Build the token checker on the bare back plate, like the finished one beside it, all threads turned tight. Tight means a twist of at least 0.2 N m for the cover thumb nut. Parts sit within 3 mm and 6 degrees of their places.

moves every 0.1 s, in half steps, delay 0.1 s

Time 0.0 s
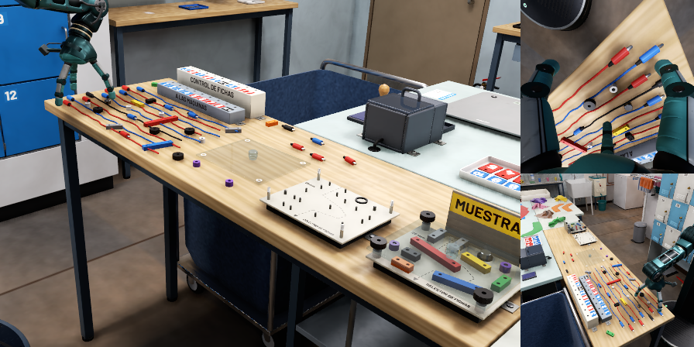C524 R381623644500600500547500588148t500416653i573542653m427542653e348542614

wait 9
R505500503503502497500
R529498514514508485500t500506500i495497500m505497500
R555492526527520473500t500512500i490494500m510494500
R576474515534538466500i490494500m510494500
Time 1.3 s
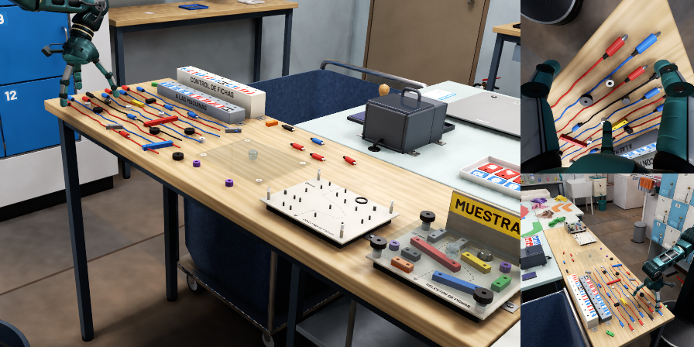C524 R388622647511599510553486584140t500422653i568539653m432539653e347547610

R588456496536556465500t500509500i491495500m509495500
R593438475534572466500t500506500i491495500m509495500
R596424460536582471500t500505500i491495500m509495500
R585424445534586478500t500505500i491495500m509495500
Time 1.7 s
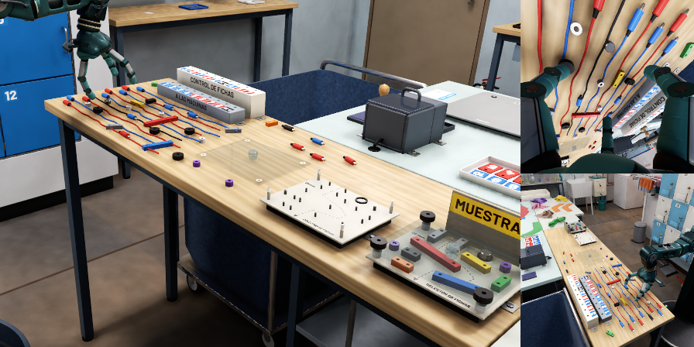C524 R408610643543588520578453541115t500432653i556532653m444532653e346556598

R567436431530588489500t500507500i491495500m509495500
R544460420525590504500t500508500i490495500m509495500
R524482416522588515500t500508500i490494500m510494500
R505498415520586525500t500508500i490494500m510494500
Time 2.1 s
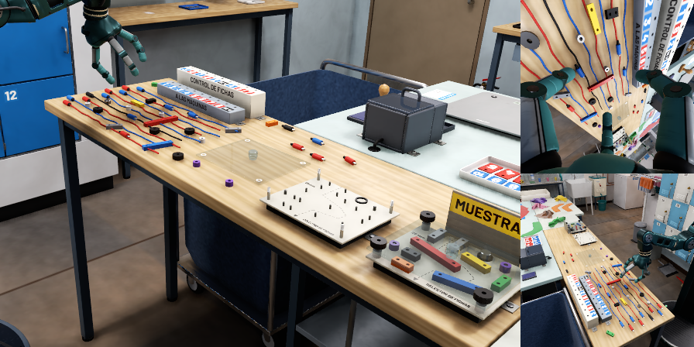C524 R419600626551586505584452476093t500441653i545526653m454526653e349558588

R490504417518586532500t500508500i490494495m510494496
R479504422516584539500t500508499i490494490m510494490
R474502429516582542500t500508499i490494486m510494486
R480502445518578541500t500511496i490494488m510494488
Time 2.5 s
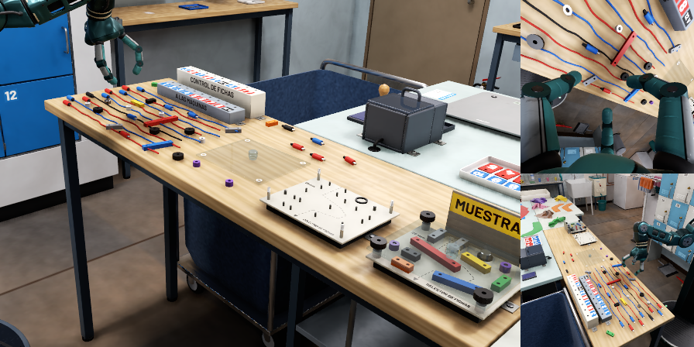C524 R415601609524597492561479424066t500450652i532519644m468519644e352559579

R489502464518572535500t500512492i490494493m510494493
R495504480516556526500t500511489i497498497m503498497
R499508490512538516500t500512488i497498499m502499499
R502506496507518507500t500510491i498499499m502499499
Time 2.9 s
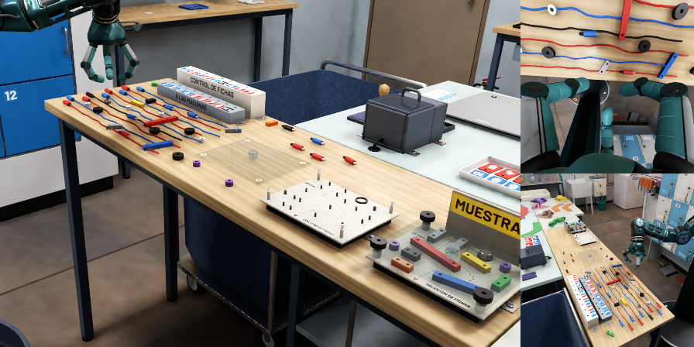C524 R413602604501600499526499403045t500465641i525514637m475514637e354559574

Rt500508495
Rt500501502i497498498m504498498
R500500500500500500500t500502502i489494494m511493494
Rt500497500i500500501m501500500
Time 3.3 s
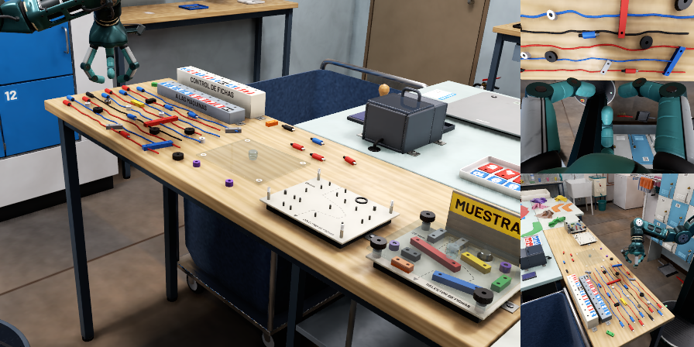C524 R413602604500600500523500403034t500471639i520512635m480512635e354559573

Rt500503498i502501502
R500508500e500510500
R500524500e500526500
R499540501e499540501
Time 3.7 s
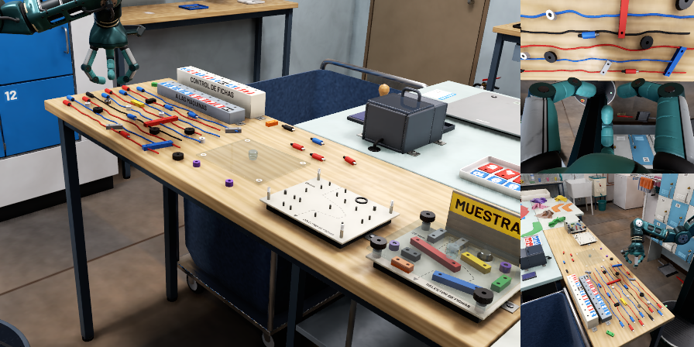C524 R413605604500600500523500403034t500474637i522513636m478513636e354561573

R500546500e499544501
R500546500e500544500
R500538500e500542500
R500522500e500528500
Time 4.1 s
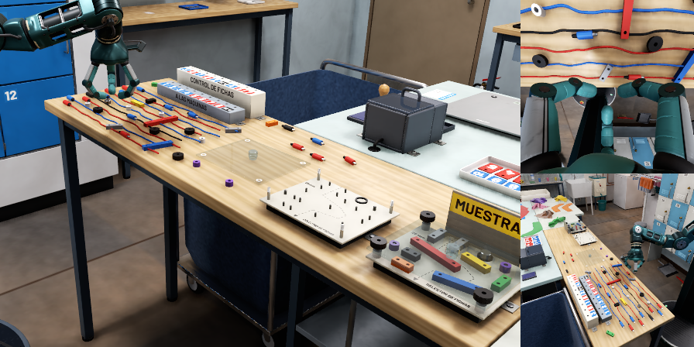C524 R413615604500600500523500403035t500474637i522513636m478513636e354571573

hold
hold
hold
hold
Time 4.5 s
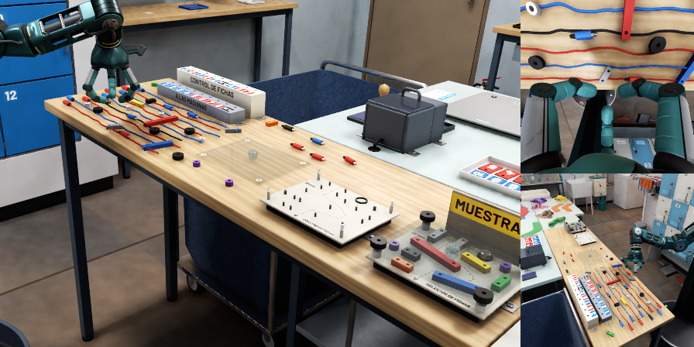C524 R413615604500600500523500403035t500474637i522513636m478513636e354572573

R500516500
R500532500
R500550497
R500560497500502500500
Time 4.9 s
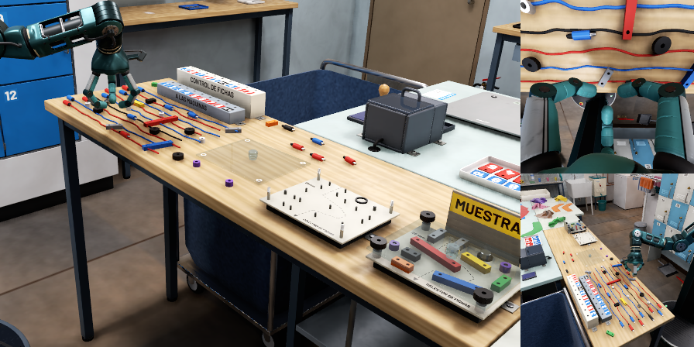C524 R413622604500600500523500403035t500474637i522513636m478513636e353572573

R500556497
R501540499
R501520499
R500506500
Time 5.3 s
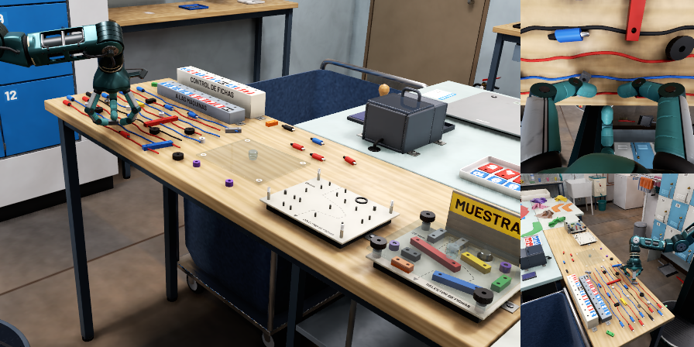C524 R413630603500600500522500403035t500474637i522513636m478513636e353573573

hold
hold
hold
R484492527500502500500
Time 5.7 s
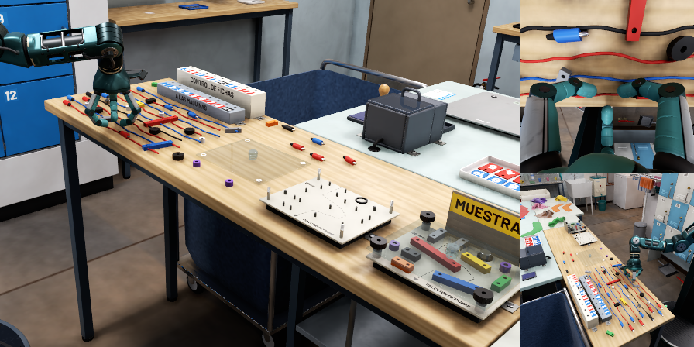C524 R413631603500600500523500403035t500474637i522513636m478513636e353573573

R470488554499504499500
R462498566499504499500
R464508562
R477508537
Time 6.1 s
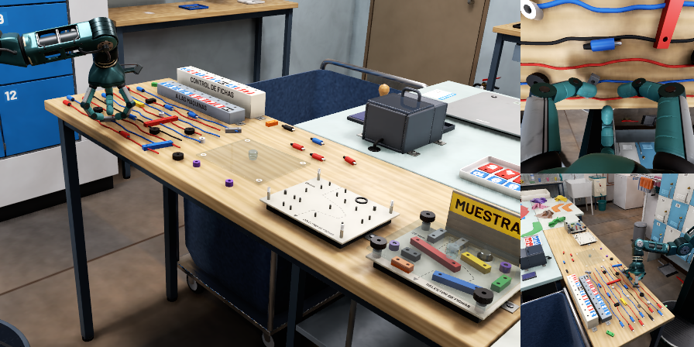C524 R406630616500600499520499402035t500474637i522513636m478513636e347576578

hold
R501500499
hold
hold
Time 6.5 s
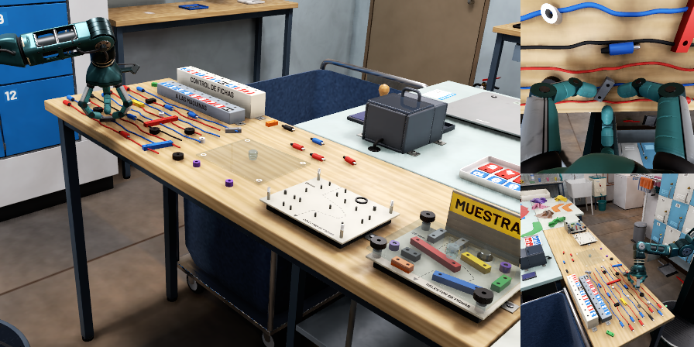C524 R405630617500600500520500402035t500474637i522513636m478513636e346576578

R500500500500502500500
R500506500t500505500i496497500m504498500
R500518500
R500522500t500505500i496497500m504498500
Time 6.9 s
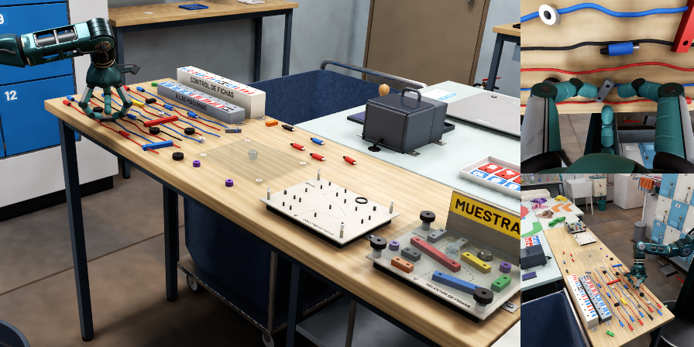C524 R405632617500600500519499402029t500478637i520511637m480511636e346576578

R500518500t500504500i496497500m504498500
Rt500503500i496497500m504498500
Rt500503500i496497500m504498500
R500502500t500498500i500500499m504497500
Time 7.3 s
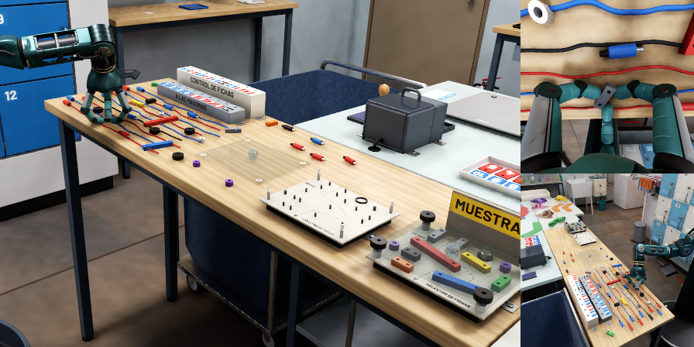C524 R405634617500600500519500402021t500481637i516509637m484509637e346576578

Ri501500500m505497500
Rt500502498i497498498m502499498
Rt500506497i493496496m503498496
R500498500t500508496i491495494m505497495
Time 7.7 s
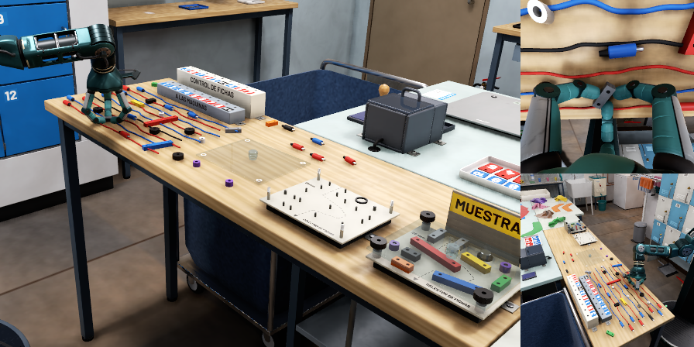C524 R405634617500600500519500402018t500481636i514508636m487508636e346576578

R500488500i493496496
R500474500t500506497m504497497
R500460500i496497497
R500452500i496497497m503497498
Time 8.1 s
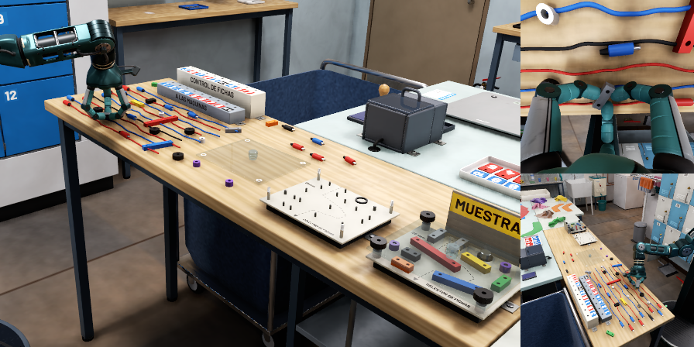C524 R405629617500600500519500402016t500481636i512507635m487507635e346576578

R500452500
R500462500i496496497m503497498
R500478500i496496497m503497498
R500490500i496496497m503496498
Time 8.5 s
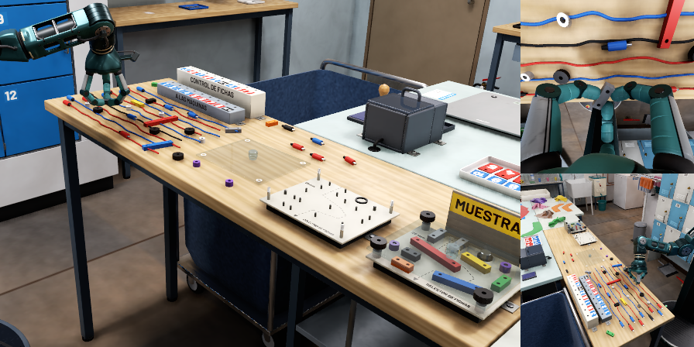C524 R405621617501600500519500402016t500481636i512507635m488507635e347576578

Ri496496497m503496498
Ri496496497m502496498
Ri496496496m502496497
Ri496495496m502496497
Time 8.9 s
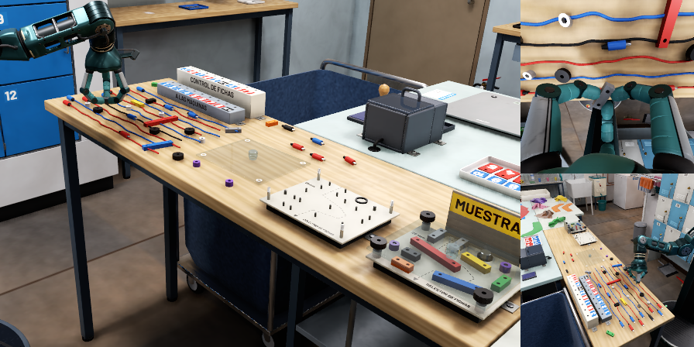C524 R405621617500600500519500402016t500481636i512507635m488507635e347576578

Ri496495496m502496497 B500500498
Ri497495497m502496498 B500500493
Ri497495497m502495498 B500500485
R500500500i497495497m502495498 B500500477
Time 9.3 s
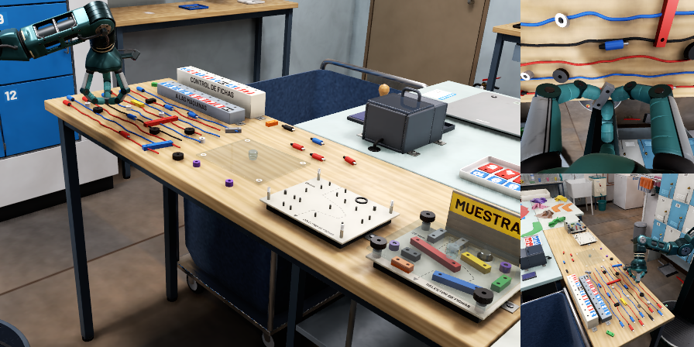C524 R407621615500600499517499402016t500481636i512507635m488507635e348575577

Ri497495497m502495498 B500500470
R501500499i497495497m501495498 B499500462
Ri497495496m501495497 B499500455
Ri497495497m501495498 B499500449
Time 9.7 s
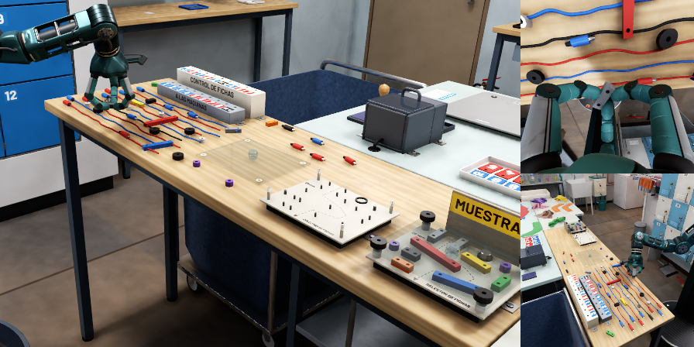C524 R414621601500600499506499400016t500481636i512507635m488507635e351575571

Ri497495497m501495498 B500500444
Ri497495497m501495498 B500500438
R500500500500502500500i497495496m501495498 B499500433
Ri497495497m501495498 B499500428
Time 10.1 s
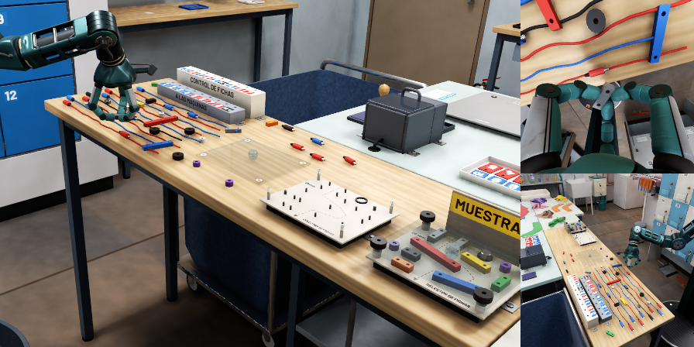C524 R422621578500600499488499401016t500481636i512507635m488507635e355575559

R500500497i498494497m501495498 B499500425
Ri498494497m501495498 B499500422
Ri498494497m501495498 B499500419
Ri498494497m500495498 B499500417
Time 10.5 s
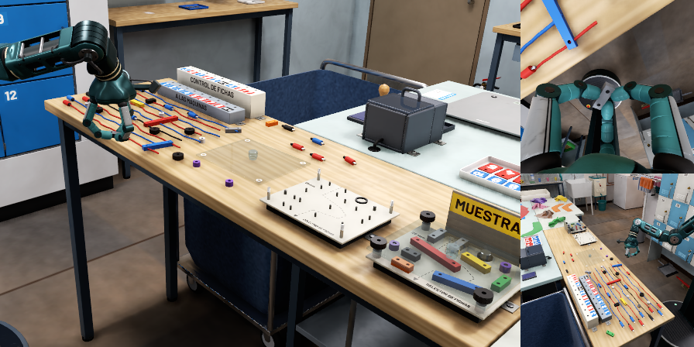C524 R426621546500600500465500406016t500481636i512507635m488507635e356575543

Ri498494497m500495498 B499500415
Ri498494497m500495498 B499500416
Rt500507496i498494497m501495499 B499500417
Ri498494497m501495499 B499500417
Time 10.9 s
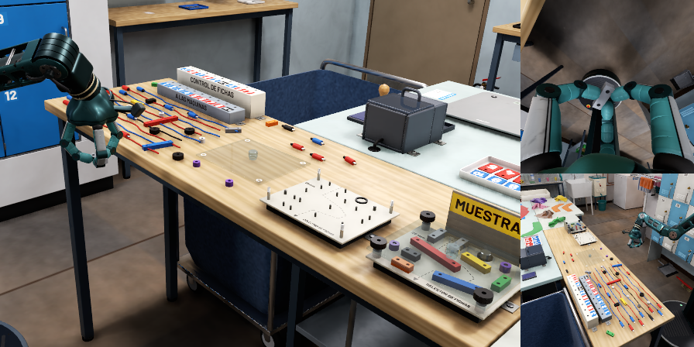C524 R422621511500600500442500418016t500481636i512507635m487507635e354575527

Ri498494497m501495499 B499500419
R499500501i498494497m501495498 B499500421
Ri498494497m501495498 B499500425
Ri498494497m501495498 B499500430
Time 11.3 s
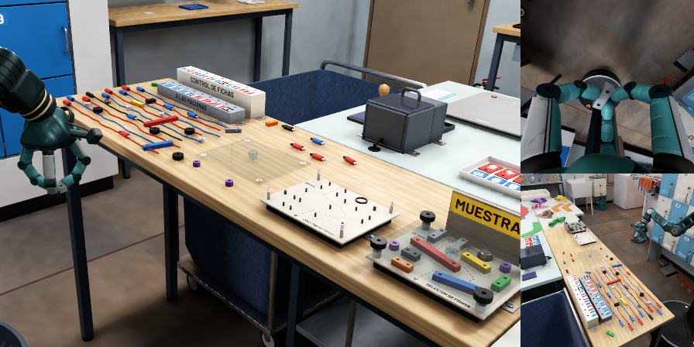C524 R410621481500600500425500434016t500481636i512507635m488507636e347575512

Ri498494497m501495498 B500500434
Ri498494497m501495498 B500500439
Ri498494497m501495498 B499500444
R501500501i498494497m501495498 B499500451
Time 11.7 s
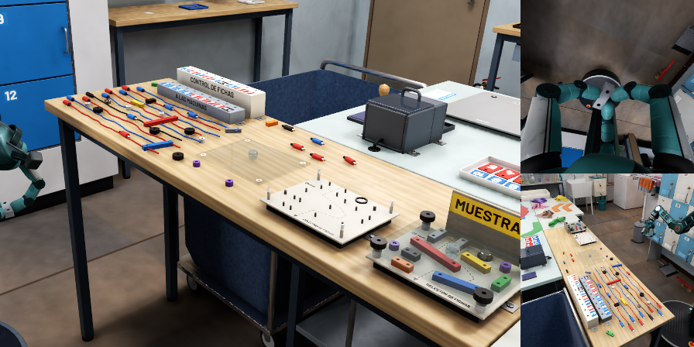C524 R396621460500600500414500450016t500481636i512507635m488507636e340576502

Ri498494497m501495498 B499500457
Ri498494497m501495498 B500500464
Ri498494497m501495498 B500500472
R501500501i498494497m501495498 B500500480
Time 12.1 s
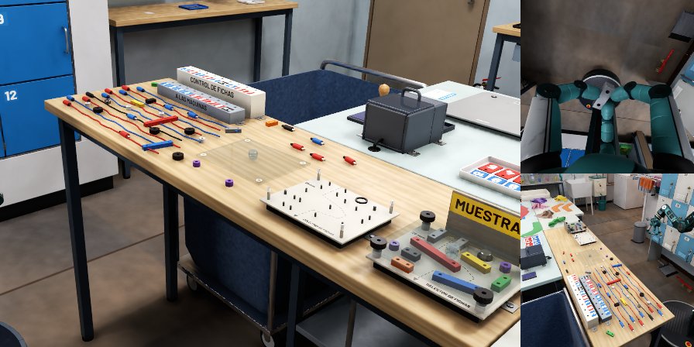C524 R386621449500600500408500460016t500481636i512507635m488507636e335576497

Ri498494497m501495498 B500500487
R503500503500498500500i498494497m501495498
Ri498494497m501495498 B503500500
Ri498494497m501495498 B510500503
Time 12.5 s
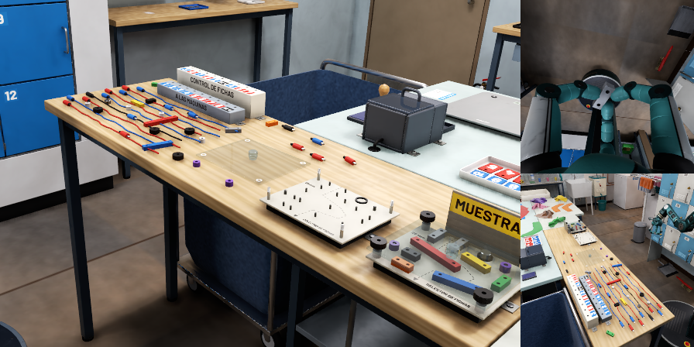C524 R384621447500600500408500461016t500481636i512507635m488507636e335576496

R501500499i498494497m501495498 B519500505
Ri498494497m501495498 B528500508
Ri498494497m501495498 B536500511
Ri498494497m501495498 B543501512
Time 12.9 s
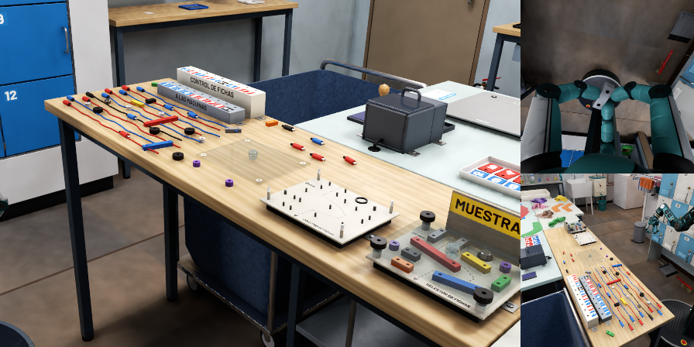C524 R396621445500600500409500459016t500481636i512507635m488507636e346575493

Ri498494497m501495498 B549501513
Ri498494497m501495498 B554501513
Ri498494497m501495498 B559501514
Ri498494497m501495498 B563501516
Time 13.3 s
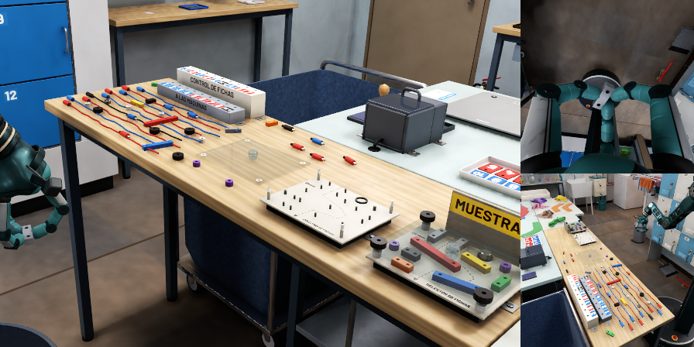C524 R423621444500600500410500455016t500481636i512507635m488507636e371575490

Ri498494497m501495498 B568501517
Ri498494497m501495498 B570501518
Ri498494498m501495498 B570501518
Ri498494498m501495498 B571501518
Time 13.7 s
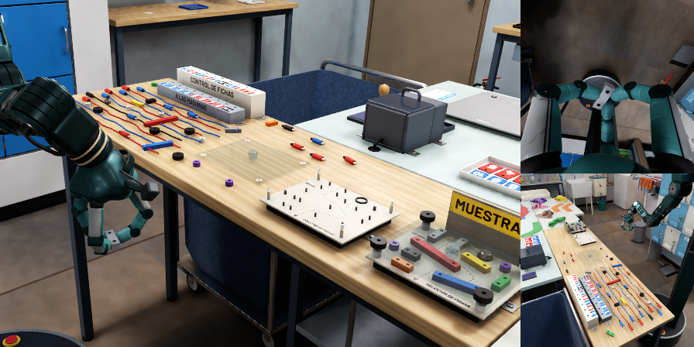C524 R457621443500600500413500451016t500481636i512507635m488507636e402575486

Ri498494497m501495498 B571501518
Ri498494497m501495498 B568501518
Ri498494497m501495498 B565501517
Ri498494497m501495498 B562501516
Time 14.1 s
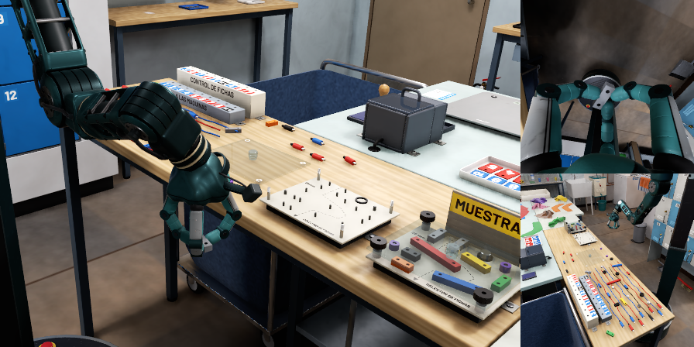C524 R492621445500600500416499446016t500481636i512507636m488507636e434575485

Ri498494497m501495498 B558501515
Ri498494497m501495498 B552501513
Ri498494497m501495498 B546501511
Ri498494497m501495498 B539501509
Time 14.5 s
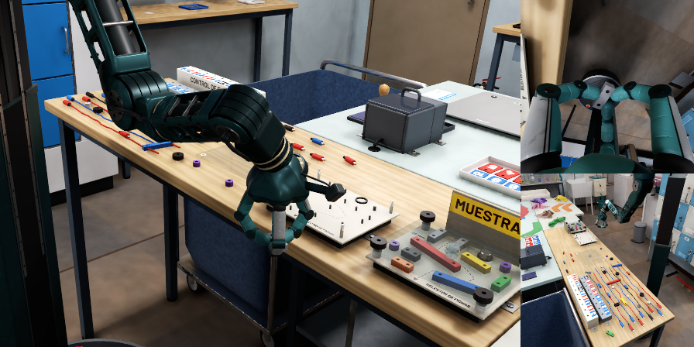C524 R518621447499600500418499443016t500481636i512507636m488507636e459575485

Ri498494497m501495498 B532501507
Ri498494497m501495498 B524501505
Ri498494497m501495498 B516500503
Ri498494497m501495498 B508500501
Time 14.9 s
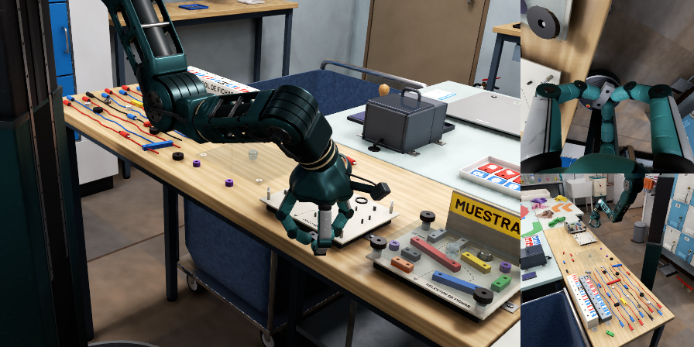C524 R531621449499600500419499441016t500481636i512507636m488507636e471575485

Ri498494497m501495498
Ri498494497m501495498
Ri498494497m501495498
Ri498494497m501495498
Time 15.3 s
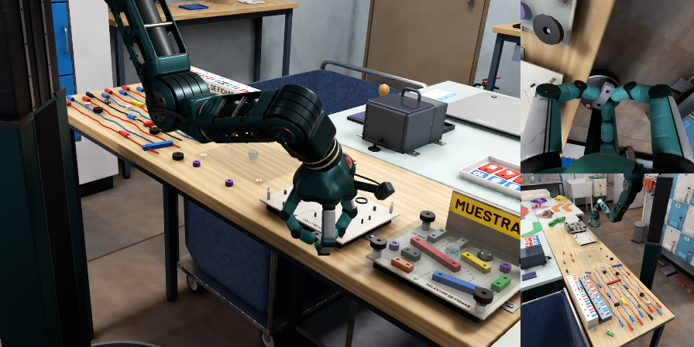C524 R530621448500600500419500441016t500481636i512507636m488507636e471575485

Ri498494497m501495498
Ri498494497m501495498
Ri498494497m501495498
Ri498494497m501495498
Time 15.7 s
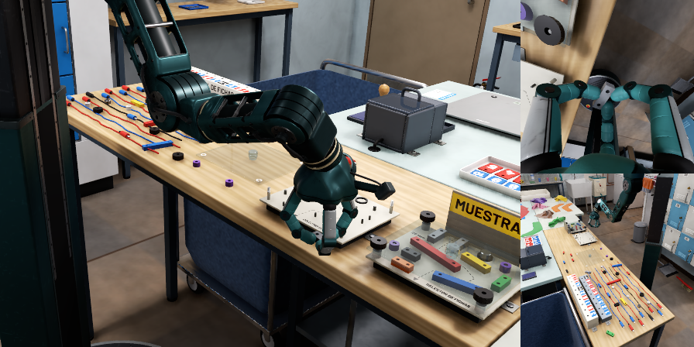C524 R531621449500600500419500441016t500481636i512507636m488507636e471575485

Ri498494497m501495498
Ri498494497m501495498
R501496499493492498500i498494497m501495498
R504488496483480496500i498494497m501495498
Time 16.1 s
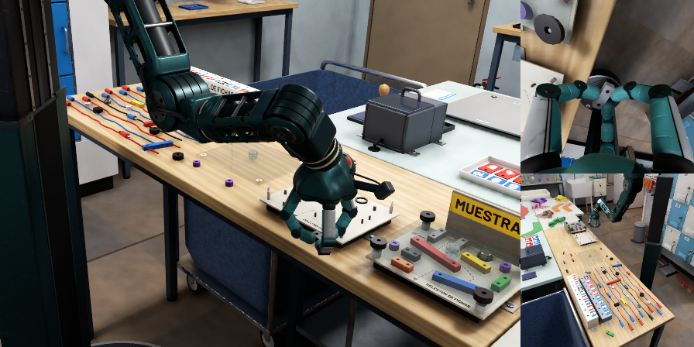C524 R531621448500600498421499439016t500481636i512507636m488507636e471576485

R512478495469464493500i498494497m501495498
R520470495455446489500i498494497m501495498
R530470500447432486500i498494497m501495498
R539476505443424487500i498494497m501495498
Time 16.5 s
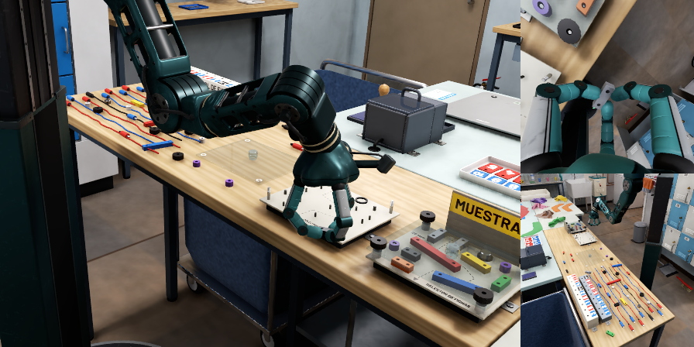C524 R535615447514594470447482417016t500481636i512507636m488507636e471578491

R546480515444420488500i498494497m501495498
R548478527445416490500i498494497m501495498
R549476539447416491500i498494497m501495498
R550476552448416493500i498494497m501495498
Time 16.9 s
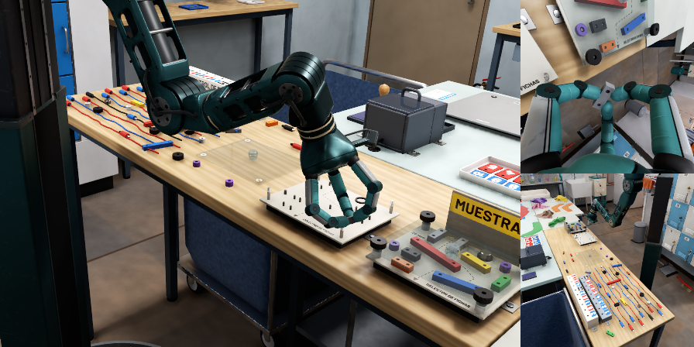C524 R546610452546575453498448415016t500481636i512507636m488507636e469582498

R547478565451414496500i498494497m501495498
R546478575450412499500i498494497m501495498
R538484584452412500500i498494497m501495498
R532488592453410502500i498494497m501495498
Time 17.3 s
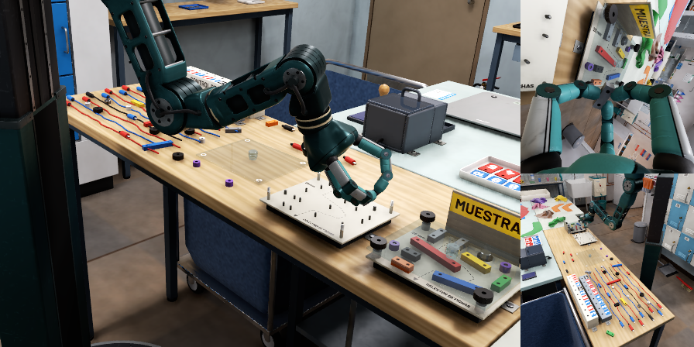C524 R557605468574559468542422454016t500481636i512507636m488507636e467584505

R520494597456410505500i498494497m501495498
R513500601457412506500i498494497m501495498
R503508602456410508500i498494497m501495498
R495510599457410509500i498494497m501495498
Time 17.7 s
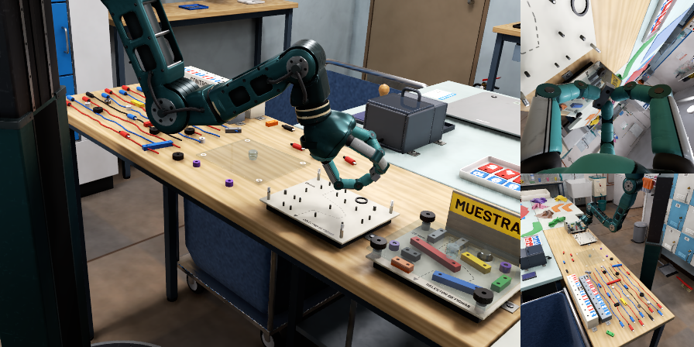C524 R560605490582557503556419516016t500481636i512507636m488507636e466585511

R485514594457410512500i498494497m501495498
R477520588457410515500i498494497m501495498
R470522578455412516500i498494497m501495498
R465524569454412517500i498494497m501495498
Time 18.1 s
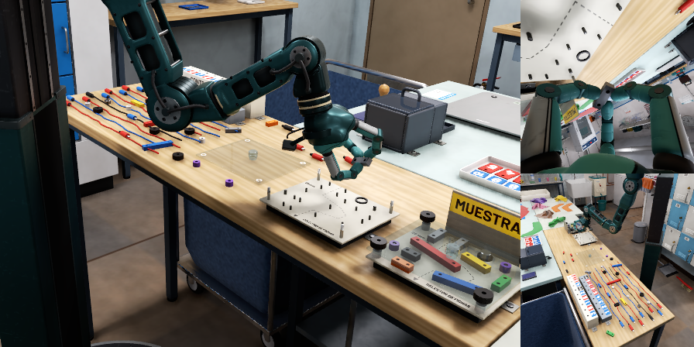C524 R555609510563571531533439572016t500481636i512507636m488507636e466586515

R461524559455414519500i498494497m501495498
R461522546454414520500i498494497m501495498
R461518532452414521500i499494497m501495498
R464516519449416521500i499494497m501495498
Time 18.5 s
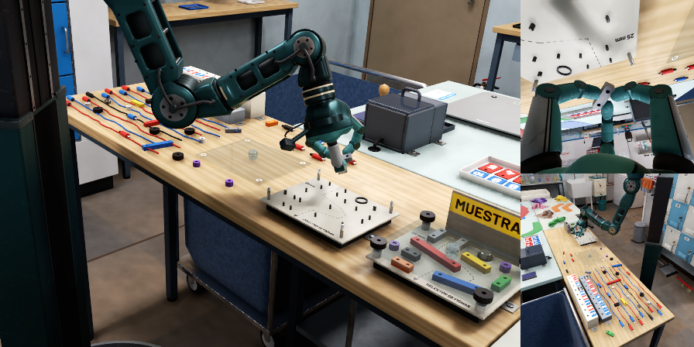C524 R546614520529590533484471594016t500481636i512507636m488507636e467586520

R470522508449422521500i499494497m501495498
R477528499451428523500i498494497m501495498
R486532494459442518500i498494497m501495497
R493534493472460511500i499494497m501495497
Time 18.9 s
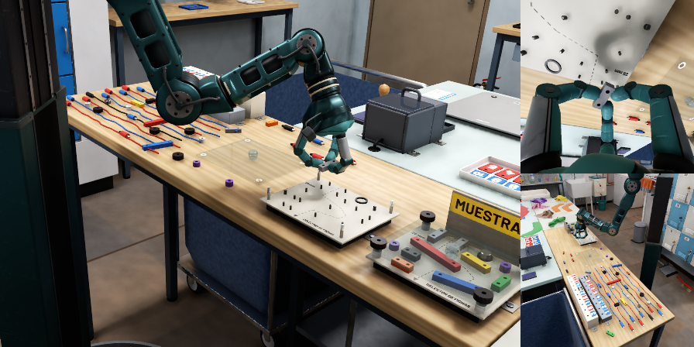C524 R540620520503600507439496579016t500481636i512507636m488507636e466586524

R497530494484478506500i499494497m501495497
R500522497i499494497m501495498
R500514500i499494497m501495498
Ri499494497m501495498
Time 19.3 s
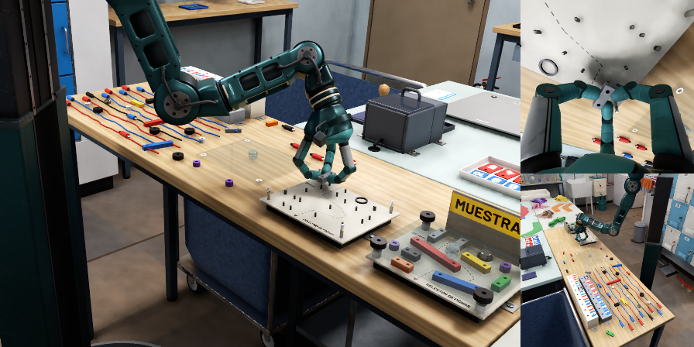C524 R540625519499600500432500573016t500481636i512507635m487507635e465586524

Ri499494497m501495498
Ri499494497m501495498
Rt500507495i499494497m501495498
R500502500i499494497m501495498
R500506500i499494497m501495498
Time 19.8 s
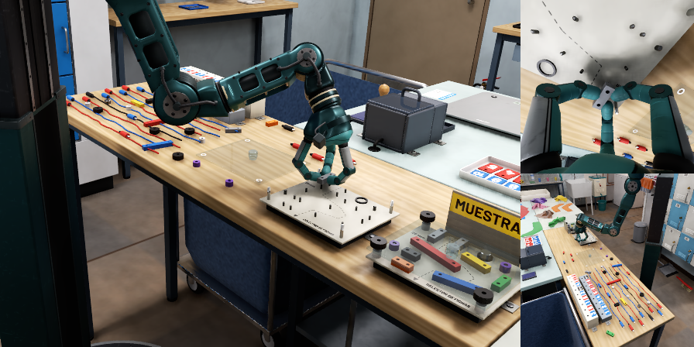C524 R540626519500600500432500573016t500481636i512507635m487507635e465586524

R499508501t500507496i499494498m501495498
R499508501i499494498m501495498
R500508500i499494498m501495498
R500510500i499494498m501495498
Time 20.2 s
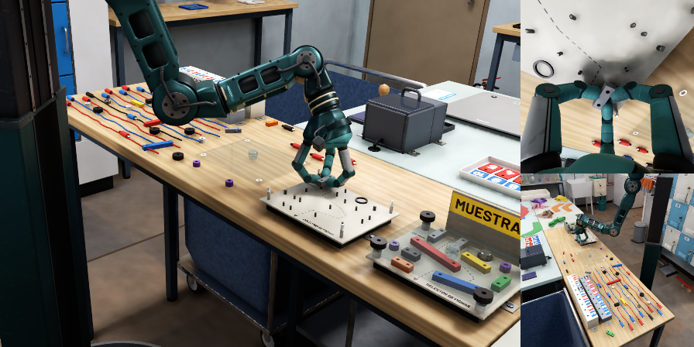C524 R539627519500600500432500573016t500481636i512507635m487507635e464586524

R500510500i499494498m501495498
Ri499494498m501495498
Ri499494498m501495498
Ri499494498m501495498
Ri499494498m501495498
Rt500505497i499496498m501497499
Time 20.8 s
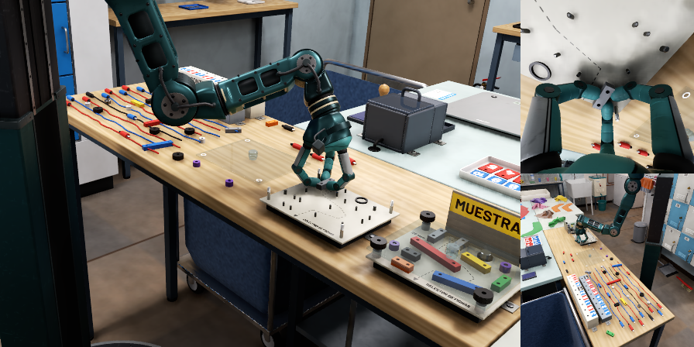C524 R539629519500600500432500573016t500481636i512507635m487507635e464587524

R500502500t500501499i500499499m500499499
Rt500499500i501500500m499500500
Rt500498500i501501500m499501500
Rt500498500i502501500m498501500
Rt500498500i503502500m497502500
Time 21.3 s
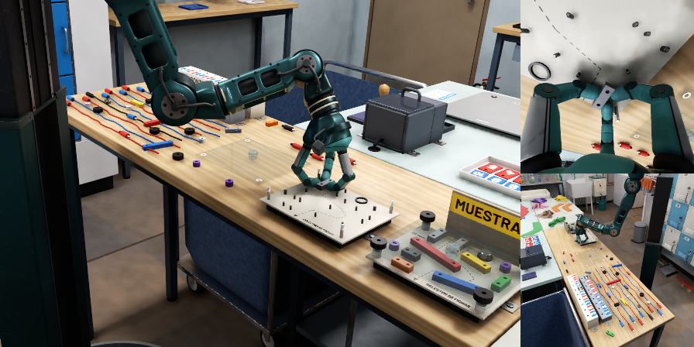C524 R539629519500600500432500573018t500479636i513508635m487508635e464587524

R500496500t500496500i504502500m496502500
R500484500
R500474500t500499500i504502501m496502501
R500464500t500502500i503502501
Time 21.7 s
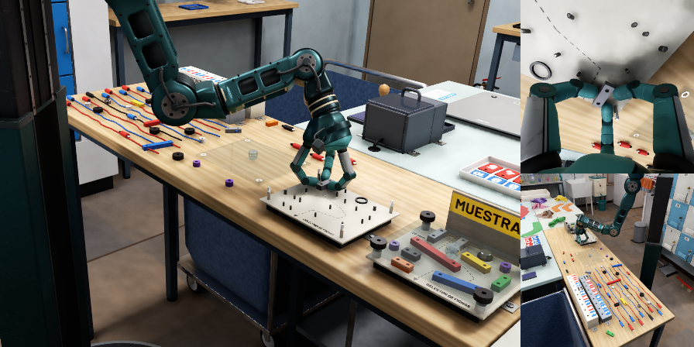C524 R539627519500600500432500573026t500475636i517510635m483510635e464586524

R497460503
R488470514500494500500m498501501
R473484530500488500500
R452494551500478500500
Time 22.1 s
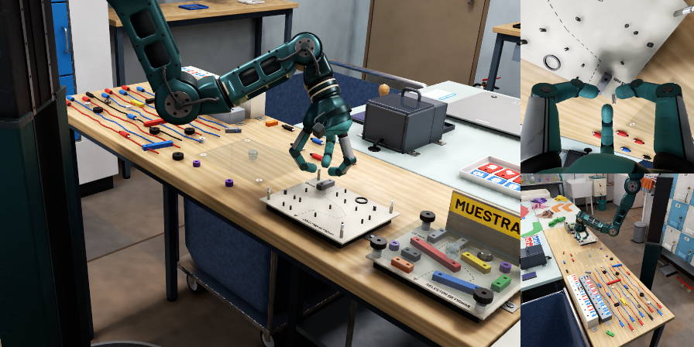C524 R538620521500600500430500571029t500477636i519511636m480511636e463587525

R435498572500470500500
R425500581500464500500
R420500585501460501500
R419500586501456501500
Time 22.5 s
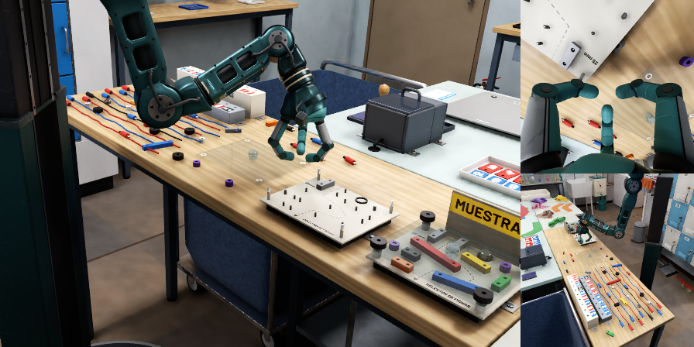C524 R523619537501600499415501553029t500477636i519511636m480512637e450590526

R419502586501454501500
R419502586501452501500
R417502588501450501500
R416502586501450501500
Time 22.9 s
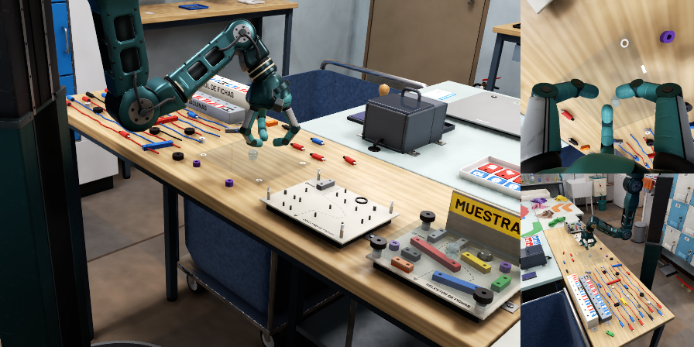C524 R506619555501600499402501521029t500477636i519511636m480512637e440591523

R415506585501450501500
R413520580501448501500
R412534579501448501500
R415542573503452503500
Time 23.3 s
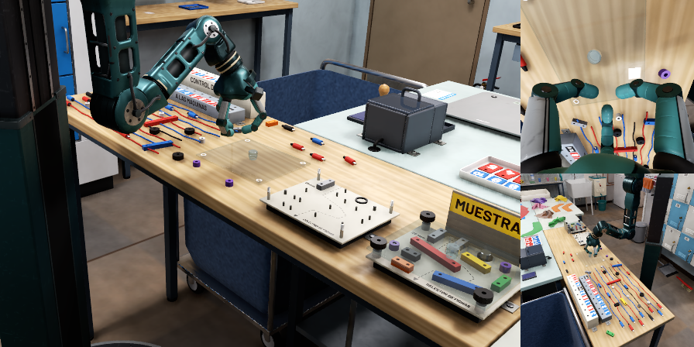C524 R487622573501600499402501482029t500477636i519511636m480512637e436591519

R421540565503456503500
R441532548501468501500
R461520532501480501500
R482510516501490501500
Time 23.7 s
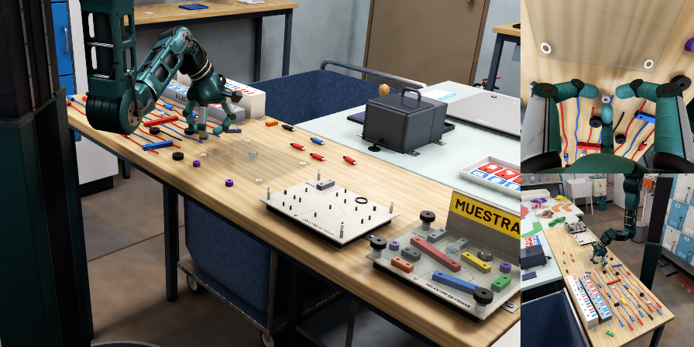C524 R472630585501600499410500456029t500477636i519511636m480512637e436591518

hold
hold
R500502500m501500500
R500512500t500505501i496498501m504497500
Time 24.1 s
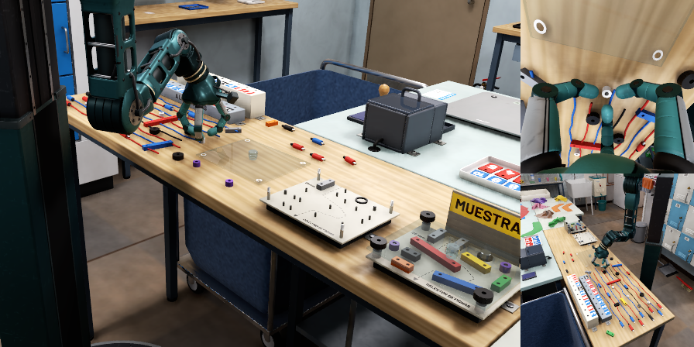C524 R471630586500600500412500453029t500477636i519511636m480512637e436591518

R501522499
R501520499i496498500m505497500
R500512500t500504500i495497500m505497500
Rt500504500i495497500m505497500
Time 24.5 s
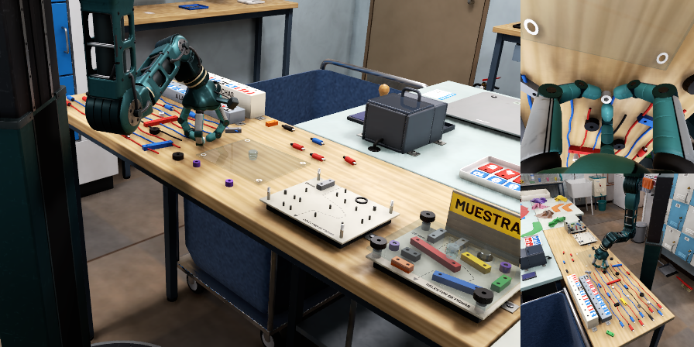C524 R471634586500600499411500453020t500482637i516509637m484509637e436591517

Rt500504500m505497500
Rt500504500i495497500m505497500
Rt500500499i499499499m501499499
Rt500502498i496498497m503498497
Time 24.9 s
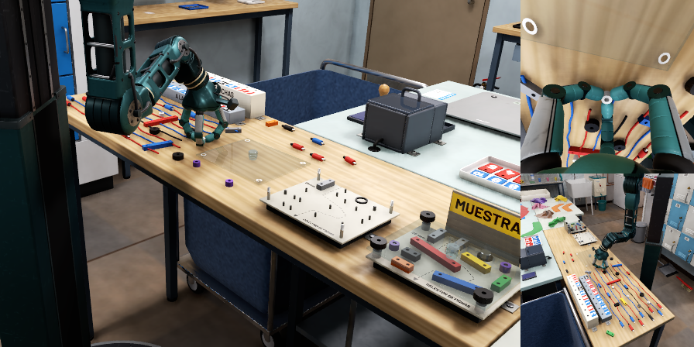C524 R471634586500600500412500453011t500485637i512507637m489507637e436591517

Rt500503497i496497496m504498496
Ri495497497m505497497
R503498497
R518492490500506500500
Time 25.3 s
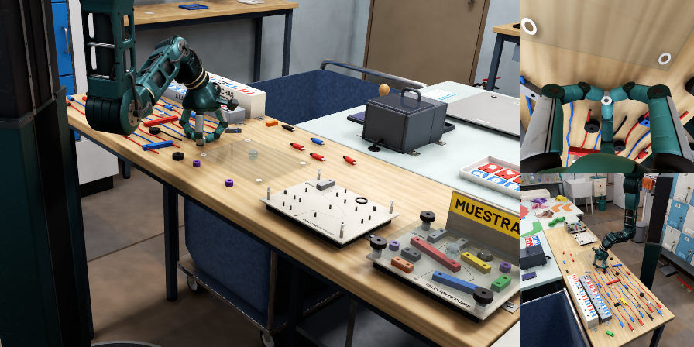C524 R471634586500600500412500453010t500485636i511506636m489506636e436591517

R537482478500514500500
R564466461500526500500m504498497
R588454445500536500500
R603446432500542500500
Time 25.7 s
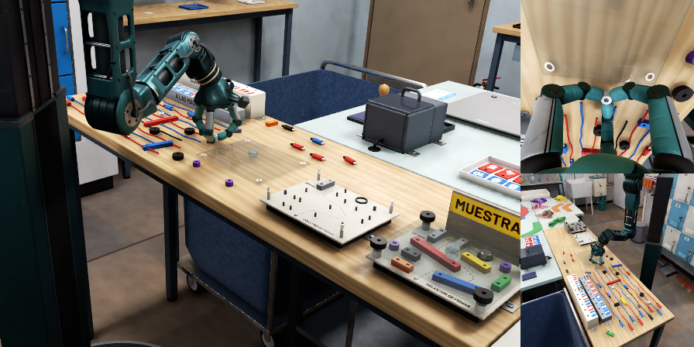C524 R484628578500600500405500470010t500485636i511506636m489506636e436591519

R606444424500544500500
R608456419499544499500
R605474416499542499500
R604488415499540499500
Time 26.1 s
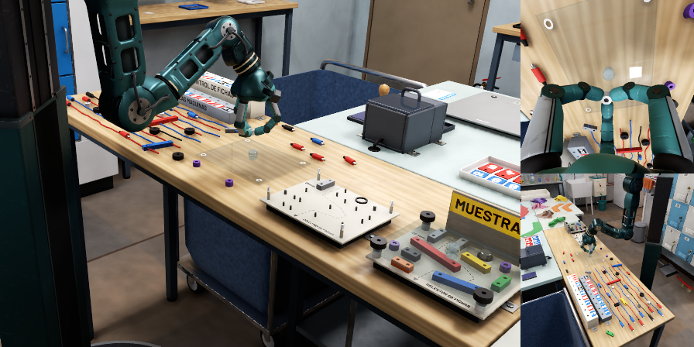C524 R507619561499600501400499502010t500485636i511506636m489506636e443591525

R603496411499538499500
R601500409497536497500
R598502409497534497500
R597500405499530499500
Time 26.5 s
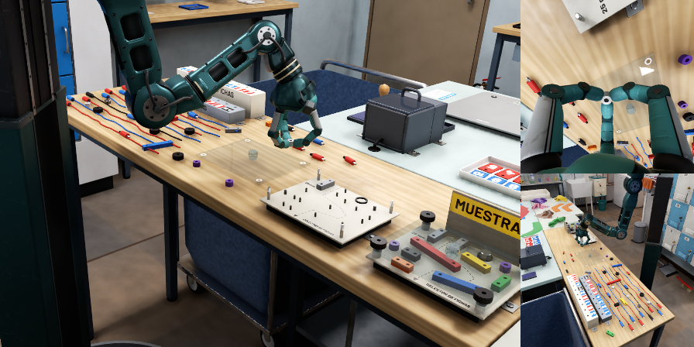C524 R528618542500600501404500528010t500485636i511506636m489506636e455589527

R595500402499528499500
R592500402497526500500
R590500400497524500500
R589500399499522499500
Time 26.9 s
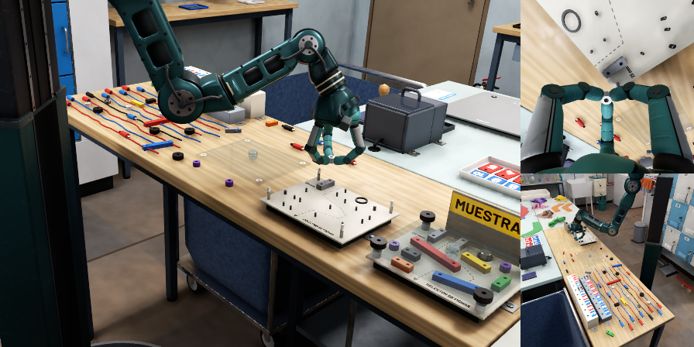C524 R548618521499600500411499546010t500485636i511506636m489506636e471584523

R585500397499520499500
R578504398499518499500
R569510406499516499500
R552514429499512499500
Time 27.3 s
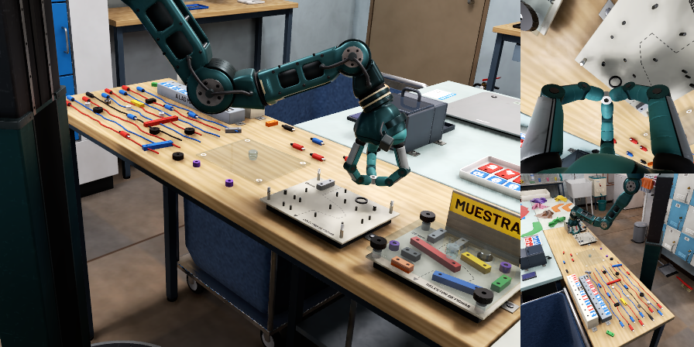C524 R564619499499600501419499558010t500485636i511506636m489506636e486575515

R534514454
R515508478497502497500i496496497m503497498
R505502493i496496497m503497498
Ri496496497m503497498
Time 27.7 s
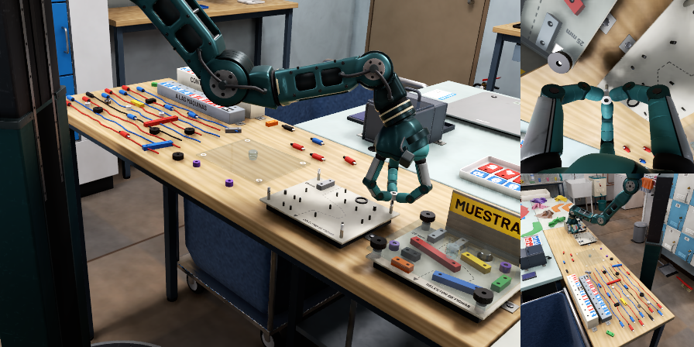C524 R569621492500600500420500560010t500485636i511506636m489506636e490572513

Ri496496497m503497497
Ri497496497m503497497
R500504503i497496497m503497497
R500508503i497496497m503497498
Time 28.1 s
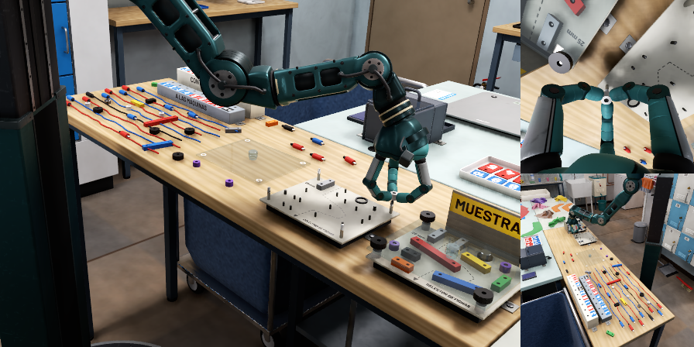C524 R569621493500600499420500560010t500485636i511506636m489506636e490572513

R500508503i497496497m503497498
R499508501i497496497m503497498
R500508500i497496497m503496497
R500510500i497496497m503496497
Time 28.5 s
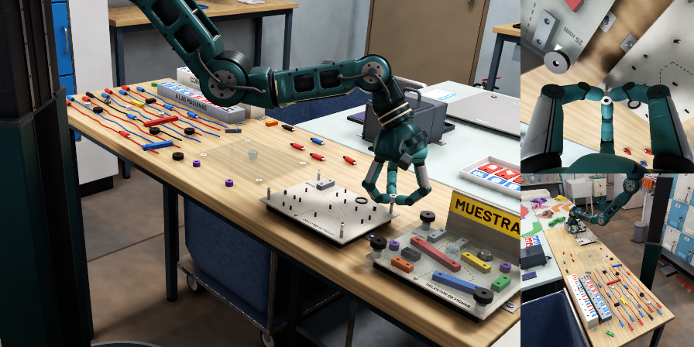C524 R569623493500600499420500560010t500485636i511506636m489506636e490572513

R500512500i497496497m503496497
R500512500i497496498m503496498
R500512500i497496497m503496498
R500510500501500499500i497496497m503496498
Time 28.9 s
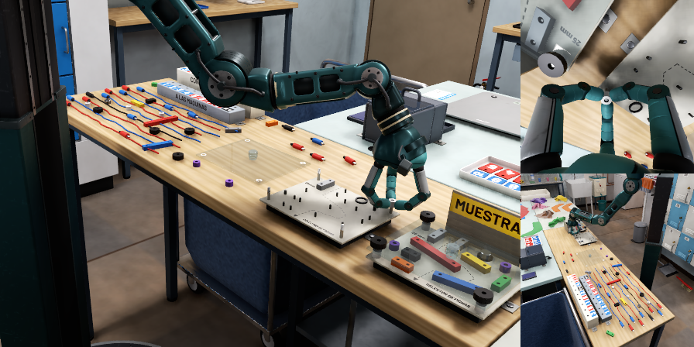C524 R569626493500600499420500560010t500485636i511506636m489506636e490572513

R500512500i497496497m503496497
R500512500i497496497m503496497
R500512500i497496497m503496497
R500508500i497496498m503496498
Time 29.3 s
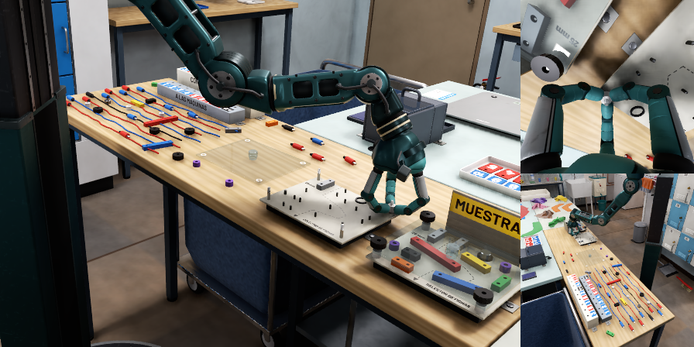C524 R569628493500600500420500560010t500485636i511506636m489506636e489573513

Ri497496498m503496498
Ri497496498m503496498
Rt500504498i497496497m503496497
Rt500503498i497496497m503496497
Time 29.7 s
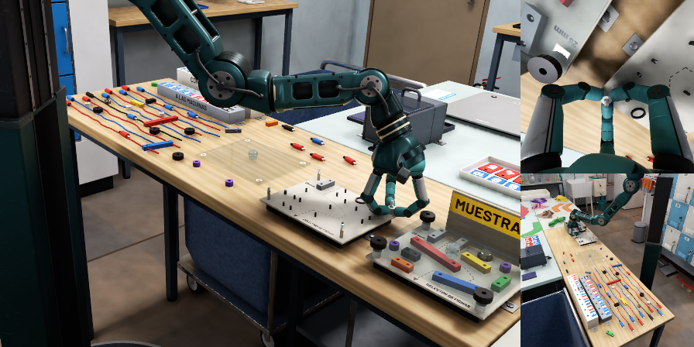C524 R569629493500600500420500560010t500485636i511506636m489506636e489573513

Rt500502499i498498499m501498499
R500502500t500499500i500500501m500500501
Ri501501500m499501500
Rt500498500i502501500m498501500
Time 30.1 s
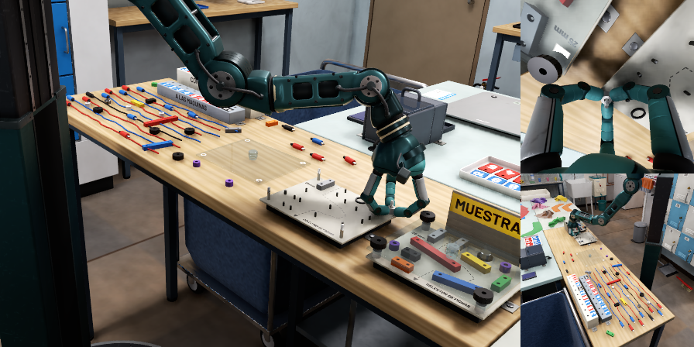C524 R569629493501600500420500560012t500484636i512507637m488507637e489573513

Rt500498500i502501500m498501500
R500498500t500496500i503502500m497502500
R500488500t500489501i510506500m490506500
R500478500t500491500i510506500m490506500
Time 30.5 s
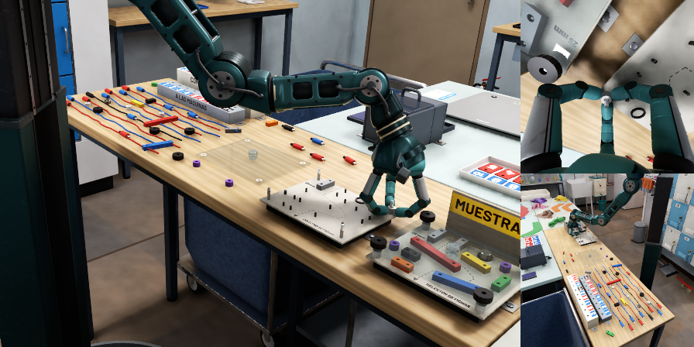C524 R569628493500600500420500560021t500479637i515509636m485509636e489573513

R492466510500498500500t500495500i507504500m493504500
R482454524500494500500
R468452548500488500500
R453460574500484500500
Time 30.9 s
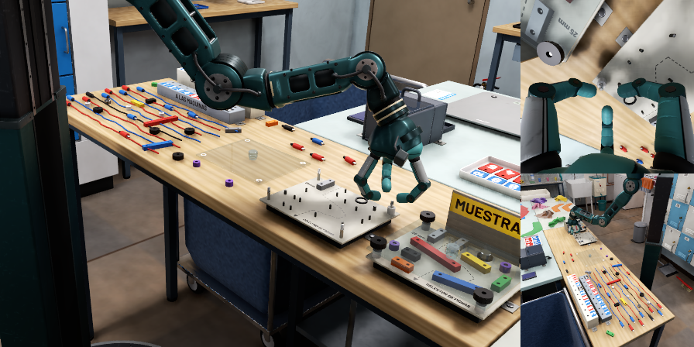C524 R565619498501600500418501557035t500474637i522513636m478513636e486575515

R440476592500478503500
R434490600500474503500
R432498604501472501500
R433500605501470501500
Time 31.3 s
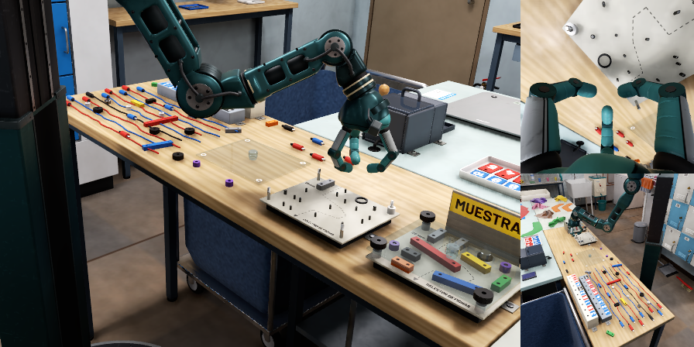C524 R552616519501600500409501541035t500474637i522513636m478513636e474583523

R433500605501468501500
R432502604501468501500
R432502604501466501500
R433500605501464501500
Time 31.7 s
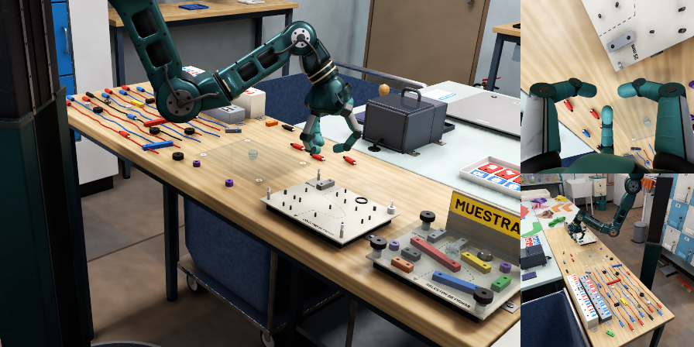C524 R537616542500600500402500517035t500474637i522513636m478513636e462587528

R435500604501464501500
R434500603501462501500
R431500602501462501500
R431500602501462501500
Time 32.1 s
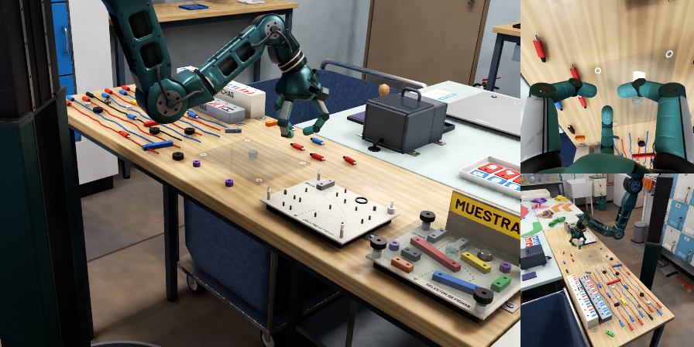C524 R522616564500600500401500489035t500474637i522513636m478513636e455588532

R428506602501460501500
R429512601501460501500
R428528599501462501500
R425546599503462500500
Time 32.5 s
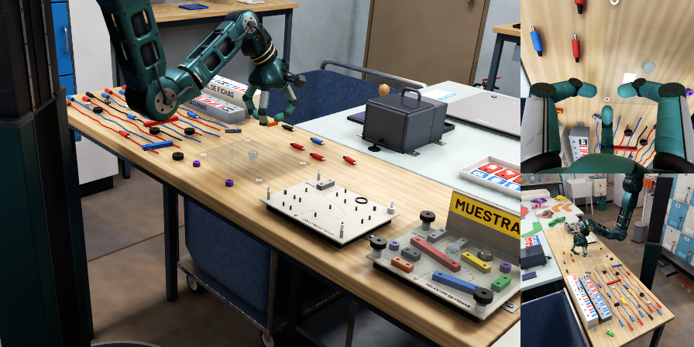C524 R507619586500600499408500461035t500474637i522513636m478513636e450589535

R426552594503464500500
R430548587501468501500
R442538573501474501500
R459524550503482500500
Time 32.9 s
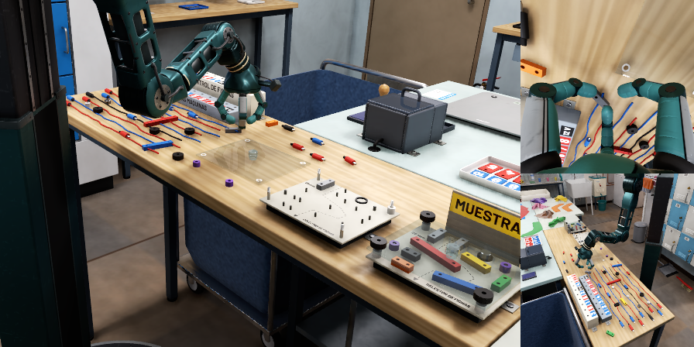C524 R492629605500600499420500440035t500474637i522513636m478513636e447588539

R479512527503490500500
R492506510
hold
hold
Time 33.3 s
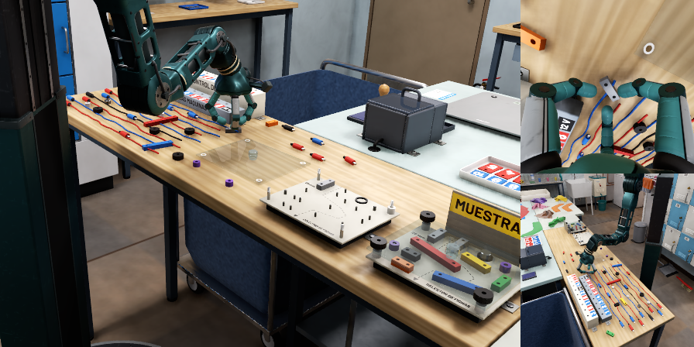C524 R489630609500600500423500436035t500474637i522513636m478513636e446588540

R501502499500500500500t500502500
R503512500t500506500i496498500m504498500
R503522500
R501520499t500505500i496498500m504498500
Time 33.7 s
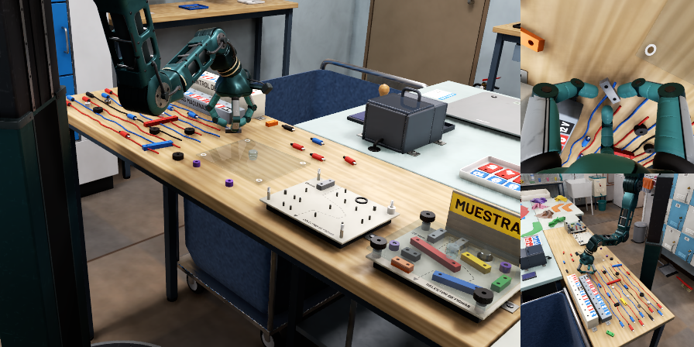C524 R489633609500600500423500436028t500479637i520511636m480511636e446588539

R501512499t500503500i496498500m504498500
Rt500503500i496498500m504498500
Rt500503500i496498500m504498500
Rt500501500i501500500m504498500
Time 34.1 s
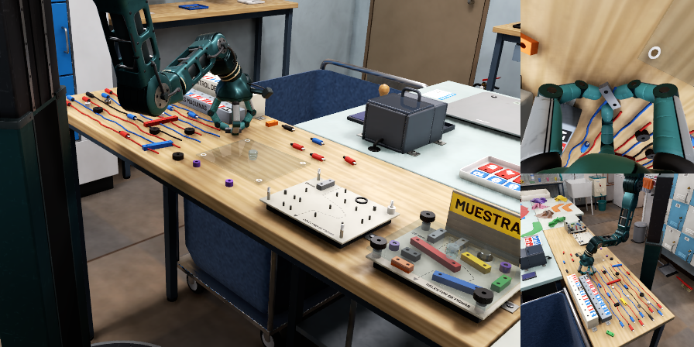C524 R489634608500600500423500436021t500482637i517510637m484509637e446588539

Rt500498500m504497500
Rt500501499i498499499m502499499
R499500499500502503500t500503498i494496497m504498497
R492496491502512509500t500506497i491495495m506497495
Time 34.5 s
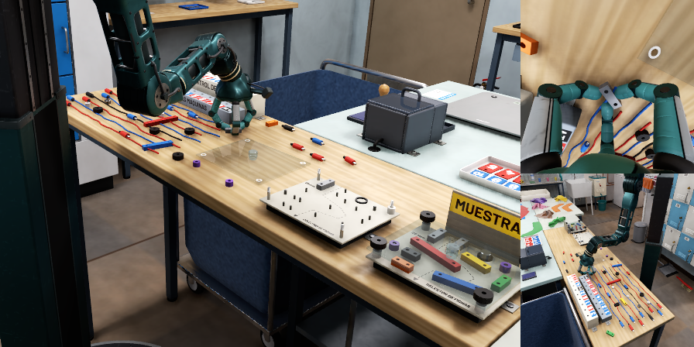C524 R489634608499600500423500437018t500483636i517510636m486508636e446588539

R487486482506526519500t500505497i491495495
R479472473512546532500
R476458470516564542500
R483452475520576546500
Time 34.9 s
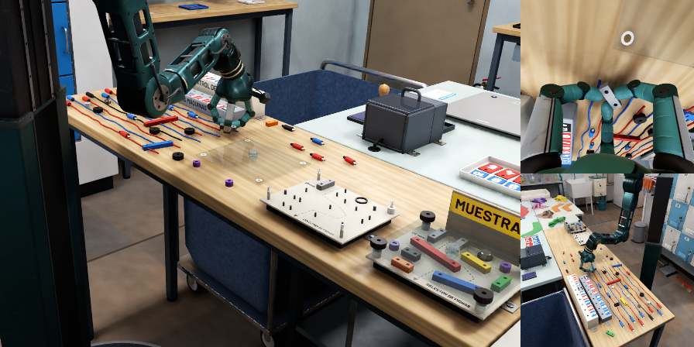C524 R484629604480597512408485464016t500485635i517510636m487508635e446589536

R494452484524584548500
R508460490524586545500
R522470491523588544500
R536476489523590541500
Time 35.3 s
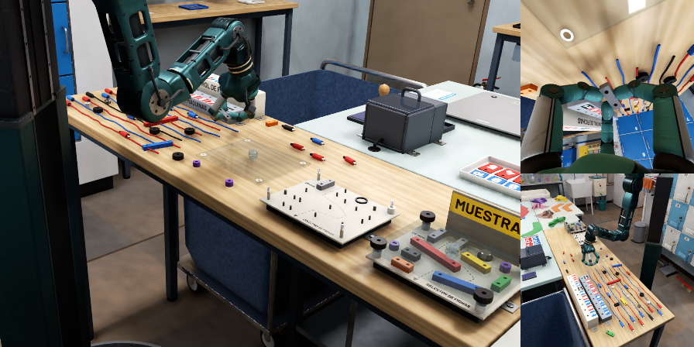C524 R485620602468582548413455518016t500485635i517510636m487508635e447590532

R549476488523590538500
R563476484522590537500
R575478476522592537500
R587480468522594534500
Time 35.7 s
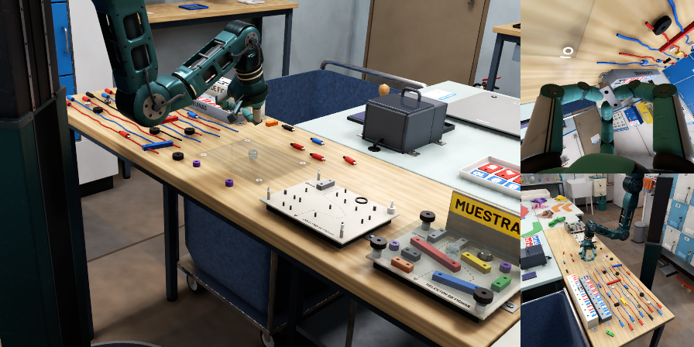C524 R499614599490564576456429555016t500485635i517510636m487508635e448590528

R593480460521594532500
R596482449524594532500
R598486439524592530500
R595492429522590531500
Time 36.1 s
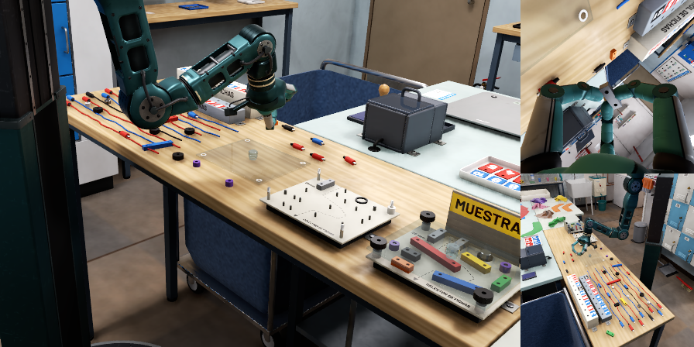C524 R520610588532553579514415551016t500485635i517510636m487508635e449590526

R592494420522590531500
R585498413521588529500
R579502408521588529500
R569506403522586531500
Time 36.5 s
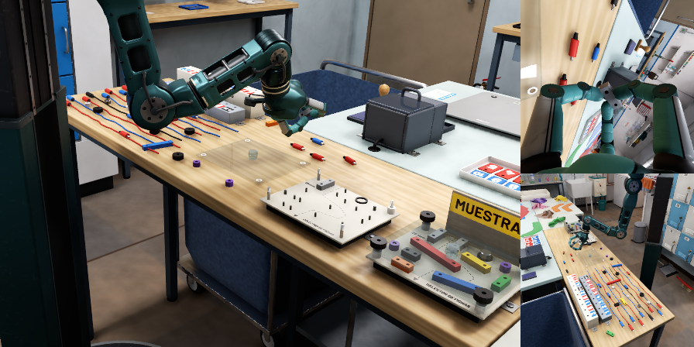C524 R540609569565553554556418512016t500485635i517510636m487508635e453589525

R561510397524588532500
R554514392525590534500
R543520392526590535500
R530522395526588538500
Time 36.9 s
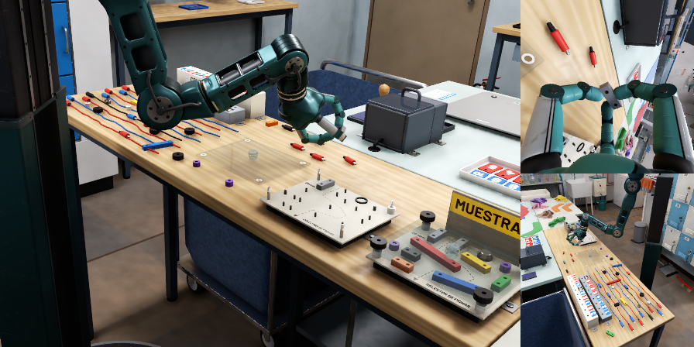C524 R552613545574565518565438456016t500485635i517510636m487508635e459588522

R518524398527588543500
R508524404529588544500
R498526413530588546500
R488524427530584548500
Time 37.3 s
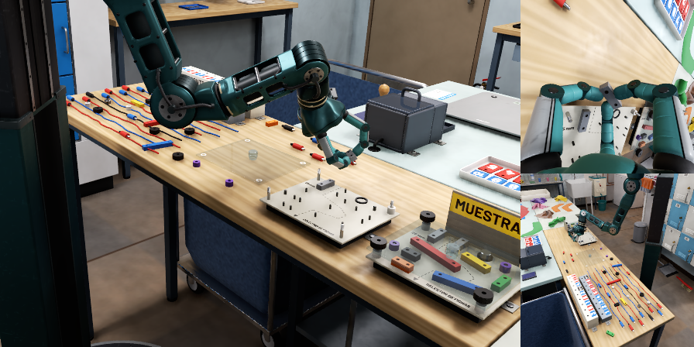C524 R553619523552585492535470411016t500485635i517510636m487508635e467585518

R483520440530582548500
R480516454528576550500
R479516465527568548500
R484514479522552537500
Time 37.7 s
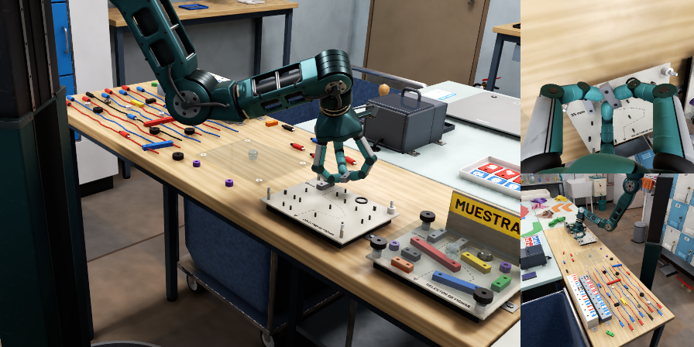C524 R548623513512599494487496401016t500485635i517510636m487508635e476581512

R489512488514536525500
R495508497508518512500
hold
hold
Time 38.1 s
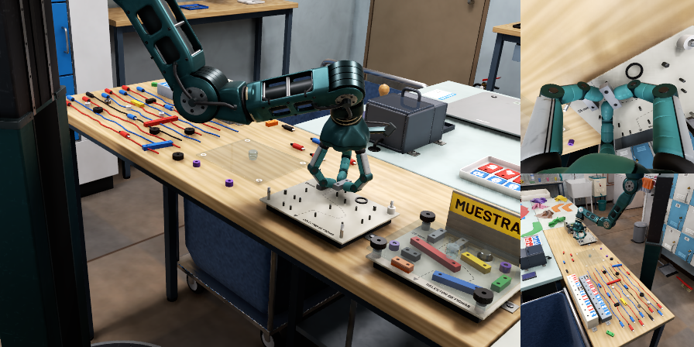C524 R547625512500600500470500405016t500485635i517510636m487508635e478580510

hold
hold
R501504499
R501510499
R500510500
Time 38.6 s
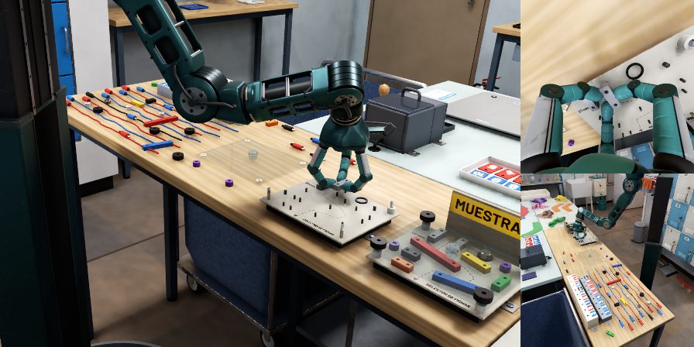C524 R547626512500600500471500404016t500485635i517510636m487508635e478580510

R500508500
R500508500
R500510500
R500510500
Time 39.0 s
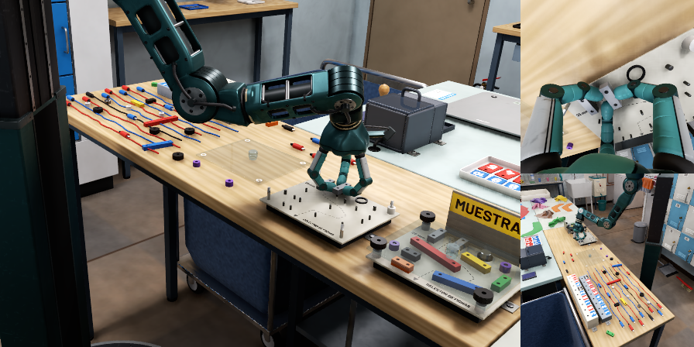C524 R547628512500600500471500404016t500485635i517510636m487508635e478580510

R500506500
hold
hold
R500500500t500502499i494497497m504498497
R500502500t500501500i498499500m501499500
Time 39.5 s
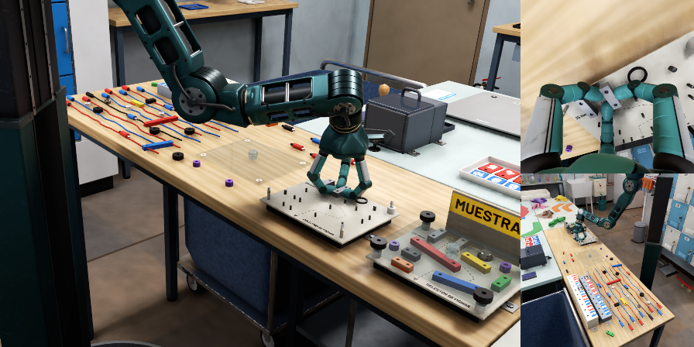C524 R547629512500600500471500404016t500485635i517510636m487508635e478580510

Rt500499500i501500500m499500500
Rt500498500i501501500m498501500
R500502500t500497500i502501500m498501500
Rt500497500i502501500m497502500
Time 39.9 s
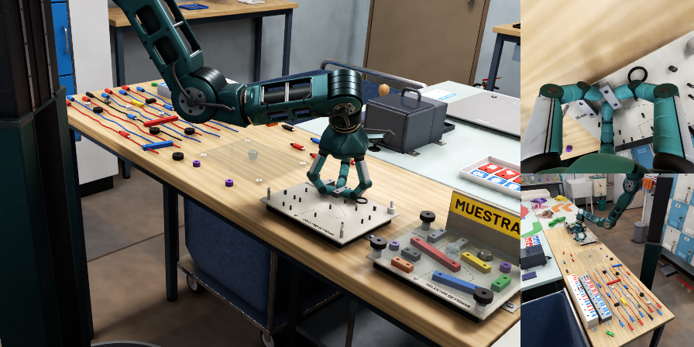C524 R547629512500600500471500404019t500484635i518510636m486508636e478580510

R500500500t500495500i504502500m496502500
R500496500i505503501m495503500
R500486500t500498500m497502500
R499476501t500499500i501500500m498501500
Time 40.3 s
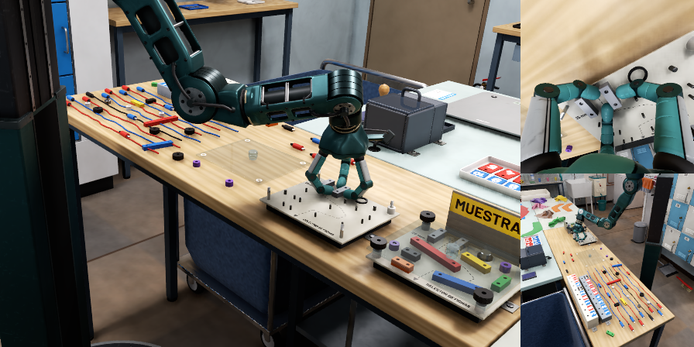C524 R547628512500600500471500404028t500479635i521512636m482511636e478580510

R488464514t500499501i498499500m499501501
R474460531
R450470555500498500500t500499501
R432484577500496500500
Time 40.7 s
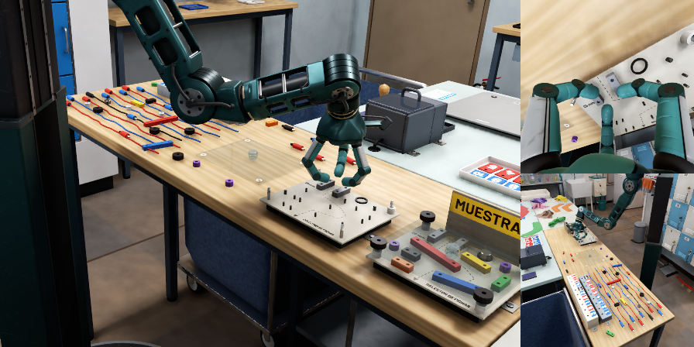C524 R543621516501600500471500404029t500478636i521512636m480511636e474582513

R422494589500492503500t500499500
R416498595500490503500
R413500594501486501500
R413500592500484500500
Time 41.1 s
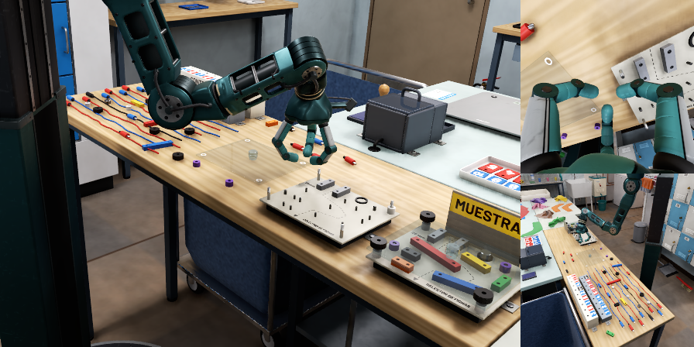C524 R526620536500600499477500403030t500477636i520512636m480511636e459588520

R412500590500482500500
R410502591501478501500
R409502590501474501500
R409500587503472500500
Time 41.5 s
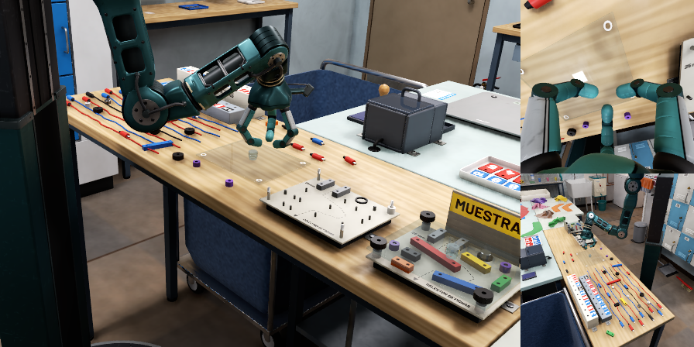C524 R506620555500600499492499400030t500477636i520512636m480511636e446591523

R408500586503470500500
R406500587501466501500
R405500585501464501500
R405500585501464501500
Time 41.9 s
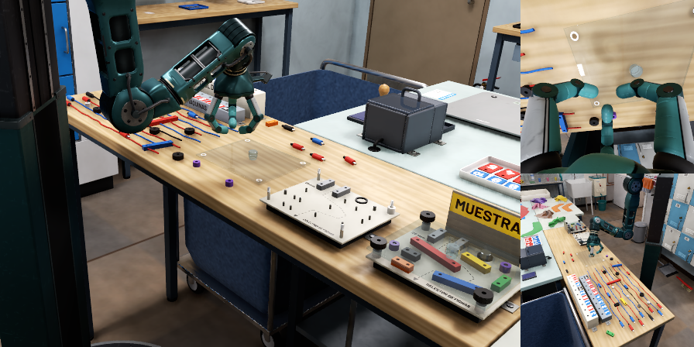C524 R486619574501600499516499401030t500477636i520512636m480511636e440591523

R403502584503464503500
R403502584503464503500
R405500585501466501500
R405500585501468501500
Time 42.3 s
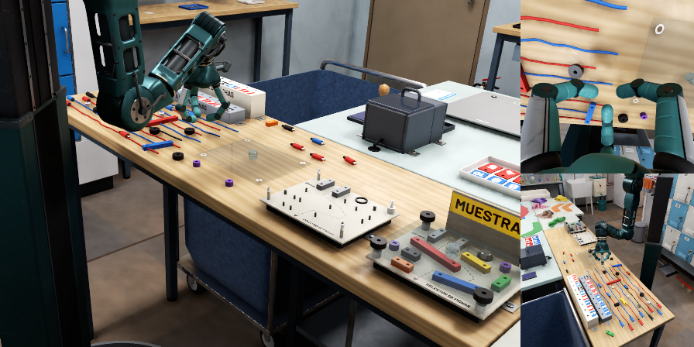C524 R465620592501600499541499409030t500477636i520512636m480511636e440591527

R405500588501472501500
R406500590501474501500
R409502593501478501500
R410506594501482501500
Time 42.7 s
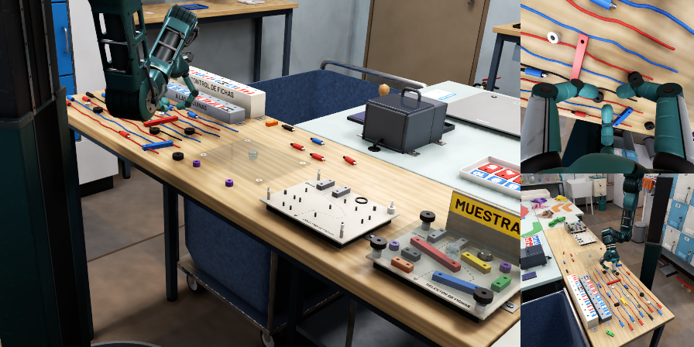C524 R444620610501600499559499419030t500477636i520512636m480511636e440589540

R411518596501486501500
R413530594503490503500
R419538592503492503500
R426538585
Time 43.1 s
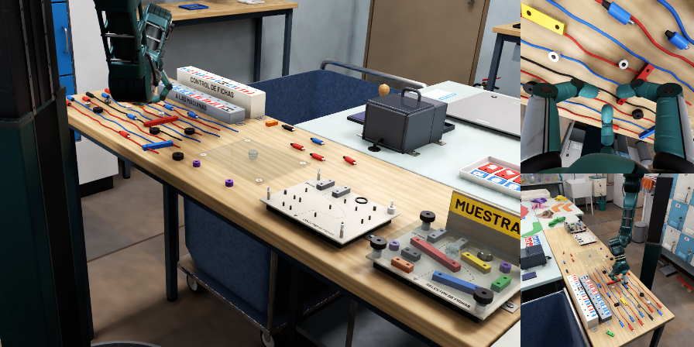C524 R425625630500600499566499425030t500477636i520512636m480511636e436584555

R445530568503498500500
R465520545
R486508523
R497502508
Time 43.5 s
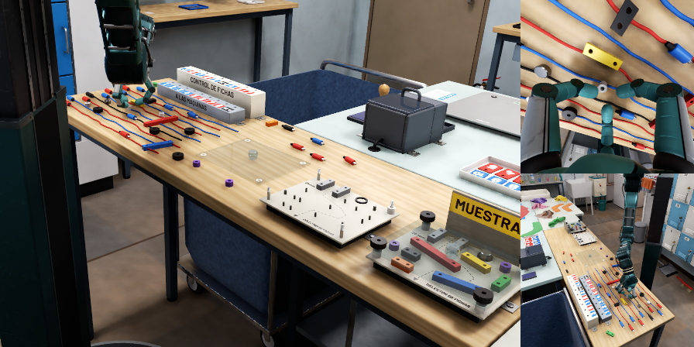C524 R414630642500600499568499426030t500477636i520512636m480511636e432579564

hold
hold
R501512504t500503500i498499500m502499500
R503522506t500505500i496498500m504498500
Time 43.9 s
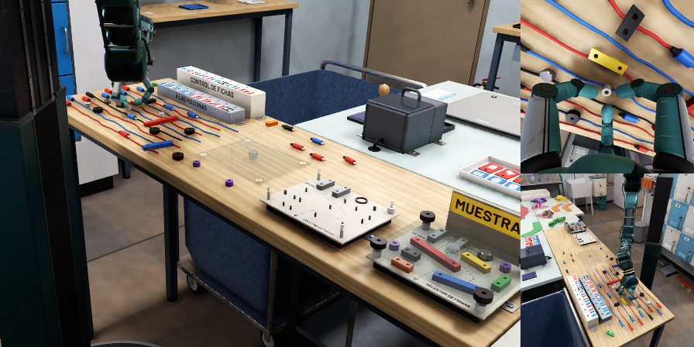C524 R414631643500600500568500426030t500477636i520512636m480511636e432579564

R501520504
R501512501t500504500i496498500m504498500
Rt500503500i496498500m504498500
Rt500503500i496498500m504498500
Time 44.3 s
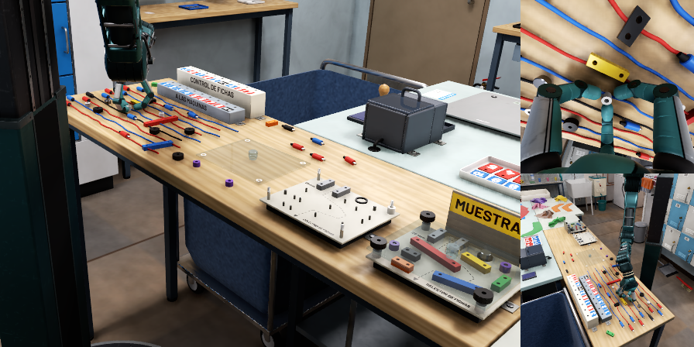C524 R414634644500600500568500426020t500482636i516509636m484509636e432579565

Rt500504500i496498500m504498500
Rt500504500i496498500m504498500
Rt500504500i496498500m504498500
Rt500500499i499499499m501499499
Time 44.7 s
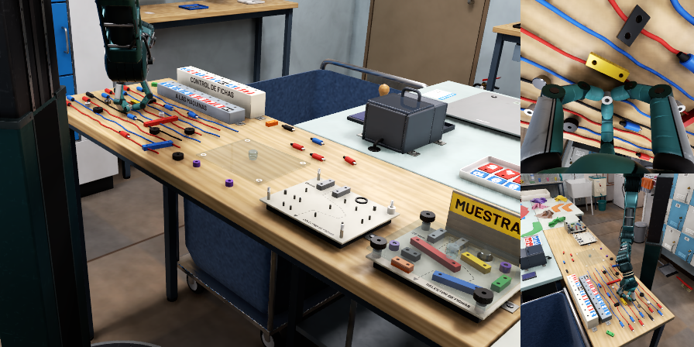C524 R414634643500600500568500426011t500486637i512507637m488507637e432579564

Rt500502498i496498497m504498497
Rt500502497i496498496m504498496
R500492500t500504498i495497497m505497497
R503482500i496498498
R518466500500504500500m504498498
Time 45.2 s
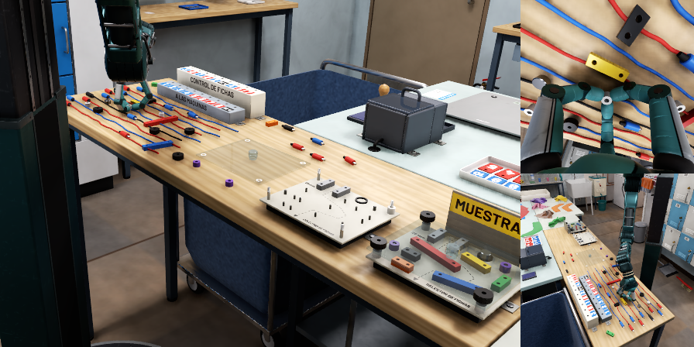C524 R414633643500600500568500426010t500486636i512507636m489506636e432579564

R541454498500510500500
R575446494500516500500
R604444490500524500500
R621458483499528501500
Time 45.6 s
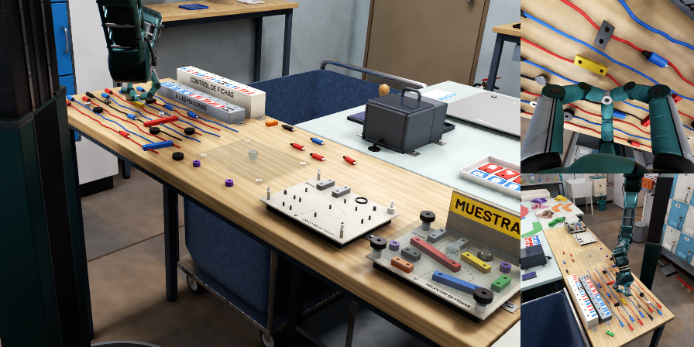C524 R426623643500600501561501421010t500486636i512507636m489506636e438580563

R627476474497530500500
R629490465499532499500
R626496457499532499500
R622500450499532499500
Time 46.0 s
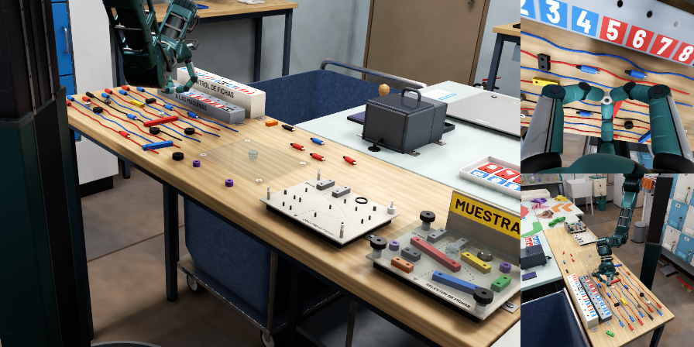C524 R454618636499600500541500409010t500486636i512507636m489506636e447582558

R619500444499532499500
R614500435500532500500
R610500428500532500500
R605500422500534497500
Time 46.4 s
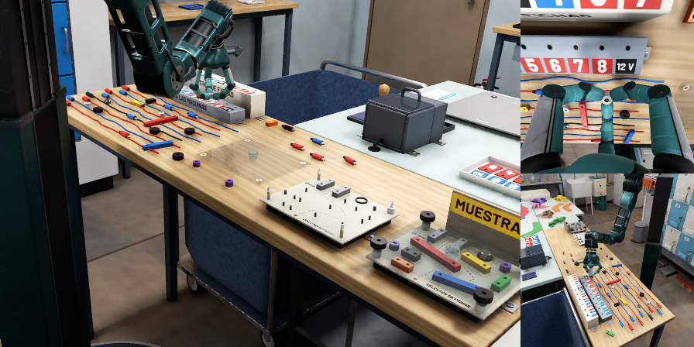C524 R479618623499600500518501402010t500486636i512507636m489506636e454584550

R600500413499534499500
R591500407499534499500
R587500403499534499500
R581500395499536499500
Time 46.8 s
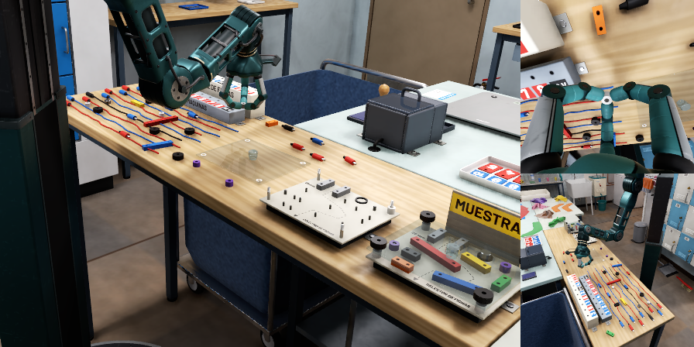C524 R500618604499600501492501400010t500486636i512507636m489506636e457586541

R573502389499536499500
R563500384499536499500
R555500381497536500500
R546500378497538500500
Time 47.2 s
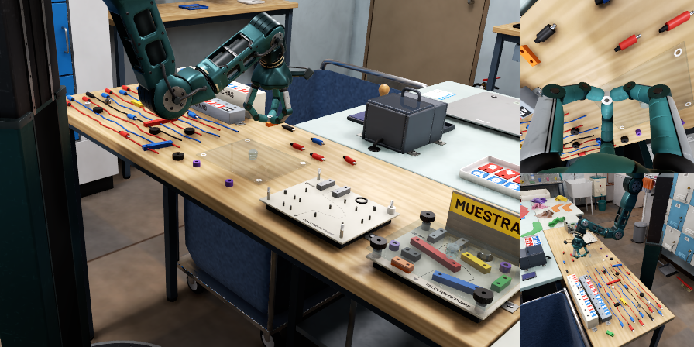C524 R515618580500600501465501406010t500486636i512507636m489506636e457588531

R538500375499540499500
R527500371499540499500
R517500369497540500500
R506500369497540500500
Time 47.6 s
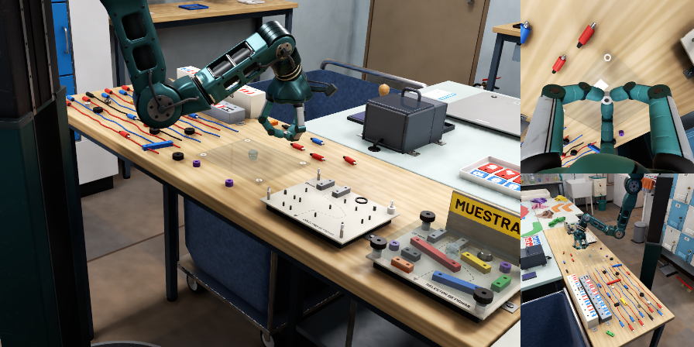C524 R522618552500600501439501421010t500486636i512507636m489506636e453589523

R496500369497542500500
R483500370497542500500
R472502372497544500500
R464506382497542500500
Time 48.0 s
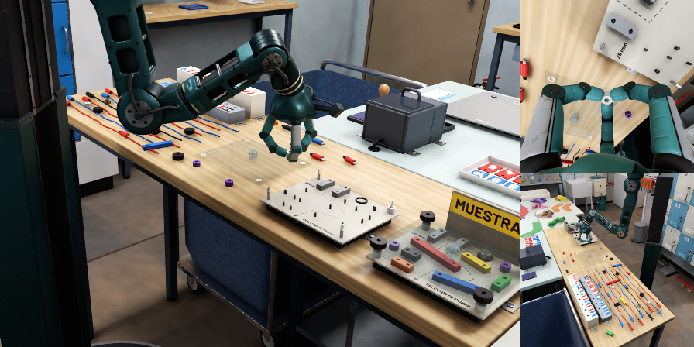C524 R520618524500600501417500444010t500486636i512507636m489506636e446591519

R459510394499540501500
R465514422499530501500
R474514450497520500500
R487510477
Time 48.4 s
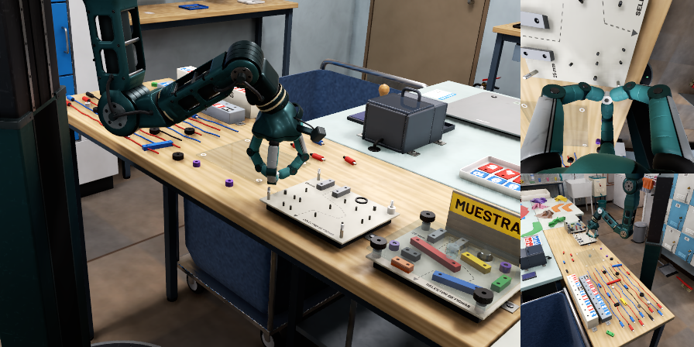C524 R512621503500600501406500467010t500486636i512507636m489506636e440591519

hold
hold
R501500501500500500500
hold
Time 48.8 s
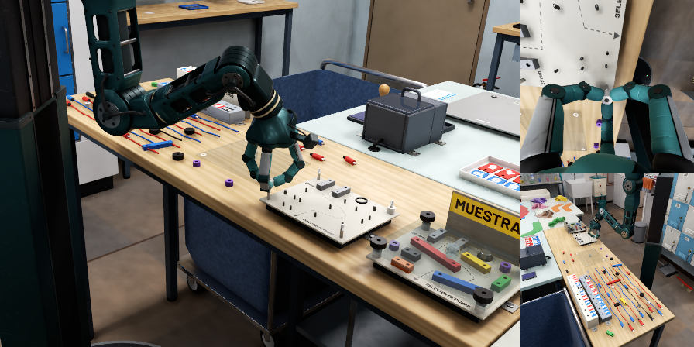C524 R512621502500600500405500469010t500486636i512507636m489506636e439591519

R500502500
R499506501
R499508501
R499508501
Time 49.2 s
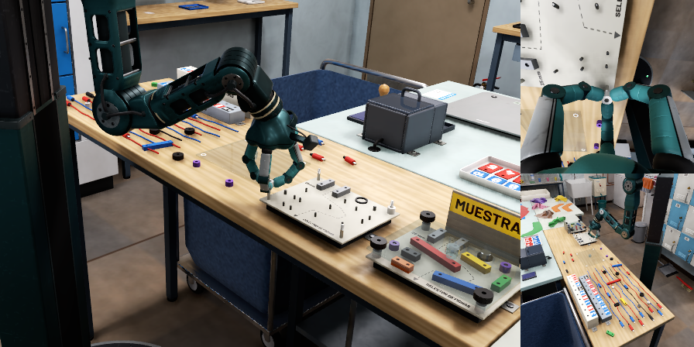C524 R511622502500600500405500469010t500486636i512507636m489506636e438591519

R500508500
R500510500
R500512500i497497498m503497498
R500512500i497497498m503497498
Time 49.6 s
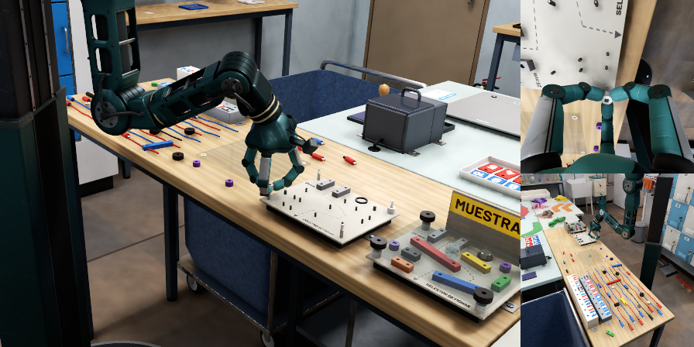C524 R511625502500600500405500469010t500486636i512507636m489506636e438591520

R500510500i497497498m503497498
R500512500i497497498m503497498
R500512500i497497498m503497498
R500512500i497497498m503497498
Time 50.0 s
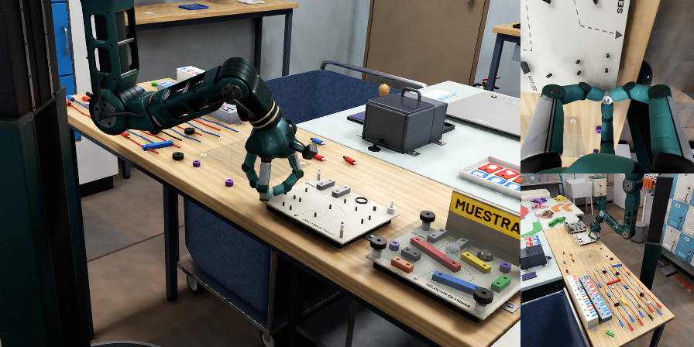C524 R511627502500600500405500469010t500486636i512507636m489506636e437591520

R500510500i497497498m503497498
R499508501i497497498m503497498
Ri497497498m503497498
Ri497496498m503497498
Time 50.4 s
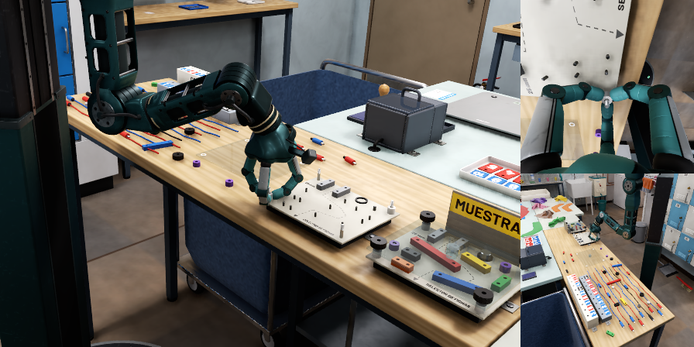C524 R511629502500600500405500469010t500486636i512507636m489506636e436591520

Ri497496498m503497498
Ri497497498m503497498
R501500499t500501499i498498499m502498499
R501502499t500499500i501500500m501500500
Rm499501500
R500502500t500498500i502501500m498501500
R500500500t500498500i502501500m497502500
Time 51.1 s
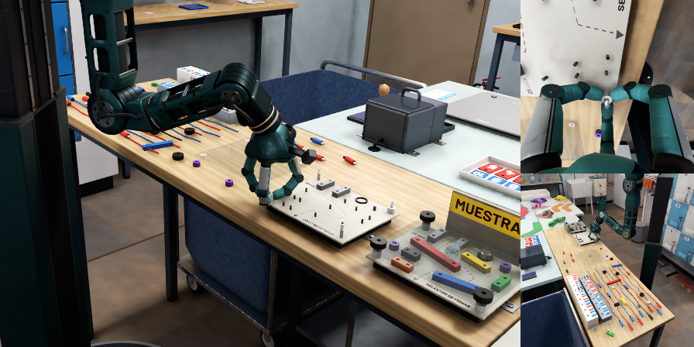C524 R511629502500600500405500469013t500485636i513507636m488507636e436591520

R500498500t500496500i504502500m497502500
R500488500t500492500i508504500m492504500
R500478500t500494500
R500468500m495503500
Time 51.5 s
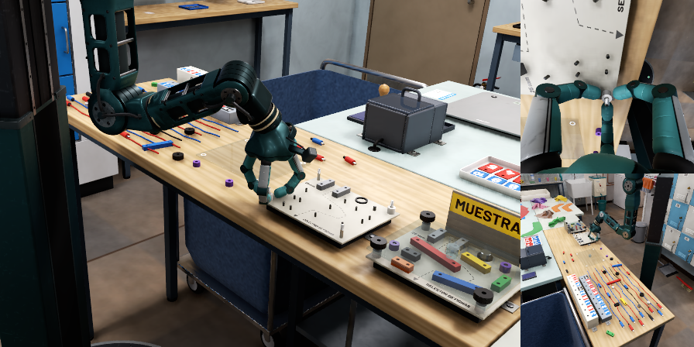C524 R511627502500600500405500469027t500478636i519511636m482511636e437591520

R500460500i502501500
R507464510500496500500
R517478525500488500500
R530490551501478501500
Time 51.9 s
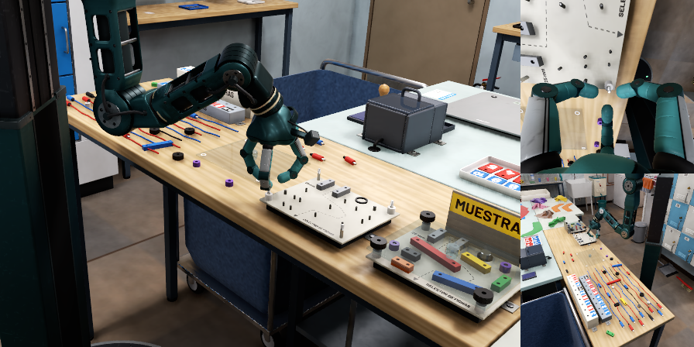C524 R513619504501600500406500465030t500477636i520512636m480512636e440591519

R543498577501466501500
R547500600500458500500
R545500613500456500500
R535500619501456499500
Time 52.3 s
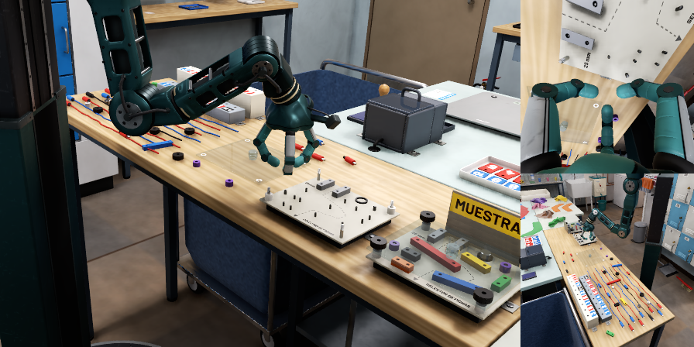C524 R522619524500600499420499440030t500477636i520512636m480512636e449590519

R524500623501456499500
R514500627503456500500
R506500626503458500500
R496500627501460499500
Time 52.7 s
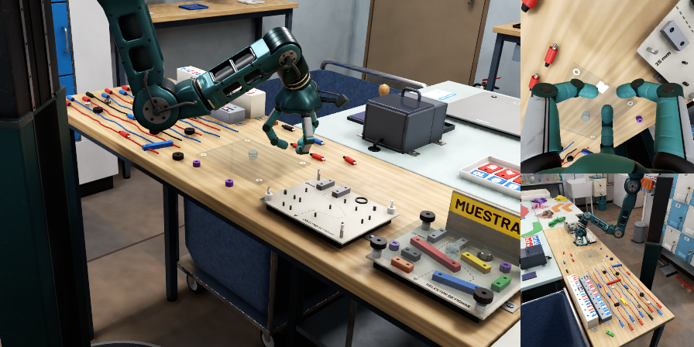C524 R526619551500600499443499418030t500477636i520512636m480512636e457588525

R486500625501460499500
R476500623503460500500
R468500623503462500500
R460500620503462500500
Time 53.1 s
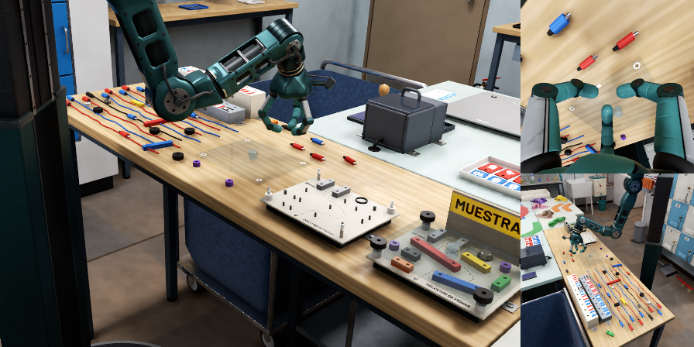C524 R521619578500600499469499405030t500477636i520512636m480512636e462586533

R451500616501462501500
R444498612500464500500
R439498609501466499500
R431500602503466500500
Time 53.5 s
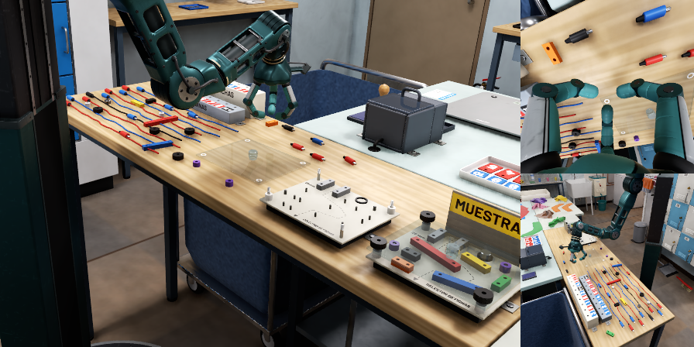C524 R510619603500600499496499400030t500477636i520512636m480512636e463584544

R422500599501464501500
R416498595501466501500
R412500590503466500500
R408500583503466500500
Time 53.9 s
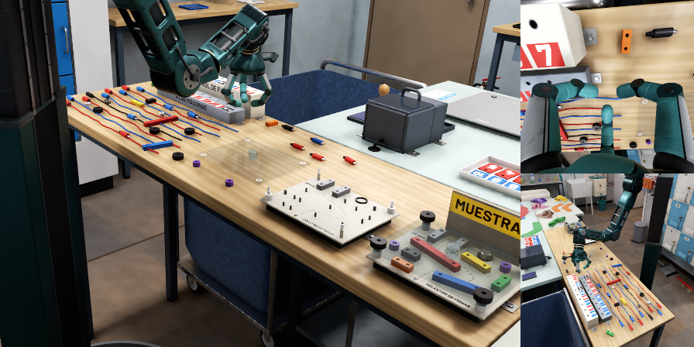C524 R492619624500600499522499403030t500477636i520512636m480512636e460580554

R404498578501468501500
R398500572501468501500
R393500566501468501500
R389500559501470501500
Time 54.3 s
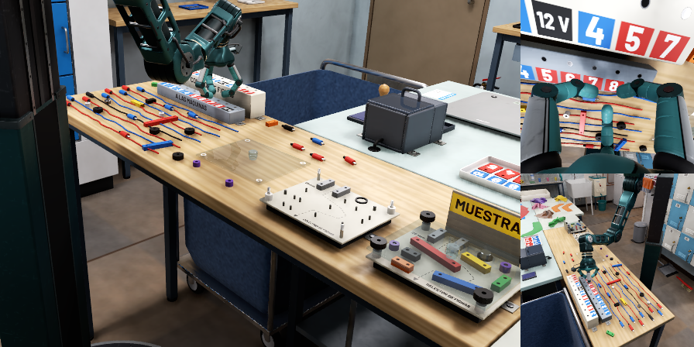C524 R470619640500600499545499411030t500477636i520512636m480512636e454577564

R387498553501470501500
R384498545500470500500
R382498539500470500500
R379502533501470501500
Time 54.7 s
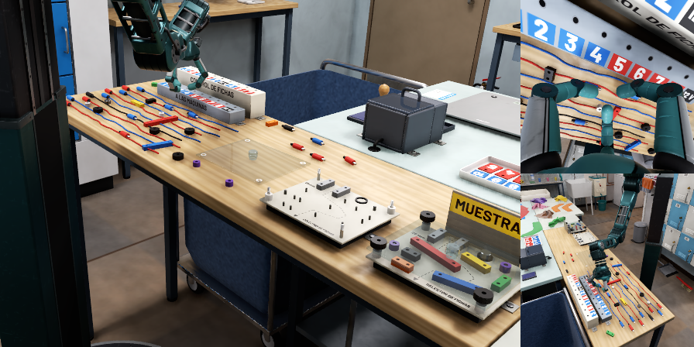C524 R445619650501600499564499423030t500477636i520512636m480512636e445573573

R378504529501470501500
R377512522501470501500
R376526515501470501500
R378536508501472501500
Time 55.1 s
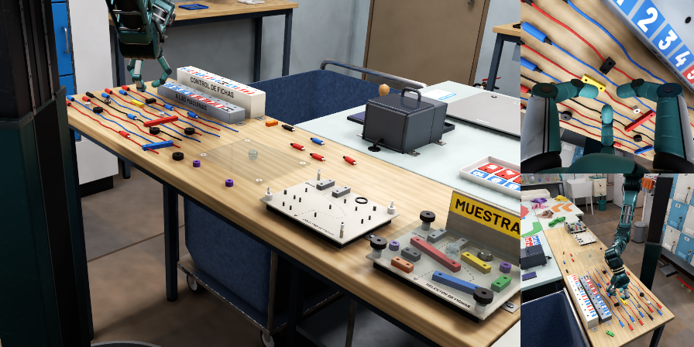C524 R418622655500600499580499440030t500477636i520512636m480512636e434568579

R385540504501476501500
R407534498501480501500
R438524497501486501500
R465512497501492501500
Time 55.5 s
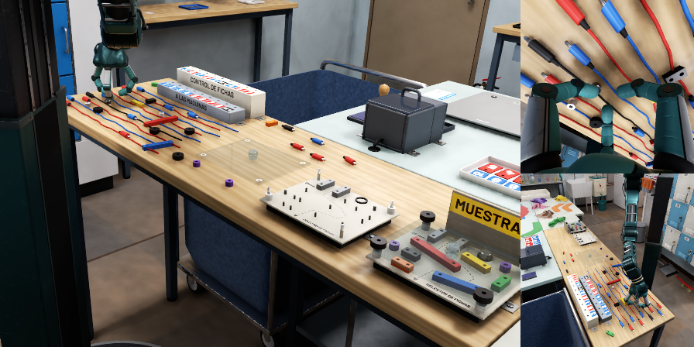C524 R397630655500600500588500453030t500477636i520512636m480512636e425563583

R487504498
hold
R501500501500500500500
hold
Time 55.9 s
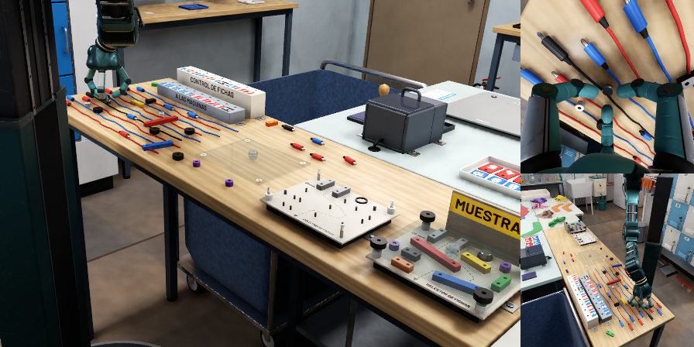C524 R396630655500600500589500454030t500477636i520512636m480512636e424563583

hold
Rt500501500
R501512501t500506500i496498500m504498500
R503522503
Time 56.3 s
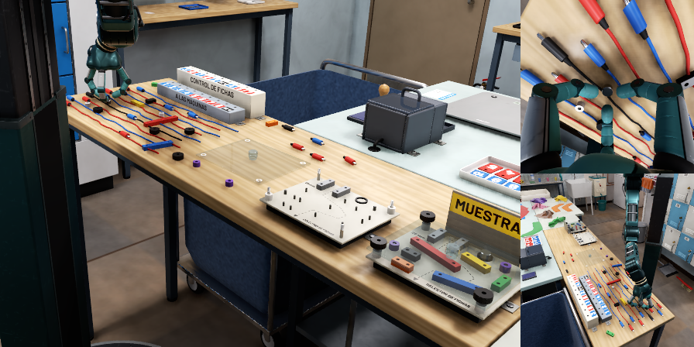C524 R396631655500600500589500454029t500478636i520512636m480511636e424562584

R503518503i496498500m504498500
R501512501t500503500i496498500m504497500
Rt500503500i496498500m504497500
Rt500503500i496498500m504497500
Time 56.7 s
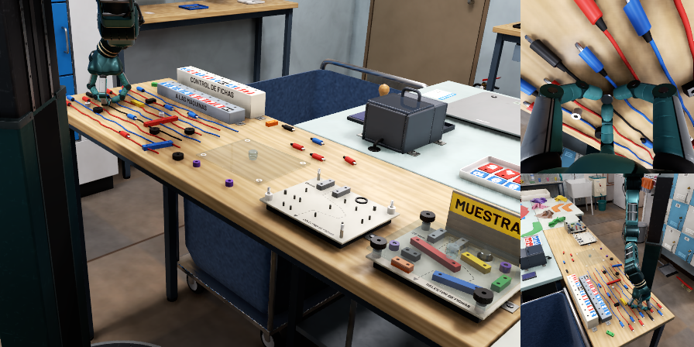C524 R396634656500600500589500454017t500484637i515509636m485509637e424560585

Rt500504500i496498500m504497500
Rt500500499i499499499m502499499
Rt500502498i496498497m504498497
R501500499t500502497m504497496
R509492489
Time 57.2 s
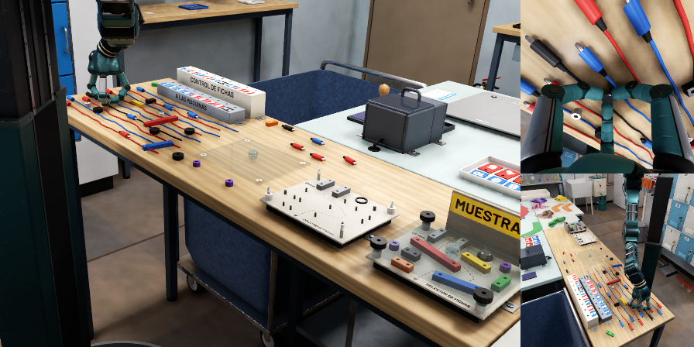C524 R396634656500600500589500454015t500485636i514508636m487508637e424561585

R521482478
R541472458499498499500t500502499
R556460442499498496500
R571454426499500496500
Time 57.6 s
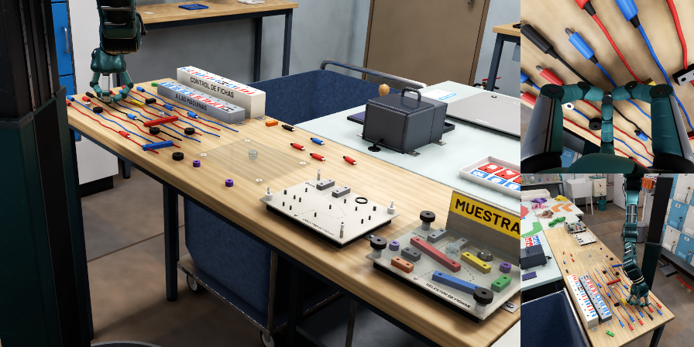C524 R402629650501600500589499455014t500485636i514508636m487507636e429571574

R580452412497502497500
R586464407496504498500
R590478406496506498500
R590490406496508498500
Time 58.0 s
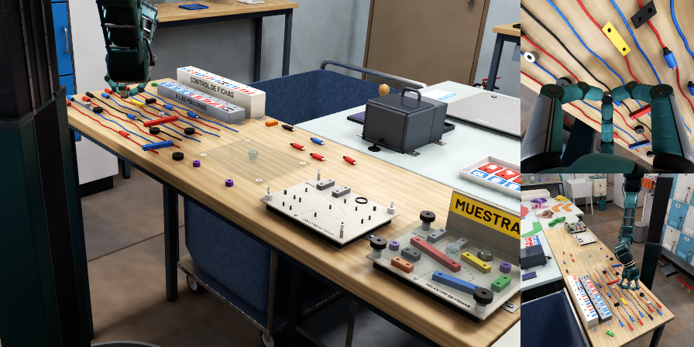C524 R420621631502600500588498453014t500485636i514508636m487507636e436583558

R590498409496510498500
R591502410496512498500
R593502409496516498500
R594502410496520498500
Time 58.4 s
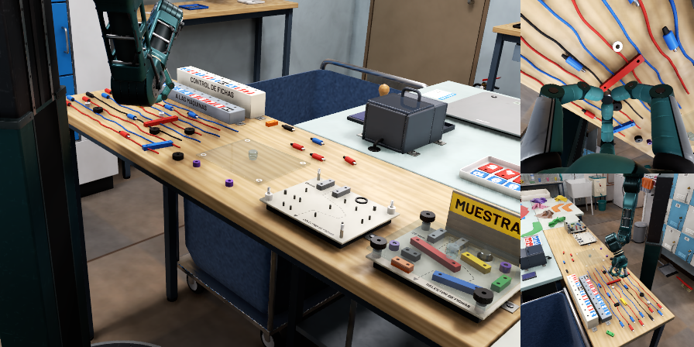C524 R439620611503600498584497446014t500485636i514508636m487507636e441588541

R594502413496522498500
R597502416496526498500
R598502418497530500500
R598502418499532499500
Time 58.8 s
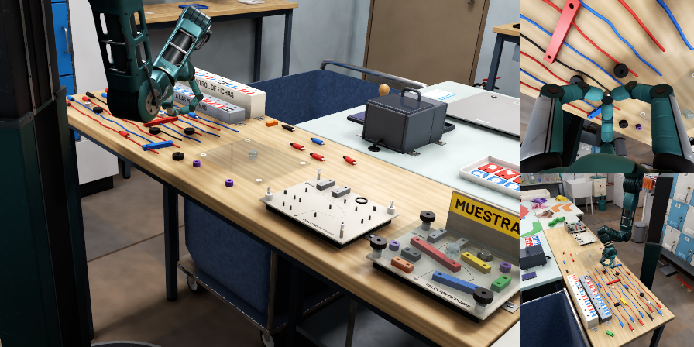C524 R459620592502600496573496432014t500485636i514508636m487507636e442590530

R599502416499534499500
R601500420499536499500
R603500423500538497500
R607500425503538497500
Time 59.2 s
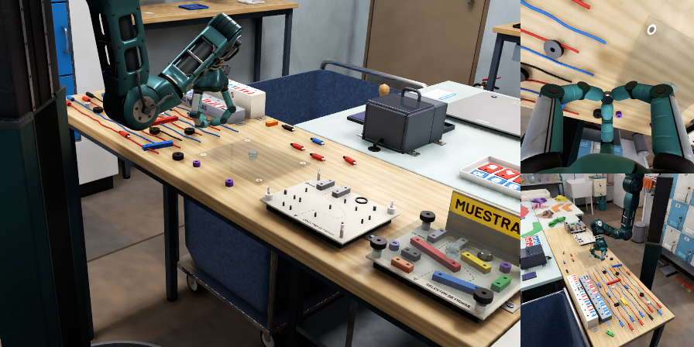C524 R480620575501600496553496415014t500485636i514508636m487507636e443591525

R607500428504536496500
R609500427503534495500
R606498424503530495500
R604500418503526495500i497497497
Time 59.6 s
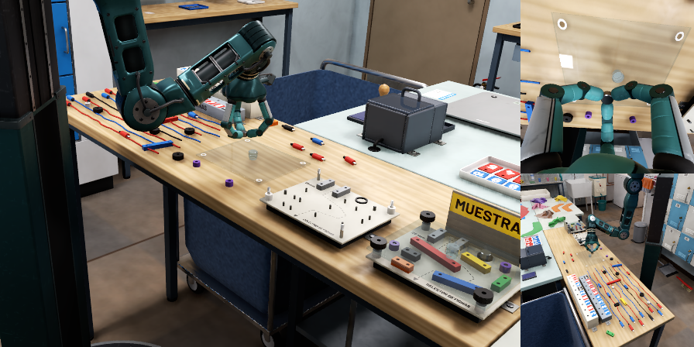C524 R503620559502600499529498404014t500485636i514508636m487507636e451590524

R600500413500524494500
R597500413499520496500
R598500415500516497500
R597500413500512497500
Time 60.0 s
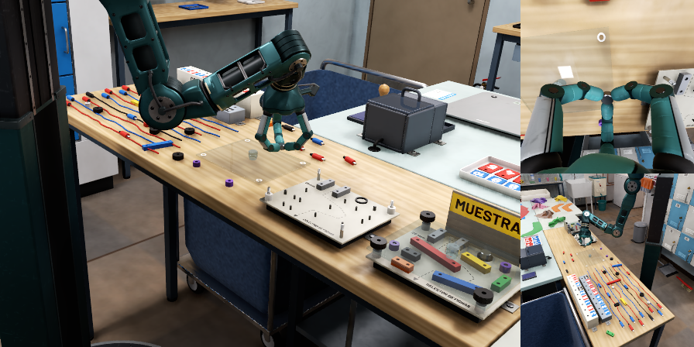C524 R524620540505600500514499401014t500485636i513508635m487507636e464586520

R594498410499508499500
R589500407i497497498m503497498
R586502404499500501500
R574510409498496504500
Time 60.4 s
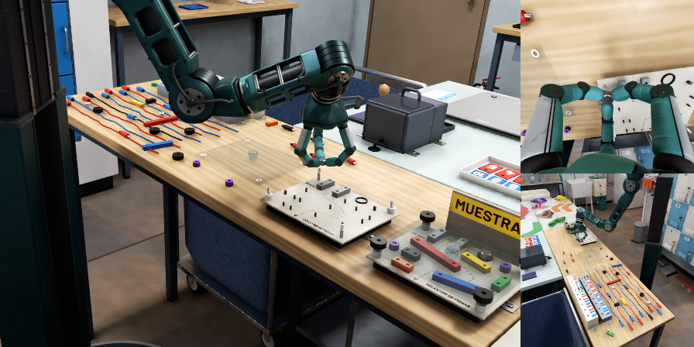C524 R543620521504600499509499400014t500485636i513508635m487507636e482578512

R562522420500492508500i497497498m503497498
R546524440501492507500i497497498m503497497
R530518462i497497498m503497497
R515512484i497497498m503497497
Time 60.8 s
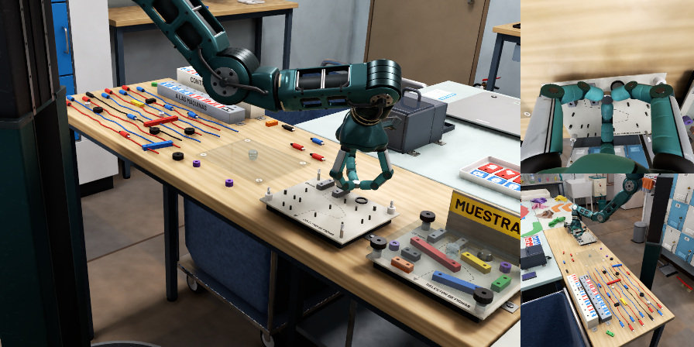C524 R556624505499600500514500401014t500485636i513508636m487508636e495566504

R504504496i497497498m503497498
Ri497497498m503497498
Ri497497498m503497498
Ri497497498m503497498
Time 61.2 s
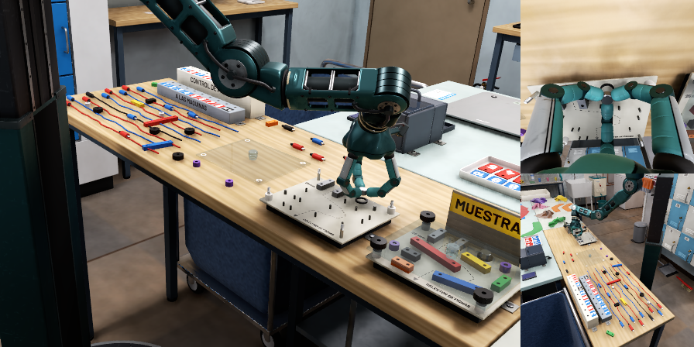C524 R557625504500600500514500401014t500485636i513508636m487508636e496565504

R500504500i497497498m503497498
R500508500i497497498m503497498
R500512500i497497498m503497498
R500512500i497497498m503497498
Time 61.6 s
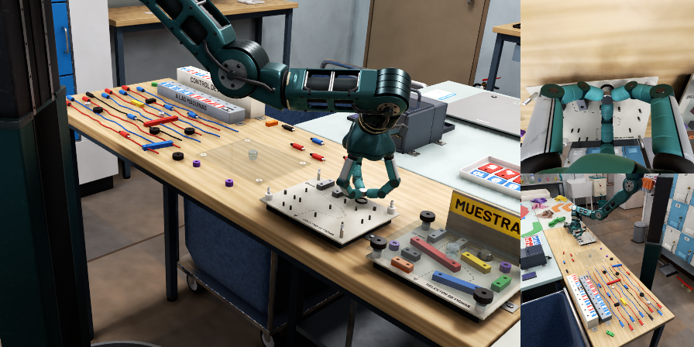C524 R557626504500600500514500401014t500485636i513508636m487508636e496565504

R500510500i498497498m503497498
R500508500i498497498m503497498
R500506500i498497498m503497498
Ri497497498m503497498
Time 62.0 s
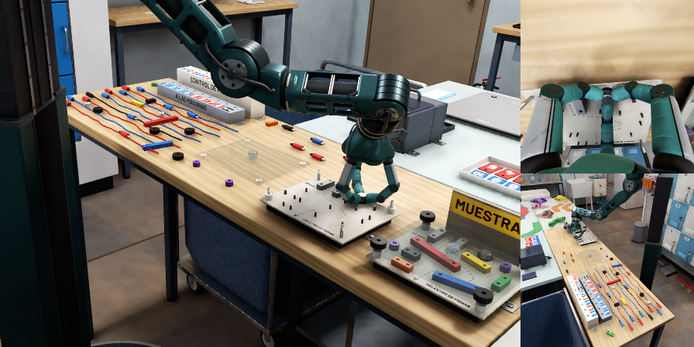C524 R557628504500600500514500401014t500485636i514508636m487508636e496565504

Ri497497498m503497498
Ri497497498m503497498
Ri498497498m503497498
Rt500501499i499499499m501499499
R501504501t500499500i501500500m499500500
hold
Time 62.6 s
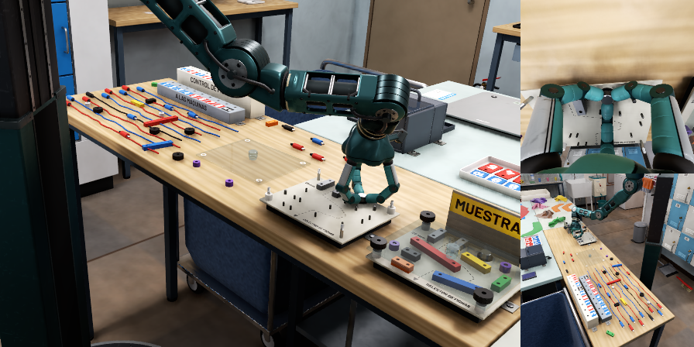C524 R557628504500600500514500401014t500485635i514508636m487508636e496565504

Rt500498500i502501500m498501500
R500502500t500497500i502501500m498501500
R500498500t500495500i504502500m496502500
R500490500t500490501i509505501m491505501
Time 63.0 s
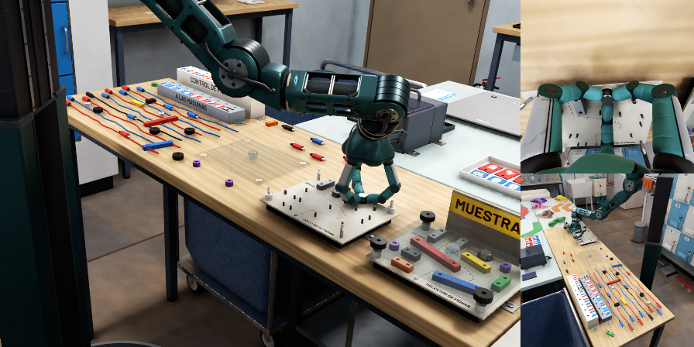C524 R557628504500600500514500401020t500482635i516509635m485509635e496565504

R500478500t500492501i507504501
R491464505499502499500t500495501m495503501
R481454515497506500500
R467460535496512498500
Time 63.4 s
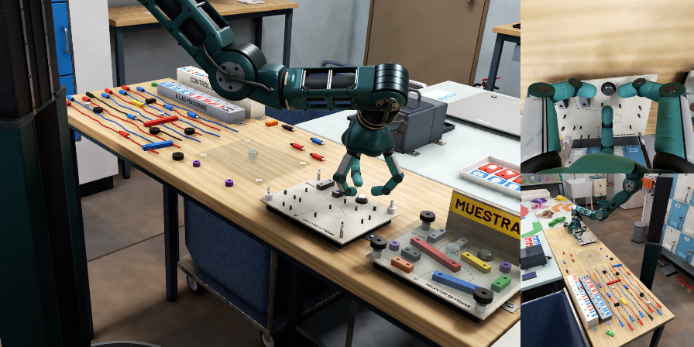C524 R555621505500600499512499401036t500474636i523513636m478513636e493568505

R454472557495518497500
R434488576493520498500
R416496589493518501500
R403502592496514504500
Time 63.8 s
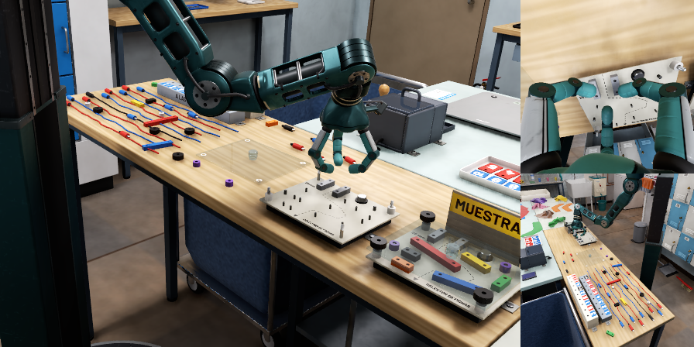C524 R542618520501600494498494400036t500474636i523513636m478513636e479580515

R399504591497510505500
R399504591495504507500
R402502591494500508500
R402502591494494508500
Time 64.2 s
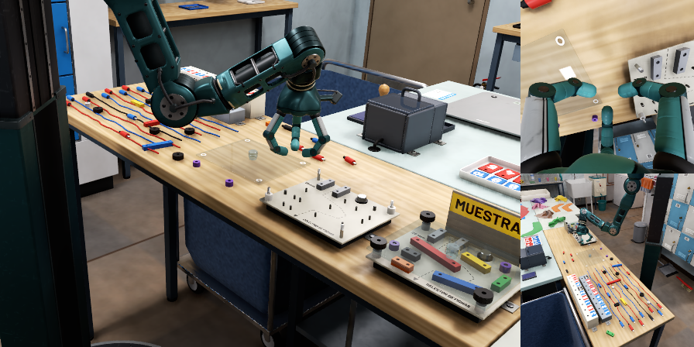C524 R520618540497599490495489401036t500474636i523513636m478513636e461587523

R396502591494490508500
R394502592494486505500
R400502592496484501500
R406502595497482500500
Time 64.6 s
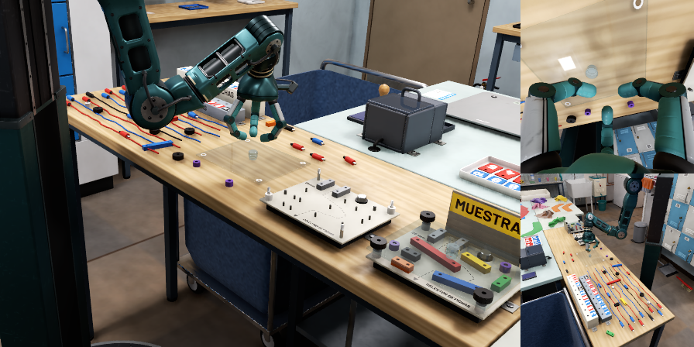C524 R497618560495599484504484401036t500474636i523513636m478513636e449590526

R408500598500482500500
R408500601501480499500
R411502601503478497500
R412500603503480497500
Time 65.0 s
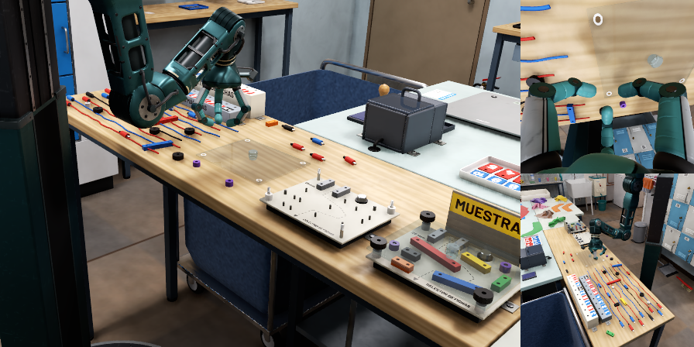C524 R478619581500599483519483403036t500474636i523513636m478513636e444590529

R414500604504482499500
R415500606507484499500
R418498606507488499500
R419498605507492499500
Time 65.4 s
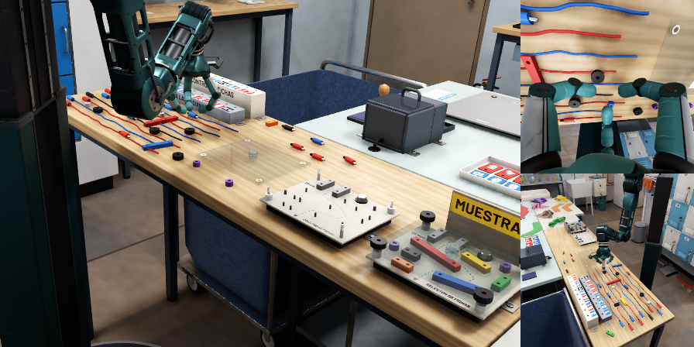C524 R459618603503599486529485405036t500474636i523513636m478513636e443589539

R419498605507494499500
R422502605508496500500
R422508605510498502500
R422522605510502502500
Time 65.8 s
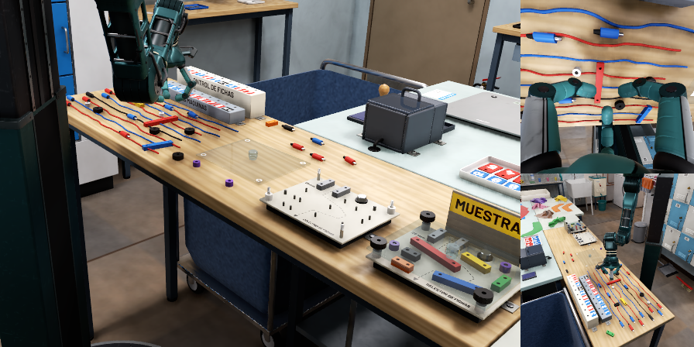C524 R441619625504599490532490406036t500474636i523513636m478513636e440585553

R423538606510504502500
R426544604511504503500
R430540598511504503500
R442530579511504503500
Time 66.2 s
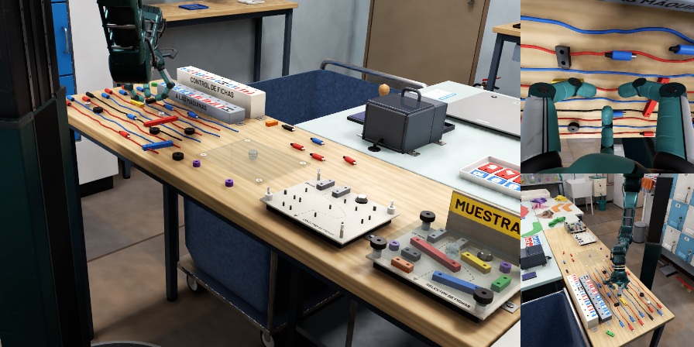C524 R425628647502600496529496404036t500474636i523513636m478513636e433577567

R460518554508502503500
R483510529505502503500
R497502511
hold
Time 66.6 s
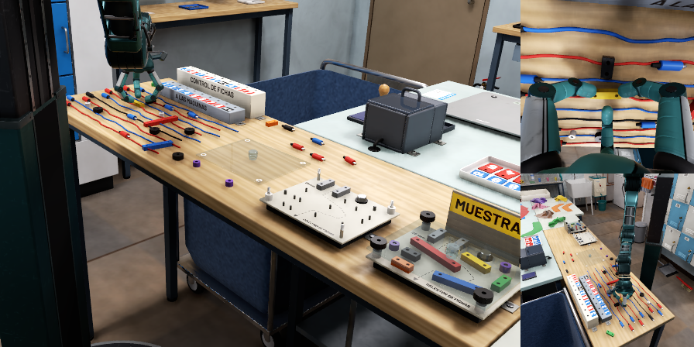C524 R419631655500600500528500404036t500474636i523513636m478513636e431573572

hold
hold
hold
R500514503t500505500i497498500m503498500
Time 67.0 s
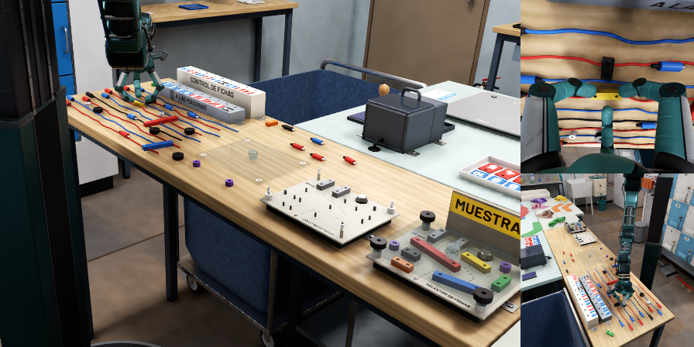C524 R419630655500600500528500404036t500474636i523513636m478513636e431574572

R500524503t500506500i496498500m504498500
R500520503i496498500m504498500
R500512500t500504500i496498500m504498500
Ri496498500m504498500
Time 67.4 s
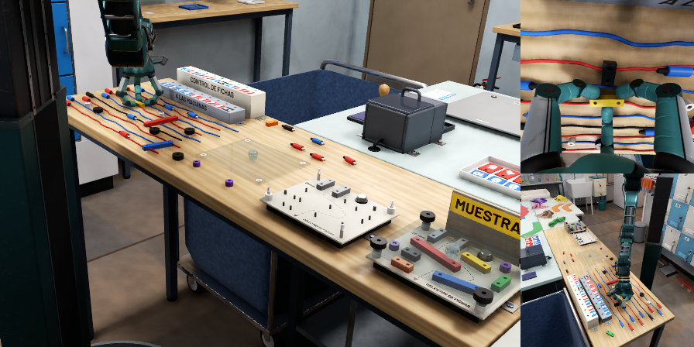C524 R419634655500600500528500404026t500480636i519511636m481511636e431573573

Rt500503500i496498500m504498500
Rt500503500i496498500m504498500
Rt500499500i496498500m499500500
Ri496497500
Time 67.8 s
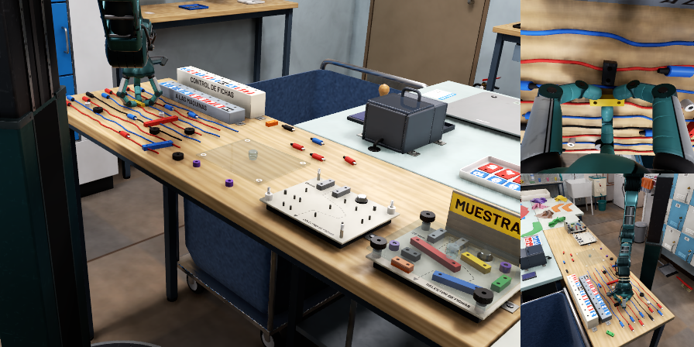C524 R419634655500600500528500404020t500482637i515509637m484509637e431573573

Ri498499500
R500494500t500503499i498499498m504498498
R502484496t500505497i496497496m508496496
R511468485499500499500t500507497i493496495m510494495
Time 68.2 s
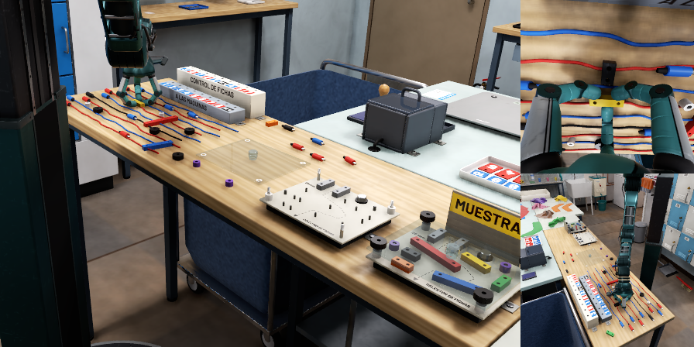C524 R419633655500600500528500404018t500483636i513508636m483510636e431573572

R524456467497498497500t500505497
R544452442495496497500
R561456416492494497500
R572470401492496497500
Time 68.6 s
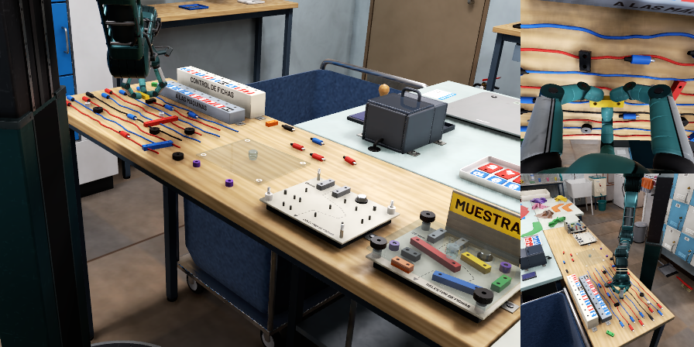C524 R428623643502600497530496405016t500485635i512507635m483510637e435579563

R575486392490496498500
R577496391490498498500
R577502391490498498500
R577504391490500498500
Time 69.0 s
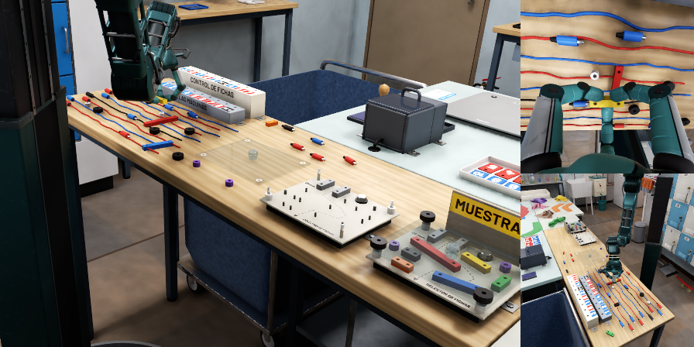C524 R444621620504600492532491406016t500485635i512507635m483510637e440587547

R580504391490504501500
R580504391490508501500
R580504391493510501500
R579502394494514503500
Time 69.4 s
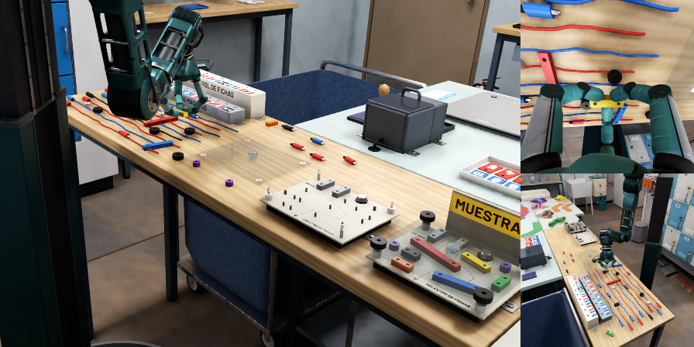C524 R461622596502599487528486405016t500485635i512507635m483510637e441590532

R581502393494518503500
R584502393496520501500
R585502394496522501500
R585502397497526503500
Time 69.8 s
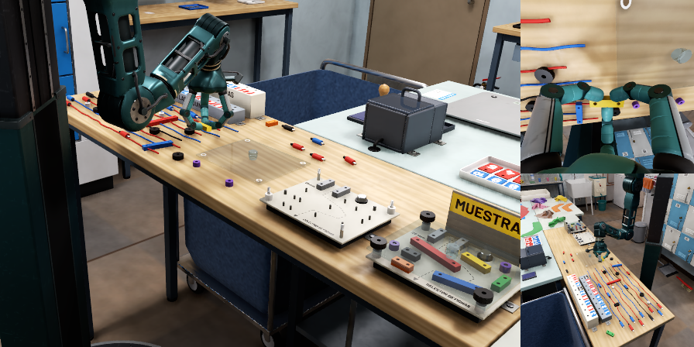C524 R479622573498599484514485402016t500485635i512507635m483510637e440591523

R588500397499526501500
R588500397500524500500
R591500397501522501500
R592500399501520501500
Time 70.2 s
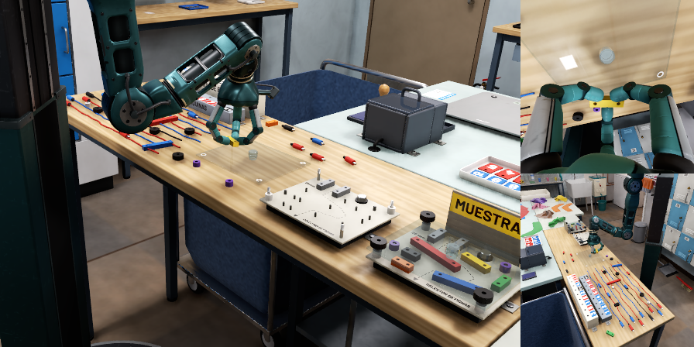C524 R497622551493599486496486401016t500485635i512507635m483510637e443591522

R592500399503516500500
R597500405503510497500
R605498411505506493500
R607496412506502492500
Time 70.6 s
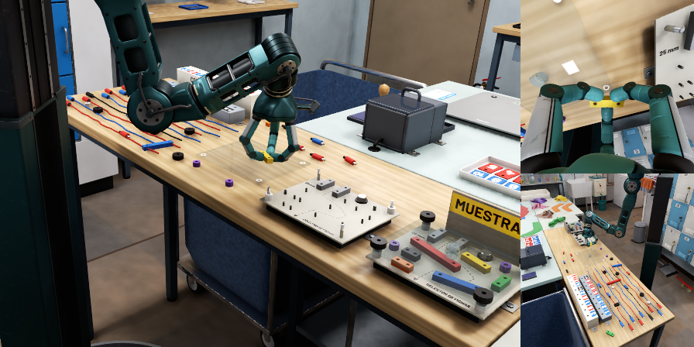C524 R517622531493599491488490401016t500485635i512507635m483510637e458588520

R604496412506498492500
R601496409505494493500
R596496409506490495500
R588506413507486496500
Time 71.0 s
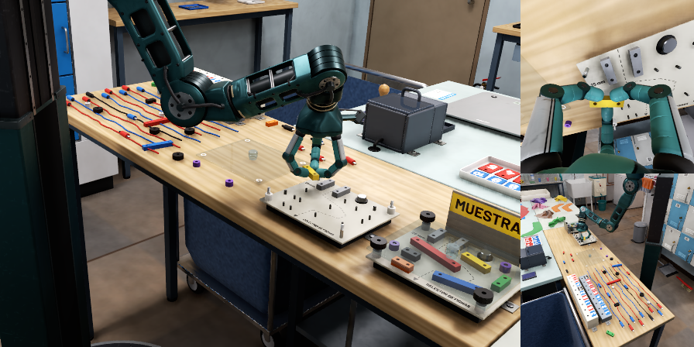C524 R539621511498600496491495400016t500485635i512507635m483510637e477580511

R577518421506482497500
R554520443504486496500
R533514468503492497500
R515508487
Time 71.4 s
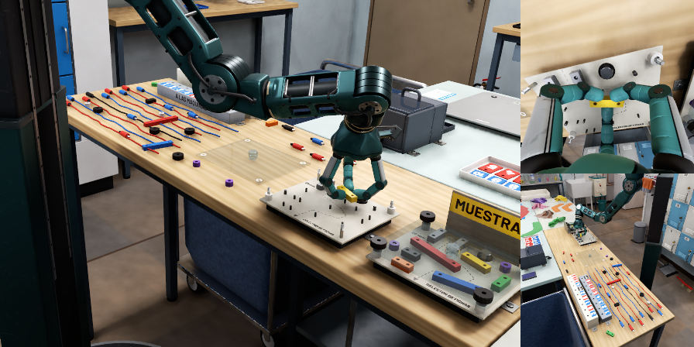C524 R552625498499600500501500400016t500485635i512507635m483510637e490570502

hold
R500500500500500497500
hold
R500500500500500500500
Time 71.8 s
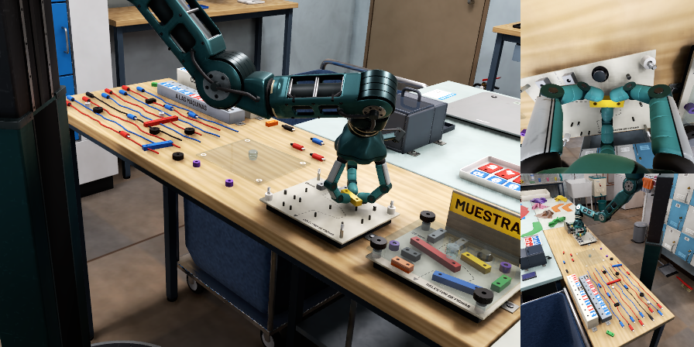C524 R552625498500600500501500400016t500485635i512507635m483510637e490570502

hold
R501504501500496500500
R500508503500492500500
R500510503500494500500
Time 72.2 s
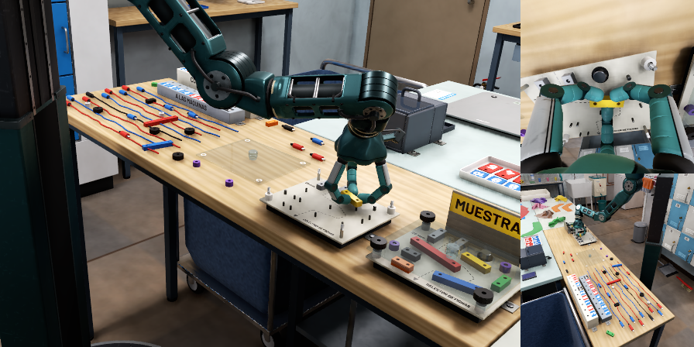C524 R552626498500600500504500400016t500485635i512507635m483510637e491569502

R500508500
R500508500
R500510500
R500510500
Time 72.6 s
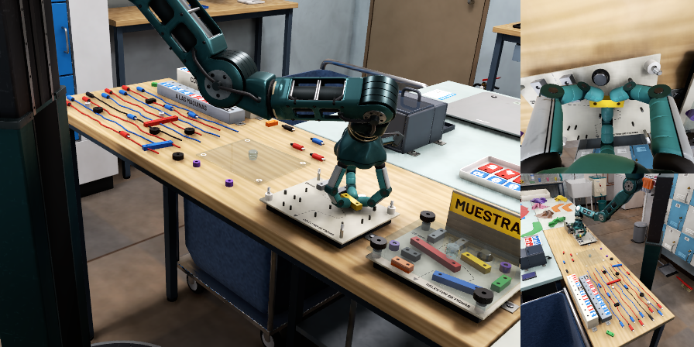C524 R552628498500600500505500400016t500485635i512507635m483510637e491569502

hold
hold
Rt500502499i497498497m509495494
R500502500t500498500i501501499m505497496
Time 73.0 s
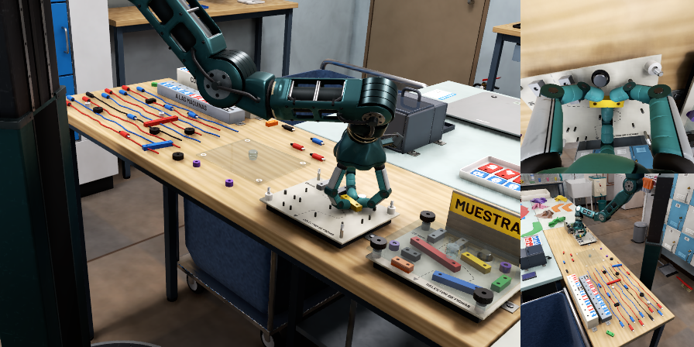C524 R552628498501600500505500400015t500485634i511507635m483510637e491569502

Rt500493502i506504501m499500499
Rt500492502i509505502m497502500
Rt500492502i509505503
Rt500496501i509505503m497502500
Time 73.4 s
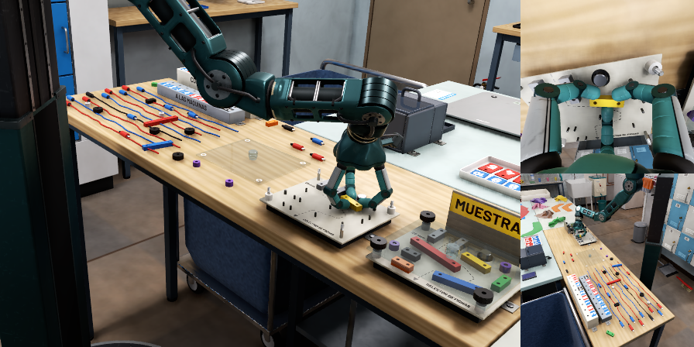C524 R552628498501600500505500400027t500478636i517510635m481511637e491569502

R500500500t500499500i506504502m499501500
R499498501500498500500
R494490508497492497500i504503502
R489480515493484490500
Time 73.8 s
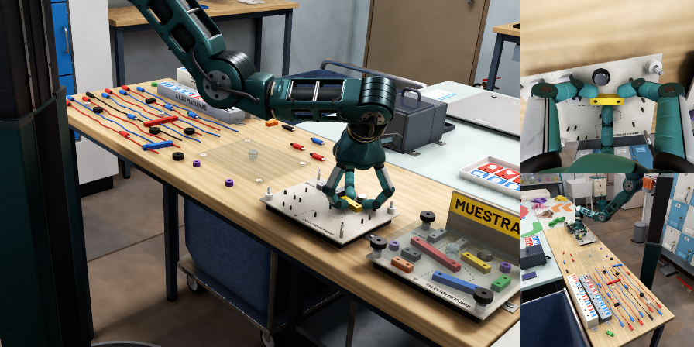C524 R552627499502600499508499400033t500477636i523513637m479512637e490570503

R491470529486476472500i499499500
R493462546480468456500i497498499
R485464570475452448500
R472470589471434443500
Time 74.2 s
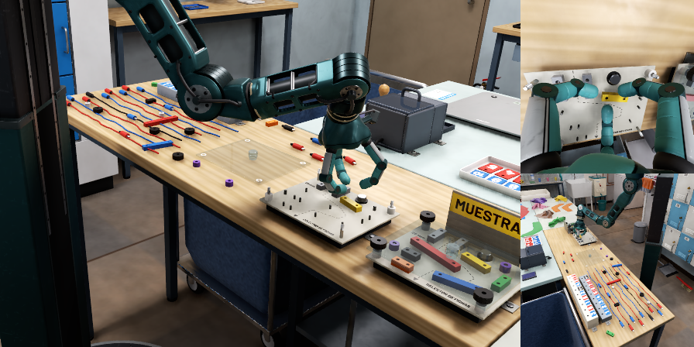C524 R550620508531594490529480407032t500477636i521512637m479512637e476581512

R458476603468422446500
R449478611467416454500
R447478615468416461500
R446482616471418467500
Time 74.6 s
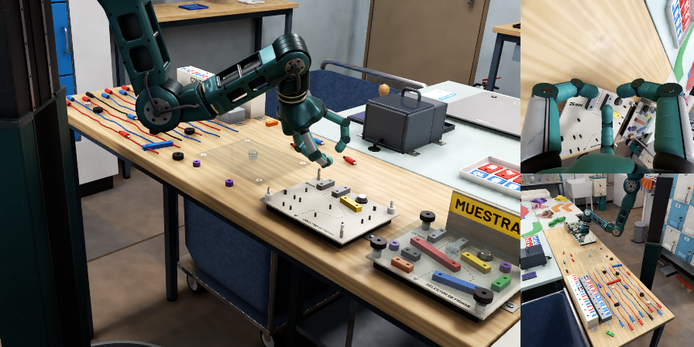C524 R541614532566575500563444446031t500477636i521512637m479512637e454589521

R441486614473420473500
R436490611474420477500
R429492607476422479500
R425496605477422480500
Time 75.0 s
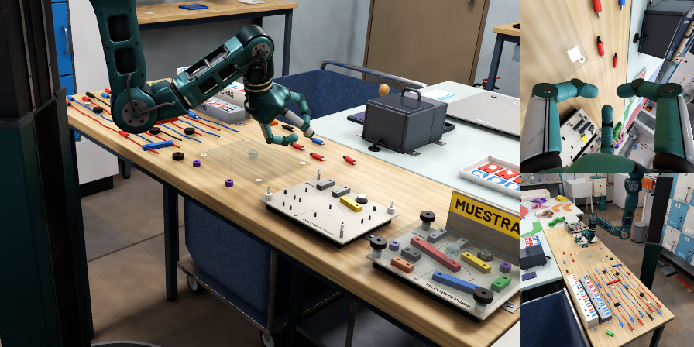C524 R527612557572564528567426499031t500477636i521512637m479512637e442591522

R421498601478422482500
R417500596478422485500
R411502593478422485500
R409504590480420483500
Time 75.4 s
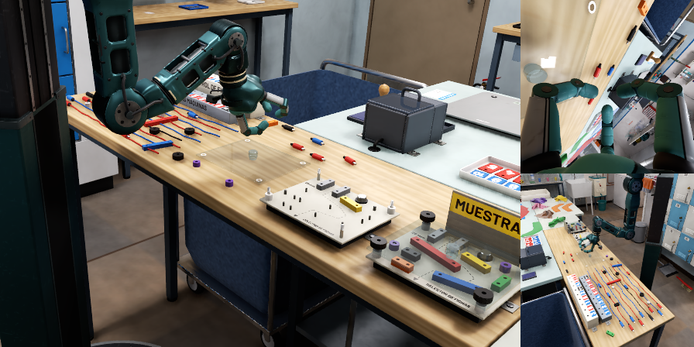C524 R509611579555563555543422546031t500477636i521512637m479512637e437591521

R405506585480420483500
R401506581478420482500
R397508577477416480500
R394512574476412482500
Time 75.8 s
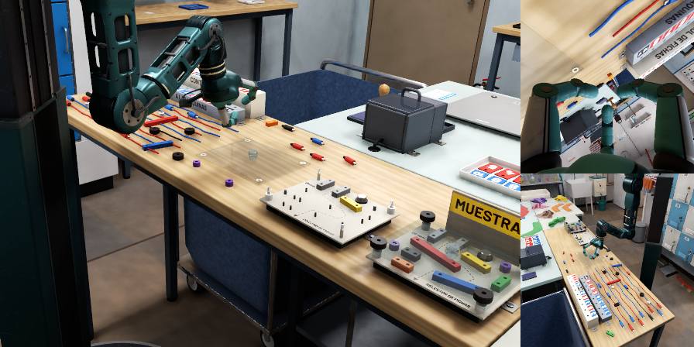C524 R486613597526568569495430571031t500477636i521512637m479512637e437591521

R391514571473410479500
R392516568470408476500
R395520562465406475500
R401526557459406475500
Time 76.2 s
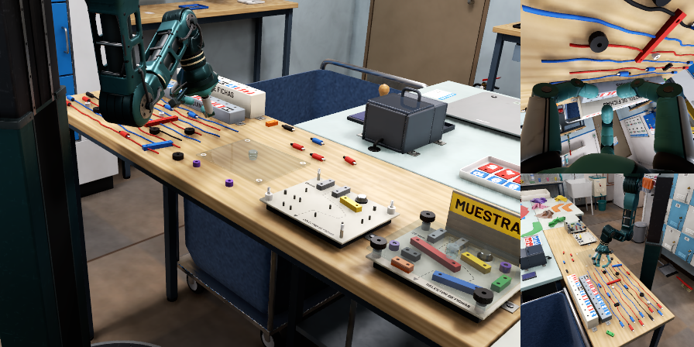C524 R462617612494582557437452561031t500477636i521512637m479512637e440590532

R409538552455408473500
R418548549452412470500
R430546554454416469500
R444536564459422467500
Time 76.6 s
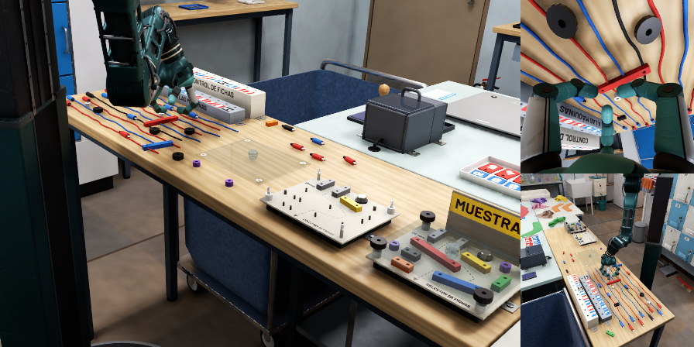C524 R444627622488598517403485517031t500477636i521512637m479512637e436585552

R463524555472442474500
R479514540482462483500
R492508521492482491500
hold
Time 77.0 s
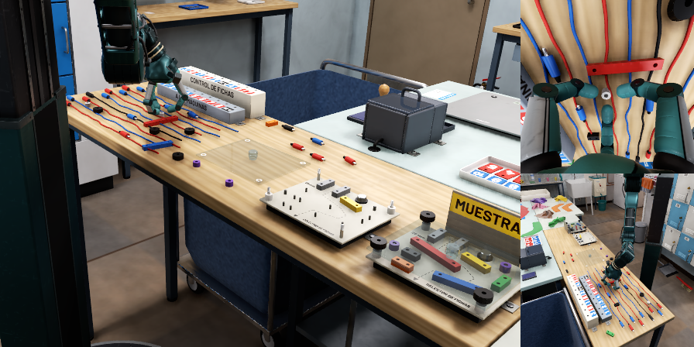C524 R439631631500600499401500486031t500477636i521512637m479512637e430579564

hold
R501500499501500501500
hold
R500506500t500504500i495497500m504497500
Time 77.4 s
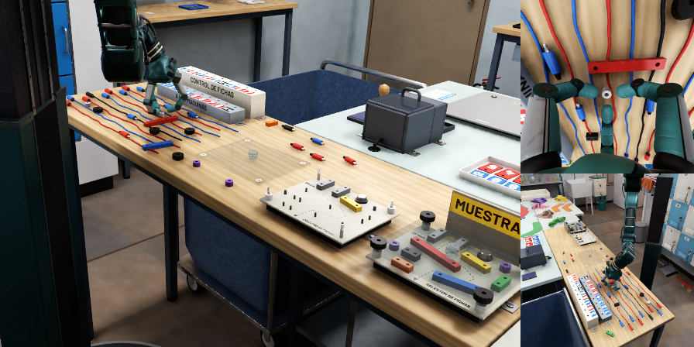C524 R439631631500600500401500486031t500477636i521512637m479512637e430579564

R500516500
R500522500t500504500m505497500
R500516500t500504500i495497500m505497500
R500508500i495497500m505497500
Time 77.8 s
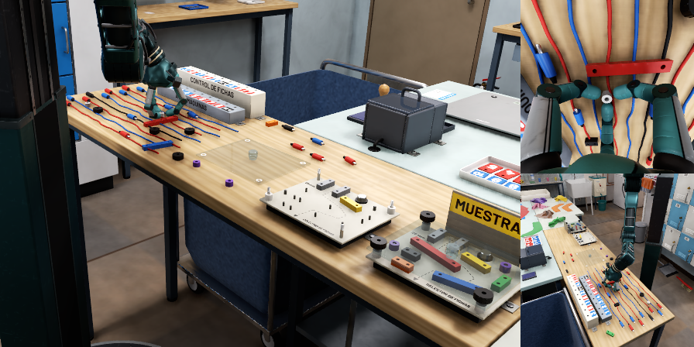C524 R439634631500600500401500486020t500481636i516509637m484509637e430579564

Rt500504500i495497500m505497500
Rt500504500i495497500m505497500
Rt500504500i495497500m504497500
Rt500500499i498499498m502499498
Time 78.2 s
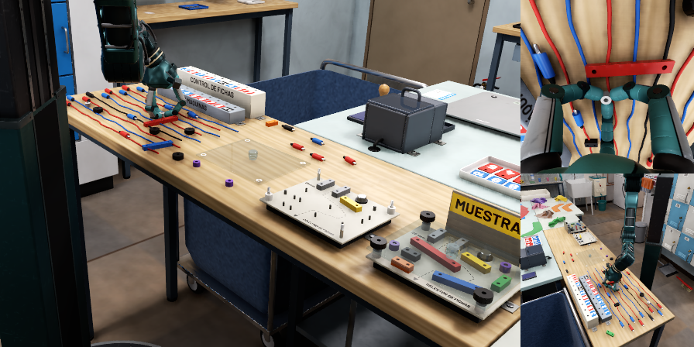C524 R439634631500600500401500486011t500485637i511506637m489507637e430579564

Rt500502497i496498496m504498496
hold
hold
R500496500t500502499i497498498m503498498
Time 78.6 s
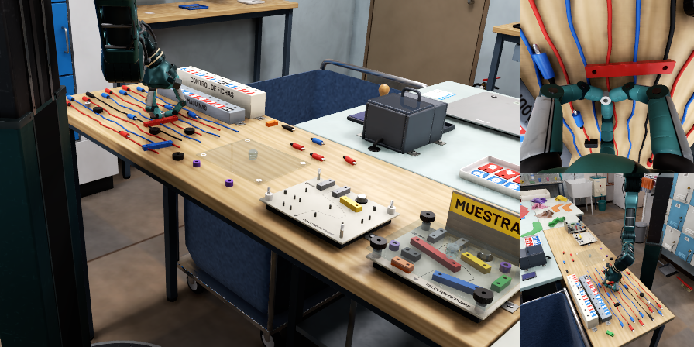C524 R439635631500600500401500486010t500485636i510506636m489506636e430579564

R500488500
R506476492500502500500
R518460478500504500500
R535450458500508500500
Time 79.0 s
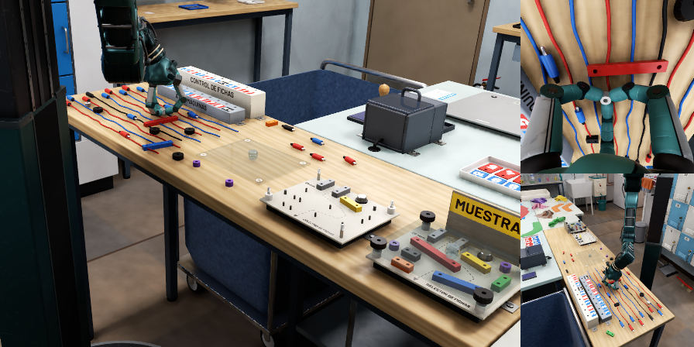C524 R440629629500600500401500488010t500484636i510506636m489506636e431580562

R555444432500512500500
R570450410500518500500
R578466398500522500500
R580482391499526499500
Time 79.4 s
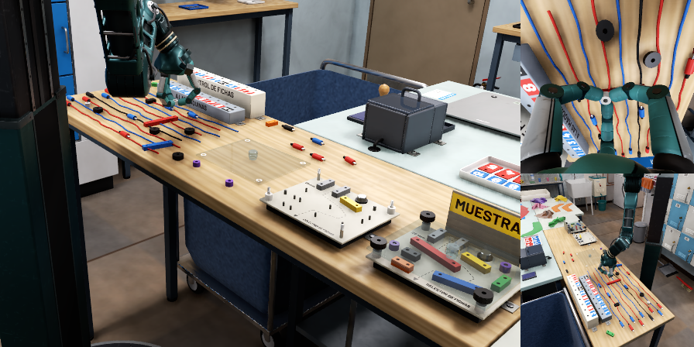C524 R454619612500600501400500500010t500484636i510506636m489506636e437586550

R580494391500526497500
R577500391502528496500
R575502389500532497500
R573500386500538497500
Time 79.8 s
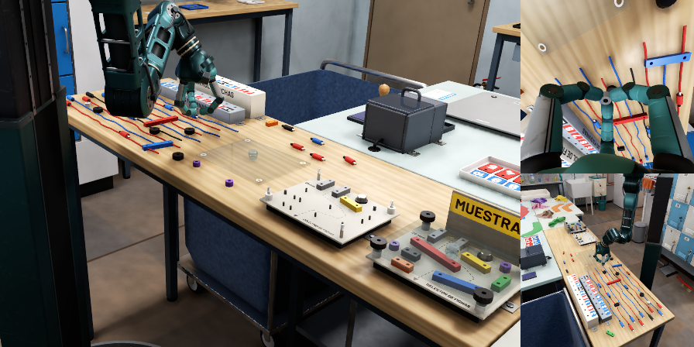C524 R471618588501600502402501522010t500484636i510506636m489506636e439590533

R570500386500542497500
R569502385499546499500
R567502383499550499500
R563502382499554499500
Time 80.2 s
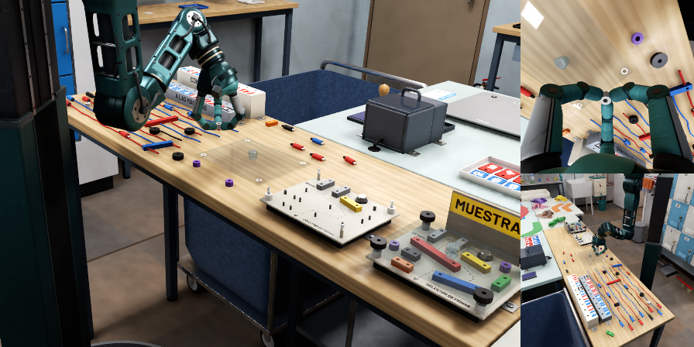C524 R485618563502600502415501553010t500484636i510506636m489506636e437591522

R560502379499558499500
R559502380497560500500
R559500380496562498500
R562500380496562498500
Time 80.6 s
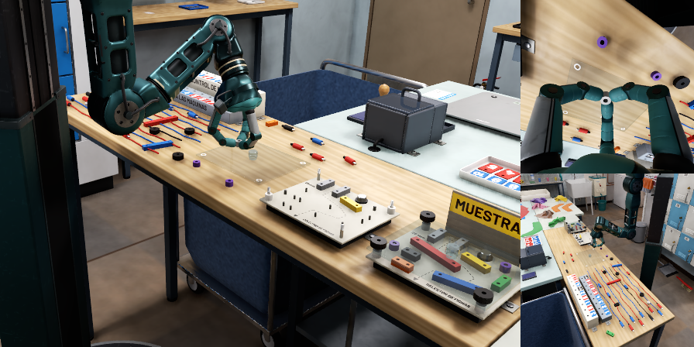C524 R498618537503600501446501584010t500484636i510506636m489506636e437591520

R562502380497560500500
R566502379499558501500
R569502382499554501500
R574500385499550501500
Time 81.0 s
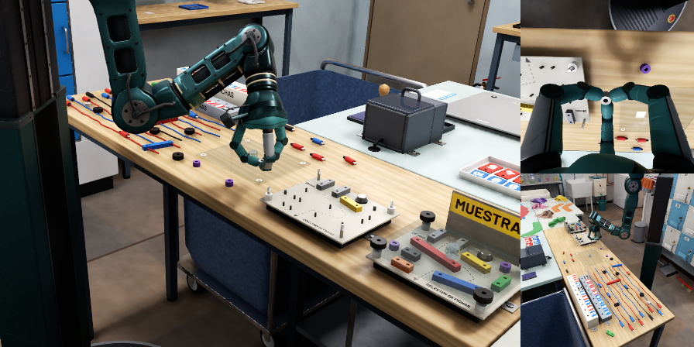C524 R511618512502600500485500599010t500484636i510506636m489506636e449590522

R578500387500546503500
R581500387500540503500
R581500390499534501500
R581502393497528500500
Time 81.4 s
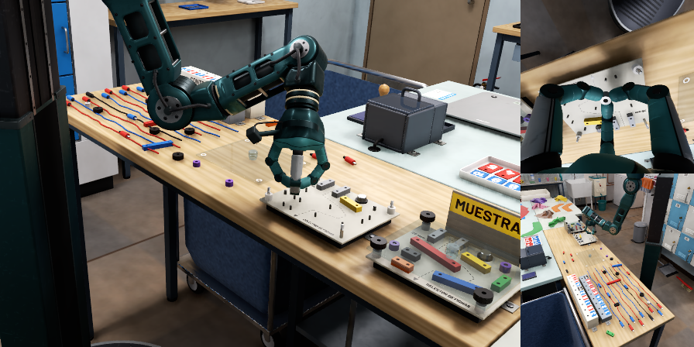C524 R528619488499600501515499599010t500484636i510506636m489506636e470584515

R579506399499522499500i498497498m503497498
R568510414499518499500i498497498m503497498
R550514439497512497500i498497498m503497498
R529514466497506497500i498497499m503497498
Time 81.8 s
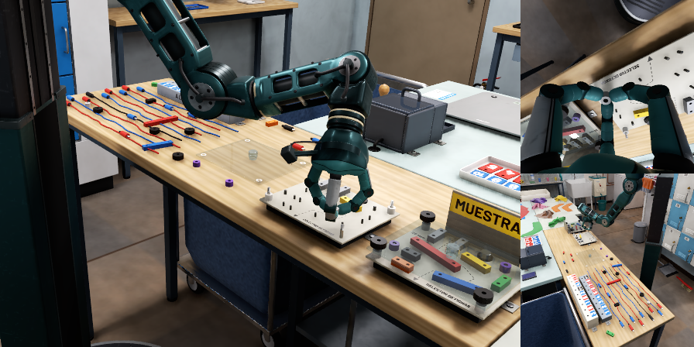C524 R541621470499600501528499596010t500484636i511506636m489506636e485575506

R514506485i498497499m503497498
Ri498497498m503497498
Ri497497498m502497498
Ri497497498m502497498
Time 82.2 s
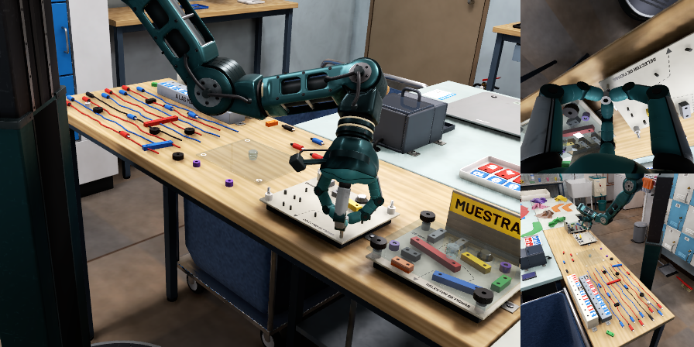C524 R543621468500600500529500596010t500484636i511506636m489506636e486574505

R500502503i498497498m502497498
R500502506i498497498m502497498
R500502506i498497498m502497498
R500504503t500503498i498497498m502497498
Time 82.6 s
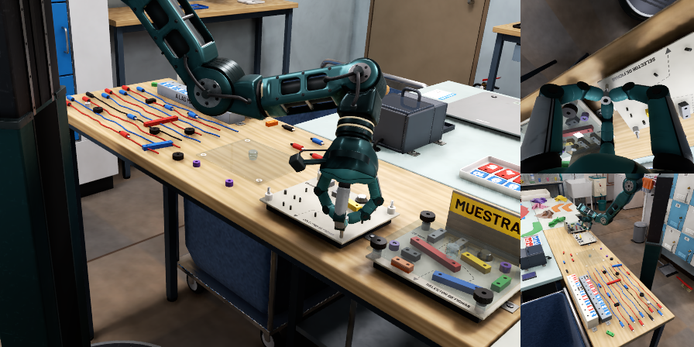C524 R543622469500600500529500596010t500484636i511506636m489506636e486574505

R500506500i498497498m502497498
R500506500i498497498m502497498
R500508500i498497498m502497498
R500510500i498497498m502497498
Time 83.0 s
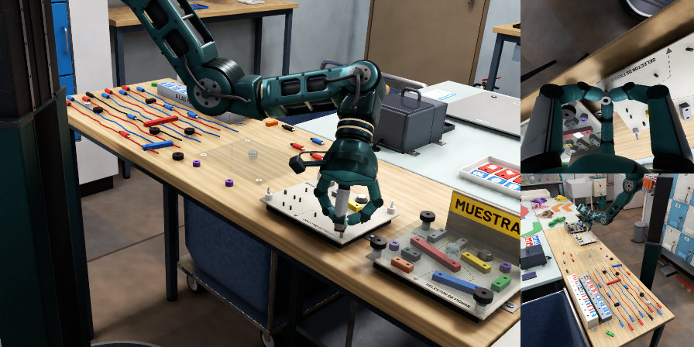C524 R543623469500600500529500596010t500485635i511506636m489506636e486574505

R500512500i498497498m502497498
R500512500i498497498m502497498
R499512501i498497498m502497498
R500510500i498497498m502497498
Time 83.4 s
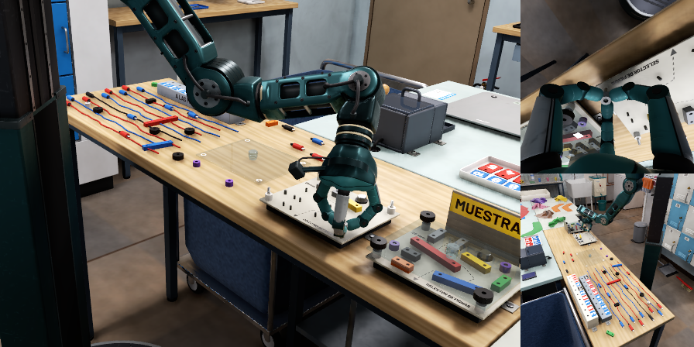C524 R543626469500600500529500596010t500485635i511506636m489506636e485574505

R500510500i498497498m502497498
R500510500i498497498m502497498
R500512500i498497498m502497498
R500512500i498497498m502497498
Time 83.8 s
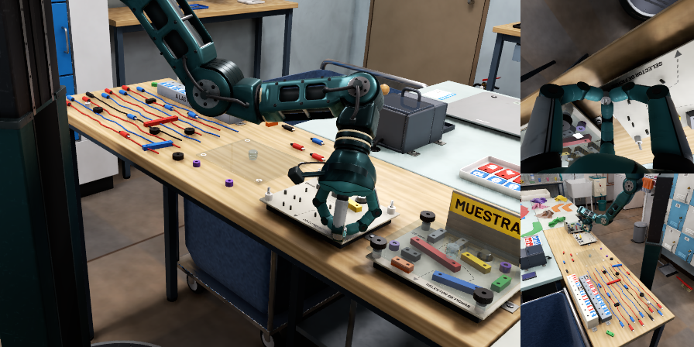C524 R543628469500600500529500596010t500485635i511506636m489506636e485575505

Ri498497498m502497498
Ri498497498m502497498
Ri498497498m502497498
Ri498497498m502497498
Rt500502499i498498498m502497498
R500502500t500501500i499499500m501499500
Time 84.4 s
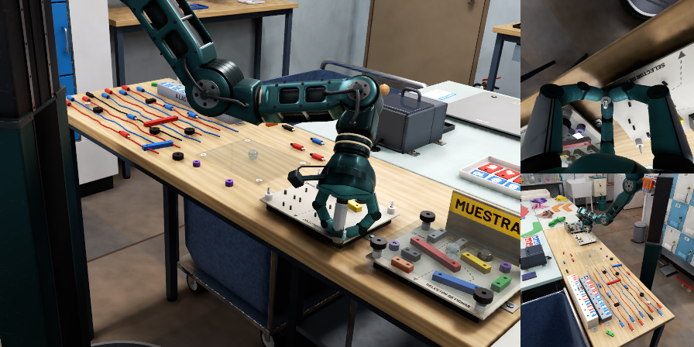C524 R543629469500600500529500596010t500485635i511506636m489506636e485575505

Rt500499500i501500500m499500500
Rt500498500i501501500m499501500
Rt500498500i502501500m498501500
R500500500t500497500i503502500m497502500
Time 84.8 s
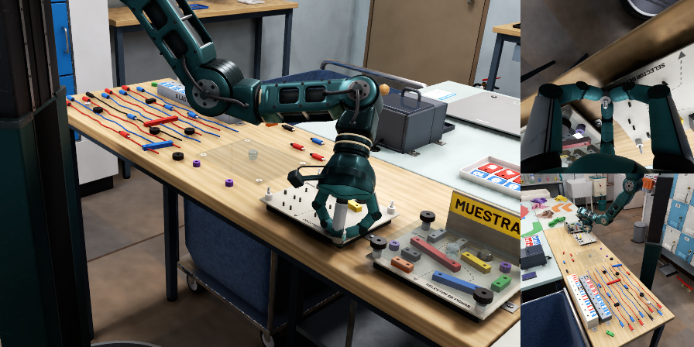C524 R543629469500600500529500596013t500483636i512507636m488507636e485575505

R500494500t500494500i507504500m493504500
R500484500t500493501i508505501m492505501
R499474501t500496501i506503501m494503501
R490466509500498500500t500499501
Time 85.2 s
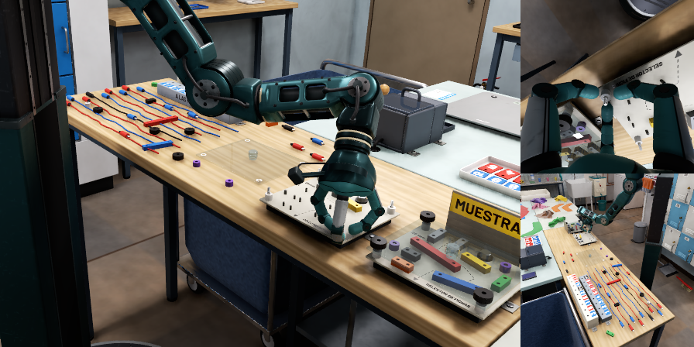C524 R543626469500600500529500596029t500476636i519511636m481511636e485575505

R478464523500496500500t500501500
R455472543500492500500
R436486560501488501500
R425496572501484501500
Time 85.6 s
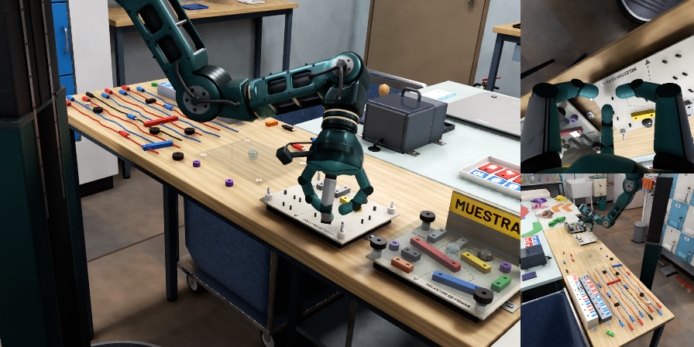C524 R534620477500600500524500597029t500477636i520511636m480511637e476581510

R421498576500482500500
R419500581500480500500
R421502579501476501500
R422502581501472501500
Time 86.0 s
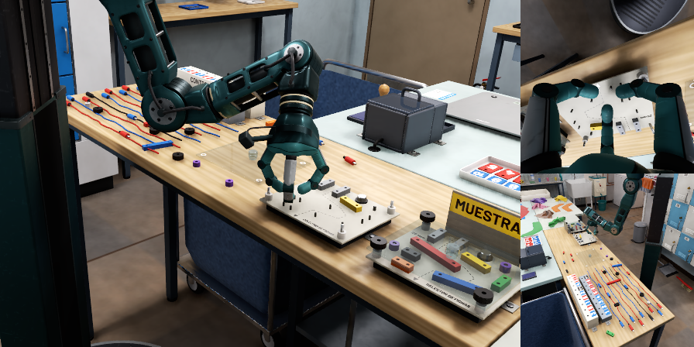C524 R517620494501600500508500600029t500477636i520511637m480511637e458589518

R425506584501468501500
R427518587501462501500
R430530587501458501500
R436538584501456501500
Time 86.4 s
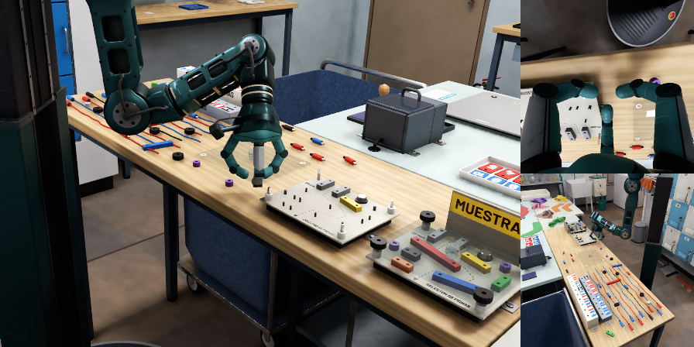C524 R501623513500600499481501598029t500477636i520511637m480511637e437591520

R445540579501454501500
R461532562503462500500
R476522543503474500500
R490512522
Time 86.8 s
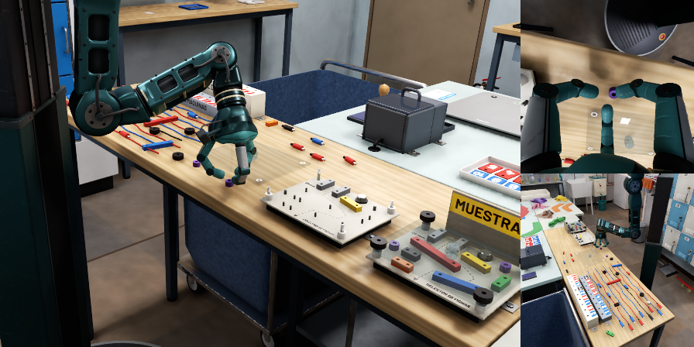C524 R491630526500600500455500589029t500477636i520511637m480511637e426590515

R498506507500496500500
R501502501
hold
R500502500t500503500i498499500m503499500
R500512500t500505500i496497500m504497500
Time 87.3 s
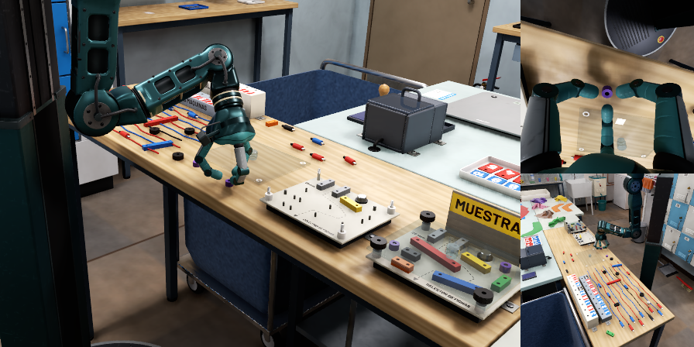C524 R491631527500600499453501588029t500477636i520511637m480511637e426590515

R499520499t500505500
R497518500t500504500i496497500m505497500
R500512500t500504500i496497500m505497500
Ri496497500
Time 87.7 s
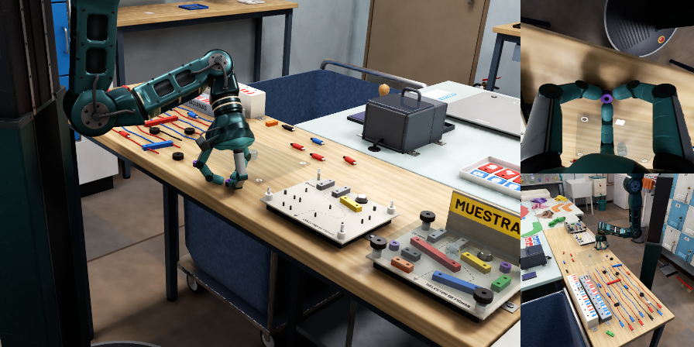C524 R491634527500600499453500588018t500483636i515509637m485509637e425590514

R500502500t500504500i496497500m504497500
Rt500500499i499499499m501499499
Rt500501498i497498497m504498497
Rt500502497i496498496
R501500499501502501500i496498497
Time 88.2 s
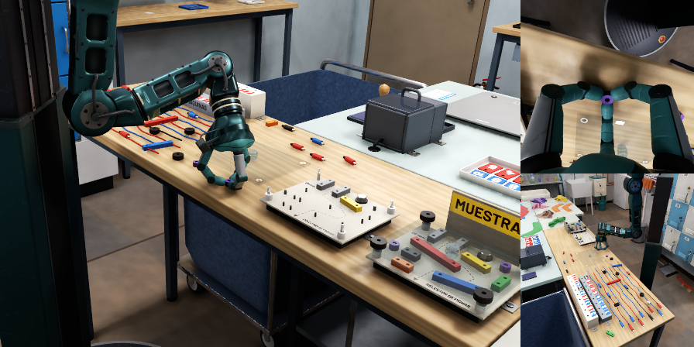C524 R491634527500600500453500588013t500484636i513507636m488507636e425590514

R515492489500508500500t500502499
R534482481500518500500
R561468467500530500500i497498498
R585456454500536500500
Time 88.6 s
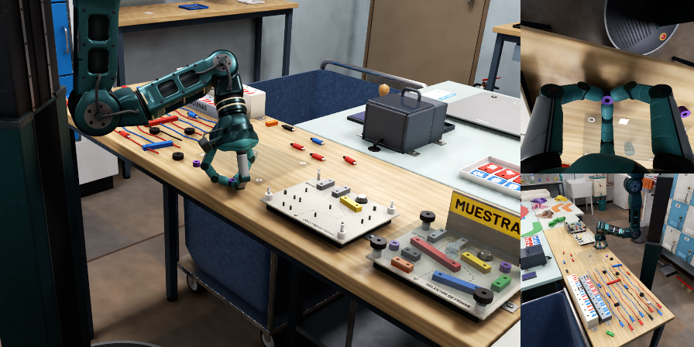C524 R496632524500600500462500593013t500485636i513507636m488507636e432591519

R602454449500536500500
R608460449500534500500
R608472449497530500500
R605486452497524500500
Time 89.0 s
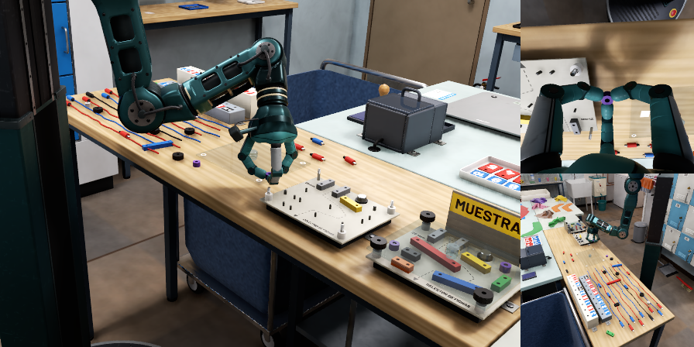C524 R518623513500600501488499599013t500485636i513507636m488507636e458588523

R606496456499520499500
R609498456499518499500
R607500458499516499500
R601502460499516499500
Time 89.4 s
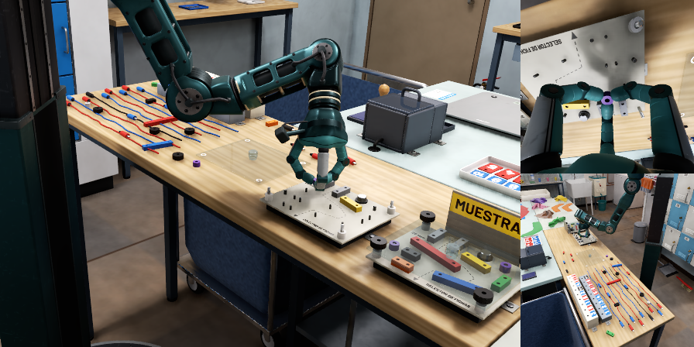C524 R541622503499600500503500600013t500485636i513507636m488507636e481579520

R590506465500512497500
R574510471500508497500
R551514482499506499500
R530516489499504499500
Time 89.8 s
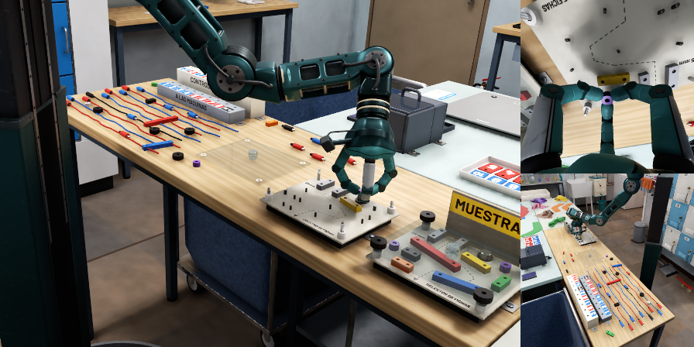C524 R559623496500600500511500599013t500485636i513507636m488507636e496567517

R514510495
hold
hold
hold
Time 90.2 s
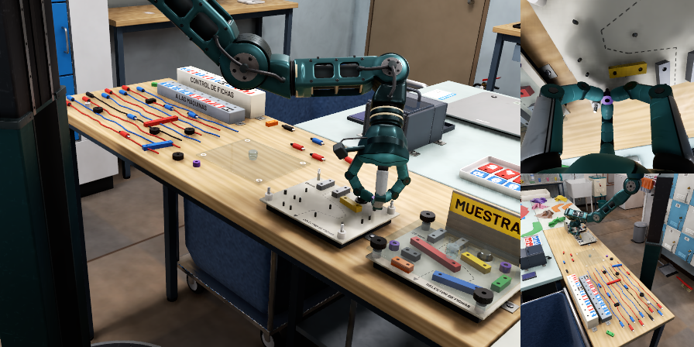C524 R562625495500600500513500599013t500485636i513507636m488507636e498565516

R499504501
R500508500
R500510500
R501508499
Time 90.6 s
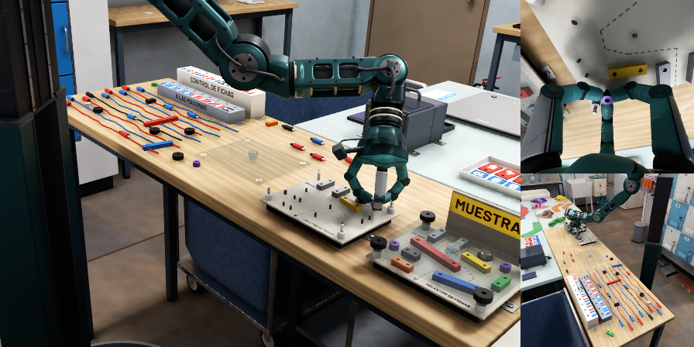C524 R562626495500600500513500599013t500485636i513507636m488507636e498565517

R501508499
R500510500
R500510500
R501506501
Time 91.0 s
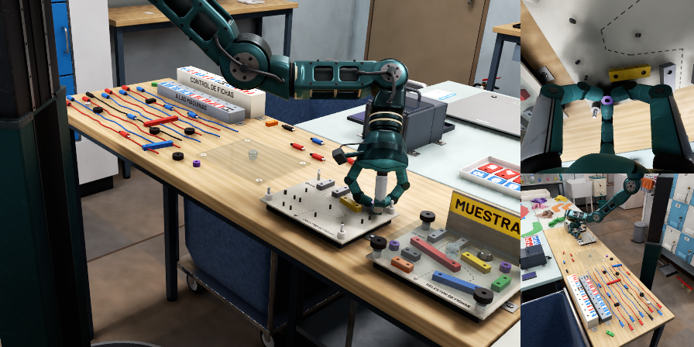C524 R562628495500600500512500599013t500485636i513507636m488507636e498565516

hold
Rm503497497
hold
Rt500501499i498498499m503498498
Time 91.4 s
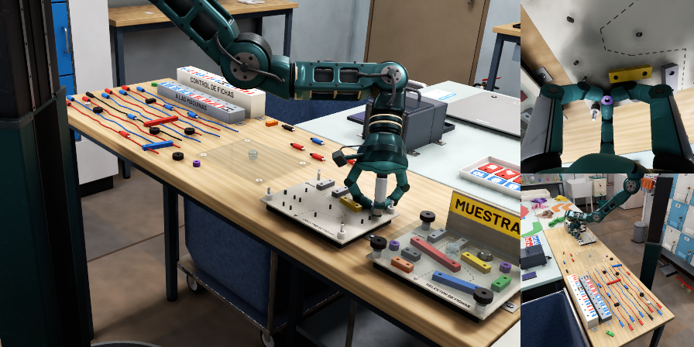C524 R562629495500600500512500599013t500485636i513507636m488507636e499565516

R500502500t500501500i499499500m501499500
Rt500499500i501500500m499500500
Ri501501500m499501500
Rt500498500i502501500m498501500
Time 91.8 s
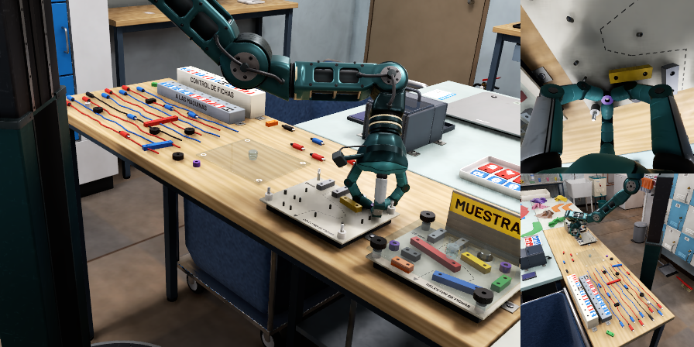C524 R562629495500600500512500599014t500484636i513508636m487507636e499565516

R500498500t500497500i502501500m498501500
R500494500t500494500i506503500m494504500
R500484500t500494500i507504500m493504500
R499474501t500495500
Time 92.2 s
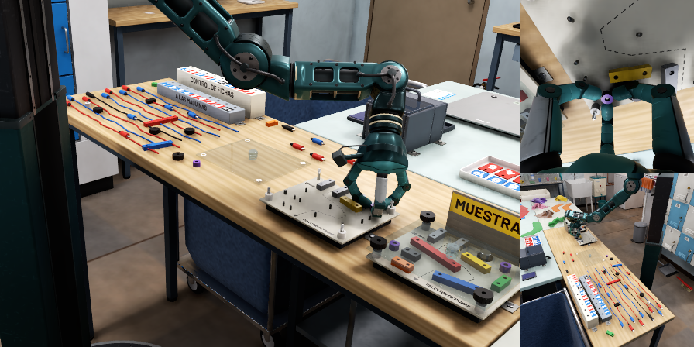C524 R562628495500600500512500599023t500480636i517510636m483510636e498565516

R499460501
R500452500
R501454499
R500462500
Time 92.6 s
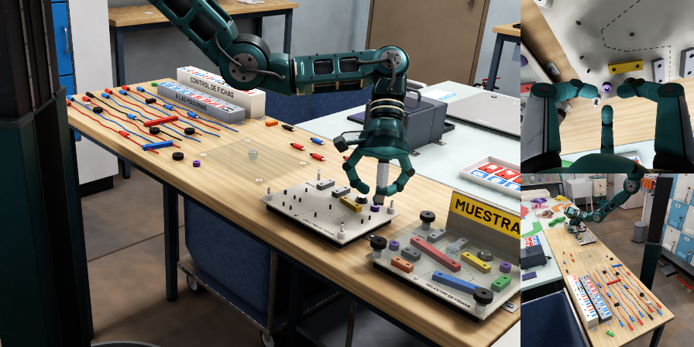C524 R562619495500600500512500599032t500476636i521512636m479512636e498565517

R500476500
R500488500
hold
hold
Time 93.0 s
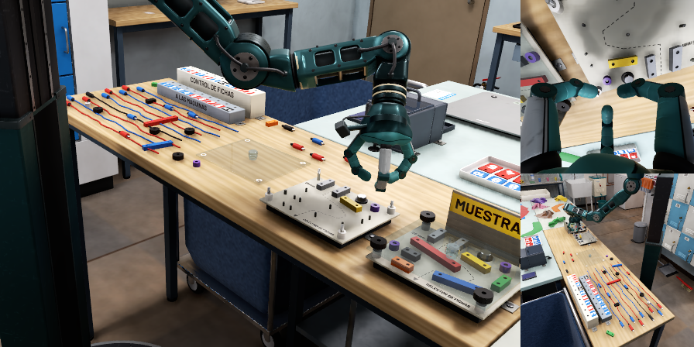C524 R562615495500600500512500599032t500476636i521512636m479512636e499565516

hold
B497500504
B490500516
B479499534
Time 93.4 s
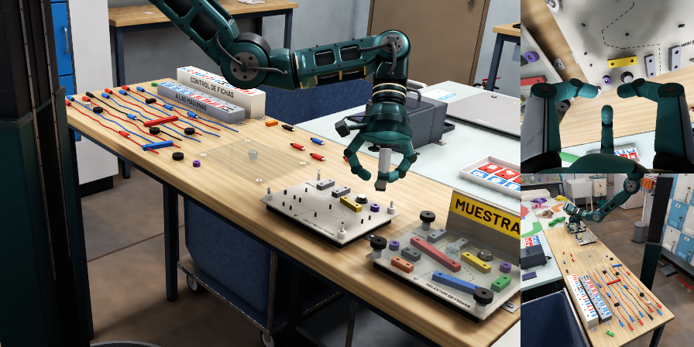C524 R561615497500600500511500599032t500476636i521512636m479512636e497564518

R496496504500500500500 B469499550
B461498560
R493494504 B458498566
R496498501 B458497567
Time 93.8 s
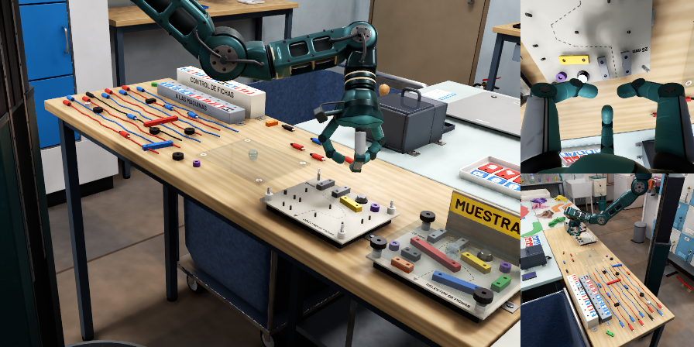C524 R547615523500600500494500600032t500476636i521512636m479512636e481564532

B461498561
B467498550
B476499536
R503502497 B488499520
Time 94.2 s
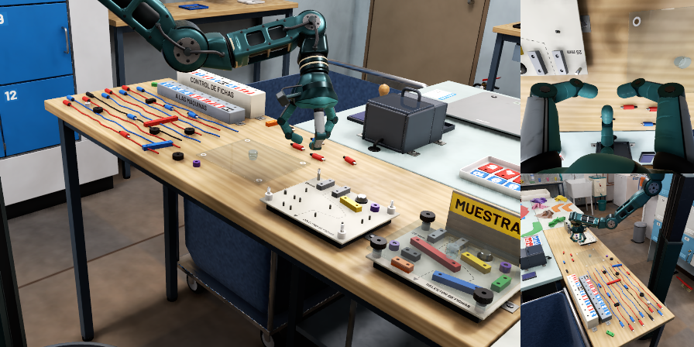C524 R530614543500600500478500598032t500476636i521512636m479512636e464564541

B498500509
R509504498 B507500514
R508504500 B513500530
B518500548
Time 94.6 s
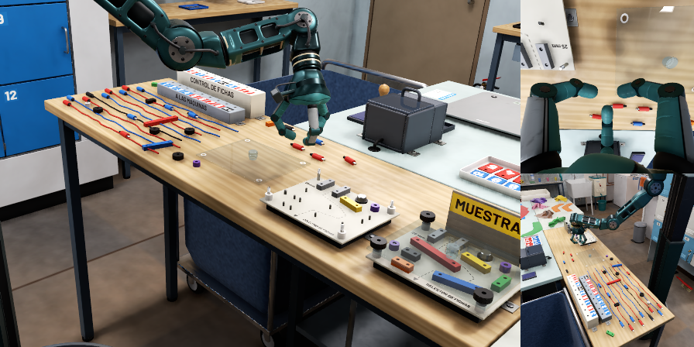C524 R531615550500600500473500596032t500476636i521512636m479512636e465564546

R498500507 B523501560
B526501568
B528502572
B527502572
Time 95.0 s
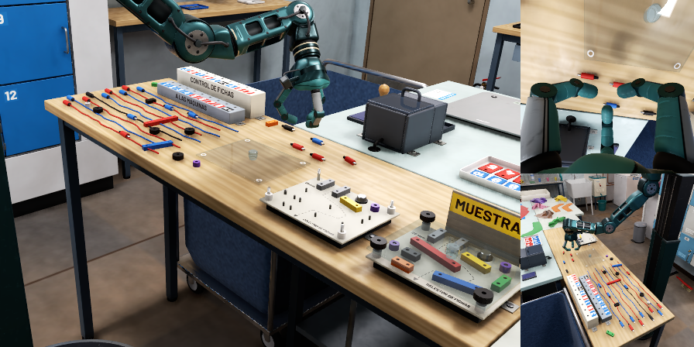C524 R532615582500600500455500589032t500476636i521512636m479512636e468564565

B526502567
B523501558
B519501547
B513501533
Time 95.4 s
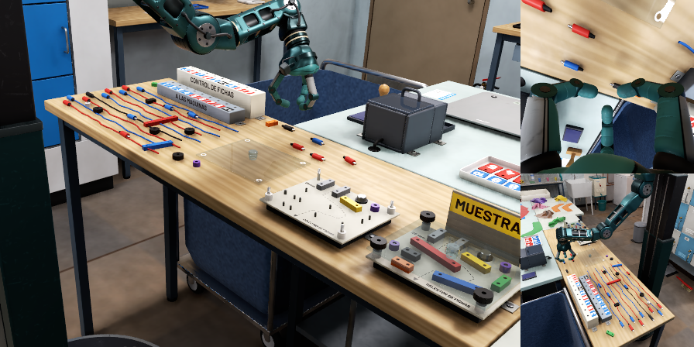C524 R528615611500600500440500580032t500476636i521512636m479512636e467564582

R499498496 B506500516
R502498493
hold
hold
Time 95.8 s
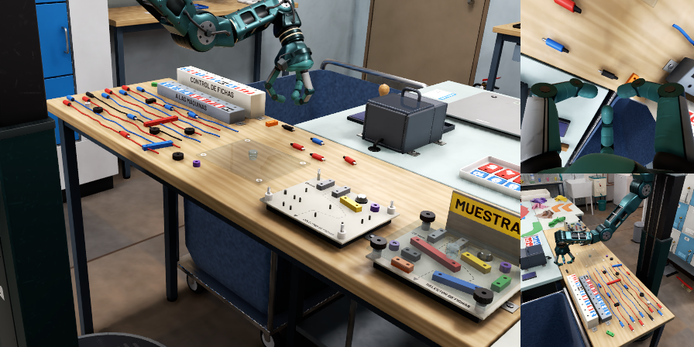C524 R527615615500600500438500578032t500476636i521512636m479512636e467564585

hold
hold
R500502503
hold
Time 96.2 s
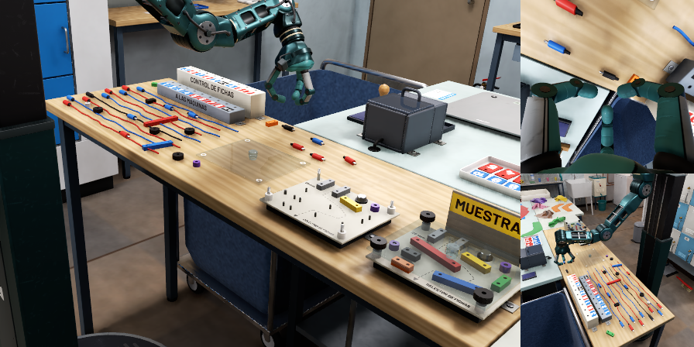C524 R527615615500600500438500578032t500476636i521512636m479512636e467564585

hold
hold
R484498506500498500500
R464496516500496500500
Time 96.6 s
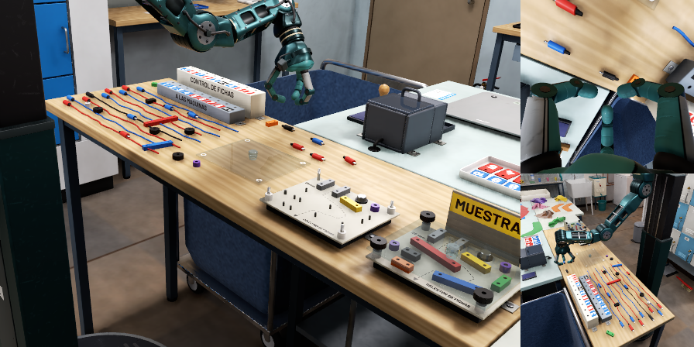C524 R526614615500600500437500578032t500476636i521512636m479512636e466565585

R435498526500492500500
R410500535500488500500
R393500540500486500500
R390500545501484501500
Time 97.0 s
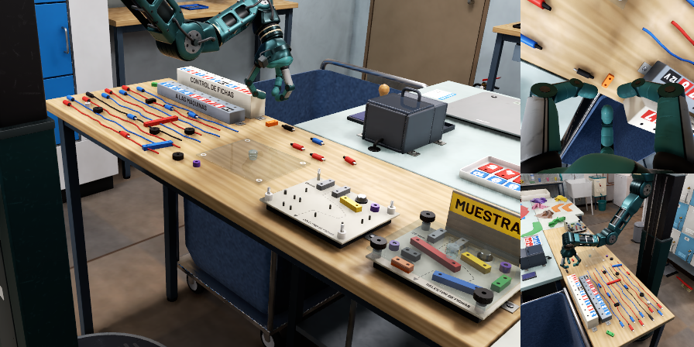C524 R508614622501600500431500573032t500476636i521512636m479512636e455572585

R392500554503480500500
R397500562503476497500
R399500567504474496500
R400500568504474496500
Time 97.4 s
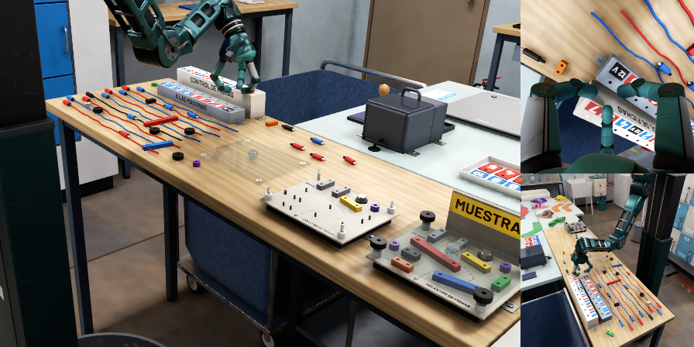C524 R485614635503600503420500560032t500476636i521512636m479512636e442576587

R397500565506474497500
R397502562504476499500
R394510555503480500500
R390522548500484503500
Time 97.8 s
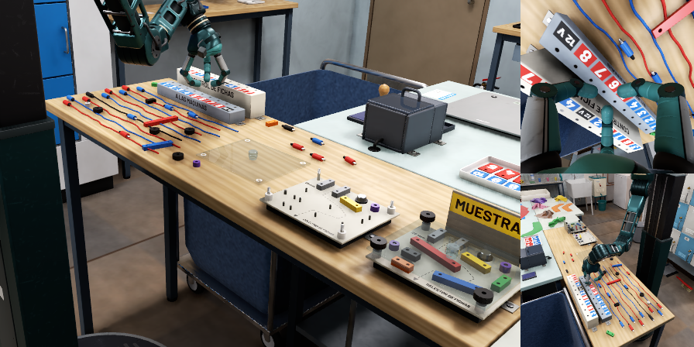C524 R462615649504600506411501545032t500476636i521512636m479512636e431575591

R386544535494488505500
R385558525490492507500
R392556527491492505500
R407544535497492503500
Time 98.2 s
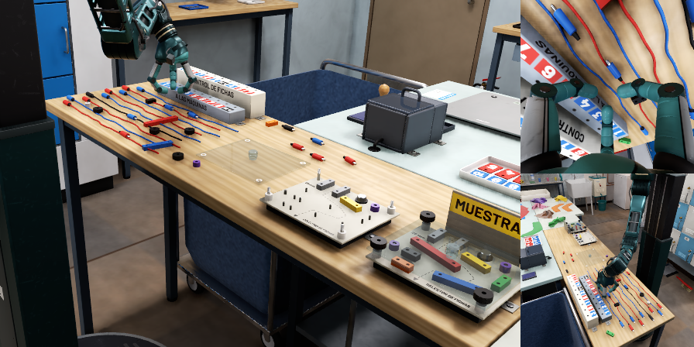C524 R438626656501600500408501538032t500476636i521512636m479512636e421573596

R432530532500492503500
R455520522501494501500
R480508510
R494502503
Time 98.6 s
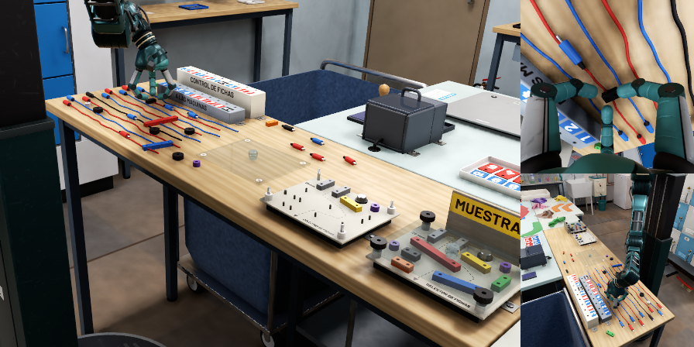C524 R427631661500600500406500534032t500476636i521512636m479512636e416569601

hold
hold
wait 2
R493502501t500505500i496498500m504498500
R486506502
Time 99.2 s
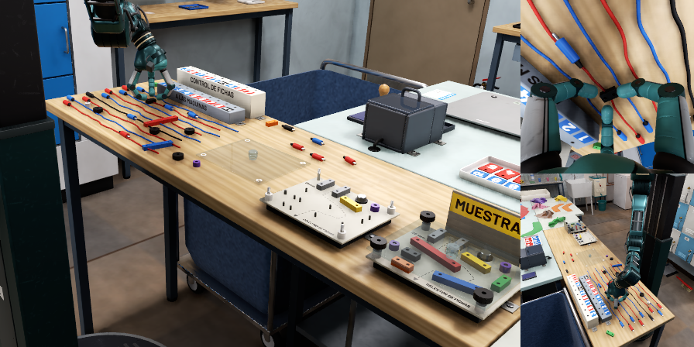C524 R427631661500600500406500534032t500476636i521512636m479512636e416568601

R489512502500502500500
R496518501t500503500i496498500m504498500
R500516500t500503500i496498500m504498500
R501512499i496498500m504498500
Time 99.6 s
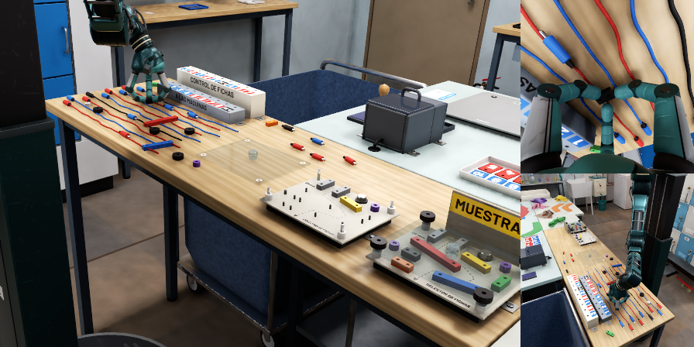C524 R425634661500600500406500535022t500481636i517510636m484509636e415567602

Rt500503500i496498500m504498500
Rt500498500i496498500m499500500
Rt500501499i498499499m503498498
Rt500503497i496498496m506497496
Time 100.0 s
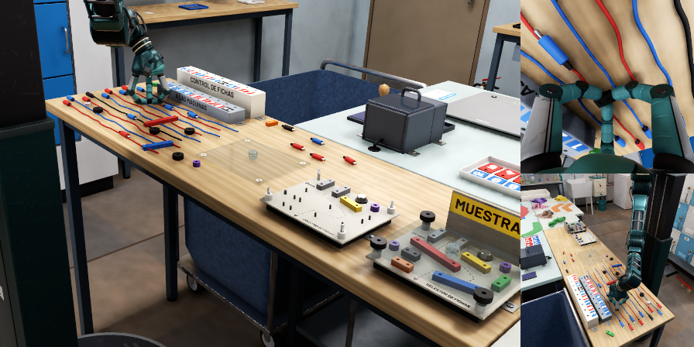C524 R425634661500600500406500535018t500482636i513508637m485509637e415567602

hold
R500500500t500504498
R500492500t500505497m506496496
R503482500i498499499m506496496
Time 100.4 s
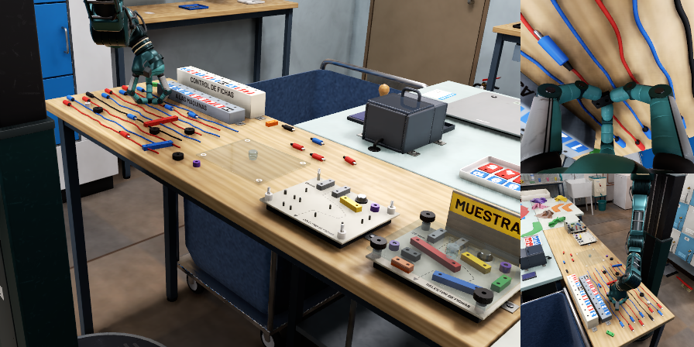C524 R425634661500600500406500535016t500482636i512507634m485509636e415567602

R518470500504510502500i499499500m506496496
R540458502511522503500m506495496
R574444514527536506500
R605436524539546508500m506495496
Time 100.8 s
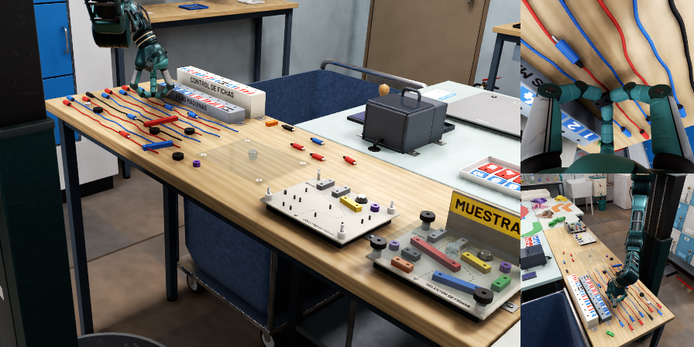C524 R431627662498600507411496545016t500482636i512507634m485509636e420570599

R626438521546554507500m506495495
R637444515547560504500t500506497m507494495
R636458499542562505500i498498499m507494494
R631472482536562508500m507494494
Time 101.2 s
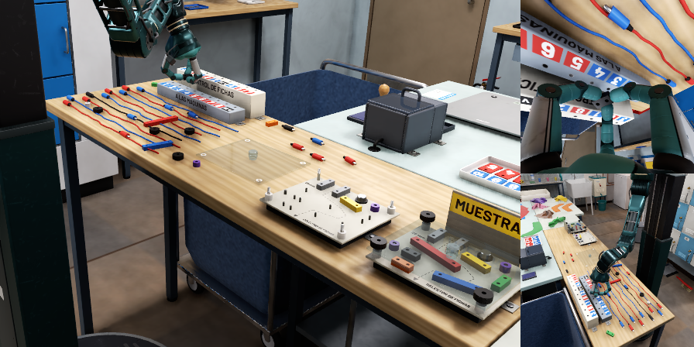C524 R459614667504592539437472572016t500482636i512507634m485509636e433574594

R627482464531564507500t500506496m507493494
R622488453528564507500i499499500m507493494
R618492445526564509500i499499500m507493494
R614492438526564509500i499499500m507493494
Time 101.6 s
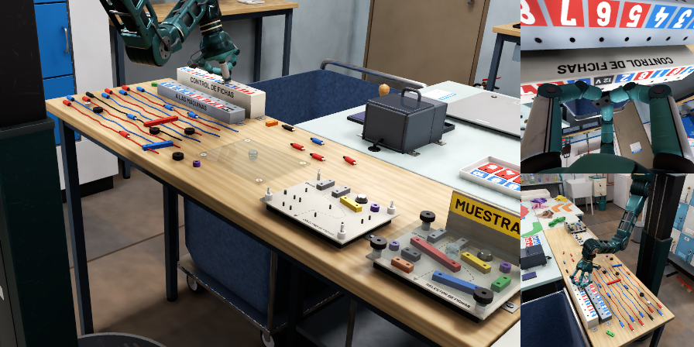C524 R486610659521582554477451584016t500482636i511507635m485509636e444576586

R610492431524564508500i499499499m507493494
R605494425522562507500m507493494
R598494418522562507500i499499500m507493494
R591496410521562508500m507492494
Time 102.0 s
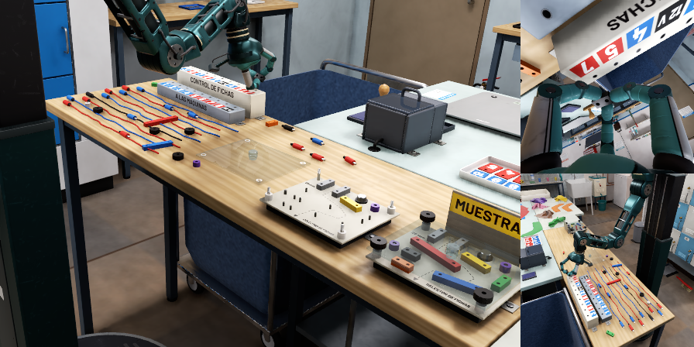C524 R510608643542574553519436574016t500482636i511507634m485509636e451578577

R589496404521562508500m507492494
R582496400519562510500i499499500m507492494
R575498395519562510500m507492494
R570500392519562510500i500499500m507492494
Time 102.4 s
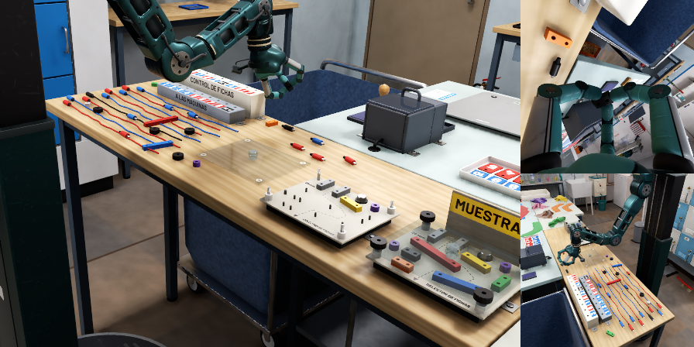C524 R530607622559570540553429546016t500482636i512507635m485508636e457579569

R563502387519562510500i500499500m507492494
R557500384519562512500i500499500m507492494
R549502381519564512500i500499500m507492494
R541504378519564512500i500499500m507492494
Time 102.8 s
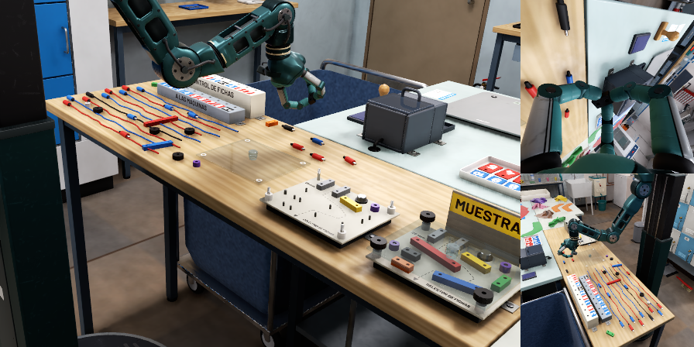C524 R543607596567571520572430506016t500482636i512507635m485508636e461579560

R531506376518564514500i500499500m507492493
R524506374519566515500i500499500m507492493
R514508372519566515500i500499500m507492493
R507510370520566517500i500499500m506492494
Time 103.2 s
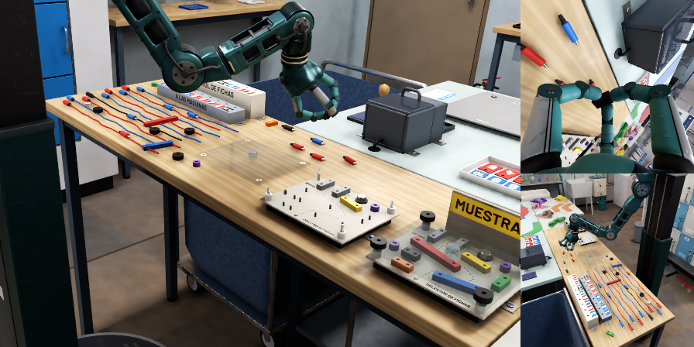C524 R549609569564577498570441460016t500482636i512507635m485508636e465579550

R500508371522568518500i500499500m506492494
R493508372523570520500i500499500m506492494
R479514371523570522500i501499501m507492494
R464522373526570525500i501499501m507492494
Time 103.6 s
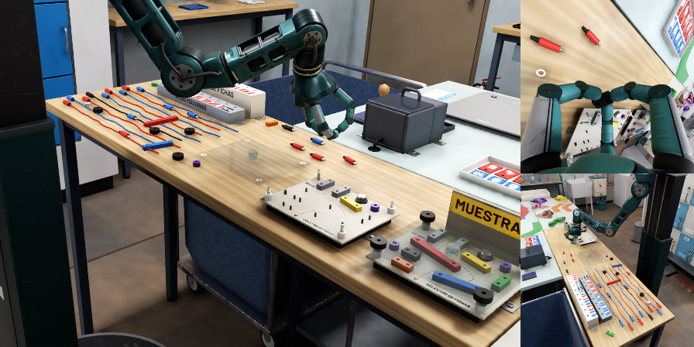C524 R548611540547587483546460421016t500482636i512507635m485508636e467577538

R443536379527570533500i501499500m507492494
R430548386528570537500i500499499m506492494
R432546392529570533500i500499499m506492494
R447536402530566527500i500499500m506492494
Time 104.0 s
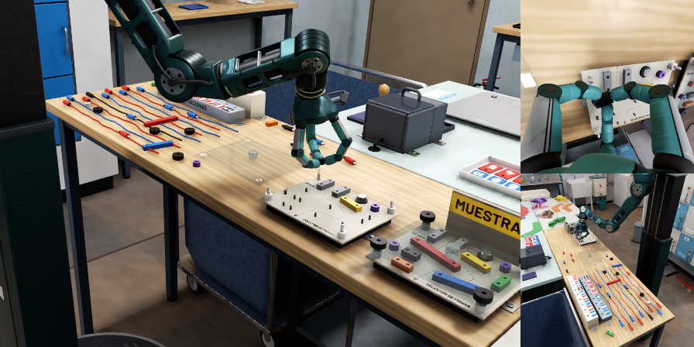C524 R534620514515598486505485401016t500482636i512507636m485508636e466576525

R463524426524554518500i500499500m506492494
R477514451515538511500i500499500m506492494
R487506477507520505500i500499500m506492494
Ri500499500m506492494
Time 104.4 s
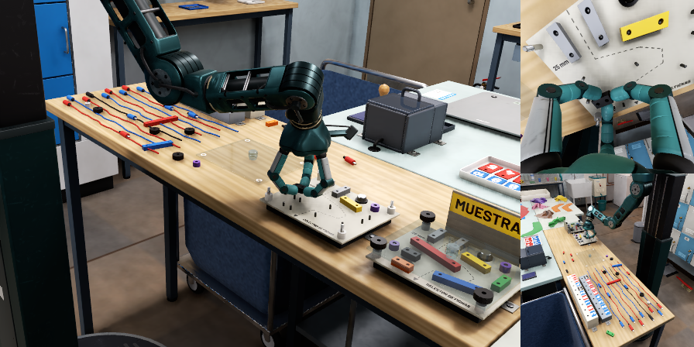C524 R527625500500600500470500405016t500482636i512507636m485508636e465574517

Ri500499500m506492494
R501500501i500499500m506492495
Ri500498500m506492495
R501500501500498500500i500498500m506492495
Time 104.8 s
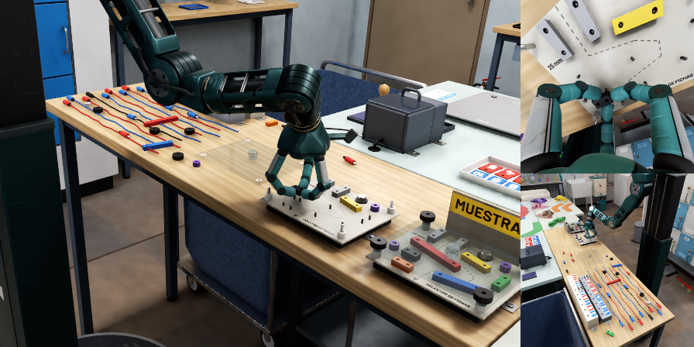C524 R526625500500600500469500405016t500482636i512507636m485508636e465574517

R501502504500496500500i500498500m507492494
R501506504i500499500m507492494
R500510503i500498500m507492494
R500510500i500498499m506492494
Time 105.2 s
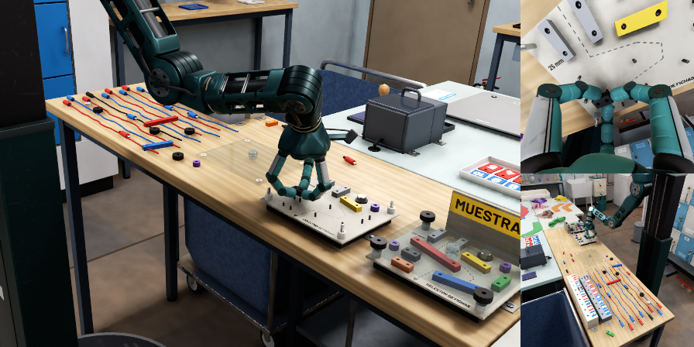C524 R527626500500600500471500404016t500482636i512507636m485508636e465574517

R500508500i500498499m506492494
R500508500i500498499m507492494
R500510500i501499500m507492494
R499510501i501499500m506492494
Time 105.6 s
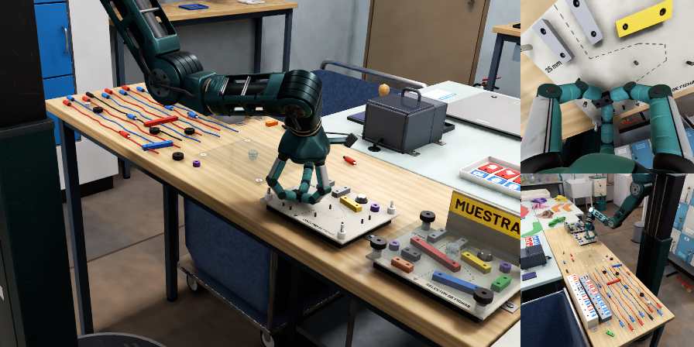C524 R527628500500600500471500404016t500482636i512507636m485508636e465574517

Ri501498500m506492494
Ri500498500m506492494
R500502500i500498500m506492494
Ri500498500m506492495
Rt500504497i500499499m504495496
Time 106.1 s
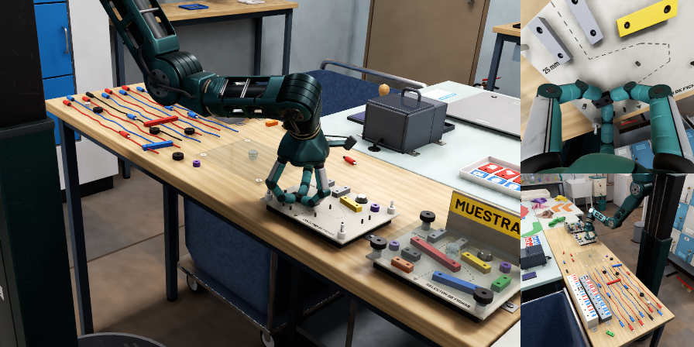C524 R527629500500600500471500404016t500482636i512507636m485509636e465574517

R500502500t500501499i500499500m501499499
Rt500499500i501500500m499500500
R501504501t500498500i502501500m499501500
R501502501t500497500i503502500m498501500
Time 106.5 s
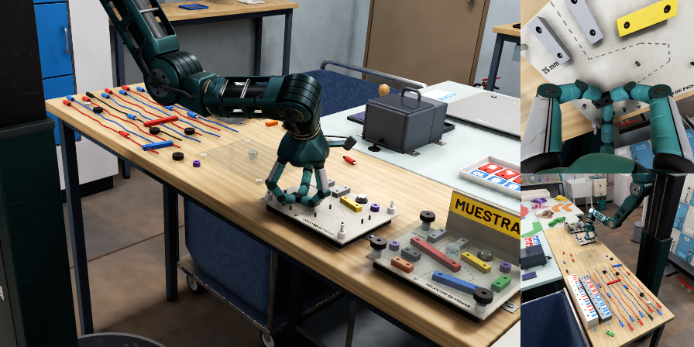C524 R527629500500600500471500404017t500482636i512507636m485509636e465574517

Rt500496501i503502500m497502500
R501496501t500491501i508505500m493504500
R501486501t500489501
R500476503t500490501
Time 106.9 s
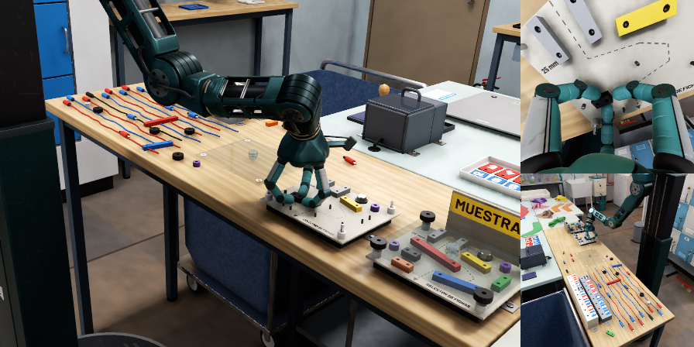C524 R527628500500600500471500404028t500477636i518510636m480511636e465574517

R501468501t500498501i503502501
R500470506500498500500t500502500
R499482523500494500500
R496494549500490500500t500502500
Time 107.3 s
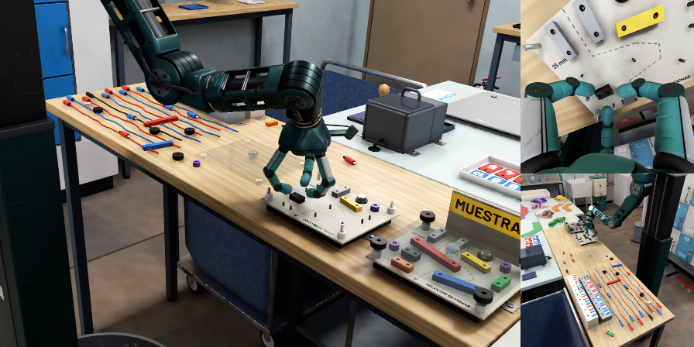C524 R527622501500600500472500404036t500473636i522513637m477513636e465574518

R491500583499484501500
R488500610500478500500
R486500625500474500500
R484500629501472499500
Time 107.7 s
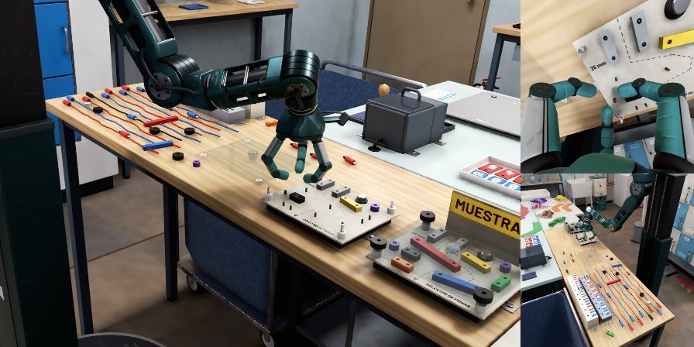C524 R525622521500600500485500401035t500474637i522513637m477513636e462579529

R486500631501470499500
R484500632501468499500
R484500632501466501500
R484502632501466501500
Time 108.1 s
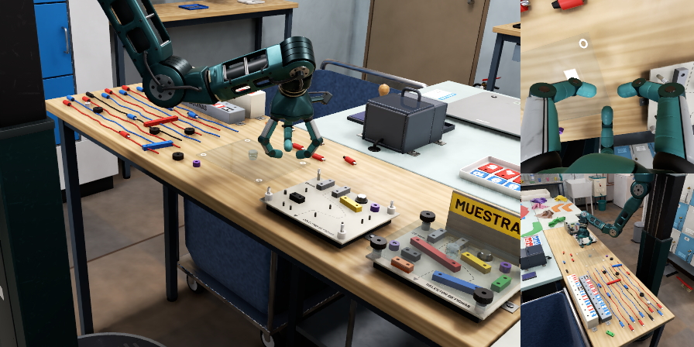C524 R521622549501600499509499400035t500474637i522513637m477513636e459582540

R486500631501464501500
R486500631501464501500
R489500631501466501500
R491500631501468501500
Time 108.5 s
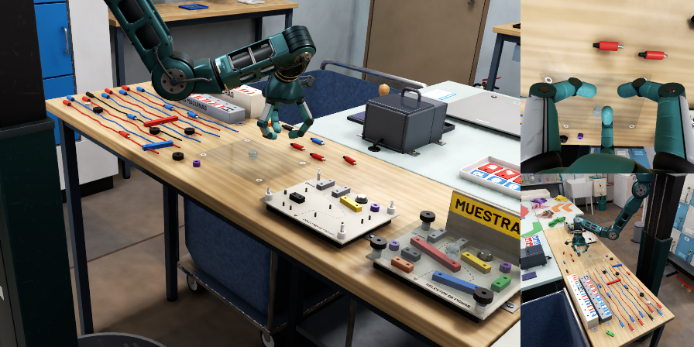C524 R518622578500600499535499406035t500474637i522513637m477513636e462580552

R493500633503470500500
R493502630501472499500
R493510624501472499500
R494518610503476500500
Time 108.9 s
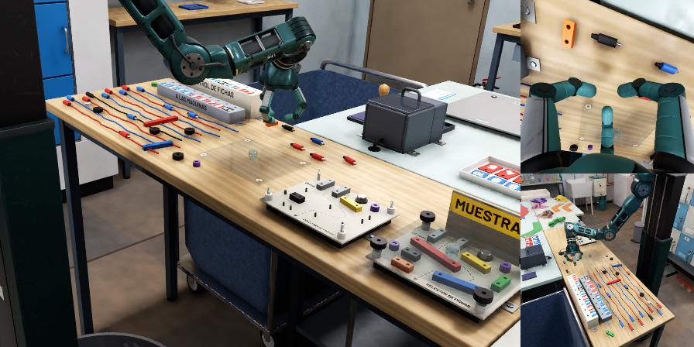C524 R517623606500600499555499416035t500474637i522513637m477513636e468573566

R496530582503484500500
R499534550501492499500
R499528520
R500516503
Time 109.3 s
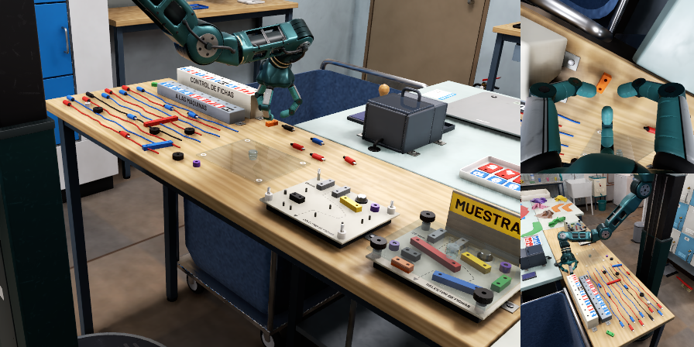C524 R516629622500600499563499423035t500474637i522513637m477513636e471568574

R499508499
R500504500500500500500
hold
hold
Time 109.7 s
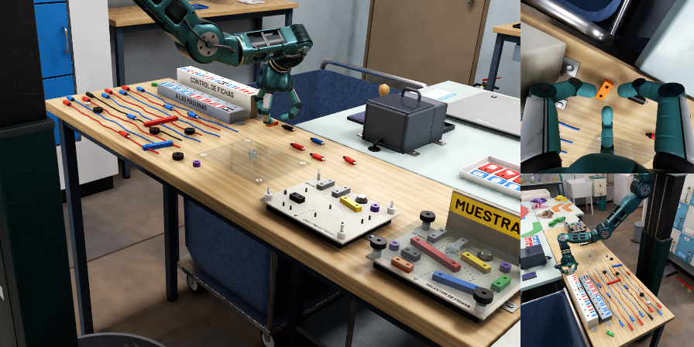C524 R516631622500600500563500423035t500474637i522513637m477513636e471568574

R501510501t500504500i496498500m503498500
R503520500t500505500i495497500m504498500
R501520499
R500512500t500504500i495497500m504498500
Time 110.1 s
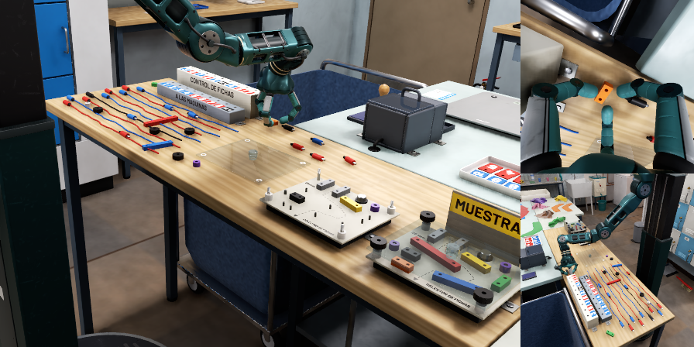C524 R516633622500600500563500423028t500478637i519511637m480512636e472567574

Rt500503500i495497500m504498500
R500502500t500503500m504498500
Rt500499500i495497500m504498500
Ri501500500m504498500
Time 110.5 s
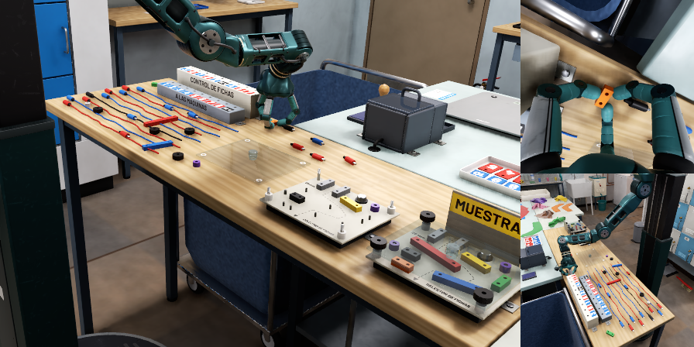C524 R516634622500600500563500423020t500481637i514508637m484510636e472567575

Rm504497500
Rm504497500
R500494500m504497500
R500482500t500501500i499500500m501500500
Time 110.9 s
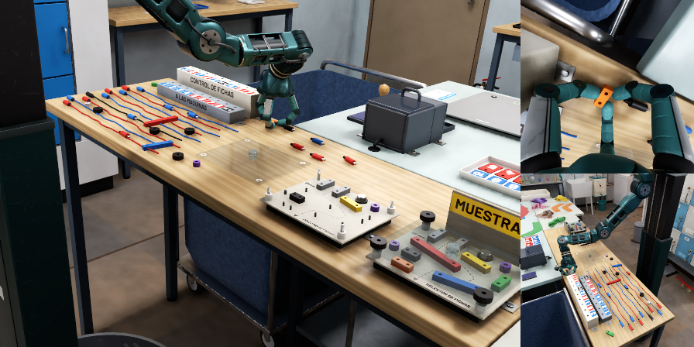C524 R516634622500600500563500423019t500479637i515509637m487507637e472567574

R500466500t500504498i496498498m502499497
R497454503t500506497i493496496m505497496
R485440508t500507496i492495495m507496494
R472430514i494496496
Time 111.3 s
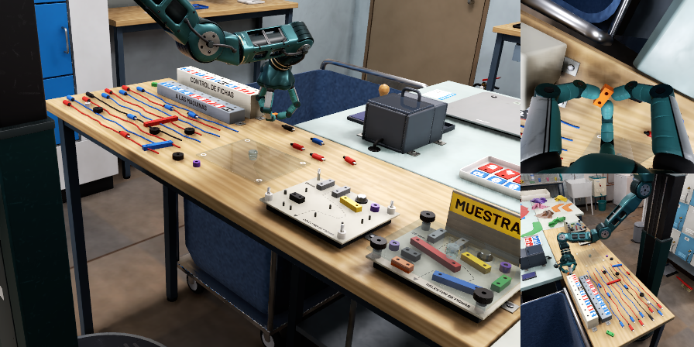C524 R516626623500600500563500423015t500480636i512507635m489507636e470568574

R458426522t500507497m506496496
R447430528i496498498
R450450526
R465474518
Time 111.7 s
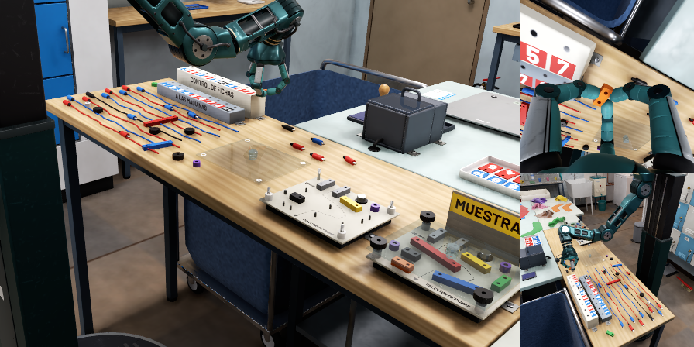C524 R506611628501600500563500423013t500480637i511506635m490506635e465571576

R481490509
Rt500508495m504496496
Ri497497497m504496496
Ri497497497m504496496
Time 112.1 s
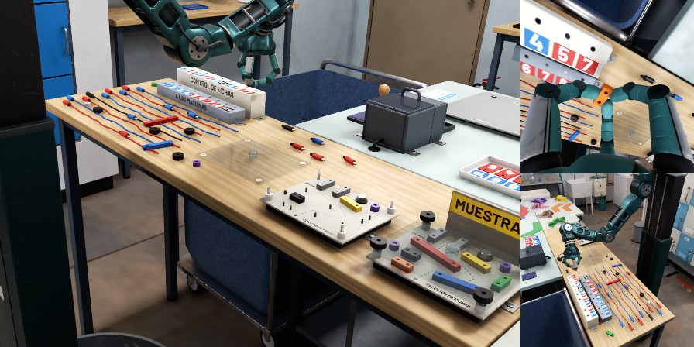C524 R503609629500600500563500423013t500480636i511506635m490506635e464571577

Ri497497498m504495497
Ri497497498m504495497 B504500508
Ri497497498m504495497 B510500523
R500502503i497497498m504495496 B516501540
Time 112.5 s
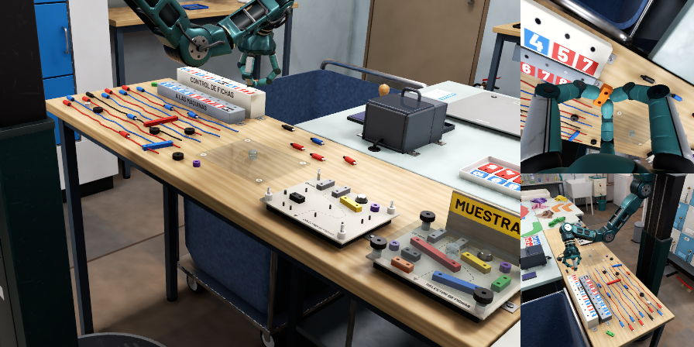C524 R502609631500600500564500423013t500480636i511506635m490506636e464571580

R501504507i498497498m504495496 B522501554
Ri498497498m503495496 B526502563
Ri498497497m503495496 B529502569
R499500501500498500500i498496497m503494496 B529502570
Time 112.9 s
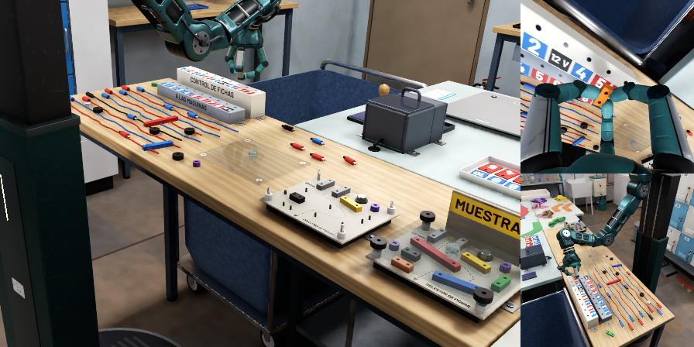C524 R491609653500600500576500435013t500480636i511506635m490506636e462571597

Ri498497498m503494496 B528502567
Ri498497498m503494496 B526502562
Ri498497498m503494496 B522501551
Ri498497498m503494496 B516501536
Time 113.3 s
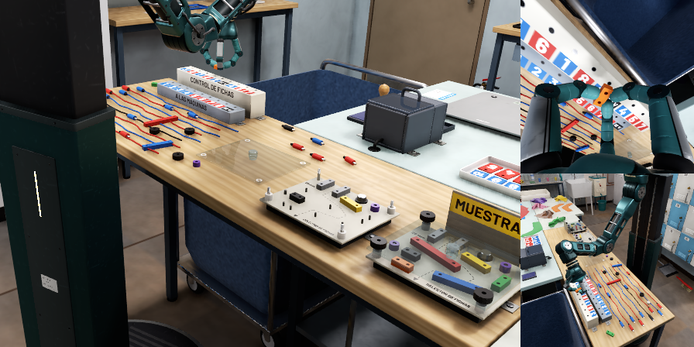C524 R473609676500600500588500452013t500480636i511506635m490506635e456571615

Ri499497498m503494496 B509501522
R500498494i499497498m503494496
R502498493i499497498m503494496
Ri499496499m503494497
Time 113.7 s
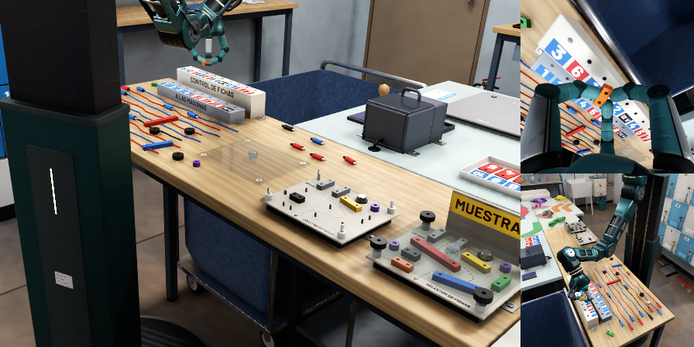C524 R467609682500600500590500457013t500480636i511506635m490506635e454571618

R501498499500502500500t500508495i499496499m503494497
Ri499496499m503494497
Ri499496499m503494497
Ri499496498m503494496
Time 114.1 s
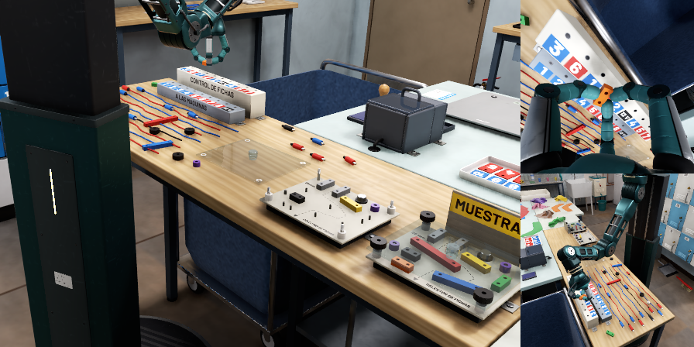C524 R468609682500600500590500456013t500480636i511506636m490506636e454571618

Ri499496498m503494496
R500500500i499496498m503494496
Ri499496499m503494497
R504500496501498499500i500496499m503494497 B500500500
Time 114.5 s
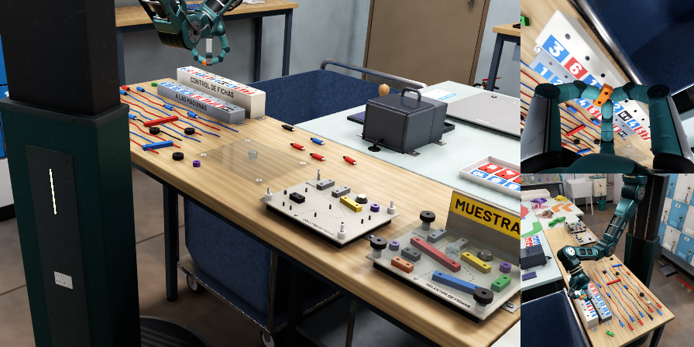C524 R468609681500600500590500456013t500480636i511506636m490506636e454571618

R518502484503496492500i500496499m503494497
R540504470508494485500i500496498m503494496
R566504454514490474500i500496499m503494497
R587502441519486464500i500496499m503494497
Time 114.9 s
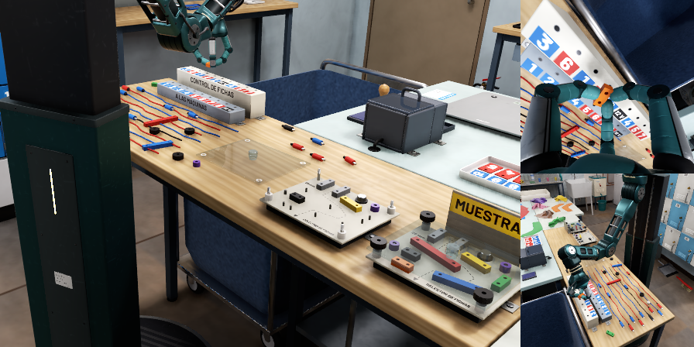C524 R474610677508600505591494459013t500480636i511506636m490506636e454575612

R599498433519486459500i500496499m503494497
R603494432518488457500i500495499m503494497
R603490429514490455500i500495499m503494497
R600486426508490455500i500495499m503494497
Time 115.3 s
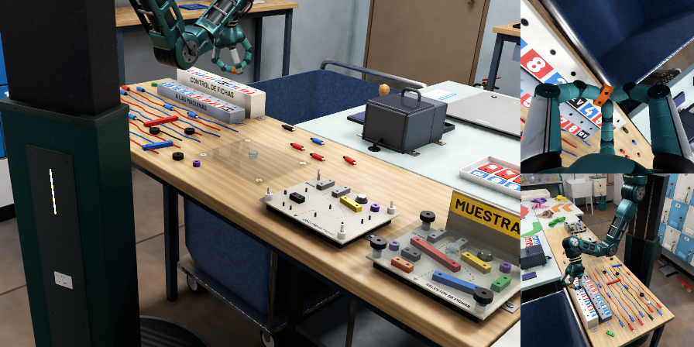C524 R496609663536591521590472466013t500480636i511506636m490506636e454582598

R596482419502490458500i500495499m503494497
R591482413498490459500i500495499m503494497
R583482407492490461500i500495499m503494497
R576482402488490463500i500495498m503494496
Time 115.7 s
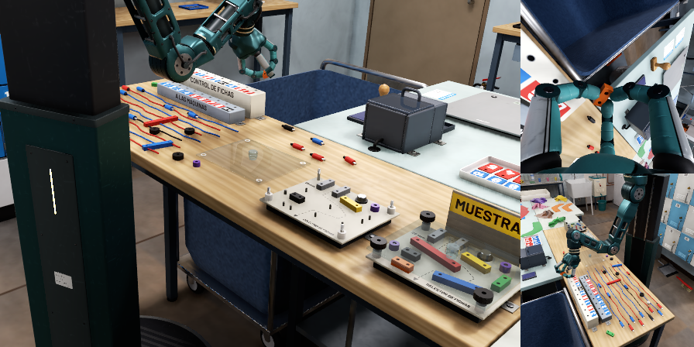C524 R517604645560575526579446472013t500480636i511506636m490506636e453586588

R569482395483492467500i500495498m503494496
R564484392479492468500i500495498m503494496
R561486389475492472500i500495499m503494497
R557488387473492476500i500495499m503494497
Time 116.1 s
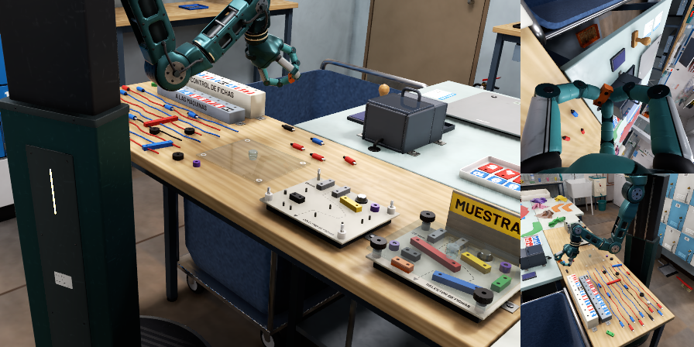C524 R532600622576562522565425485013t500480636i511506636m490506636e451587580

R552488384470494481500i500495499m503494497
R546492381467494484500i500495499m503494497
R539494379465492488500i500495498m503494496
R532498377463492495500i500495498m503494496
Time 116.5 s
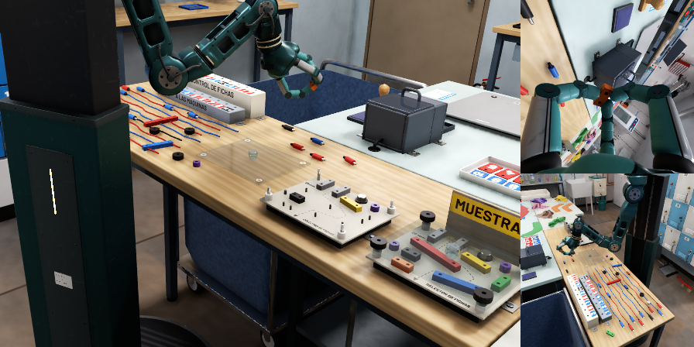C524 R543598596582555514554416507013t500480636i511506636m490506636e452588574

R525502375463494501500i500495498m503494496
R517506375464494505500i500495499m503494497
R510510376464492511500i500495499m503494497
R501512375464492516500i500495499m503494497
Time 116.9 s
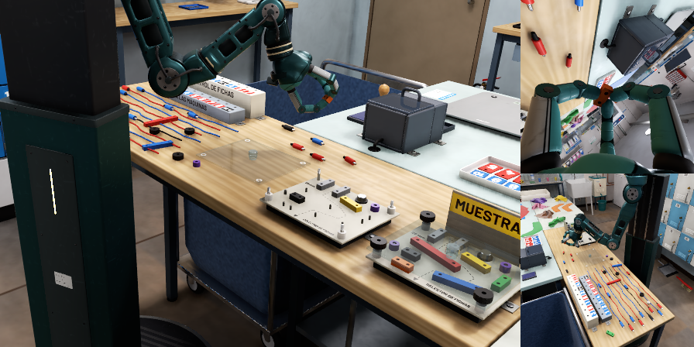C524 R548599569581559504554422532013t500480636i511506636m490506636e456587569

R494516376466492522500i500495499m503494497
R488516376467492527500i500495498m503494496
R485516376471490531500i500495498m503494496
R480522379477490537500i500495498m503494496
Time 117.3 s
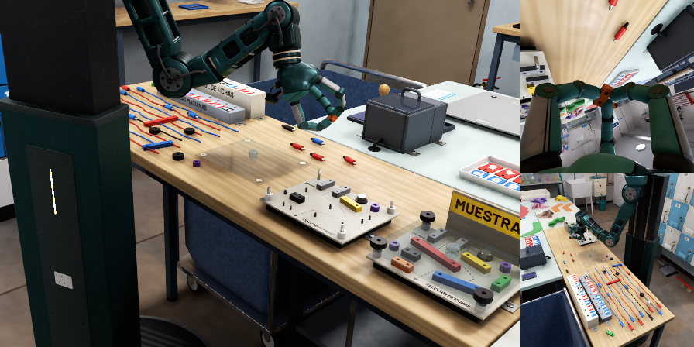C524 R546602541570571494563443553013t500480636i511506636m490506636e462584563

R467534385483490544500i500495499m503494497
R451548394492492551500i500495499m503494497
R433568401501494558500i500495499m503494497
R427574410508494560500i500495498m503494496
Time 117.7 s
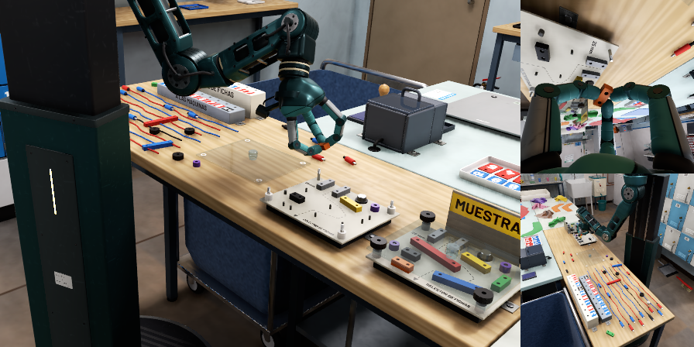C524 R536612516542590491573472562013t500480636i511506636m490506636e468580553

R434560409510492556500i500495498m503494496
R451538415507490547500i500495498m503494496
R467520433505490533500i500495499m503494497
R481510458502494517500i500495499m503494497
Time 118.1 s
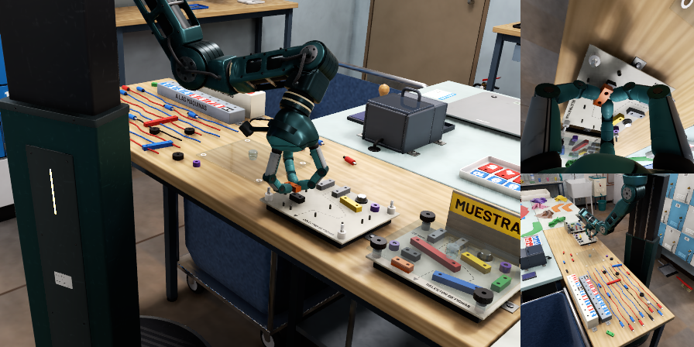C524 R522624498505600500575496566013t500480636i511506636m490506636e476572542

R492504483498498507500i500495499m503494496
Ri500495498m503494496
Ri500495498m503494496
R500500500500500500500i500495498m503494496
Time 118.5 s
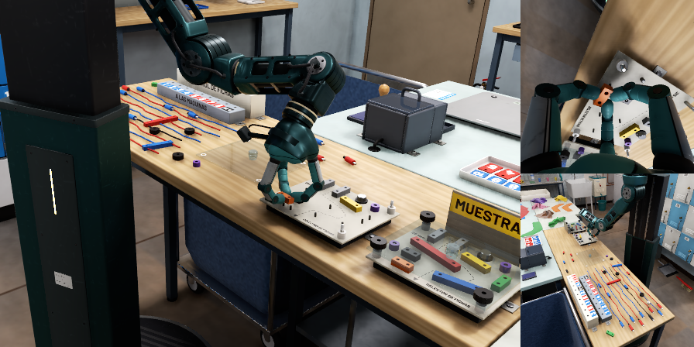C524 R520624494500600500574500568013t500480636i511506636m490506636e477570540

Ri500495499m503494496
Ri500495499m503494496
R501500501i500495499m503494497
R504500504500498500500i500495498m503494496
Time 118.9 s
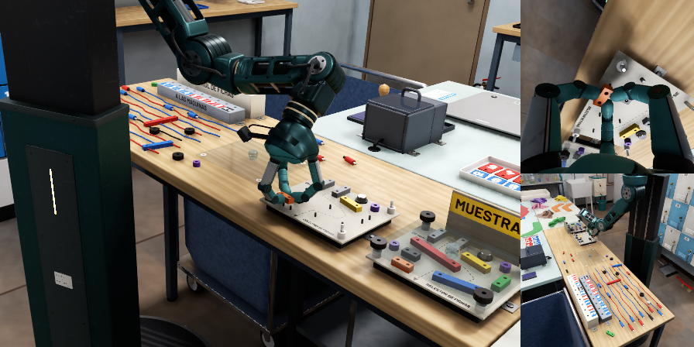C524 R520624494500600500574500568013t500480636i511506636m490506636e477570540

R507500505i500495498m503494496
R508500506500496500500i500495498m503494496
R507498505i500495499m503494497
Ri500495499m503494496
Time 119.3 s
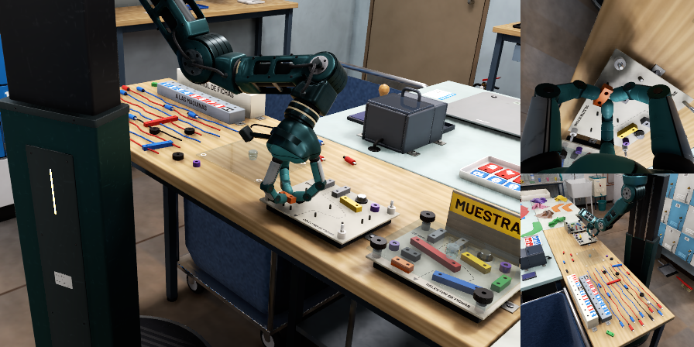C524 R522625495500600500572500569013t500480636i511506635m490506636e478570541

Ri500495499m503494496
Ri500495498m503494496
Ri500495498m503494496
R500502500i500495498m503494496
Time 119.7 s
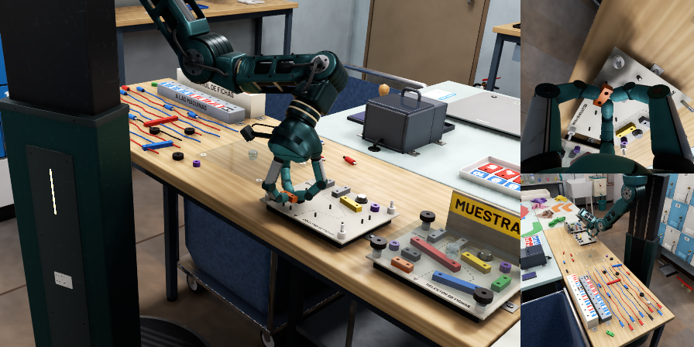C524 R522624495500600500572500569013t500480636i511506636m490506636e478570541

R500508500i500495499m503494496
R499510501i500495499m503494496
R499510501500498500500i500495499m503494496
R499510501i500495498m503494496
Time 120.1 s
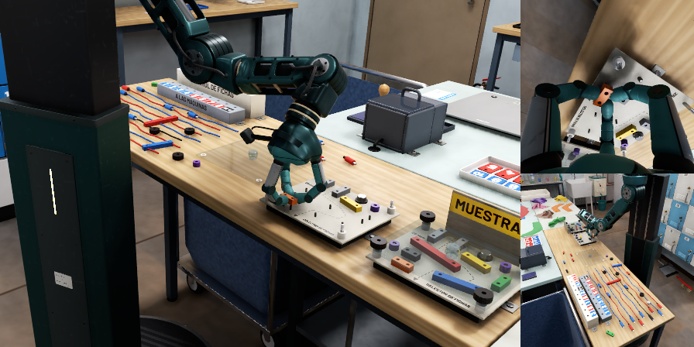C524 R522626495500600500572500570013t500480636i511506636m490506636e477570541

R500508500i500495498m503494496
R500508500i500495498m503494496
R500508500i500495499m503494497
Ri500495499m503494497
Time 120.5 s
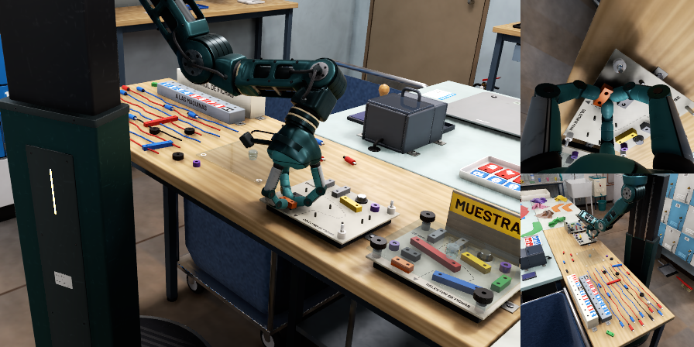C524 R522628495500600500572500570013t500480636i511506635m490506636e477570541

R500502500i500495499m503494497
Ri500495498m503494496
Ri500495498m503494496
Rt500506497i500497499m502496498
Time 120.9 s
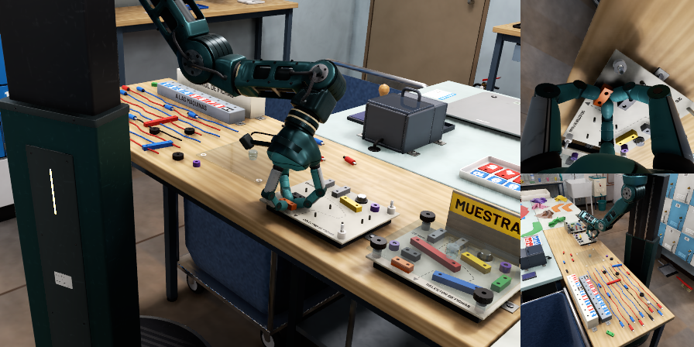C524 R522628495500600500572500570013t500480636i511506635m490506636e477570541

Rt500502499i500499500m501499499
R500502500t500499500i501500500m499500500
Rt500499500i501501500m499501500
Rt500498500i502501500m498501500
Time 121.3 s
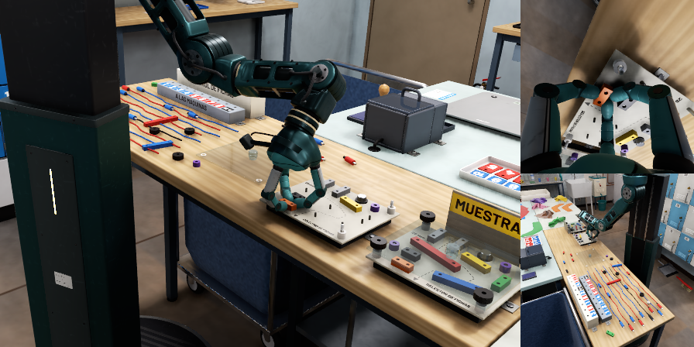C524 R522629495500600500572500570015t500478637i512507636m489506636e477570541

Rt500498499i503502500m497502500
Rt500495500i508505500m492505500
R500498500t500496500i509505501m491505501
R500494500t500499500i506503501
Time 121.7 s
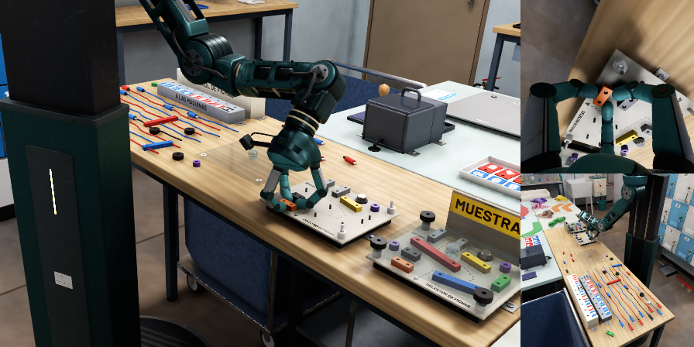C524 R522629495500600500572500570028t500474636i518510636m483510636e477570541

R500484500t500502500m497502501
R504474504t500503500
R516462515497500494500
R531450529495500488500
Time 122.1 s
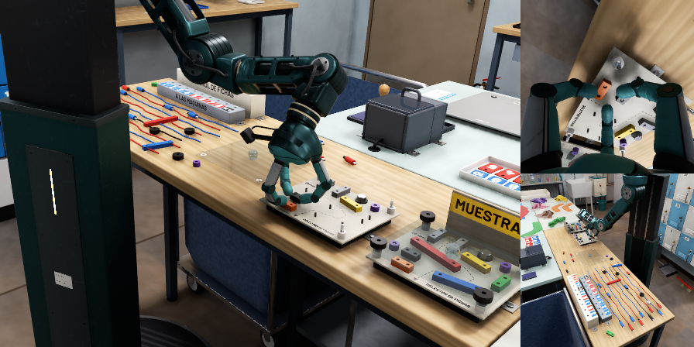C524 R523623496502600499572499570031t500476636i520512636m480512637e478570542

R552446552491500481500
R571448573490500474500
R582462588490500471500
R583476595493500468500
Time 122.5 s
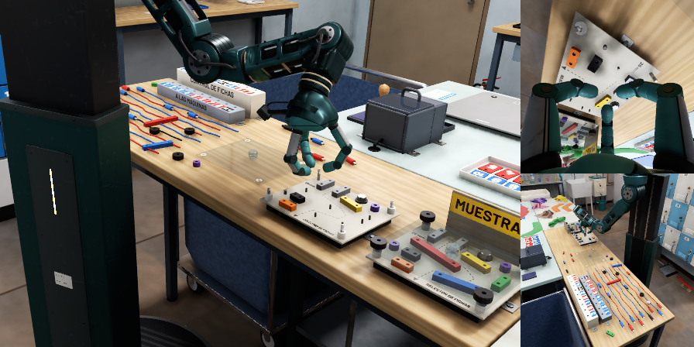C524 R538613511519598492571492570030t500476636i520512636m480512637e480572550

R575488605495502467500
R563492610498504467500
R550492616502504466500
R542488621505504466500
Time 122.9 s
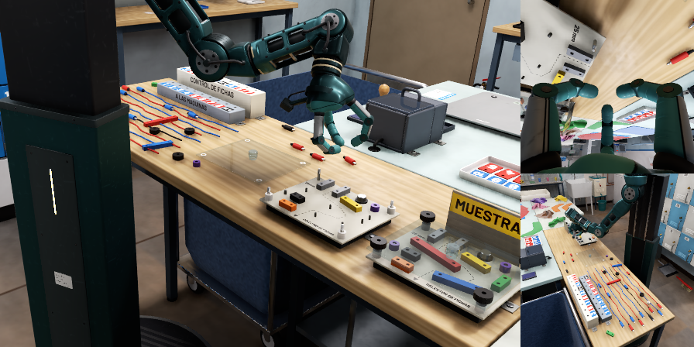C524 R553610534542590489569476569030t500477636i520512636m480512637e479575562

R533488624506504468500
R530486623507504466500
R526484622512504468500
R520482624514506468500
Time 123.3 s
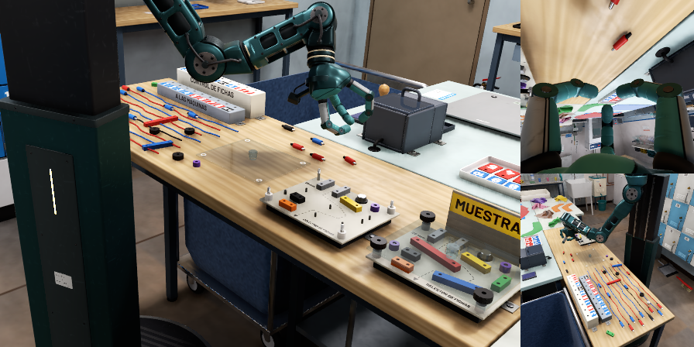C524 R560607561562578491563457565030t500477636i520512636m480512637e474578573

R513482625519506470500
R505482625520506471500
R495482626523508474500
R485482627525508477500
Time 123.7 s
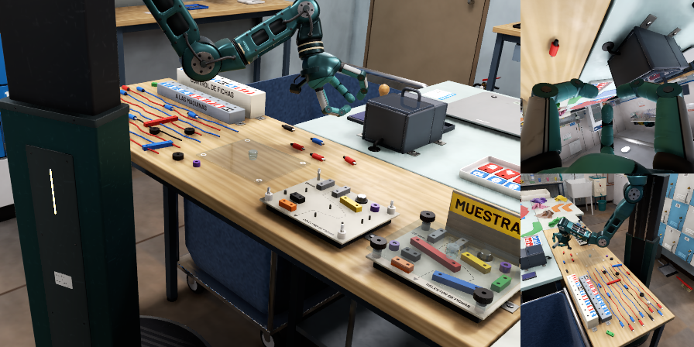C524 R562602589577564497555436554030t500477636i520512636m480512637e469580582

R475484625527508479500
R464484621529508482500
R451486616530510486500
R441490614532512490500
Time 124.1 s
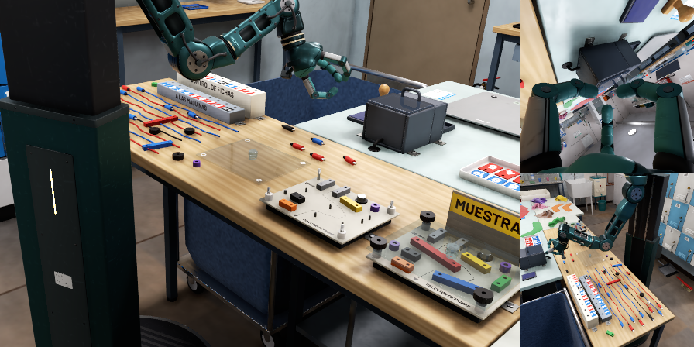C524 R555598616585552503548420535030t500477636i520512636m480512637e463582589

R432496607532512493500
R425498602533512498500
R416500595533512500500
R410502589532512503500
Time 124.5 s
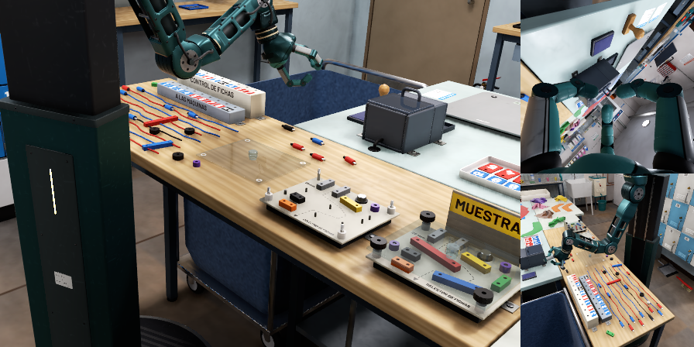C524 R538598638587549507548413510030t500477636i520512636m480512637e454583594

R404504581532512509500
R397508574532512512500
R390510566529512514500
R388512558526512517500
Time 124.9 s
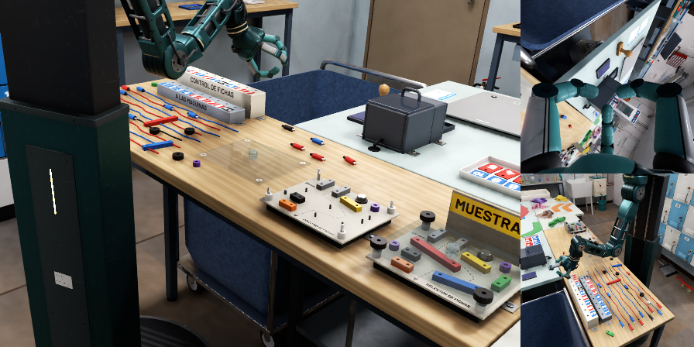C524 R516599655584553510554417485030t500477636i520512636m480512637e446585597

R384514550524512518500
R381516545523514520500
R379516536521514524500
R380518527520512525500
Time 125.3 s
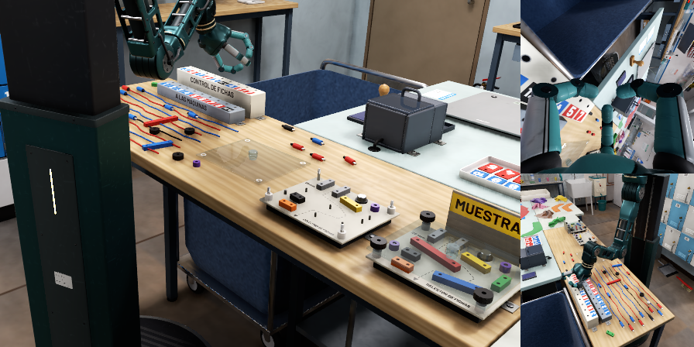C524 R490603665576563512563430466030t500477636i520512636m480512637e438586597

R379518520517510528500
R376518515515510529500
R375516507513512529500
R374516500510512529500
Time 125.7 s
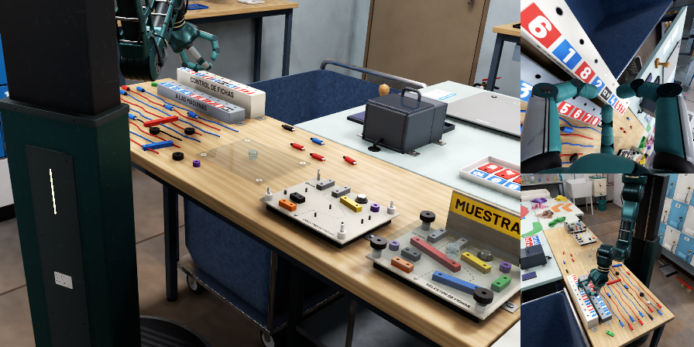C524 R463607668563576514572449453030t500477636i520512636m480512637e432587595

R374514495507510532500
R376514490505510533500
R376516482502510533500
R378522472500510533500
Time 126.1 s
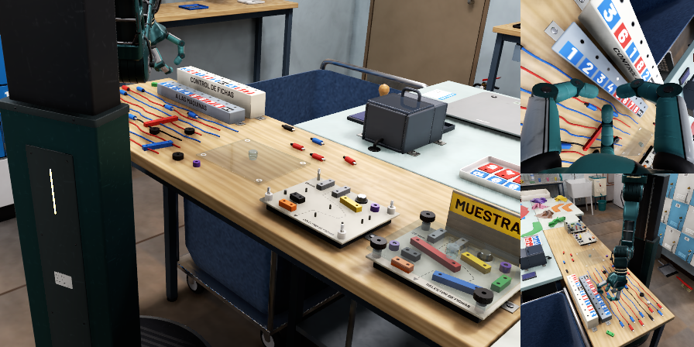C524 R435611666545588513578468446030t500477636i520512636m480512637e427588592

R379534464495508534500
R381548457493508534500
R382562450491508535500
R387566449490506533500
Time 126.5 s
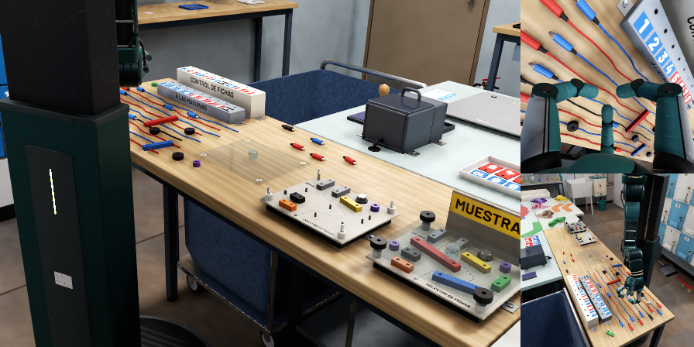C524 R408621657523597507580485442030t500477636i520512636m480512637e424589585

R393556453491506532500
R406540458494508529500
R431526468496506522500
R456514481496504514500
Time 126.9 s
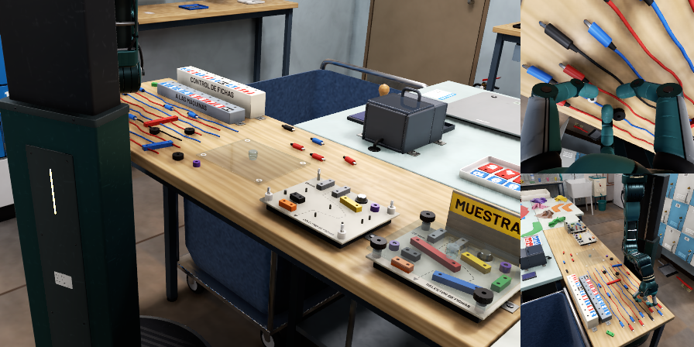C524 R387630648504600501579498439030t500477636i520512636m480512637e425590579

R479506492497502508500
hold
hold
hold
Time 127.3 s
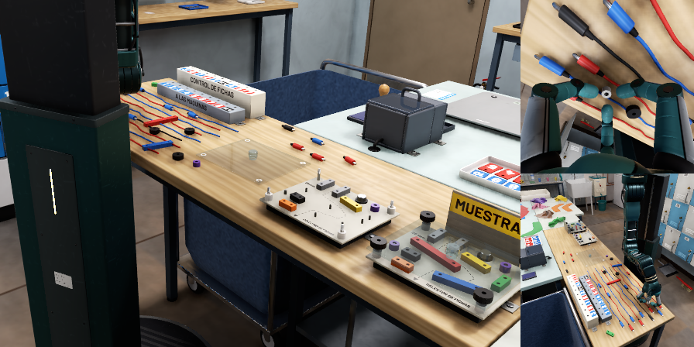C524 R384631647500600499578500438030t500477636i520512636m480512637e425591578

hold
R500502500m501499499
R500512500t500505500i496498500m505497500
R500520500
R500518500i496498500
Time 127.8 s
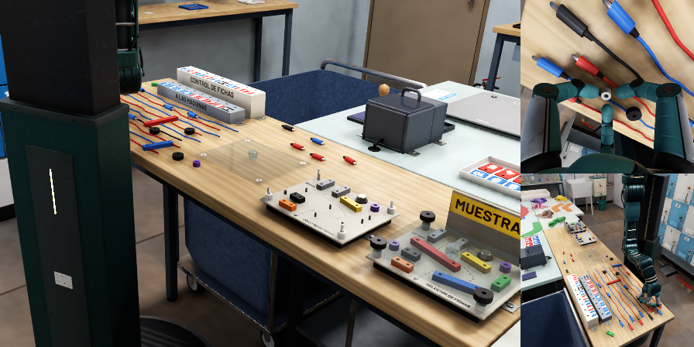C524 R384633647500600499578499438024t500480636i518510636m483510637e425591578

R500512500t500504500i496498500m505497500
Ri496498500m505497499
R500502500t500504500i496498500m505497500
Rt500504500i496498500m504497500
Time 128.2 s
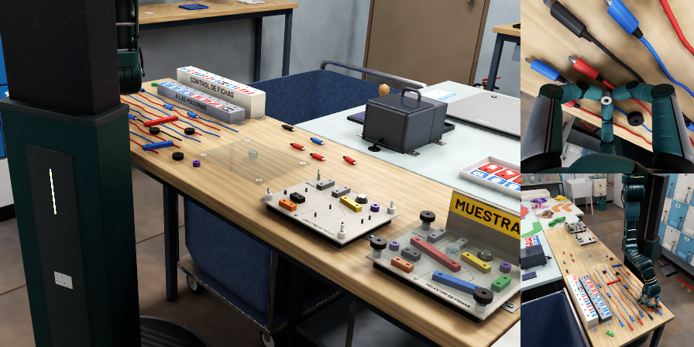C524 R384634647500600500578500438014t500484636i514508636m488507636e425591577

Rt500504500i496498500m504498500
Rt500500499i499499499m501499499
Rt500501498i497498497m504498497
Rt500502497i496498496m504498496
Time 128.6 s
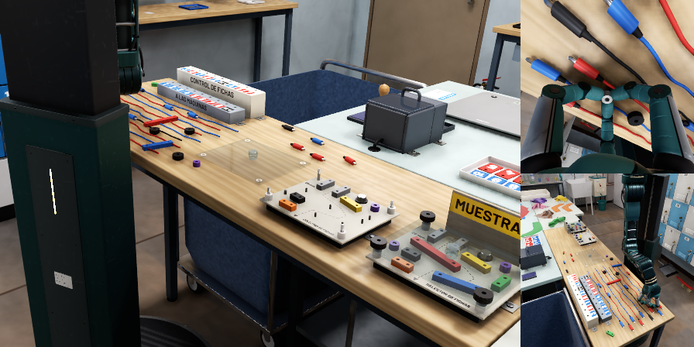C524 R384634647500600500578500438011t500485636i513507636m489506636e425591577

R500500500t500503498i496497497m505497497
R500492500i496498498
R501482501m504498498
R515466511501506501500
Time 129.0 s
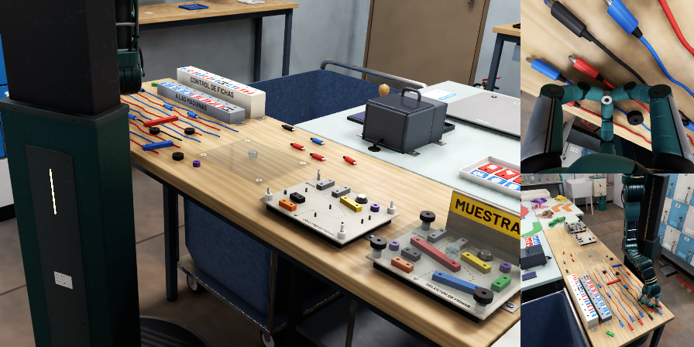C524 R384633647500600500579500438010t500485636i512507636m490506636e425591578

R534452523500514500500
R562438539500524500500
R586432551500532500500
R605442554500536500500
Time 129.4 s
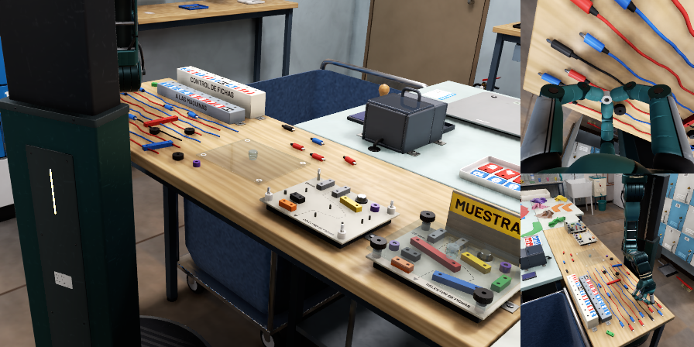C524 R397620654499600500567501426010t500485636i512507636m490506636e425590583

R616458549500540497500
R622476541500540497500
R623488532500540497500
R625496522499540499500
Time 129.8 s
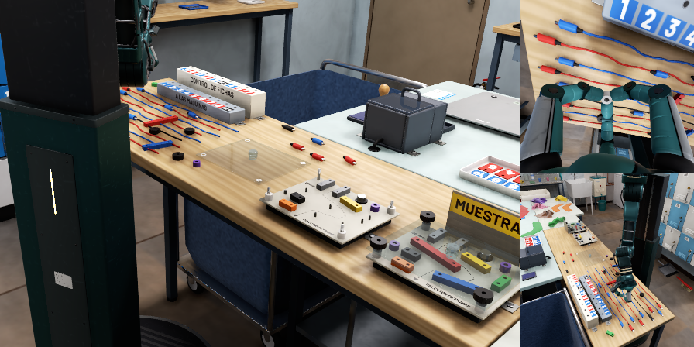C524 R422614663500600500543500410010t500485636i512507636m490506636e429589590

R628500514500540500500
R627502504501538499500
R626500494500538497500
R625500484500538497500
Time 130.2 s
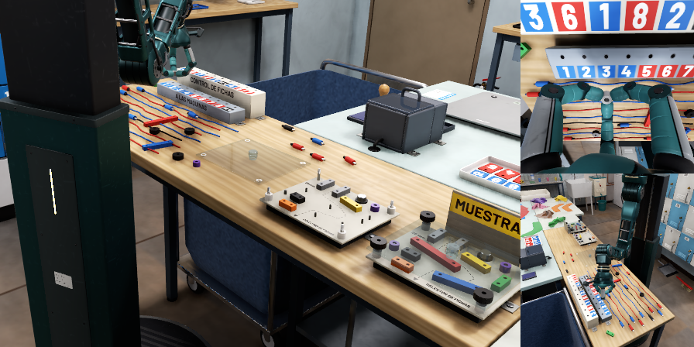C524 R450614664499600500514500401010t500485636i512507636m490506636e436588591

R626500476500538497500
R624500467499538499500
R621500461500538500500
R617500451501536499500
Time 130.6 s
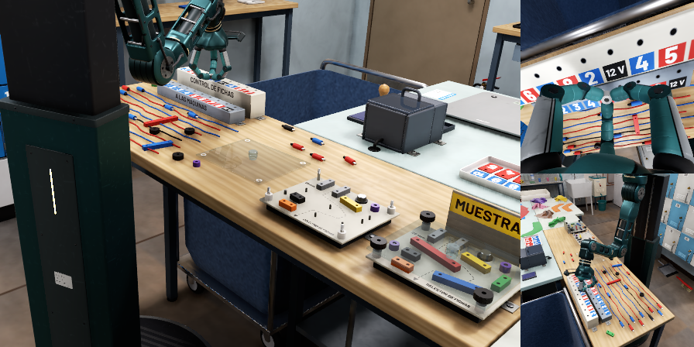C524 R477614658499600500486500401010t500485636i512507636m490506636e443587591

R614500444500536497500
R608500435499536499500
R603500429499536499500
R601500420499536499500
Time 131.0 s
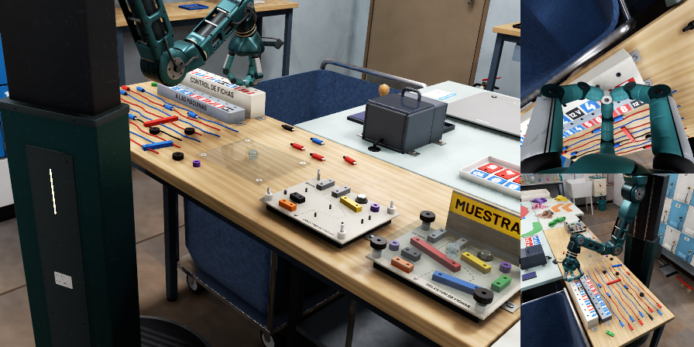C524 R501614644499600500460500409010t500485636i512507636m490506636e450586588

R595500415499536499500
R587500408499536499500
R582500402499534499500i497497498m503497497
R575498398499534499500i497497498m503497497
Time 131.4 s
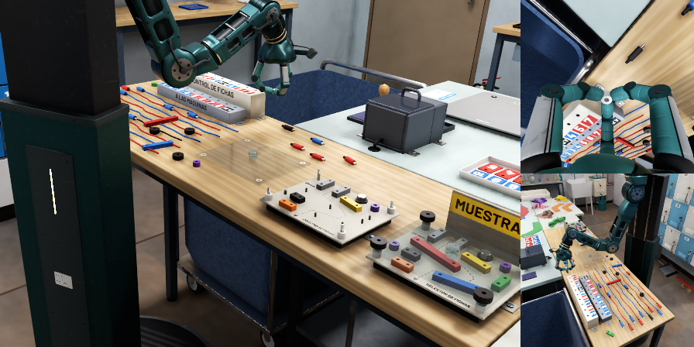C524 R520614624499600500437500423010t500485636i512507636m490506636e457585583

R569498395499534499500i497497498m503497497
R561500389499536499500i497497498m503497498
R553500385499534499500i497497498m503497498
R546500384499534499500i497497498m503497498
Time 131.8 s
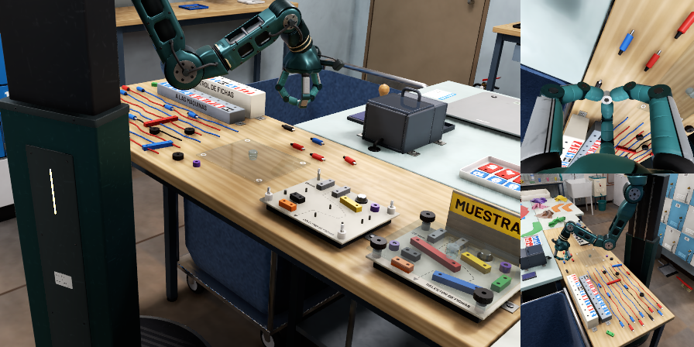C524 R534614600500600500419500442010t500485636i512507636m490506636e461584576

R540500380499534499500i497497498m503496498
R532500377499534499500t500503499i497497498m503496497
R524500374500534500500i497497498m503496497
R514500375500532500500i497497498m503496497
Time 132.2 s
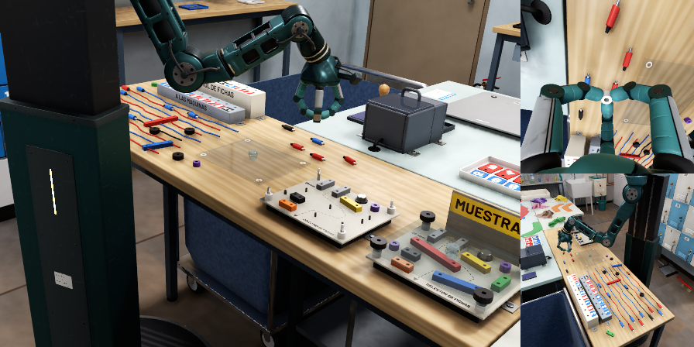C524 R541614573500600501407500464010t500485636i512507636m490506636e464583568

R508500374497532500500i497497498m503496497
R501504375497532500500i497497498m503496497
R493510375499532499500i497497498m503496497
R487522380499532499500i497497498m503496498
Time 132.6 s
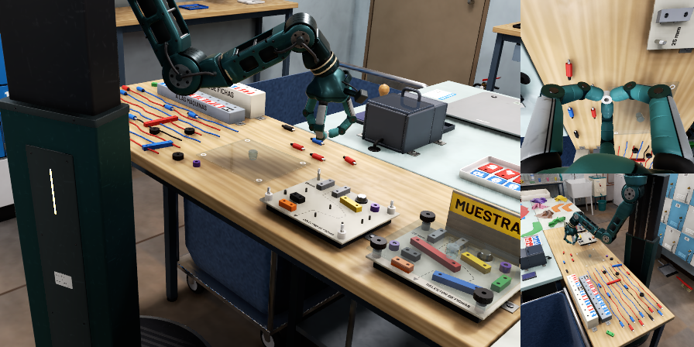C524 R542615546500600501401500488010t500485636i512507636m490506636e465583559

R482534393499528501500i497497498m503496498
R483530418499522501500i497497498m503496498
R487520447499514499500i497497498m503496497
R494510476499506499500i497497498m503496497
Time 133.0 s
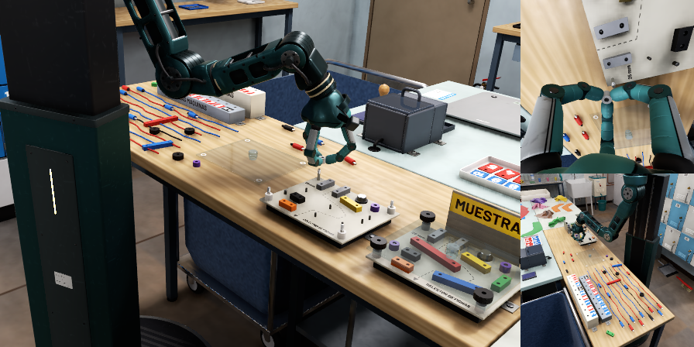C524 R538621527500600501400500505010t500485636i512507636m490506636e463583554

R497504494i497497498m503496497
Ri497497498m503496497
Ri497497498m503496497
R499500501i497497498m503496497
Ri497497498m503496498
R497502503i497497498m503496498
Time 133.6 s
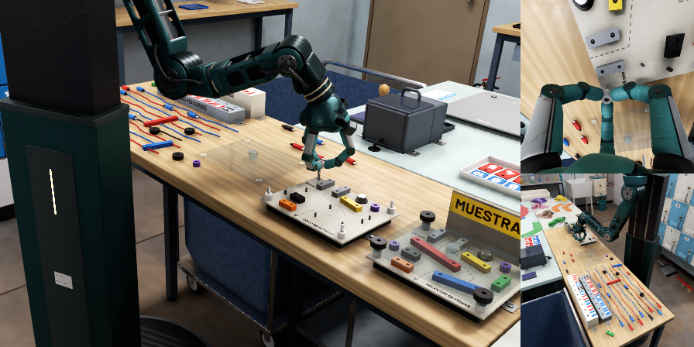C524 R538622526500600500400500505010t500485636i512507636m490506636e462583554

R497502503t500504498i498497498m503496498
R499504501i498497498m503496497
R500506500i498497498m503496497
R500508500t500503498i497496498m503496497
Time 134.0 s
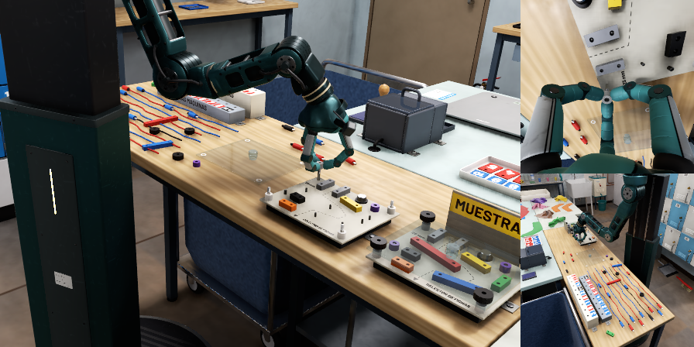C524 R538622527500600500400500505010t500485636i512507636m490506636e462583554

R500508500i497496498m503496497
R500510500i497496498m503496497
R500510500i498496498m503496497
R500510500i498496498m503496497
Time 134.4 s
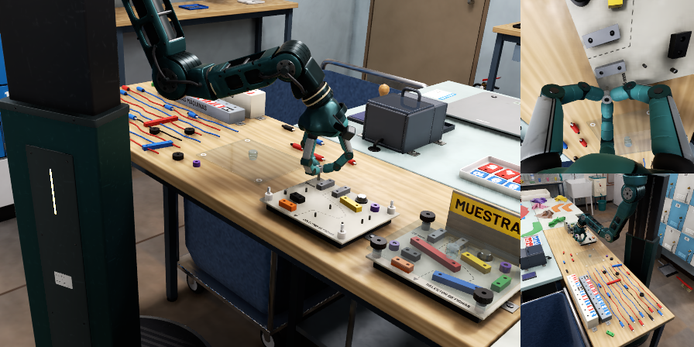C524 R538625527500600500400500505010t500485636i512507636m490506636e462583554

R500512500i498496498m503496497
R500512500i498496498m503496497
R499510501i498496498m503496497
R499510501i498496498m503496497
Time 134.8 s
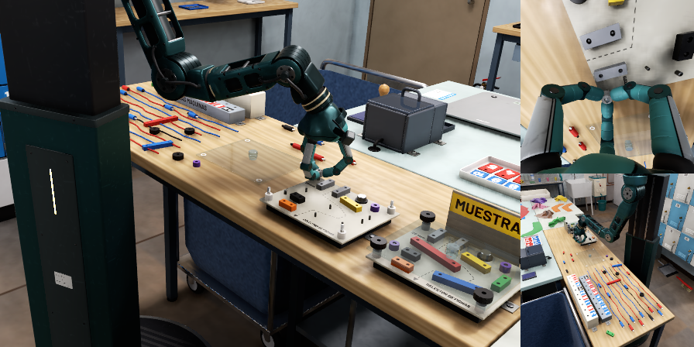C524 R538627527500600500400500505010t500485636i512507636m490506636e461584554

R500512500i498496498m503496497
R500510500i498496498m503496497
Ri498496498m503496497
Ri498496498m503496498
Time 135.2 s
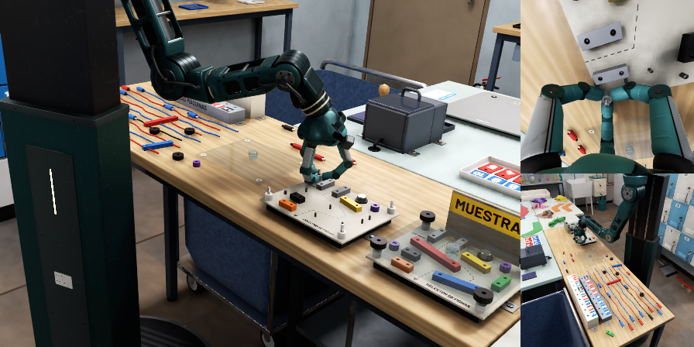C524 R538629527500600500400500505010t500485636i512507636m490506636e461584555

Ri498496498m503496498
Ri498497498m502496498
Rt500501499i499498499m501498499
R500502500t500499500i500500501m500500499
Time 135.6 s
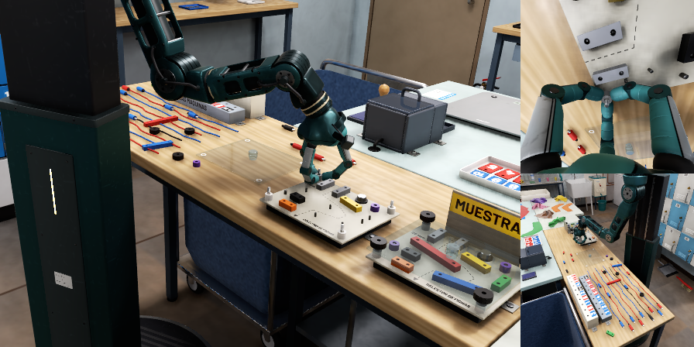C524 R538629527500600500400500505010t500485636i512507636m490506636e461584555

Ri501500500m499500500
Rt500498500i502501500m498501500
R500500500t500498500i503502500m498501500
R500498500t500496500i504502500m497502500
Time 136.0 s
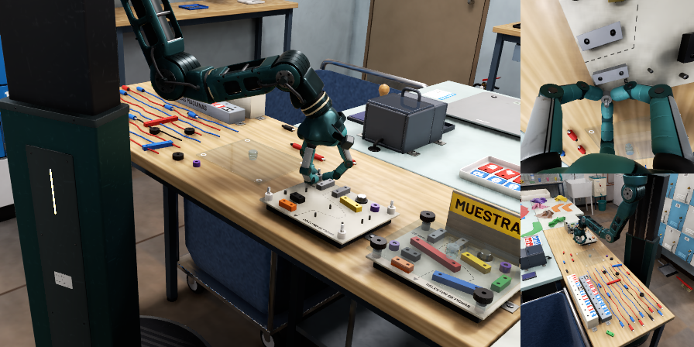C524 R537629527500600500400500505014t500483636i513508636m488507636e461584555

R500488500t500490500i509505500m490506500
R500478500t500492500m490506500
R495466510500498500500
R489454526500494500500
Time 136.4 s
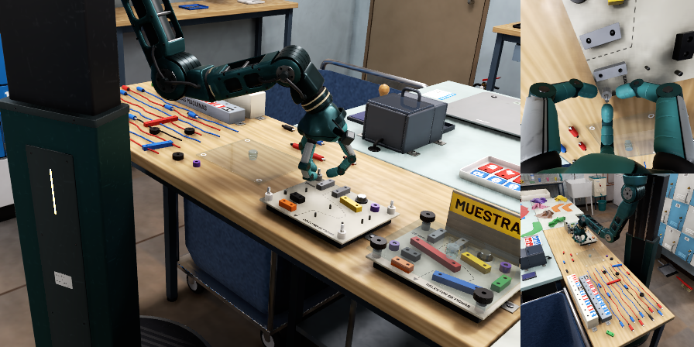C524 R537624528500600500400500505033t500474636i521512636m479512636e461584555

R477450555499486501500
R464456586499478501500
R456470604501472501500
R450484612501466501500
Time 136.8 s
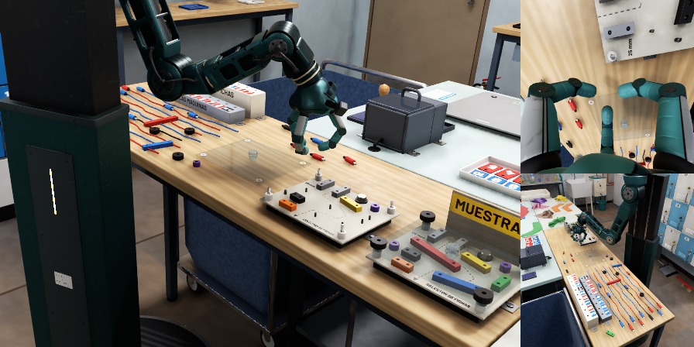C524 R530615544500600499401500490035t500474636i522513636m478513636e456586561

R448494616501464501500
R447500617501462501500
R446500616501460501500
R443500616501458501500
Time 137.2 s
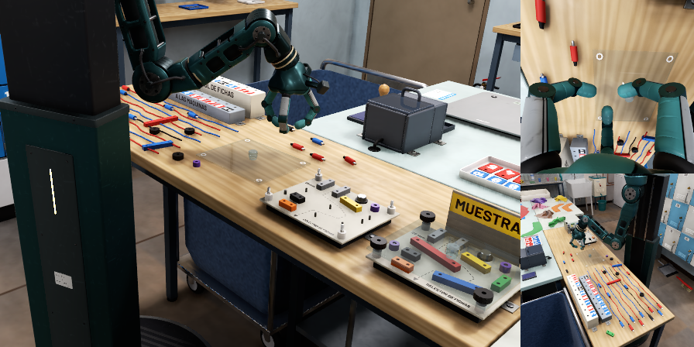C524 R519614569500600499407500462035t500474636i522513636m478513636e445590568

R441502614503456500500
R440502613503454500500
R439500611501452501500
R436500611501450501500
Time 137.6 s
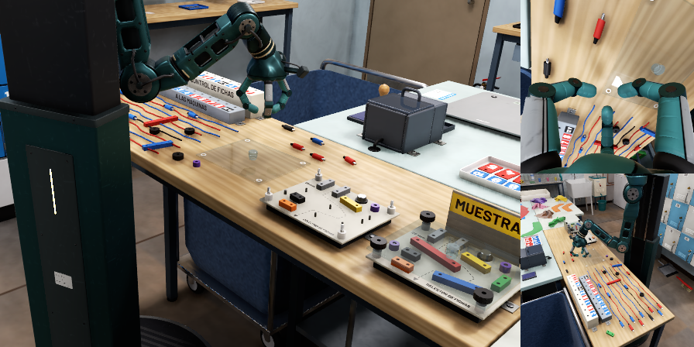C524 R506614593500600499425500433035t500474636i522513636m478513636e437591571

R435502610501448501500
R432502607501448501500
R428500608501446501500
R425500605503446500500
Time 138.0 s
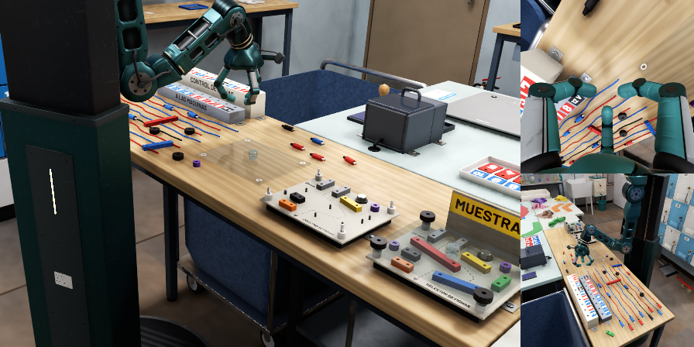C524 R491614617500600499457499410035t500474636i522513636m478513636e434591572

R424502603503448500500
R424502603501448501500
R424500603503448503500
R421500603503448503500
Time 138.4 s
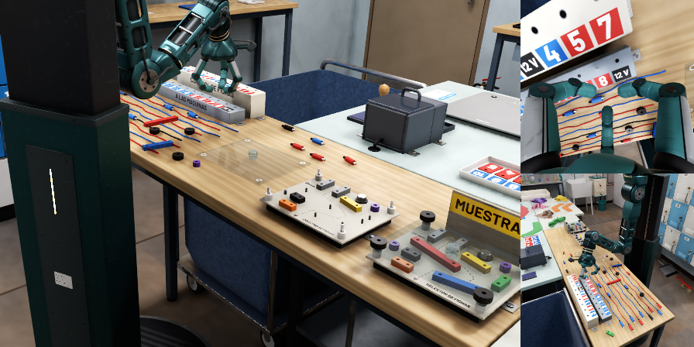C524 R474615638501600499494499400035t500474636i522513636m478513636e436590578

R419500602501450501500
R418500603501452501500
R419500605501456501500
R422500605501458501500
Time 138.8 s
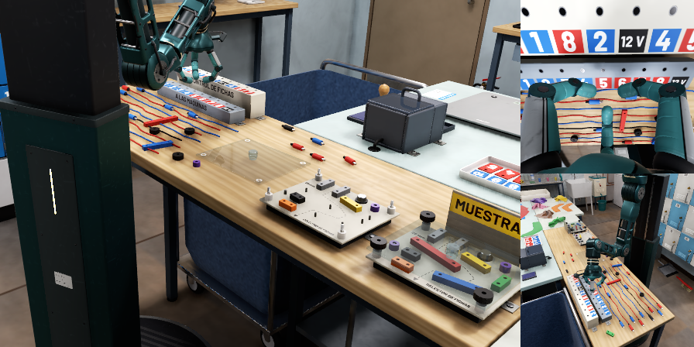C524 R457615660501600499529499404035t500474636i522513636m478513636e438588590

R425500605501460501500
R423500606503462503500
R423500606503466503500
R426500606503468500500
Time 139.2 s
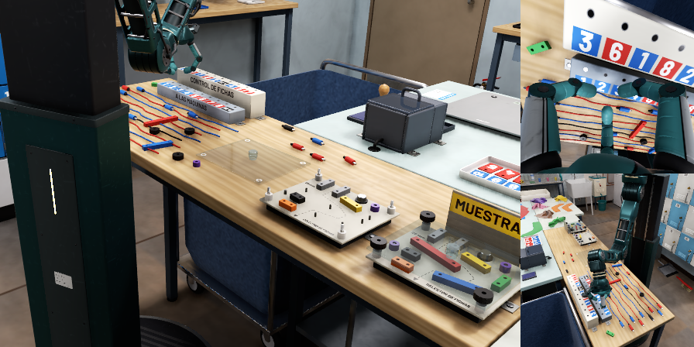C524 R440615682500600499555499416035t500474636i522513636m478513636e437581608

R429504604503470500500
R435514598501474501500
R449532581501480501500
R467550553503488500500
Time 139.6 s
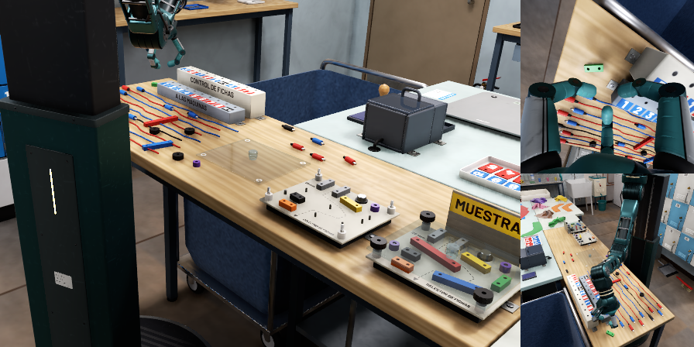C524 R426618702500600499570499429035t500474636i522513636m478513636e433570625

R483558529503494500500
R497550511
R501536504
R503524500501500501500
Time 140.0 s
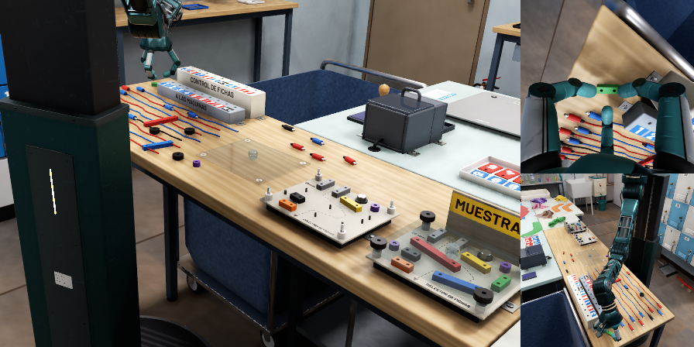C524 R424629706500600499572499431035t500474636i522513636m478513636e432568628

R503514500
hold
R500502500
hold
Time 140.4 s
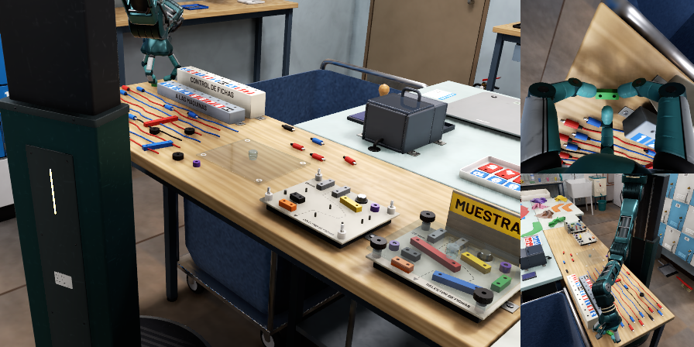C524 R424631706500600500572500431035t500474636i522513636m478513636e433568628

Rt500502500
R500506500500502500500t500506500i496498500m504498500
R503518503500504500500
R503522503500504500500m504498500
R503514503t500503500i496498500m504498500
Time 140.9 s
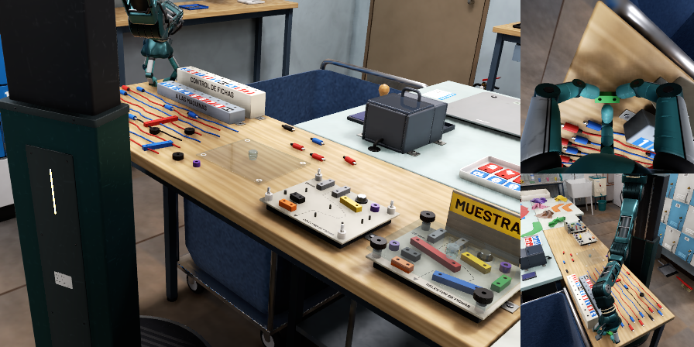C524 R425634706500600500571500429026t500480636i519511636m481511636e433567628

R500506500t500503500i496498500m504498500
R500502500t500503500i496498500m504498500
Rt500503500i496498500m500500501
Rt500498500i496498500
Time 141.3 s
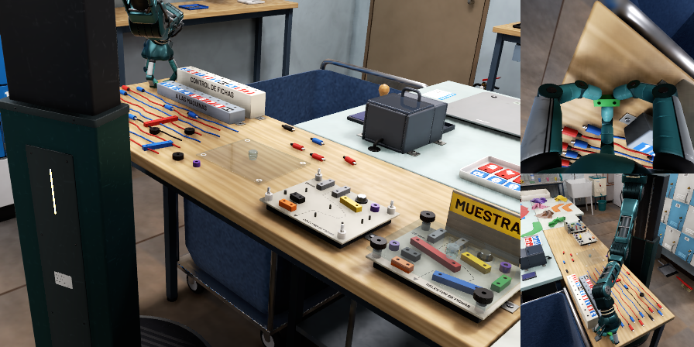C524 R425634706500600500570500429020t500482637i516509637m483510637e433567629

Ri496497500
Rt500500499i499500500m501499500
R499498499t500504499i497498498m504497498
R499488499t500506497i495497495m507496495
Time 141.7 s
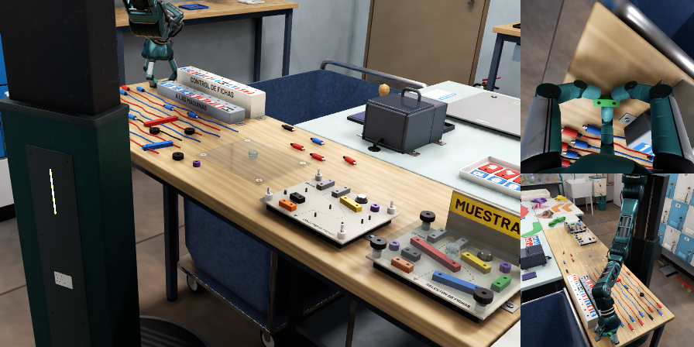C524 R425634706500600500570500429019t500482636i514508637m483510637e433567629

R500472500t500506497i493496494m509495494
R500458500
R500446500
R500434500i495497497
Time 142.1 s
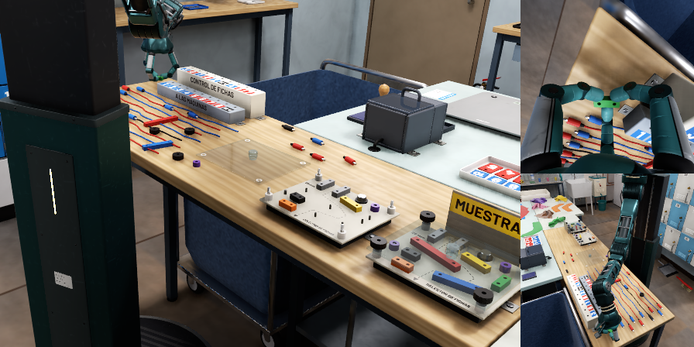C524 R424626706500600500570500429016t500485635i512507635m483510636e433568628

R500428500
R500430500
R501444501
R500464500
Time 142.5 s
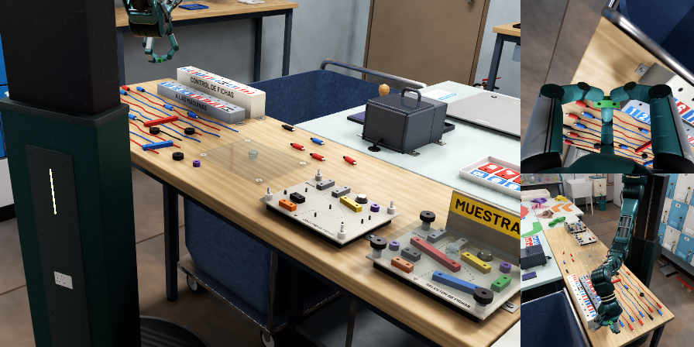C524 R424612706500600500571500429016t500485635i512507635m483510636e433567629

R500480500
hold
hold
hold
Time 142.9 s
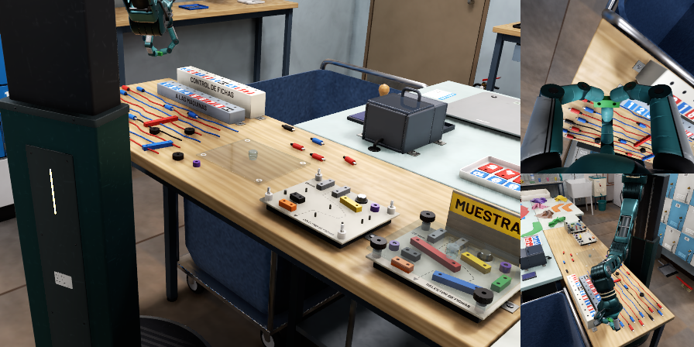C524 R424609706500600500570500429016t500485635i512507635m483510636e433566629

B496500496
B487500484
B474501468
R502496493 B461502453
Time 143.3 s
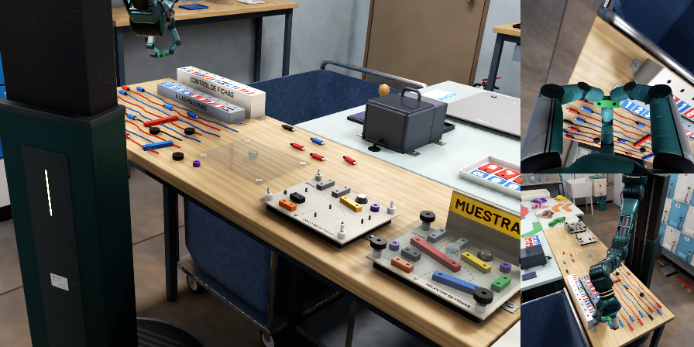C524 R430610702500600499567500426016t500485635i512507635m483510636e434566624

B451502443
B444503435
B440504429
R500500500 B439504428
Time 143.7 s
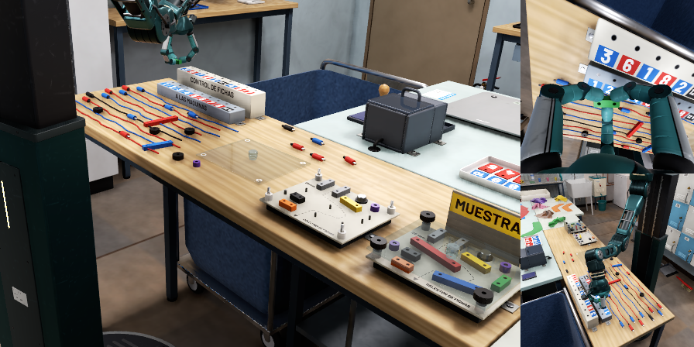C524 R448609676500600500552500414016t500485635i512507635m483510636e437566600

B441504432
B447503438
B455503447
R498502504 B465502459
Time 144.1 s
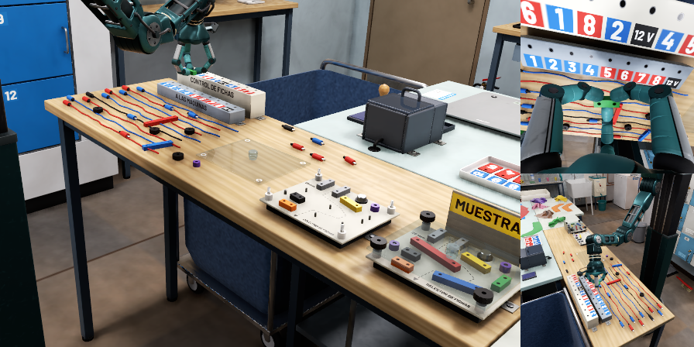C524 R460609648500600500535500406016t500485635i512507635m483510636e435566575

B477501474
B490501489
R502504509 B500501491
B507500478
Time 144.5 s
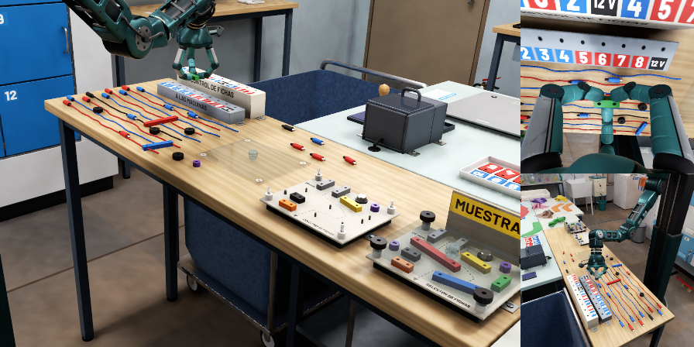C524 R462609640500600500530500404016t500485635i512507635m483510636e434566569

R504502502 B512500459
B515500444
R504500496 B518499434
B519499429
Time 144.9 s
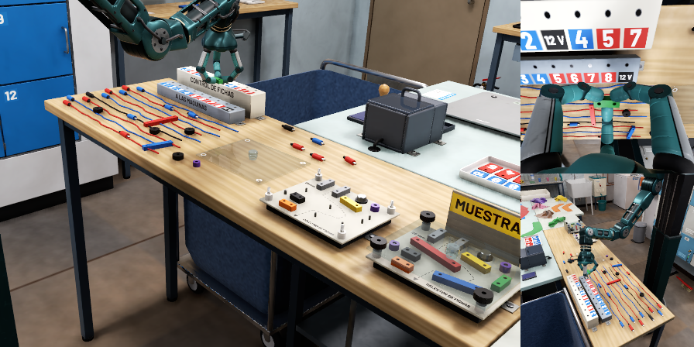C524 R486609632500600500515500401016t500485635i512507635m483510636e448566565

R503500500 B519499429
B518499435
R499500499 B516499443
B512500456
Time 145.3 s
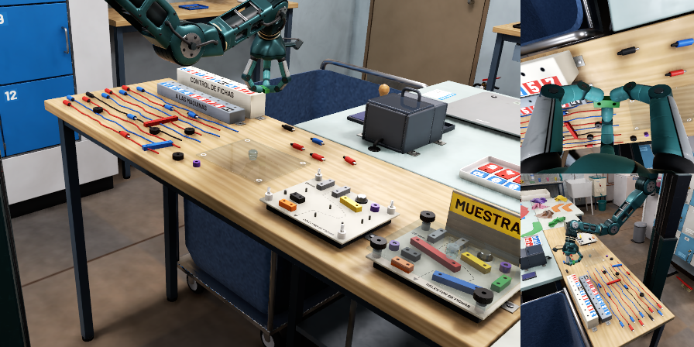C524 R516609615500600500496500400016t500485635i512507635m483510636e465566556

B507500472
R496498501 B503500489
R493498504
hold
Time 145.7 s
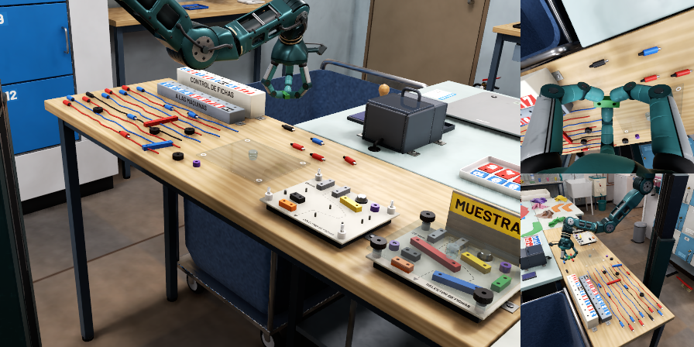C524 R522609609500600500491500400016t500485635i512507635m483510636e469566553

hold
hold
hold
hold
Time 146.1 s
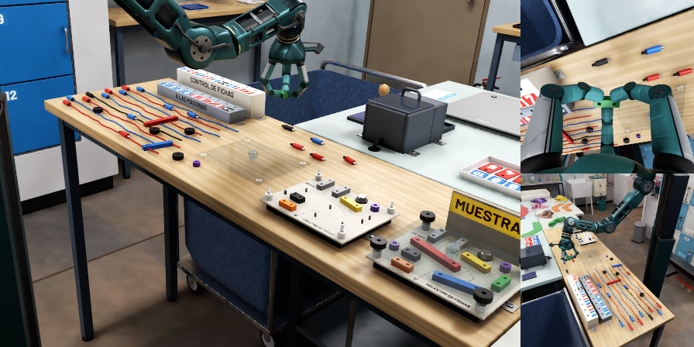C524 R522609609500600500491500400016t500485634i512507635m483510636e468566554

hold
R500500497
R505500482500506500500
R513500461500512500500
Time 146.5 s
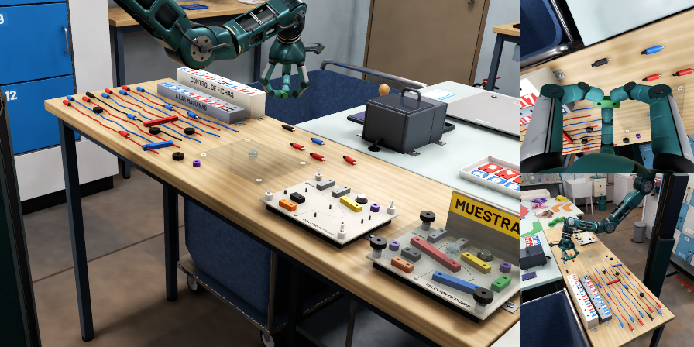C524 R522609608500600500490500401016t500485634i512507635m483510636e468567553

R525500432500520500500
R533500406500526500500
R540498389500532500500
R542500382500536500500
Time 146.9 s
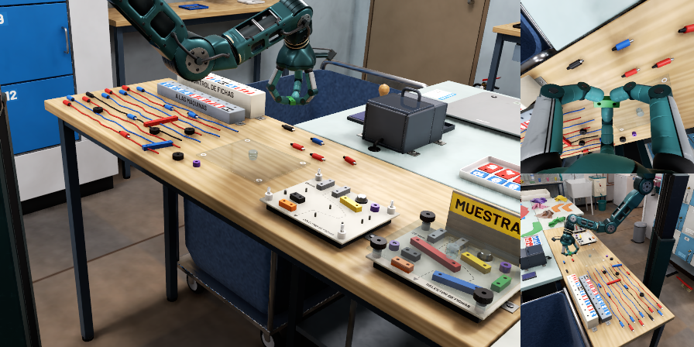C524 R529609590500600500471500404016t500485634i512507635m483510636e468572543

R542500379499536501500
R540500380499536501500
R539500382499536499500
R538500380499536499500
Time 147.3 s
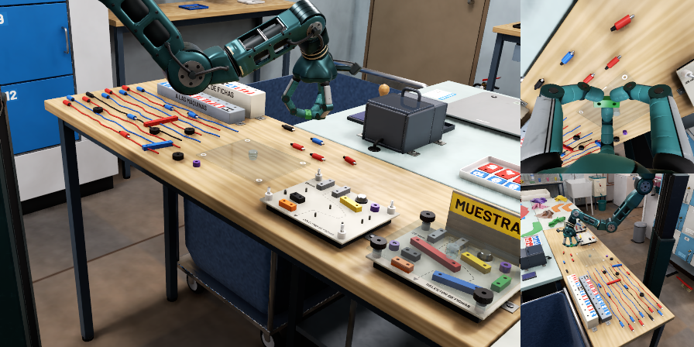C524 R538609563500600500446500416016t500485634i512507635m483510636e469574531

R536500379499536501500
R536500379499536501500
R536500379499536499500
R534500379499536499500
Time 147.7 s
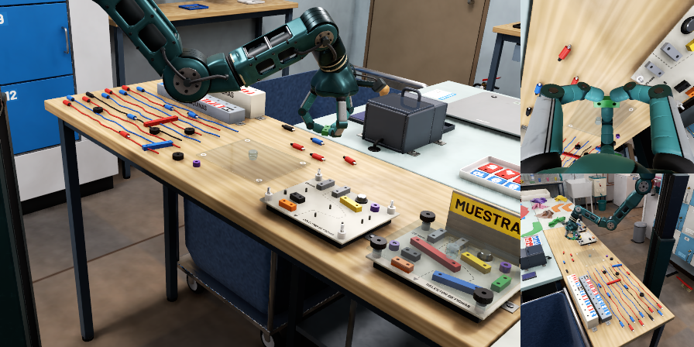C524 R546609537500600500426500433016t500485634i512507635m483510636e471574521

R534500379500536500500
R531500378500534500500
R529508377497532500500
R528522378497532500500
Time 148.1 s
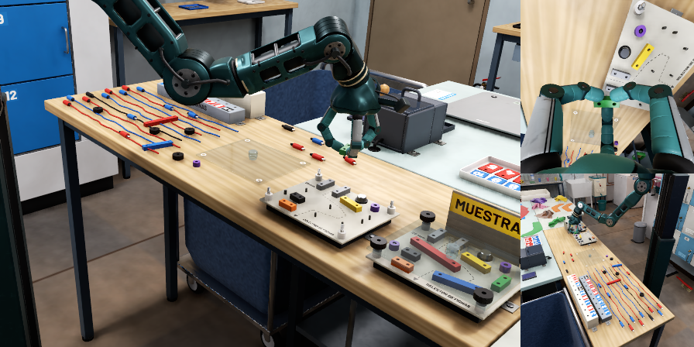C524 R552610510499600500411500455016t500485634i512507635m483510636e474571511

R526542382499532499500
R523556394499528499500
R516554419499520499500
R510544448499512499500
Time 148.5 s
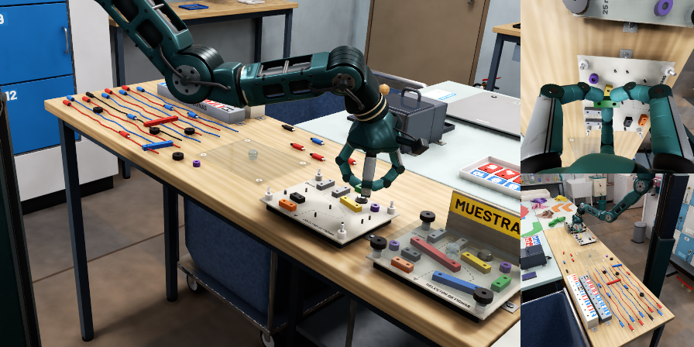C524 R557620488499600501404500474016t500485634i512507635m483510636e477567501

R506532476499506499500
R503520495
hold
hold
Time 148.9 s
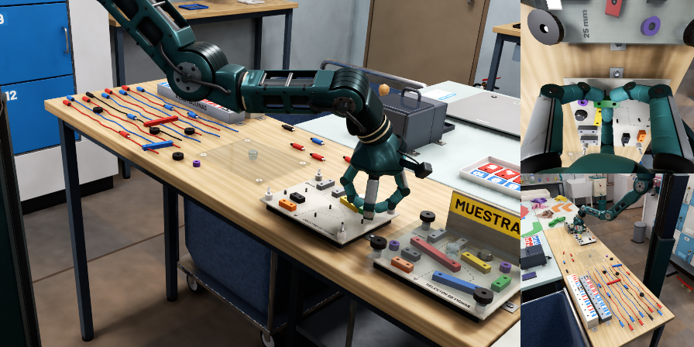C524 R558625485500600500403500476015t500485634i512507635m483510636e477566500

R499500501
hold
R500500500
R499500496
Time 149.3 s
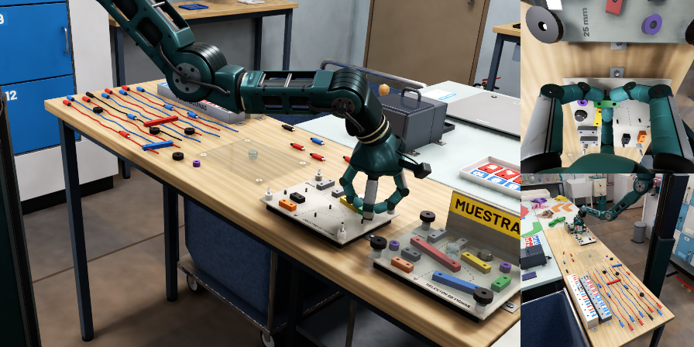C524 R557625485500600500403500476015t500485634i512507635m483510636e477566500

R498500491
R496500487500498500500
R498498489
R499498493
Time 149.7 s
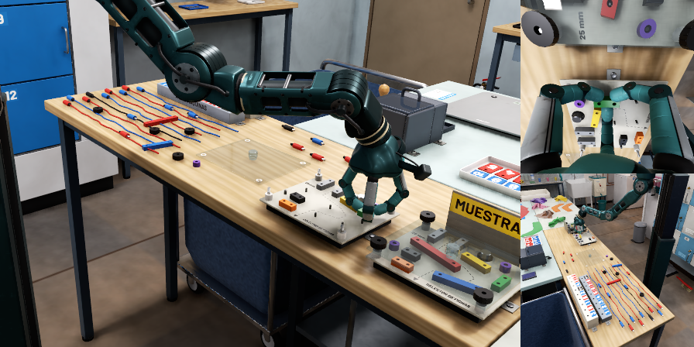C524 R557625482500600500403500475015t500486634i512507635m483510636e477566499

hold
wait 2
R499502499
R499508499
R500510500
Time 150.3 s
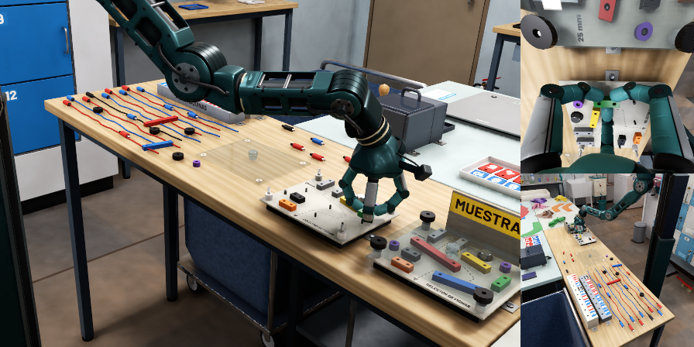C524 R557625482500600500403500475015t500486634i512507635m483510636e477566499

R500508500
R500508500
R500510500
R500510500
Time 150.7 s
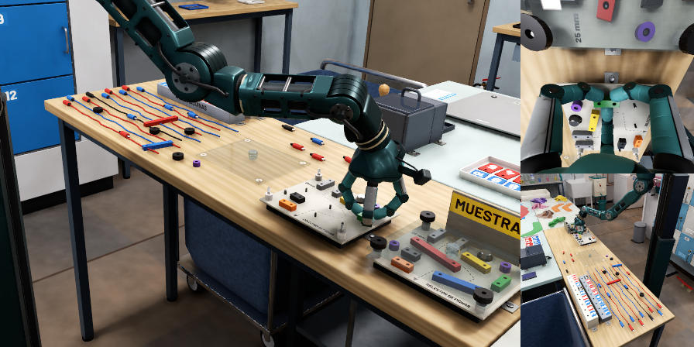C524 R557628482500600500403500475015t500486634i512507635m483510636e477566499

R500506500
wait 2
R499502501
Rt500500499i498499498m506496496
R500502500t500494501i505503500m500500498
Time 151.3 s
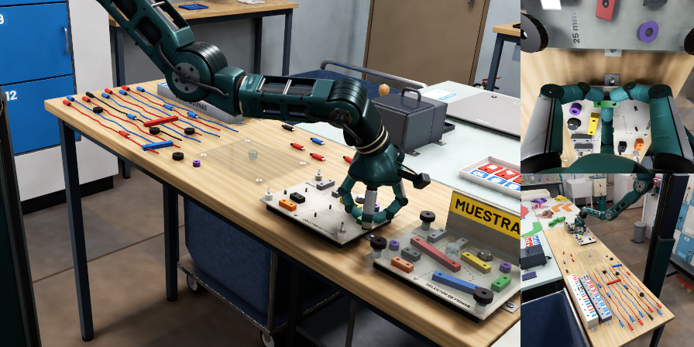C524 R557629482500600500403500475015t500486634i512507635m483510636e477566499

Rt500489502i510506502m496503500
Rt500489502i511506502m495503501
Rm494503501
R500500500t500496501i505503501m495503501
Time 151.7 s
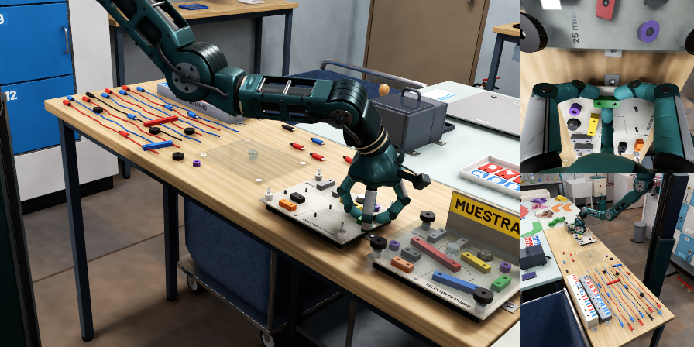C524 R557629482500600500403500475031t500475636i520512636m480512636e477566498

R500496500
R500488500
R497478503500498500500t500501500i499500500m501500500
R489472512500496500500
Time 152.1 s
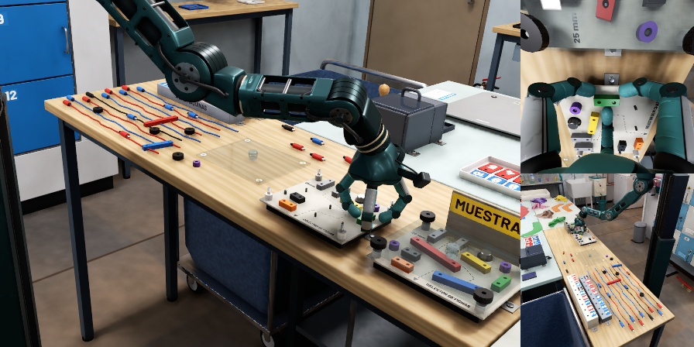C524 R557627482500600500403500475039t500473637i524514637m476514637e477566499

R476470527500492500500m502499500
R453482550500484500500
R434494570500478500500
R417500585501472501500
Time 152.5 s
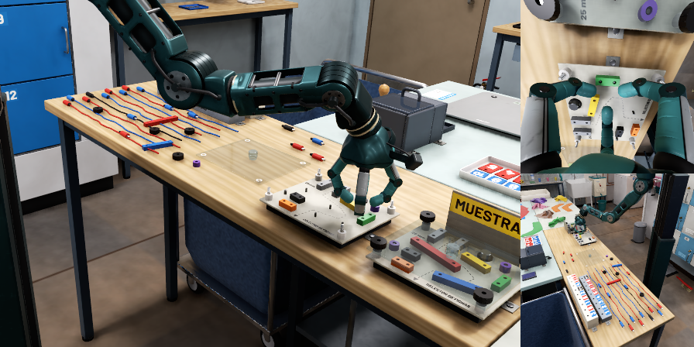C524 R550622490501600500406500467036t500474637i523513637m477513637e468575504

R410500591501468501500
R409502593500466503500
R406502593500466503500
R406502593501464501500
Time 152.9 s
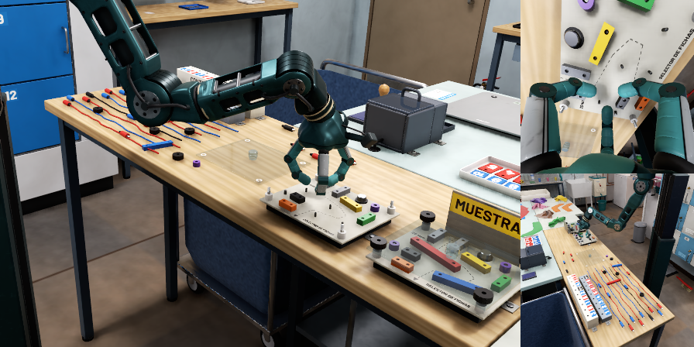C524 R530622509500600499416500446036t500474637i523513636m478513637e451585512

R404500591501462501500
R406500590501460501500
R405502588501458501500
R400502587501456501500
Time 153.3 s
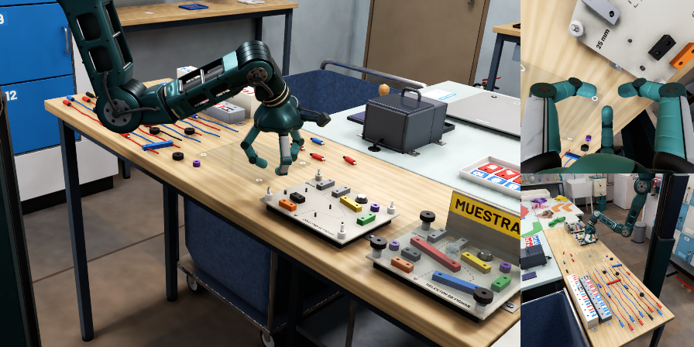C524 R510622528501600499435500424036t500474637i523513636m478513637e435590518

R399502585501454501500
R399500582501450501500
R397500579501448501500
R394502576501444501500
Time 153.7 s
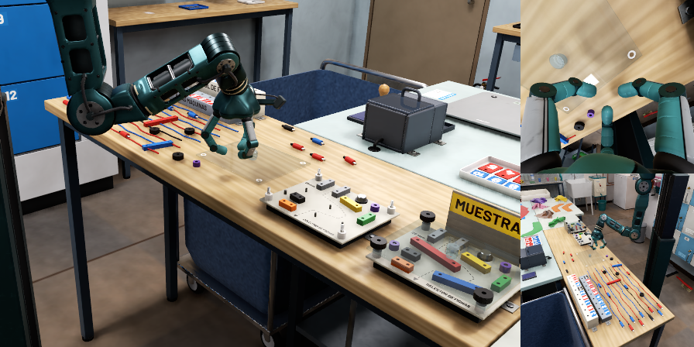C524 R488622546501600499465500406035t500474637i523513636m478513637e421591518

R391504573501440501500
R390508569501438501500
R389516565503436503500
R391528558501434504500
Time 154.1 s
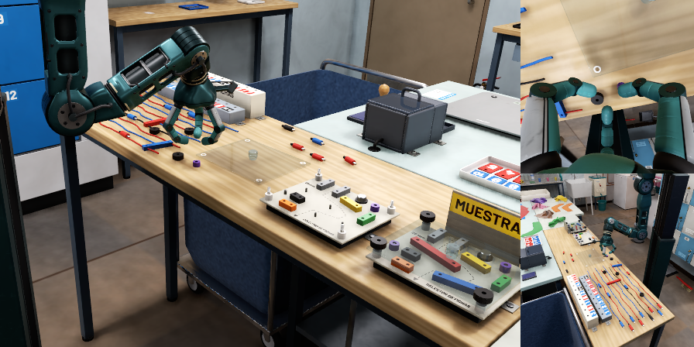C524 R464623562501600499509499400035t500474637i523513636m478513637e412591513

R398536551500436503500
R420532537501450501500
R449522524501466501500
R475512511501482501500
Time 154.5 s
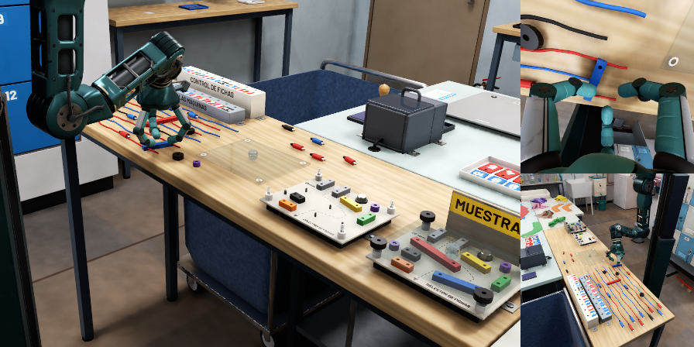C524 R445629571501600499548499412035t500474637i523513636m478513637e411590508

R493504504
hold
hold
R503512503t500504500i496497500m504497500
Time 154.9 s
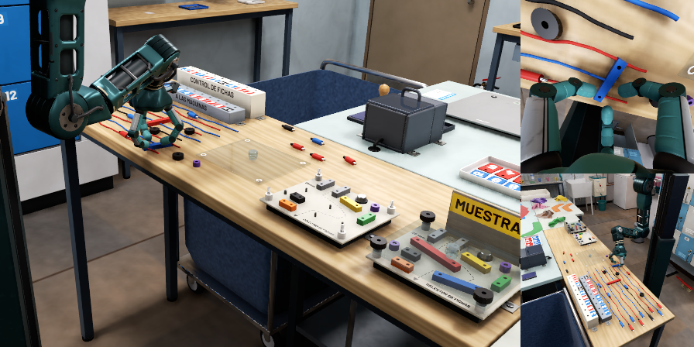C524 R443630572500600500553499415035t500474637i523513636m478513637e411590508

R504524504
R503522503t500504500i496497500m504497500
R500512500t500504500i496497500m505497500
R500504500i496497500
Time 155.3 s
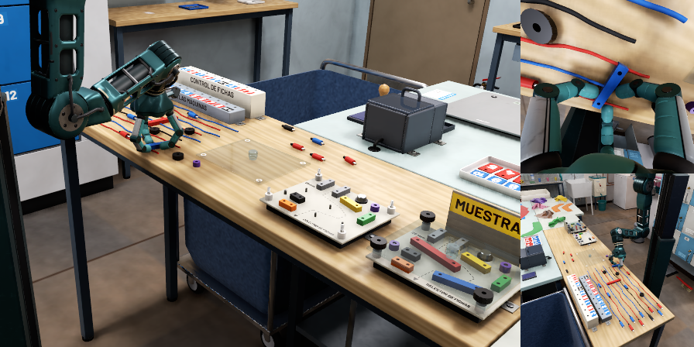C524 R443634572500600500553500415026t500478637i518511637m482511637e411590508

Rt500503500i496497500m504497500
Rt500501500i496497500m504497500
Rt500499500i496497500m501500500
Ri495497500
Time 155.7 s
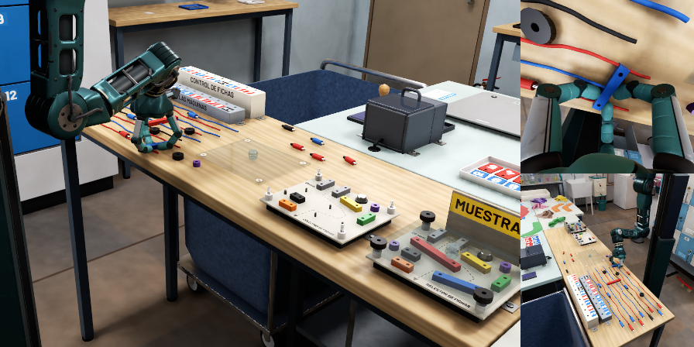C524 R443634572500600500553500415019t500480637i514508637m486508637e411590508

R503502497t500499500i495497500m499501500
R516494491500508500500t500503499i498499498m503498498
R534484481500518500500t500506497i497498496m506496496
R561468464500532500500t500508496i495497495m509495495
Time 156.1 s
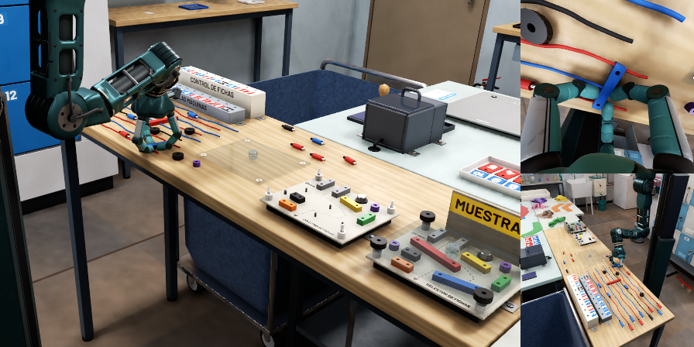C524 R446633571500600500549500413017t500479637i511506637m486508636e411590508

R585454448500544500500m507496496
R597450437500550500500m505497497
R602454430499552501500i496497496
R602466425497550500500i496497496m504497497
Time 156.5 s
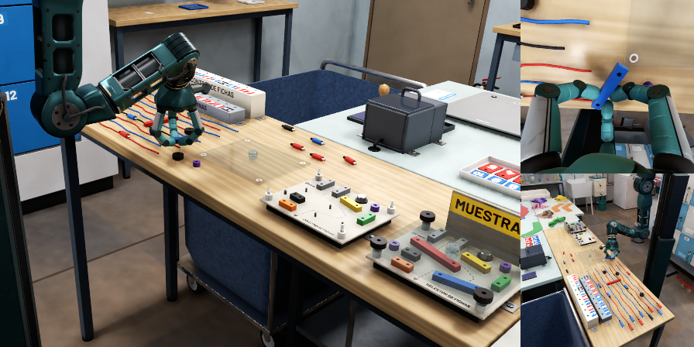C524 R464624559499600501518501402014t500480636i511506635m489506635e414591515

R601482420499546499500
R598492418499542499500i496496496m503497497
R595498415497538500500i496496496m503497497
R593500412497534500500i497496496m503497497
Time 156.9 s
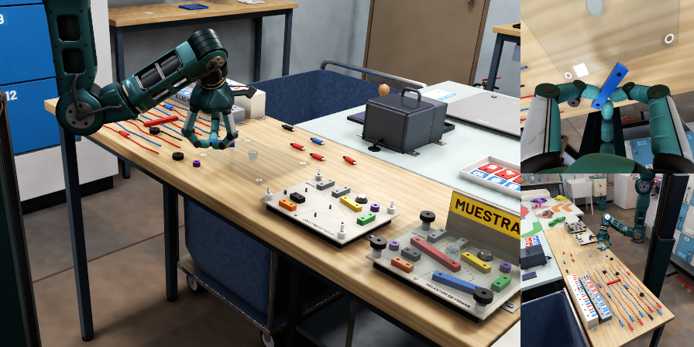C524 R485621542499600501485501401014t500480636i511506635m489506635e425591518

R591500410497532497500i497496497m503497498
R587500408497528497500i497496497m503496498
R587500406499524499500i497495497m503496498
R585498403499522499500t500507496i497495497m503496498
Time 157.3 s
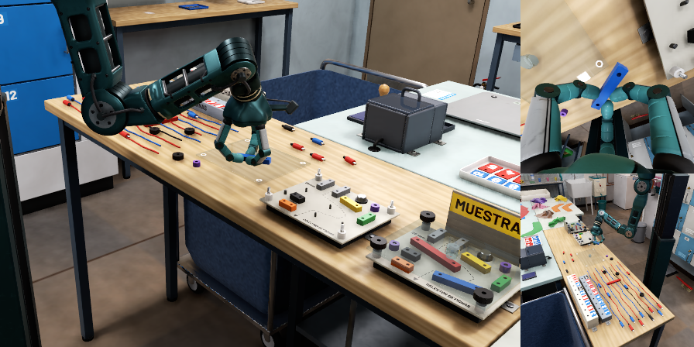C524 R504621522500600501463500407014t500480636i511506635m489506635e440589514

R582498402499520499500i497495497m503496498
R579500402499518499500i497495497m503496498
R576502402497518500500i497495496m502496497
R570510405497514500500i497495496m502496497
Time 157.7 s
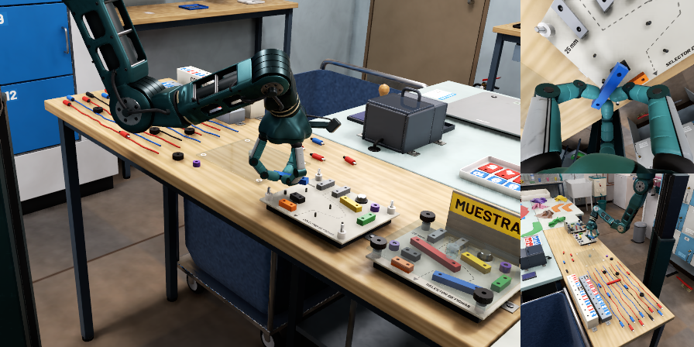C524 R522621501499600501450500413014t500480636i511506636m489506636e455582505

R563518411499512499500i498495496m502496497
R548520433499508499500i498495497m502496498
R531516456499506499500i498495497m502496498
R514510480i498494497m502496498
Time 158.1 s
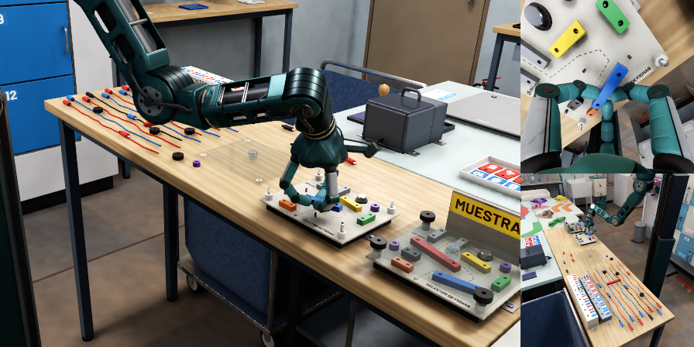C524 R534624484499600500443500418014t500480636i511506635m489506635e465575497

Ri498494497m502496498
Ri498494497m502496498
Rt500507495i498494497m501496498
Ri498494497m501496498
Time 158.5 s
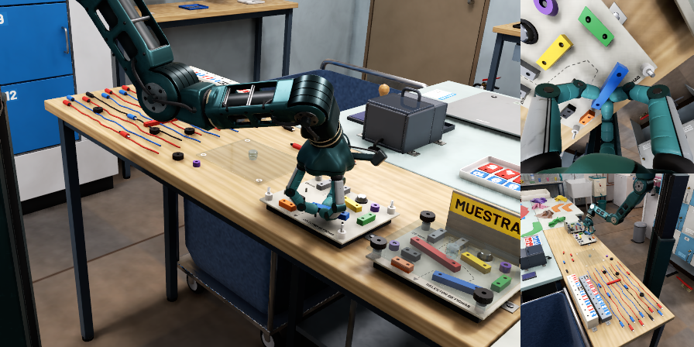C524 R535625483500600500442500418014t500480636i511506635m489506635e465575496

Ri498494497m501496498
R500502500i498494497m501496498
R500506500i498494497m501496498
R501510499500502500500i498494497m501495498
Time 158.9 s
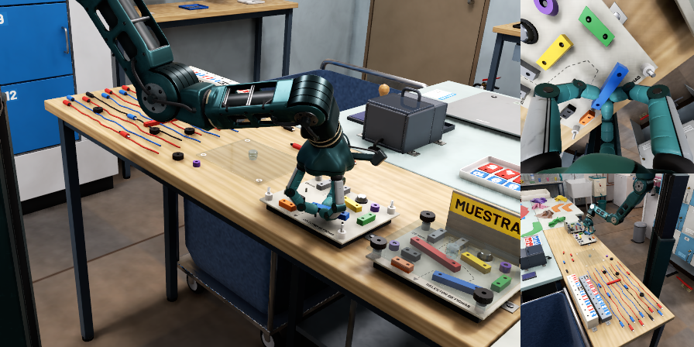C524 R535626483500600500442500418014t500480636i511506635m489506635e465575496

R501510499i498494497m501495498
R500508500i498495497m501495498
R500508500i498495497m501495498
R500510500i498495498m500495499
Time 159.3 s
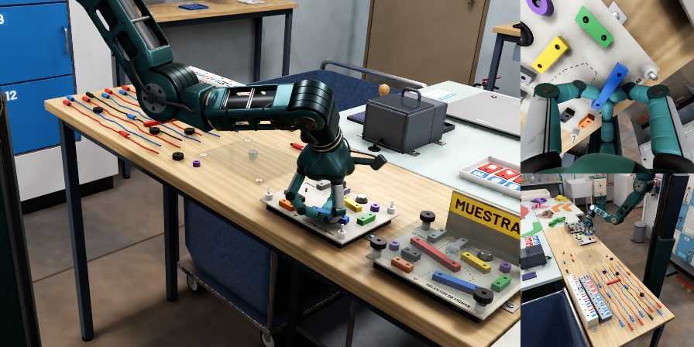C524 R535628482500600500442500419014t500480636i511506635m489506635e465575496

R500506500i499495498m500495499
Ri498495498m500495499
Ri498495497m500495498
Ri498495497m500495498
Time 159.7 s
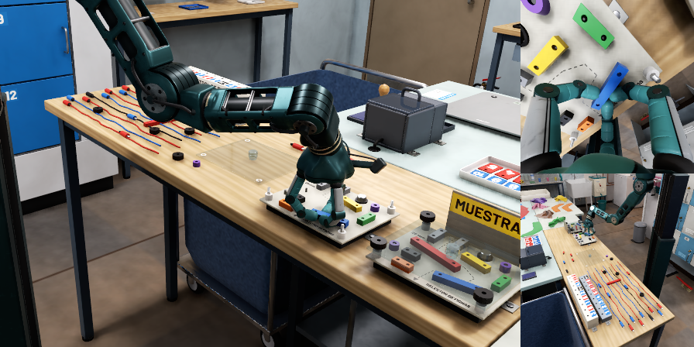C524 R535629482500600500442500419014t500480636i511506636m489506635e465575496

Rt500507497i498496498m501496499
R500502500t500503499i499498499m500498500
Rt500499500i501500500m499500500
R500502500i501501500
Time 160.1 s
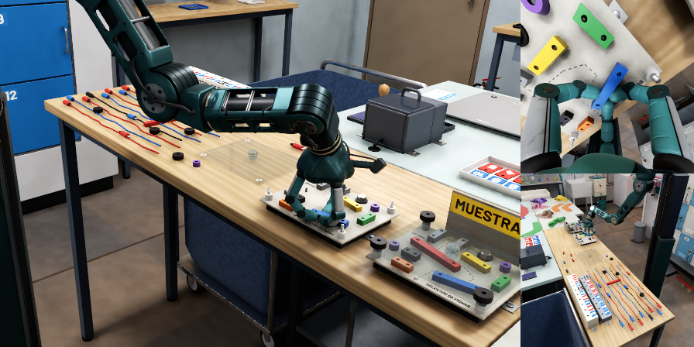C524 R535629482500600500442500419014t500479636i511506636m489506635e465575496

Rt500498500i502501500m498501500
Rt500498500i503501500m497502500
Rt500495500i505503500m495503500
Rt500494501i509505501m492505501
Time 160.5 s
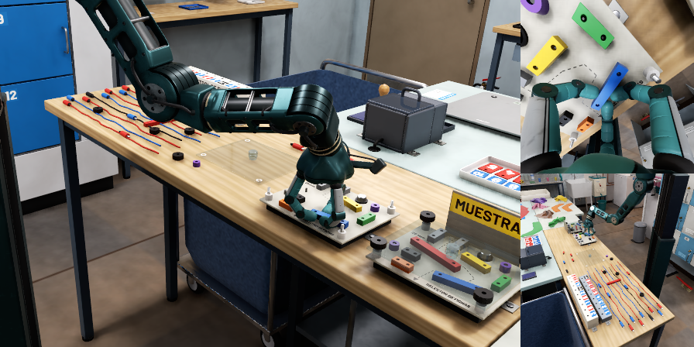C524 R535629482500600500442500419018t500477636i513507636m487508635e465575496

R499498501m494504501
R489488512500498500500
R477478529500496500500t500496500i502501500
R456466553500494500500t500503500
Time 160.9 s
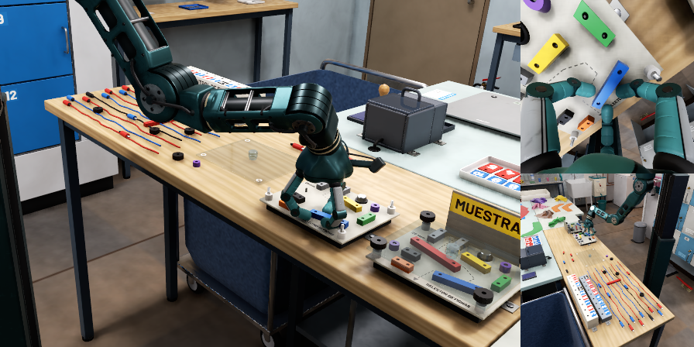C524 R533627484500600500442500418033t500472637i521512637m480511636e463577498

R435460577500490500500t500497501i497499499m502499499
R420466593500486500500t500496501i499500500m500500501
R415480600501484501500t500501499
R414492602501482501500t500501499i502501500m497502500
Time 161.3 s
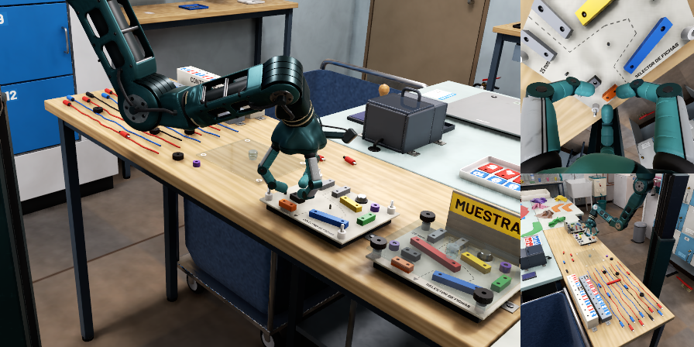C524 R519620501501600499449500414034t500469637i519511636m481511636e449585508

R412500600501478501500t500505498i499500498m501499498
R411504599501476501500t500499500i501500500m500500499
R408506598501474501500t500505501m500500501
R407516597501470501500t500503500i499499500m501499500
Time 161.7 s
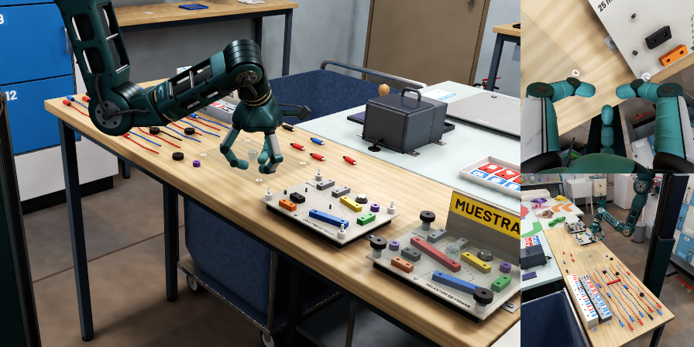C524 R500620523501600500464500407033t500472636i520512635m480511635e432590516

R406530595501466501500t500502500i500500501m500500501
R410538589501462501500t500501500i499499500m501499500
R413542580501460501500t500502500i501500500m499500500
R432534561501468501500
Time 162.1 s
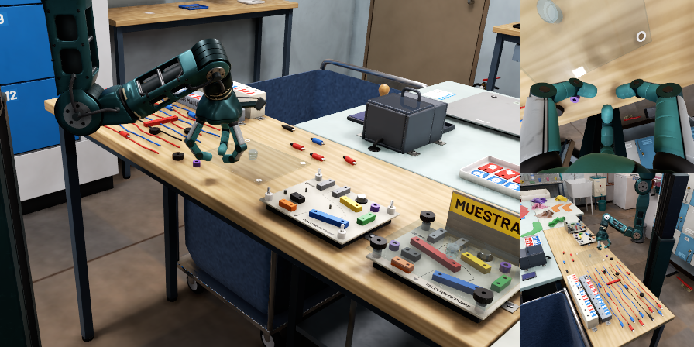C524 R480626542500600499490499401030t500475636i520511636m480511636e415591517

R454524541501478501500i501500500
R478514523503488500500
R491506508
hold
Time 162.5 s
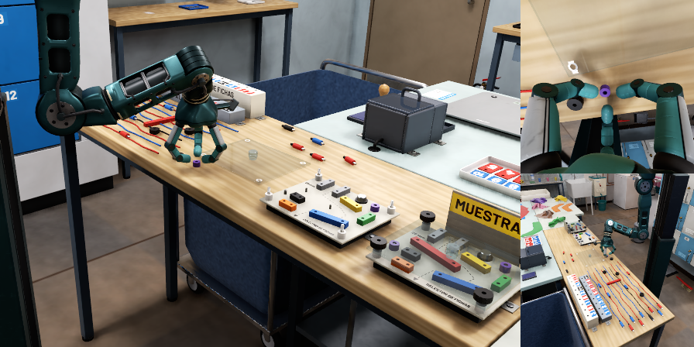C524 R471631550500600500504500400030t500477636i520512636m480512636e411591515

hold
R501512501t500501500i499500500m501499500
R503522503t500505500i496498500m504498500
R501520501
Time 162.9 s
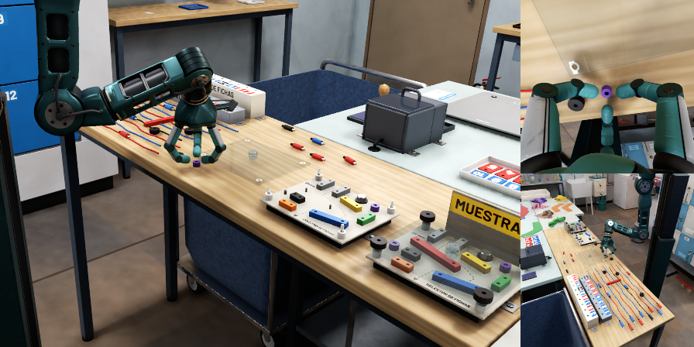C524 R471632550500600500504500400029t500477636i520511636m480512636e410591515

R503512500t500504500m504498500
Rt500503500i496498500m504498500
R500502500t500503500m504498500
Rt500503500i496498500m504498500
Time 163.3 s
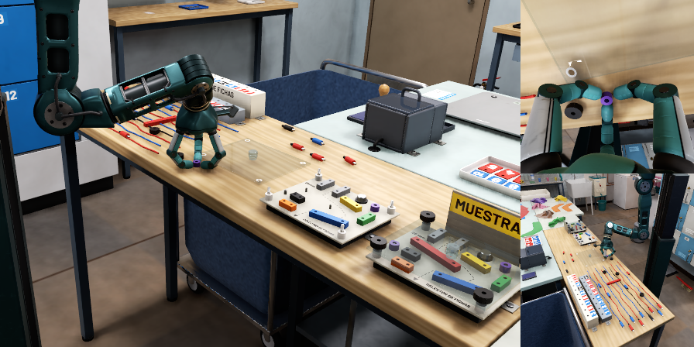C524 R472634551500600500504500400019t500483636i516509636m485509636e410591515

Rt500504500i496498500m504498500
Rm504498500
Rt500500499i499499499m501499499
Rt500501498i496498497m504498497
R501500499
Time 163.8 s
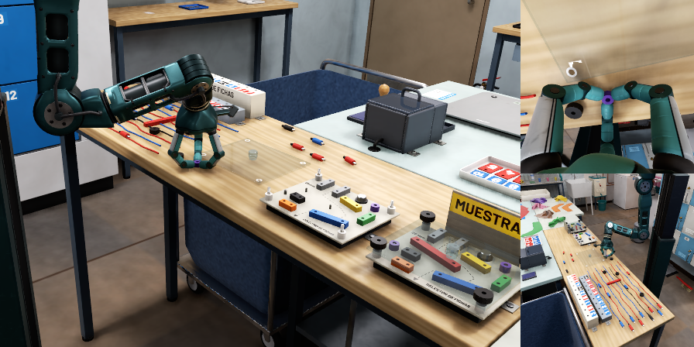C524 R472634551500600500504500400014t500485636i513508636m487507636e410591515

R515492492499510501500m503498498
R532482485500526500500
R555466472500544500500i497498498
R576454459500560500500
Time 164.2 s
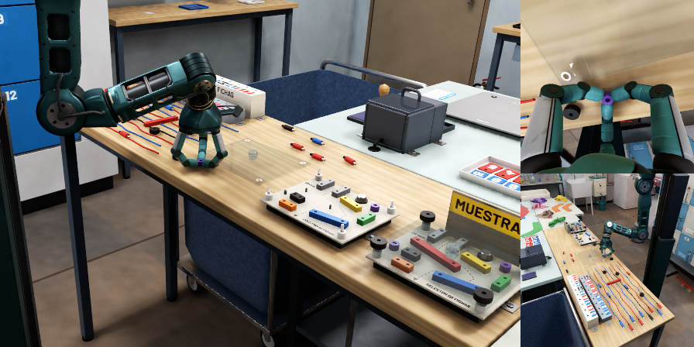C524 R476632548500600500491500400013t500485635i513507636m488507636e414591517

R588454448500570500500
R590462438499572499500
R586476431499572499500
R583488428499570499500
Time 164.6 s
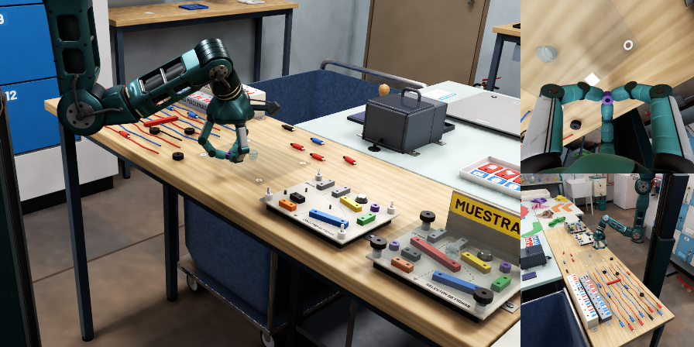C524 R495623536500600500443500418013t500485635i513507636m488507636e426591518

R578496425499570499500
R574498420499568499500
R568500420497566500500
R559502425497560500500
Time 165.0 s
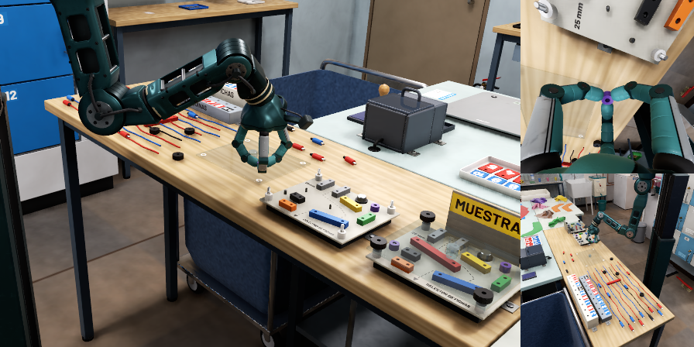C524 R511622519500600501410500457013t500485635i513507636m488507636e436589516

R543506443499546499500
R528512462499530499500
R512516481499514499500
R502514496
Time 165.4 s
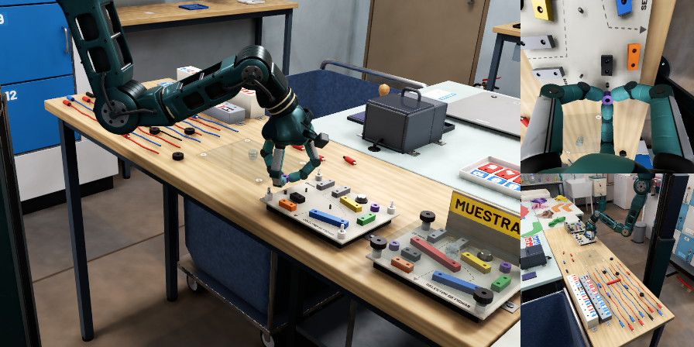C524 R520623508500600501401500487013t500485635i513507636m488507636e441588515

R499510501
hold
hold
hold
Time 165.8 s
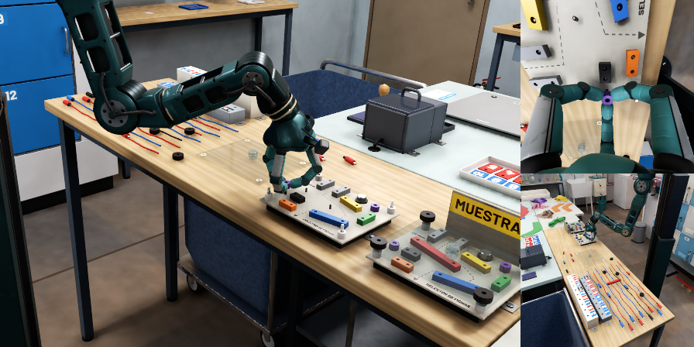C524 R520625508500600500401500487013t500485635i513507636m488507636e440589515

R499502501
R500506503
R500510503
R500510503
R500508500
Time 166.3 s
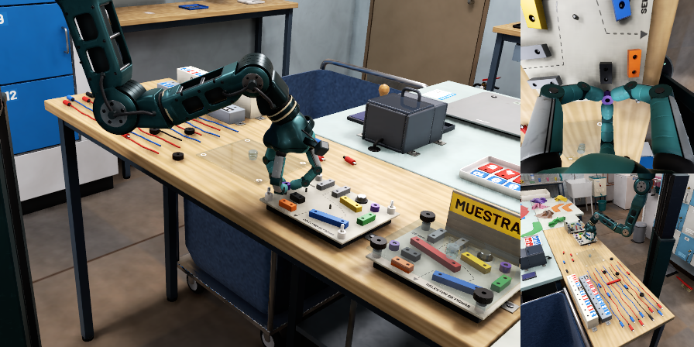C524 R520627508500600500401500487013t500485635i513507636m488507636e440589515

R500508500
R500510500i497497498
R500510500m503498498
hold
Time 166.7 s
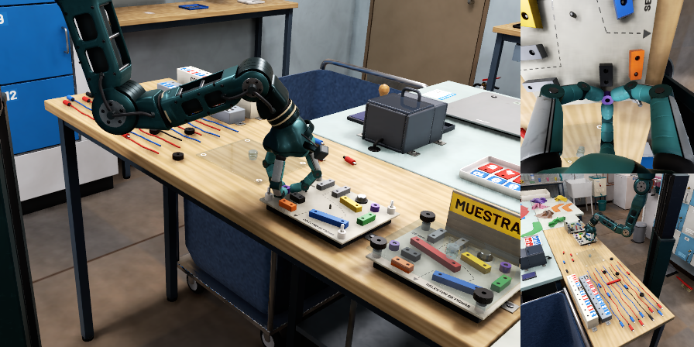C524 R520629508500600500401500487013t500485635i513507636m488507636e439589515

Rt500501500
hold
Ri497498498
Ri499499499m501499499
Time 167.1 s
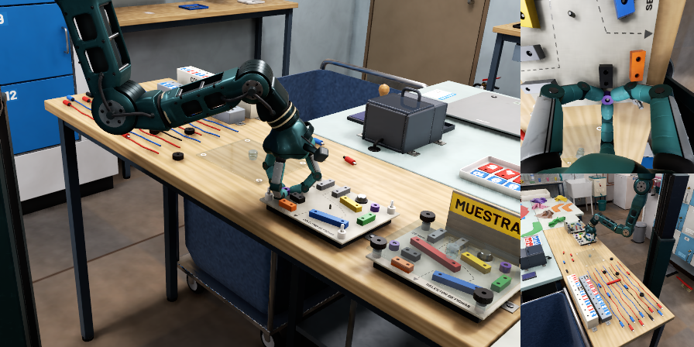C524 R520629508500600500401500487013t500485636i513507636m488507636e439589515

R500502500t500500499i500500501m500500501
Rt500499500i501501500m499501500
Rt500498500i502501500m498501500
R500500500t500497500i502501500m498501500
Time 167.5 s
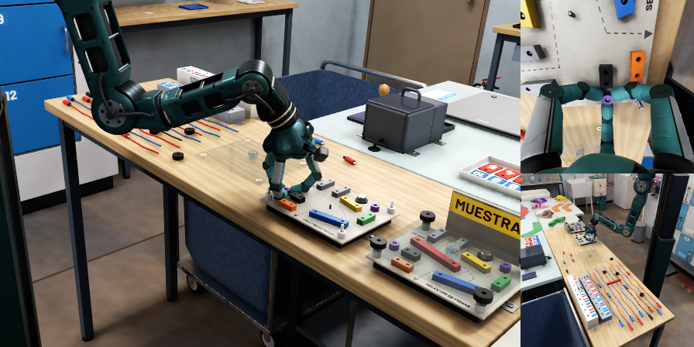C524 R520629508500600500401500487015t500484636i514508636m487507636e439589515

R500496500t500496500i503502500m497502500
R500488500t500490500i508505500m491505500
R500480500i507504500
R495466512500496500500t500495501i505503501m494503501
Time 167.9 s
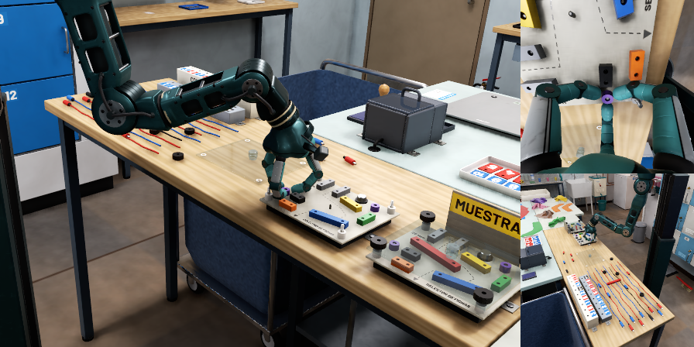C524 R520627508500600500401500487027t500477636i519511636m482511636e440589515

R489454529500488500500
R474456555499476501500
R460470584499464501500
R448488603501454501500
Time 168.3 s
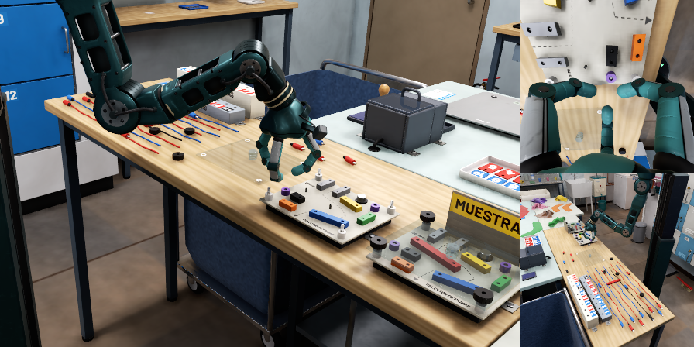C524 R516619517500600499403500474035t500474637i522513637m478513637e438589517

R442496612501448501500
R436500614501444501500
R434500613501442501500
R429502612501440501500
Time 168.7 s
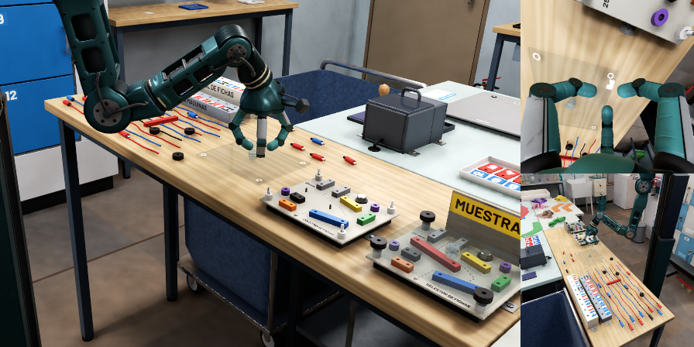C524 R503618541500600499421499439035t500474637i522513637m478513637e431590520

R426502609503440500500
R423500606503440500500
R419500605501438501500
R417502602501436501500
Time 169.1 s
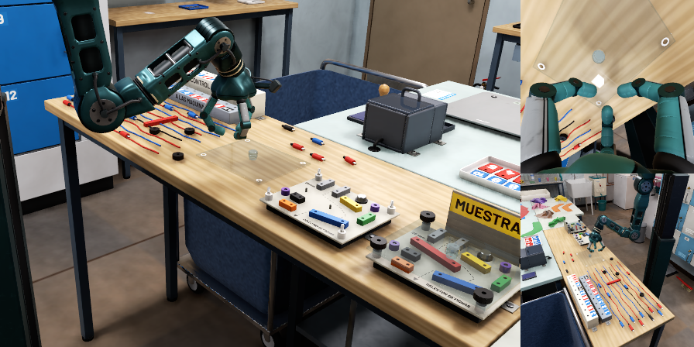C524 R487618565501600499456500410035t500474637i522513637m478513637e427591522

R412502600501434501500
R411504599503434503500
R408508596503434503500
R407520594501436501500
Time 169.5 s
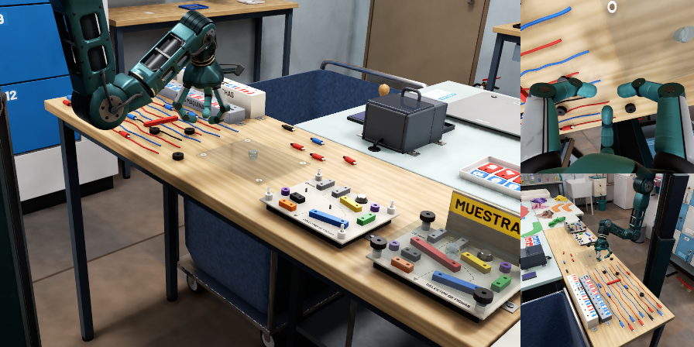C524 R468618586501600499503499400035t500474637i522513637m478513637e428590527

R407536594501436501500
R410544591501436501500
R413544586501440501500
R428536570503452503500
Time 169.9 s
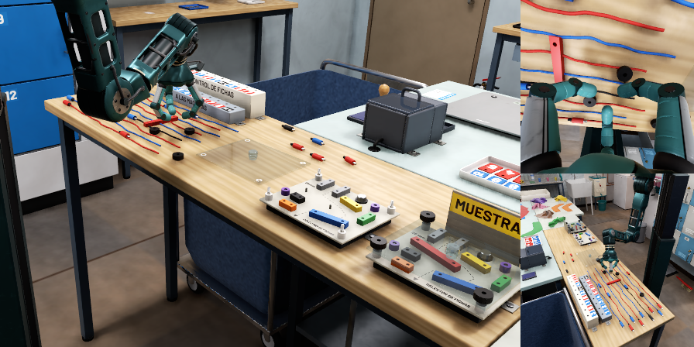C524 R448626605501600499549499413035t500474637i522513637m478513637e428589536

R451526550503468503500
R474514528501482501500
R491504511
hold
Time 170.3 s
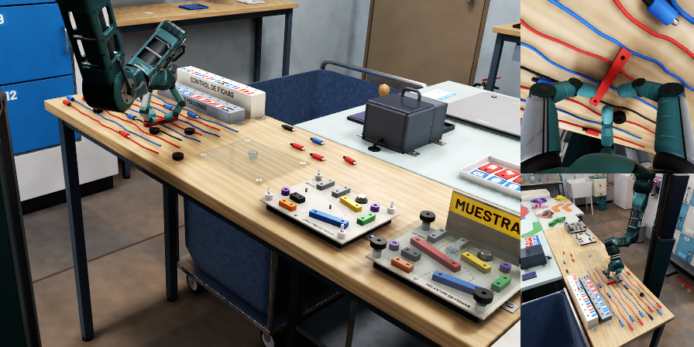C524 R439631615501600499566499425035t500474637i522513637m478513637e428587541

hold
R504512502t500505500i497498500m503498500
R505522503t500506500i496497500m504497500
R503520503t500506500
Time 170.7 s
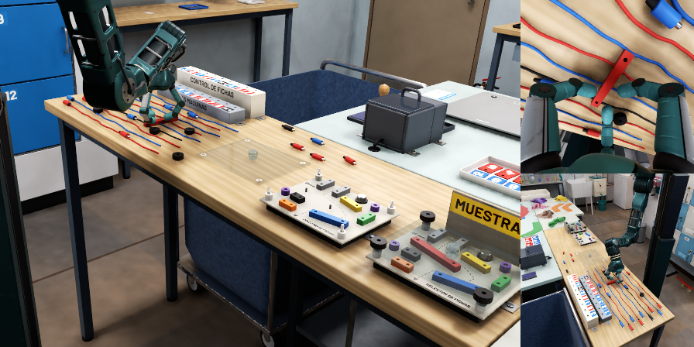C524 R439632615500600500566500425031t500477637i521512637m479512637e428587541

R501512501t500504500i495497500m505497500
R500506500t500503500i495497500m505497500
Rt500498500
Ri501500500m505497500
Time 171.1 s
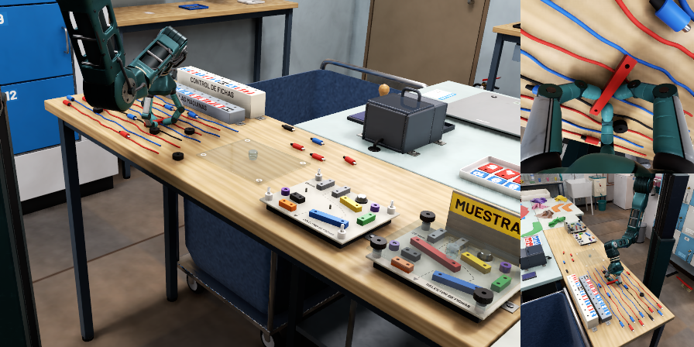C524 R439634615500600500566500425021t500481637i516509637m484509637e428587541

Rm505497500
Rt500500499i499500500m501500500
Rt500503498i496497498m502499498
R500494500t500506497i492496496m504498496
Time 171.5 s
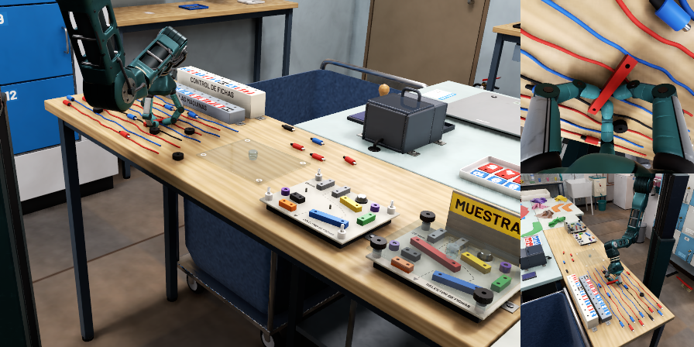C524 R439634615500600500566500425019t500479636i516509637m487507637e428587541

R503482497t500507497i492495495m506496495
R513466488500506500500i494496496
R528454472500514500500t500507497i495497497
R550454447500526500500t500506497m505496497
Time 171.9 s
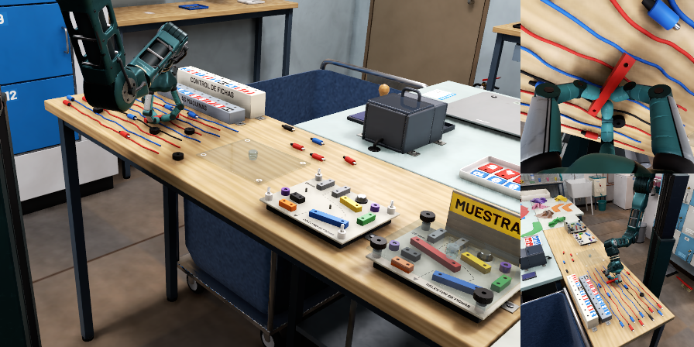C524 R441629613500600500564500423015t500480636i512507635m489507635e429588540

R572460427500536500500i496497497m505496497
R584476417500544500500i496497497m504496497
R588490413500548500500t500507497m504496497
R591498410497550500500i497497497m504496496
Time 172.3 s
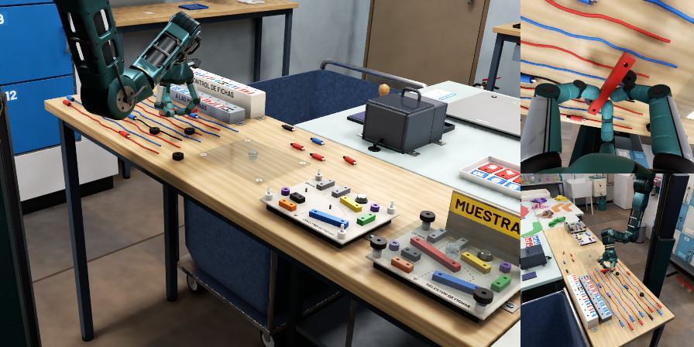C524 R457622598500600501540501408014t500480636i511507635m489506635e429590530

R593500412497550500500i497497497m503496496
R591500410499552499500t500507496i497496497m503496496
R591500407499552499500i497496497m503495496
R590502406499552499500i497496497m503495497
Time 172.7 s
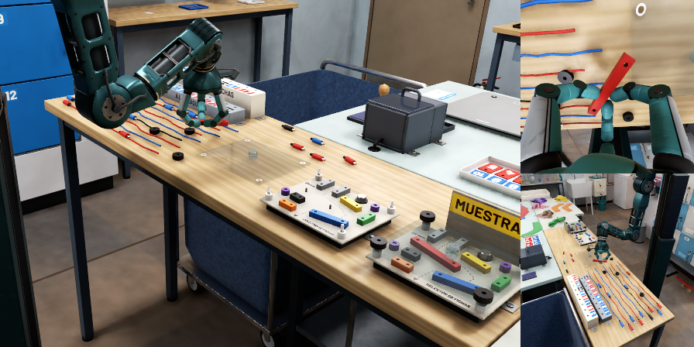C524 R476622578499600501503501400014t500480636i511507635m489506635e428590524

R589502407499550499500i497496497m503495497
R587502406499550499500i497496497m503495497
R586500404499548499500i497496498m503495497
R583500401497546500500i498496498m503495497
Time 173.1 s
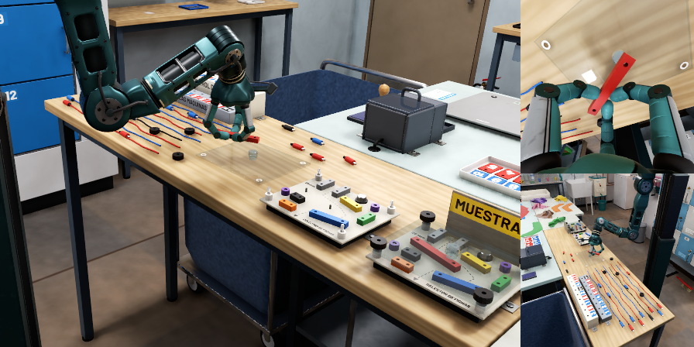C524 R495622558499600501466501406014t500480636i511507635m489506635e432590521

R582500400496544498500i498496498m502494497
R579502397497542497500i498496498m502494497
R578500395499542499500i498496498m502494497
R575500395499540499500i498496498m502494497
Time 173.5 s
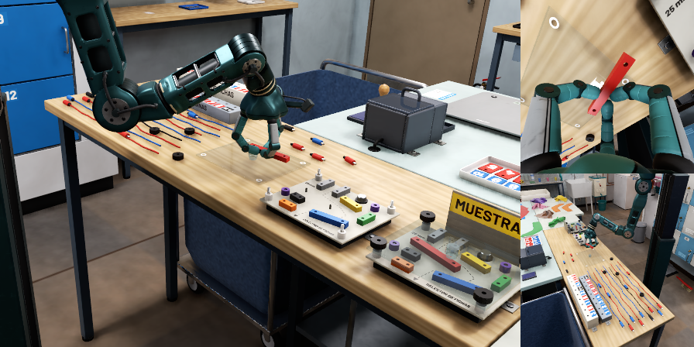C524 R512622536500600501438500422014t500480636i511506635m489506635e441588518

R574500396499536499500i498496498m502494497
R571504399497532500500i498496498m502494497
R562510407497528500500i499496498m502494497
R546514429499522499500i499496498m502494497
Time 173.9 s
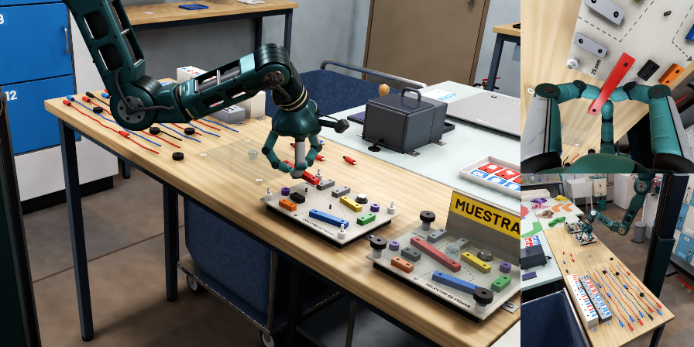C524 R527623514499600500419500441014t500480636i511506635m489506635e452585512

R529514455499514499500i499496498m502494497
R514508480499506499500i499496498m502494497
R503502495i499495498m502494497
Ri499495498m502494497
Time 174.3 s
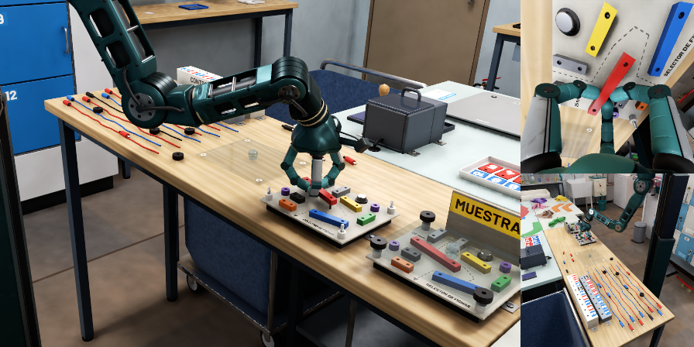C524 R532625505499600500415500448014t500480636i511507635m489506635e455583510

Ri499495498m502494497
Rt500508495i499495498m502494497
R500504500i499495498m502494497
R500508500i500495498m502495497
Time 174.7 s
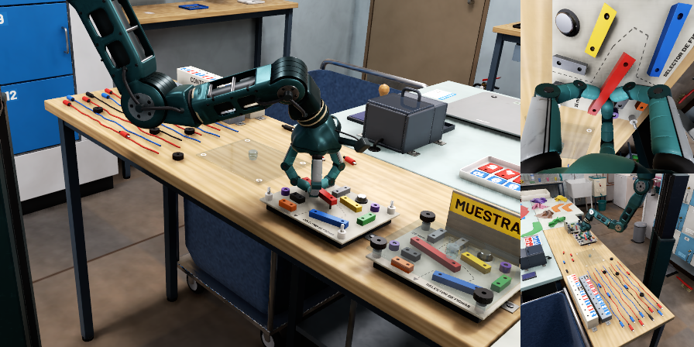C524 R532625505500600500415500448014t500480636i511507635m489506635e455583510

R500510500i500495498m502495497
R500508500i500495498m502495497
R499508499i500495498m502495497
R500510500i500495499m502495498
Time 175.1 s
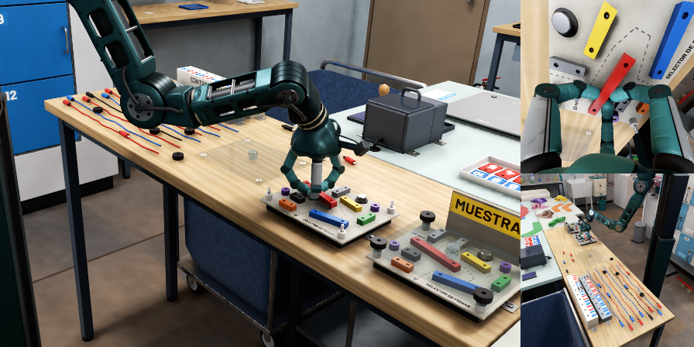C524 R532627505500600500415500448014t500480636i511507635m489506635e454583510

R500510500i500495499m502495498
Ri500495498m502495497
Ri500495498m502495497
Ri500495498m502495497
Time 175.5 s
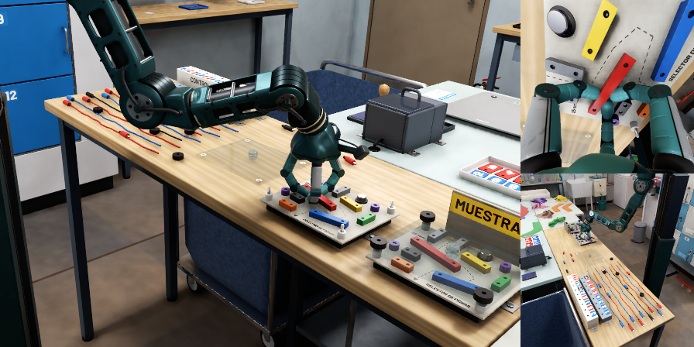C524 R532629505500600500415500448014t500480636i511507635m489506635e454584510

Ri500495499m502495497
Rt500504497i500497499m501497498
R500502500t500501500i500499500m500499500
Rt500499500i501500500m499500500
Rt500498500i502501500m498501500
Rt500498500i503502500m498501500
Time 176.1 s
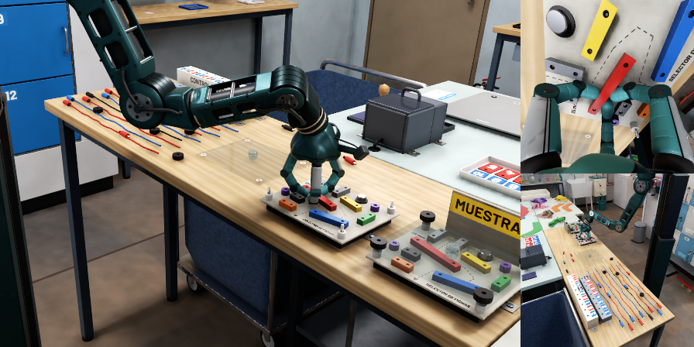C524 R532629505500600500415500448016t500479636i512507635m488507636e454584510

Rt500497500i503502500m497502500
Rt500493500i508505501m491505501
Rt500493500
R499492501t500494500
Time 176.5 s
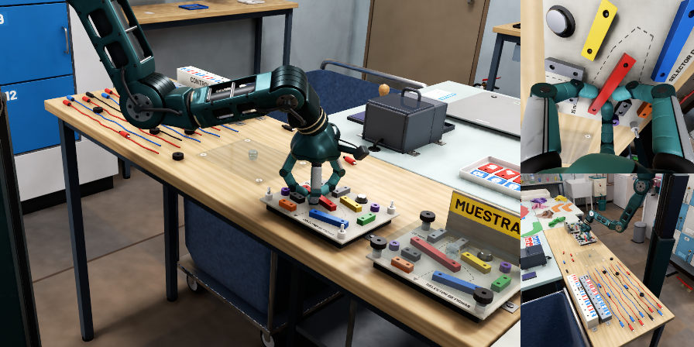C524 R532629505500600500415500448027t500474636i517510636m484509636e454584510

R497482500t500501500i503502501m494503501
R495474507500498500500t500504500
R489468523500494500500m498501500
R477472550500488500500
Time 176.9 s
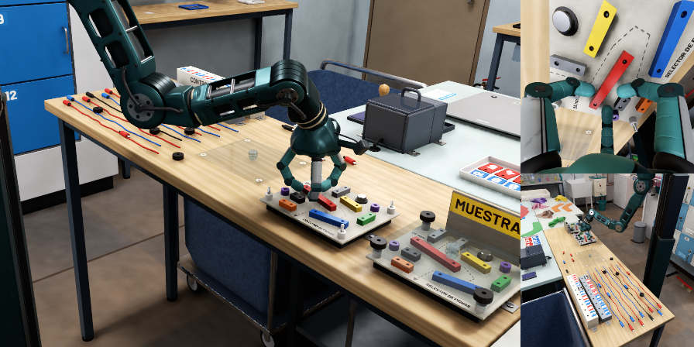C524 R532625506500600500415500447035t500473636i521512637m477513637e454584511

R463486582500480500500m501500500
R450496604500474500500
R443500616500468500500
R440500616501466501500
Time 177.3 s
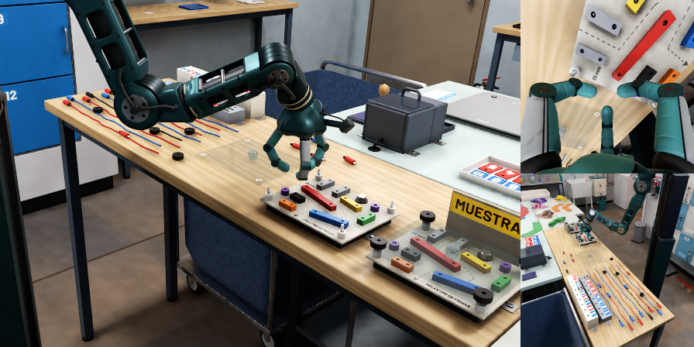C524 R523622524500600500425500434034t500474636i521512637m478513637e446587517

R438502617501464501500
R440508613501464501500
R440520607501464501500
R447528591501468501500
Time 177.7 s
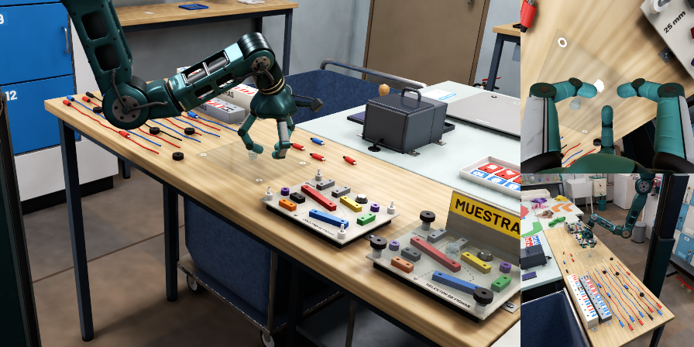C524 R510623549500600499445499416034t500474636i521512637m478513637e439589523

R461524564501476501500
R478514538501486499500
R492506515
hold
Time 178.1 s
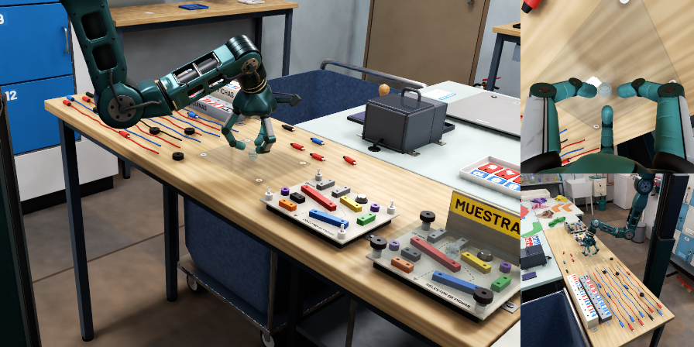C524 R502627562500600499459499409034t500474636i521512637m478513637e436589524

R501500499501500501500
hold
hold
R503518500t500505500i495497500m504497500
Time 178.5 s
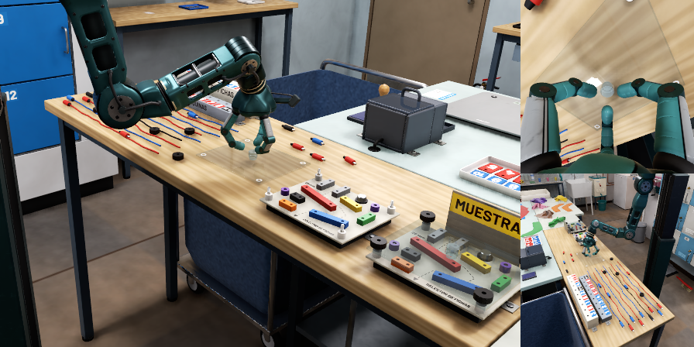C524 R502627562500600500459500409034t500474636i521512637m478513637e436589524

R504534499
R503532497m504497500
R501520499t500503500i495497500m505497500
R500510500t500503500i495497500
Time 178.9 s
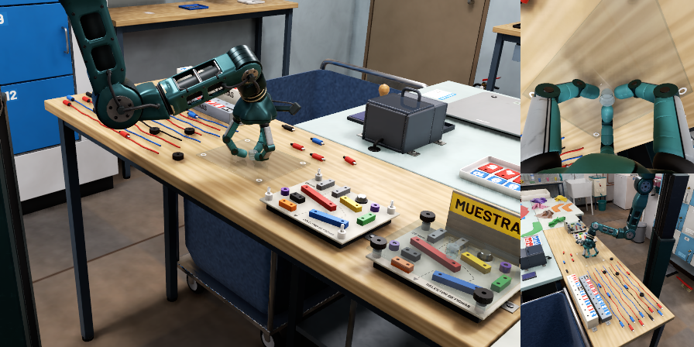C524 R503633562500600500459500409024t500479636i517510637m482510637e435589524

Rt500503500m504497500
Rt500504500i500500499m499500500
Rt500500499i498499499m502499499
Rt500502498i495497497m505497497
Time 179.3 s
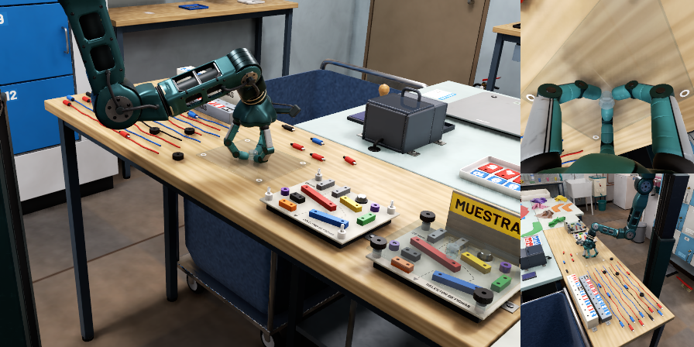C524 R503633562500600500459500409019t500482637i515508637m484509637e435589524

Rt500503497i492495495m508495495
Rt500505497i491495495m509495495
hold
R499496501t500504498
R501488499
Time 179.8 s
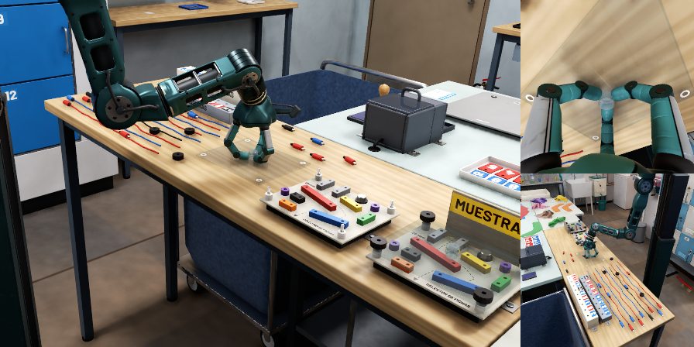C524 R503633562500600500459500409017t500482636i513508636m485509636e435590524

R509476489i493496495
R516462475501502499500
R527450455500506500500
R539442438500508500500
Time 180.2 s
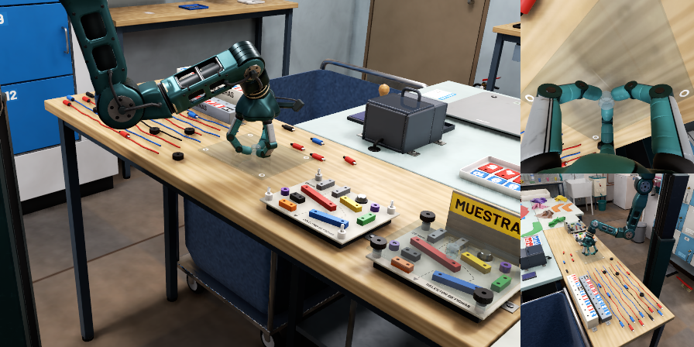C524 R506626556500600500457500410017t500482636i513508636m485509636e438589523

R545446427500508500500
R548458422499506501500
R548474422499506501500
R547488420
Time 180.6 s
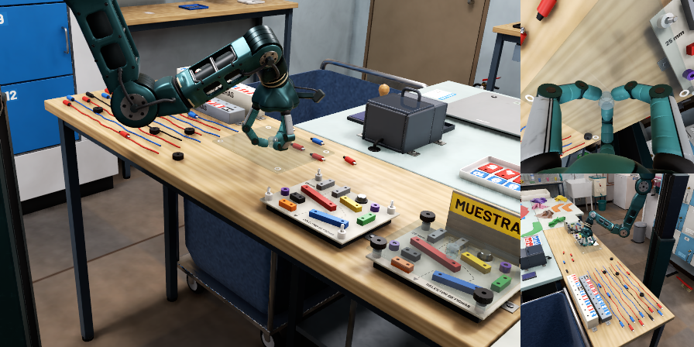C524 R516617540500600500452500412017t500482636i513508636m485509636e448586520

R547496420500504500500
R547498420
R544498420
R544498420
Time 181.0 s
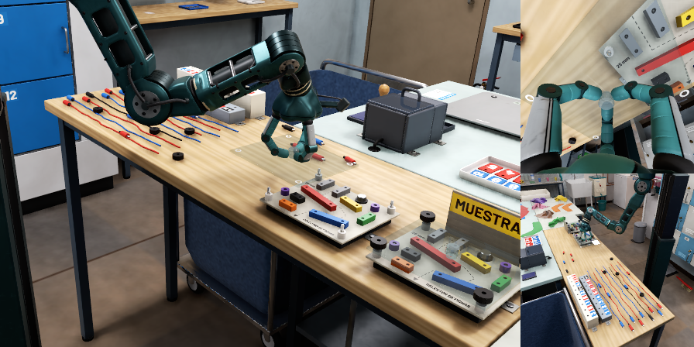C524 R526617523500600501451500413017t500482636i513508636m485509636e457583514

R544498420499498499500
R545498422499496499500
R542504424
R538508431500496500500
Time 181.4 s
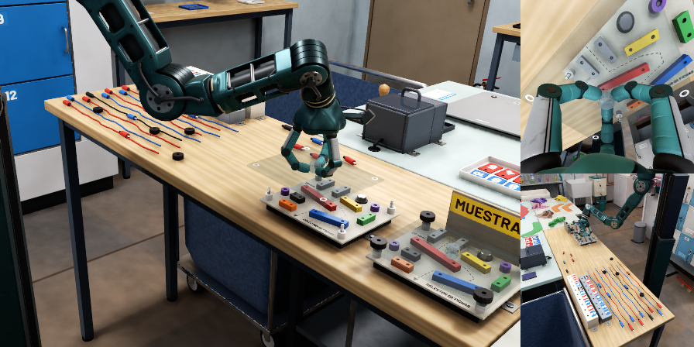C524 R536617505500600500453500412017t500482636i513508636m485509636e466577506

R527512449
R517512466499498499500
R508508482499498499500
hold
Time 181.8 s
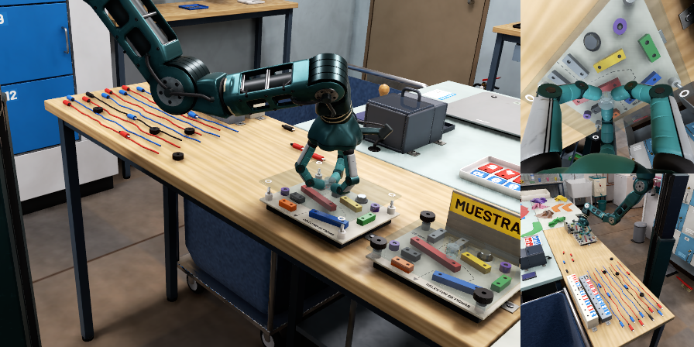C524 R540620497500600500455500411017t500482636i513508636m485509636e470573501

hold
hold
hold
R500502500
R500506500499500501500
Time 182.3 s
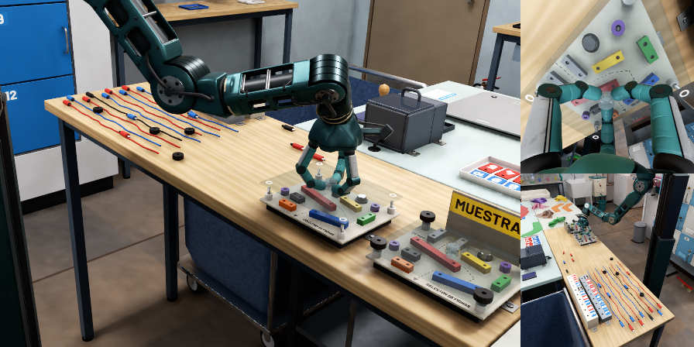C524 R540620497500600500455500411017t500482636i513508636m485509636e470573501

R500508500
R501506501
R500506500
R500508500
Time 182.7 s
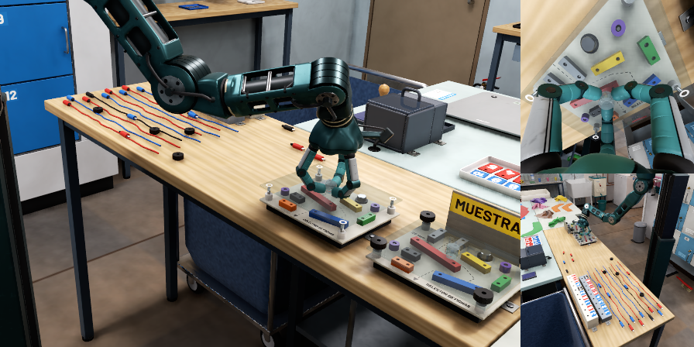C524 R541622497499600499455499411017t500482636i513508636m485509636e470573502

R499510501
R499510501
R500510500
R499508499
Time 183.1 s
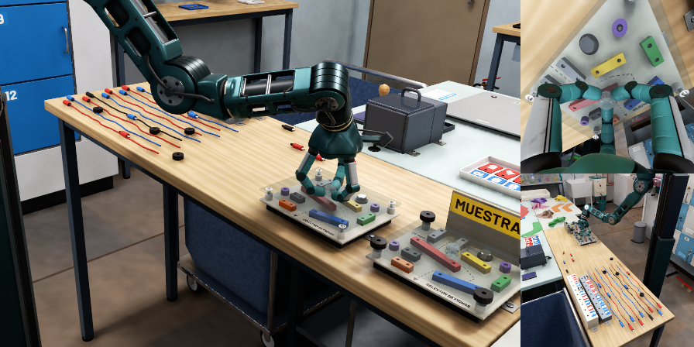C524 R540624497500600499455499411017t500482636i513508636m485509636e470573502

R499504499
hold
hold
hold
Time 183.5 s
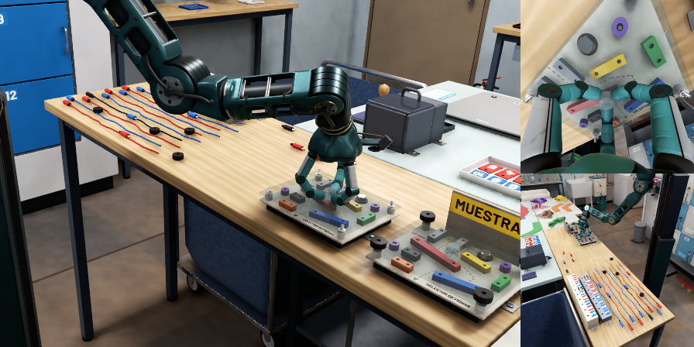C524 R540625497500600499455499411017t500482636i513508636m485509636e470573502

hold
Rt500503498i494497496m506497496
R501498501t500501500i498499499m502499499
Rt500499500i501500500m499500500
R500498500t500499500
R500496500t500498500i501501500m499501500
R500492500t500497499i502501499m498501499
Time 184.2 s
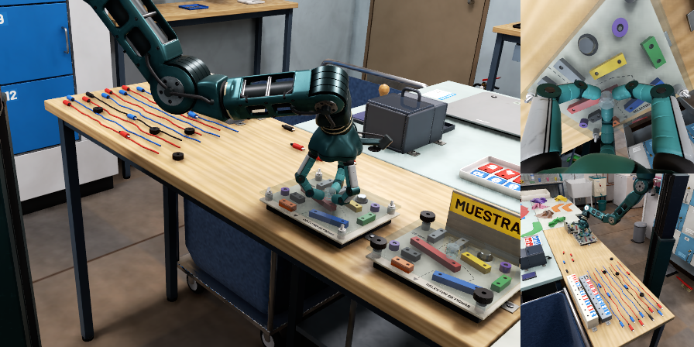C524 R540625497500600499455499411021t500480636i515509637m483510637e470573502

R500482500t500494499i506504499m495503499
R497474503t500493500i508505500m493504500
R486462515501498499500
R474454531501494499500
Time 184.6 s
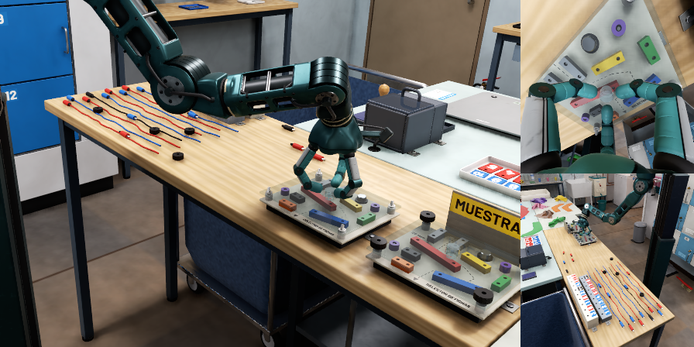C524 R539619498500600500455500411035t500474636i522513636m477513636e469573502

R454462557500488500500
R438478577499484501500
R426492591500480503500
R423498596501478501500
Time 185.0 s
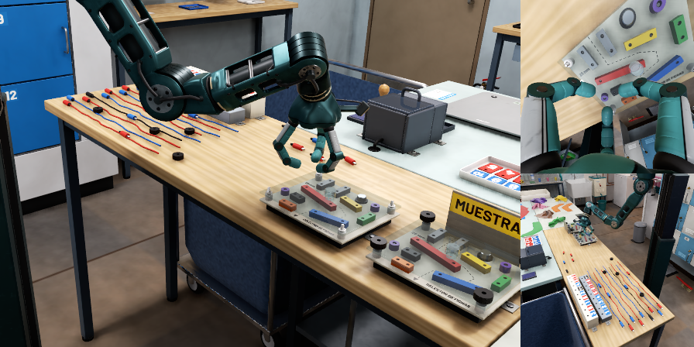C524 R527613513500600499465499406038t500473636i523513637m476514637e461580509

R418500598501474501500
R417500596501472501500
R417502593501472501500
R414502593501470501500
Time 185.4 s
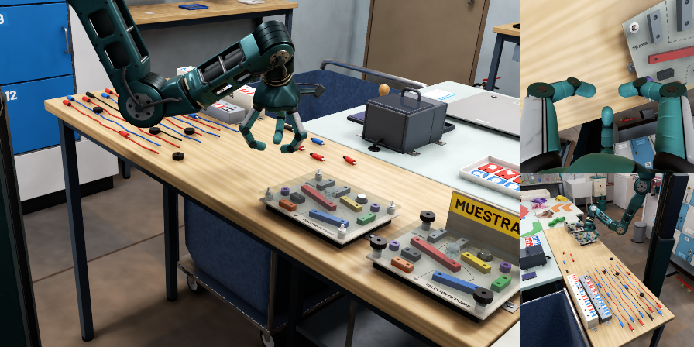C524 R509613534500600500485500401038t500473636i523513637m476514637e448586518

R413500592501466501500
R412500590501464501500
R410500589503462500500
R412500587504460499500
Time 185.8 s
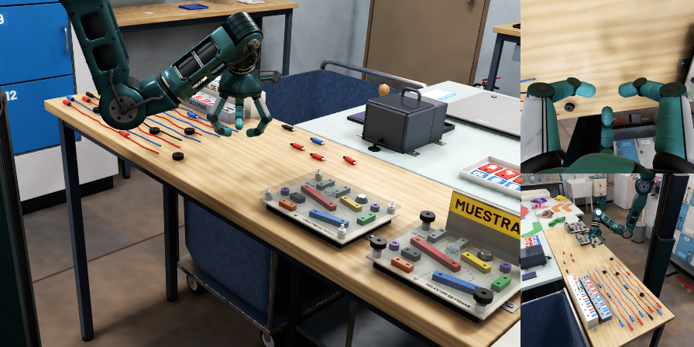C524 R490613554501600500511500401038t500473636i523513637m476514637e437589522

R409500587503458500500
R408502586503456500500
R406512584500452503500
R405524583497448503500
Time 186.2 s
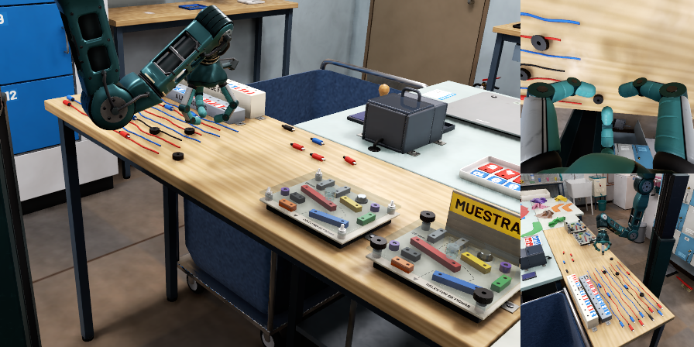C524 R470614572501600500544500410038t500473636i523513637m476514637e430590525

R406544581500448503500
R406560581501448501500
R409558579501452501500
R417546572501458501500
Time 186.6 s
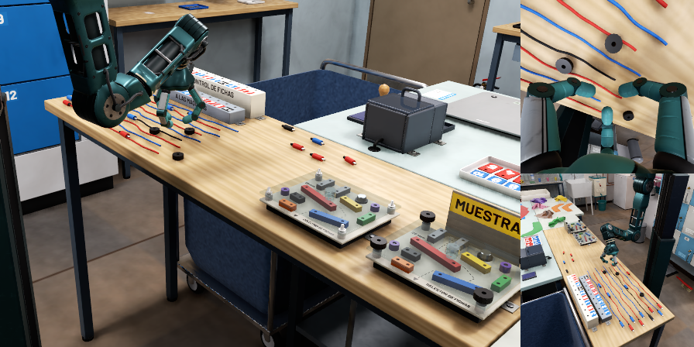C524 R450625589501600499574499433038t500473636i523513637m476514637e427590527

R437532556503468503500
R461522540503480503500
R483512520501490501500
R495504507
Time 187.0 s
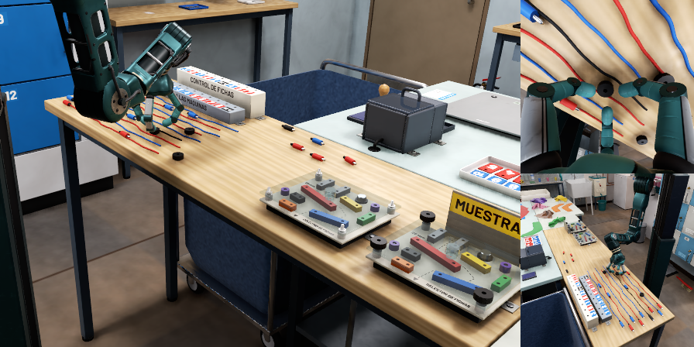C524 R440630598500600499584500446038t500473636i523513637m476514637e426590532

hold
hold
R501512501t500506501i496497500m505497500
R503522503
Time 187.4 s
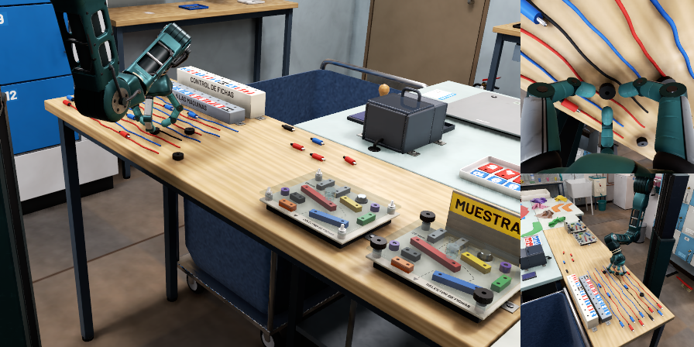C524 R440631598500600500584500446037t500474636i523513637m477513637e426590532

R501522501t500505500i496497500
R501516501t500503500i495497500m505497500
R500510500t500503500m505497500
Rt500503500i495497500
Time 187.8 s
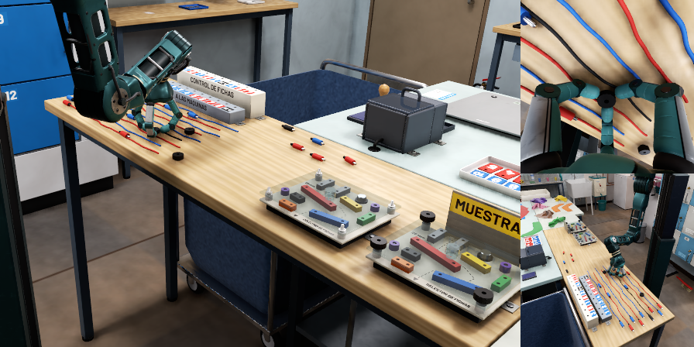C524 R440634599500600500584500446024t500479637i517510637m483510637e426590531

Rt500501500i496497500m501500500
Rt500500499i498499498m503499498
Rt500502497i496498496m505497496
R502500496t500502498
R512492486500506500500i497498498m504497498
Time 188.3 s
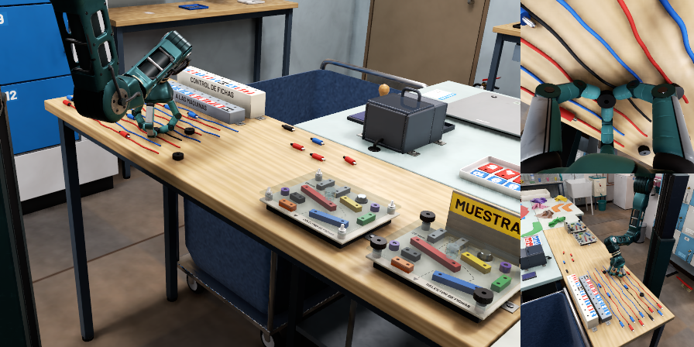C524 R440634598500600500584500446021t500480636i516509636m484509636e426590531

R526480472500514500500
R547466447500526500500
R566454427500536500500
R580446415500544500500
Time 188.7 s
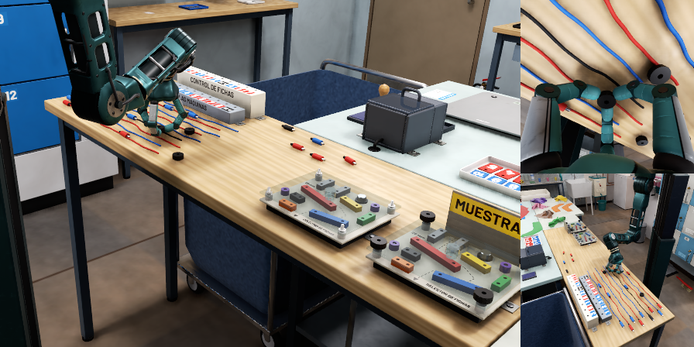C524 R447629590500600500576500435021t500480636i516509636m484509636e425591525

R586444410500550500500
R587460411499552499500
R587476411497554500500
R588488410497552500500
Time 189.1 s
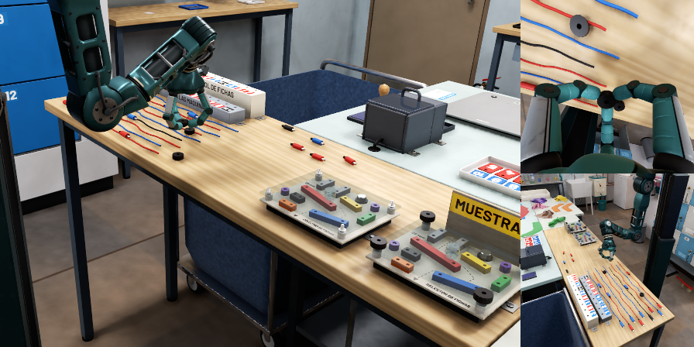C524 R466619571499600501547501412021t500480636i516509636m484509636e426591521

R588496410499550499500
R587500408499548499500
R586500407497548500500
R584500405496544498500
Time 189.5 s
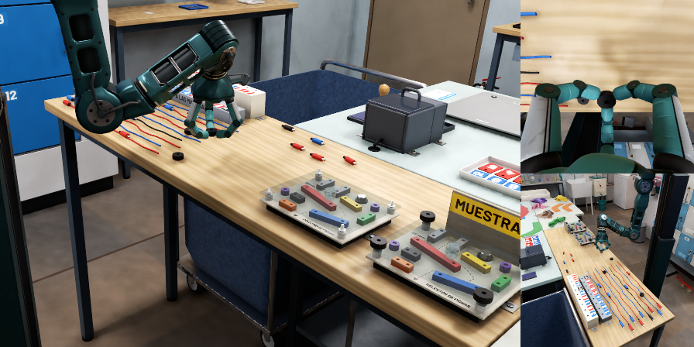C524 R484618552499600501512501401021t500480636i516509636m484509636e430590520

R583500404497542497500
R580500401499538499500
R579500399499536499500
R578500398497532500500
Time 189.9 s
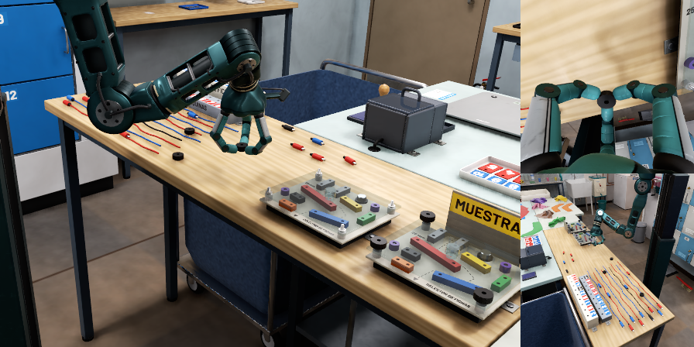C524 R501618531499600501482501402021t500480636i516509636m484509636e440589516

R575500398497530500500
R574500396499528499500m504497497
R572500398499526499500
R571500396499524499500
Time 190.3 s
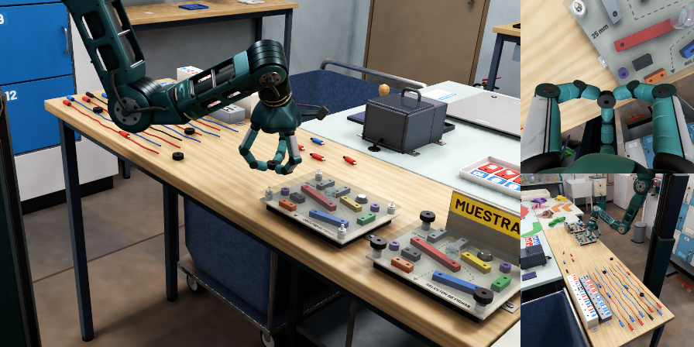C524 R517618508499600501461500408021t500480636i516509636m484509636e453584508

R568500396499522499500
R568498396499520499500
R566500397499518499500
R561504403499514499500
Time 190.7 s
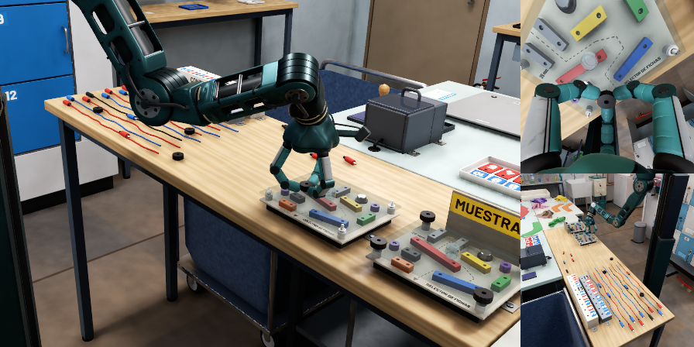C524 R532618486499600501446500416021t500480636i516509636m484509636e466574496

R554508414499512499500
R540512437499508499500
R525514462499506499500
R509508484
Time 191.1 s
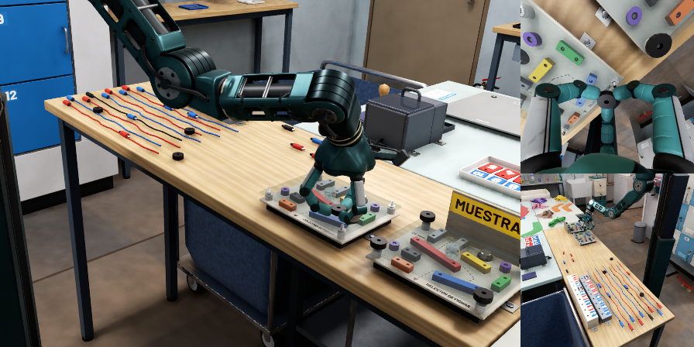C524 R542621469499600501440500420021t500480636i516509636m484509636e475563487

hold
R500500503
hold
hold
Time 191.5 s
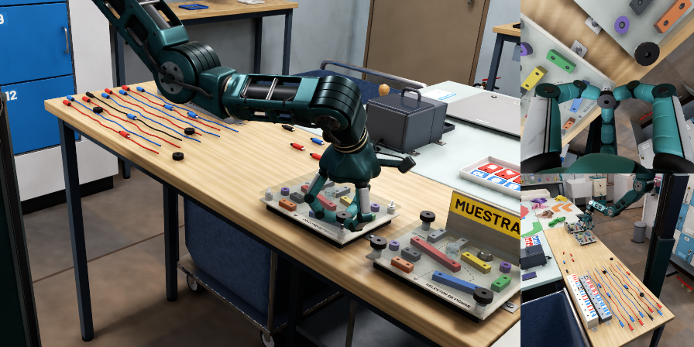C524 R543621468500600500439500421021t500480636i516509636m484509636e475563486

Ri497497498m503496497
R500502500i497497498m503496497
R500504500i497497498m503496497
R500506500i497497499m503496498
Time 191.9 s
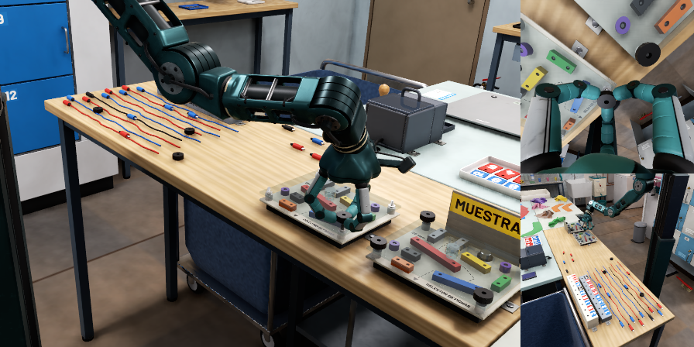C524 R543622468500600500439500421021t500480636i516509636m484509636e475563486

R500508500i497497499m503496498
R500508500i497497498m503496498
R500508500i497497498m503496498
R500510500i497497498m503496498
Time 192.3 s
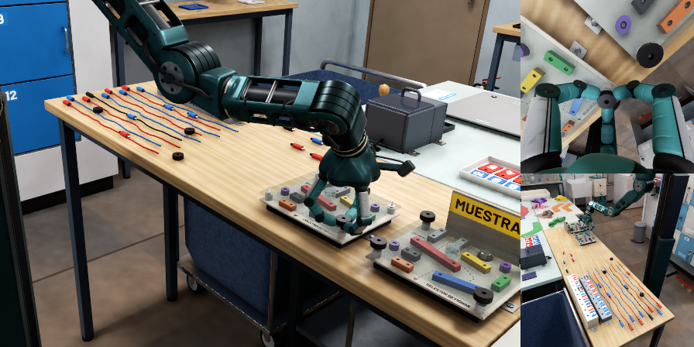C524 R543623468500600500439500421021t500480636i516509636m484509636e475563486

R500508500i497497498m503496498
Ri497497498m504496497
Ri498497498m504496497
Ri498497499m503496498
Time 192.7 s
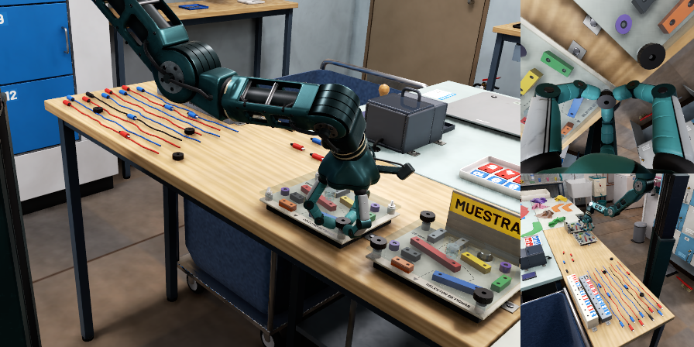C524 R543624468500600500439500421021t500480635i516509636m484509636e475563486

Ri498497499m503496498
R500504500500522500500i498497499m503496498
R500504500499556501500i498497498m503496498
R499504501499584501500i498497499m503496498
R500504503500600500500i498497499m503496498
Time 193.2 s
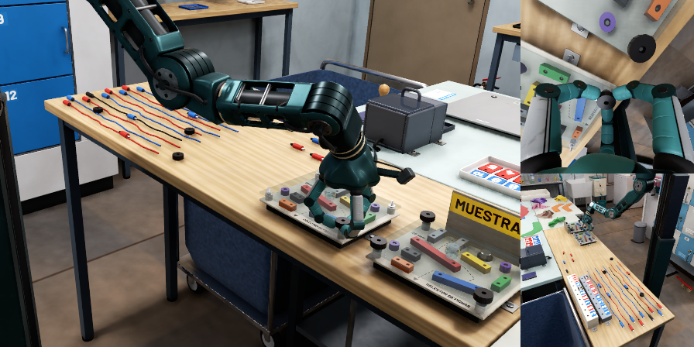C524 R543624468499600500415499447021t500480635i515509635m484509636e470569490

R500504503500610500500i498497499m503496498
R501504501499612499500i498497499m503496498
R501504501499582499500i498497499m503496498
R501502501499538499500i498497499m503496498
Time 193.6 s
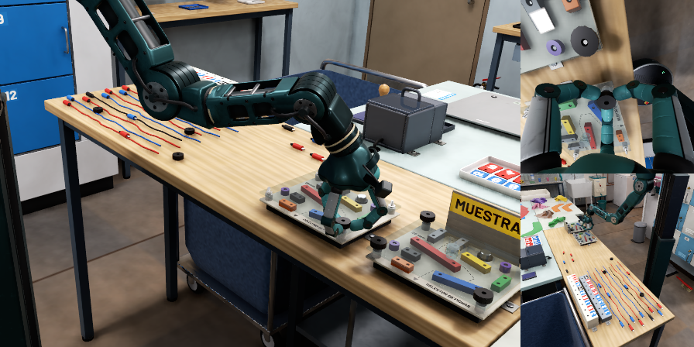C524 R543624468500600500402500517021t500480635i516509636m484509636e466575497

Ri498497498m503496498
R503504500500502500500i497497498m503496498
Ri497497498m503496498
Ri498497499m503496498
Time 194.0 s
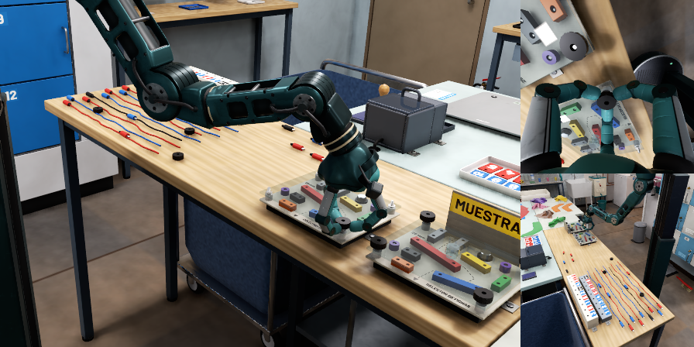C524 R543624468500600500402500522021t500480635i516509635m484509635e465575498

R503502500t500501500i499499499m502498499
R503500500t500499500i499500500m500500501
Ri501500500m499501500
Rt500498500i501501500m498501500
R500500503500494500500t500497500i502501500
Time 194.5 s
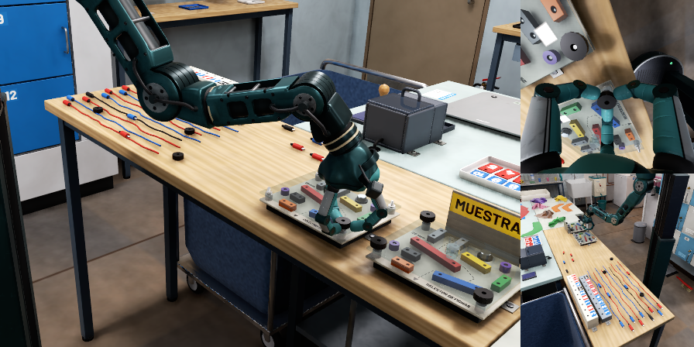C524 R543624468500600500402500522023t500480635i517510636m483510636e465575498

R498500507499486501500t500497500i503501500m498501500
R486500515499478501500
R469500522500470500500
R471500510501476499500
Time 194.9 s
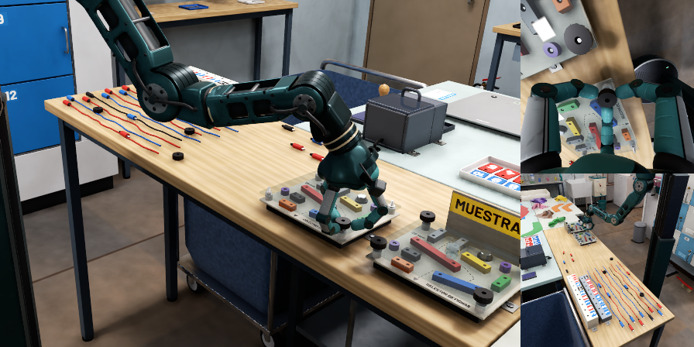C524 R541624470500600500400500509029t500476636i519511636m481511636e463577499

R490500482501488501500
R494502463t500504498
R480502454t500505498
R490504456500488500500t500508497
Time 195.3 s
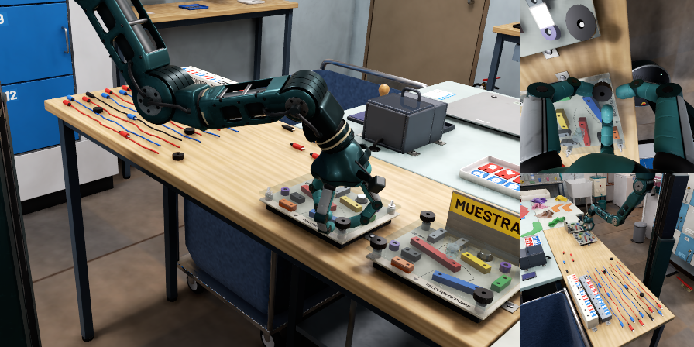C524 R540624468500600500400500500034t500470638i519511636m481511636e463576496

R522504464501466501500t500511496
R540498491500464500500t500508496
R536496519t500501500i501500500m499501500
R535500530t500497501
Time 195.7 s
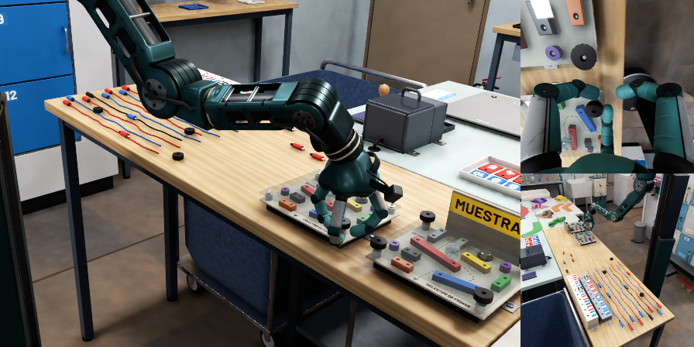C524 R543624462499600500402499481027t500480634i520511636m480512636e469570491

R552500526500500497500
R545500524499500499500m506496498
R517502533m510494496
R481502530
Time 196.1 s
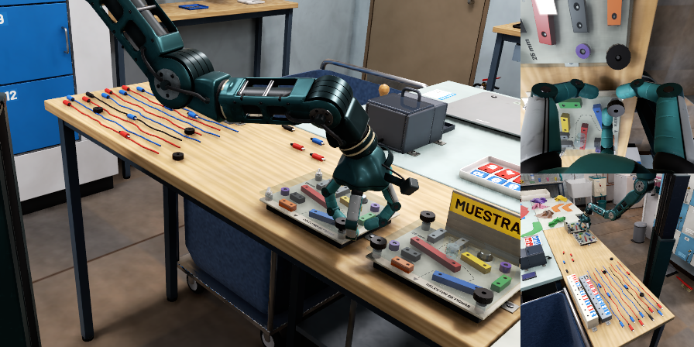C524 R550624469500600500402500479032t500477635i520512636m477513637e472569494

R460498515t500499501m501499500
R457496515m499501501
R454502533i498499499
R462502526
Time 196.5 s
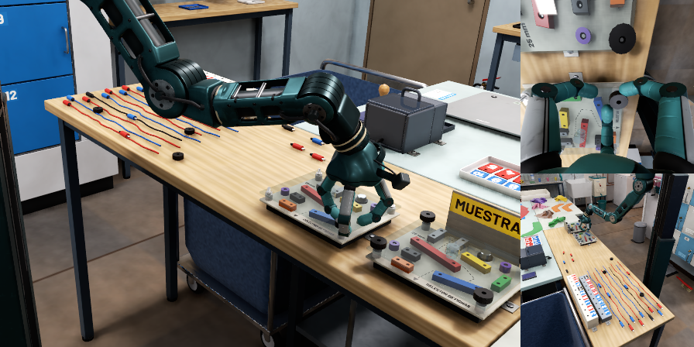C524 R543624471500600499402500480036t500476636i527515638m480511636e465575497

R466502495i492495497
R482502468i493496497
R505502458i498499499
R509500457i501501500
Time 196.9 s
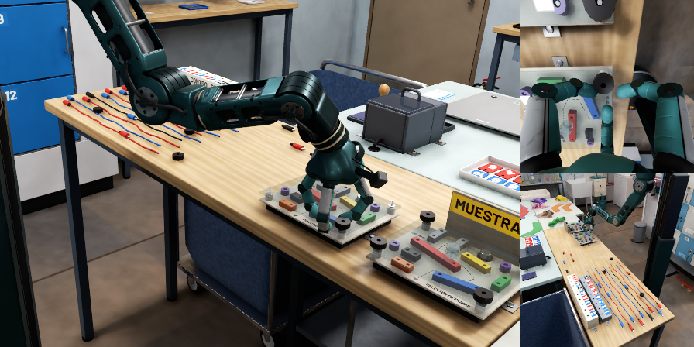C524 R538624471500600500402500479031t500475636i519511636m480512636e463576496

R494500446i502501501
R497502452t500506498
R520502469t500508497
R536498498t500506497
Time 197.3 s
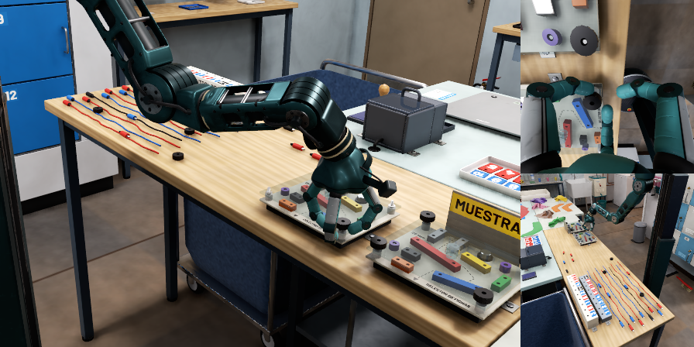C524 R540625462500600500402500480032t500475637i521512636m480512636e467572491

R533498527t500501499
R532502533t500499500
R551498527t500498501
R547498528
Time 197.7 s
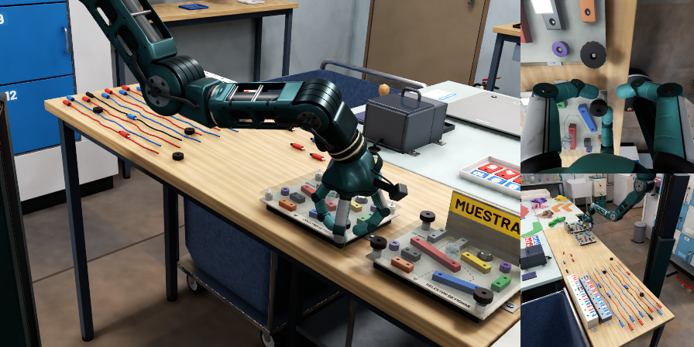C524 R545624465499600501402500479036t500477636i521512636m472516639e472568492

R519502536m509495497
R484504533m507496497
R461498513m502499499
R456496510
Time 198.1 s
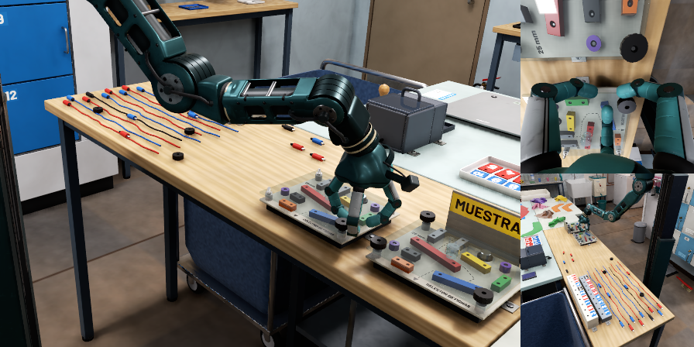C524 R548624471500600499402500479032t500476636i521512637m480512636e469572495

R453502531m499501500
R460502528i494497497
R466502495i492495496
R482502468
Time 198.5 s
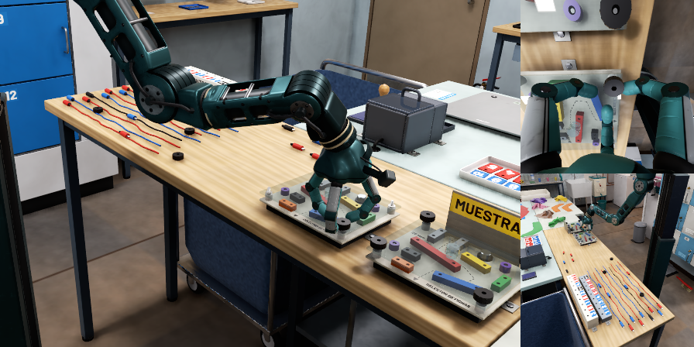C524 R539624474500600500402500480033t500476636i523513637m479512636e462577497

R506502459i499499499
R508500455i501500501
R492500446
R497502452t500505498
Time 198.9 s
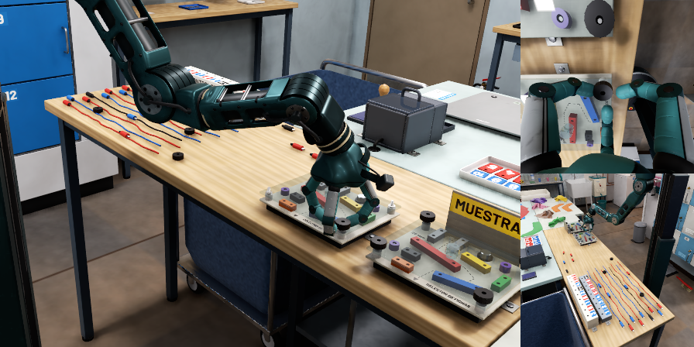C524 R540624467500600500402500479035t500470639i520512636m479512636e464575493

R521502470t500509497
R536498498
R533500527t500501500
R534502532
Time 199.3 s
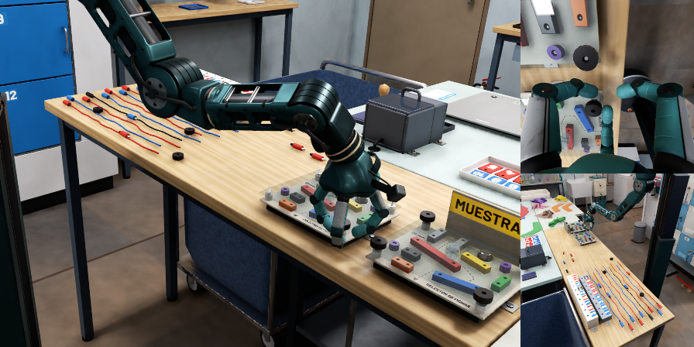C524 R543624462499600500402499480031t500477636i521512636m479512636e469570491

R551498527t500498500m501499500
R545498527t500499500m506496499
R516502536m510494497
R481502530
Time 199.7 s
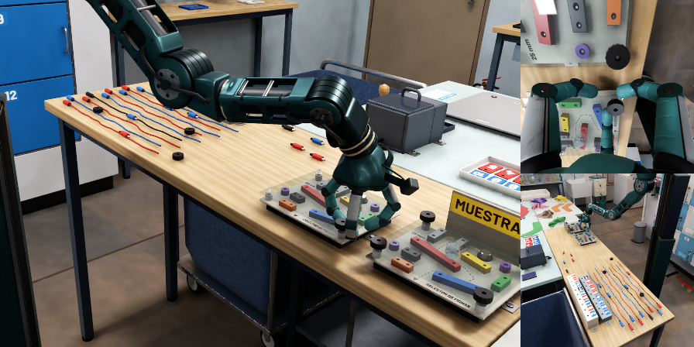C524 R550624469500600500402500479034t500476636i521512636m477513637e472569494

R460498512m501499499
R457496512
R457502533
R462502526i494497497
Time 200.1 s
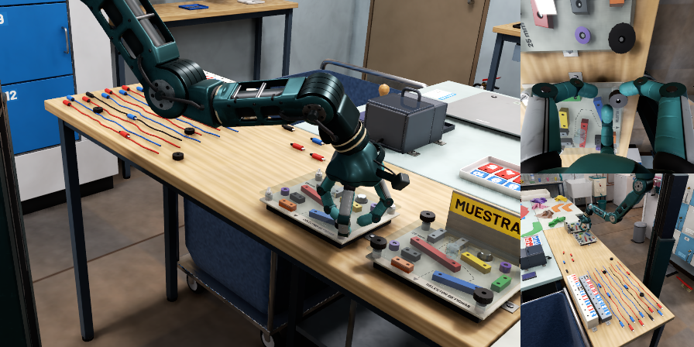C524 R543624471500600499402500480036t500476636i527515639m480512636e465575497

R465502497i492495496
R482502468
R506502459i499499499
R508500455i501500501
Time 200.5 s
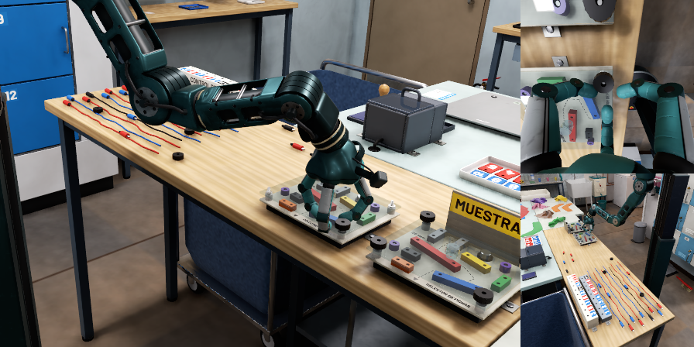C524 R538624471500600500402500479031t500475636i520511635m479512636e463576496

R493500444
R497502452
R519502470t500508497
R536498498t500505498
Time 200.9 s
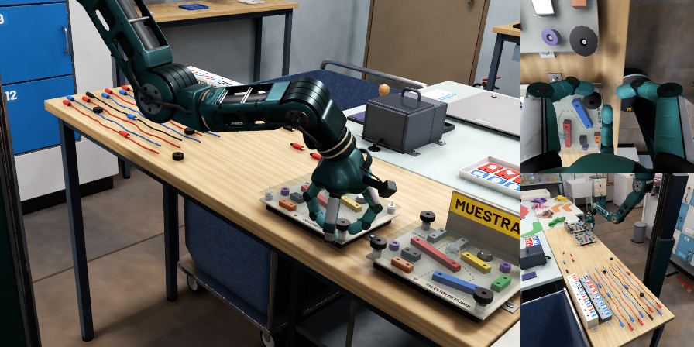C524 R540625462500600500402500480032t500474637i521512636m479512636e467572491

R534498526t500501500
R534502532
R551498527
R547498528t500499500m506497499
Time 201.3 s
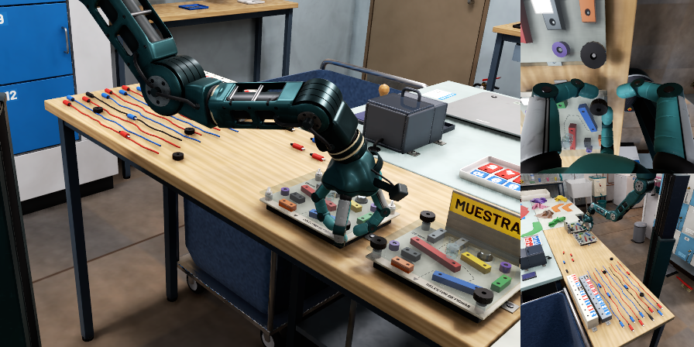C524 R545624465499600501402500479037t500477636i521512636m472516638e472568492

R519502536m510494497
R483504532
R460498512m502499499
R455496513m499500500
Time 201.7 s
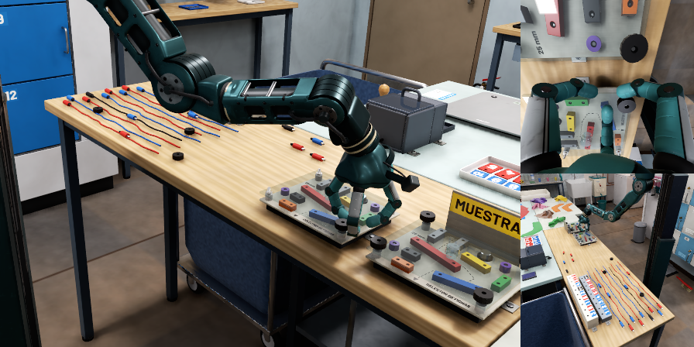C524 R548624471500600499402500480031t500476636i521512637m480511636e469572495

R454502533
R472502538i494497497
R491502526i492495496
Ri492495496
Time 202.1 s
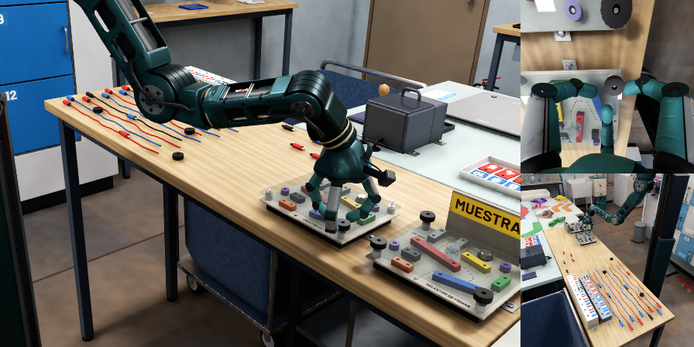C524 R540624475500600500402500480035t500476636i525515638m479512636e464576498

Ri493496497
Ri495497498
R495498486
R480498469
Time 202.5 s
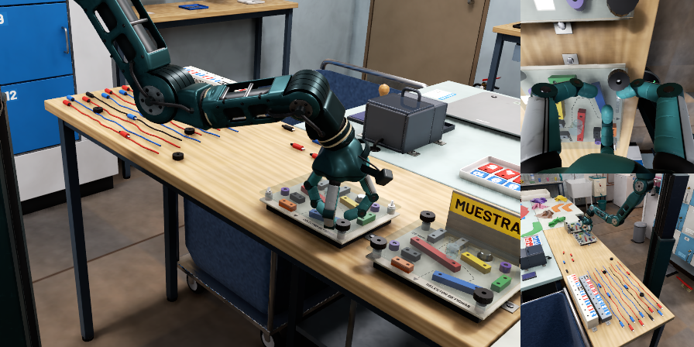C524 R540625476500600500402500480030t500476636i519511636m479512636e463577498

R485498460
R505500461i502501501
R508500458i503502502
R491500449
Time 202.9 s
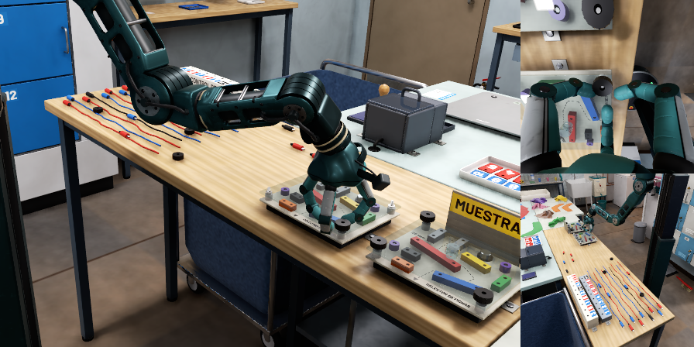C524 R539624469500600500402500479032t500472638i518510635m479512636e464575495

R495502453t500505498
R520504469t500509497i501501500
R536500498
R531498529t500501500
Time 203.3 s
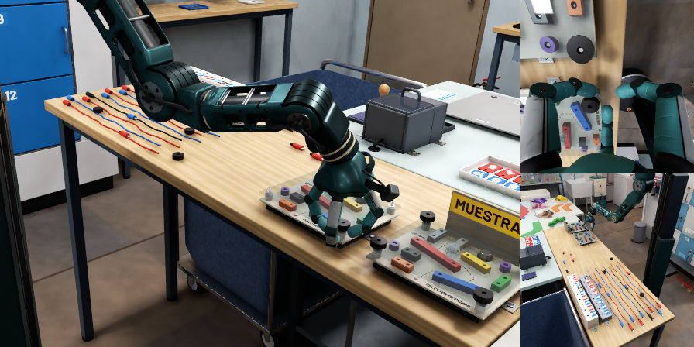C524 R542624461500600500402500480031t500476636i520512636m479512636e468570491

R532500533
R551498530t500498500
R548498532500488497500t500499500
R523500549499470499500m510494497
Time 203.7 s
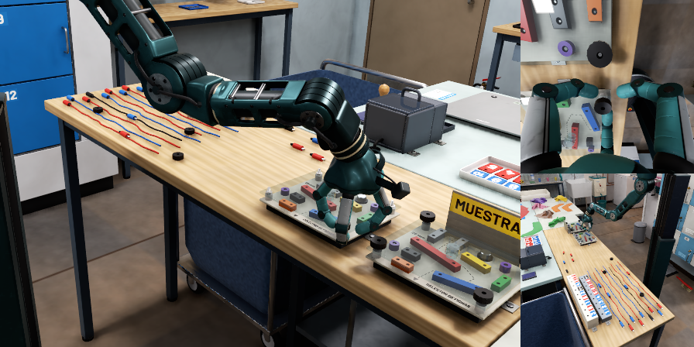C524 R547624466500600501402500478038t500476636i521512636m471517639e473568492

R487504539499470501500m509495496
R461500508m503499499
R453496502m499500500
R446502521
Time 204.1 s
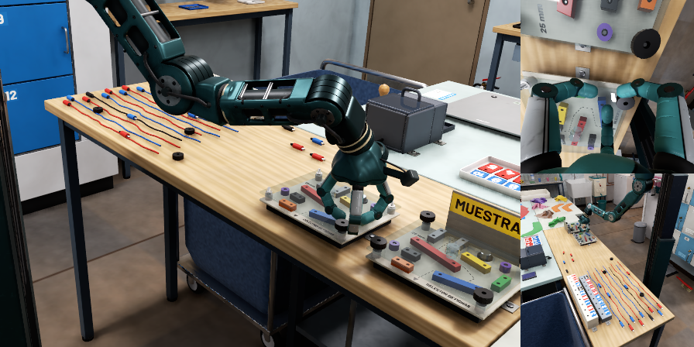C524 R547624472502600499408501462031t500476636i522513637m480511636e469572494

R450504516504486504500
R463506495504458504500i492495496
R491502481500438500500i490494496
R512502481500430500500i492495496
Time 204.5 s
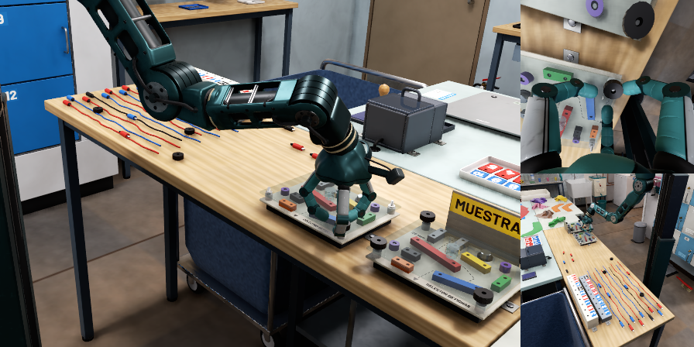C524 R540624471500600500418500443034t500476636i524514637m479512636e469570491

R519504485501428501500
R518502490501430501500i495497498
R509500495500448500500
R500498500500476500500i501500501
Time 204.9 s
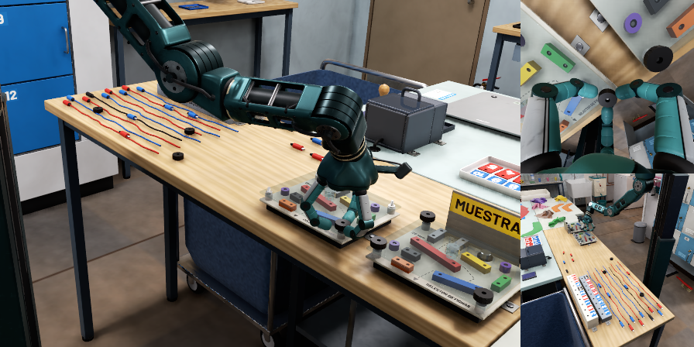C524 R543625468500600500456500410029t500476636i518510634m479512636e479558484

Ri503502502
R500498500i504502502
hold
hold
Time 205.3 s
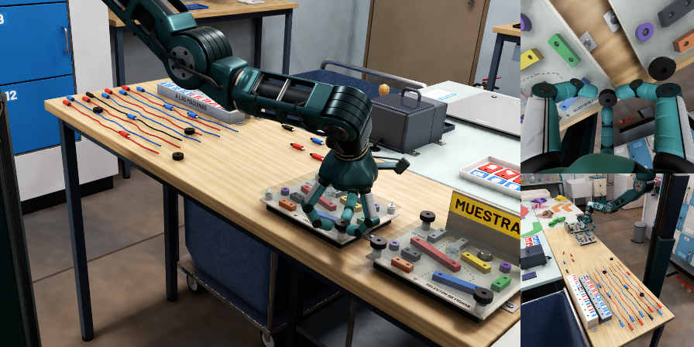C524 R543625468499600500462500408031t500476636i520512636m479512636e480556484

hold
R500500500
hold
hold
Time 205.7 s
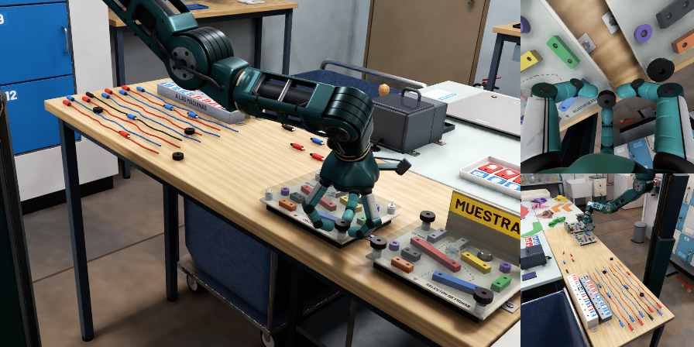C524 R543625468499600500461500408032t500476636i521512636m479512636e480556484

Rt500504500i497498500m502499500
Rt500505500i496498500m504498500
Rt500505500i496498500
Rt500504500i496498500m504498500
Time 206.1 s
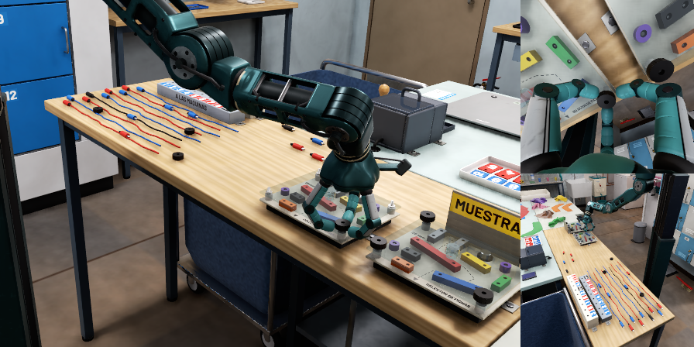C524 R543625468499600500461500408026t500479636i518511636m481511636e480556484

Rt500498500i496498500m504498500
Ri496498500m499500500
Rt500500499i499500499m501499499
Rt500509495i490494493m511494493
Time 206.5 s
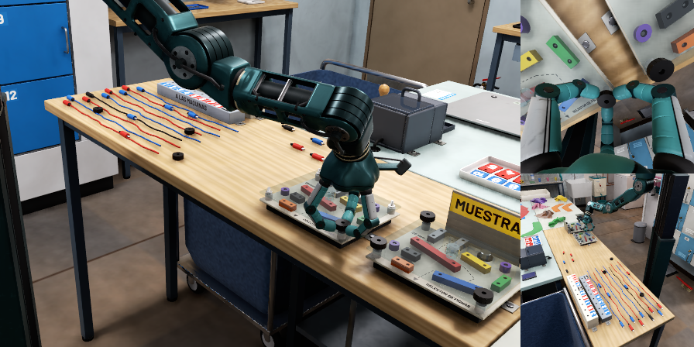C524 R543625468499600500461500408023t500478637i515509637m482510637e480556484

Rt500515491i484491486m518490486
Rt500512493i486492489m515491489
Rt500512493i484491488m517490488
Rt500513492i483490486m519489486
Rt500515490i481489484m521488483
Rt500517488i479488481m523487480
R500498500499504499500
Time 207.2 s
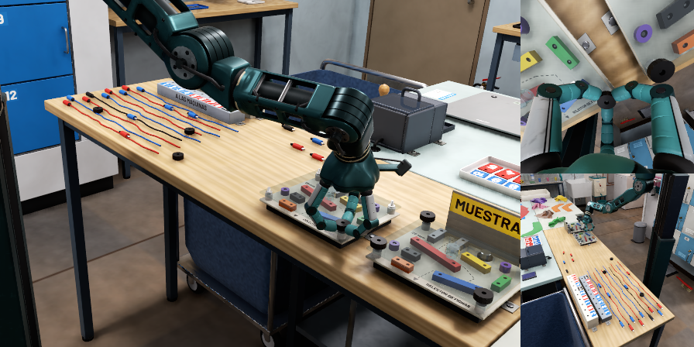C524 R543625468499600500461500408018t500482635i514508635m484509635e480556484

R500498500499520499500i479488482m523487481
R497496500500540500500
R497496500501554499500t500514490i481490485m521488483
R499498501500562500500t500515489i481489483m522488481
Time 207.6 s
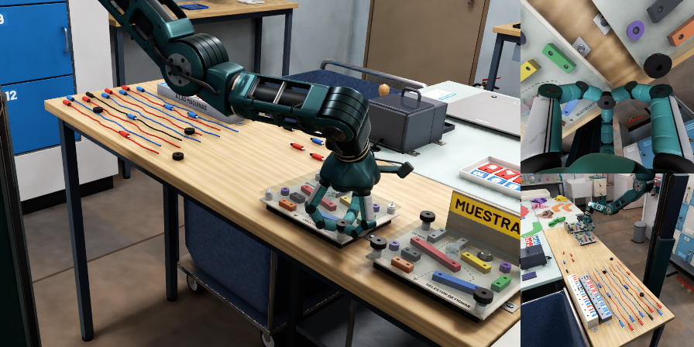C524 R543625468499600500443500418017t500483635i513508635m484509635e475563486

R499498501499564499500i480489482m523487480
R497496503499562499500
R498496504500546500500i480489483m523487481
R500498503500532500500
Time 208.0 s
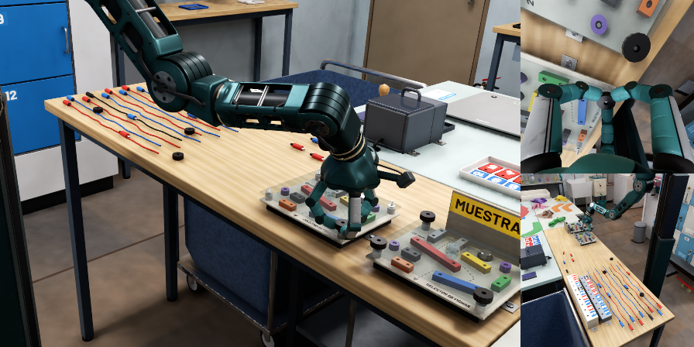C524 R543625467500600500414500449017t500483635i513507635m483510635e470569490

R499498501499486499500
hold
R499500501500492500500i480490483m524487480
R499498501i480490483m524487480
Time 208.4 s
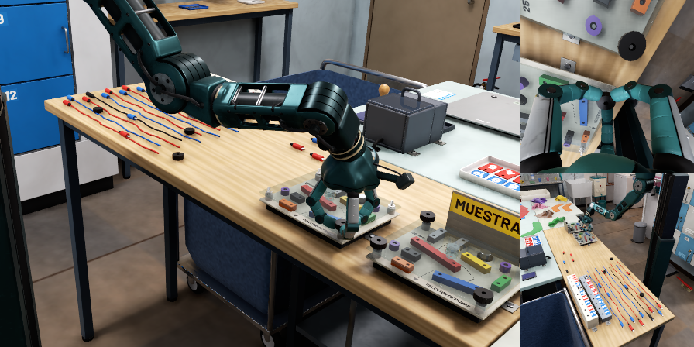C524 R543625467500600500416500446017t500483635i512507635m483510635e470569490

Ri480490483m524487480
R499498501500512500500t500514490i481491484m523488481
R499498501500532500500t500515489i480491483m524487480
R497498503499550499500i480491483m524487480
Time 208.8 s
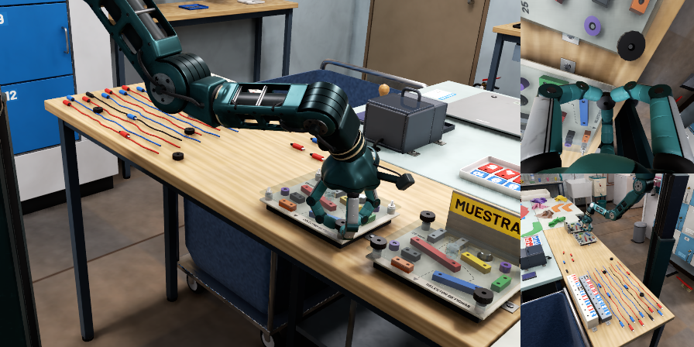C524 R543625467500600500412500452017t500483635i512507635m483510635e469570491

R497498503499564499500i480491483m524487480
R497498503500554500500i480491483m524487480
R500498503500528500500i480491483m524487480
Ri480491484m523488480
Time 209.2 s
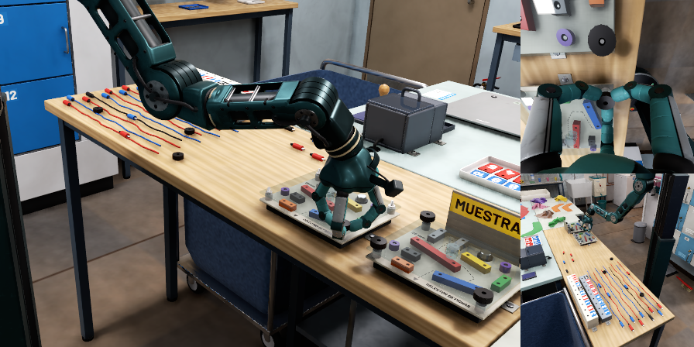C524 R542625467500600501401500486017t500481636i512507635m485509635e466573494

Ri480491484m522489481
Ri480491484m522489481
Rt500509495i489495493m513494492
R503498500t500500501i499500500m501500500
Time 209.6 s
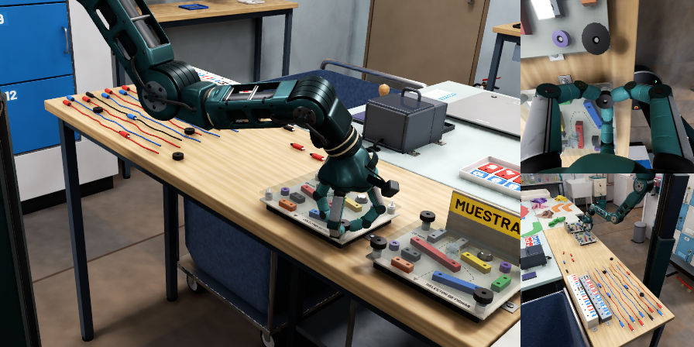C524 R542625468500600501401500487018t500481636i512507635m485509635e466574495

Rt500499500i501500500m499500500
R503498500t500499499
R503498500499502501500t500498499i501501499m499500499
R503496500t500498499i501501499m499501499
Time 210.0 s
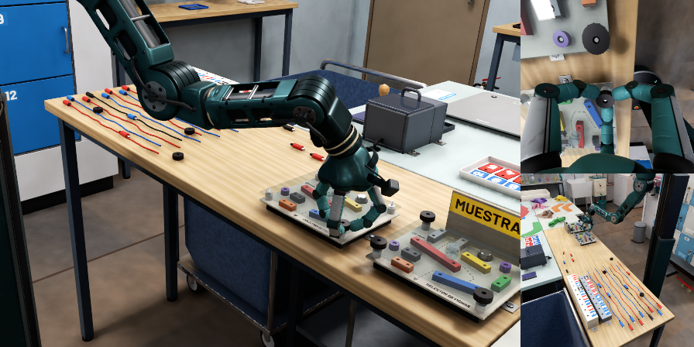C524 R542625467500600500401500488022t500479636i514508636m483510636e466574495

R503488500t500493500i509505500m494503499
R501478501t500495500i511506500m493504499
R498472510500498500500i508505501m494504500
R491468526500494500500i503502501m498501501
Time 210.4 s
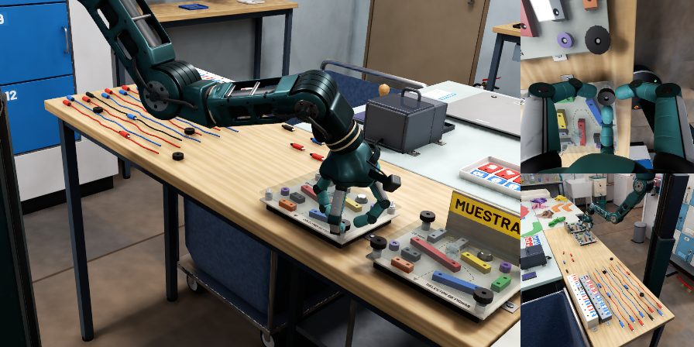C524 R543621468500600500401500488037t500473636i522513635m477513635e467573495

R481474554500486500500t500500501
R471486585500476500500
R464496607501468501500
R460500617500466503500
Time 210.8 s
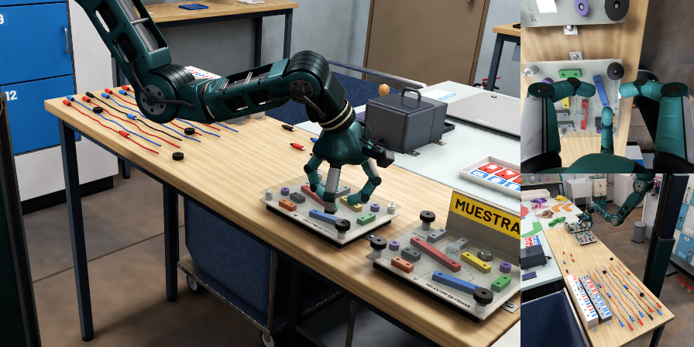C524 R538617482501600500403501475039t500473637i524514636m476514636e461579502

R455502621501464501500
R452502621501462501500
R448500619501462501500
R446500616501460501500
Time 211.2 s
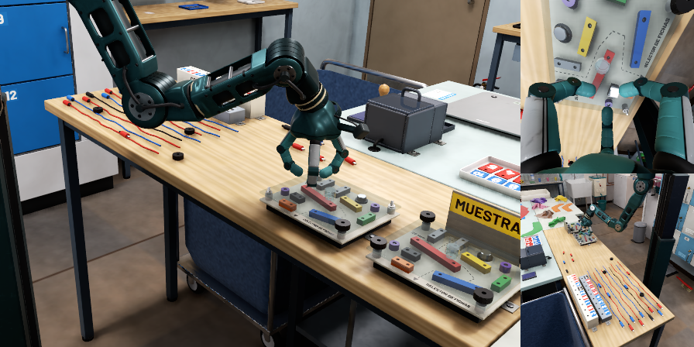C524 R529617508500600499414500450038t500473637i524514636m476514636e452585512

R441502614501458501500
R439502614501458501500
R436500611501456501500
R433500608503454500500
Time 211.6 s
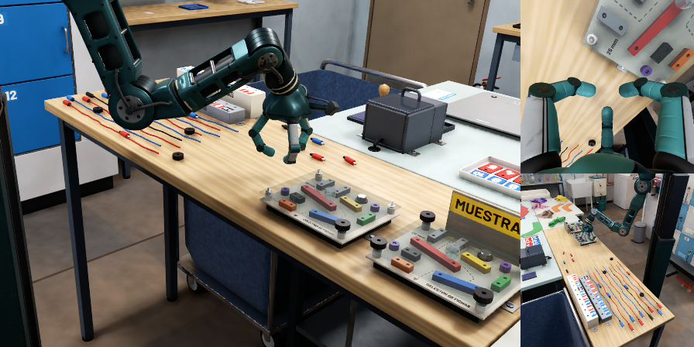C524 R515617533500600499433499425038t500473637i524514636m476514636e443588519

R428500605501454501500
R422500605501452501500
R421500601501450501500
R418502598501450501500
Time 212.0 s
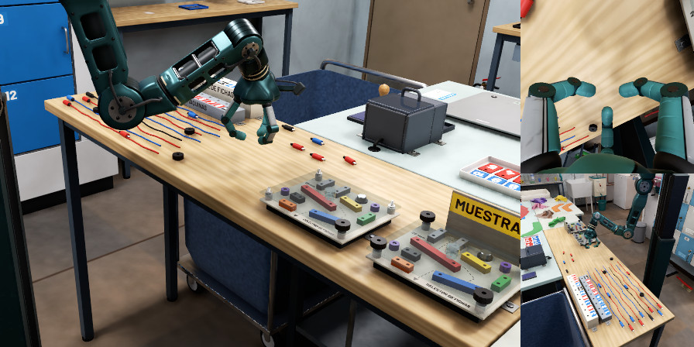C524 R499617556500600499464499407038t500473637i524514636m476514636e436589523

R415500597501448501500
R411500593501446501500
R406500590501446501500
R405500588503446503500
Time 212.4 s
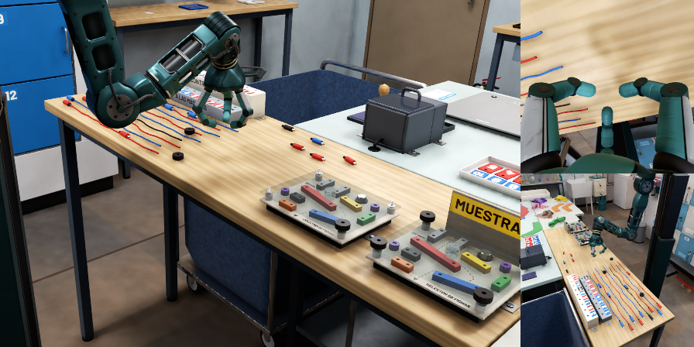C524 R480617576501600499503498400038t500473637i524514636m476514636e432590527

R402500585503444503500
R401500581501442501500
R399500580501442501500
R397500577501444501500
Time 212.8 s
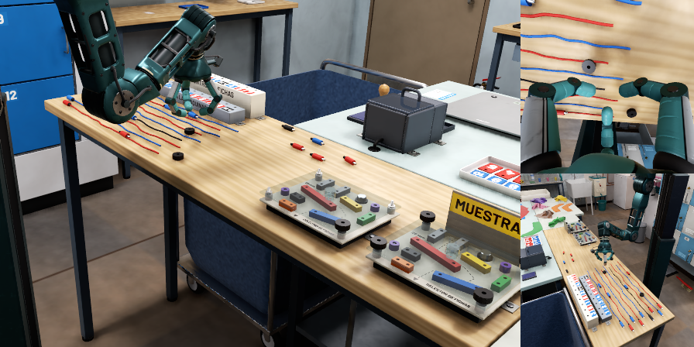C524 R459617594501600499544499410038t500473637i524514636m476514636e430589533

R395500575501444501500
R394500574503444503500
R393502572501446504500
R391508571500446503500
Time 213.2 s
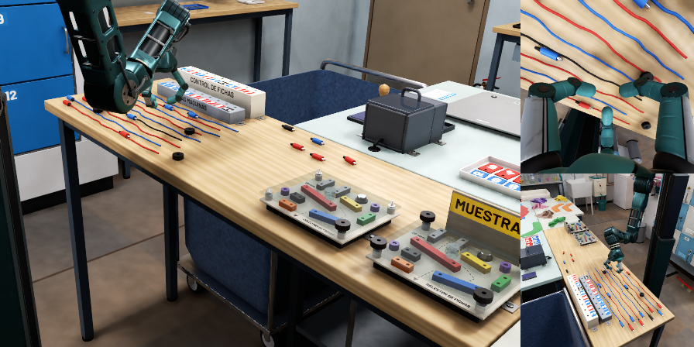C524 R436617610501600500577499436038t500473637i524514636m476514636e428587544

R391518571501448501500
R390534572501450501500
R392544568501452501500
R396544564501454501500
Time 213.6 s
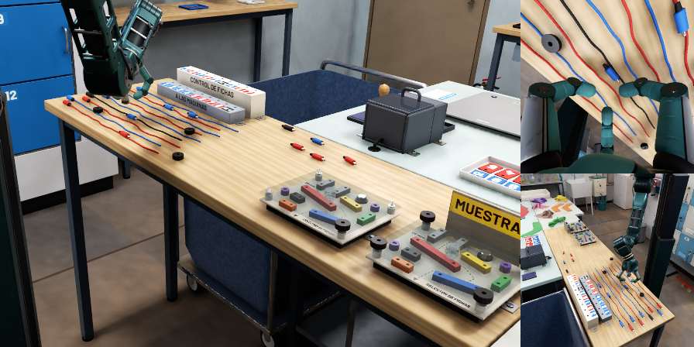C524 R412623625501600499595499470038t500473637i524514636m476514636e422581558

R415536552501464501500
R440524538501476501500
R468514521501486501500
R488504508
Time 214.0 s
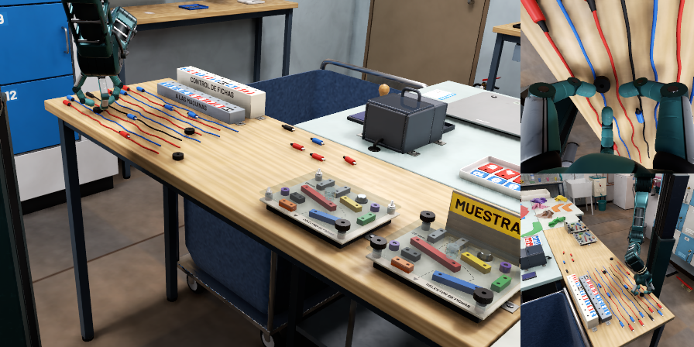C524 R395630634501600499600499494038t500473637i524514636m476514636e416575568

hold
hold
hold
hold
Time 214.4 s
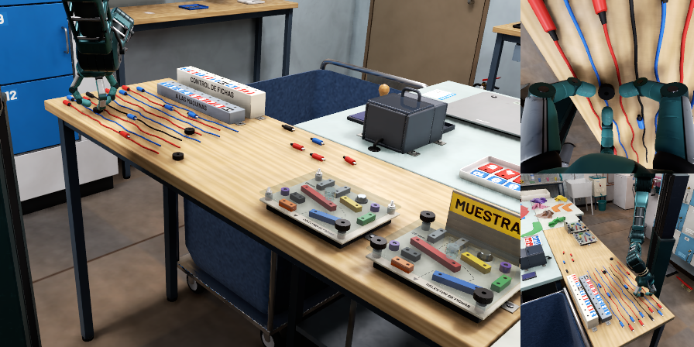C524 R395630635500600499600500495038t500473637i524514636m476514636e416575568

hold
R500500503
hold
hold
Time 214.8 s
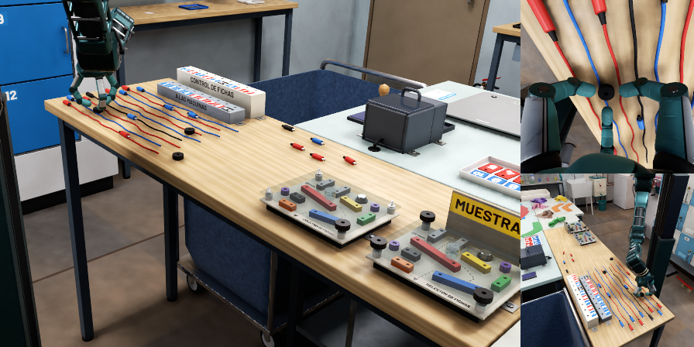C524 R395630635500600499600500495038t500473637i524514636m476514636e416574569

hold
R500514497t500505499i496498500m504498500
R499524496
R500524497500498500500t500505500i496498500m504498500
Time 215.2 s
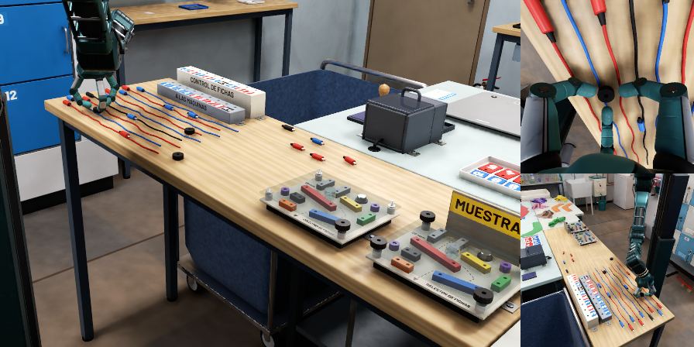C524 R395632635500600499600500495033t500476636i522512636m478512636e416575568

R500516500t500503500i496498500m504498500
R500508500t500502500i496498500m504498500
Rt500503500i496498500m504498500
Ri496498500m504498500
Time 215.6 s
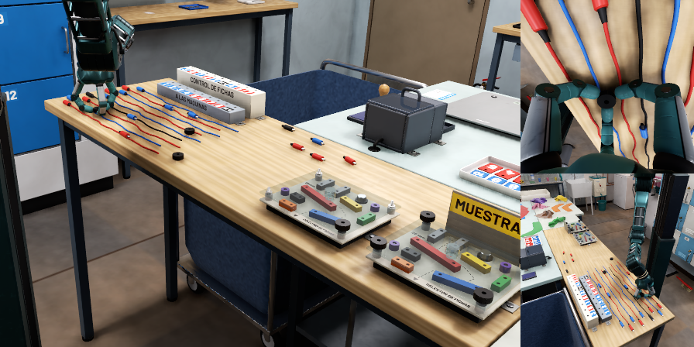C524 R395634635500600500600500496024t500479636i517510636m483510636e416575568

Rt500503500i496498500m504498500
Rt500500499i499499499m502499499
Rt500502498i496498497m504498497
hold
R503500500500502500500t500503499i496497498m504497498
R517492498500506500500
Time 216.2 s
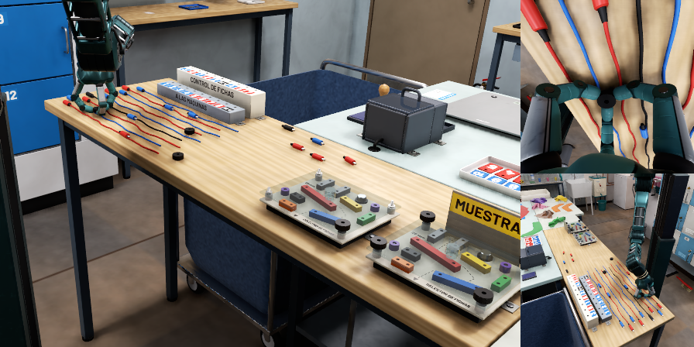C524 R395635635500600500600500496021t500480636i516509635m484509636e416575568

R539482495500510500500
R571466490500516500500
R597454483500524500500
R612446475500528500500
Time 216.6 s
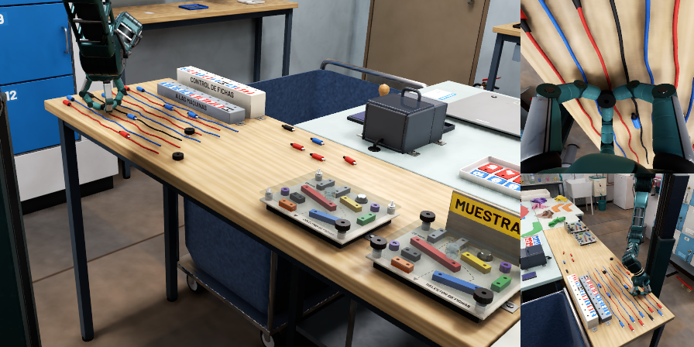C524 R406629633500600500599500486021t500480636i516509636m484509636e422578564

R618444467500532500500
R618458461500534500500
R616476455499532499500
R613490449499532499500
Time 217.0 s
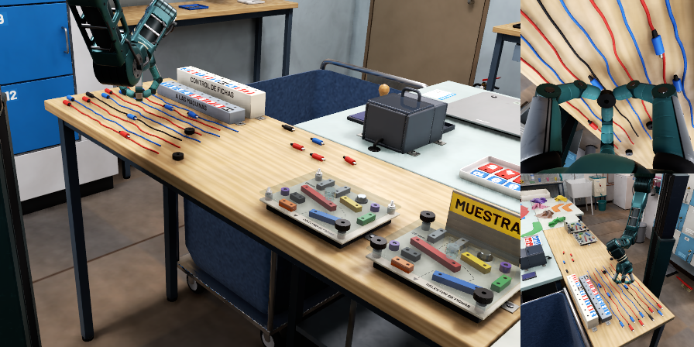C524 R431619625499600501593501463021t500480636i516509636m484509636e432581557

R611496444499534499500
R607500436499536499500
R604500433499536499500
R599500427499536499500
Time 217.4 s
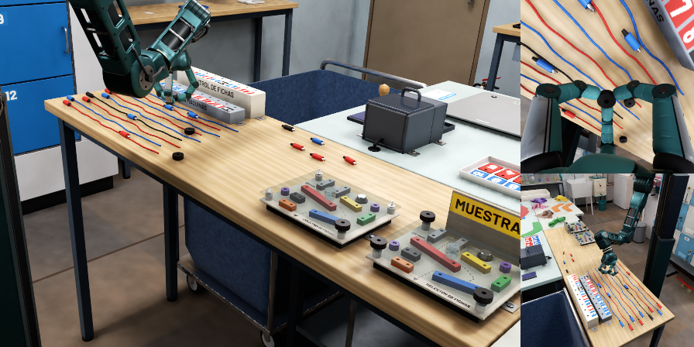C524 R455618613499600500580501440021t500480636i516509636m484509636e438584547

R596500422499536499500
R591502419499538499500
R588500416499538499500
R583500410499538499500
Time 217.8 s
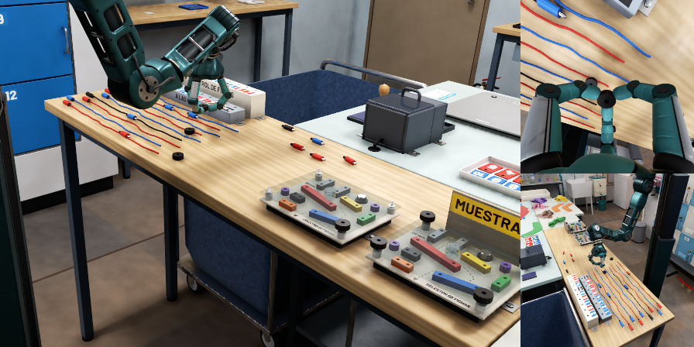C524 R475618595499600500560500420021t500480636i516509636m484509636e442586538

R580500404499538499500
R573500399499538499500
R569500398499540499500
R562500396499540499500
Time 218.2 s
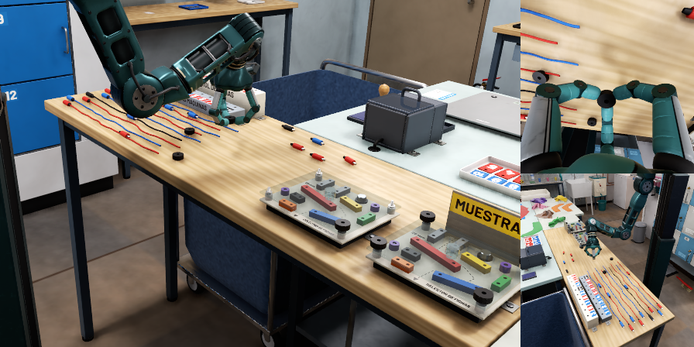C524 R492618574500600500535500406021t500480636i516509636m484509636e444587529

R558500391499540499500
R551500387499538499500
R544500385497538500500
R539500382497540500500
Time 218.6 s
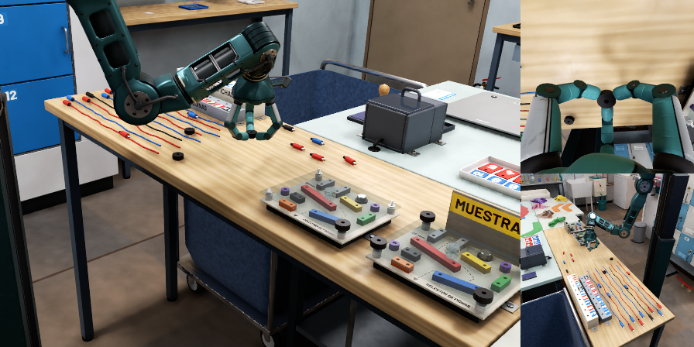C524 R504618550500600501506501400021t500480636i516509636m484509636e446587521

R533500381499540499500
R526500380499538499500
R518500379499538501500i497497498m504497497
R510504386499536501500i497497498m504497497
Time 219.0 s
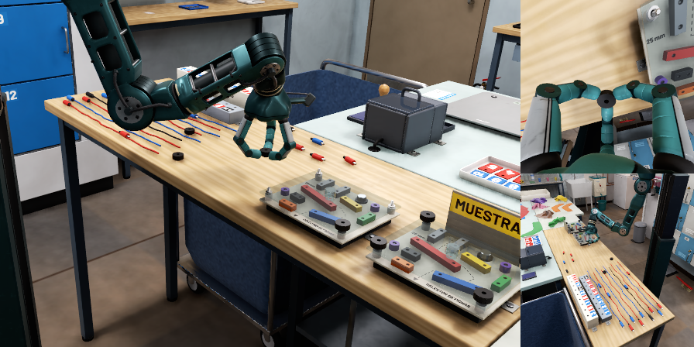C524 R511618524500600500476500403021t500480636i516509636m484509636e447587513

R504510394499532499500t500503498i497497498m503497497
R500514419499524499500i497497498m503497498
R499514448497516500500i497497498m503497498
R499508474497508500500i497497498m503497498
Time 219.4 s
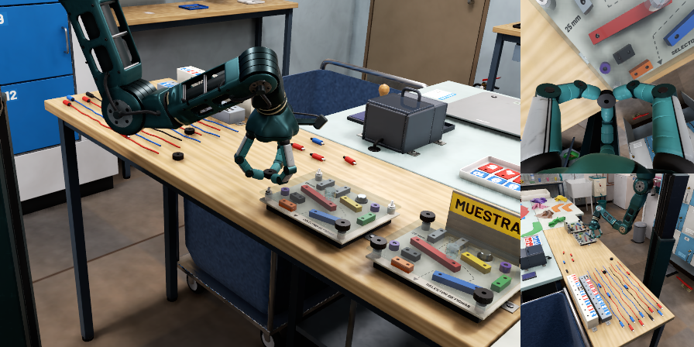C524 R511621504500600501456501410021t500481636i516509636m484509636e446587508

Ri497497498m503497498
Ri497497498m503497498
Ri497497498m503497498
Ri497497498m503497498
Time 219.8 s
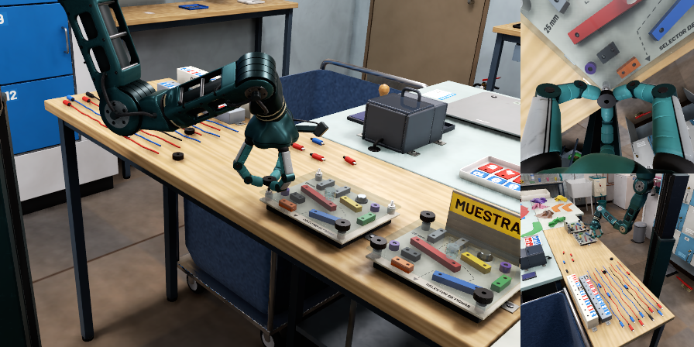C524 R511621502500600500454500411021t500481636i516509636m484509636e445587508

R501502501i497497498m503497498
R501506501i497497498m503497498
R501508501i497497498m503497498
R500508500i497497498m503497498
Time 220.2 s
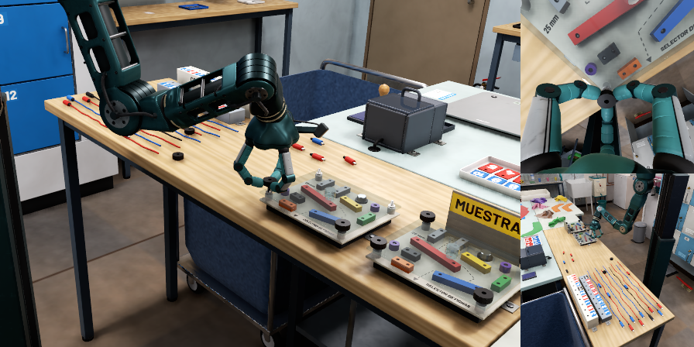C524 R512622502500600500454500411021t500481636i516509636m484509636e445587508

R500508500i497497498m503497498
R500510500i497497498m503497498
R500512500i497497498m503497498
Ri497497498m503496498
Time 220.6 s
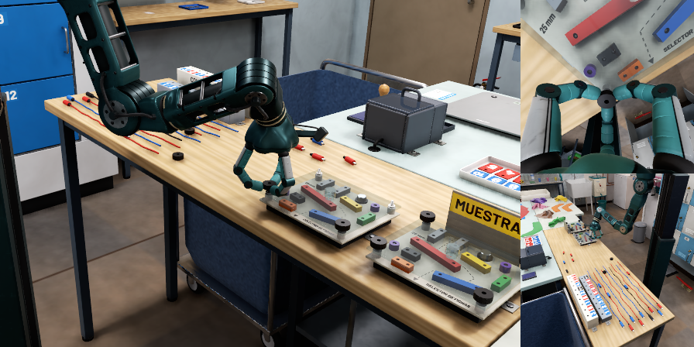C524 R511624502500600500454500411021t500481635i516509636m484509636e445587508

Ri497497498m503496498
Ri497497498m503497498
Ri497497498m503496498
R501502501500506500500i497497498m503496498
R501502501500534500500i497497498m503496498
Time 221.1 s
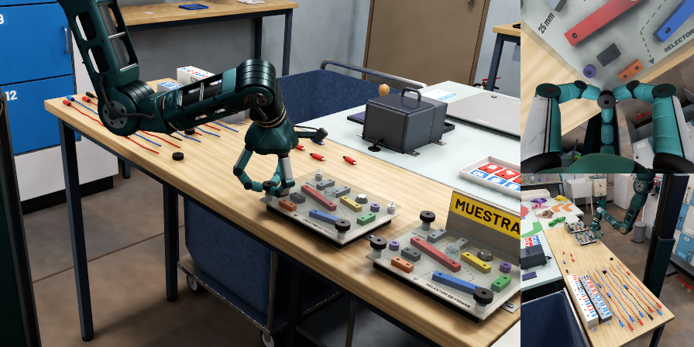C524 R511624502500600500453500412021t500481635i516509635m484509636e444587509

R501502501500566500500i497497498m503496498
R501502501500588500500i497497498m503496498
R501502501500598500500i497497498m503496498
R501502501500602500500i497497498m503496498
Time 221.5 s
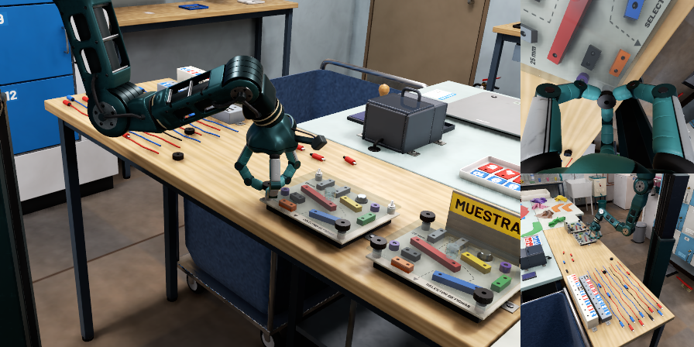C524 R511624502499600500412500453021t500481635i516509635m484509636e437589512

R501502501499594499500i497497498m503496498
R503502500499556499500i497497498m503496498
R503502500499520499500i497497499m503496499
Ri497497498m503496498
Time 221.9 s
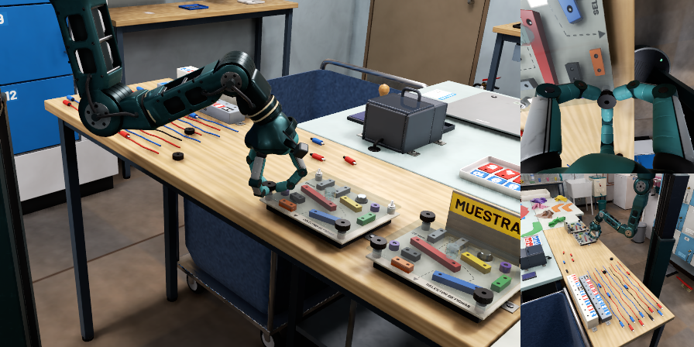C524 R511624502500600500400500495021t500481635i516509635m484509636e434590515

Ri497497498m503496498
Rt500502500i498498499m502497499
Rt500501500i499499500m501499500
R503500500t500499500i501500500m499500500
Rt500498500i501501500m499501500
R503502500500498500500t500498500i502501500m498501500
R498502504500490500500t500497500i502501500m498501500
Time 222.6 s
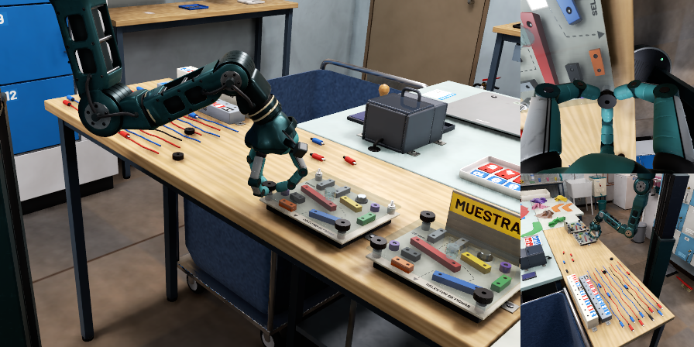C524 R512624502500600500400500495024t500479636i518510636m482510636e434590515

R491500508500480500500i503501500m497502500
R472498511500474500500m498501500
R464498508500472500500
R482500492501482501500
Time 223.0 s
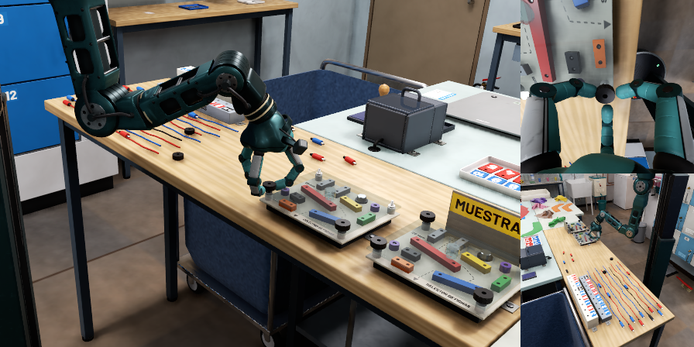C524 R508624504501600500403501477032t500473637i520512636m480512636e430590515

R502502472t500504498
R498502456t500505497
R493502450499496501500t500507496
R515502463500476503500t500510495
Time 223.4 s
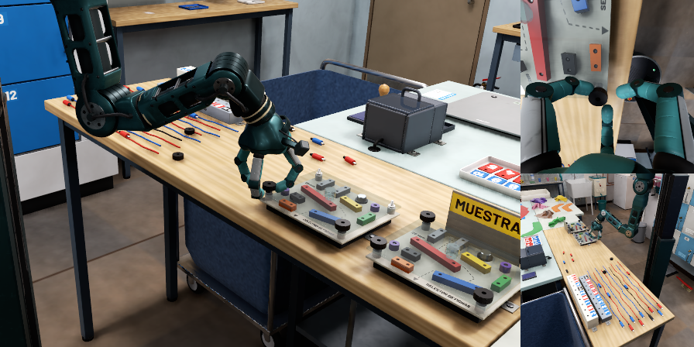C524 R508624497500600499404500473034t500471637i520512636m480512636e432590513

R539500489501460501500t500510495
R537498518500472500500t500503499
R526500535499490499500t500498502m499500500
R535498536
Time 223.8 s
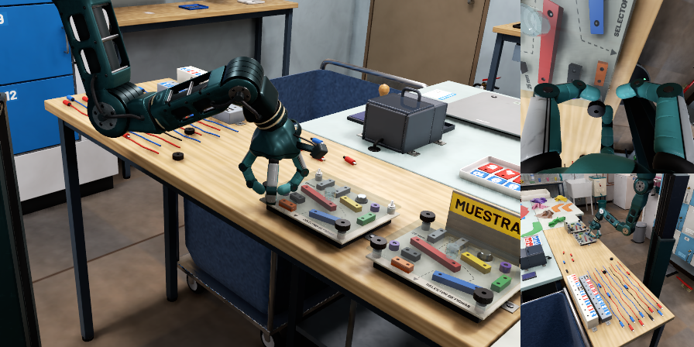C524 R513624498499600500411499454032t500479634i520512636m475515638e440588511

R544500531500496497500t500497502
R518502535500478500500m509495497
R482502537500462500500m509495496
R461500516500472500500m504498498
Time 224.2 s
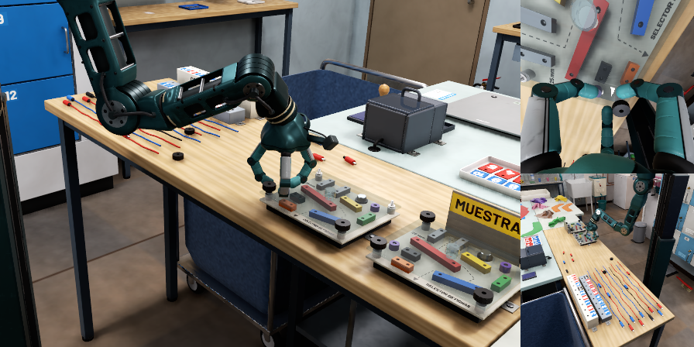C524 R516625506500600500419500441031t500476636i520512636m480512636e441588512

R455496495i501500500m500500501
R450500502501500501500m499501501
R450502513
R464502492501498501500i492495497
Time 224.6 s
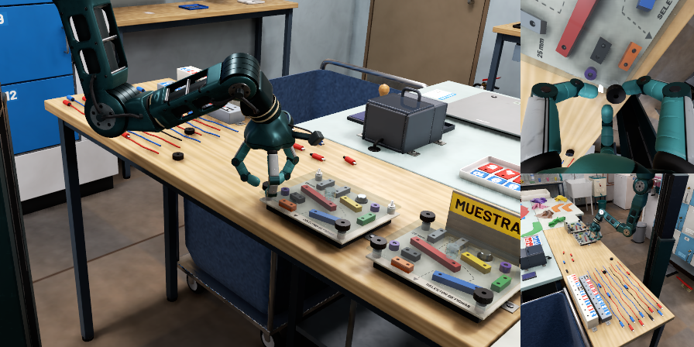C524 R508624506500600500422500437036t500476636i528516639m480512636e435590513

R483502467500496500500i490494496
R511500461i495497498
R527500467i499500500
R526500458i502501501
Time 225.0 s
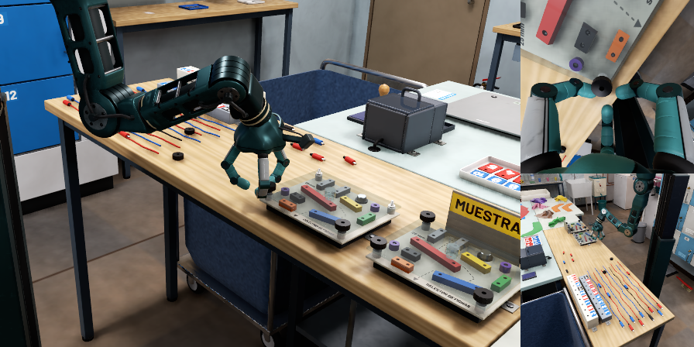C524 R508624501500600500424501434032t500472637i519511635m480512636e436589511

R518502449t500504499
R524502467t500507497
R534500499t500508497
R525498528t500503499m499500500
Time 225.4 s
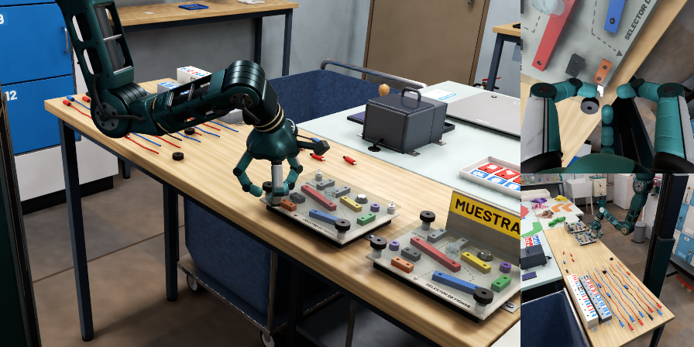C524 R514624495500600500424500435031t500476636i521512636m480512636e442588508

R515500543t500500501
R523500547t500498501
R535500542
R513500539m509495497
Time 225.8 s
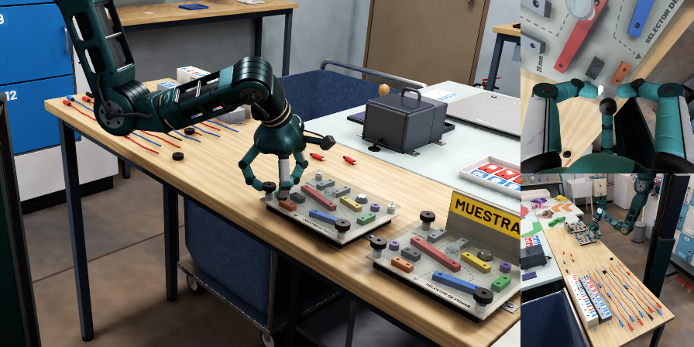C524 R517624503500600500424500435037t500476637i521512636m472516639e444587510

R481502530m509495497
R461500508
R457498491m501500500
R452500497m499501501
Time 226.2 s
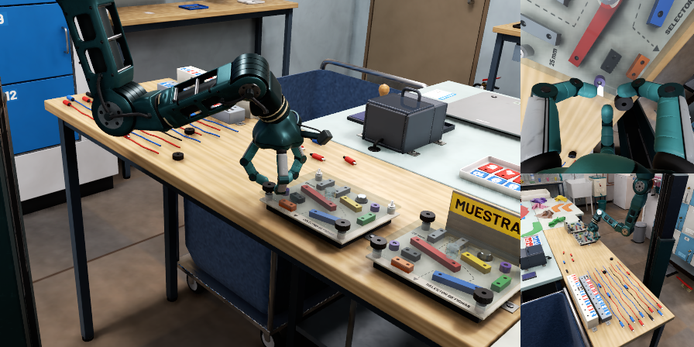C524 R513624506501600499424500435035t500475637i526515638m481511636e439589512

R450502510i495497498
R464502492i492495497
R482502468i490495496
R512500462i496498498
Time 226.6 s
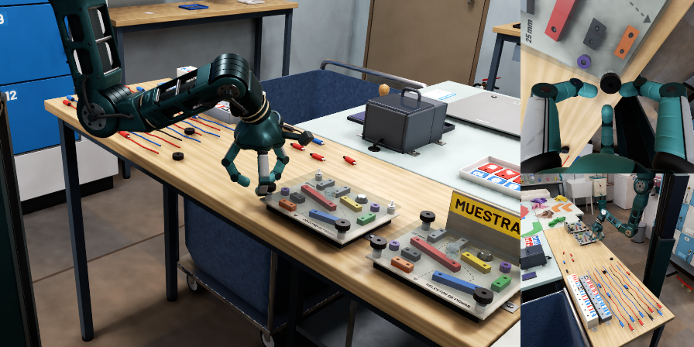C524 R505624503501600500424500436032t500475637i521512636m479512637e433590513

R529500469i499500500
R526498458i501501501
R517502450t500505498
R526502469t500508497
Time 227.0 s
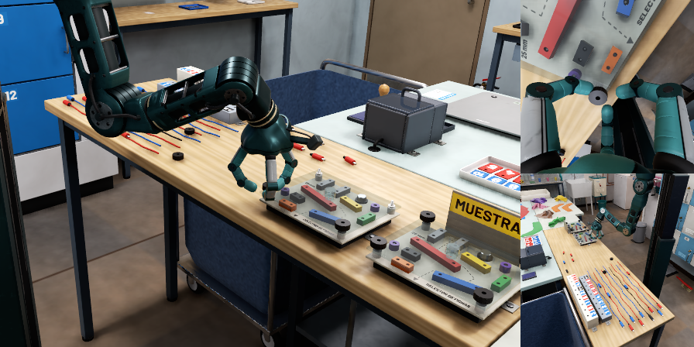C524 R510624496501600500424500435035t500470639i520512636m479512637e439588509

R535500501t500508496
R525498528t500503499
R512500543t500499500
R523500547
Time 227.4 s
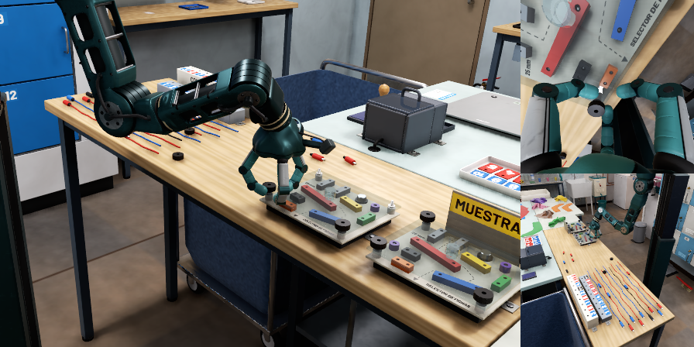C524 R514624498500600500424500436034t500477636i520512636m475515638e442588509

R536500543m504497498
R515502538m508495496
R481502530500500500500m509495496
R461500508m504498498
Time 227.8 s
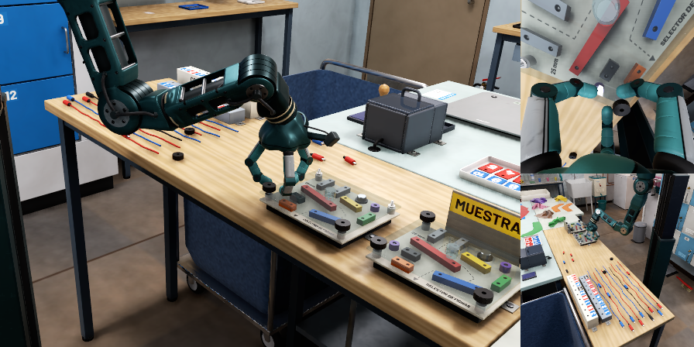C524 R516625507500600500424500435032t500475636i520512636m479512636e442588512

R457498491m500500501
R450500499m499501501
R447502510
R461502492i492495496
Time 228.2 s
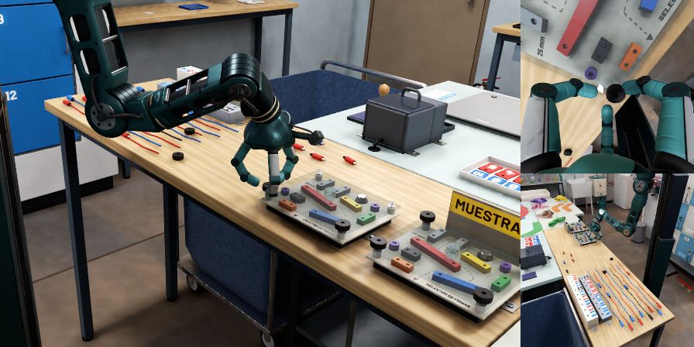C524 R508624506500600500424500435037t500476636i527516639m479512636e435590513

R485502468i491495496
R513500464i497498498
R529500469i500500501
R526500458i501501501
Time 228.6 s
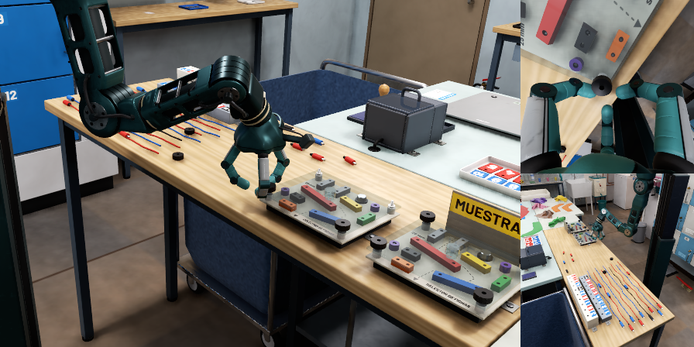C524 R508624501500600500424500434033t500472637i520511636m479512636e436589511

R518502449t500504499
R524502470t500508497
R534500502t500508497
R525498528t500503499
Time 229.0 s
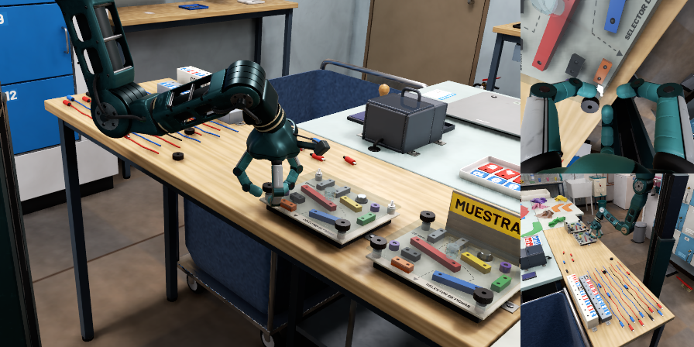C524 R514624495500600500424500435031t500477636i521512636m479512636e443587508

R513500542t500499500
R524500545t500498501
R535500542
R513502539m509495497
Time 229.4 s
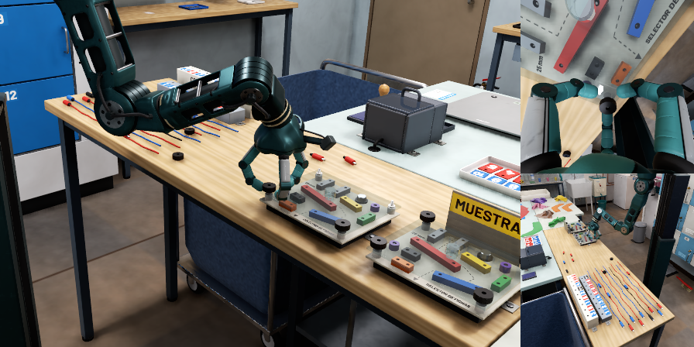C524 R517624503500600500424500435037t500476636i521512636m472516639e444587510

R483502532m510494496
R461500508m504498498
R455498489m501500500
R452500497m498501501
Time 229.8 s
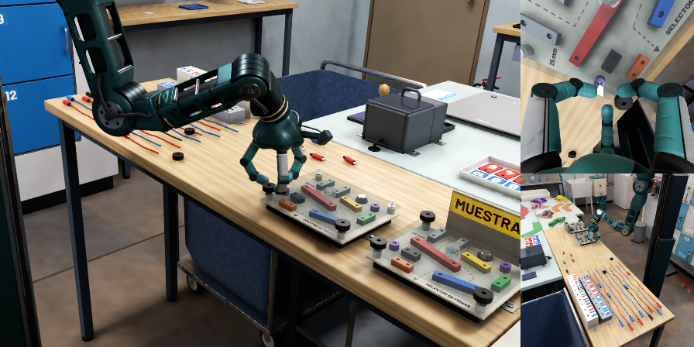C524 R513624506501600499424500435034t500476637i525515638m481511636e439589512

R450500516
R466502519i492495497
Ri490494496
Ri492495496
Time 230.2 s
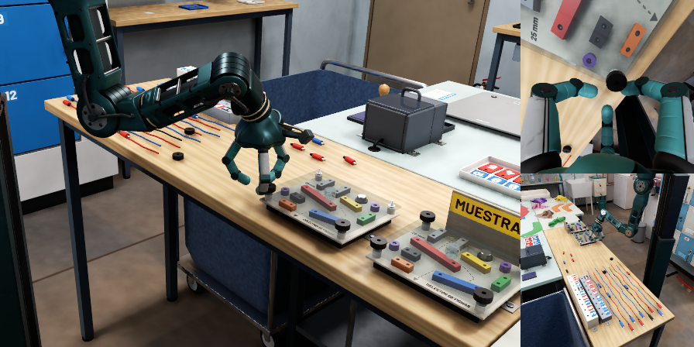C524 R506624507500600500424500435034t500475637i523514638m479512636e433590514

R504500502i493496496
hold
hold
R501498489
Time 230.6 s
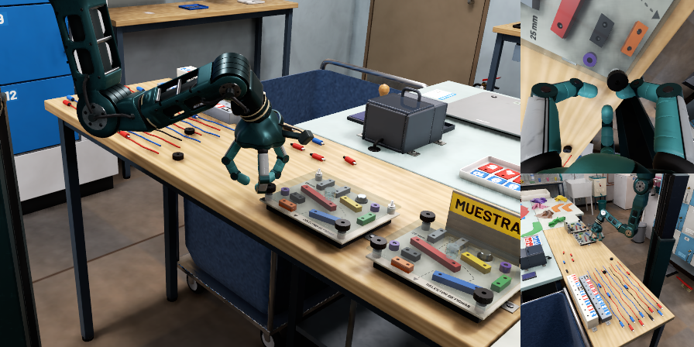C524 R506624507500600500424500436031t500476637i519511635m479512636e433590514

R496498466i498499499
R507500456
R523502466i503502502
R527500467i504502502
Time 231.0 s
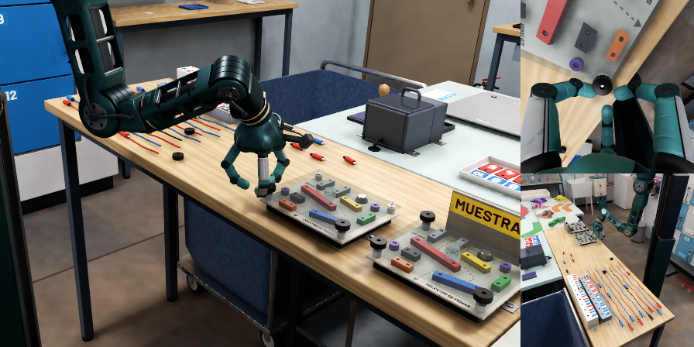C524 R507624502500600501424501435031t500473637i517510635m479512636e436589512

R517500450t500503499
R518502457t500506498
R532502485t500509496
R532500517t500506497
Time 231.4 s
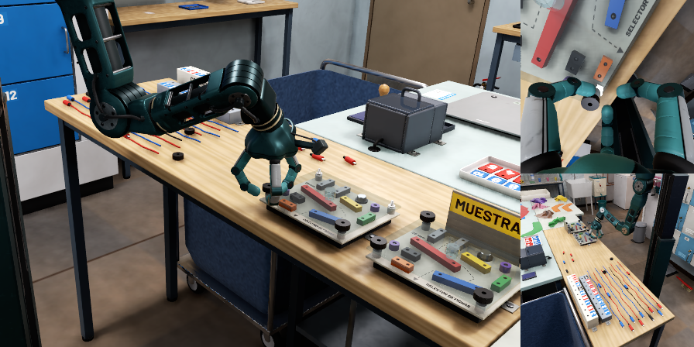C524 R513625495500600500424500435032t500476637i521512636m479512636e442588508

R513498539t500501499
R512500543t500499501
R533500546t500498501
R527500545500490500500m505497498
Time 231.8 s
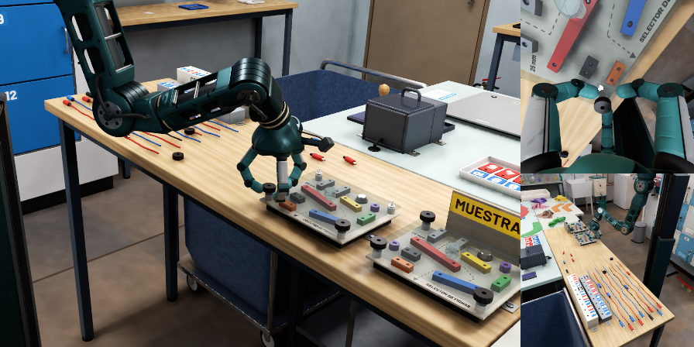C524 R515624501500600500424500435038t500477636i521512636m471517639e444587510

R496502547499472499500m510494496
R468502524500470500500m509495496
R459498491m502499499
R457496482
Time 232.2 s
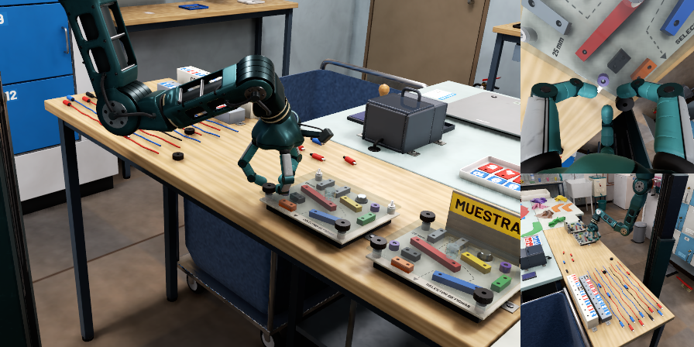C524 R514624507501600500436501423031t500476636i522512637m481511635e441588511

R445502496500500503500m498501501
R451504493501488504500
R483500481501468501500i491495497
R512502481500454500500i490494496
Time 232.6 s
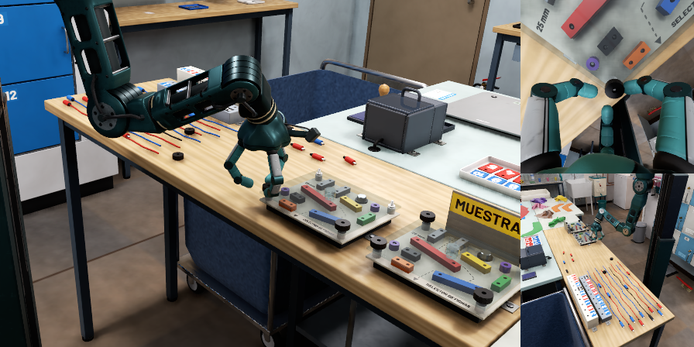C524 R507624503500600500446500416035t500476636i524514638m479512636e439588511

R532502488500450500500i493496497
R529504496501462501500i495497498
R514502498
R500498500500496500500i501501501
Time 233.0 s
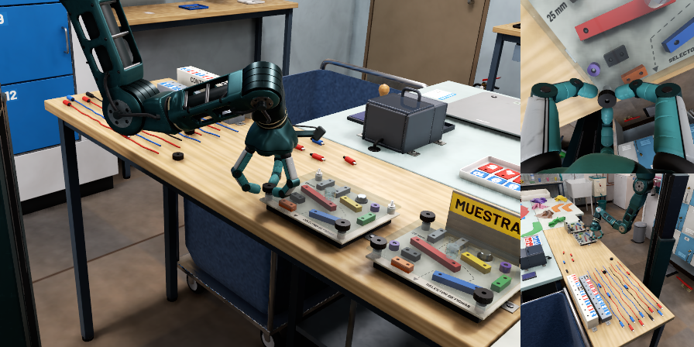C524 R512625502500600500470500405029t500476636i518510635m479512636e447586507

Ri503502501
hold
Ri502501501
R504502499
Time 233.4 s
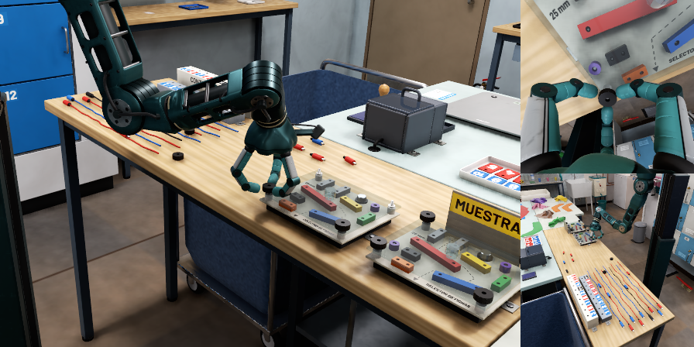C524 R511624502500600500470500404031t500476636i520512636m479512636e447586507

R503502497
hold
hold
R500500500
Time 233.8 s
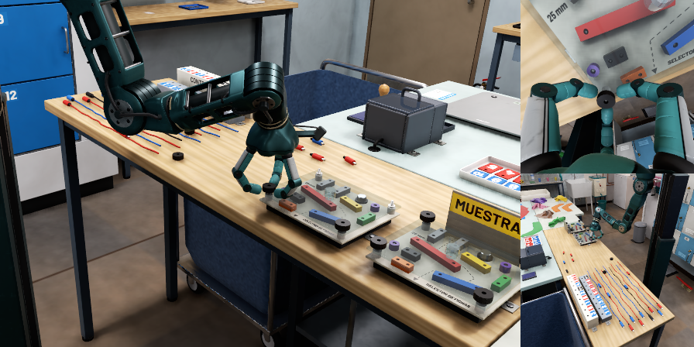C524 R512625502500600500470500405032t500476636i521512636m479512636e447586507

hold
Rt500504500i497498500m503499500
Rt500505500i496498500m504498500
Rt500505500i496498500
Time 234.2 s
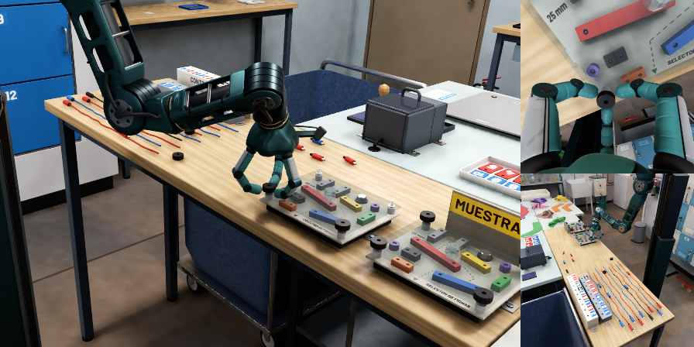C524 R512625501500600500470500405027t500479636i519511636m481511636e447586507

R499500501t500504500i496498500m504498500
Rt500498500i496498500m500500501
Ri496498500m499500500
Rt500503498i495497497m506497497
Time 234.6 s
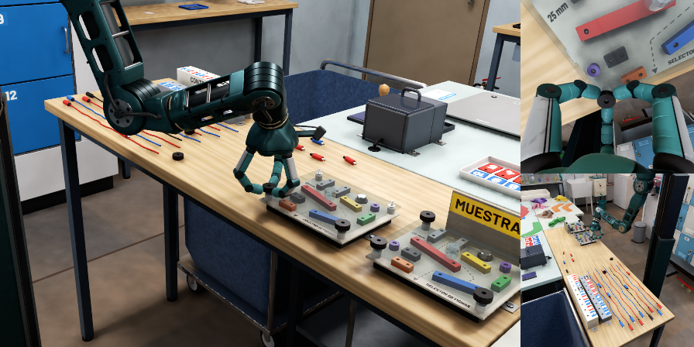C524 R512625502500600500470500405024t500479636i515509637m482511637e447586507

Rt500511494i487493490m515492490
Rt500517489i480489482m522488482
Rt500513492i484491487m517490487
Rt500513492i484491487m517490487
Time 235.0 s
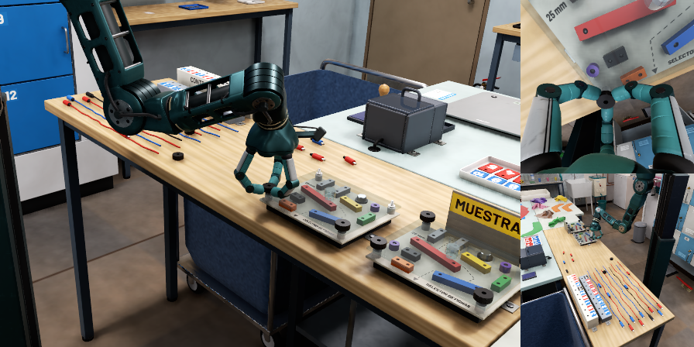C524 R512625501500600500470500404018t500482635i513508635m485509635e447586507

Rt500514490i482490485m519489485
Rt500516489i480489483m521488483
Rt500517488i479488481m521488481
R501498501500504500500
R501498501500522500500m521488482
R501498501497542500500
R501498501497556500500
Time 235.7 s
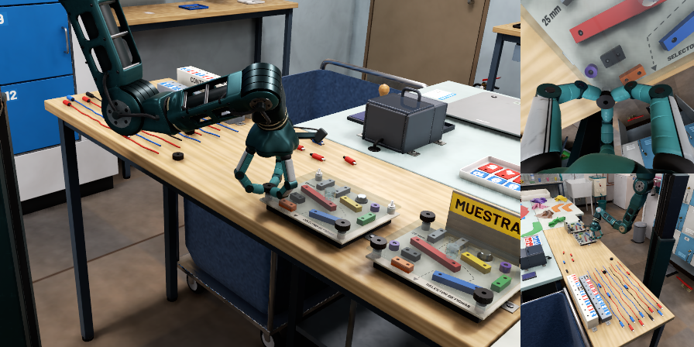C524 R512625501500600500456500410018t500481635i513507635m484509635e445587508

R501498501499562499500
R501498501500566500500
R501500501500476500500
hold
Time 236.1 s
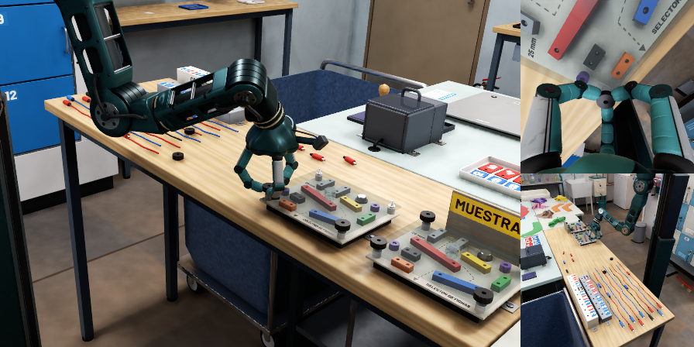C524 R511625501500600500439500421018t500481635i513508635m485509635e442588509

R501500501500480500500
Ri480488482
hold
R501500501499510501500
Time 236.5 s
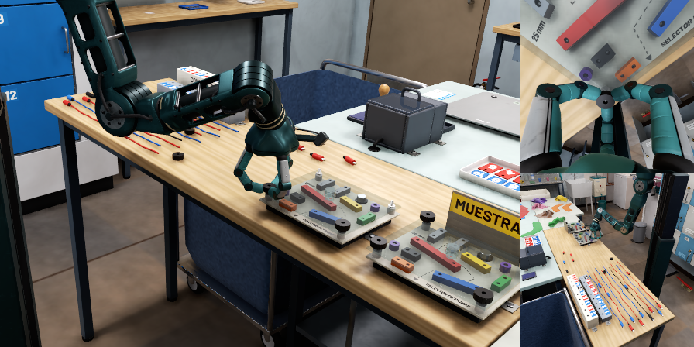C524 R512625501500600500446500416018t500481635i513508635m485509635e443587509

R501500501500530500500
R500500503500550500500
R500500503500562500500
R501500501500554500500
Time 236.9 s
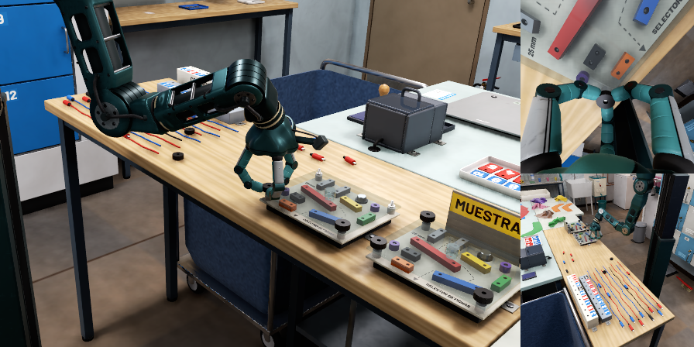C524 R511625501500600501422500437018t500481635i513508635m485509635e439589511

R503500500497530500500
R503500500t500518487i480488483
hold
R503500500500502500500
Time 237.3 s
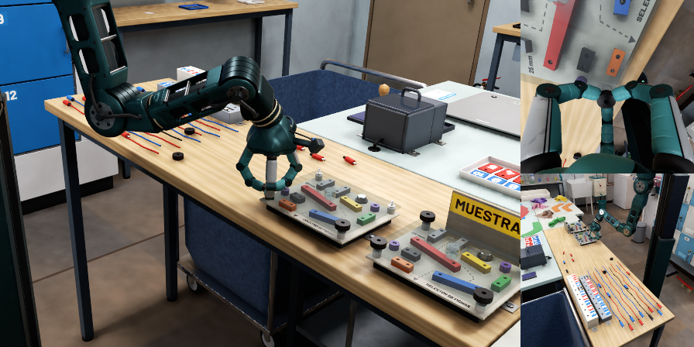C524 R511625502500600500415500447018t500481635i514508635m485509635e437589512

hold
hold
R501498499t500509494i489493492m512494492
Rt500501500i499500500m501500500
Rt500499500i500500501m499500500
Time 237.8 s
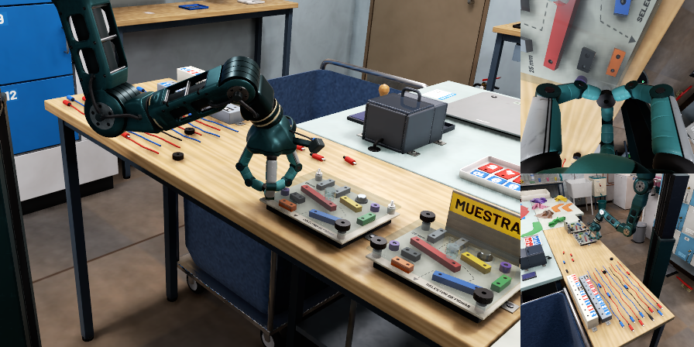C524 R511625502500600500415500447020t500481636i514508636m484509635e437589512

Rt500499500i501500500
R501496499t500498499i501500499m499500499
R500492500t500498499i501501499m499501499
R500484500t500492500i508505500m494503500
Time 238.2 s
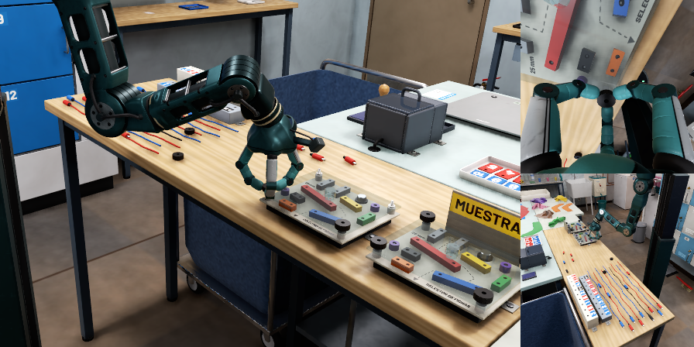C524 R511624501500600500415500448024t500478635i516509636m482510636e438589512

R500476503t500493501i509505500m493504500
R491472516500494500500t500496501i506504501m495503501
R478472536500484500500
R458482561500468500500
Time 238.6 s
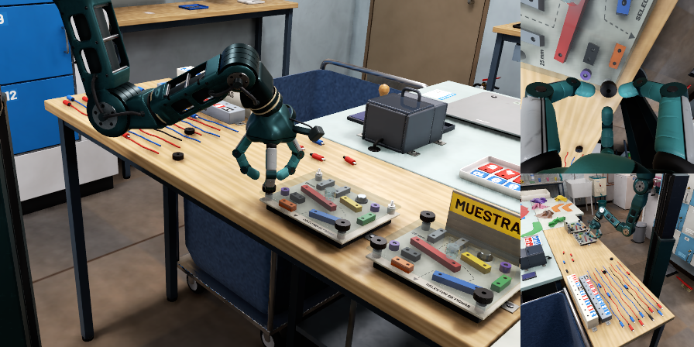C524 R509618505500600500418500443039t500472636i524514636m476514636e438589513

R442492585500456500500
R431500600501446501500
R424502603501440501500
R418504603501436501500
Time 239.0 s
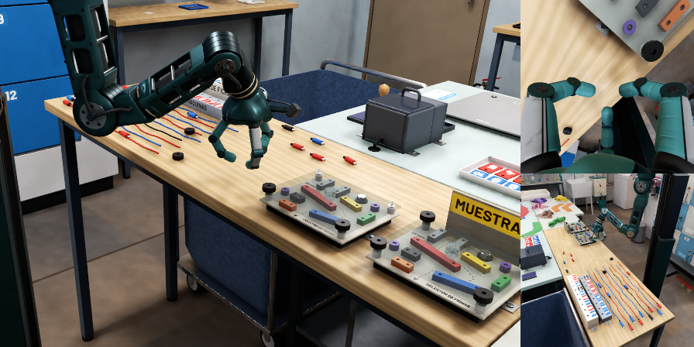C524 R495618525500600499445500416039t500472636i524514637m476514636e427591517

R414510599501434501500
R408526596501430501500
R404540591501426501500
R405544583503424503500
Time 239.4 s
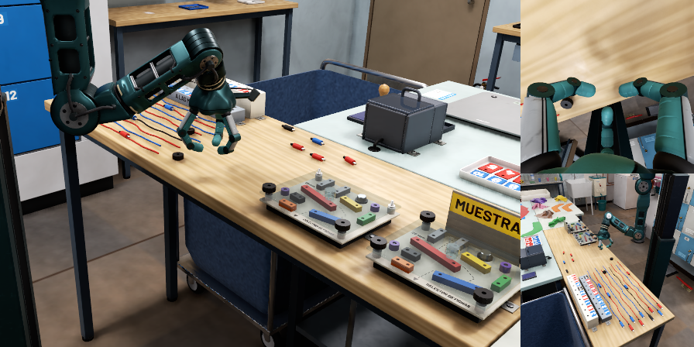C524 R476623546501600499494499400039t500472636i524514637m476514636e415591517

R413542570503428503500
R433532552501444501500
R456522532501462501500
R478512514501482501500
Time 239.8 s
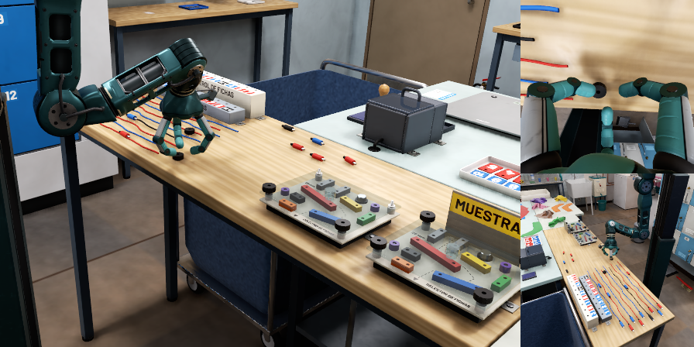C524 R461629557501600499536499407039t500472636i524514637m476514636e410590513

R493504504501494501500
R499500501
hold
R501502501t500504500i497499500m502499500
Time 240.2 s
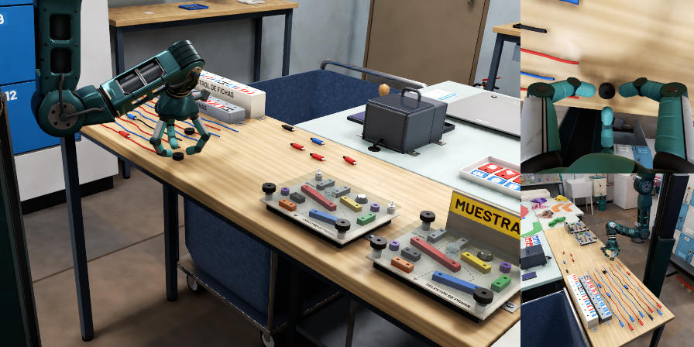C524 R460630558500600499539499408039t500472636i524514637m476514636e410590513

R501512501t500506500i496497500m504498500
R503522503
R501522501t500504500i495497500m504498500
R500516500t500503500i496497500m504498500
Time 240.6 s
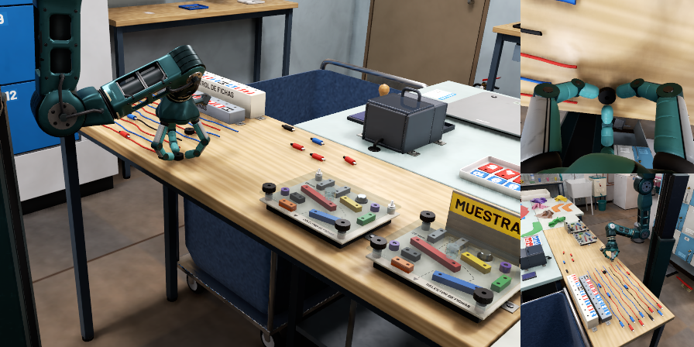C524 R460633558500600499538500408029t500478636i519511637m480512636e410590513

R500510500i495497500m504498500
Rt500503500i495497500m504498500
Rt500503500i499500500m504498500
Rt500500499i498499498m502499498
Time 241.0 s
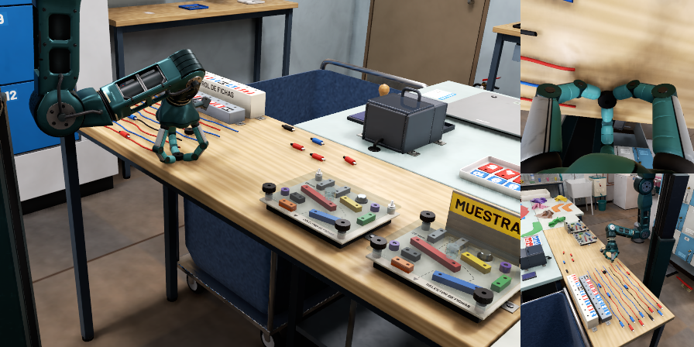C524 R460634558500600500538500408022t500481637i516509637m483510637e410590513

Rt500501498i496498497m504498497
hold
hold
R503498500501502501500
R517492495501506501500
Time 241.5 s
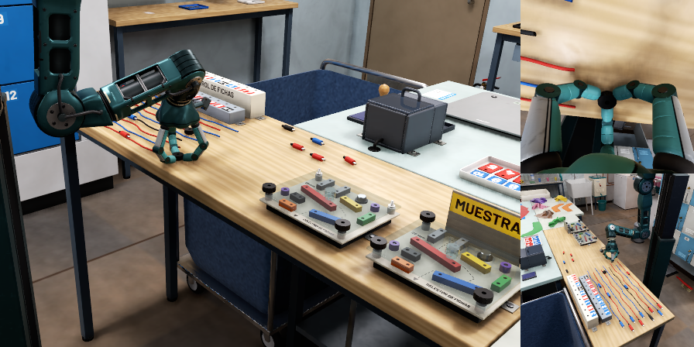C524 R460635558500600500538500408022t500480635i516509636m483510636e410590513

R537482488500512500500
R565466479500522500500
R589454471500528500500
R607446463500530500500
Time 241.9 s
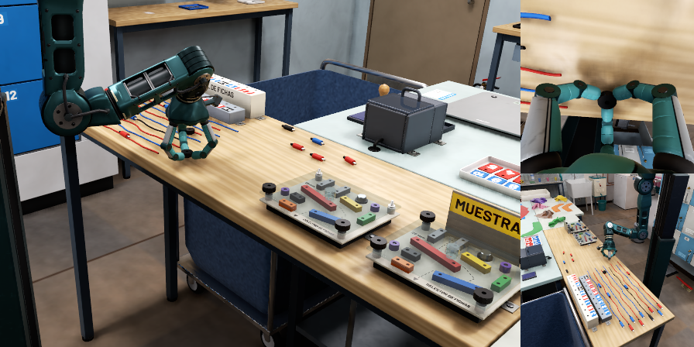C524 R471629555499600500527501404022t500480635i516509636m483510636e418591517

R613446458499528499500
R611458456499524499500
R609476454499522499500
R609490454499520499500
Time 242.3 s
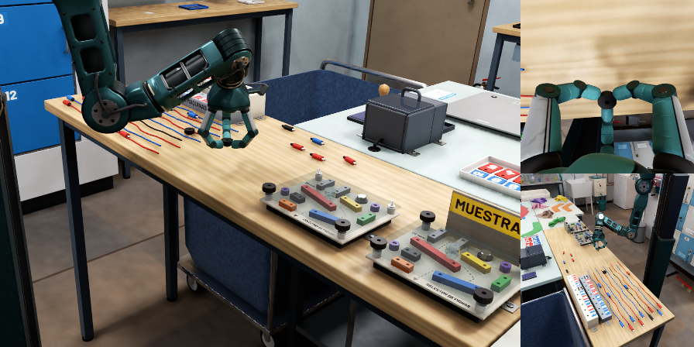C524 R495619546499600501507501400022t500480635i516509636m483510636e439589520

R609496454499518499500
R610498452499516499500
R609500451500514500500
R603506453500512500500
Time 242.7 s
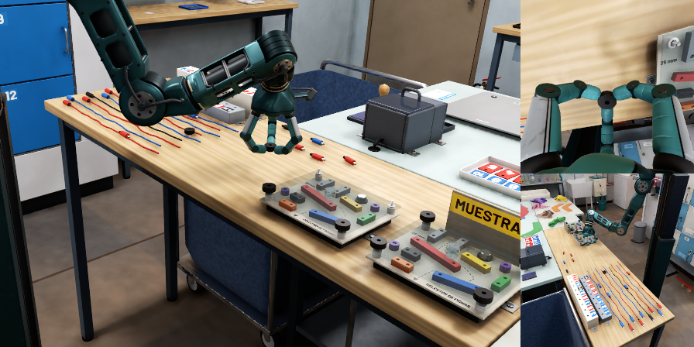C524 R518618535499600500494500400022t500480635i516509636m483510636e458582517

R593510457499510499500
R570514467
R546514480500504497500
R522510491
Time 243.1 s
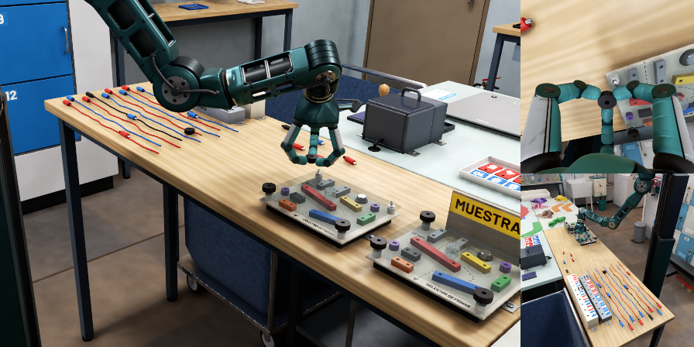C524 R536621527499600500488500401022t500480635i516509636m483510636e470574514

hold
Ri497497498m503497498
Ri497497498m503497498
Ri497497498m503497498
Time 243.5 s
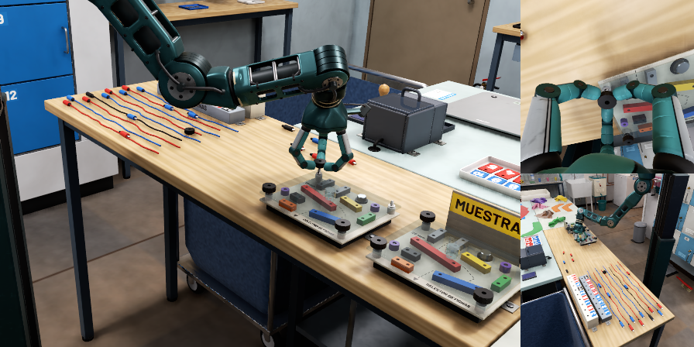C524 R538622526500600500487500401022t500480635i515509636m483510636e471574514

Ri497497498m503497498
R499498501i497497498m503497498
Ri497497498m503497498
Ri497497498m503497498
R499500501i497497498m503497498
Ri497497498m503497498
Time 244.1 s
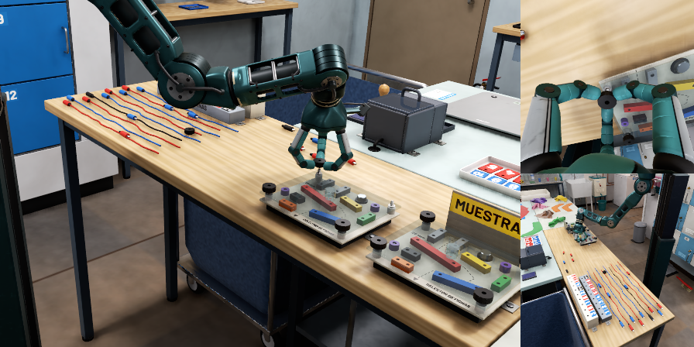C524 R538621527500600500487500401022t500480635i515509636m483510636e471574514

Ri497497498m503497498
R500502500i497497498m503497498
R501504499i497497498m503497498
R501506499i497497498m503497498
R501506499i497497498m503497498
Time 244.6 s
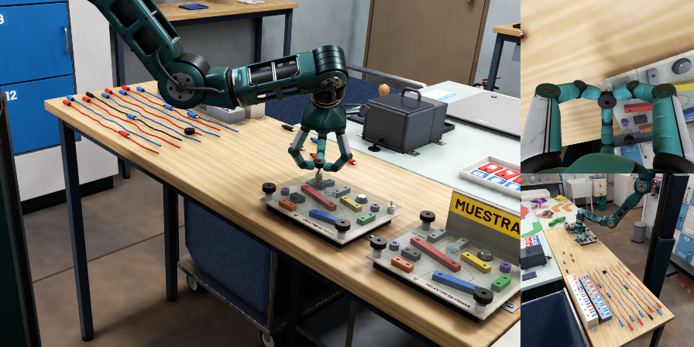C524 R538622527500600500487500401022t500480635i515509636m483510636e471574514

R500508500i497497498m503497498
R500510500i497497498m503497498
R499512501i497497498m503497498
R500510500i497497498m503497498
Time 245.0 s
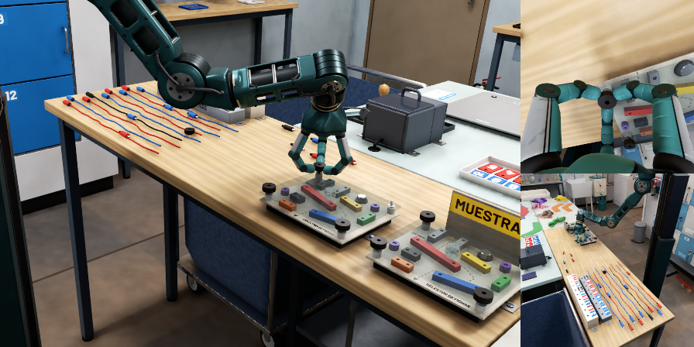C524 R538624526500600500487500401021t500481635i516509636m483510636e470574514

Ri497497498m502497498
Ri498497499m502497499
R500500500i498497499m502497499
Ri498497499m502497499
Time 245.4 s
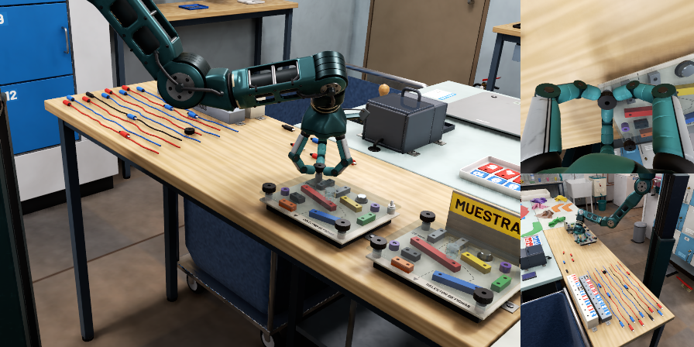C524 R538624526500600500487500401021t500481635i515509635m483510635e471574514

Ri497497499m502497499
Ri497497499m503497499
Ri497497498m502497498
Ri497497498m502497498
R499502501500518500500i497497498m502497498
R499502501499552501500i498497498m502497498
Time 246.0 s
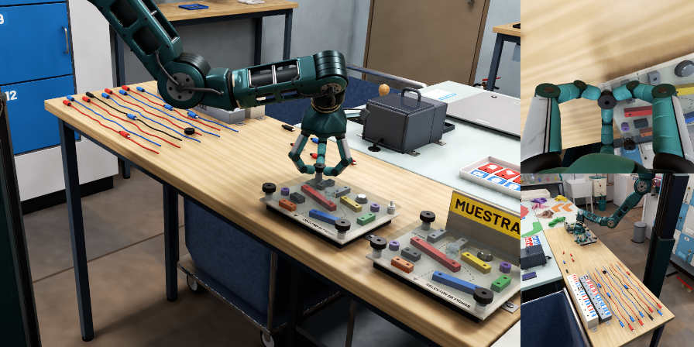C524 R538624526500600500485500401021t500480635i515509636m483510635e470575514

R499502501499582501500i498497499m502497499
R499502501499600499500i498497499m502497499
R499500501499608499500i498497499m502497499
R499502501499610499500i498497499m502497499
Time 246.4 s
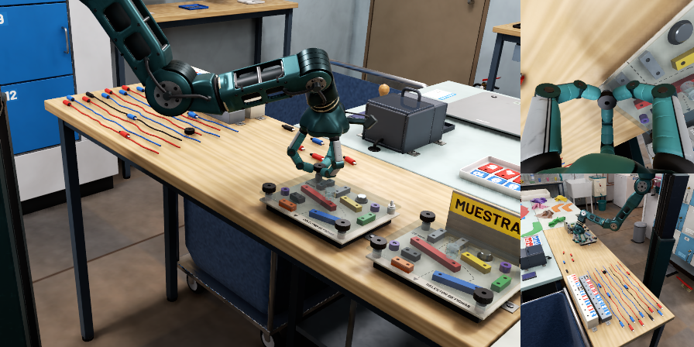C524 R538624526499600500430499428021t500480635i516509636m483510635e461581517

R500502500500588497500i497497498m502497499
R500500500500544497500i497497498m502497499
Ri498497498m502497499
Ri498497498m502497498
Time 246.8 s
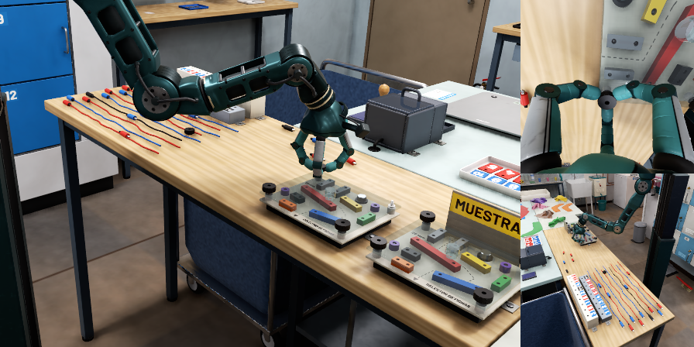C524 R538624526500600500405500470022t500480635i515509636m483510636e457583519

R501500501500500500500i498497498m502497498
R500502503i499498499m501498499
R499502501t500499500i500500501m500500501
Ri501500500m499501500
Rt500498500i501501500m498501500
R497502503500496500500t500498500i502501500m498501500
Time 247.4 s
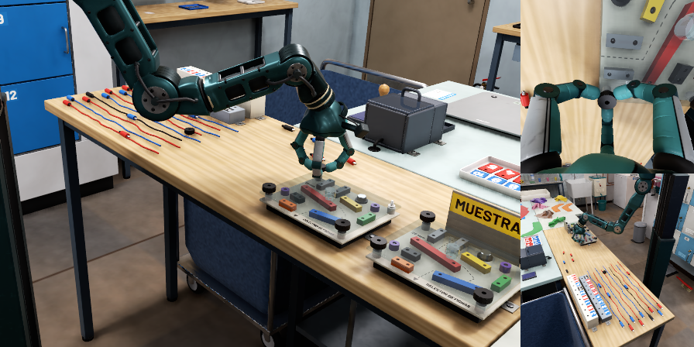C524 R538624526500600500405500470024t500479635i517510636m482510636e457583519

R494500505500486500500t500497500i502501500m497502500
R483500505500476500500i502501500m498501500
R464500502500470500500
R471498494500476500500
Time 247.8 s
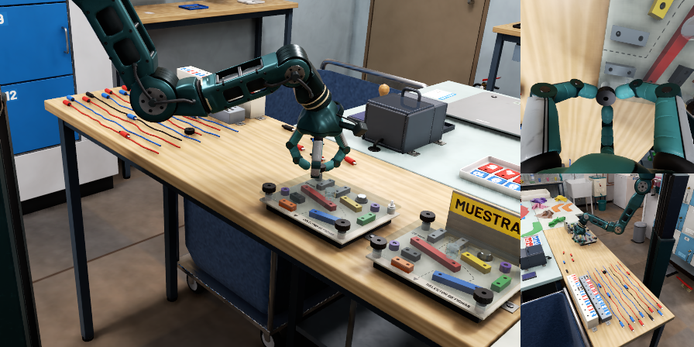C524 R534624527500600500410500456031t500474637i519511636m480512636e454584518

R497500481t500503499
R513502467t500505498
R507502451
R513502451499490501500t500508496
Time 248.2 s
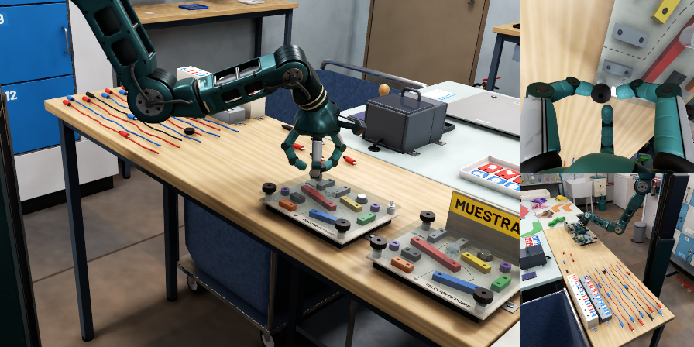C524 R535624524501600500413501451035t500469639i519511636m480512636e455583516

R534502475500466503500t500512495
R539500508501462501500t500510496
R525498534500480500500t500502499i501501500
R515500543t500497501
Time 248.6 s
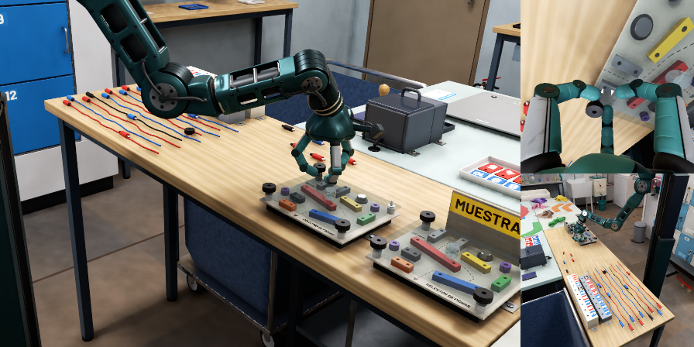C524 R540625522498600499425498434028t500481634i519511636m478513636e463579515

R532498544500500497500t500496502
R526500544500488497500t500497502
R494502541500466497500m509495497
R465502521500464500500m508496497
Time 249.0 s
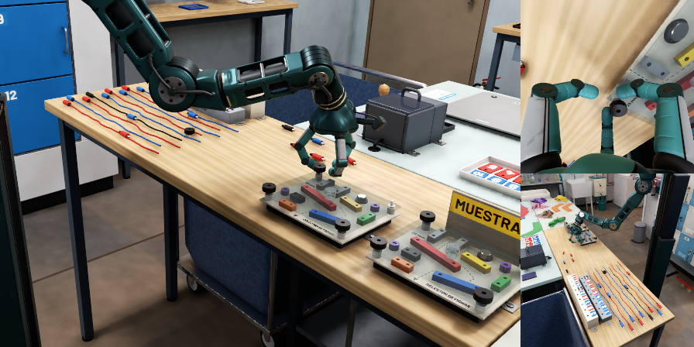C524 R542625532500600500434500425031t500477636i520512636m478513636e465578518

R458498492500482500500t500499500m502499500
R458496484m499500500
R446502494m498501501
R452502495503496503500
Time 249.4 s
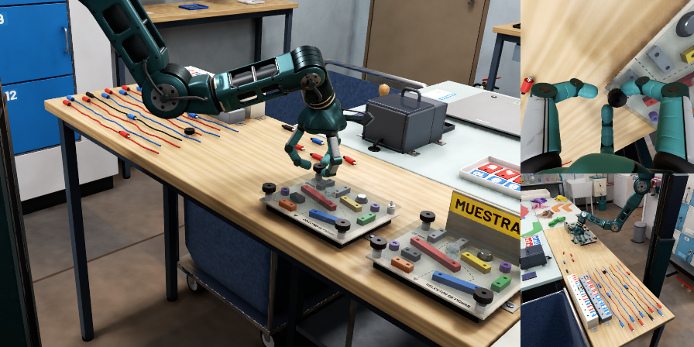C524 R535624529501600499440500420037t500476636i528516639m480512636e459582517

R475502472501488501500i491495496
R506502459500488500500i492496497
R531502472499494501500i498499499
R538500477t500500501i501500501
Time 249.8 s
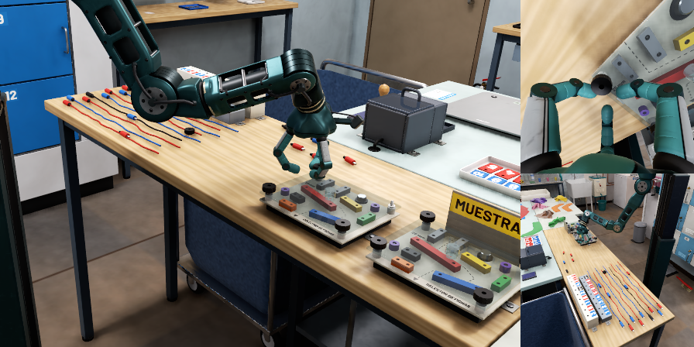C524 R533625525499600501448500415031t500474636i519511635m480512636e460581515

R533500459
R530502462t500505499
R535504488t500509497
R527502518t500508497
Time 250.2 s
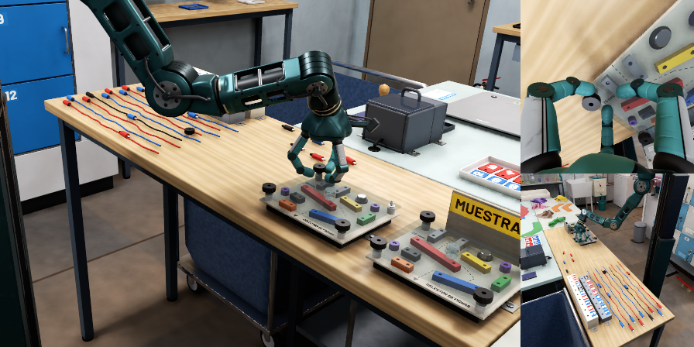C524 R541625520500600500447500415032t500475637i520512636m480512636e466577513

R508498539500500500500t500503499
R502498547t500499500
R516500553
R514500549
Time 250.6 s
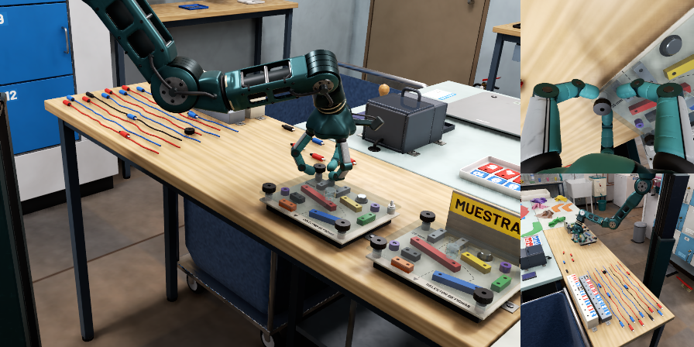C524 R542624527499600500447500415036t500477636i520512636m472516638e468576516

R489502539m509495497
R467502514m508496497
R463500482m502499499
R460498477m499500500
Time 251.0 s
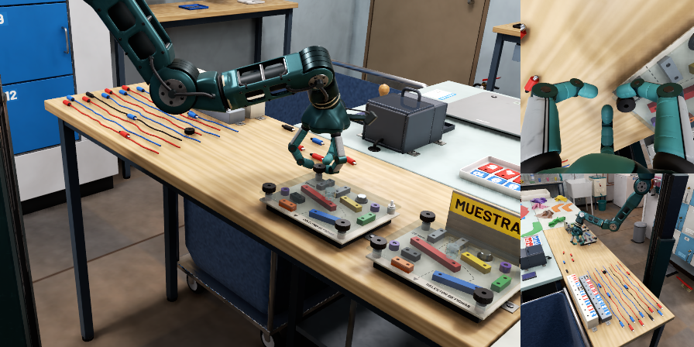C524 R539624532501600500448500415032t500476636i522513638m481511636e464579517

R445502487
R451502490m499501501
R476502473i491495497
R509502465i493496497
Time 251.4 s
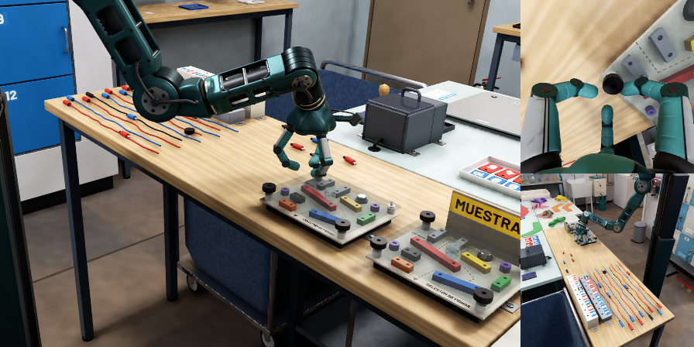C524 R531624527500600500447500415033t500476636i522513637m479512636e458582516

R531502475i498499499
R535502476i501500500
R535500458
R533502459
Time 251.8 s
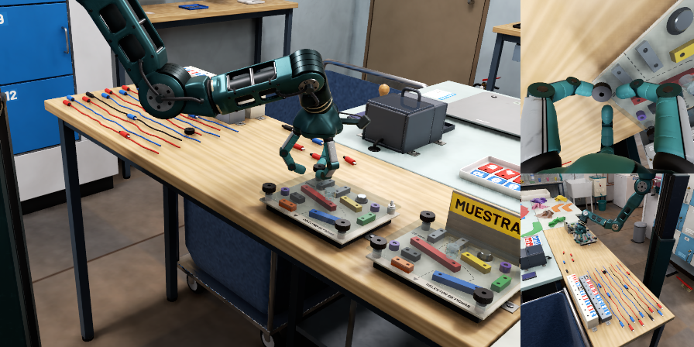C524 R537624523500600500448500415036t500469639i520512636m479512637e463579513

R537504488t500509498
R529502520t500507498
R506498540
R500498545t500499500
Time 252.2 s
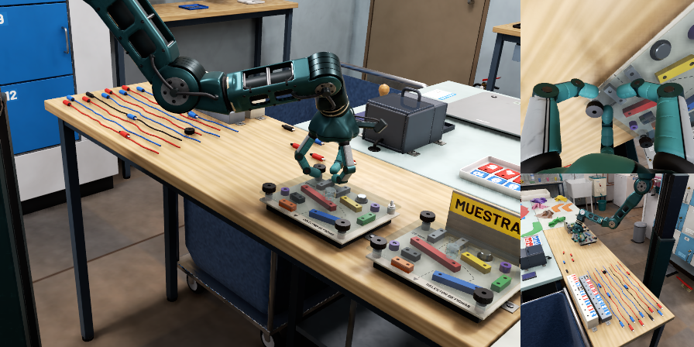C524 R542625522499600499447499415031t500478636i521512636m478513637e468576514

R513500553
R514500552m505497498
R489502542m509495497
R467504514m508495497
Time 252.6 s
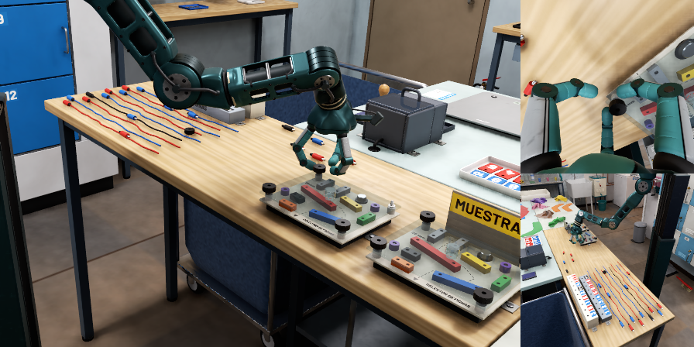C524 R541624533500600500447500415033t500476636i521512636m478513637e467577518

R461502484m502499499
R462496475
R445500487m498501501
R451502490
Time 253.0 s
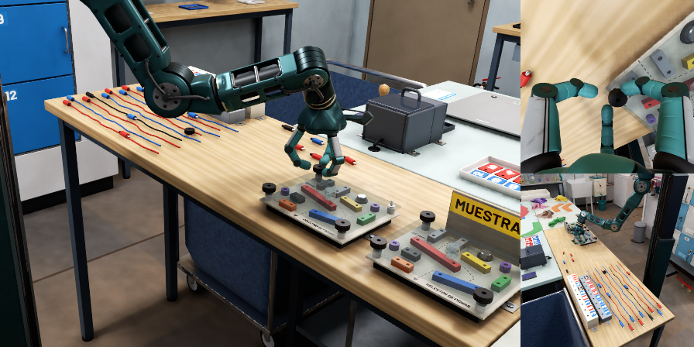C524 R535624529500600500447500415037t500476637i528516639m480512636e460581517

R476502473i491495497
R508502464i493496497
R531502475i498499500
R538502477i501500500
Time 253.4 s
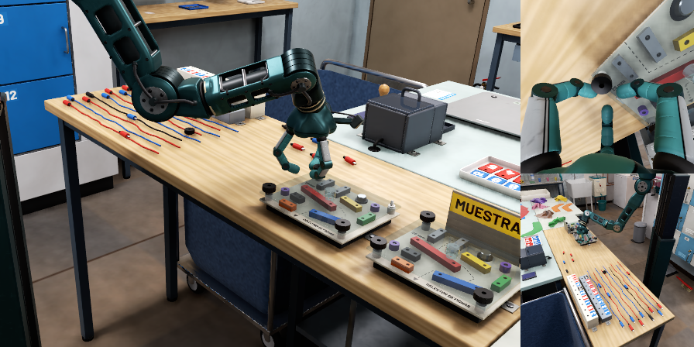C524 R533625525499600500448500415031t500475636i519511636m479512637e460581515

R536500459
R532502461
R536504486t500508497
R529502520t500507497
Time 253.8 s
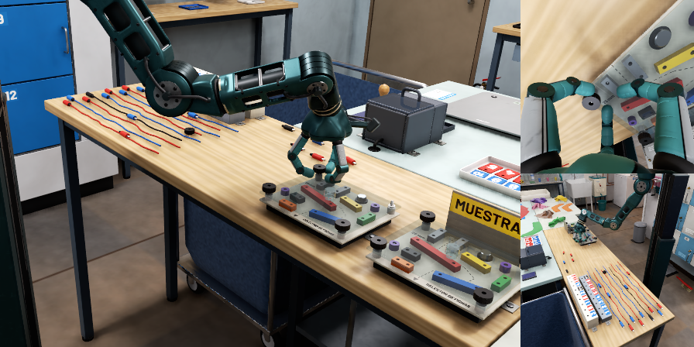C524 R541625520500600500447500415033t500475637i521512636m479512637e467577513

R506498540t500503499
R500498545t500499500
R513500553m501499499
R514500552t500498501m505497498
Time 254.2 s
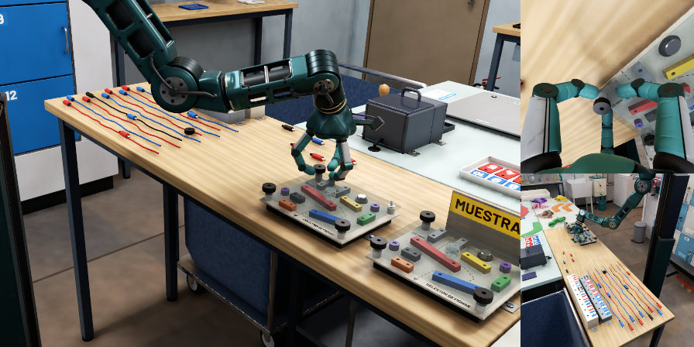C524 R542624527499600500447500415037t500476636i521512636m472516639e468576516

R489504539m509495497
R467504514m508495496
R461500484m502499499
R460496477
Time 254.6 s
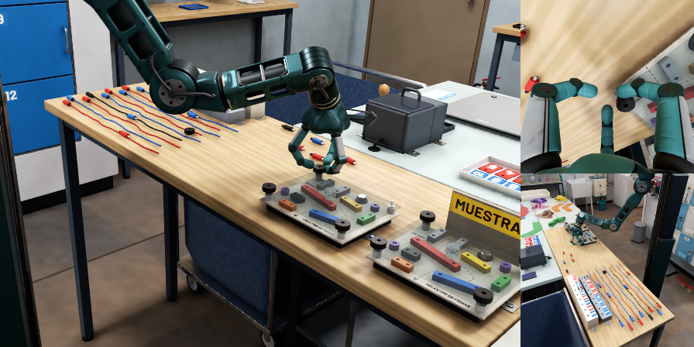C524 R539624532501600500447500415033t500475637i523513637m481511635e464579517

R447500489m498501501
R450502504i494496498
Ri491495497
Ri491495497
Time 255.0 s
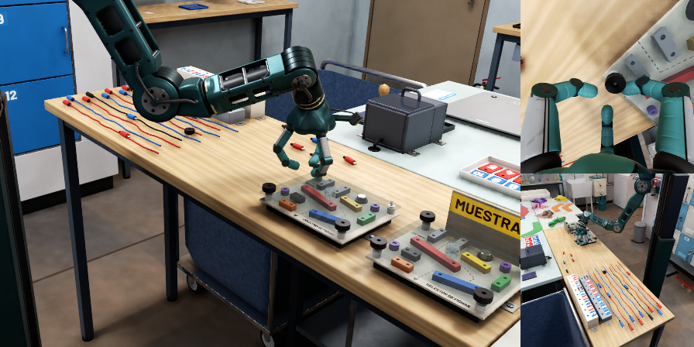C524 R530624530500600500447500415034t500475637i523513637m479512636e457582517

Ri494497498
R503500500
hold
hold
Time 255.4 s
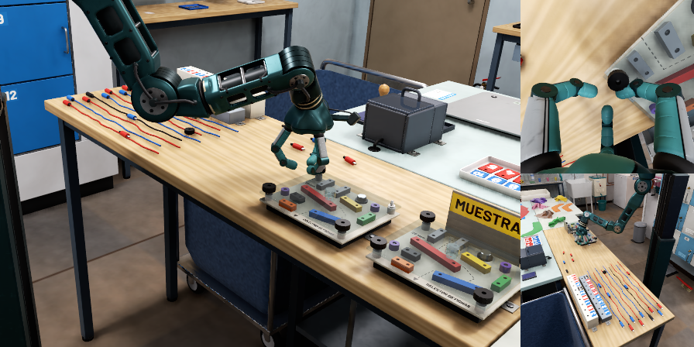C524 R531624530500600500447500415030t500476637i519511636m479512636e457583517

R504500480i499499499
R511500458i500500499
R525502462i502501501
R534500478i503502502
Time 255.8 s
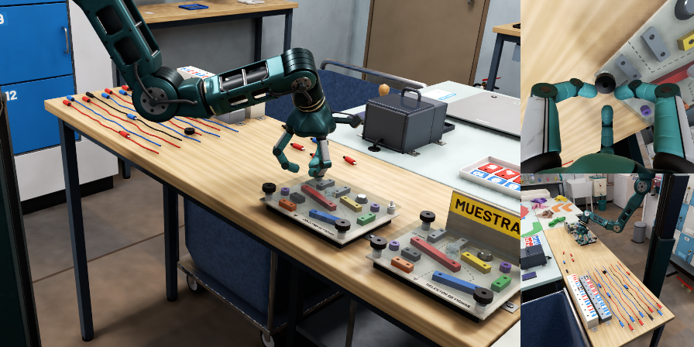C524 R533625525499600500447500415030t500475637i518511635m479512636e460581515

R534498469
R531500456t500504499
R534504472t500507497
R534504505t500509496
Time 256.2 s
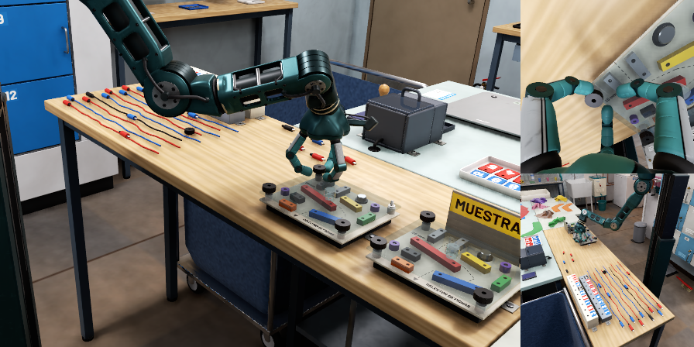C524 R540625520500600500447500415033t500474637i521512637m479512636e466578512

R515500532t500505498
R496498544t500501500i501500500
R504500550t500498501
R520500552501496499500
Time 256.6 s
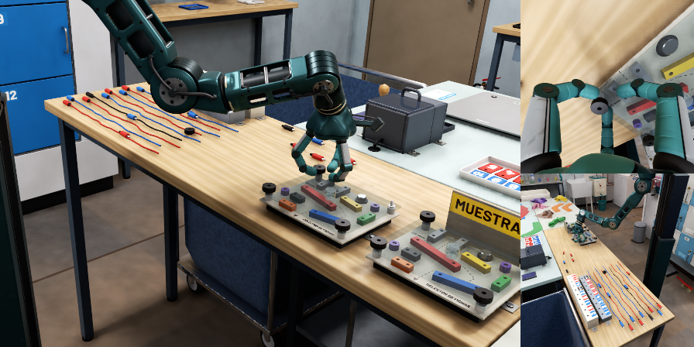C524 R541624526499600500447499415035t500477636i521512637m473515638e468576515

R501500543501482499500m507496499
R469502525500468500500m508495497
R459502496500474500500m504498499
R466498474m501500500
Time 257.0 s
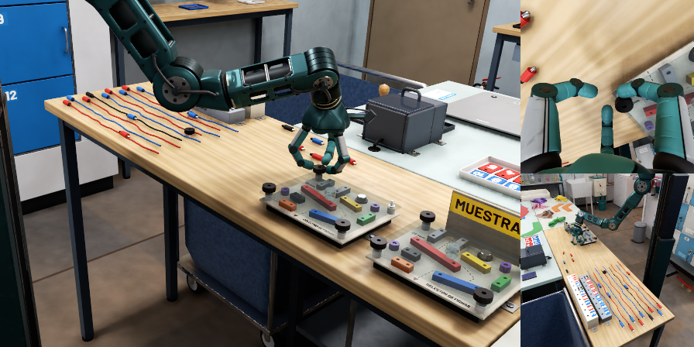C524 R538625532500600500462500407032t500476636i522513637m480512636e466578517

R458500474
R448502484500498503500i496498498m499501500
R471504486500474503500i492495496
R509504484500448503500i490494496
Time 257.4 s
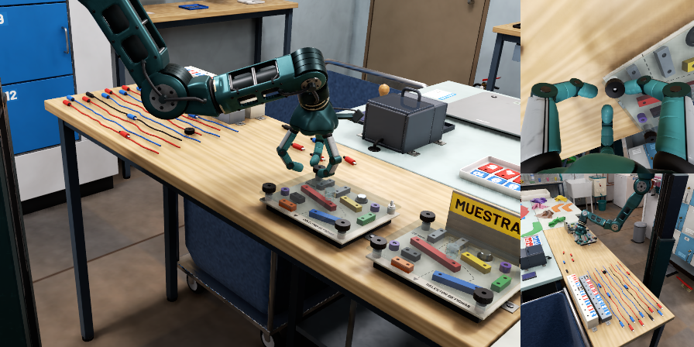C524 R532624527501600500471500404037t500476636i527516638m479512636e462580515

R532504490500434503500i490494496
R534502502501436501500
R521500505501458501500i495497497
Ri497498498
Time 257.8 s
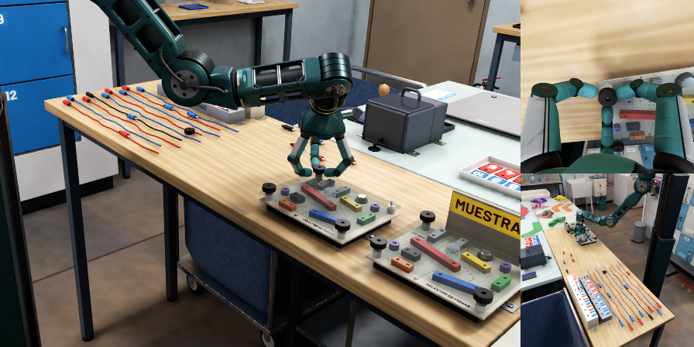C524 R538625526499600500512500401030t500476636i518510635m479512636e474572514

Ri502501501
Ri504502502
Ri504502502
hold
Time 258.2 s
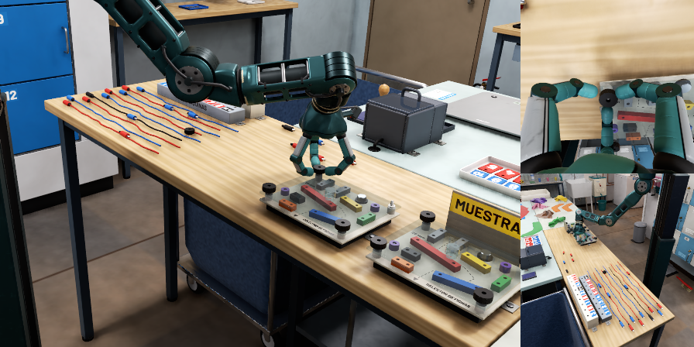C524 R537625526499600500513500401031t500476636i520512636m479512636e474571514

R504502499
R503502497
hold
hold
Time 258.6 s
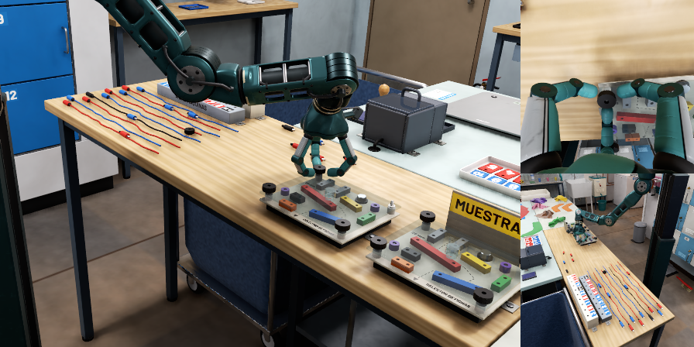C524 R538625526499600500513500401033t500475637i521512636m479512636e475571514

hold
Rt500501500i498499500m502499500
Ri496498500m504498500
hold
Ri496498500m504498500
Ri496498500m504498500
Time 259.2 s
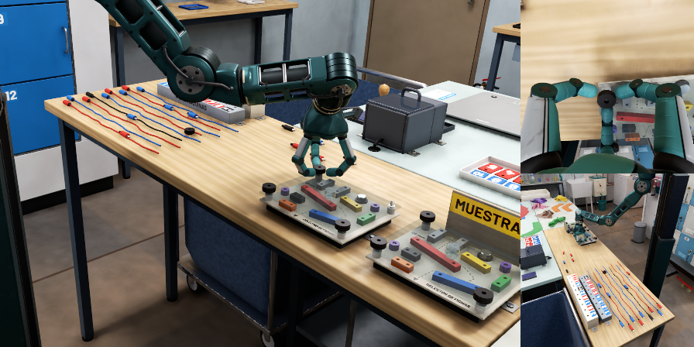C524 R538625526499600500513500401028t500475637i518510636m482510636e475571514

Ri496498500m500500501
Ri496498500m499500500
Rt500508495i492495494m509495494
R500502500t500514491i486492488m517490487
Rt500514492m516491489
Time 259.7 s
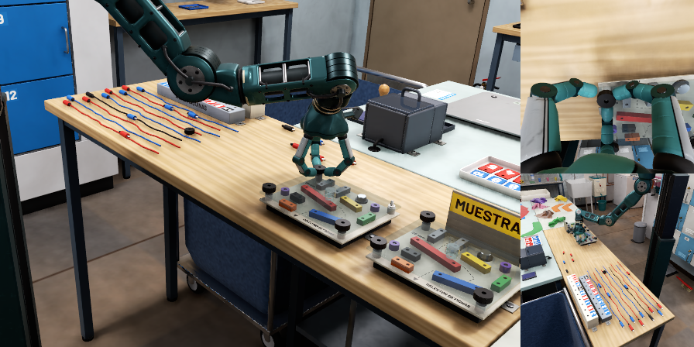C524 R538625526499600500513500401024t500475637i515508636m484509636e475571514

Rt500515491i485491488m517490487
Rt500517489i483490486m519489485
Rt500519487i480489483m521488482
Rt500520486i479488481m522487480
Ri479488482m522487481
R500500500500500500500m522487481
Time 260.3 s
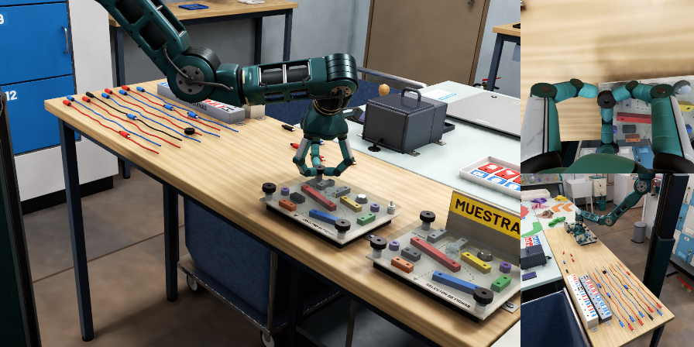C524 R538625526499600501513501401023t500476637i514508635m484509635e475571513

Rt500516490i484490487m517489486
R500498500t500505497i494496496m507496496
R500496500t500499500i500500501m500500501
R500496500t500499500i501500500m499500500
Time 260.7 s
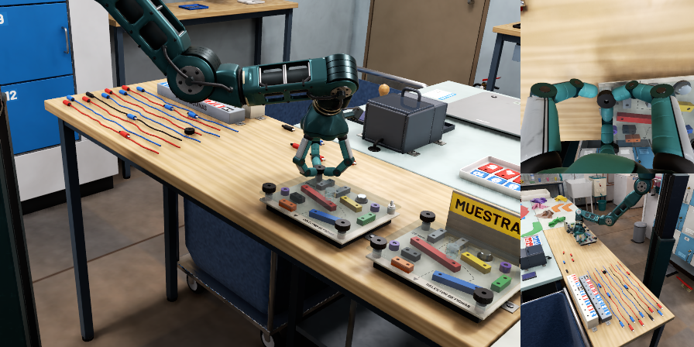C524 R538625526499600501513502401024t500475637i515509636m484509636e475571513

R499496501t500498499i501501499m499501499
R496498498499500499500t500497499i502501499m498501499
R490498492
R484500476499500499500t500500501i501501499
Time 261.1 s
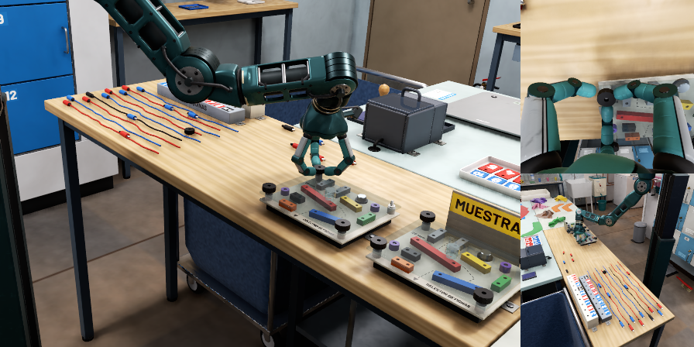C524 R537624525500600501513501401029t500472636i517510636m482510636e474572513

R483500467t500501500
R502500482i501501500m499501500
R527500500t500503499
R544498498t500504499
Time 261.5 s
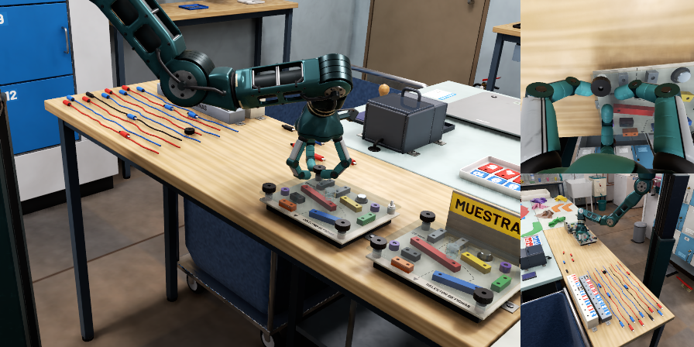C524 R536625522499600500513501401032t500471637i518511635m481511636e474572512

R554498489
R556500506t500507498
R535502527t500511496
R498500534i501501500m499500500
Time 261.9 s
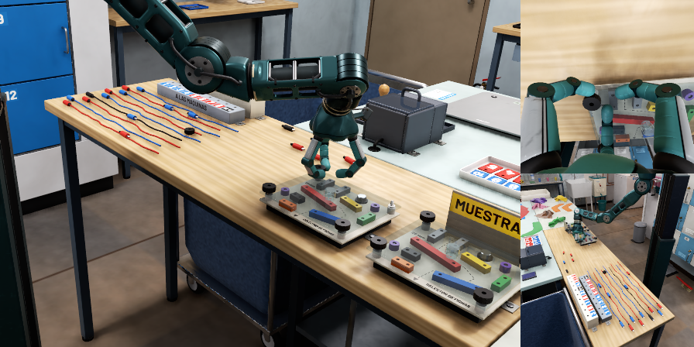C524 R544625525500600500513500401029t500475637i519511635m481511636e480566513

R473496530t500501500i502501501
R471498539t500499500m499500500
R477500555t500498501
R475502538
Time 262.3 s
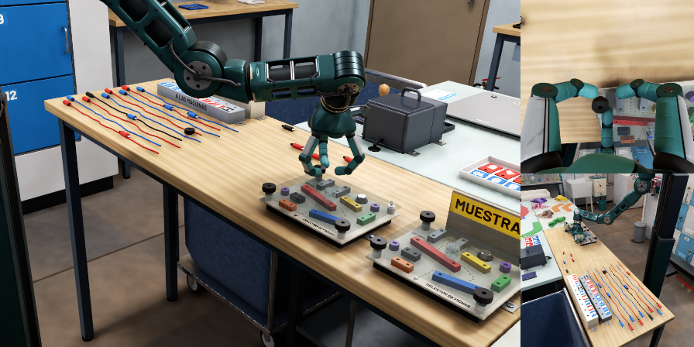C524 R541624529500600501513501401037t500476636i520512636m472516639e477569515

R479502503499500499500m509495497
R489502475m508495497
R501502465m503498499
R502502472m499500500
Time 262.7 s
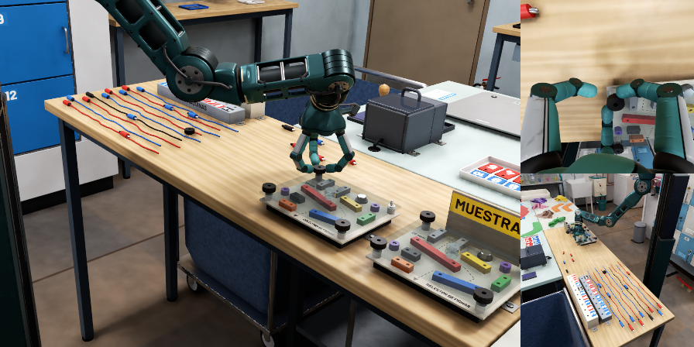C524 R538625528500600500514500401031t500475637i520512636m480511636e474571514

R502500487
hold
hold
R498500504t500501499
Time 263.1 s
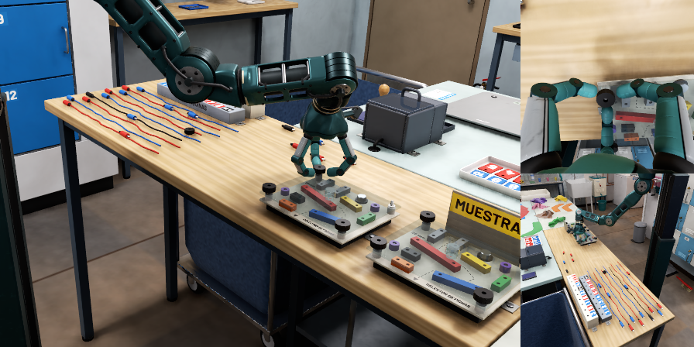C524 R538625526500600500513500401032t500475637i520512636m479512636e475571514

hold
Rt500505500i496498500m504498500
Rt500505500
Ri496498500m504498500
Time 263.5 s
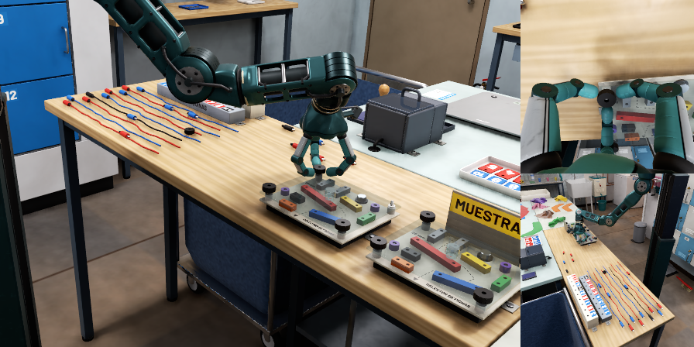C524 R538625526500600500513500401026t500478637i518510636m481511636e474571514

Rt500499500i496498500m504498500
Ri501500500m504498500
Rm504498500
Rt500504498i495497497m504497497
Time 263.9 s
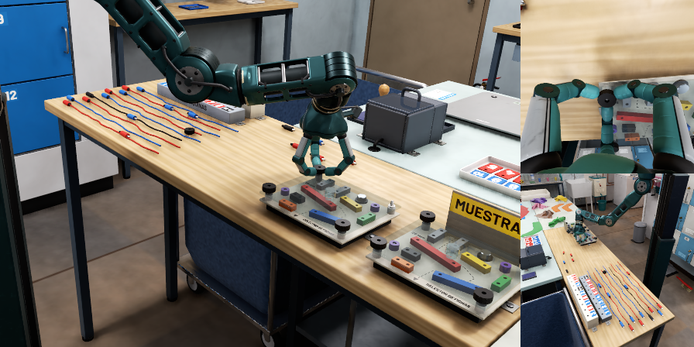C524 R538624526500600500513500401024t500478637i518510637m484509637e474571514

Rt500512493i485491489m513493489
Rt500517489i478487482m519489483
R501500501t500512493i483490487m515491488
hold
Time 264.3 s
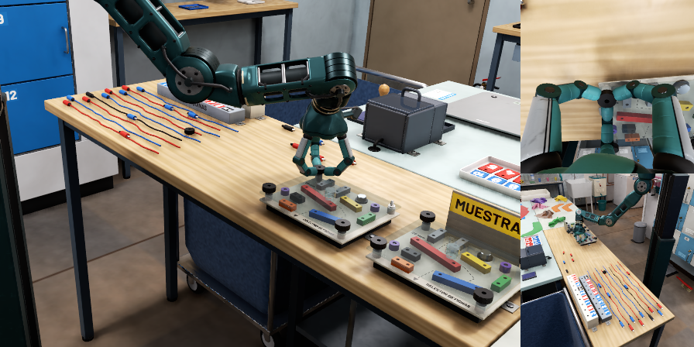C524 R538625526500600500513500401019t500482635i515509635m485509635e474571514

Ri484491489
hold
Ri484491488
R500498500500512500500
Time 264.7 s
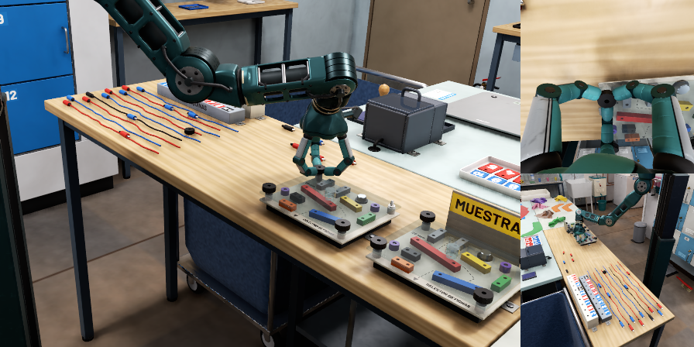C524 R538625526500600500513500401019t500481635i515509635m485509635e474571514

R500498500500530500500
R500498500500546500500
R500500500500558500500t500512492i482490486m518490486
R499498501500554500500t500514490i480490484m520489484
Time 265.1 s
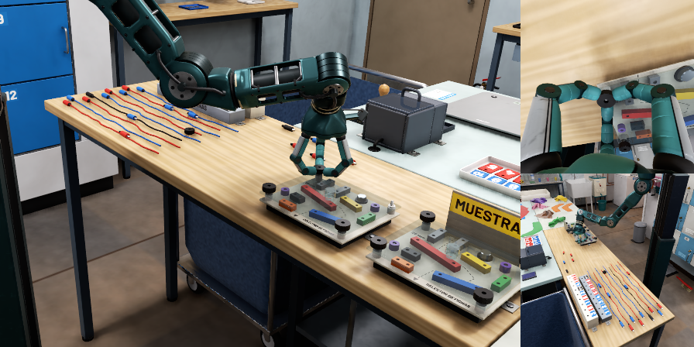C524 R538625526500600500482500402018t500481636i514508635m486508635e470575514

R500498503500538500500t500517488i479489482m521488481
R501498504500526500500i480489483m520488482
R501500501500488500500i480490483
Ri480490483
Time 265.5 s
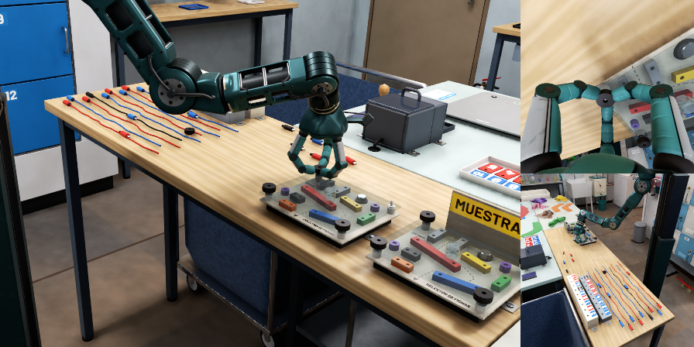C524 R538625526500600501469501405017t500480636i513508635m486508635e467577514

hold
hold
hold
R500500503500522500500
R499500501500544500500
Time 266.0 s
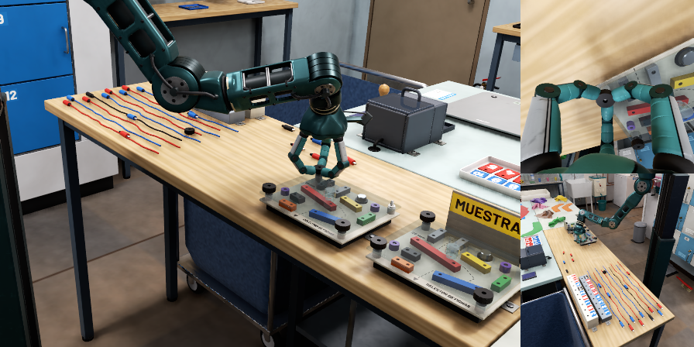C524 R538625526500600501471501404017t500480636i513508634m486508635e467577514

R499498501497558500500
R500500503497562500500t500517487i480490484m519488483
R500500503500542500500
hold
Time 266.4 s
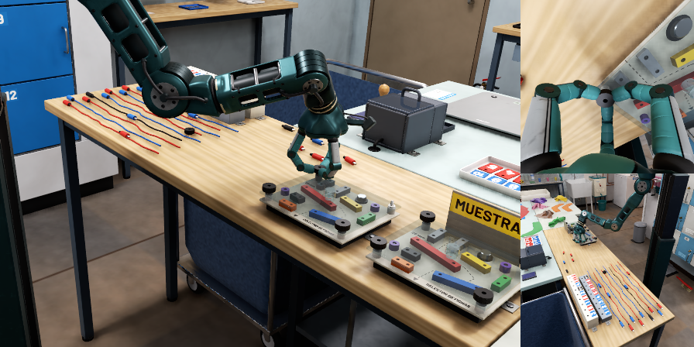C524 R537625526500600501436500423017t500480635i513508634m487508635e461580516

R501500501500506500500
Rt500518487i480490484m519488484
Ri480490484m519488484
Rt500514491i484492489m515490489
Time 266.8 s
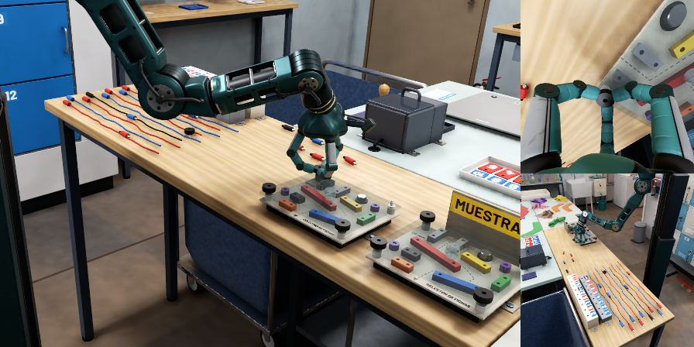C524 R537625526500600501434501425017t500480635i513508634m487508635e461581516

R501498501t500505497i494497497m506496497
Rt500499500i499500500m501500500
R501498501t500499500i501500500m499500500
Rt500499499i501501499m499501499
R503496503t500498499i501501499m499501499
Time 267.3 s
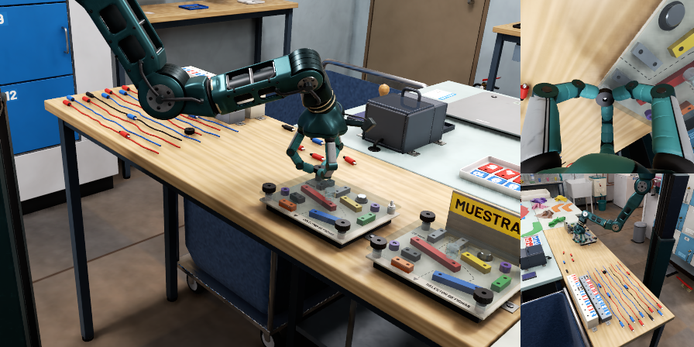C524 R537624526500600501433501426021t500478636i515509636m485509636e461581516

R501492501t500495500i506503499m494503499
R501484501497500500500t500493500i509505500m491505499
R497476503497498500500t500497501i508505501m491505500
R486472515499492501500i504503501m495503501
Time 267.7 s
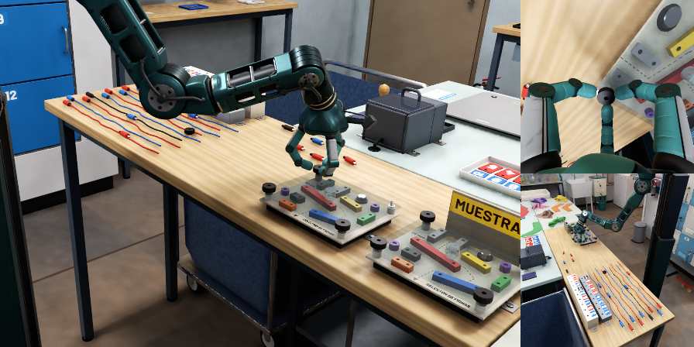C524 R538622526500600500433500426035t500472636i521512635m479512635e462580516

R474474531500486500500i501501501m499501501
R454484557500476500500
R436494582500464500500
R421500595499458501500
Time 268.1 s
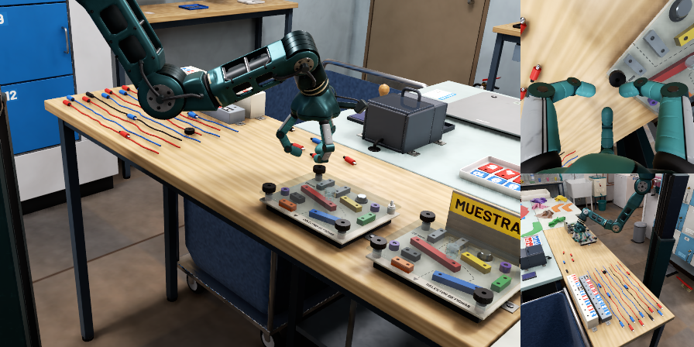C524 R530617535501600500444500417039t500473637i524514636m476514636e457583520

R415502600500454503500
R413500597501450501500
R411500596501448501500
R407502594501446501500
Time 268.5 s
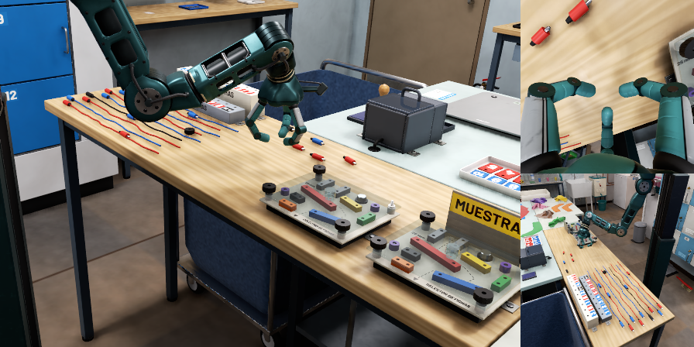C524 R512617557501600499477499403039t500473637i524514636m476514636e448586526

R406502593501446501500
R403504590501444501500
R403510587500442503500
R402524585500438503500
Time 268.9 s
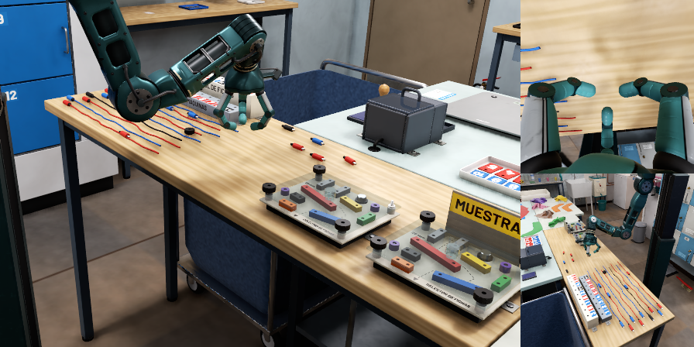C524 R491618576501600499518499402039t500473637i524514636m476514636e441587531

R401540584501438501500
R404544578501440501500
R410542570501444501500
R430532554501456501500
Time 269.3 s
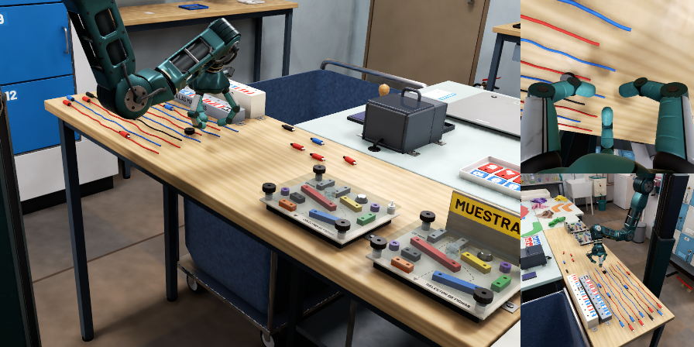C524 R470626594501600499560498420039t500473637i524514636m476514636e436588536

R457520536501472501500
R481510517501486501500
hold
R500500500501500501500
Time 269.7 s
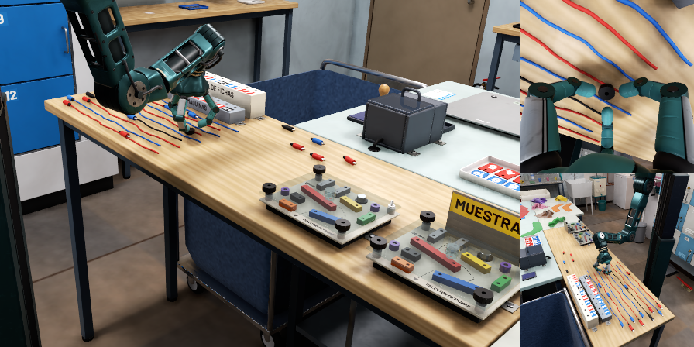C524 R462630600501600499574499433039t500473637i524514636m476514636e435587538

hold
R503502500t500503500i498499501m502499501
R503512500t500505500i496498501m504498501
R503520500t500505500i496498500
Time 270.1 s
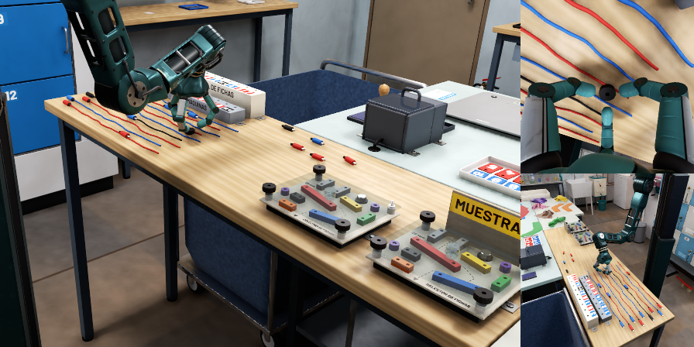C524 R462630600500600500574500432037t500474637i523513637m477513636e435587538

R501520499501500501500t500504500i495497500m505497500
R501516499t500503500i495497500m505497500
Rt500503500i495497500m505497500
Rt500503500i495497500m505497500
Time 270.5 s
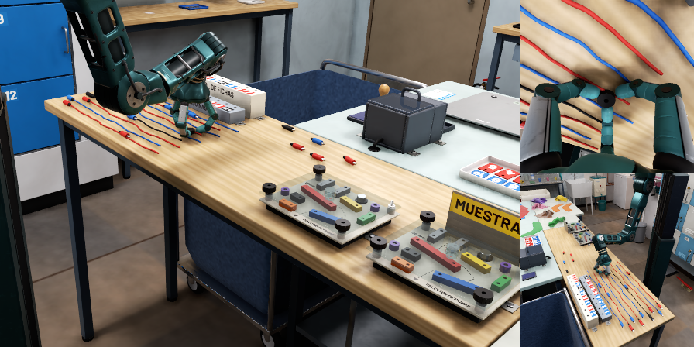C524 R462634600500600500574501432025t500479637i518510637m482510637e435587537

Rt500501500i498499500m501500500
Rt500500499i497498498m503498498
Rt500502497i496497496m505497496
hold
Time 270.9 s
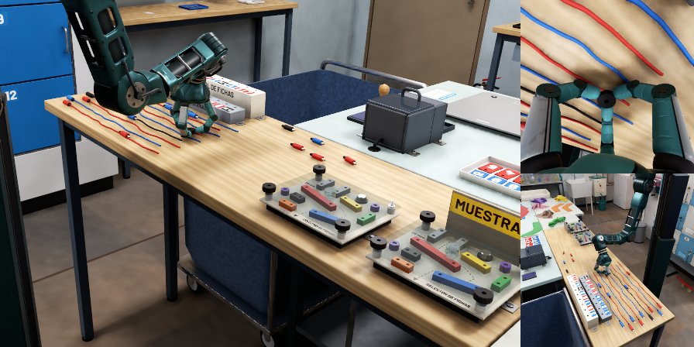C524 R462634600500600500574500432022t500480636i516509636m484509637e435587537

hold
Ri497498498m504498498
R500492500t500501499
R500480500
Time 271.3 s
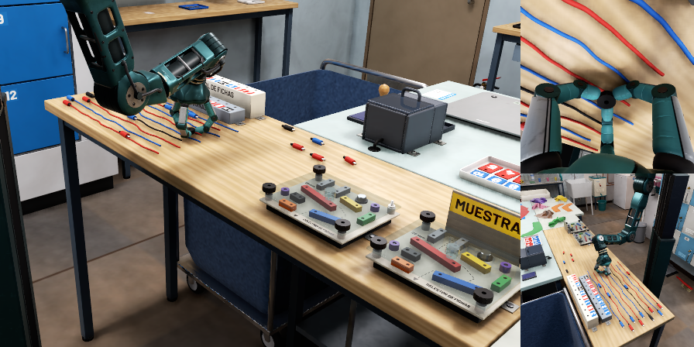C524 R462634600499600500574500432021t500480635i515509636m484509636e435587537

R500466500
R500456500t500502500
R500458500
R500468500
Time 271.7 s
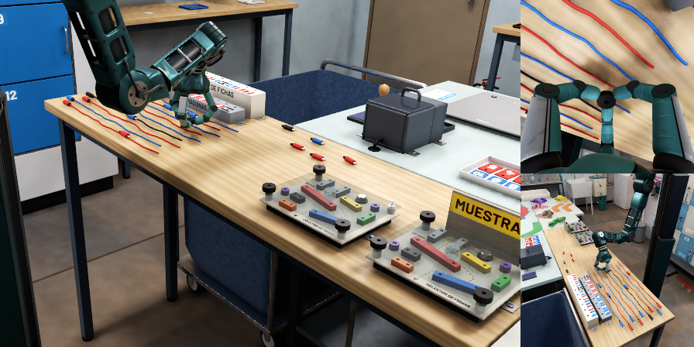C524 R462626600500600500574501432021t500480636i515509636m484509636e436587538

R500484500
hold
R500500500
Rm504497497
hold
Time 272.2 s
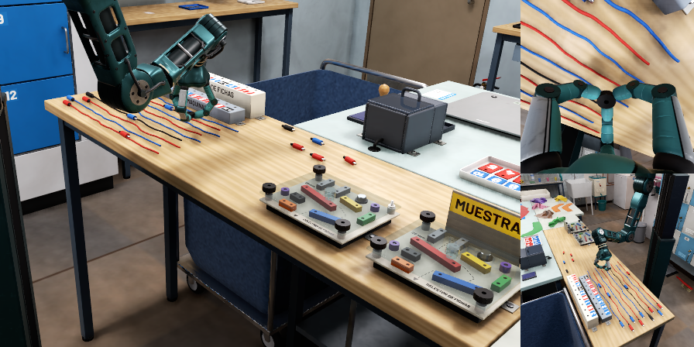C524 R462624600500600500574500432021t500480636i515509636m484509636e437587539

hold
hold
R499498501
hold
hold
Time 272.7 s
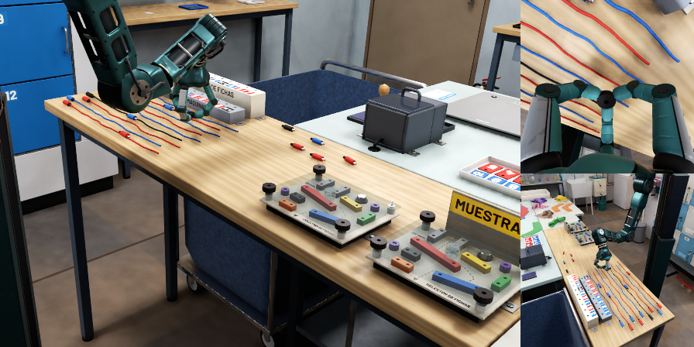C524 R462623600500600500574500432021t500480636i515509636m484509636e437587539

hold
B504500500
Rt500502499i497497498m503497498 B514500500
B529500500
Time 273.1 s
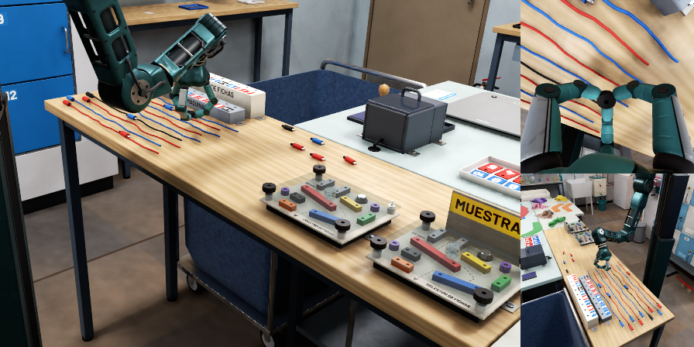C524 R463623601500600500574500432021t500480636i515509636m484509636e439587540

B543500500
B553500501
B557500501
Ri497497499m503497498 B558500501
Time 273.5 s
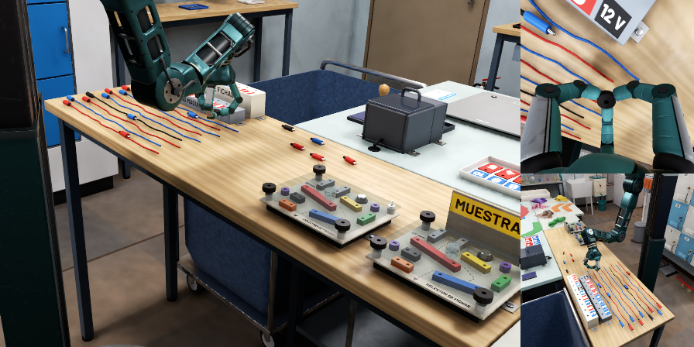C524 R485623608500600500574500432021t500480636i515509636m484509636e459587546

Ri497497499m503497498 B553500501
Ri497497498m503497498 B543500501
Ri497497498m503497498 B531500500
Ri497497498m503497498 B516500500
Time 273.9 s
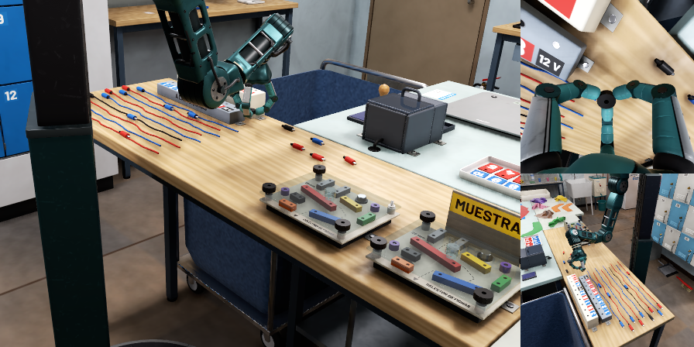C524 R503624613499600500574501433021t500480636i515509636m484509636e477587552

Ri497497498m503497498
Ri497497498m503497498
Ri497497498m503497498
Ri497497498m503497498
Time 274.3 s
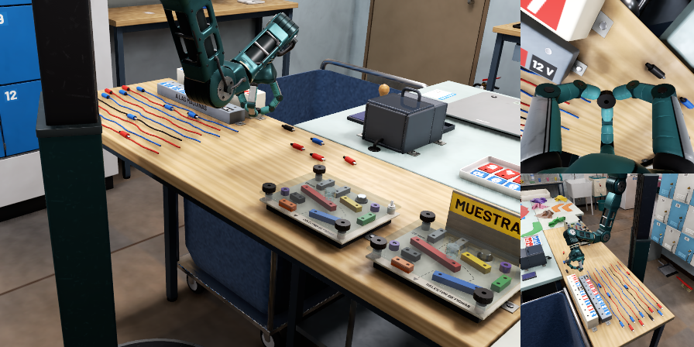C524 R503623613500600500574500433021t500480636i515509636m484509636e478587552

Ri497497498m503497498
Ri497497497m503497498
Ri497497497m503497498
Ri497497497m503497498
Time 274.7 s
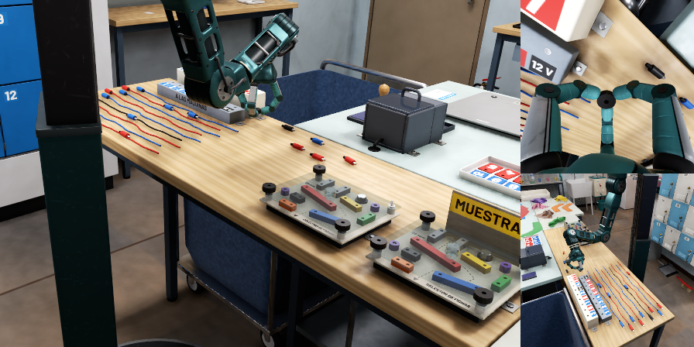C524 R504623614499600500574501433021t500480636i515509636m484509636e478587552

Ri498497498m503496498
Ri498497498m503496498
R508496490500504500500t500502498i498497498m503496498
R516486475500510500500i497497498m503496498
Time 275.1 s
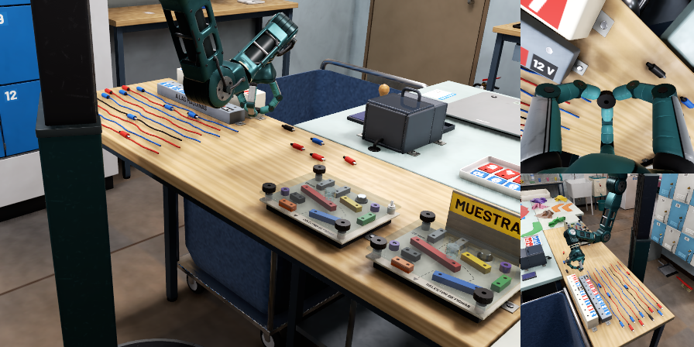C524 R504623613500600500573500432021t500480636i516509636m484509636e478587552

R527476449500518500500i497497499m503496498
R541470426500528500500t500502499i497497498m503496498
R552476408500536500500i497497498m503496498
R559486398500542500500i497497498m503496498
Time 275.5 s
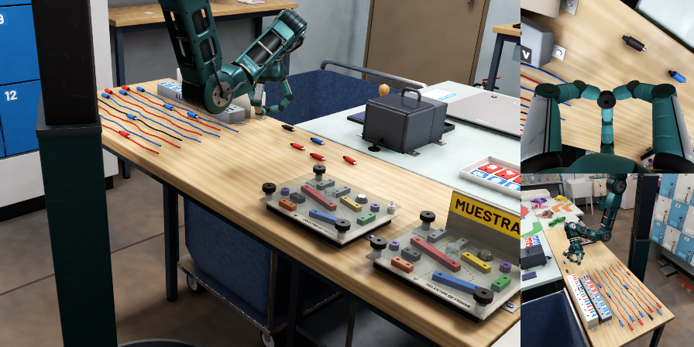C524 R512618598500600501558501419021t500480635i516509636m484509636e478588545

R565496396497546500500i497497498m503496498
R566500397497546500500i498497498m503496498
R566502397497546500500i498497498m503496497
R564502397499546499500i498497498m503496497
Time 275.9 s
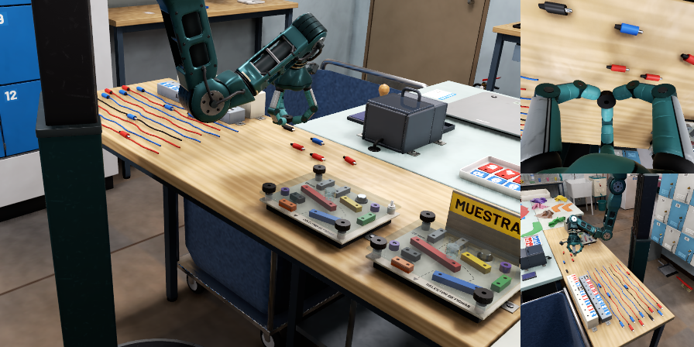C524 R526617576499600501528501404021t500480635i516509636m484509636e477590537

R564502397499546499500i497497498m503496497
R564500394497546500500i497497498m503496498
R564500394497544500500i497497498m503496498
R562502396499540499500i497497498m503496498
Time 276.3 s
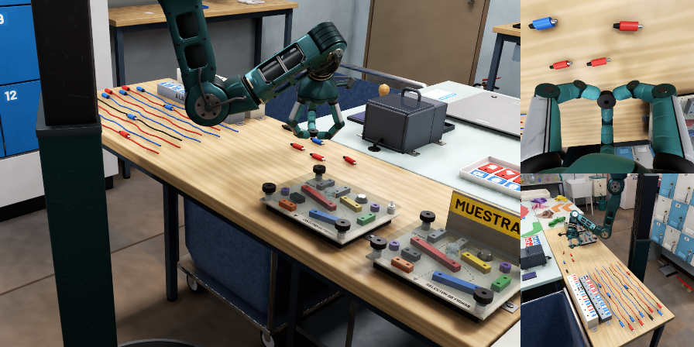C524 R540617553499600501494501400021t500480635i516509636m484509636e480589532

R562502393499538499500i497497498m503496498
R558500391497538500500i497497498m503496498
R555500391497536500500i497497498m503496498
R555500391499532499500i498497498m503496498
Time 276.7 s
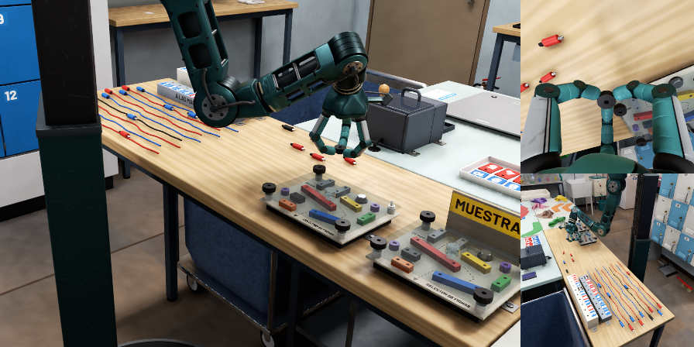C524 R552617530499600501467501406021t500480635i516509636m484509636e488587525

R554500390499530499500i498497498m503496498
R551500389497528500500i498497498m503496498
R548506392497526500500i498497499m503496498
R544514399499522499500i498497499m503496498
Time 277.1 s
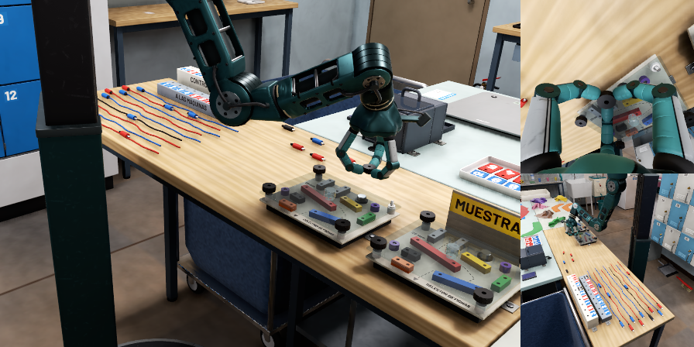C524 R563618506499600501447500415021t500480635i516509636m484509636e497582515

R534518418499518499500i498497498m503496497
R526516442499512499500i497497498m503496498
R514512468499506499500i497497498m503496498
Ri497497498m503496498
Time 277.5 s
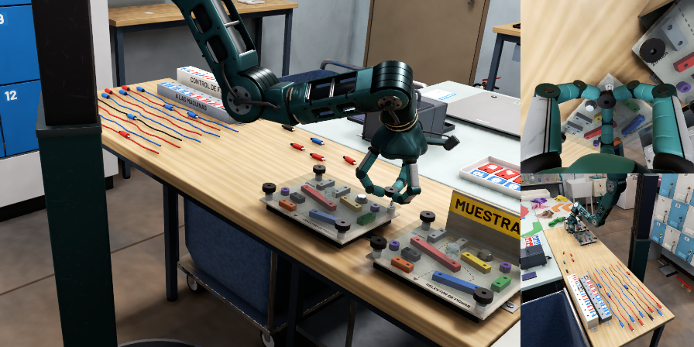C524 R569621492500600501439501421021t500480635i516509636m484509636e502578509

Ri497497498m503496498
Ri498497498m503496498
R500500500i498497498m503496498
Ri498497498m503496498
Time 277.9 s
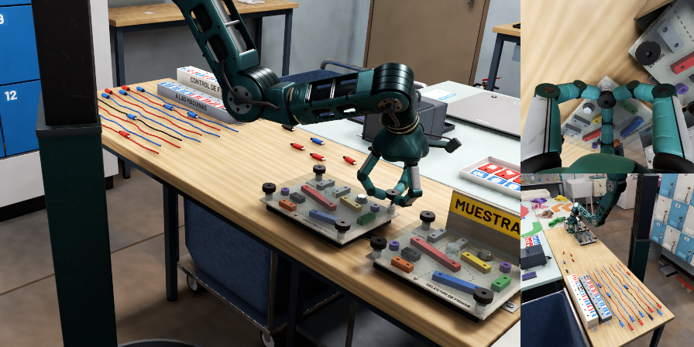C524 R569622492500600500439500421021t500480635i516509636m484509636e502578509

Ri498497498m503496497
R500502500i498497498m503496497
R500506500t500502500i498497499m503496498
R500508500i498497499m503496498
R500508500i498497498m503496498
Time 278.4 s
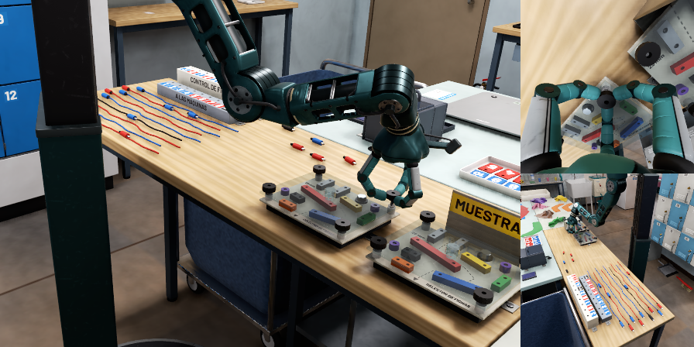C524 R569622492500600500439500421021t500480636i516509636m484509636e502578509

R500508500i497496498m503496498
R500512500i498497498m503496498
R500510500t500502499i498497498m503496498
R500506500i498497499m503496498
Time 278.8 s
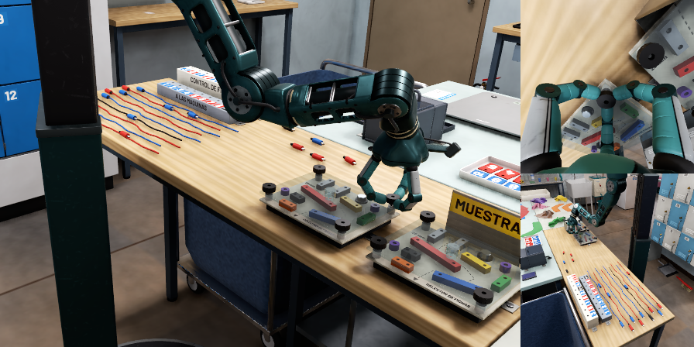C524 R569624492500600501439500421021t500480636i515509635m484509636e501578509

Ri498497499m503496498
Ri498497499m503496498
Ri498497498m503496498
R500504500499510501500i498497498m503496498
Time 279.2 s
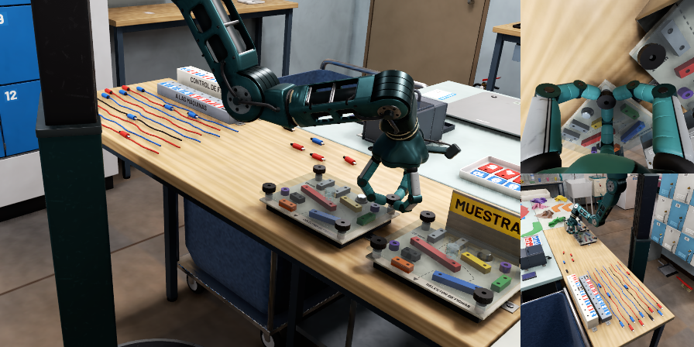C524 R569624492500600500439500421021t500480636i515509635m484509635e501578509

R500504500499538501500i498497499m503496498
R500504500500568500500i498497499m503496498
R499504501500588500500t500502499i498497499m503496498
R499504501500598500500i498497499m503496498
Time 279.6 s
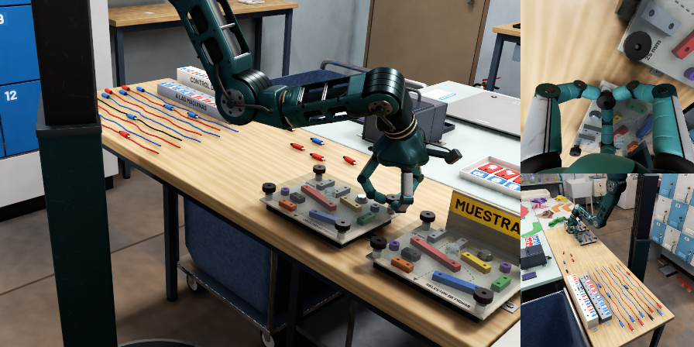C524 R569624492499600500411499454021t500480636i515509635m484509635e497582513

R500504500499602499500i498497499m503496498
R500504500499590499500i498497499m503496499
R501502501499554499500i498497499m503496498
Ri499497499m503496498
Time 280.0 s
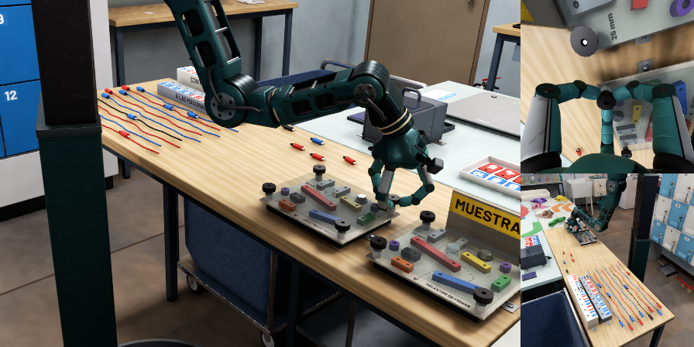C524 R569624492500600500401500512021t500480636i515509635m484509635e493584518

Ri498497499m503496498
Ri498497499m503496499
Rt500501499i499498499m502497499
R501502499t500501500i500499500m501499500
R501500499t500499500i501500500m499500500
Rt500498500i501501500m499501500
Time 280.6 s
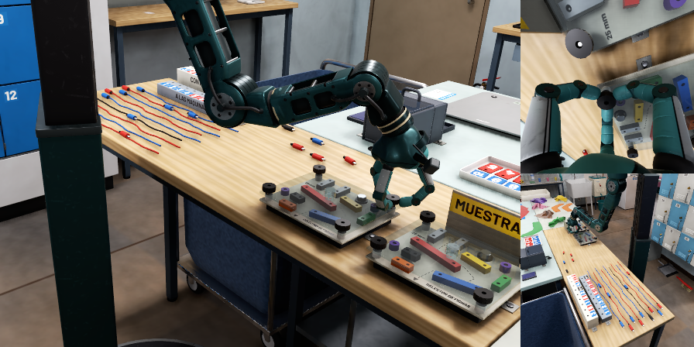C524 R569624492500600500401500513022t500480636i516509635m483510636e493584518

R501500501500498500500t500497500i502501500m498501500
R500500506500490500500t500497500i503501500m498501500
R491500511500480500500m498501500
R472500517500472500500i502501500
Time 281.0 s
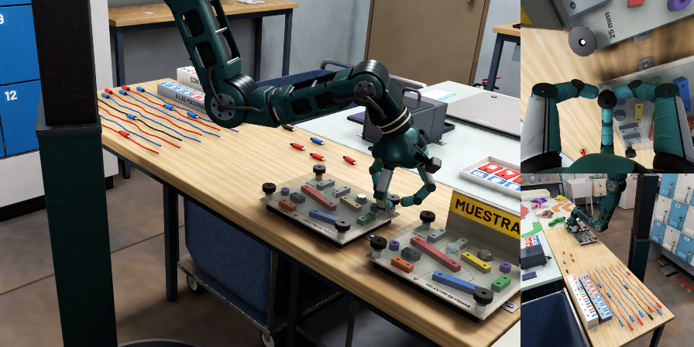C524 R568624493500600500400500505028t500477636i519511636m481511636e492585519

R467500514500472500500
R483500493501484501500
R496502471t500505498
R488502454t500506497
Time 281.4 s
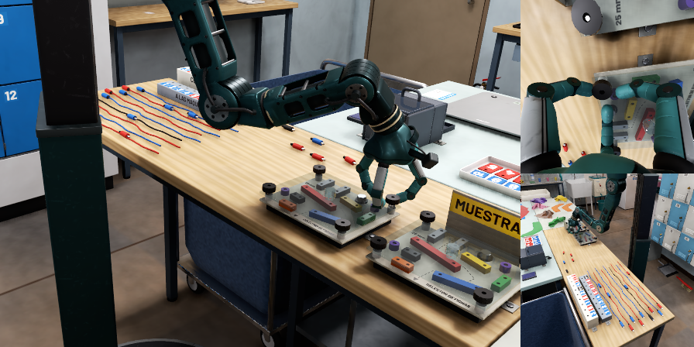C524 R566624494500600500400500491033t500471638i520511636m480511636e490585518

R486502451499494501500t500508497
R510504464501474501500t500510495
R539500487501462499500t500509496
R540498512500474500500t500502499
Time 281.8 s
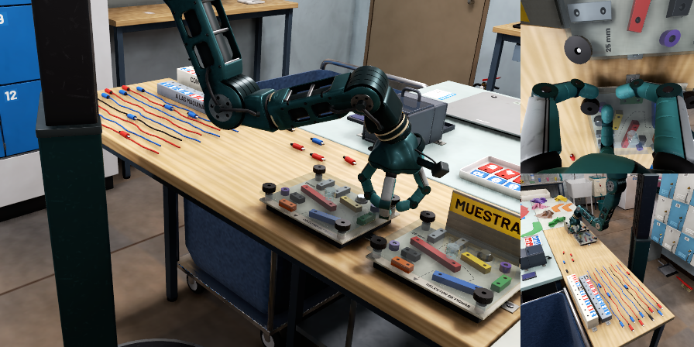C524 R569624486500600500403500476028t500479634i520511636m480511636e495582513

R530500530499490501500t500498501i501501500m499500500
R541498531t500496502
R548500527500494497500
R522502537499474499500m509495497
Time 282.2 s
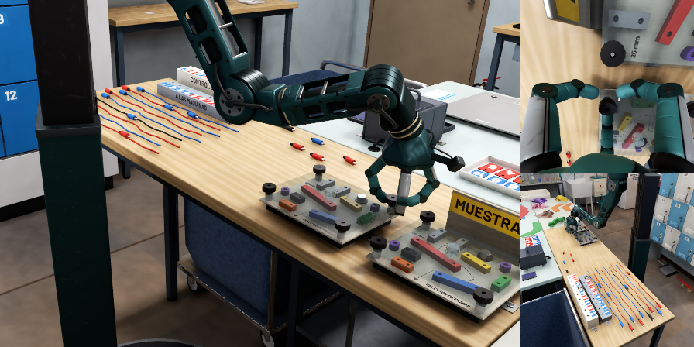C524 R574624492500600500405500469036t500477636i521512636m472516639e500580513

R487502539500462500500m510494496
R464500519500476500500m504498498
R456496502m500500501
R451500512501500501500i499499500m498501501
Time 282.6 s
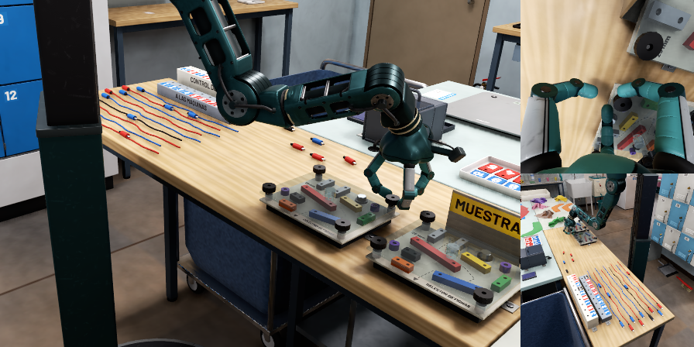C524 R571624496501600499412500452034t500476636i525515638m481511635e496582515

R454502517501496501500
R464502492501480501500i492495497
R481502464501472501500i492495497
R508500458501480501500i497498499
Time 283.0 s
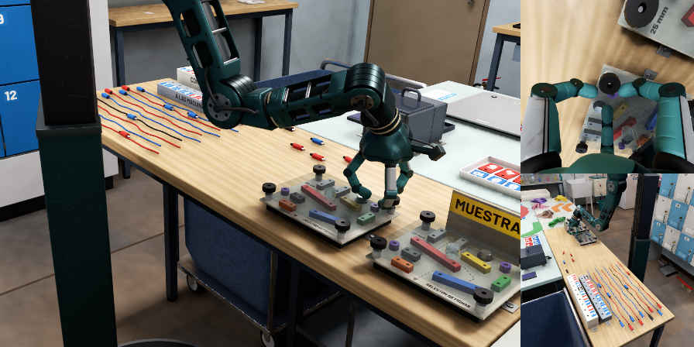C524 R563624494500600500419500441031t500476636i520512636m479512636e493583514

R525502465i501500500
R521500452
R516500448t500504499
R526502469t500508497
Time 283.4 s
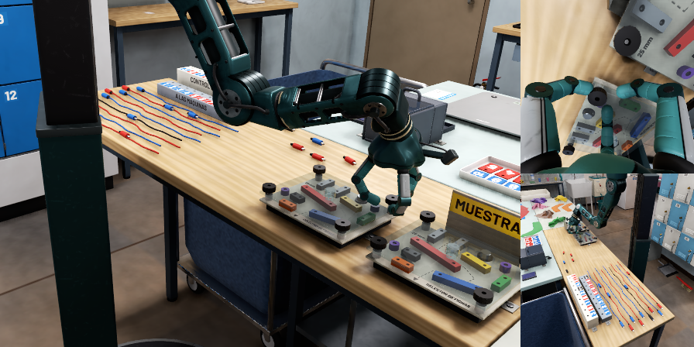C524 R568624487500600500422500438035t500470638i521512636m479512636e498580509

R533502500500504500500t500508497
R525498528t500503499
R515498543t500500501
R526498544t500498501
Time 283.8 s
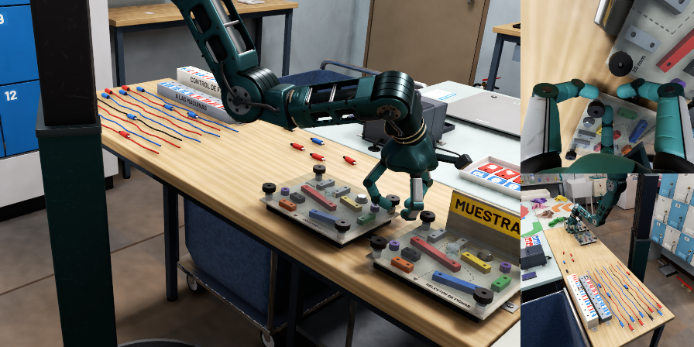C524 R572624489499600500421499439034t500477636i521512636m475514638e501578509

R535500542
R513502539499500499500m508495497
R483502532m509495496
R461500508m504498498
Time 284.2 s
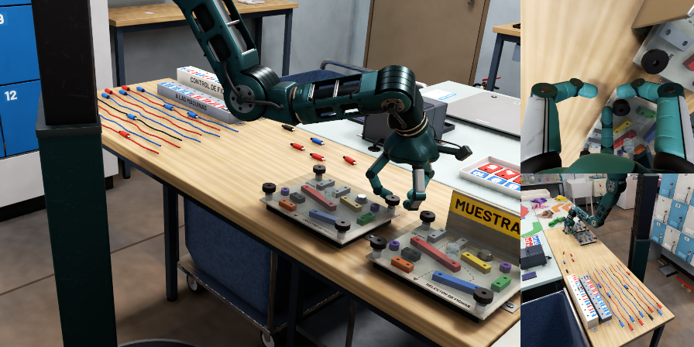C524 R574625498500600500421500439032t500475637i521512636m479512636e500580513

R457498491m501500500
R450500502m499501501
R451500512i495497498
R465502491i492495497
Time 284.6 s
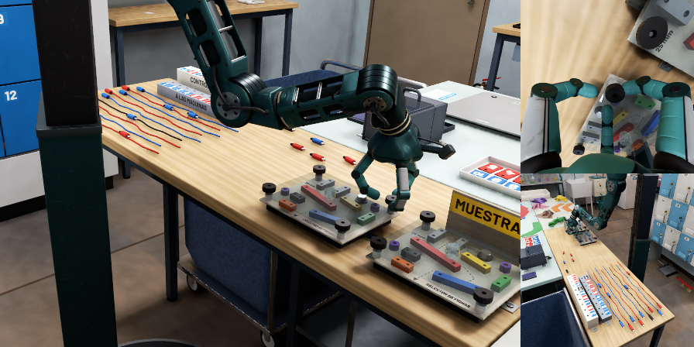C524 R565624497500600500421500439036t500475637i527515638m479512636e494583515

R486502467i492495497
R513502461i497498499
R526500466i500500501
R522498453i501501501
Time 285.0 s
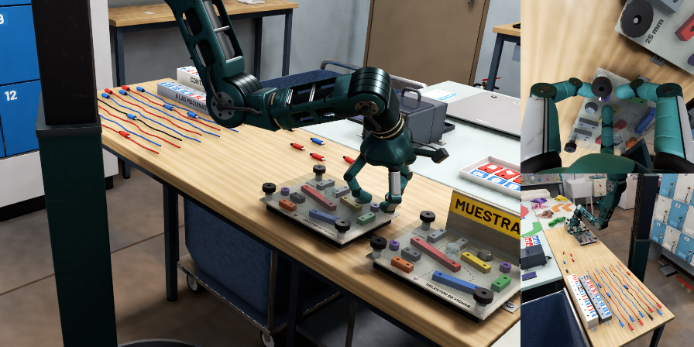C524 R565624492500600500422500438034t500471638i520511636m479512636e496582512

R514502450t500505498
R524504470t500509496
R534502502t500509497
R527496530t500503499
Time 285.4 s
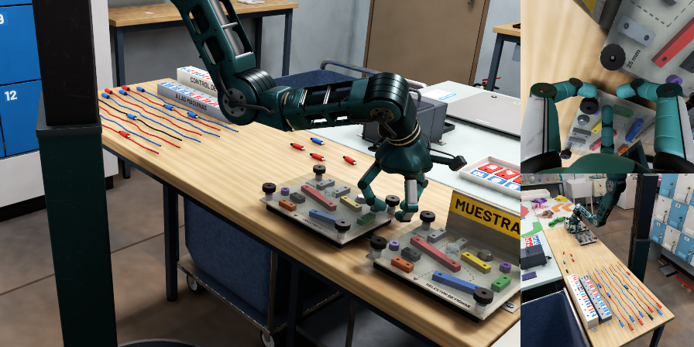C524 R571625486500600500421500439031t500477636i520512637m479512636e501578508

R516498542t500499501
R525500542
R535500542
R513502539m509495497
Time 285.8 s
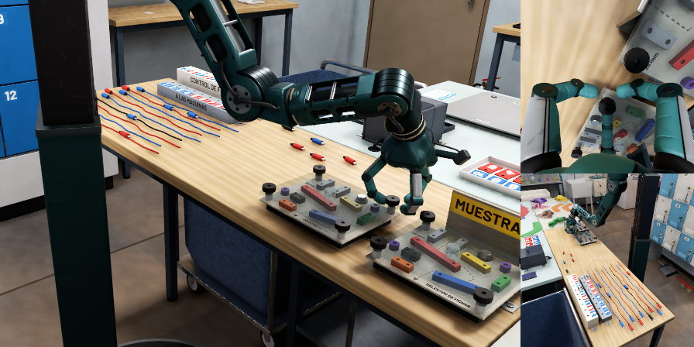C524 R574624494500600500421500439037t500476637i520512637m472516639e503578511

R483502532m510494496
R460500506m504498499
R457498491m500500501
R450500502m498501501
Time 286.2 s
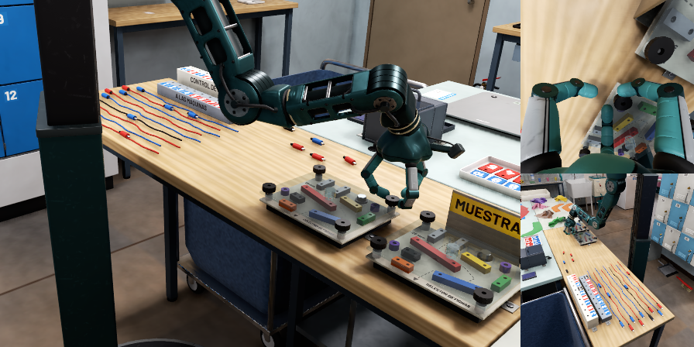C524 R571624496501600499421500439034t500476637i525515639m480511636e498581514

R450502513i495497497
R464502492
R486502467i492496496
R513502461i498499499
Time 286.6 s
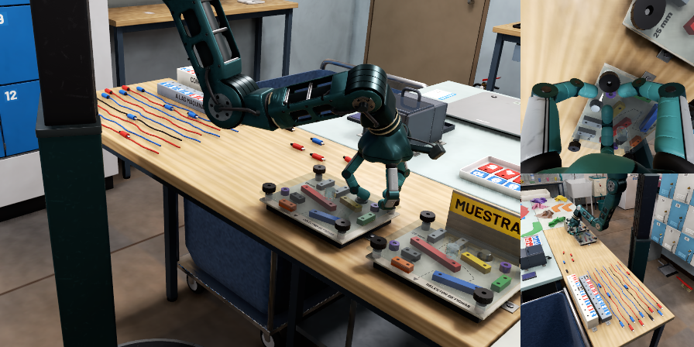C524 R563624494500600500421500439032t500476637i521512636m479512637e493583513

R526502466
R522498453i501501501
R516500448t500504498
R524504467t500508497
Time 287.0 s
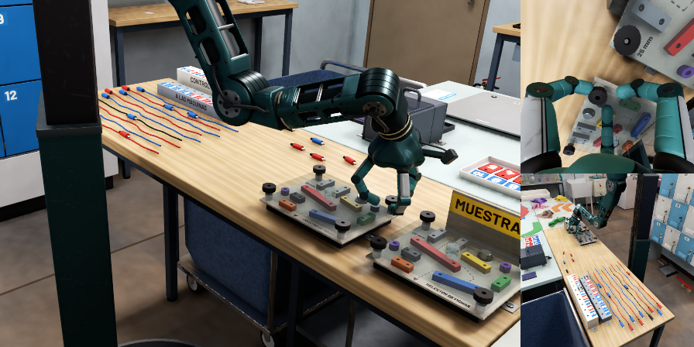C524 R568624487500600500421500438035t500470639i521512636m479512637e498580509

R534502499t500508496
R527498530t500503499
R515498543t500499500
R523498544
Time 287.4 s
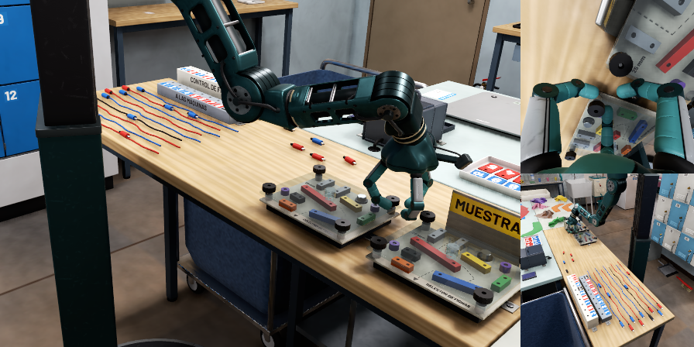C524 R572624489499600500421499439034t500477636i521512636m475514638e501578509

R535500542
R515502540m509495497
R483502532m510494496
R460502506m504497498
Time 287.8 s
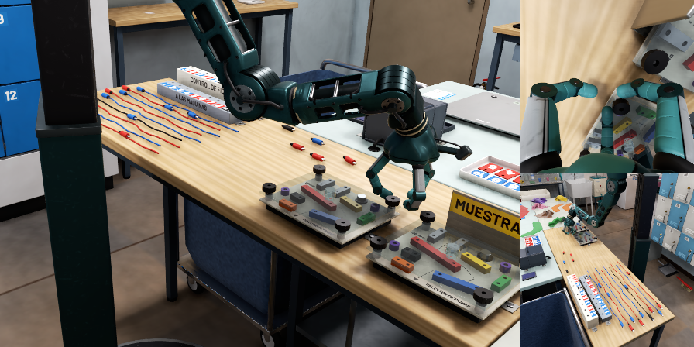C524 R574625498500600500421500439032t500475636i521512636m479512636e500580513

R457498491m501500500
R450500502m498501501
R452500519i495497498
R471502521i492496496
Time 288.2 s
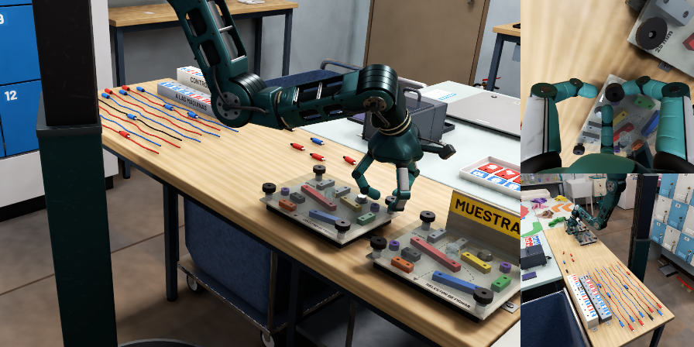C524 R565624497500600500421500439036t500475636i527516639m480512636e494583515

Ri491495496
hold
Ri496498498
R500500492
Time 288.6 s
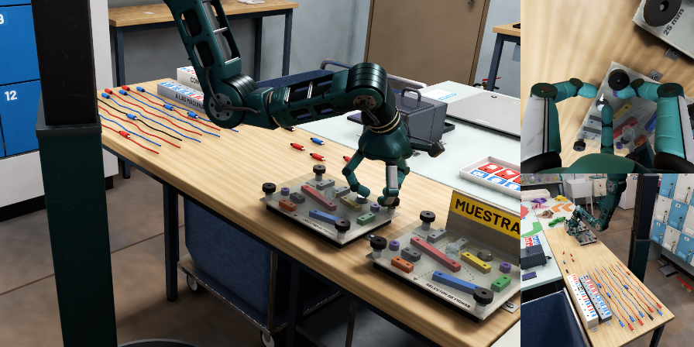C524 R564624498500600500421500439031t500475636i520511635m479512637e492584516

R496500471
R498500456i499500500
R513500461i502501501
R526498469i503502502
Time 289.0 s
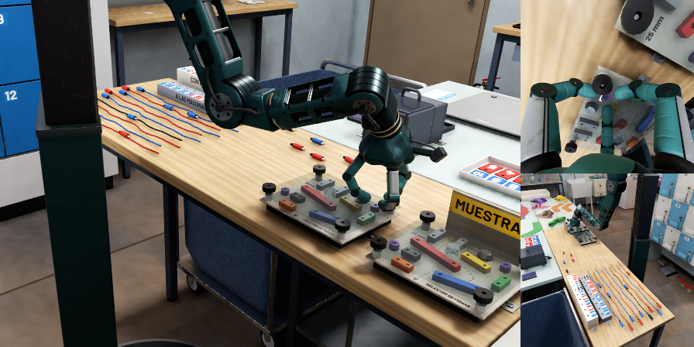C524 R564625493500600501421500438031t500474637i518510635m479512637e494583513

R521498454t500502500
R513502448t500505498
R524502470t500509497
R534500502t500508497
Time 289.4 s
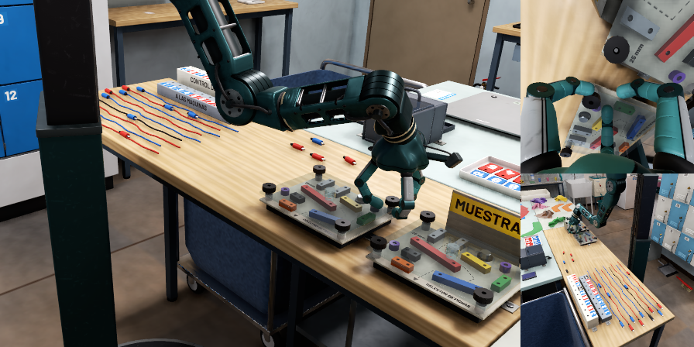C524 R569625485500600500421500439032t500475637i521512636m479512637e499579508

R524498532t500502499
R512500543t500499500
R525500542
R535500539500496500500
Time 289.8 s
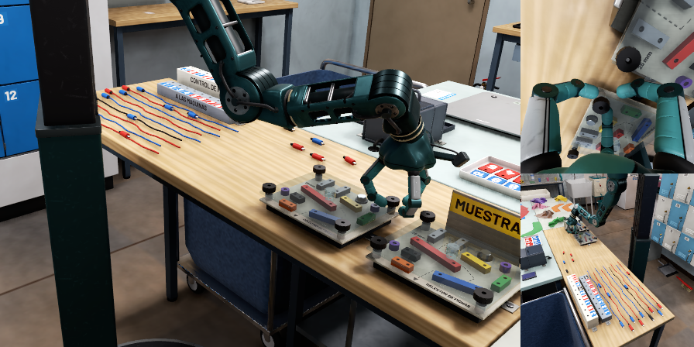C524 R573624491500600500421500439036t500476636i521512636m472516639e502578510

R509502540500478500500m508495497
R477502531500468500500m509495496
R459500505500478500500m504498498
R457498485m501500500
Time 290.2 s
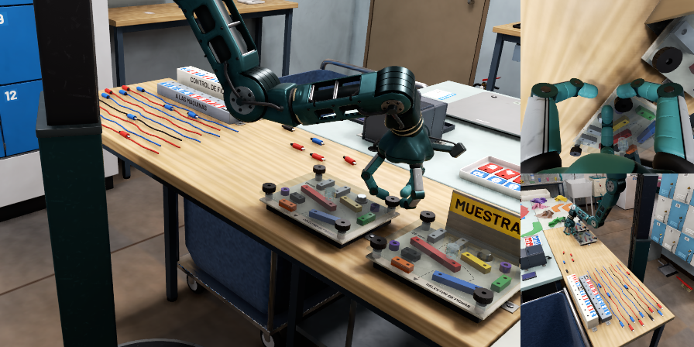C524 R572624497500600499432500426032t500476636i522513637m480511636e500580513

R449500494501500501500m499501501
R450502504503494503500
R481502493501472501500i492496497
R511502479500452500500i490494496
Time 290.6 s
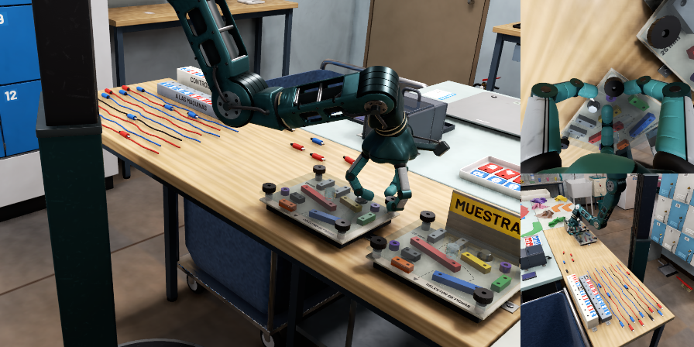C524 R564624495500600500440500420034t500476636i524514638m479512636e497581512

R531502480500444500500i493496497
R532502490500450500500
R519502497501470501500
Ri500500499
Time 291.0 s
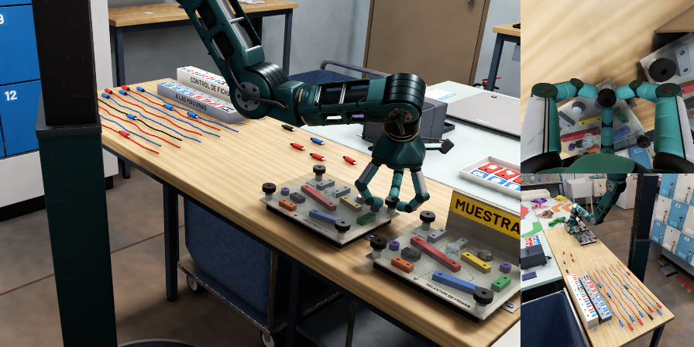C524 R570625492500600500470500405029t500476636i518510635m479512636e506575507

Ri502501501
Ri503502501
R500500500
Ri502501501
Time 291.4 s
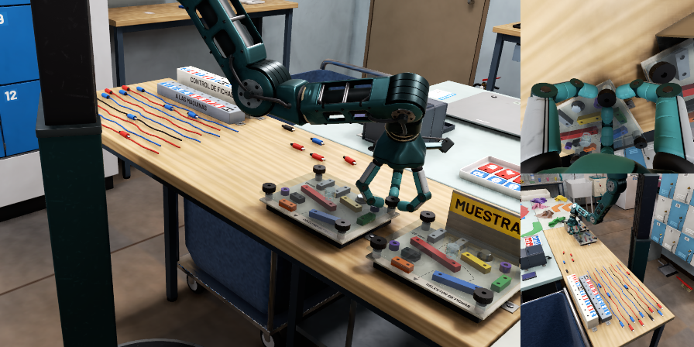C524 R569625492500600500470500405031t500476636i520512636m479512636e506574507

hold
R500500500
R500500500
hold
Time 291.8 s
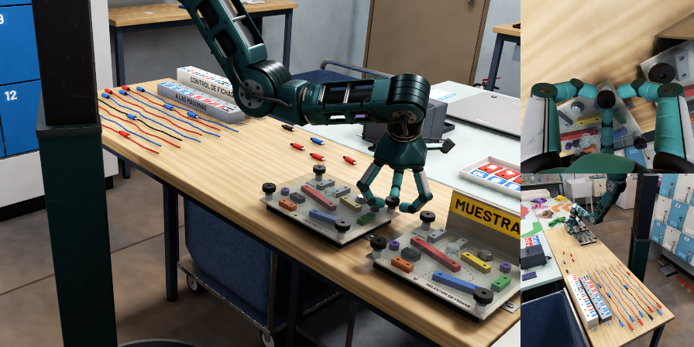C524 R569625492500600500470500405032t500476636i521512636m479512636e506574506

hold
Rt500504500i497498500m503498500
Rt500505500i496498500m504498500
Ri496498500m504498500
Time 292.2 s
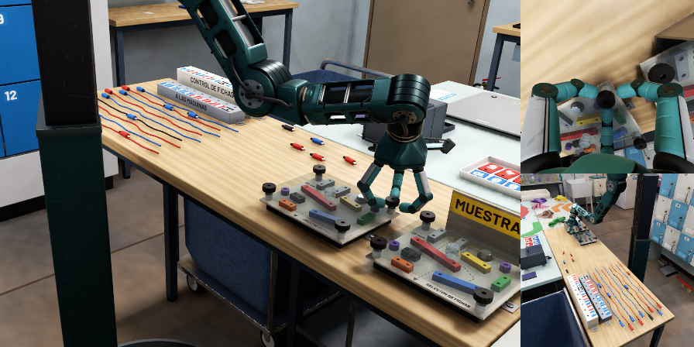C524 R569625492500600500470500405027t500479636i519511636m481511636e507574506

Rt500501500i496498500m504498500
Rt500498500i496498500m504497500
Ri496498500m500500499
Rt500501499i499499499m502499498
Rt500509495i490494492m511494492
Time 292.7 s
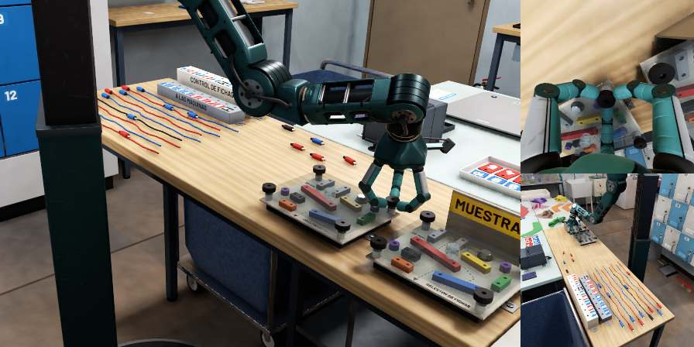C524 R569625492500600500470500405023t500478636i515509637m483510637e507574506

Rt500513492i485491487m517490487
Rt500511493m516491488
Rt500511493i485491488m517490487
hold
Ri485492489
hold
R500498500499506499500
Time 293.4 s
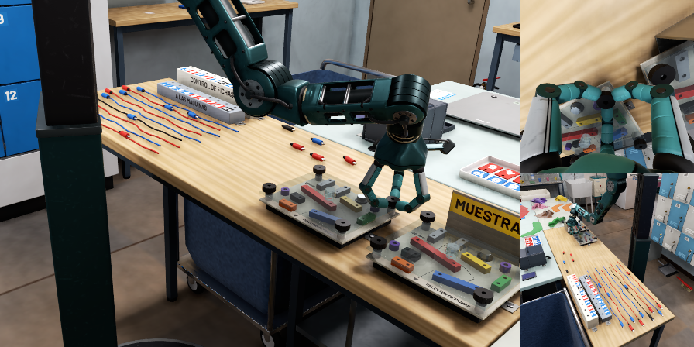C524 R569625492500600500470500405019t500481635i514508635m484509635e507574506

R500498500499524499500
R500498500500542500500
R500498500500554500500t500512492i483491487m519490485
R500498500500556500500t500514491i481490485m521489483
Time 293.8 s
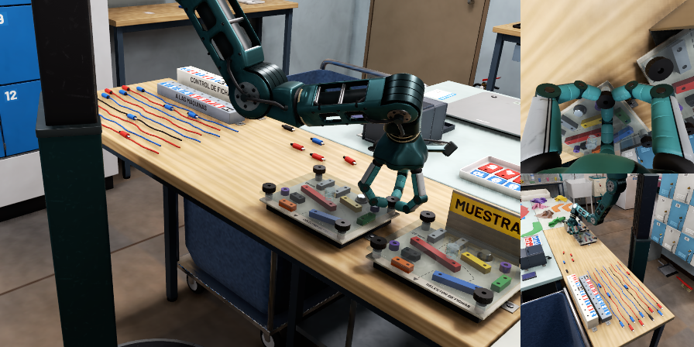C524 R569625492500600500450500413018t500481635i514508635m485509635e503577508

R501498501500544500500t500516489i480489483m522487481
R501498501499530499500i480489483
R500500500500490500500t500517488
hold
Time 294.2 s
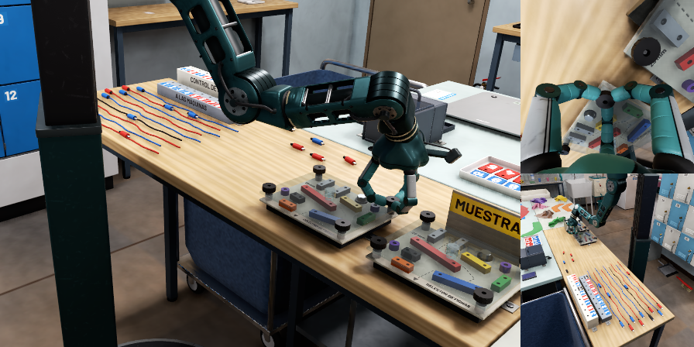C524 R569625492500600500429500429017t500481635i513507634m486508635e500579510

hold
hold
R501500501
R501500501500508500500t500517488i481490485m520488482
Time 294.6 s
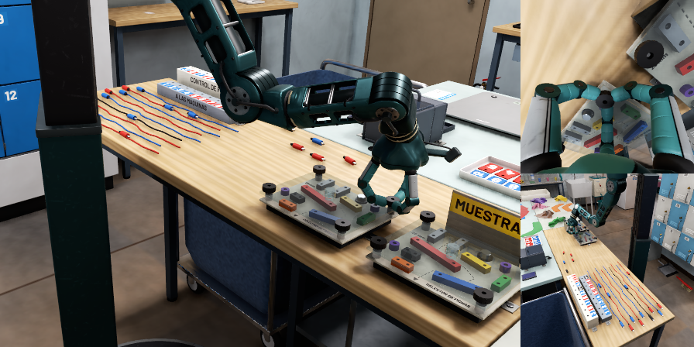C524 R569625492500600501435500424017t500481635i513507634m486508635e501579509

R501500501500528500500t500513491i486492489m517491487
R501500501499548501500t500515490i484491488m518490485
R501500501499560501500t500517488i482490485m520488482
R501500501499558499500t500518487i481489484m521488481
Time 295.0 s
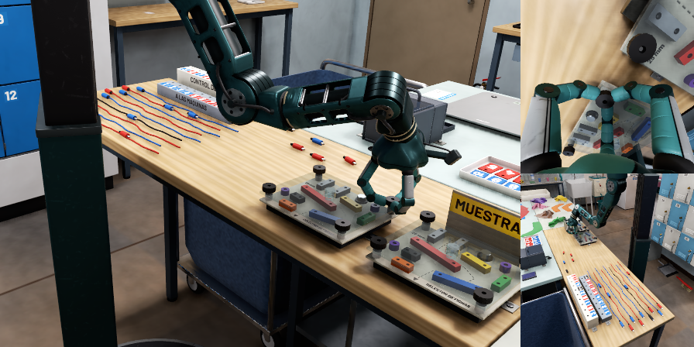C524 R569625492499600501419500442017t500480635i513507634m486508635e497581512

R503500500499534499500
R503500500500512500500m521488482
hold
hold
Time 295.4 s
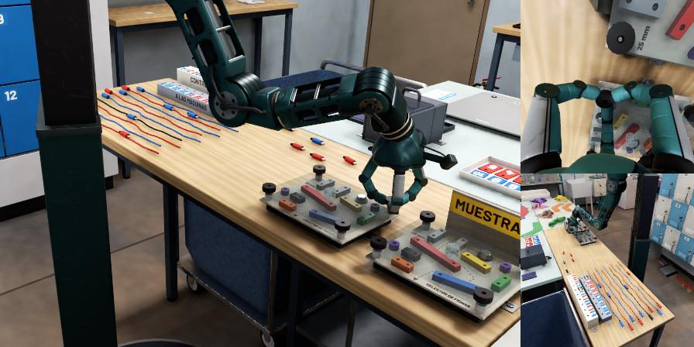C524 R569625492500600501409501459017t500480635i513507634m486508635e495582514

R503498500t500511493i488493492m514492490
Rt500502499i497498499m503498499
R503498500t500499500i500500501m499500500
R503498500t500499500i501500500
R503496500t500499499i501501499m499500499
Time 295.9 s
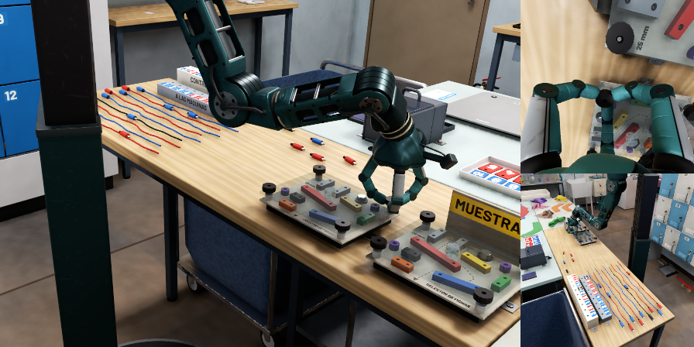C524 R569625492500600501409501459021t500478636i514508636m484509636e495582514

R503494500t500498499i502501499m499501499
R501484501499502501500t500492501i508505499m493504499
R499472501497502500500t500490501i513508500m489507499
R494460503t500493501i511506501m489507500
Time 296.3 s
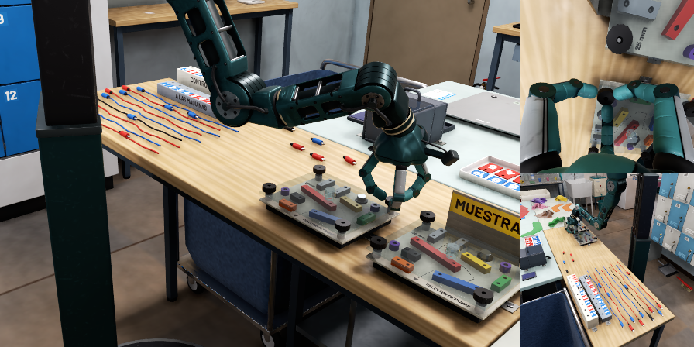C524 R569621492500600500408500460035t500471636i521512635m478513635e496582514

R486450505m494503501
R474438510i502501501
R465430512
R461420513
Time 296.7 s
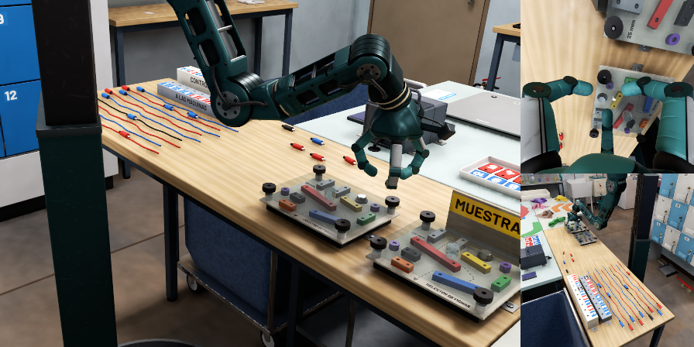C524 R564608494501600500408500460047t500468637i527516636m472516636e496582514

R463414512
R471432510
R481460509
R490482504
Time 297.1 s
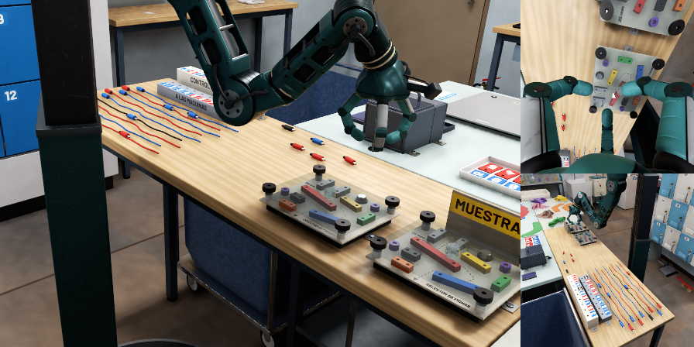C524 R557594496501600499408500460047t500468637i527516636m472516636e497581512

hold
hold
hold
hold
hold
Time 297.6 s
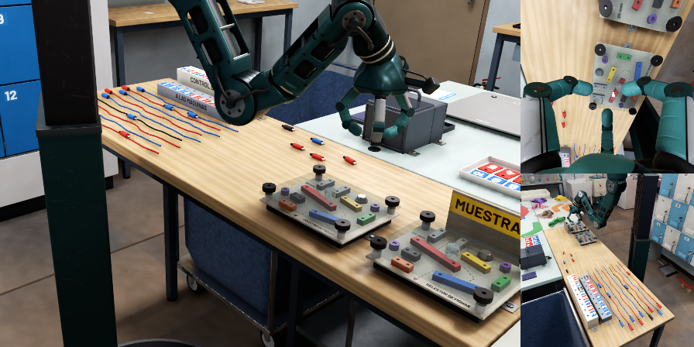C524 R557594496500600500408500460047t500468637i527516636m472516636e498581512

hold
R500498503
hold
R500500500
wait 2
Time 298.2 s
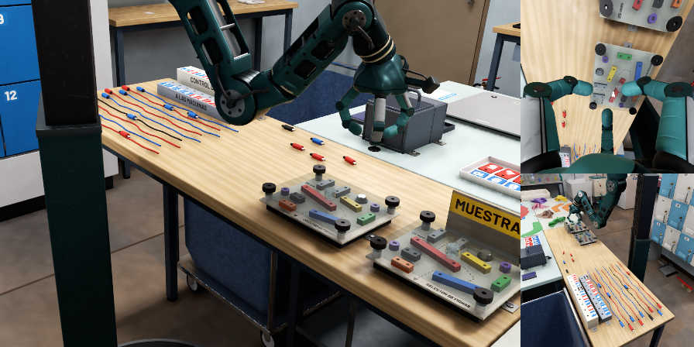C524 R557593497500600500408500460047t500468637i527516636m472516636e498581512

hold
hold
hold
hold
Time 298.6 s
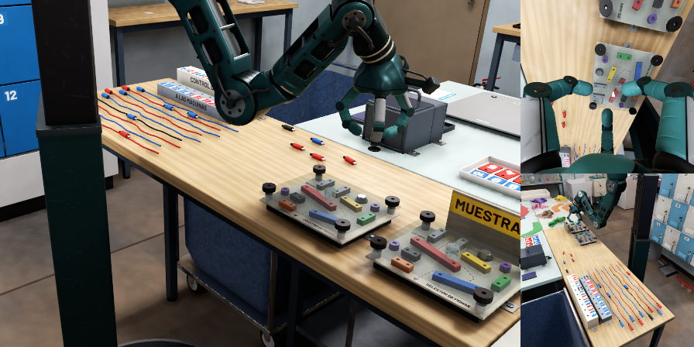C524 R557593497500600500408500460047t500468637i527516636m472516636e498581512

hold
hold
hold
hold
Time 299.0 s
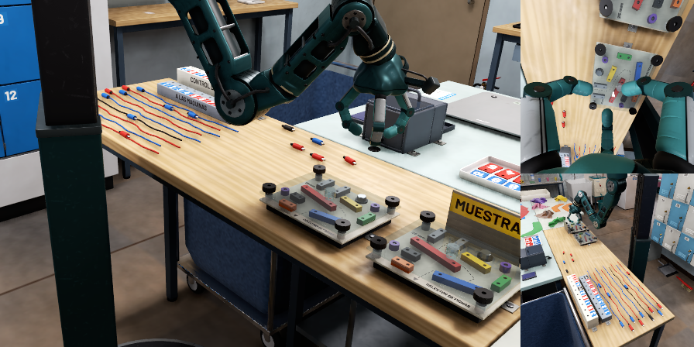C524 R557593497500600500408500460047t500468637i527516636m472516636e498581512

done
